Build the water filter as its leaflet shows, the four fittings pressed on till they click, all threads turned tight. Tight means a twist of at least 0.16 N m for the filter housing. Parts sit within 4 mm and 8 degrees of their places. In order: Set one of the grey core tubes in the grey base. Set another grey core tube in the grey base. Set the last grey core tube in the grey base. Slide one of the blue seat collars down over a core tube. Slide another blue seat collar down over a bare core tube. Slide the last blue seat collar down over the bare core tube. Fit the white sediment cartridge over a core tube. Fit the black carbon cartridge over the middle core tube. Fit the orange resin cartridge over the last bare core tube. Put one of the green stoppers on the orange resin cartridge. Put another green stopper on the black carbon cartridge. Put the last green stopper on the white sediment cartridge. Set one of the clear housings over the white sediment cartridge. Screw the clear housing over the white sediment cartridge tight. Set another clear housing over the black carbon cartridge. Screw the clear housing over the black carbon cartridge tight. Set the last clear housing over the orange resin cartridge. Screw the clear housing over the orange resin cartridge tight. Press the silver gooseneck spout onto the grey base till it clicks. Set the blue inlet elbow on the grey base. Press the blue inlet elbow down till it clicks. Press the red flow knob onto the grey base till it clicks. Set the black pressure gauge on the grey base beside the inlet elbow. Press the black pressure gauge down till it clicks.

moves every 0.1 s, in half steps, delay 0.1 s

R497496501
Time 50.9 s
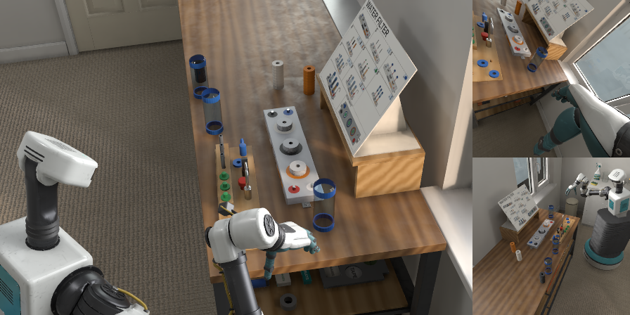C540 R509772483500600501572500570096t515488623i521606624m504606625r487607622l472604602e487787416

R497492501
R496484500e497490498
R496472500501500498500e493478496
R493454496502500497500e489464491
R491436492505500496500e489452491
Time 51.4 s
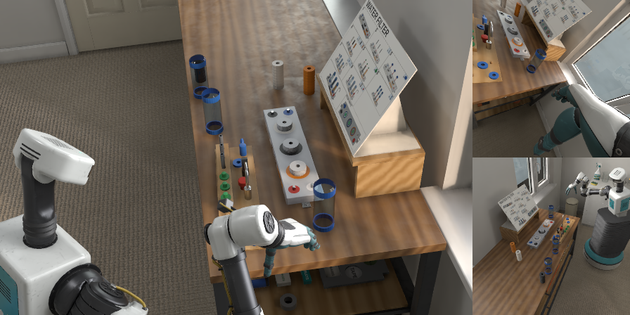C540 R509768482500600501572499570096t515488623i521606624m504606625r487607622l472604602e487785417

R487414490506500494500e496438495
R485402489506500494500e498432496
R485406489506500494500e494432494
R487412490506500494500e493434489
R487420490506500494500e491438488
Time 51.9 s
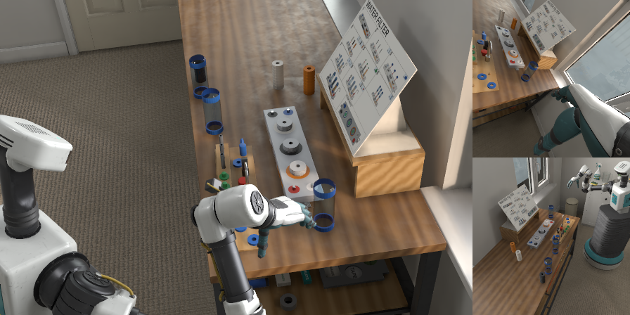C540 R507747479505600506571492570096t515488623i521606624m504606625r487607622l472604602e485770417

R486424492505500496500e494440487
R486426492505500496500e494440487
R488426493503500495500e494442487
R488428493503500495500e492442486
R488426493503500495500e492440486
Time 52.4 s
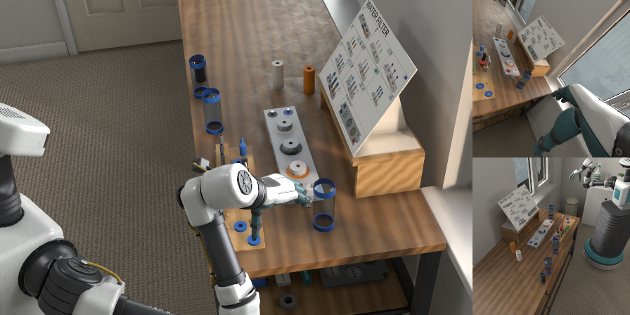C540 R504727477510599511571485569096t515488623i521606624m504606625r487607622l472604602e483752415

R486422492505500496500e493438484
R486422492505500496500e495438485
R488428493e495440485
R490434494502500497500e492444486
R489432496502500497500e493444484
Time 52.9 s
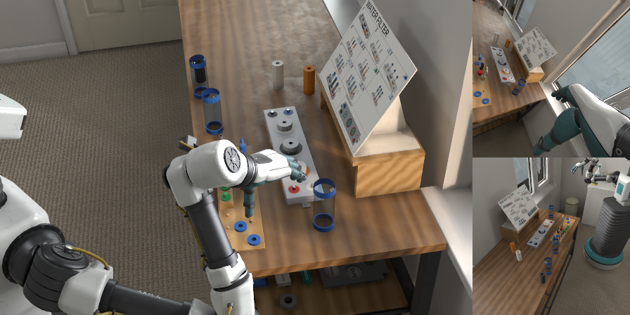C540 R502709474513598514570481569096t515488623i521606624m504606625r487607622l472604602e482737414

R487428495502502497500e495440485
R487428495502502497500e495440485
R490432494502500497500e495442485
R490434497501500498500e495444485
R492442498501500498500e495448485
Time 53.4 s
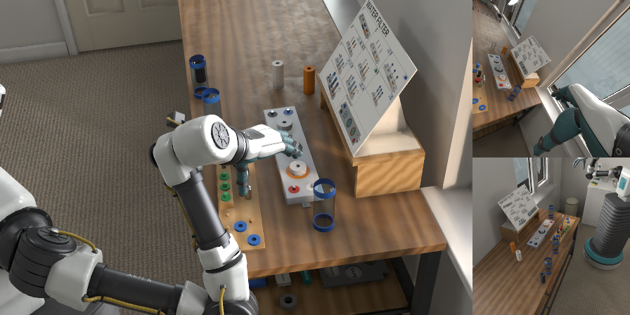C540 R500694473516597517569477568096t515488623i521606624m504606625r487607622l472604602e481726413

R494452499e491452476
R496466500e492464474
R495478501501500498500
hold
hold
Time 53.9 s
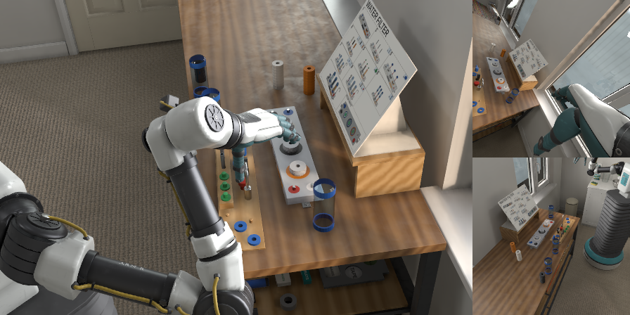C540 R499686472517597517569476568096t515488623i521606624m504606625r487607622l472604602e480716411

hold
hold
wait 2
Ri501500500r500492501l500499501
Ri502500500m501500500r500462496l502480507
Rm502500500r502437471l505448498
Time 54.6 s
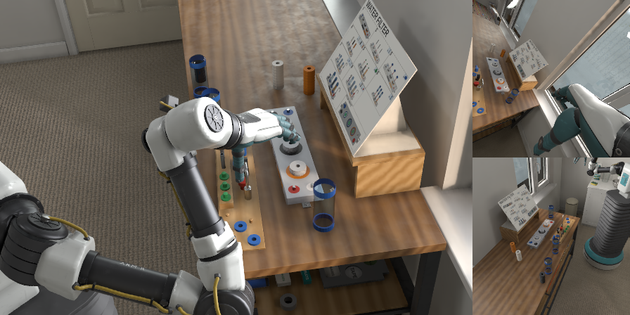C540 R499686472517597517569476568096t515488623i522605624m504606625r487601622l472603603e480716411

Ri502500500m502500500r502447450l507438471
Rr502474451l505459452
Rr501495473l502486462
Rl500500482
hold
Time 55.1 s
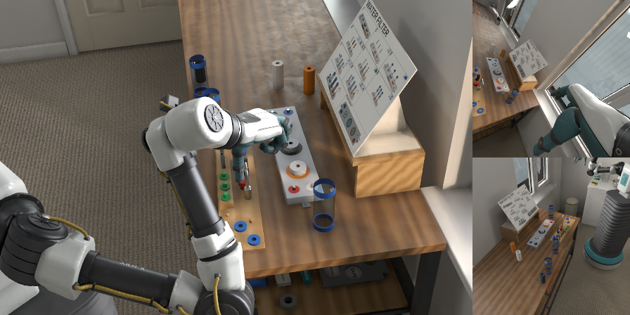C540 R499686472517597517569476568096t515488623i524605624m506606625r490540569l478538565e480716411

Rr500500498l501500498 B501501500
Rl501501499 B503505499
Rr500501499 B506511498
B510517497
B514523497
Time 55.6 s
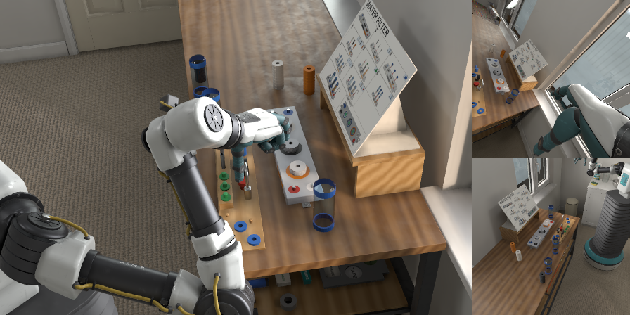C540 R498686474517597518569476568096t515488623i524605624m506606625r490540566l479539560e478716416

B518528496
B521533495
B523537494
B525542493
B528546493
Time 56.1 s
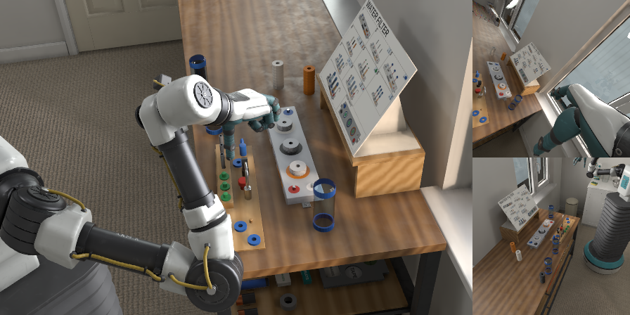C540 R495686490517597517570476567096t515488623i524605624m506606625r490540566l479539560e474716431

B531550492
B533553492
B535555492
B536558491
B537560490
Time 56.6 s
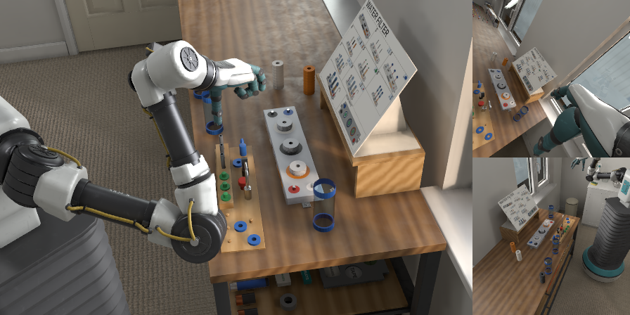C540 R488685521518597517573475564096t515488623i524605624m506606625r490540566l479539560e465716465

B538561490
B538561491
B539562490
B539563490
B539562490
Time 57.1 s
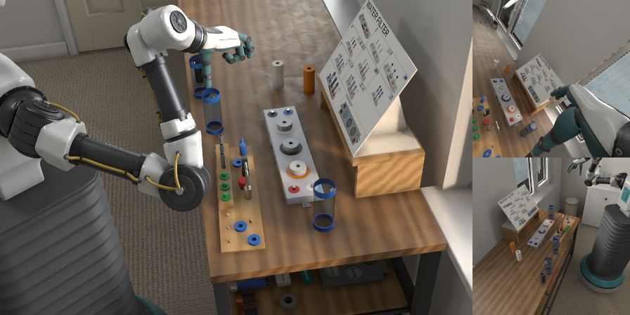C540 R483685551518597516575476562096t515488623i524605624m506606625r490540566l479539560e458716492

B537560491
B535557491
B534556491
B533553492
B531549493
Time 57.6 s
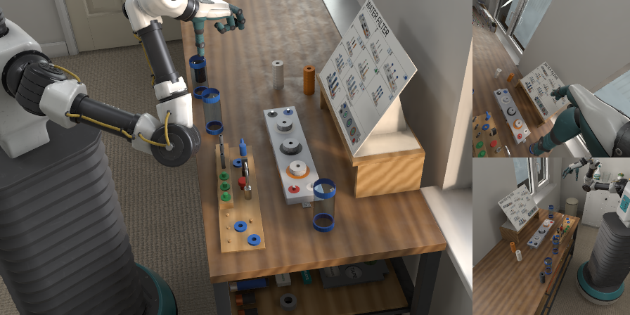C540 R478685584519597515577476559096t515488623i524605624m506606625r490540566l479539560e451716526

B528545493
B526542493
R497496498 B523537494
B520532495
B516527496
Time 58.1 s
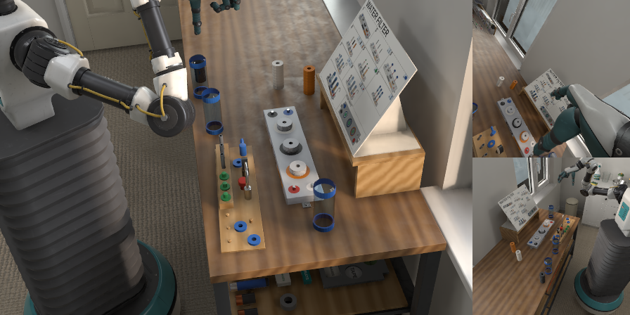C540 R475685611519597515578476557096t515488623i524605624m506606625r490540566l479539560e447716554

B513522497
B510516497
B507510498
hold
hold
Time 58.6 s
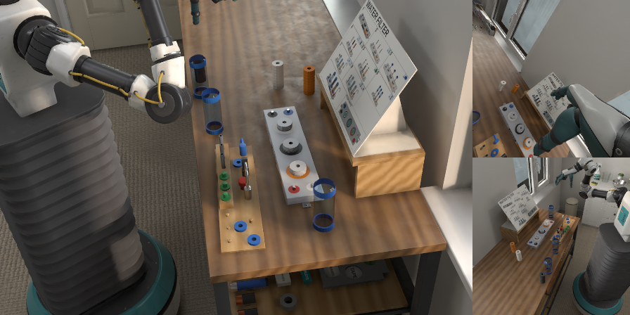C540 R474685620520597514579476556096t515488623i524605624m506606625r490540566l479539560e445715562

hold
hold
R496496507500500500500
hold
hold
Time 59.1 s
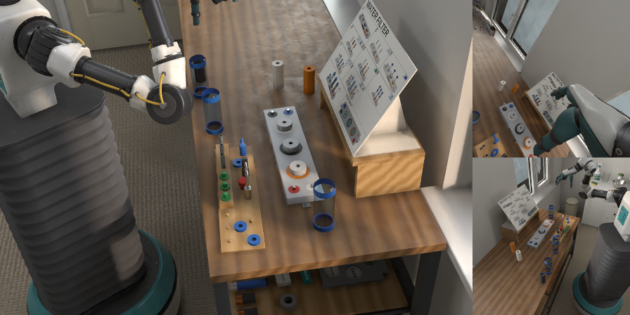C540 R474686619519597515579476556096t515488623i524605624m506606625r490540566l479539560e446716563

hold
hold
R502512508498498499500t500509501i500492501m500491500
R506532517497496498500t500512501i500486501m500488500
R512558528496496500500t500513501i500486501m500488500
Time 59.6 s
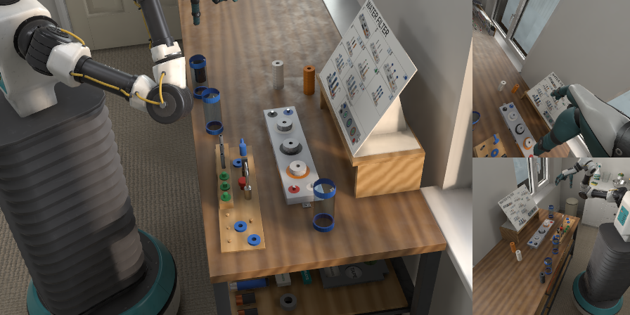C540 R475687620519597514579476556096t515490624i524603625m506604625r490540566l479539560e445717563

R514578531t500512500i500489500m500488500
R515592534497498501500t500513500i500489500m500488500
R514598531496498500500t500512500i500490500m500488500
R513600530496498500500t500512500i500489500m500488500
R509602528496498500500t500511500i500488500m500488500
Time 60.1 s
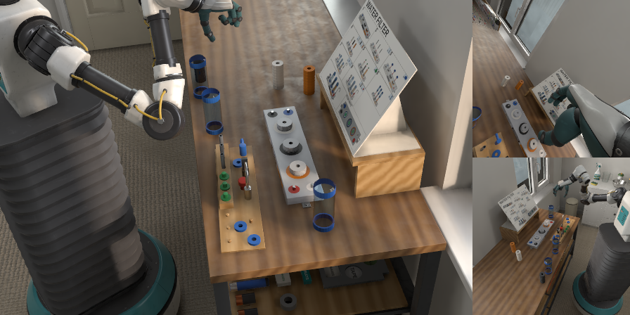C540 R479710627519598512577478559054t515512624i524581626m506582625r490540566l479539560e437737566

R503606523496498502500t500509500i500488500m500488500
R499606518496498502500t500509500i500494500m500490500
R493604508496500502500t500508500i500494500m500495500
R487604502496500502500t500503500m500497500
R482602492496500502500i500498500
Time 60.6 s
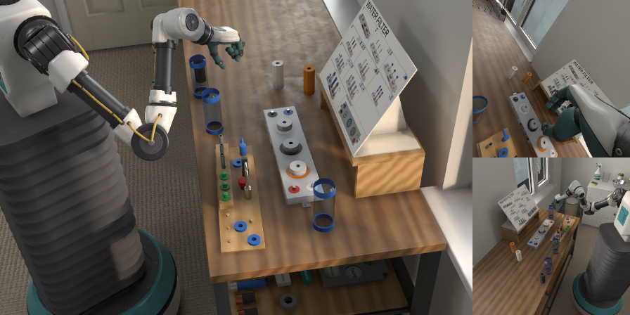C540 R480737631516598509577482561026t515526625i524567626m506567625r490540566l479539560e421754567

R478602485495500504500t501508497i499495498m500494498r500500499l500500499
R476600474497500505500t500502500i500500499m500499500r500499500l500499500
R474598469496500507500i500501500r500499500
R474596464496500507500r500500501
R475594463496502507500r500501500
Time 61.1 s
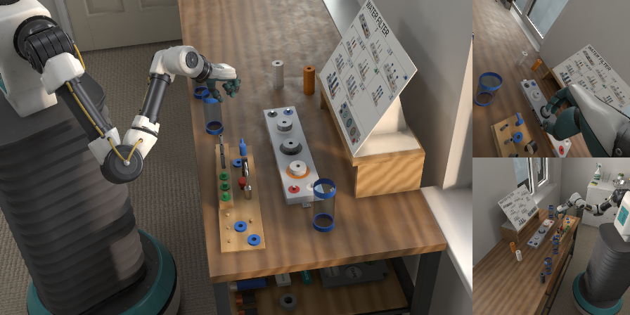C540 R474763625512599505578487562021t515529624i524565625m506565625r490540566l479539560e405755549

R476596461496502507500
R480594463495502509500l500501500
R485590466497502510500
R488582472497502510500
R492564482497502510500
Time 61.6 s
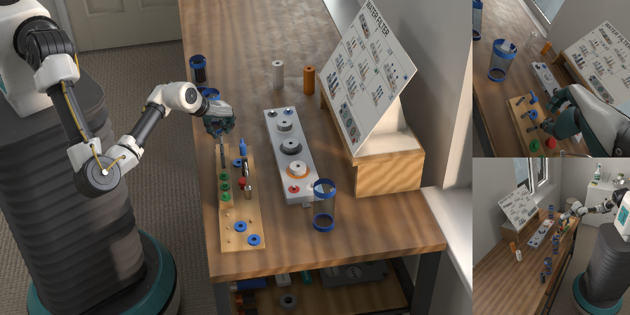C540 R469785615505600502579494561022t515528625i524566625m506565625r490540566l479539560e396753540

R496544491496502507500
R498520499
R499506502499500502500
hold
hold
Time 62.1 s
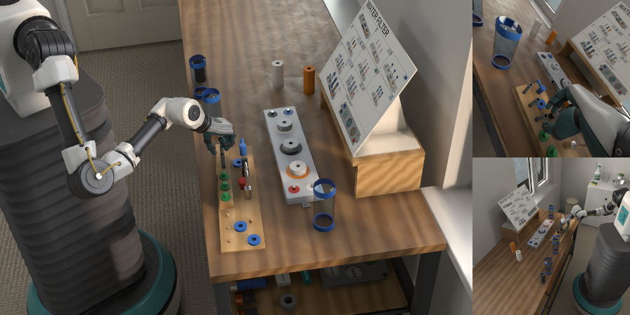C540 R468796613500600500580500560022t515528625i524566625m506565625r490541566l479539560e391756542

hold
hold
hold
R500494504
hold
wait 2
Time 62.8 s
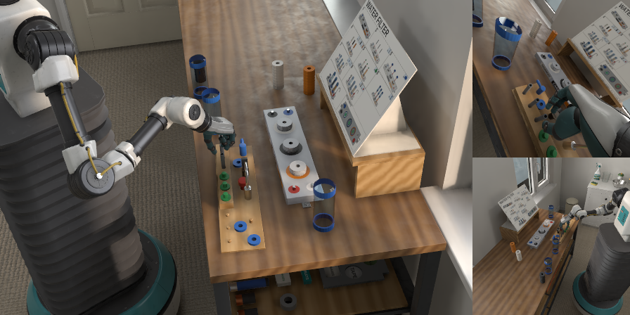C540 R468795613500600500580500560022t515528625i524566625m506565625r490541566l479539560e392756542

R502516501t500503500i500499500m500499500
R504532500497502501500t501508498i500497499m500496499r500500498l500500498
R504538500t500505500i500495500m500495500r500499500l500499500
R501532503t500504500m500495500
R499520502i500497501m500496501r500500501l501500501
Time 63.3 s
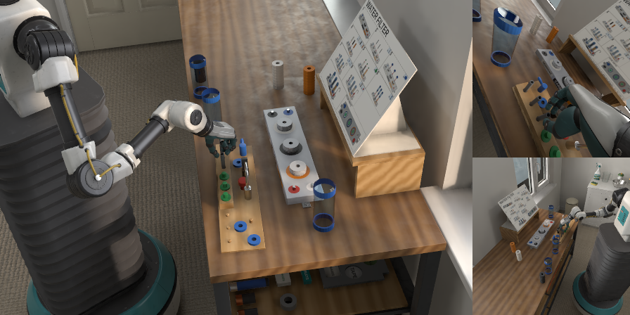C540 R469800612500600499580501559014t516534624i524563625m506562625r490540565l478539559e389760546

Rt500503500i500495500m500495500
Rt500504500i500495500m500495500
Ri500494499m500494499
Rt500499500i500494500m500494500
Rt500504499i499498499m500498499
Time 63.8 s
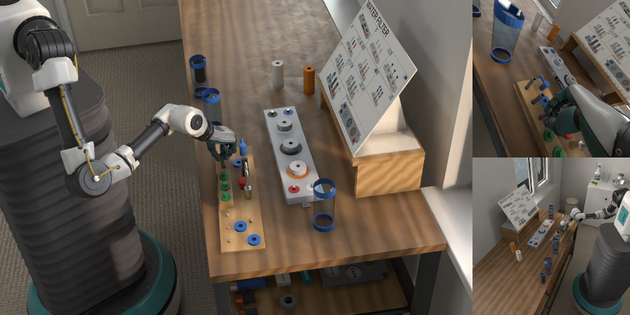C540 R469803612500600499580501559005t515536625i524557626m506555626r490540566l479539560e388761548

Rt501511497i499497499m500498498r500500498l500500498
Rt501517494i498496498m500496497r500500497
Ri499494498m500495497r500500497l501500497
R499488502t501514495i498492497m500493497r500500497
R499470502i498491497r500500497l501500497
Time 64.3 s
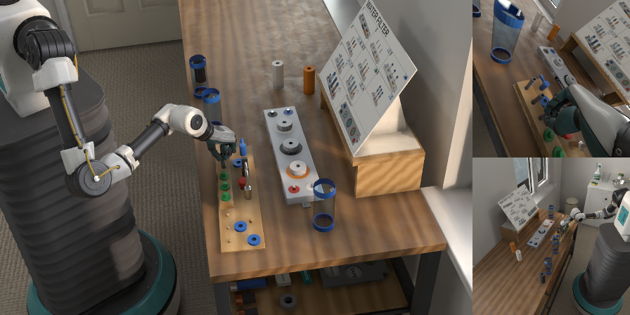C540 R469803612500600499580501559002t516539624i524557626m506555625r490540564l479539557e388761548

R506458506502500501500r500500497
R516460512502498504500r500500497l500500498
R537466524501498505500r500500497l500500498
R562472533501498505500
R583474541r500501498l500501498
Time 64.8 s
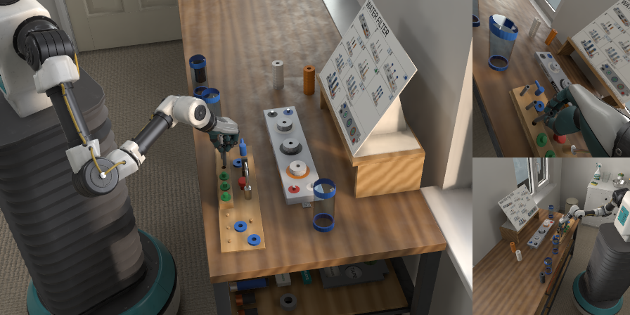C540 R473795614498600500580501560002t516538624i524557626m507554625r491540559l479539554e395758547

R595474536501498503500
R600474530501500503500
R603474525r499501499l500501499
R603478525
R603484529500500496500
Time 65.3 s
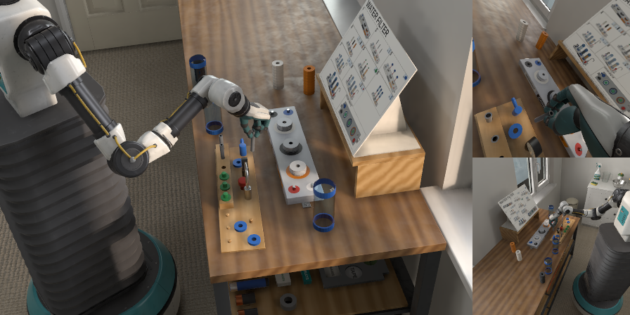C540 R496790622495600501579503561002t516538624i524557626m507554625r490541557l479540552e413761568

R598490531499502495500r500501499l500501499
R588496532497502494500
R571502529497502494500
R549506524498502492500
R527508513
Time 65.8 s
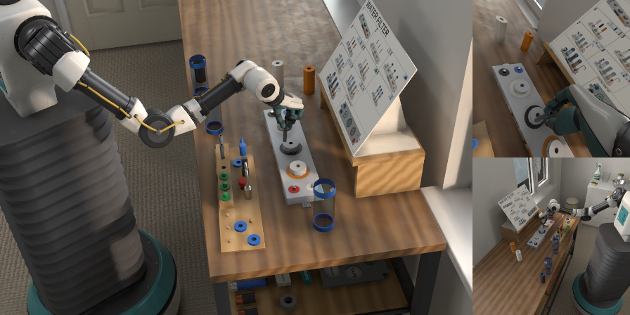C540 R520788629497600500580502560002t516538624i524557626m507554625r490542556l478542551e428754590

hold
hold
hold
hold
hold
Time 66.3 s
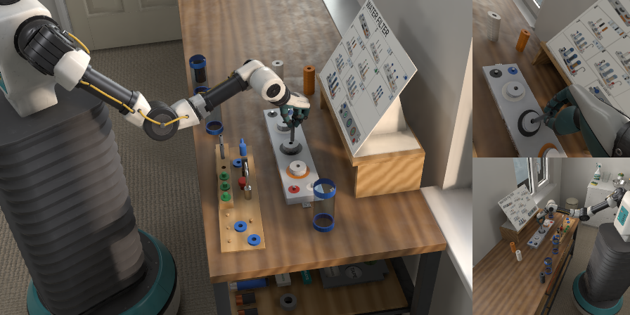C540 R524790631499600500580501560002t516538624i524557626m507554625r490542556l478542551e430752594

hold
hold
R497494498
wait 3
R496498500
R493500500502500497500
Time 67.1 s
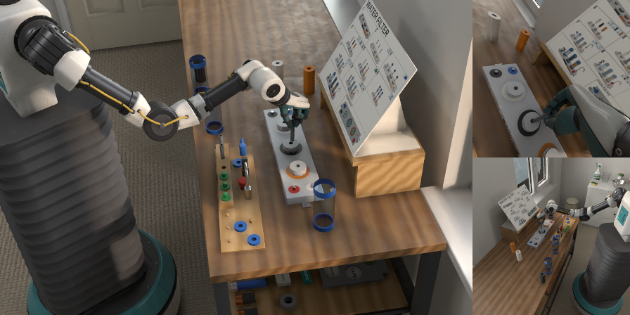C540 R524790631499600500580501560002t516538624i524557626m507554625r490542556l478542551e430752593

R490502501503500495500
R487504499506500494500
R487504499506500494500
R489506498
R495506501
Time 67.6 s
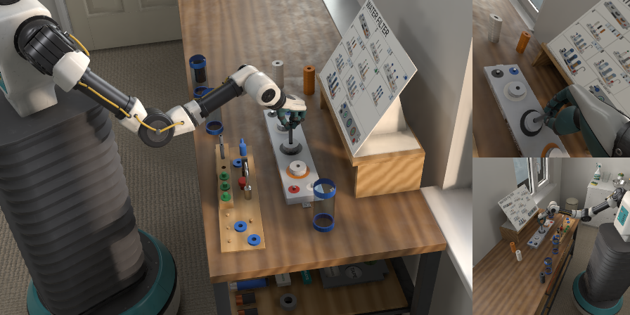C540 R522792631504600503580495560002t516538624i524557626m507554625r490542556l478542551e427755590

R497508501
R497510501
R497508501
R497508501t501512496i498490496r500501500
R497508501
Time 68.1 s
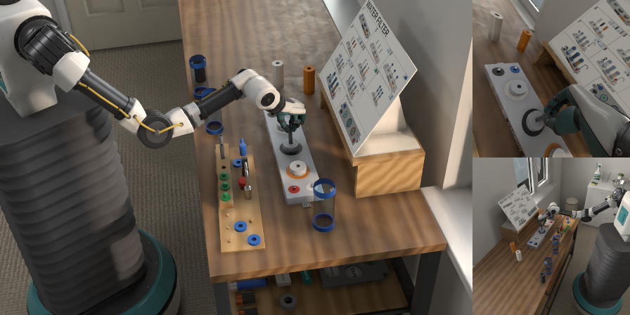C540 R522795631504600503580495559002t516538624i524557626m507554625r490542556l478542551e426756590

R497508501
R497508501
R497506501t501507498i499495499m499497499
R497502501t500501500i500499500m500499500
Rt500498500i500502500m500502500
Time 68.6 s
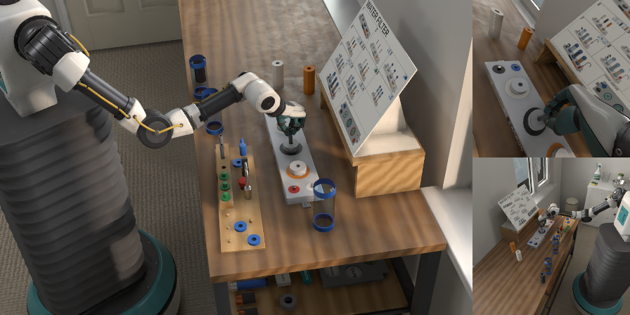C540 R522797631504600503580495560002t516538624i524556626m506554626r490543556l478542551e425756591

Rt500496500i500504500m501504500
R497496501t500491499i500509499m500512499r500499502l500499501
Rt500490500i500510499m500512500r500497503l500498504
Rt500495500i499506500m500507500r500498506l501498506
Ri499502500m500502500r500499504l500500504
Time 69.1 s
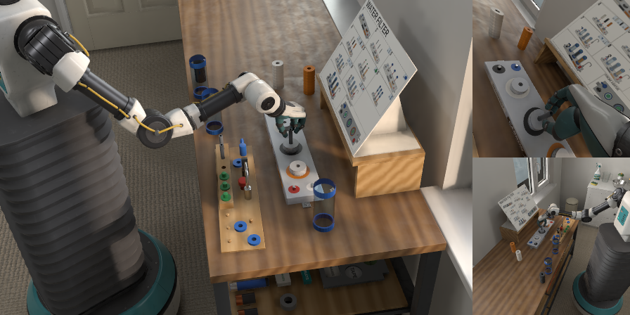C540 R522798631504600503580495560023t515528624i525566625m507566625r490541558l478540553e425756591

Ri499499500r500500503l500500502
Ri500499500r500500502l500500502
Rr500500502
Rr500500502
Rr500500502l500500502
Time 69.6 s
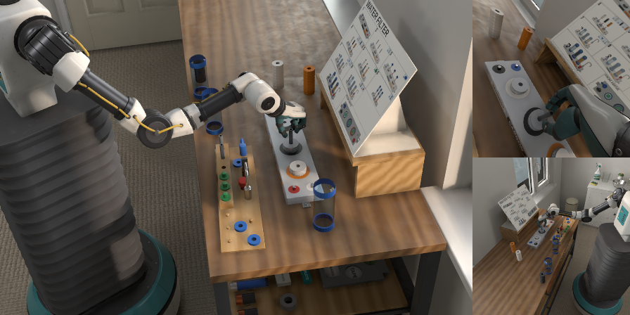C540 R522798631504600503580495560023t516528624i524566625m507566625r490540564l478540558e425756591

Rr500500502
hold
Rl501499501
hold
hold
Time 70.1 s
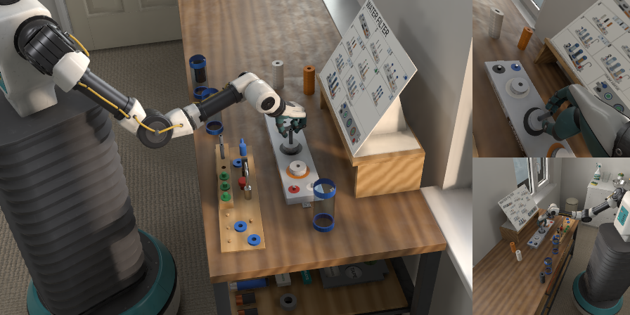C540 R522798631504600503580495560023t516528624i524566625m507566625r490540566l479539560e425756591

hold
hold
hold
hold
hold
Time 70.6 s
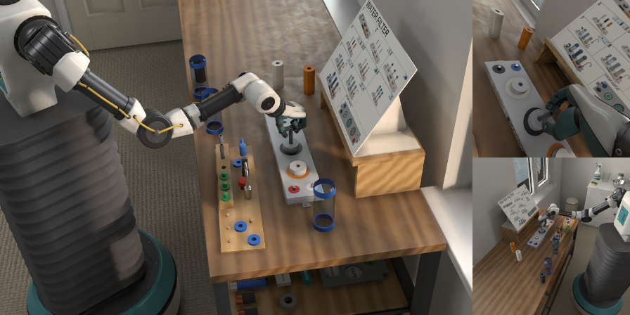C540 R522798631504600503580495560023t516528624i524566625m507566625r490540566l479539560e425756591

hold
R497478501
R495460501
R487454502500498500500
R474464501499494502500
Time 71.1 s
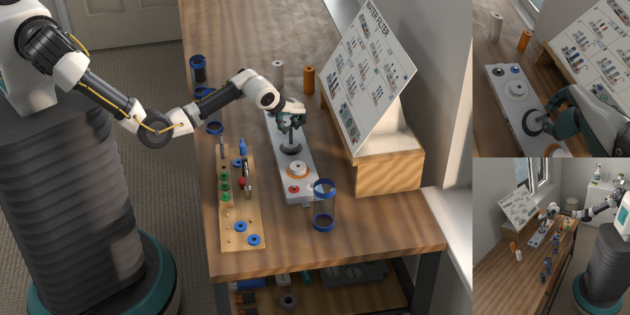C540 R522793631504600503580495560023t515528624i524566625m507566625r490540566l479539560e426756590

R450472503499490502500
R424478507499490502500
R403484511499490502500
R394490512499490502500
R392498511499490502500
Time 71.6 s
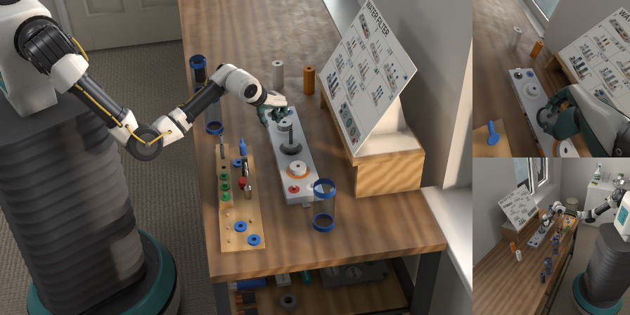C540 R503788633502600503575496566023t515528624i524566625m507566625r490540566l479539560e415763581

R392506511498492503500
R391512509498494503500
R393516505499494502500
R400520502499494502500
R414520501496494502500
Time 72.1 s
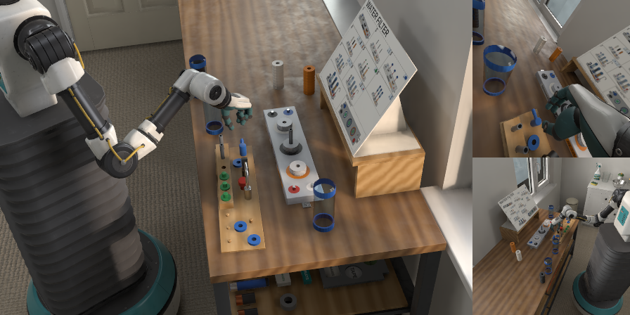C540 R476791635501600502571498570023t515528624i524566625m507566625r490540566l479539560e396771576

R437520501496494502500
R460520502
R480512502
R494504503500498500500
hold
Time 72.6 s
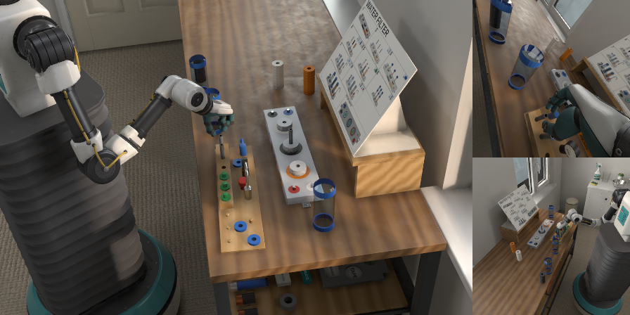C540 R467795635500600500569500572023t515528624i524566625m507566625r490540566l479539560e387773577

R500498500
hold
R500506500t500502500i500498500m500499500
R503522502499500502500t500507499i499496499m499497499r500500499l500500498
R503534502t499504500i500495500m500495500r500500501l500500499
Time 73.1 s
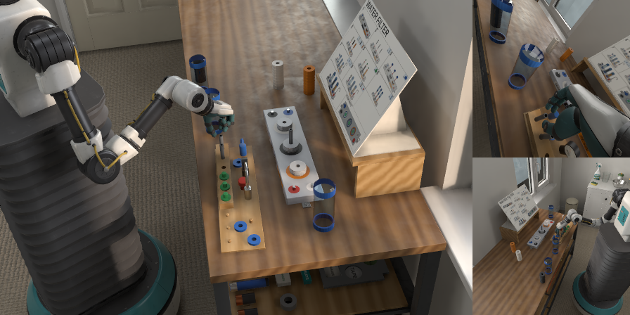C540 R467796634500600500569500573021t516529624i524565625m507566625r490540566l479539560e388773576

R503532502t499503500i500495500l500501500
R500524500t500502501m500496501r500500501l500500501
Rt500503500i500495500m500496500
Rt500504500i500495500m500495500
Rt500505500i500495500m500495500
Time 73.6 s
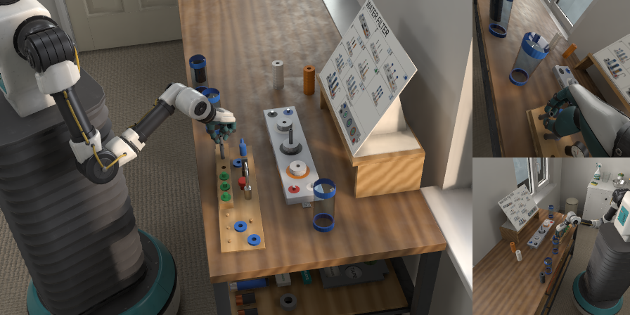C540 R468803634500600500569500573007t515535624i524557626m506558625r490540566l479539560e386773577

R499498502i500495500m500495500
Rt500503499i500498499m500499499
Rt501508497i499496498m500497498r500500498l500500498
Rt502514494i498495497m499495496r500500497l501500497
Ri498494498m499494497
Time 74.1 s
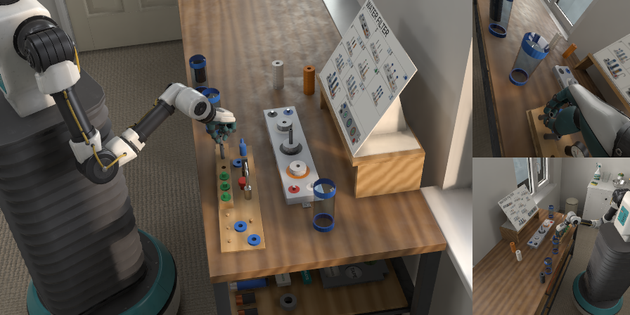C540 R468803634500600500569500573003t515537624i524555625m506557625r490540565l479539558e386773577

Rt501513496i498493498m499493497r500500497l501501497
Rt501512496r500500497
R497486501l500500498
R497468501r500500497l500500498
R506456506
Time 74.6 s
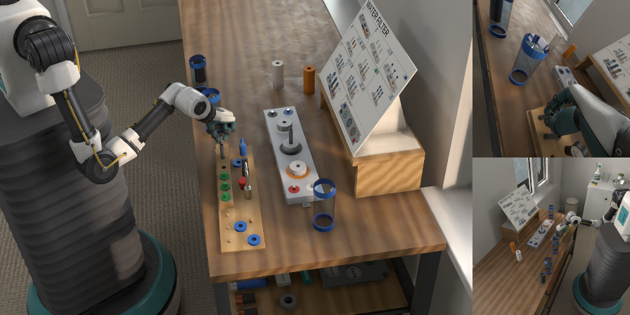C540 R468802634500600500569500573002t515538624i523554626m506556625r491540561l479540555e386773577

R519456511r500500497l500501498
R541462521501498503500
R564466533
R583468541t501512496r499501498l500501498
R592468544499500502500
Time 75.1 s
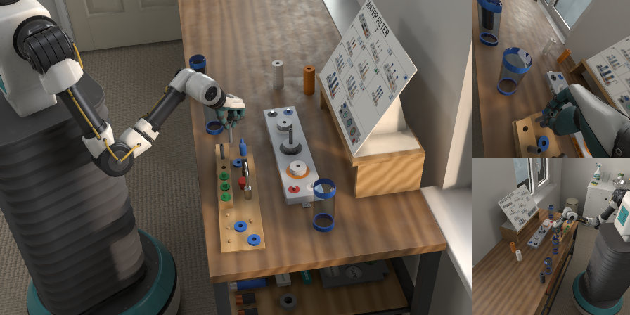C540 R480792640498600500568501573002t515538624i523554626m506556625r490540558l479541552e401770585

R595468543
R598468543i499493497r500502499
R599474541
R599480541
R594490541
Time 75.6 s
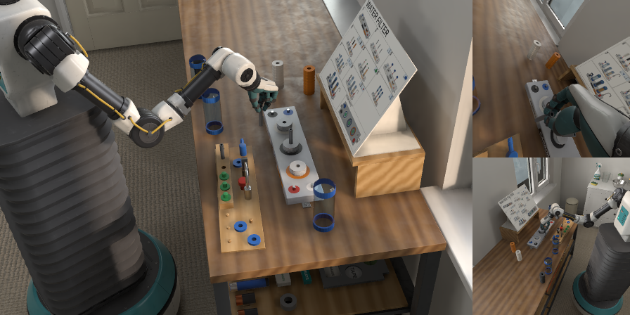C540 R506786650497600500568503574001t515538624i524553625m506556625r490542556l478541551e422759603

R584502542500502496500
R564512537
R541518526501502494500
R519516515
R504510505
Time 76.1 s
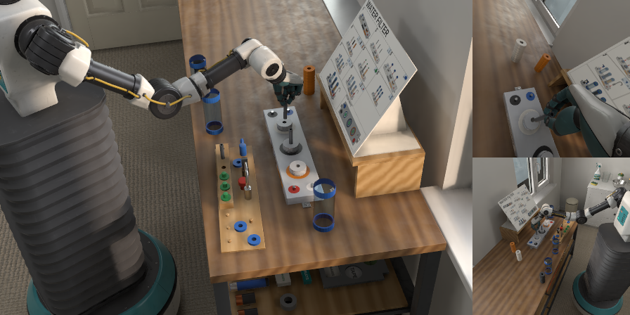C540 R520789658499600500568501573001t515538624i524553625m506556625r490543556l478541551e431748613

R499500502
hold
hold
hold
R493500500
R491502499
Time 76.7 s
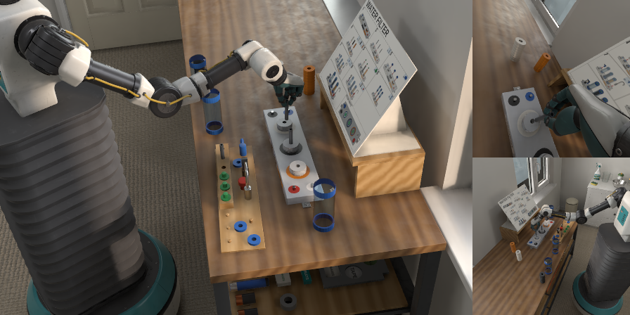C540 R521790658500600500568500573001t515538624i524553625m506556625r490543556l478541551e431747614

R488504500
R488504500
R489508498
R494508499
R497508501
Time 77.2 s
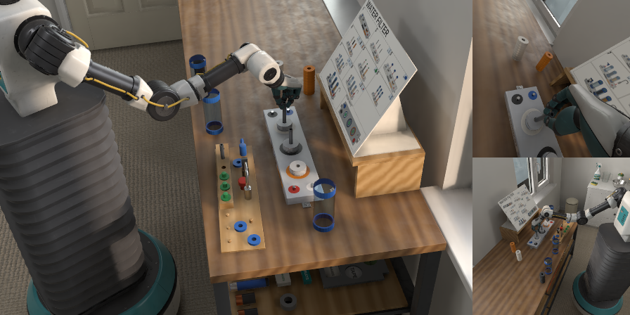C540 R519792658500600500568500573001t515538624i524553625m506556625r490543556l478541551e429749613

R497508501
R497510501
R497496501
hold
hold
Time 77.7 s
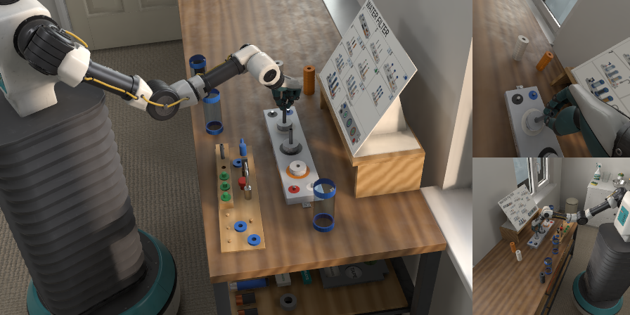C540 R519793658500600500568500573001t515538624i524553625m505556625r490543556l478541551e429749613

Rt500512496i498495498m500493497
hold
hold
R498488499
R503482499
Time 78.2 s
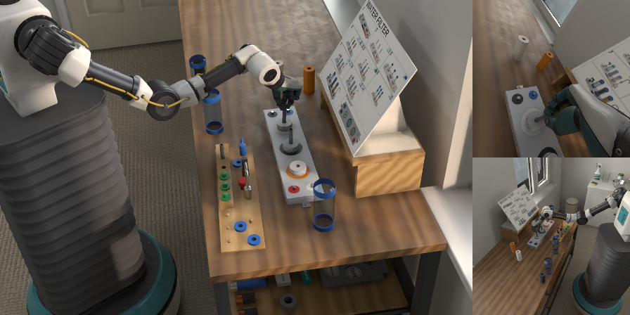C540 R519792658499600500568500573001t514538624i523553625m506556625r490543556l478541551e429749613

R507478500
R509480501
R504486500
hold
hold
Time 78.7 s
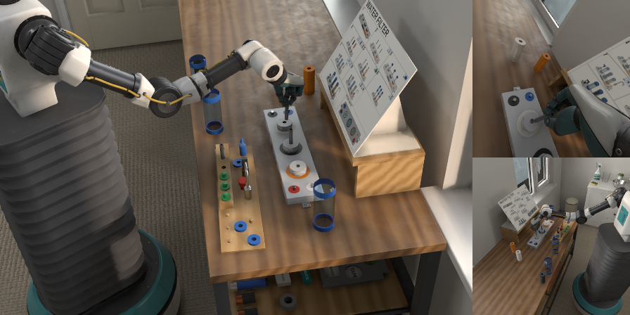C540 R521789658499600500568500573001t514538624i523553625m506556625r490543556l478541551e431747614

R497496501
R495500501499500497500
R490502501501500494500
R487504502501500494500
R486504501501500494500
R487504502501500494500
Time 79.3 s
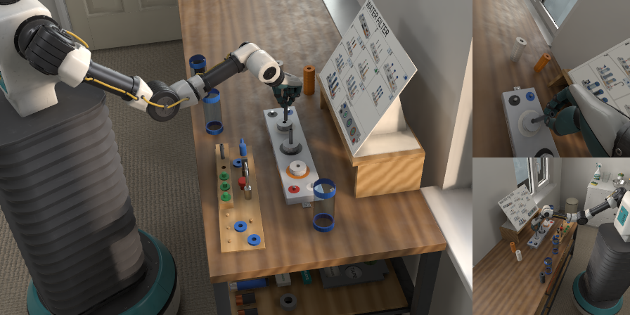C540 R520790658503600501568497573001t514538624i523553625m506556625r490543556l478541551e428750613

R490508501503500495500m500492496
R495508501
R497508501
R498508499
R496510500
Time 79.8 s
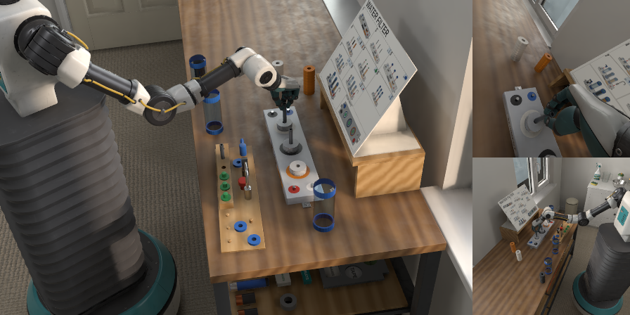C540 R519793659506600502568494573001t514538624i523553625m506556625r490543556l478541551e427752612

R497496501500500500500
hold
hold
hold
hold
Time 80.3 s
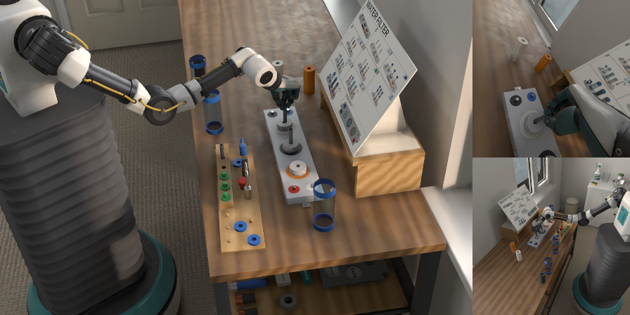C540 R519793659506600502568494573001t514538624i523553625m506556625r490543556l478541551e427752612

hold
R498490499
R503482499
R507476500
R509478501
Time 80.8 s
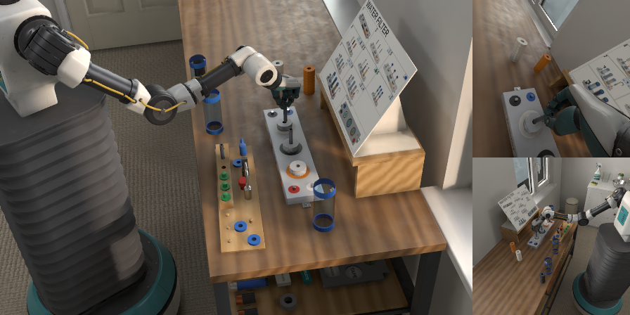C540 R520791659506600502568495573001t514538624i523553625m506556625r490543556l478541551e428751612

hold
R502492501
hold
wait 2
R496498500
R491500499
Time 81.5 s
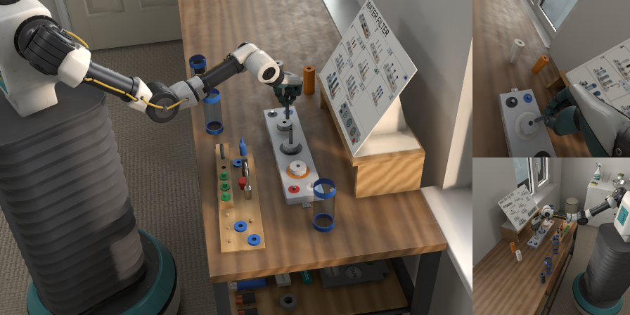C540 R521789659506600502568495573001t514538624i523553625m506556625r490543556l478541551e429750612

R488504497
R487504499
R488504497
R489504498
R492508498497500501500
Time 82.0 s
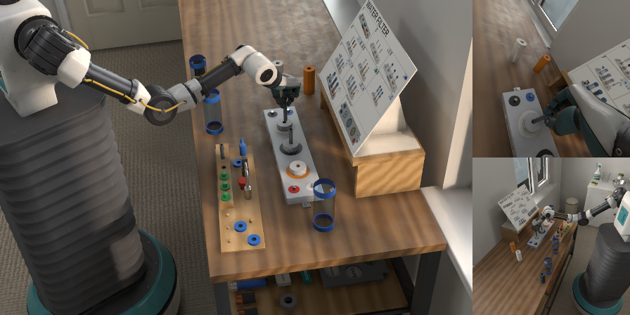C540 R519791658506600502568494573001t514538624i523553625m506556625r490543556l478541551e426753611

R497508501
R499508502500500500500
R497508501
R496512500
R497496501
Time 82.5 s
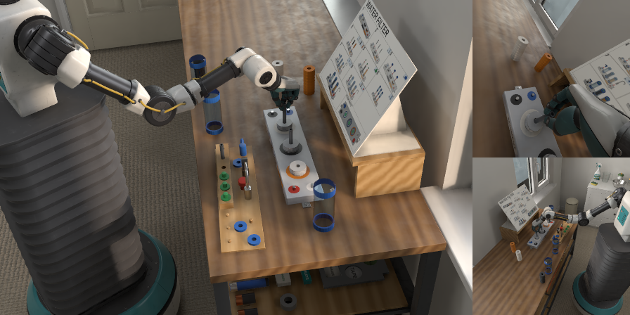C540 R519793658506600502568494573001t514538624i523553625m506556625r490543556l478541551e426752611

hold
R498496499
hold
hold
hold
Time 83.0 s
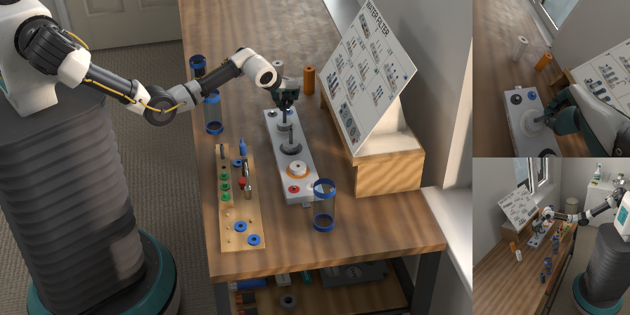C540 R519793658505600502568495573001t514538624i523553625m506556625r490543556l478541551e427752611

R498488499
R503482499
R506476501
R509480501
R506486501
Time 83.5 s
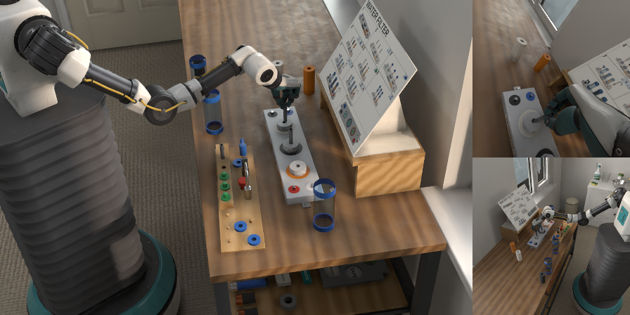C540 R520791658505600502568495573001t514538624i523553625m506556625r490543556l478541551e427751612

hold
hold
hold
R495498501
R490502501
R488504500
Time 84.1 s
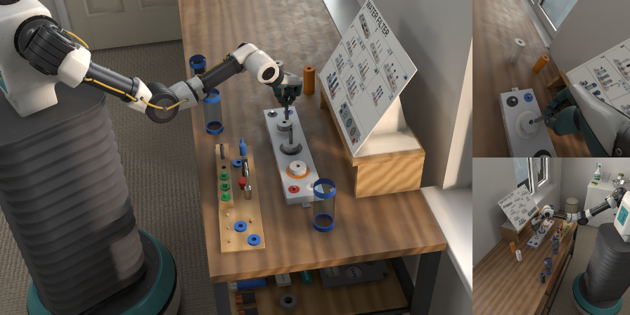C540 R520789658505600502568495573001t514538624i523553625m506556625r490543556l478541551e428750612

R488506500
R490504501
R492506502
R495506501
R496508500
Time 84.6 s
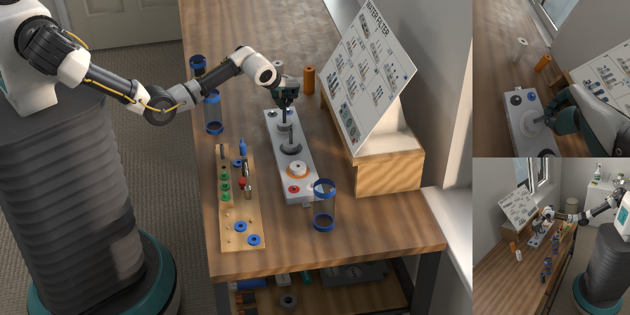C540 R519792659505600502568495573001t514538624i523553625m506556625r490543556l478541551e427752612

R497508501
R497510501
R497508501
R496508500
R497508501
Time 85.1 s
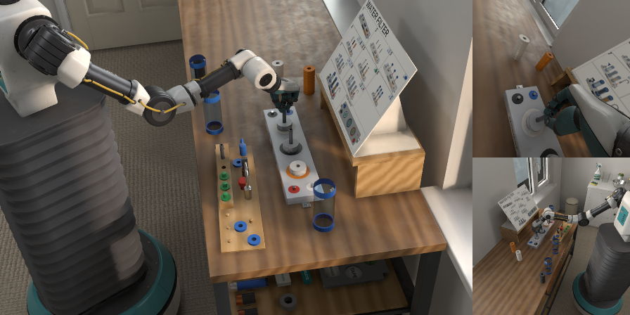C540 R518795658505600502568495573001t514538624i523553625m506556625r490543556l478541551e426753612

R497508501
R497508501t501510497i499497499m500494497
Rt500503499i500499500m500498499
Rt500499500i500501500m500501500
R497496501t500497500i500503500m500503500
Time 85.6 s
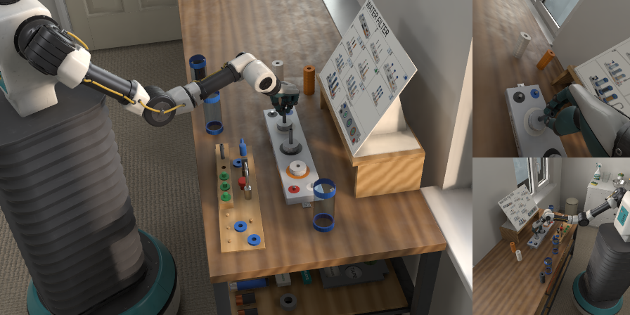C540 R518798658505600502568495573003t514537624i524554625m506557625r490543556l478541551e426753612

Rt500495500i500505500m500505500
Rt501490500i501512500m500509500r500500503l500500503
Rt501493500i500510500r500499504l500499503
Rm501504500r500498507l501498506
Rm501500500r500499504l500499504
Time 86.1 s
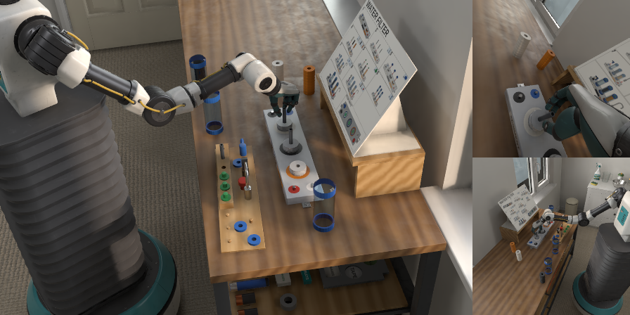C540 R518798659505600502568495573022t515528624i524565625m506566625r490542559l478541553e426753612

Rr500500504l500500503
Rr500500502l500500502
Rr500500502
Rr500500502
Rr500500502l500500501
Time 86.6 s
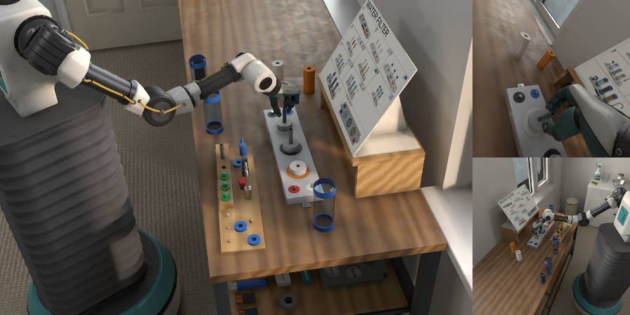C540 R518798659505600502568495573023t515528624i524566625m507566625r490541564l478540558e426753612

Rr500499501
hold
hold
Rl501499501
R497484501
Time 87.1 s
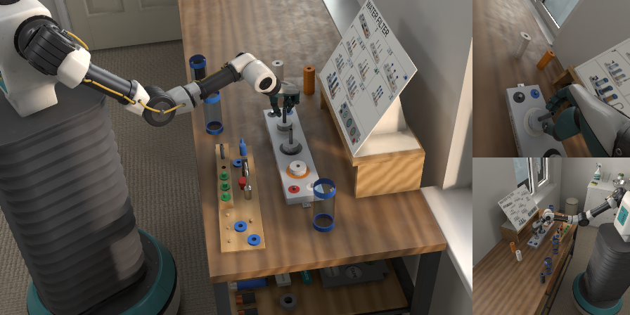C540 R518798659505600502568495573023t515528624i524566625m507566625r490540566l478539559e426753612

R497466501
R490450494
R475446483497502501500
R451458469495502504500
R428474456
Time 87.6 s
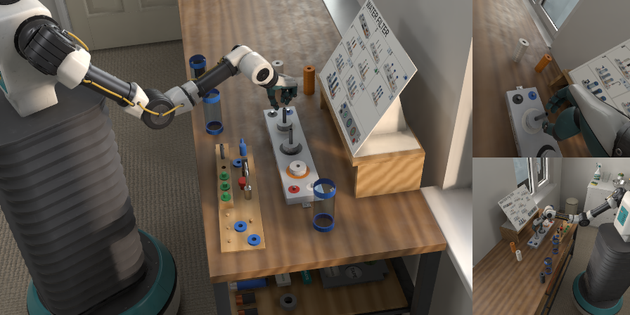C540 R515789657505600501569496572023t515528624i524566625m507566625r490540566l479539560e425754610

R411492446497500505500
R405506441
R406512439500500504500
R407516437
R410514436
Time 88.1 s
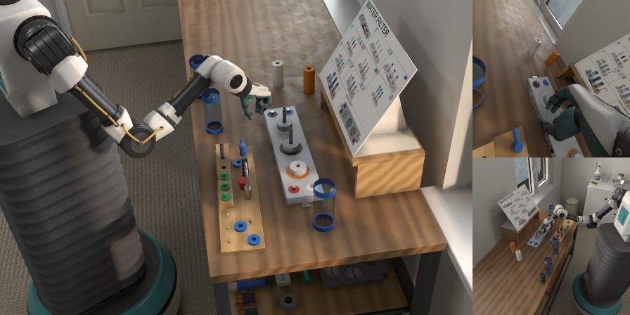C540 R494789643502600499570499572023t515528624i524566625m507566625r490540566l479539560e411766594

R409516434499498502500
R414514437
R421514441501498503500
R436514451
R454514467501498503500
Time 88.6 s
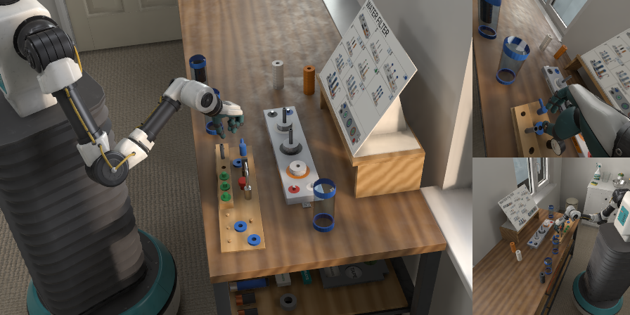C540 R473793627502600500569499572023t515528624i524566625m507566625r490540566l479539560e396768566

R472512481
hold
hold
hold
hold
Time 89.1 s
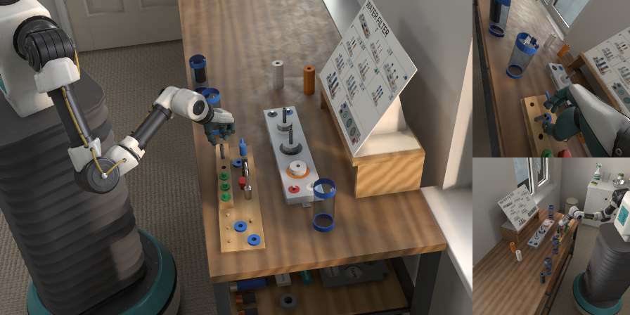C540 R468795623501600500568500573023t515528624i524566625m507566625r490540566l479539560e391765556

hold
R502498501
hold
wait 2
R500514504t500501500m500499500
R500530504t500506499i500498500m500497499r500500499l500501499
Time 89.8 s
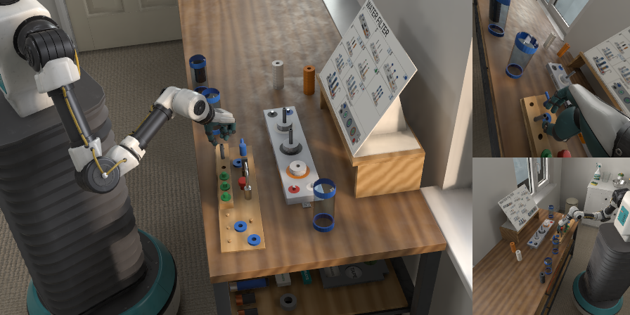C540 R468795623501600500568500573023t515528624i524566625m507566625r490540566l479539560e392765556

R501538503499500502500t500504500i500496500m500495500r499500500l500501500
R499530502r500500501
R499518502t500502501i500496501m500496501r500500501
Ri500496500m500496500l500499500
Rt500503500i500495500m500495500
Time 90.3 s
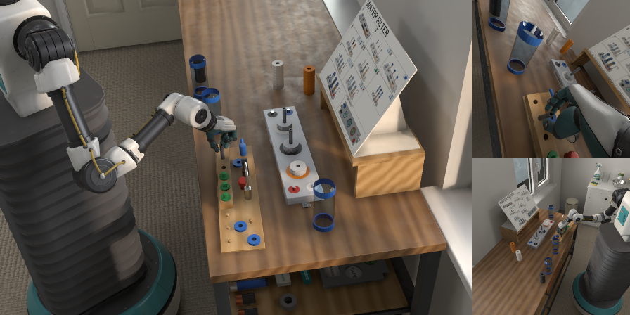C540 R468803624500600500568500573014t515532624i524562625m507560625r490540566l479540560e389767560

Rt500505500i500494500m500495500
Rt500505500i500495500m500495500
Rt500502500i500494500m500495500
Rt500503499i500498499m500498499
Rt501509497i499496498m499496498r500500498l500501499
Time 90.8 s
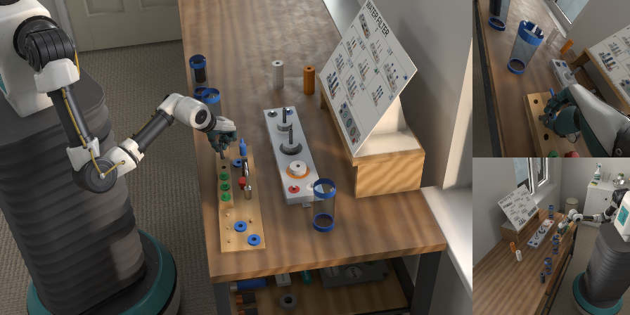C540 R468803624500600500568500573005t515535625i524556626m507555626r490540566l478539560e389767560

Rt501515494i498495497m499495496r500500497l501500497
R499488502t501516494i498494497m499494496r500500497l501501497
R499468502t501514495i498492497m500494497r500500497
R509454501r500500497l501501498
R526454499502500501500r500500497l500500498
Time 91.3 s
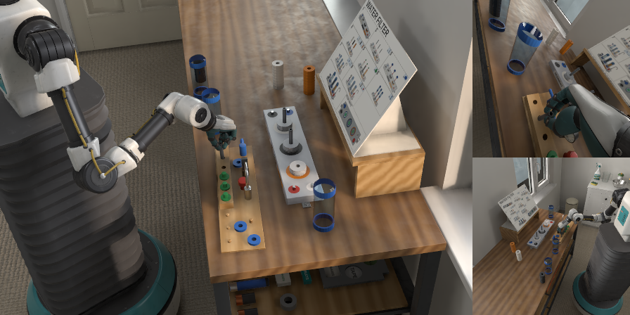C540 R468800623500600500568500573002t515538624i524556625m506554625r490540563l479540557e390767559

R552462498r500500497l500500498
R579470495
R600472491502500501500r500501497l500501498
R609474487
R609476480
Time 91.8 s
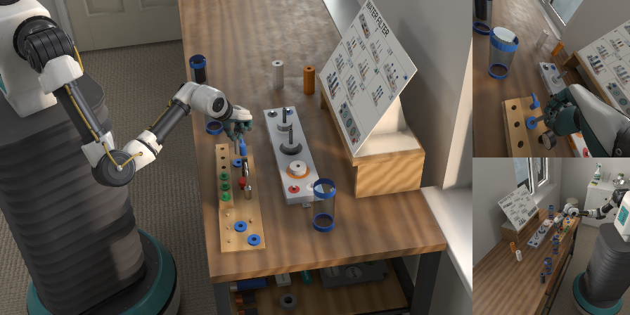C540 R486791621499600501568500573002t515538624i524556625m506554625r490540559l479540553e409759559

R607478471r500501498l500501498
R604480463
R603484458
R596490454i498491497r499502499
R588496451
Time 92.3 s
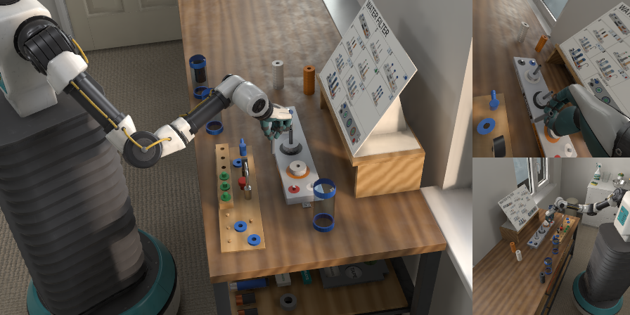C540 R513788612498600501568500573002t515538624i524556625m506554625r490541556l478542551e426750567

R569502457498502496500
R547508467
R524508482
hold
hold
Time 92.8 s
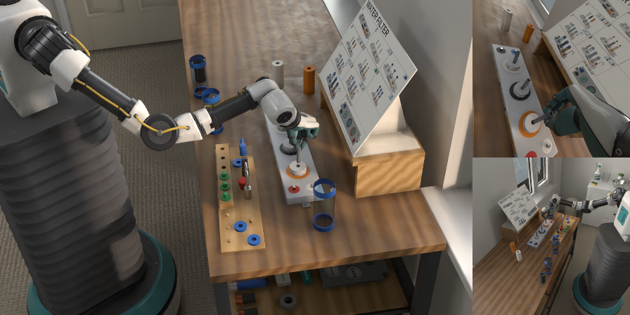C540 R527789604499600500569500573002t515538624i524556626m506554625r490543556l478542551e433745573

R496496500
hold
hold
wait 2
R496494500
hold
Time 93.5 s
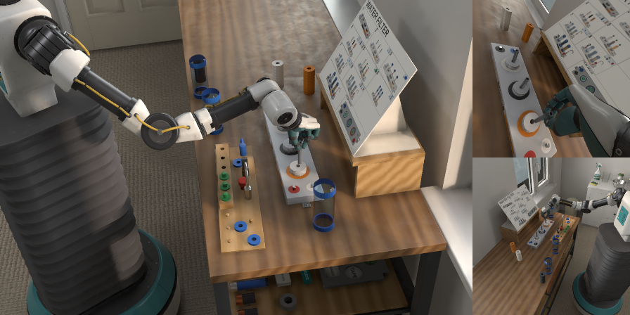C540 R527789604500600500569500573002t515538624i524556626m506554625r490543556l478542551e433745573

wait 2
R496496500
R491500499503500499500
R489502498504500498500
R488504497506500497500
R489506498
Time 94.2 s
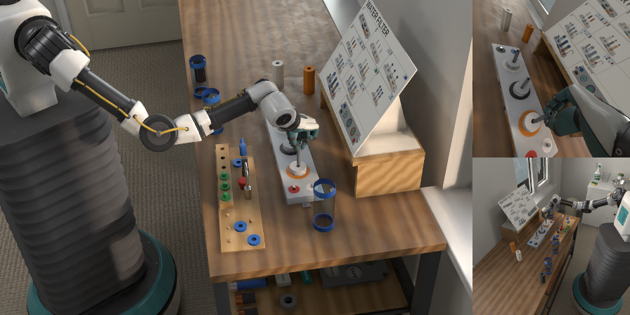C540 R526790603501600502569498573002t515538624i524556626m506554625r490543556l478542551e432746570

R491508499
R495508501
R497508501
R497508501
R497508501
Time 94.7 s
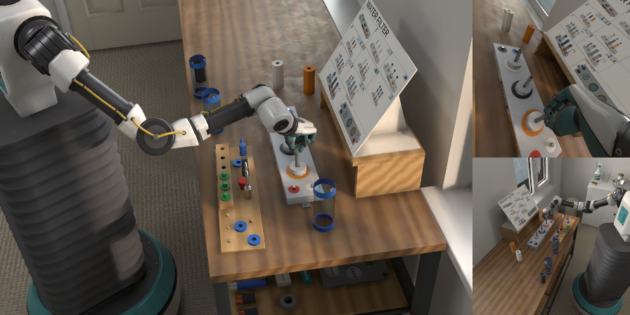C540 R525793603501600504569497573001t515538624i524555626m506554625r490543556l478542551e431747570

R497496501t502512496i497490496
hold
hold
R497496501
hold
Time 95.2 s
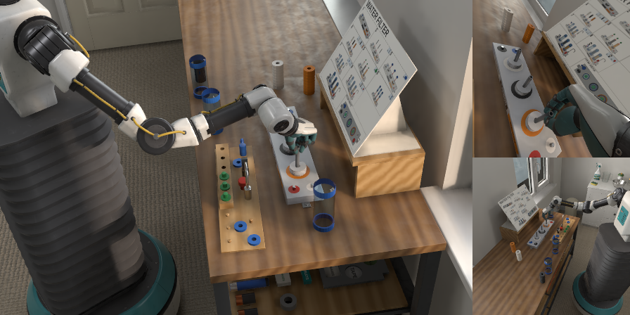C540 R526793603501600504569497573002t515538624i524555626m506553625r490543556l478542551e431746570

hold
R497488501
R502480501
R506476501
R509478501
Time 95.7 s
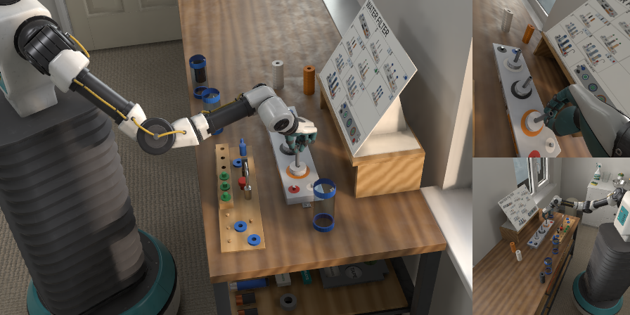C540 R526791603501600504569497573002t515537624i524555626m506553625r490543556l478542551e432746570

R504486500
R502490501
hold
hold
hold
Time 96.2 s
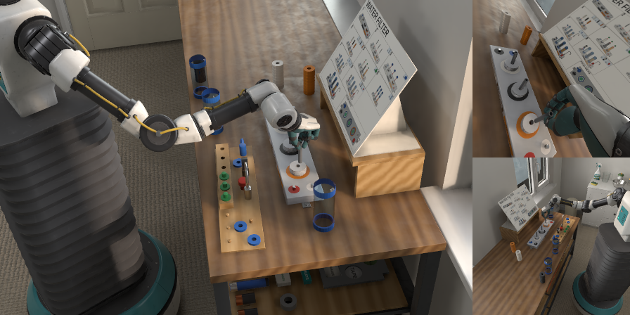C540 R528789603501600503569497573002t515537624i524555626m506553625r490543556l478542551e433745571

R495498501
R490502501
R488504500
R488504500
R490504501
R493506500
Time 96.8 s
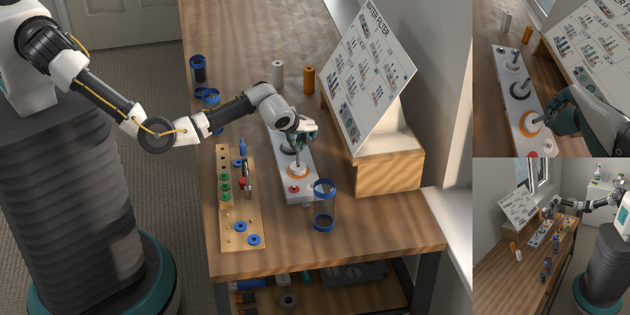C540 R526791604501600504569497573002t515537624i524555626m506553625r490543556l478542551e431746570

R495508501
R497508501t500512496m499495498
R497510501
R497508501
R497508501
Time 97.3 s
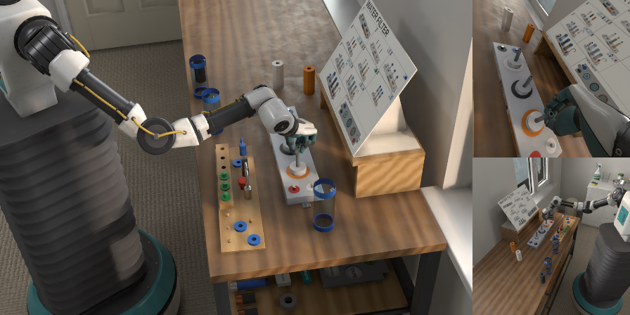C540 R526794604501600504569497573001t514537624i524555625m506553625r490543556l478542551e431747570

R496508500
R496508500
R496508500
R497504501t501506499i499495499m500498499
Rt500499500i500501500m500501500
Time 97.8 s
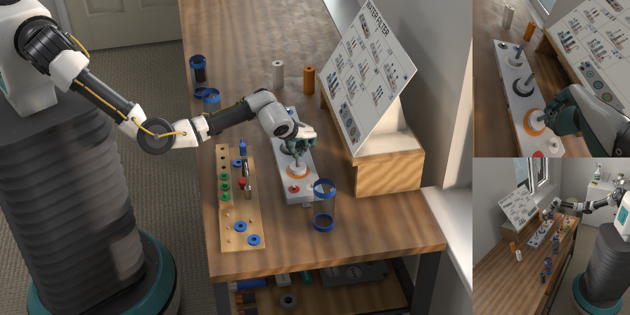C540 R525797604501600504569497573002t514537624i524555625m505553625r490543556l478542551e431747571

Rt500498500i500503500m500503500
R497496501t500496500i500504500m500504500
Rt500491500i500510500m500512500r500498502l500499502
Rt500491500i500509499r500499504l500499503
Rt501496500i500506499m501507500r501497505l501498506
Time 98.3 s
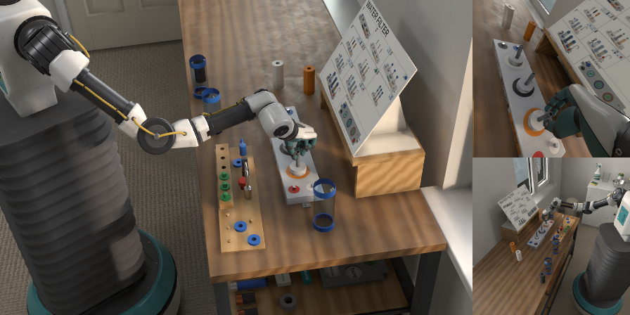C540 R526797604501600503569497573020t514529624i524565626m505564625r490541558l478541553e431747571

Ri500501500r500499506
Rr500500504l500500503
Rr500501503l500500502
Rr500500502l500500502
Rr500500502l501499502
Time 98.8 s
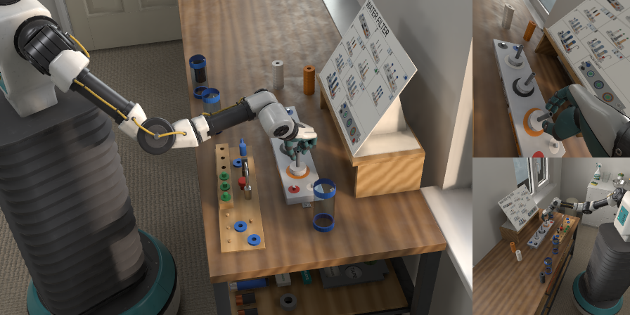C540 R526797604501600504569497573022t515528624i524566625m506566625r490541564l478540558e431747571

hold
Rr500500501
hold
hold
hold
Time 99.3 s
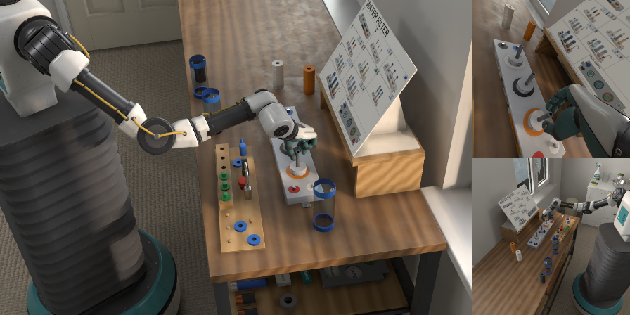C540 R526797604501600504569497573022t515528624i524566625m506566625r490540566l479539560e431747571

hold
hold
hold
hold
hold
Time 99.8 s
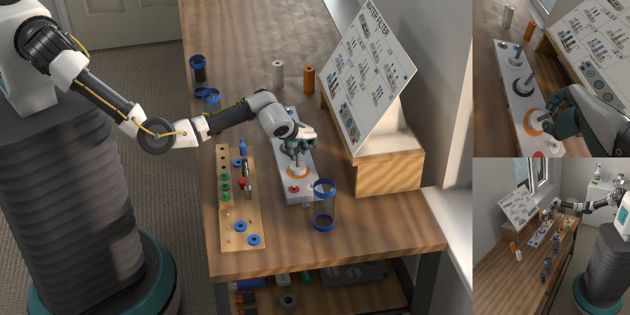C540 R526797604501600504569497573022t515528624i524566625m506566625r490540566l479539560e431747571

hold
R497476501
R497456498500498500500t500496500i500503500m500503500
R493440492501492503500
R487442483500486507500t500494500i500506500m500506500
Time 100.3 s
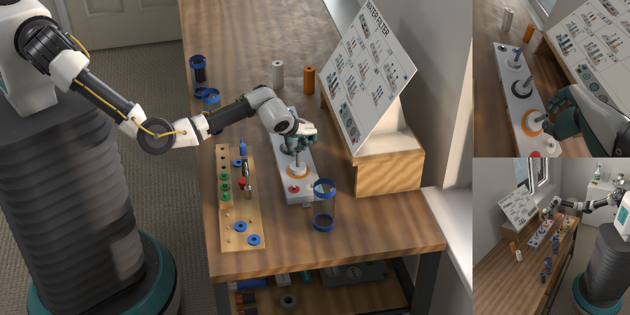C540 R525791603500600504567497574027t515526624i524568625m506568625r490540566l479539560e431746569

R476452461499478509500t500494500i500506500m500506500
R463472440498472511500t500495500i500505500m500505500
R451498421499468509500t500495500i500505500m500505500
R446518413500468507500
R446536413501470505500
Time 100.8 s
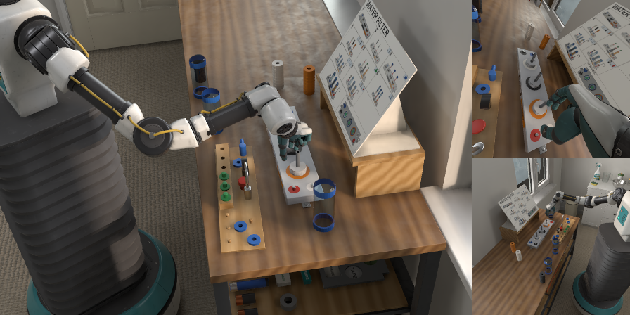C540 R517786590493600502550502586041t515519624i524575626m507575625r490540566l479539560e432739559

R449542420502474504500
R450548423501476503500
R451550421500476500500
R450552418500476500500
R453548417501476498500
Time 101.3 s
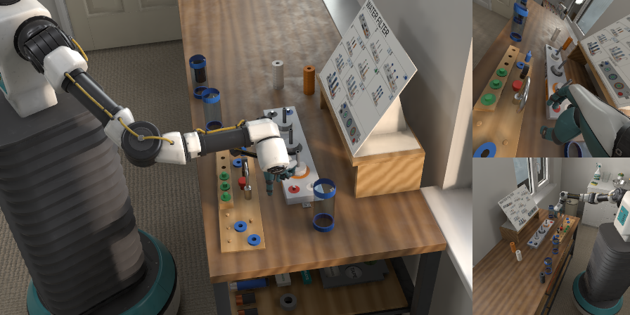C540 R504800567491600501527502596044t515518624i524577626m507577625r490540566l479539560e427734546

R452542415502476497500
R451534412501478494500
R454524416500480493500
R459516423501484491500
R470508444499488490500
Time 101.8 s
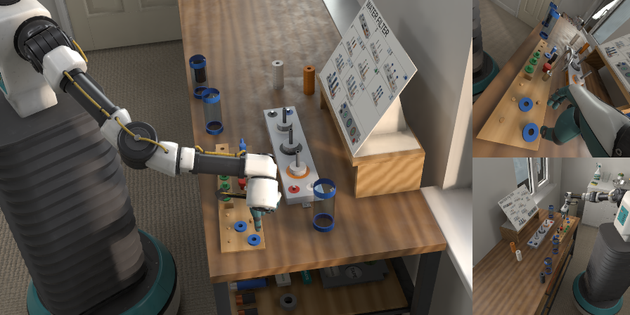C540 R493809546495600501510499600044t515518624i524577626m507577625r490540566l479539560e426731543

R479504465499492490500
R489500487499494495500
hold
R495496504
hold
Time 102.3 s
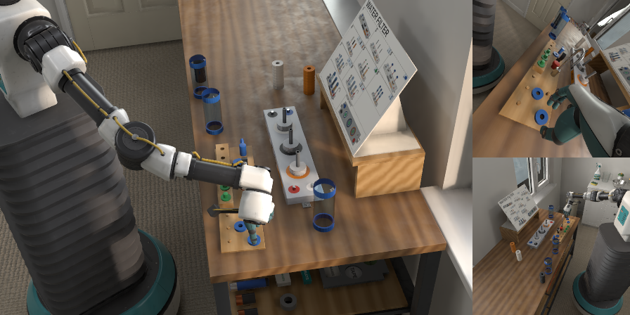C540 R491810540500600501505499600044t515518624i524577626m507577625r490540566l479539560e425730541

hold
R495496504
R494500503
R491506504
R491508504498502499500
R491508504
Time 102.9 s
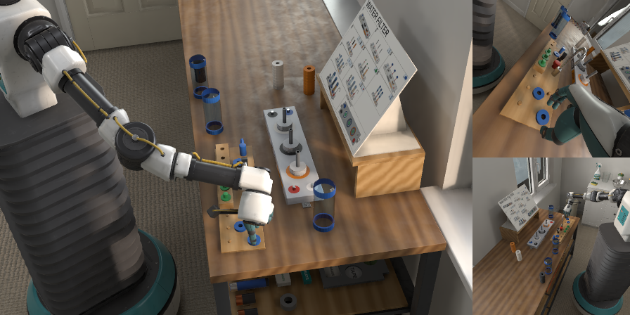C540 R491812540500600500505500600044t515518624i524577626m507577625r490540566l479539560e424731541

R492506502
R495506501
R496506502
R495506504
R494504506
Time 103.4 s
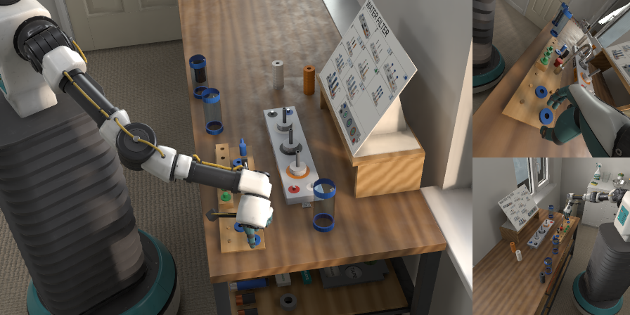C540 R490815540500600500506500600044t515518624i524577626m507577625r490540566l479539560e425733543

R493504505
R495502504
R494502503
R495500501
R495500501
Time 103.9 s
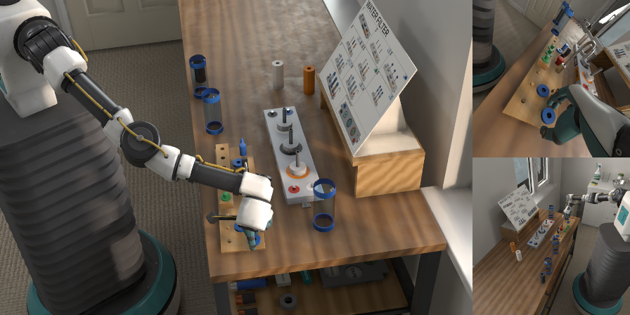C540 R490817540500600500506500600044t515518624i524577626m507577625r490540566l479539560e427734546

R494494506
R494494506
R494494503
hold
Ri500499500
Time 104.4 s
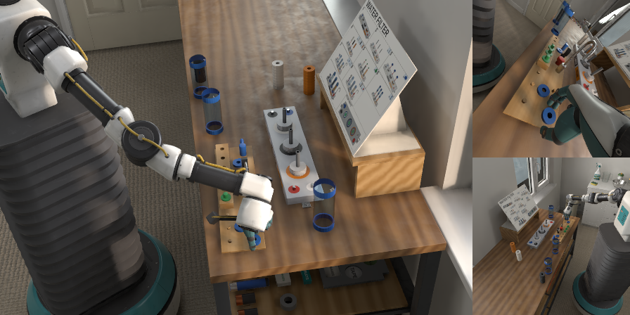C540 R490817540500600500506500600044t515518624i524577626m507576625r490540566l479539560e428734547

hold
hold
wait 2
Rt500505500i500494500m500495500
hold
Rm500495500
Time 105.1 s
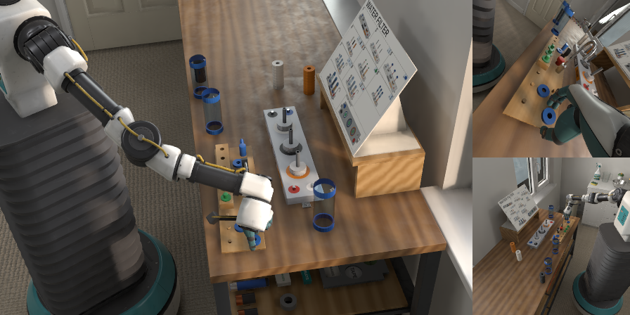C540 R490817540500600500506500600039t515520624i524574626m507574625r490540566l479539560e427734547

Rt500504500i500494500m500495500
Ri500494500m500495500
Rt500504500i500494500m500495500
Rt500499500i500493500m500501500
Ri500493500m500501500
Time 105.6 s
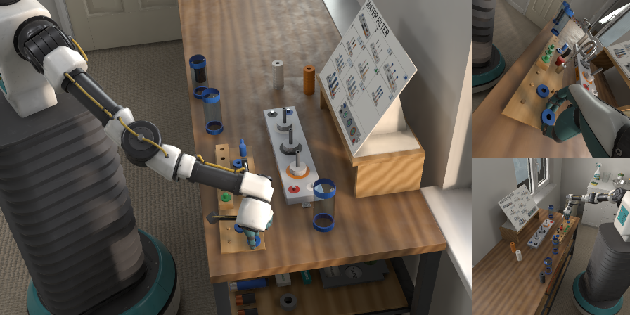C540 R490817540500600500506500600030t515523624i524567626m507569626r490540566l479539560e427734547

Rt500503499i499497499m500498499
Rt500505499i499498498m500496499r500500499l500500499
Ri499499499r500500498l500500498
Rr500500497
Rl500501498
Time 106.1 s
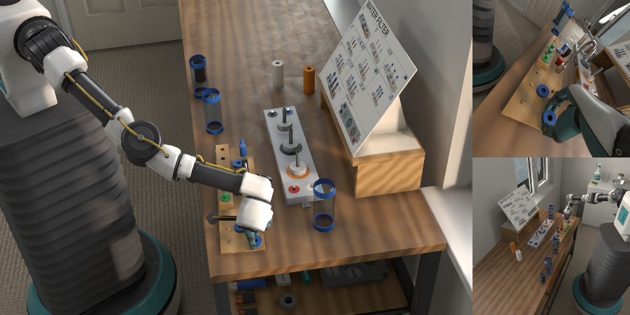C540 R490817540500600500506500600027t515523624i524564625m507568625r490540564l479539558e427734547

hold
hold
hold
R497476505
R501458510501502503500
R517452531499506506500
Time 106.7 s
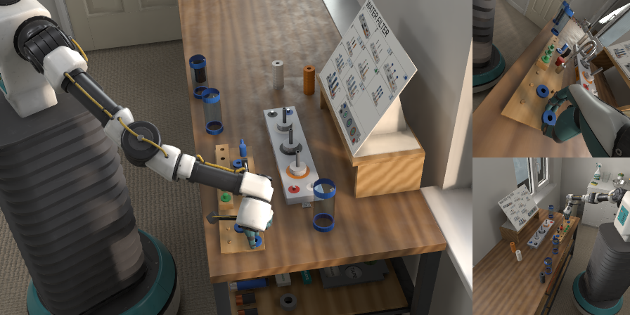C540 R490815541500600500506500600027t515523624i524563625m507568625r490540563l478540557e425732543

R533456556499512509500
R544452576499514506500
R547446583498516503500
R545442586499516502500
R542442587500516500500
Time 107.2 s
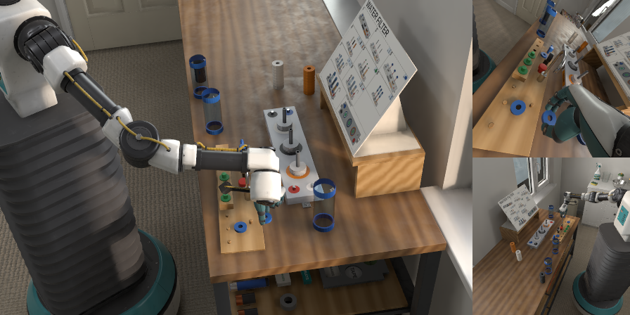C540 R499805554494600499515502599027t515523624i524563625m507568625r490540563l478540557e427732544

R542446591501516498500
R541450593499514497500
R545456595499514497500
R545462595499514497500
R543468598499516497500
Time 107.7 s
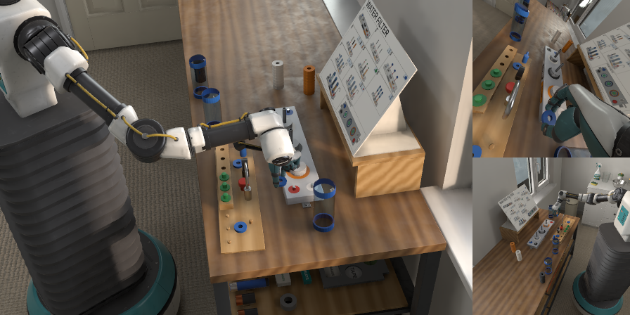C540 R511793576495600499528502596027t515523624i524563625m507568625r490540563l478540557e430735552

R543474598500516496500
R540484595500518496500
R535494583500518496500
R523502560500516496500
R512506535500512493500
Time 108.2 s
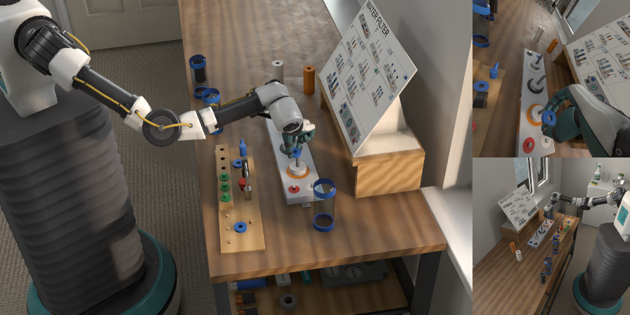C540 R523788600497600500542501591027t515523624i524563625m507568625r490540563l478540557e437740571

R502504513500508496500
hold
hold
hold
hold
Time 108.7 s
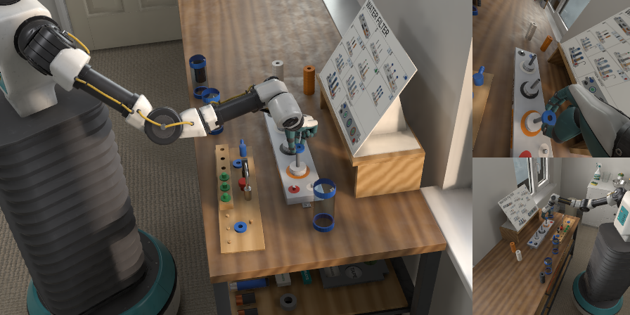C540 R525790604500600500548500588027t515523624i524563625m507568625r490540563l478540557e436741574

hold
hold
R496498500
R496498500498500499500
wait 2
R495502504
R493510508
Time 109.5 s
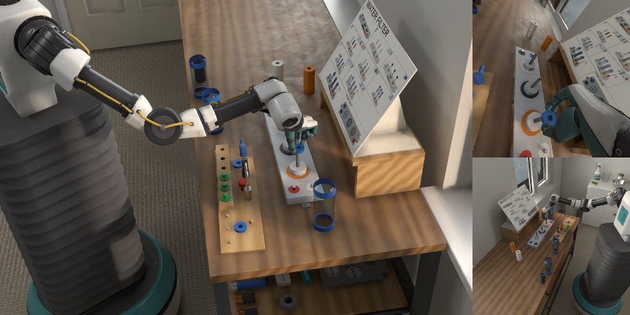C540 R525790604500600500548500588027t515523624i524563625m507568625r490540563l478540557e436742574

R494514506
R496514502
R497520501
R496526500
R496536500
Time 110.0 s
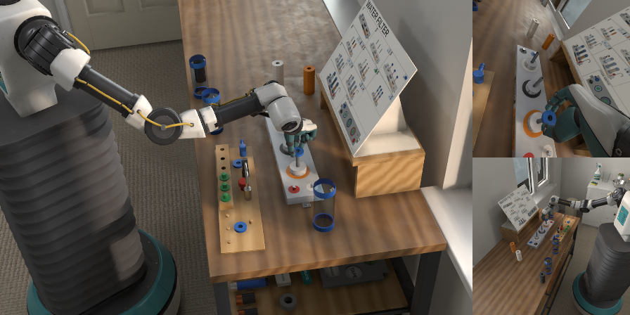C540 R525794605500600500548500588027t515523624i524563625m507568625r490540563l478540557e436743576

R497542501
R496540502
R497532501t499503500
R497518501t500501500i500499500m500499500
Rt500499500i500501500m500501500
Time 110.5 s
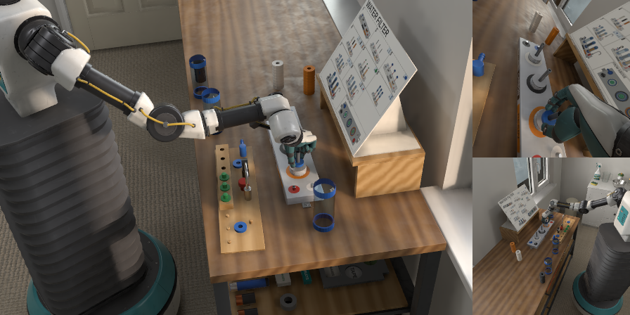C540 R525805605500600500548500588027t515523624i524563625m507568625r490540563l478540557e437743581

R496496500t500497500i500504500m500503500
Rt500495500i500506500m500506500
Rt500494500i500512500m500508500r500500502l500500501
Rt500497500l500500502
Rm500503500r500500502
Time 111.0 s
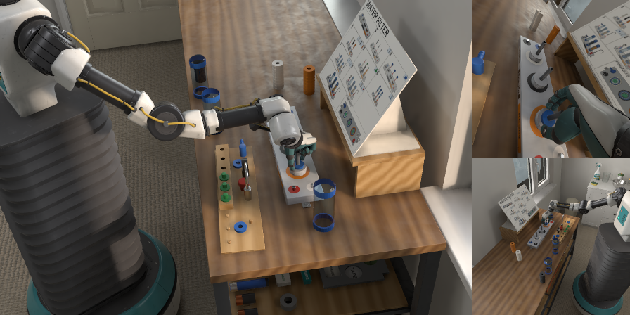C540 R525806605500600500548500588038t515518624i524570626m507574625r490540563l478540557e437743580

Rr500500502
Rl501499501
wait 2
R496474500
R496452500
R496436500
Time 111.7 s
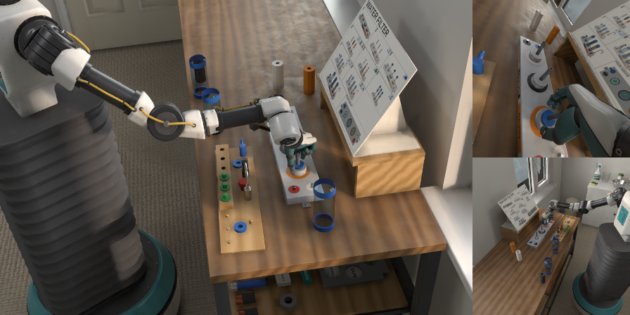C540 R525803605500600500548500588044t515517624i524577625m507577625r490540566l479539559e436743578

R496434502
R497438501500498500500
R496444500499496502500
R492446493495488504500
R487446483491480504500
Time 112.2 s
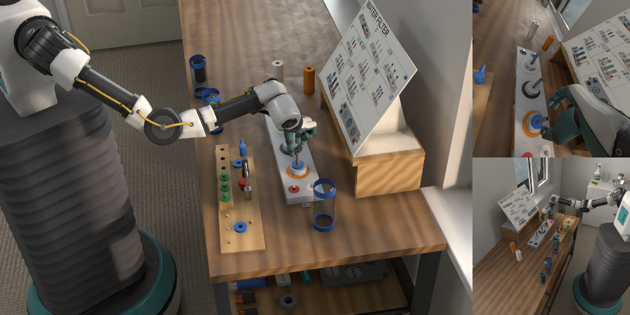C540 R524790605500600499547501588044t515517624i524577625m507577625r490540566l479539559e436742575

R476446461490472506500
R464448435490468506500
R457464411492468507500
R454486400493470508500
R455506398496472507500
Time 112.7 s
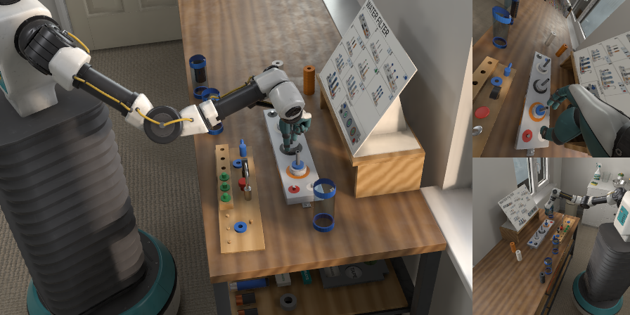C540 R517779590496599490522511597044t515517624i524577625m507577625r490540566l479539559e437735563

R457522399497474505500
R455536402498478503500
R454544407498480503500
R453550413500480504500
R450556418502478504500
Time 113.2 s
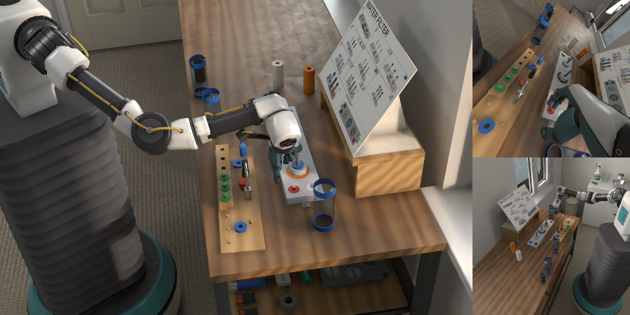C540 R507786567495599487503513599044t515517624i524577625m507577625r490540566l479539559e433731552

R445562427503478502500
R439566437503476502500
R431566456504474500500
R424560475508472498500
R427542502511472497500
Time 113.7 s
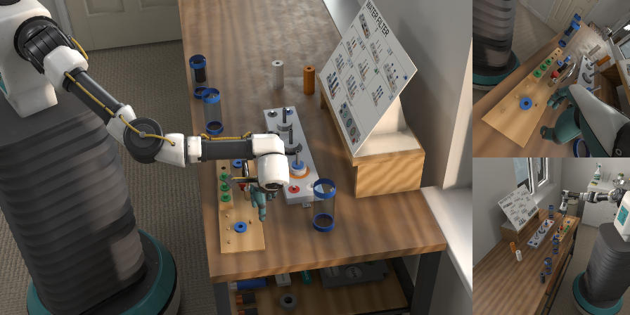C540 R494803550495599489483510598044t515517624i524577625m507577625r490540566l479539559e428732546

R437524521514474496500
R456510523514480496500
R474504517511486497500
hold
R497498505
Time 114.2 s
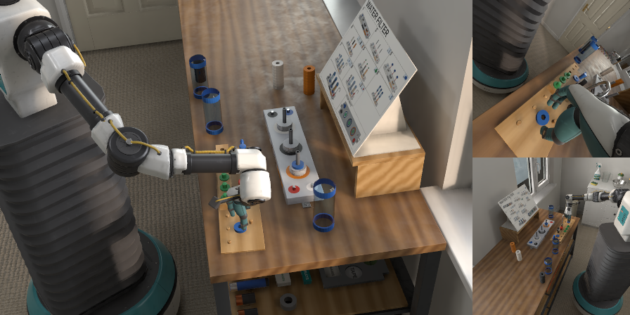C540 R481810553500600499464501593044t515517624i524577625m507577625r490540566l479539559e420732538

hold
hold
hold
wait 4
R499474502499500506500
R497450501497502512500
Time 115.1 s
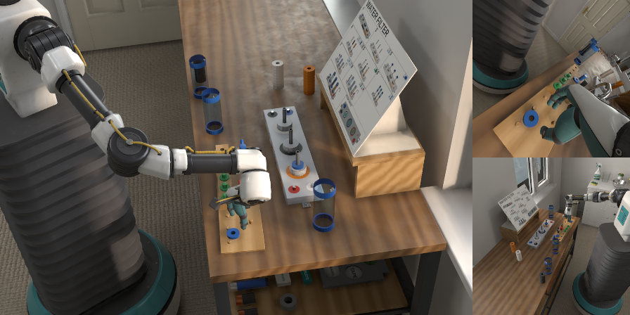C540 R481810553500600500463500593044t515517624i524577625m507577625r490540566l479539559e420732538

R497424498494502522500
R494410494490504529500
R492402498488506532500
R488404505486508531500
R485412526486510531500
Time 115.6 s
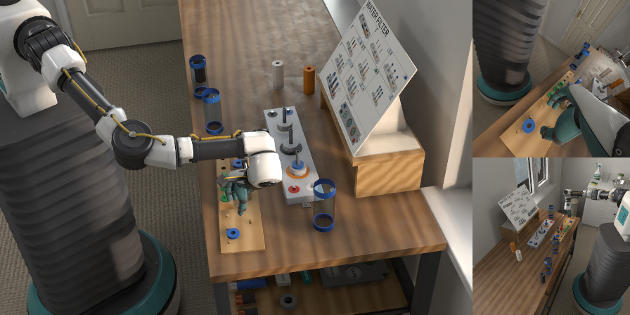C540 R480793552481598495466498594044t515517624i524577625m507577625r490540566l479539559e425727538

R485422549485512526500
R487438575487514518500
R489452595488516509500
R490470605491518504500
R492482611494520499500
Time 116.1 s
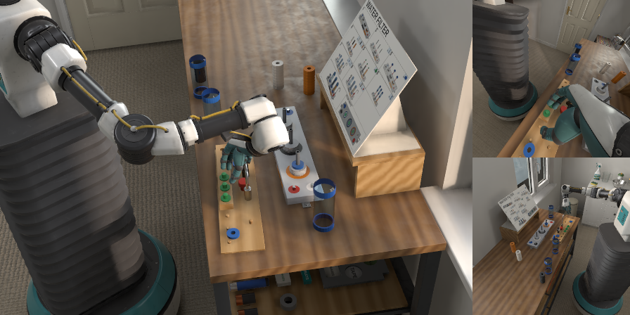C540 R477775565462591487476504597044t515517624i524577625m507577625r490540566l479539559e427723538

R492496611495522493500
R492506611495522488500
R488518604497524485500
R486528596499526478500
R485540582501528475500
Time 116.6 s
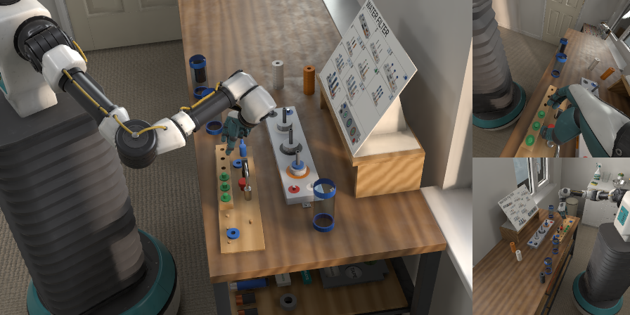C540 R476776595467594490497510599044t515517624i524577625m507577625r490540566l479539559e424731540

R485546565502528473500
R485548547503528474500
R485548533504528472500
R488548521504526472500
R490542513505524475500
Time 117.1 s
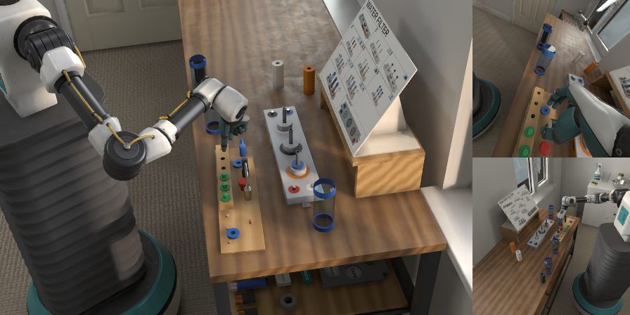C540 R474788609487599497523506597044t515517624i524577625m507577625r490540566l479539559e414736535

R493534508505520480500
R493524505505514484500
R496512502501508491500
hold
hold
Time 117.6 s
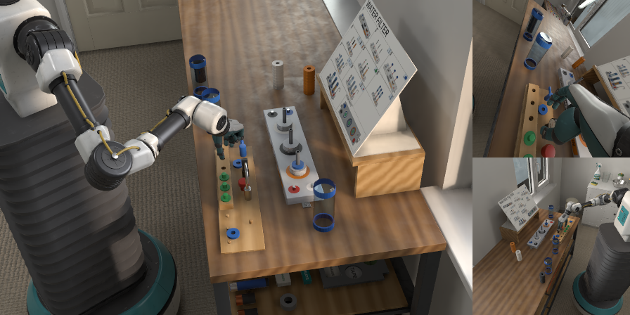C540 R473795610500600500536500593044t515517624i524577625m507577625r490540566l479539559e408738533

hold
hold
hold
R500498500
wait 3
R499498502 B501502497
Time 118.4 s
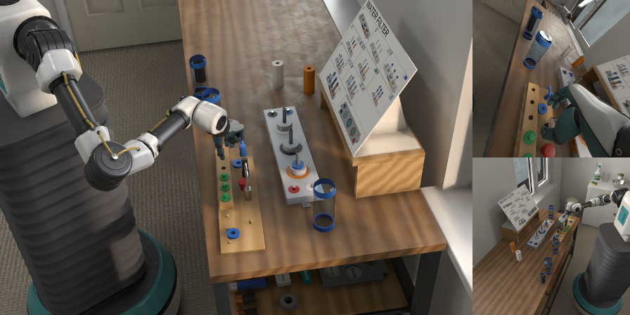C540 R473795610500600500536500593044t515517624i524577625m507577625r490540566l479539559e407739533

B505507487
R500498504 B511515472
B517522458
B522529446
B525533437
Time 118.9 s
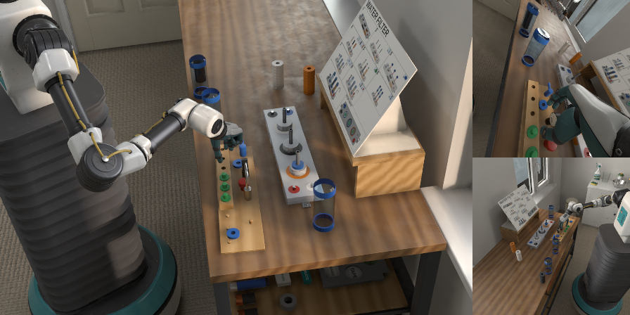C540 R471795606500600500545500589044t515517624i524577625m507577625r490540566l479539559e396740538

B528536430
B530538427
B530538427
B528535431
B526532437
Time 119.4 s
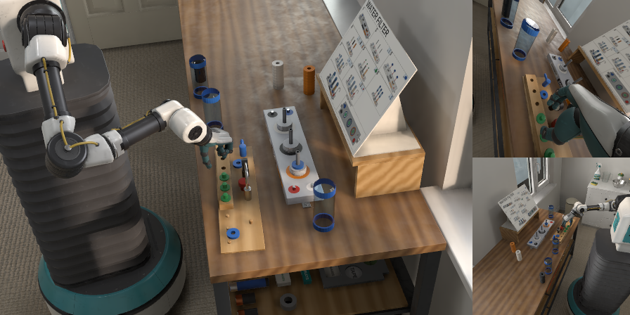C540 R465795599500600500565500576044t515517624i524577625m507577625r490540566l479539559e378739548

B521527448
B517522458
B511514473
B505506487
hold
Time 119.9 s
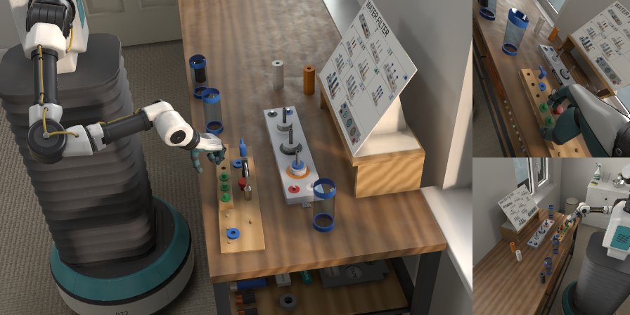C540 R460796595500600500577500563044t515517624i524577625m507577625r490540566l479539559e365739560

hold
hold
hold
hold
hold
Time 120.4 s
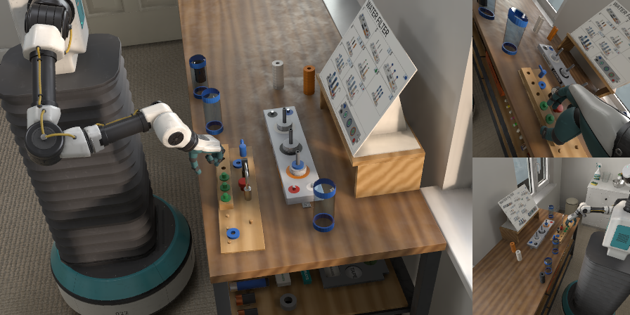C540 R459796594500600500578500563044t515517624i524577625m507577625r490540566l479539559e364739560

hold
hold
R506500482498506499500
R513504461497510498500
R520512433497514498500
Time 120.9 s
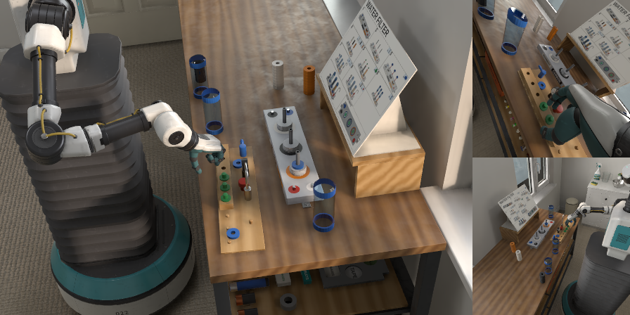C540 R460796593500600500579500562044t515517624i524577625m507577625r490540566l479539559e364739560

R528520412498516499500
R531524398498516499500
R534524393499518497500
R536522394499520497500
R538524395500522500500
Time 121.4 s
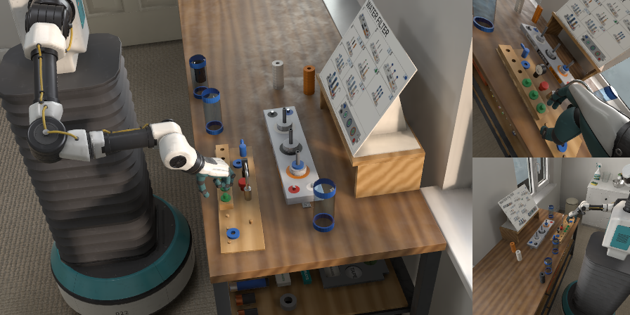C540 R466801570501600498586500551044t515517624i524577625m507577625r490540566l479539559e368735558

R540526403502524501500
R539528416502524501500
R527528446500520500500
R513524473499516502500
R504512493499510502500
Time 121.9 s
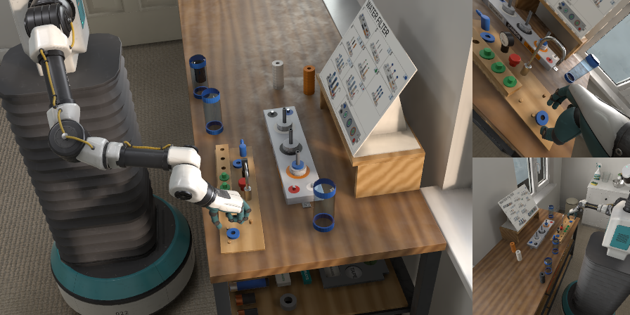C540 R476809547500600500595500532044t515517624i524577625m507577625r490540566l479539559e381744566

hold
R499496502
hold
hold
R498498503
R499502506
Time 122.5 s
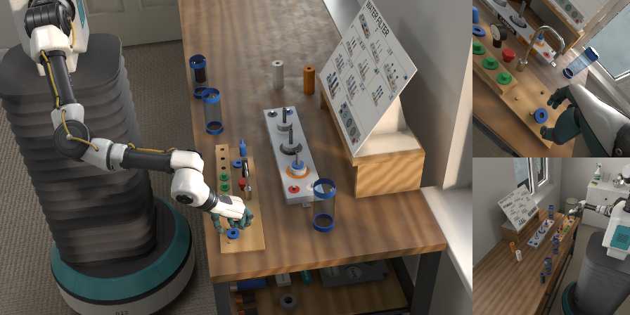C540 R476811546500600500596500529044t515517624i524577625m507577625r490540566l479539559e381744567

R498506508
R498506511501500498500
R498506511
R498508508
R498508503
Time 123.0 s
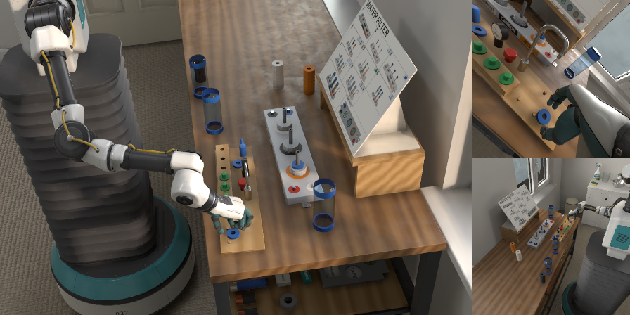C540 R476813548500600500596500529044t515517624i524577625m507577625r490540566l479539559e381746568

R499508502
R499508502
R499508502
R499504502
R499504502
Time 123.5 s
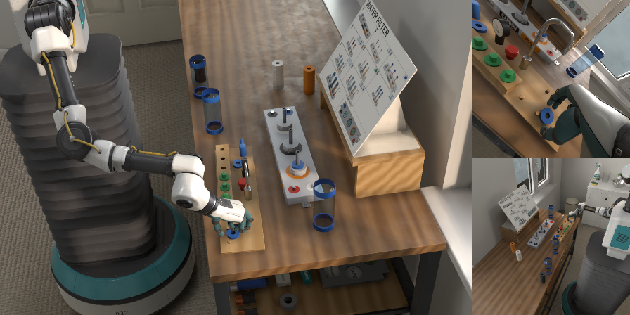C540 R476816548500600500596500529044t515517624i524577625m507577625r490540566l479539559e382747569

R499502502
R499504502
R499502502498500499500
R499496502500500500500
R498496503500500500500
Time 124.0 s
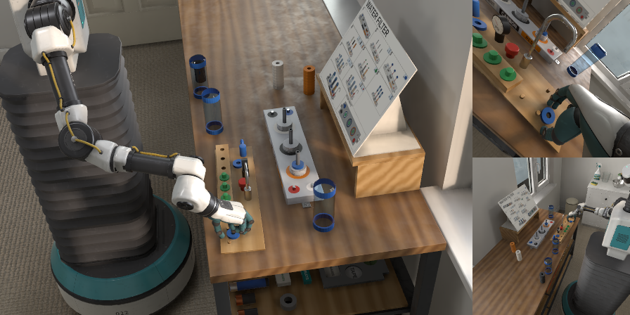C540 R476817548500600500596500529044t515517624i524577625m507577625r490540566l479539559e383748570

hold
hold
hold
Rt501500500
Rt501502500i500498500m500498500
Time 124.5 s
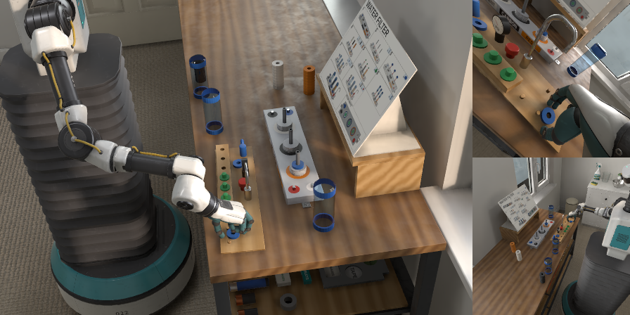C540 R476817548500600500596500529044t515517624i524577625m507577625r490540566l479539559e383748570

Rt500505500i500495500m500495500
Rt500505500i500495500
Rt500505500i500495500m500495500
Rt500504500i500495500m500495500
Rt500504500i500495500m500495500
Rt500505500i500495500m500495500
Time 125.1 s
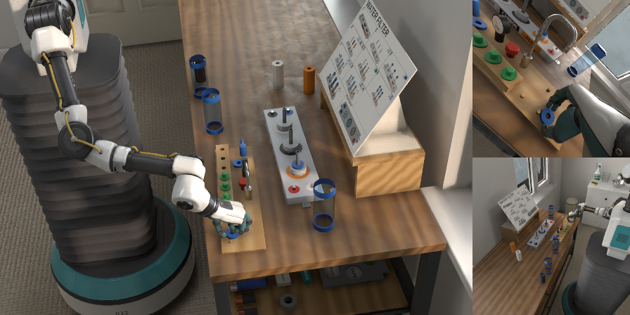C540 R476817548500600500596500529033t515522624i524570625m507570625r490540566l479539559e383748570

Rt500501500i500499500m500499500
Rt501504499i500499499m500499499r500500499l500500499
Rr500500498l500500498
Rt501505499i500497499m500497499r500500497
Rl500501498
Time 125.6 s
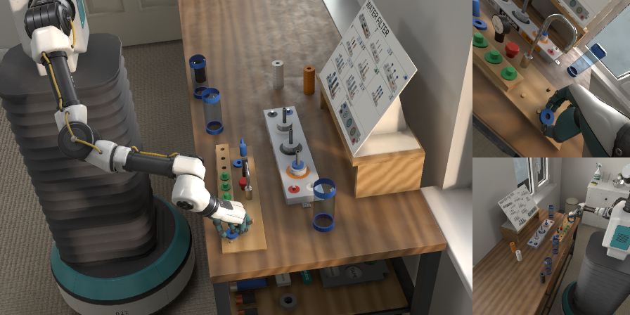C540 R476817548500600500596500529030t515523624i524568625m507568625r490540565l479539558e383748570

hold
hold
hold
hold
R496496502
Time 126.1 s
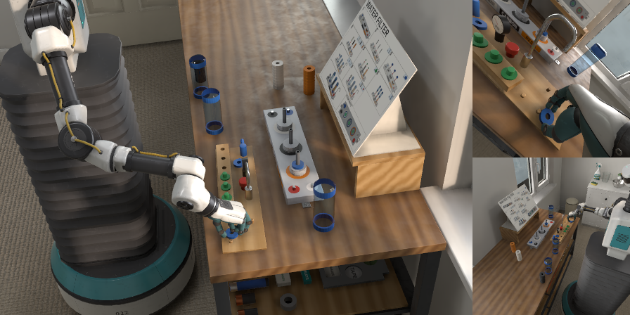C540 R476817548500600500596500529029t515523624i524567625m507567625r490540563l479540557e383748570

hold
hold
hold
R501478503
R506460501
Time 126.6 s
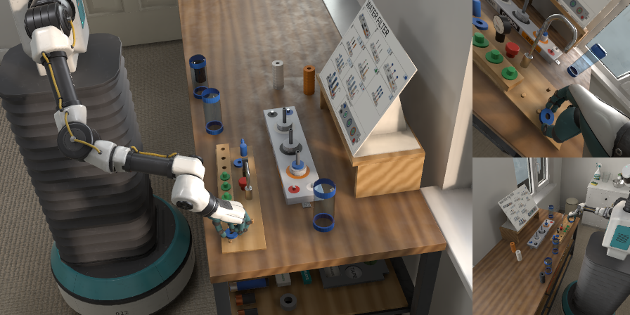C540 R476817548500600500596500529029t515523624i524567625m507567625r490540563l479540557e382747569

R527450502498502499500
R550450506
R572448519498500499500
R582446534
R582448550498500499500
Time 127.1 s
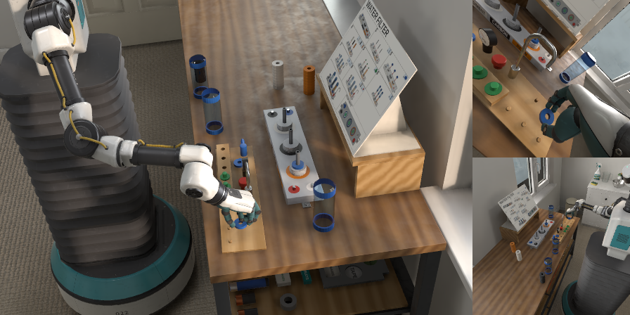C540 R485807549501600500596499528029t515523624i524567625m507567625r490540563l479540557e389746571

R574450564
R564452576
R555456585
R550460593
R544466597
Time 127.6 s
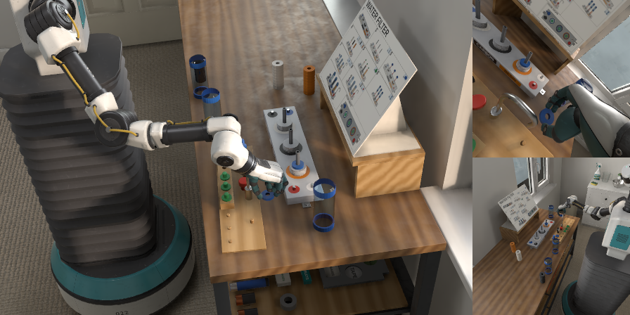C540 R504795565501600499596499528029t515523624i524567625m507567625r490540563l479540557e406748584

R537470600
R532472604
R529474607
R524480606
R522482605
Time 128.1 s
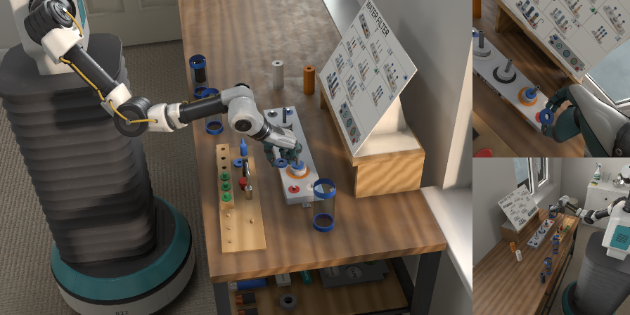C540 R514788590501600499596499528029t515523624i524567625m507567625r490540563l479540557e414751601

R519486608
R516490608
R515496610
R513502602502498501500
R510506591
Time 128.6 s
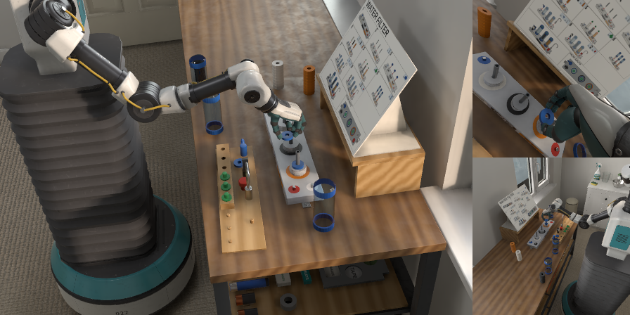C540 R520786619501600499596499528029t515523624i524567625m507567625r490540563l479540557e420753624

R506512566
R504516541
R501510519
hold
hold
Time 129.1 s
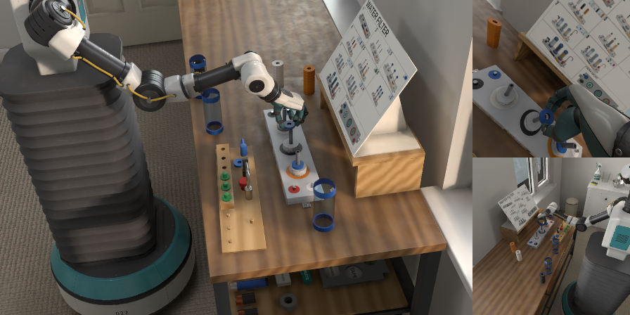C540 R522790631501600500596499529029t515523624i524567625m507567625r490540563l479540557e421752630

hold
hold
R502504501
R505512499
R505516499
R502516501
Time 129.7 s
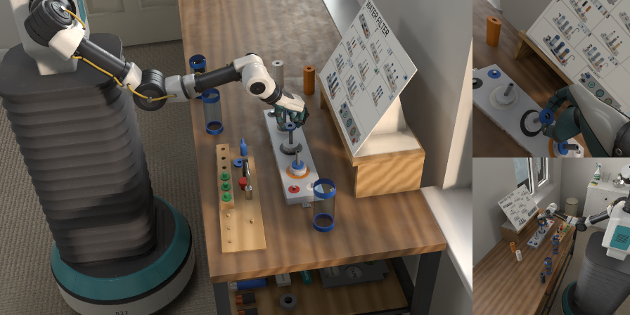C540 R523792631501600500596499529029t515523624i524567625m507567625r490540563l479540557e421751630

R498522503
R496528502
R497538501
R497542501
R497542501500502500500
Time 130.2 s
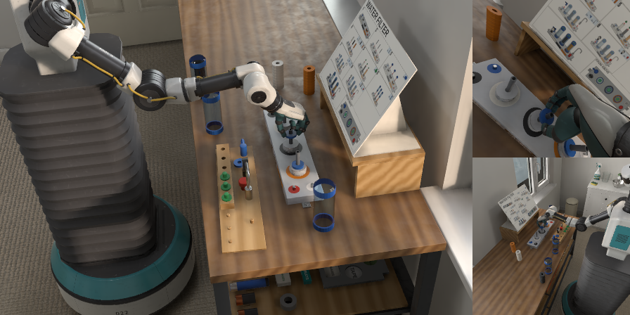C540 R523800631501600500596499529029t515523624i524567625m507567625r490540563l479540557e421752631

R497536501t500504500i499498500m500499500r500501499
R499520502500500500500t500501500i500499500r500500499
Rt500499500i500501500m500501500r500499500
Rt500497500i500503500m500503500r500499501
Rt500495500i500506500m500505500
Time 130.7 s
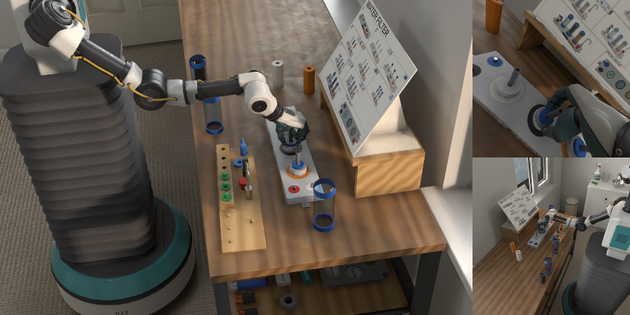C540 R523806631500600500596500529032t515521625i524569625m507568625r490540563l479540557e422751631

Rt500494500i500507500m500508500r500500502l500500501
Rt500497500l500500502
Ri500503500r500500502l500499502
Rl500500501
Rl500500501
Rr500501501l500500501
hold
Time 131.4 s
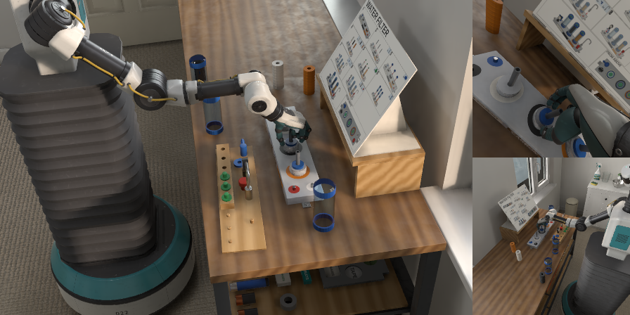C540 R523806631501600500596500529044t515517625i524576625m507576625r490540566l478539559e421751631

hold
R496476502
R496454502
R499438502
R499436502
R499438502
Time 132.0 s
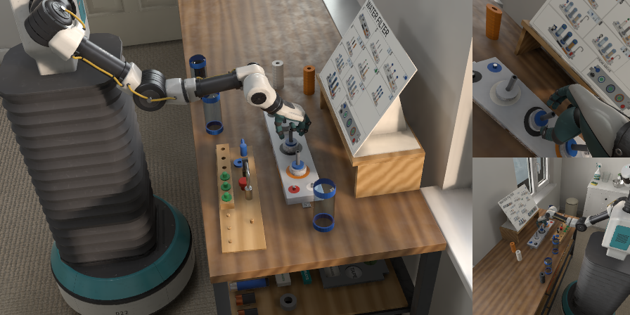C540 R523796631501600500596499529044t515517625i524576625m507576625r490540566l478539559e421752631

R497448501500498500500
R491462499499492497500
R483474497497484494500t500501500m500499500
R467482493496474491500
R457482491494468490500
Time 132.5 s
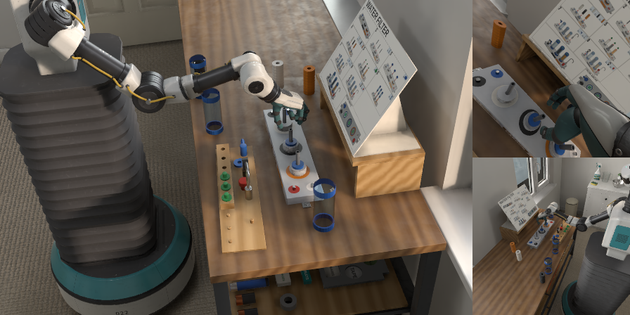C540 R521788631504600499593497536043t515517625i524576625m507576625r490541566l478539559e420753629

R452486491494466490500
R454492496493464492500
R455500495494462494500
R452510491494462494500
R451518485494464494500
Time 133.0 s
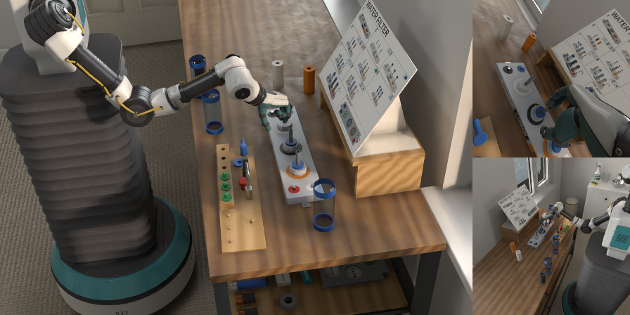C540 R509788628513599495575493566043t515518625i524576625m507575625r490541566l478539559e410761620

R452522484495466497500
R464520486497472498500
R479516492498480499500
R491508499498490499500
hold
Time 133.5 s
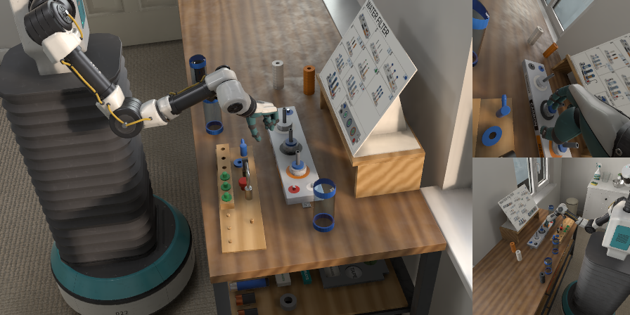C540 R502793625516599495559494580043t515518625i524576625m507575625r490541566l478539559e405763614

hold
R497496501500500500500
hold
hold
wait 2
Rt500497500i499504501m499496498
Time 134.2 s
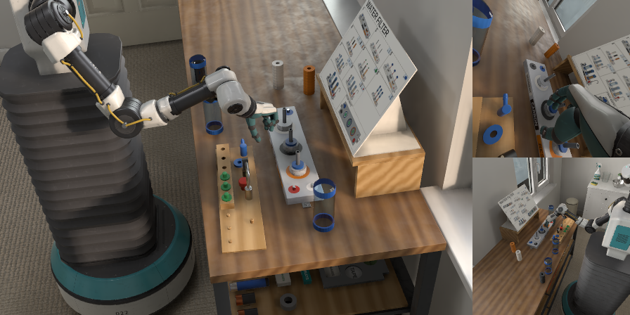C540 R502793625516599495559494580043t515518625i524576625m507575625r490541566l478539559e405763614

Rt500488501i496514502m498483488
Rt501482501i497523500m499470468
Rt501477499i495521498m500475458
Ri494516497m501486467
Rt500490498m501497484
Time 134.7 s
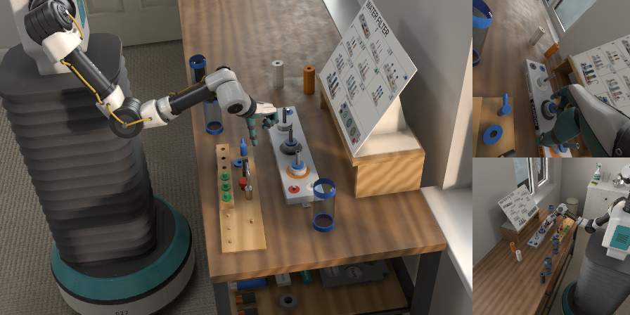C540 R502793625516599495559494580061t515496625i519600625m505545587r490541566l478539559e405763614

Rt500494498m501498493
Rm500500495
hold
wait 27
Rt500508502i500495501
Rt500518502i500488501
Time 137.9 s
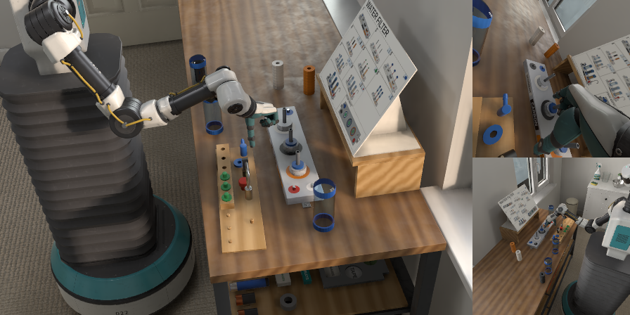C540 R502793625516599495559494580070t515488623i515604624m506543574r490541566l478539559e405763614

Ri500488500
Rt500512500i500492499
Rt500510499i500491499
Rt500512499i500487500
Rt500505500i500487500
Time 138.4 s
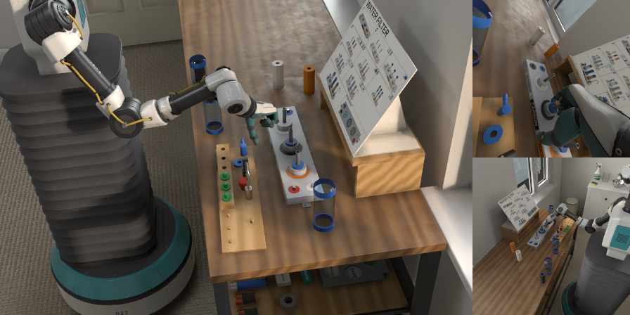C540 R502793625516599495559494580043t515508624i515589625m506543574r490541566l478539559e405763614

Rt500504500i500495500
Rt500502500i500497500
hold
Rt500499500
Rt500502500i500497500m500500498r500500498l501500499
Ri500498500m500501500r499500500l501500500
R495496501498494499500t500503500i500498500m500500498r500500499l500500499
R491498499498488496500t500501500i500501500m500500501r500500501l500500501
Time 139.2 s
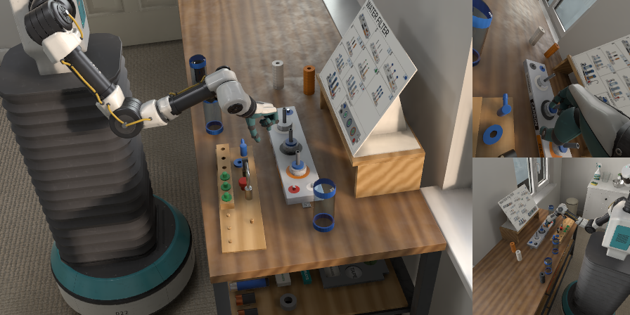C540 R502793625516599495559494580026t515517624i516574625m506544573r490540565l479539559e405763614

R477502496496480495500
R462506494496474495500i499501500
R447510492494468494500
R439512493495466493500
R439516497495464493500
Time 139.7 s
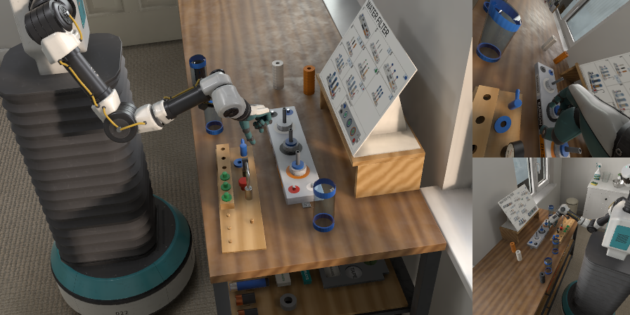C540 R494795624522597495541496591026t515518624i515575625m506543574r490540566l479539560e398765607

R445520499495466493500
R455526497494466494500
R464532495496466495500
R473540494496468495500
R483546493496472495500
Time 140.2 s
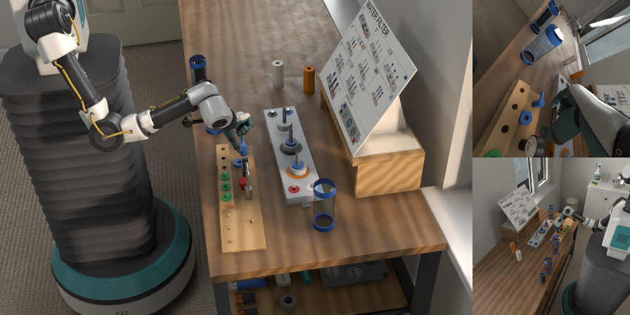C540 R482802623528596498511498599026t515518624i515575625m506543574r490540566l479539560e391766602

R492542498498478496500
R496532500499484497500
R497516501
hold
R499498502
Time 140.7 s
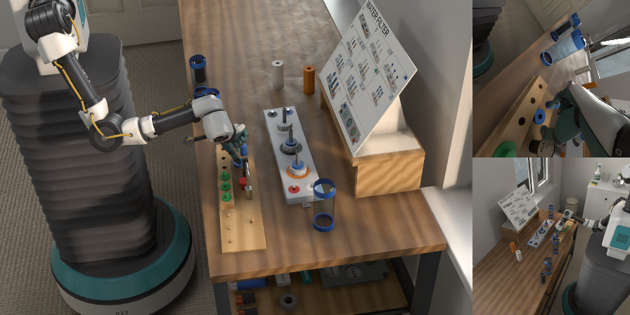C540 R481811622531595501497500600026t515518624i515575625m506543574r490540566l479539560e391766603

hold
hold
R499498502
R499502502
R499508502498500499500
R499510502
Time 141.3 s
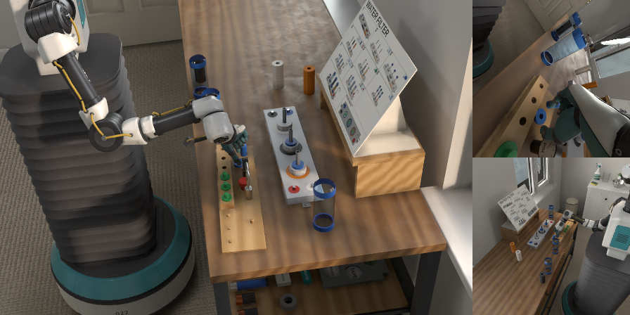C540 R481811622531595501497500600026t515518624i515575625m506543574r490540566l479539560e392766603

R499510502
R497508501
R499508502
R497508501
R499508502
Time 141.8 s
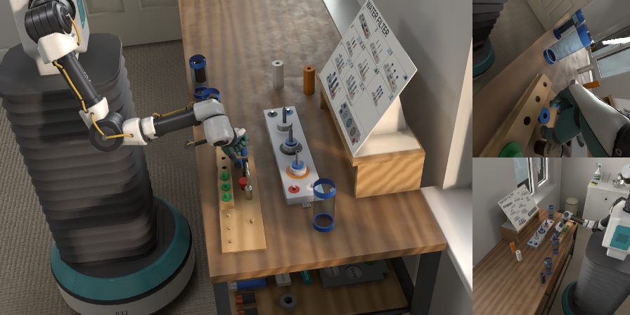C540 R481815622531595501497500600026t515518624i515575625m506543574r490540566l479539560e392767604

R499508502
R499506502
R499504502
R497504501
R497504501
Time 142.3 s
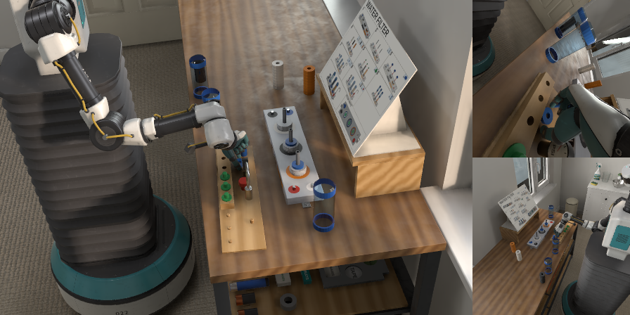C540 R481817622531595501497500600026t515518624i515575625m506543574r490540566l479539560e392767605

R497496501
hold
hold
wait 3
Rt500504500i500495500
hold
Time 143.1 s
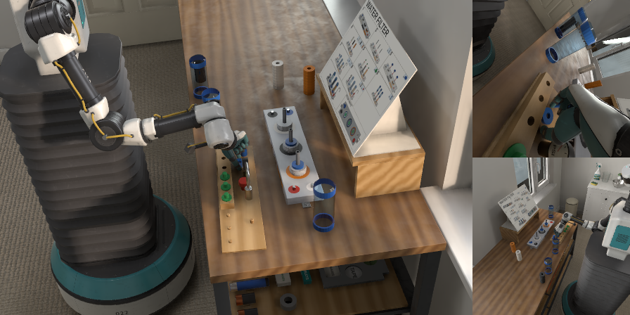C540 R481817622531595501497500600026t515518624i515575625m506543574r490540566l479539560e392767605

Rt500504500i500495500
Rt500504500i500495500
Ri500495500
Rt500503500i500495500
Rt500499500i500499500
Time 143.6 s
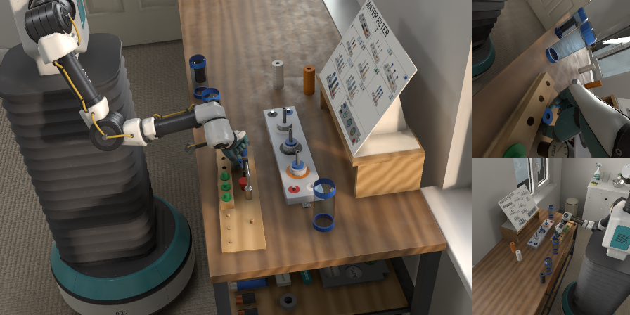C540 R481817622531595501497500600018t515523624i515569626m506543574r490540566l479539560e392767605

Rt500502499i501497499m500500499r500500499l500500499
Rm500500498r500500497l500500498
Rt500504499i500496499m500500497l500500497
Rt500504500
Rm500500498r500500498
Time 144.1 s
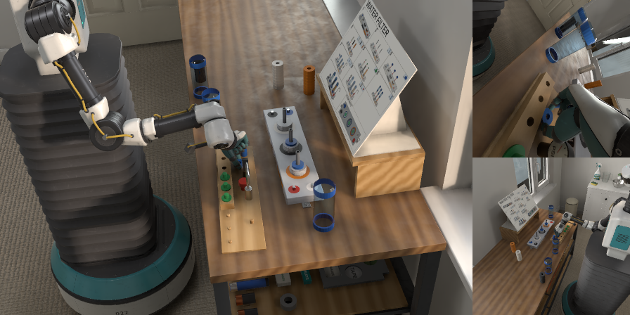C540 R481817622531595501497500600017t515523624i515568625m506543572r490540563l478539557e392767605

hold
hold
R499482502
R499462502500498500500
R500434507499496502500
R501416514497492501500i500498500l500500499
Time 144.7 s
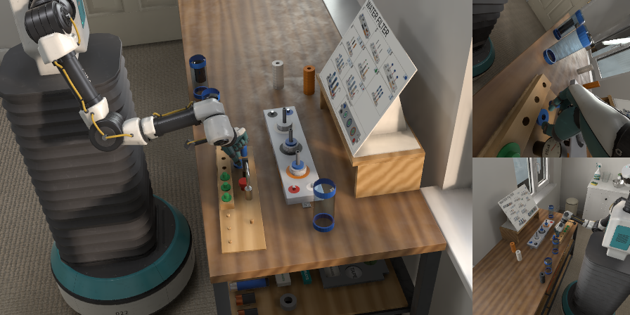C540 R481812622531595501496501600013t515526624i515566625m506543570r490540562l478539557e392767604

R505422535497488501500t500499501i500501501m500500503r500500503l500500502
R505450540497490501500t500503501i500498501m500500504r500500504l500500503
Rt500504500i500496500
R499494506t500506500i500494500
Rt499506500i500494500
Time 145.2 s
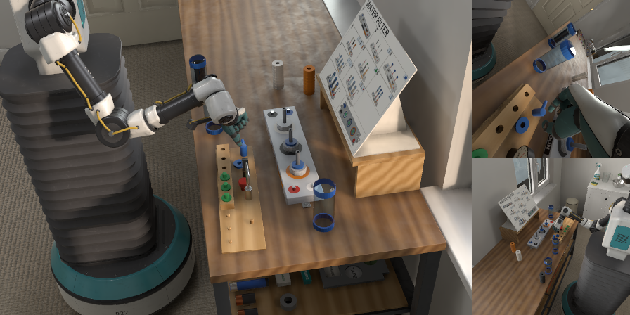C540 R482800628530595501490502599009t515529625i515563626m506543574r490540566l478539559e396766607

R497496501i500495500
Rt500505500i501494500
Rt500505500i501494500
Rt500506500i501494500
Rt500505500i501495500
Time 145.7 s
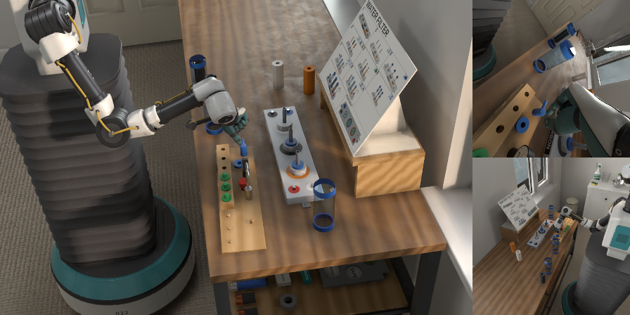C540 R482800628530595501490502599000t515537625i516555626m506543574r490540566l478539559e396766607

R496504502501502503500t500488499i499512499
R490516501501506505500t500479499i498523499
R486530492504508505500
R485540473503508502500t500488500i499513500
R490540464502508497500
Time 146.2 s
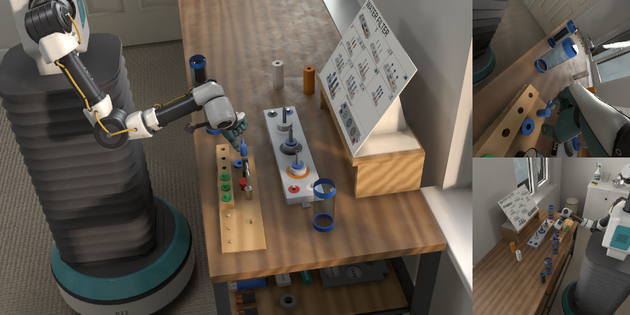C540 R480804627528596502494500600023t515520624i515574625m506543574r490540566l478539559e394766607

R502532469500506493500
R507518483500502493500
R507506495
hold
hold
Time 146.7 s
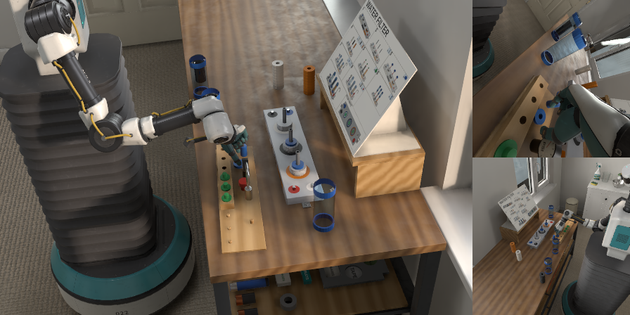C540 R481811621531595501497500600027t515517624i515576625m506543574r490540566l478539559e392766603

R497496501
hold
R497502501
R497506501
R497510501
R497510501
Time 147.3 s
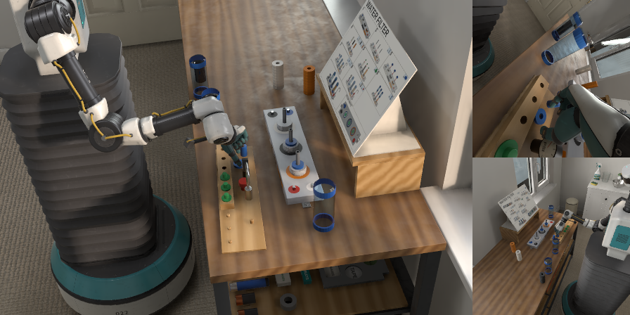C540 R481812621531595501497500600027t515517624i515576625m506543574r490540566l478539559e392766603

R497510501
R499508502
R499508502
R499508502
R499506502
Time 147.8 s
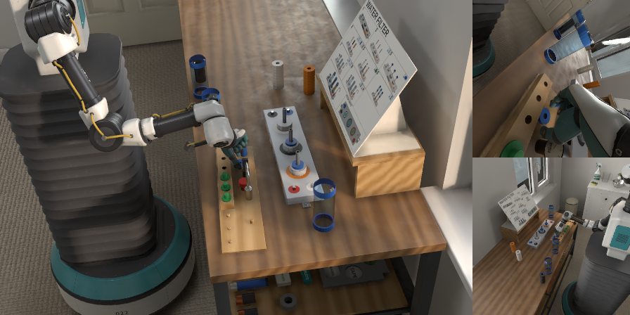C540 R481815621531595501497500600027t515517624i515576625m506543574r490540566l478539559e392766604

R499504502
R499504502
R499504502
R498504503
R497496501
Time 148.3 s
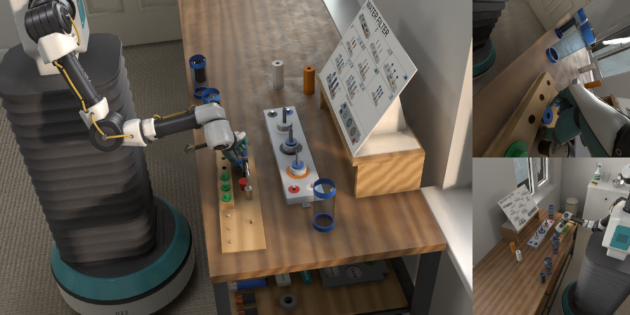C540 R481817621531595501497500600027t515517624i515576625m506543574r490540566l478539559e392767604

R497496501
hold
hold
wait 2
Rt500506500i500495500
Rt500507500
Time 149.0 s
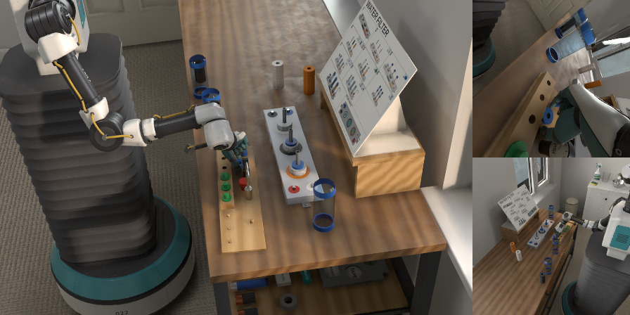C540 R481817621531595501497500600025t515518624i515575626m506543574r490540566l478539559e392767604

Ri500495500
Rt500505500i500494500
Rt500504500i500494500
Rt500501500i500497500
Rt500503499i500496499m500500499r500500499l501500499
Rm500500498r500500498l501500498
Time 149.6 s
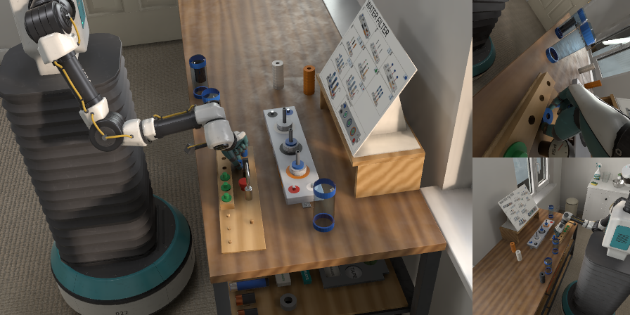C540 R481817621531595501497500600017t515524625i515570626m506543574r490540566l478539559e392767604

Rt501505499i501495499r500500497
Rm500500498l500500498
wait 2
R499478502
R497458505
R494436515500496504500
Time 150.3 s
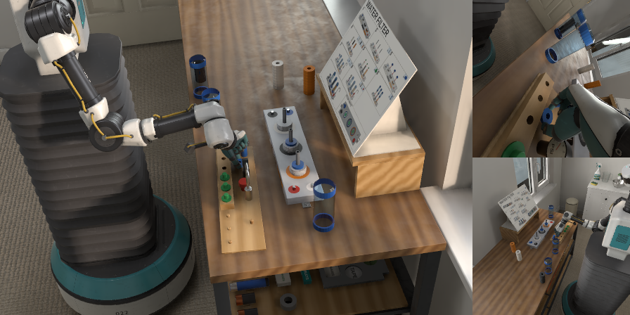C540 R481813621531595501497500600016t515525624i515569626m506543571r490540563l479539557e391766603

R489430531500490507500
R501438558500486507500
R515460582501482505500
R529478598501482503500
R536494597500484500500t500505499m500501499r499501499
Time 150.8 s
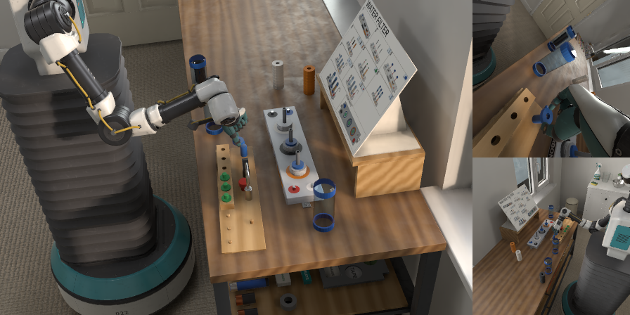C540 R482802634526596505486499599016t515525624i515569626m506543571r490540563l479539557e397766610

R535510596501486498500
R528524592500486496500
R515542578500488496500
R507552560500490493500
R502548533500492493500
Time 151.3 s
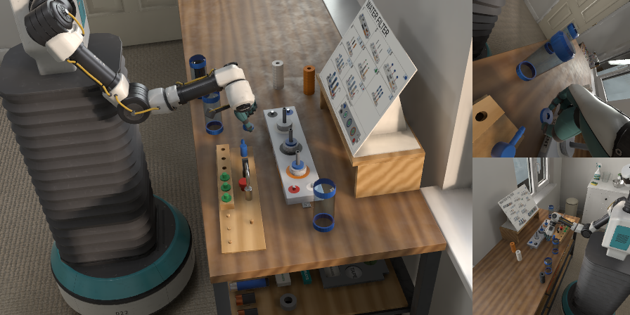C540 R490810657528596508474499596016t515525624i515569626m506544570r490541562l479539557e408763633

R498536515500494496500
R497518505
R499506502
R499498502
hold
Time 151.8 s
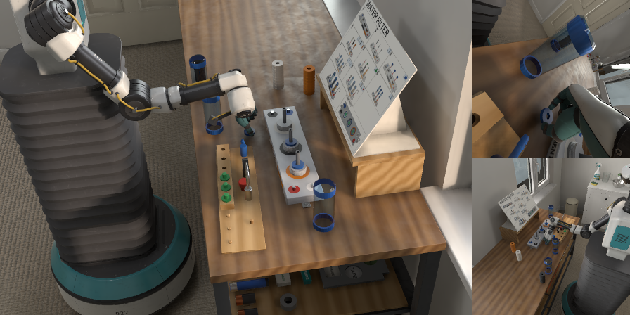C540 R490815659529595509471500596016t515525624i515569626m506544570r490541562l479539557e408762634

hold
R497500501
R497504501
R497508501
R499508502
R499508502
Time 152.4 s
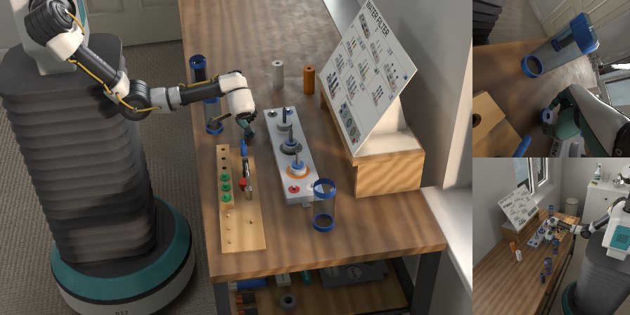C540 R490817659530595509471500596016t515525624i515569626m506544570r490541562l479539557e408762634

R499508502
R499504502
hold
R497496501
hold
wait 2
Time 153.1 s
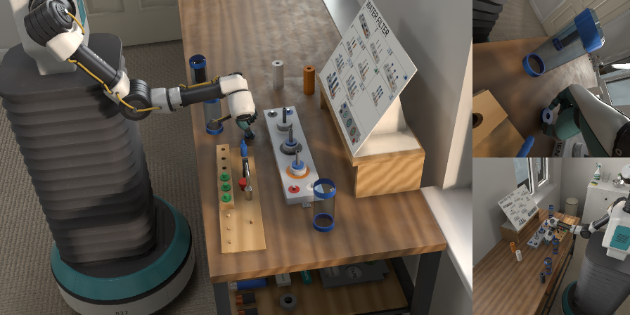C540 R490818659530595509471500596016t515525624i515569626m506544570r490541562l479539557e408762634

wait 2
R499498502t501503500i500497500
Rt500501500i500499500
Rt500498500i500502500
Rt500496500i500504500
Rt500493500i500507500m500500501r500500501
Ri500507500m500500502r500500502l500500502
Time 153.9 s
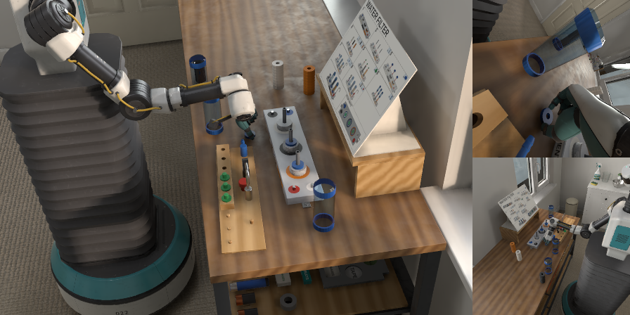C540 R490818659530595509471500596020t515522625i515571626m506544570r490541562l479539557e408762634

Ri500506499m500500503
Rt500499500m500500503r500500502
R497490501i500500499l501500501
R497474501i499498500r500500501
R499458502499502502500i500499501r500499501
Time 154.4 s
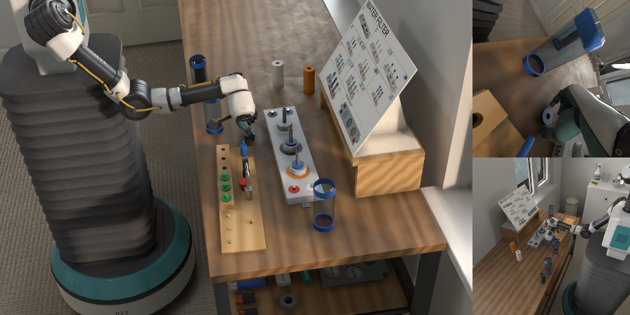C540 R490817659529595509471500596028t515517625i515578625m506544574r490541565l479539559e408762634

R501444503499504506500l500500501
R501442503498508508500
R502450501497510510500i500499500
R499466502497508510500
R499482502499504506500
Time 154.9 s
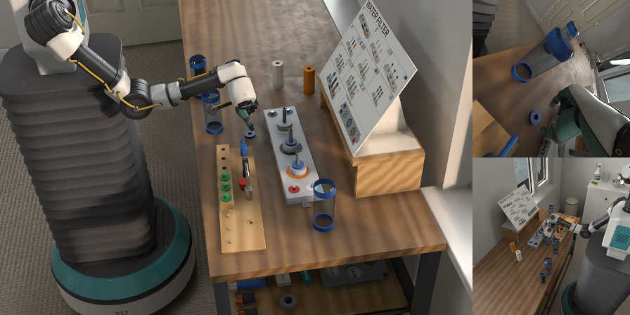C540 R490807659525597507476500597028t515517625i515577626m506544574r490540566l479539560e409762635

hold
hold
hold
Rt500498500i500503500m500500503
Rt500490501i502511501m499499516
Rt500482501i504522500m498516538
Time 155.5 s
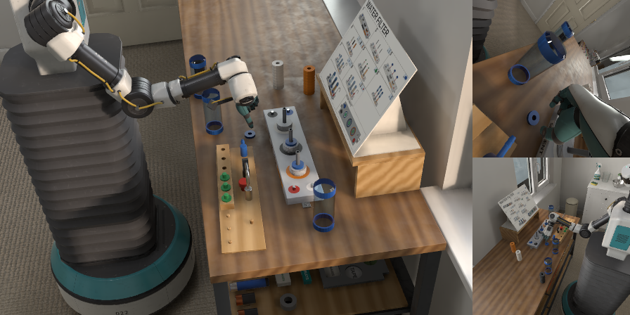C540 R490805659523597506478499597028t515517625i515577626m506544574r490540566l479539560e410761635

Rt500475498i505522499m499548546
Rt501483499i506518498m501560533
hold
Rt500495499i503504499
Rt500496499m501507499
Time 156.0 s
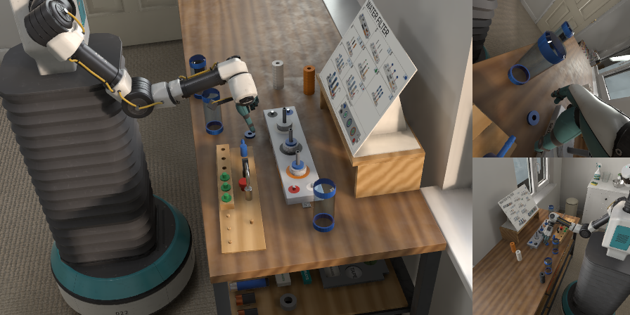C540 R490805659523597506478499597096t516491624i523605625m506602626r490540566l479539560e410761635

hold
Rm500502500
Rt500503501i500496501m500496500
R499498502500504504500t500512501i500488501m500488500
R499500502499510509500i500487501
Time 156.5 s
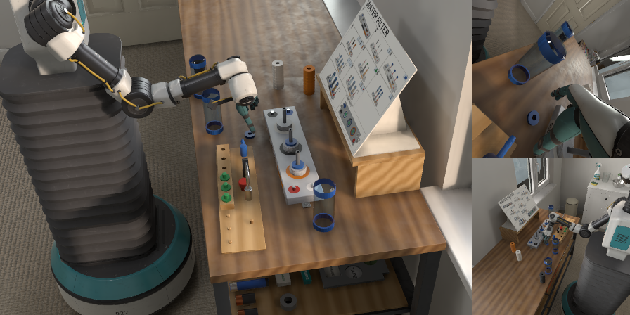C540 R490805659522597506478499598094t515492624i523600626m507601625r490540566l479539560e410761635

R501504503498518515500t500513500i500488500m500488500
R502510504498524520500t500511500i500489500m500488500
R502516504497528521500t500513500i500489500m500488500
R502522501497526521500t500513500i500489500m500488500
R502524501497522517500t500503500i500499500m500499500l500500499
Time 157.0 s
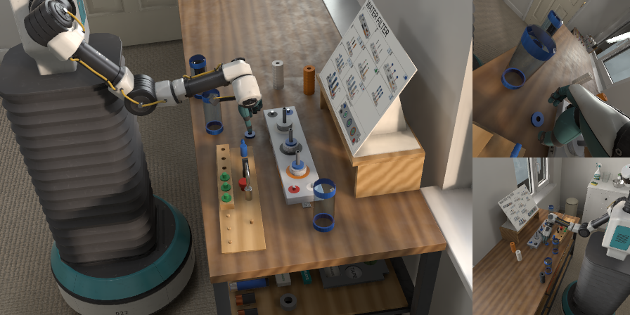C540 R490808659508600502496499600058t515510624i523583626m507583625r490540566l479539560e412759636

R502520501497516512500t499500500i500498500m500498500l501500500
R499512502499508506500t500503500i500497500m500496500
Rt500504500
Rt500504500
Rt500503500i500498500r500500499l500500499
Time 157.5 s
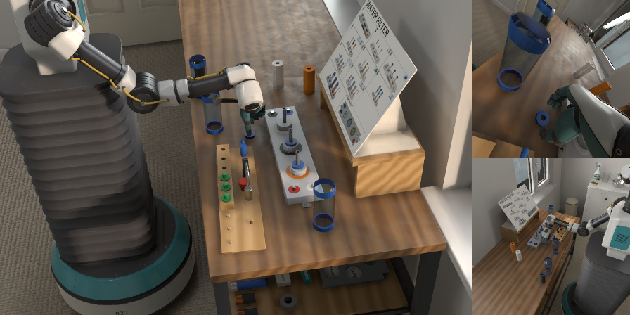C540 R491812659500600500505499600044t515517624i523577626m507576625r490540566l479539559e414758636

Rt500501500i500499500r500500501l500499500
R497498501
R497504501r500500501
R499508502
R499508502l500501500
R499508502
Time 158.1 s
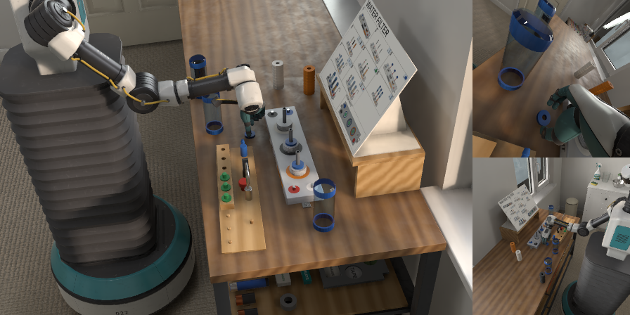C540 R491814659500600500505500600044t515517624i523576626m507576625r490540566l479539560e414758636

R499508502497500501500
R497510501
R499508502
R497510501
R499508502
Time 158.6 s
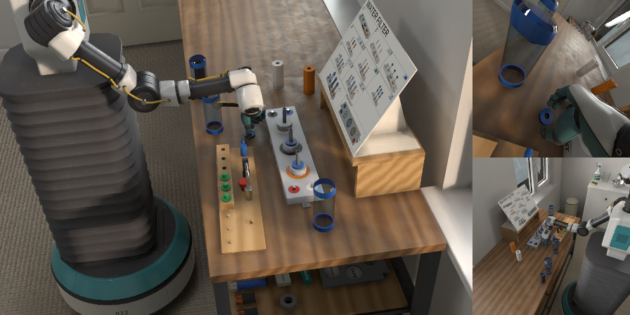C540 R491817659500600499505501600044t515517624i523576626m507576625r490540566l478539560e415757637

R497506501
R499504502
R497504501
R499504502
R497496501m500501500
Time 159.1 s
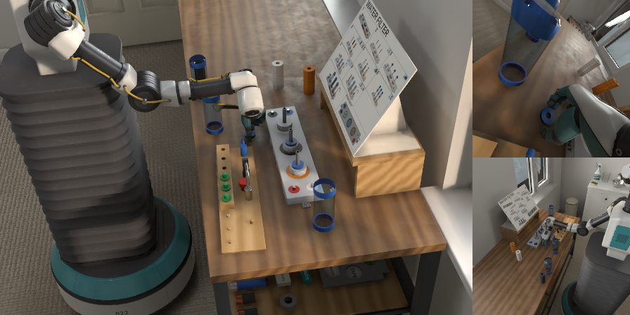C540 R491818659500600500505500600043t515517624i523576626m507576625r490540566l478539560e415757637

hold
hold
hold
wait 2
Rt500505500i500495500m500495500
hold
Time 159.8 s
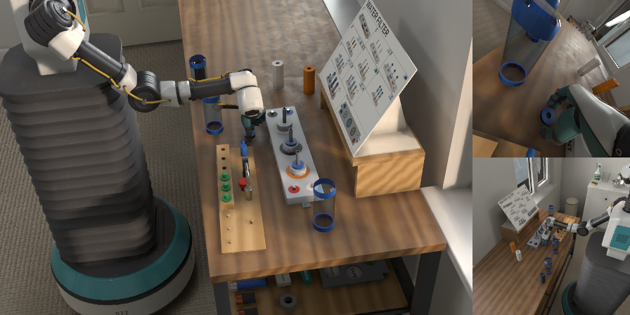C540 R491818659500600499505501600044t515517624i523576626m507577625r490540566l478539560e415757637

Rt500505500i500494500m500495500
Rt500504500i500494500m500495500
Rt500504500i500494500m500495500
Rt500504500i500494500m500495500
Rt500501500i500498500m500499500
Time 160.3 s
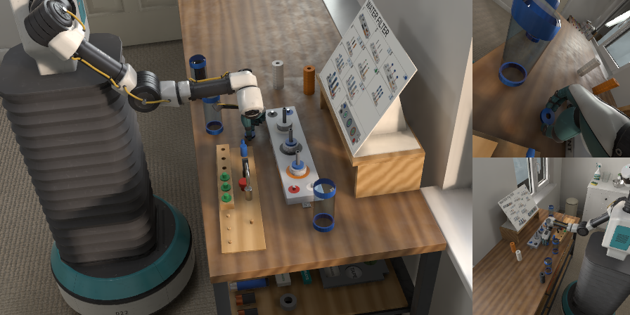C540 R491818659500600499505501600030t515523625i524568626m507569625r490540566l478539560e415757637

Rt500504499i500498499m500499499r500501498l501500499
Rl501500498
Rr500500497l500500497
Rr500500497
hold
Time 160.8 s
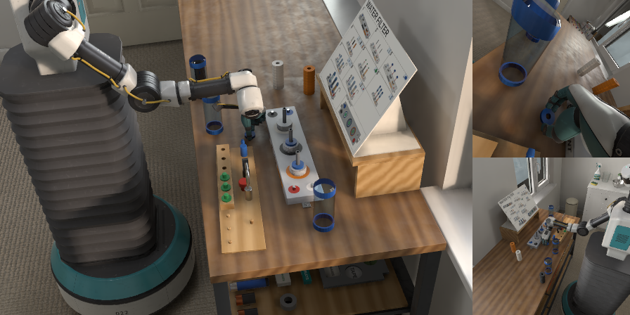C540 R491818659500600499505501600030t515523624i524567625m507568625r490540564l479539558e415757637

hold
R499474502501504498500
R503450502501508498500
R520428502500518500500
R538416501502530501500
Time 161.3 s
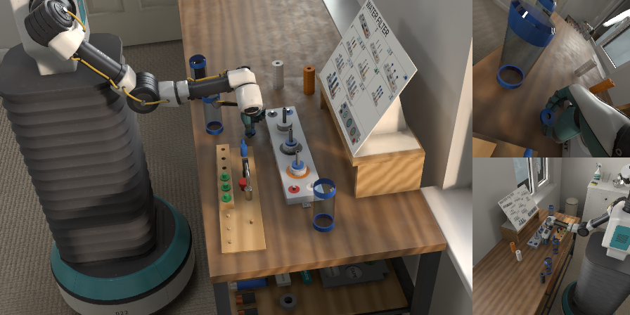C540 R491812659500600500509500600030t515523624i524567625m507568625r490540562l478539557e414758636

R558408499502538501500
R566410497500540500500
R573418498500540500500
R573432501500540500500
R572456503498538499500
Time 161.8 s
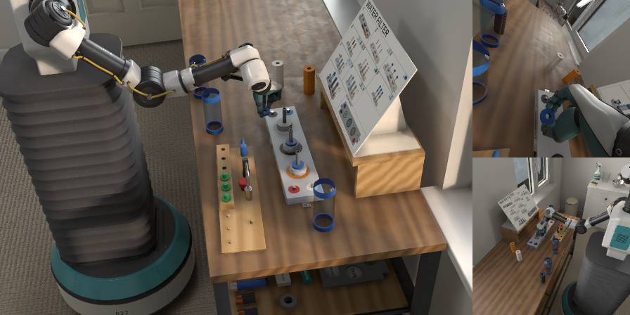C540 R507792658500600501541499591030t515523624i524567625m507568625r490540562l478539557e423749637

R563478506498534499500
R542498508498526499500
R522504506498518499500
R505506503498510499500
hold
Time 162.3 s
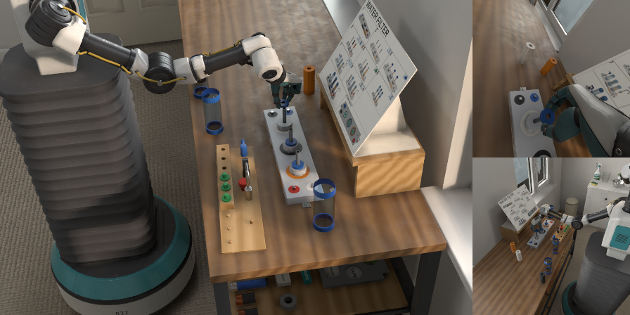C540 R519789659499600500560501580030t515523624i524567625m507568625r490540562l478539557e428743640

hold
hold
R496506502
R495514504t502504500
R495520504
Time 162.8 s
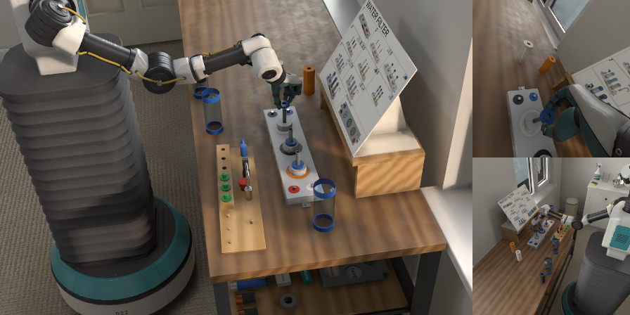C540 R519790659500600499562501579030t515523624i524567625m507568625r490540562l478539557e427744640

R498518503
R499520502
R497526501t499504499i500497500m500498500
R497536501i500498500m500498500
R497542501t498504500i500496500m500497501r500500504l501500503
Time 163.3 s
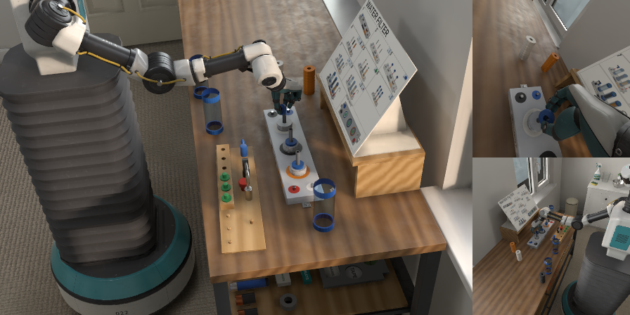C540 R519796659500600500562501579024t517527624i524565625m507567625r490540562l478539557e427744640

R498528499i500495500m500496500
Rt499503500m500496500
Rt500499500i500495500m500495500l500500501
R497496501i500495500m500495500
Ri500495500m500495500
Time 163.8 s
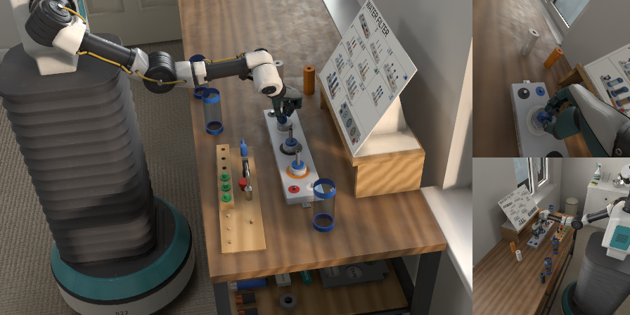C540 R519802659500600499562501579016t515529624i524559625m507561625r490540566l479539560e428743640

Ri500495500m500495500
Ri500494500m500498500
Rt500505499i500499499
Rt500506499i499500499m500500499r500500498l500500498
Rt500507499i499500499m500498499r500500497
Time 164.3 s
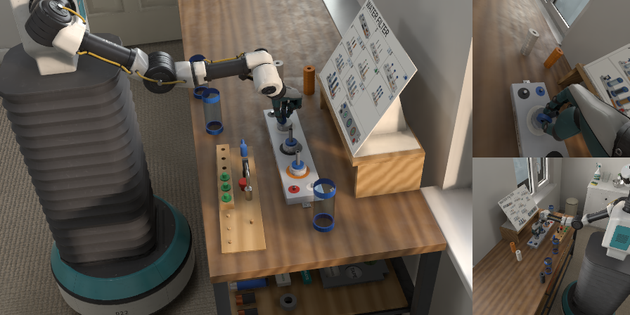C540 R519802659500600500562501579013t515528624i524553626m507557626r490540566l479539560e428743640

Ri499498500m500497499r500500497l500500497
hold
Rt500504499r500500499
hold
Ri500498499r500501499
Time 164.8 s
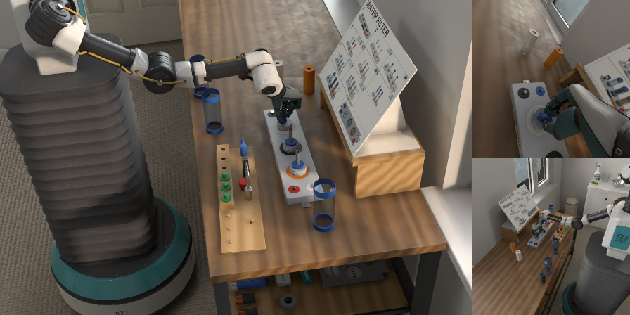C540 R519802659500600499562501579012t515529625i524554626m507558626r490540563l478539557e428743640

hold
Rt500505499
hold
hold
Rl501501500
hold
Rt501505499m499497499
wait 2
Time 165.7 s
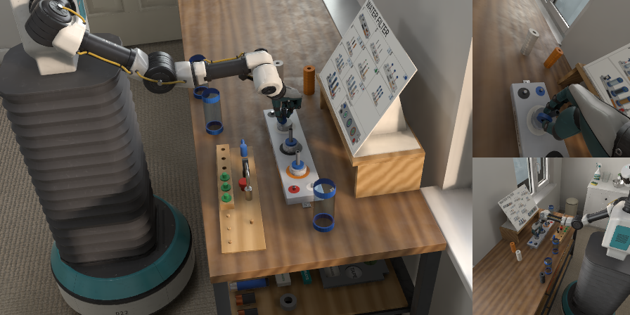C540 R519802659500600499562501579012t515529625i524554626m506557626r490541562l479540556e428743640

Rt500505499
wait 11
Rt499505499
hold
hold
Rt500505499
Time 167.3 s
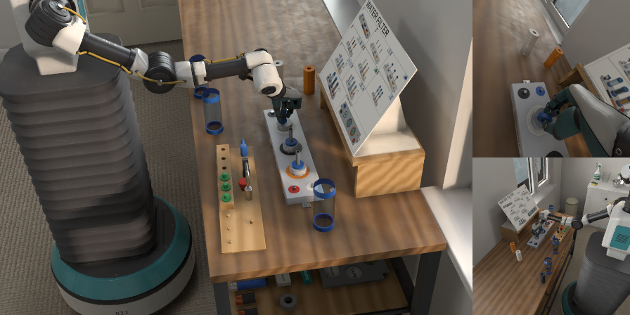C540 R519802659500600499562501579012t515529624i524554626m506557626r490541562l479540556e428743640

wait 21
Rt501505499
hold
hold
hold
Rt500505499
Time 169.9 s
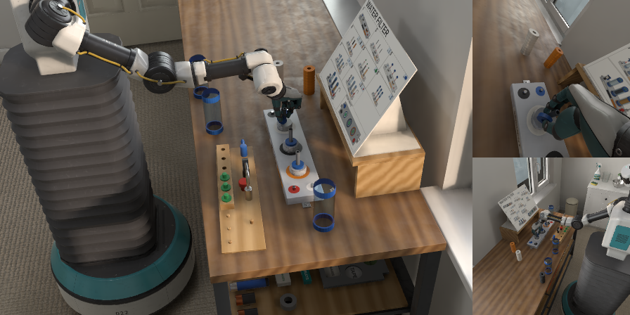C540 R519802659500600499562501579012t515529625i524554626m506557626r490541562l479540556e428743640

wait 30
Rt499505499
hold
hold
Rt500505499
hold
hold
hold
hold
hold
hold
hold
hold
hold
Rt501505499
hold
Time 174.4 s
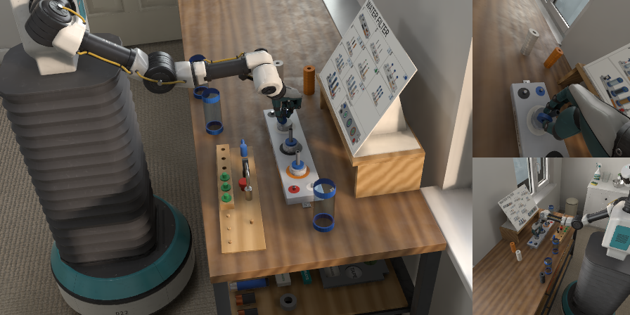C540 R519802659500600499562501579012t514529624i524554626m506558626r490541562l479540556e428743640

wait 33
Rt500505499
hold
hold
hold
hold
Rt500503500i500499500m500498500
Rt500501500i500499500m500499500
Rt500498500i500502500m500502500
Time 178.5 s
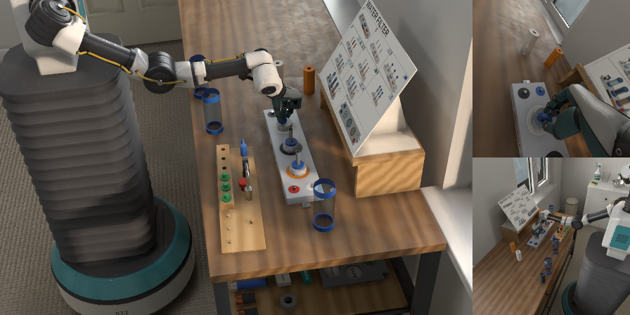C540 R519802659500600499562501579012t515528625i524554626m506558626r490541562l479540556e428743640

Rt500496500i500504500m500504500
Rt500491499i500514499m500512499r500500501l500500501
Rt500486499i500522499m500518499r500500502l500500502
Rt500492500i500518500
Rt500497500m500508500r500500502
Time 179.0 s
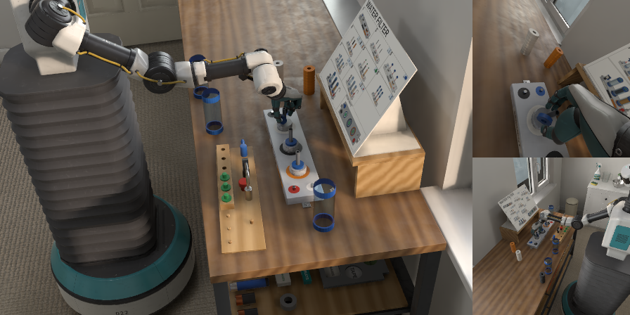C540 R519802659500600499562501579043t514516624i524574625m506575625r490541564l479540558e428743640

Rl500499501
Rr500499501
R496490502r500499501
R496476502r500499501l500500501
R498462503
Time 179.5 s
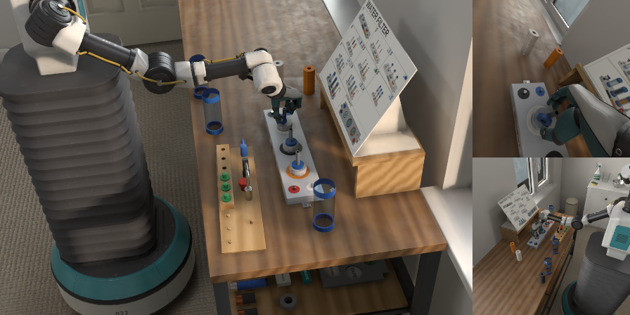C540 R519801659500600500562501579045t515517624i524577625m506577625r490540566l478539559e427744640

R499456502
R497456501
R497460501
R497470501
R499482502
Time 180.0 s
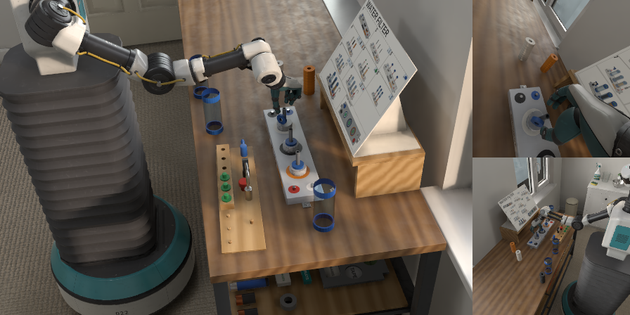C540 R519792659500600499562500579045t515517624i524577625m506577625r490540566l478539560e427744640

hold
hold
R493488500499494495500t500499500i499501500m500501500
R488476497500488488500i499502500
R474472492498482483500
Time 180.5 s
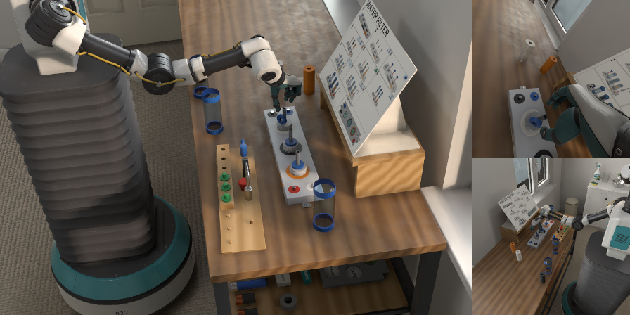C540 R519790659502600499560500580045t515516624i524577625m506577625r490540566l478539560e427744640

R462472485499478478500i500501500m500501500
R447478479500474477500
R441482475500474477500
R448490477498478483500
R465496484500484488500
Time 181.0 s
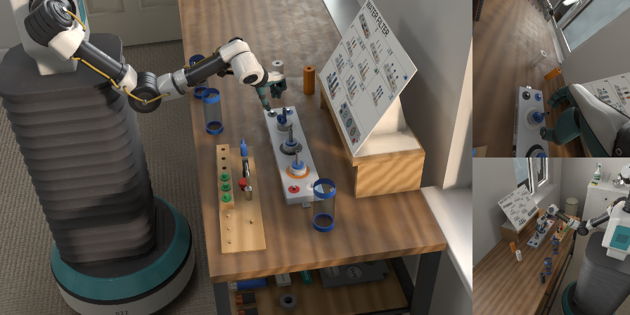C540 R507785653522597500540490591047t515516624i523578625m506578625r490540566l478539560e413759634

R483498493501490494500
R494498499
hold
hold
Rt500498500i500501500m500499500
Rt500493501i498508501m499491497
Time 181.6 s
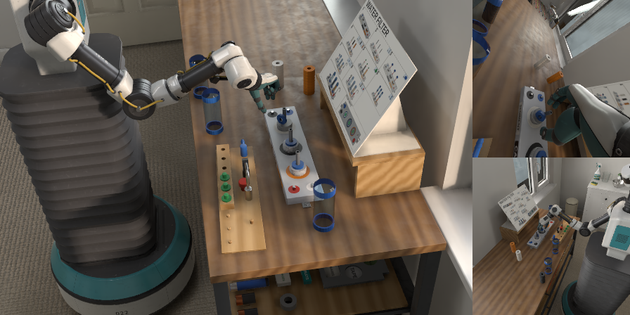C540 R506785652525597502536489593047t515516624i523578625m506578625r490540566l478539560e411760632

Rt500483501i495518501m499474480
Rt501477500i494523499m500468461
Rt501479498i494518497m501477456
hold
Rm501499489
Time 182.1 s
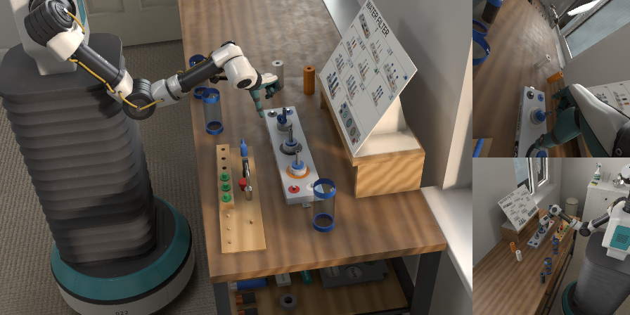C540 R506785652525597502536489593068t515490624i517604625m506544582r490540566l478539560e411760632

Rm500500496
R497496501
hold
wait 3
B500498504
B499489516
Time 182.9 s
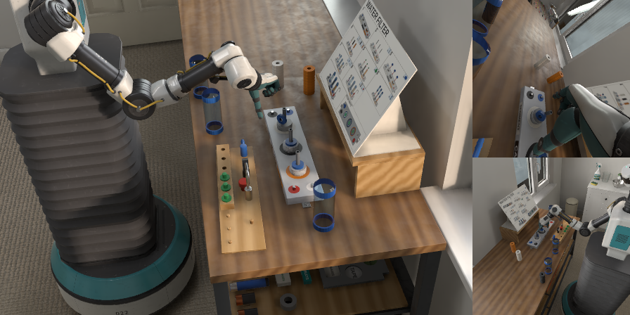C540 R505785652525597502536489593071t515487623i516604624m506544574r490540566l478539560e411760632

B497477534
B496467550
B496461559
B496459561
B497464554
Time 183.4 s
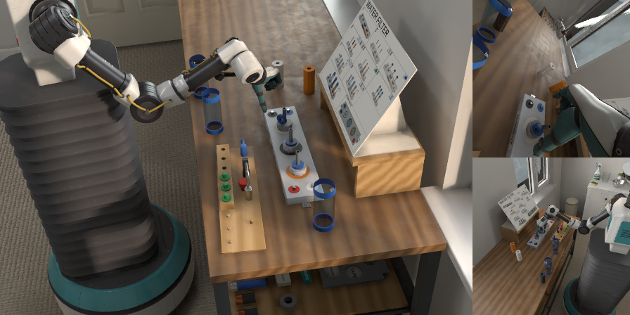C540 R507785661524597506521489597071t515487623i516604624m506544574r490540566l478539560e417760627

B497472543
B498484525
hold
hold
hold
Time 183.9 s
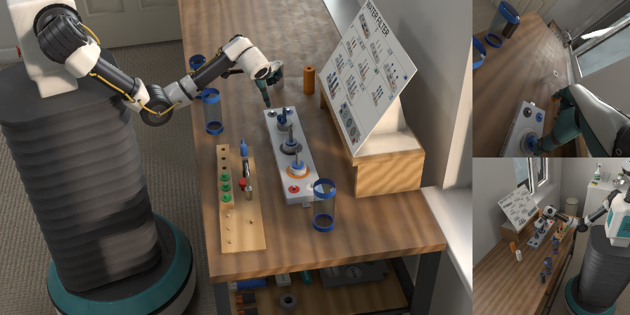C540 R508785668523597508510489599071t515487623i516604624m506544574r490540566l478539560e423760624

hold
hold
hold
hold
hold
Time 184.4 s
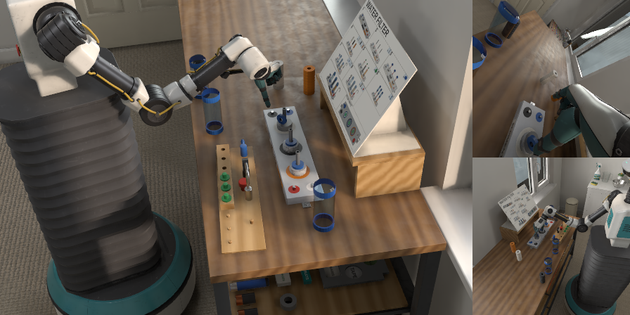C540 R508785667523597508510489599071t515487623i516604624m506544574r490540566l478539560e423760623

hold
hold
hold
hold
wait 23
R497496501500494496500t500505502i500498501
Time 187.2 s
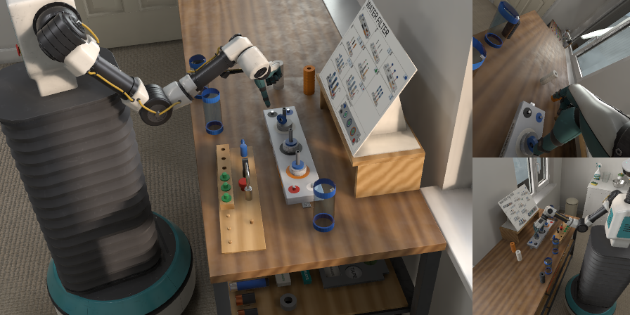C540 R508785668523597508510489599071t515487623i516604624m506544574r490540566l478539560e423760623

R497498498502488489500t500508502i500497501m500500499l501500499
R501500491505482484500i500497501m500500498r500500498l501500498
R504502486505478480500t499507501i499491501m500499500r499500500l501500500
R509502480507474476500t499510500i499488500m500500501r500500501l500500501
R512506479506474473500i500489500
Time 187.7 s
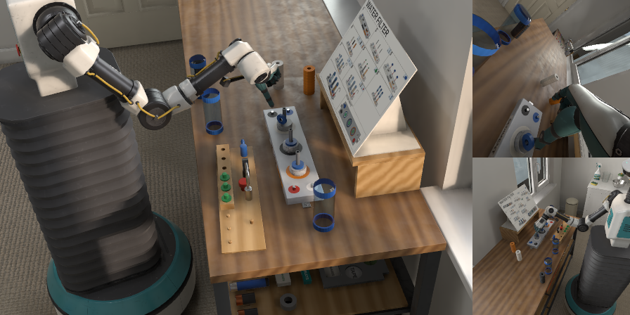C540 R509785665535592516493486599055t515499626i515594626m506543574r490540566l479539559e422761618

R514510476505472475500i500491499
R513510477505472475500t500504499i500489500
R513510477507472476500t500508499i500490500
R510512478507472476500t500510500i500495500
R509512480505472475500t500499500
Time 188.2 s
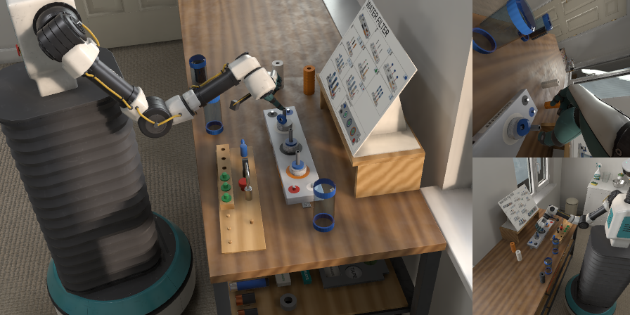C540 R513788660547583529469485594037t515509625i515579625m506544575r490540566l479539560e424761610

R507512483506472473500t501500500i500496500m500500498r500500498l500500498
R507514488506472473500t500503500i500499500m500500499r499500500l500500499
R504514489505472475500t500503500m500499500
R502514492505472475500t500504500m500500501r500500501l500500501
R501514494507472476500i500497500m500500499r500500499l501500500
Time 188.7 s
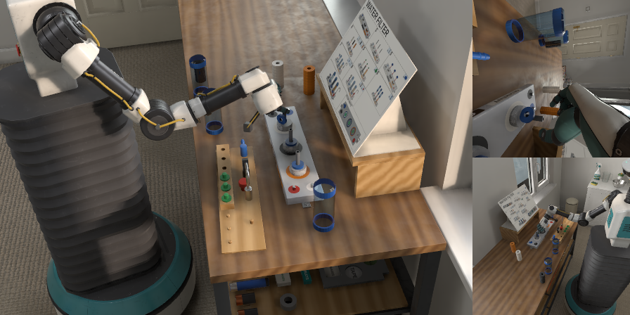C540 R516792657555570545444491582033t515513625i515578625m506543574r490540566l478539559e427759603

R500514496506474478500i500501500m500500501r501500500l500500501
R500512496505476480500i500501500m500500501
R499510497503482483500t500501500m500500501
R498504499502486489500
Rr499500500
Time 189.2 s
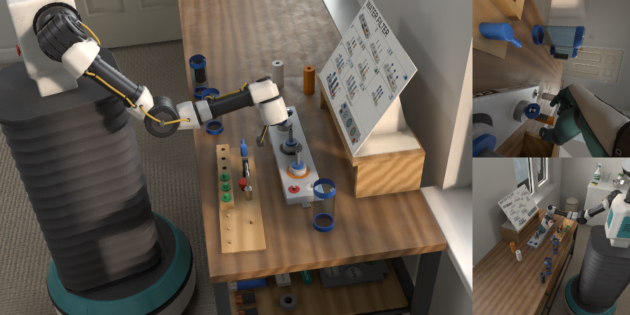C540 R516796656556558560427500568031t515515625i515578625m506543575r491540566l478539560e431755602

R497498501501498498500
hold
hold
hold
R497510501
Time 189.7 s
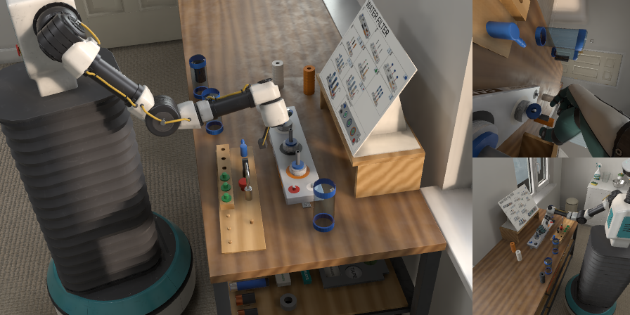C540 R516796656556557560427500568031t515515625i515578625m506543574r490540566l478539560e431755602

R497524501498500499500
R496530502
R497526501
R497522501
R497520501
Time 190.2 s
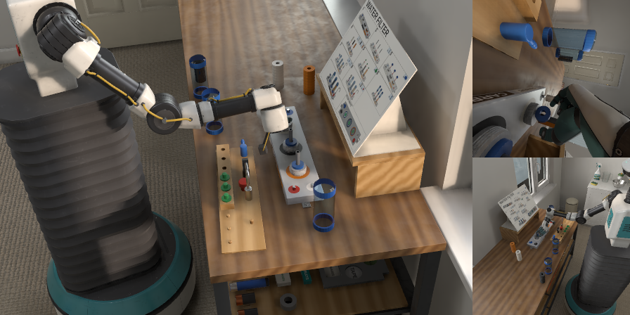C540 R516803656556557560426500568031t515515625i515578625m506543574r490540566l478539560e433754604

hold
R497502501
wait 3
Rt500505500i500495500
hold
Rt500505500i500495500
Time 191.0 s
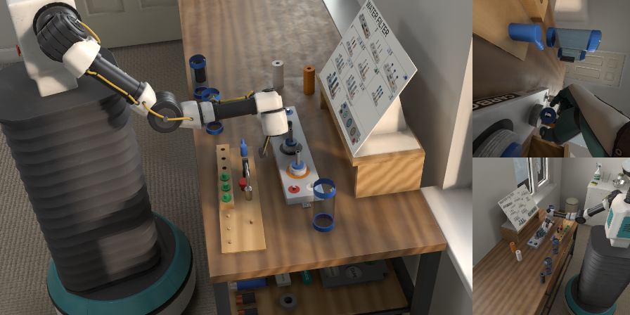C540 R516805656556557560426500568027t515517625i515576625m506543574r490540566l478539560e433753605

Rt500505500i500495500
Rt500504500i500495500
Rt500505500i500495500
Rt500505500i500495500
Rt499500500i500497500
Rt500504499i500495499m500500499l501500499
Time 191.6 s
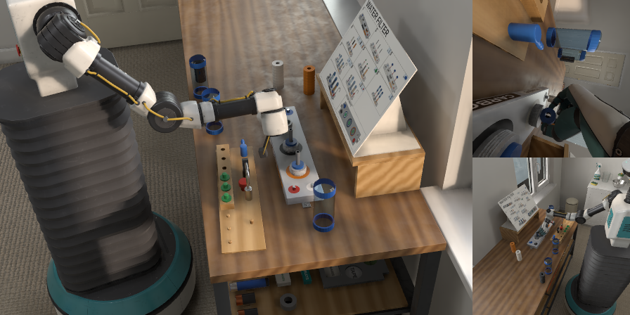C540 R516805656556557560426500568017t515524625i515570626m506543574r490540566l478539560e433753605

Rt501509498i501491498m500500497r500500497l501500497
hold
Rt501511498i501491498m500500497r500500497
Rm500500497r500500497l501500497
Rm500500497
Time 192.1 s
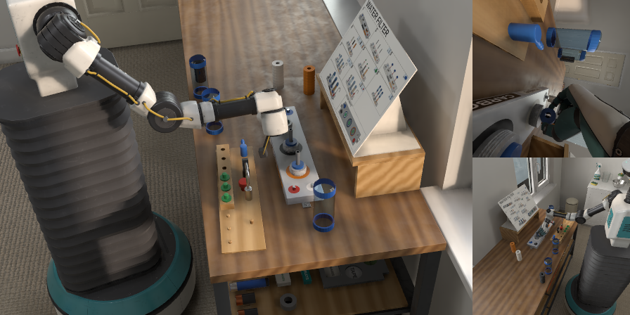C540 R516805656556557560426500568016t515525625i515568626m506543571r490540563l479539557e433753605

Rt500509498m500500497r500500497
Ri501490498m500500497r500501497l500500498
hold
Rm500500497r500501498l500501498
hold
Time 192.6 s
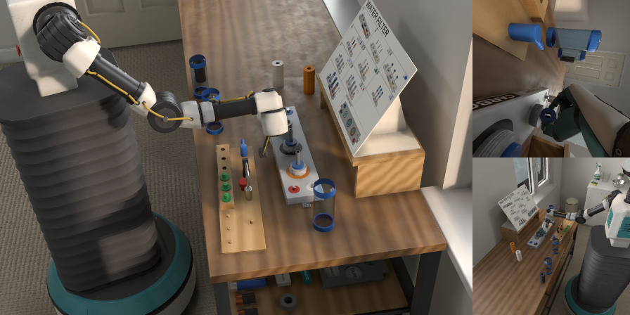C540 R516805656556557560426500568016t515525625i515568626m506543566r490540559l479540554e433753605

R496492500t501510498m500501497r500501498l500501498
R491476495
R486462488
R485458487500502504500m500501499r500502499l500501499
R485464489499506509500
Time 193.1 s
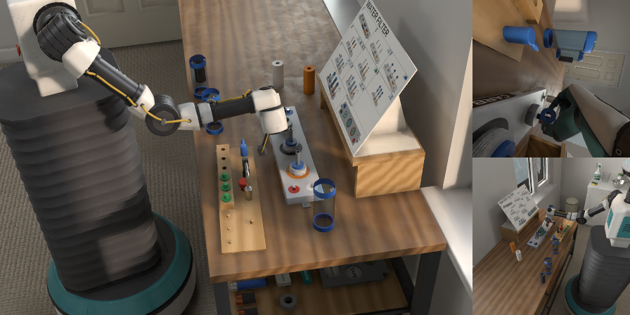C540 R515801655556557560426500568016t515525625i515568626m506544563r490541557l478541552e431755602

R491472495503512515500
R492476498503518523500
R496476500503524527500
R497476501502526529500
R499478502504524530500
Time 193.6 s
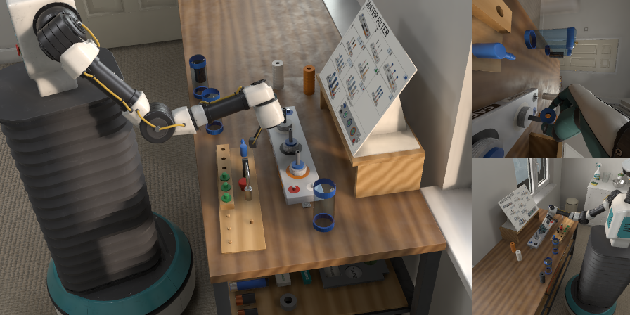C540 R513794653553566553438487578017t515525625i515568626m506545562r490543556l478542551e427758598

R501480503504524530500
R502482504504524530500
R501484505504526530500
R501484505504526530500
R501486505504526530500
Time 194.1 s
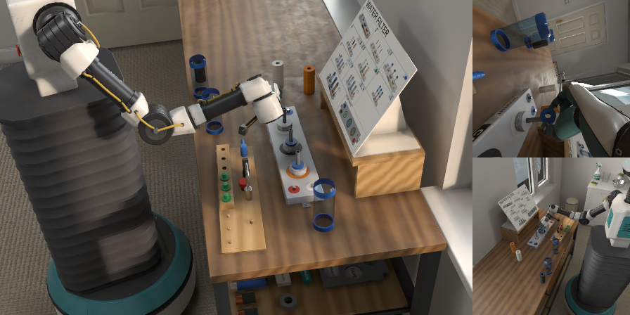C540 R514791653545577546460472587017t515525625i515568626m506545562r490543556l478542551e426758598

R504486505504526530500
R503488506504524530500
R504488505504524530500
R504488505504524530500
R504490505502526529500
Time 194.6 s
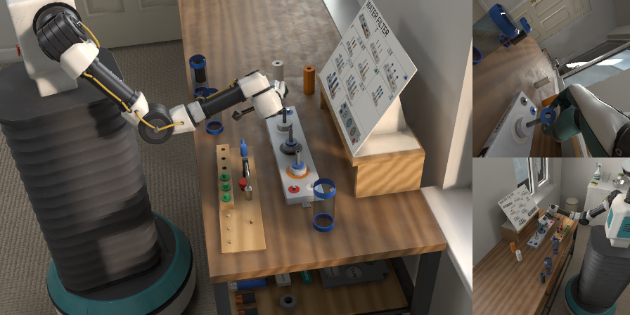C540 R515789654533586540488462592017t515525625i515568626m506545562r490543556l478542551e427758599

R503490506502526529500
R503492506503526532500
R505492507503524532500
R508494507504524530500
R508494507504524530500
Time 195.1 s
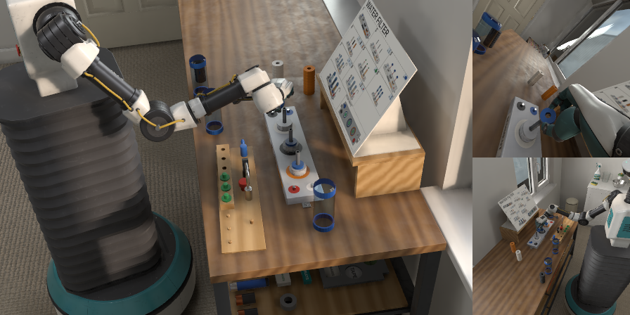C540 R516788655517591537519460590017t515525625i515568626m506545562r490543556l478542551e427758602

R508494507504526530500
R508494509504524530500
R510498510503524532500
R510498510503524532500
R510498510504526530500
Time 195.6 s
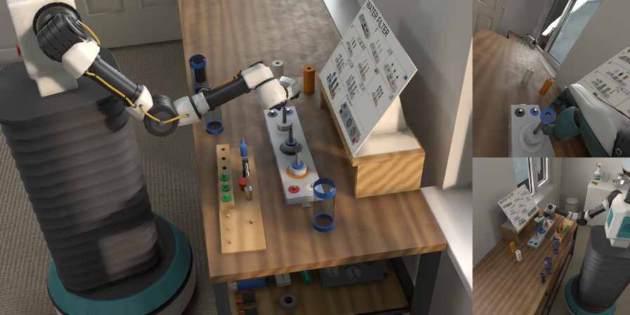C540 R518788657500592538548466581017t515525625i515568626m506545562r490543556l478542551e430756606

R512498511502526529500
R512500511502524529500
R512502511504524530500
R513504510504524530500
R511504509503524532500
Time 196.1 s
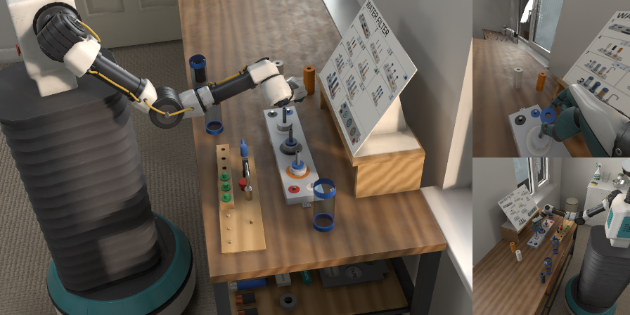C540 R521789660483588544573482565017t515525625i515568626m506545562r490543556l478542551e434752611

R508504507502524529500
R504506505501522526500
R502504504502516520500
R501502503501510514500
R499498502500506507500
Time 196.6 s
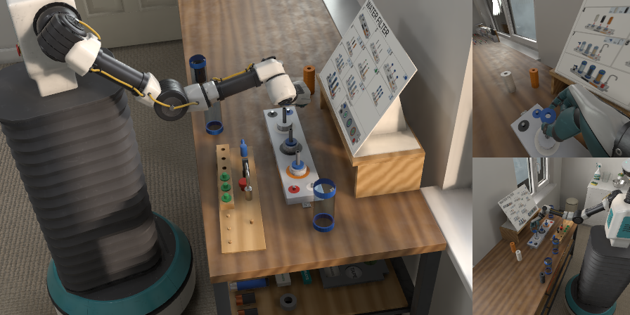C540 R523791661472582550586498551017t515525625i515568626m506545562r490543556l478542551e437749614

hold
hold
hold
hold
R491502492499500497500
R485506487500500496500
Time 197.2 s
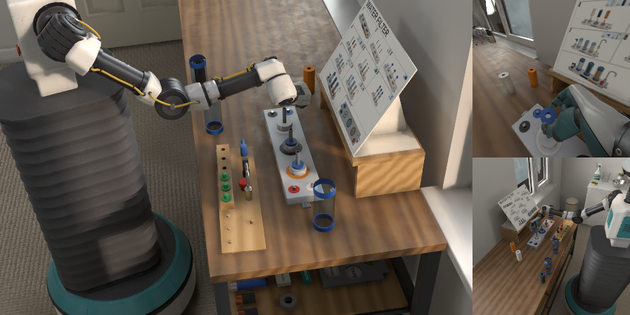C540 R523791661471581550587500550017t515525625i515568626m506545562r490543556l478542551e437749614

R481508480500500496500
R482504483500500496500
R487502490
hold
hold
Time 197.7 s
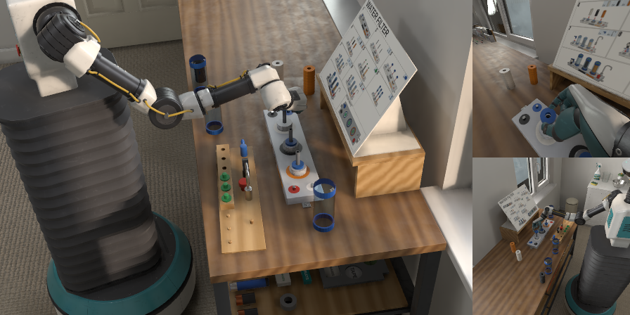C540 R520793658474582551587497549017t515525625i515568626m506545562r490543556l478542551e433754610

hold
R497500501
R497504501
R497508501
R497508501
R499508502
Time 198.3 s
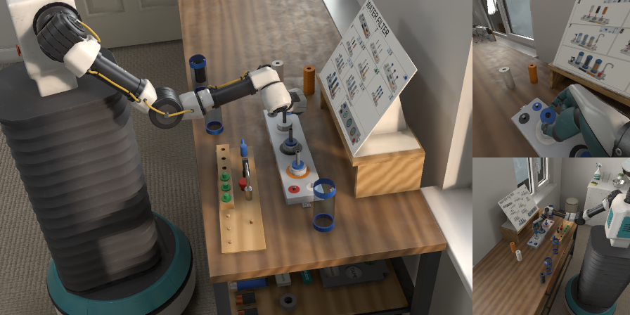C540 R520795658473582550587498550017t515525625i515568626m506545562r490543556l478542551e433754610

R499508502
R497508501
R497508501
R497508501
R496508502
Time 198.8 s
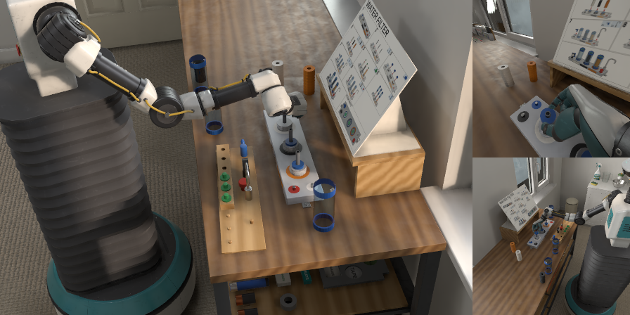C540 R520798658474582551587498550017t515525625i515568626m506545562r490543556l478542551e433753610

R496510502
R497508501
R497508501
R498508499
R497508501
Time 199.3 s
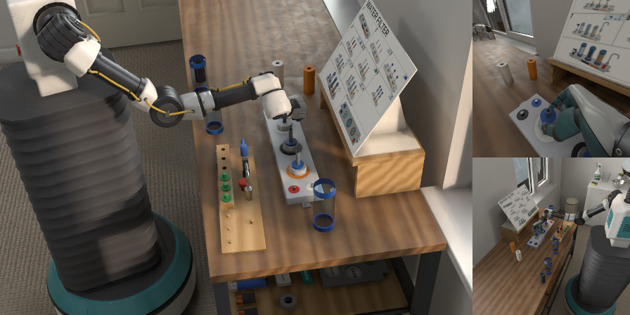C540 R520801658473582551587498550017t515525625i515568626m506545562r490543556l478542551e433753611

R497508501
R497508501
R497508501
R499508502
R497510501
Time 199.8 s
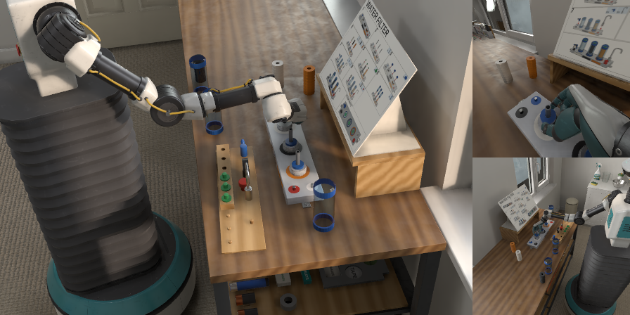C540 R520804658473582551587498550017t515525625i515568626m506545562r490543556l478542551e434752612

R497508501
R497508501
R497506501t500507499i501493499
R497502501t500502500i500498500
Rt500499500i500501500
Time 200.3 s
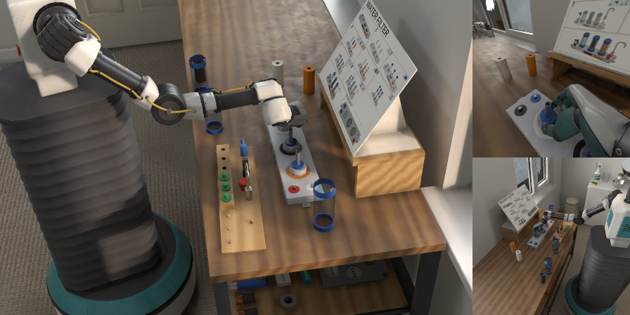C540 R520807658474582551587497549017t515525625i515569626m506545562r490543556l478542551e434752612

Rt500496500i500503500
Rt500494500i500505500m500500501
Rt499491499i500508499m500499505r500497503l500499501
Rt499492499i500505499m500499506r500498506l501498505
Rt500497500m500500506r500499505l501498504
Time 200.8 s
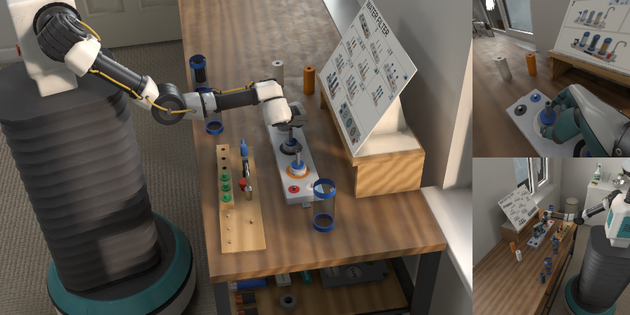C540 R520807658473582550587498550029t515516624i515577625m506544567r490540559l478540552e435752612

R497496501t500501500m500500506r500500503l501498504
Rm500499505r500500502l501498503
Ri500499500m500499504r500500502
Rr500500502l500500502
Rr500500502
Rr500500502
R497484501r500500502l500501501
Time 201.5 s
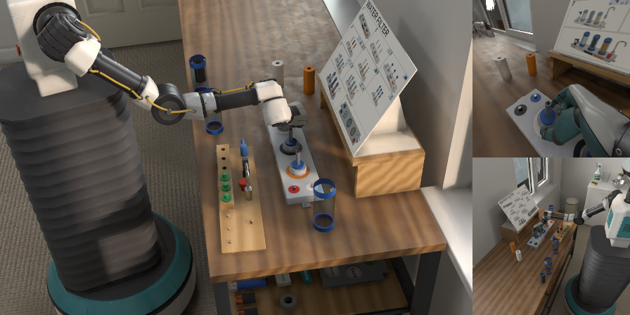C540 R520807658474582551587498550028t515517624i515576625m506543574r490540564l479538558e434752612

R497468501
R497452501l500501501
R497444501
R497440501
R496440502t500499500i500502500
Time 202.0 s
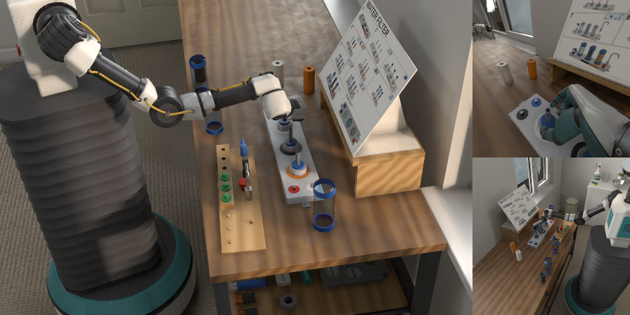C540 R520798658474582550587497549028t515517624i515576625m506543574r490540566l478539559e433754610

R498446496498502499500t500496500i500505500
R498452487492508498500
R498458471486512496500
R502460453483516497500
R502468448483518497500
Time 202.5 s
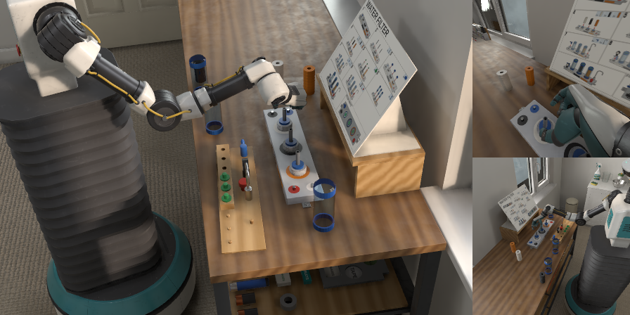C540 R520787655477585548589499545033t515513624i515581625m506543574r490540566l478539559e431755609

R501478462487516499500
R498488480491510499500
hold
R498496499
hold
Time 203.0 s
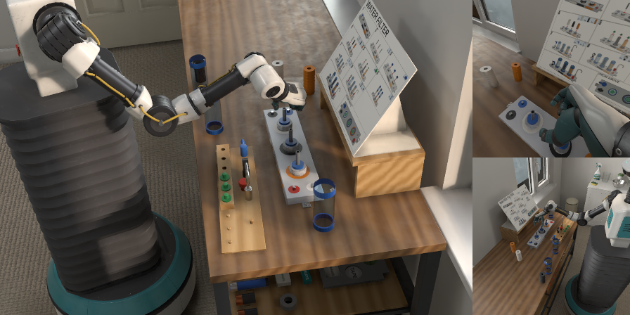C540 R521783646483590541594502535034t515513624i515581625m506543574r490540566l478539559e429757606

hold
hold
Rt500496501i501504501m500500505
Rt500489502i504513502m499506525
Rt500481500i505520500m498530545
Rt501480498i504518498m500554543
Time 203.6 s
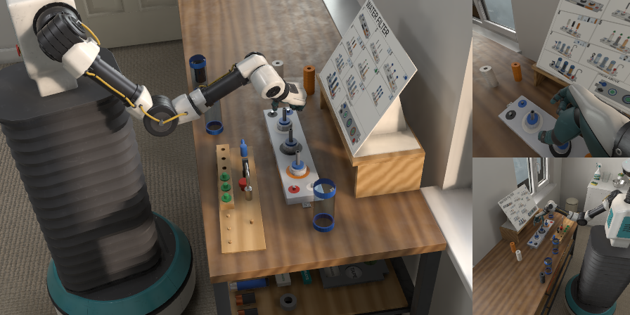C540 R521783646483590541594502535047t515505626i517591627m505545590r490540566l478539559e429757606

Rt501486497i502511497m502554525
Ri504505499m501535506
Rm501515500
Rt500499500
hold
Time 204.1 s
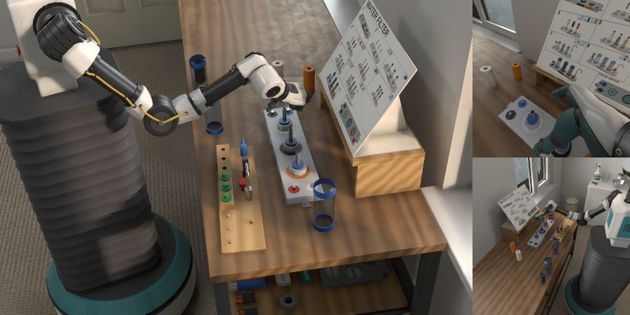C540 R521783646483590541594502535096t515488623i523606624m507605626r490540566l478539559e429757606

Rm500501500
hold
hold
B501502501
B504510505
B507521511
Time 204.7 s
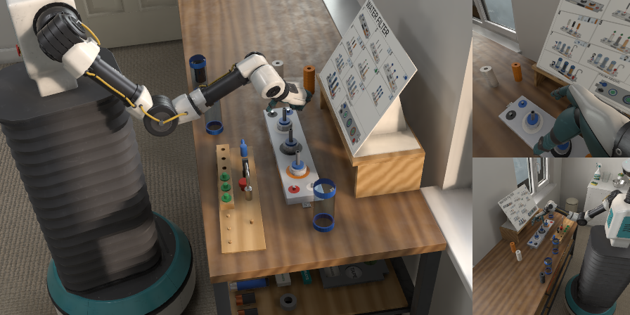C540 R521783647483589541593502536096t515488623i524606624m507606626r490540566l478539559e429757606

B511532516
B515542521
B517550525
B519556528
B520560530
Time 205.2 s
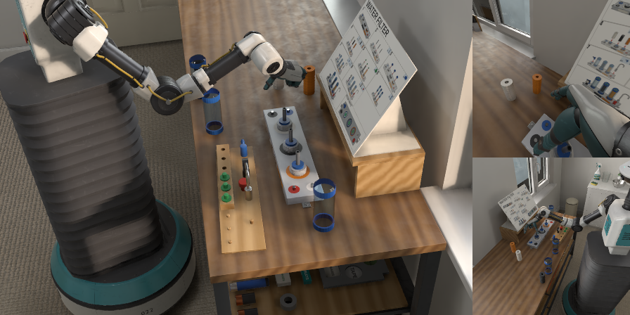C540 R519783682480590540591502542096t515488623i524606624m507606626r490540566l478539559e431757631

B521562531
B521562531
B520560530
B518555528
B516548524
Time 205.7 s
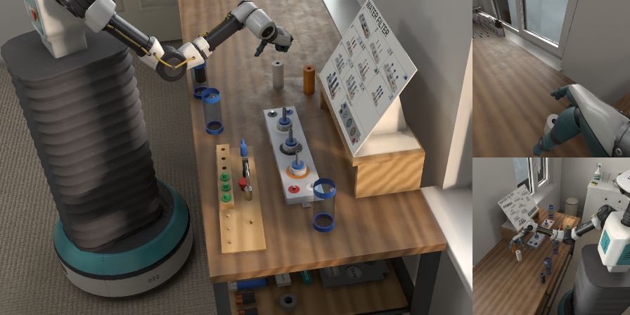C540 R511783740475590537585502553096t515488623i524606624m507606626r490540566l478539559e429757681

B514540520
B511531516
B507521511
B503509505
hold
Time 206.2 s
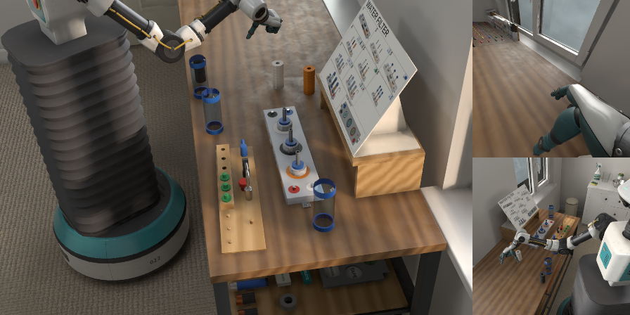C540 R506783763473590535582502558096t515488623i524606624m507606626r490540566l478539559e427757699

hold
hold
hold
hold
hold
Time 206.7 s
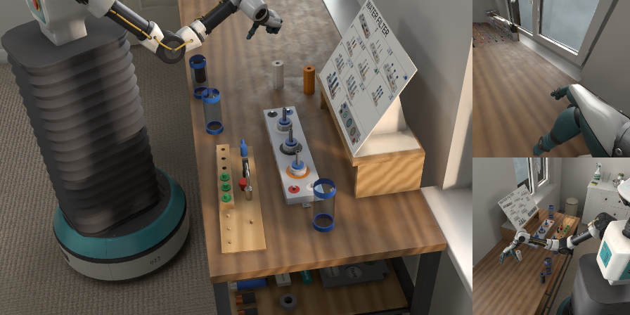C540 R506783762473589536582502558096t515488623i524606624m507606626r490540566l478539559e427757700

hold
hold
R499496497497504498500t500503501i500495501m500497500
R500496496491510495500t500510501i500488501m500489500
R503494488485516494500t500511501i500486501m500489500
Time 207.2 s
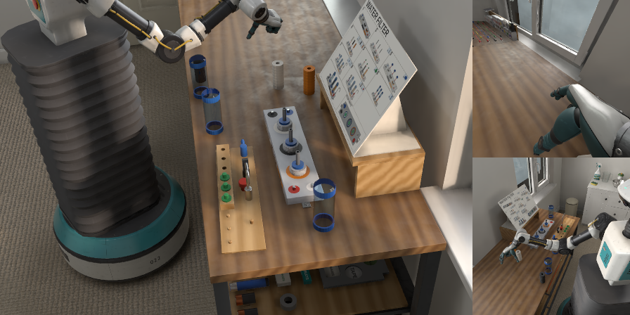C540 R506783762474590535583502556096t515489624i523602625m507604626r490540566l478539559e427757700

R508494474482520492500t500513500i500489500m500489500
R513496457480522491500t500511500i500489500m500489500
R518500441478524490500t500512500i500490500m500488500
R523502428477526491500t500507500i500496500m500490500
R525506420477526491500t500505500i500497500m500495500
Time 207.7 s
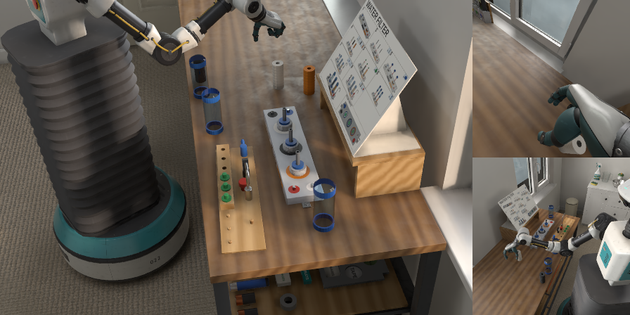C540 R510783752487596523592504539060t515509624i523583626m506585626r490540566l478539559e424759701

R526512416478524490500t500502500m500499500
R525516417478524490500t500506499i500496499m500498499r500500498l500500498
R522516430478522490500t500501500i500499500r499500500l501500500
R517518450480520491500t500506500i500497500m500496500r500500499l501500499
R509516473485516494500t500498500i500501500m500500501r500500501l500500501
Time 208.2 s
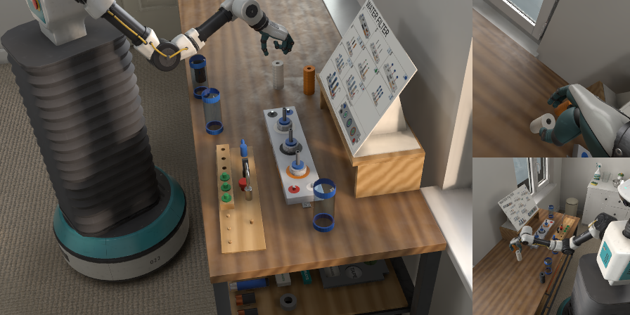C540 R518788730498600505599501517050t515514624i523580625m506580625r490540565l479539559e423761694

R502512489490510497500m500501500
R499504497495506497500
R498498499m500501500
hold
hold
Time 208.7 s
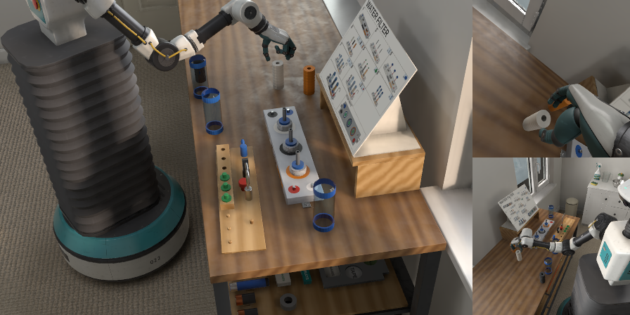C540 R518790728500600500599500512053t515512624i523581625m506581625r490540566l478539559e422761696

hold
R497508501
R497522501t500501500
R496534500t500506500i500498500m500497499
R496536500t500505500i500495500m500495500
R497530501t500505500m500495500
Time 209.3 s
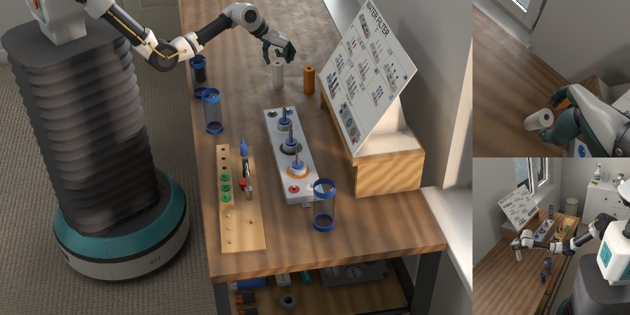C540 R518796728500600500599500512049t515515624i523580625m506580625r490540566l478539559e420762696

R497524501t500504500i500495500m500495500
R497510501i500495500m500495500
Rt500503500m500495500
R497496501t500503500i500496500m500495500
Rt500503500i500496500m500495500
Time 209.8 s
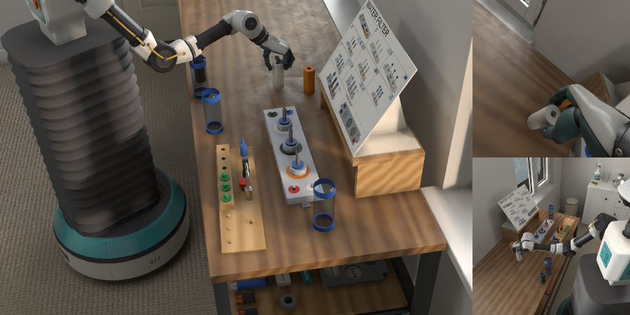C540 R518800728500600500599500512036t515520624i523572625m506572625r490540566l478539559e420763696

Rt500499500i500496500m500495500
Ri500501500m500499500
Rt500505499i500499500m500499499
Rt500511498i500497499m500498498r500500497l501500498
Rt501514498i500495499m500496498
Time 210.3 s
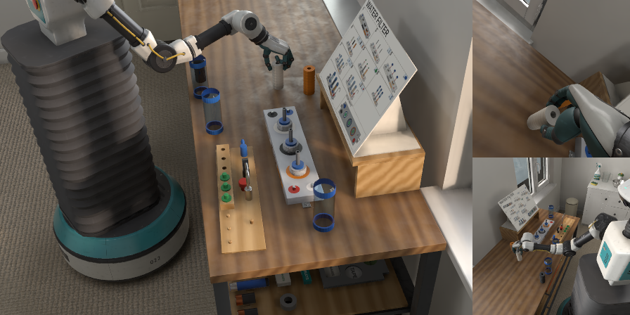C540 R518800728500600500599500512033t515521624i524570625m506570625r490540565l479539559e420763696

R498490499t501511498m500495498r500500497l501500497
R498482499500502500500i499495499m500494499r500500497
R500472493498510499500l500500498
R503468483497518501500r500500497l500500498
R507462465497526501500r500500497l500501498
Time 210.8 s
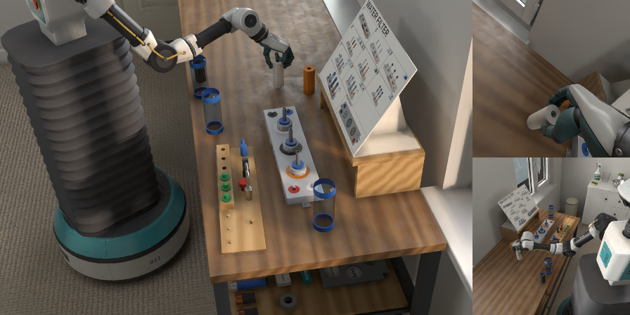C540 R518797727500600499600500505032t516522624i524569625m507569625r490540561l479539555e421762696

R510454446498532499500
R510450430498536499500r500501497l500501498
R511450421498536499500
R510450415498538499500
R509452413498538499500r499501499l500501498
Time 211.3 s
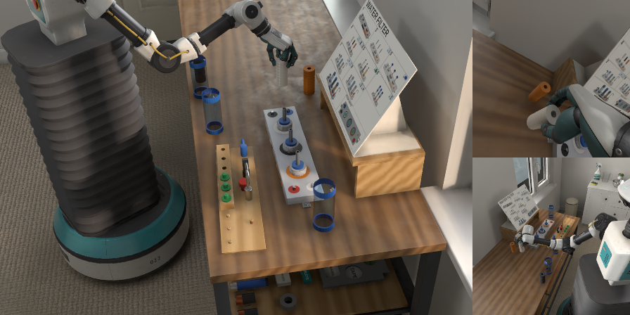C540 R521787711500600499598500479032t516522624i524569625m507569625r491541557l479541552e424760691

R506452409498538499500
R504454405500536500500
R499456402500536500500m499494498r500502499
R496458399500538500500
R493464397500538500500
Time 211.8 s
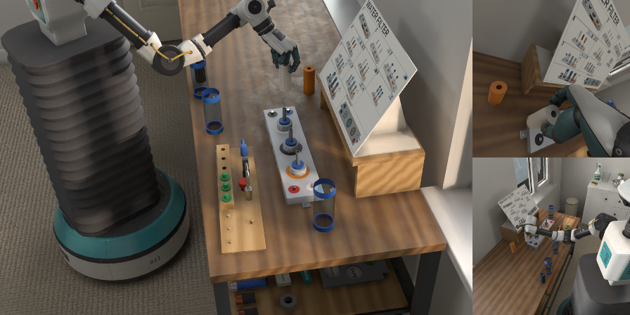C540 R522776687500600499585499448032t516522624i524569625m506569625r490543556l478542551e429755676

R491468396500536500500
R489474399500534500500
R487482410500532500500
R489490431500528500500
R492498458500520500500
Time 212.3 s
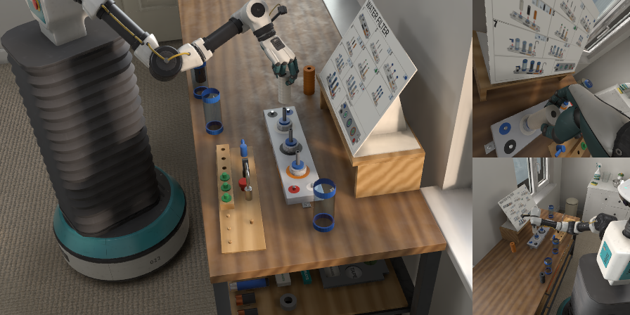C540 R520771661500600499564500424032t516522624i523569625m506569625r490543556l478542551e430746656

R495502481500512500500
hold
R497498501500502500500
R497496501
hold
R497496501
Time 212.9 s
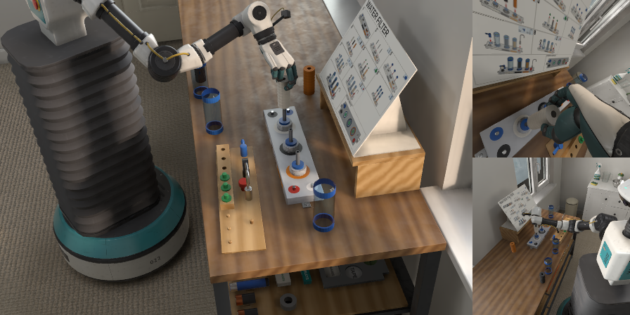C540 R520772658500600500560500420032t516522624i523569625m506569625r490543556l478542551e430745655

R497502501
R496506502
R496508502
R499508502
R499508502
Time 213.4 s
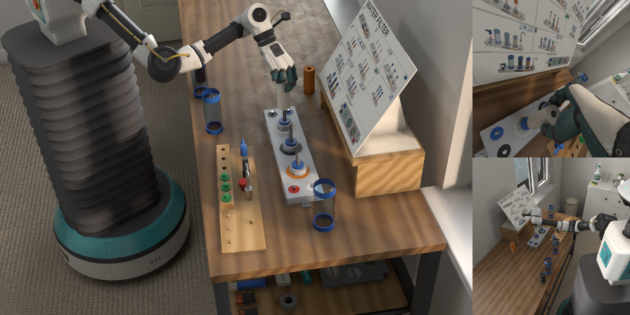C540 R519773659500600500560500420032t516522624i523569625m506569625r490543556l478542551e429746655

R497508501
R497508501
R497508501t500510498
R497508501
R497508501
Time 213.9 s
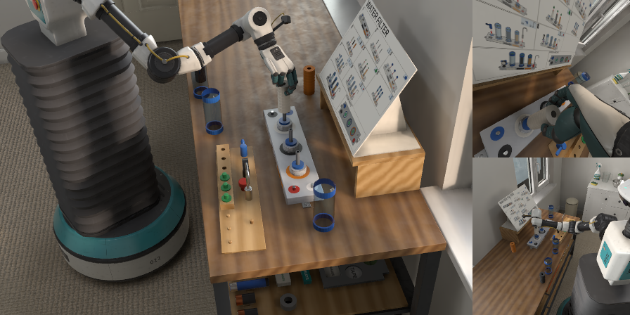C540 R520777659500600500560500420032t515522624i523569625m506569625r490543556l478542551e429747656

R497508501
R497508501
R497508501
R497508501
R497508501
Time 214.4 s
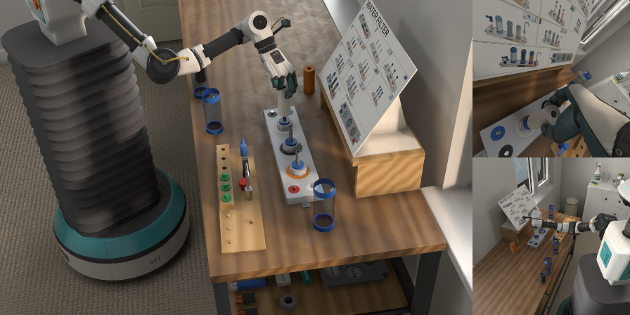C540 R520780659500600500560500420032t515522624i523569625m506569625r490543556l478542551e428748656

R497510501
R497510501
R497508501
R497506501
R497508501
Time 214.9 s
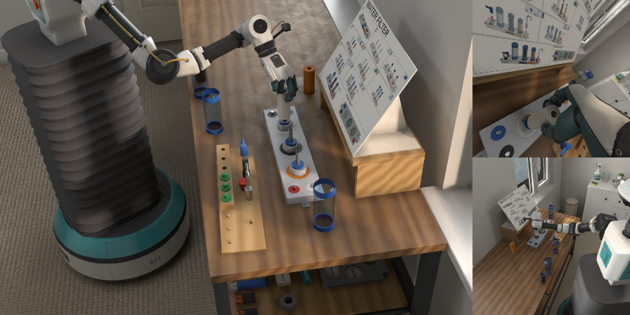C540 R520783659500600500560500420032t515522624i523569625m506569625r490543556l478542551e427749657

R497508501
R497508501
R497508501
R497506501t500505499i500497499m500497499
Rt500499500i500499500m500499500
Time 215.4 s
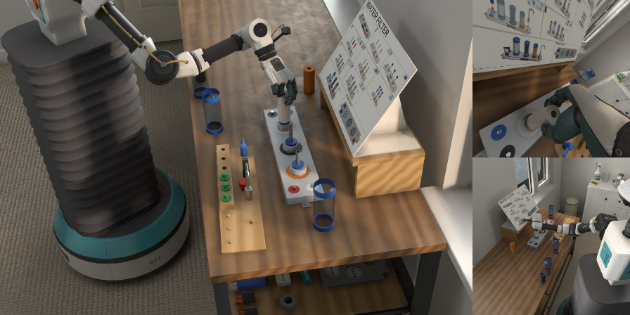C540 R519786659499600500560500420032t515522624i523569625m506569625r490543556l478542551e427750658

Rt500498500i500502500m500502500
Rt500496500i500505500m500505500
Rt500492500i500511500m500512500r500499502l500499501
Rm500510500r500496504l501498505
Rt500496500r500499505l500499504
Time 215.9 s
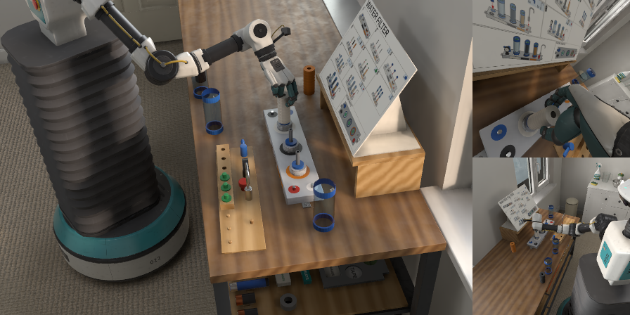C540 R519786659500600500560500420047t515515624i524577625m506578625r490543557l478541551e426750658

Rr500499503l501498504
Rr500501504l500499504
Rl501499504
Rr500501503
Rr500500502
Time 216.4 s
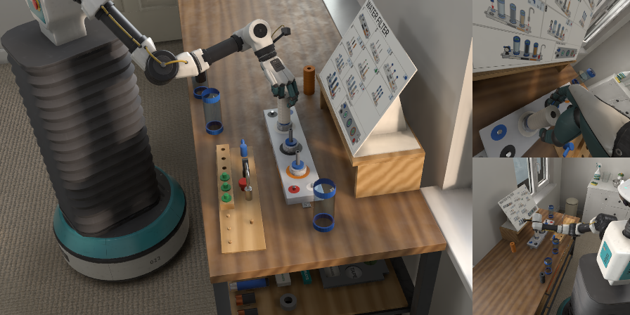C540 R519786659500600500560500420053t515513624i524580625m506581625r490541563l479539558e426750658

Rl500500501
Rr500499501
Rr500499501
R497494501
R497476501
R497456501
R499450502500498500500
R495458504500494500500
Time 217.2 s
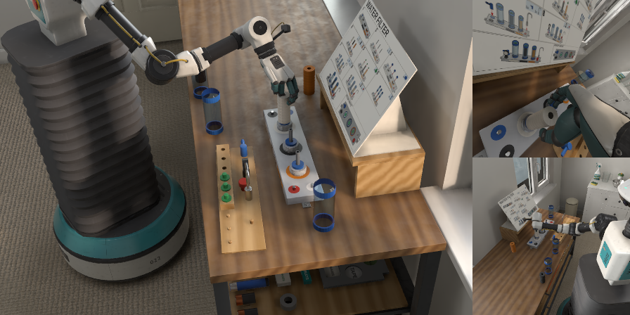C540 R519781658500600500560500420053t515513624i524580625m506581625r490540566l479539560e428748656

R489468512500488500500
R480474523500480500500
R465476540500470500500
R455476555500464500500
R446476566500460500500
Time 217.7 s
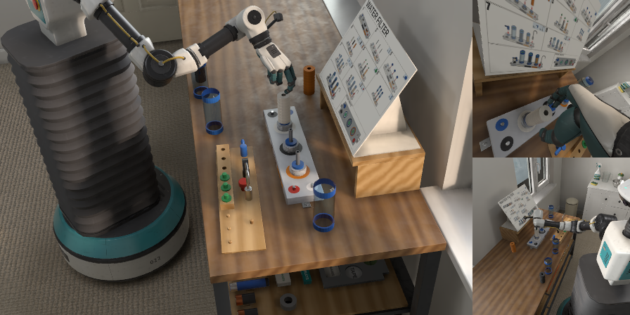C540 R515774664500600499573500431053t515513624i524580625m506581625r490540566l479539560e424746648

R446476570500460500500
R446478573499460502500
R448480574499462502500
R449484572501462503500
R449486572502460501500
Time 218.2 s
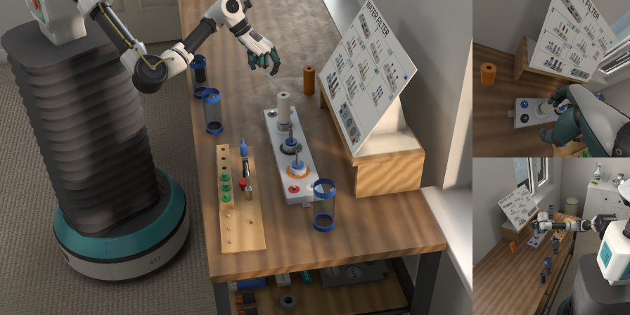C540 R503770680500600498590499457053t515513624i524580625m506581625r490540566l479539560e419747645

R450488571500460500500
R450492571500460500500
R453492570502460501500
R456494569502462501500
R457496567500462500500
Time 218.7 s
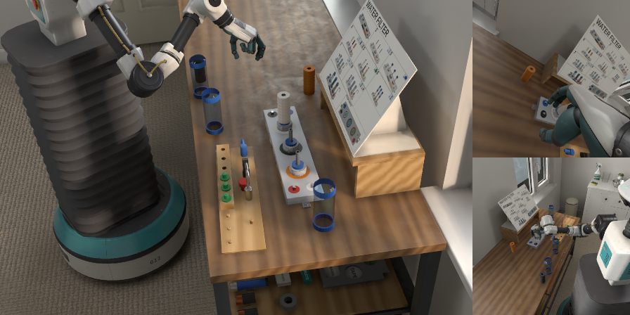C540 R491768698500600499600500490053t515513624i524580625m506581625r490540566l479539560e414755650

R458498566499460502500
R460500562499460502500
R461502560502462501500
R459504559502460501500
R460504558500460500500
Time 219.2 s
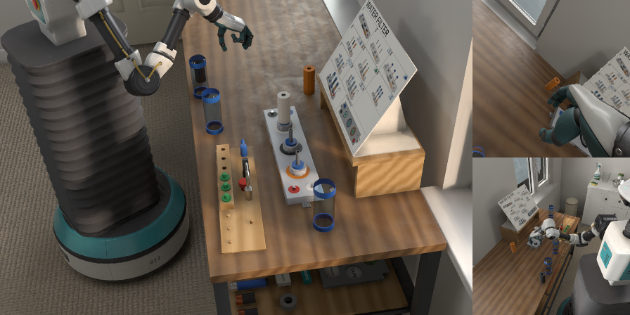C540 R481768713500600499597500524053t515513624i524580625m506581625r490540566l479539560e408765664

R462506554500462500500
R463508552500462500500
R462510550501460503500
R463510548501460503500
R464512546500460500500
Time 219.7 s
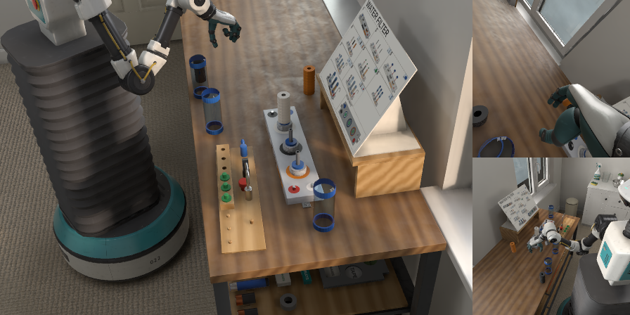C540 R472770727500600499583501556053t515513624i524580625m506581625r490540566l479539560e402771677

R465512545500462500500
R464514542502462501500
R465516537502462501500
R466518536502460501500
R465520533500460500500
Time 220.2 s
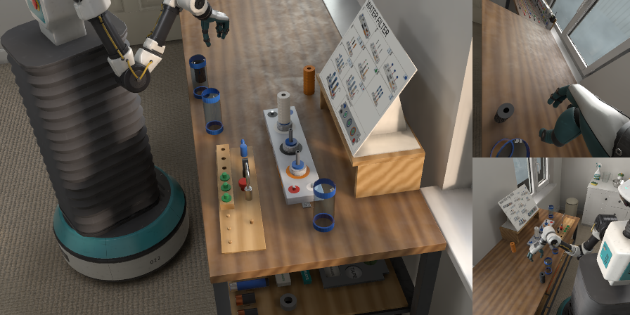C540 R463774737500600499560501580053t515513624i524580625m506581625r490540566l479539560e397773685

R466520531500460500500
R465522528500462500500
R465522524501462503500
R464524523501462503500
R464526518502460501500
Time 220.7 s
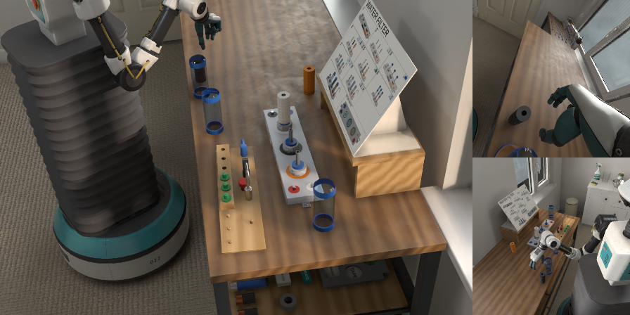C540 R455780745500600499529501596053t515513624i524580625m506581625r490540566l479539560e393774690

R465526517502460501500
R466528511500464500500
R470528508500468500500
R476524505502474501500
R486518501502482501500
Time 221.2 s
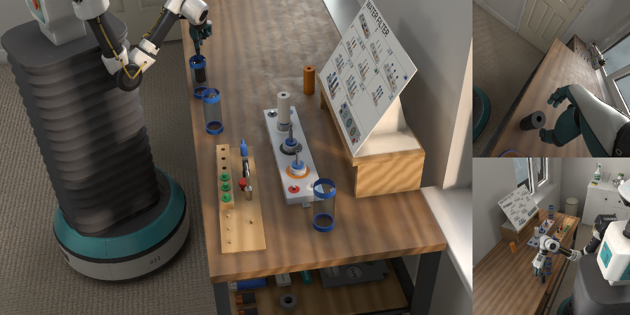C540 R447788748500600499497501600053t515513624i524580625m506581625r490540566l479539560e389775692

R493508500
R497500501500496500500
hold
R499498502500500500500
R499498502
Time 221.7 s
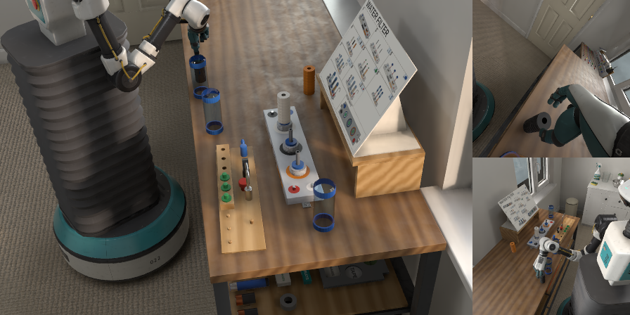C540 R445790748499600500488500599053t515513624i524580625m506581625r490540566l479539560e389775690

R500504500
R504516498
R505530496t500503500i500499500m500499500
R505536496t500508500i500496500m500496499r500500499l500501499
R501534498499502497500t500505500i500495500m500495500r500500501l501500500
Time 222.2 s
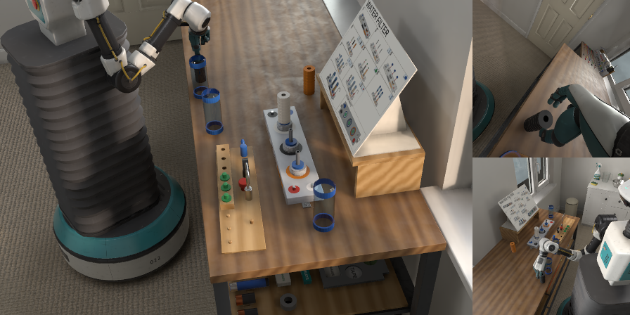C540 R446795748499600500488500599051t515514624i524580625m506581625r490540566l479539560e389775688

R500528500t500504500i500495500m500495500r500500501
R499518502t500503500i500495500m501496500l500500501
R499508502500500500500i500496500m501495500
Rt500503500i500496500m500495500
Rt500503500i500496500m500495500
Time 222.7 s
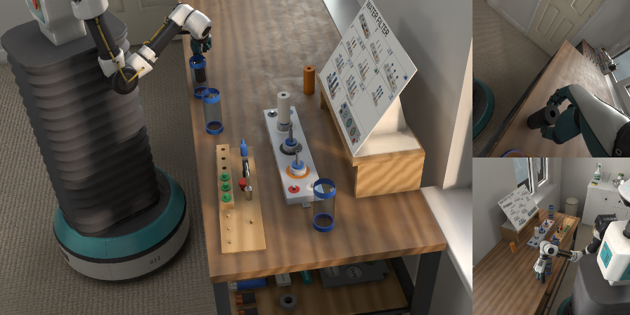C540 R447800747500600500489500599037t515521624i524572625m507573625r490540566l479539560e387775688

Rt500500501i500496500m500495500
Rt500499500i500501500m500495500
Rm500498500
Rt500507499i500498500r500500499l500500499
Rt501512498i499495499m500499499r500500497l501500497
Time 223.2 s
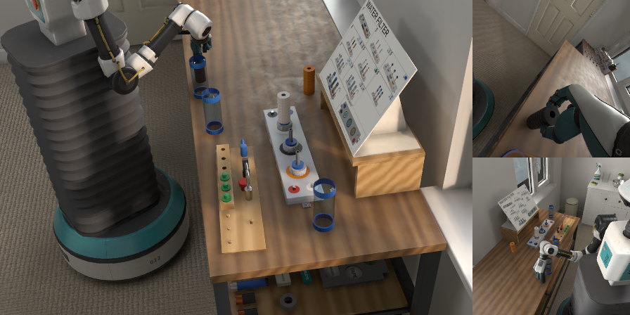C540 R447800747500600500489500599035t515519625i524571625m506568625r490540566l478539560e387775688

Rt500507499i500496499m500499499
R499488502500502500500t500506499i500496499m500497499r500500497l501500497
R502478501499508502500t500506499m500496499r500500497l500500497
R507468500497516501500t501508499i499495500
R517464498496526502500r500500497l500500498
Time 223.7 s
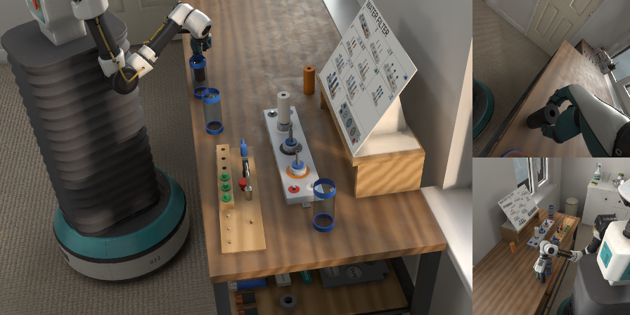C540 R447799747500600500491500600032t515522624i524570625m507568625r490540562l479539556e387775688

R529456494496532502500t501510498i499494499m500496498r500500497l501501498
R542448487495538501500t501511498m499495498l501501498
R550446481495538501500i499493498r500501497l500501498
R555444476495540501500
R558444471496540500500r499501498l500501499
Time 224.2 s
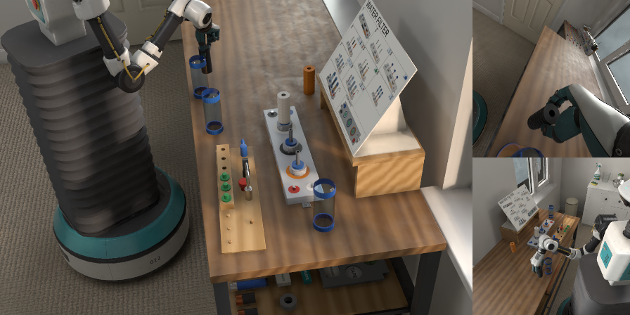C540 R457787744497600496522504597031t515522624i524569625m506568625r491541558l479540552e396773686

R560444468496540500500
R563446463496538500500
R563448458497538498500t501512498r500502499l500501499
R564450454497540498500
R564452449497540498500
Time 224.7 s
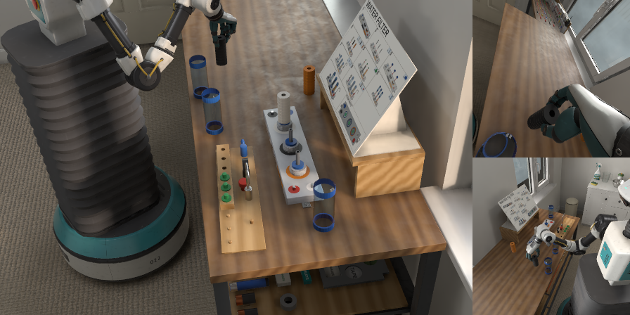C540 R471775735495600495551507586031t515522624i524569625m506567625r490542556l479541551e409768678

R563452446497540498500
R562454444497538498500
R562456441497540498500
R561460438497540498500
R559462437497540498500
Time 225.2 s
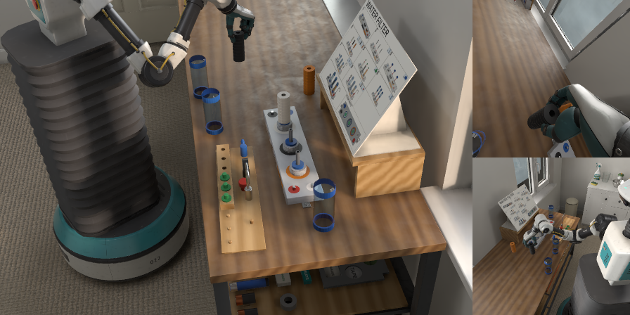C540 R487764721494600494577509563031t515523625i524570625m506568625r490543556l478542551e421758665

R559464434497538498500
R556468431496538495500t500511497m501496499
R554470430496538495500
R553472429496540495500
R551474428498540496500
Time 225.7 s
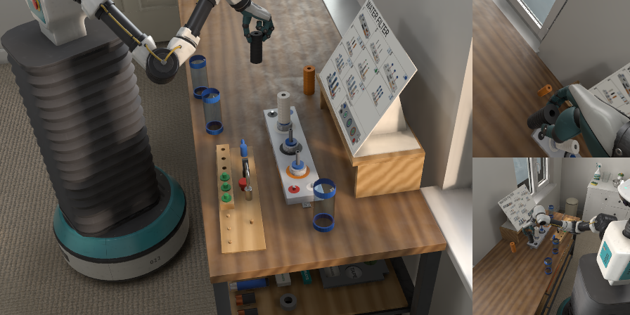C540 R502757703494600493594508533031t515523624i524569625m506568625r490543556l478542551e428746654

R547478426498540496500
R546480425498538496500
R543484425497538498500
R538488425497538498500
R537490424498540496500
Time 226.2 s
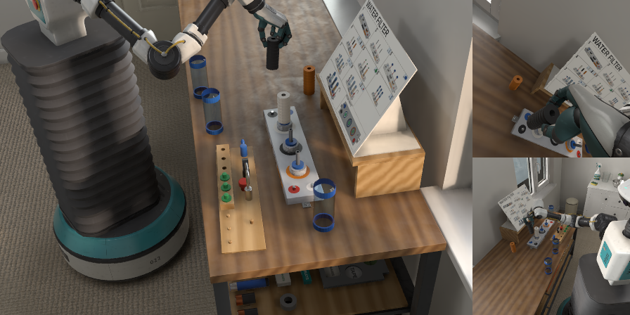C540 R515752684493600494600507499031t515523624i524569625m507568625r490543556l478542551e432738648

R534492425498540496500
R531496423496540495500
R526500423496540495500
R522504425498540496500
R517506427500540496500
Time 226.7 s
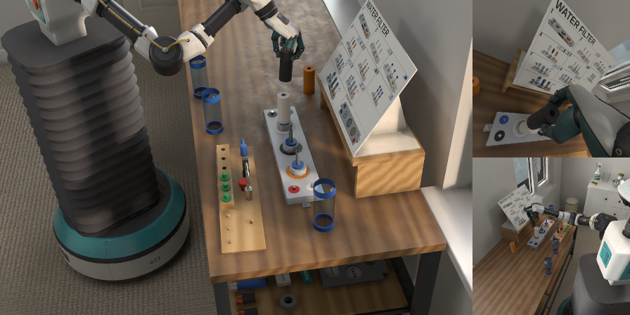C540 R523752664494600494594504465031t515523624i524569625m507568625r490543556l478542551e434734647

R513512429499538495500
R509516429498538496500
R504520433498540496500
R498524436500540496500
R491532439500540496500
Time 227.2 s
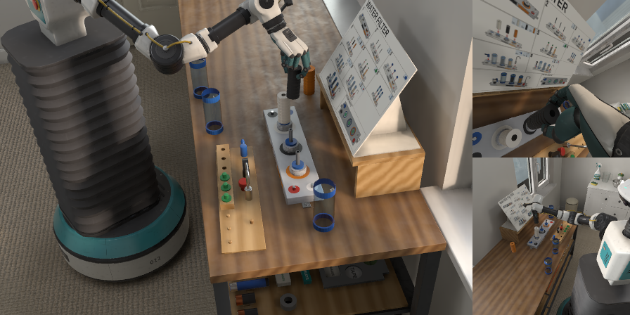C540 R527757644495600496574501433031t515523624i524569625m507568625r490543556l478542551e434733647

R487536442500538496500
R481542452501536494500
R480546463503532495500
R481542477503526495500
R485532489503518495500
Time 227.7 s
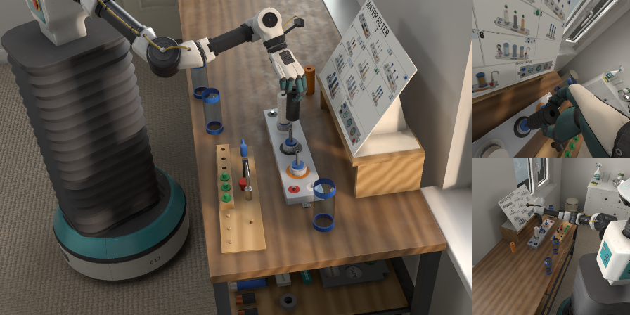C540 R524768632498600499550500413031t515523624i524569625m507568625r490543556l478542551e432734644

R490516497
hold
Rt502511498
hold
R497496501
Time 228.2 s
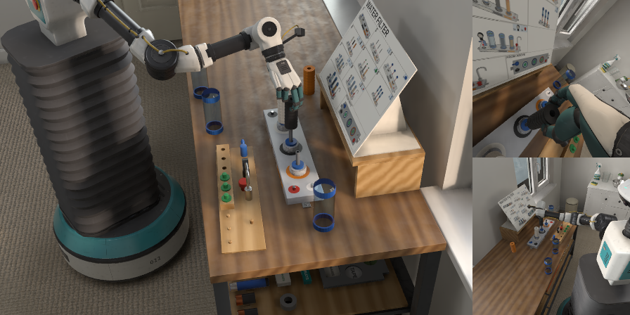C540 R523772631500600500545500411031t515523624i524569625m507568625r490543556l478542551e431735643

R496498500
R494502499501500498500
R491504499500500496500
R493506500
R495508501
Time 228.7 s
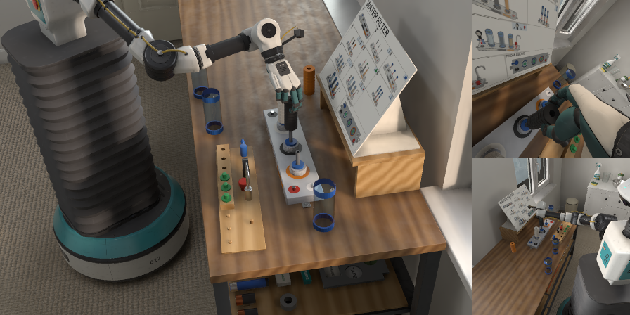C540 R522773631502600500545499411031t515523624i524569625m507568625r490543556l478542551e429734641

R497508501
R496510502
R496508502
R497508501
R497508501
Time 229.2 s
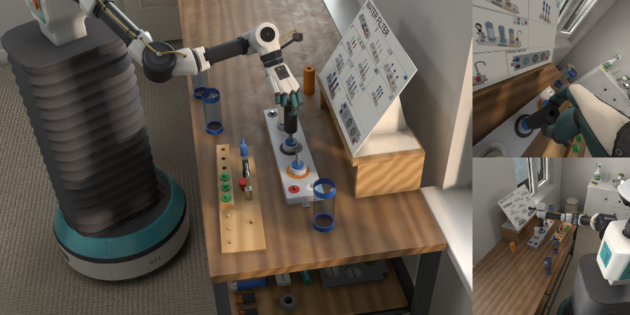C540 R522776631502600500545499411031t515523624i524569625m507568625r490543556l478542551e429736642

R497508501
R497506501
R497508501
R497508501
R496508502
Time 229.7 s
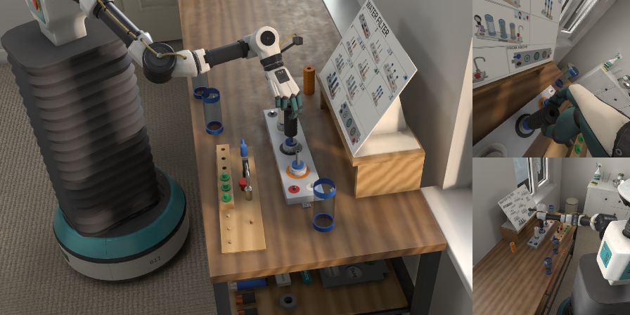C540 R522779631502600500545499411031t515523624i524569625m507568625r490543556l478542551e428737643

R496506502
R497508501
R497508501
R497508501
R497508501
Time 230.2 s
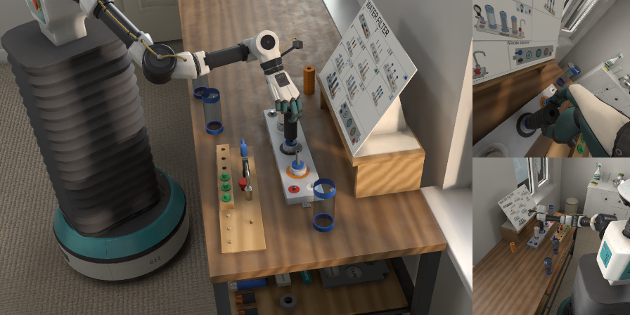C540 R522783631502600500545499411031t515523624i524569625m507568625r490543556l478542551e428739645

R497508501
R497508501
R497506501
R497506501t500507499i500496499m500497499
Rt500502500i500499500m500499500
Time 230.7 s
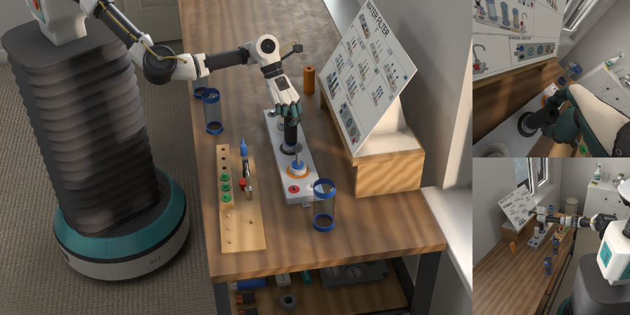C540 R522786631502600500545499411031t515522624i524569625m507568625r490543556l478542551e428740646

Rt500499500i500502500m500502500
Rt500497500i500504500m500504500
Rt500494500i500507500m500509500r500499501l500500501
Rt500490500i500510500m500511500r500498504l500498504
Rt500494500i500507500r500499503l500499503
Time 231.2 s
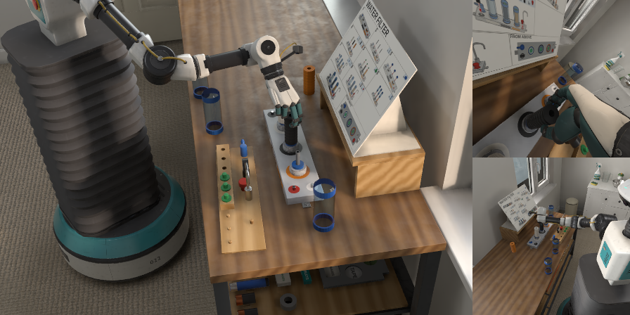C540 R522786631502600500545499411042t515518624i524575625m507574625r490542556l478542551e428741646

Rr500499506l501498505
Rr500499505l500500503
Rr500500504l500500503
Rr500500502l500500502
Rr500500502
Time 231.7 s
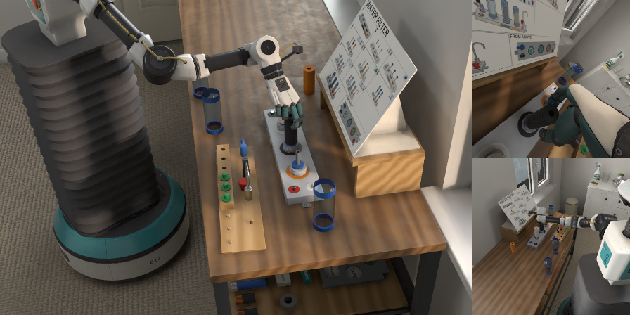C540 R522786631502600500545499411052t515513624i524581625m507581625r490541564l478540558e428741646

hold
Rl501500501
hold
Rl500499501
R497482501l500499501
R496460502
R497442505500498500500r500500501
R498438511502492501500
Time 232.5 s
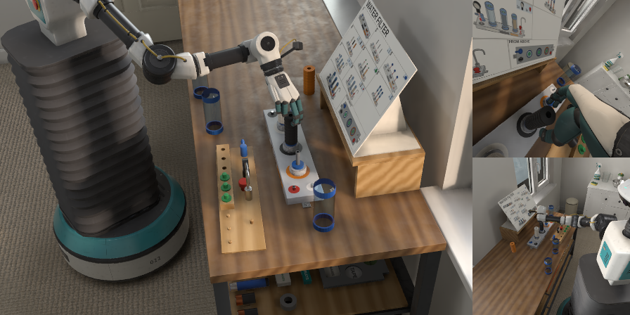C540 R522780631502600500545499411052t515513624i524581625m507581625r490541566l479539560e428738643

R503444534501484503500
R508456567502474504500
R512470595502468504500
R516482608501464503500
R516494616501462503500
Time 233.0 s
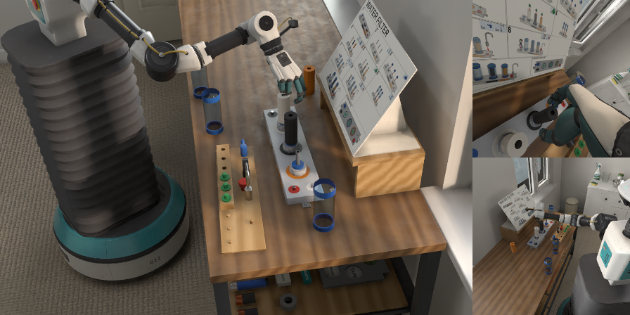C540 R524771645500600501561501421052t515513624i524581625m507581625r490541566l479539560e430737645

R518500617501462503500
R520504613502462501500
R522508614502462501500
R523512612503462499500
R526516612501460498500
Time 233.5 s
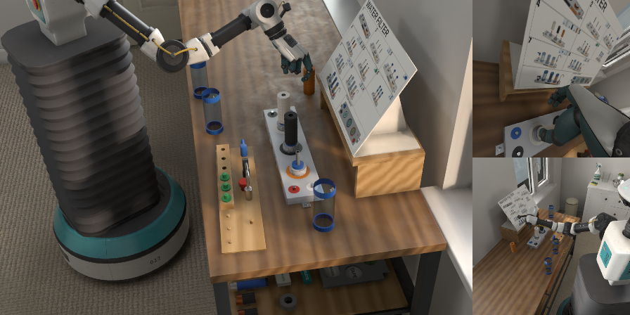C540 R531773677497600502586503448052t515513624i524581625m507581625r490541566l479539560e435747671

R529520607501460498500
R529526607501460498500
R531530603501462498500
R532538601501462498500
R531542594500462496500
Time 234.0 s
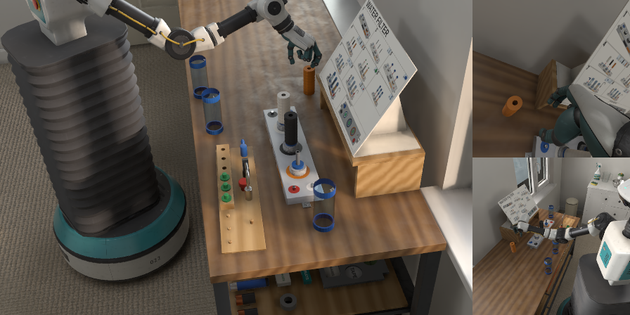C540 R539780701497600501597503477052t515513624i524581625m507581625r490541566l479539560e438747687

R526546582500466496500
R518538557500472496500
R510528531500480496500
R503516511
R497504501501496498500
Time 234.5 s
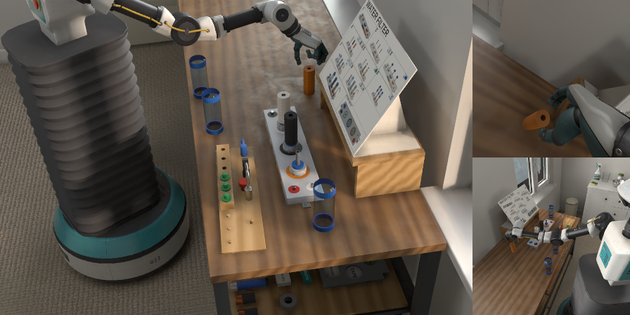C540 R545790717499600500600501502052t515513624i524581625m507581625r490541566l479539560e441742701

hold
R497496498
hold
hold
R497508501
R496520500498500499500
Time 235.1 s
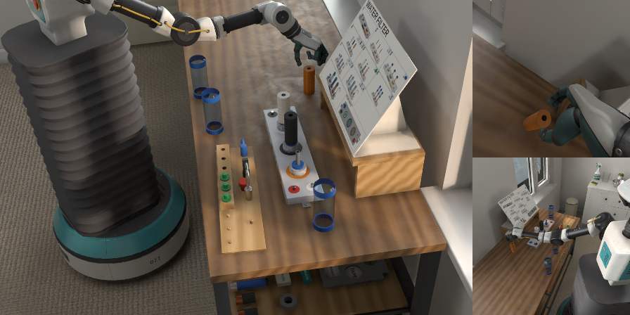C540 R545790717500600501600500503052t515513624i524581625m507581625r490541566l479539560e441742700

R496532500
R496534500t500501500
R497530501t500505500i499497500m500498500r500500499l500500499
R497522501t500503500i500497500m500497500r500499500l501500500
R497510501t500504500i500498500r500500499
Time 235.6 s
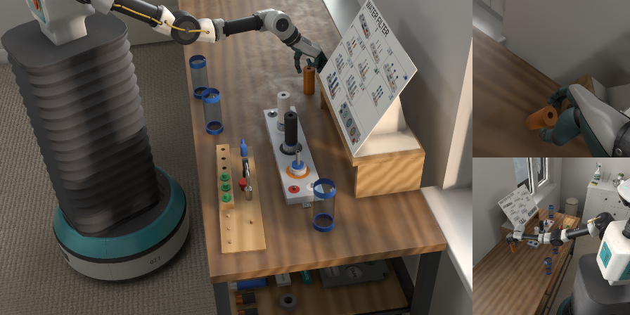C540 R545798716500600500600500503051t515514624i524580625m507580625r490541566l479539560e442741702

Rt500499500m499500500r499500500
Rt500499500m499500500
Rt500504500i500495500m500495500
Rm500495500
R496496500i500495500m500495500r501500500
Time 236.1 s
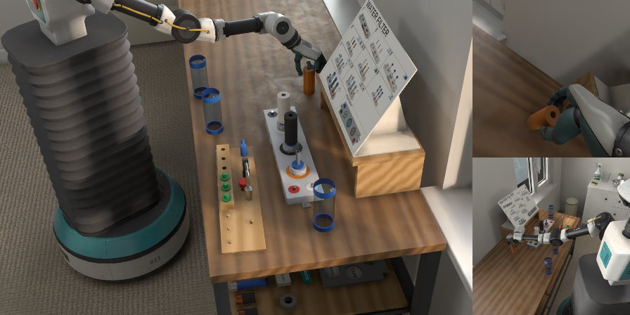C540 R545800717500600500600500503040t515519624i524575625m506575625r489540566l479539560e442741703

Rt500504500i500495500m500495500
Rt500504500i500495500m500495500
Rt500504500i500495500m500495500
Rt499500500i500499500m501500500
Rt500505499i499498499m500499499l500500499
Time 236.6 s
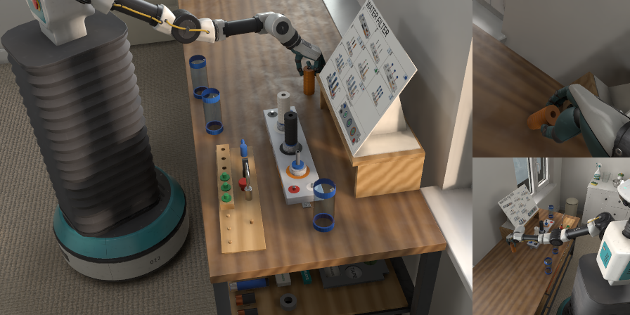C540 R545800716500600500600500503033t515521625i524569626m506570625r491540566l479539560e442741703

Rt501510498i499496499m500497499r500500497l500500498
Rt501513498i499495499m499495499l500500497
Rm500495499
Rt501512498i500493499m500494499r499500497l501500497
Rm500494498
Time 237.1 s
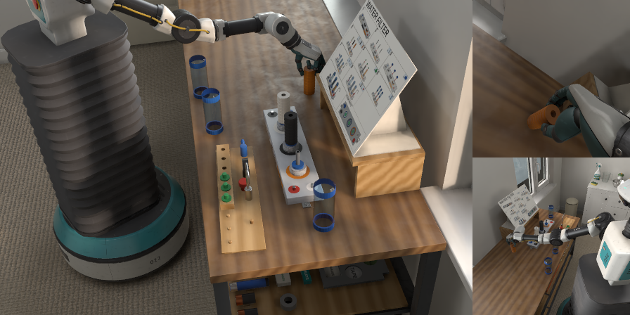C540 R545800717500600500600500503032t515523624i524570626m506570625r490540563l479539556e442741703

Rr500500497l501501498
Ri499493498r500501497l500500498
hold
Rr500501497l500500498
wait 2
Rr499501499l500501499
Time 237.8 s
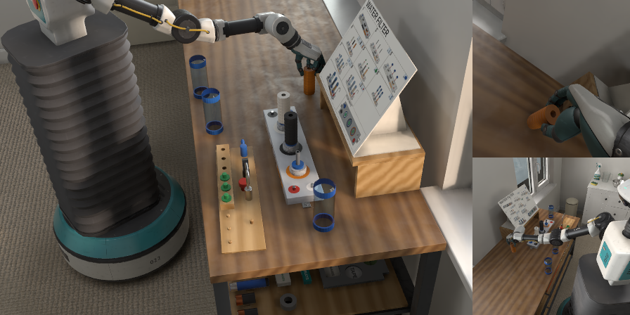C540 R545800716500600500600500503031t515523625i524569625m506569625r490542557l478540552e442741703

hold
R496494500
Rr500501499l500501499
hold
R496494500
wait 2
R497474498500504500500
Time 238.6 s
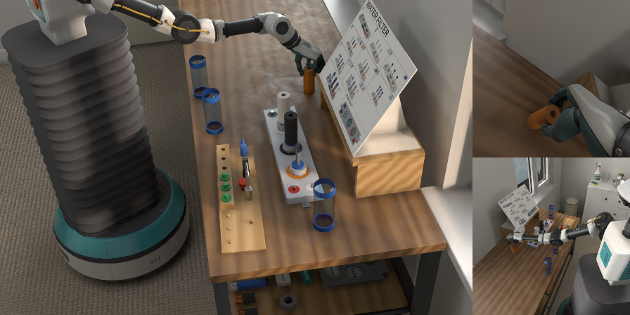C540 R545800716500600500600500503031t515523625i524569625m506569625r490543556l478541551e442741702

R494454494499510502500
R489432480501518503500
R483420462501526503500
R478414446499532502500
R471416437498532503500
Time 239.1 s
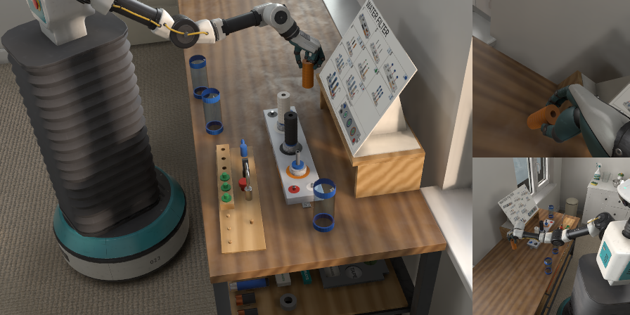C540 R543789712499600500600501491031t515523625i524569625m506569625r490543556l478541551e440744698

R468420431498532503500
R466422427499532502500
R462424425499530502500
R460424426499530502500
R459426428499528502500
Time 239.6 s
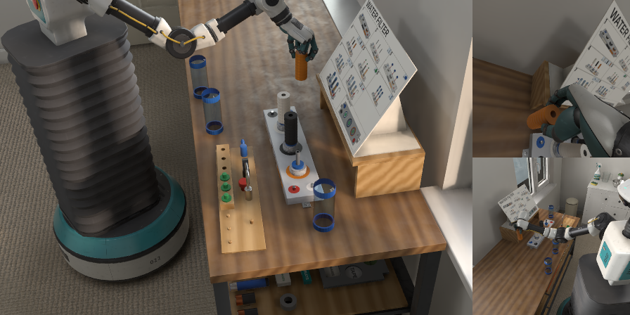C540 R536770695498600500593502464031t515523625i524569625m506569625r490543556l478541551e439746686

R459426428498528499500
R457428431498528499500
R457432438498526499500
R462444453499522497500
R472458468499516497500
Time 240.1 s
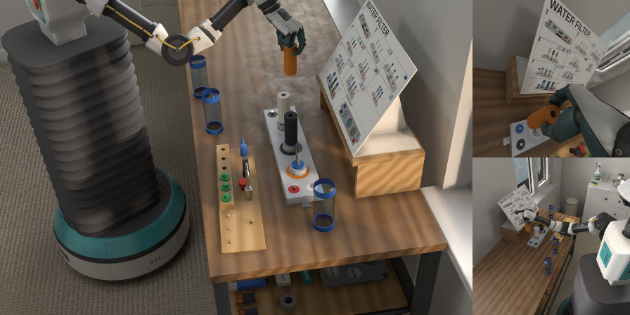C540 R525753678499600500582501443031t515523625i524569625m506569625r490543556l478541551e438743670

R484476484
R494488494500504500500
hold
R497496501t502512498l500501500
hold
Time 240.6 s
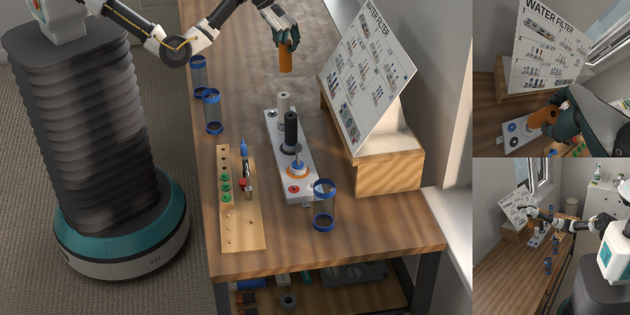C540 R522748674500600500577500437031t515523625i524569625m506569625r490543556l478541551e438742665

hold
B499499500
B497497502
B495494503
B491490505
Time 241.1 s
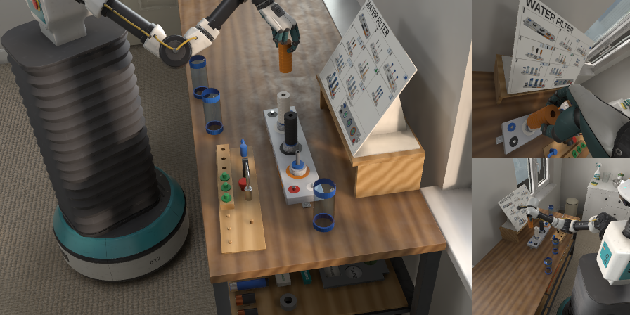C540 R522748674500600500578500437031t516522625i524569625m506569625r490543556l478542551e438742664

B488486506
B485483508
B483481510
B480478511
B478475512
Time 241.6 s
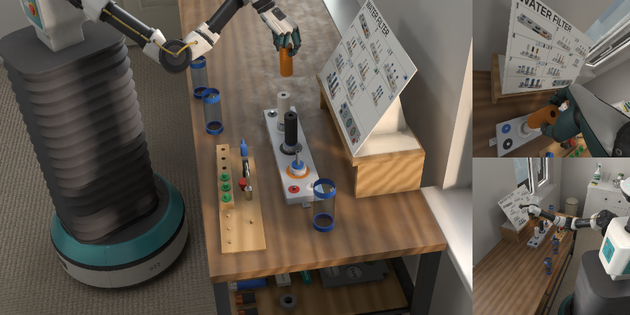C540 R522748668500600500579500439031t516522625i524569625m506569625r490543556l478542551e438741656

B476472514
B475471515
B473469515
B472468515
B471466516
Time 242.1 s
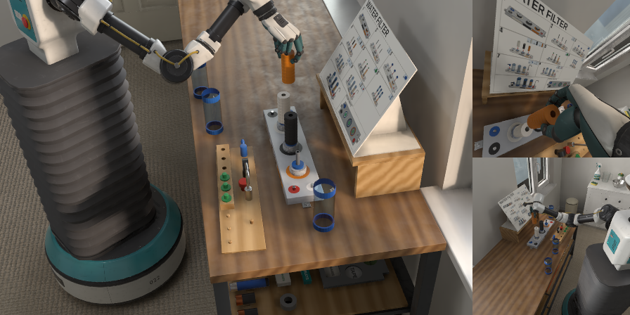C540 R523748656500600500583500444031t516522625i524569625m506569625r490543556l478542551e440742638

B470466517
B470465517
B469465517
B470465517
B470466517
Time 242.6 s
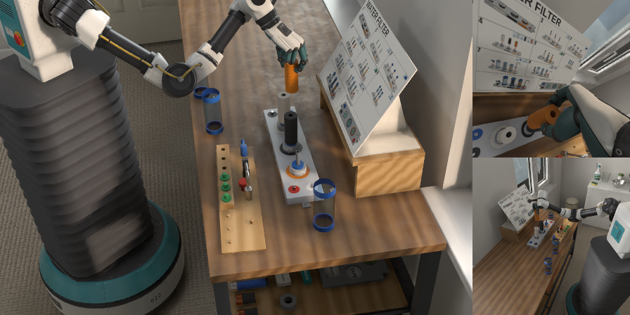C540 R525748644500600500586500448031t516522625i524569625m506569625r490543556l478542551e443742623

Rt500512497m500496499 B471466517
B473468516
B474469515
R498496503 B475471514
B477474513
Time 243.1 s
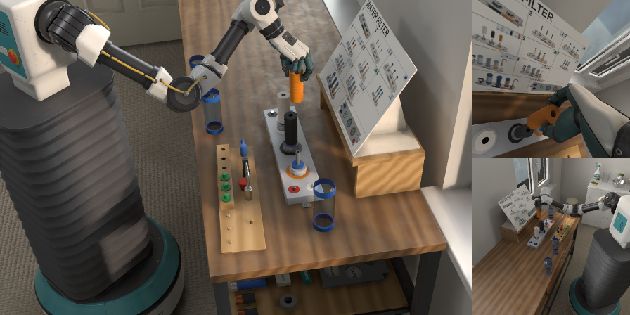C540 R528748632500600500589500454031t515523624i524569625m506569625r490543556l478542551e447742606

B479476512
B481479510
B484482509
B487485507
B490488506
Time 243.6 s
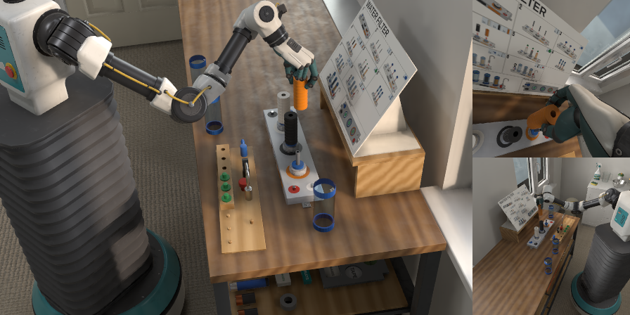C540 R530748622500600500591500458031t515523624i524569625m506569625r490543556l478542551e451742593

B492492504
B495495503
hold
hold
R498498499
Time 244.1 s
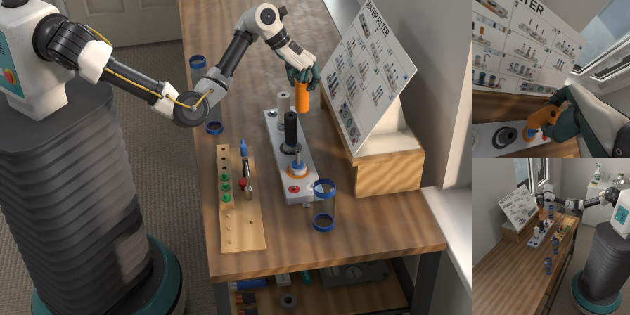C540 R530748620500600500591500459031t515523624i524569625m506569625r490543556l478542551e452742590

R495510488500506500500
R491526472500512500500
R488550454500516500500
R483564442500518500500
R480574438500520500500
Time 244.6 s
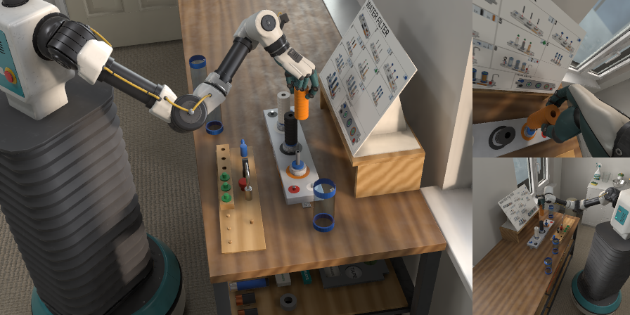C540 R529754616500600500588500453031t515523624i524569625m506569625r490543556l478542551e450742583

R482570448500520500500
R484558463500518500500
R490540481500514500500t502512498i498493499m500495499
R495520493500510500500
hold
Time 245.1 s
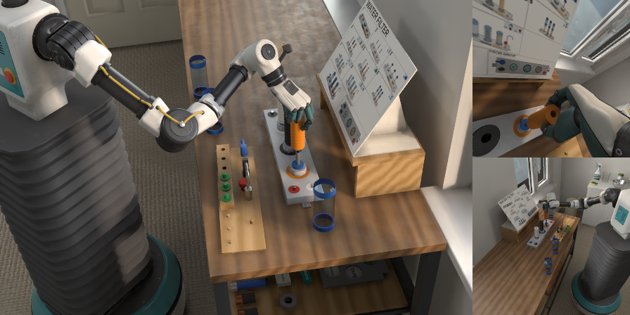C540 R526770604500600500580500440031t515523624i524569625m506569625r490543556l478542551e445743569

hold
hold
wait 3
R499496502
hold
hold
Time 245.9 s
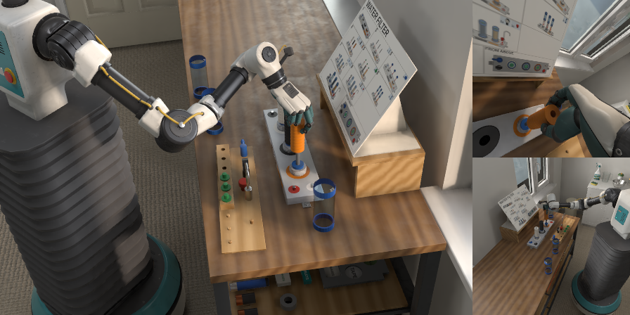C540 R526772604500600500578500438031t516523625i523569626m506569626r490543556l478542551e444744570

R498496499
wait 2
R497498501
R497502498
R498506496t500512497m500495498
R498506496
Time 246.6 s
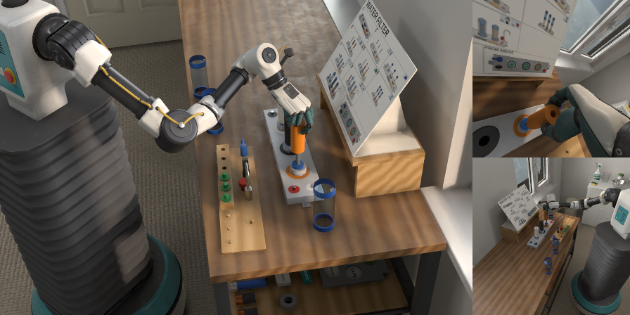C540 R526773603500600500578500438031t516523625i523569626m506569626r490543556l478542551e444744570

R497508498
R497508501
R497508501
R497508501
R497510501
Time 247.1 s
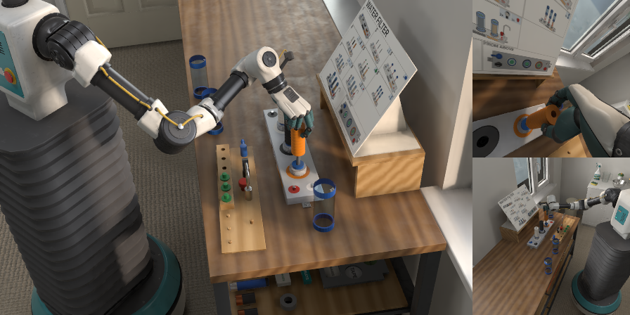C540 R526775603500600500578500438031t515523624i523569626m506569625r490543556l478542551e443745570

R498494499
hold
R499494502
hold
hold
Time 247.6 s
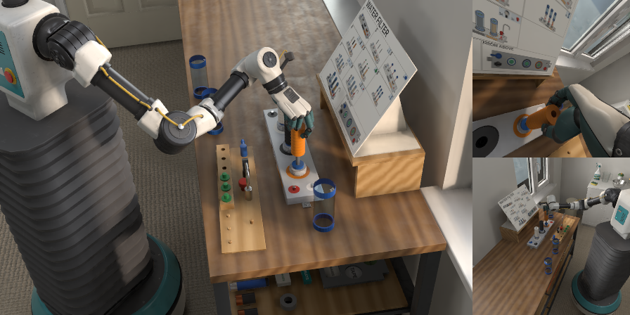C540 R526775603499600500578500438031t515523624i523569626m506569625r490543556l478542551e443745570

hold
hold
hold
hold
R498488499
R498482499
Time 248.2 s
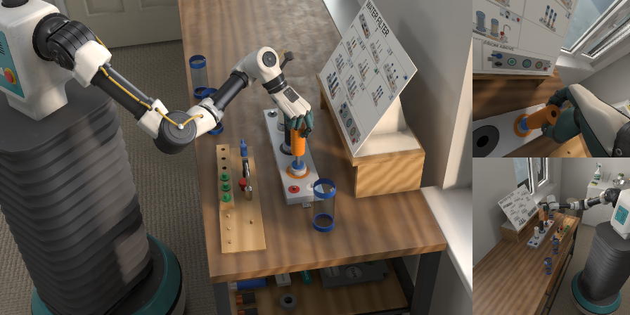C540 R526775603500600500578500438031t515523624i523569626m506569625r490543556l478542551e443745570

R498476499
R497478501
hold
hold
hold
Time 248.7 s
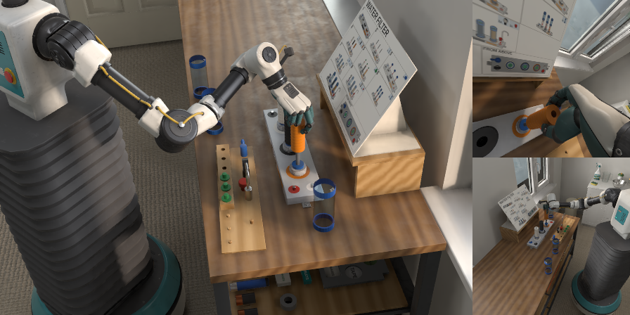C540 R526772603500600500578500438031t515523624i523569626m506569625r490543556l478542551e445743569

hold
R496500502498500499500
R495504504494500499500
R495508504493500500500
R497508505493500500500
R496508502
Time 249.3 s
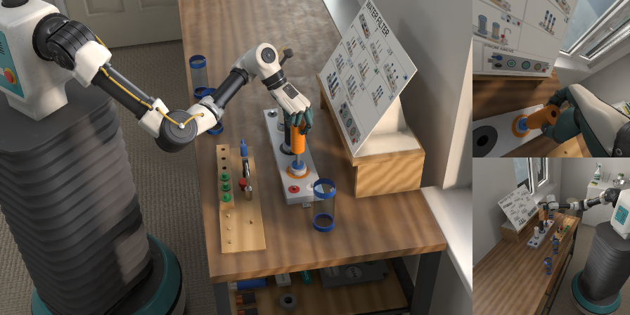C540 R526773604500600497579498438031t515523624i523569626m506569625r490543556l478542551e444746572

R497508501
R497508501
R497508501
R497508501
R497508501
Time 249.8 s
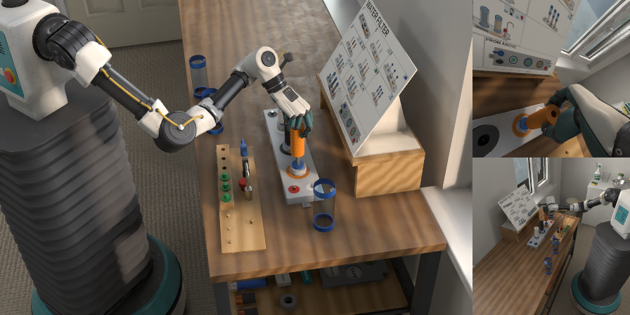C540 R526777604499600495579498438031t515523624i523569626m506569625r490543556l478542551e442748574

R497508501
R497508501
R497508501
R497508501
R497508501
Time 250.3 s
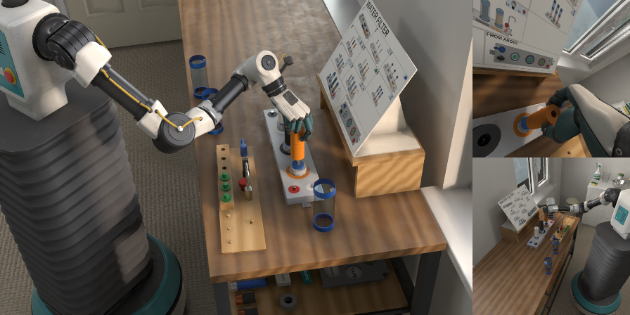C540 R526780604499600495579497438031t515523624i523569626m506569625r490543556l478542551e441749575

R499508502
R499508502
R497508501
R498508499
R498508499
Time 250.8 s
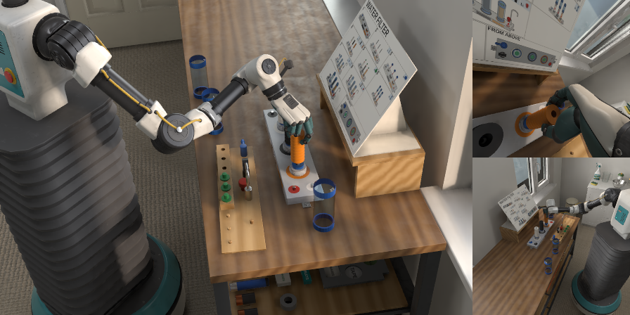C540 R526782604499600495579497438031t515523624i523569626m506569625r490543556l478542551e441750576

R497508501
R496508502
R497508501
R499508502t501508499i500495499m500497499
Rt500502500i500499500m500499500
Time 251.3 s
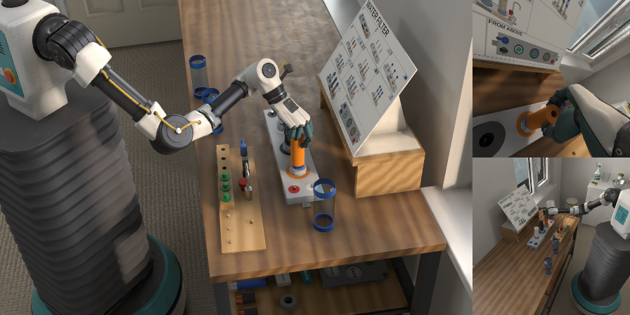C540 R526786604499600495579498438031t515522624i523569626m506569625r490543556l478542551e440752577

Rt500499500i500501500m500501500
Rt500497500i499504500m500504500
Rt500495500i499507500m500506500
Rt500490500i500511500m500510500r500498503l500500503
Rt500493500r500498507l500499504
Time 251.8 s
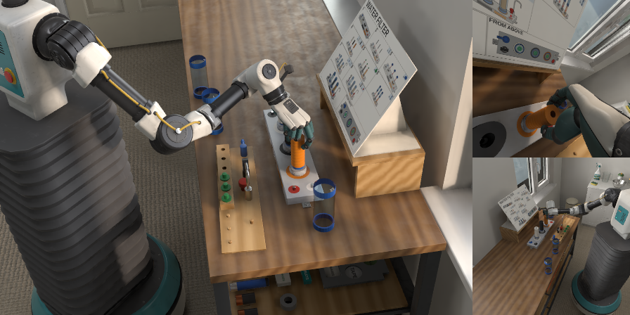C540 R526786604500600495579497438045t515516624i523577626m506576625r490542557l478542551e440752577

Rt500496500i501504499r500499505l501497506
Rr500500502l501499503
Rr500500502
Rl500500502
Rr500500502
Rr500500502
Rr500500502
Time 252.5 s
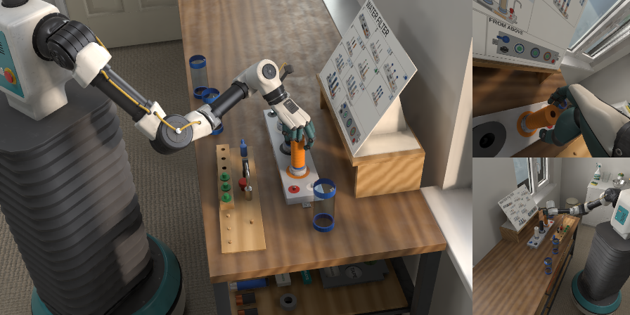C540 R526786604500600495579497438053t514512624i524581625m506581625r490541565l478540558e440752577

Rl501500501
Rr500500501
R497484501
R497464501t501501500i500499500m500499500l500499501
R497446501500498496500t501504500i500498500m500498500l500499500
R496440500501498491500t501509499i500496500m500496499r500500498l500500498
R492442498502496485500t500502500i500499500m500499500r500499500l501500500
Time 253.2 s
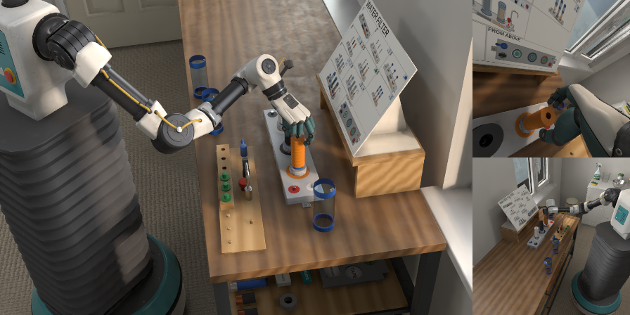C540 R526779604501600495579496439050t515514624i524579625m506579625r490541566l479539559e441749574

R489442498502492476500t500505500i500497500m500497500l501500500
R478452499503490467500i500495500m500496500r500500502l500500501
R459464499504490465500t500505500i500494500m500494500
R437484501506490466500i500494500
R415504504507492472500t500504500i500496500m500496500
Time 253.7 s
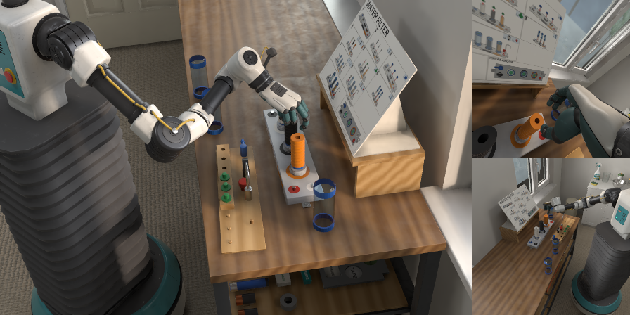C540 R521768604526597498580477444036t515521624i524573625m506573625r490540566l479539559e438738552

R400522502508496479500i500496500m500496500
R392534500506500485500t499504500i500496500m500496500
R391540493505504491500t500501500i499500500m501500500
R391546488506508497500t500506499i500498500m500498500r500500498l500500499
R396548479504512500500t500502500i500499500m500499500r500500499l501500500
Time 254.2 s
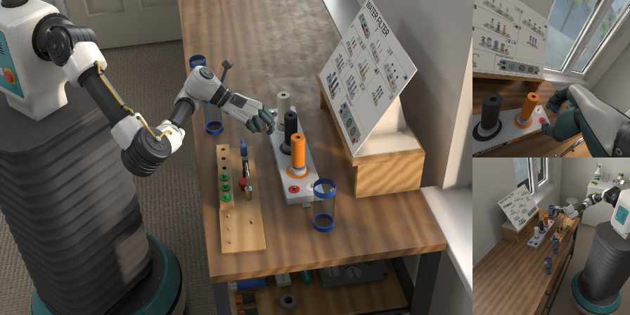C540 R496775603541591504576468443028t515525624i523568625m506569625r490540566l478539559e421744542

R402554474505514503500t500505499i500497500m500497500r500500498l501500499
R413556463507518508500t500501500i500499500m500499500r500500501l500500501
R426560453508524514500t500505499i500498499m500497499r500500499l500500499
R445558447507528520500t500497500i500501500m500500501r500500501l500500501
R466552446506532522500t500497501m500501501
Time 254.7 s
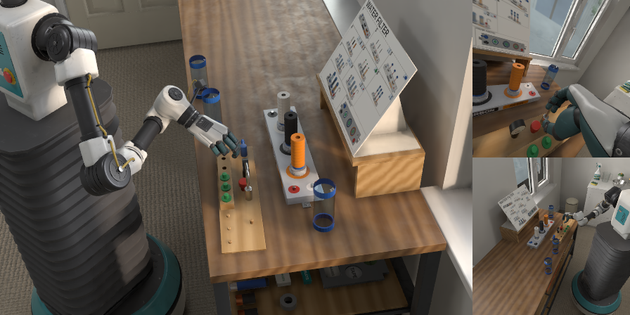C540 R475787595537593503569475432021t515530624i523566625m506566625r490540565l479539559e401752541

R488544449505532524500
R501536454505532524500
R509528461502532524500
R513524470502532524500
R513518477500530523500
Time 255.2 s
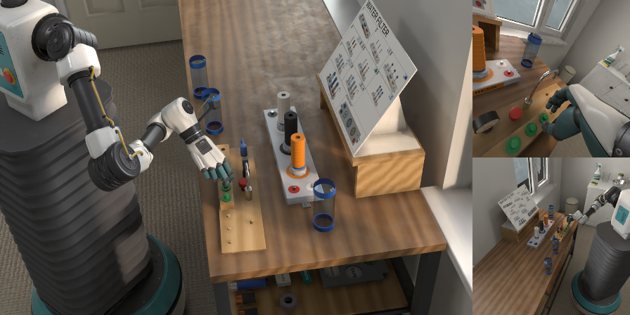C540 R471800581517599500549492413025t515527625i523567625m506567626r490540566l479539560e418734533

R511514485501528522500
R507508492501524519500
R503504499501520514500
R501502503499512509500
hold
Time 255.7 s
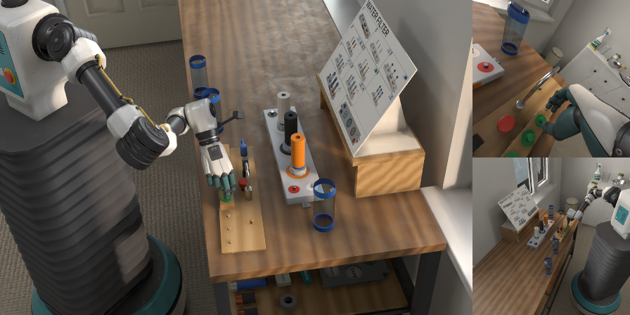C540 R473803578502600500530500405025t515527625i523567625m506567626r490540566l479539560e430726536

hold
hold
hold
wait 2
R501500503
hold
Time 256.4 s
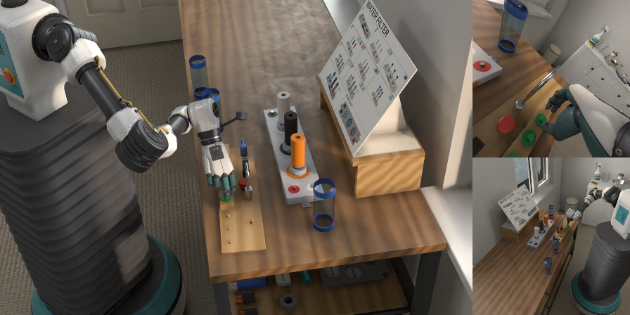C540 R473804578501600500529500404025t515527625i523567625m506567626r490540566l479539560e429728536

hold
R498500503t500502500m500498500
R497510505t500504499m500498499
R496520507502500501500t500508498i500498499m500496498r500500498l500500498
R496526507t500505500i500496500m500494500r500500501l501500500
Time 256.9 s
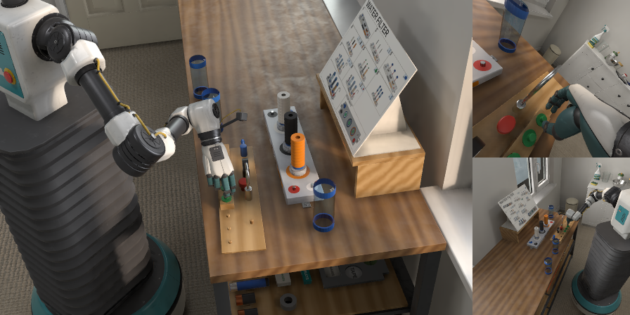C540 R473805578500600500529500404021t515530624i523567625m506565625r490540566l479539560e423736538

R497526505t500502501m500496501r500500501l500500501
R498518503t500501501m500496501r500500501l500500501
Rt500503500i500496500m500495500
Rt500505500m500494500
R499498502t500505500i500496501m500494500
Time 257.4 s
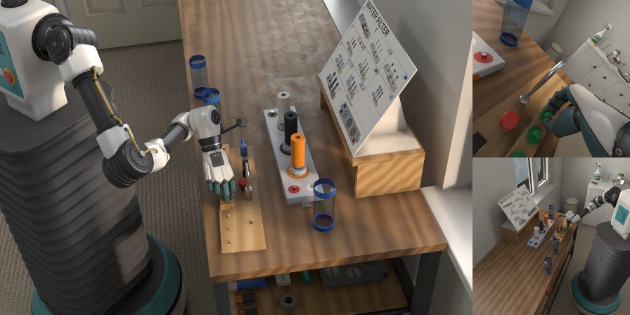C540 R472810579500600500529500404010t515534624i523561625m506558626r490540566l479539560e418744540

Rt500499500i500496500m500500499
Ri500495500
Ri500494499
Rt500505499i500499500m500497499
Rt500510498i499499499m500495499r500500498l500500499
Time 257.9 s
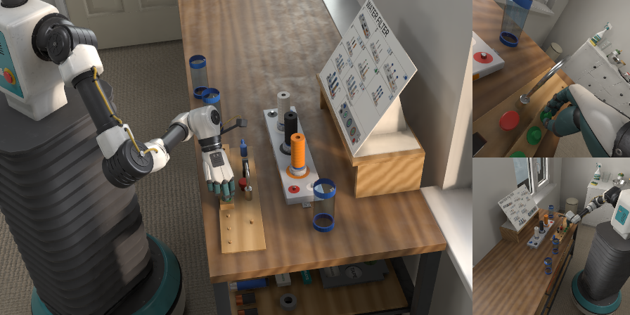C540 R472810579500600500529500404008t515533625i524556626m506558625r490540566l479539560e418744540

R498490503t501512497i499499499m500494499r500500497l501500497
R499476502t500510497i499497498r500500497
R500470504499494497500i499496498m499494497r500500497l501501497
R500474507500486496500t500508497r500500497
R500478516500478493500r500500497l500500498
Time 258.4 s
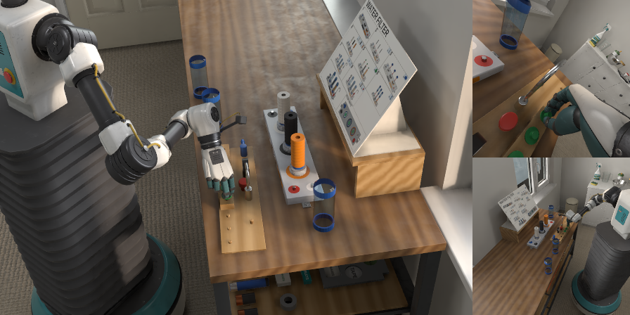C540 R472807579501600500530500405006t516537624i523557625m507557626r490540563l479540557e421738538

R503472527498472492500m500495498r500500497l500500498
R510464547499468490500
R521454563500466488500i500497499r500501497l500501498
R534448573500466488500
R545442574499470490500
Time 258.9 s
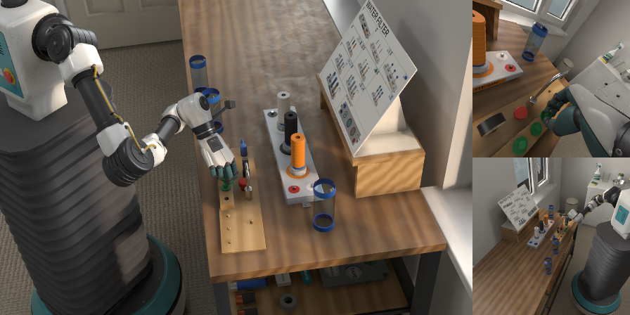C540 R476798589509600501555496416006t516536624i524557625m506557626r490541558l479541553e417745541

R556440571500476493500t500510497i499496499m500494497r499501499l500501498
R565438563499480495500t500508498m500495498
R574440552498482496500r500501499
R581438540498484496500i499497499r500501499
R585438528498488499500t500509497
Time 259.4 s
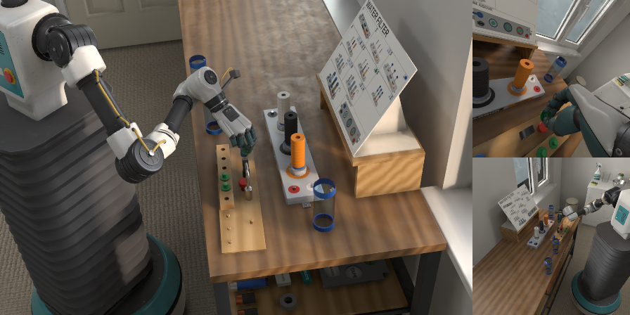C540 R492783604514599502570492429006t516536625i523557625m507557626r490542557l478542551e427751555

R587440520499490502500
R591444511498492503500
R593446503497492505500
R590460496498492508500t500510497i500496499m499494497
R577482494497494512500t500511497m499493497r500501500
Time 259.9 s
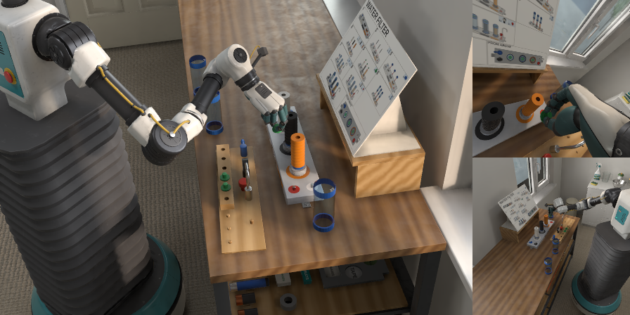C540 R516769606510600501576493435006t516536624i523557625m507557626r490542556l478542551e441744564

R557506494499494513500t500512496i499495498
R532522497498496511500
R511524497499496506500
R500512500t500508498i499497499m500494497
R496502500500500500500
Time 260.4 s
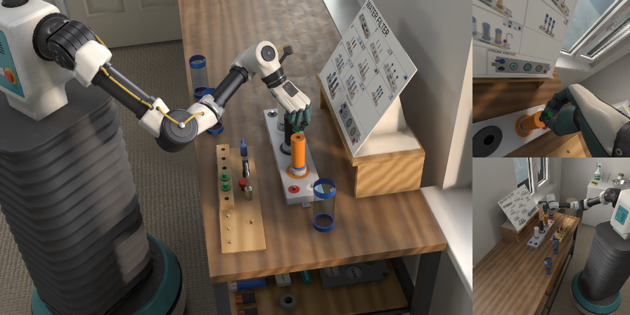C540 R526772605500600500579500438005t515537624i524557625m506557626r490543556l478542551e444745572

hold
Rm500495498
hold
hold
hold
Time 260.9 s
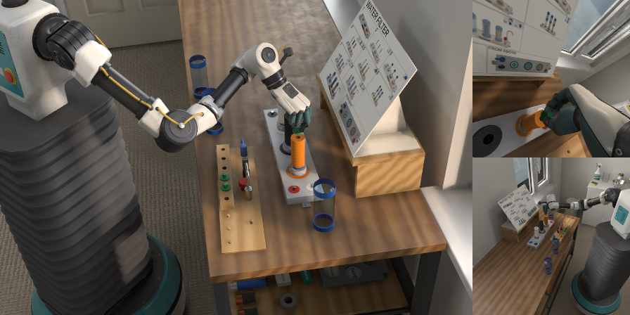C540 R526773605500600500579500438005t515536625i523557625m506557626r490543556l478542551e444745572

R498494499
hold
hold
hold
R497500501499500502500
R498504499496500502500
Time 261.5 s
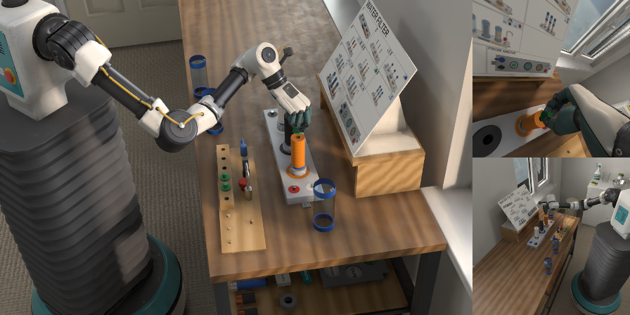C540 R526773605500600500579500438005t515536625i523557625m506557626r490543556l478542551e444745571

R498508499495500504500
R497508501
R497508501499500502500
R497508501
R498508499
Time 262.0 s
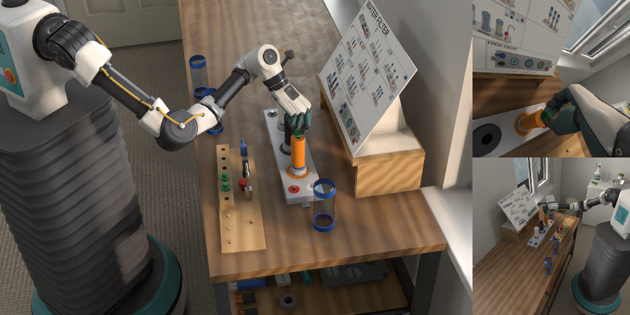C540 R526775605497600498579501438005t515536625i523557625m506557626r490543556l478542551e444747574

R497508501
R497508501
R498506499t499506498i500498499m500496498
Rt500502500i500499500m500499500
R498498499t500499500i500501500m500501500
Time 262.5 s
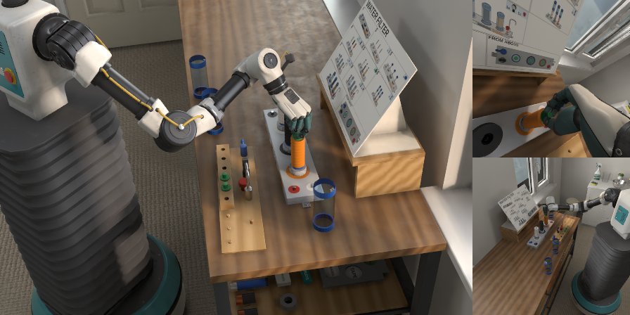C540 R526778605497600498579501438005t515536625i523557625m506557626r490543556l478542551e443748574

Rt500497500i500503500m500503500
Rt500495500i500505500m500505500
Rt500490499i500511500m500510499r500498503l500498504
Rt500493499i500507500m500507499r500499503l500499503
Rr500498506l501498506
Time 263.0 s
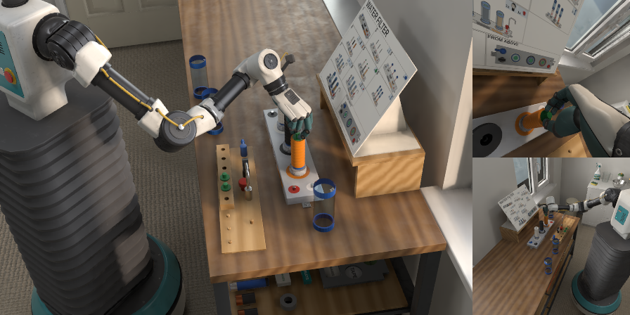C540 R526778604497600498579501438021t515529625i524565625m506565625r490542558l478540553e443748574

Rr500500504
Rr500500504l500500503
R497496501r500500502l500500502
Rr500500502l500500502
hold
Rr500499501
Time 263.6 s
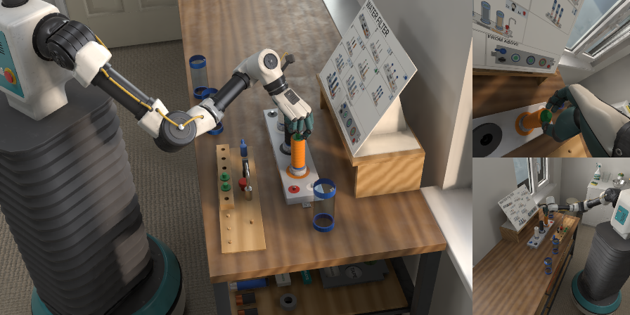C540 R526778604497600498579501438025t515526624i524567625m506567625r490541565l478539559e443748574

R497486501r500499501
R497468501
R497456501498498496500r500500501
R495460501496496491500
R485466503493494484500
R469468505490492478500
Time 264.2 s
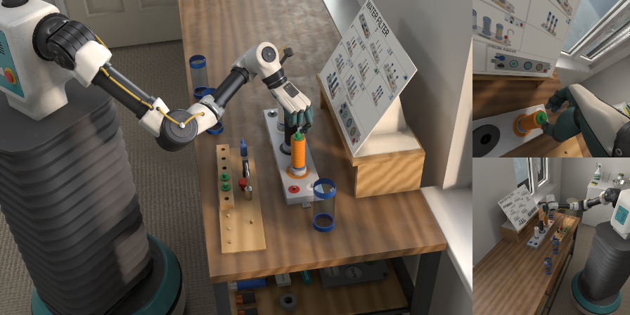C540 R525771605501600496580497440025t515526624i524567625m506567625r490541566l478539559e443746571

R445478507490492473500
R421494510491492476500
R402512506494494483500
R394528499497498489500
R395538490500502496500
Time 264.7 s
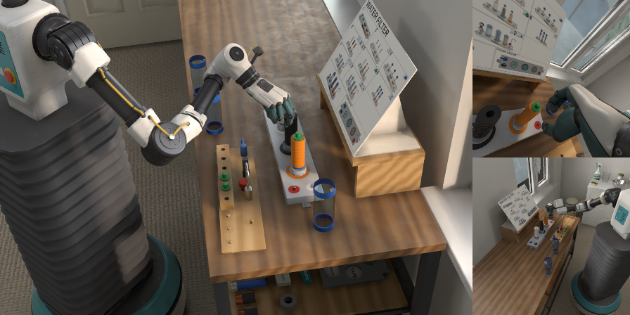C540 R512769606520597489581478445026t515526624i524567625m506567625r490541566l478539559e435749563

R397544482502504501500
R403548472504506505500
R408554463504508509500
R417560459506510513500
R425568454507512516500
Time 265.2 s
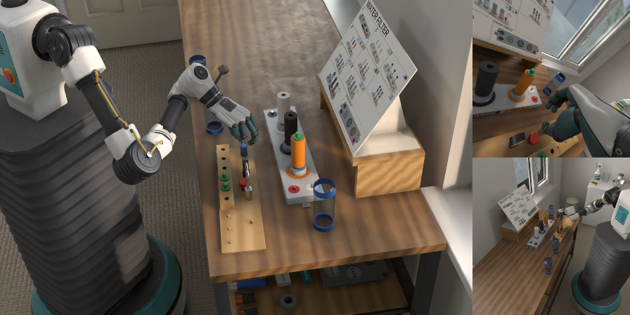C540 R485782599518598491578480441026t515526624i524567625m506567625r490541566l478539559e417750546

R438572455508512518500
R455576462510512519500
R471570474510510519500
R486554488507508516500
R497532498504506509500
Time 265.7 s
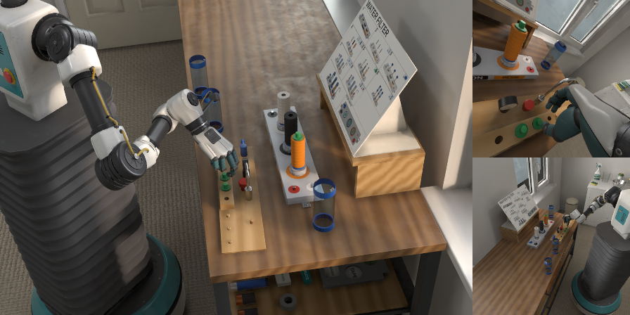C540 R472800590503600498574497433026t515526624i524567625m506567625r490541566l478539559e414742537

R499514502
R498502503501500503500
hold
R501498503500500500500
R501500503t500503500i500497500m500497500
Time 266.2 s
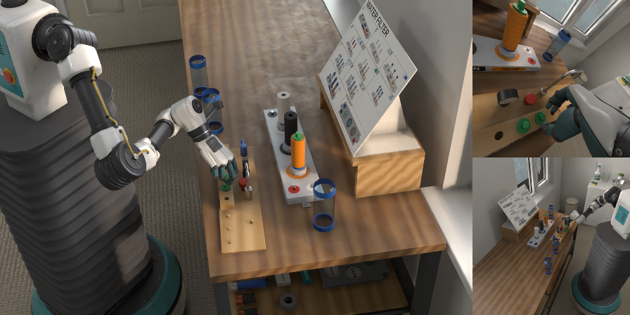C540 R471803589500600500573500432026t515526624i524567625m506567625r490541566l478539559e414742537

R500512504i500499500m500499500r500500499
R500524504i500497500m500496500r500499500
R500530504t500503500i500496500m500496500
R500528504m500496500r500500501
R498516503t500503500i500496500m500496500
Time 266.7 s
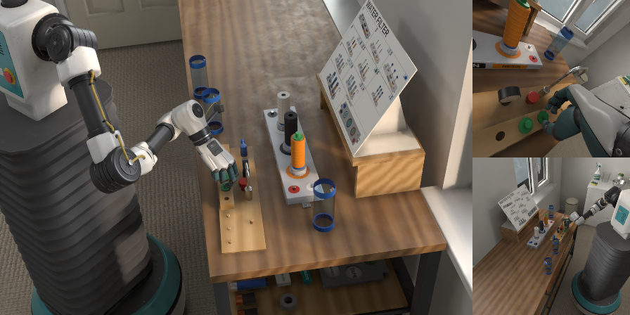C540 R471808590500600500573500432019t515529624i524564625m506563625r490540566l478539559e408749540

R499506502t500503500i500496500m500496500
Ri500496500m500496500
Rt499503500i500496500m500495500
Rt499497500i500496500m500495500
Ri500495500m500495500
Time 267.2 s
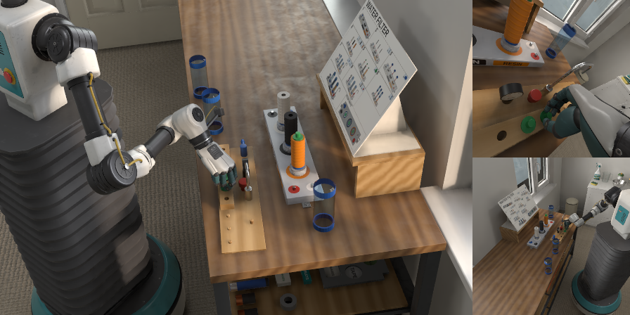C540 R471810590500600500573500432009t515533624i524558625m506557625r490540567l478539559e406751542

Rt500501500i500499500m500499499
Rt501507499i499499499m500498498r500500498l501500499
Rt501511498i499497498m500497498r500500497l501500497
Rt501511497i499495498m500495498
R501488503i499494498r500500497
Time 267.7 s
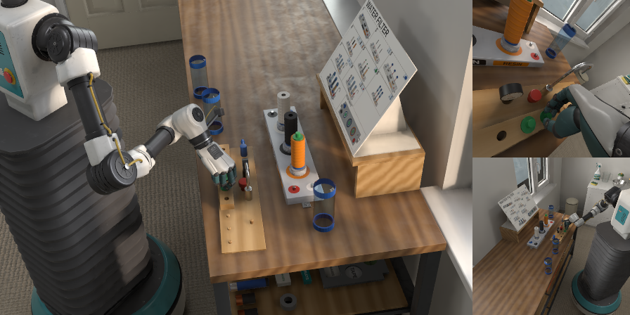C540 R471810590500600500573500432006t515534624i524556625m506555625r490540565l479539558e406751542

R502470504m500494497r500500497l500500498
R513456514498496499500r500500497l500500498
R530452529498492499500r500500497l500501498
R548452544498492499500r500500497l501501498
R565448556498492499500
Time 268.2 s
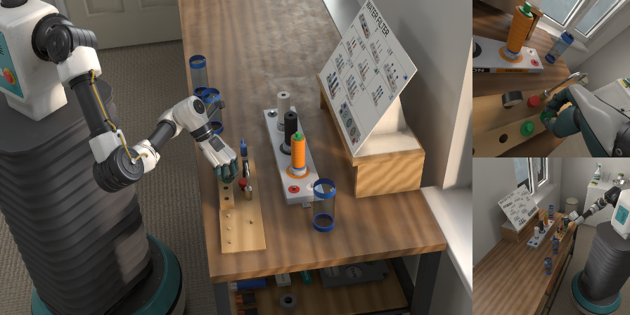C540 R474803592500600499575499434005t515535624i524555625m507555625r490540561l479540555e412747541

R572446563498492499500r500501497l500501498
R575446562498492499500
R574446559498494499500
R575444557498494499500t500510497r499501499l500501499
R575440557498494499500
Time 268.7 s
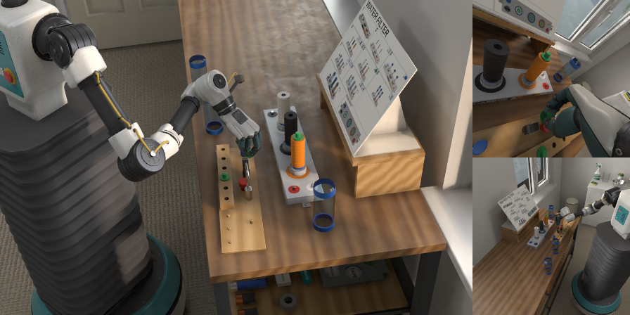C540 R492791606501600498579498438005t515535624i524555625m507555625r491541557l479541552e423756559

R574440556500494500500
R571440557500494500500r500502499
R570442559501494498500
R566450561501494498500
R561462563
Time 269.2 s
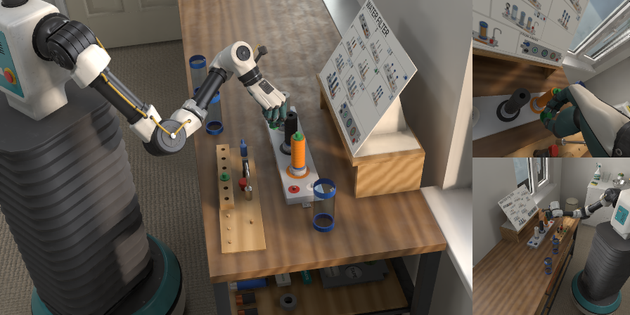C540 R513775621500600498582499443005t515535624i524555625m507555625r490543556l478542551e437757590

R548480557503496499500
R531496543
R515504522503498499500
hold
hold
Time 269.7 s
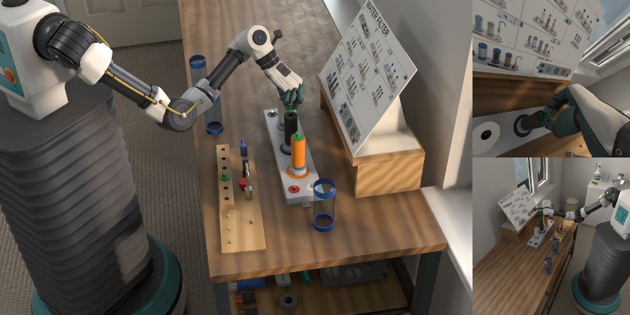C540 R523773632500600499584500445005t515535624i524555625m507555625r490543556l478542551e440755603

hold
hold
R497498501
R497502501
R497506498
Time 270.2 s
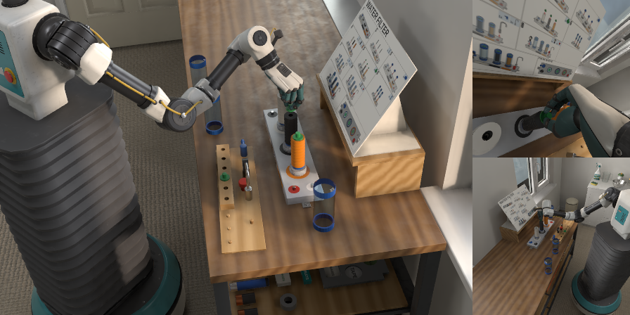C540 R523773632500600500584500445005t515535624i524555625m507555625r490543556l478542551e440755603

R496508495
R498508496
R498508499
R497508501
R496508500
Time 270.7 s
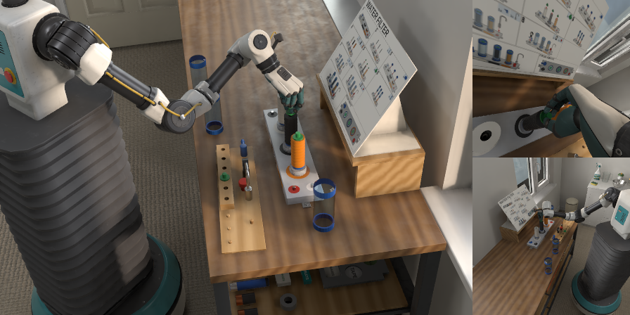C540 R523776632500600500584500445005t515535624i524555625m507555625r490543556l478542551e439756602

R496506500
R496504500t501508498i499497499m499496498
R497502501t500503499i500499499m500499499
Rt500499500i500501500m500501500
Rt500497500i500503500m501503500
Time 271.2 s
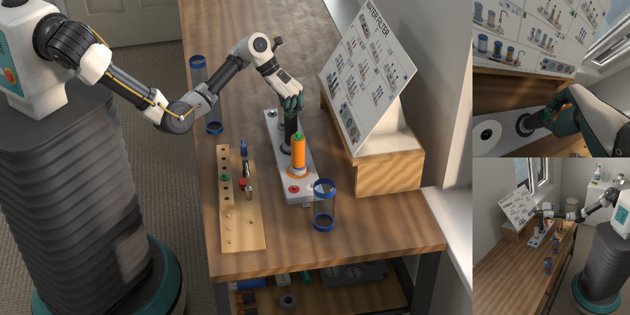C540 R523778632500600500584500445007t515534624i524556625m506556625r490543556l478542551e438756602

Rt500495500i500505500m500505500
Rt500491500i500511500m500511500r500498504l501498502
Rt500495500i500509500r500499503l500499503
Ri500505500m500505500r500498507l501498505
Rr500500504l500499503
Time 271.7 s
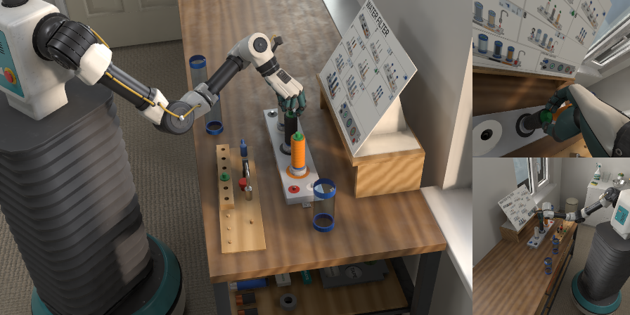C540 R523778632500600500584500445025t515526624i524567625m507567625r490542559l478541553e438756602

Rr500500504
Rr500500502l500500502
Rr500500502
Rr500500502
Rl500500502
R497484498r500499501
R497464498r500499501
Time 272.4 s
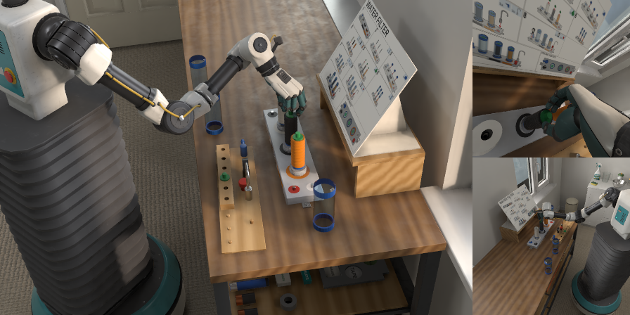C540 R523778632500600500584500445025t515526624i524567625m507567625r490541565l478540559e438756602

R485456489l501499501
R464470470
R441496450501500503500
R424518435
R416536433
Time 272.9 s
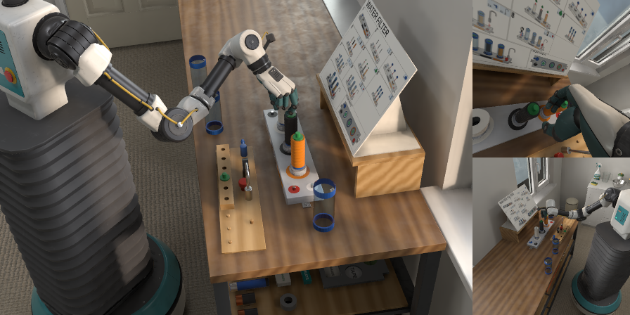C540 R515773625500600500584500445025t515527624i524567625m507567625r490540566l479539560e438757593

R411548437
R412554445
R409556450
R407558453
R405558457
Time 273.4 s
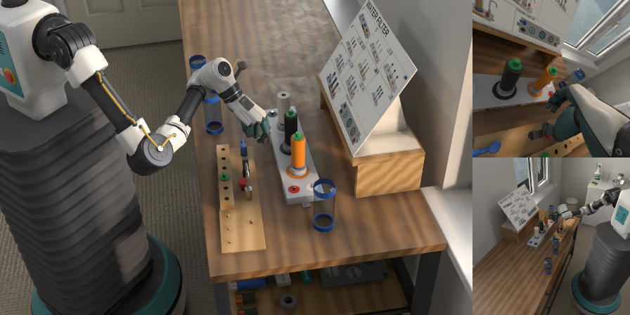C540 R493786610500600500584500445025t515527624i524567625m507567625r490540566l479539560e427755562

R409556461500500500500
R415556467
R431552476
R453542485
R472528493500500500500
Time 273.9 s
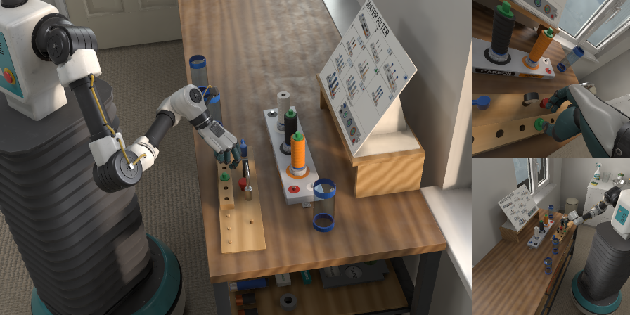C540 R472801601500600501584500445025t515527624i524567625m507567625r490540566l479539560e408756548

hold
hold
hold
hold
hold
R501498503
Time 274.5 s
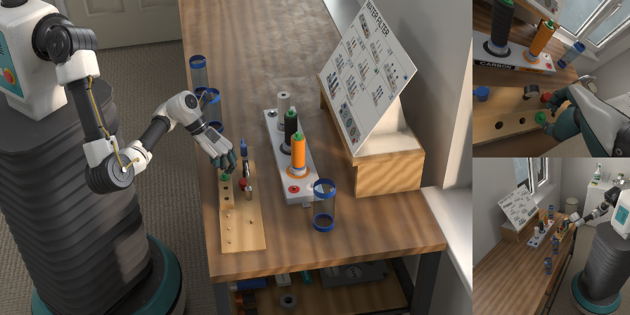C540 R470803601500600501584500445025t515527624i524567625m507567625r490540566l479539560e403757548

R502498504
hold
hold
hold
R500512504498500499500t500501500i499500500
R500526504t501505499i499498499m500498499r500500498l500501498
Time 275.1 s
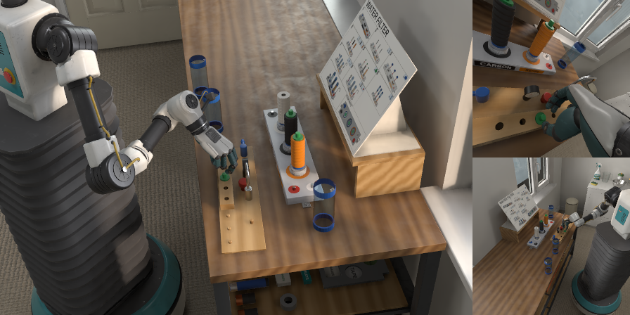C540 R471803601500600500584500445025t515527624i524567625m507567625r490540566l479539560e403757548

R500532504t500504500i500496500m500496500r499500500l500501500
R501528503
R499516502t500502501m500497501r500500501l500500501
R499506502i500496500m500496500
Rt500503500m500495500
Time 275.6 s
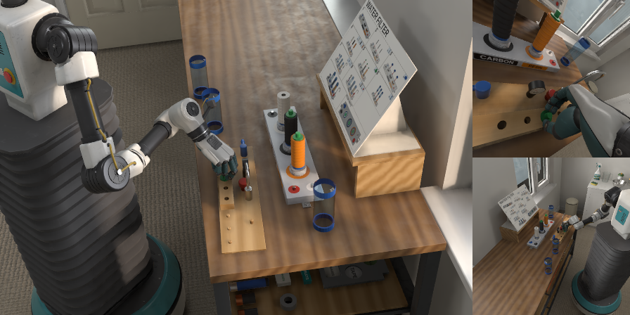C540 R471810601500600500584500445016t515531624i524563625m507562625r490540566l479540560e398761552

Rt500504500i500496500m500495500
Rt500504500i500496500m500495500
Rt500504500i500496500m500495500
Rt500499500i500496500m499500500
Ri500495500
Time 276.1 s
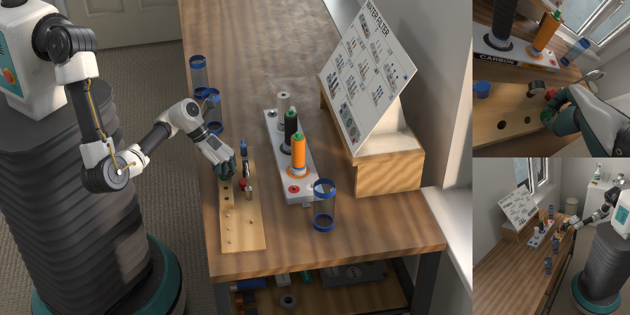C540 R471810601500600500584500445007t515534625i524557625m507557626r490540566l479539560e398761552

Rt500505498i499499499m500497498
R501488503t500510498i499498499m500494498r500500497l500500498
R501468505t500507499i499499499m500496499
R512452519t500507499i499498499m500496499r500500497l501500497
R530446540500498500500t500507498i499496499m500495498r500500497
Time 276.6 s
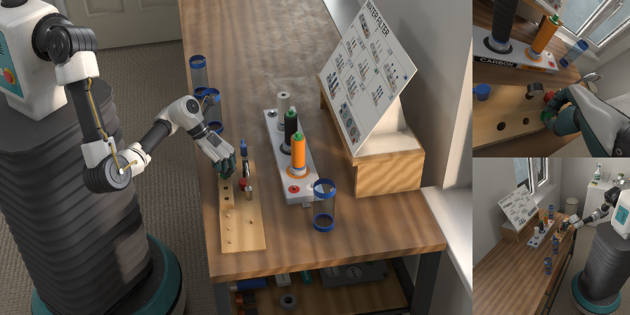C540 R472805602500600500584500445006t515535625i524556625m506557626r490540563l479539557e401760552

R547444562t500508497r500500497l501501498
R558442575r500500497l500500498
R563442583500500500500r500500497l500500498
R565442584501498498500
R563442583r500501498l500501498
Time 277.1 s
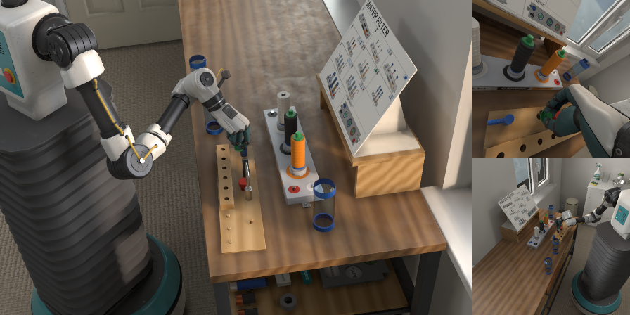C540 R485793617500600500584500446006t515535624i524556625m506556626r490540559l479540554e411767569

R561442582
R563444583
R563448583m499494497r500501499l500501498
R565450584
R565450584
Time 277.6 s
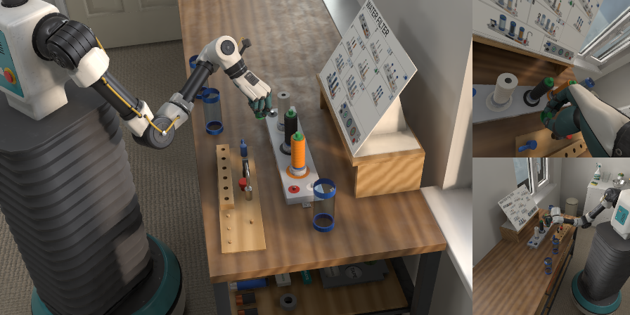C540 R503779640500600500585500447005t515535624i524556625m506556625r490541557l478541552e426765606

R565456584500502500500i499497499m500495498r499501499
R562466577
R551480564t501510497i499496498
R536496546499502497500t501511497m500494497r500501499
R519504527m500493497
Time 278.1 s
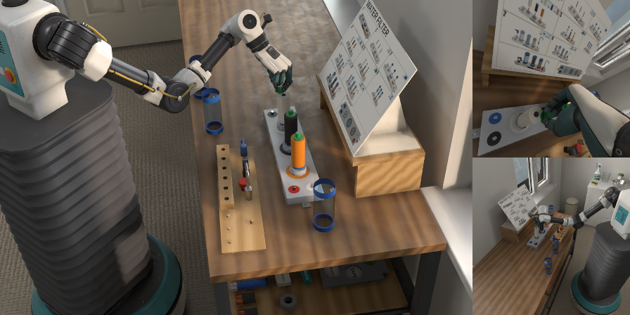C540 R517772657499600500584500446005t515535624i523556625m506556626r490542557l478542551e434753626

Rt500509497m500494497
Rt500507498i500497499m500495498
hold
hold
Ri499498499
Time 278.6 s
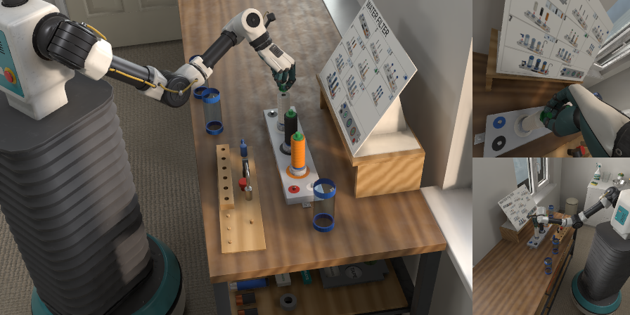C540 R519773659500600500584499445006t515535624i524556625m507556626r490543556l478542551e435751629

hold
R497496498
R495496497
hold
R497496498
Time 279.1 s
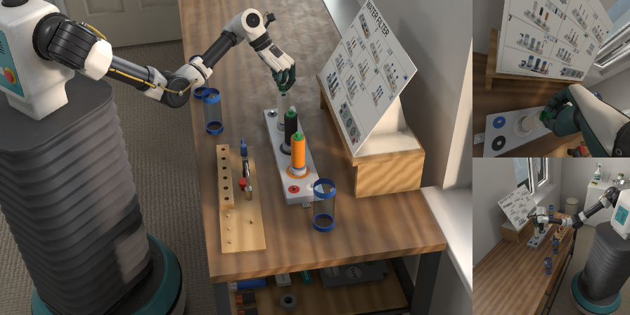C540 R519773659501600500584499445006t515535624i524556625m507556626r490543556l478542551e435751629

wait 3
R498500499
R498506499
R498508499
R498508499
R497508498
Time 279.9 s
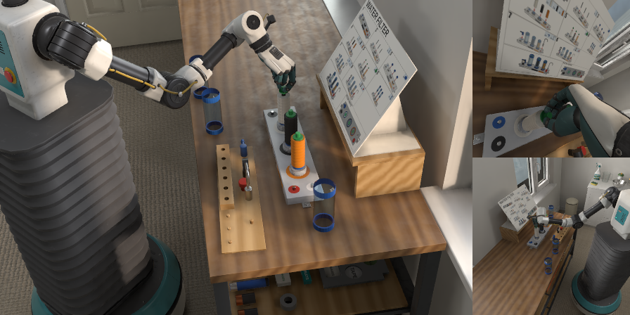C540 R519775659501600500584499445006t515535624i524556625m507556626r490543556l478542551e435752629

R496510500
R497508501
R497506501
R498504499t500505499i500498500m499496498
Rt500502500i500499500m500499500
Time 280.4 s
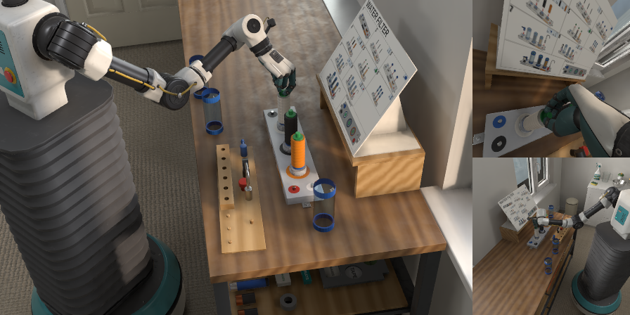C540 R519778659501600500584499445006t515535624i524556625m507556626r490543556l478542551e434752628

Rt500499500i500501500m500501500
R497496501t500497500i500504500m501504500
Rt500495500i500506500m500507500r500500501
Rt500491500i500510500m500512500r500500503l500499501
Rt500494500i500507500m500508500r500499504l501498505
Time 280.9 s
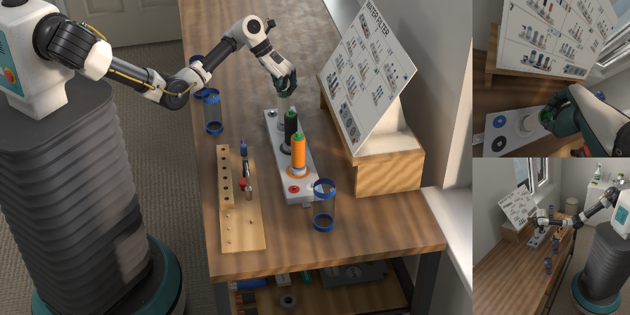C540 R519778659500600500584499445015t515531625i524561625m507562626r490543557l478542551e434752628

Rm500503499r500498507l500499504
Rt500500499l500499503
Rt500501500m500499500r500500503l501498503
Rr500500502l501499503
hold
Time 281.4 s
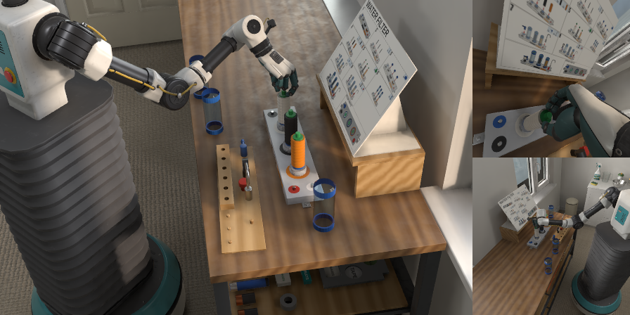C540 R519778659501600500584499445025t515527625i524567625m507567625r490541565l479538558e434752628

hold
R497494498r500499501l500500501
R497478498l500500501
R497462501t500494500i500505500m500506500l500500501
R492458509500494500500t500493500i500506500
R486468517499486502500t500495500i500504500
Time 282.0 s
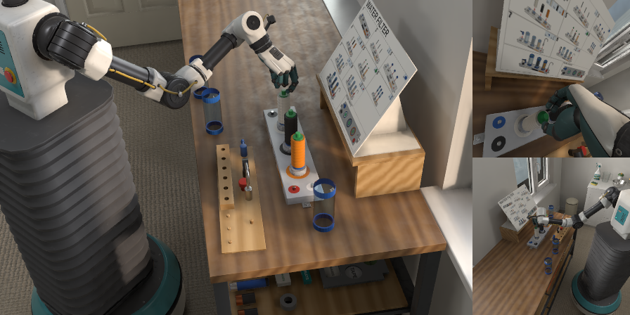C540 R519773659501600500584499446033t515523625i524571625m507571625r490540566l479539559e435751629

R477474528499474502500t500492500i500508500m500508500
R472476537500466500500t500496500i500505500m500505500
R468480539500462500500t500491500i500509500m500509500
R469482538500462500500t500496500i500503500m500503500
R469484538500462500500t500491500i500508500m500508500
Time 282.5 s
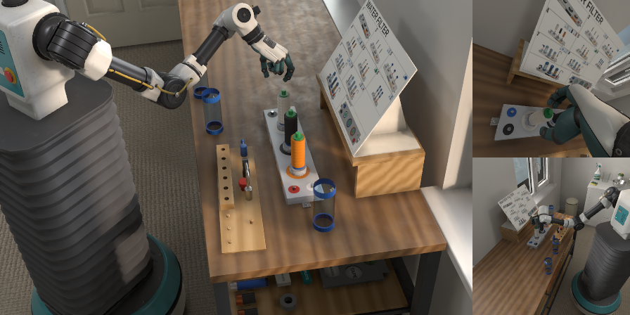C540 R513769667500600499595500469050t515515625i524580625m507580626r490540566l479539559e432753631

R470486536500460500500t500496500i500504500m500504500
R468488535502460501500t500492500i500508500m500508500
R471490534502462501500
R472490532500462500500
R471492530500460500500
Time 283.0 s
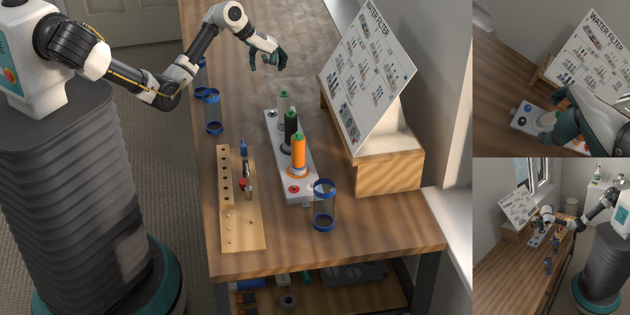C540 R506766677500600499600500506069t515505625i524589625m507589626r490540566l479539559e426756632

R471494530502460501500
R471494530502462501500
R471494530500462500500
R471496527500460500500
R471498527500460500500
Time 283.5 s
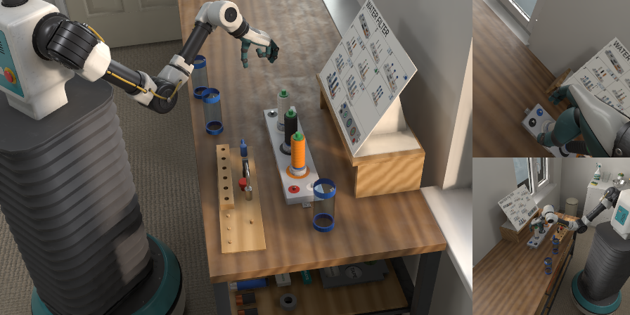C540 R499766684500600499592501539069t515504625i524589625m507589626r490540566l479539559e424758632

R471498527502462501500
R471498527502462501500
R469500526502460501500
R467500525500460500500
R467500525500462500500
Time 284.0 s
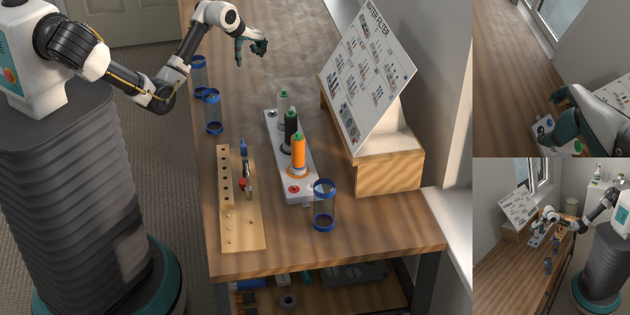C540 R493766690500600499575501566069t515504625i524589625m507589626r490540566l479539559e423758632

R466502527499462502500
R466502527501460503500
R467502525502460501500
R465502524502462501500
R462504526500462500500
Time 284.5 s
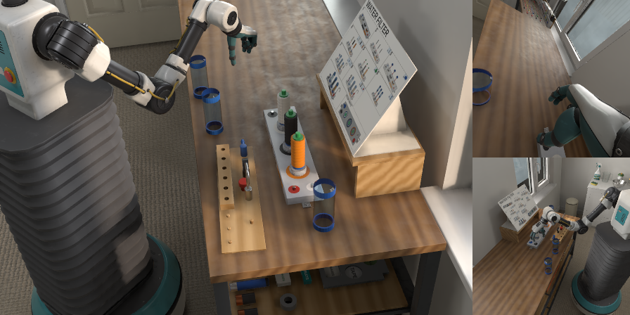C540 R485768698499600499546501589069t515504625i524589625m507589626r490540566l479539559e422758633

R461504528500462500500
R459504527502462501500
R459504527502460501500
R456504528502460501500
R455506530500460500500
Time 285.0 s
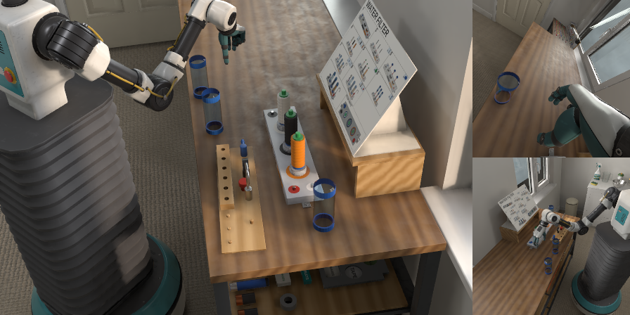C540 R476769704499600499517501599069t515504625i524589625m507589626r490540566l479539559e421757635

R452506530500462500500
R450506531500462500500
R447506532502462501500
R443508534502462501500
R440510537500460500500
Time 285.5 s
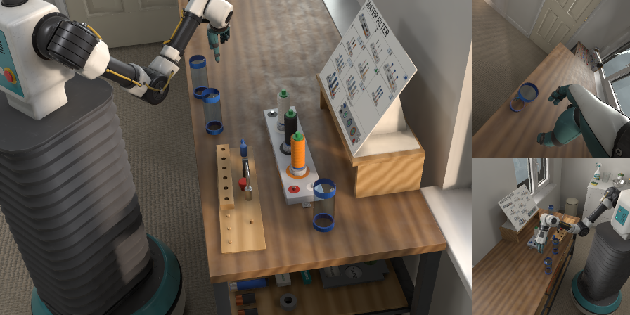C540 R463772713499600499479500598069t515504625i524589625m507589626r490540566l479539559e417755643

R439510538500462500500
R439510538500464500500
R441512535502466501500
R451514529502474501500
R466514519501482498500
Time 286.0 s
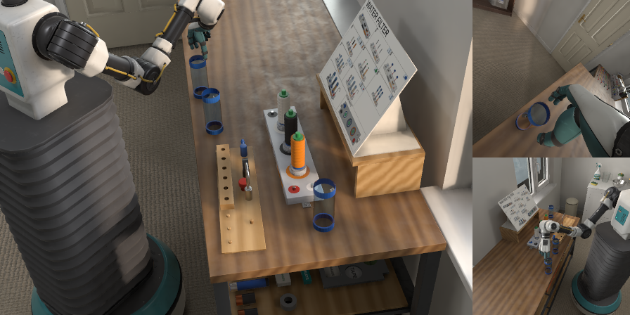C540 R449776723499600500451500587069t515504625i524589625m507589626r490540566l479539559e411751651

R481508510
hold
hold
hold
R501508498
R502520497502500501500t500502500i500498500m500498500
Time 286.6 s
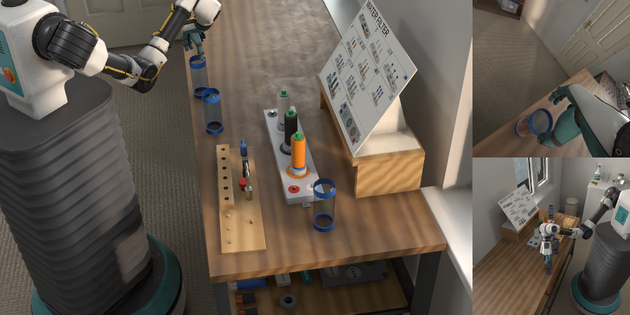C540 R447777724500600500448500585069t515504625i524589625m507589626r490540566l479539559e409751652

R503532495t500503500i499498500
R500534496i500495500m500495500
R499532497t500503500i500495500m500495500
R498524499t500503500i500495500m500495500
R498512499i500495500m500495500
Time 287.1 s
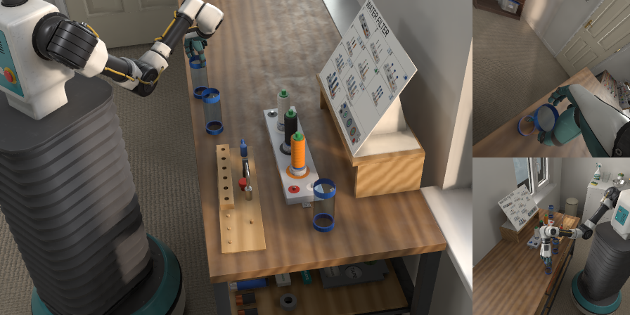C540 R448785723499600500448499585062t515507625i524585625m507585626r490540566l479539559e409753649

R497502501t500503500i500495500m500495500
Rt500503500i500495500m500495500
Rt500503500i500495500m500494500
Rt500501500i500499500m500499500
Rt500507500i499498500m500498499r500500499l500500499
Rt500513499i499496499m500496498r500500497l501500497
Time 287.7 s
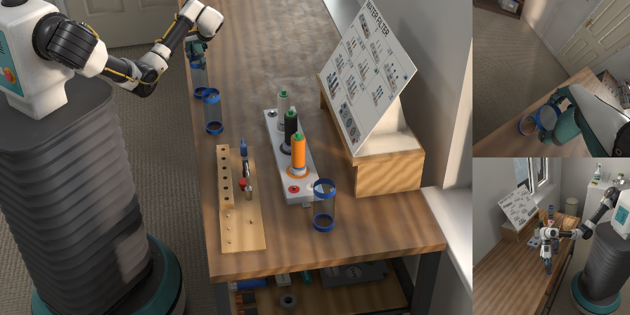C540 R448787723500600500448499585054t515509625i524578625m507578626r490540566l479539559e409753649

Rt501514498i499495499m499494498
Rt501514498i500493499m499492498r500500497l501501497
R501488498i500492500r500500497l501501497
R507472495502504501500i500492499
R524454486506510501500r500500497l500500498
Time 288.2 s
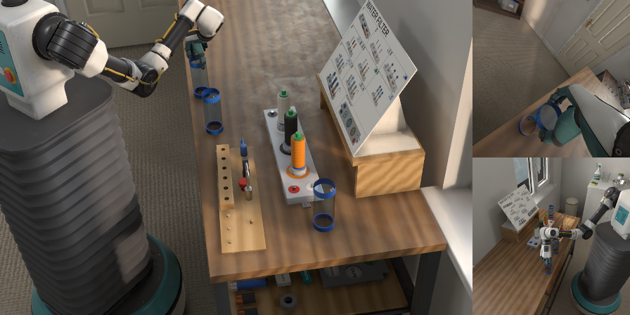C540 R448786723499600500448499585051t515511624i524578626m506578625r490540561l479540555e409753649

R547442471506514501500
R564436456506514501500m500493499r500501497l500500498
R571432449503512502500
R571430441503512502500
R566426437502512501500r500501498l500501499
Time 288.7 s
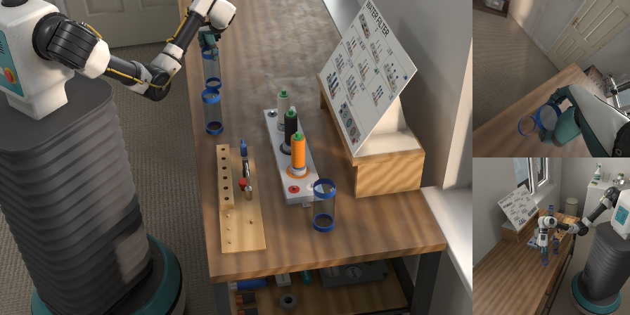C540 R462772714498600505458495590051t515511624i524577625m506577625r490541558l479540552e419753643

R562428432502510501500
R562430432500508500500
R564434429499508502500t500514499r499502499l500501500
R564438429499508502500
R568440426500508500500
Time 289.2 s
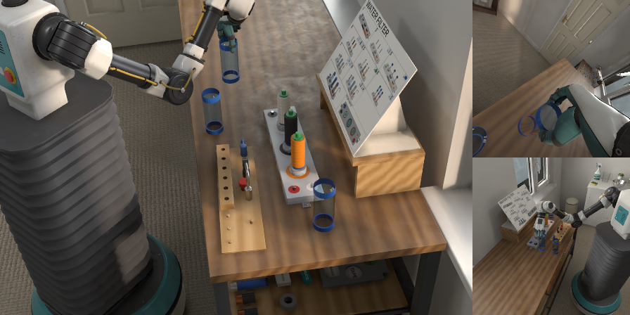C540 R480754695498600506466494594051t515511624i524577625m506577625r490543556l478541551e440747626

R571444425498506499500
R571450425497506501500
R575456426497508501500
R577462427498508499500
R581466427498508499500
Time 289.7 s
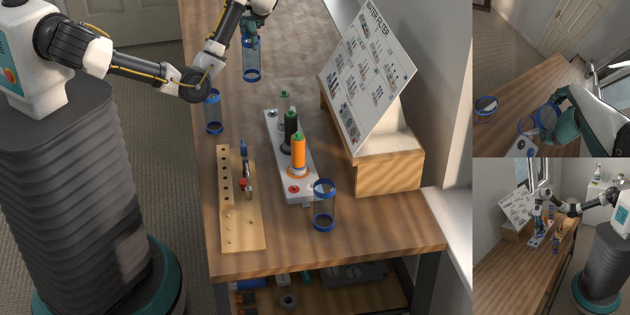C540 R500743675498600505472495596051t515511624i524577625m506577625r490543556l478541551e454736612

R579474430497508498500
R577482434497508498500
R565492447495508497500
R547500462494508499500
R525504480
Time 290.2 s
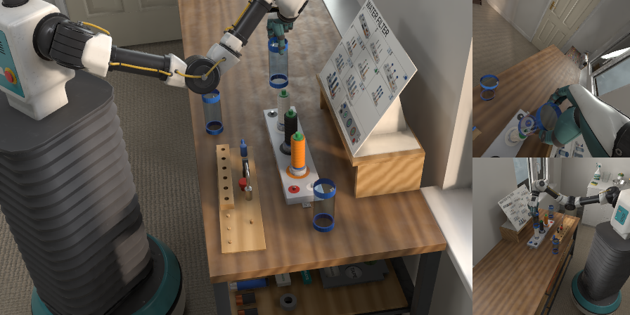C540 R518740660499600501479498598051t515511624i524577625m506577625r490543556l478541551e461725608

R508500491497502498500
hold
hold
hold
R494510499501500498500
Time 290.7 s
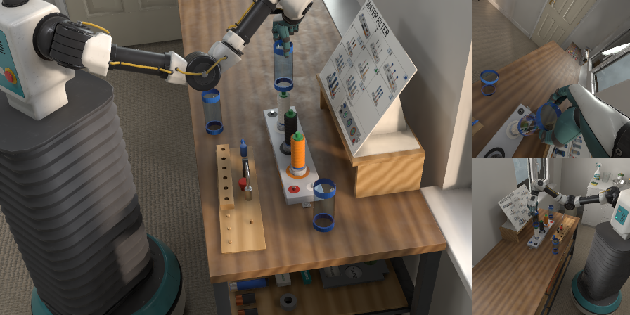C540 R519740659500600500480500598051t515511624i524577625m506577625r490543556l478541551e461724608

R494524499504500498500
R494540499
R496548500
R496558500
R496560500
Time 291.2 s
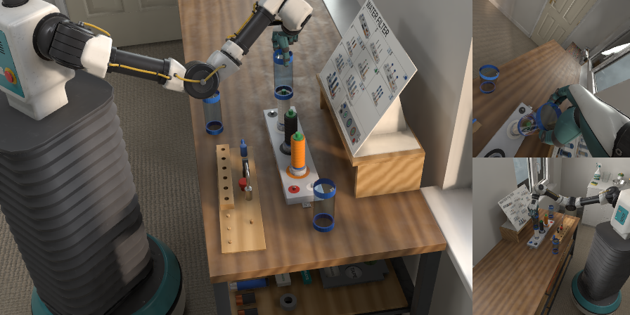C540 R519752659501600502480499598051t515511624i524577625m506577625r490543556l478541551e459730605

R496562500t502515499i499493499
R496560500
R496560500
R497556498
R497546501
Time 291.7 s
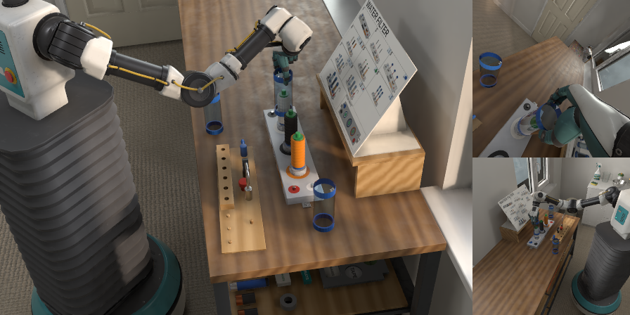C540 R519766659500600502480499598051t515511624i524577625m506577625r490543556l478541551e456735604

R497532501
R496516500
Rt500514499
hold
hold
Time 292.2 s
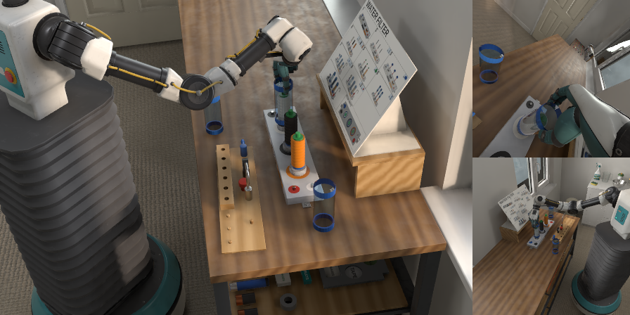C540 R519773659501600502479499598051t515510624i524577625m506577625r490543556l478541551e455737604

hold
hold
R497498501498500499500
R497502501
R497506501
R497508498
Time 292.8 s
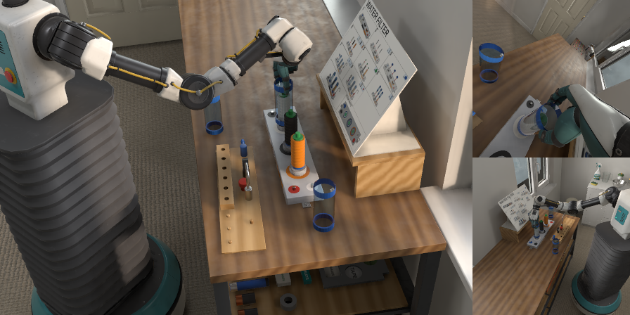C540 R519774659501600501480499598051t515510624i524577625m506577625r490543556l478541551e455737604

R497508498
R496508500
R496508500
R496508500
R497506501
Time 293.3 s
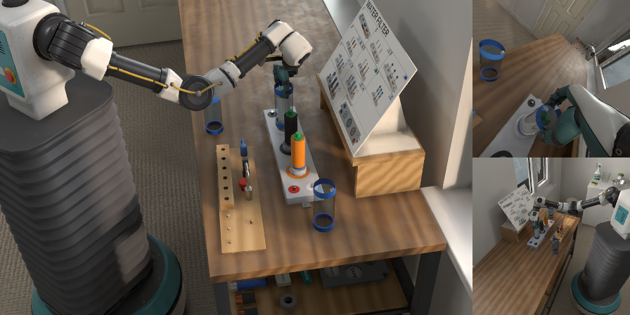C540 R519777659501600501479499598051t515510624i524577625m506577625r490543556l478541551e454738604

R497502501
hold
hold
R498498499497504501500
R499498497497512501500
R501498498499544502500
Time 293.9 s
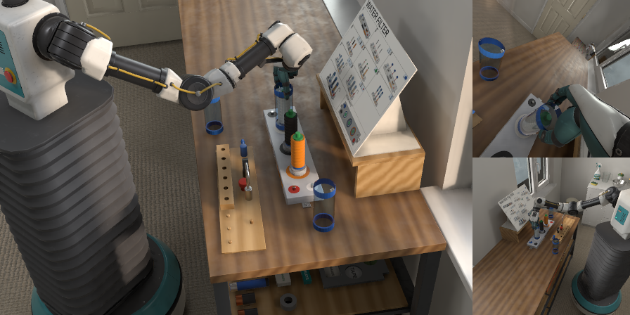C540 R519778659501600500480500598051t515511624i524577625m506577625r490543556l478541551e454738605

R499498497499576502500
R499498497500596500500
R499500497498600499500
R499500497498604499500
R499500497498608499500
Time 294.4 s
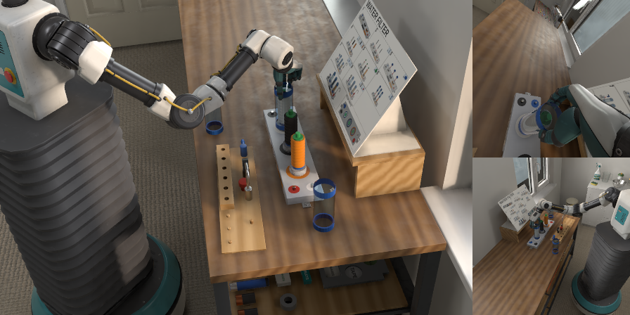C540 R519778659499600500540500591051t515511624i524577625m506578625r490543556l478541551e446748595

R499500497500612500500
R498500496498614499500
R498500496498614499500
R497500498497614501500
R497500498497614501500t499514499m501493499
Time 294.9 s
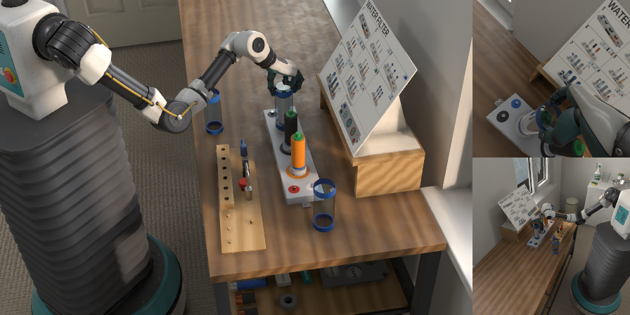C540 R520778659500600501599500511051t515511624i524577625m506577625r490543556l478541551e434758613

R497500498497614501500
R495500497497614501500
R495500497497612501500
R495500497497592501500
R494500499497562501500t501513499i499495500m499494499
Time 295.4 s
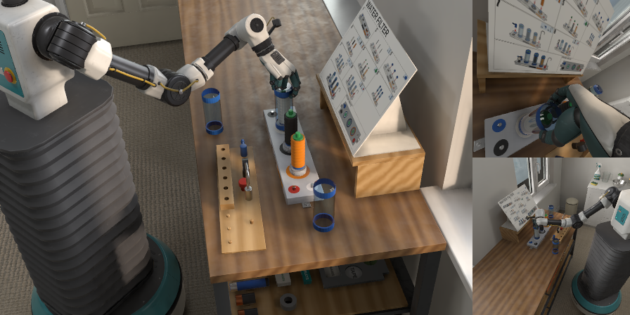C540 R520778658500600501571501430051t514510624i524577625m507577625r490543556l478541551e436748632

R494500499500536500500t501506500i499498500m500497499
R494500499500520500500t500499500i500501500m500501500
R496500500499484502500t500497500i500502500m500502500
R496500500499444502500t500495500i500504500m500504500
R497498501500414500500t501494500i500509500m500509500r500499502l500499502
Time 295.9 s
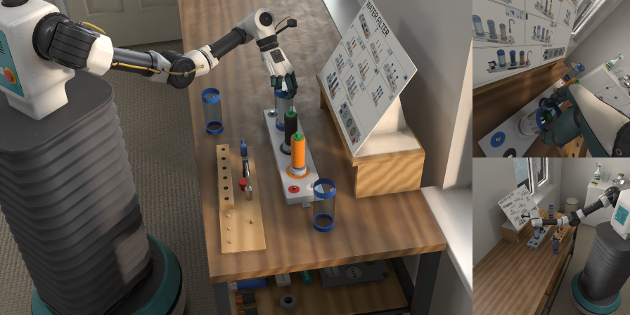C540 R520779658500600500550500414055t513509624i524579625m507579625r490543556l478541551e439741637

R497494501501400498500t501499500r500498506l500499503
R497494501500392500500t501501500i500505500m499505500r500499504l501497504
R497496501500388500500m499501500r500497504l501499505
R499496502502388501500r500498504
R497496501502390501500
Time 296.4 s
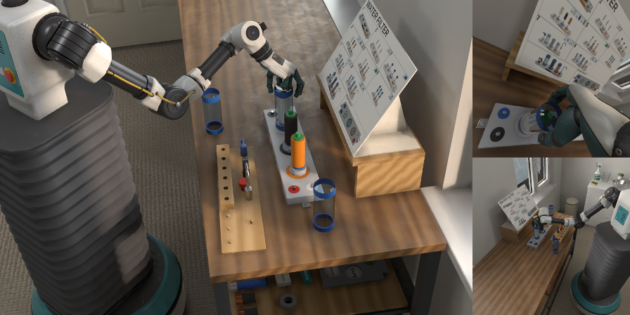C540 R520779658500600500598500481066t514506624i524587625m506587625r490541561l479539556e433757619

R497494501502390501500l500500502
R497496501503388499500r500501502
R497496501503390499500
R497494501502394501500
R497494501502396501500
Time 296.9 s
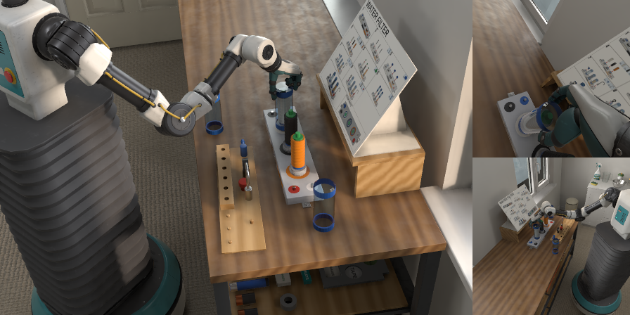C540 R519779659500600499565501576066t514506624i524587625m506587625r490540565l478539559e443752595

R497494501502398501500
R497494501502402501500t501504500i500495500m500495500
R498494499502412501500t501505500
R496494500502424501500i500495500m500495500
R496494500500432500500t500504500i500495500m500495500
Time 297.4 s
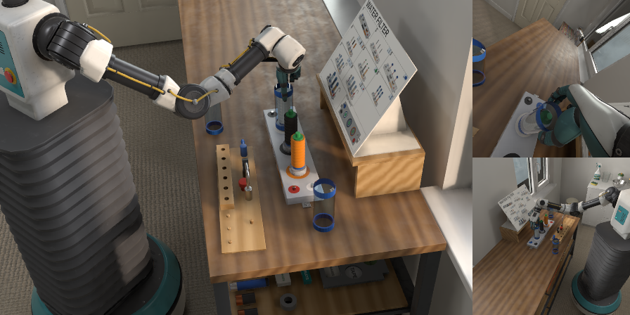C540 R519779659500600500488500599058t515510624i524583625m506583625r490540566l478539559e454738605

R495494501500450500500t500504500i500495500m500495500
R494494499500478500500t500499500i500495500m500495500
R495496497500514500500i500501500m500498500
R498496496498546499500t500506500i500499500
R498496496498566499500t501512499i499497500m500497499r500500498l501500498
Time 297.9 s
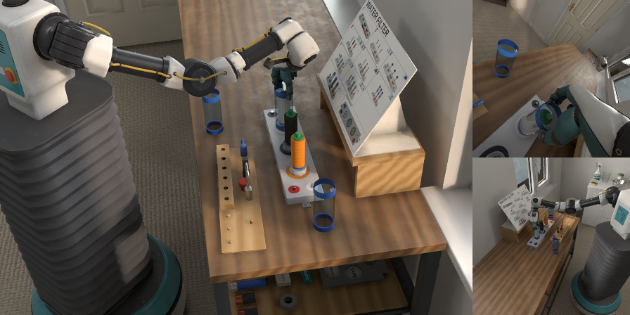C540 R519779659500600500469500595054t515509624i524580625m506579626r490540566l478539559e455736608

R497496498500574500500t501514499i499493499m500493498r500500497
R497498501500584500500l501501497
R497498501500594500500t501512499i499491499m500491498r500500497
R497496501501600498500r500500497l501500498
R497496501501602498500l500500498
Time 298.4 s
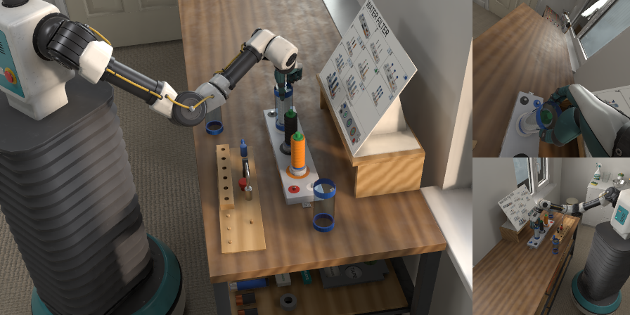C540 R519779659499600499531501595051t515513624i524579625m506579625r490540562l479540556e448747595

R497498501500606500500r500500497l500500498
R498498499500614500500
R498498499498618499500t502514498r500501497l500501498
R498498499498620499500
R497498501497620501500
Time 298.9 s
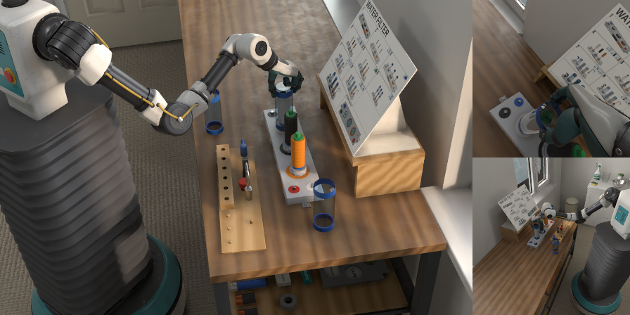C540 R520779659500600501595500531051t515512624i524578625m506578625r490540559l479540553e436758605

R496498500497620501500t502514499r500501499l500501498
R496498500497620501500
R496498500497616501500
R496498500497602501500t502515499m500494499r499501499
R496496500497572501500
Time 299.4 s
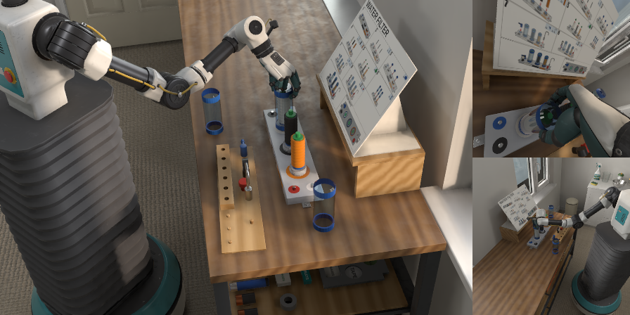C540 R520779658500600501569501428051t514511624i524578625m506577625r490542557l478542551e437746634

R496496500499542502500
R496496500500518500500
hold
hold
R497496501499504502500t503512499i500495500m500495499r500501500
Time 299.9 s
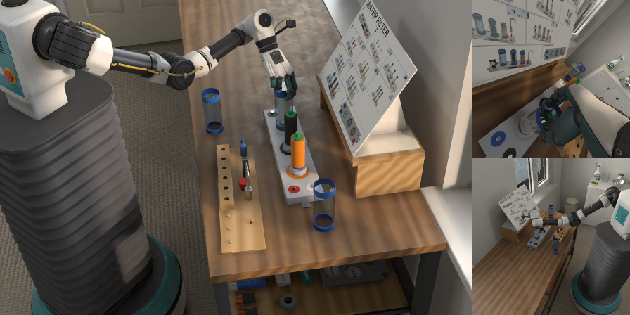C540 R519779658501600501548500412051t514511624i524578625m506577625r490542556l478542551e439741638

R497498501499502502500t501505500i500498500m500498500
R497498501500470500500t500499500i500501500m500501500r500499500
R497498501500434500500t500497500i500503500m500503500r500499500
R498498499500408500500t500495500i500504500m500505500
R498496499500396500500t500494500i500508500m500509500r500498502l500499501
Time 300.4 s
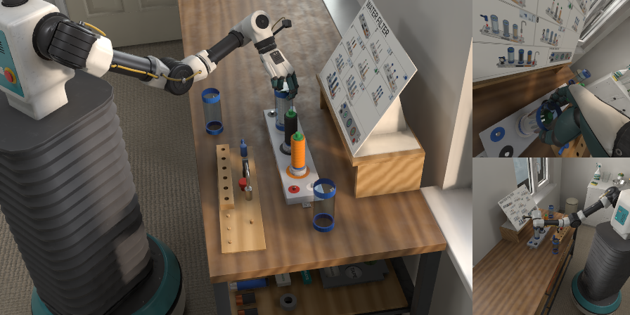C540 R519779658500600500564500423055t514510624i524580625m506579626r490542556l478542551e437746634

R497496501500390500500t501498500i500506500r500499506l501498505
R496496502500388500500m500504500l500498504
R497496501501388498500r500500504l501499506
R497494501503388499500m500499500r500500502
R497494501502390501500r500500502l501499504
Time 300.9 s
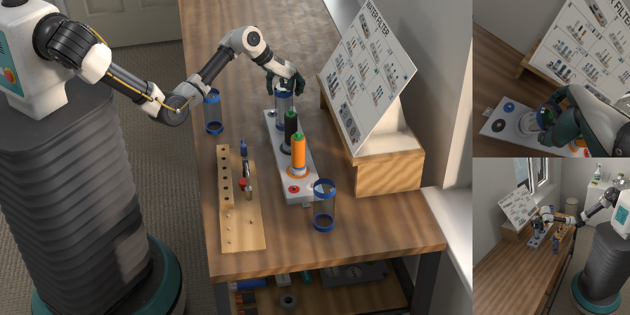C540 R520779659500600499600500506066t515506624i524587626m506588626r490540562l478540556e434758612

R496496502502388501500r500500502l500500502
R496496502502390501500r500500502
R497494501502396501500r500500502
R498494499502400501500
R498494499502400501500
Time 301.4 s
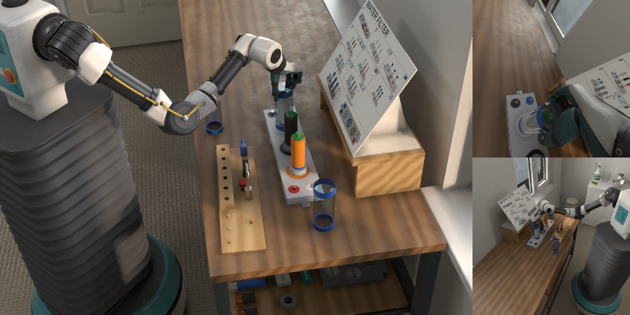C540 R519779659500600499546501589065t515506624i524587626m506587626r490540565l478539559e446749595

R496496500502402501500t500505500i500495500m500495500
R497494501502416501500
R496496500502428501500t500505500m500495500
R496494500500434500500t500505500i500495500m500495500
R494494499500456500500t500499500i500495500m500494500
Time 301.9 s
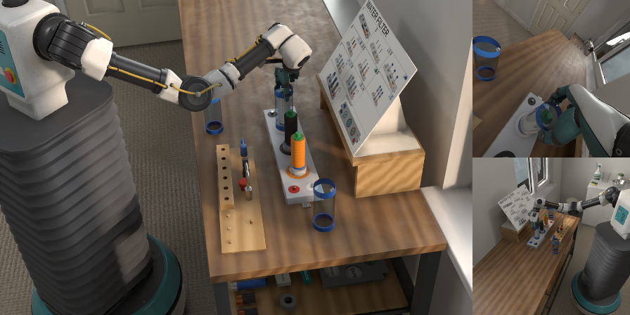C540 R519780659500600500474500596056t515511624i524582626m506582626r490540566l478539559e456734610

R493494500500486500500i500499500m500494500
R497496498498524499500t499505500m500499499
R498496496498554499500t500513499i499498499m500499499r500500498l501500498
R498496496500570500500t501517498i499494499m500497498r500500497
R496496500501578498500t502514499m500495499l501500497
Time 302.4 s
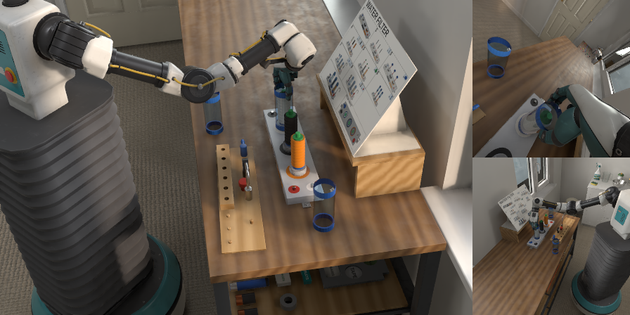C540 R519779659500600499484501599052t514513624i524580625m506579625r490540565l479540558e453740603

R496496502500588500500t503513499i500492500m500492499r500500497
R496496502500596500500r500500497l501500498
R496496502500600500500l500500498
R497498501501604498500t504514498i499493499r500500497l500500498
R497498501501608498500
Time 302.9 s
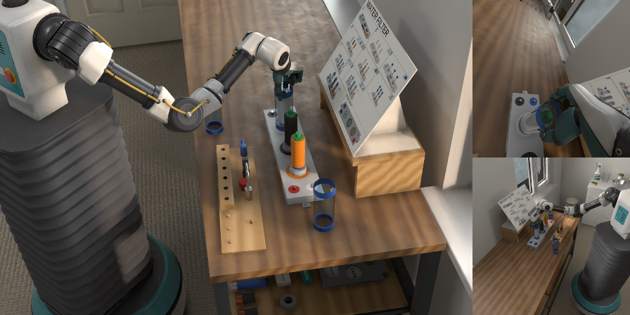C540 R519779659499600500559501581051t514513624i524579626m506579626r490540561l479540555e442753595

R497498501498614499500r500501497l500501498
R497498501497618501500
R497498501498620499500
R497498501498622499500r500501498l500501498
R497498501497622501500
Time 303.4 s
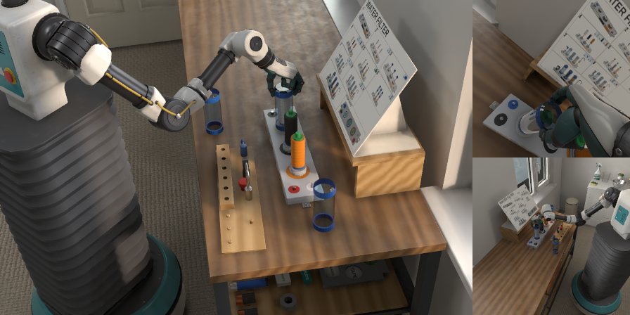C540 R519780658500600501600500494051t515512624i524579625m506578625r490541558l478541553e433757617

R497498501497618501500
R497498501497616501500t503515499m500495499r499502499
R497496501497594501500
R497496501497562501500t503514499i499495500
R497496501497534501500t502506500i500498500m500498500r500499500
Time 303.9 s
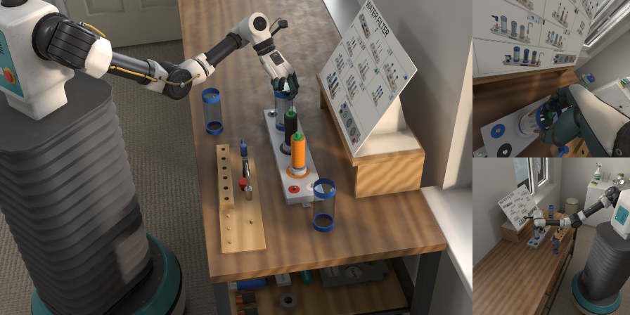C540 R519780658500600501560501420051t514512624i524579625m506578625r490543556l478542551e437745635

R497496501500518500500t501499500i500501500m500501500
R497496501500484500500t501497500i500502500m500502500
R497496501499444502500t501496500i500504500m500504500
R497496501499414502500t501494500i500507500m500509500r500499503l500499501
R497496501500398500500t500497500l501498505
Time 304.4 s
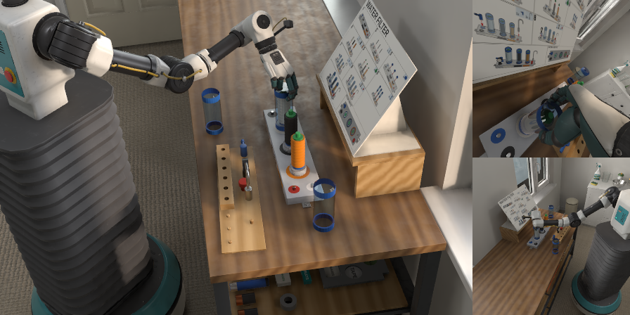C540 R520780659500600500566500425058t514508624i524582625m506581626r490542556l478541551e436749632

R498496499501392498500i500503500m500504500r500499507l500499504
R497496501500388500500t500501500l500499503
R497494501500390500500l500500502
R496494502500388500500r500500502
R496496502502388501500r500500502l501500502
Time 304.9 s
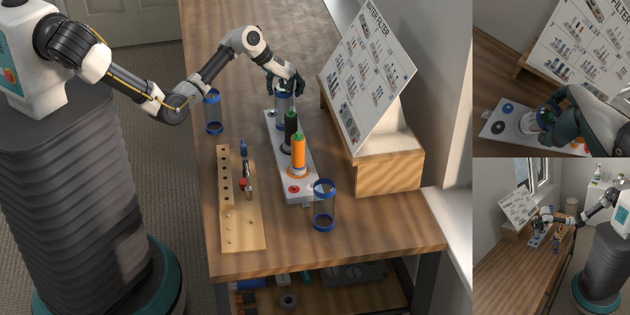C540 R520780658500600499600500510065t514507624i524586625m506587626r490540563l478540556e435758609

R496496502502388501500r500500502
R497494501502390501500r500500502l500500502
R497494501502394501500l500500502
R497494501503398502500
R497494501503400502500
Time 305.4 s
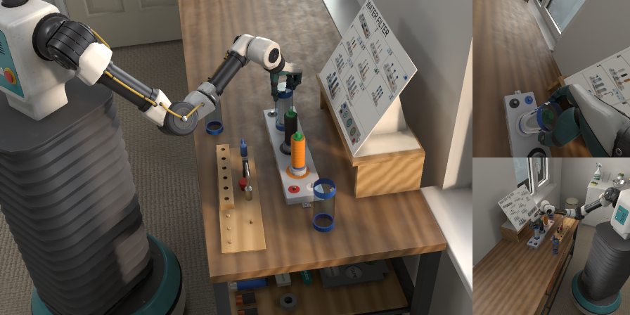C540 R519780659500600498557501582065t514507624i524586625m506587626r490540566l478539558e443752595

R498494499502402501500t501505500i500495500m500495500
R498494499502412501500
R497494501502424501500t500505500i500495500m500495500
R496494500500434500500t500505500i500495500m500495500
R493494500500450500500t500499500i500495500m500494500
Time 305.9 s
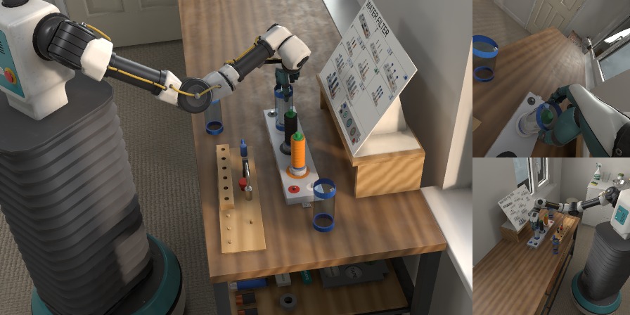C540 R519780659500600500477500597055t515511624i524581625m506582626r490540566l478539559e455735609

Rt500499500i500499500m500494500
R496496500500510500500t500504500m500499499
R498496496498544499500t500512500i500498500m500499499r500500498l501500499
R498496496498564499500t500517498i500495499m500497498r500500497l501500497
R496496500501572498500t501514499m500495499
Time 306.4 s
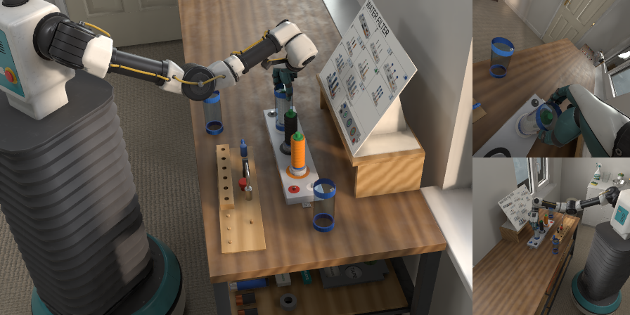C540 R519780659500600499473501596053t515511624i524580626m506579625r490540566l478539559e455736608

R497496501501582498500t502514498i499492499m500492498r500500497
R496496502500594500500t503513499m500492499r500500497l501500498
R497496501500600500500l501501498
R497496501500602500500r500500497l500501498
R497496501500606500500
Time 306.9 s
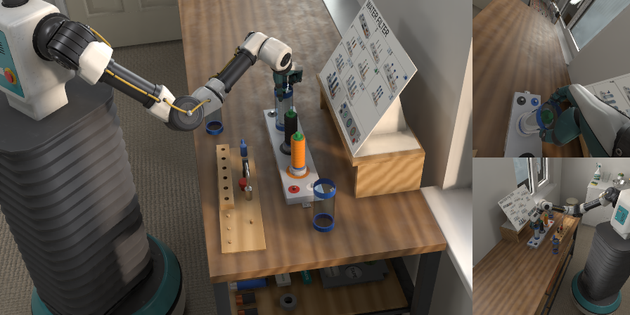C540 R519780659500600499545501589051t514512624i524579625m506579625r490540561l479540555e445750594

R497496501500614500500r500501497l500500498
R497498501500620500500
R497498501498620499500r500501498l500501498
R497498501498620499500
R497498501497620501500
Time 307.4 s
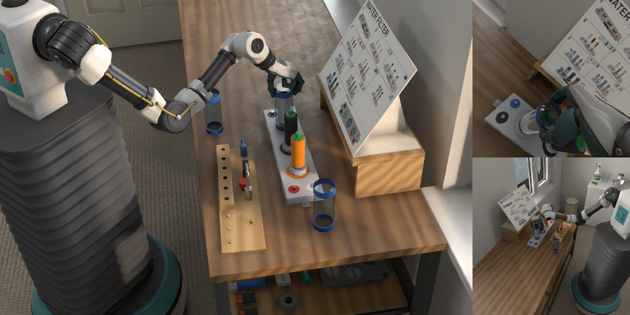C540 R519780658500600501600500502051t515512625i524579625m506578625r490541557l478541552e433758615

R497498501497618501500t503515498r500501499l500501499
R496498500497614501500
R496496500497604501500
R496496500497576501500t504515499m500495499r499501499
R496496500497548501500
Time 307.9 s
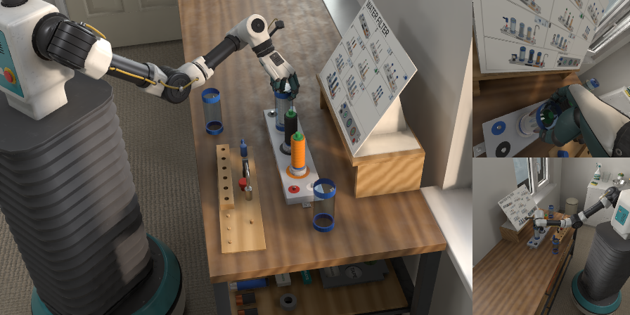C540 R519780658500600501560500420051t514512624i524578625m506578625r490542556l478542551e438744636

R496496500499522502500
hold
hold
R498496499499504502500t503510499i499496499m500496499
R497496501499502502500t500502500i500499500m500499500
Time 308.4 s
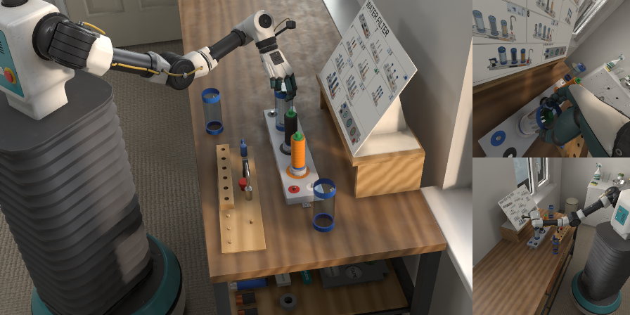C540 R519780658501600501548500412051t515512625i524578625m506578625r490543556l478542551e439741638

R497496501499470502500t500499500i500502500m500502500
R497496501500434500500t500497500i500504500m500504500
R498496499500408500500t500494500i500507500m500508500r500500501l500500501
R498496499500396500500t500494500r500500503l501498503
R497496501500390500500t500498500m501504500r500499504l501498506
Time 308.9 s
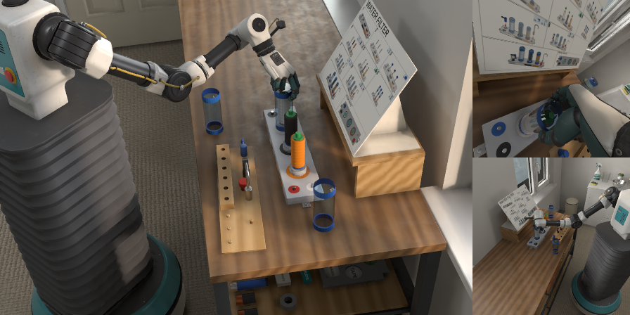C540 R520780659500600500576500435059t515508625i524583625m505583626r490543556l478542551e435750630

R496496502500388500500r500498507l500499503
R496494502500388500500r500500504l501498503
R496494502502388501500r500501503l501498503
R496496502502388501500r500500502
R497496501502390501500r500500502
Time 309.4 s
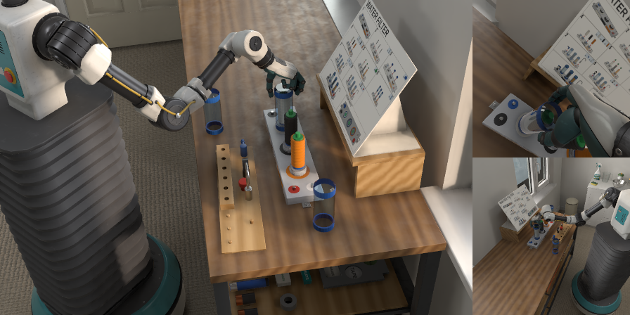C540 R519780659500600499597501525065t515506625i524586625m506587626r490542563l479539557e435758607

R497494501502392501500l500500501
R497494501502394501500r500499501l500501501
R497494501502396501500r500499501
R497494501503400502500
R497494501503404502500t500505500i500495500m500495500
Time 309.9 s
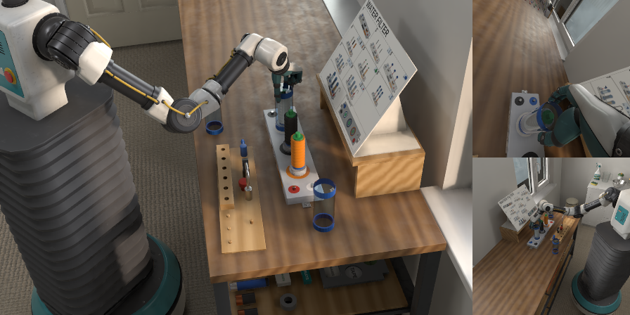C540 R519780659500600499529501596065t515506625i524586625m506587626r490541565l479539559e448746597

R497494501502416501500
R496494500500428500500i500495500m500495500
R496494500500436500500t500504500i500495500m500495500
R496494500500456500500t500499500i500495500m500495500
R493494500500484500500i500499500m500495500
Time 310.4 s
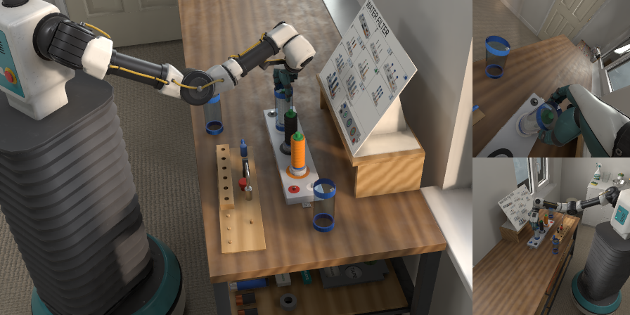C540 R519780659500600500464500593054t515511625i524580625m506580626r490540566l479539559e457731613

R495496497500520500500i500501500m500494500
R498496496498552499500m500498500
R498496496498568499500t500505500i500497500m500498499
R497496498500578500500t501510499i500494499m500495498r500500498l500500498
R498498499501588498500t501514499i500493499m500492498r500500497l501500497
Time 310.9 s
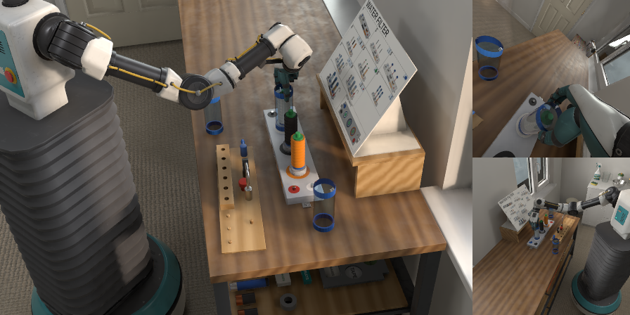C540 R519780659500600499495501600054t515510625i524579625m507579626r490540566l479539559e451743600

R498498499501596498500
R498496499501602498500t501513499i499493500m499490498r500500497l501501497
R497498501500602500500r500500497
R497498501500608500500i499492499l500500498
R498498499498616499500r500501497l500500498
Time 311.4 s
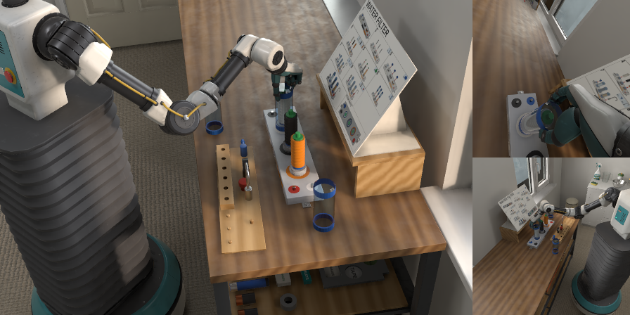C540 R519780659499600500571501570051t515511624i524578626m506578626r490540561l479540555e440755598

R497498498498620499500
R497498498498620499500m500491498r500501497l500501498
R497498498498620499500
R497498498498622499500
R494498499497618501500r500501498l500501499
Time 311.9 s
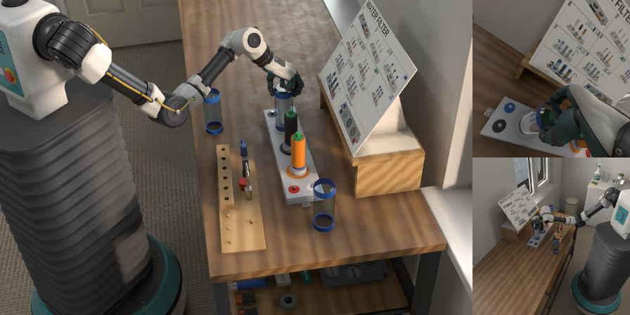C540 R520780659499600501597501476051t515511624i524577625m506577626r490541557l478541552e433756622

R494498499497614501500
R494498499497596501500
R493496500498568499500
R496496500498538499500t501507500i500497500m500496499
R496496500500522500500t500499500i500499500m500499500
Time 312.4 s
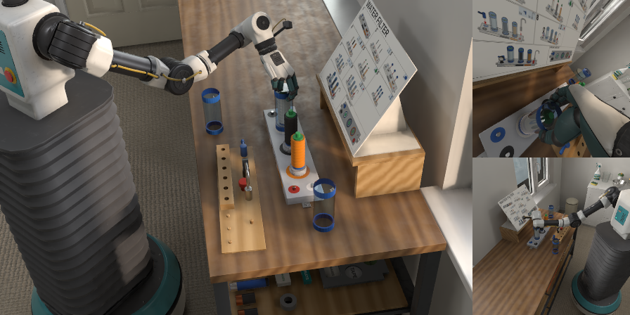C540 R519780658500600501553500415051t515511624i524577625m506577626r490542556l478542551e438743636

R496496500500492500500t500498500i500502500m500502500
R497498501500450500500t500496500i500504500m500504500
R497498501500418500500t500494500i500508500m500510500r500499502l500499501
R497496501500400500500t500497500i500508500m500510499r500499504l500500503
R497494501500392500500t501500500i500505500m500505500r500497505l501498505
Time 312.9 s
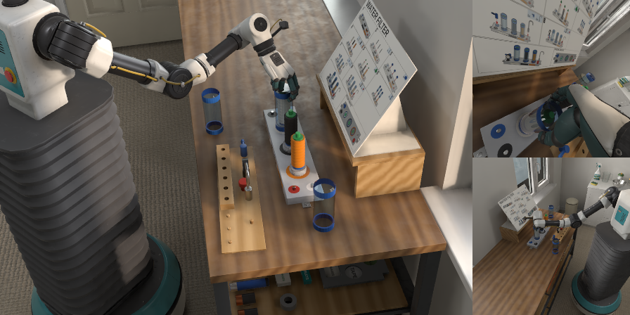C540 R519781659500600501576501435064t515505624i524584625m506585626r490542557l478541552e434752628

R499496502500390500500t500502500r500499506l500499503
R499496502501390498500l501498504
R499496502501390498500m500499500r500501503
R497494501500388500500r500500502l501499503
R497494501502388501500r500500502
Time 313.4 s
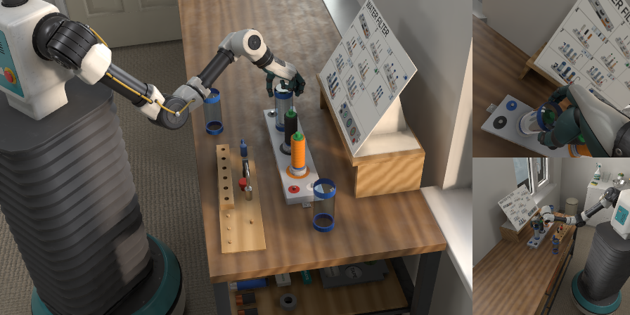C540 R519781659500600500599500515065t515507624i524587625m506588626r490540564l479539558e434759610

R497496501502390501500
R497496501502394501500
R497494501502396501500
R497494501502400501500
R498494499502400501500t500502500i500497500m500498500
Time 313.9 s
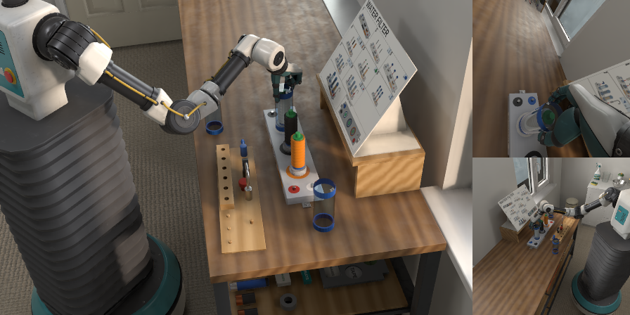C540 R519781659500600499545501589065t515507624i524587625m506587626r490540566l479539559e445750595

R497494498502410501500t500505500i500494500m500495500
R496494500502424501500
R496496500502434501500t500504500i500495500m500495500
R496494500502444501500t500499500i500495500m500495500
R496494500i500495500m500495500
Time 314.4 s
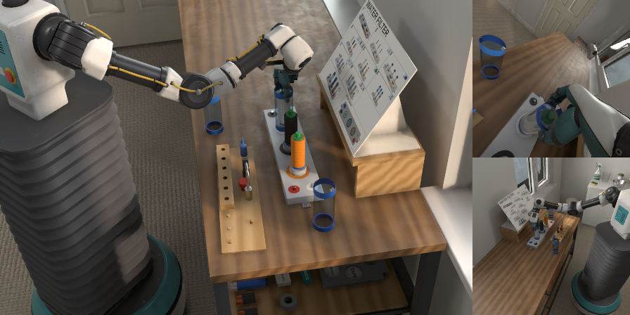C540 R519781659500600500474500596056t515510624i524581625m506582626r490540566l479539559e455736608

R496496500498502499500i499500500m500494500
R498496496498538499500m500494500
R498496496498560499500t500502500i500499500m500499499
R497496498500572500500t500507500i500495500m500497499r500500499l500501500
R498496499500584500500t500512499i500493499m500494498r500500497l500501498
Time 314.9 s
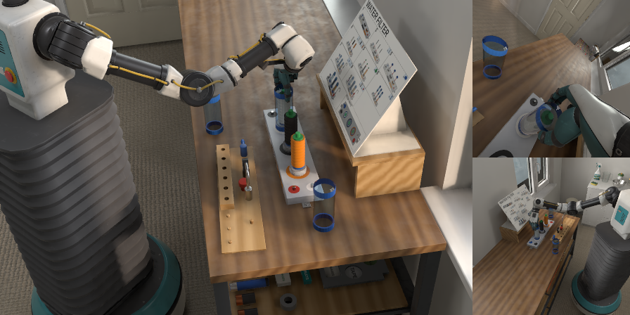C540 R519780659500600499488501599054t515509624i524579625m506578626r490540566l479539559e452741602

R498498499500592500500t501513499i499493499m500492498l501500497
R497498498501598498500r500500497l501500497
R496496500501602498500t502513499i499492499m499491498r500500497l501500498
R497498501500606500500l500500498
R498498499500610500500r500500497l500500498
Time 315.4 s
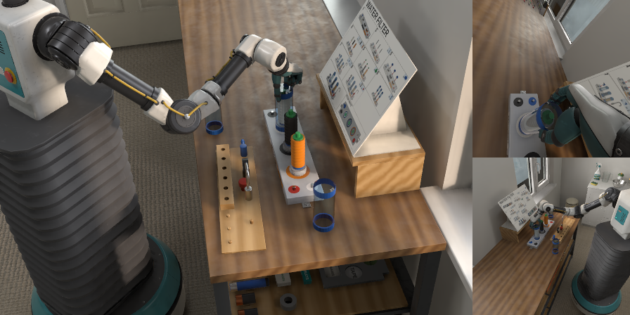C540 R519780659500600500565500576051t515511624i524578625m506578625r490540561l479539556e441754596

R497498498498616499500
R497498498498620499500t501513499r500501497l500501498
R496498500497620501500
R496498500497622501500
R496498500497620501500m500492498r499501498l500501498
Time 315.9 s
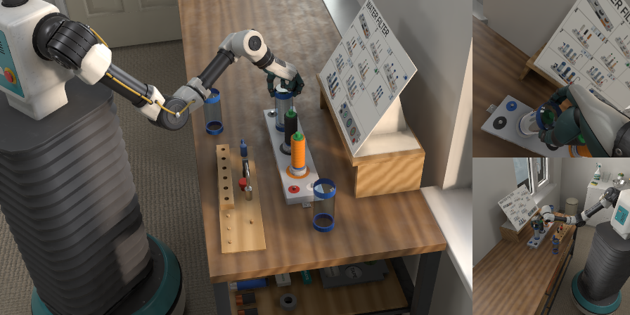C540 R520781659500600501599501485051t515511624i524578625m506577625r491541558l479540553e433757620

R494498499497614501500
R494498499497606501500
R493498500497580501500r500502499l500501500
R493496500500552500500
R496496500500526500500
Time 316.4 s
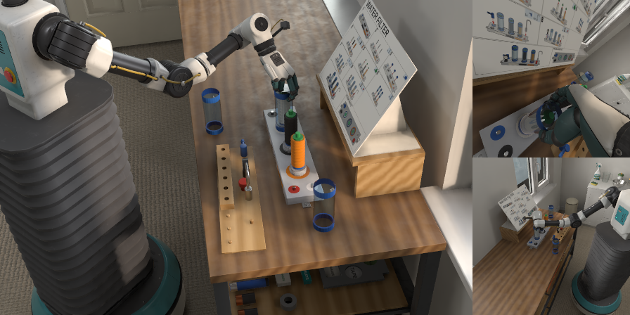C540 R520781658500600500557500418051t515511624i524577625m506577625r490542556l478541551e437745636

hold
R495496501
hold
hold
R495496501500504500500t500507500i500496500m500496500
R495496501500502500500t500501500i500500501m500499500
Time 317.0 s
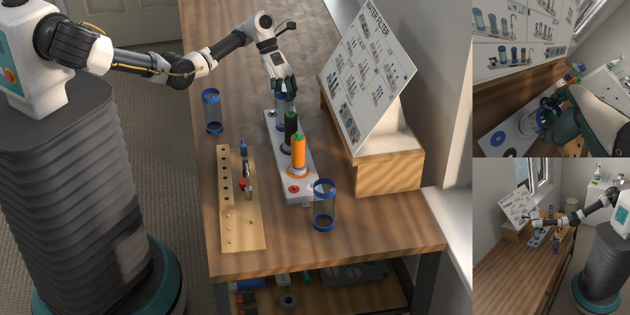C540 R519781658500600500548500412051t515511624i524577625m506577625r490543556l478542551e439741638

R497498501500470500500t500498500i500502500m500502500
R497498501500434500500t500496500i500504500m500504500
R497498501500408500500t500493499i500507499m500509499r500499502l500499501
R499496502500396500500t500496500i500507499m500509499r500496503l501498505
R500496500500390500500t500499500i500504500m500505499r500499505l500499503
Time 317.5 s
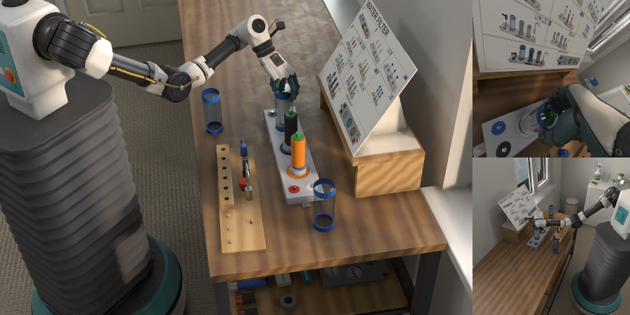C540 R519781659500600500576500435060t515507624i524583626m506583626r490543556l478542551e435750631

R498494499500390500500t500502500m500501500r500499503l501498504
R497494501501390498500t500502500m500499500r500501505l501498503
R497496501503388499500r500499505
R497496501502388501500l500500502
R497494501502388501500r500500502
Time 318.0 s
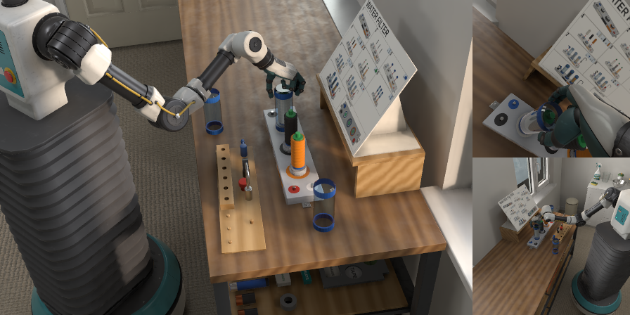C540 R519781659500600500597500525065t515507624i524587625m506587625r490541563l479538557e435759607

R497494501502392501500r500500501l500500501
R497496501502396501500r500500501l500500501
R497496501502400501500
R497494501502400501500
R498494499502404501500t500506500i500495500m500495500
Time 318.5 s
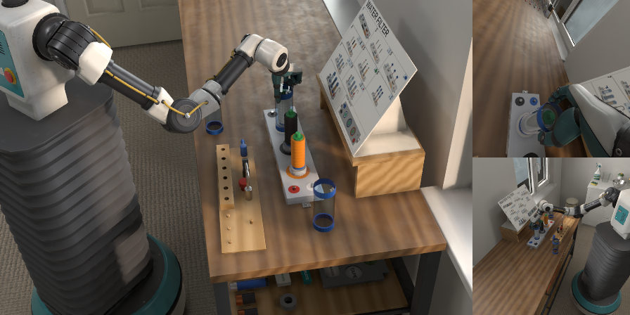C540 R519781659500600499538501593065t515507624i524587625m506587625r490540566l478539559e446749595

R498494499502416501500
R496494500502428501500i500495500m500495500
R496494500500436500500t500499500i500495500m500495500
R494494499500456500500i500495500m500495500
R493494500500486500500i500495500m500495500
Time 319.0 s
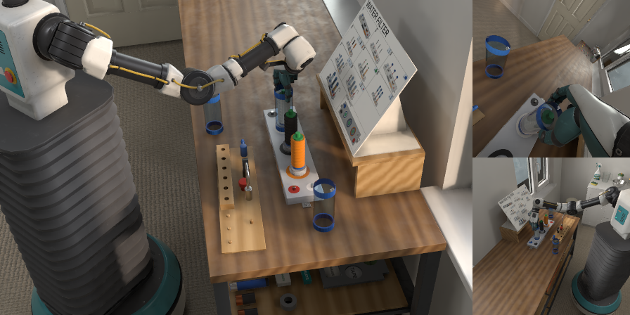C540 R519781659500600500464500593055t515510624i524580626m506580625r490540566l478539559e456732613

R497496498498520499500i500501500m500495500
R498496496498550499500m500495500
R498496496498566499500t500505500i500497500m500499500
R497498498500574500500t500510500i499493499m500497499r500500498l501501499
R498498499501586498500t501515499i499491499m500494498r500500497l501501497
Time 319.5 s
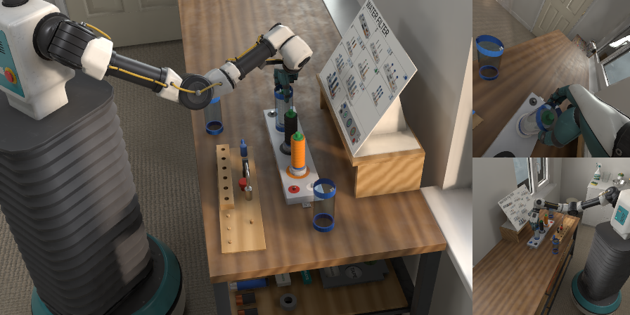C540 R519781659500600499487501599054t515509624i524579626m506578626r490540566l478539559e453740604

R498498499501596498500t501513499m500493498
R498498499501600498500i499493499r500500497l501500497
R498498499500602500500r500500497
R498498499500608500500t502512499l500500498
R498498499498614499500r500500497l500500498
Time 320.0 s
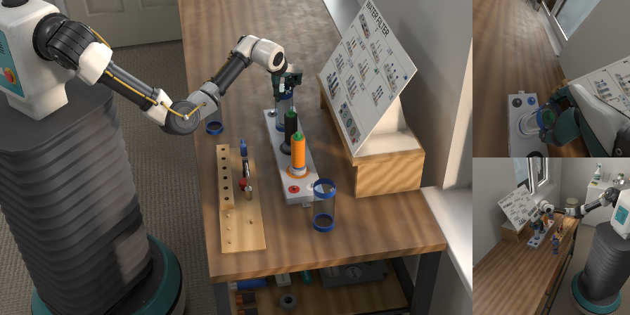C540 R519781659499600500563500578051t514511624i524578625m506578625r490540562l479539555e442753595

R497498498498620499500
R497498498498620499500r500501497l500501498
R497498498498622499500
R497498498497622501500
R495498497497620501500t506512499r499501499l500501499
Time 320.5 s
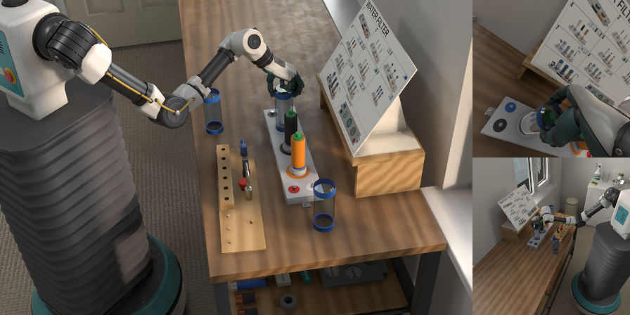C540 R520781659499600501599501488051t512511624i524577625m507578625r491541558l479540552e433758616

R494498499497616501500
R494496499496600500500t508512499r499501499l500501499
R495496501497570501500t510512500m499493499r500501499
R493496500497542501500
R494494499500520500500
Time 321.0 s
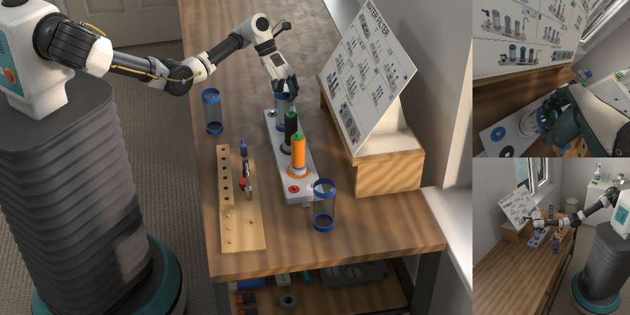C540 R520781658500600500555500417051t512511624i524577625m507578625r490542557l478542551e438744636

hold
Rt510512499r500501499
R496496502
hold
Rt508510500i498494500m499494499
Rt503503500i499498500m500498500
Rt500499500i500501500m500501500
Rt500497500i500503500m500503500
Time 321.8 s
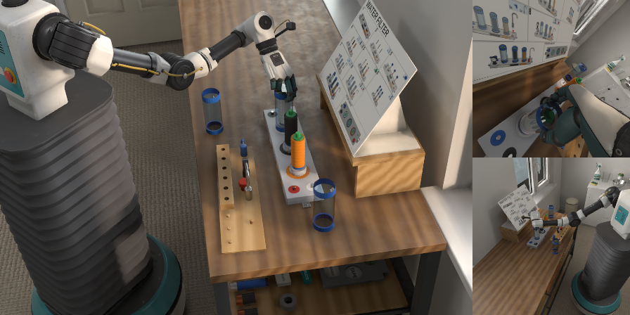C540 R519781658500600500548500413052t512511624i524578626m506578626r490543556l478542551e439742638

Rt500495500i500504500m500504500
Rt501490500i500511500m500511500r500499502l500499501
Rt502494500r500498506l501498505
Rt502498500i499506500m500506500r500499505l500499504
R497492498r500499503l500499503
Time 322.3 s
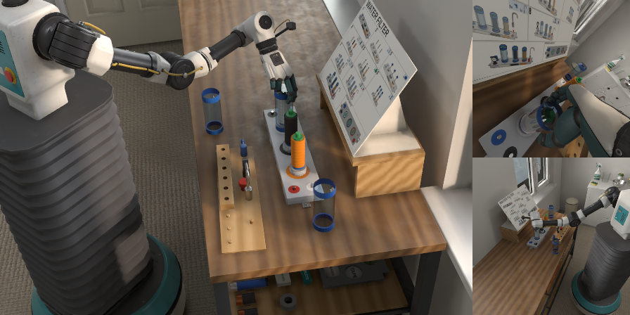C540 R519781659500600500548500412071t513503624i524589626m506589626r490542558l478541553e439741638

R498476499t501501500r500498504l501498503
R498458499
R498452499500498500500l501499503
R497458498500496500500r500500502
R494470499498488499500
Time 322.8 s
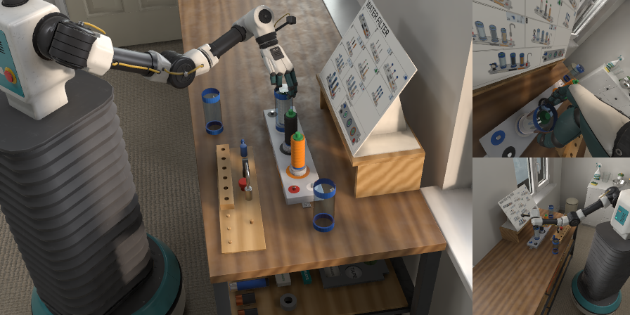C540 R519775659500600501548501412071t515504624i523590626m506590626r490539564l479538558e439740638

R493480500498478499500r500501501l500501501
R487488499499468502500r500501501
R484486500499464502500
R479486500500462500500
R477486500500462500500
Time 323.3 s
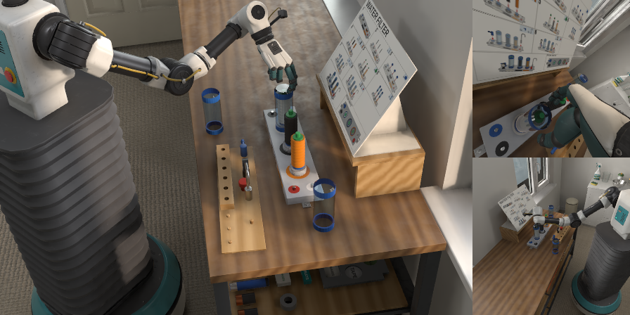C540 R517770658499600499567500426071t515504624i523590626m506590626r490540566l479539559e436747634

R473486498499462502500
R472488500499462502500
R472490500500460500500
R472490500500462500500
R470490499500462500500
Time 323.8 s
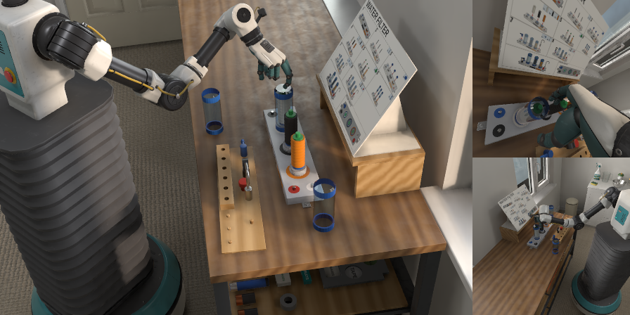C540 R511768659499600499587500450071t515504624i523590626m506590626r490540566l479539560e432754628

R469492501499462502500
R468496503499462502500
R467496504500462500500
R465498505502462501500
R463498504502460501500
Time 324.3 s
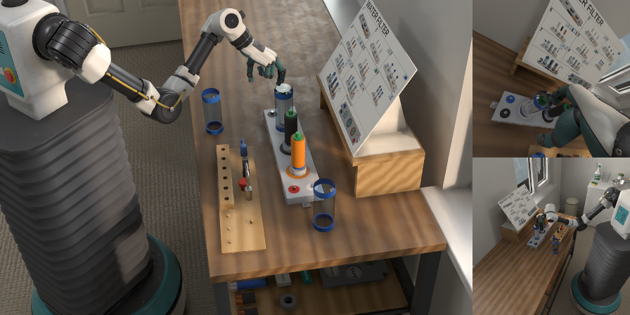C540 R504767659499600498598501481071t515504624i523590626m506590626r490540566l479539560e427760621

R460500505502460501500
R459502507500462500500
R456504509500462500500
R455506511502462501500
R449506512501460503500
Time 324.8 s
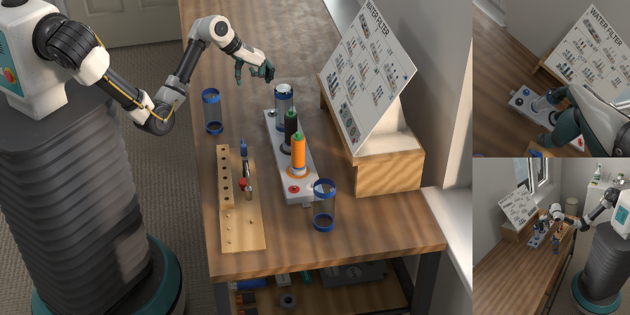C540 R495768661499600498599501515071t515504624i523590626m506590626r490540566l479539560e422765614

R449506512502462501500
R446506513502462501500
R445508512502462501500
R444508514500460500500
R443508515500462500500
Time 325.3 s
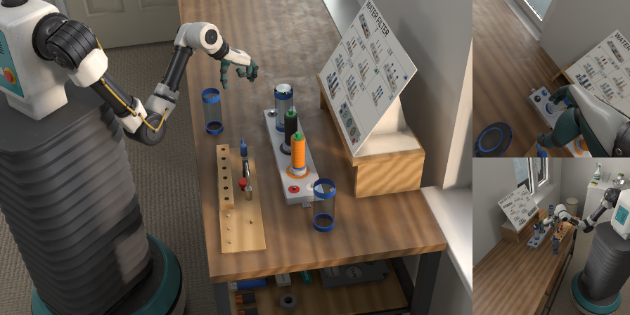C540 R483771664499600499588502548071t515504624i523590626m506590626r490540566l479539560e415769609

R444510516502462501500
R445510515502462501500
R448510514502460501500
R451508513502460501500
R456508512502462501500
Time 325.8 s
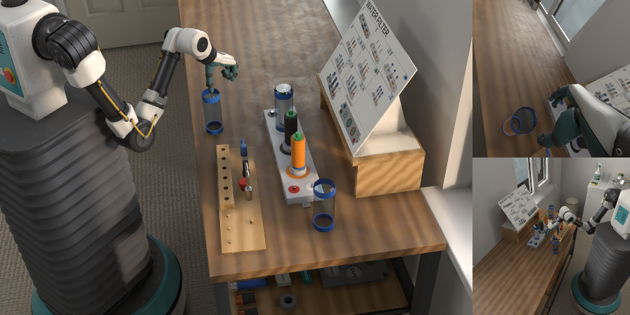C540 R469774668499600499567501574071t515504624i523590626m506590626r490540566l479539560e408772606

R462508510500462500500
R472508509500464500500
R480506507502466501500
R487504502502474501500
R493502500500482500500
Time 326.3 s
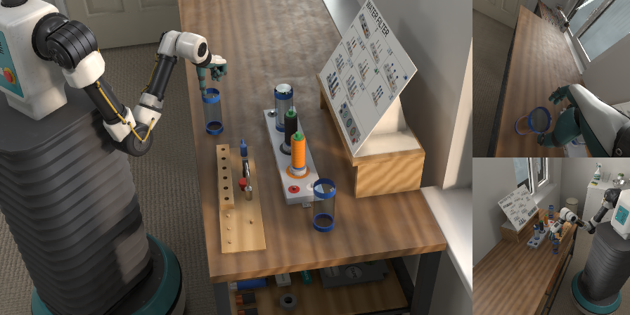C540 R461777670500600499539501592071t515504624i523590626m506590626r490540566l479539560e407773602

R496500500500490500500
hold
hold
hold
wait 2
R498498503
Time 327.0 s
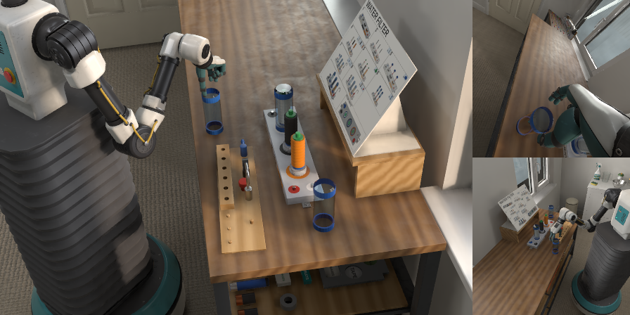C540 R460777670499600500531501595071t515504624i523590626m506590626r490540566l479539560e409772599

hold
hold
hold
R500508500
R503520499501500498500t500503500i500497500m500497500
R501532498t500505500i500499500m500498499r500500499
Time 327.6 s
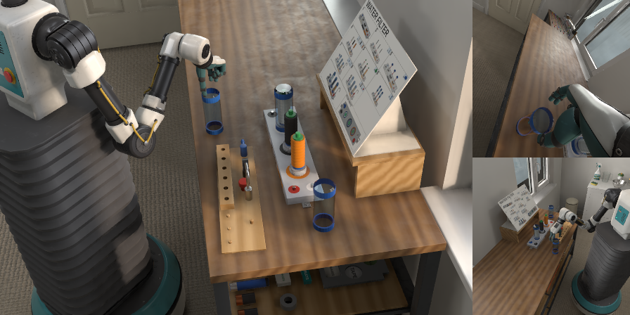C540 R461778671500600500531500595071t515504624i523590626m506590626r490540566l479539560e409772600

R501536498i500497500m500496500r499500500
R498532499t500505500i500497500m500495500
R497524501t500505500m500495500
R497512501t500505500i500497500m500495500
Rt500504500i500496500m500495500
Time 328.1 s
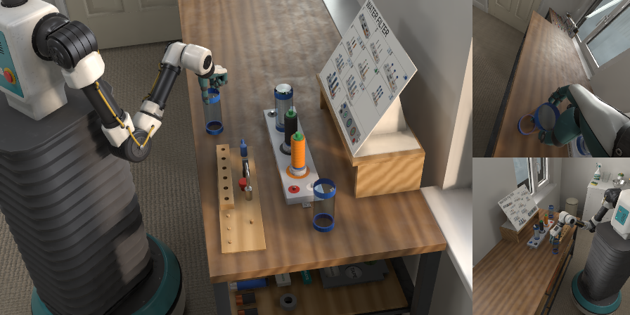C540 R461787670500600500531500595059t515511624i523586626m506583625r490540566l479539560e405773596

Rt500504500m500495500r501500500
R499498502t500499500i500496500m500499500
Ri500496500
Ri500496500m500501500
Ri500495500
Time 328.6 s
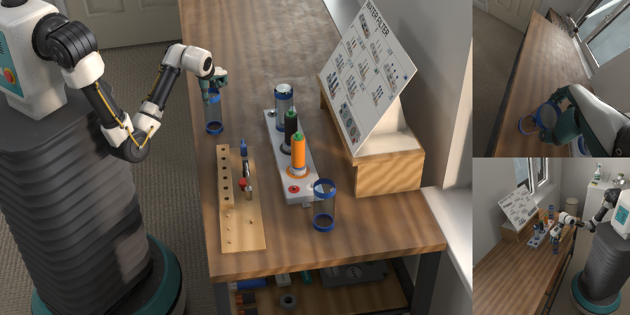C540 R461787670500600500531500595055t515510624i523580626m506581626r490540566l479539560e405773596

Rt500505500i500499500m500498500
Rt501510499i500498499m500495499r500500498l500500498
R500486500t501516499i500496499m500493498r500500497
R500466500500496500500t501514499i500494499l501500497
R513444498497492501500i499492500m500493499r499500497
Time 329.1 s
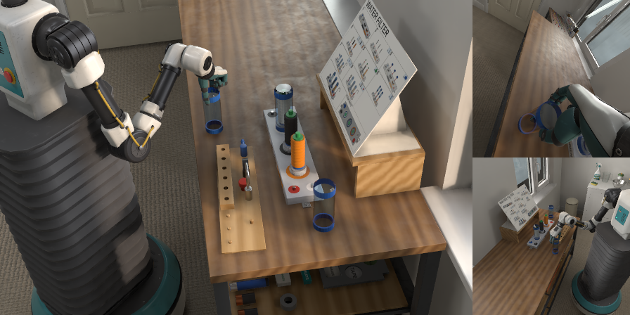C540 R462785670500600500530500595051t515513624i524580625m506580625r491540563l479539557e407773596

R531426495495486501500m500492499r499500497l501501497
R554420490495480501500i499492499
R570422483495478501500r500500497l500500498
R577428478496478502500t501514499m500493499l500500498
R578428473497480501500t501514498r500501497l500500498
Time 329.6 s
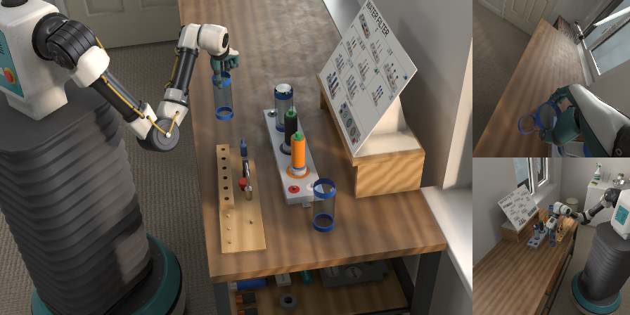C540 R475767666499600495515505599051t515512625i524579625m506579625r490540559l479540554e434760591

R577426471499480502500
R573426466499480502500r500501498l500501498
R571428458502480501500
R567430451502480501500
R567434444502482501500r500501499l500501499
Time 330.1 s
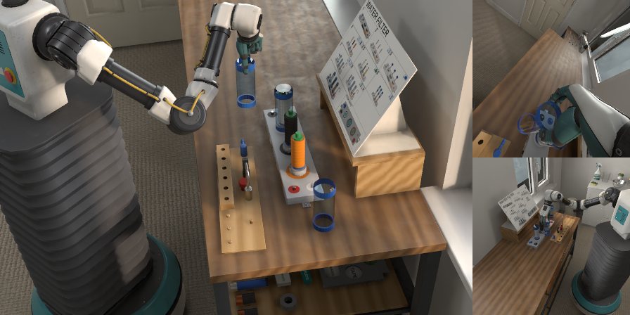C540 R493752658499600495499505600051t515512624i524579625m506579626r490541557l478541551e450743585

R568442438502484501500
R570452434503486499500
R574462432503488499500
R572472435503488499500
R570484439504490498500
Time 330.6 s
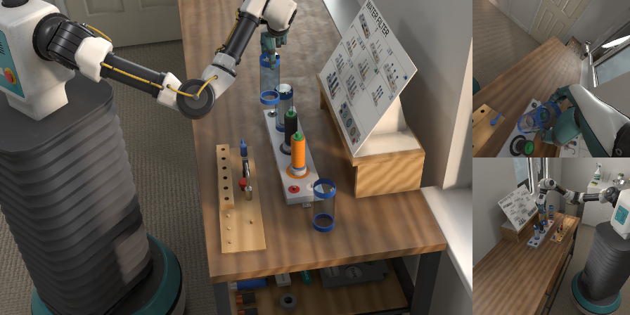C540 R511740641499600497486503599051t515512624i524579625m506579626r490542556l478542551e458727580

R556496451504492498500
R539504465504494498500
R521506480503496499500
hold
R498498499501500498500
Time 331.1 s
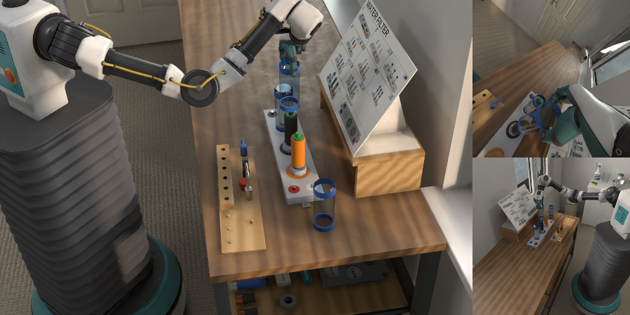C540 R523741632500600500480500598051t515512624i524579625m506579626r490542556l478542551e462721584

R496496500
hold
hold
R496508500498500499500
R497524501498500496500
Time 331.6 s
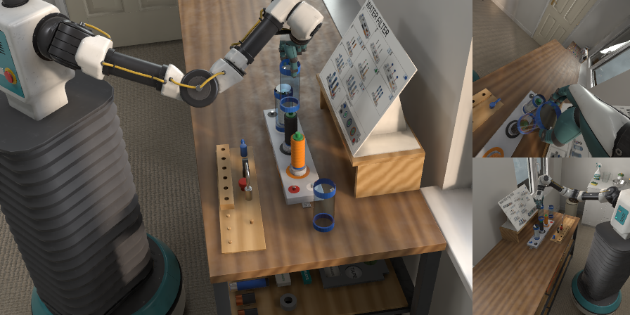C540 R523742632501600500480500598051t515512624i524579625m506579626r490542556l478542551e461721583

R497540501
R496550500
R496556500
R496558500
R496560500
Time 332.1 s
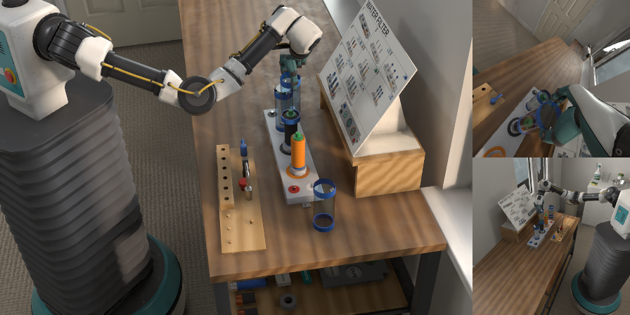C540 R523755632502600499480501598051t515512624i524579625m506579626r490542556l478542551e459726581

R496562500
R496560500
R496554500
R497544498
R498532499
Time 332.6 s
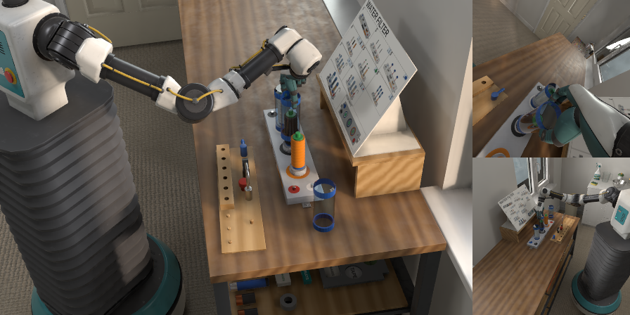C540 R523770632502600499480501598051t515512624i524579625m506579626r490542556l478542551e456732581

R497516501
hold
hold
hold
hold
R495494497
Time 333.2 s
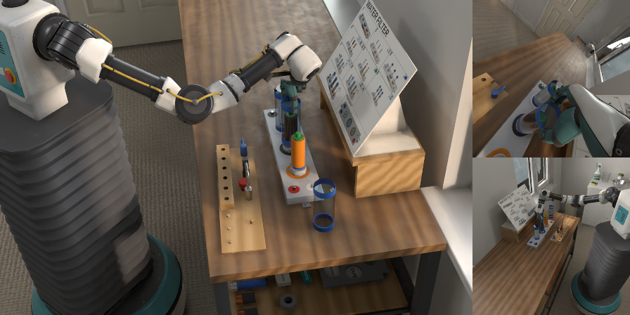C540 R523773632502600499480501598051t515512624i524579625m506579626r490542556l478542551e456733582

hold
hold
R496494500
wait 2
Rt500514498r499501500
R496500500
R494504499501500498500
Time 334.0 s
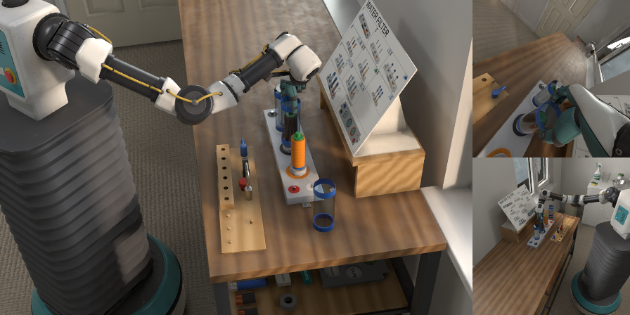C540 R523773632502600499480501598051t515512624i524579625m506579626r490543556l478542551e456733581

R494508499
R496508500
R497508501
R497508501
R496506500
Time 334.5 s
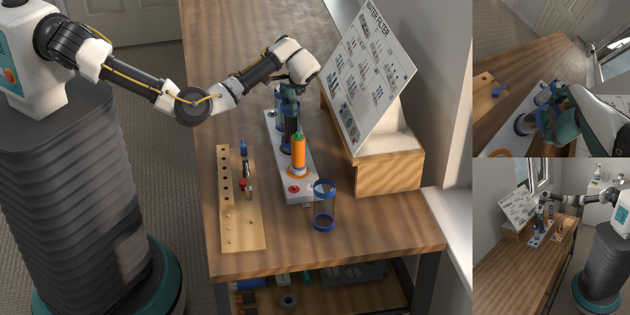C540 R523776632502600500480501598051t515512624i524579625m506579626r489543556l478542551e455733581

R496508500
R497508498
R497504498
hold
R497498501
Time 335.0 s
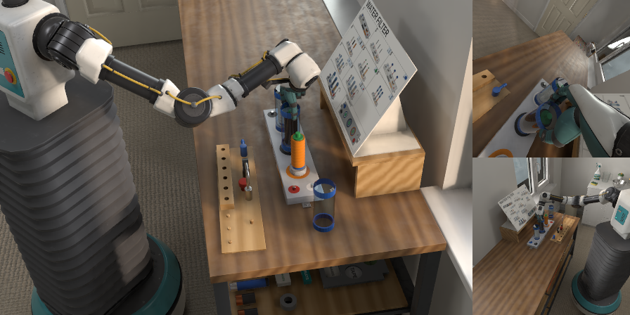C540 R522778632503600500480501598051t515512624i524579625m506579626r489543556l478542551e455734581

hold
hold
R496498500501504503500
R496500500500512504500
R498500499500540504500
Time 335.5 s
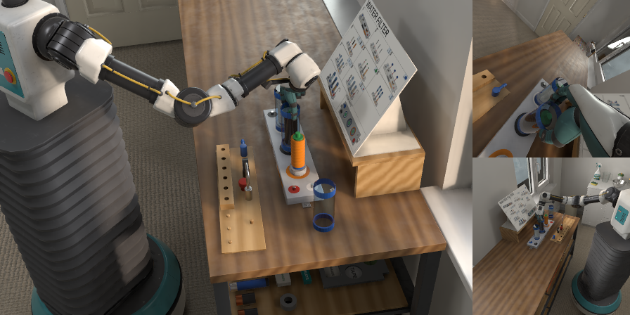C540 R522778632501600500481500598051t514512624i524579625m506578626r489543556l478542551e455734581

R499500497499570502500
R497500498500586500500
R497500498500588500500
R497500501500584500500
R497500501500584500500t502514499m500493498
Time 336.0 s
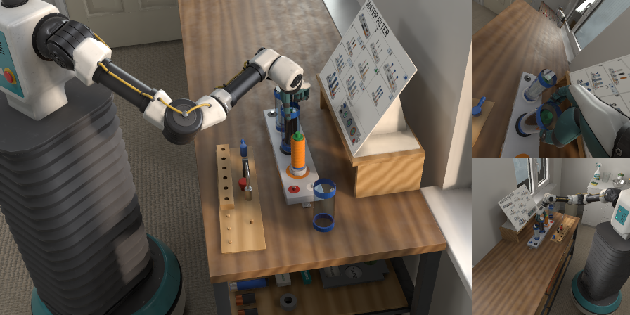C540 R523778631500600500534500594051t514513624i524579625m506579625r489543556l478542551e449734565

R497500501501584498500
R497500501501586498500
R497502501500598500500
R498502499498610499500
R498502499498620499500
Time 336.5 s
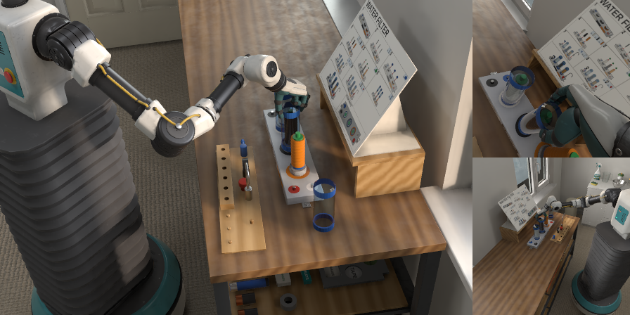C540 R523778631500600501589500545051t514512624i524579625m506579625r489543556l478542551e442743565

R498502499498620499500
R498502499497622501500
R498502499497620501500
R497502498497620501500
R497502498498618499500
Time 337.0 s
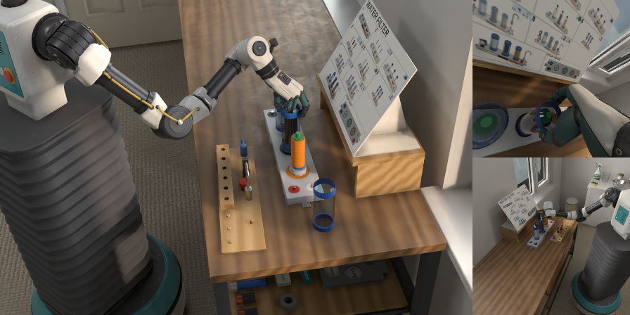C540 R523779631500600501585501447051t514512624i524578625m506578625r489543556l478542551e439756600

R496500500497592501500t503515499i499495500m500495499
R496500500497560501500t503512499i499496500m500496499
R496500500498532499500t501504500i500498500m500498500
R497500498t500499500i500501500m500501500
R498502499500468500500t500497500i500503500m500503500
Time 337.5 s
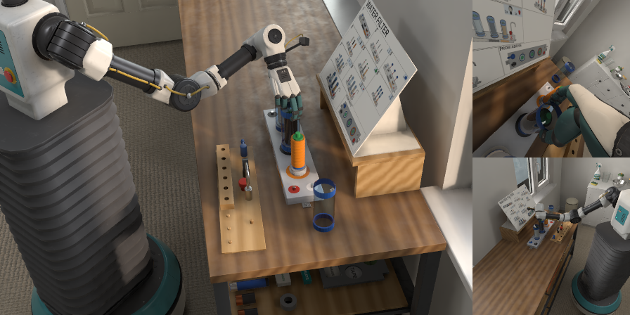C540 R523779631500600500533500406052t514511624i523579625m506578625r489543556l478542551e444747619

R498502499500418500500t500495500i500505500m500505500
R498498499500388500500t501494500i500507500m500507500r500500503l500499501
R496492500500380500500t501498500r500499504l501498505
R497492501501380498500r501497505l501499504
R496494502501380498500r500498505l501499506
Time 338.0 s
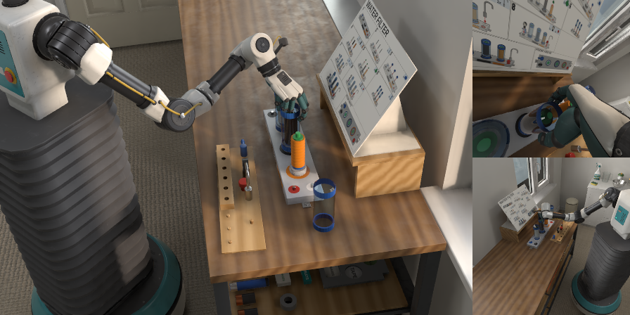C540 R523779631499600500584500445065t515505624i524586625m506586625r489542559l478540552e438756601

R498496503500380500500r500500503
R498496503502382501500r500501503l500499504
R498494503502390501500r500500502l500500502
R497494501504398500500
R497494501504406500500r500499501
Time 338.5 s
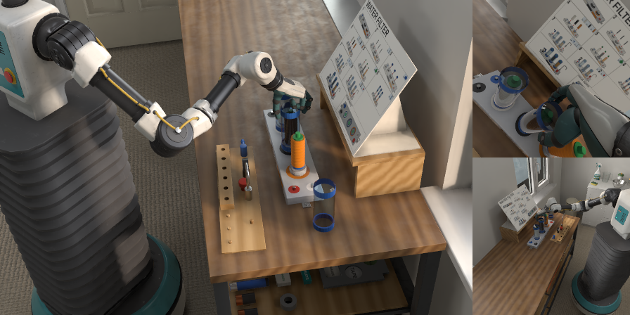C540 R523780631500600499590501543065t515506624i523587625m506587625r490541564l478539559e442745568

R500494500502414501500r500500501
R500494500502418501500r500500501
R499494502502418501500
R500494500502416501500
R499496502501416498500t500503500i500497500m500498500
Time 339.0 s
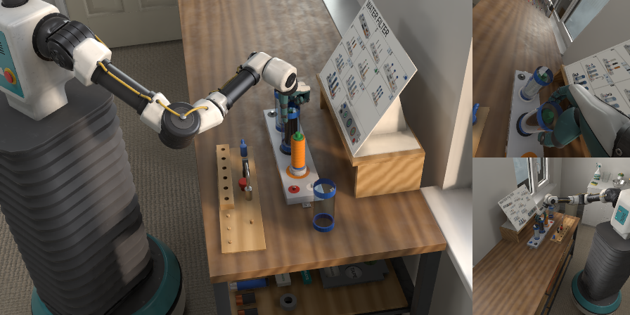C540 R522779631500600500529500596065t515506624i523587625m506587625r490540566l478539559e450735568

R496496502501418498500t500506500i500495500m500495500
R495496501500422500500i500495500
R496496500500426500500t500505500i500495500m500495500
R495496501500440500500t500505500i500495500m500495500
Rt500499500i500499500
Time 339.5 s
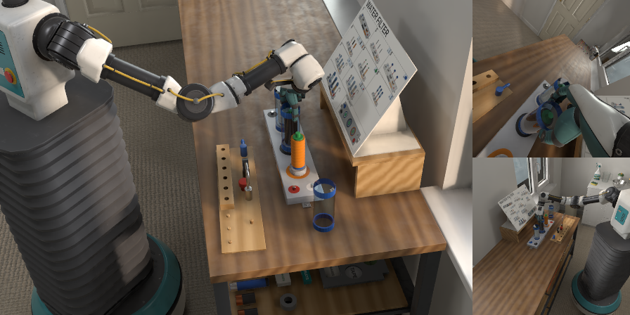C540 R523779631500600500468500595055t515511624i523582625m506582625r490540566l478539559e457733588

R494496499498510499500i500501500m500495500
R496496495498546499500t499501500m500496500
R497496494498568499500t500506500i500497500m500499500
R498496496500578500500t501511500i500494500m500497500r500500498l501500498
R498498499500586500500t502515499i500492499m500494498r500500497
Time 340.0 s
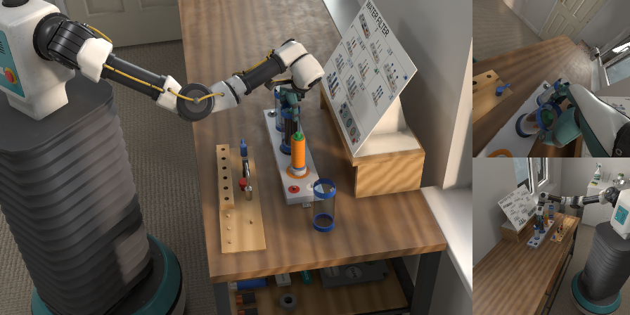C540 R522779632500600500480500598054t514510624i523581625m506579625r490540566l478539559e455734583

R498498499500588500500t502513499m500492498l501500497
R497498501500586500500t503513499i499492499m500491498r500500497
R497496501501584498500r500500497l501500498
R497496501501584498500l500500498
R497498501499588497500r500500497l500500498
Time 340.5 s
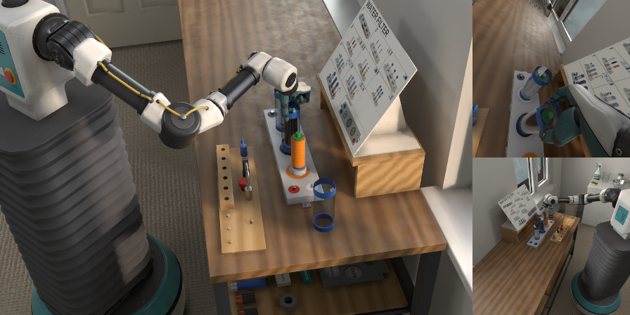C540 R523779631499600500550501586051t515512624i524579625m507579625r490540562l479540556e447735563

R497498501499590497500
R497498501499598497500r500501497l500501498
R498498499500606500500
R498498499500612500500
R498498499498612499500r500501498l500501498
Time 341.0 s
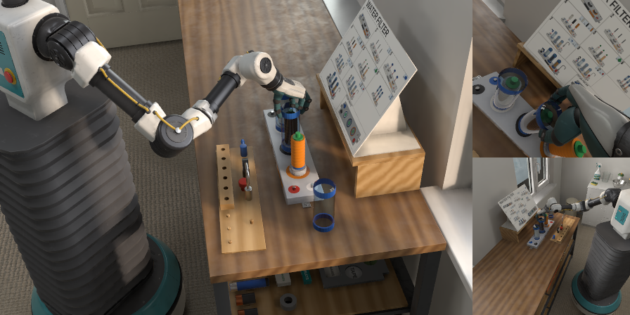C540 R523779631499600501599501513051t516512625i524579625m507578625r490541558l478541553e439753579

R498498499498614499500
R498498499498614499500
R496498500497614498500t501515499i499494500m499493499r499502499
R496498500496612500500
R496498500497592501500
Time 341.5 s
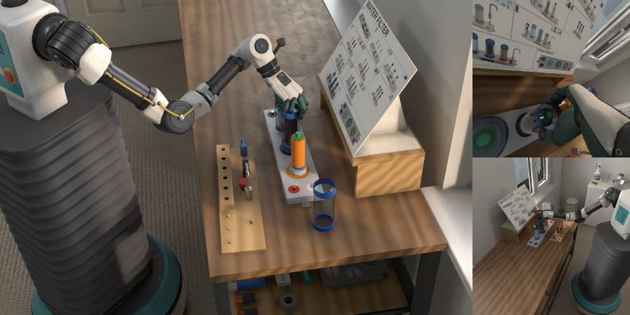C540 R523779631500600501574501432051t516511625i524578625m506577625r490542556l478541551e439755606

R497498498498562499500
R497498498498534499500
hold
hold
R498498499500504500500t501513498i500494499m500494498
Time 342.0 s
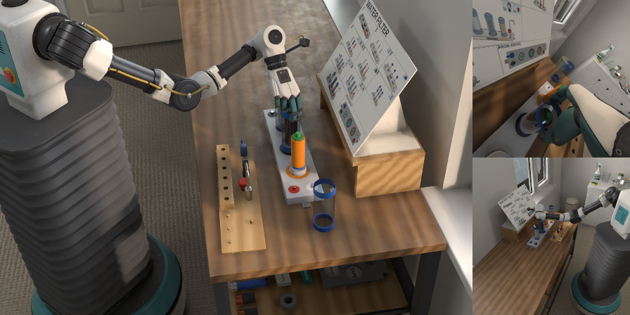C540 R522779631500600500533500406051t516512625i523579626m506578625r490543556l478541551e443748619

R498498499500500500500t500506500i500497500m500497500
R498498499500460500500t500499500i500501500m500501500
R500498500501414498500t500497500i500503500m500503500
R498498499501388498500t500496500i500505500m500505500
R498496499501380498500t500494500i500508500m500508500r500499502l500499501
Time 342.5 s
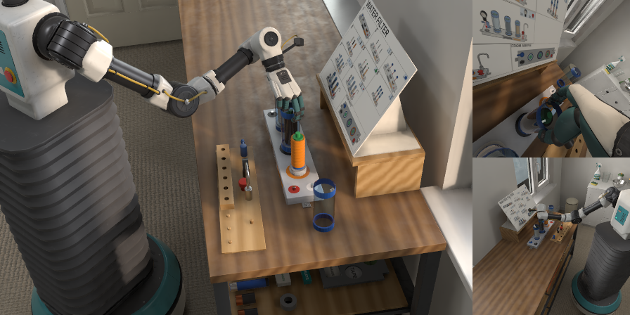C540 R523780631499600500564501423056t516509625i523581626m506580625r490543556l478541551e439755607

R497494501501378498500t499496500i500506500r500498506l501498505
R499494502501380498500t499500500i500503500r500499504l500499504
R498494503501380498500m501501500r501497504l501499503
R496494502501382498500r501498504l500500502
R495492504502390501500
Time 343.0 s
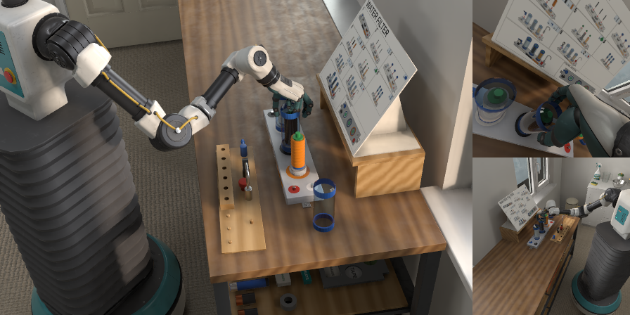C540 R523780631500600499600500505066t515506625i523587626m506587625r490541561l478540555e439753579

R496492502502400501500r500500502l500500502
R498492503503410499500r499501503l501499503
R499494502503414499500
R500494500502418501500
R500494500502418501500l500500501
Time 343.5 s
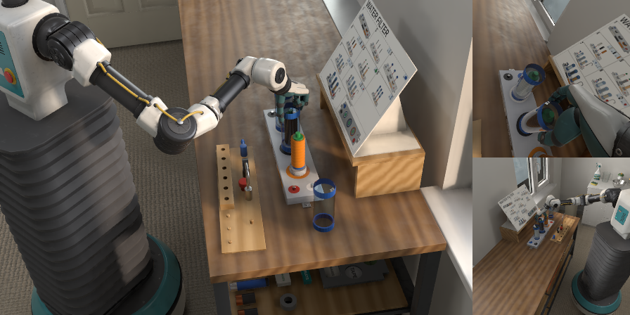C540 R522780631500600499561501579065t515507625i523587626m507587625r490540566l479539559e446736562

R500496500502418501500
R497496501503414499500t500501500i500499500m500498500
R496496502501418498500t500504500i500497500m500495500
R496496502501422498500
R496496500500426500500t500504500i500496500m500495500
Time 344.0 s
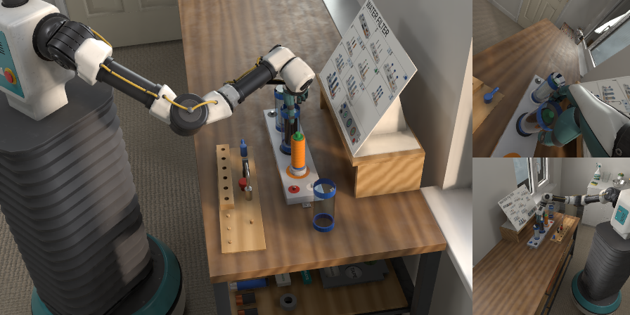C540 R523780631500600500487500599061t515509625i523585626m507584625r490540566l478539560e455734583

R493494500500442500500t500504500i500496500m500495500
Ri500496500m500495500
R496496500498510499500t500499500i500496500m500495500
R498496496498546499500i500495500m500499500
R498496496498568499500i500495500
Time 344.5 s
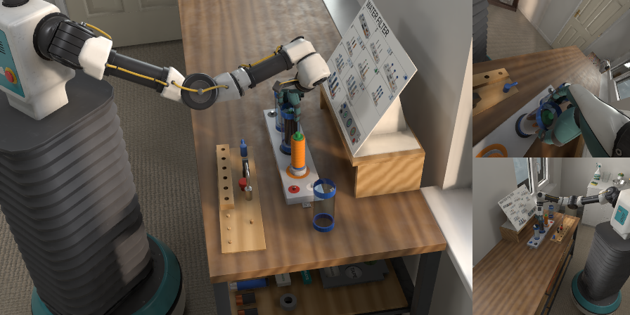C540 R523780632500600500463500593054t515510625i523580626m507579626r490540566l478539560e457733588

R498496496500580500500t500501500i500499500m500498500
R499496497500584500500t500507500i500497500m500495499r500500498l500500499
R499498497500586500500t501512499i499494499m499492498r500500497l501500497
R498498499500586500500t501512499i499493499m499491498
R498498499501586498500t500511499r500500497l501501497
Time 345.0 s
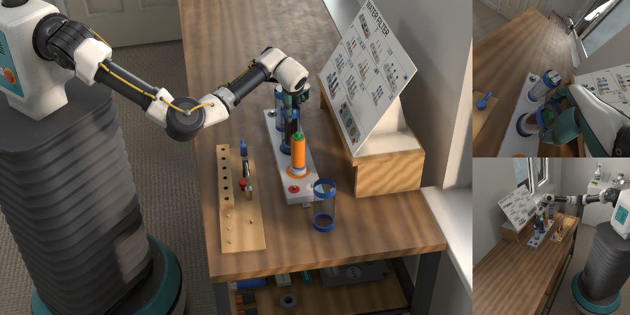C540 R522780631499600499523501597052t515512625i524579626m507579626r490540565l478539559e450735568

R498496499501586498500r500500497l501501497
R498496499499586497500
R498498499498590499500r500500497l500500498
R498498499498596499500
R499498497500606500500r500501497l500500498
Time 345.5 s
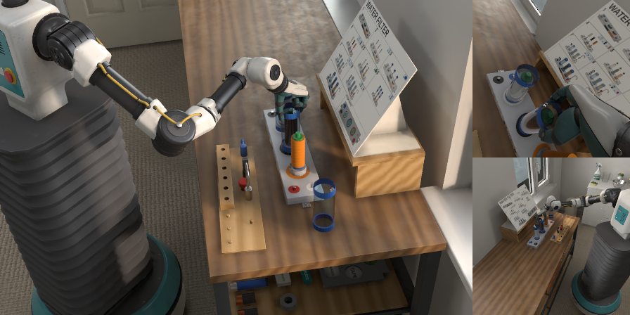C540 R523780631500600500583500556051t516512625i524579626m506579626r490540561l479540554e443742564

R499498497499610497500
R498498496498612499500
R498498496498612499500t498511499r500501498l500501499
R498498496497612501500
R497498498497612501500
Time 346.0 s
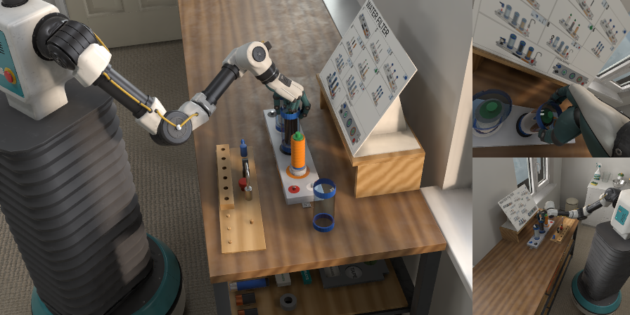C540 R523780631500600501590501456051t516511625i524578626m506578625r490541557l478540552e438757600

R495498497497610501500t499512499m500494499r500501499l500501499
R495498497498590499500
R495496497498560499500t500511499i500496499
R495496497498536499500t500505500i500498500m500497500
R497498498500518500500t500499500i500501500m500501500r500499500l500499501
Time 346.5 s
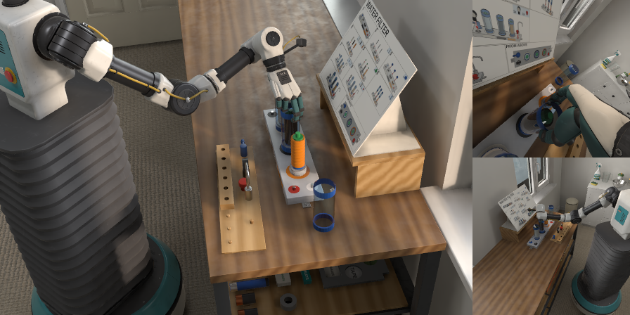C540 R523780631500600500538500408051t515511625i524578625m506578626r490542556l478542551e443749617

R497498498500478500500t500497500i500503500m500503500
R498498499500428500500t500496500i500505500m500505500
R498496499500394500500t500494500i500508500m500508500r500500503l501499502
R500494500500382500500t500497500r500499504l501499504
R499494502501380498500t500500499m500503500r499501505l501499503
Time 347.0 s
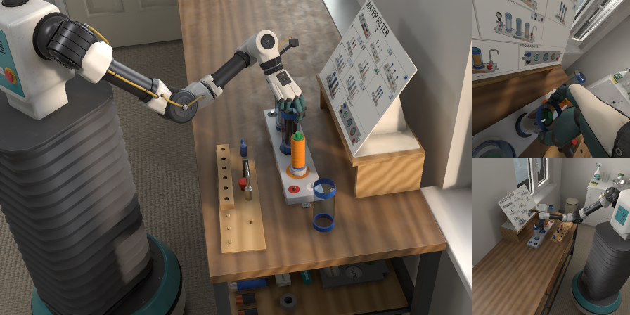C540 R523780631500600500573500432064t515505625i524585626m507585626r490541558l478540553e438756603

R498496503501382498500t500502500r500499505l500499505
R498494503501380498500r500499504
R496494502502382501500r500499503l500500503
R496494502502388501500r500500502l501500502
R496494502503398502500r500500502
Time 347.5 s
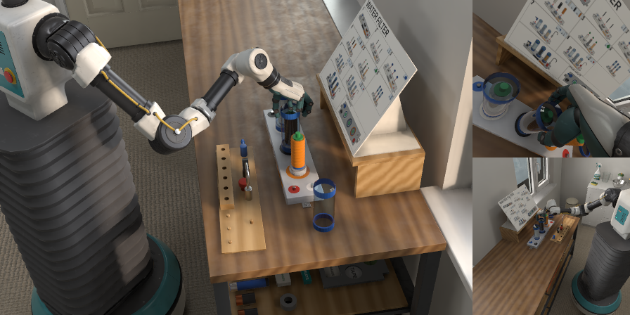C540 R523780631500600499598500518065t515507625i524587625m507587626r490540564l478539558e439751575

R498494503504406500500
R499494502504412500500
R499494502502418501500
R500494500502418501500
R499494502502418501500
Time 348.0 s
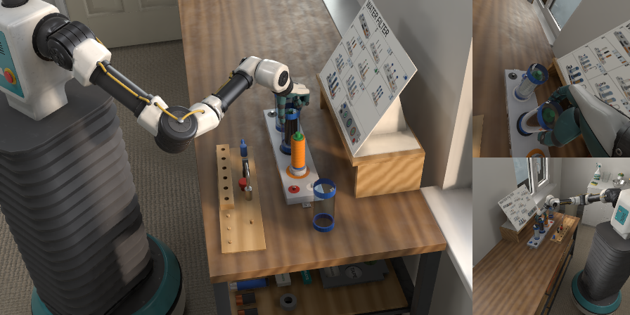C540 R522780631500600499548501588065t515507625i524587625m507587626r490540566l479539560e448735564

R499494502503414499500
R497494501501416498500t500504500i500495500m500495500
R497496501501422498500
R497496501500426500500t500504500i500495500m500495500
R495496501500432500500t500504500i500495500m500494500
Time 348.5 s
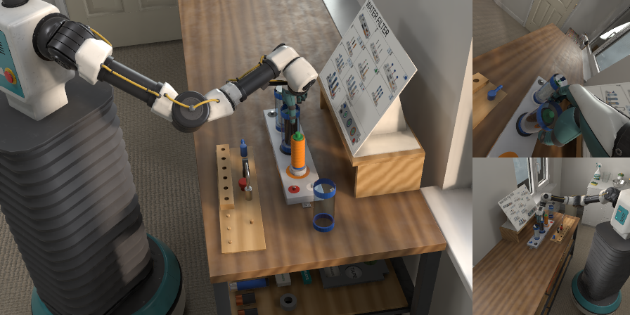C540 R523780631500600500486500599058t515509625i524583625m507583626r490540566l479539560e454735580

R492494502500458500500t500504500i500495500m500498500
R494496499498492499500t500499500i500495500m500500499
R496496495498532499500i500498500
R498496496498562499500t500505500m500496499r500500499
R498496496498576499500t500511499i499495499m500493499r500500497l500500498
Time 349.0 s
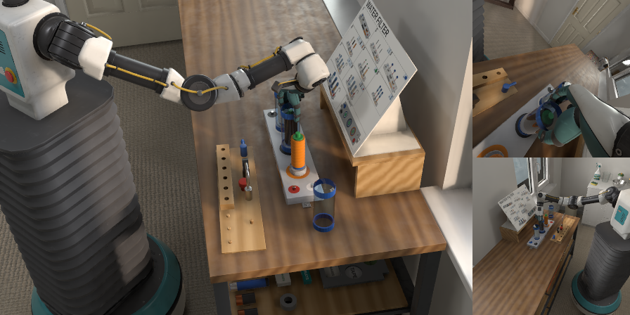C540 R522780632500600500469500595055t515510625i524579626m506581625r490540566l479539560e456734585

R498496499500582500500t500514499i499493499m500491499l501500497
R498498499500586500500t500512499r500500497
R498496499501588498500r500500497l501501497
R498496499501586498500r500500497
R498496499501584498500r500500497l500500498
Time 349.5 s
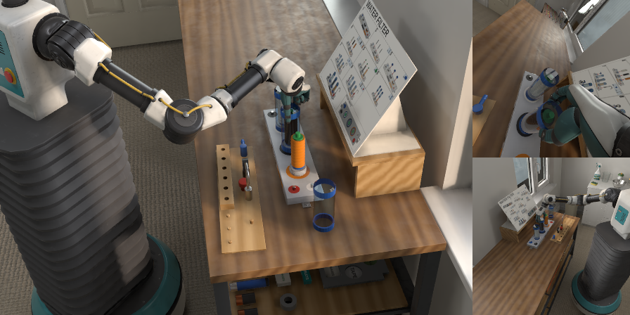C540 R522780631500600499532501595051t515513625i524579625m507580625r490540562l479539556e449735566

R498498499501586498500r500500497l500500498
R498498499501588498500
R498498499500592500500r500501498l500501498
R498498499500602500500
R499498497498610499500
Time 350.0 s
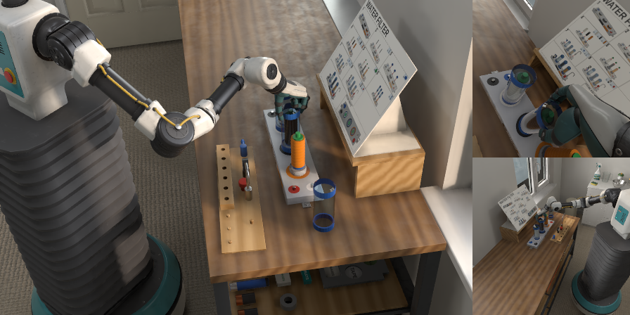C540 R523780631500600501592500539051t515513625i525579625m507579625r491540558l479540553e441748570

R499498497498614499500m499492498r499501498l500501499
R499498497497614501500
R498498496497612501500
R498498496497612501500r500502499l500501499
R497498498498612499500
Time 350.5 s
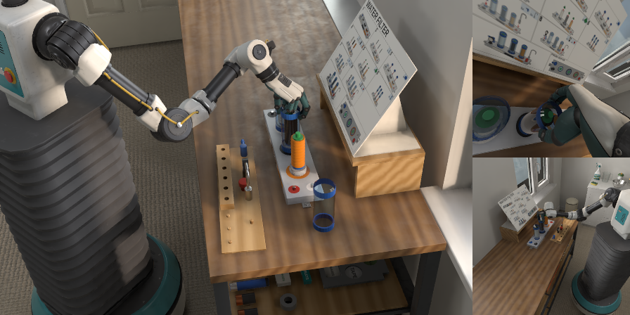C540 R523780631500600501589501454051t516512625i524578625m506578625r490541556l478541552e438757597

R495498497498600499500
R495498497498572499500
R495496497497544501500
hold
R497498498500506500500
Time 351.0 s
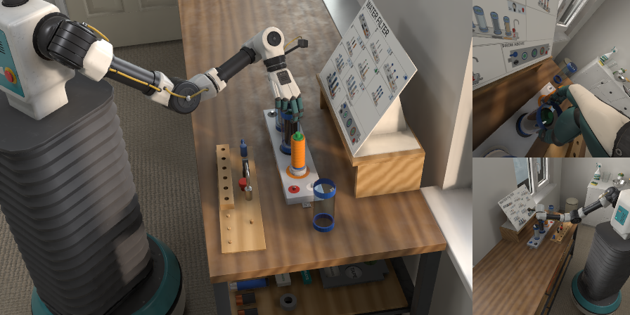C540 R523780631500600500534500406051t516511625i524578625m506578625r490543556l478542551e443748619

hold
hold
R497496498500502500500t499511499i499496500m500495499
R497498498500498500500t500505500i500498500m500498500
R498498499500460500500t500499500i500501500m500501500
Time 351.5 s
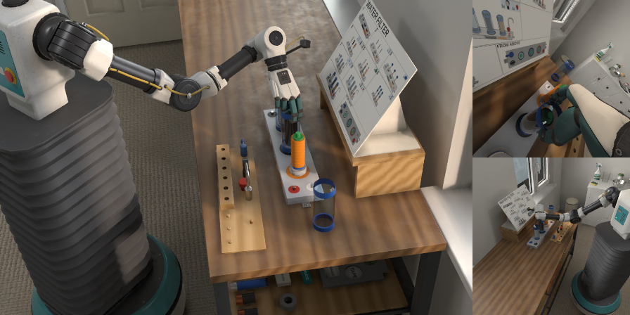C540 R522780631500600500531500405051t516511625i524578625m506578625r490543556l478542551e443748619

R498498499500416500500t500497500i500503500m500503500
R498498499500388500500t500495500i500505500m500505500
R498496499501380498500t499495500i500508500m500507500r500498504l500499503
R500494500501380498500t499498500r500499504
R498494503501378498500i499503500r500498507l501498506
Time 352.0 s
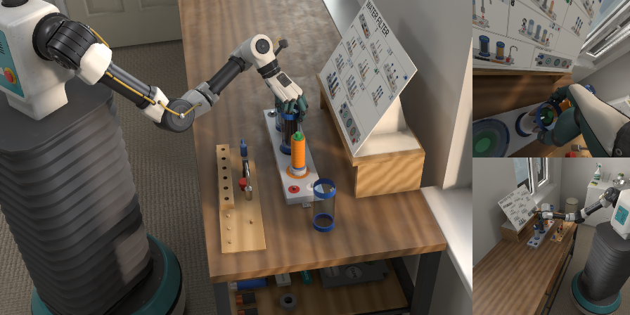C540 R523781630499600500583500444062t516507625i525584625m506584625r490543556l478542551e438757601

R497494505501380498500l500499503
R495494504503380499500r500500504l500500503
R495492504502388501500t500501500r500500502l500500502
R495492504502396501500r500500502
R497492505503406499500
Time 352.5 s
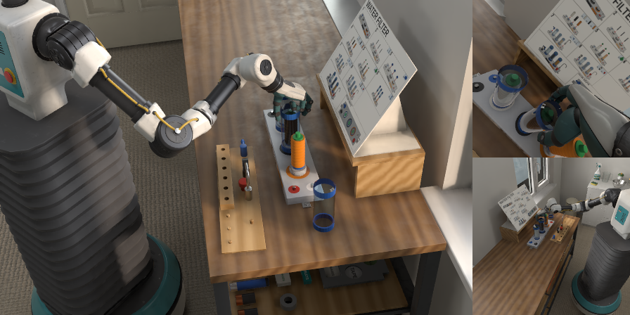C540 R523781631500600499591501541065t515506625i524587625m506586625r490541564l478540557e441746568

R498494503504412500500r500500502l501500501
R498492503503416499500
R498492503503416499500l500499501
R496494502502414501500l500499501
R496496502502414501500i500499500m500499500
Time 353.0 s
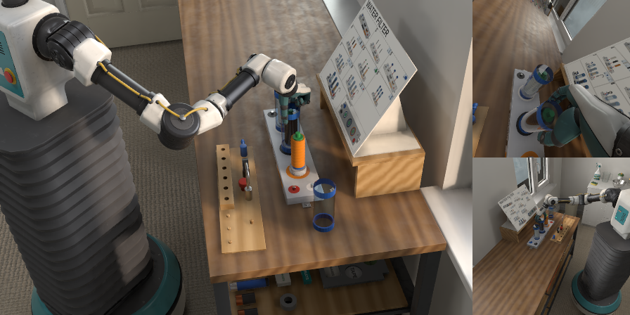C540 R523781631500600499531501595064t515507625i524587625m506586625r490541566l478539559e450735568

R496496502501418498500t500504500i500495500m500495500
R496496502501424498500
R496496500500428500500i500495500m500495500
R496494500500438500500t500504500i500495500m500495500
R493494500i501500500m500495500
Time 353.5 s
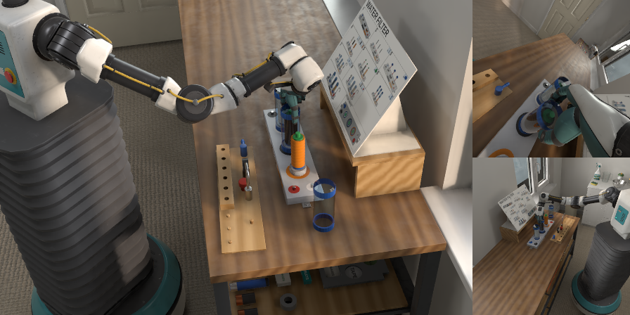C540 R523781631500600501465499594056t515510625i524582625m506581625r490541566l478539560e458731593

R494496499498500499500t500504500i500501500m500499500
R496496495498538499500i500498500r500500499
R497496494498564499500t500509499i499495499m500497499r500500497l501500498
R495496497500578500500t501513499i499493500m500494499
R498496499500584500500t502511499m500492499r500500497l501500497
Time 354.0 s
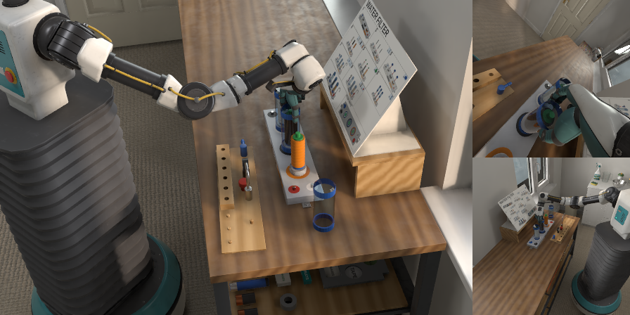C540 R523781631500600499477501597053t515513625i524581625m506580625r490541565l479539559e455734584

R497496501500586500500t502510499i499493500r500500497l501500497
R497496501501586498500r500500497
R497496501501586498500r500500497l500500498
R497496501501586498500r500500497l500500498
R497498501501586498500
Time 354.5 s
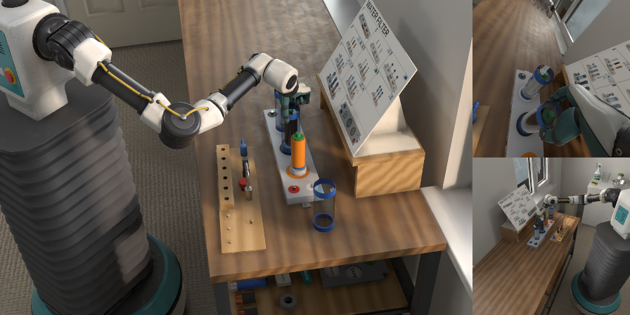C540 R523781631500600500554501584051t515513625i524581626m506579625r490540560l479539555e446736562

R497498501501588498500m500494499r500501497l500501498
R498498499500594500500
R498498499500604500500
R498498499498610499500r499501499l500501499
R498498499497612501500
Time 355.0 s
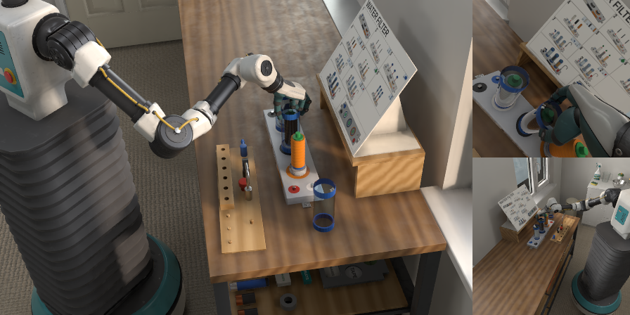C540 R523781631500600501596500526051t516513625i524580626m506579625r490541557l479540552e440749571

R498498499497612501500
R498498499497612501500t500512499r500501499l500501499
R498498499497612501500
R498498496497612501500
R497498498498596499500
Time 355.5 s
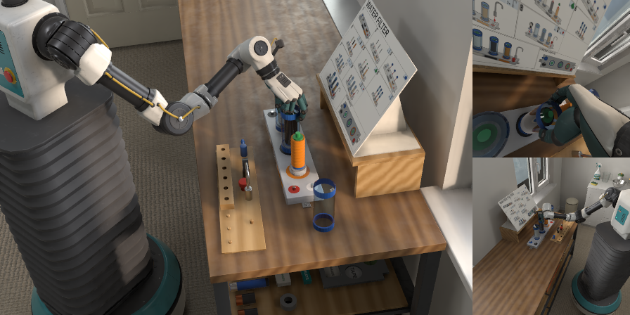C540 R523781631500600501576501435051t515512625i523579626m506578625r490543556l478542551e438756605

R497498498498568499500
R497498498500540500500t501506500i500498500m500498500
R498498496500522500500t501500500i500499500m500499500
R499498497500486500500t500498500i500502500m500502500
R498498499500438500500t500496500i500505500m500505500
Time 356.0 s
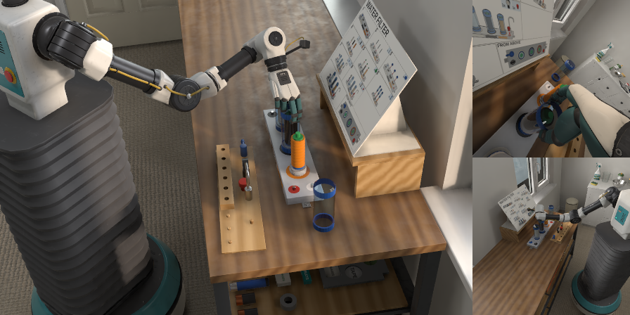C540 R522781631500600500531500405053t515510625i524579626m506578625r490543556l478542551e443748618

R498496499500400500500t500495500i500508500m500509500r500499502l500499501
R498494499500386500500t500495500r500497503l501497503
R497494501501380498500t500499500i500503500m500504500r500498506l500499504
R498496503501380498500t500501500r500499504l500499503
R498494503501380498500r500500503l500500502
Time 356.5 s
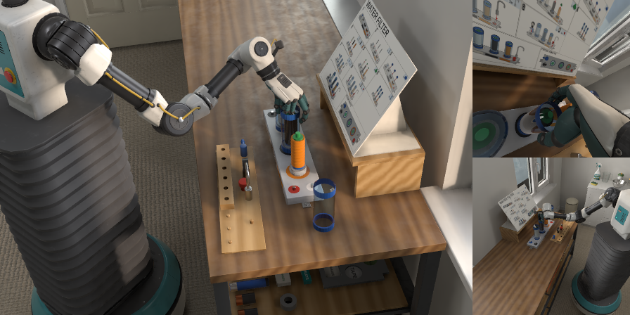C540 R523781630500600500593500464066t515505625i524587626m506587625r490540561l478540554e437757590

R498494503502382501500r500500502l500500503
R495494504502386501500r500500502
R495494504502396501500r500500502l501500503
R498494503504404500500r500500502
R499494502504412500500r500500502
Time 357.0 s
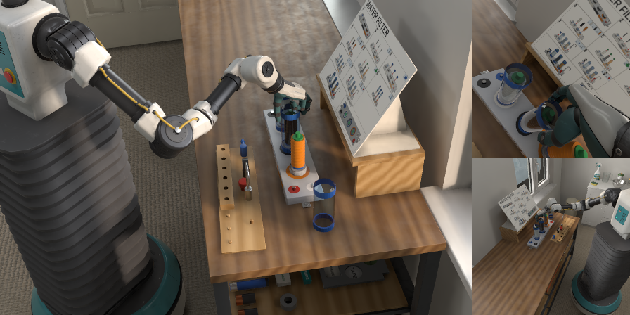C540 R522781631500600499583501556065t515506625i524587626m506587625r490540564l478540558e443741563

R500494500502416501500r500500502l500500501
R500494500502418501500
R499494502502418501500
R497494501503416499500
R496496502501414498500t500504500i500497500m500495500
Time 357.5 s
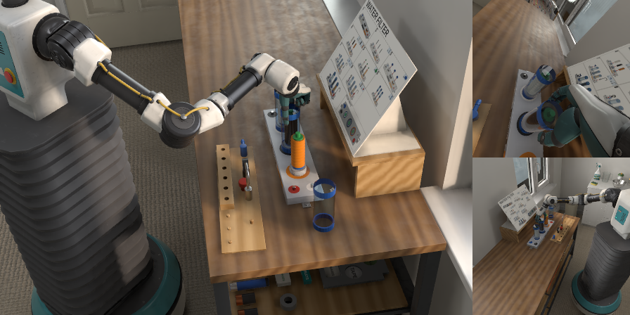C540 R522781631500600500524500597065t515506625i524587626m506587625r490540566l478539559e450735570

R497496501500420500500
R496496502500426500500t500504500i500497500m500495500
R496496500500430500500t500504500i500496500m500495500
R493496500500450500500t500504500m500495500
R493494500500480500500t500504500i500496500m501500500
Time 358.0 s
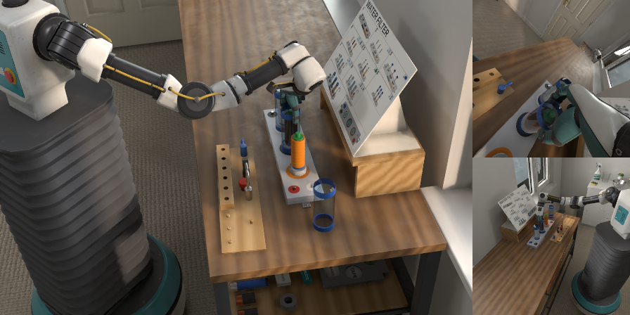C540 R523781631500600501460499592055t515511625i524582626m506581626r490540566l478539559e459731594

R496496495498522499500t500499500i500495500
R498496496498554499500i500495500
R498496496498574499500t500503499i500499499m500497499
R498496496500582500500t500508499i499496499m499494499r500500498l501500498
R498496499500586500500t501513499i499494499m499492499r500500497
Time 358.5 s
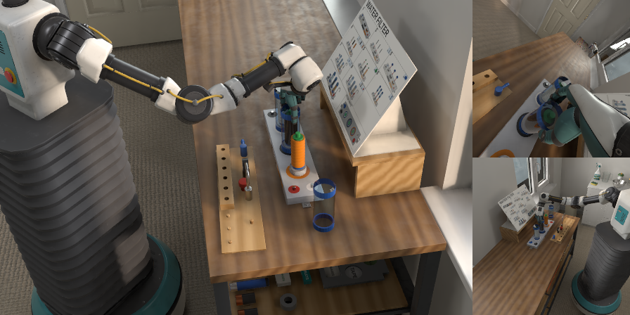C540 R522781631500600499491501600054t515512624i524581625m507581625r490540566l478539559e453736576

R500496500501586498500i499492499l501500497
R500496500501586498500r500500497
R498496499501584498500t500511499r500500497l501500498
R498498499501584498500t499511499r500500497l500500498
R498498499501586498500r500500497l500500498
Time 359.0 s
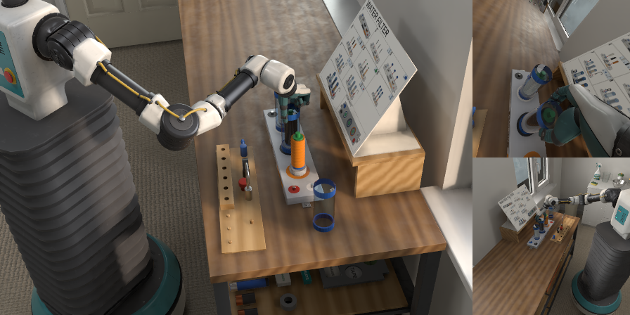C540 R522781631500600500555500584051t516514624i524580625m506580626r490540562l479540556e446736562

R498498499500590500500
R500498500498598499500r500501497l500501498
R501498498498608499500
R499498497498612499500
R499498497498614499500t498512499i499494500r500501498l500501498
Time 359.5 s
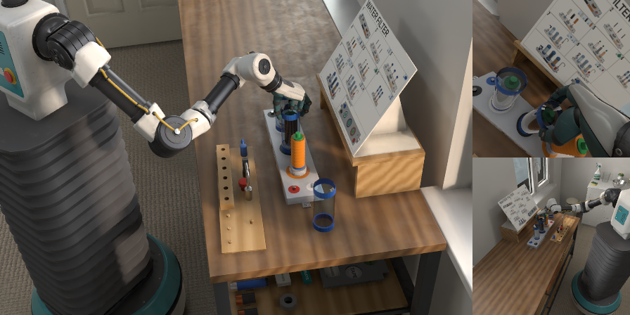C540 R523781631500600501600500508051t516513624i524580625m506579626r490541558l479541553e438754581

R499498497498614499500
R498498496498612499500
R497498494497612501500m501495499r499502499
R496498495497606501500
R496498495497582501500
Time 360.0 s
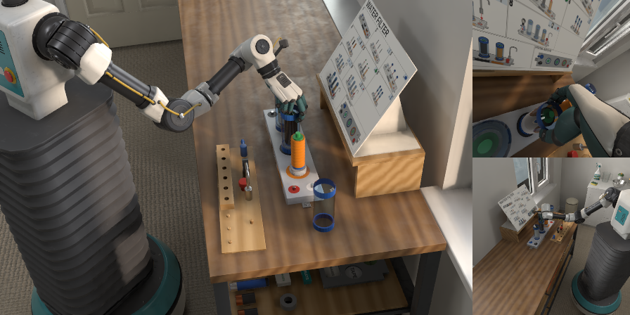C540 R523781631500600501569501428051t515512625i524579625m506579625r490542556l478541551e439755607

R496498495498552499500
R496498495498526499500
hold
hold
Rt501513499i499496500
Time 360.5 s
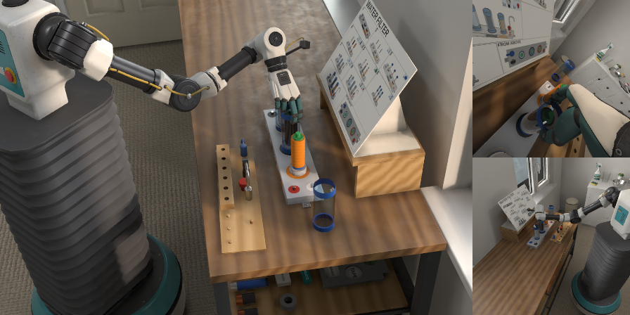C540 R522781631500600500532500405051t514512625i525578625m507578625r490543556l478542551e443748619

hold
R497496498500500500500
hold
R498496499
hold
Rt501508499i499497499m499497499
R498498496500502500500t500501500i500499500m500499500
R498498496500488500500t500498500i500502500m500502500
R499498497500446500500t500497500i500504500m500504500
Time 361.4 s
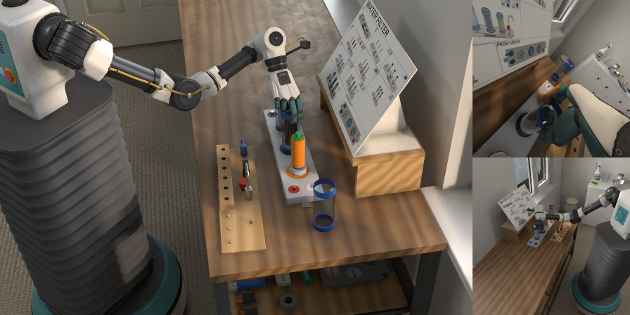C540 R522781631500600499531500405052t514511624i524579625m507579625r490543556l478542551e443748619

R501498498503406499500t500494500i500509500m500509500r500499501l500499501
R499496497501388498500i500507500m500507500r500499502l501498503
R498494499501382498500i499504500r500498506l501498505
R498494503500380500500t501501500m499501500r500499504
R498494503500380500500
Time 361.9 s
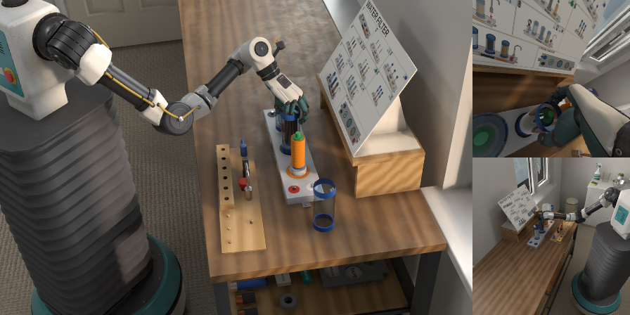C540 R523782630500600500587500450067t514505625i524587626m507587625r490541558l479540554e437757598

R497496505503378499500i500499500r500498503l500500502
R495494504503382499500r500498503
R495492504503392502500r500499503l500500502
R498492503503404502500
R498494503503410499500r500501502l501500502
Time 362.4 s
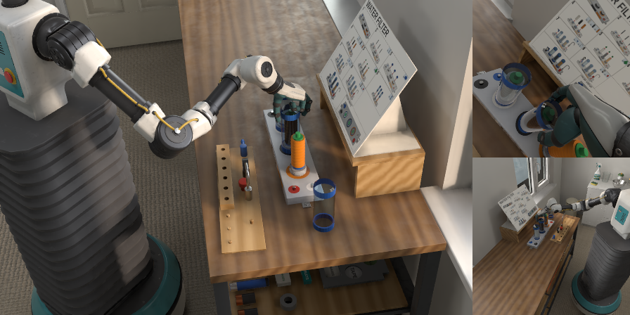C540 R522782631500600499589501546065t515506624i524587626m506587625r490539564l478539557e441745566

R499494502503414499500
R499494502502416501500
R499494502502416501500
R499496502502416501500
R499496502503416499500t500504500i500496500m500495500
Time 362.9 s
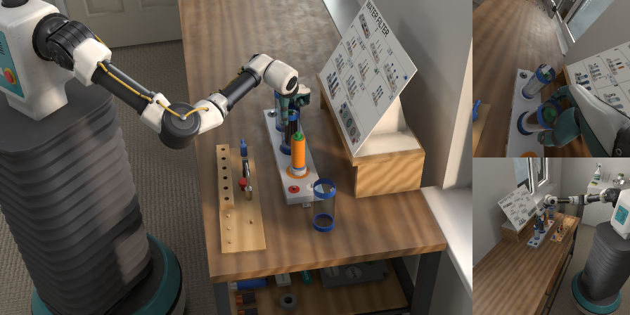C540 R522782631500600499533501594065t515506624i524587626m506587625r490540566l479539559e449736566

R496494502503420499500t500505500
R495494501501424498500i500496500m500495500
R496496500498428499500t500504500i500495500m500495500
R495496501500446500500t500504500m500495500
R493496500499476502500t500504500i500500499m500500499
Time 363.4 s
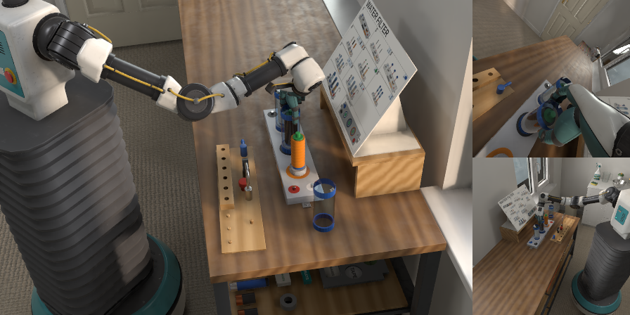C540 R523781631500600501467500594056t515511625i524582626m506582626r490540566l479539559e457733589

R496496495498514499500t499502500i500500499m500500499
R496496495498546499500t499508499i500498499m500497499r500500499l500500499
R496496495498566499500t500512499i499494500m500494499r500500497l500500497
R497496498500576500500t502512499i499493500m500492499
R498496499500584500500t504512499i499491500m500490499r500500497
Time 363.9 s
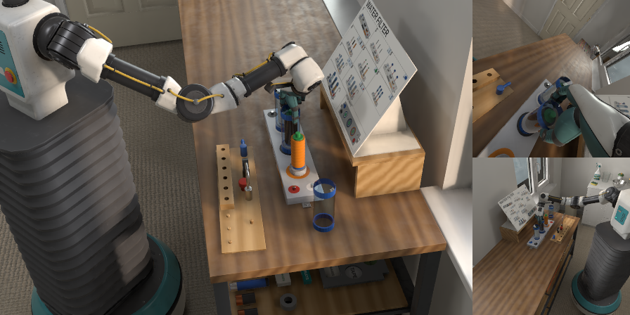C540 R522782631500600499480500598052t513514624i524581625m506581625r490540565l479539558e455735583

R500496500501588498500r500500497l501501498
R500496500501588498500t506512499l501501498
R498496499501586498500t507512499i498493499r500500497l501501498
R497496501500586500500t510512499r500501497l500500498
R497496501500590500500
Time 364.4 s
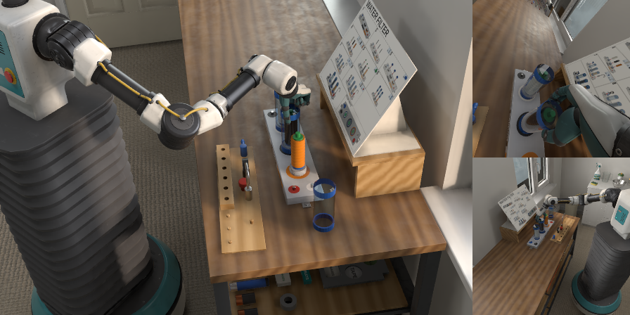C540 R523781631500600500556500583050t511514624i524580625m507580626r490540560l479540554e446737562

R497498501501592498500t510513499m499492498r500501498l500500498
R496498500501600498500
R497498501498608499500
R497498501498612499500t510513499r500501499l500501499
R497496505498614499500
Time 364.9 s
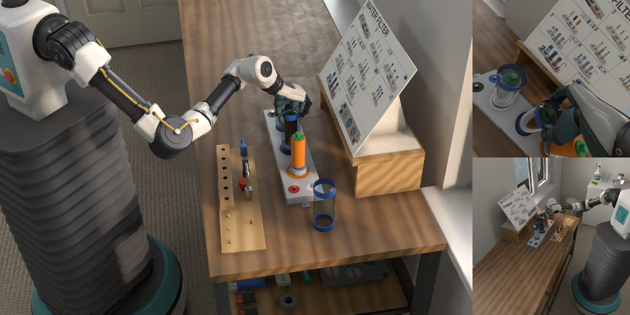C540 R523782630500600500599500514049t512514624i524580625m506577625r490541557l479540552e438753578

R497496505498616499500i499492500m500497500l500501499
R498496508500616500500m500499500r499501499
R500496512500614500500t507512499i500496500m500499500
R501496510498614499500r499501499
R503494511498594499500t511511499
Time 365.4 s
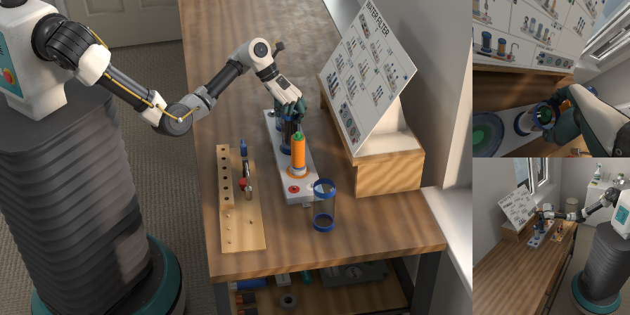C540 R522782629499600501574501433045t506515624i523577626m506574624r490542556l478542551e438756604

R504494509498564499500t518509500i499496499
R504494505498536499500t518509500i499494499
Rt520509500
Rm500497499
Rt521509500
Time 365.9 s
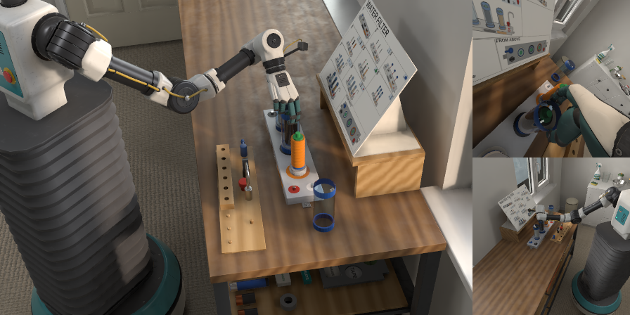C540 R521782630499600499534499406043t501518622i524577625m506574624r489543556l478542551e443749618

hold
R501498503500500500500m500499500
Rt520510501
Ri498495500
R505498503i498495499
hold
Rt510505501i500497500
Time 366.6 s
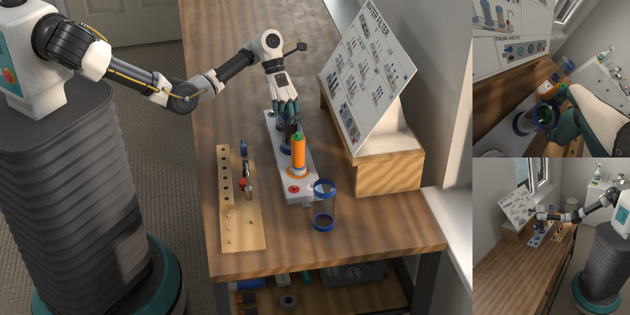C540 R520782630499600499535500406042t504518623i523577625m506573624r489543556l478542551e442750617

Rt501500500i501500500
Rt500498500i501502500m500502500
Rt501496500i500504500m500505500
Rt505491500i500509500m500511500r500499502l500499501
Rt511486501i500510500m500514501r500499504l501498503
Rt514487501l501498505
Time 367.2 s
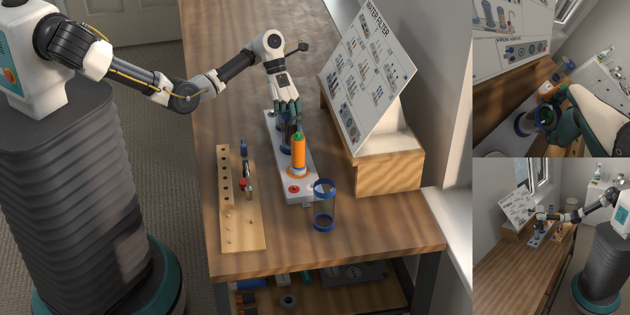C540 R522782630499600499534499406057t505510623i523584625m506581624r490542557l478541552e442749618

Rt508495501i500504500r500499506
Rt503501501
Rr500499505l500500502
R499486502501502498500t500502500m500501500r500500502l500500502
R503462502r500500502
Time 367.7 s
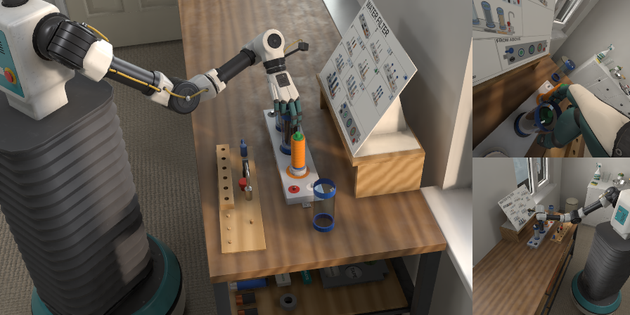C540 R521782630499600499534499406071t514503624i523590625m506589625r490540564l478539557e443749618

R505446503l501500502
R502450501500498500500
R498464499500492500500
R498476499500484500500
R499480497500474500500
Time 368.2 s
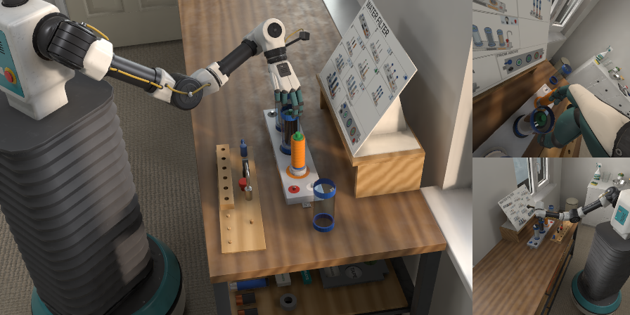C540 R523772630500600500537500407071t515504624i523590625m506590625r490540566l479539559e444747618

R502480497500466500500
R505478496501462498500
R507478495500460500500
R507478495500460500500
R510476494500460500500
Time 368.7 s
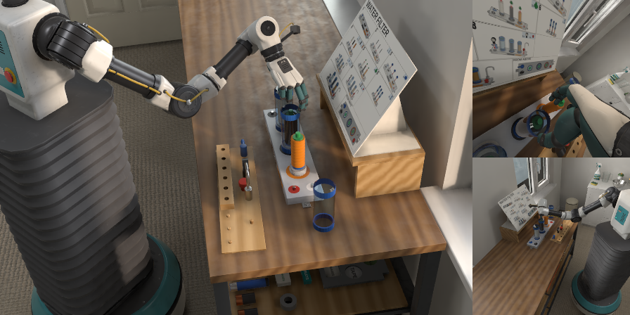C540 R524769630500600500560500420071t515504624i523590625m506590625r490540566l479539559e444750612

R510478494500460500500
R510476494501460498500
R508478493501460498500
R508480493500460500500
R507482495500460500500
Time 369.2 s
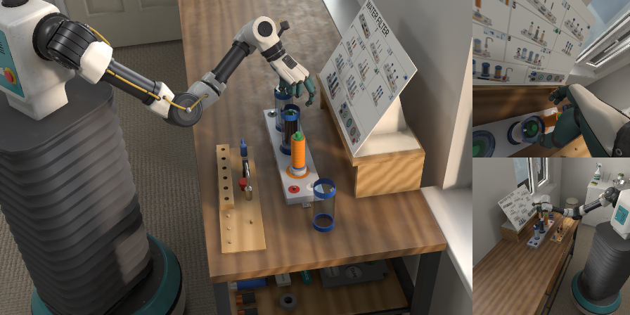C540 R527764628500600500584500446071t515504624i523590625m506590625r490540566l479539559e445750601

R505486496500462500500
R502488497500466500500
R498492499502472501500
R497494501503480499500
hold
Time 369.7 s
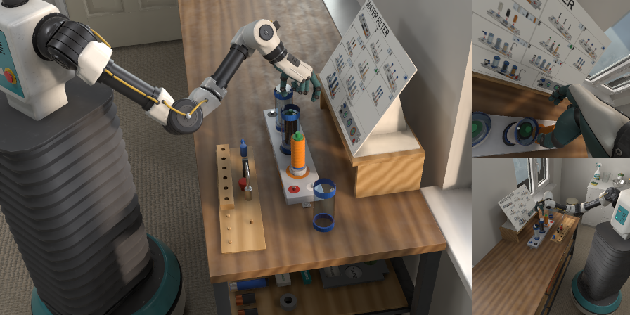C540 R529762627500600500597500477071t515504624i523590625m506590625r490540566l479539559e447748588

hold
hold
hold
R498496499
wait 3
B500498498
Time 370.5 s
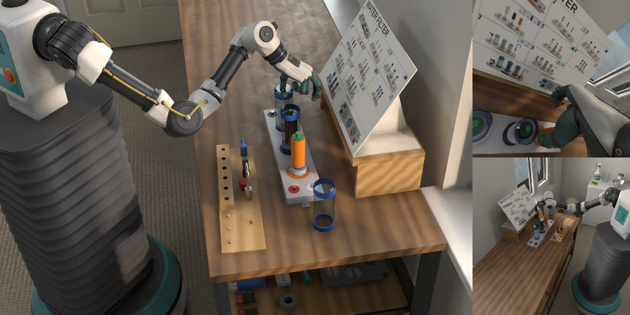C540 R529762627500600500598500478071t515504624i523590625m506590625r490540566l479539559e447747587

B498492489
R500498500 B496482476
R501500494500500500500 B494473463
B492466454
B490463450
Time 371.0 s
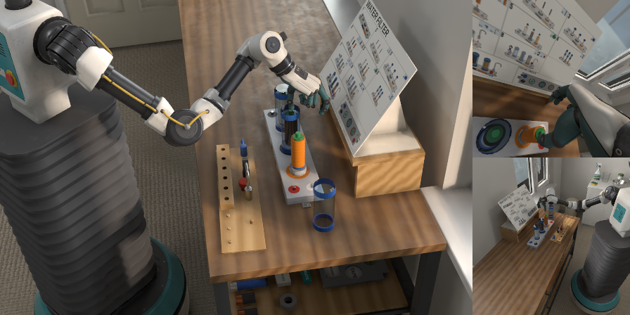C540 R534762605500600500595500470071t515504624i523590625m506590625r490540566l479539559e448747575

B490463450
R493492505 B491466454
B493472461
B495480472
B498490485
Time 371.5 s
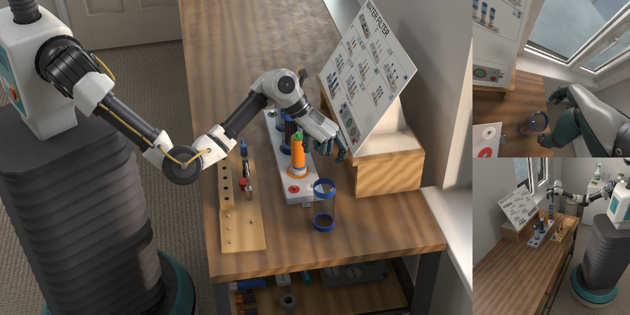C540 R539762558500600500589500455071t515504624i523590625m506590625r490540566l479539559e449748543

hold
hold
hold
hold
hold
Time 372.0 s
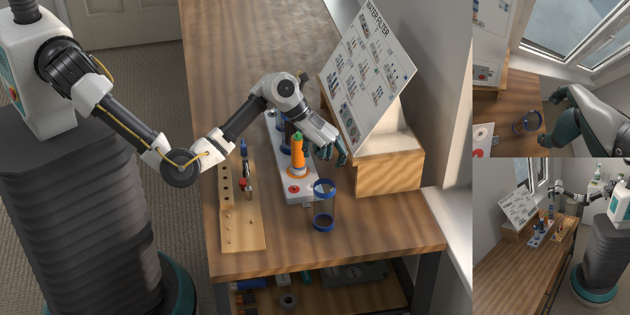C540 R538761556500600500589500454071t515504624i523590625m506590625r490540566l479539559e448748538

hold
hold
hold
hold
hold
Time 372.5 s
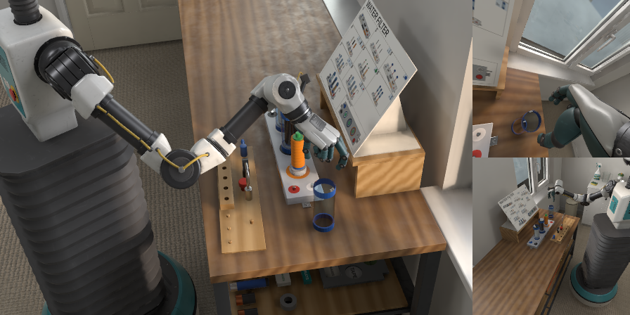C540 R539762555500600500589500453071t515504624i523590625m506590625r490540566l479539559e448748538

hold
R497498501500494500500
R497500501500484500500
R497506501500476500500
R500514500500470500500
R500524500500466500500
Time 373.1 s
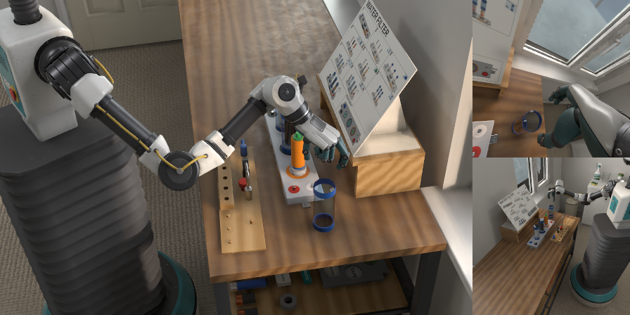C540 R539763555500600500593500464071t515504624i523590625m506590625r490540566l479539559e447746532

R500532500501462498500
R502536501501462498500
R502536501500462500500
R502534501500466500500
R499530502501470498500
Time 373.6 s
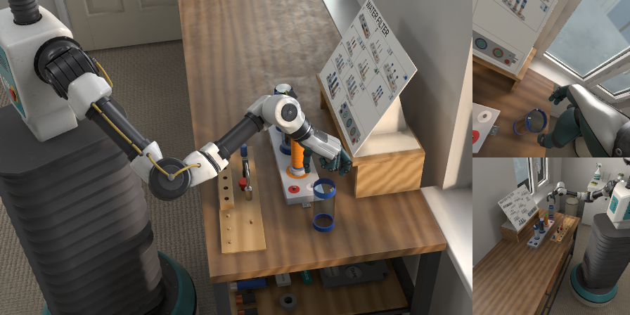C540 R539771555500600500600500493071t515504624i523590625m506590625r490540566l479539559e443744524

R499524502501476498500
R497514501500484500500
R497506501502492501500
hold
hold
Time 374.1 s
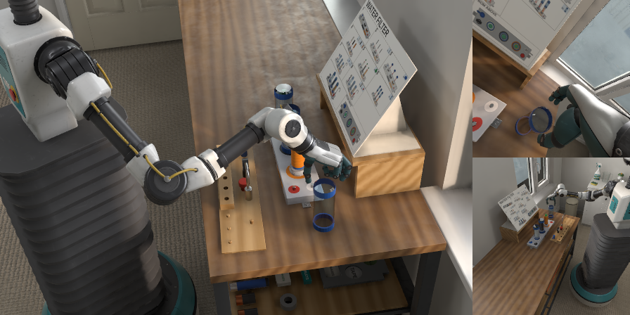C540 R540777555500600500599500511071t515504624i523590625m506590625r490540566l479539559e442743521

hold
R499508502498500499500
R499520502t500502500i500499500
R499532502t501507500i500497500m500497500
R497534501t500506500i500495500m500495500
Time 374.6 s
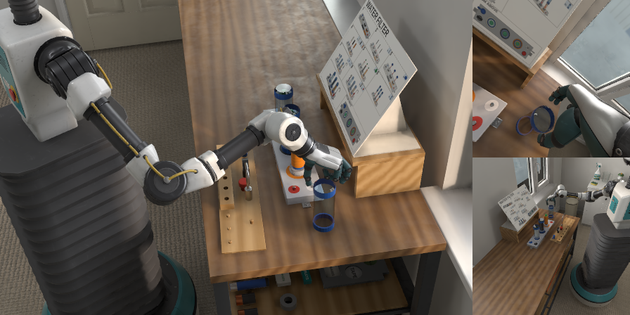C540 R540782555500600500599500512068t515506624i523589625m506589625r490540566l479539559e441745522

R497530501t500506500i500495500
R497522501t500505500i500495500m500495500
R497512501i500495500m501495500
Rt500504500i500495500m501495500
Rt500499500i500495500m500495500
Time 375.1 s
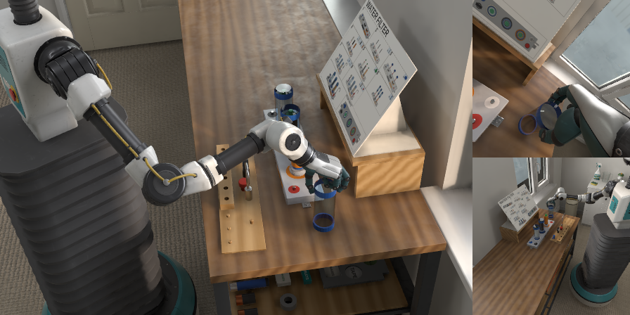C540 R540787555500600500599500512054t515512624i523582625m506582625r490540566l479539559e440748524

Rt500500501i501500500m500499500
Rt500506500i500499500m500498500
Rt501513499i500497500m500497499r500500497l500500498
Rt501515498i499494500m500495499
R499496502r500500497l501500497
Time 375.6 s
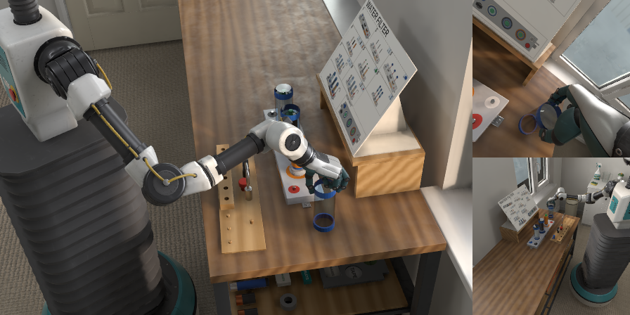C540 R540787555500600500599500512052t515514624i524580625m506581625r490540564l479539558e440748524

Rt500513498i499492499m500492498r500500497
R499488502500498500500l501501498
R497472501500494500500m500492499r500500497l500500498
R496452507498484499500l500500498
R495434516497474501500m500493499r500501497l500500498
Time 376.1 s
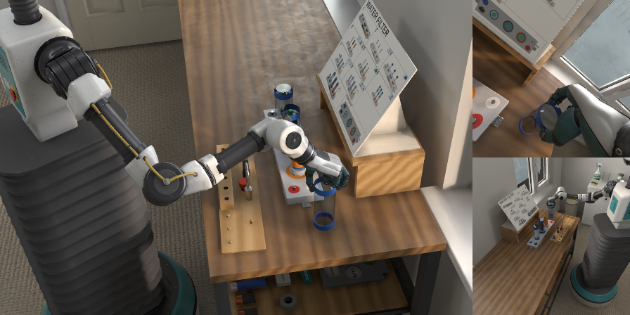C540 R540783555500600500599500517051t515513624i524579625m506580625r490540560l479540554e441745522

R493422528497466501500
R492412542497462501500r500501497l500501498
R492408551497460501500
R490404557500460500500
R489408563500460500500r500501499l500501499
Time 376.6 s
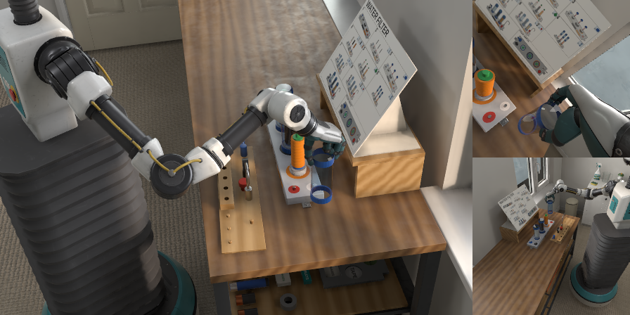C540 R538762565500600497588501547051t515513624i524579625m506580625r490541557l478541552e448738522

R486410568499460502500
R481418577501460503500
R475424583502460501500
R469436590502460501500
R462448598502458501500
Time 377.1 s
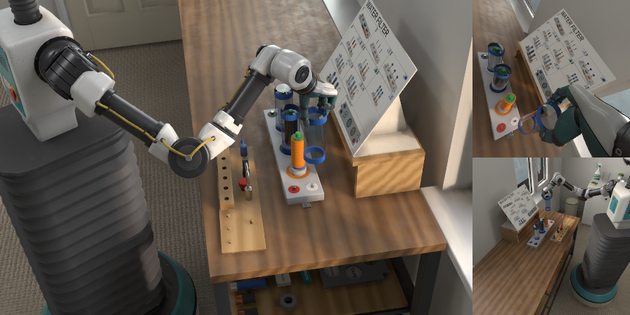C540 R534743585500600498566501575051t515513624i524579625m506580625r490542556l478541551e458737540

R460466597502460501500
R461484588502464501500
R466496566503470499500
R478504538504478500500
R489504515503486499500
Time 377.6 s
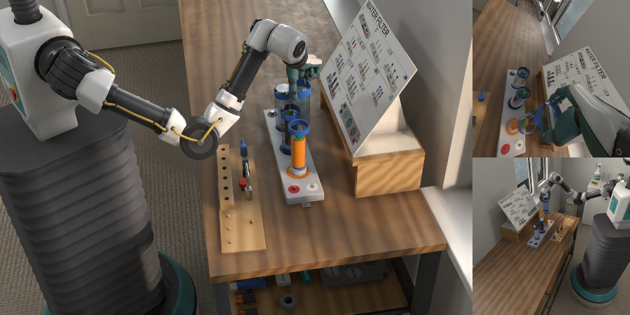C540 R526740604501600500542500591051t515513624i524579625m506580625r490542556l478541551e460739556

R495500504502494501500
hold
hold
R497496501
R497498501
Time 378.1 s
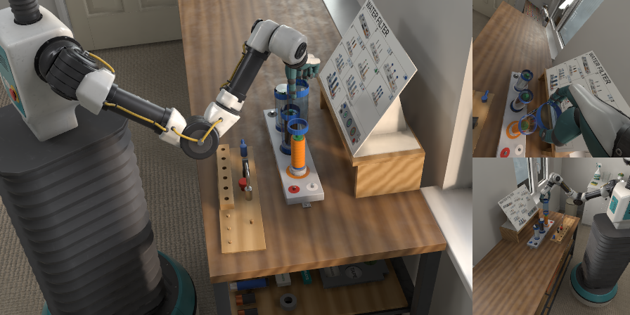C540 R526741605500600500539500592051t515513624i524579625m506580625r490542556l478541551e460739557

R494510499499500497500
R492524498
R494540499499500497500
R497548501
R497558501
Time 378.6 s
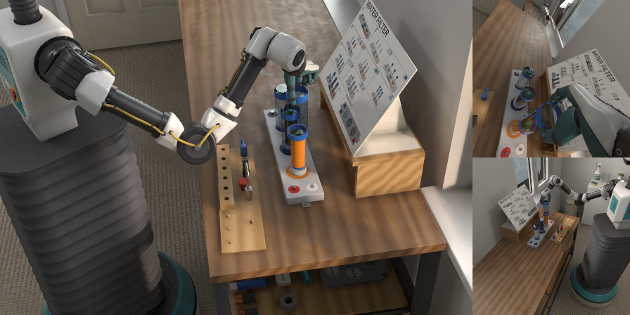C540 R526748604502600500539499592051t515513624i524579625m506580625r490542556l478541551e457743554

R497560501
R496562500
R496560500
R497560501
R497556501
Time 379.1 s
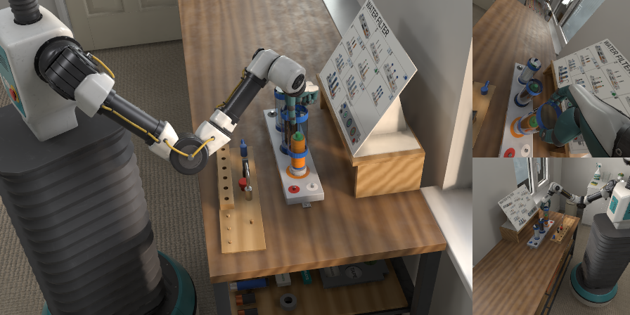C540 R526765604501600500539499592051t515513624i524579625m506580625r490542556l478541551e451749552

R497546501
R497532501
R497516501
hold
hold
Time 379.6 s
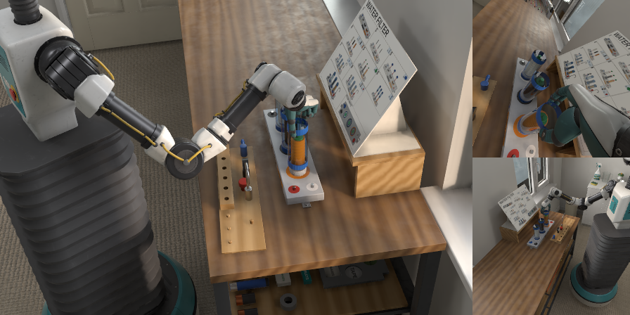C540 R526773604502600500539499592051t515513624i524579625m506580625r490542556l478541551e449752552

hold
R497496501
R497500501
R496504500
R496506500
R497508501
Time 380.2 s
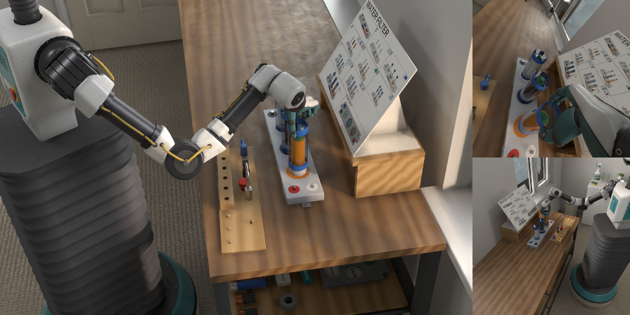C540 R526774604502600500539499592051t515513624i524579625m506580625r490542556l478541551e448752552

R497508501
R497508501
R497508501
R497508501
R497506501
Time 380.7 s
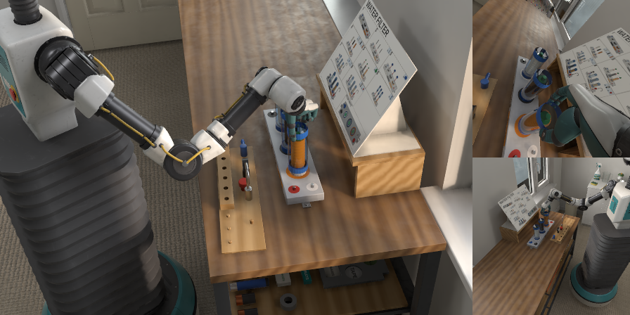C540 R526777604501600500539499592051t515513624i524579625m506580625r490542556l478541551e447753553

hold
hold
R499498502500502500500t502515499i500494500m499494499r499501499
R502498501499512502500
R502500501499542502500
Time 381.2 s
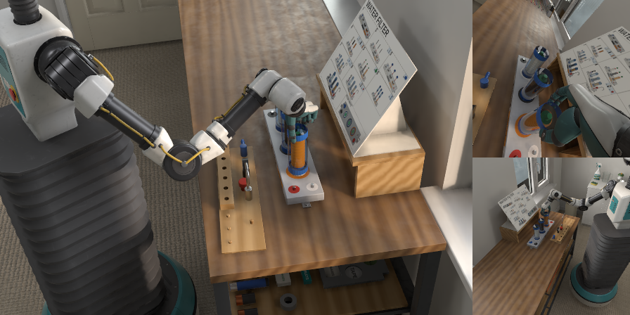C540 R526778604501600500542500591051t516513624i524579626m506580625r490543556l478542551e447754553

R499500502499574502500
R499500502500594500500
R500502500500600500500t500515498
R500502500498602499500
R500502500498604499500
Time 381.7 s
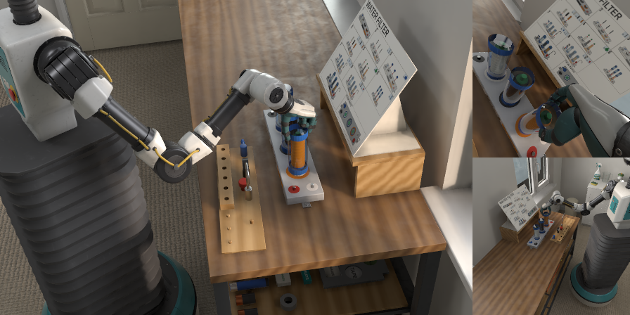C540 R526778604500600500593500538051t516513625i524579626m506579625r489543556l478542551e438762564

R500502500498604499500
R500502500498606499500
R498502499497606501500
R498502499497604501500
R498502499497604501500
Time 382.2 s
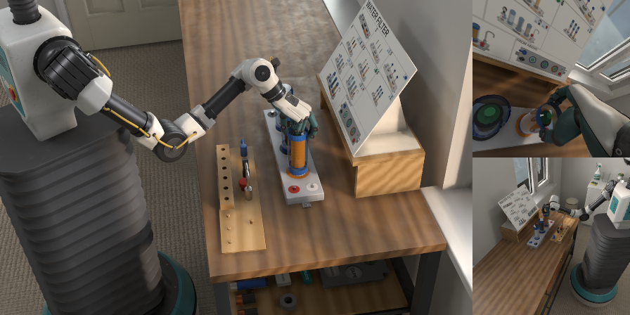C540 R526778604500600500591500459051t515513624i524578626m506579625r489543556l478542551e435761582

R497502498500604500500
R497500498500604500500
R497500498497598501500
R497500498497570501500
R497500498499536502500
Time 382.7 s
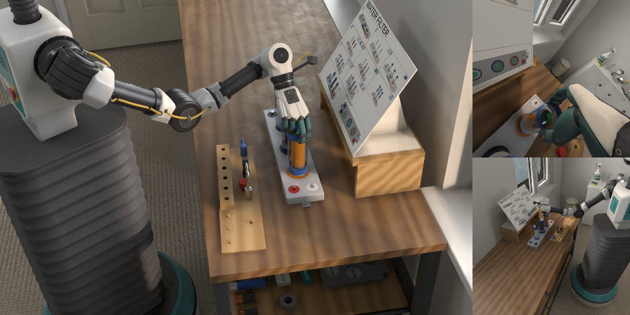C540 R526778604500600500525500403051t514513624i524578626m506580625r489543556l478542551e447745598

R495500497500518500500
R495500497500512500500
R497500498500512500500
R497500498499512502500t501511499i499496499m500496499
R497500498500512500500t500504500i500499500m500499500
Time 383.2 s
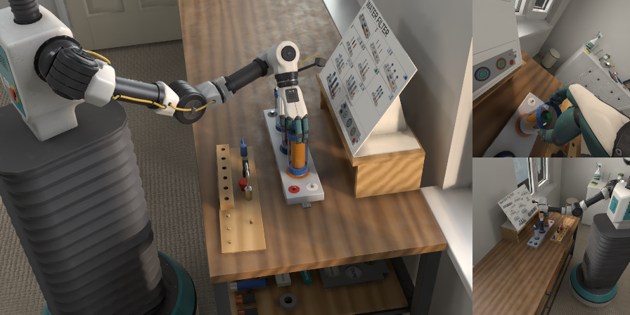C540 R526778604500600500513500401051t515513624i524579626m506580625r489543556l478542551e449741599

R497500498500504500500t500499500i500501500m500501500
R497500498500466500500t500497500i500503500m500503500
R498502499500424500500t500495500i500505500m500505500
R497500501500396500500t500494500i500507500m500506500r500498504l501499504
R497494501500386500500t500496500r500499503l500499503
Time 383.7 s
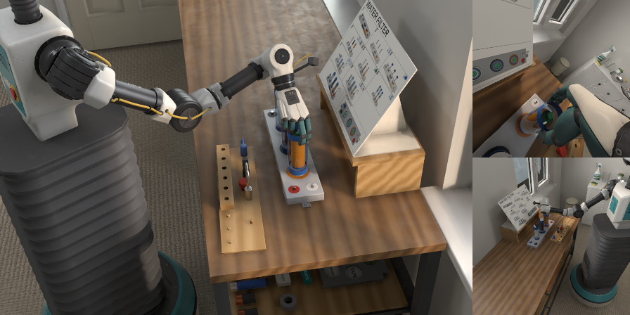C540 R526779604499600500551500414062t515507624i524584626m506585625r489542556l478541552e442751594

R497494501500382500500t500499500i499503500r500498507l501498506
R497496501501382498500m501501500r500499504l500499503
R499496502501382498500t500501500l500500503
R499496502501382498500r500500502l500500502
R498496503500382500500
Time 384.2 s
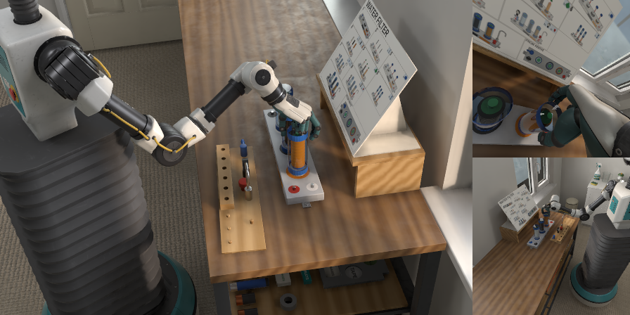C540 R526779604500600499600500499065t515506624i523587626m507587625r490540563l478540557e435763574

R496496502500382500500r500500502
R496494502502382501500r500500502l501500501
R496496500502384501500l501500501
R497494501502386501500
R497496501502388501500
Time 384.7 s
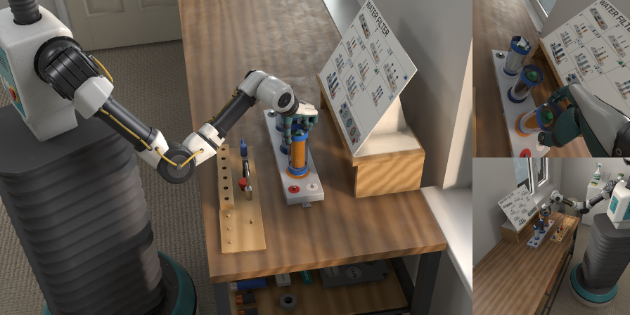C540 R526779604501600498561501579065t515506624i523587626m507587625r490540565l479539559e442758556

R497494501503388502500
R496494500502390504500
R498494499502400501500t500505500i500496500m500495500
R497494501502414501500
R495494501500426500500t500505500i500496500m500495500
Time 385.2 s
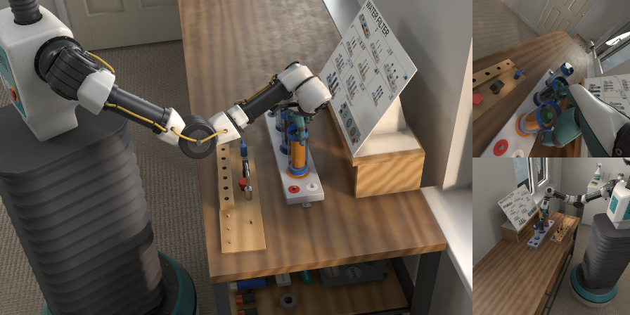C540 R526779604501600500475500597061t515509624i523585626m507585625r490540566l479539559e458743562

R493494500500438500500t500504500i500496500m500495500
R493494500500464500500t500504500i500495500m500495500
R496496500500498500500t500499500m500495500
R498496499499534497500i500495500m500499500
R498496499499560497500t500501500i500499500
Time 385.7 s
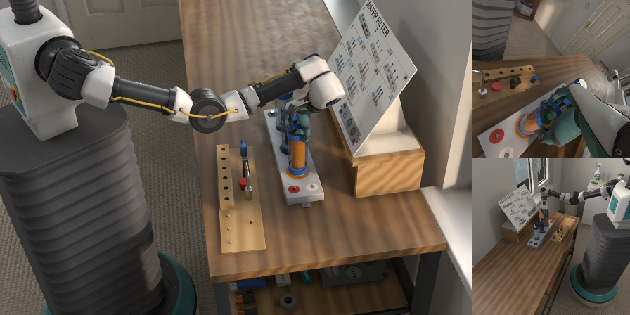C540 R526779605500600501451500587054t515510624i524579626m507579626r490540566l479539559e463734571

R498496499498576499500t500507499i500498499m500497499
R498498499500592500500t500512499i499495499m499494499r500500497l500500497
R498498499500604500500t500514499i499493499m499492498l501500497
R497498501500610500500t500512499r500500497
R499498502500612500500t501513499i499492499m500491498r500500497l501501498
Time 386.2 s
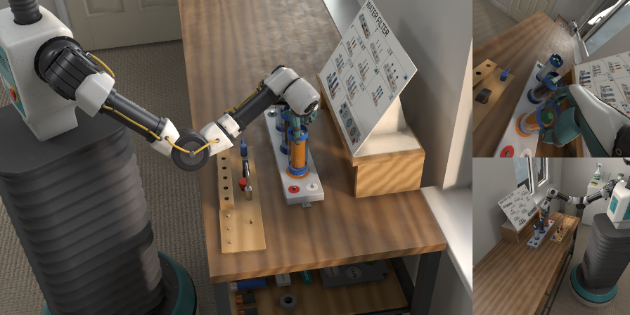C540 R526779604500600499519501598051t515512624i524579625m506579625r490540563l479539557e453748556

R499498502501612498500l501500498
R499498502501610498500r500500497l500500498
R498498499500612500500m500492499r500501497l500500498
R498498499498612499500
R498498499497612501500r500501497l500501498
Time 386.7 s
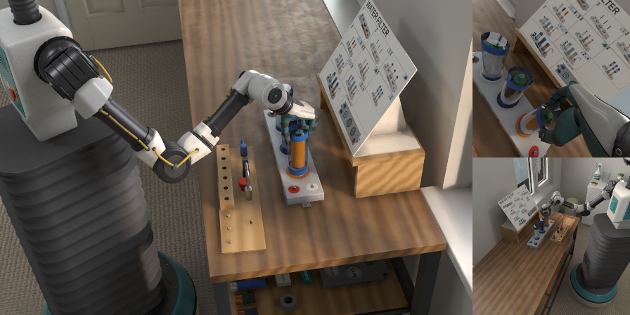C540 R526779604500600500595500531051t515512624i524578625m506578625r490541559l479540553e437763566

R497498501497612501500
R497498501497612501500
R497498501497612501500r500501499l500501499
R496498500497612501500
R496498500499612502500
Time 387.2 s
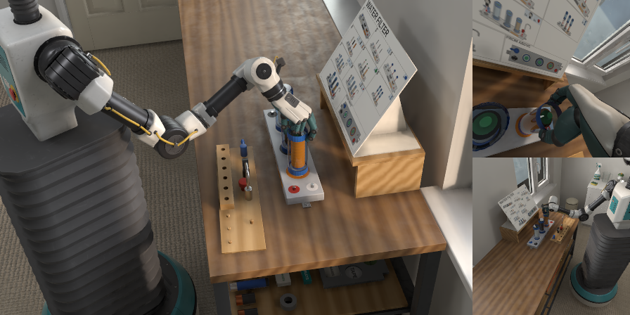C540 R526779604500600500579500439051t515512624i524578625m506578626r490542556l478541551e437758588

R496498500499612502500
R496498500499606502500
R496498500498580499500
R496498500498550499500
R496498500500524500500
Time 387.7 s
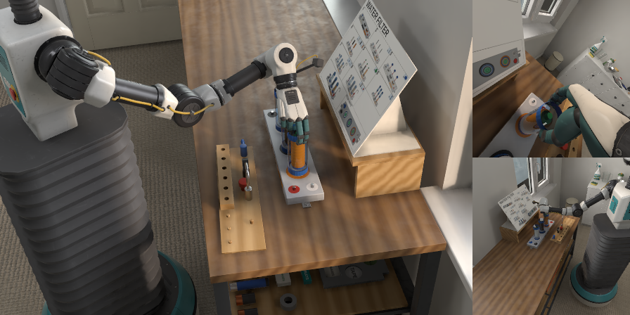C540 R526779604500600500515500401051t515512624i524578625m506578626r490542556l478542551e448743599

hold
hold
Ri500494500r500501499
R497498501500502500500t500506500i500497500m500497499r500501500
R497498501500500500500t500499500i499500500m500501500r500499500
R499498502500464500500t500497500i499502500m500502500r500499500
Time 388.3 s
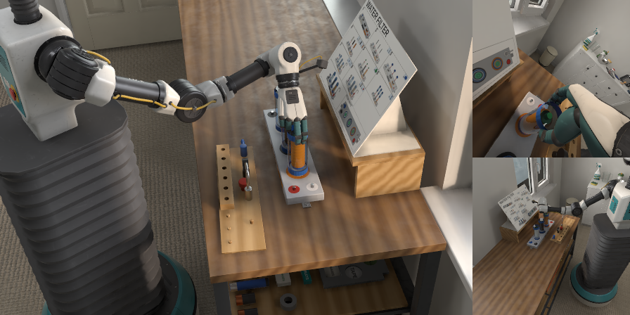C540 R526779604499600500511500401053t515511624i524578625m506579625r490542556l478542551e449741599

R499498502500422500500t500496500i500504500m500504500
R497498501500394500500t500494500i500508500m500508500r500499502l500499502
R497494501501386498500t500497500i501507500r500499506l501498503
R497494501501384498500t500499500i500504500m500504500l501498505
R497496501501382498500t500501500l500500504
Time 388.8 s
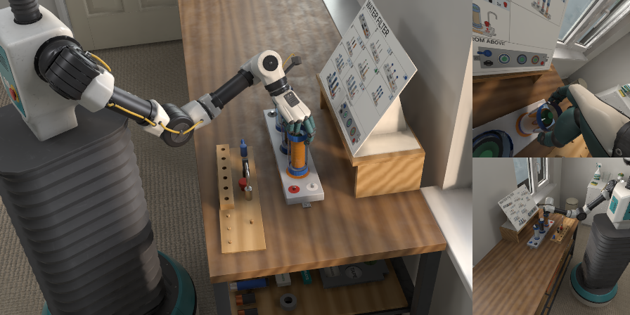C540 R526779604499600500581501441066t515506624i524587625m506587626r490541561l479540554e437758588

R499496502498382499500r500500502l500500502
R499496502498382499500t500501500r500500502l500500502
R498494503501382498500r500500502
R496496502503382499500r500500502l500500502
R496496502502382501500r500500502
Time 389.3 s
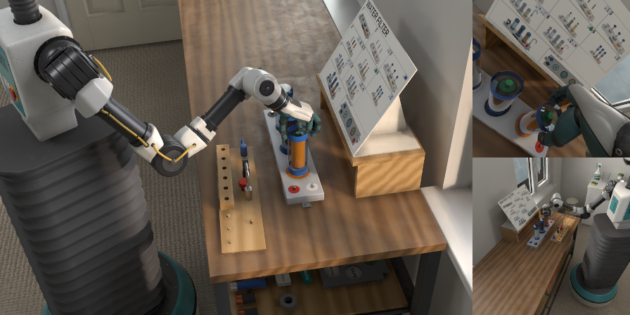C540 R526779604501600499596500529065t515506624i524587625m506587626r490541564l478540558e436763570

R496496500502382501500
R497494501502386501500r500500501l501500501
R497494501502386501500
R497494501501390503500l501499501
R497494501501392503500
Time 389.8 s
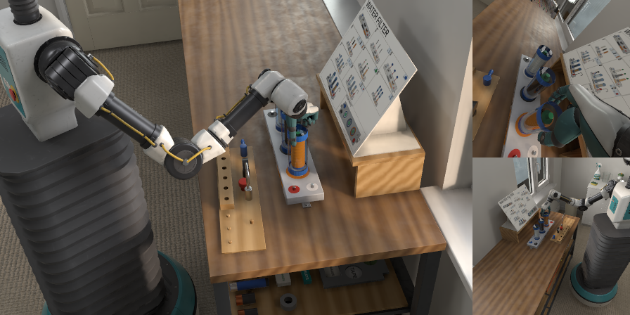C540 R526780604501600499526501596065t515507624i524587625m506587626r490541566l479540559e448753554

R497494501502402501500t500505500i500495500m500495500
R496494500502414501500
R496494500502426501500i500495500m500495500
R496494500500438500500t500504500i500495500m500495500
R495494501500464500500t500499500i500495500m500495500
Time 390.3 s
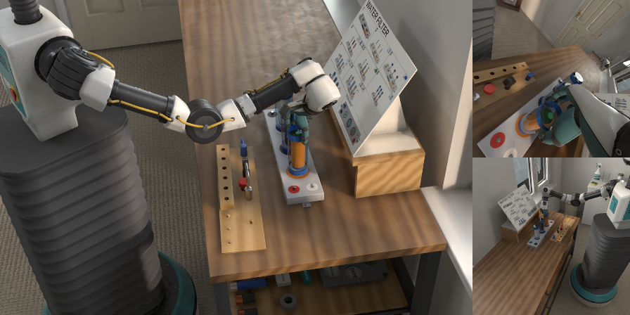C540 R526779604500600501448500585055t515511624i523581625m506581626r490540566l479539560e464733572

R495494501500496500500t500499500i500495500m500495500
R497496498498534499500i500501500m500494500
R498496496498560499500t500505500i500499500m500499500l500500499
R497496498498576499500t500511500i500497500m500497499r500500498l500500498
R498496499500592500500t501514499i499493499m500494498r500500497l500500497
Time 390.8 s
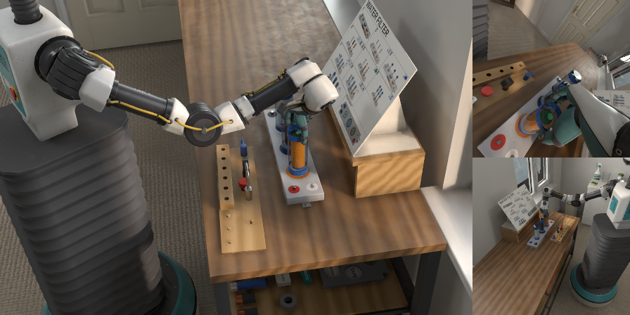C540 R526779604500600500467500595054t515510624i524579626m506579626r490540566l479539559e461738568

R497498501500606500500m500492498l501500497
R497498501501610498500t501513499i499492499m500490498r500500497
R497498501501610498500r500500497l501501497
R497498501501610498500
R497498501498612499500r500500497l500500498
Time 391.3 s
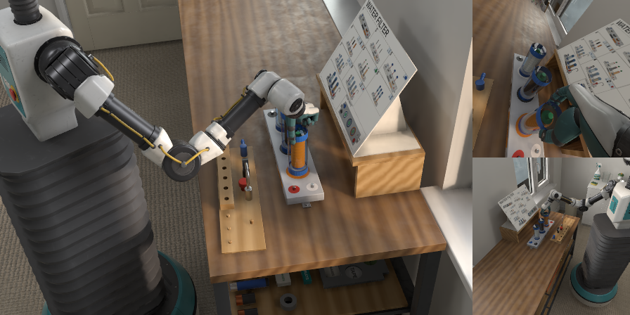C540 R526779604500600500555500584051t515512625i524578625m507579626r491540561l480539555e446754553

R498498499498612499500l500500498
R498498499498614499500r499501497l500500498
R498498499498614499500
R497498501497612501500
R496498500497612501500t502514498r500501499l500501499
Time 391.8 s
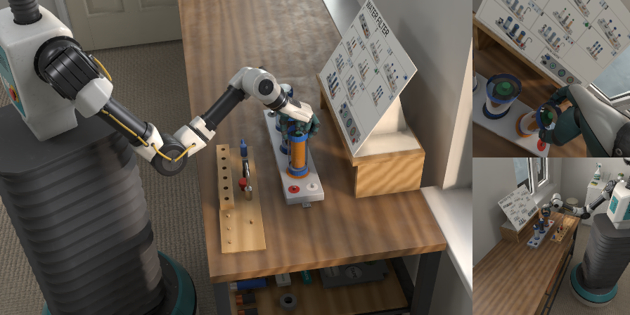C540 R526779604500600500600500492051t515511625i524578625m507578626r490541557l479540552e435763576

R496498500497612501500
R496498500497612501500
R496498500497612501500m499492498r500501499l500501499
R495498501497612501500
R495498501497606501500
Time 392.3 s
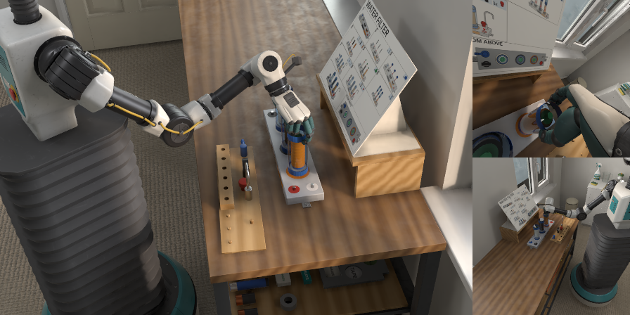C540 R526780604500600500550500414051t515511624i524577625m506578626r490542556l478541551e442752594

R495498501497580501500
R496496500499550502500
R496496500500524500500
hold
hold
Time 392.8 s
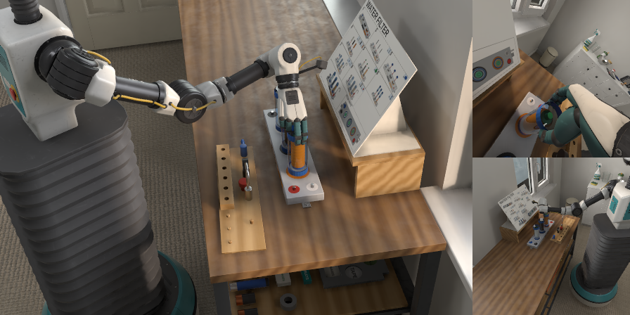C540 R526780604500600500512500401051t516511624i524578625m506578626r490542556l478541551e449742599

Rt501513499r500501500
R497496501500504500500t500506500i500497500m500496500
R497496501500500500500t499500500i500501500m500501500r500499500
R499498502500464500500t500498500i500502500m500502500r500499500
R499498502500422500500t500496500i500504500m500504500
R497498501500396500500t500493500i500508500m500509500r500499502l500499501
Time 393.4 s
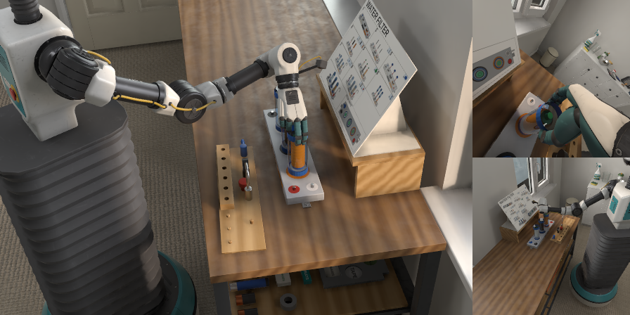C540 R526780604500600500519500402054t515510624i524579626m506579626r490542556l478541551e448743598

R497494501500386500500t500496500i500508500r500499504l500499503
R497496501500384500500t500499500i500505500m500504499l501498507
R497496501500382500500t500502500i500501500r500499506
R499496502501382498500l500500503
R499496502501382498500r500500504l500500502
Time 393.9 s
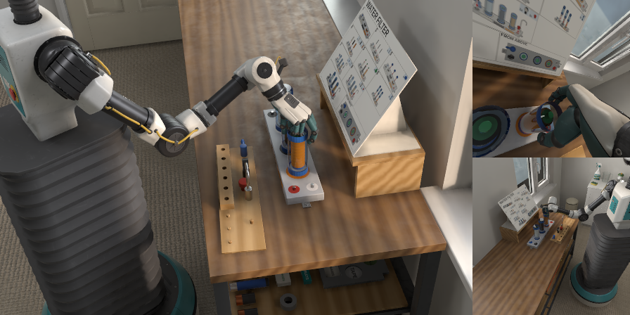C540 R526780604499600499591501459066t515505624i524588626m506587625r490541561l479539557e435761584

R496496502500384500500r500500502l500500502
R496496502500382500500r500500502
R496494502502382501500
R497494501502382501500
R497494501502384501500
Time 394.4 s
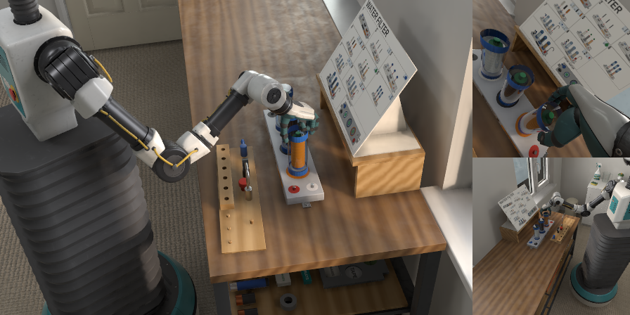C540 R526780604501600498576501565065t515507624i524587626m506587625r491540566l479539559e442759556

R497496501503388502500
R497494501503388502500
R497494501502392501500
R496494500500402500500t500505500i500496500m500495500
R496494500500414500500
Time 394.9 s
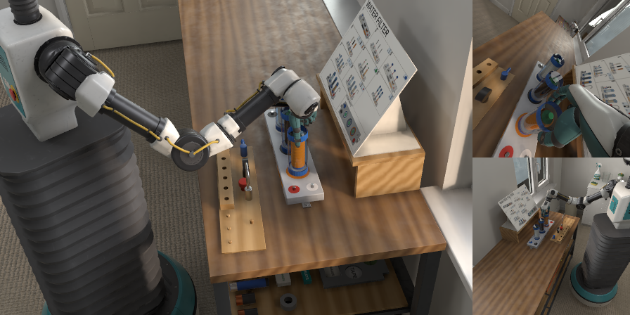C540 R526780604501600500490500599065t515507624i524587626m506587625r490540566l479539559e457744562

R496494500500426500500t500505500i500496500m500495500
R496494500500438500500t500505500i500496500m501495500
R495494501500464500500t499500500i500495500m501495500
R495494501500496500500t499499500i500495500m500495500
R498496499500534500500i500495500m500501500
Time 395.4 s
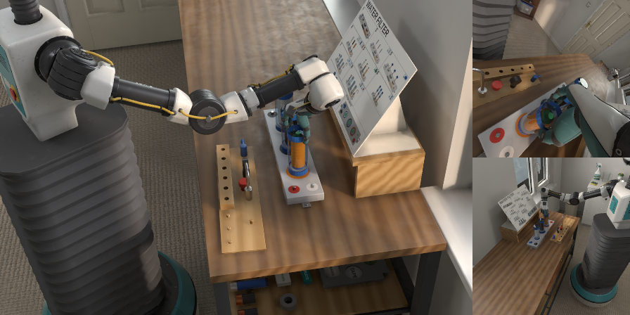C540 R526780605500600501443500582054t516510624i524580626m507579625r490540566l479539559e464732573

R498498499498560499500i500495500
R497498498498576499500t500504500i500498500m500498500
R498498499500592500500t501509499i499496499m500494499r500500499l500500499
R498498499500604500500t501513499i499494499m500492499r500500497l501500497
R498498499500612500500t501513499i499492499
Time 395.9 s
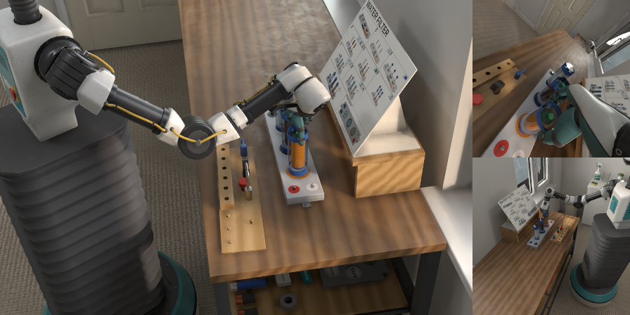C540 R526780604500600500500500600052t515511624i524578625m506579625r491540565l478539559e453749557

R497498501500612500500r500500497
R499498502501612498500r500500497l500500498
R497498501499612497500l500500498
R498498499498612499500r499500497l500501498
R498498499498612499500r499500497l501501498
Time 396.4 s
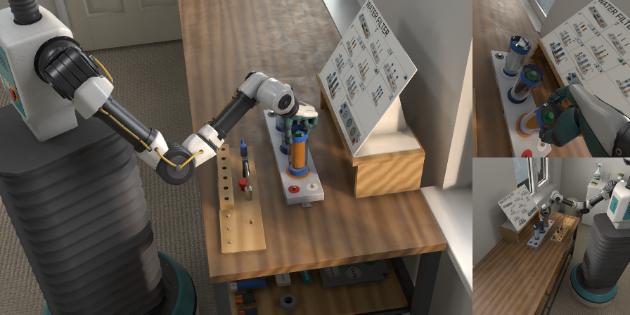C540 R526780604500600500577500564051t514512624i525578625m506579625r491540561l479539555e441760557

R498498499498612499500
R498498499497612501500r500501498l500501498
R497498498497612501500
R496498500497612501500
R496498500497612501500r500501499l500501499
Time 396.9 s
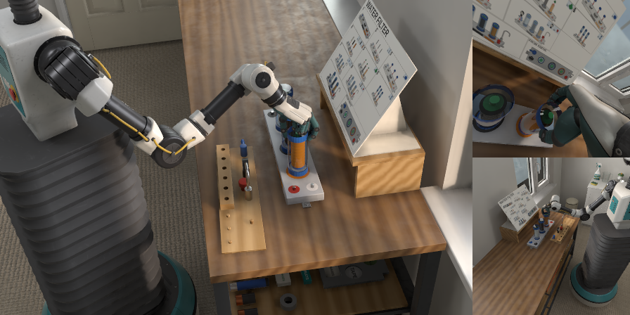C540 R526780604500600500596500473051t515512624i525578626m507578625r490541558l478541552e435762580

R496498500499612502500
R496498500500612500500
R496498500498604499500i498493499r500501499l500500499
R496498500497580501500
R496498500499552502500
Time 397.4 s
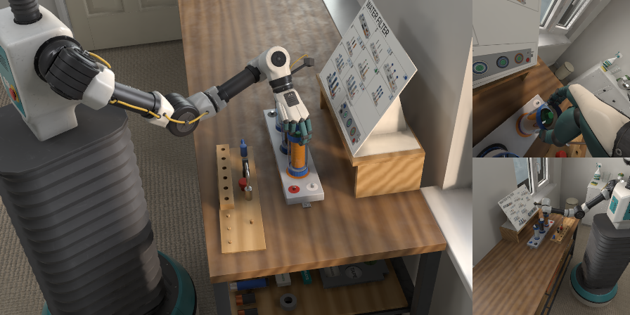C540 R526780604500600500527500404051t515512624i524578626m506578625r490542556l478542551e447744598

R496498500500524500500
hold
hold
R496498500500500500500t501512499r499501500
R496498500500504500500t500506500i500497500m500497500
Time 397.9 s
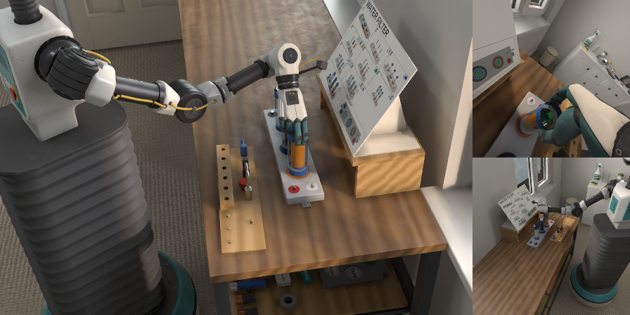C540 R526780604499600500512500401051t515512624i524578625m506578625r490542556l478542551e449742599

R497498501500500500500t499500500i500501500m500501500r500499500
R497498501500464500500t500498500i500502500m500503500r501499500
R499498502500422500500t500496500i500504500m500504500
R497498501500394500500t500493500i500508500m500508500r500499502l501499502
R499494502501386498500t500496500i499508500m500506500r500499504l500499503
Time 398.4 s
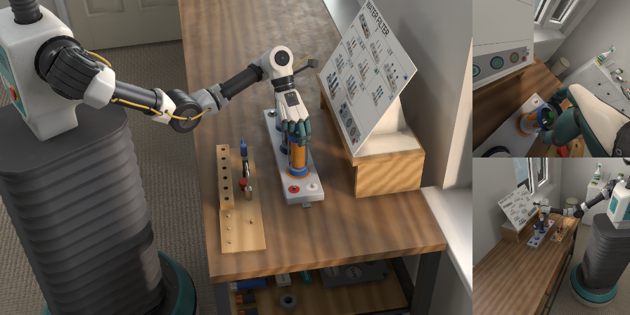C540 R526780604499600500543500410058t515508624i524581626m506582626r491542556l478542551e445748597

R497494501501384498500t500499500i499504500l501498506
R499496502501384498500r500499506
R499496502500382500500l500500503
R499496502500382500500t500501500r500500504l500500502
R497494501501382498500r500500502l500500502
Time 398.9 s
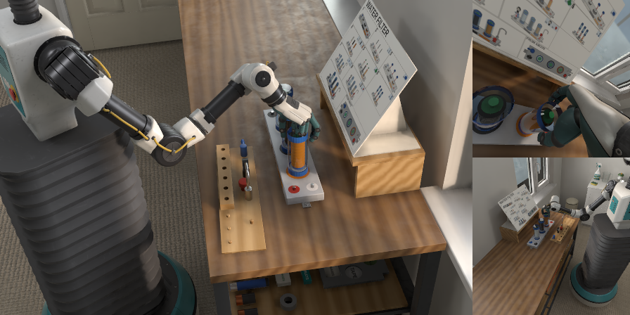C540 R526780604500600499599500489066t515506624i523587626m506587626r491540564l478540557e434762579

R496496502503382499500r500500502
R495496501502384501500
R496496502502384501500l500499501
R497494501502384501500
R497494501502386501500
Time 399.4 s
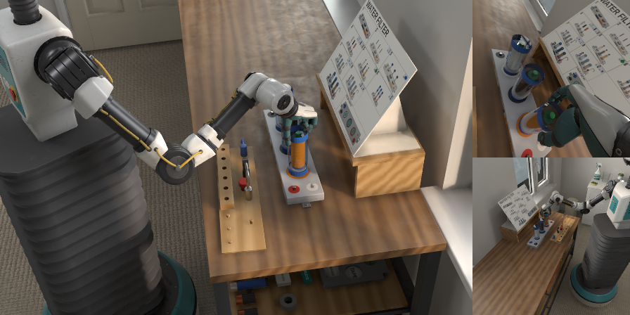C540 R526780604501600499554500584065t515506624i523587626m506587626r491540566l478539559e444756554

R498494499502388501500
R497494501502392501500
R498494499502400501500t500505500i500496500m500495500
R496494500502416501500
R496494500500428500500t500505500i500496500m500495500
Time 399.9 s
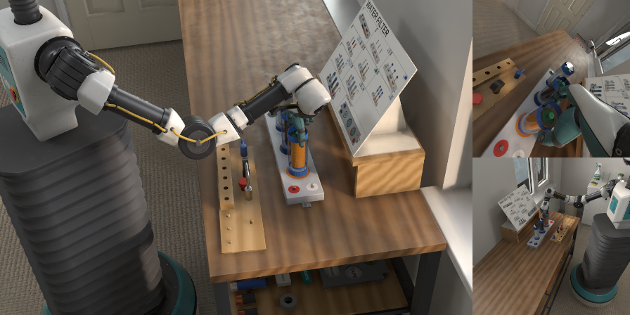C540 R526780604500600500475500597061t515509624i523585626m506585626r491540566l478539559e457744562

R496494500500438500500t500505500i500496500m500495500
R495494501500464500500i500496500m500494500
R495496501500494500500t500499500i500496500m500494500
R496498500498530499500t499499500i500495500m500500499
R497496498498558499500i500495500
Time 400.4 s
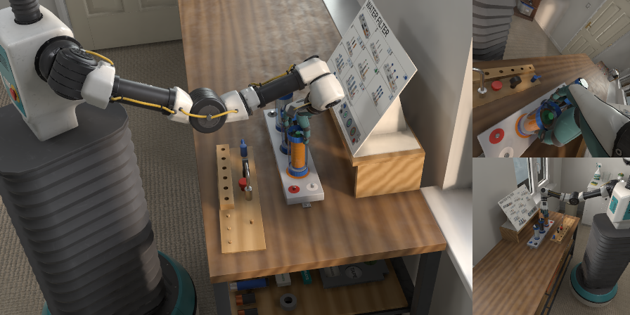C540 R526780605500600501446499584054t516510624i523579626m506578626r491540566l478539559e464731573

R497496498498574499500t500504500i500499500m500497499
R498496499500590500500t501509499i499497499m500494499r499500499l501501499
R500498500501602498500t501514499i499494499m500492499r500500497l501501497
R498498499501610498500i499493499m500492499r500500497
R497498501500612500500r500500497l501500497
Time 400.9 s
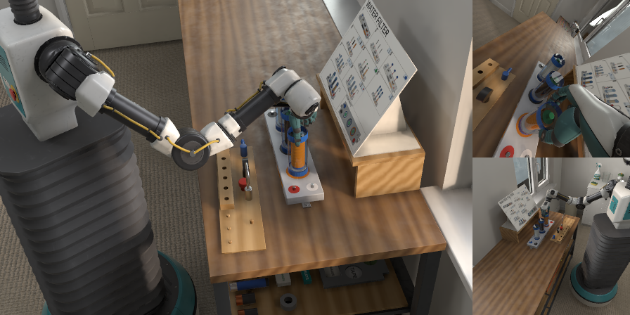C540 R526780604500600500516500599052t515512624i524579625m506578625r490540564l479540558e453748557

R499498502500614500500t500512499r500500497l500500498
R499498502498612499500r500500497l500500498
R498498499498612499500r500500497l500500498
R498498499498614499500
R498498499498612499500t501512499r500501497l500501498
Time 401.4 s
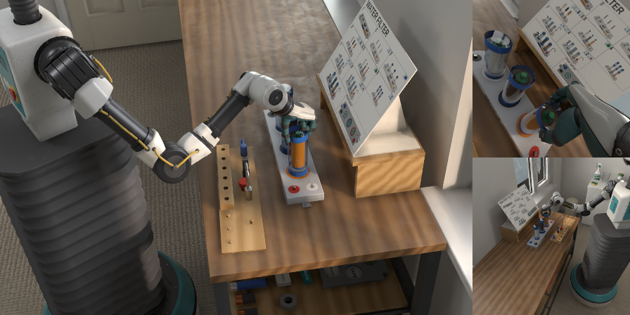C540 R526780604500600500591500542051t515512624i524578625m506578625r490540560l479540554e439761561

R497498498498612499500
R497500498497612501500
R496500500497612501500r499501499l500501498
R496498500497614501500
R496500500497612501500
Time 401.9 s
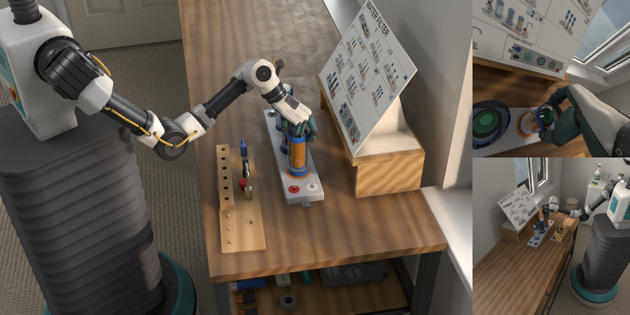C540 R526780604500600501586500448051t515512624i524578625m506578625r490541557l478541552e435761584

R496500500497612501500r500501499
R496498500499608502500
R496498500499582502500
R496498500500552500500
R494498499500526500500
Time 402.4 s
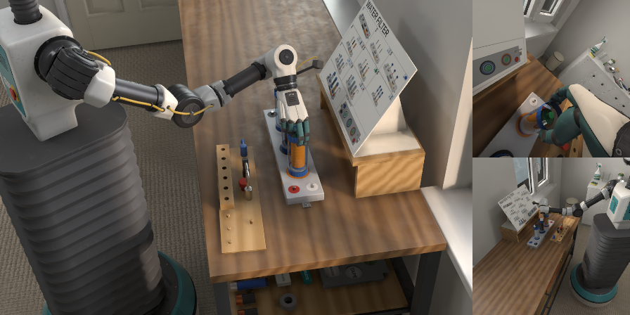C540 R526780604499600500516500401051t515512624i524578625m506578625r490542556l478542551e448743599

hold
R496498500
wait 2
R496498502500502500500t499506500i500497500m500496499
R496498502500498500500t499500500i500499500m500499500
R497498501500464500500t500498500i500502500m500502500
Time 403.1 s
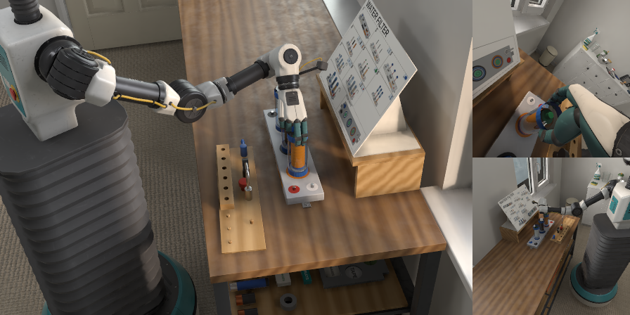C540 R526780604499600500510500401052t516511624i524578625m507578625r490542556l478542551e449741599

R499498502501422498500t500496500i500504500m500504500
R498498503501394498500t500494500i500508500m500509500r500499502l500499501
R499496502501386498500t500496500m500508500r500497503l501498505
R498496499500384500500t500499500m500505500r500499506l500499504
R498496499500382500500m500501500r500499504l500499503
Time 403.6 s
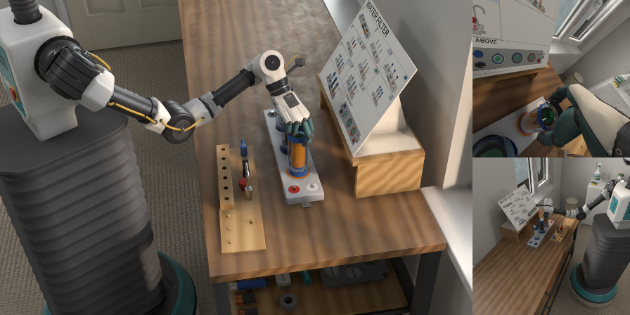C540 R526781604499600500568501426065t516505625i524586626m507586626r490541558l478540552e439756591

R497496501501382498500i499500500r500500503l500499504
R498494503501382498500m500499500r500500502l501499504
R498494503501384498500r500500502
R496496502500384500500r500500502
R495496501502382501500r500500502l500500501
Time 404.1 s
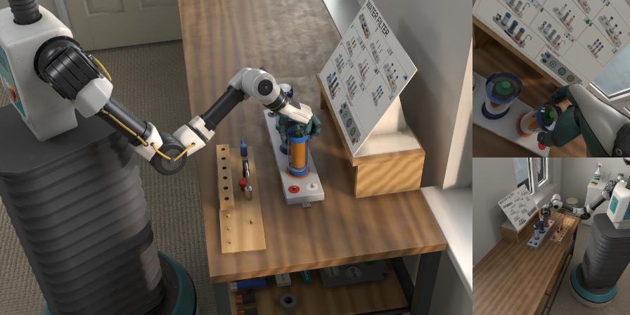C540 R526781604500600499598500520066t516506625i523587626m507587626r490540563l479539558e435763569

R497496501502382501500t499501500r500500502
R497494501502384501500
R497494501502388501500
R497494501503390502500
R497494501502392501500
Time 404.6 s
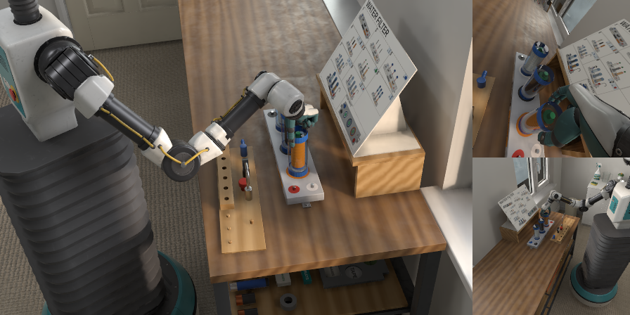C540 R526781604501600499527501596065t515507625i523587626m507587626r490540566l478539559e451751556

R497494501502400501500t500504500i500496500m500495500
R496494500502416501500
R496496500500428500500t500504500i500496500m500495500
R496496500500438500500t500504500i500496500m500495500
R495494501500462500500t500504500i500495500m500495500
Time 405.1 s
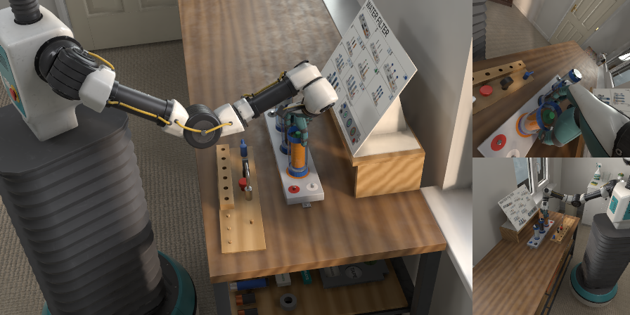C540 R526781604500600500458500591057t515510625i523583626m506582626r490540566l478539559e462737569

R495494501500494500500t500499500i500495500m500494500
R497496498498532499500i500495500m500498500
R497496498498558499500t500504500i500499500
R497496498498574499500t501511500i500498500m500497499r500501498l501501498
R498498499500590500500t501514499i500495499m500493498r500500497
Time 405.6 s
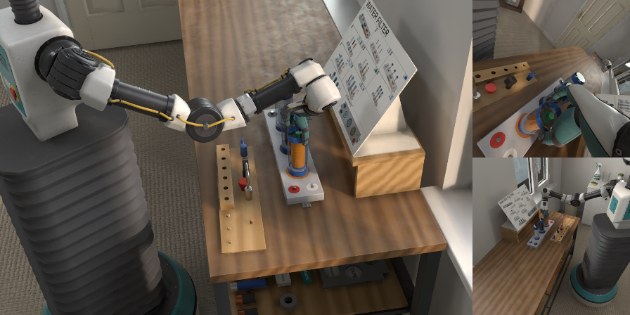C540 R526781605500600500460500592054t515509625i524578626m507578626r490540566l478539559e461738568

R497498501500602500500i499493499l501500497
R497498501501610498500t501513499i499492499m499491498r500500497l501500497
R497498501501612498500r500500497
R497498501501612498500t502513499r500500497l500500498
R497498501500612500500r500500497l500500498
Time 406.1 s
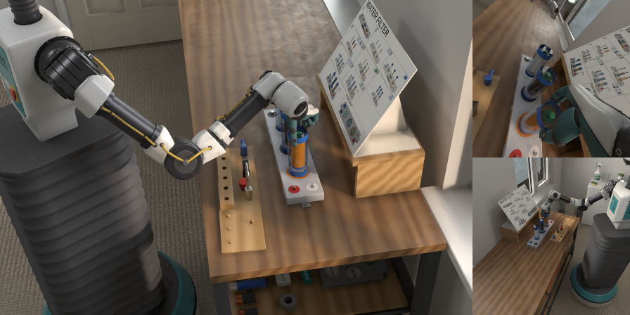C540 R526781604500600500553500585051t514512625i523578625m506578626r490540561l479540555e443757554

R497498501498614499500
R497498501498614499500r500501497l500501498
R497498501498612499500
R497498498498612499500
R497498498498612499500r499501499l500501499
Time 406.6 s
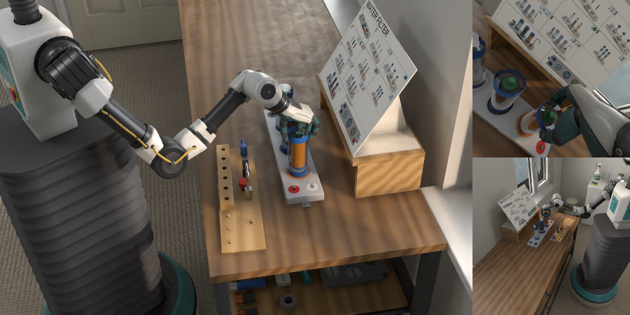C540 R526781604500600500599500514051t514512625i524578625m506578626r490541557l479540553e435763570

R497498498497614501500
R496498500497616501500t507513499m500491498r500501499l500501499
R495498501498614499500t510513499r500502499
R495498501498614499500
R495496501497608501500t512514499
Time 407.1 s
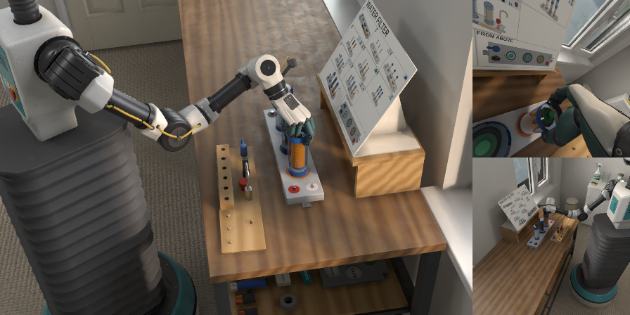C540 R526781603500600500561501421051t509512624i524578625m507577625r490543556l478542551e441753593

R495494501497586501500
R496494502498556499500
R496494500500528500500
R496494500500512500500
hold
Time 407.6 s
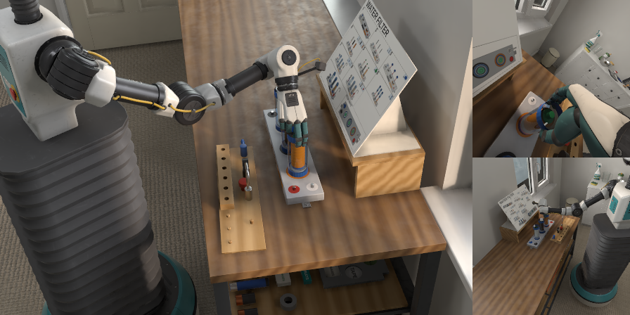C540 R526781604500600500513500401051t514512624i524578626m507578626r490543556l478542551e448743599

hold
Rt506510499i498494499m499494498
Rt502503500i499498500m500498500
Rt500499500i500501500m500501500
Rt500497500i500503500m500503500
Rt501495500i500505500m500505500
Rt501490500i500512500m500512500r500498504l501498502
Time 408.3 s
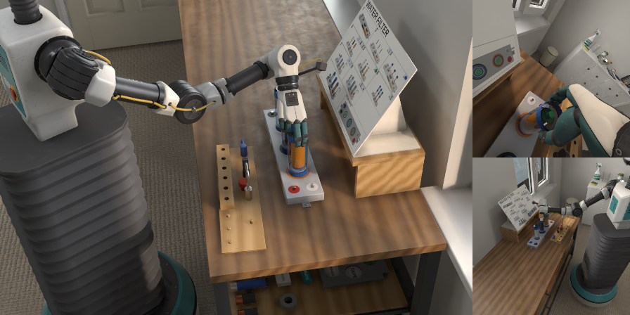C540 R526781604500600500512500401057t514508624i524581626m507581626r490543556l478542551e449742599

Rt501494500i500509500m500509500r500499503l501497503
Rt501498500r500498507l500498505
R497494501r500500504
R497476501r500500504l500500503
R497456501r500499504l501500504
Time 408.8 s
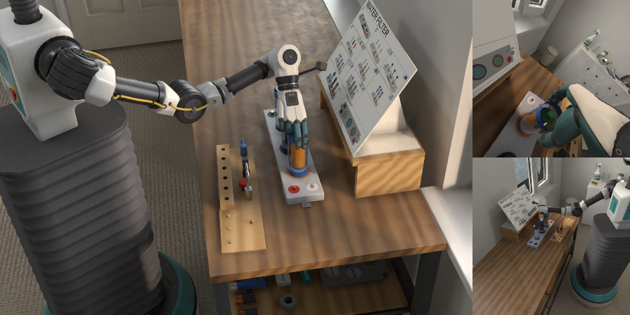C540 R526781604499600500511500401071t515503624i524590626m507590626r490541562l478539556e449742599

R497448501501498498500t500505500i499498500m500497499r500499502l501500502
R498452496502494497500i500496500m500495500r500499502l500500502
R501462487503488490500i500496500m500495500l500500501
R504468472506482482500t500509500i500491500m500490500
R506480446508476479500t500504500i500490500m500495500
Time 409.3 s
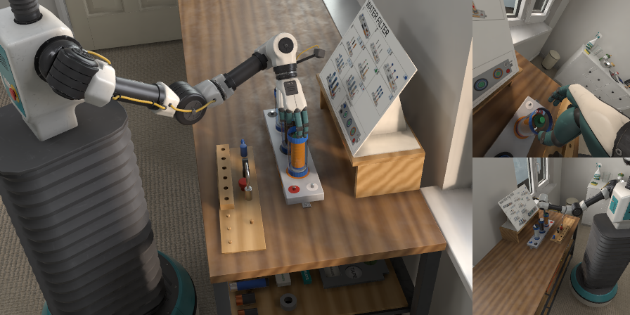C540 R527770601506600502519501402059t515509625i524585626m507583625r490540566l479539560e447745596

R507492421509472477500t500509500i500491500m500490500
R501510399510470478500t500510500m500495500
R492526394510472478500i500494500m500495500
R480540394509474480500t500503500i500495500m500496500
R472550401508476482500i500498500m500498500
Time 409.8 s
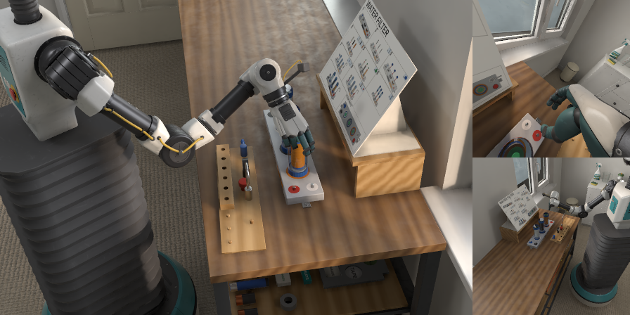C540 R527773580521597513540503409038t515521625i524574626m507574625r490540566l479539560e441759574

R461556411510476483500t500505499i500497499m500496499r500500499l500500499
R455562418512478484500t500503499m500499499r500501500
R445564431511478485500t500507499i499495499m500497499r500501498l500500498
R437568441511478485500t500499501i500501501m500500501r500500501l501500501
R427568458513478485500t500498501
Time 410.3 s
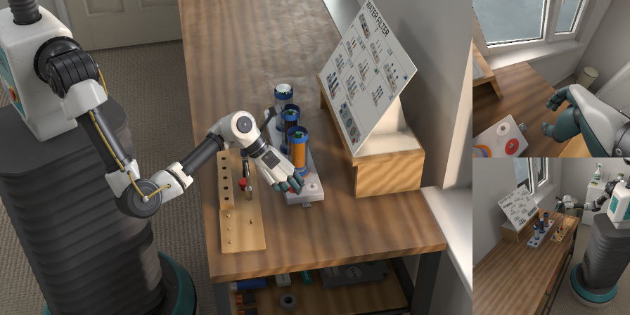C540 R517788560531591526559503419028t515526624i523569625m507570624r490541565l478539558e422762529

R416572470514476483500
R406566494517472482500
R405558521519470483500
R408544548520470481500
R420528567520472481500
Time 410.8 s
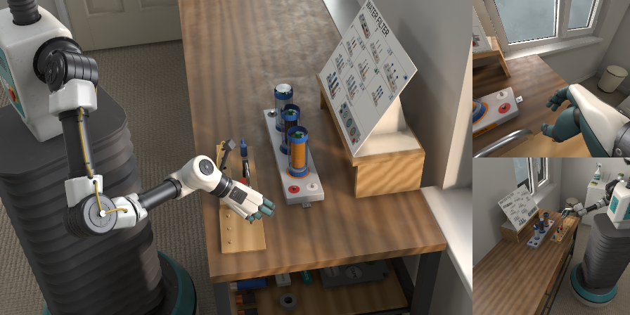C540 R493805560536580548578503437033t515523625i524571626m507571626r490540566l479539560e394751505

R439514573522474482500
R460508569521476484500
R479504553517480487500
R493504533513484489500
R502502517507490495500
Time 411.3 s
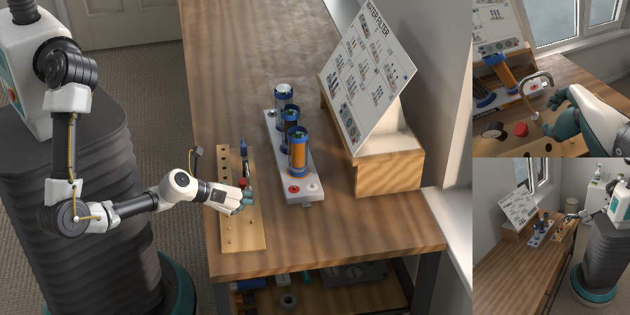C540 R483807575535566566588500453033t515523625i524571626m507571626r490540566l479539560e382756511

hold
hold
hold
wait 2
R503498502
R505500503
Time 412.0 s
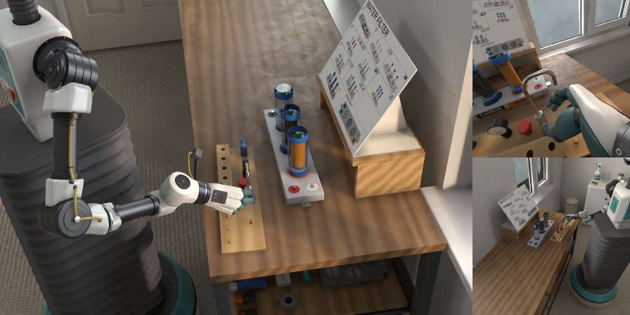C540 R484807576534565568589501454033t515523625i524571626m507571626r490540566l479539560e382756511

hold
hold
hold
R504508516501498498500t500502499i500498499m500499499
R512520528502496497500t500507499i500496499m500496499r500500499l500500499
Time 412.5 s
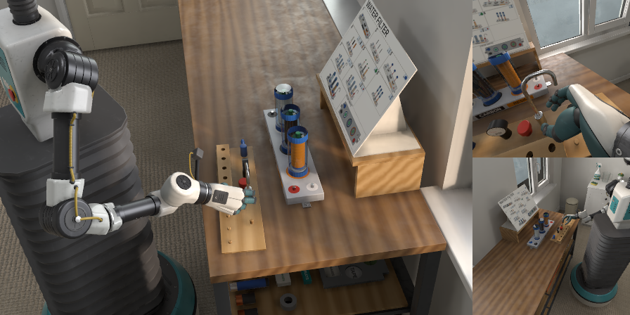C540 R484808576534565568589500455033t515523625i524571626m507571626r490540566l479539560e382757511

R515526534501496498500t500505500i500494500m500495500
R514522531i500496500
R509512521t500503500i500496500m500496500
Rt500504500i500495500m500495500r500500501
R499500502m500495500
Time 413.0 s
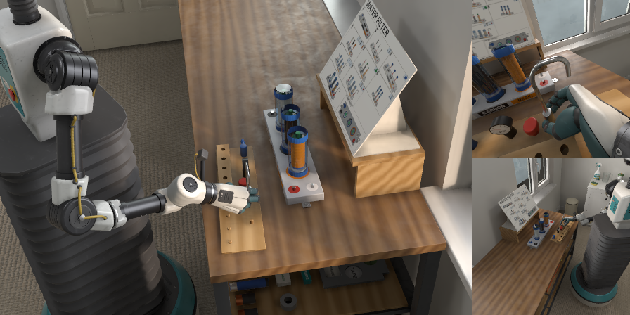C540 R487813582534564569590500456020t515529624i524565625m507565625r490540566l479539559e382764521

Rt500503500i500501500m500501500
Rt500503499i499498499m499498499
Rt500508497i499495498m499495497r500500497l500501498
Rt501512496i499491498m499492497l500500497
Rm500492497r500500497l501500497
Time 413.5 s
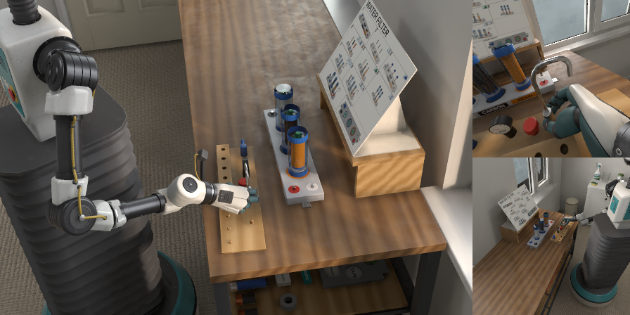C540 R487813582534564569590500456017t515532624i524564625m506564625r490540565l479539558e382764521

Rr500500497l501501498
R499488502r500500497l501501498
R499472502r500500497l500500498
R512460503r500500497l500500498
R535458504500498500500
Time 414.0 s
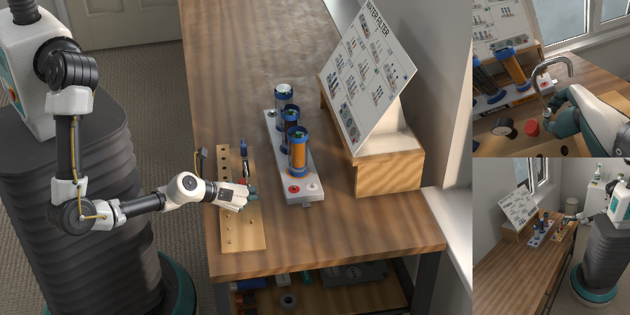C540 R487810582534564569590500456016t515532624i524563625m506563625r491540560l479540554e382763520

R562458505500496500500t501512496m500494498r500501497l500501498
R581458508
R593460510
R600466511497498501500r499501499l500501499
R600476511
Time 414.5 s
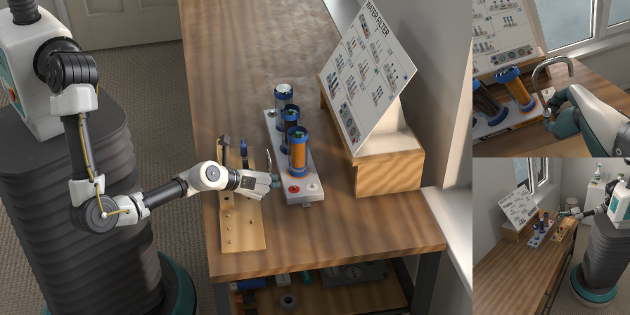C540 R508800583532564570591500459016t515532624i524562625m507563625r490541557l479541552e401763520

R601484510497500501500
R596494509r500501499
R587502509497502501500
R570510506496502502500
R548512505
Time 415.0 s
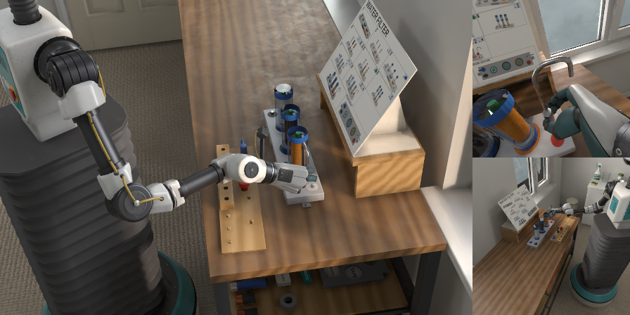C540 R529800585531565569591501459016t515532624i524562625m507563625r490542556l478542551e416765529

R524510502
R509504501
R500498500
hold
hold
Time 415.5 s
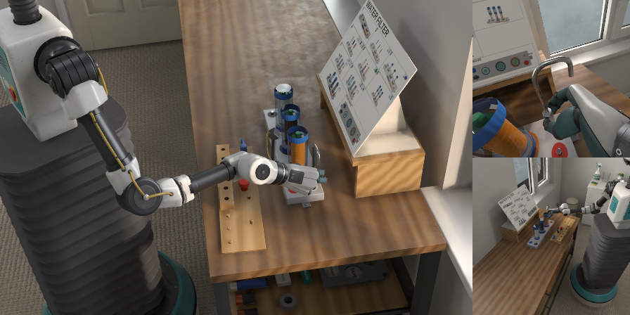C540 R534802585531566568591501459016t515532624i524562625m507563625r490542556l478542551e421765535

hold
hold
R497496501
R496496500
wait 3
R497498501499500502500
R497502501496502502500
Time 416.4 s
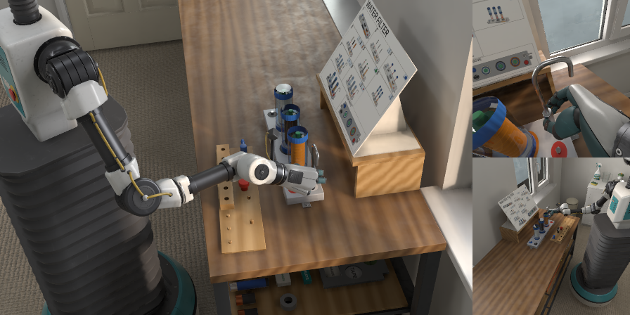C540 R534802585531566568591501458016t515532624i524562625m507563625r490542556l478542551e421765535

R497506501496504502500
R497510501
R497510501
R499508502
R499508502
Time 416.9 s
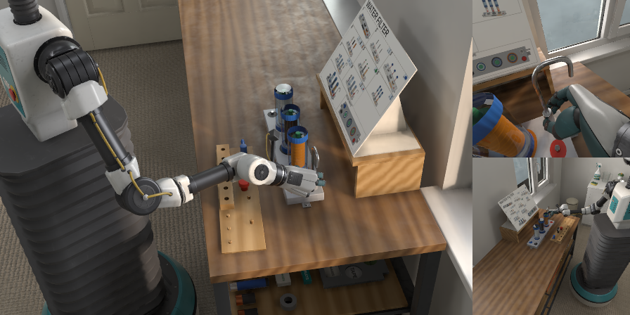C540 R534805585531568567590502457016t515532624i524562625m507563625r490542556l478542551e420766536

R497508501
R497510501
hold
hold
hold
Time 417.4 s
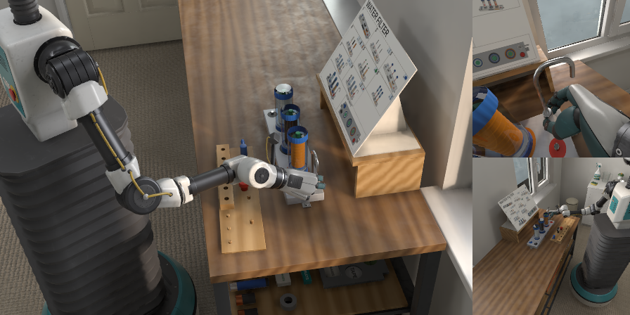C540 R534807585531568567590502457016t515532624i524562625m507563625r490542556l478542551e420766538

R497498501t503516495i498491497m499492497r500501500
R498502499t504527489i497485494m499486494
R497506498t505532486i497483493m499484492
R495510497t504533485i497482493m499484492
R493514496499500502500
R493518496
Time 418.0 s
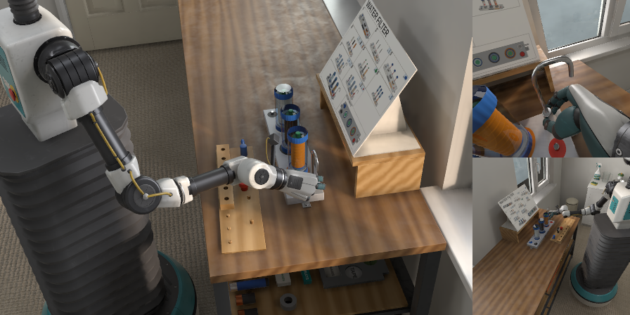C540 R534808585531568567590501457014t516532624i524562625m507562624r490543556l478542551e420767538

R493522496
R491526495
R492530493
R492534493
R491536492
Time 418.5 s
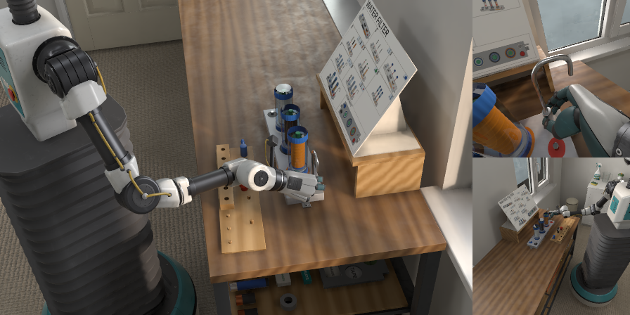C540 R534809584532567567591500458014t518533623i524562625m506562624r490543556l478542551e420767538

R491538492
R489542491
R489540491
R489544491
R489542491
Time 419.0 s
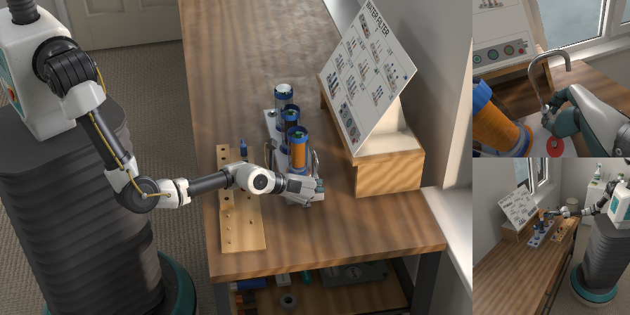C540 R533811584532566568591499458014t521534623i525564626m507562625r490543556l478542551e420767539

R489546491
R487550490
R502500501499500502500
hold
hold
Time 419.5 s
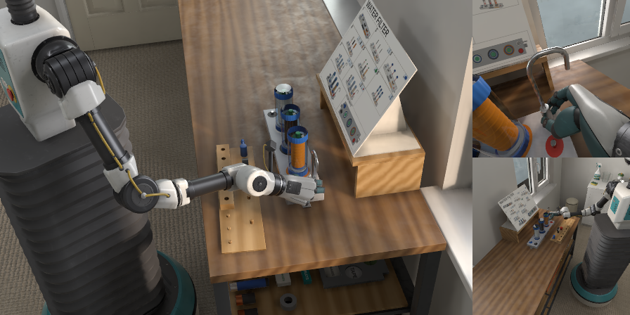C540 R533810584532566568591498458014t521533623i524564626m506562624r490543556l478542551e420767539

hold
hold
hold
R502498501
R502494504
R502492504
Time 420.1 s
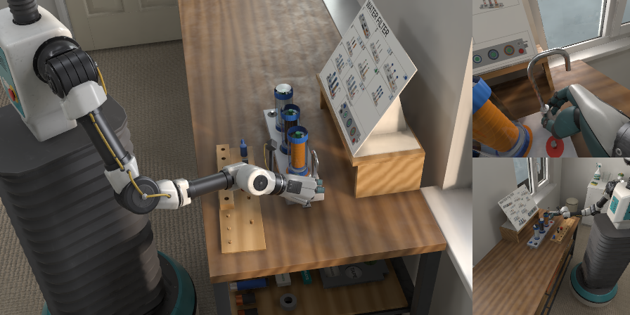C540 R534810584532566568591499458014t520533623i524563626m506561625r490543556l478542551e420767539

R502490504
Rt501533485i497482493
hold
hold
R503496502t501517494i499490497m500492497
R503498502t501500500i501500500m500499500
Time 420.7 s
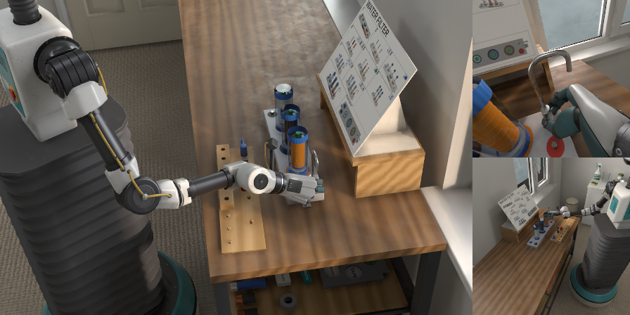C540 R534810584532567567591499458014t519533624i523563626m506561625r490543556l478542551e420767539

Rt500498500i500502500m500503500
R500496500t500497500i500504500m500505500
R495484488t499493500i500508500m500510501r500499502l500499501
R489472475t497492500i500506500m500507501r500498504l500498504
R485468473498500499500t497494500r500499503l500499503
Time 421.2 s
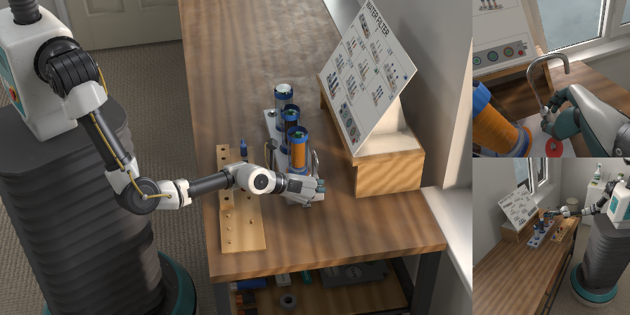C540 R533808582532566568591499458030t518525624i524571626m506570625r490542558l478541553e419766535

R486472480496498500500t497498500r500499506l501499505
R484476491487494502500r500499505
R477480500479490504500r500499505l501499504
R462474510472486505500l500500502
R443470518468484507500l500500502
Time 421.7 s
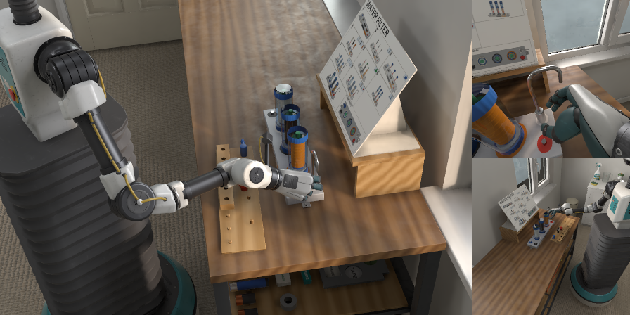C540 R529803579528574562593496463033t515523624i523571626m506570625r490540565l479539558e418764529

R428464528465484508500
R423462534465484508500
R419462541464482507500
R419464544464482507500
R426468545465482505500
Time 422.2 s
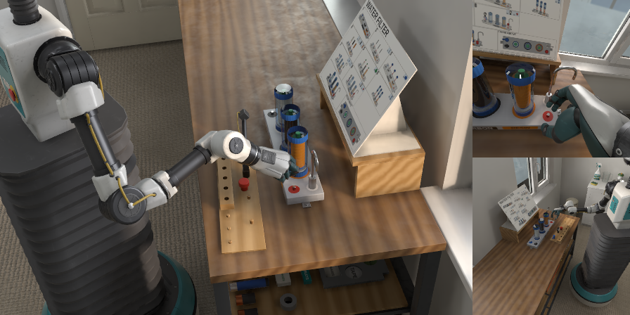C540 R510795586516590540597493477033t515523624i523571626m506570625r490540566l479539560e412765528

R435470541466482506500
R448476535466484506500
R461482528466484506500
R477488519472486505500
R489494512480490502500
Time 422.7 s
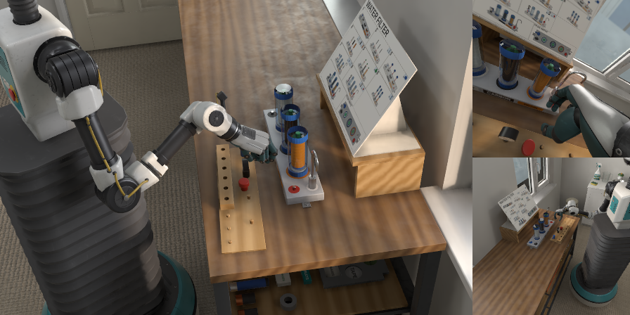C540 R497790593507599514600494493033t515523624i523571626m506570625r490540566l479539560e404774549

hold
R499498502497498501500
hold
R497496501
hold
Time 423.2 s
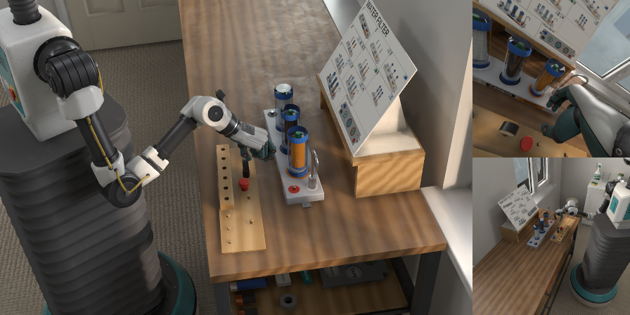C540 R496790594506600508600494497033t515523624i523571626m506570625r490540566l479539560e404775555

B502503500
B506512500
B513524500
R498496511497500501500 B519536501
B525545501
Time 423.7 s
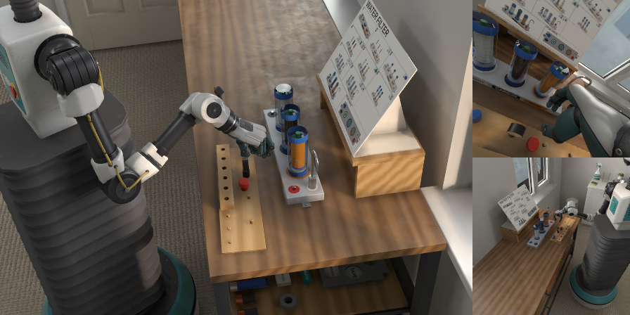C540 R495789600506599508600494497033t515523624i523571626m506570625r490540566l479539560e403775561

B528551501
B529554500
B528553500
B525548501
B521539501
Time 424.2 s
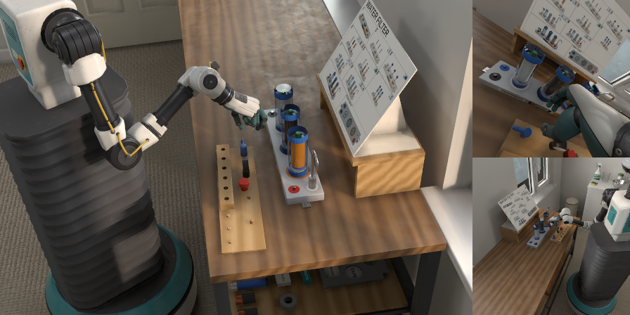C540 R491789633505600507600495497033t515523624i523571626m506570625r490540566l479539560e400775592

B516529500
B509517500
hold
hold
hold
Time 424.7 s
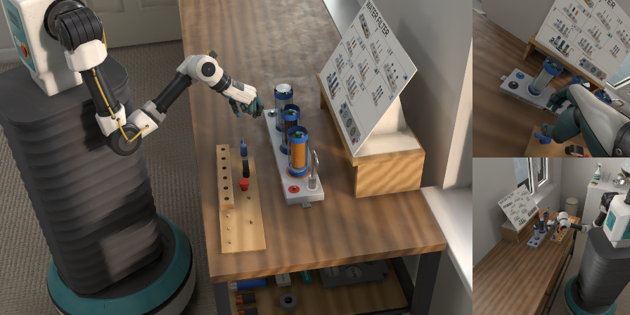C540 R490789646505600507600495497033t515523624i523571626m506570625r490540566l479539560e398775606

hold
hold
hold
hold
hold
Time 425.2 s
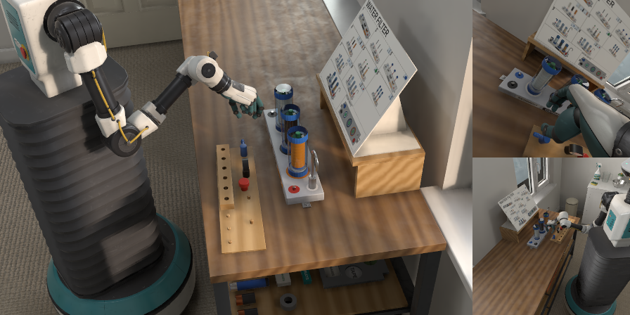C540 R490789645505600507600495497033t515523624i523571626m506570625r490540566l479539560e398775607

hold
R498502496495498501500
R494508490487496502500
R488524472480492502500
R484542456475490504500
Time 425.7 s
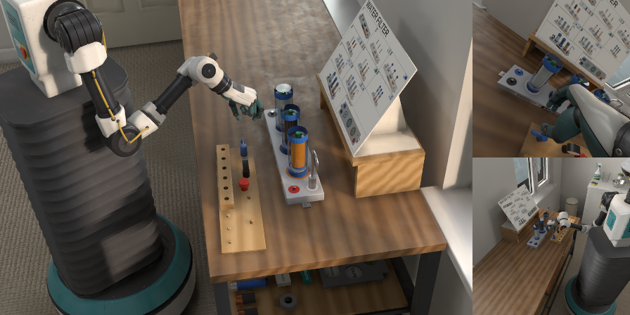C540 R489792642504600500600496500033t515523624i523571626m506570625r490540566l479539560e398775606

R482552451472490505500
R483552458473492503500
R487542474480494502500
R490532490486494501500
R497516498
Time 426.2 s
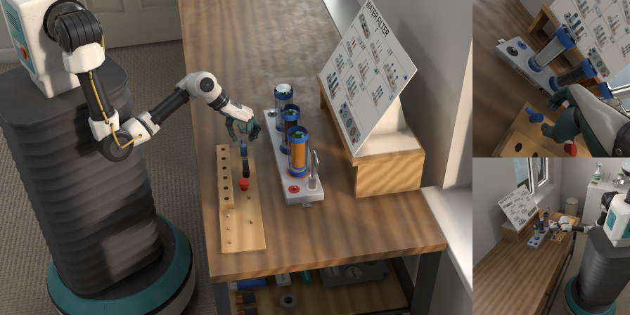C540 R485803633501598482600500507033t515523624i523571626m506570625r490540566l479539560e393775602

hold
hold
hold
hold
R498512503498502499500t500499501i500499500m501499500
R499528506498504499500t500504499i500497499m500497499l500500499
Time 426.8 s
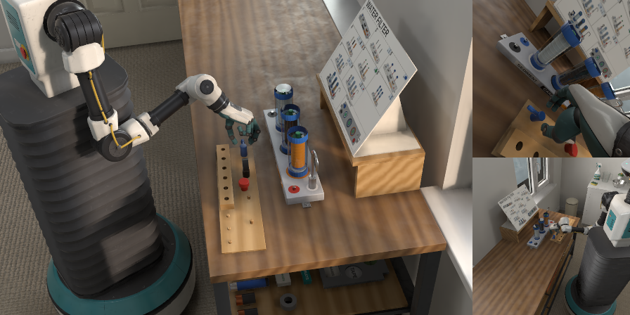C540 R485805632502598479600500508033t515523624i523571626m506570625r490540566l479539560e392775602

R499534506500504500500t500504500i500494500m500495500l500499500
R501528503t500505500m500495500l500499500
R500516500i500496500m500496500
Rt500503500i500494500m500495500
Rt500504500m500495500l500501500
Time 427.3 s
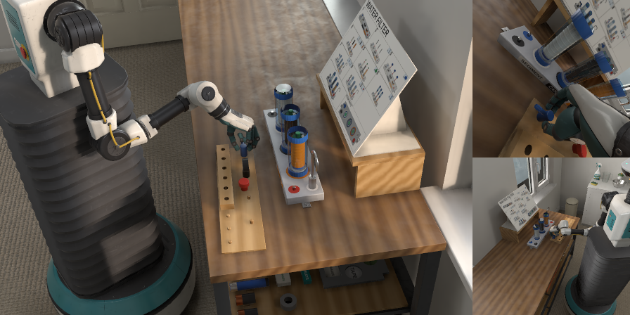C540 R485812633501598479600500506022t515527624i523565625m506564625r490540566l479538560e391775604

Rt500504500i500495500m500495500
Rt500499500i500499500m500495500
Rt500502499i500497499m500499499
Rt500507498i500496498m500498498r500500499l501500499
Rt501512497i499495498m500497498r500500497l501500497
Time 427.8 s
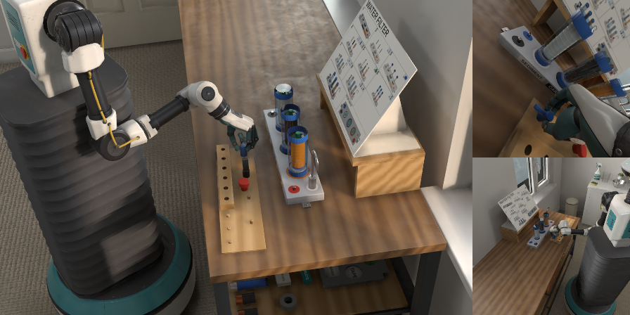C540 R485812633502598479600500506016t515529624i524561625m506560625r490540566l479539559e390775604

Rt500509498i499496499m500498499
R499486502t501508498m500497499r500500497l501500497
R499466502i499495499r500500497l501500498
R501440505499500502500t501508498l500500498
R501418510i499494498r500500497l500500498
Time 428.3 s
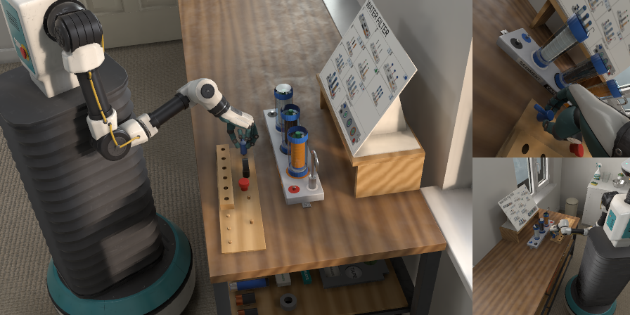C540 R485808633501598479600500506015t515530624i524561626m506560625r491540561l479539555e391775604

R506402522501500503500l500500498
R511400537500500504500r500501497l500501498
R517404554500498504500t501510497m500496498l500501498
R524414571500498504500
R529430581r499501499l500501499
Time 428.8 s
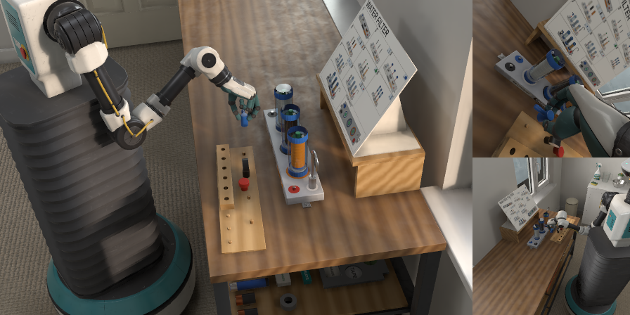C540 R488785641499598479600503507015t515530624i524561625m506560625r491541558l479540552e401775615

R536446590501500503500i499494498l500501499
R540460595
R546470596r500501499l500501499
R553482595500498500500
R561492591t501511497r500502499
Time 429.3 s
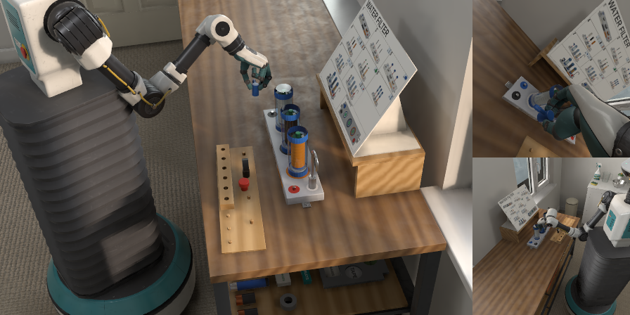C540 R499774664497598480600505507015t515530624i524561625m506560625r490542556l478542551e413766642

R567506580
R573522565501498498500
R573544542500498496500
R566566517501498494500
R548582500501498494500
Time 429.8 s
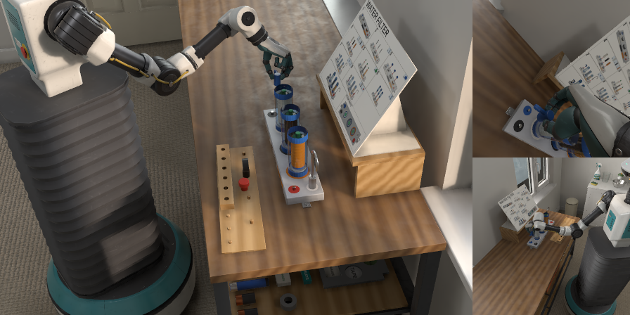C540 R517780681498598479600504509015t515530624i524561625m506560625r490543556l478542551e426755653

R533588491501498494500
R514580492501498494500
R504562493501498494500
R500538496
hold
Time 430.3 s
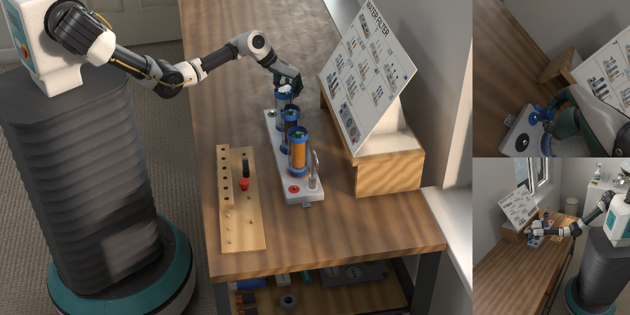C540 R524800680502598479599500511015t515530624i524561625m506560625r490543556l478542551e428755649

hold
hold
R496498500
R496502500501504498500
R496504500499508497500
R496506500499510497500t502511498i499493498
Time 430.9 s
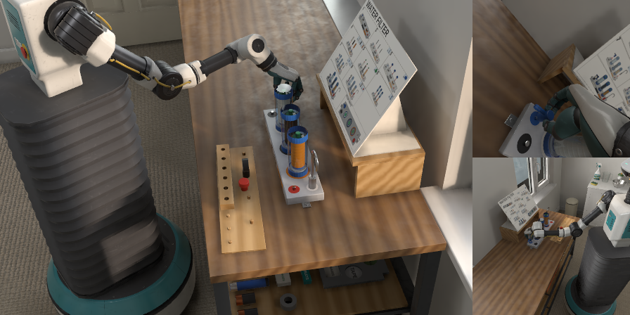C540 R524801679503598479600499509015t515530624i524561625m506560625r490543556l478542551e428756649

R496508500
R497508498
R497510498
R498508499
R497508501
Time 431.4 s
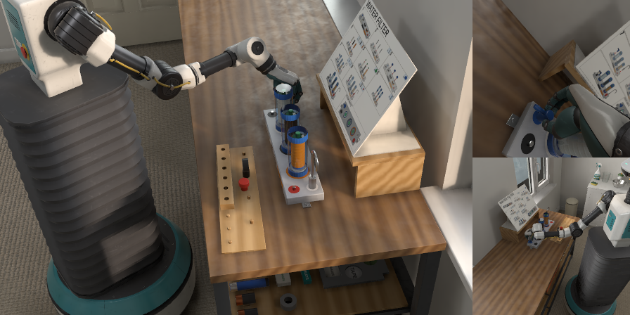C540 R523804679502598479600499506014t516530624i524561626m506560625r490543556l478542551e428756649

R499506502
R497504501
hold
hold
hold
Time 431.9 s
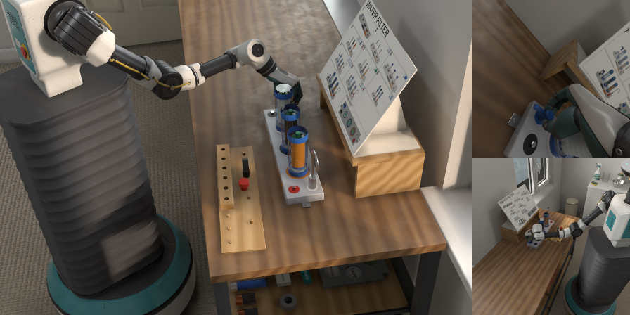C540 R524806679503598479600499506015t516530624i524561625m507560625r490543556l478542551e428756649

Rt501509497i499494498m500497499
Rt501503499i499498499m500499499
Rt500499500i500501500m500501500
Rt500497500i500503500m500503500
Rt500495500i500505500m500505500
hold
Rt500498500i500504500m500504500r500498502l500499502
Rt500501500r500499504l500499503
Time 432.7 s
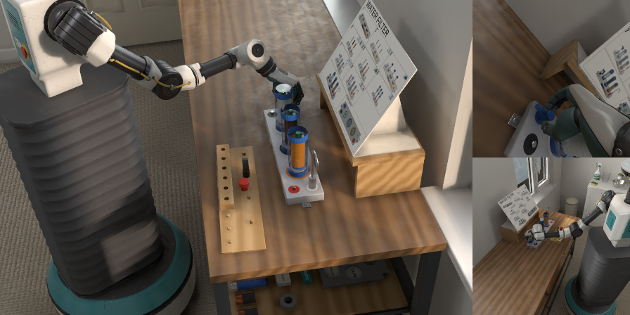C540 R523806679503598479600499506025t516525624i524566625m507565624r490543556l478542551e428756649

R498494499m500502501r500498507l501498506
R497480501l500499503
R496466500498500499500t499500500r500500504
R484464495492502493500r500500502l500500502
R471474490485502489500r500500502
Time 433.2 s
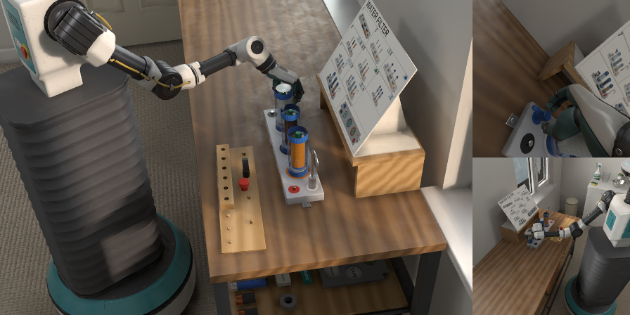C540 R523802679503598478600498506026t515526624i524568625m507567625r490541563l478540556e427756649

R468488491482500487500
R477496496483500486500r500500502l500500501
R488502497r500499501
Rl501500501
R498498499498500499500
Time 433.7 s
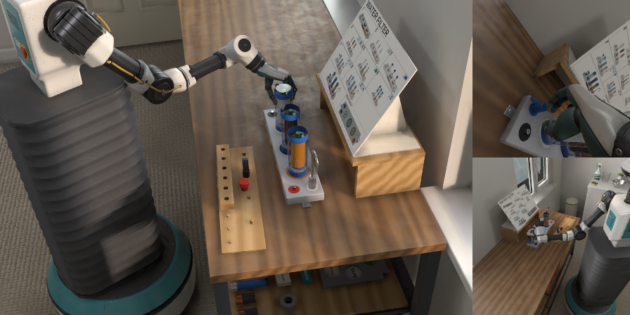C540 R518800677512594467599489506026t515526624i524568625m507567625r490540566l478540558e420760650

hold
Rl500499501
hold
R497500501
R497504501
R496506500499500502500
R494510499
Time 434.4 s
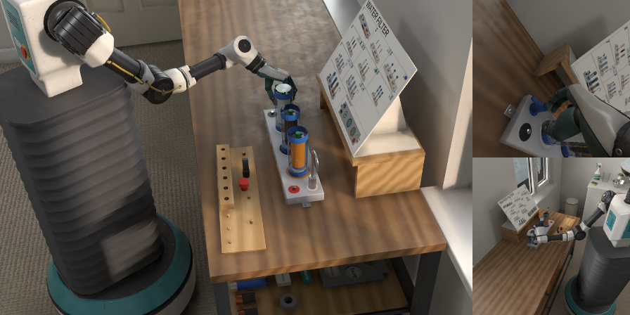C540 R519801677512593466599489506026t515526624i524567625m507567625r490540566l478539560e420760650

R494514499
R493518496
R491522495
R490526494i500500501
R490532494
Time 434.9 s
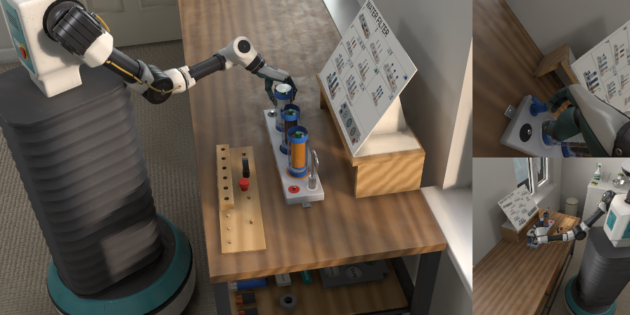C540 R519801677514593467599488506026t515526624i523567625m507567625r490540566l478539560e420760649

R490536494
R488540493
R486544492
R486548492i502500501
R487552490
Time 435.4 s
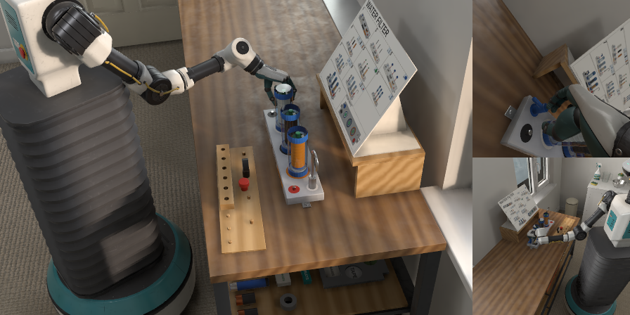C540 R518802677516593468599485506026t515526624i522568625m507567625r490540566l478539560e419760649

R485556489
R485560489i503499501
R503502502499500502500
hold
hold
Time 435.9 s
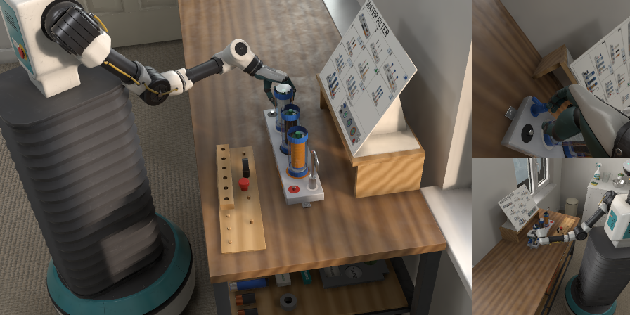C540 R518802677518593468598483506026t515526624i524567626m507567625r490540566l478539560e419761649

hold
hold
Ri501504501
R497502501i501505501
R497484501497502501500
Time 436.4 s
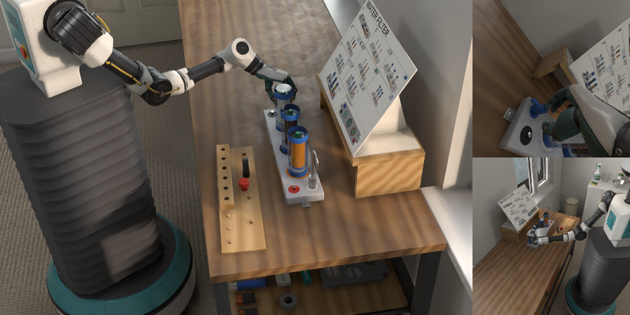C540 R519802677517593468599484506025t515526624i524565625m507567625r490540566l478539560e419761649

R499458502496504500500t500498500i501507501m500503500
R501422505489508496500i499504500
R500400507482514494500t500496500i499503499m500505500
R493390500479520492500
R488388489479522492500t500496500i499502500m500503500
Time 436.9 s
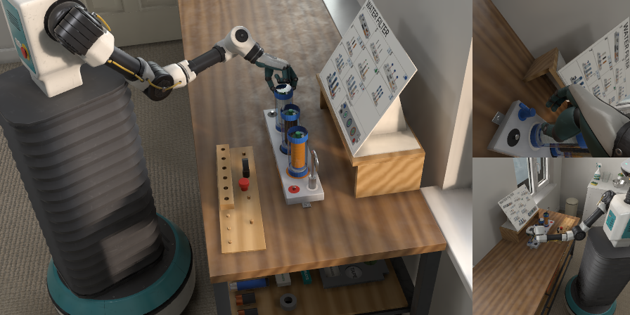C540 R519789678517590460598482501032t515524624i524572626m507571626r490540566l478539560e421758653

R478404462483524493500
R469422438488524493500i500501500
R457450415494522494500
R453468401499520495500
R452488396502516497500
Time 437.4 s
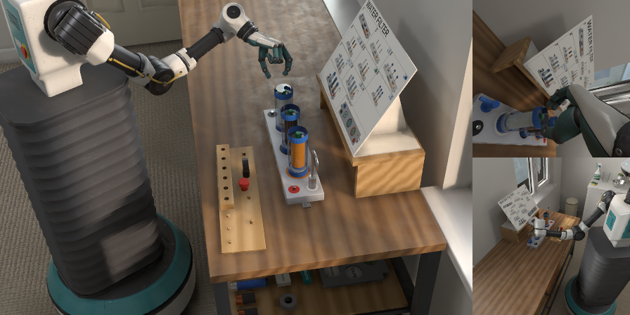C540 R513768666513584447596476484038t515520624i524573626m507573626r490540566l478539560e420757655

R453498394504514498500
R454510392506514497500
R455518393506514497500
R457526394508514498500
R458530397509512501500
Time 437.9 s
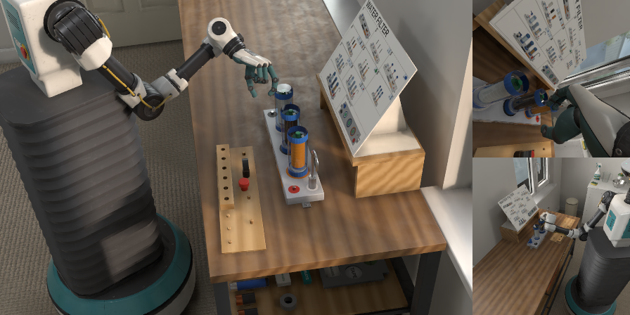C540 R502769640509586450592474471038t515520624i524573625m507573626r490540566l478539560e412768637

R461536399512512500500
R463542400513512501500
R466550402515512502500
R469558406515512502500
R472568412517512503500
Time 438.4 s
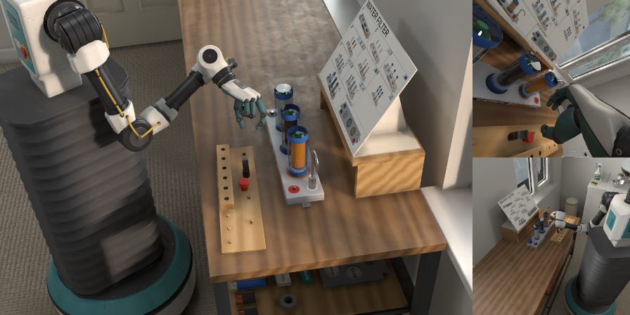C540 R491781612503592461588479458038t515520624i524573625m507573626r490540566l478539560e404772599

R476574422520512505500
R484580435525512505500
R490580453525510505500
R494568471520508505500
R497546489514506504500
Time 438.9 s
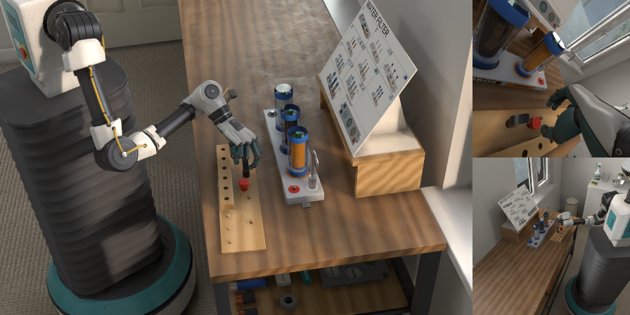C540 R486800596497597477585490448038t515520624i524573625m507573626r490540566l478539560e401764575

R498524499508504502500
hold
hold
hold
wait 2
R502496504
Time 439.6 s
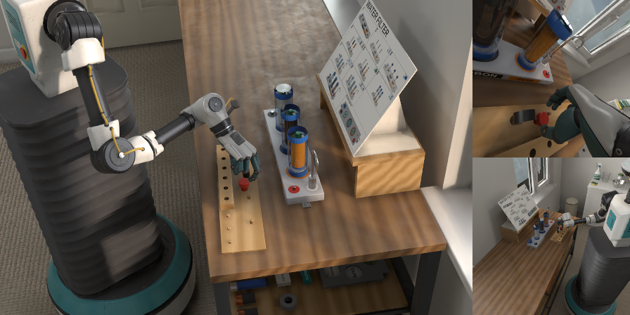C540 R486806595495599484583495445038t515520624i524573625m507573626r490540566l478539560e400762571

hold
R501498503
hold
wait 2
R495510497501498505500
R492524493504498509500t500506500i500495500m500494500
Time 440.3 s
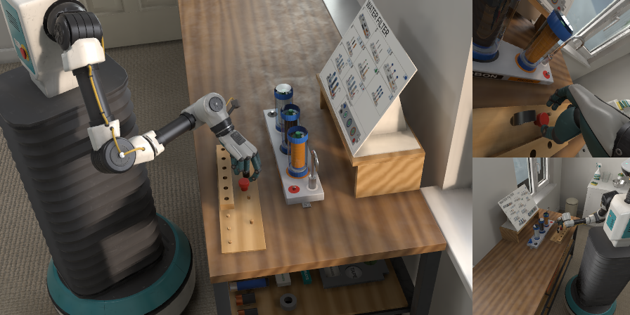C540 R486807595495599484583495445038t515520624i524573625m507573626r490540566l478539560e400762572

R494532494502498508500
R497528498i500495500m500494500
R498518503t500504500i500495500m500494500
Rt500504500i500495500m500494500
Rt500501500i500499500m500499500
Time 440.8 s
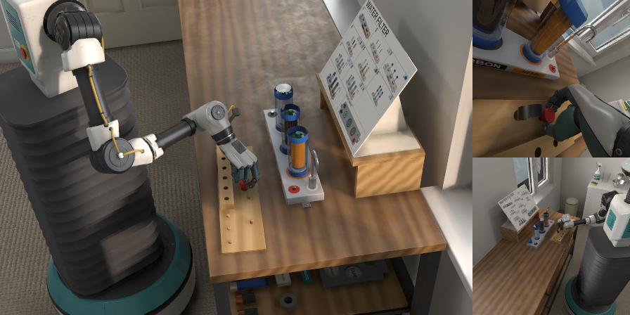C540 R485813594491598485584500446025t514526625i524567626m507566626r490540566l478539560e399763572

Rt501507498i499498499m500497498r500500499l500500499
Rt502512497i499495498m499495497r500500497l501500497
Rt502515496i499493498m499493497
Rr500500497l501501497
Ri499493498r500500497l501501498
Rm500493498l500500498
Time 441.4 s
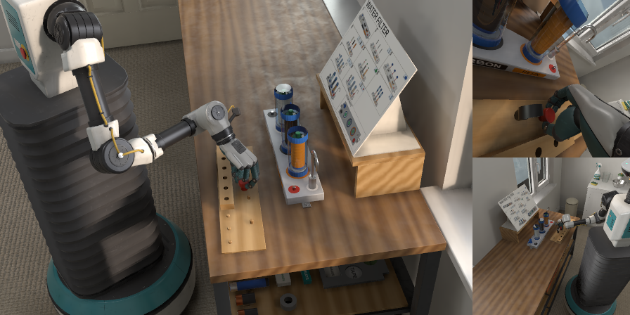C540 R485813594491598485584500446024t515527624i524567625m506565625r490540562l479540556e399763572

R500488500r500500497l500500498
R500474500
R502464501500494500500r500501497l500501498
R504466500499486502500
R515468495498476503500
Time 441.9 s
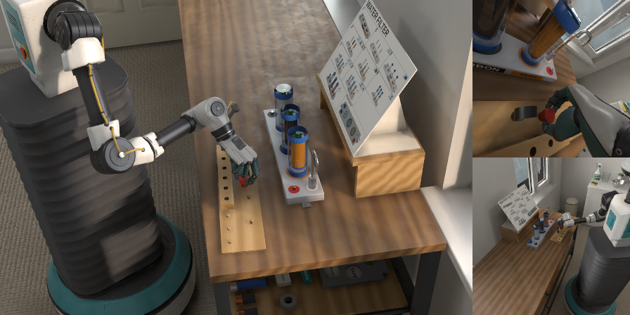C540 R485809594491598485585500448023t515527624i524566625m506565625r490540558l479540553e401761570

R533468487498468503500r499501499l500501498
R556470475498464503500
R577474463498462503500
R587476460499460502500t501514496r500501499
R586478467502460501500
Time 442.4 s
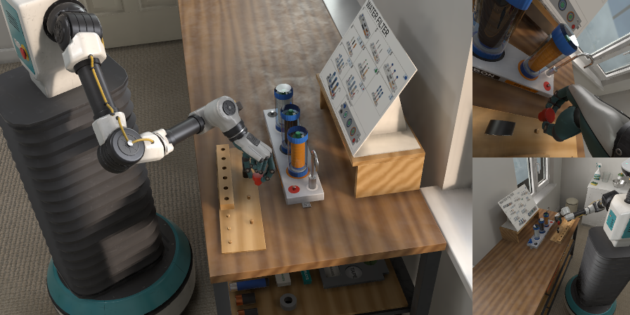C540 R498802587493598481597502475023t515527624i524566625m506565625r490541557l478541551e411745556

R576480477502460501500
R562484489503462499500
R548486497502462497500
R536492505502462497500
R528496507501460498500
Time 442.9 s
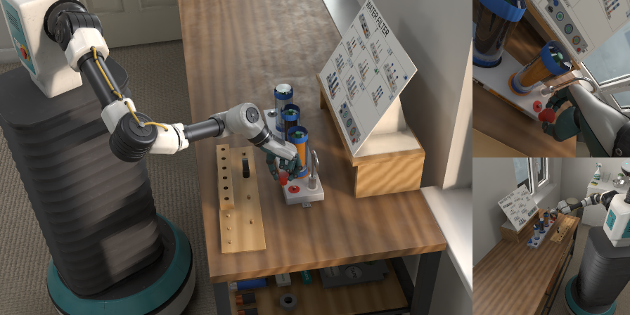C540 R516799582500598481599502512023t515527624i524566625m506565625r490542556l478541551e422730550

R523500509503460499500
R517502507503460499500
R512502507504462498500
R509504505502462497500
R505504503501464498500
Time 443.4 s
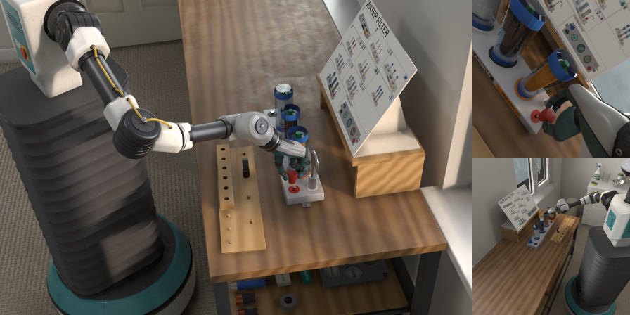C540 R521800584507598484589501545023t515527624i524566625m506565625r490542556l478541551e425728550

R502504504501470498500
R501502503501478498500
R499500502501486498500
R497498501
hold
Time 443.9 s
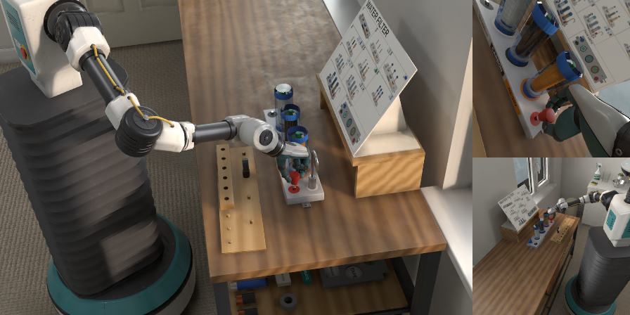C540 R522802584511598486580499560023t515527624i524566625m506565625r490542556l478541551e426727551

hold
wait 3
R495496501
Rt500514496r500501499
hold
hold
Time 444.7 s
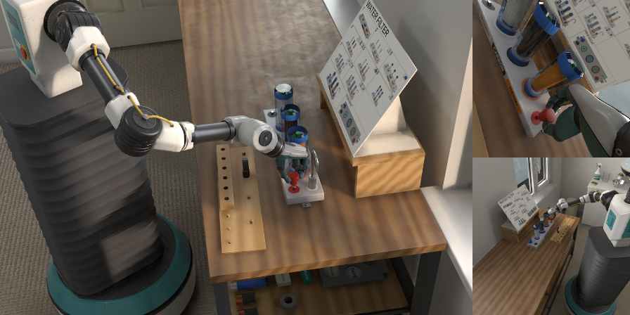C540 R521802584511598486580499560023t514527624i524566625m506565625r490542556l478541551e426727550

hold
R497502501499500502500
R497506501
R497508501
R497508501
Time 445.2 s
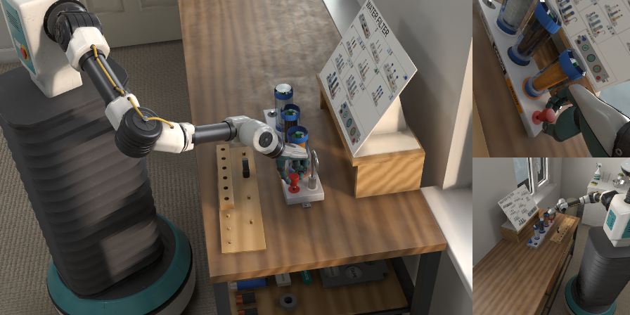C540 R521803584510599486580500560023t514527624i524566625m506565625r490543556l478541551e425729551

R497508501
R499508502
R499508502
R497510501
R497508501
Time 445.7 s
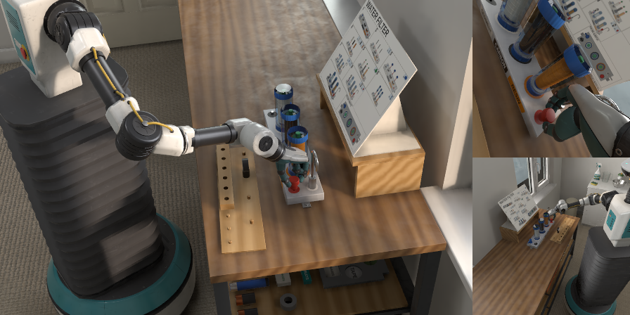C540 R521806584510599486580500560023t514527624i524566625m506565625r490543556l478541551e424733553

R496504502
hold
hold
hold
R497498501t503524493i498488497m500488495r500500501l500500501
R496502500t505534486i497482494m500483492
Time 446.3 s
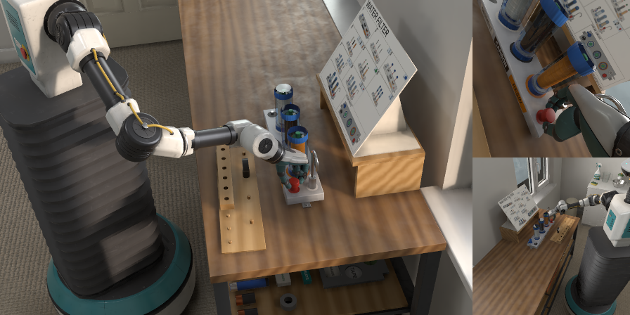C540 R521808584510598486580500560023t514527624i524566625m506565625r490543556l478541551e424734554

R494506499t505534486
R494512499t505535486i497481494m499482492r500500499
R492516498l500500499
R490520497t505535485
R490524497
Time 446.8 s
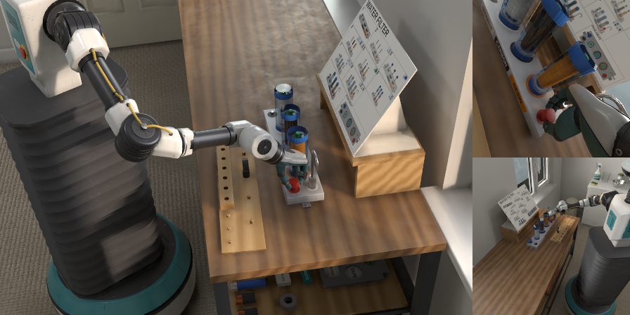C540 R521808584511598486580499561022t513528624i523566625m506565625r490543556l478542551e424735554

R490528494
R490532494
R487534495
R485538494
R502500501500500500500
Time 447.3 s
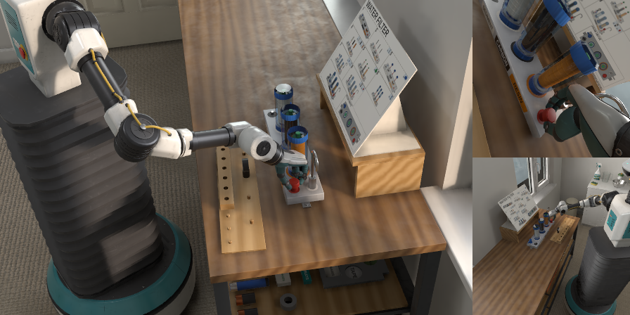C540 R521808584513598486579498561022t512529623i523566625m506565625r490542556l478542551e424736555

hold
hold
hold
hold
hold
R501498503
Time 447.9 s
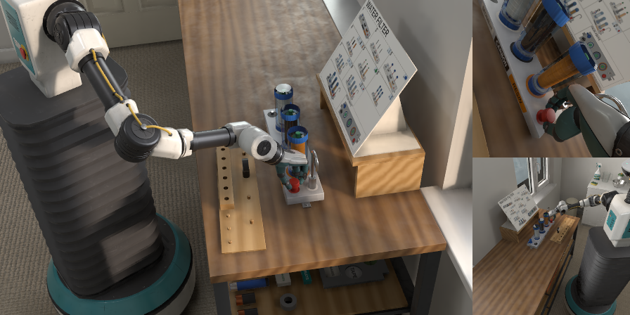C540 R521808584513598487579498561022t513528624i523565625m506564625r490542556l478542551e424735554

R504494505
R504492505
R502490504i498483494m499484493
R502490504
hold
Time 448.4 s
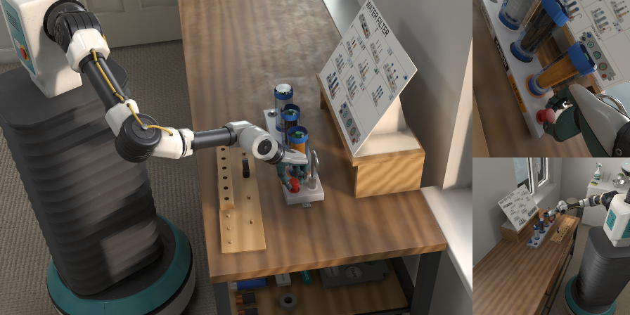C540 R521808584512598486579499561022t513527624i524565625m506564625r490542556l478542551e424735554

hold
R502494504t502519495i498492498m500491497
R502496504t500499500i499500500m500499500
Rt500498500i500502500m500502500
R502494504t500497500i500504500m500504500
R501478503t501494500i500509500m500510500r500499502l500499501
R501462503t501500500i500503500m500503500r500498503
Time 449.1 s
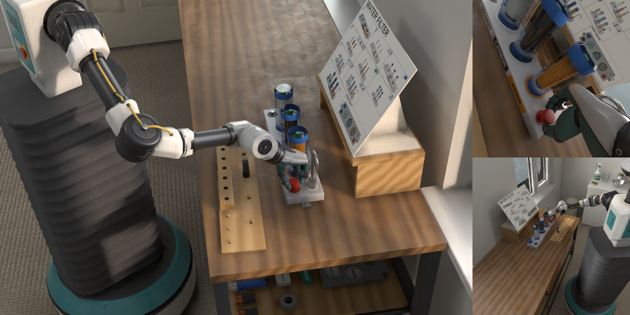C540 R522808584512598486579498561028t513523624i524567625m506566625r490542556l478542551e424735554

R499462502498504499500t501497500i500504500m500505500r500498506l501498505
R496474502498510499500t501500500i500501500m500501500r500499504l501499504
R495484501497520498500i500501500l501498504
R493488500497526498500t501502500i500499500m500499500r500500502l501500504
R488490500496532495500
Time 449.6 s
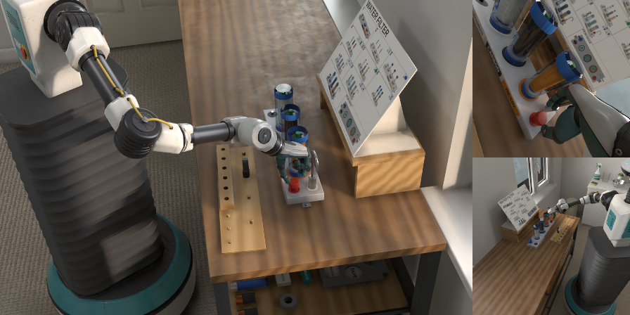C540 R522801584512598484585498553037t515520624i524573625m507573626r490540561l478539556e424729551

R484490500494534494500r500500504l500500503
R476488502494536494500t501510498i499495499m500495498r500500502l500500501
R469488505494536494500t500501500i500499500m500499500r500500503l500500501
R459484515495534493500t501511498i499494499m500494498r499500500l500500499
R447484527497530494500t500499500i500501500m500500501r500500501l500500501
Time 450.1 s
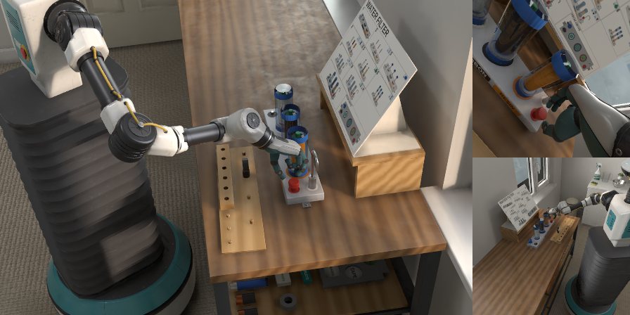C540 R516799585511596476597496526028t515526624i524569625m506569625r490540565l479539559e420732550

R435480545498524496500t500497501
R426480561498518499500t499494501i500502501
R422480571502508501500m500501500
R423486573505502503500
R428494565508498507500
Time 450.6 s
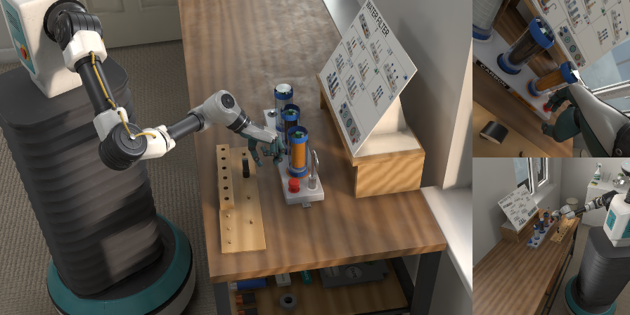C540 R501795596509596474599493510029t515524624i523570626m506569625r490540566l478539560e413740552

R435504557509498508500
R456516537509498508500
R474524522509500508500
R490516510506500506500
hold
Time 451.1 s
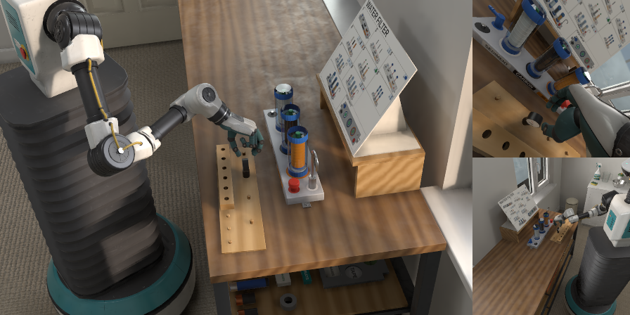C540 R487798608504598482599498511030t515524624i523569626m507569625r490540566l478539560e402752559

hold
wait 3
R501498503
R503498502
hold
R501498503
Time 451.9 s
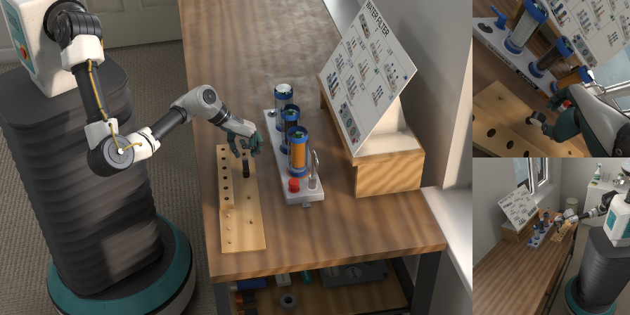C540 R487798608503598482599499511030t515524624i523569626m507569625r490540566l478539560e403752559

hold
hold
R497508501
R493520500501498503500i500499500
R493530500t500505499i500496499m500498499l501500499
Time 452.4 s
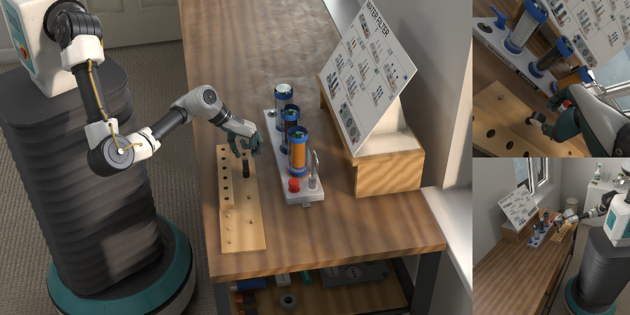C540 R487799608503598482599499511030t515524624i523569626m507569625r490540566l478539560e402753559

R495530501t500504500i500494500m500495500l501500500
R499526502
R499520502t500502501i500496500m500496501
R501512503t500503500i500494499m500495500
Rt500504500i500494500m500495500
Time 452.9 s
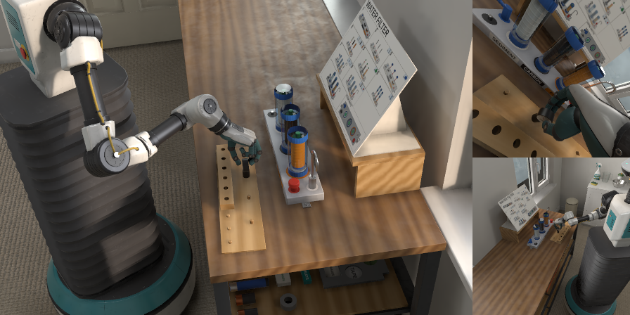C540 R487806608502598483599500512020t515528624i523563626m506564625r490540566l479539560e398756563

Rt500504500m500494500
Rt500499500i500501500m500497500
Rt500506498i500497498m500498498r500500499l500500499
Rt501513496i499494497m499495497r500500497l500500497
Rt502518494i499491497m499493496
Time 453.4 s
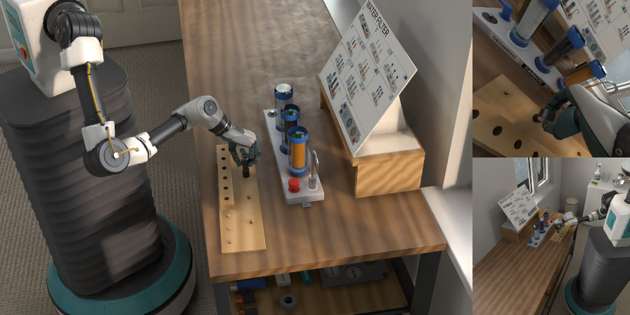C540 R487807608502598483599500512015t515530624i524560625m507560625r490540565l479539559e398757563

R499486502r500500497l501500497
R498466503499500502500r500500497l501501497
R498444515498498503500
R498432536498496508500t501515495r500500497l500500498
R499430562497494510500r500500497l500500498
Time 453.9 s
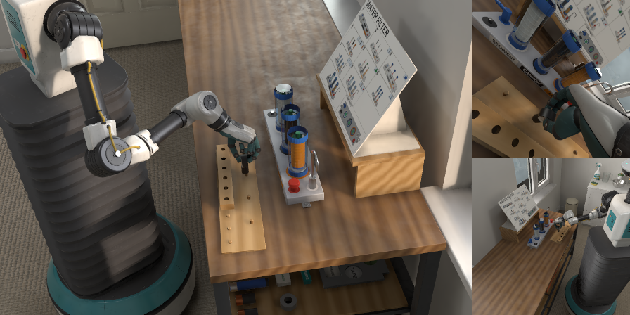C540 R486801609501598482599501512013t515532624i524559625m506560625r491540561l479540555e401754561

R499440585497494510500
R502450600498494508500
R506458610499496506500r499501498l500501498
R511466613500496504500
R515472610498496503500
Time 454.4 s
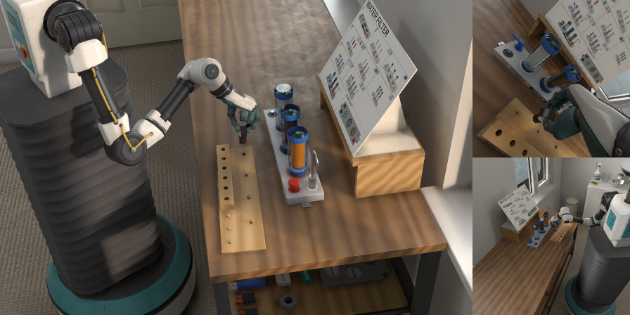C540 R487786632495598481598508516013t515531624i524559625m506560625r490540557l479540552e406773603

R520476609r500502499l500501499
R525480609499498502500
R530486608
R534490605501498498500
R544500599
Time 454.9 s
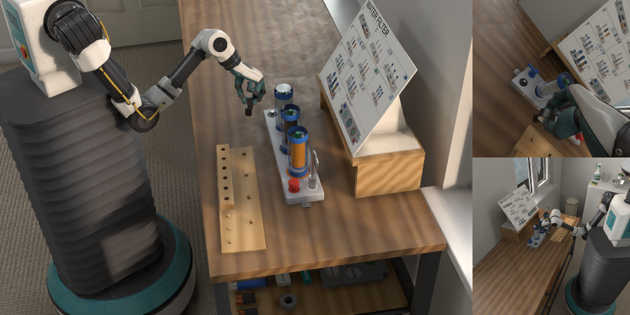C540 R494782659493598480598511518013t515531624i524559625m506560625r490542556l478542551e411768638

R552512590502500497500
R556530571502502492500
R554548547504502489500
R541552521505504487500
R524546502505506487500
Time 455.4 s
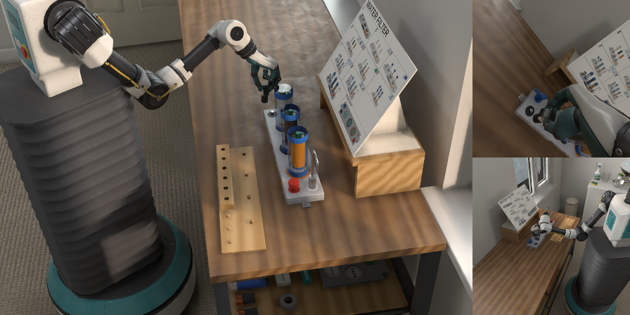C540 R508789678498598481598505518013t515532624i524559625m506560625r490542556l478542551e417763647

R507530495503504490500
R500514496501502494500
hold
hold
hold
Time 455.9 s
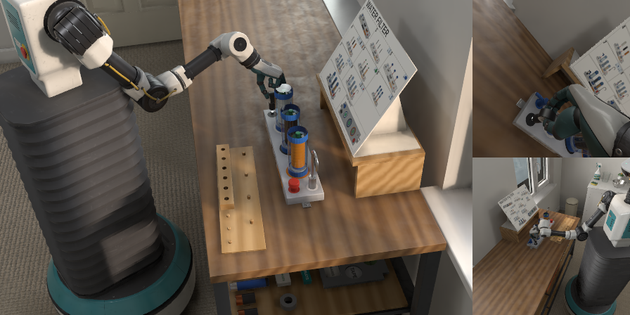C540 R511795678503598482599500516013t515532624i524559625m506560625r490542556l478542551e416764645

hold
Ri498491497
R497494498
R495494497
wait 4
R499502502502506501500
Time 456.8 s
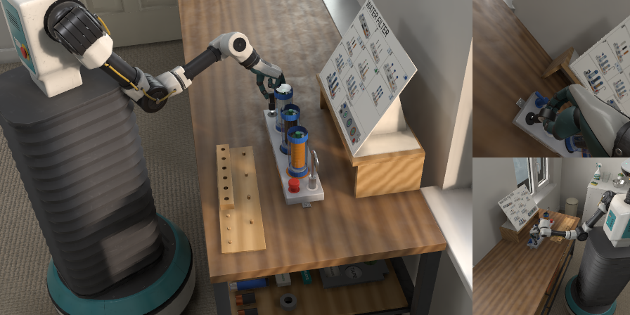C540 R510795677503598482599500516013t515531624i524559625m506560625r490542556l478542551e416764645

R499506502503510502500
R500508500503512502500
R500508500503510499500
R499508502
R497508501
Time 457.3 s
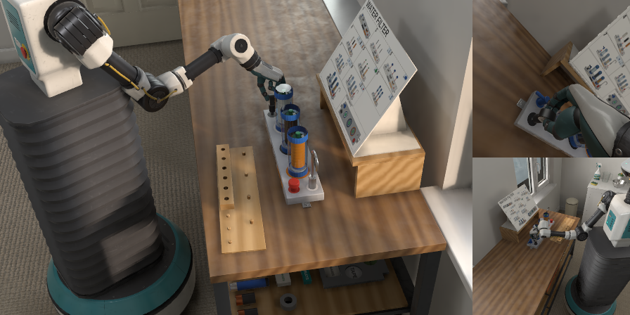C540 R511797677501599485600500508013t515531624i524559625m506560625r490542556l478542551e416764645

R497508501
R497508501
R497508501
R497506501
hold
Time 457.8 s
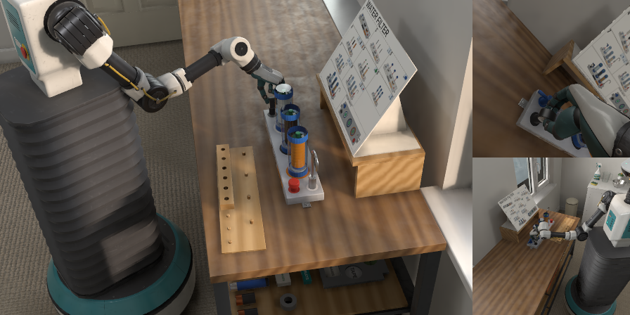C540 R511800677501599485600500508013t515531624i524559625m506560625r490542556l478542551e416764645

hold
Rt502515496
Rt501507499i499496499m500497499
Rt500499500i500501500m500501500
Rt500498500i500503500m500503500
Rt500496500i500504500m500504500
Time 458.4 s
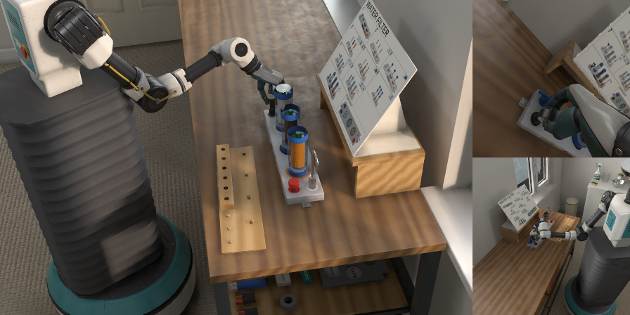C540 R511801677501599485600500508014t515530624i524560625m506560625r490542556l478542551e416764645

Rt500496500i500504500m500504500
Rt500498500i500505500m500504500r500499502l500499501
Ri500504500m500503500r500499504l500499504
Rm500502500l500499503
R496484500500502500500t500499500r500499506l501499505
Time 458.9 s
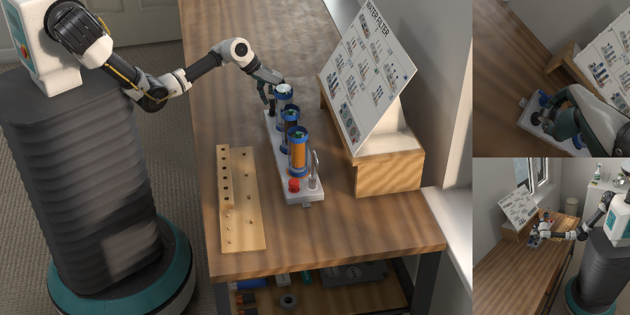C540 R511801677501599485600500508025t515527624i524567625m506567625r490541559l478540553e416764645

R496464500500506500500m500501500r500499505l500500503
R492456502498514496500r500499505l500500503
R485466503496526495500r500500502l500500502
R477478503494534494500r500500502
R478488501492538493500
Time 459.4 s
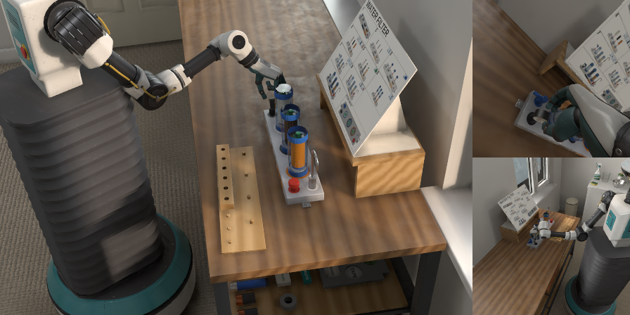C540 R509795677501599483600498499026t515526624i524567625m506568625r490540565l478540558e415763648

R480496502492540493500l500500501
R483500502492540493500
R487500502492536493500
R493500500494530494500l501499501
R496500500496520495500
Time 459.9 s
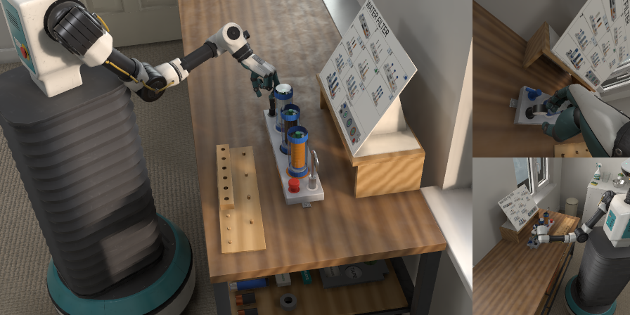C540 R505794678500597477594492466026t515526624i524567625m506568625r490540566l478540559e415760654

hold
hold
hold
R497500501
R496502502501500503500
R495506501
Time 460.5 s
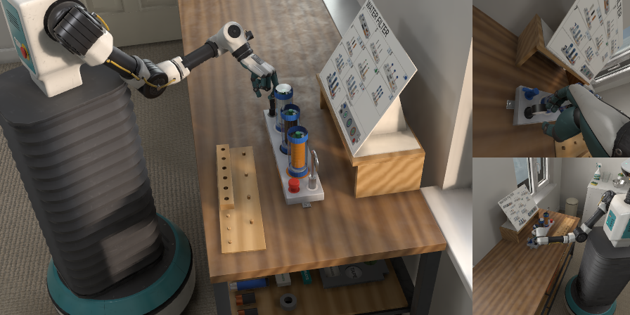C540 R505795678500597475590489458026t515526624i524567625m506568625r490540566l479539560e416759656

R496506500
R494512499
R494516499i500501500
R492520498
R492524498i501501501
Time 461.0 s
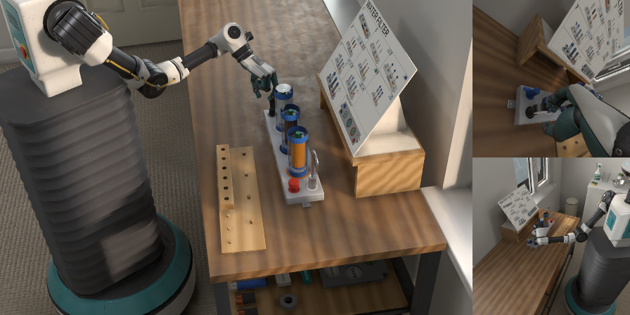C540 R505795678501597476590489458026t515526624i523567625m506568625r490540566l479539560e416759656

R490528497
R490532497
R488538497
R488542497i501503502
R488544497
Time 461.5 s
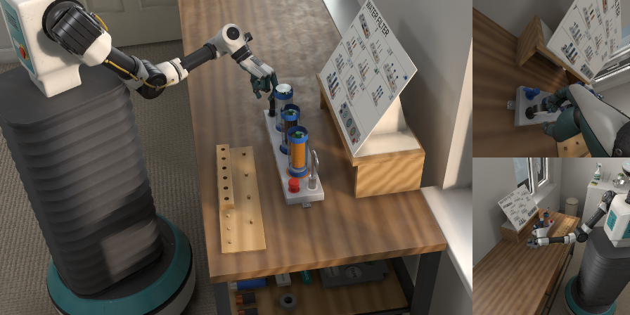C540 R505796678503597476590487458026t515526624i523567625m506568625r490540566l479539560e415759655

R486550496
R486554496498500511500i502502502
R503502502500500500500
Ri502502502
hold
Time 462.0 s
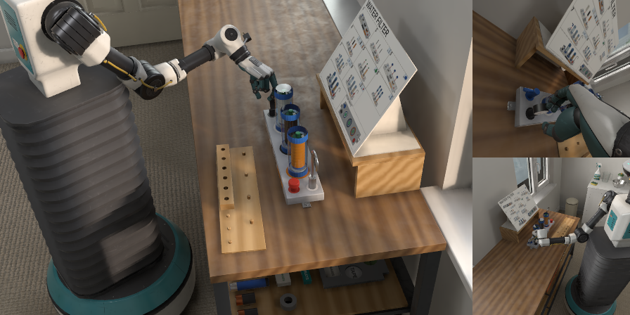C540 R504796678506597476589484458027t515526624i523568625m506568625r490540566l479539560e414760655

hold
hold
Ri501505501
Ri501505501
R499492502
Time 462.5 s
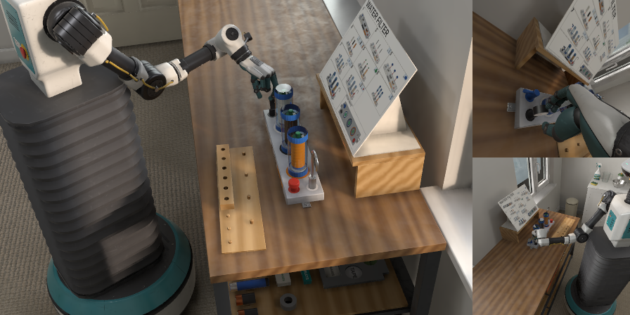C540 R505795678505597476589485458026t515526624i524567626m506568625r490540566l479539560e414759655

R500476500501498503500
R502452504506494506500i500503500
R505430512511490509500t500499500i499499499m500501500
R507412516515486511500t500487500i499510499m500513500
R510398515515480513500t500475500i499522499m500525500
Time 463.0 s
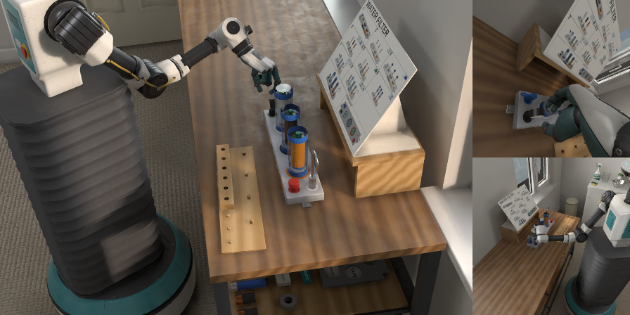C540 R506786680502598481592491461029t515525624i524570626m506568625r490540566l479539560e417757657

R502390497513476510500t500466499i500532499m500534500
R489392471509476505500t501473499i500525499m500526500
R470404448504480500500i500514498
R458412437501482498500t500495499
R452422435498482496500
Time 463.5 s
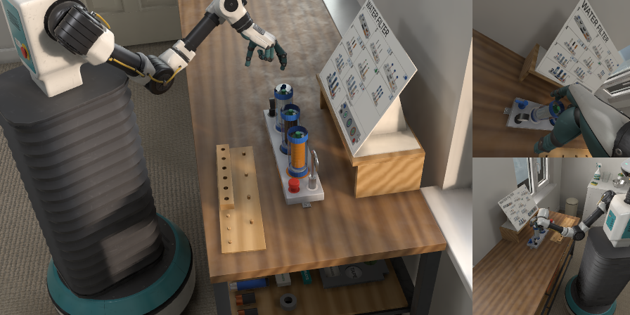C540 R505763676499599490597499477096t515489623i524605625m506605626r490540566l479539560e421756656

R453428438495484493500
R461446452493486492500
R473466471492488493500
R484482488493492496500
R491492495
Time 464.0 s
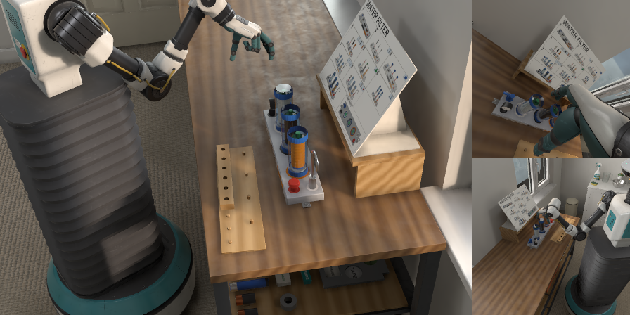C540 R495748662506599486599492492096t515488623i524606624m506606626r490540566l479539560e418759653

hold
R497498501
hold
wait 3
R498498503
hold
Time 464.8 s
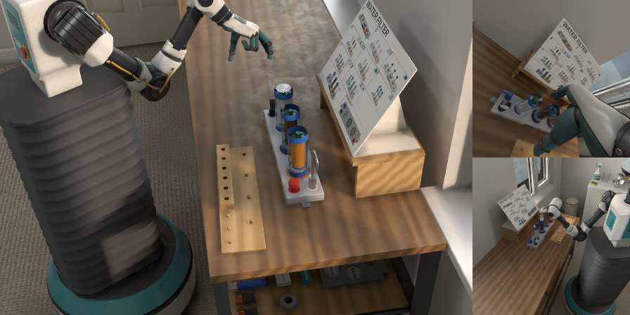C540 R495748661507599485599492492096t515488623i524606624m506606626r490540566l479539560e417759653

R496496502
hold
hold
hold
hold
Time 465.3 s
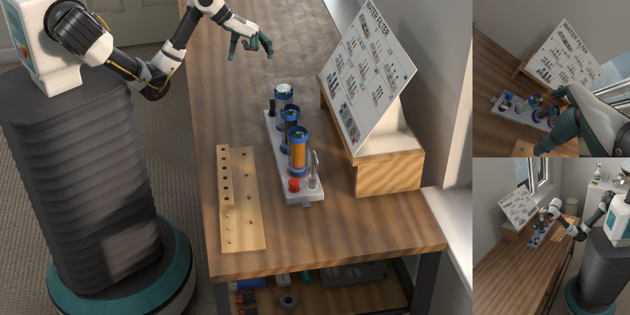C540 R495748662507599485599492492096t515488623i524606624m506606626r490540566l479539560e417759653

hold
hold
hold
hold
hold
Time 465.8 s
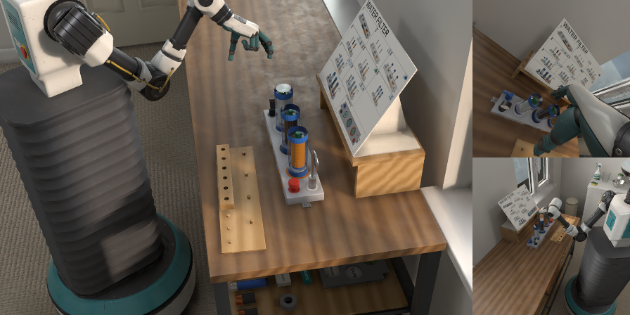C540 R495748662507599485599492492096t515488623i524606624m506606626r490540566l479539560e417759653

done
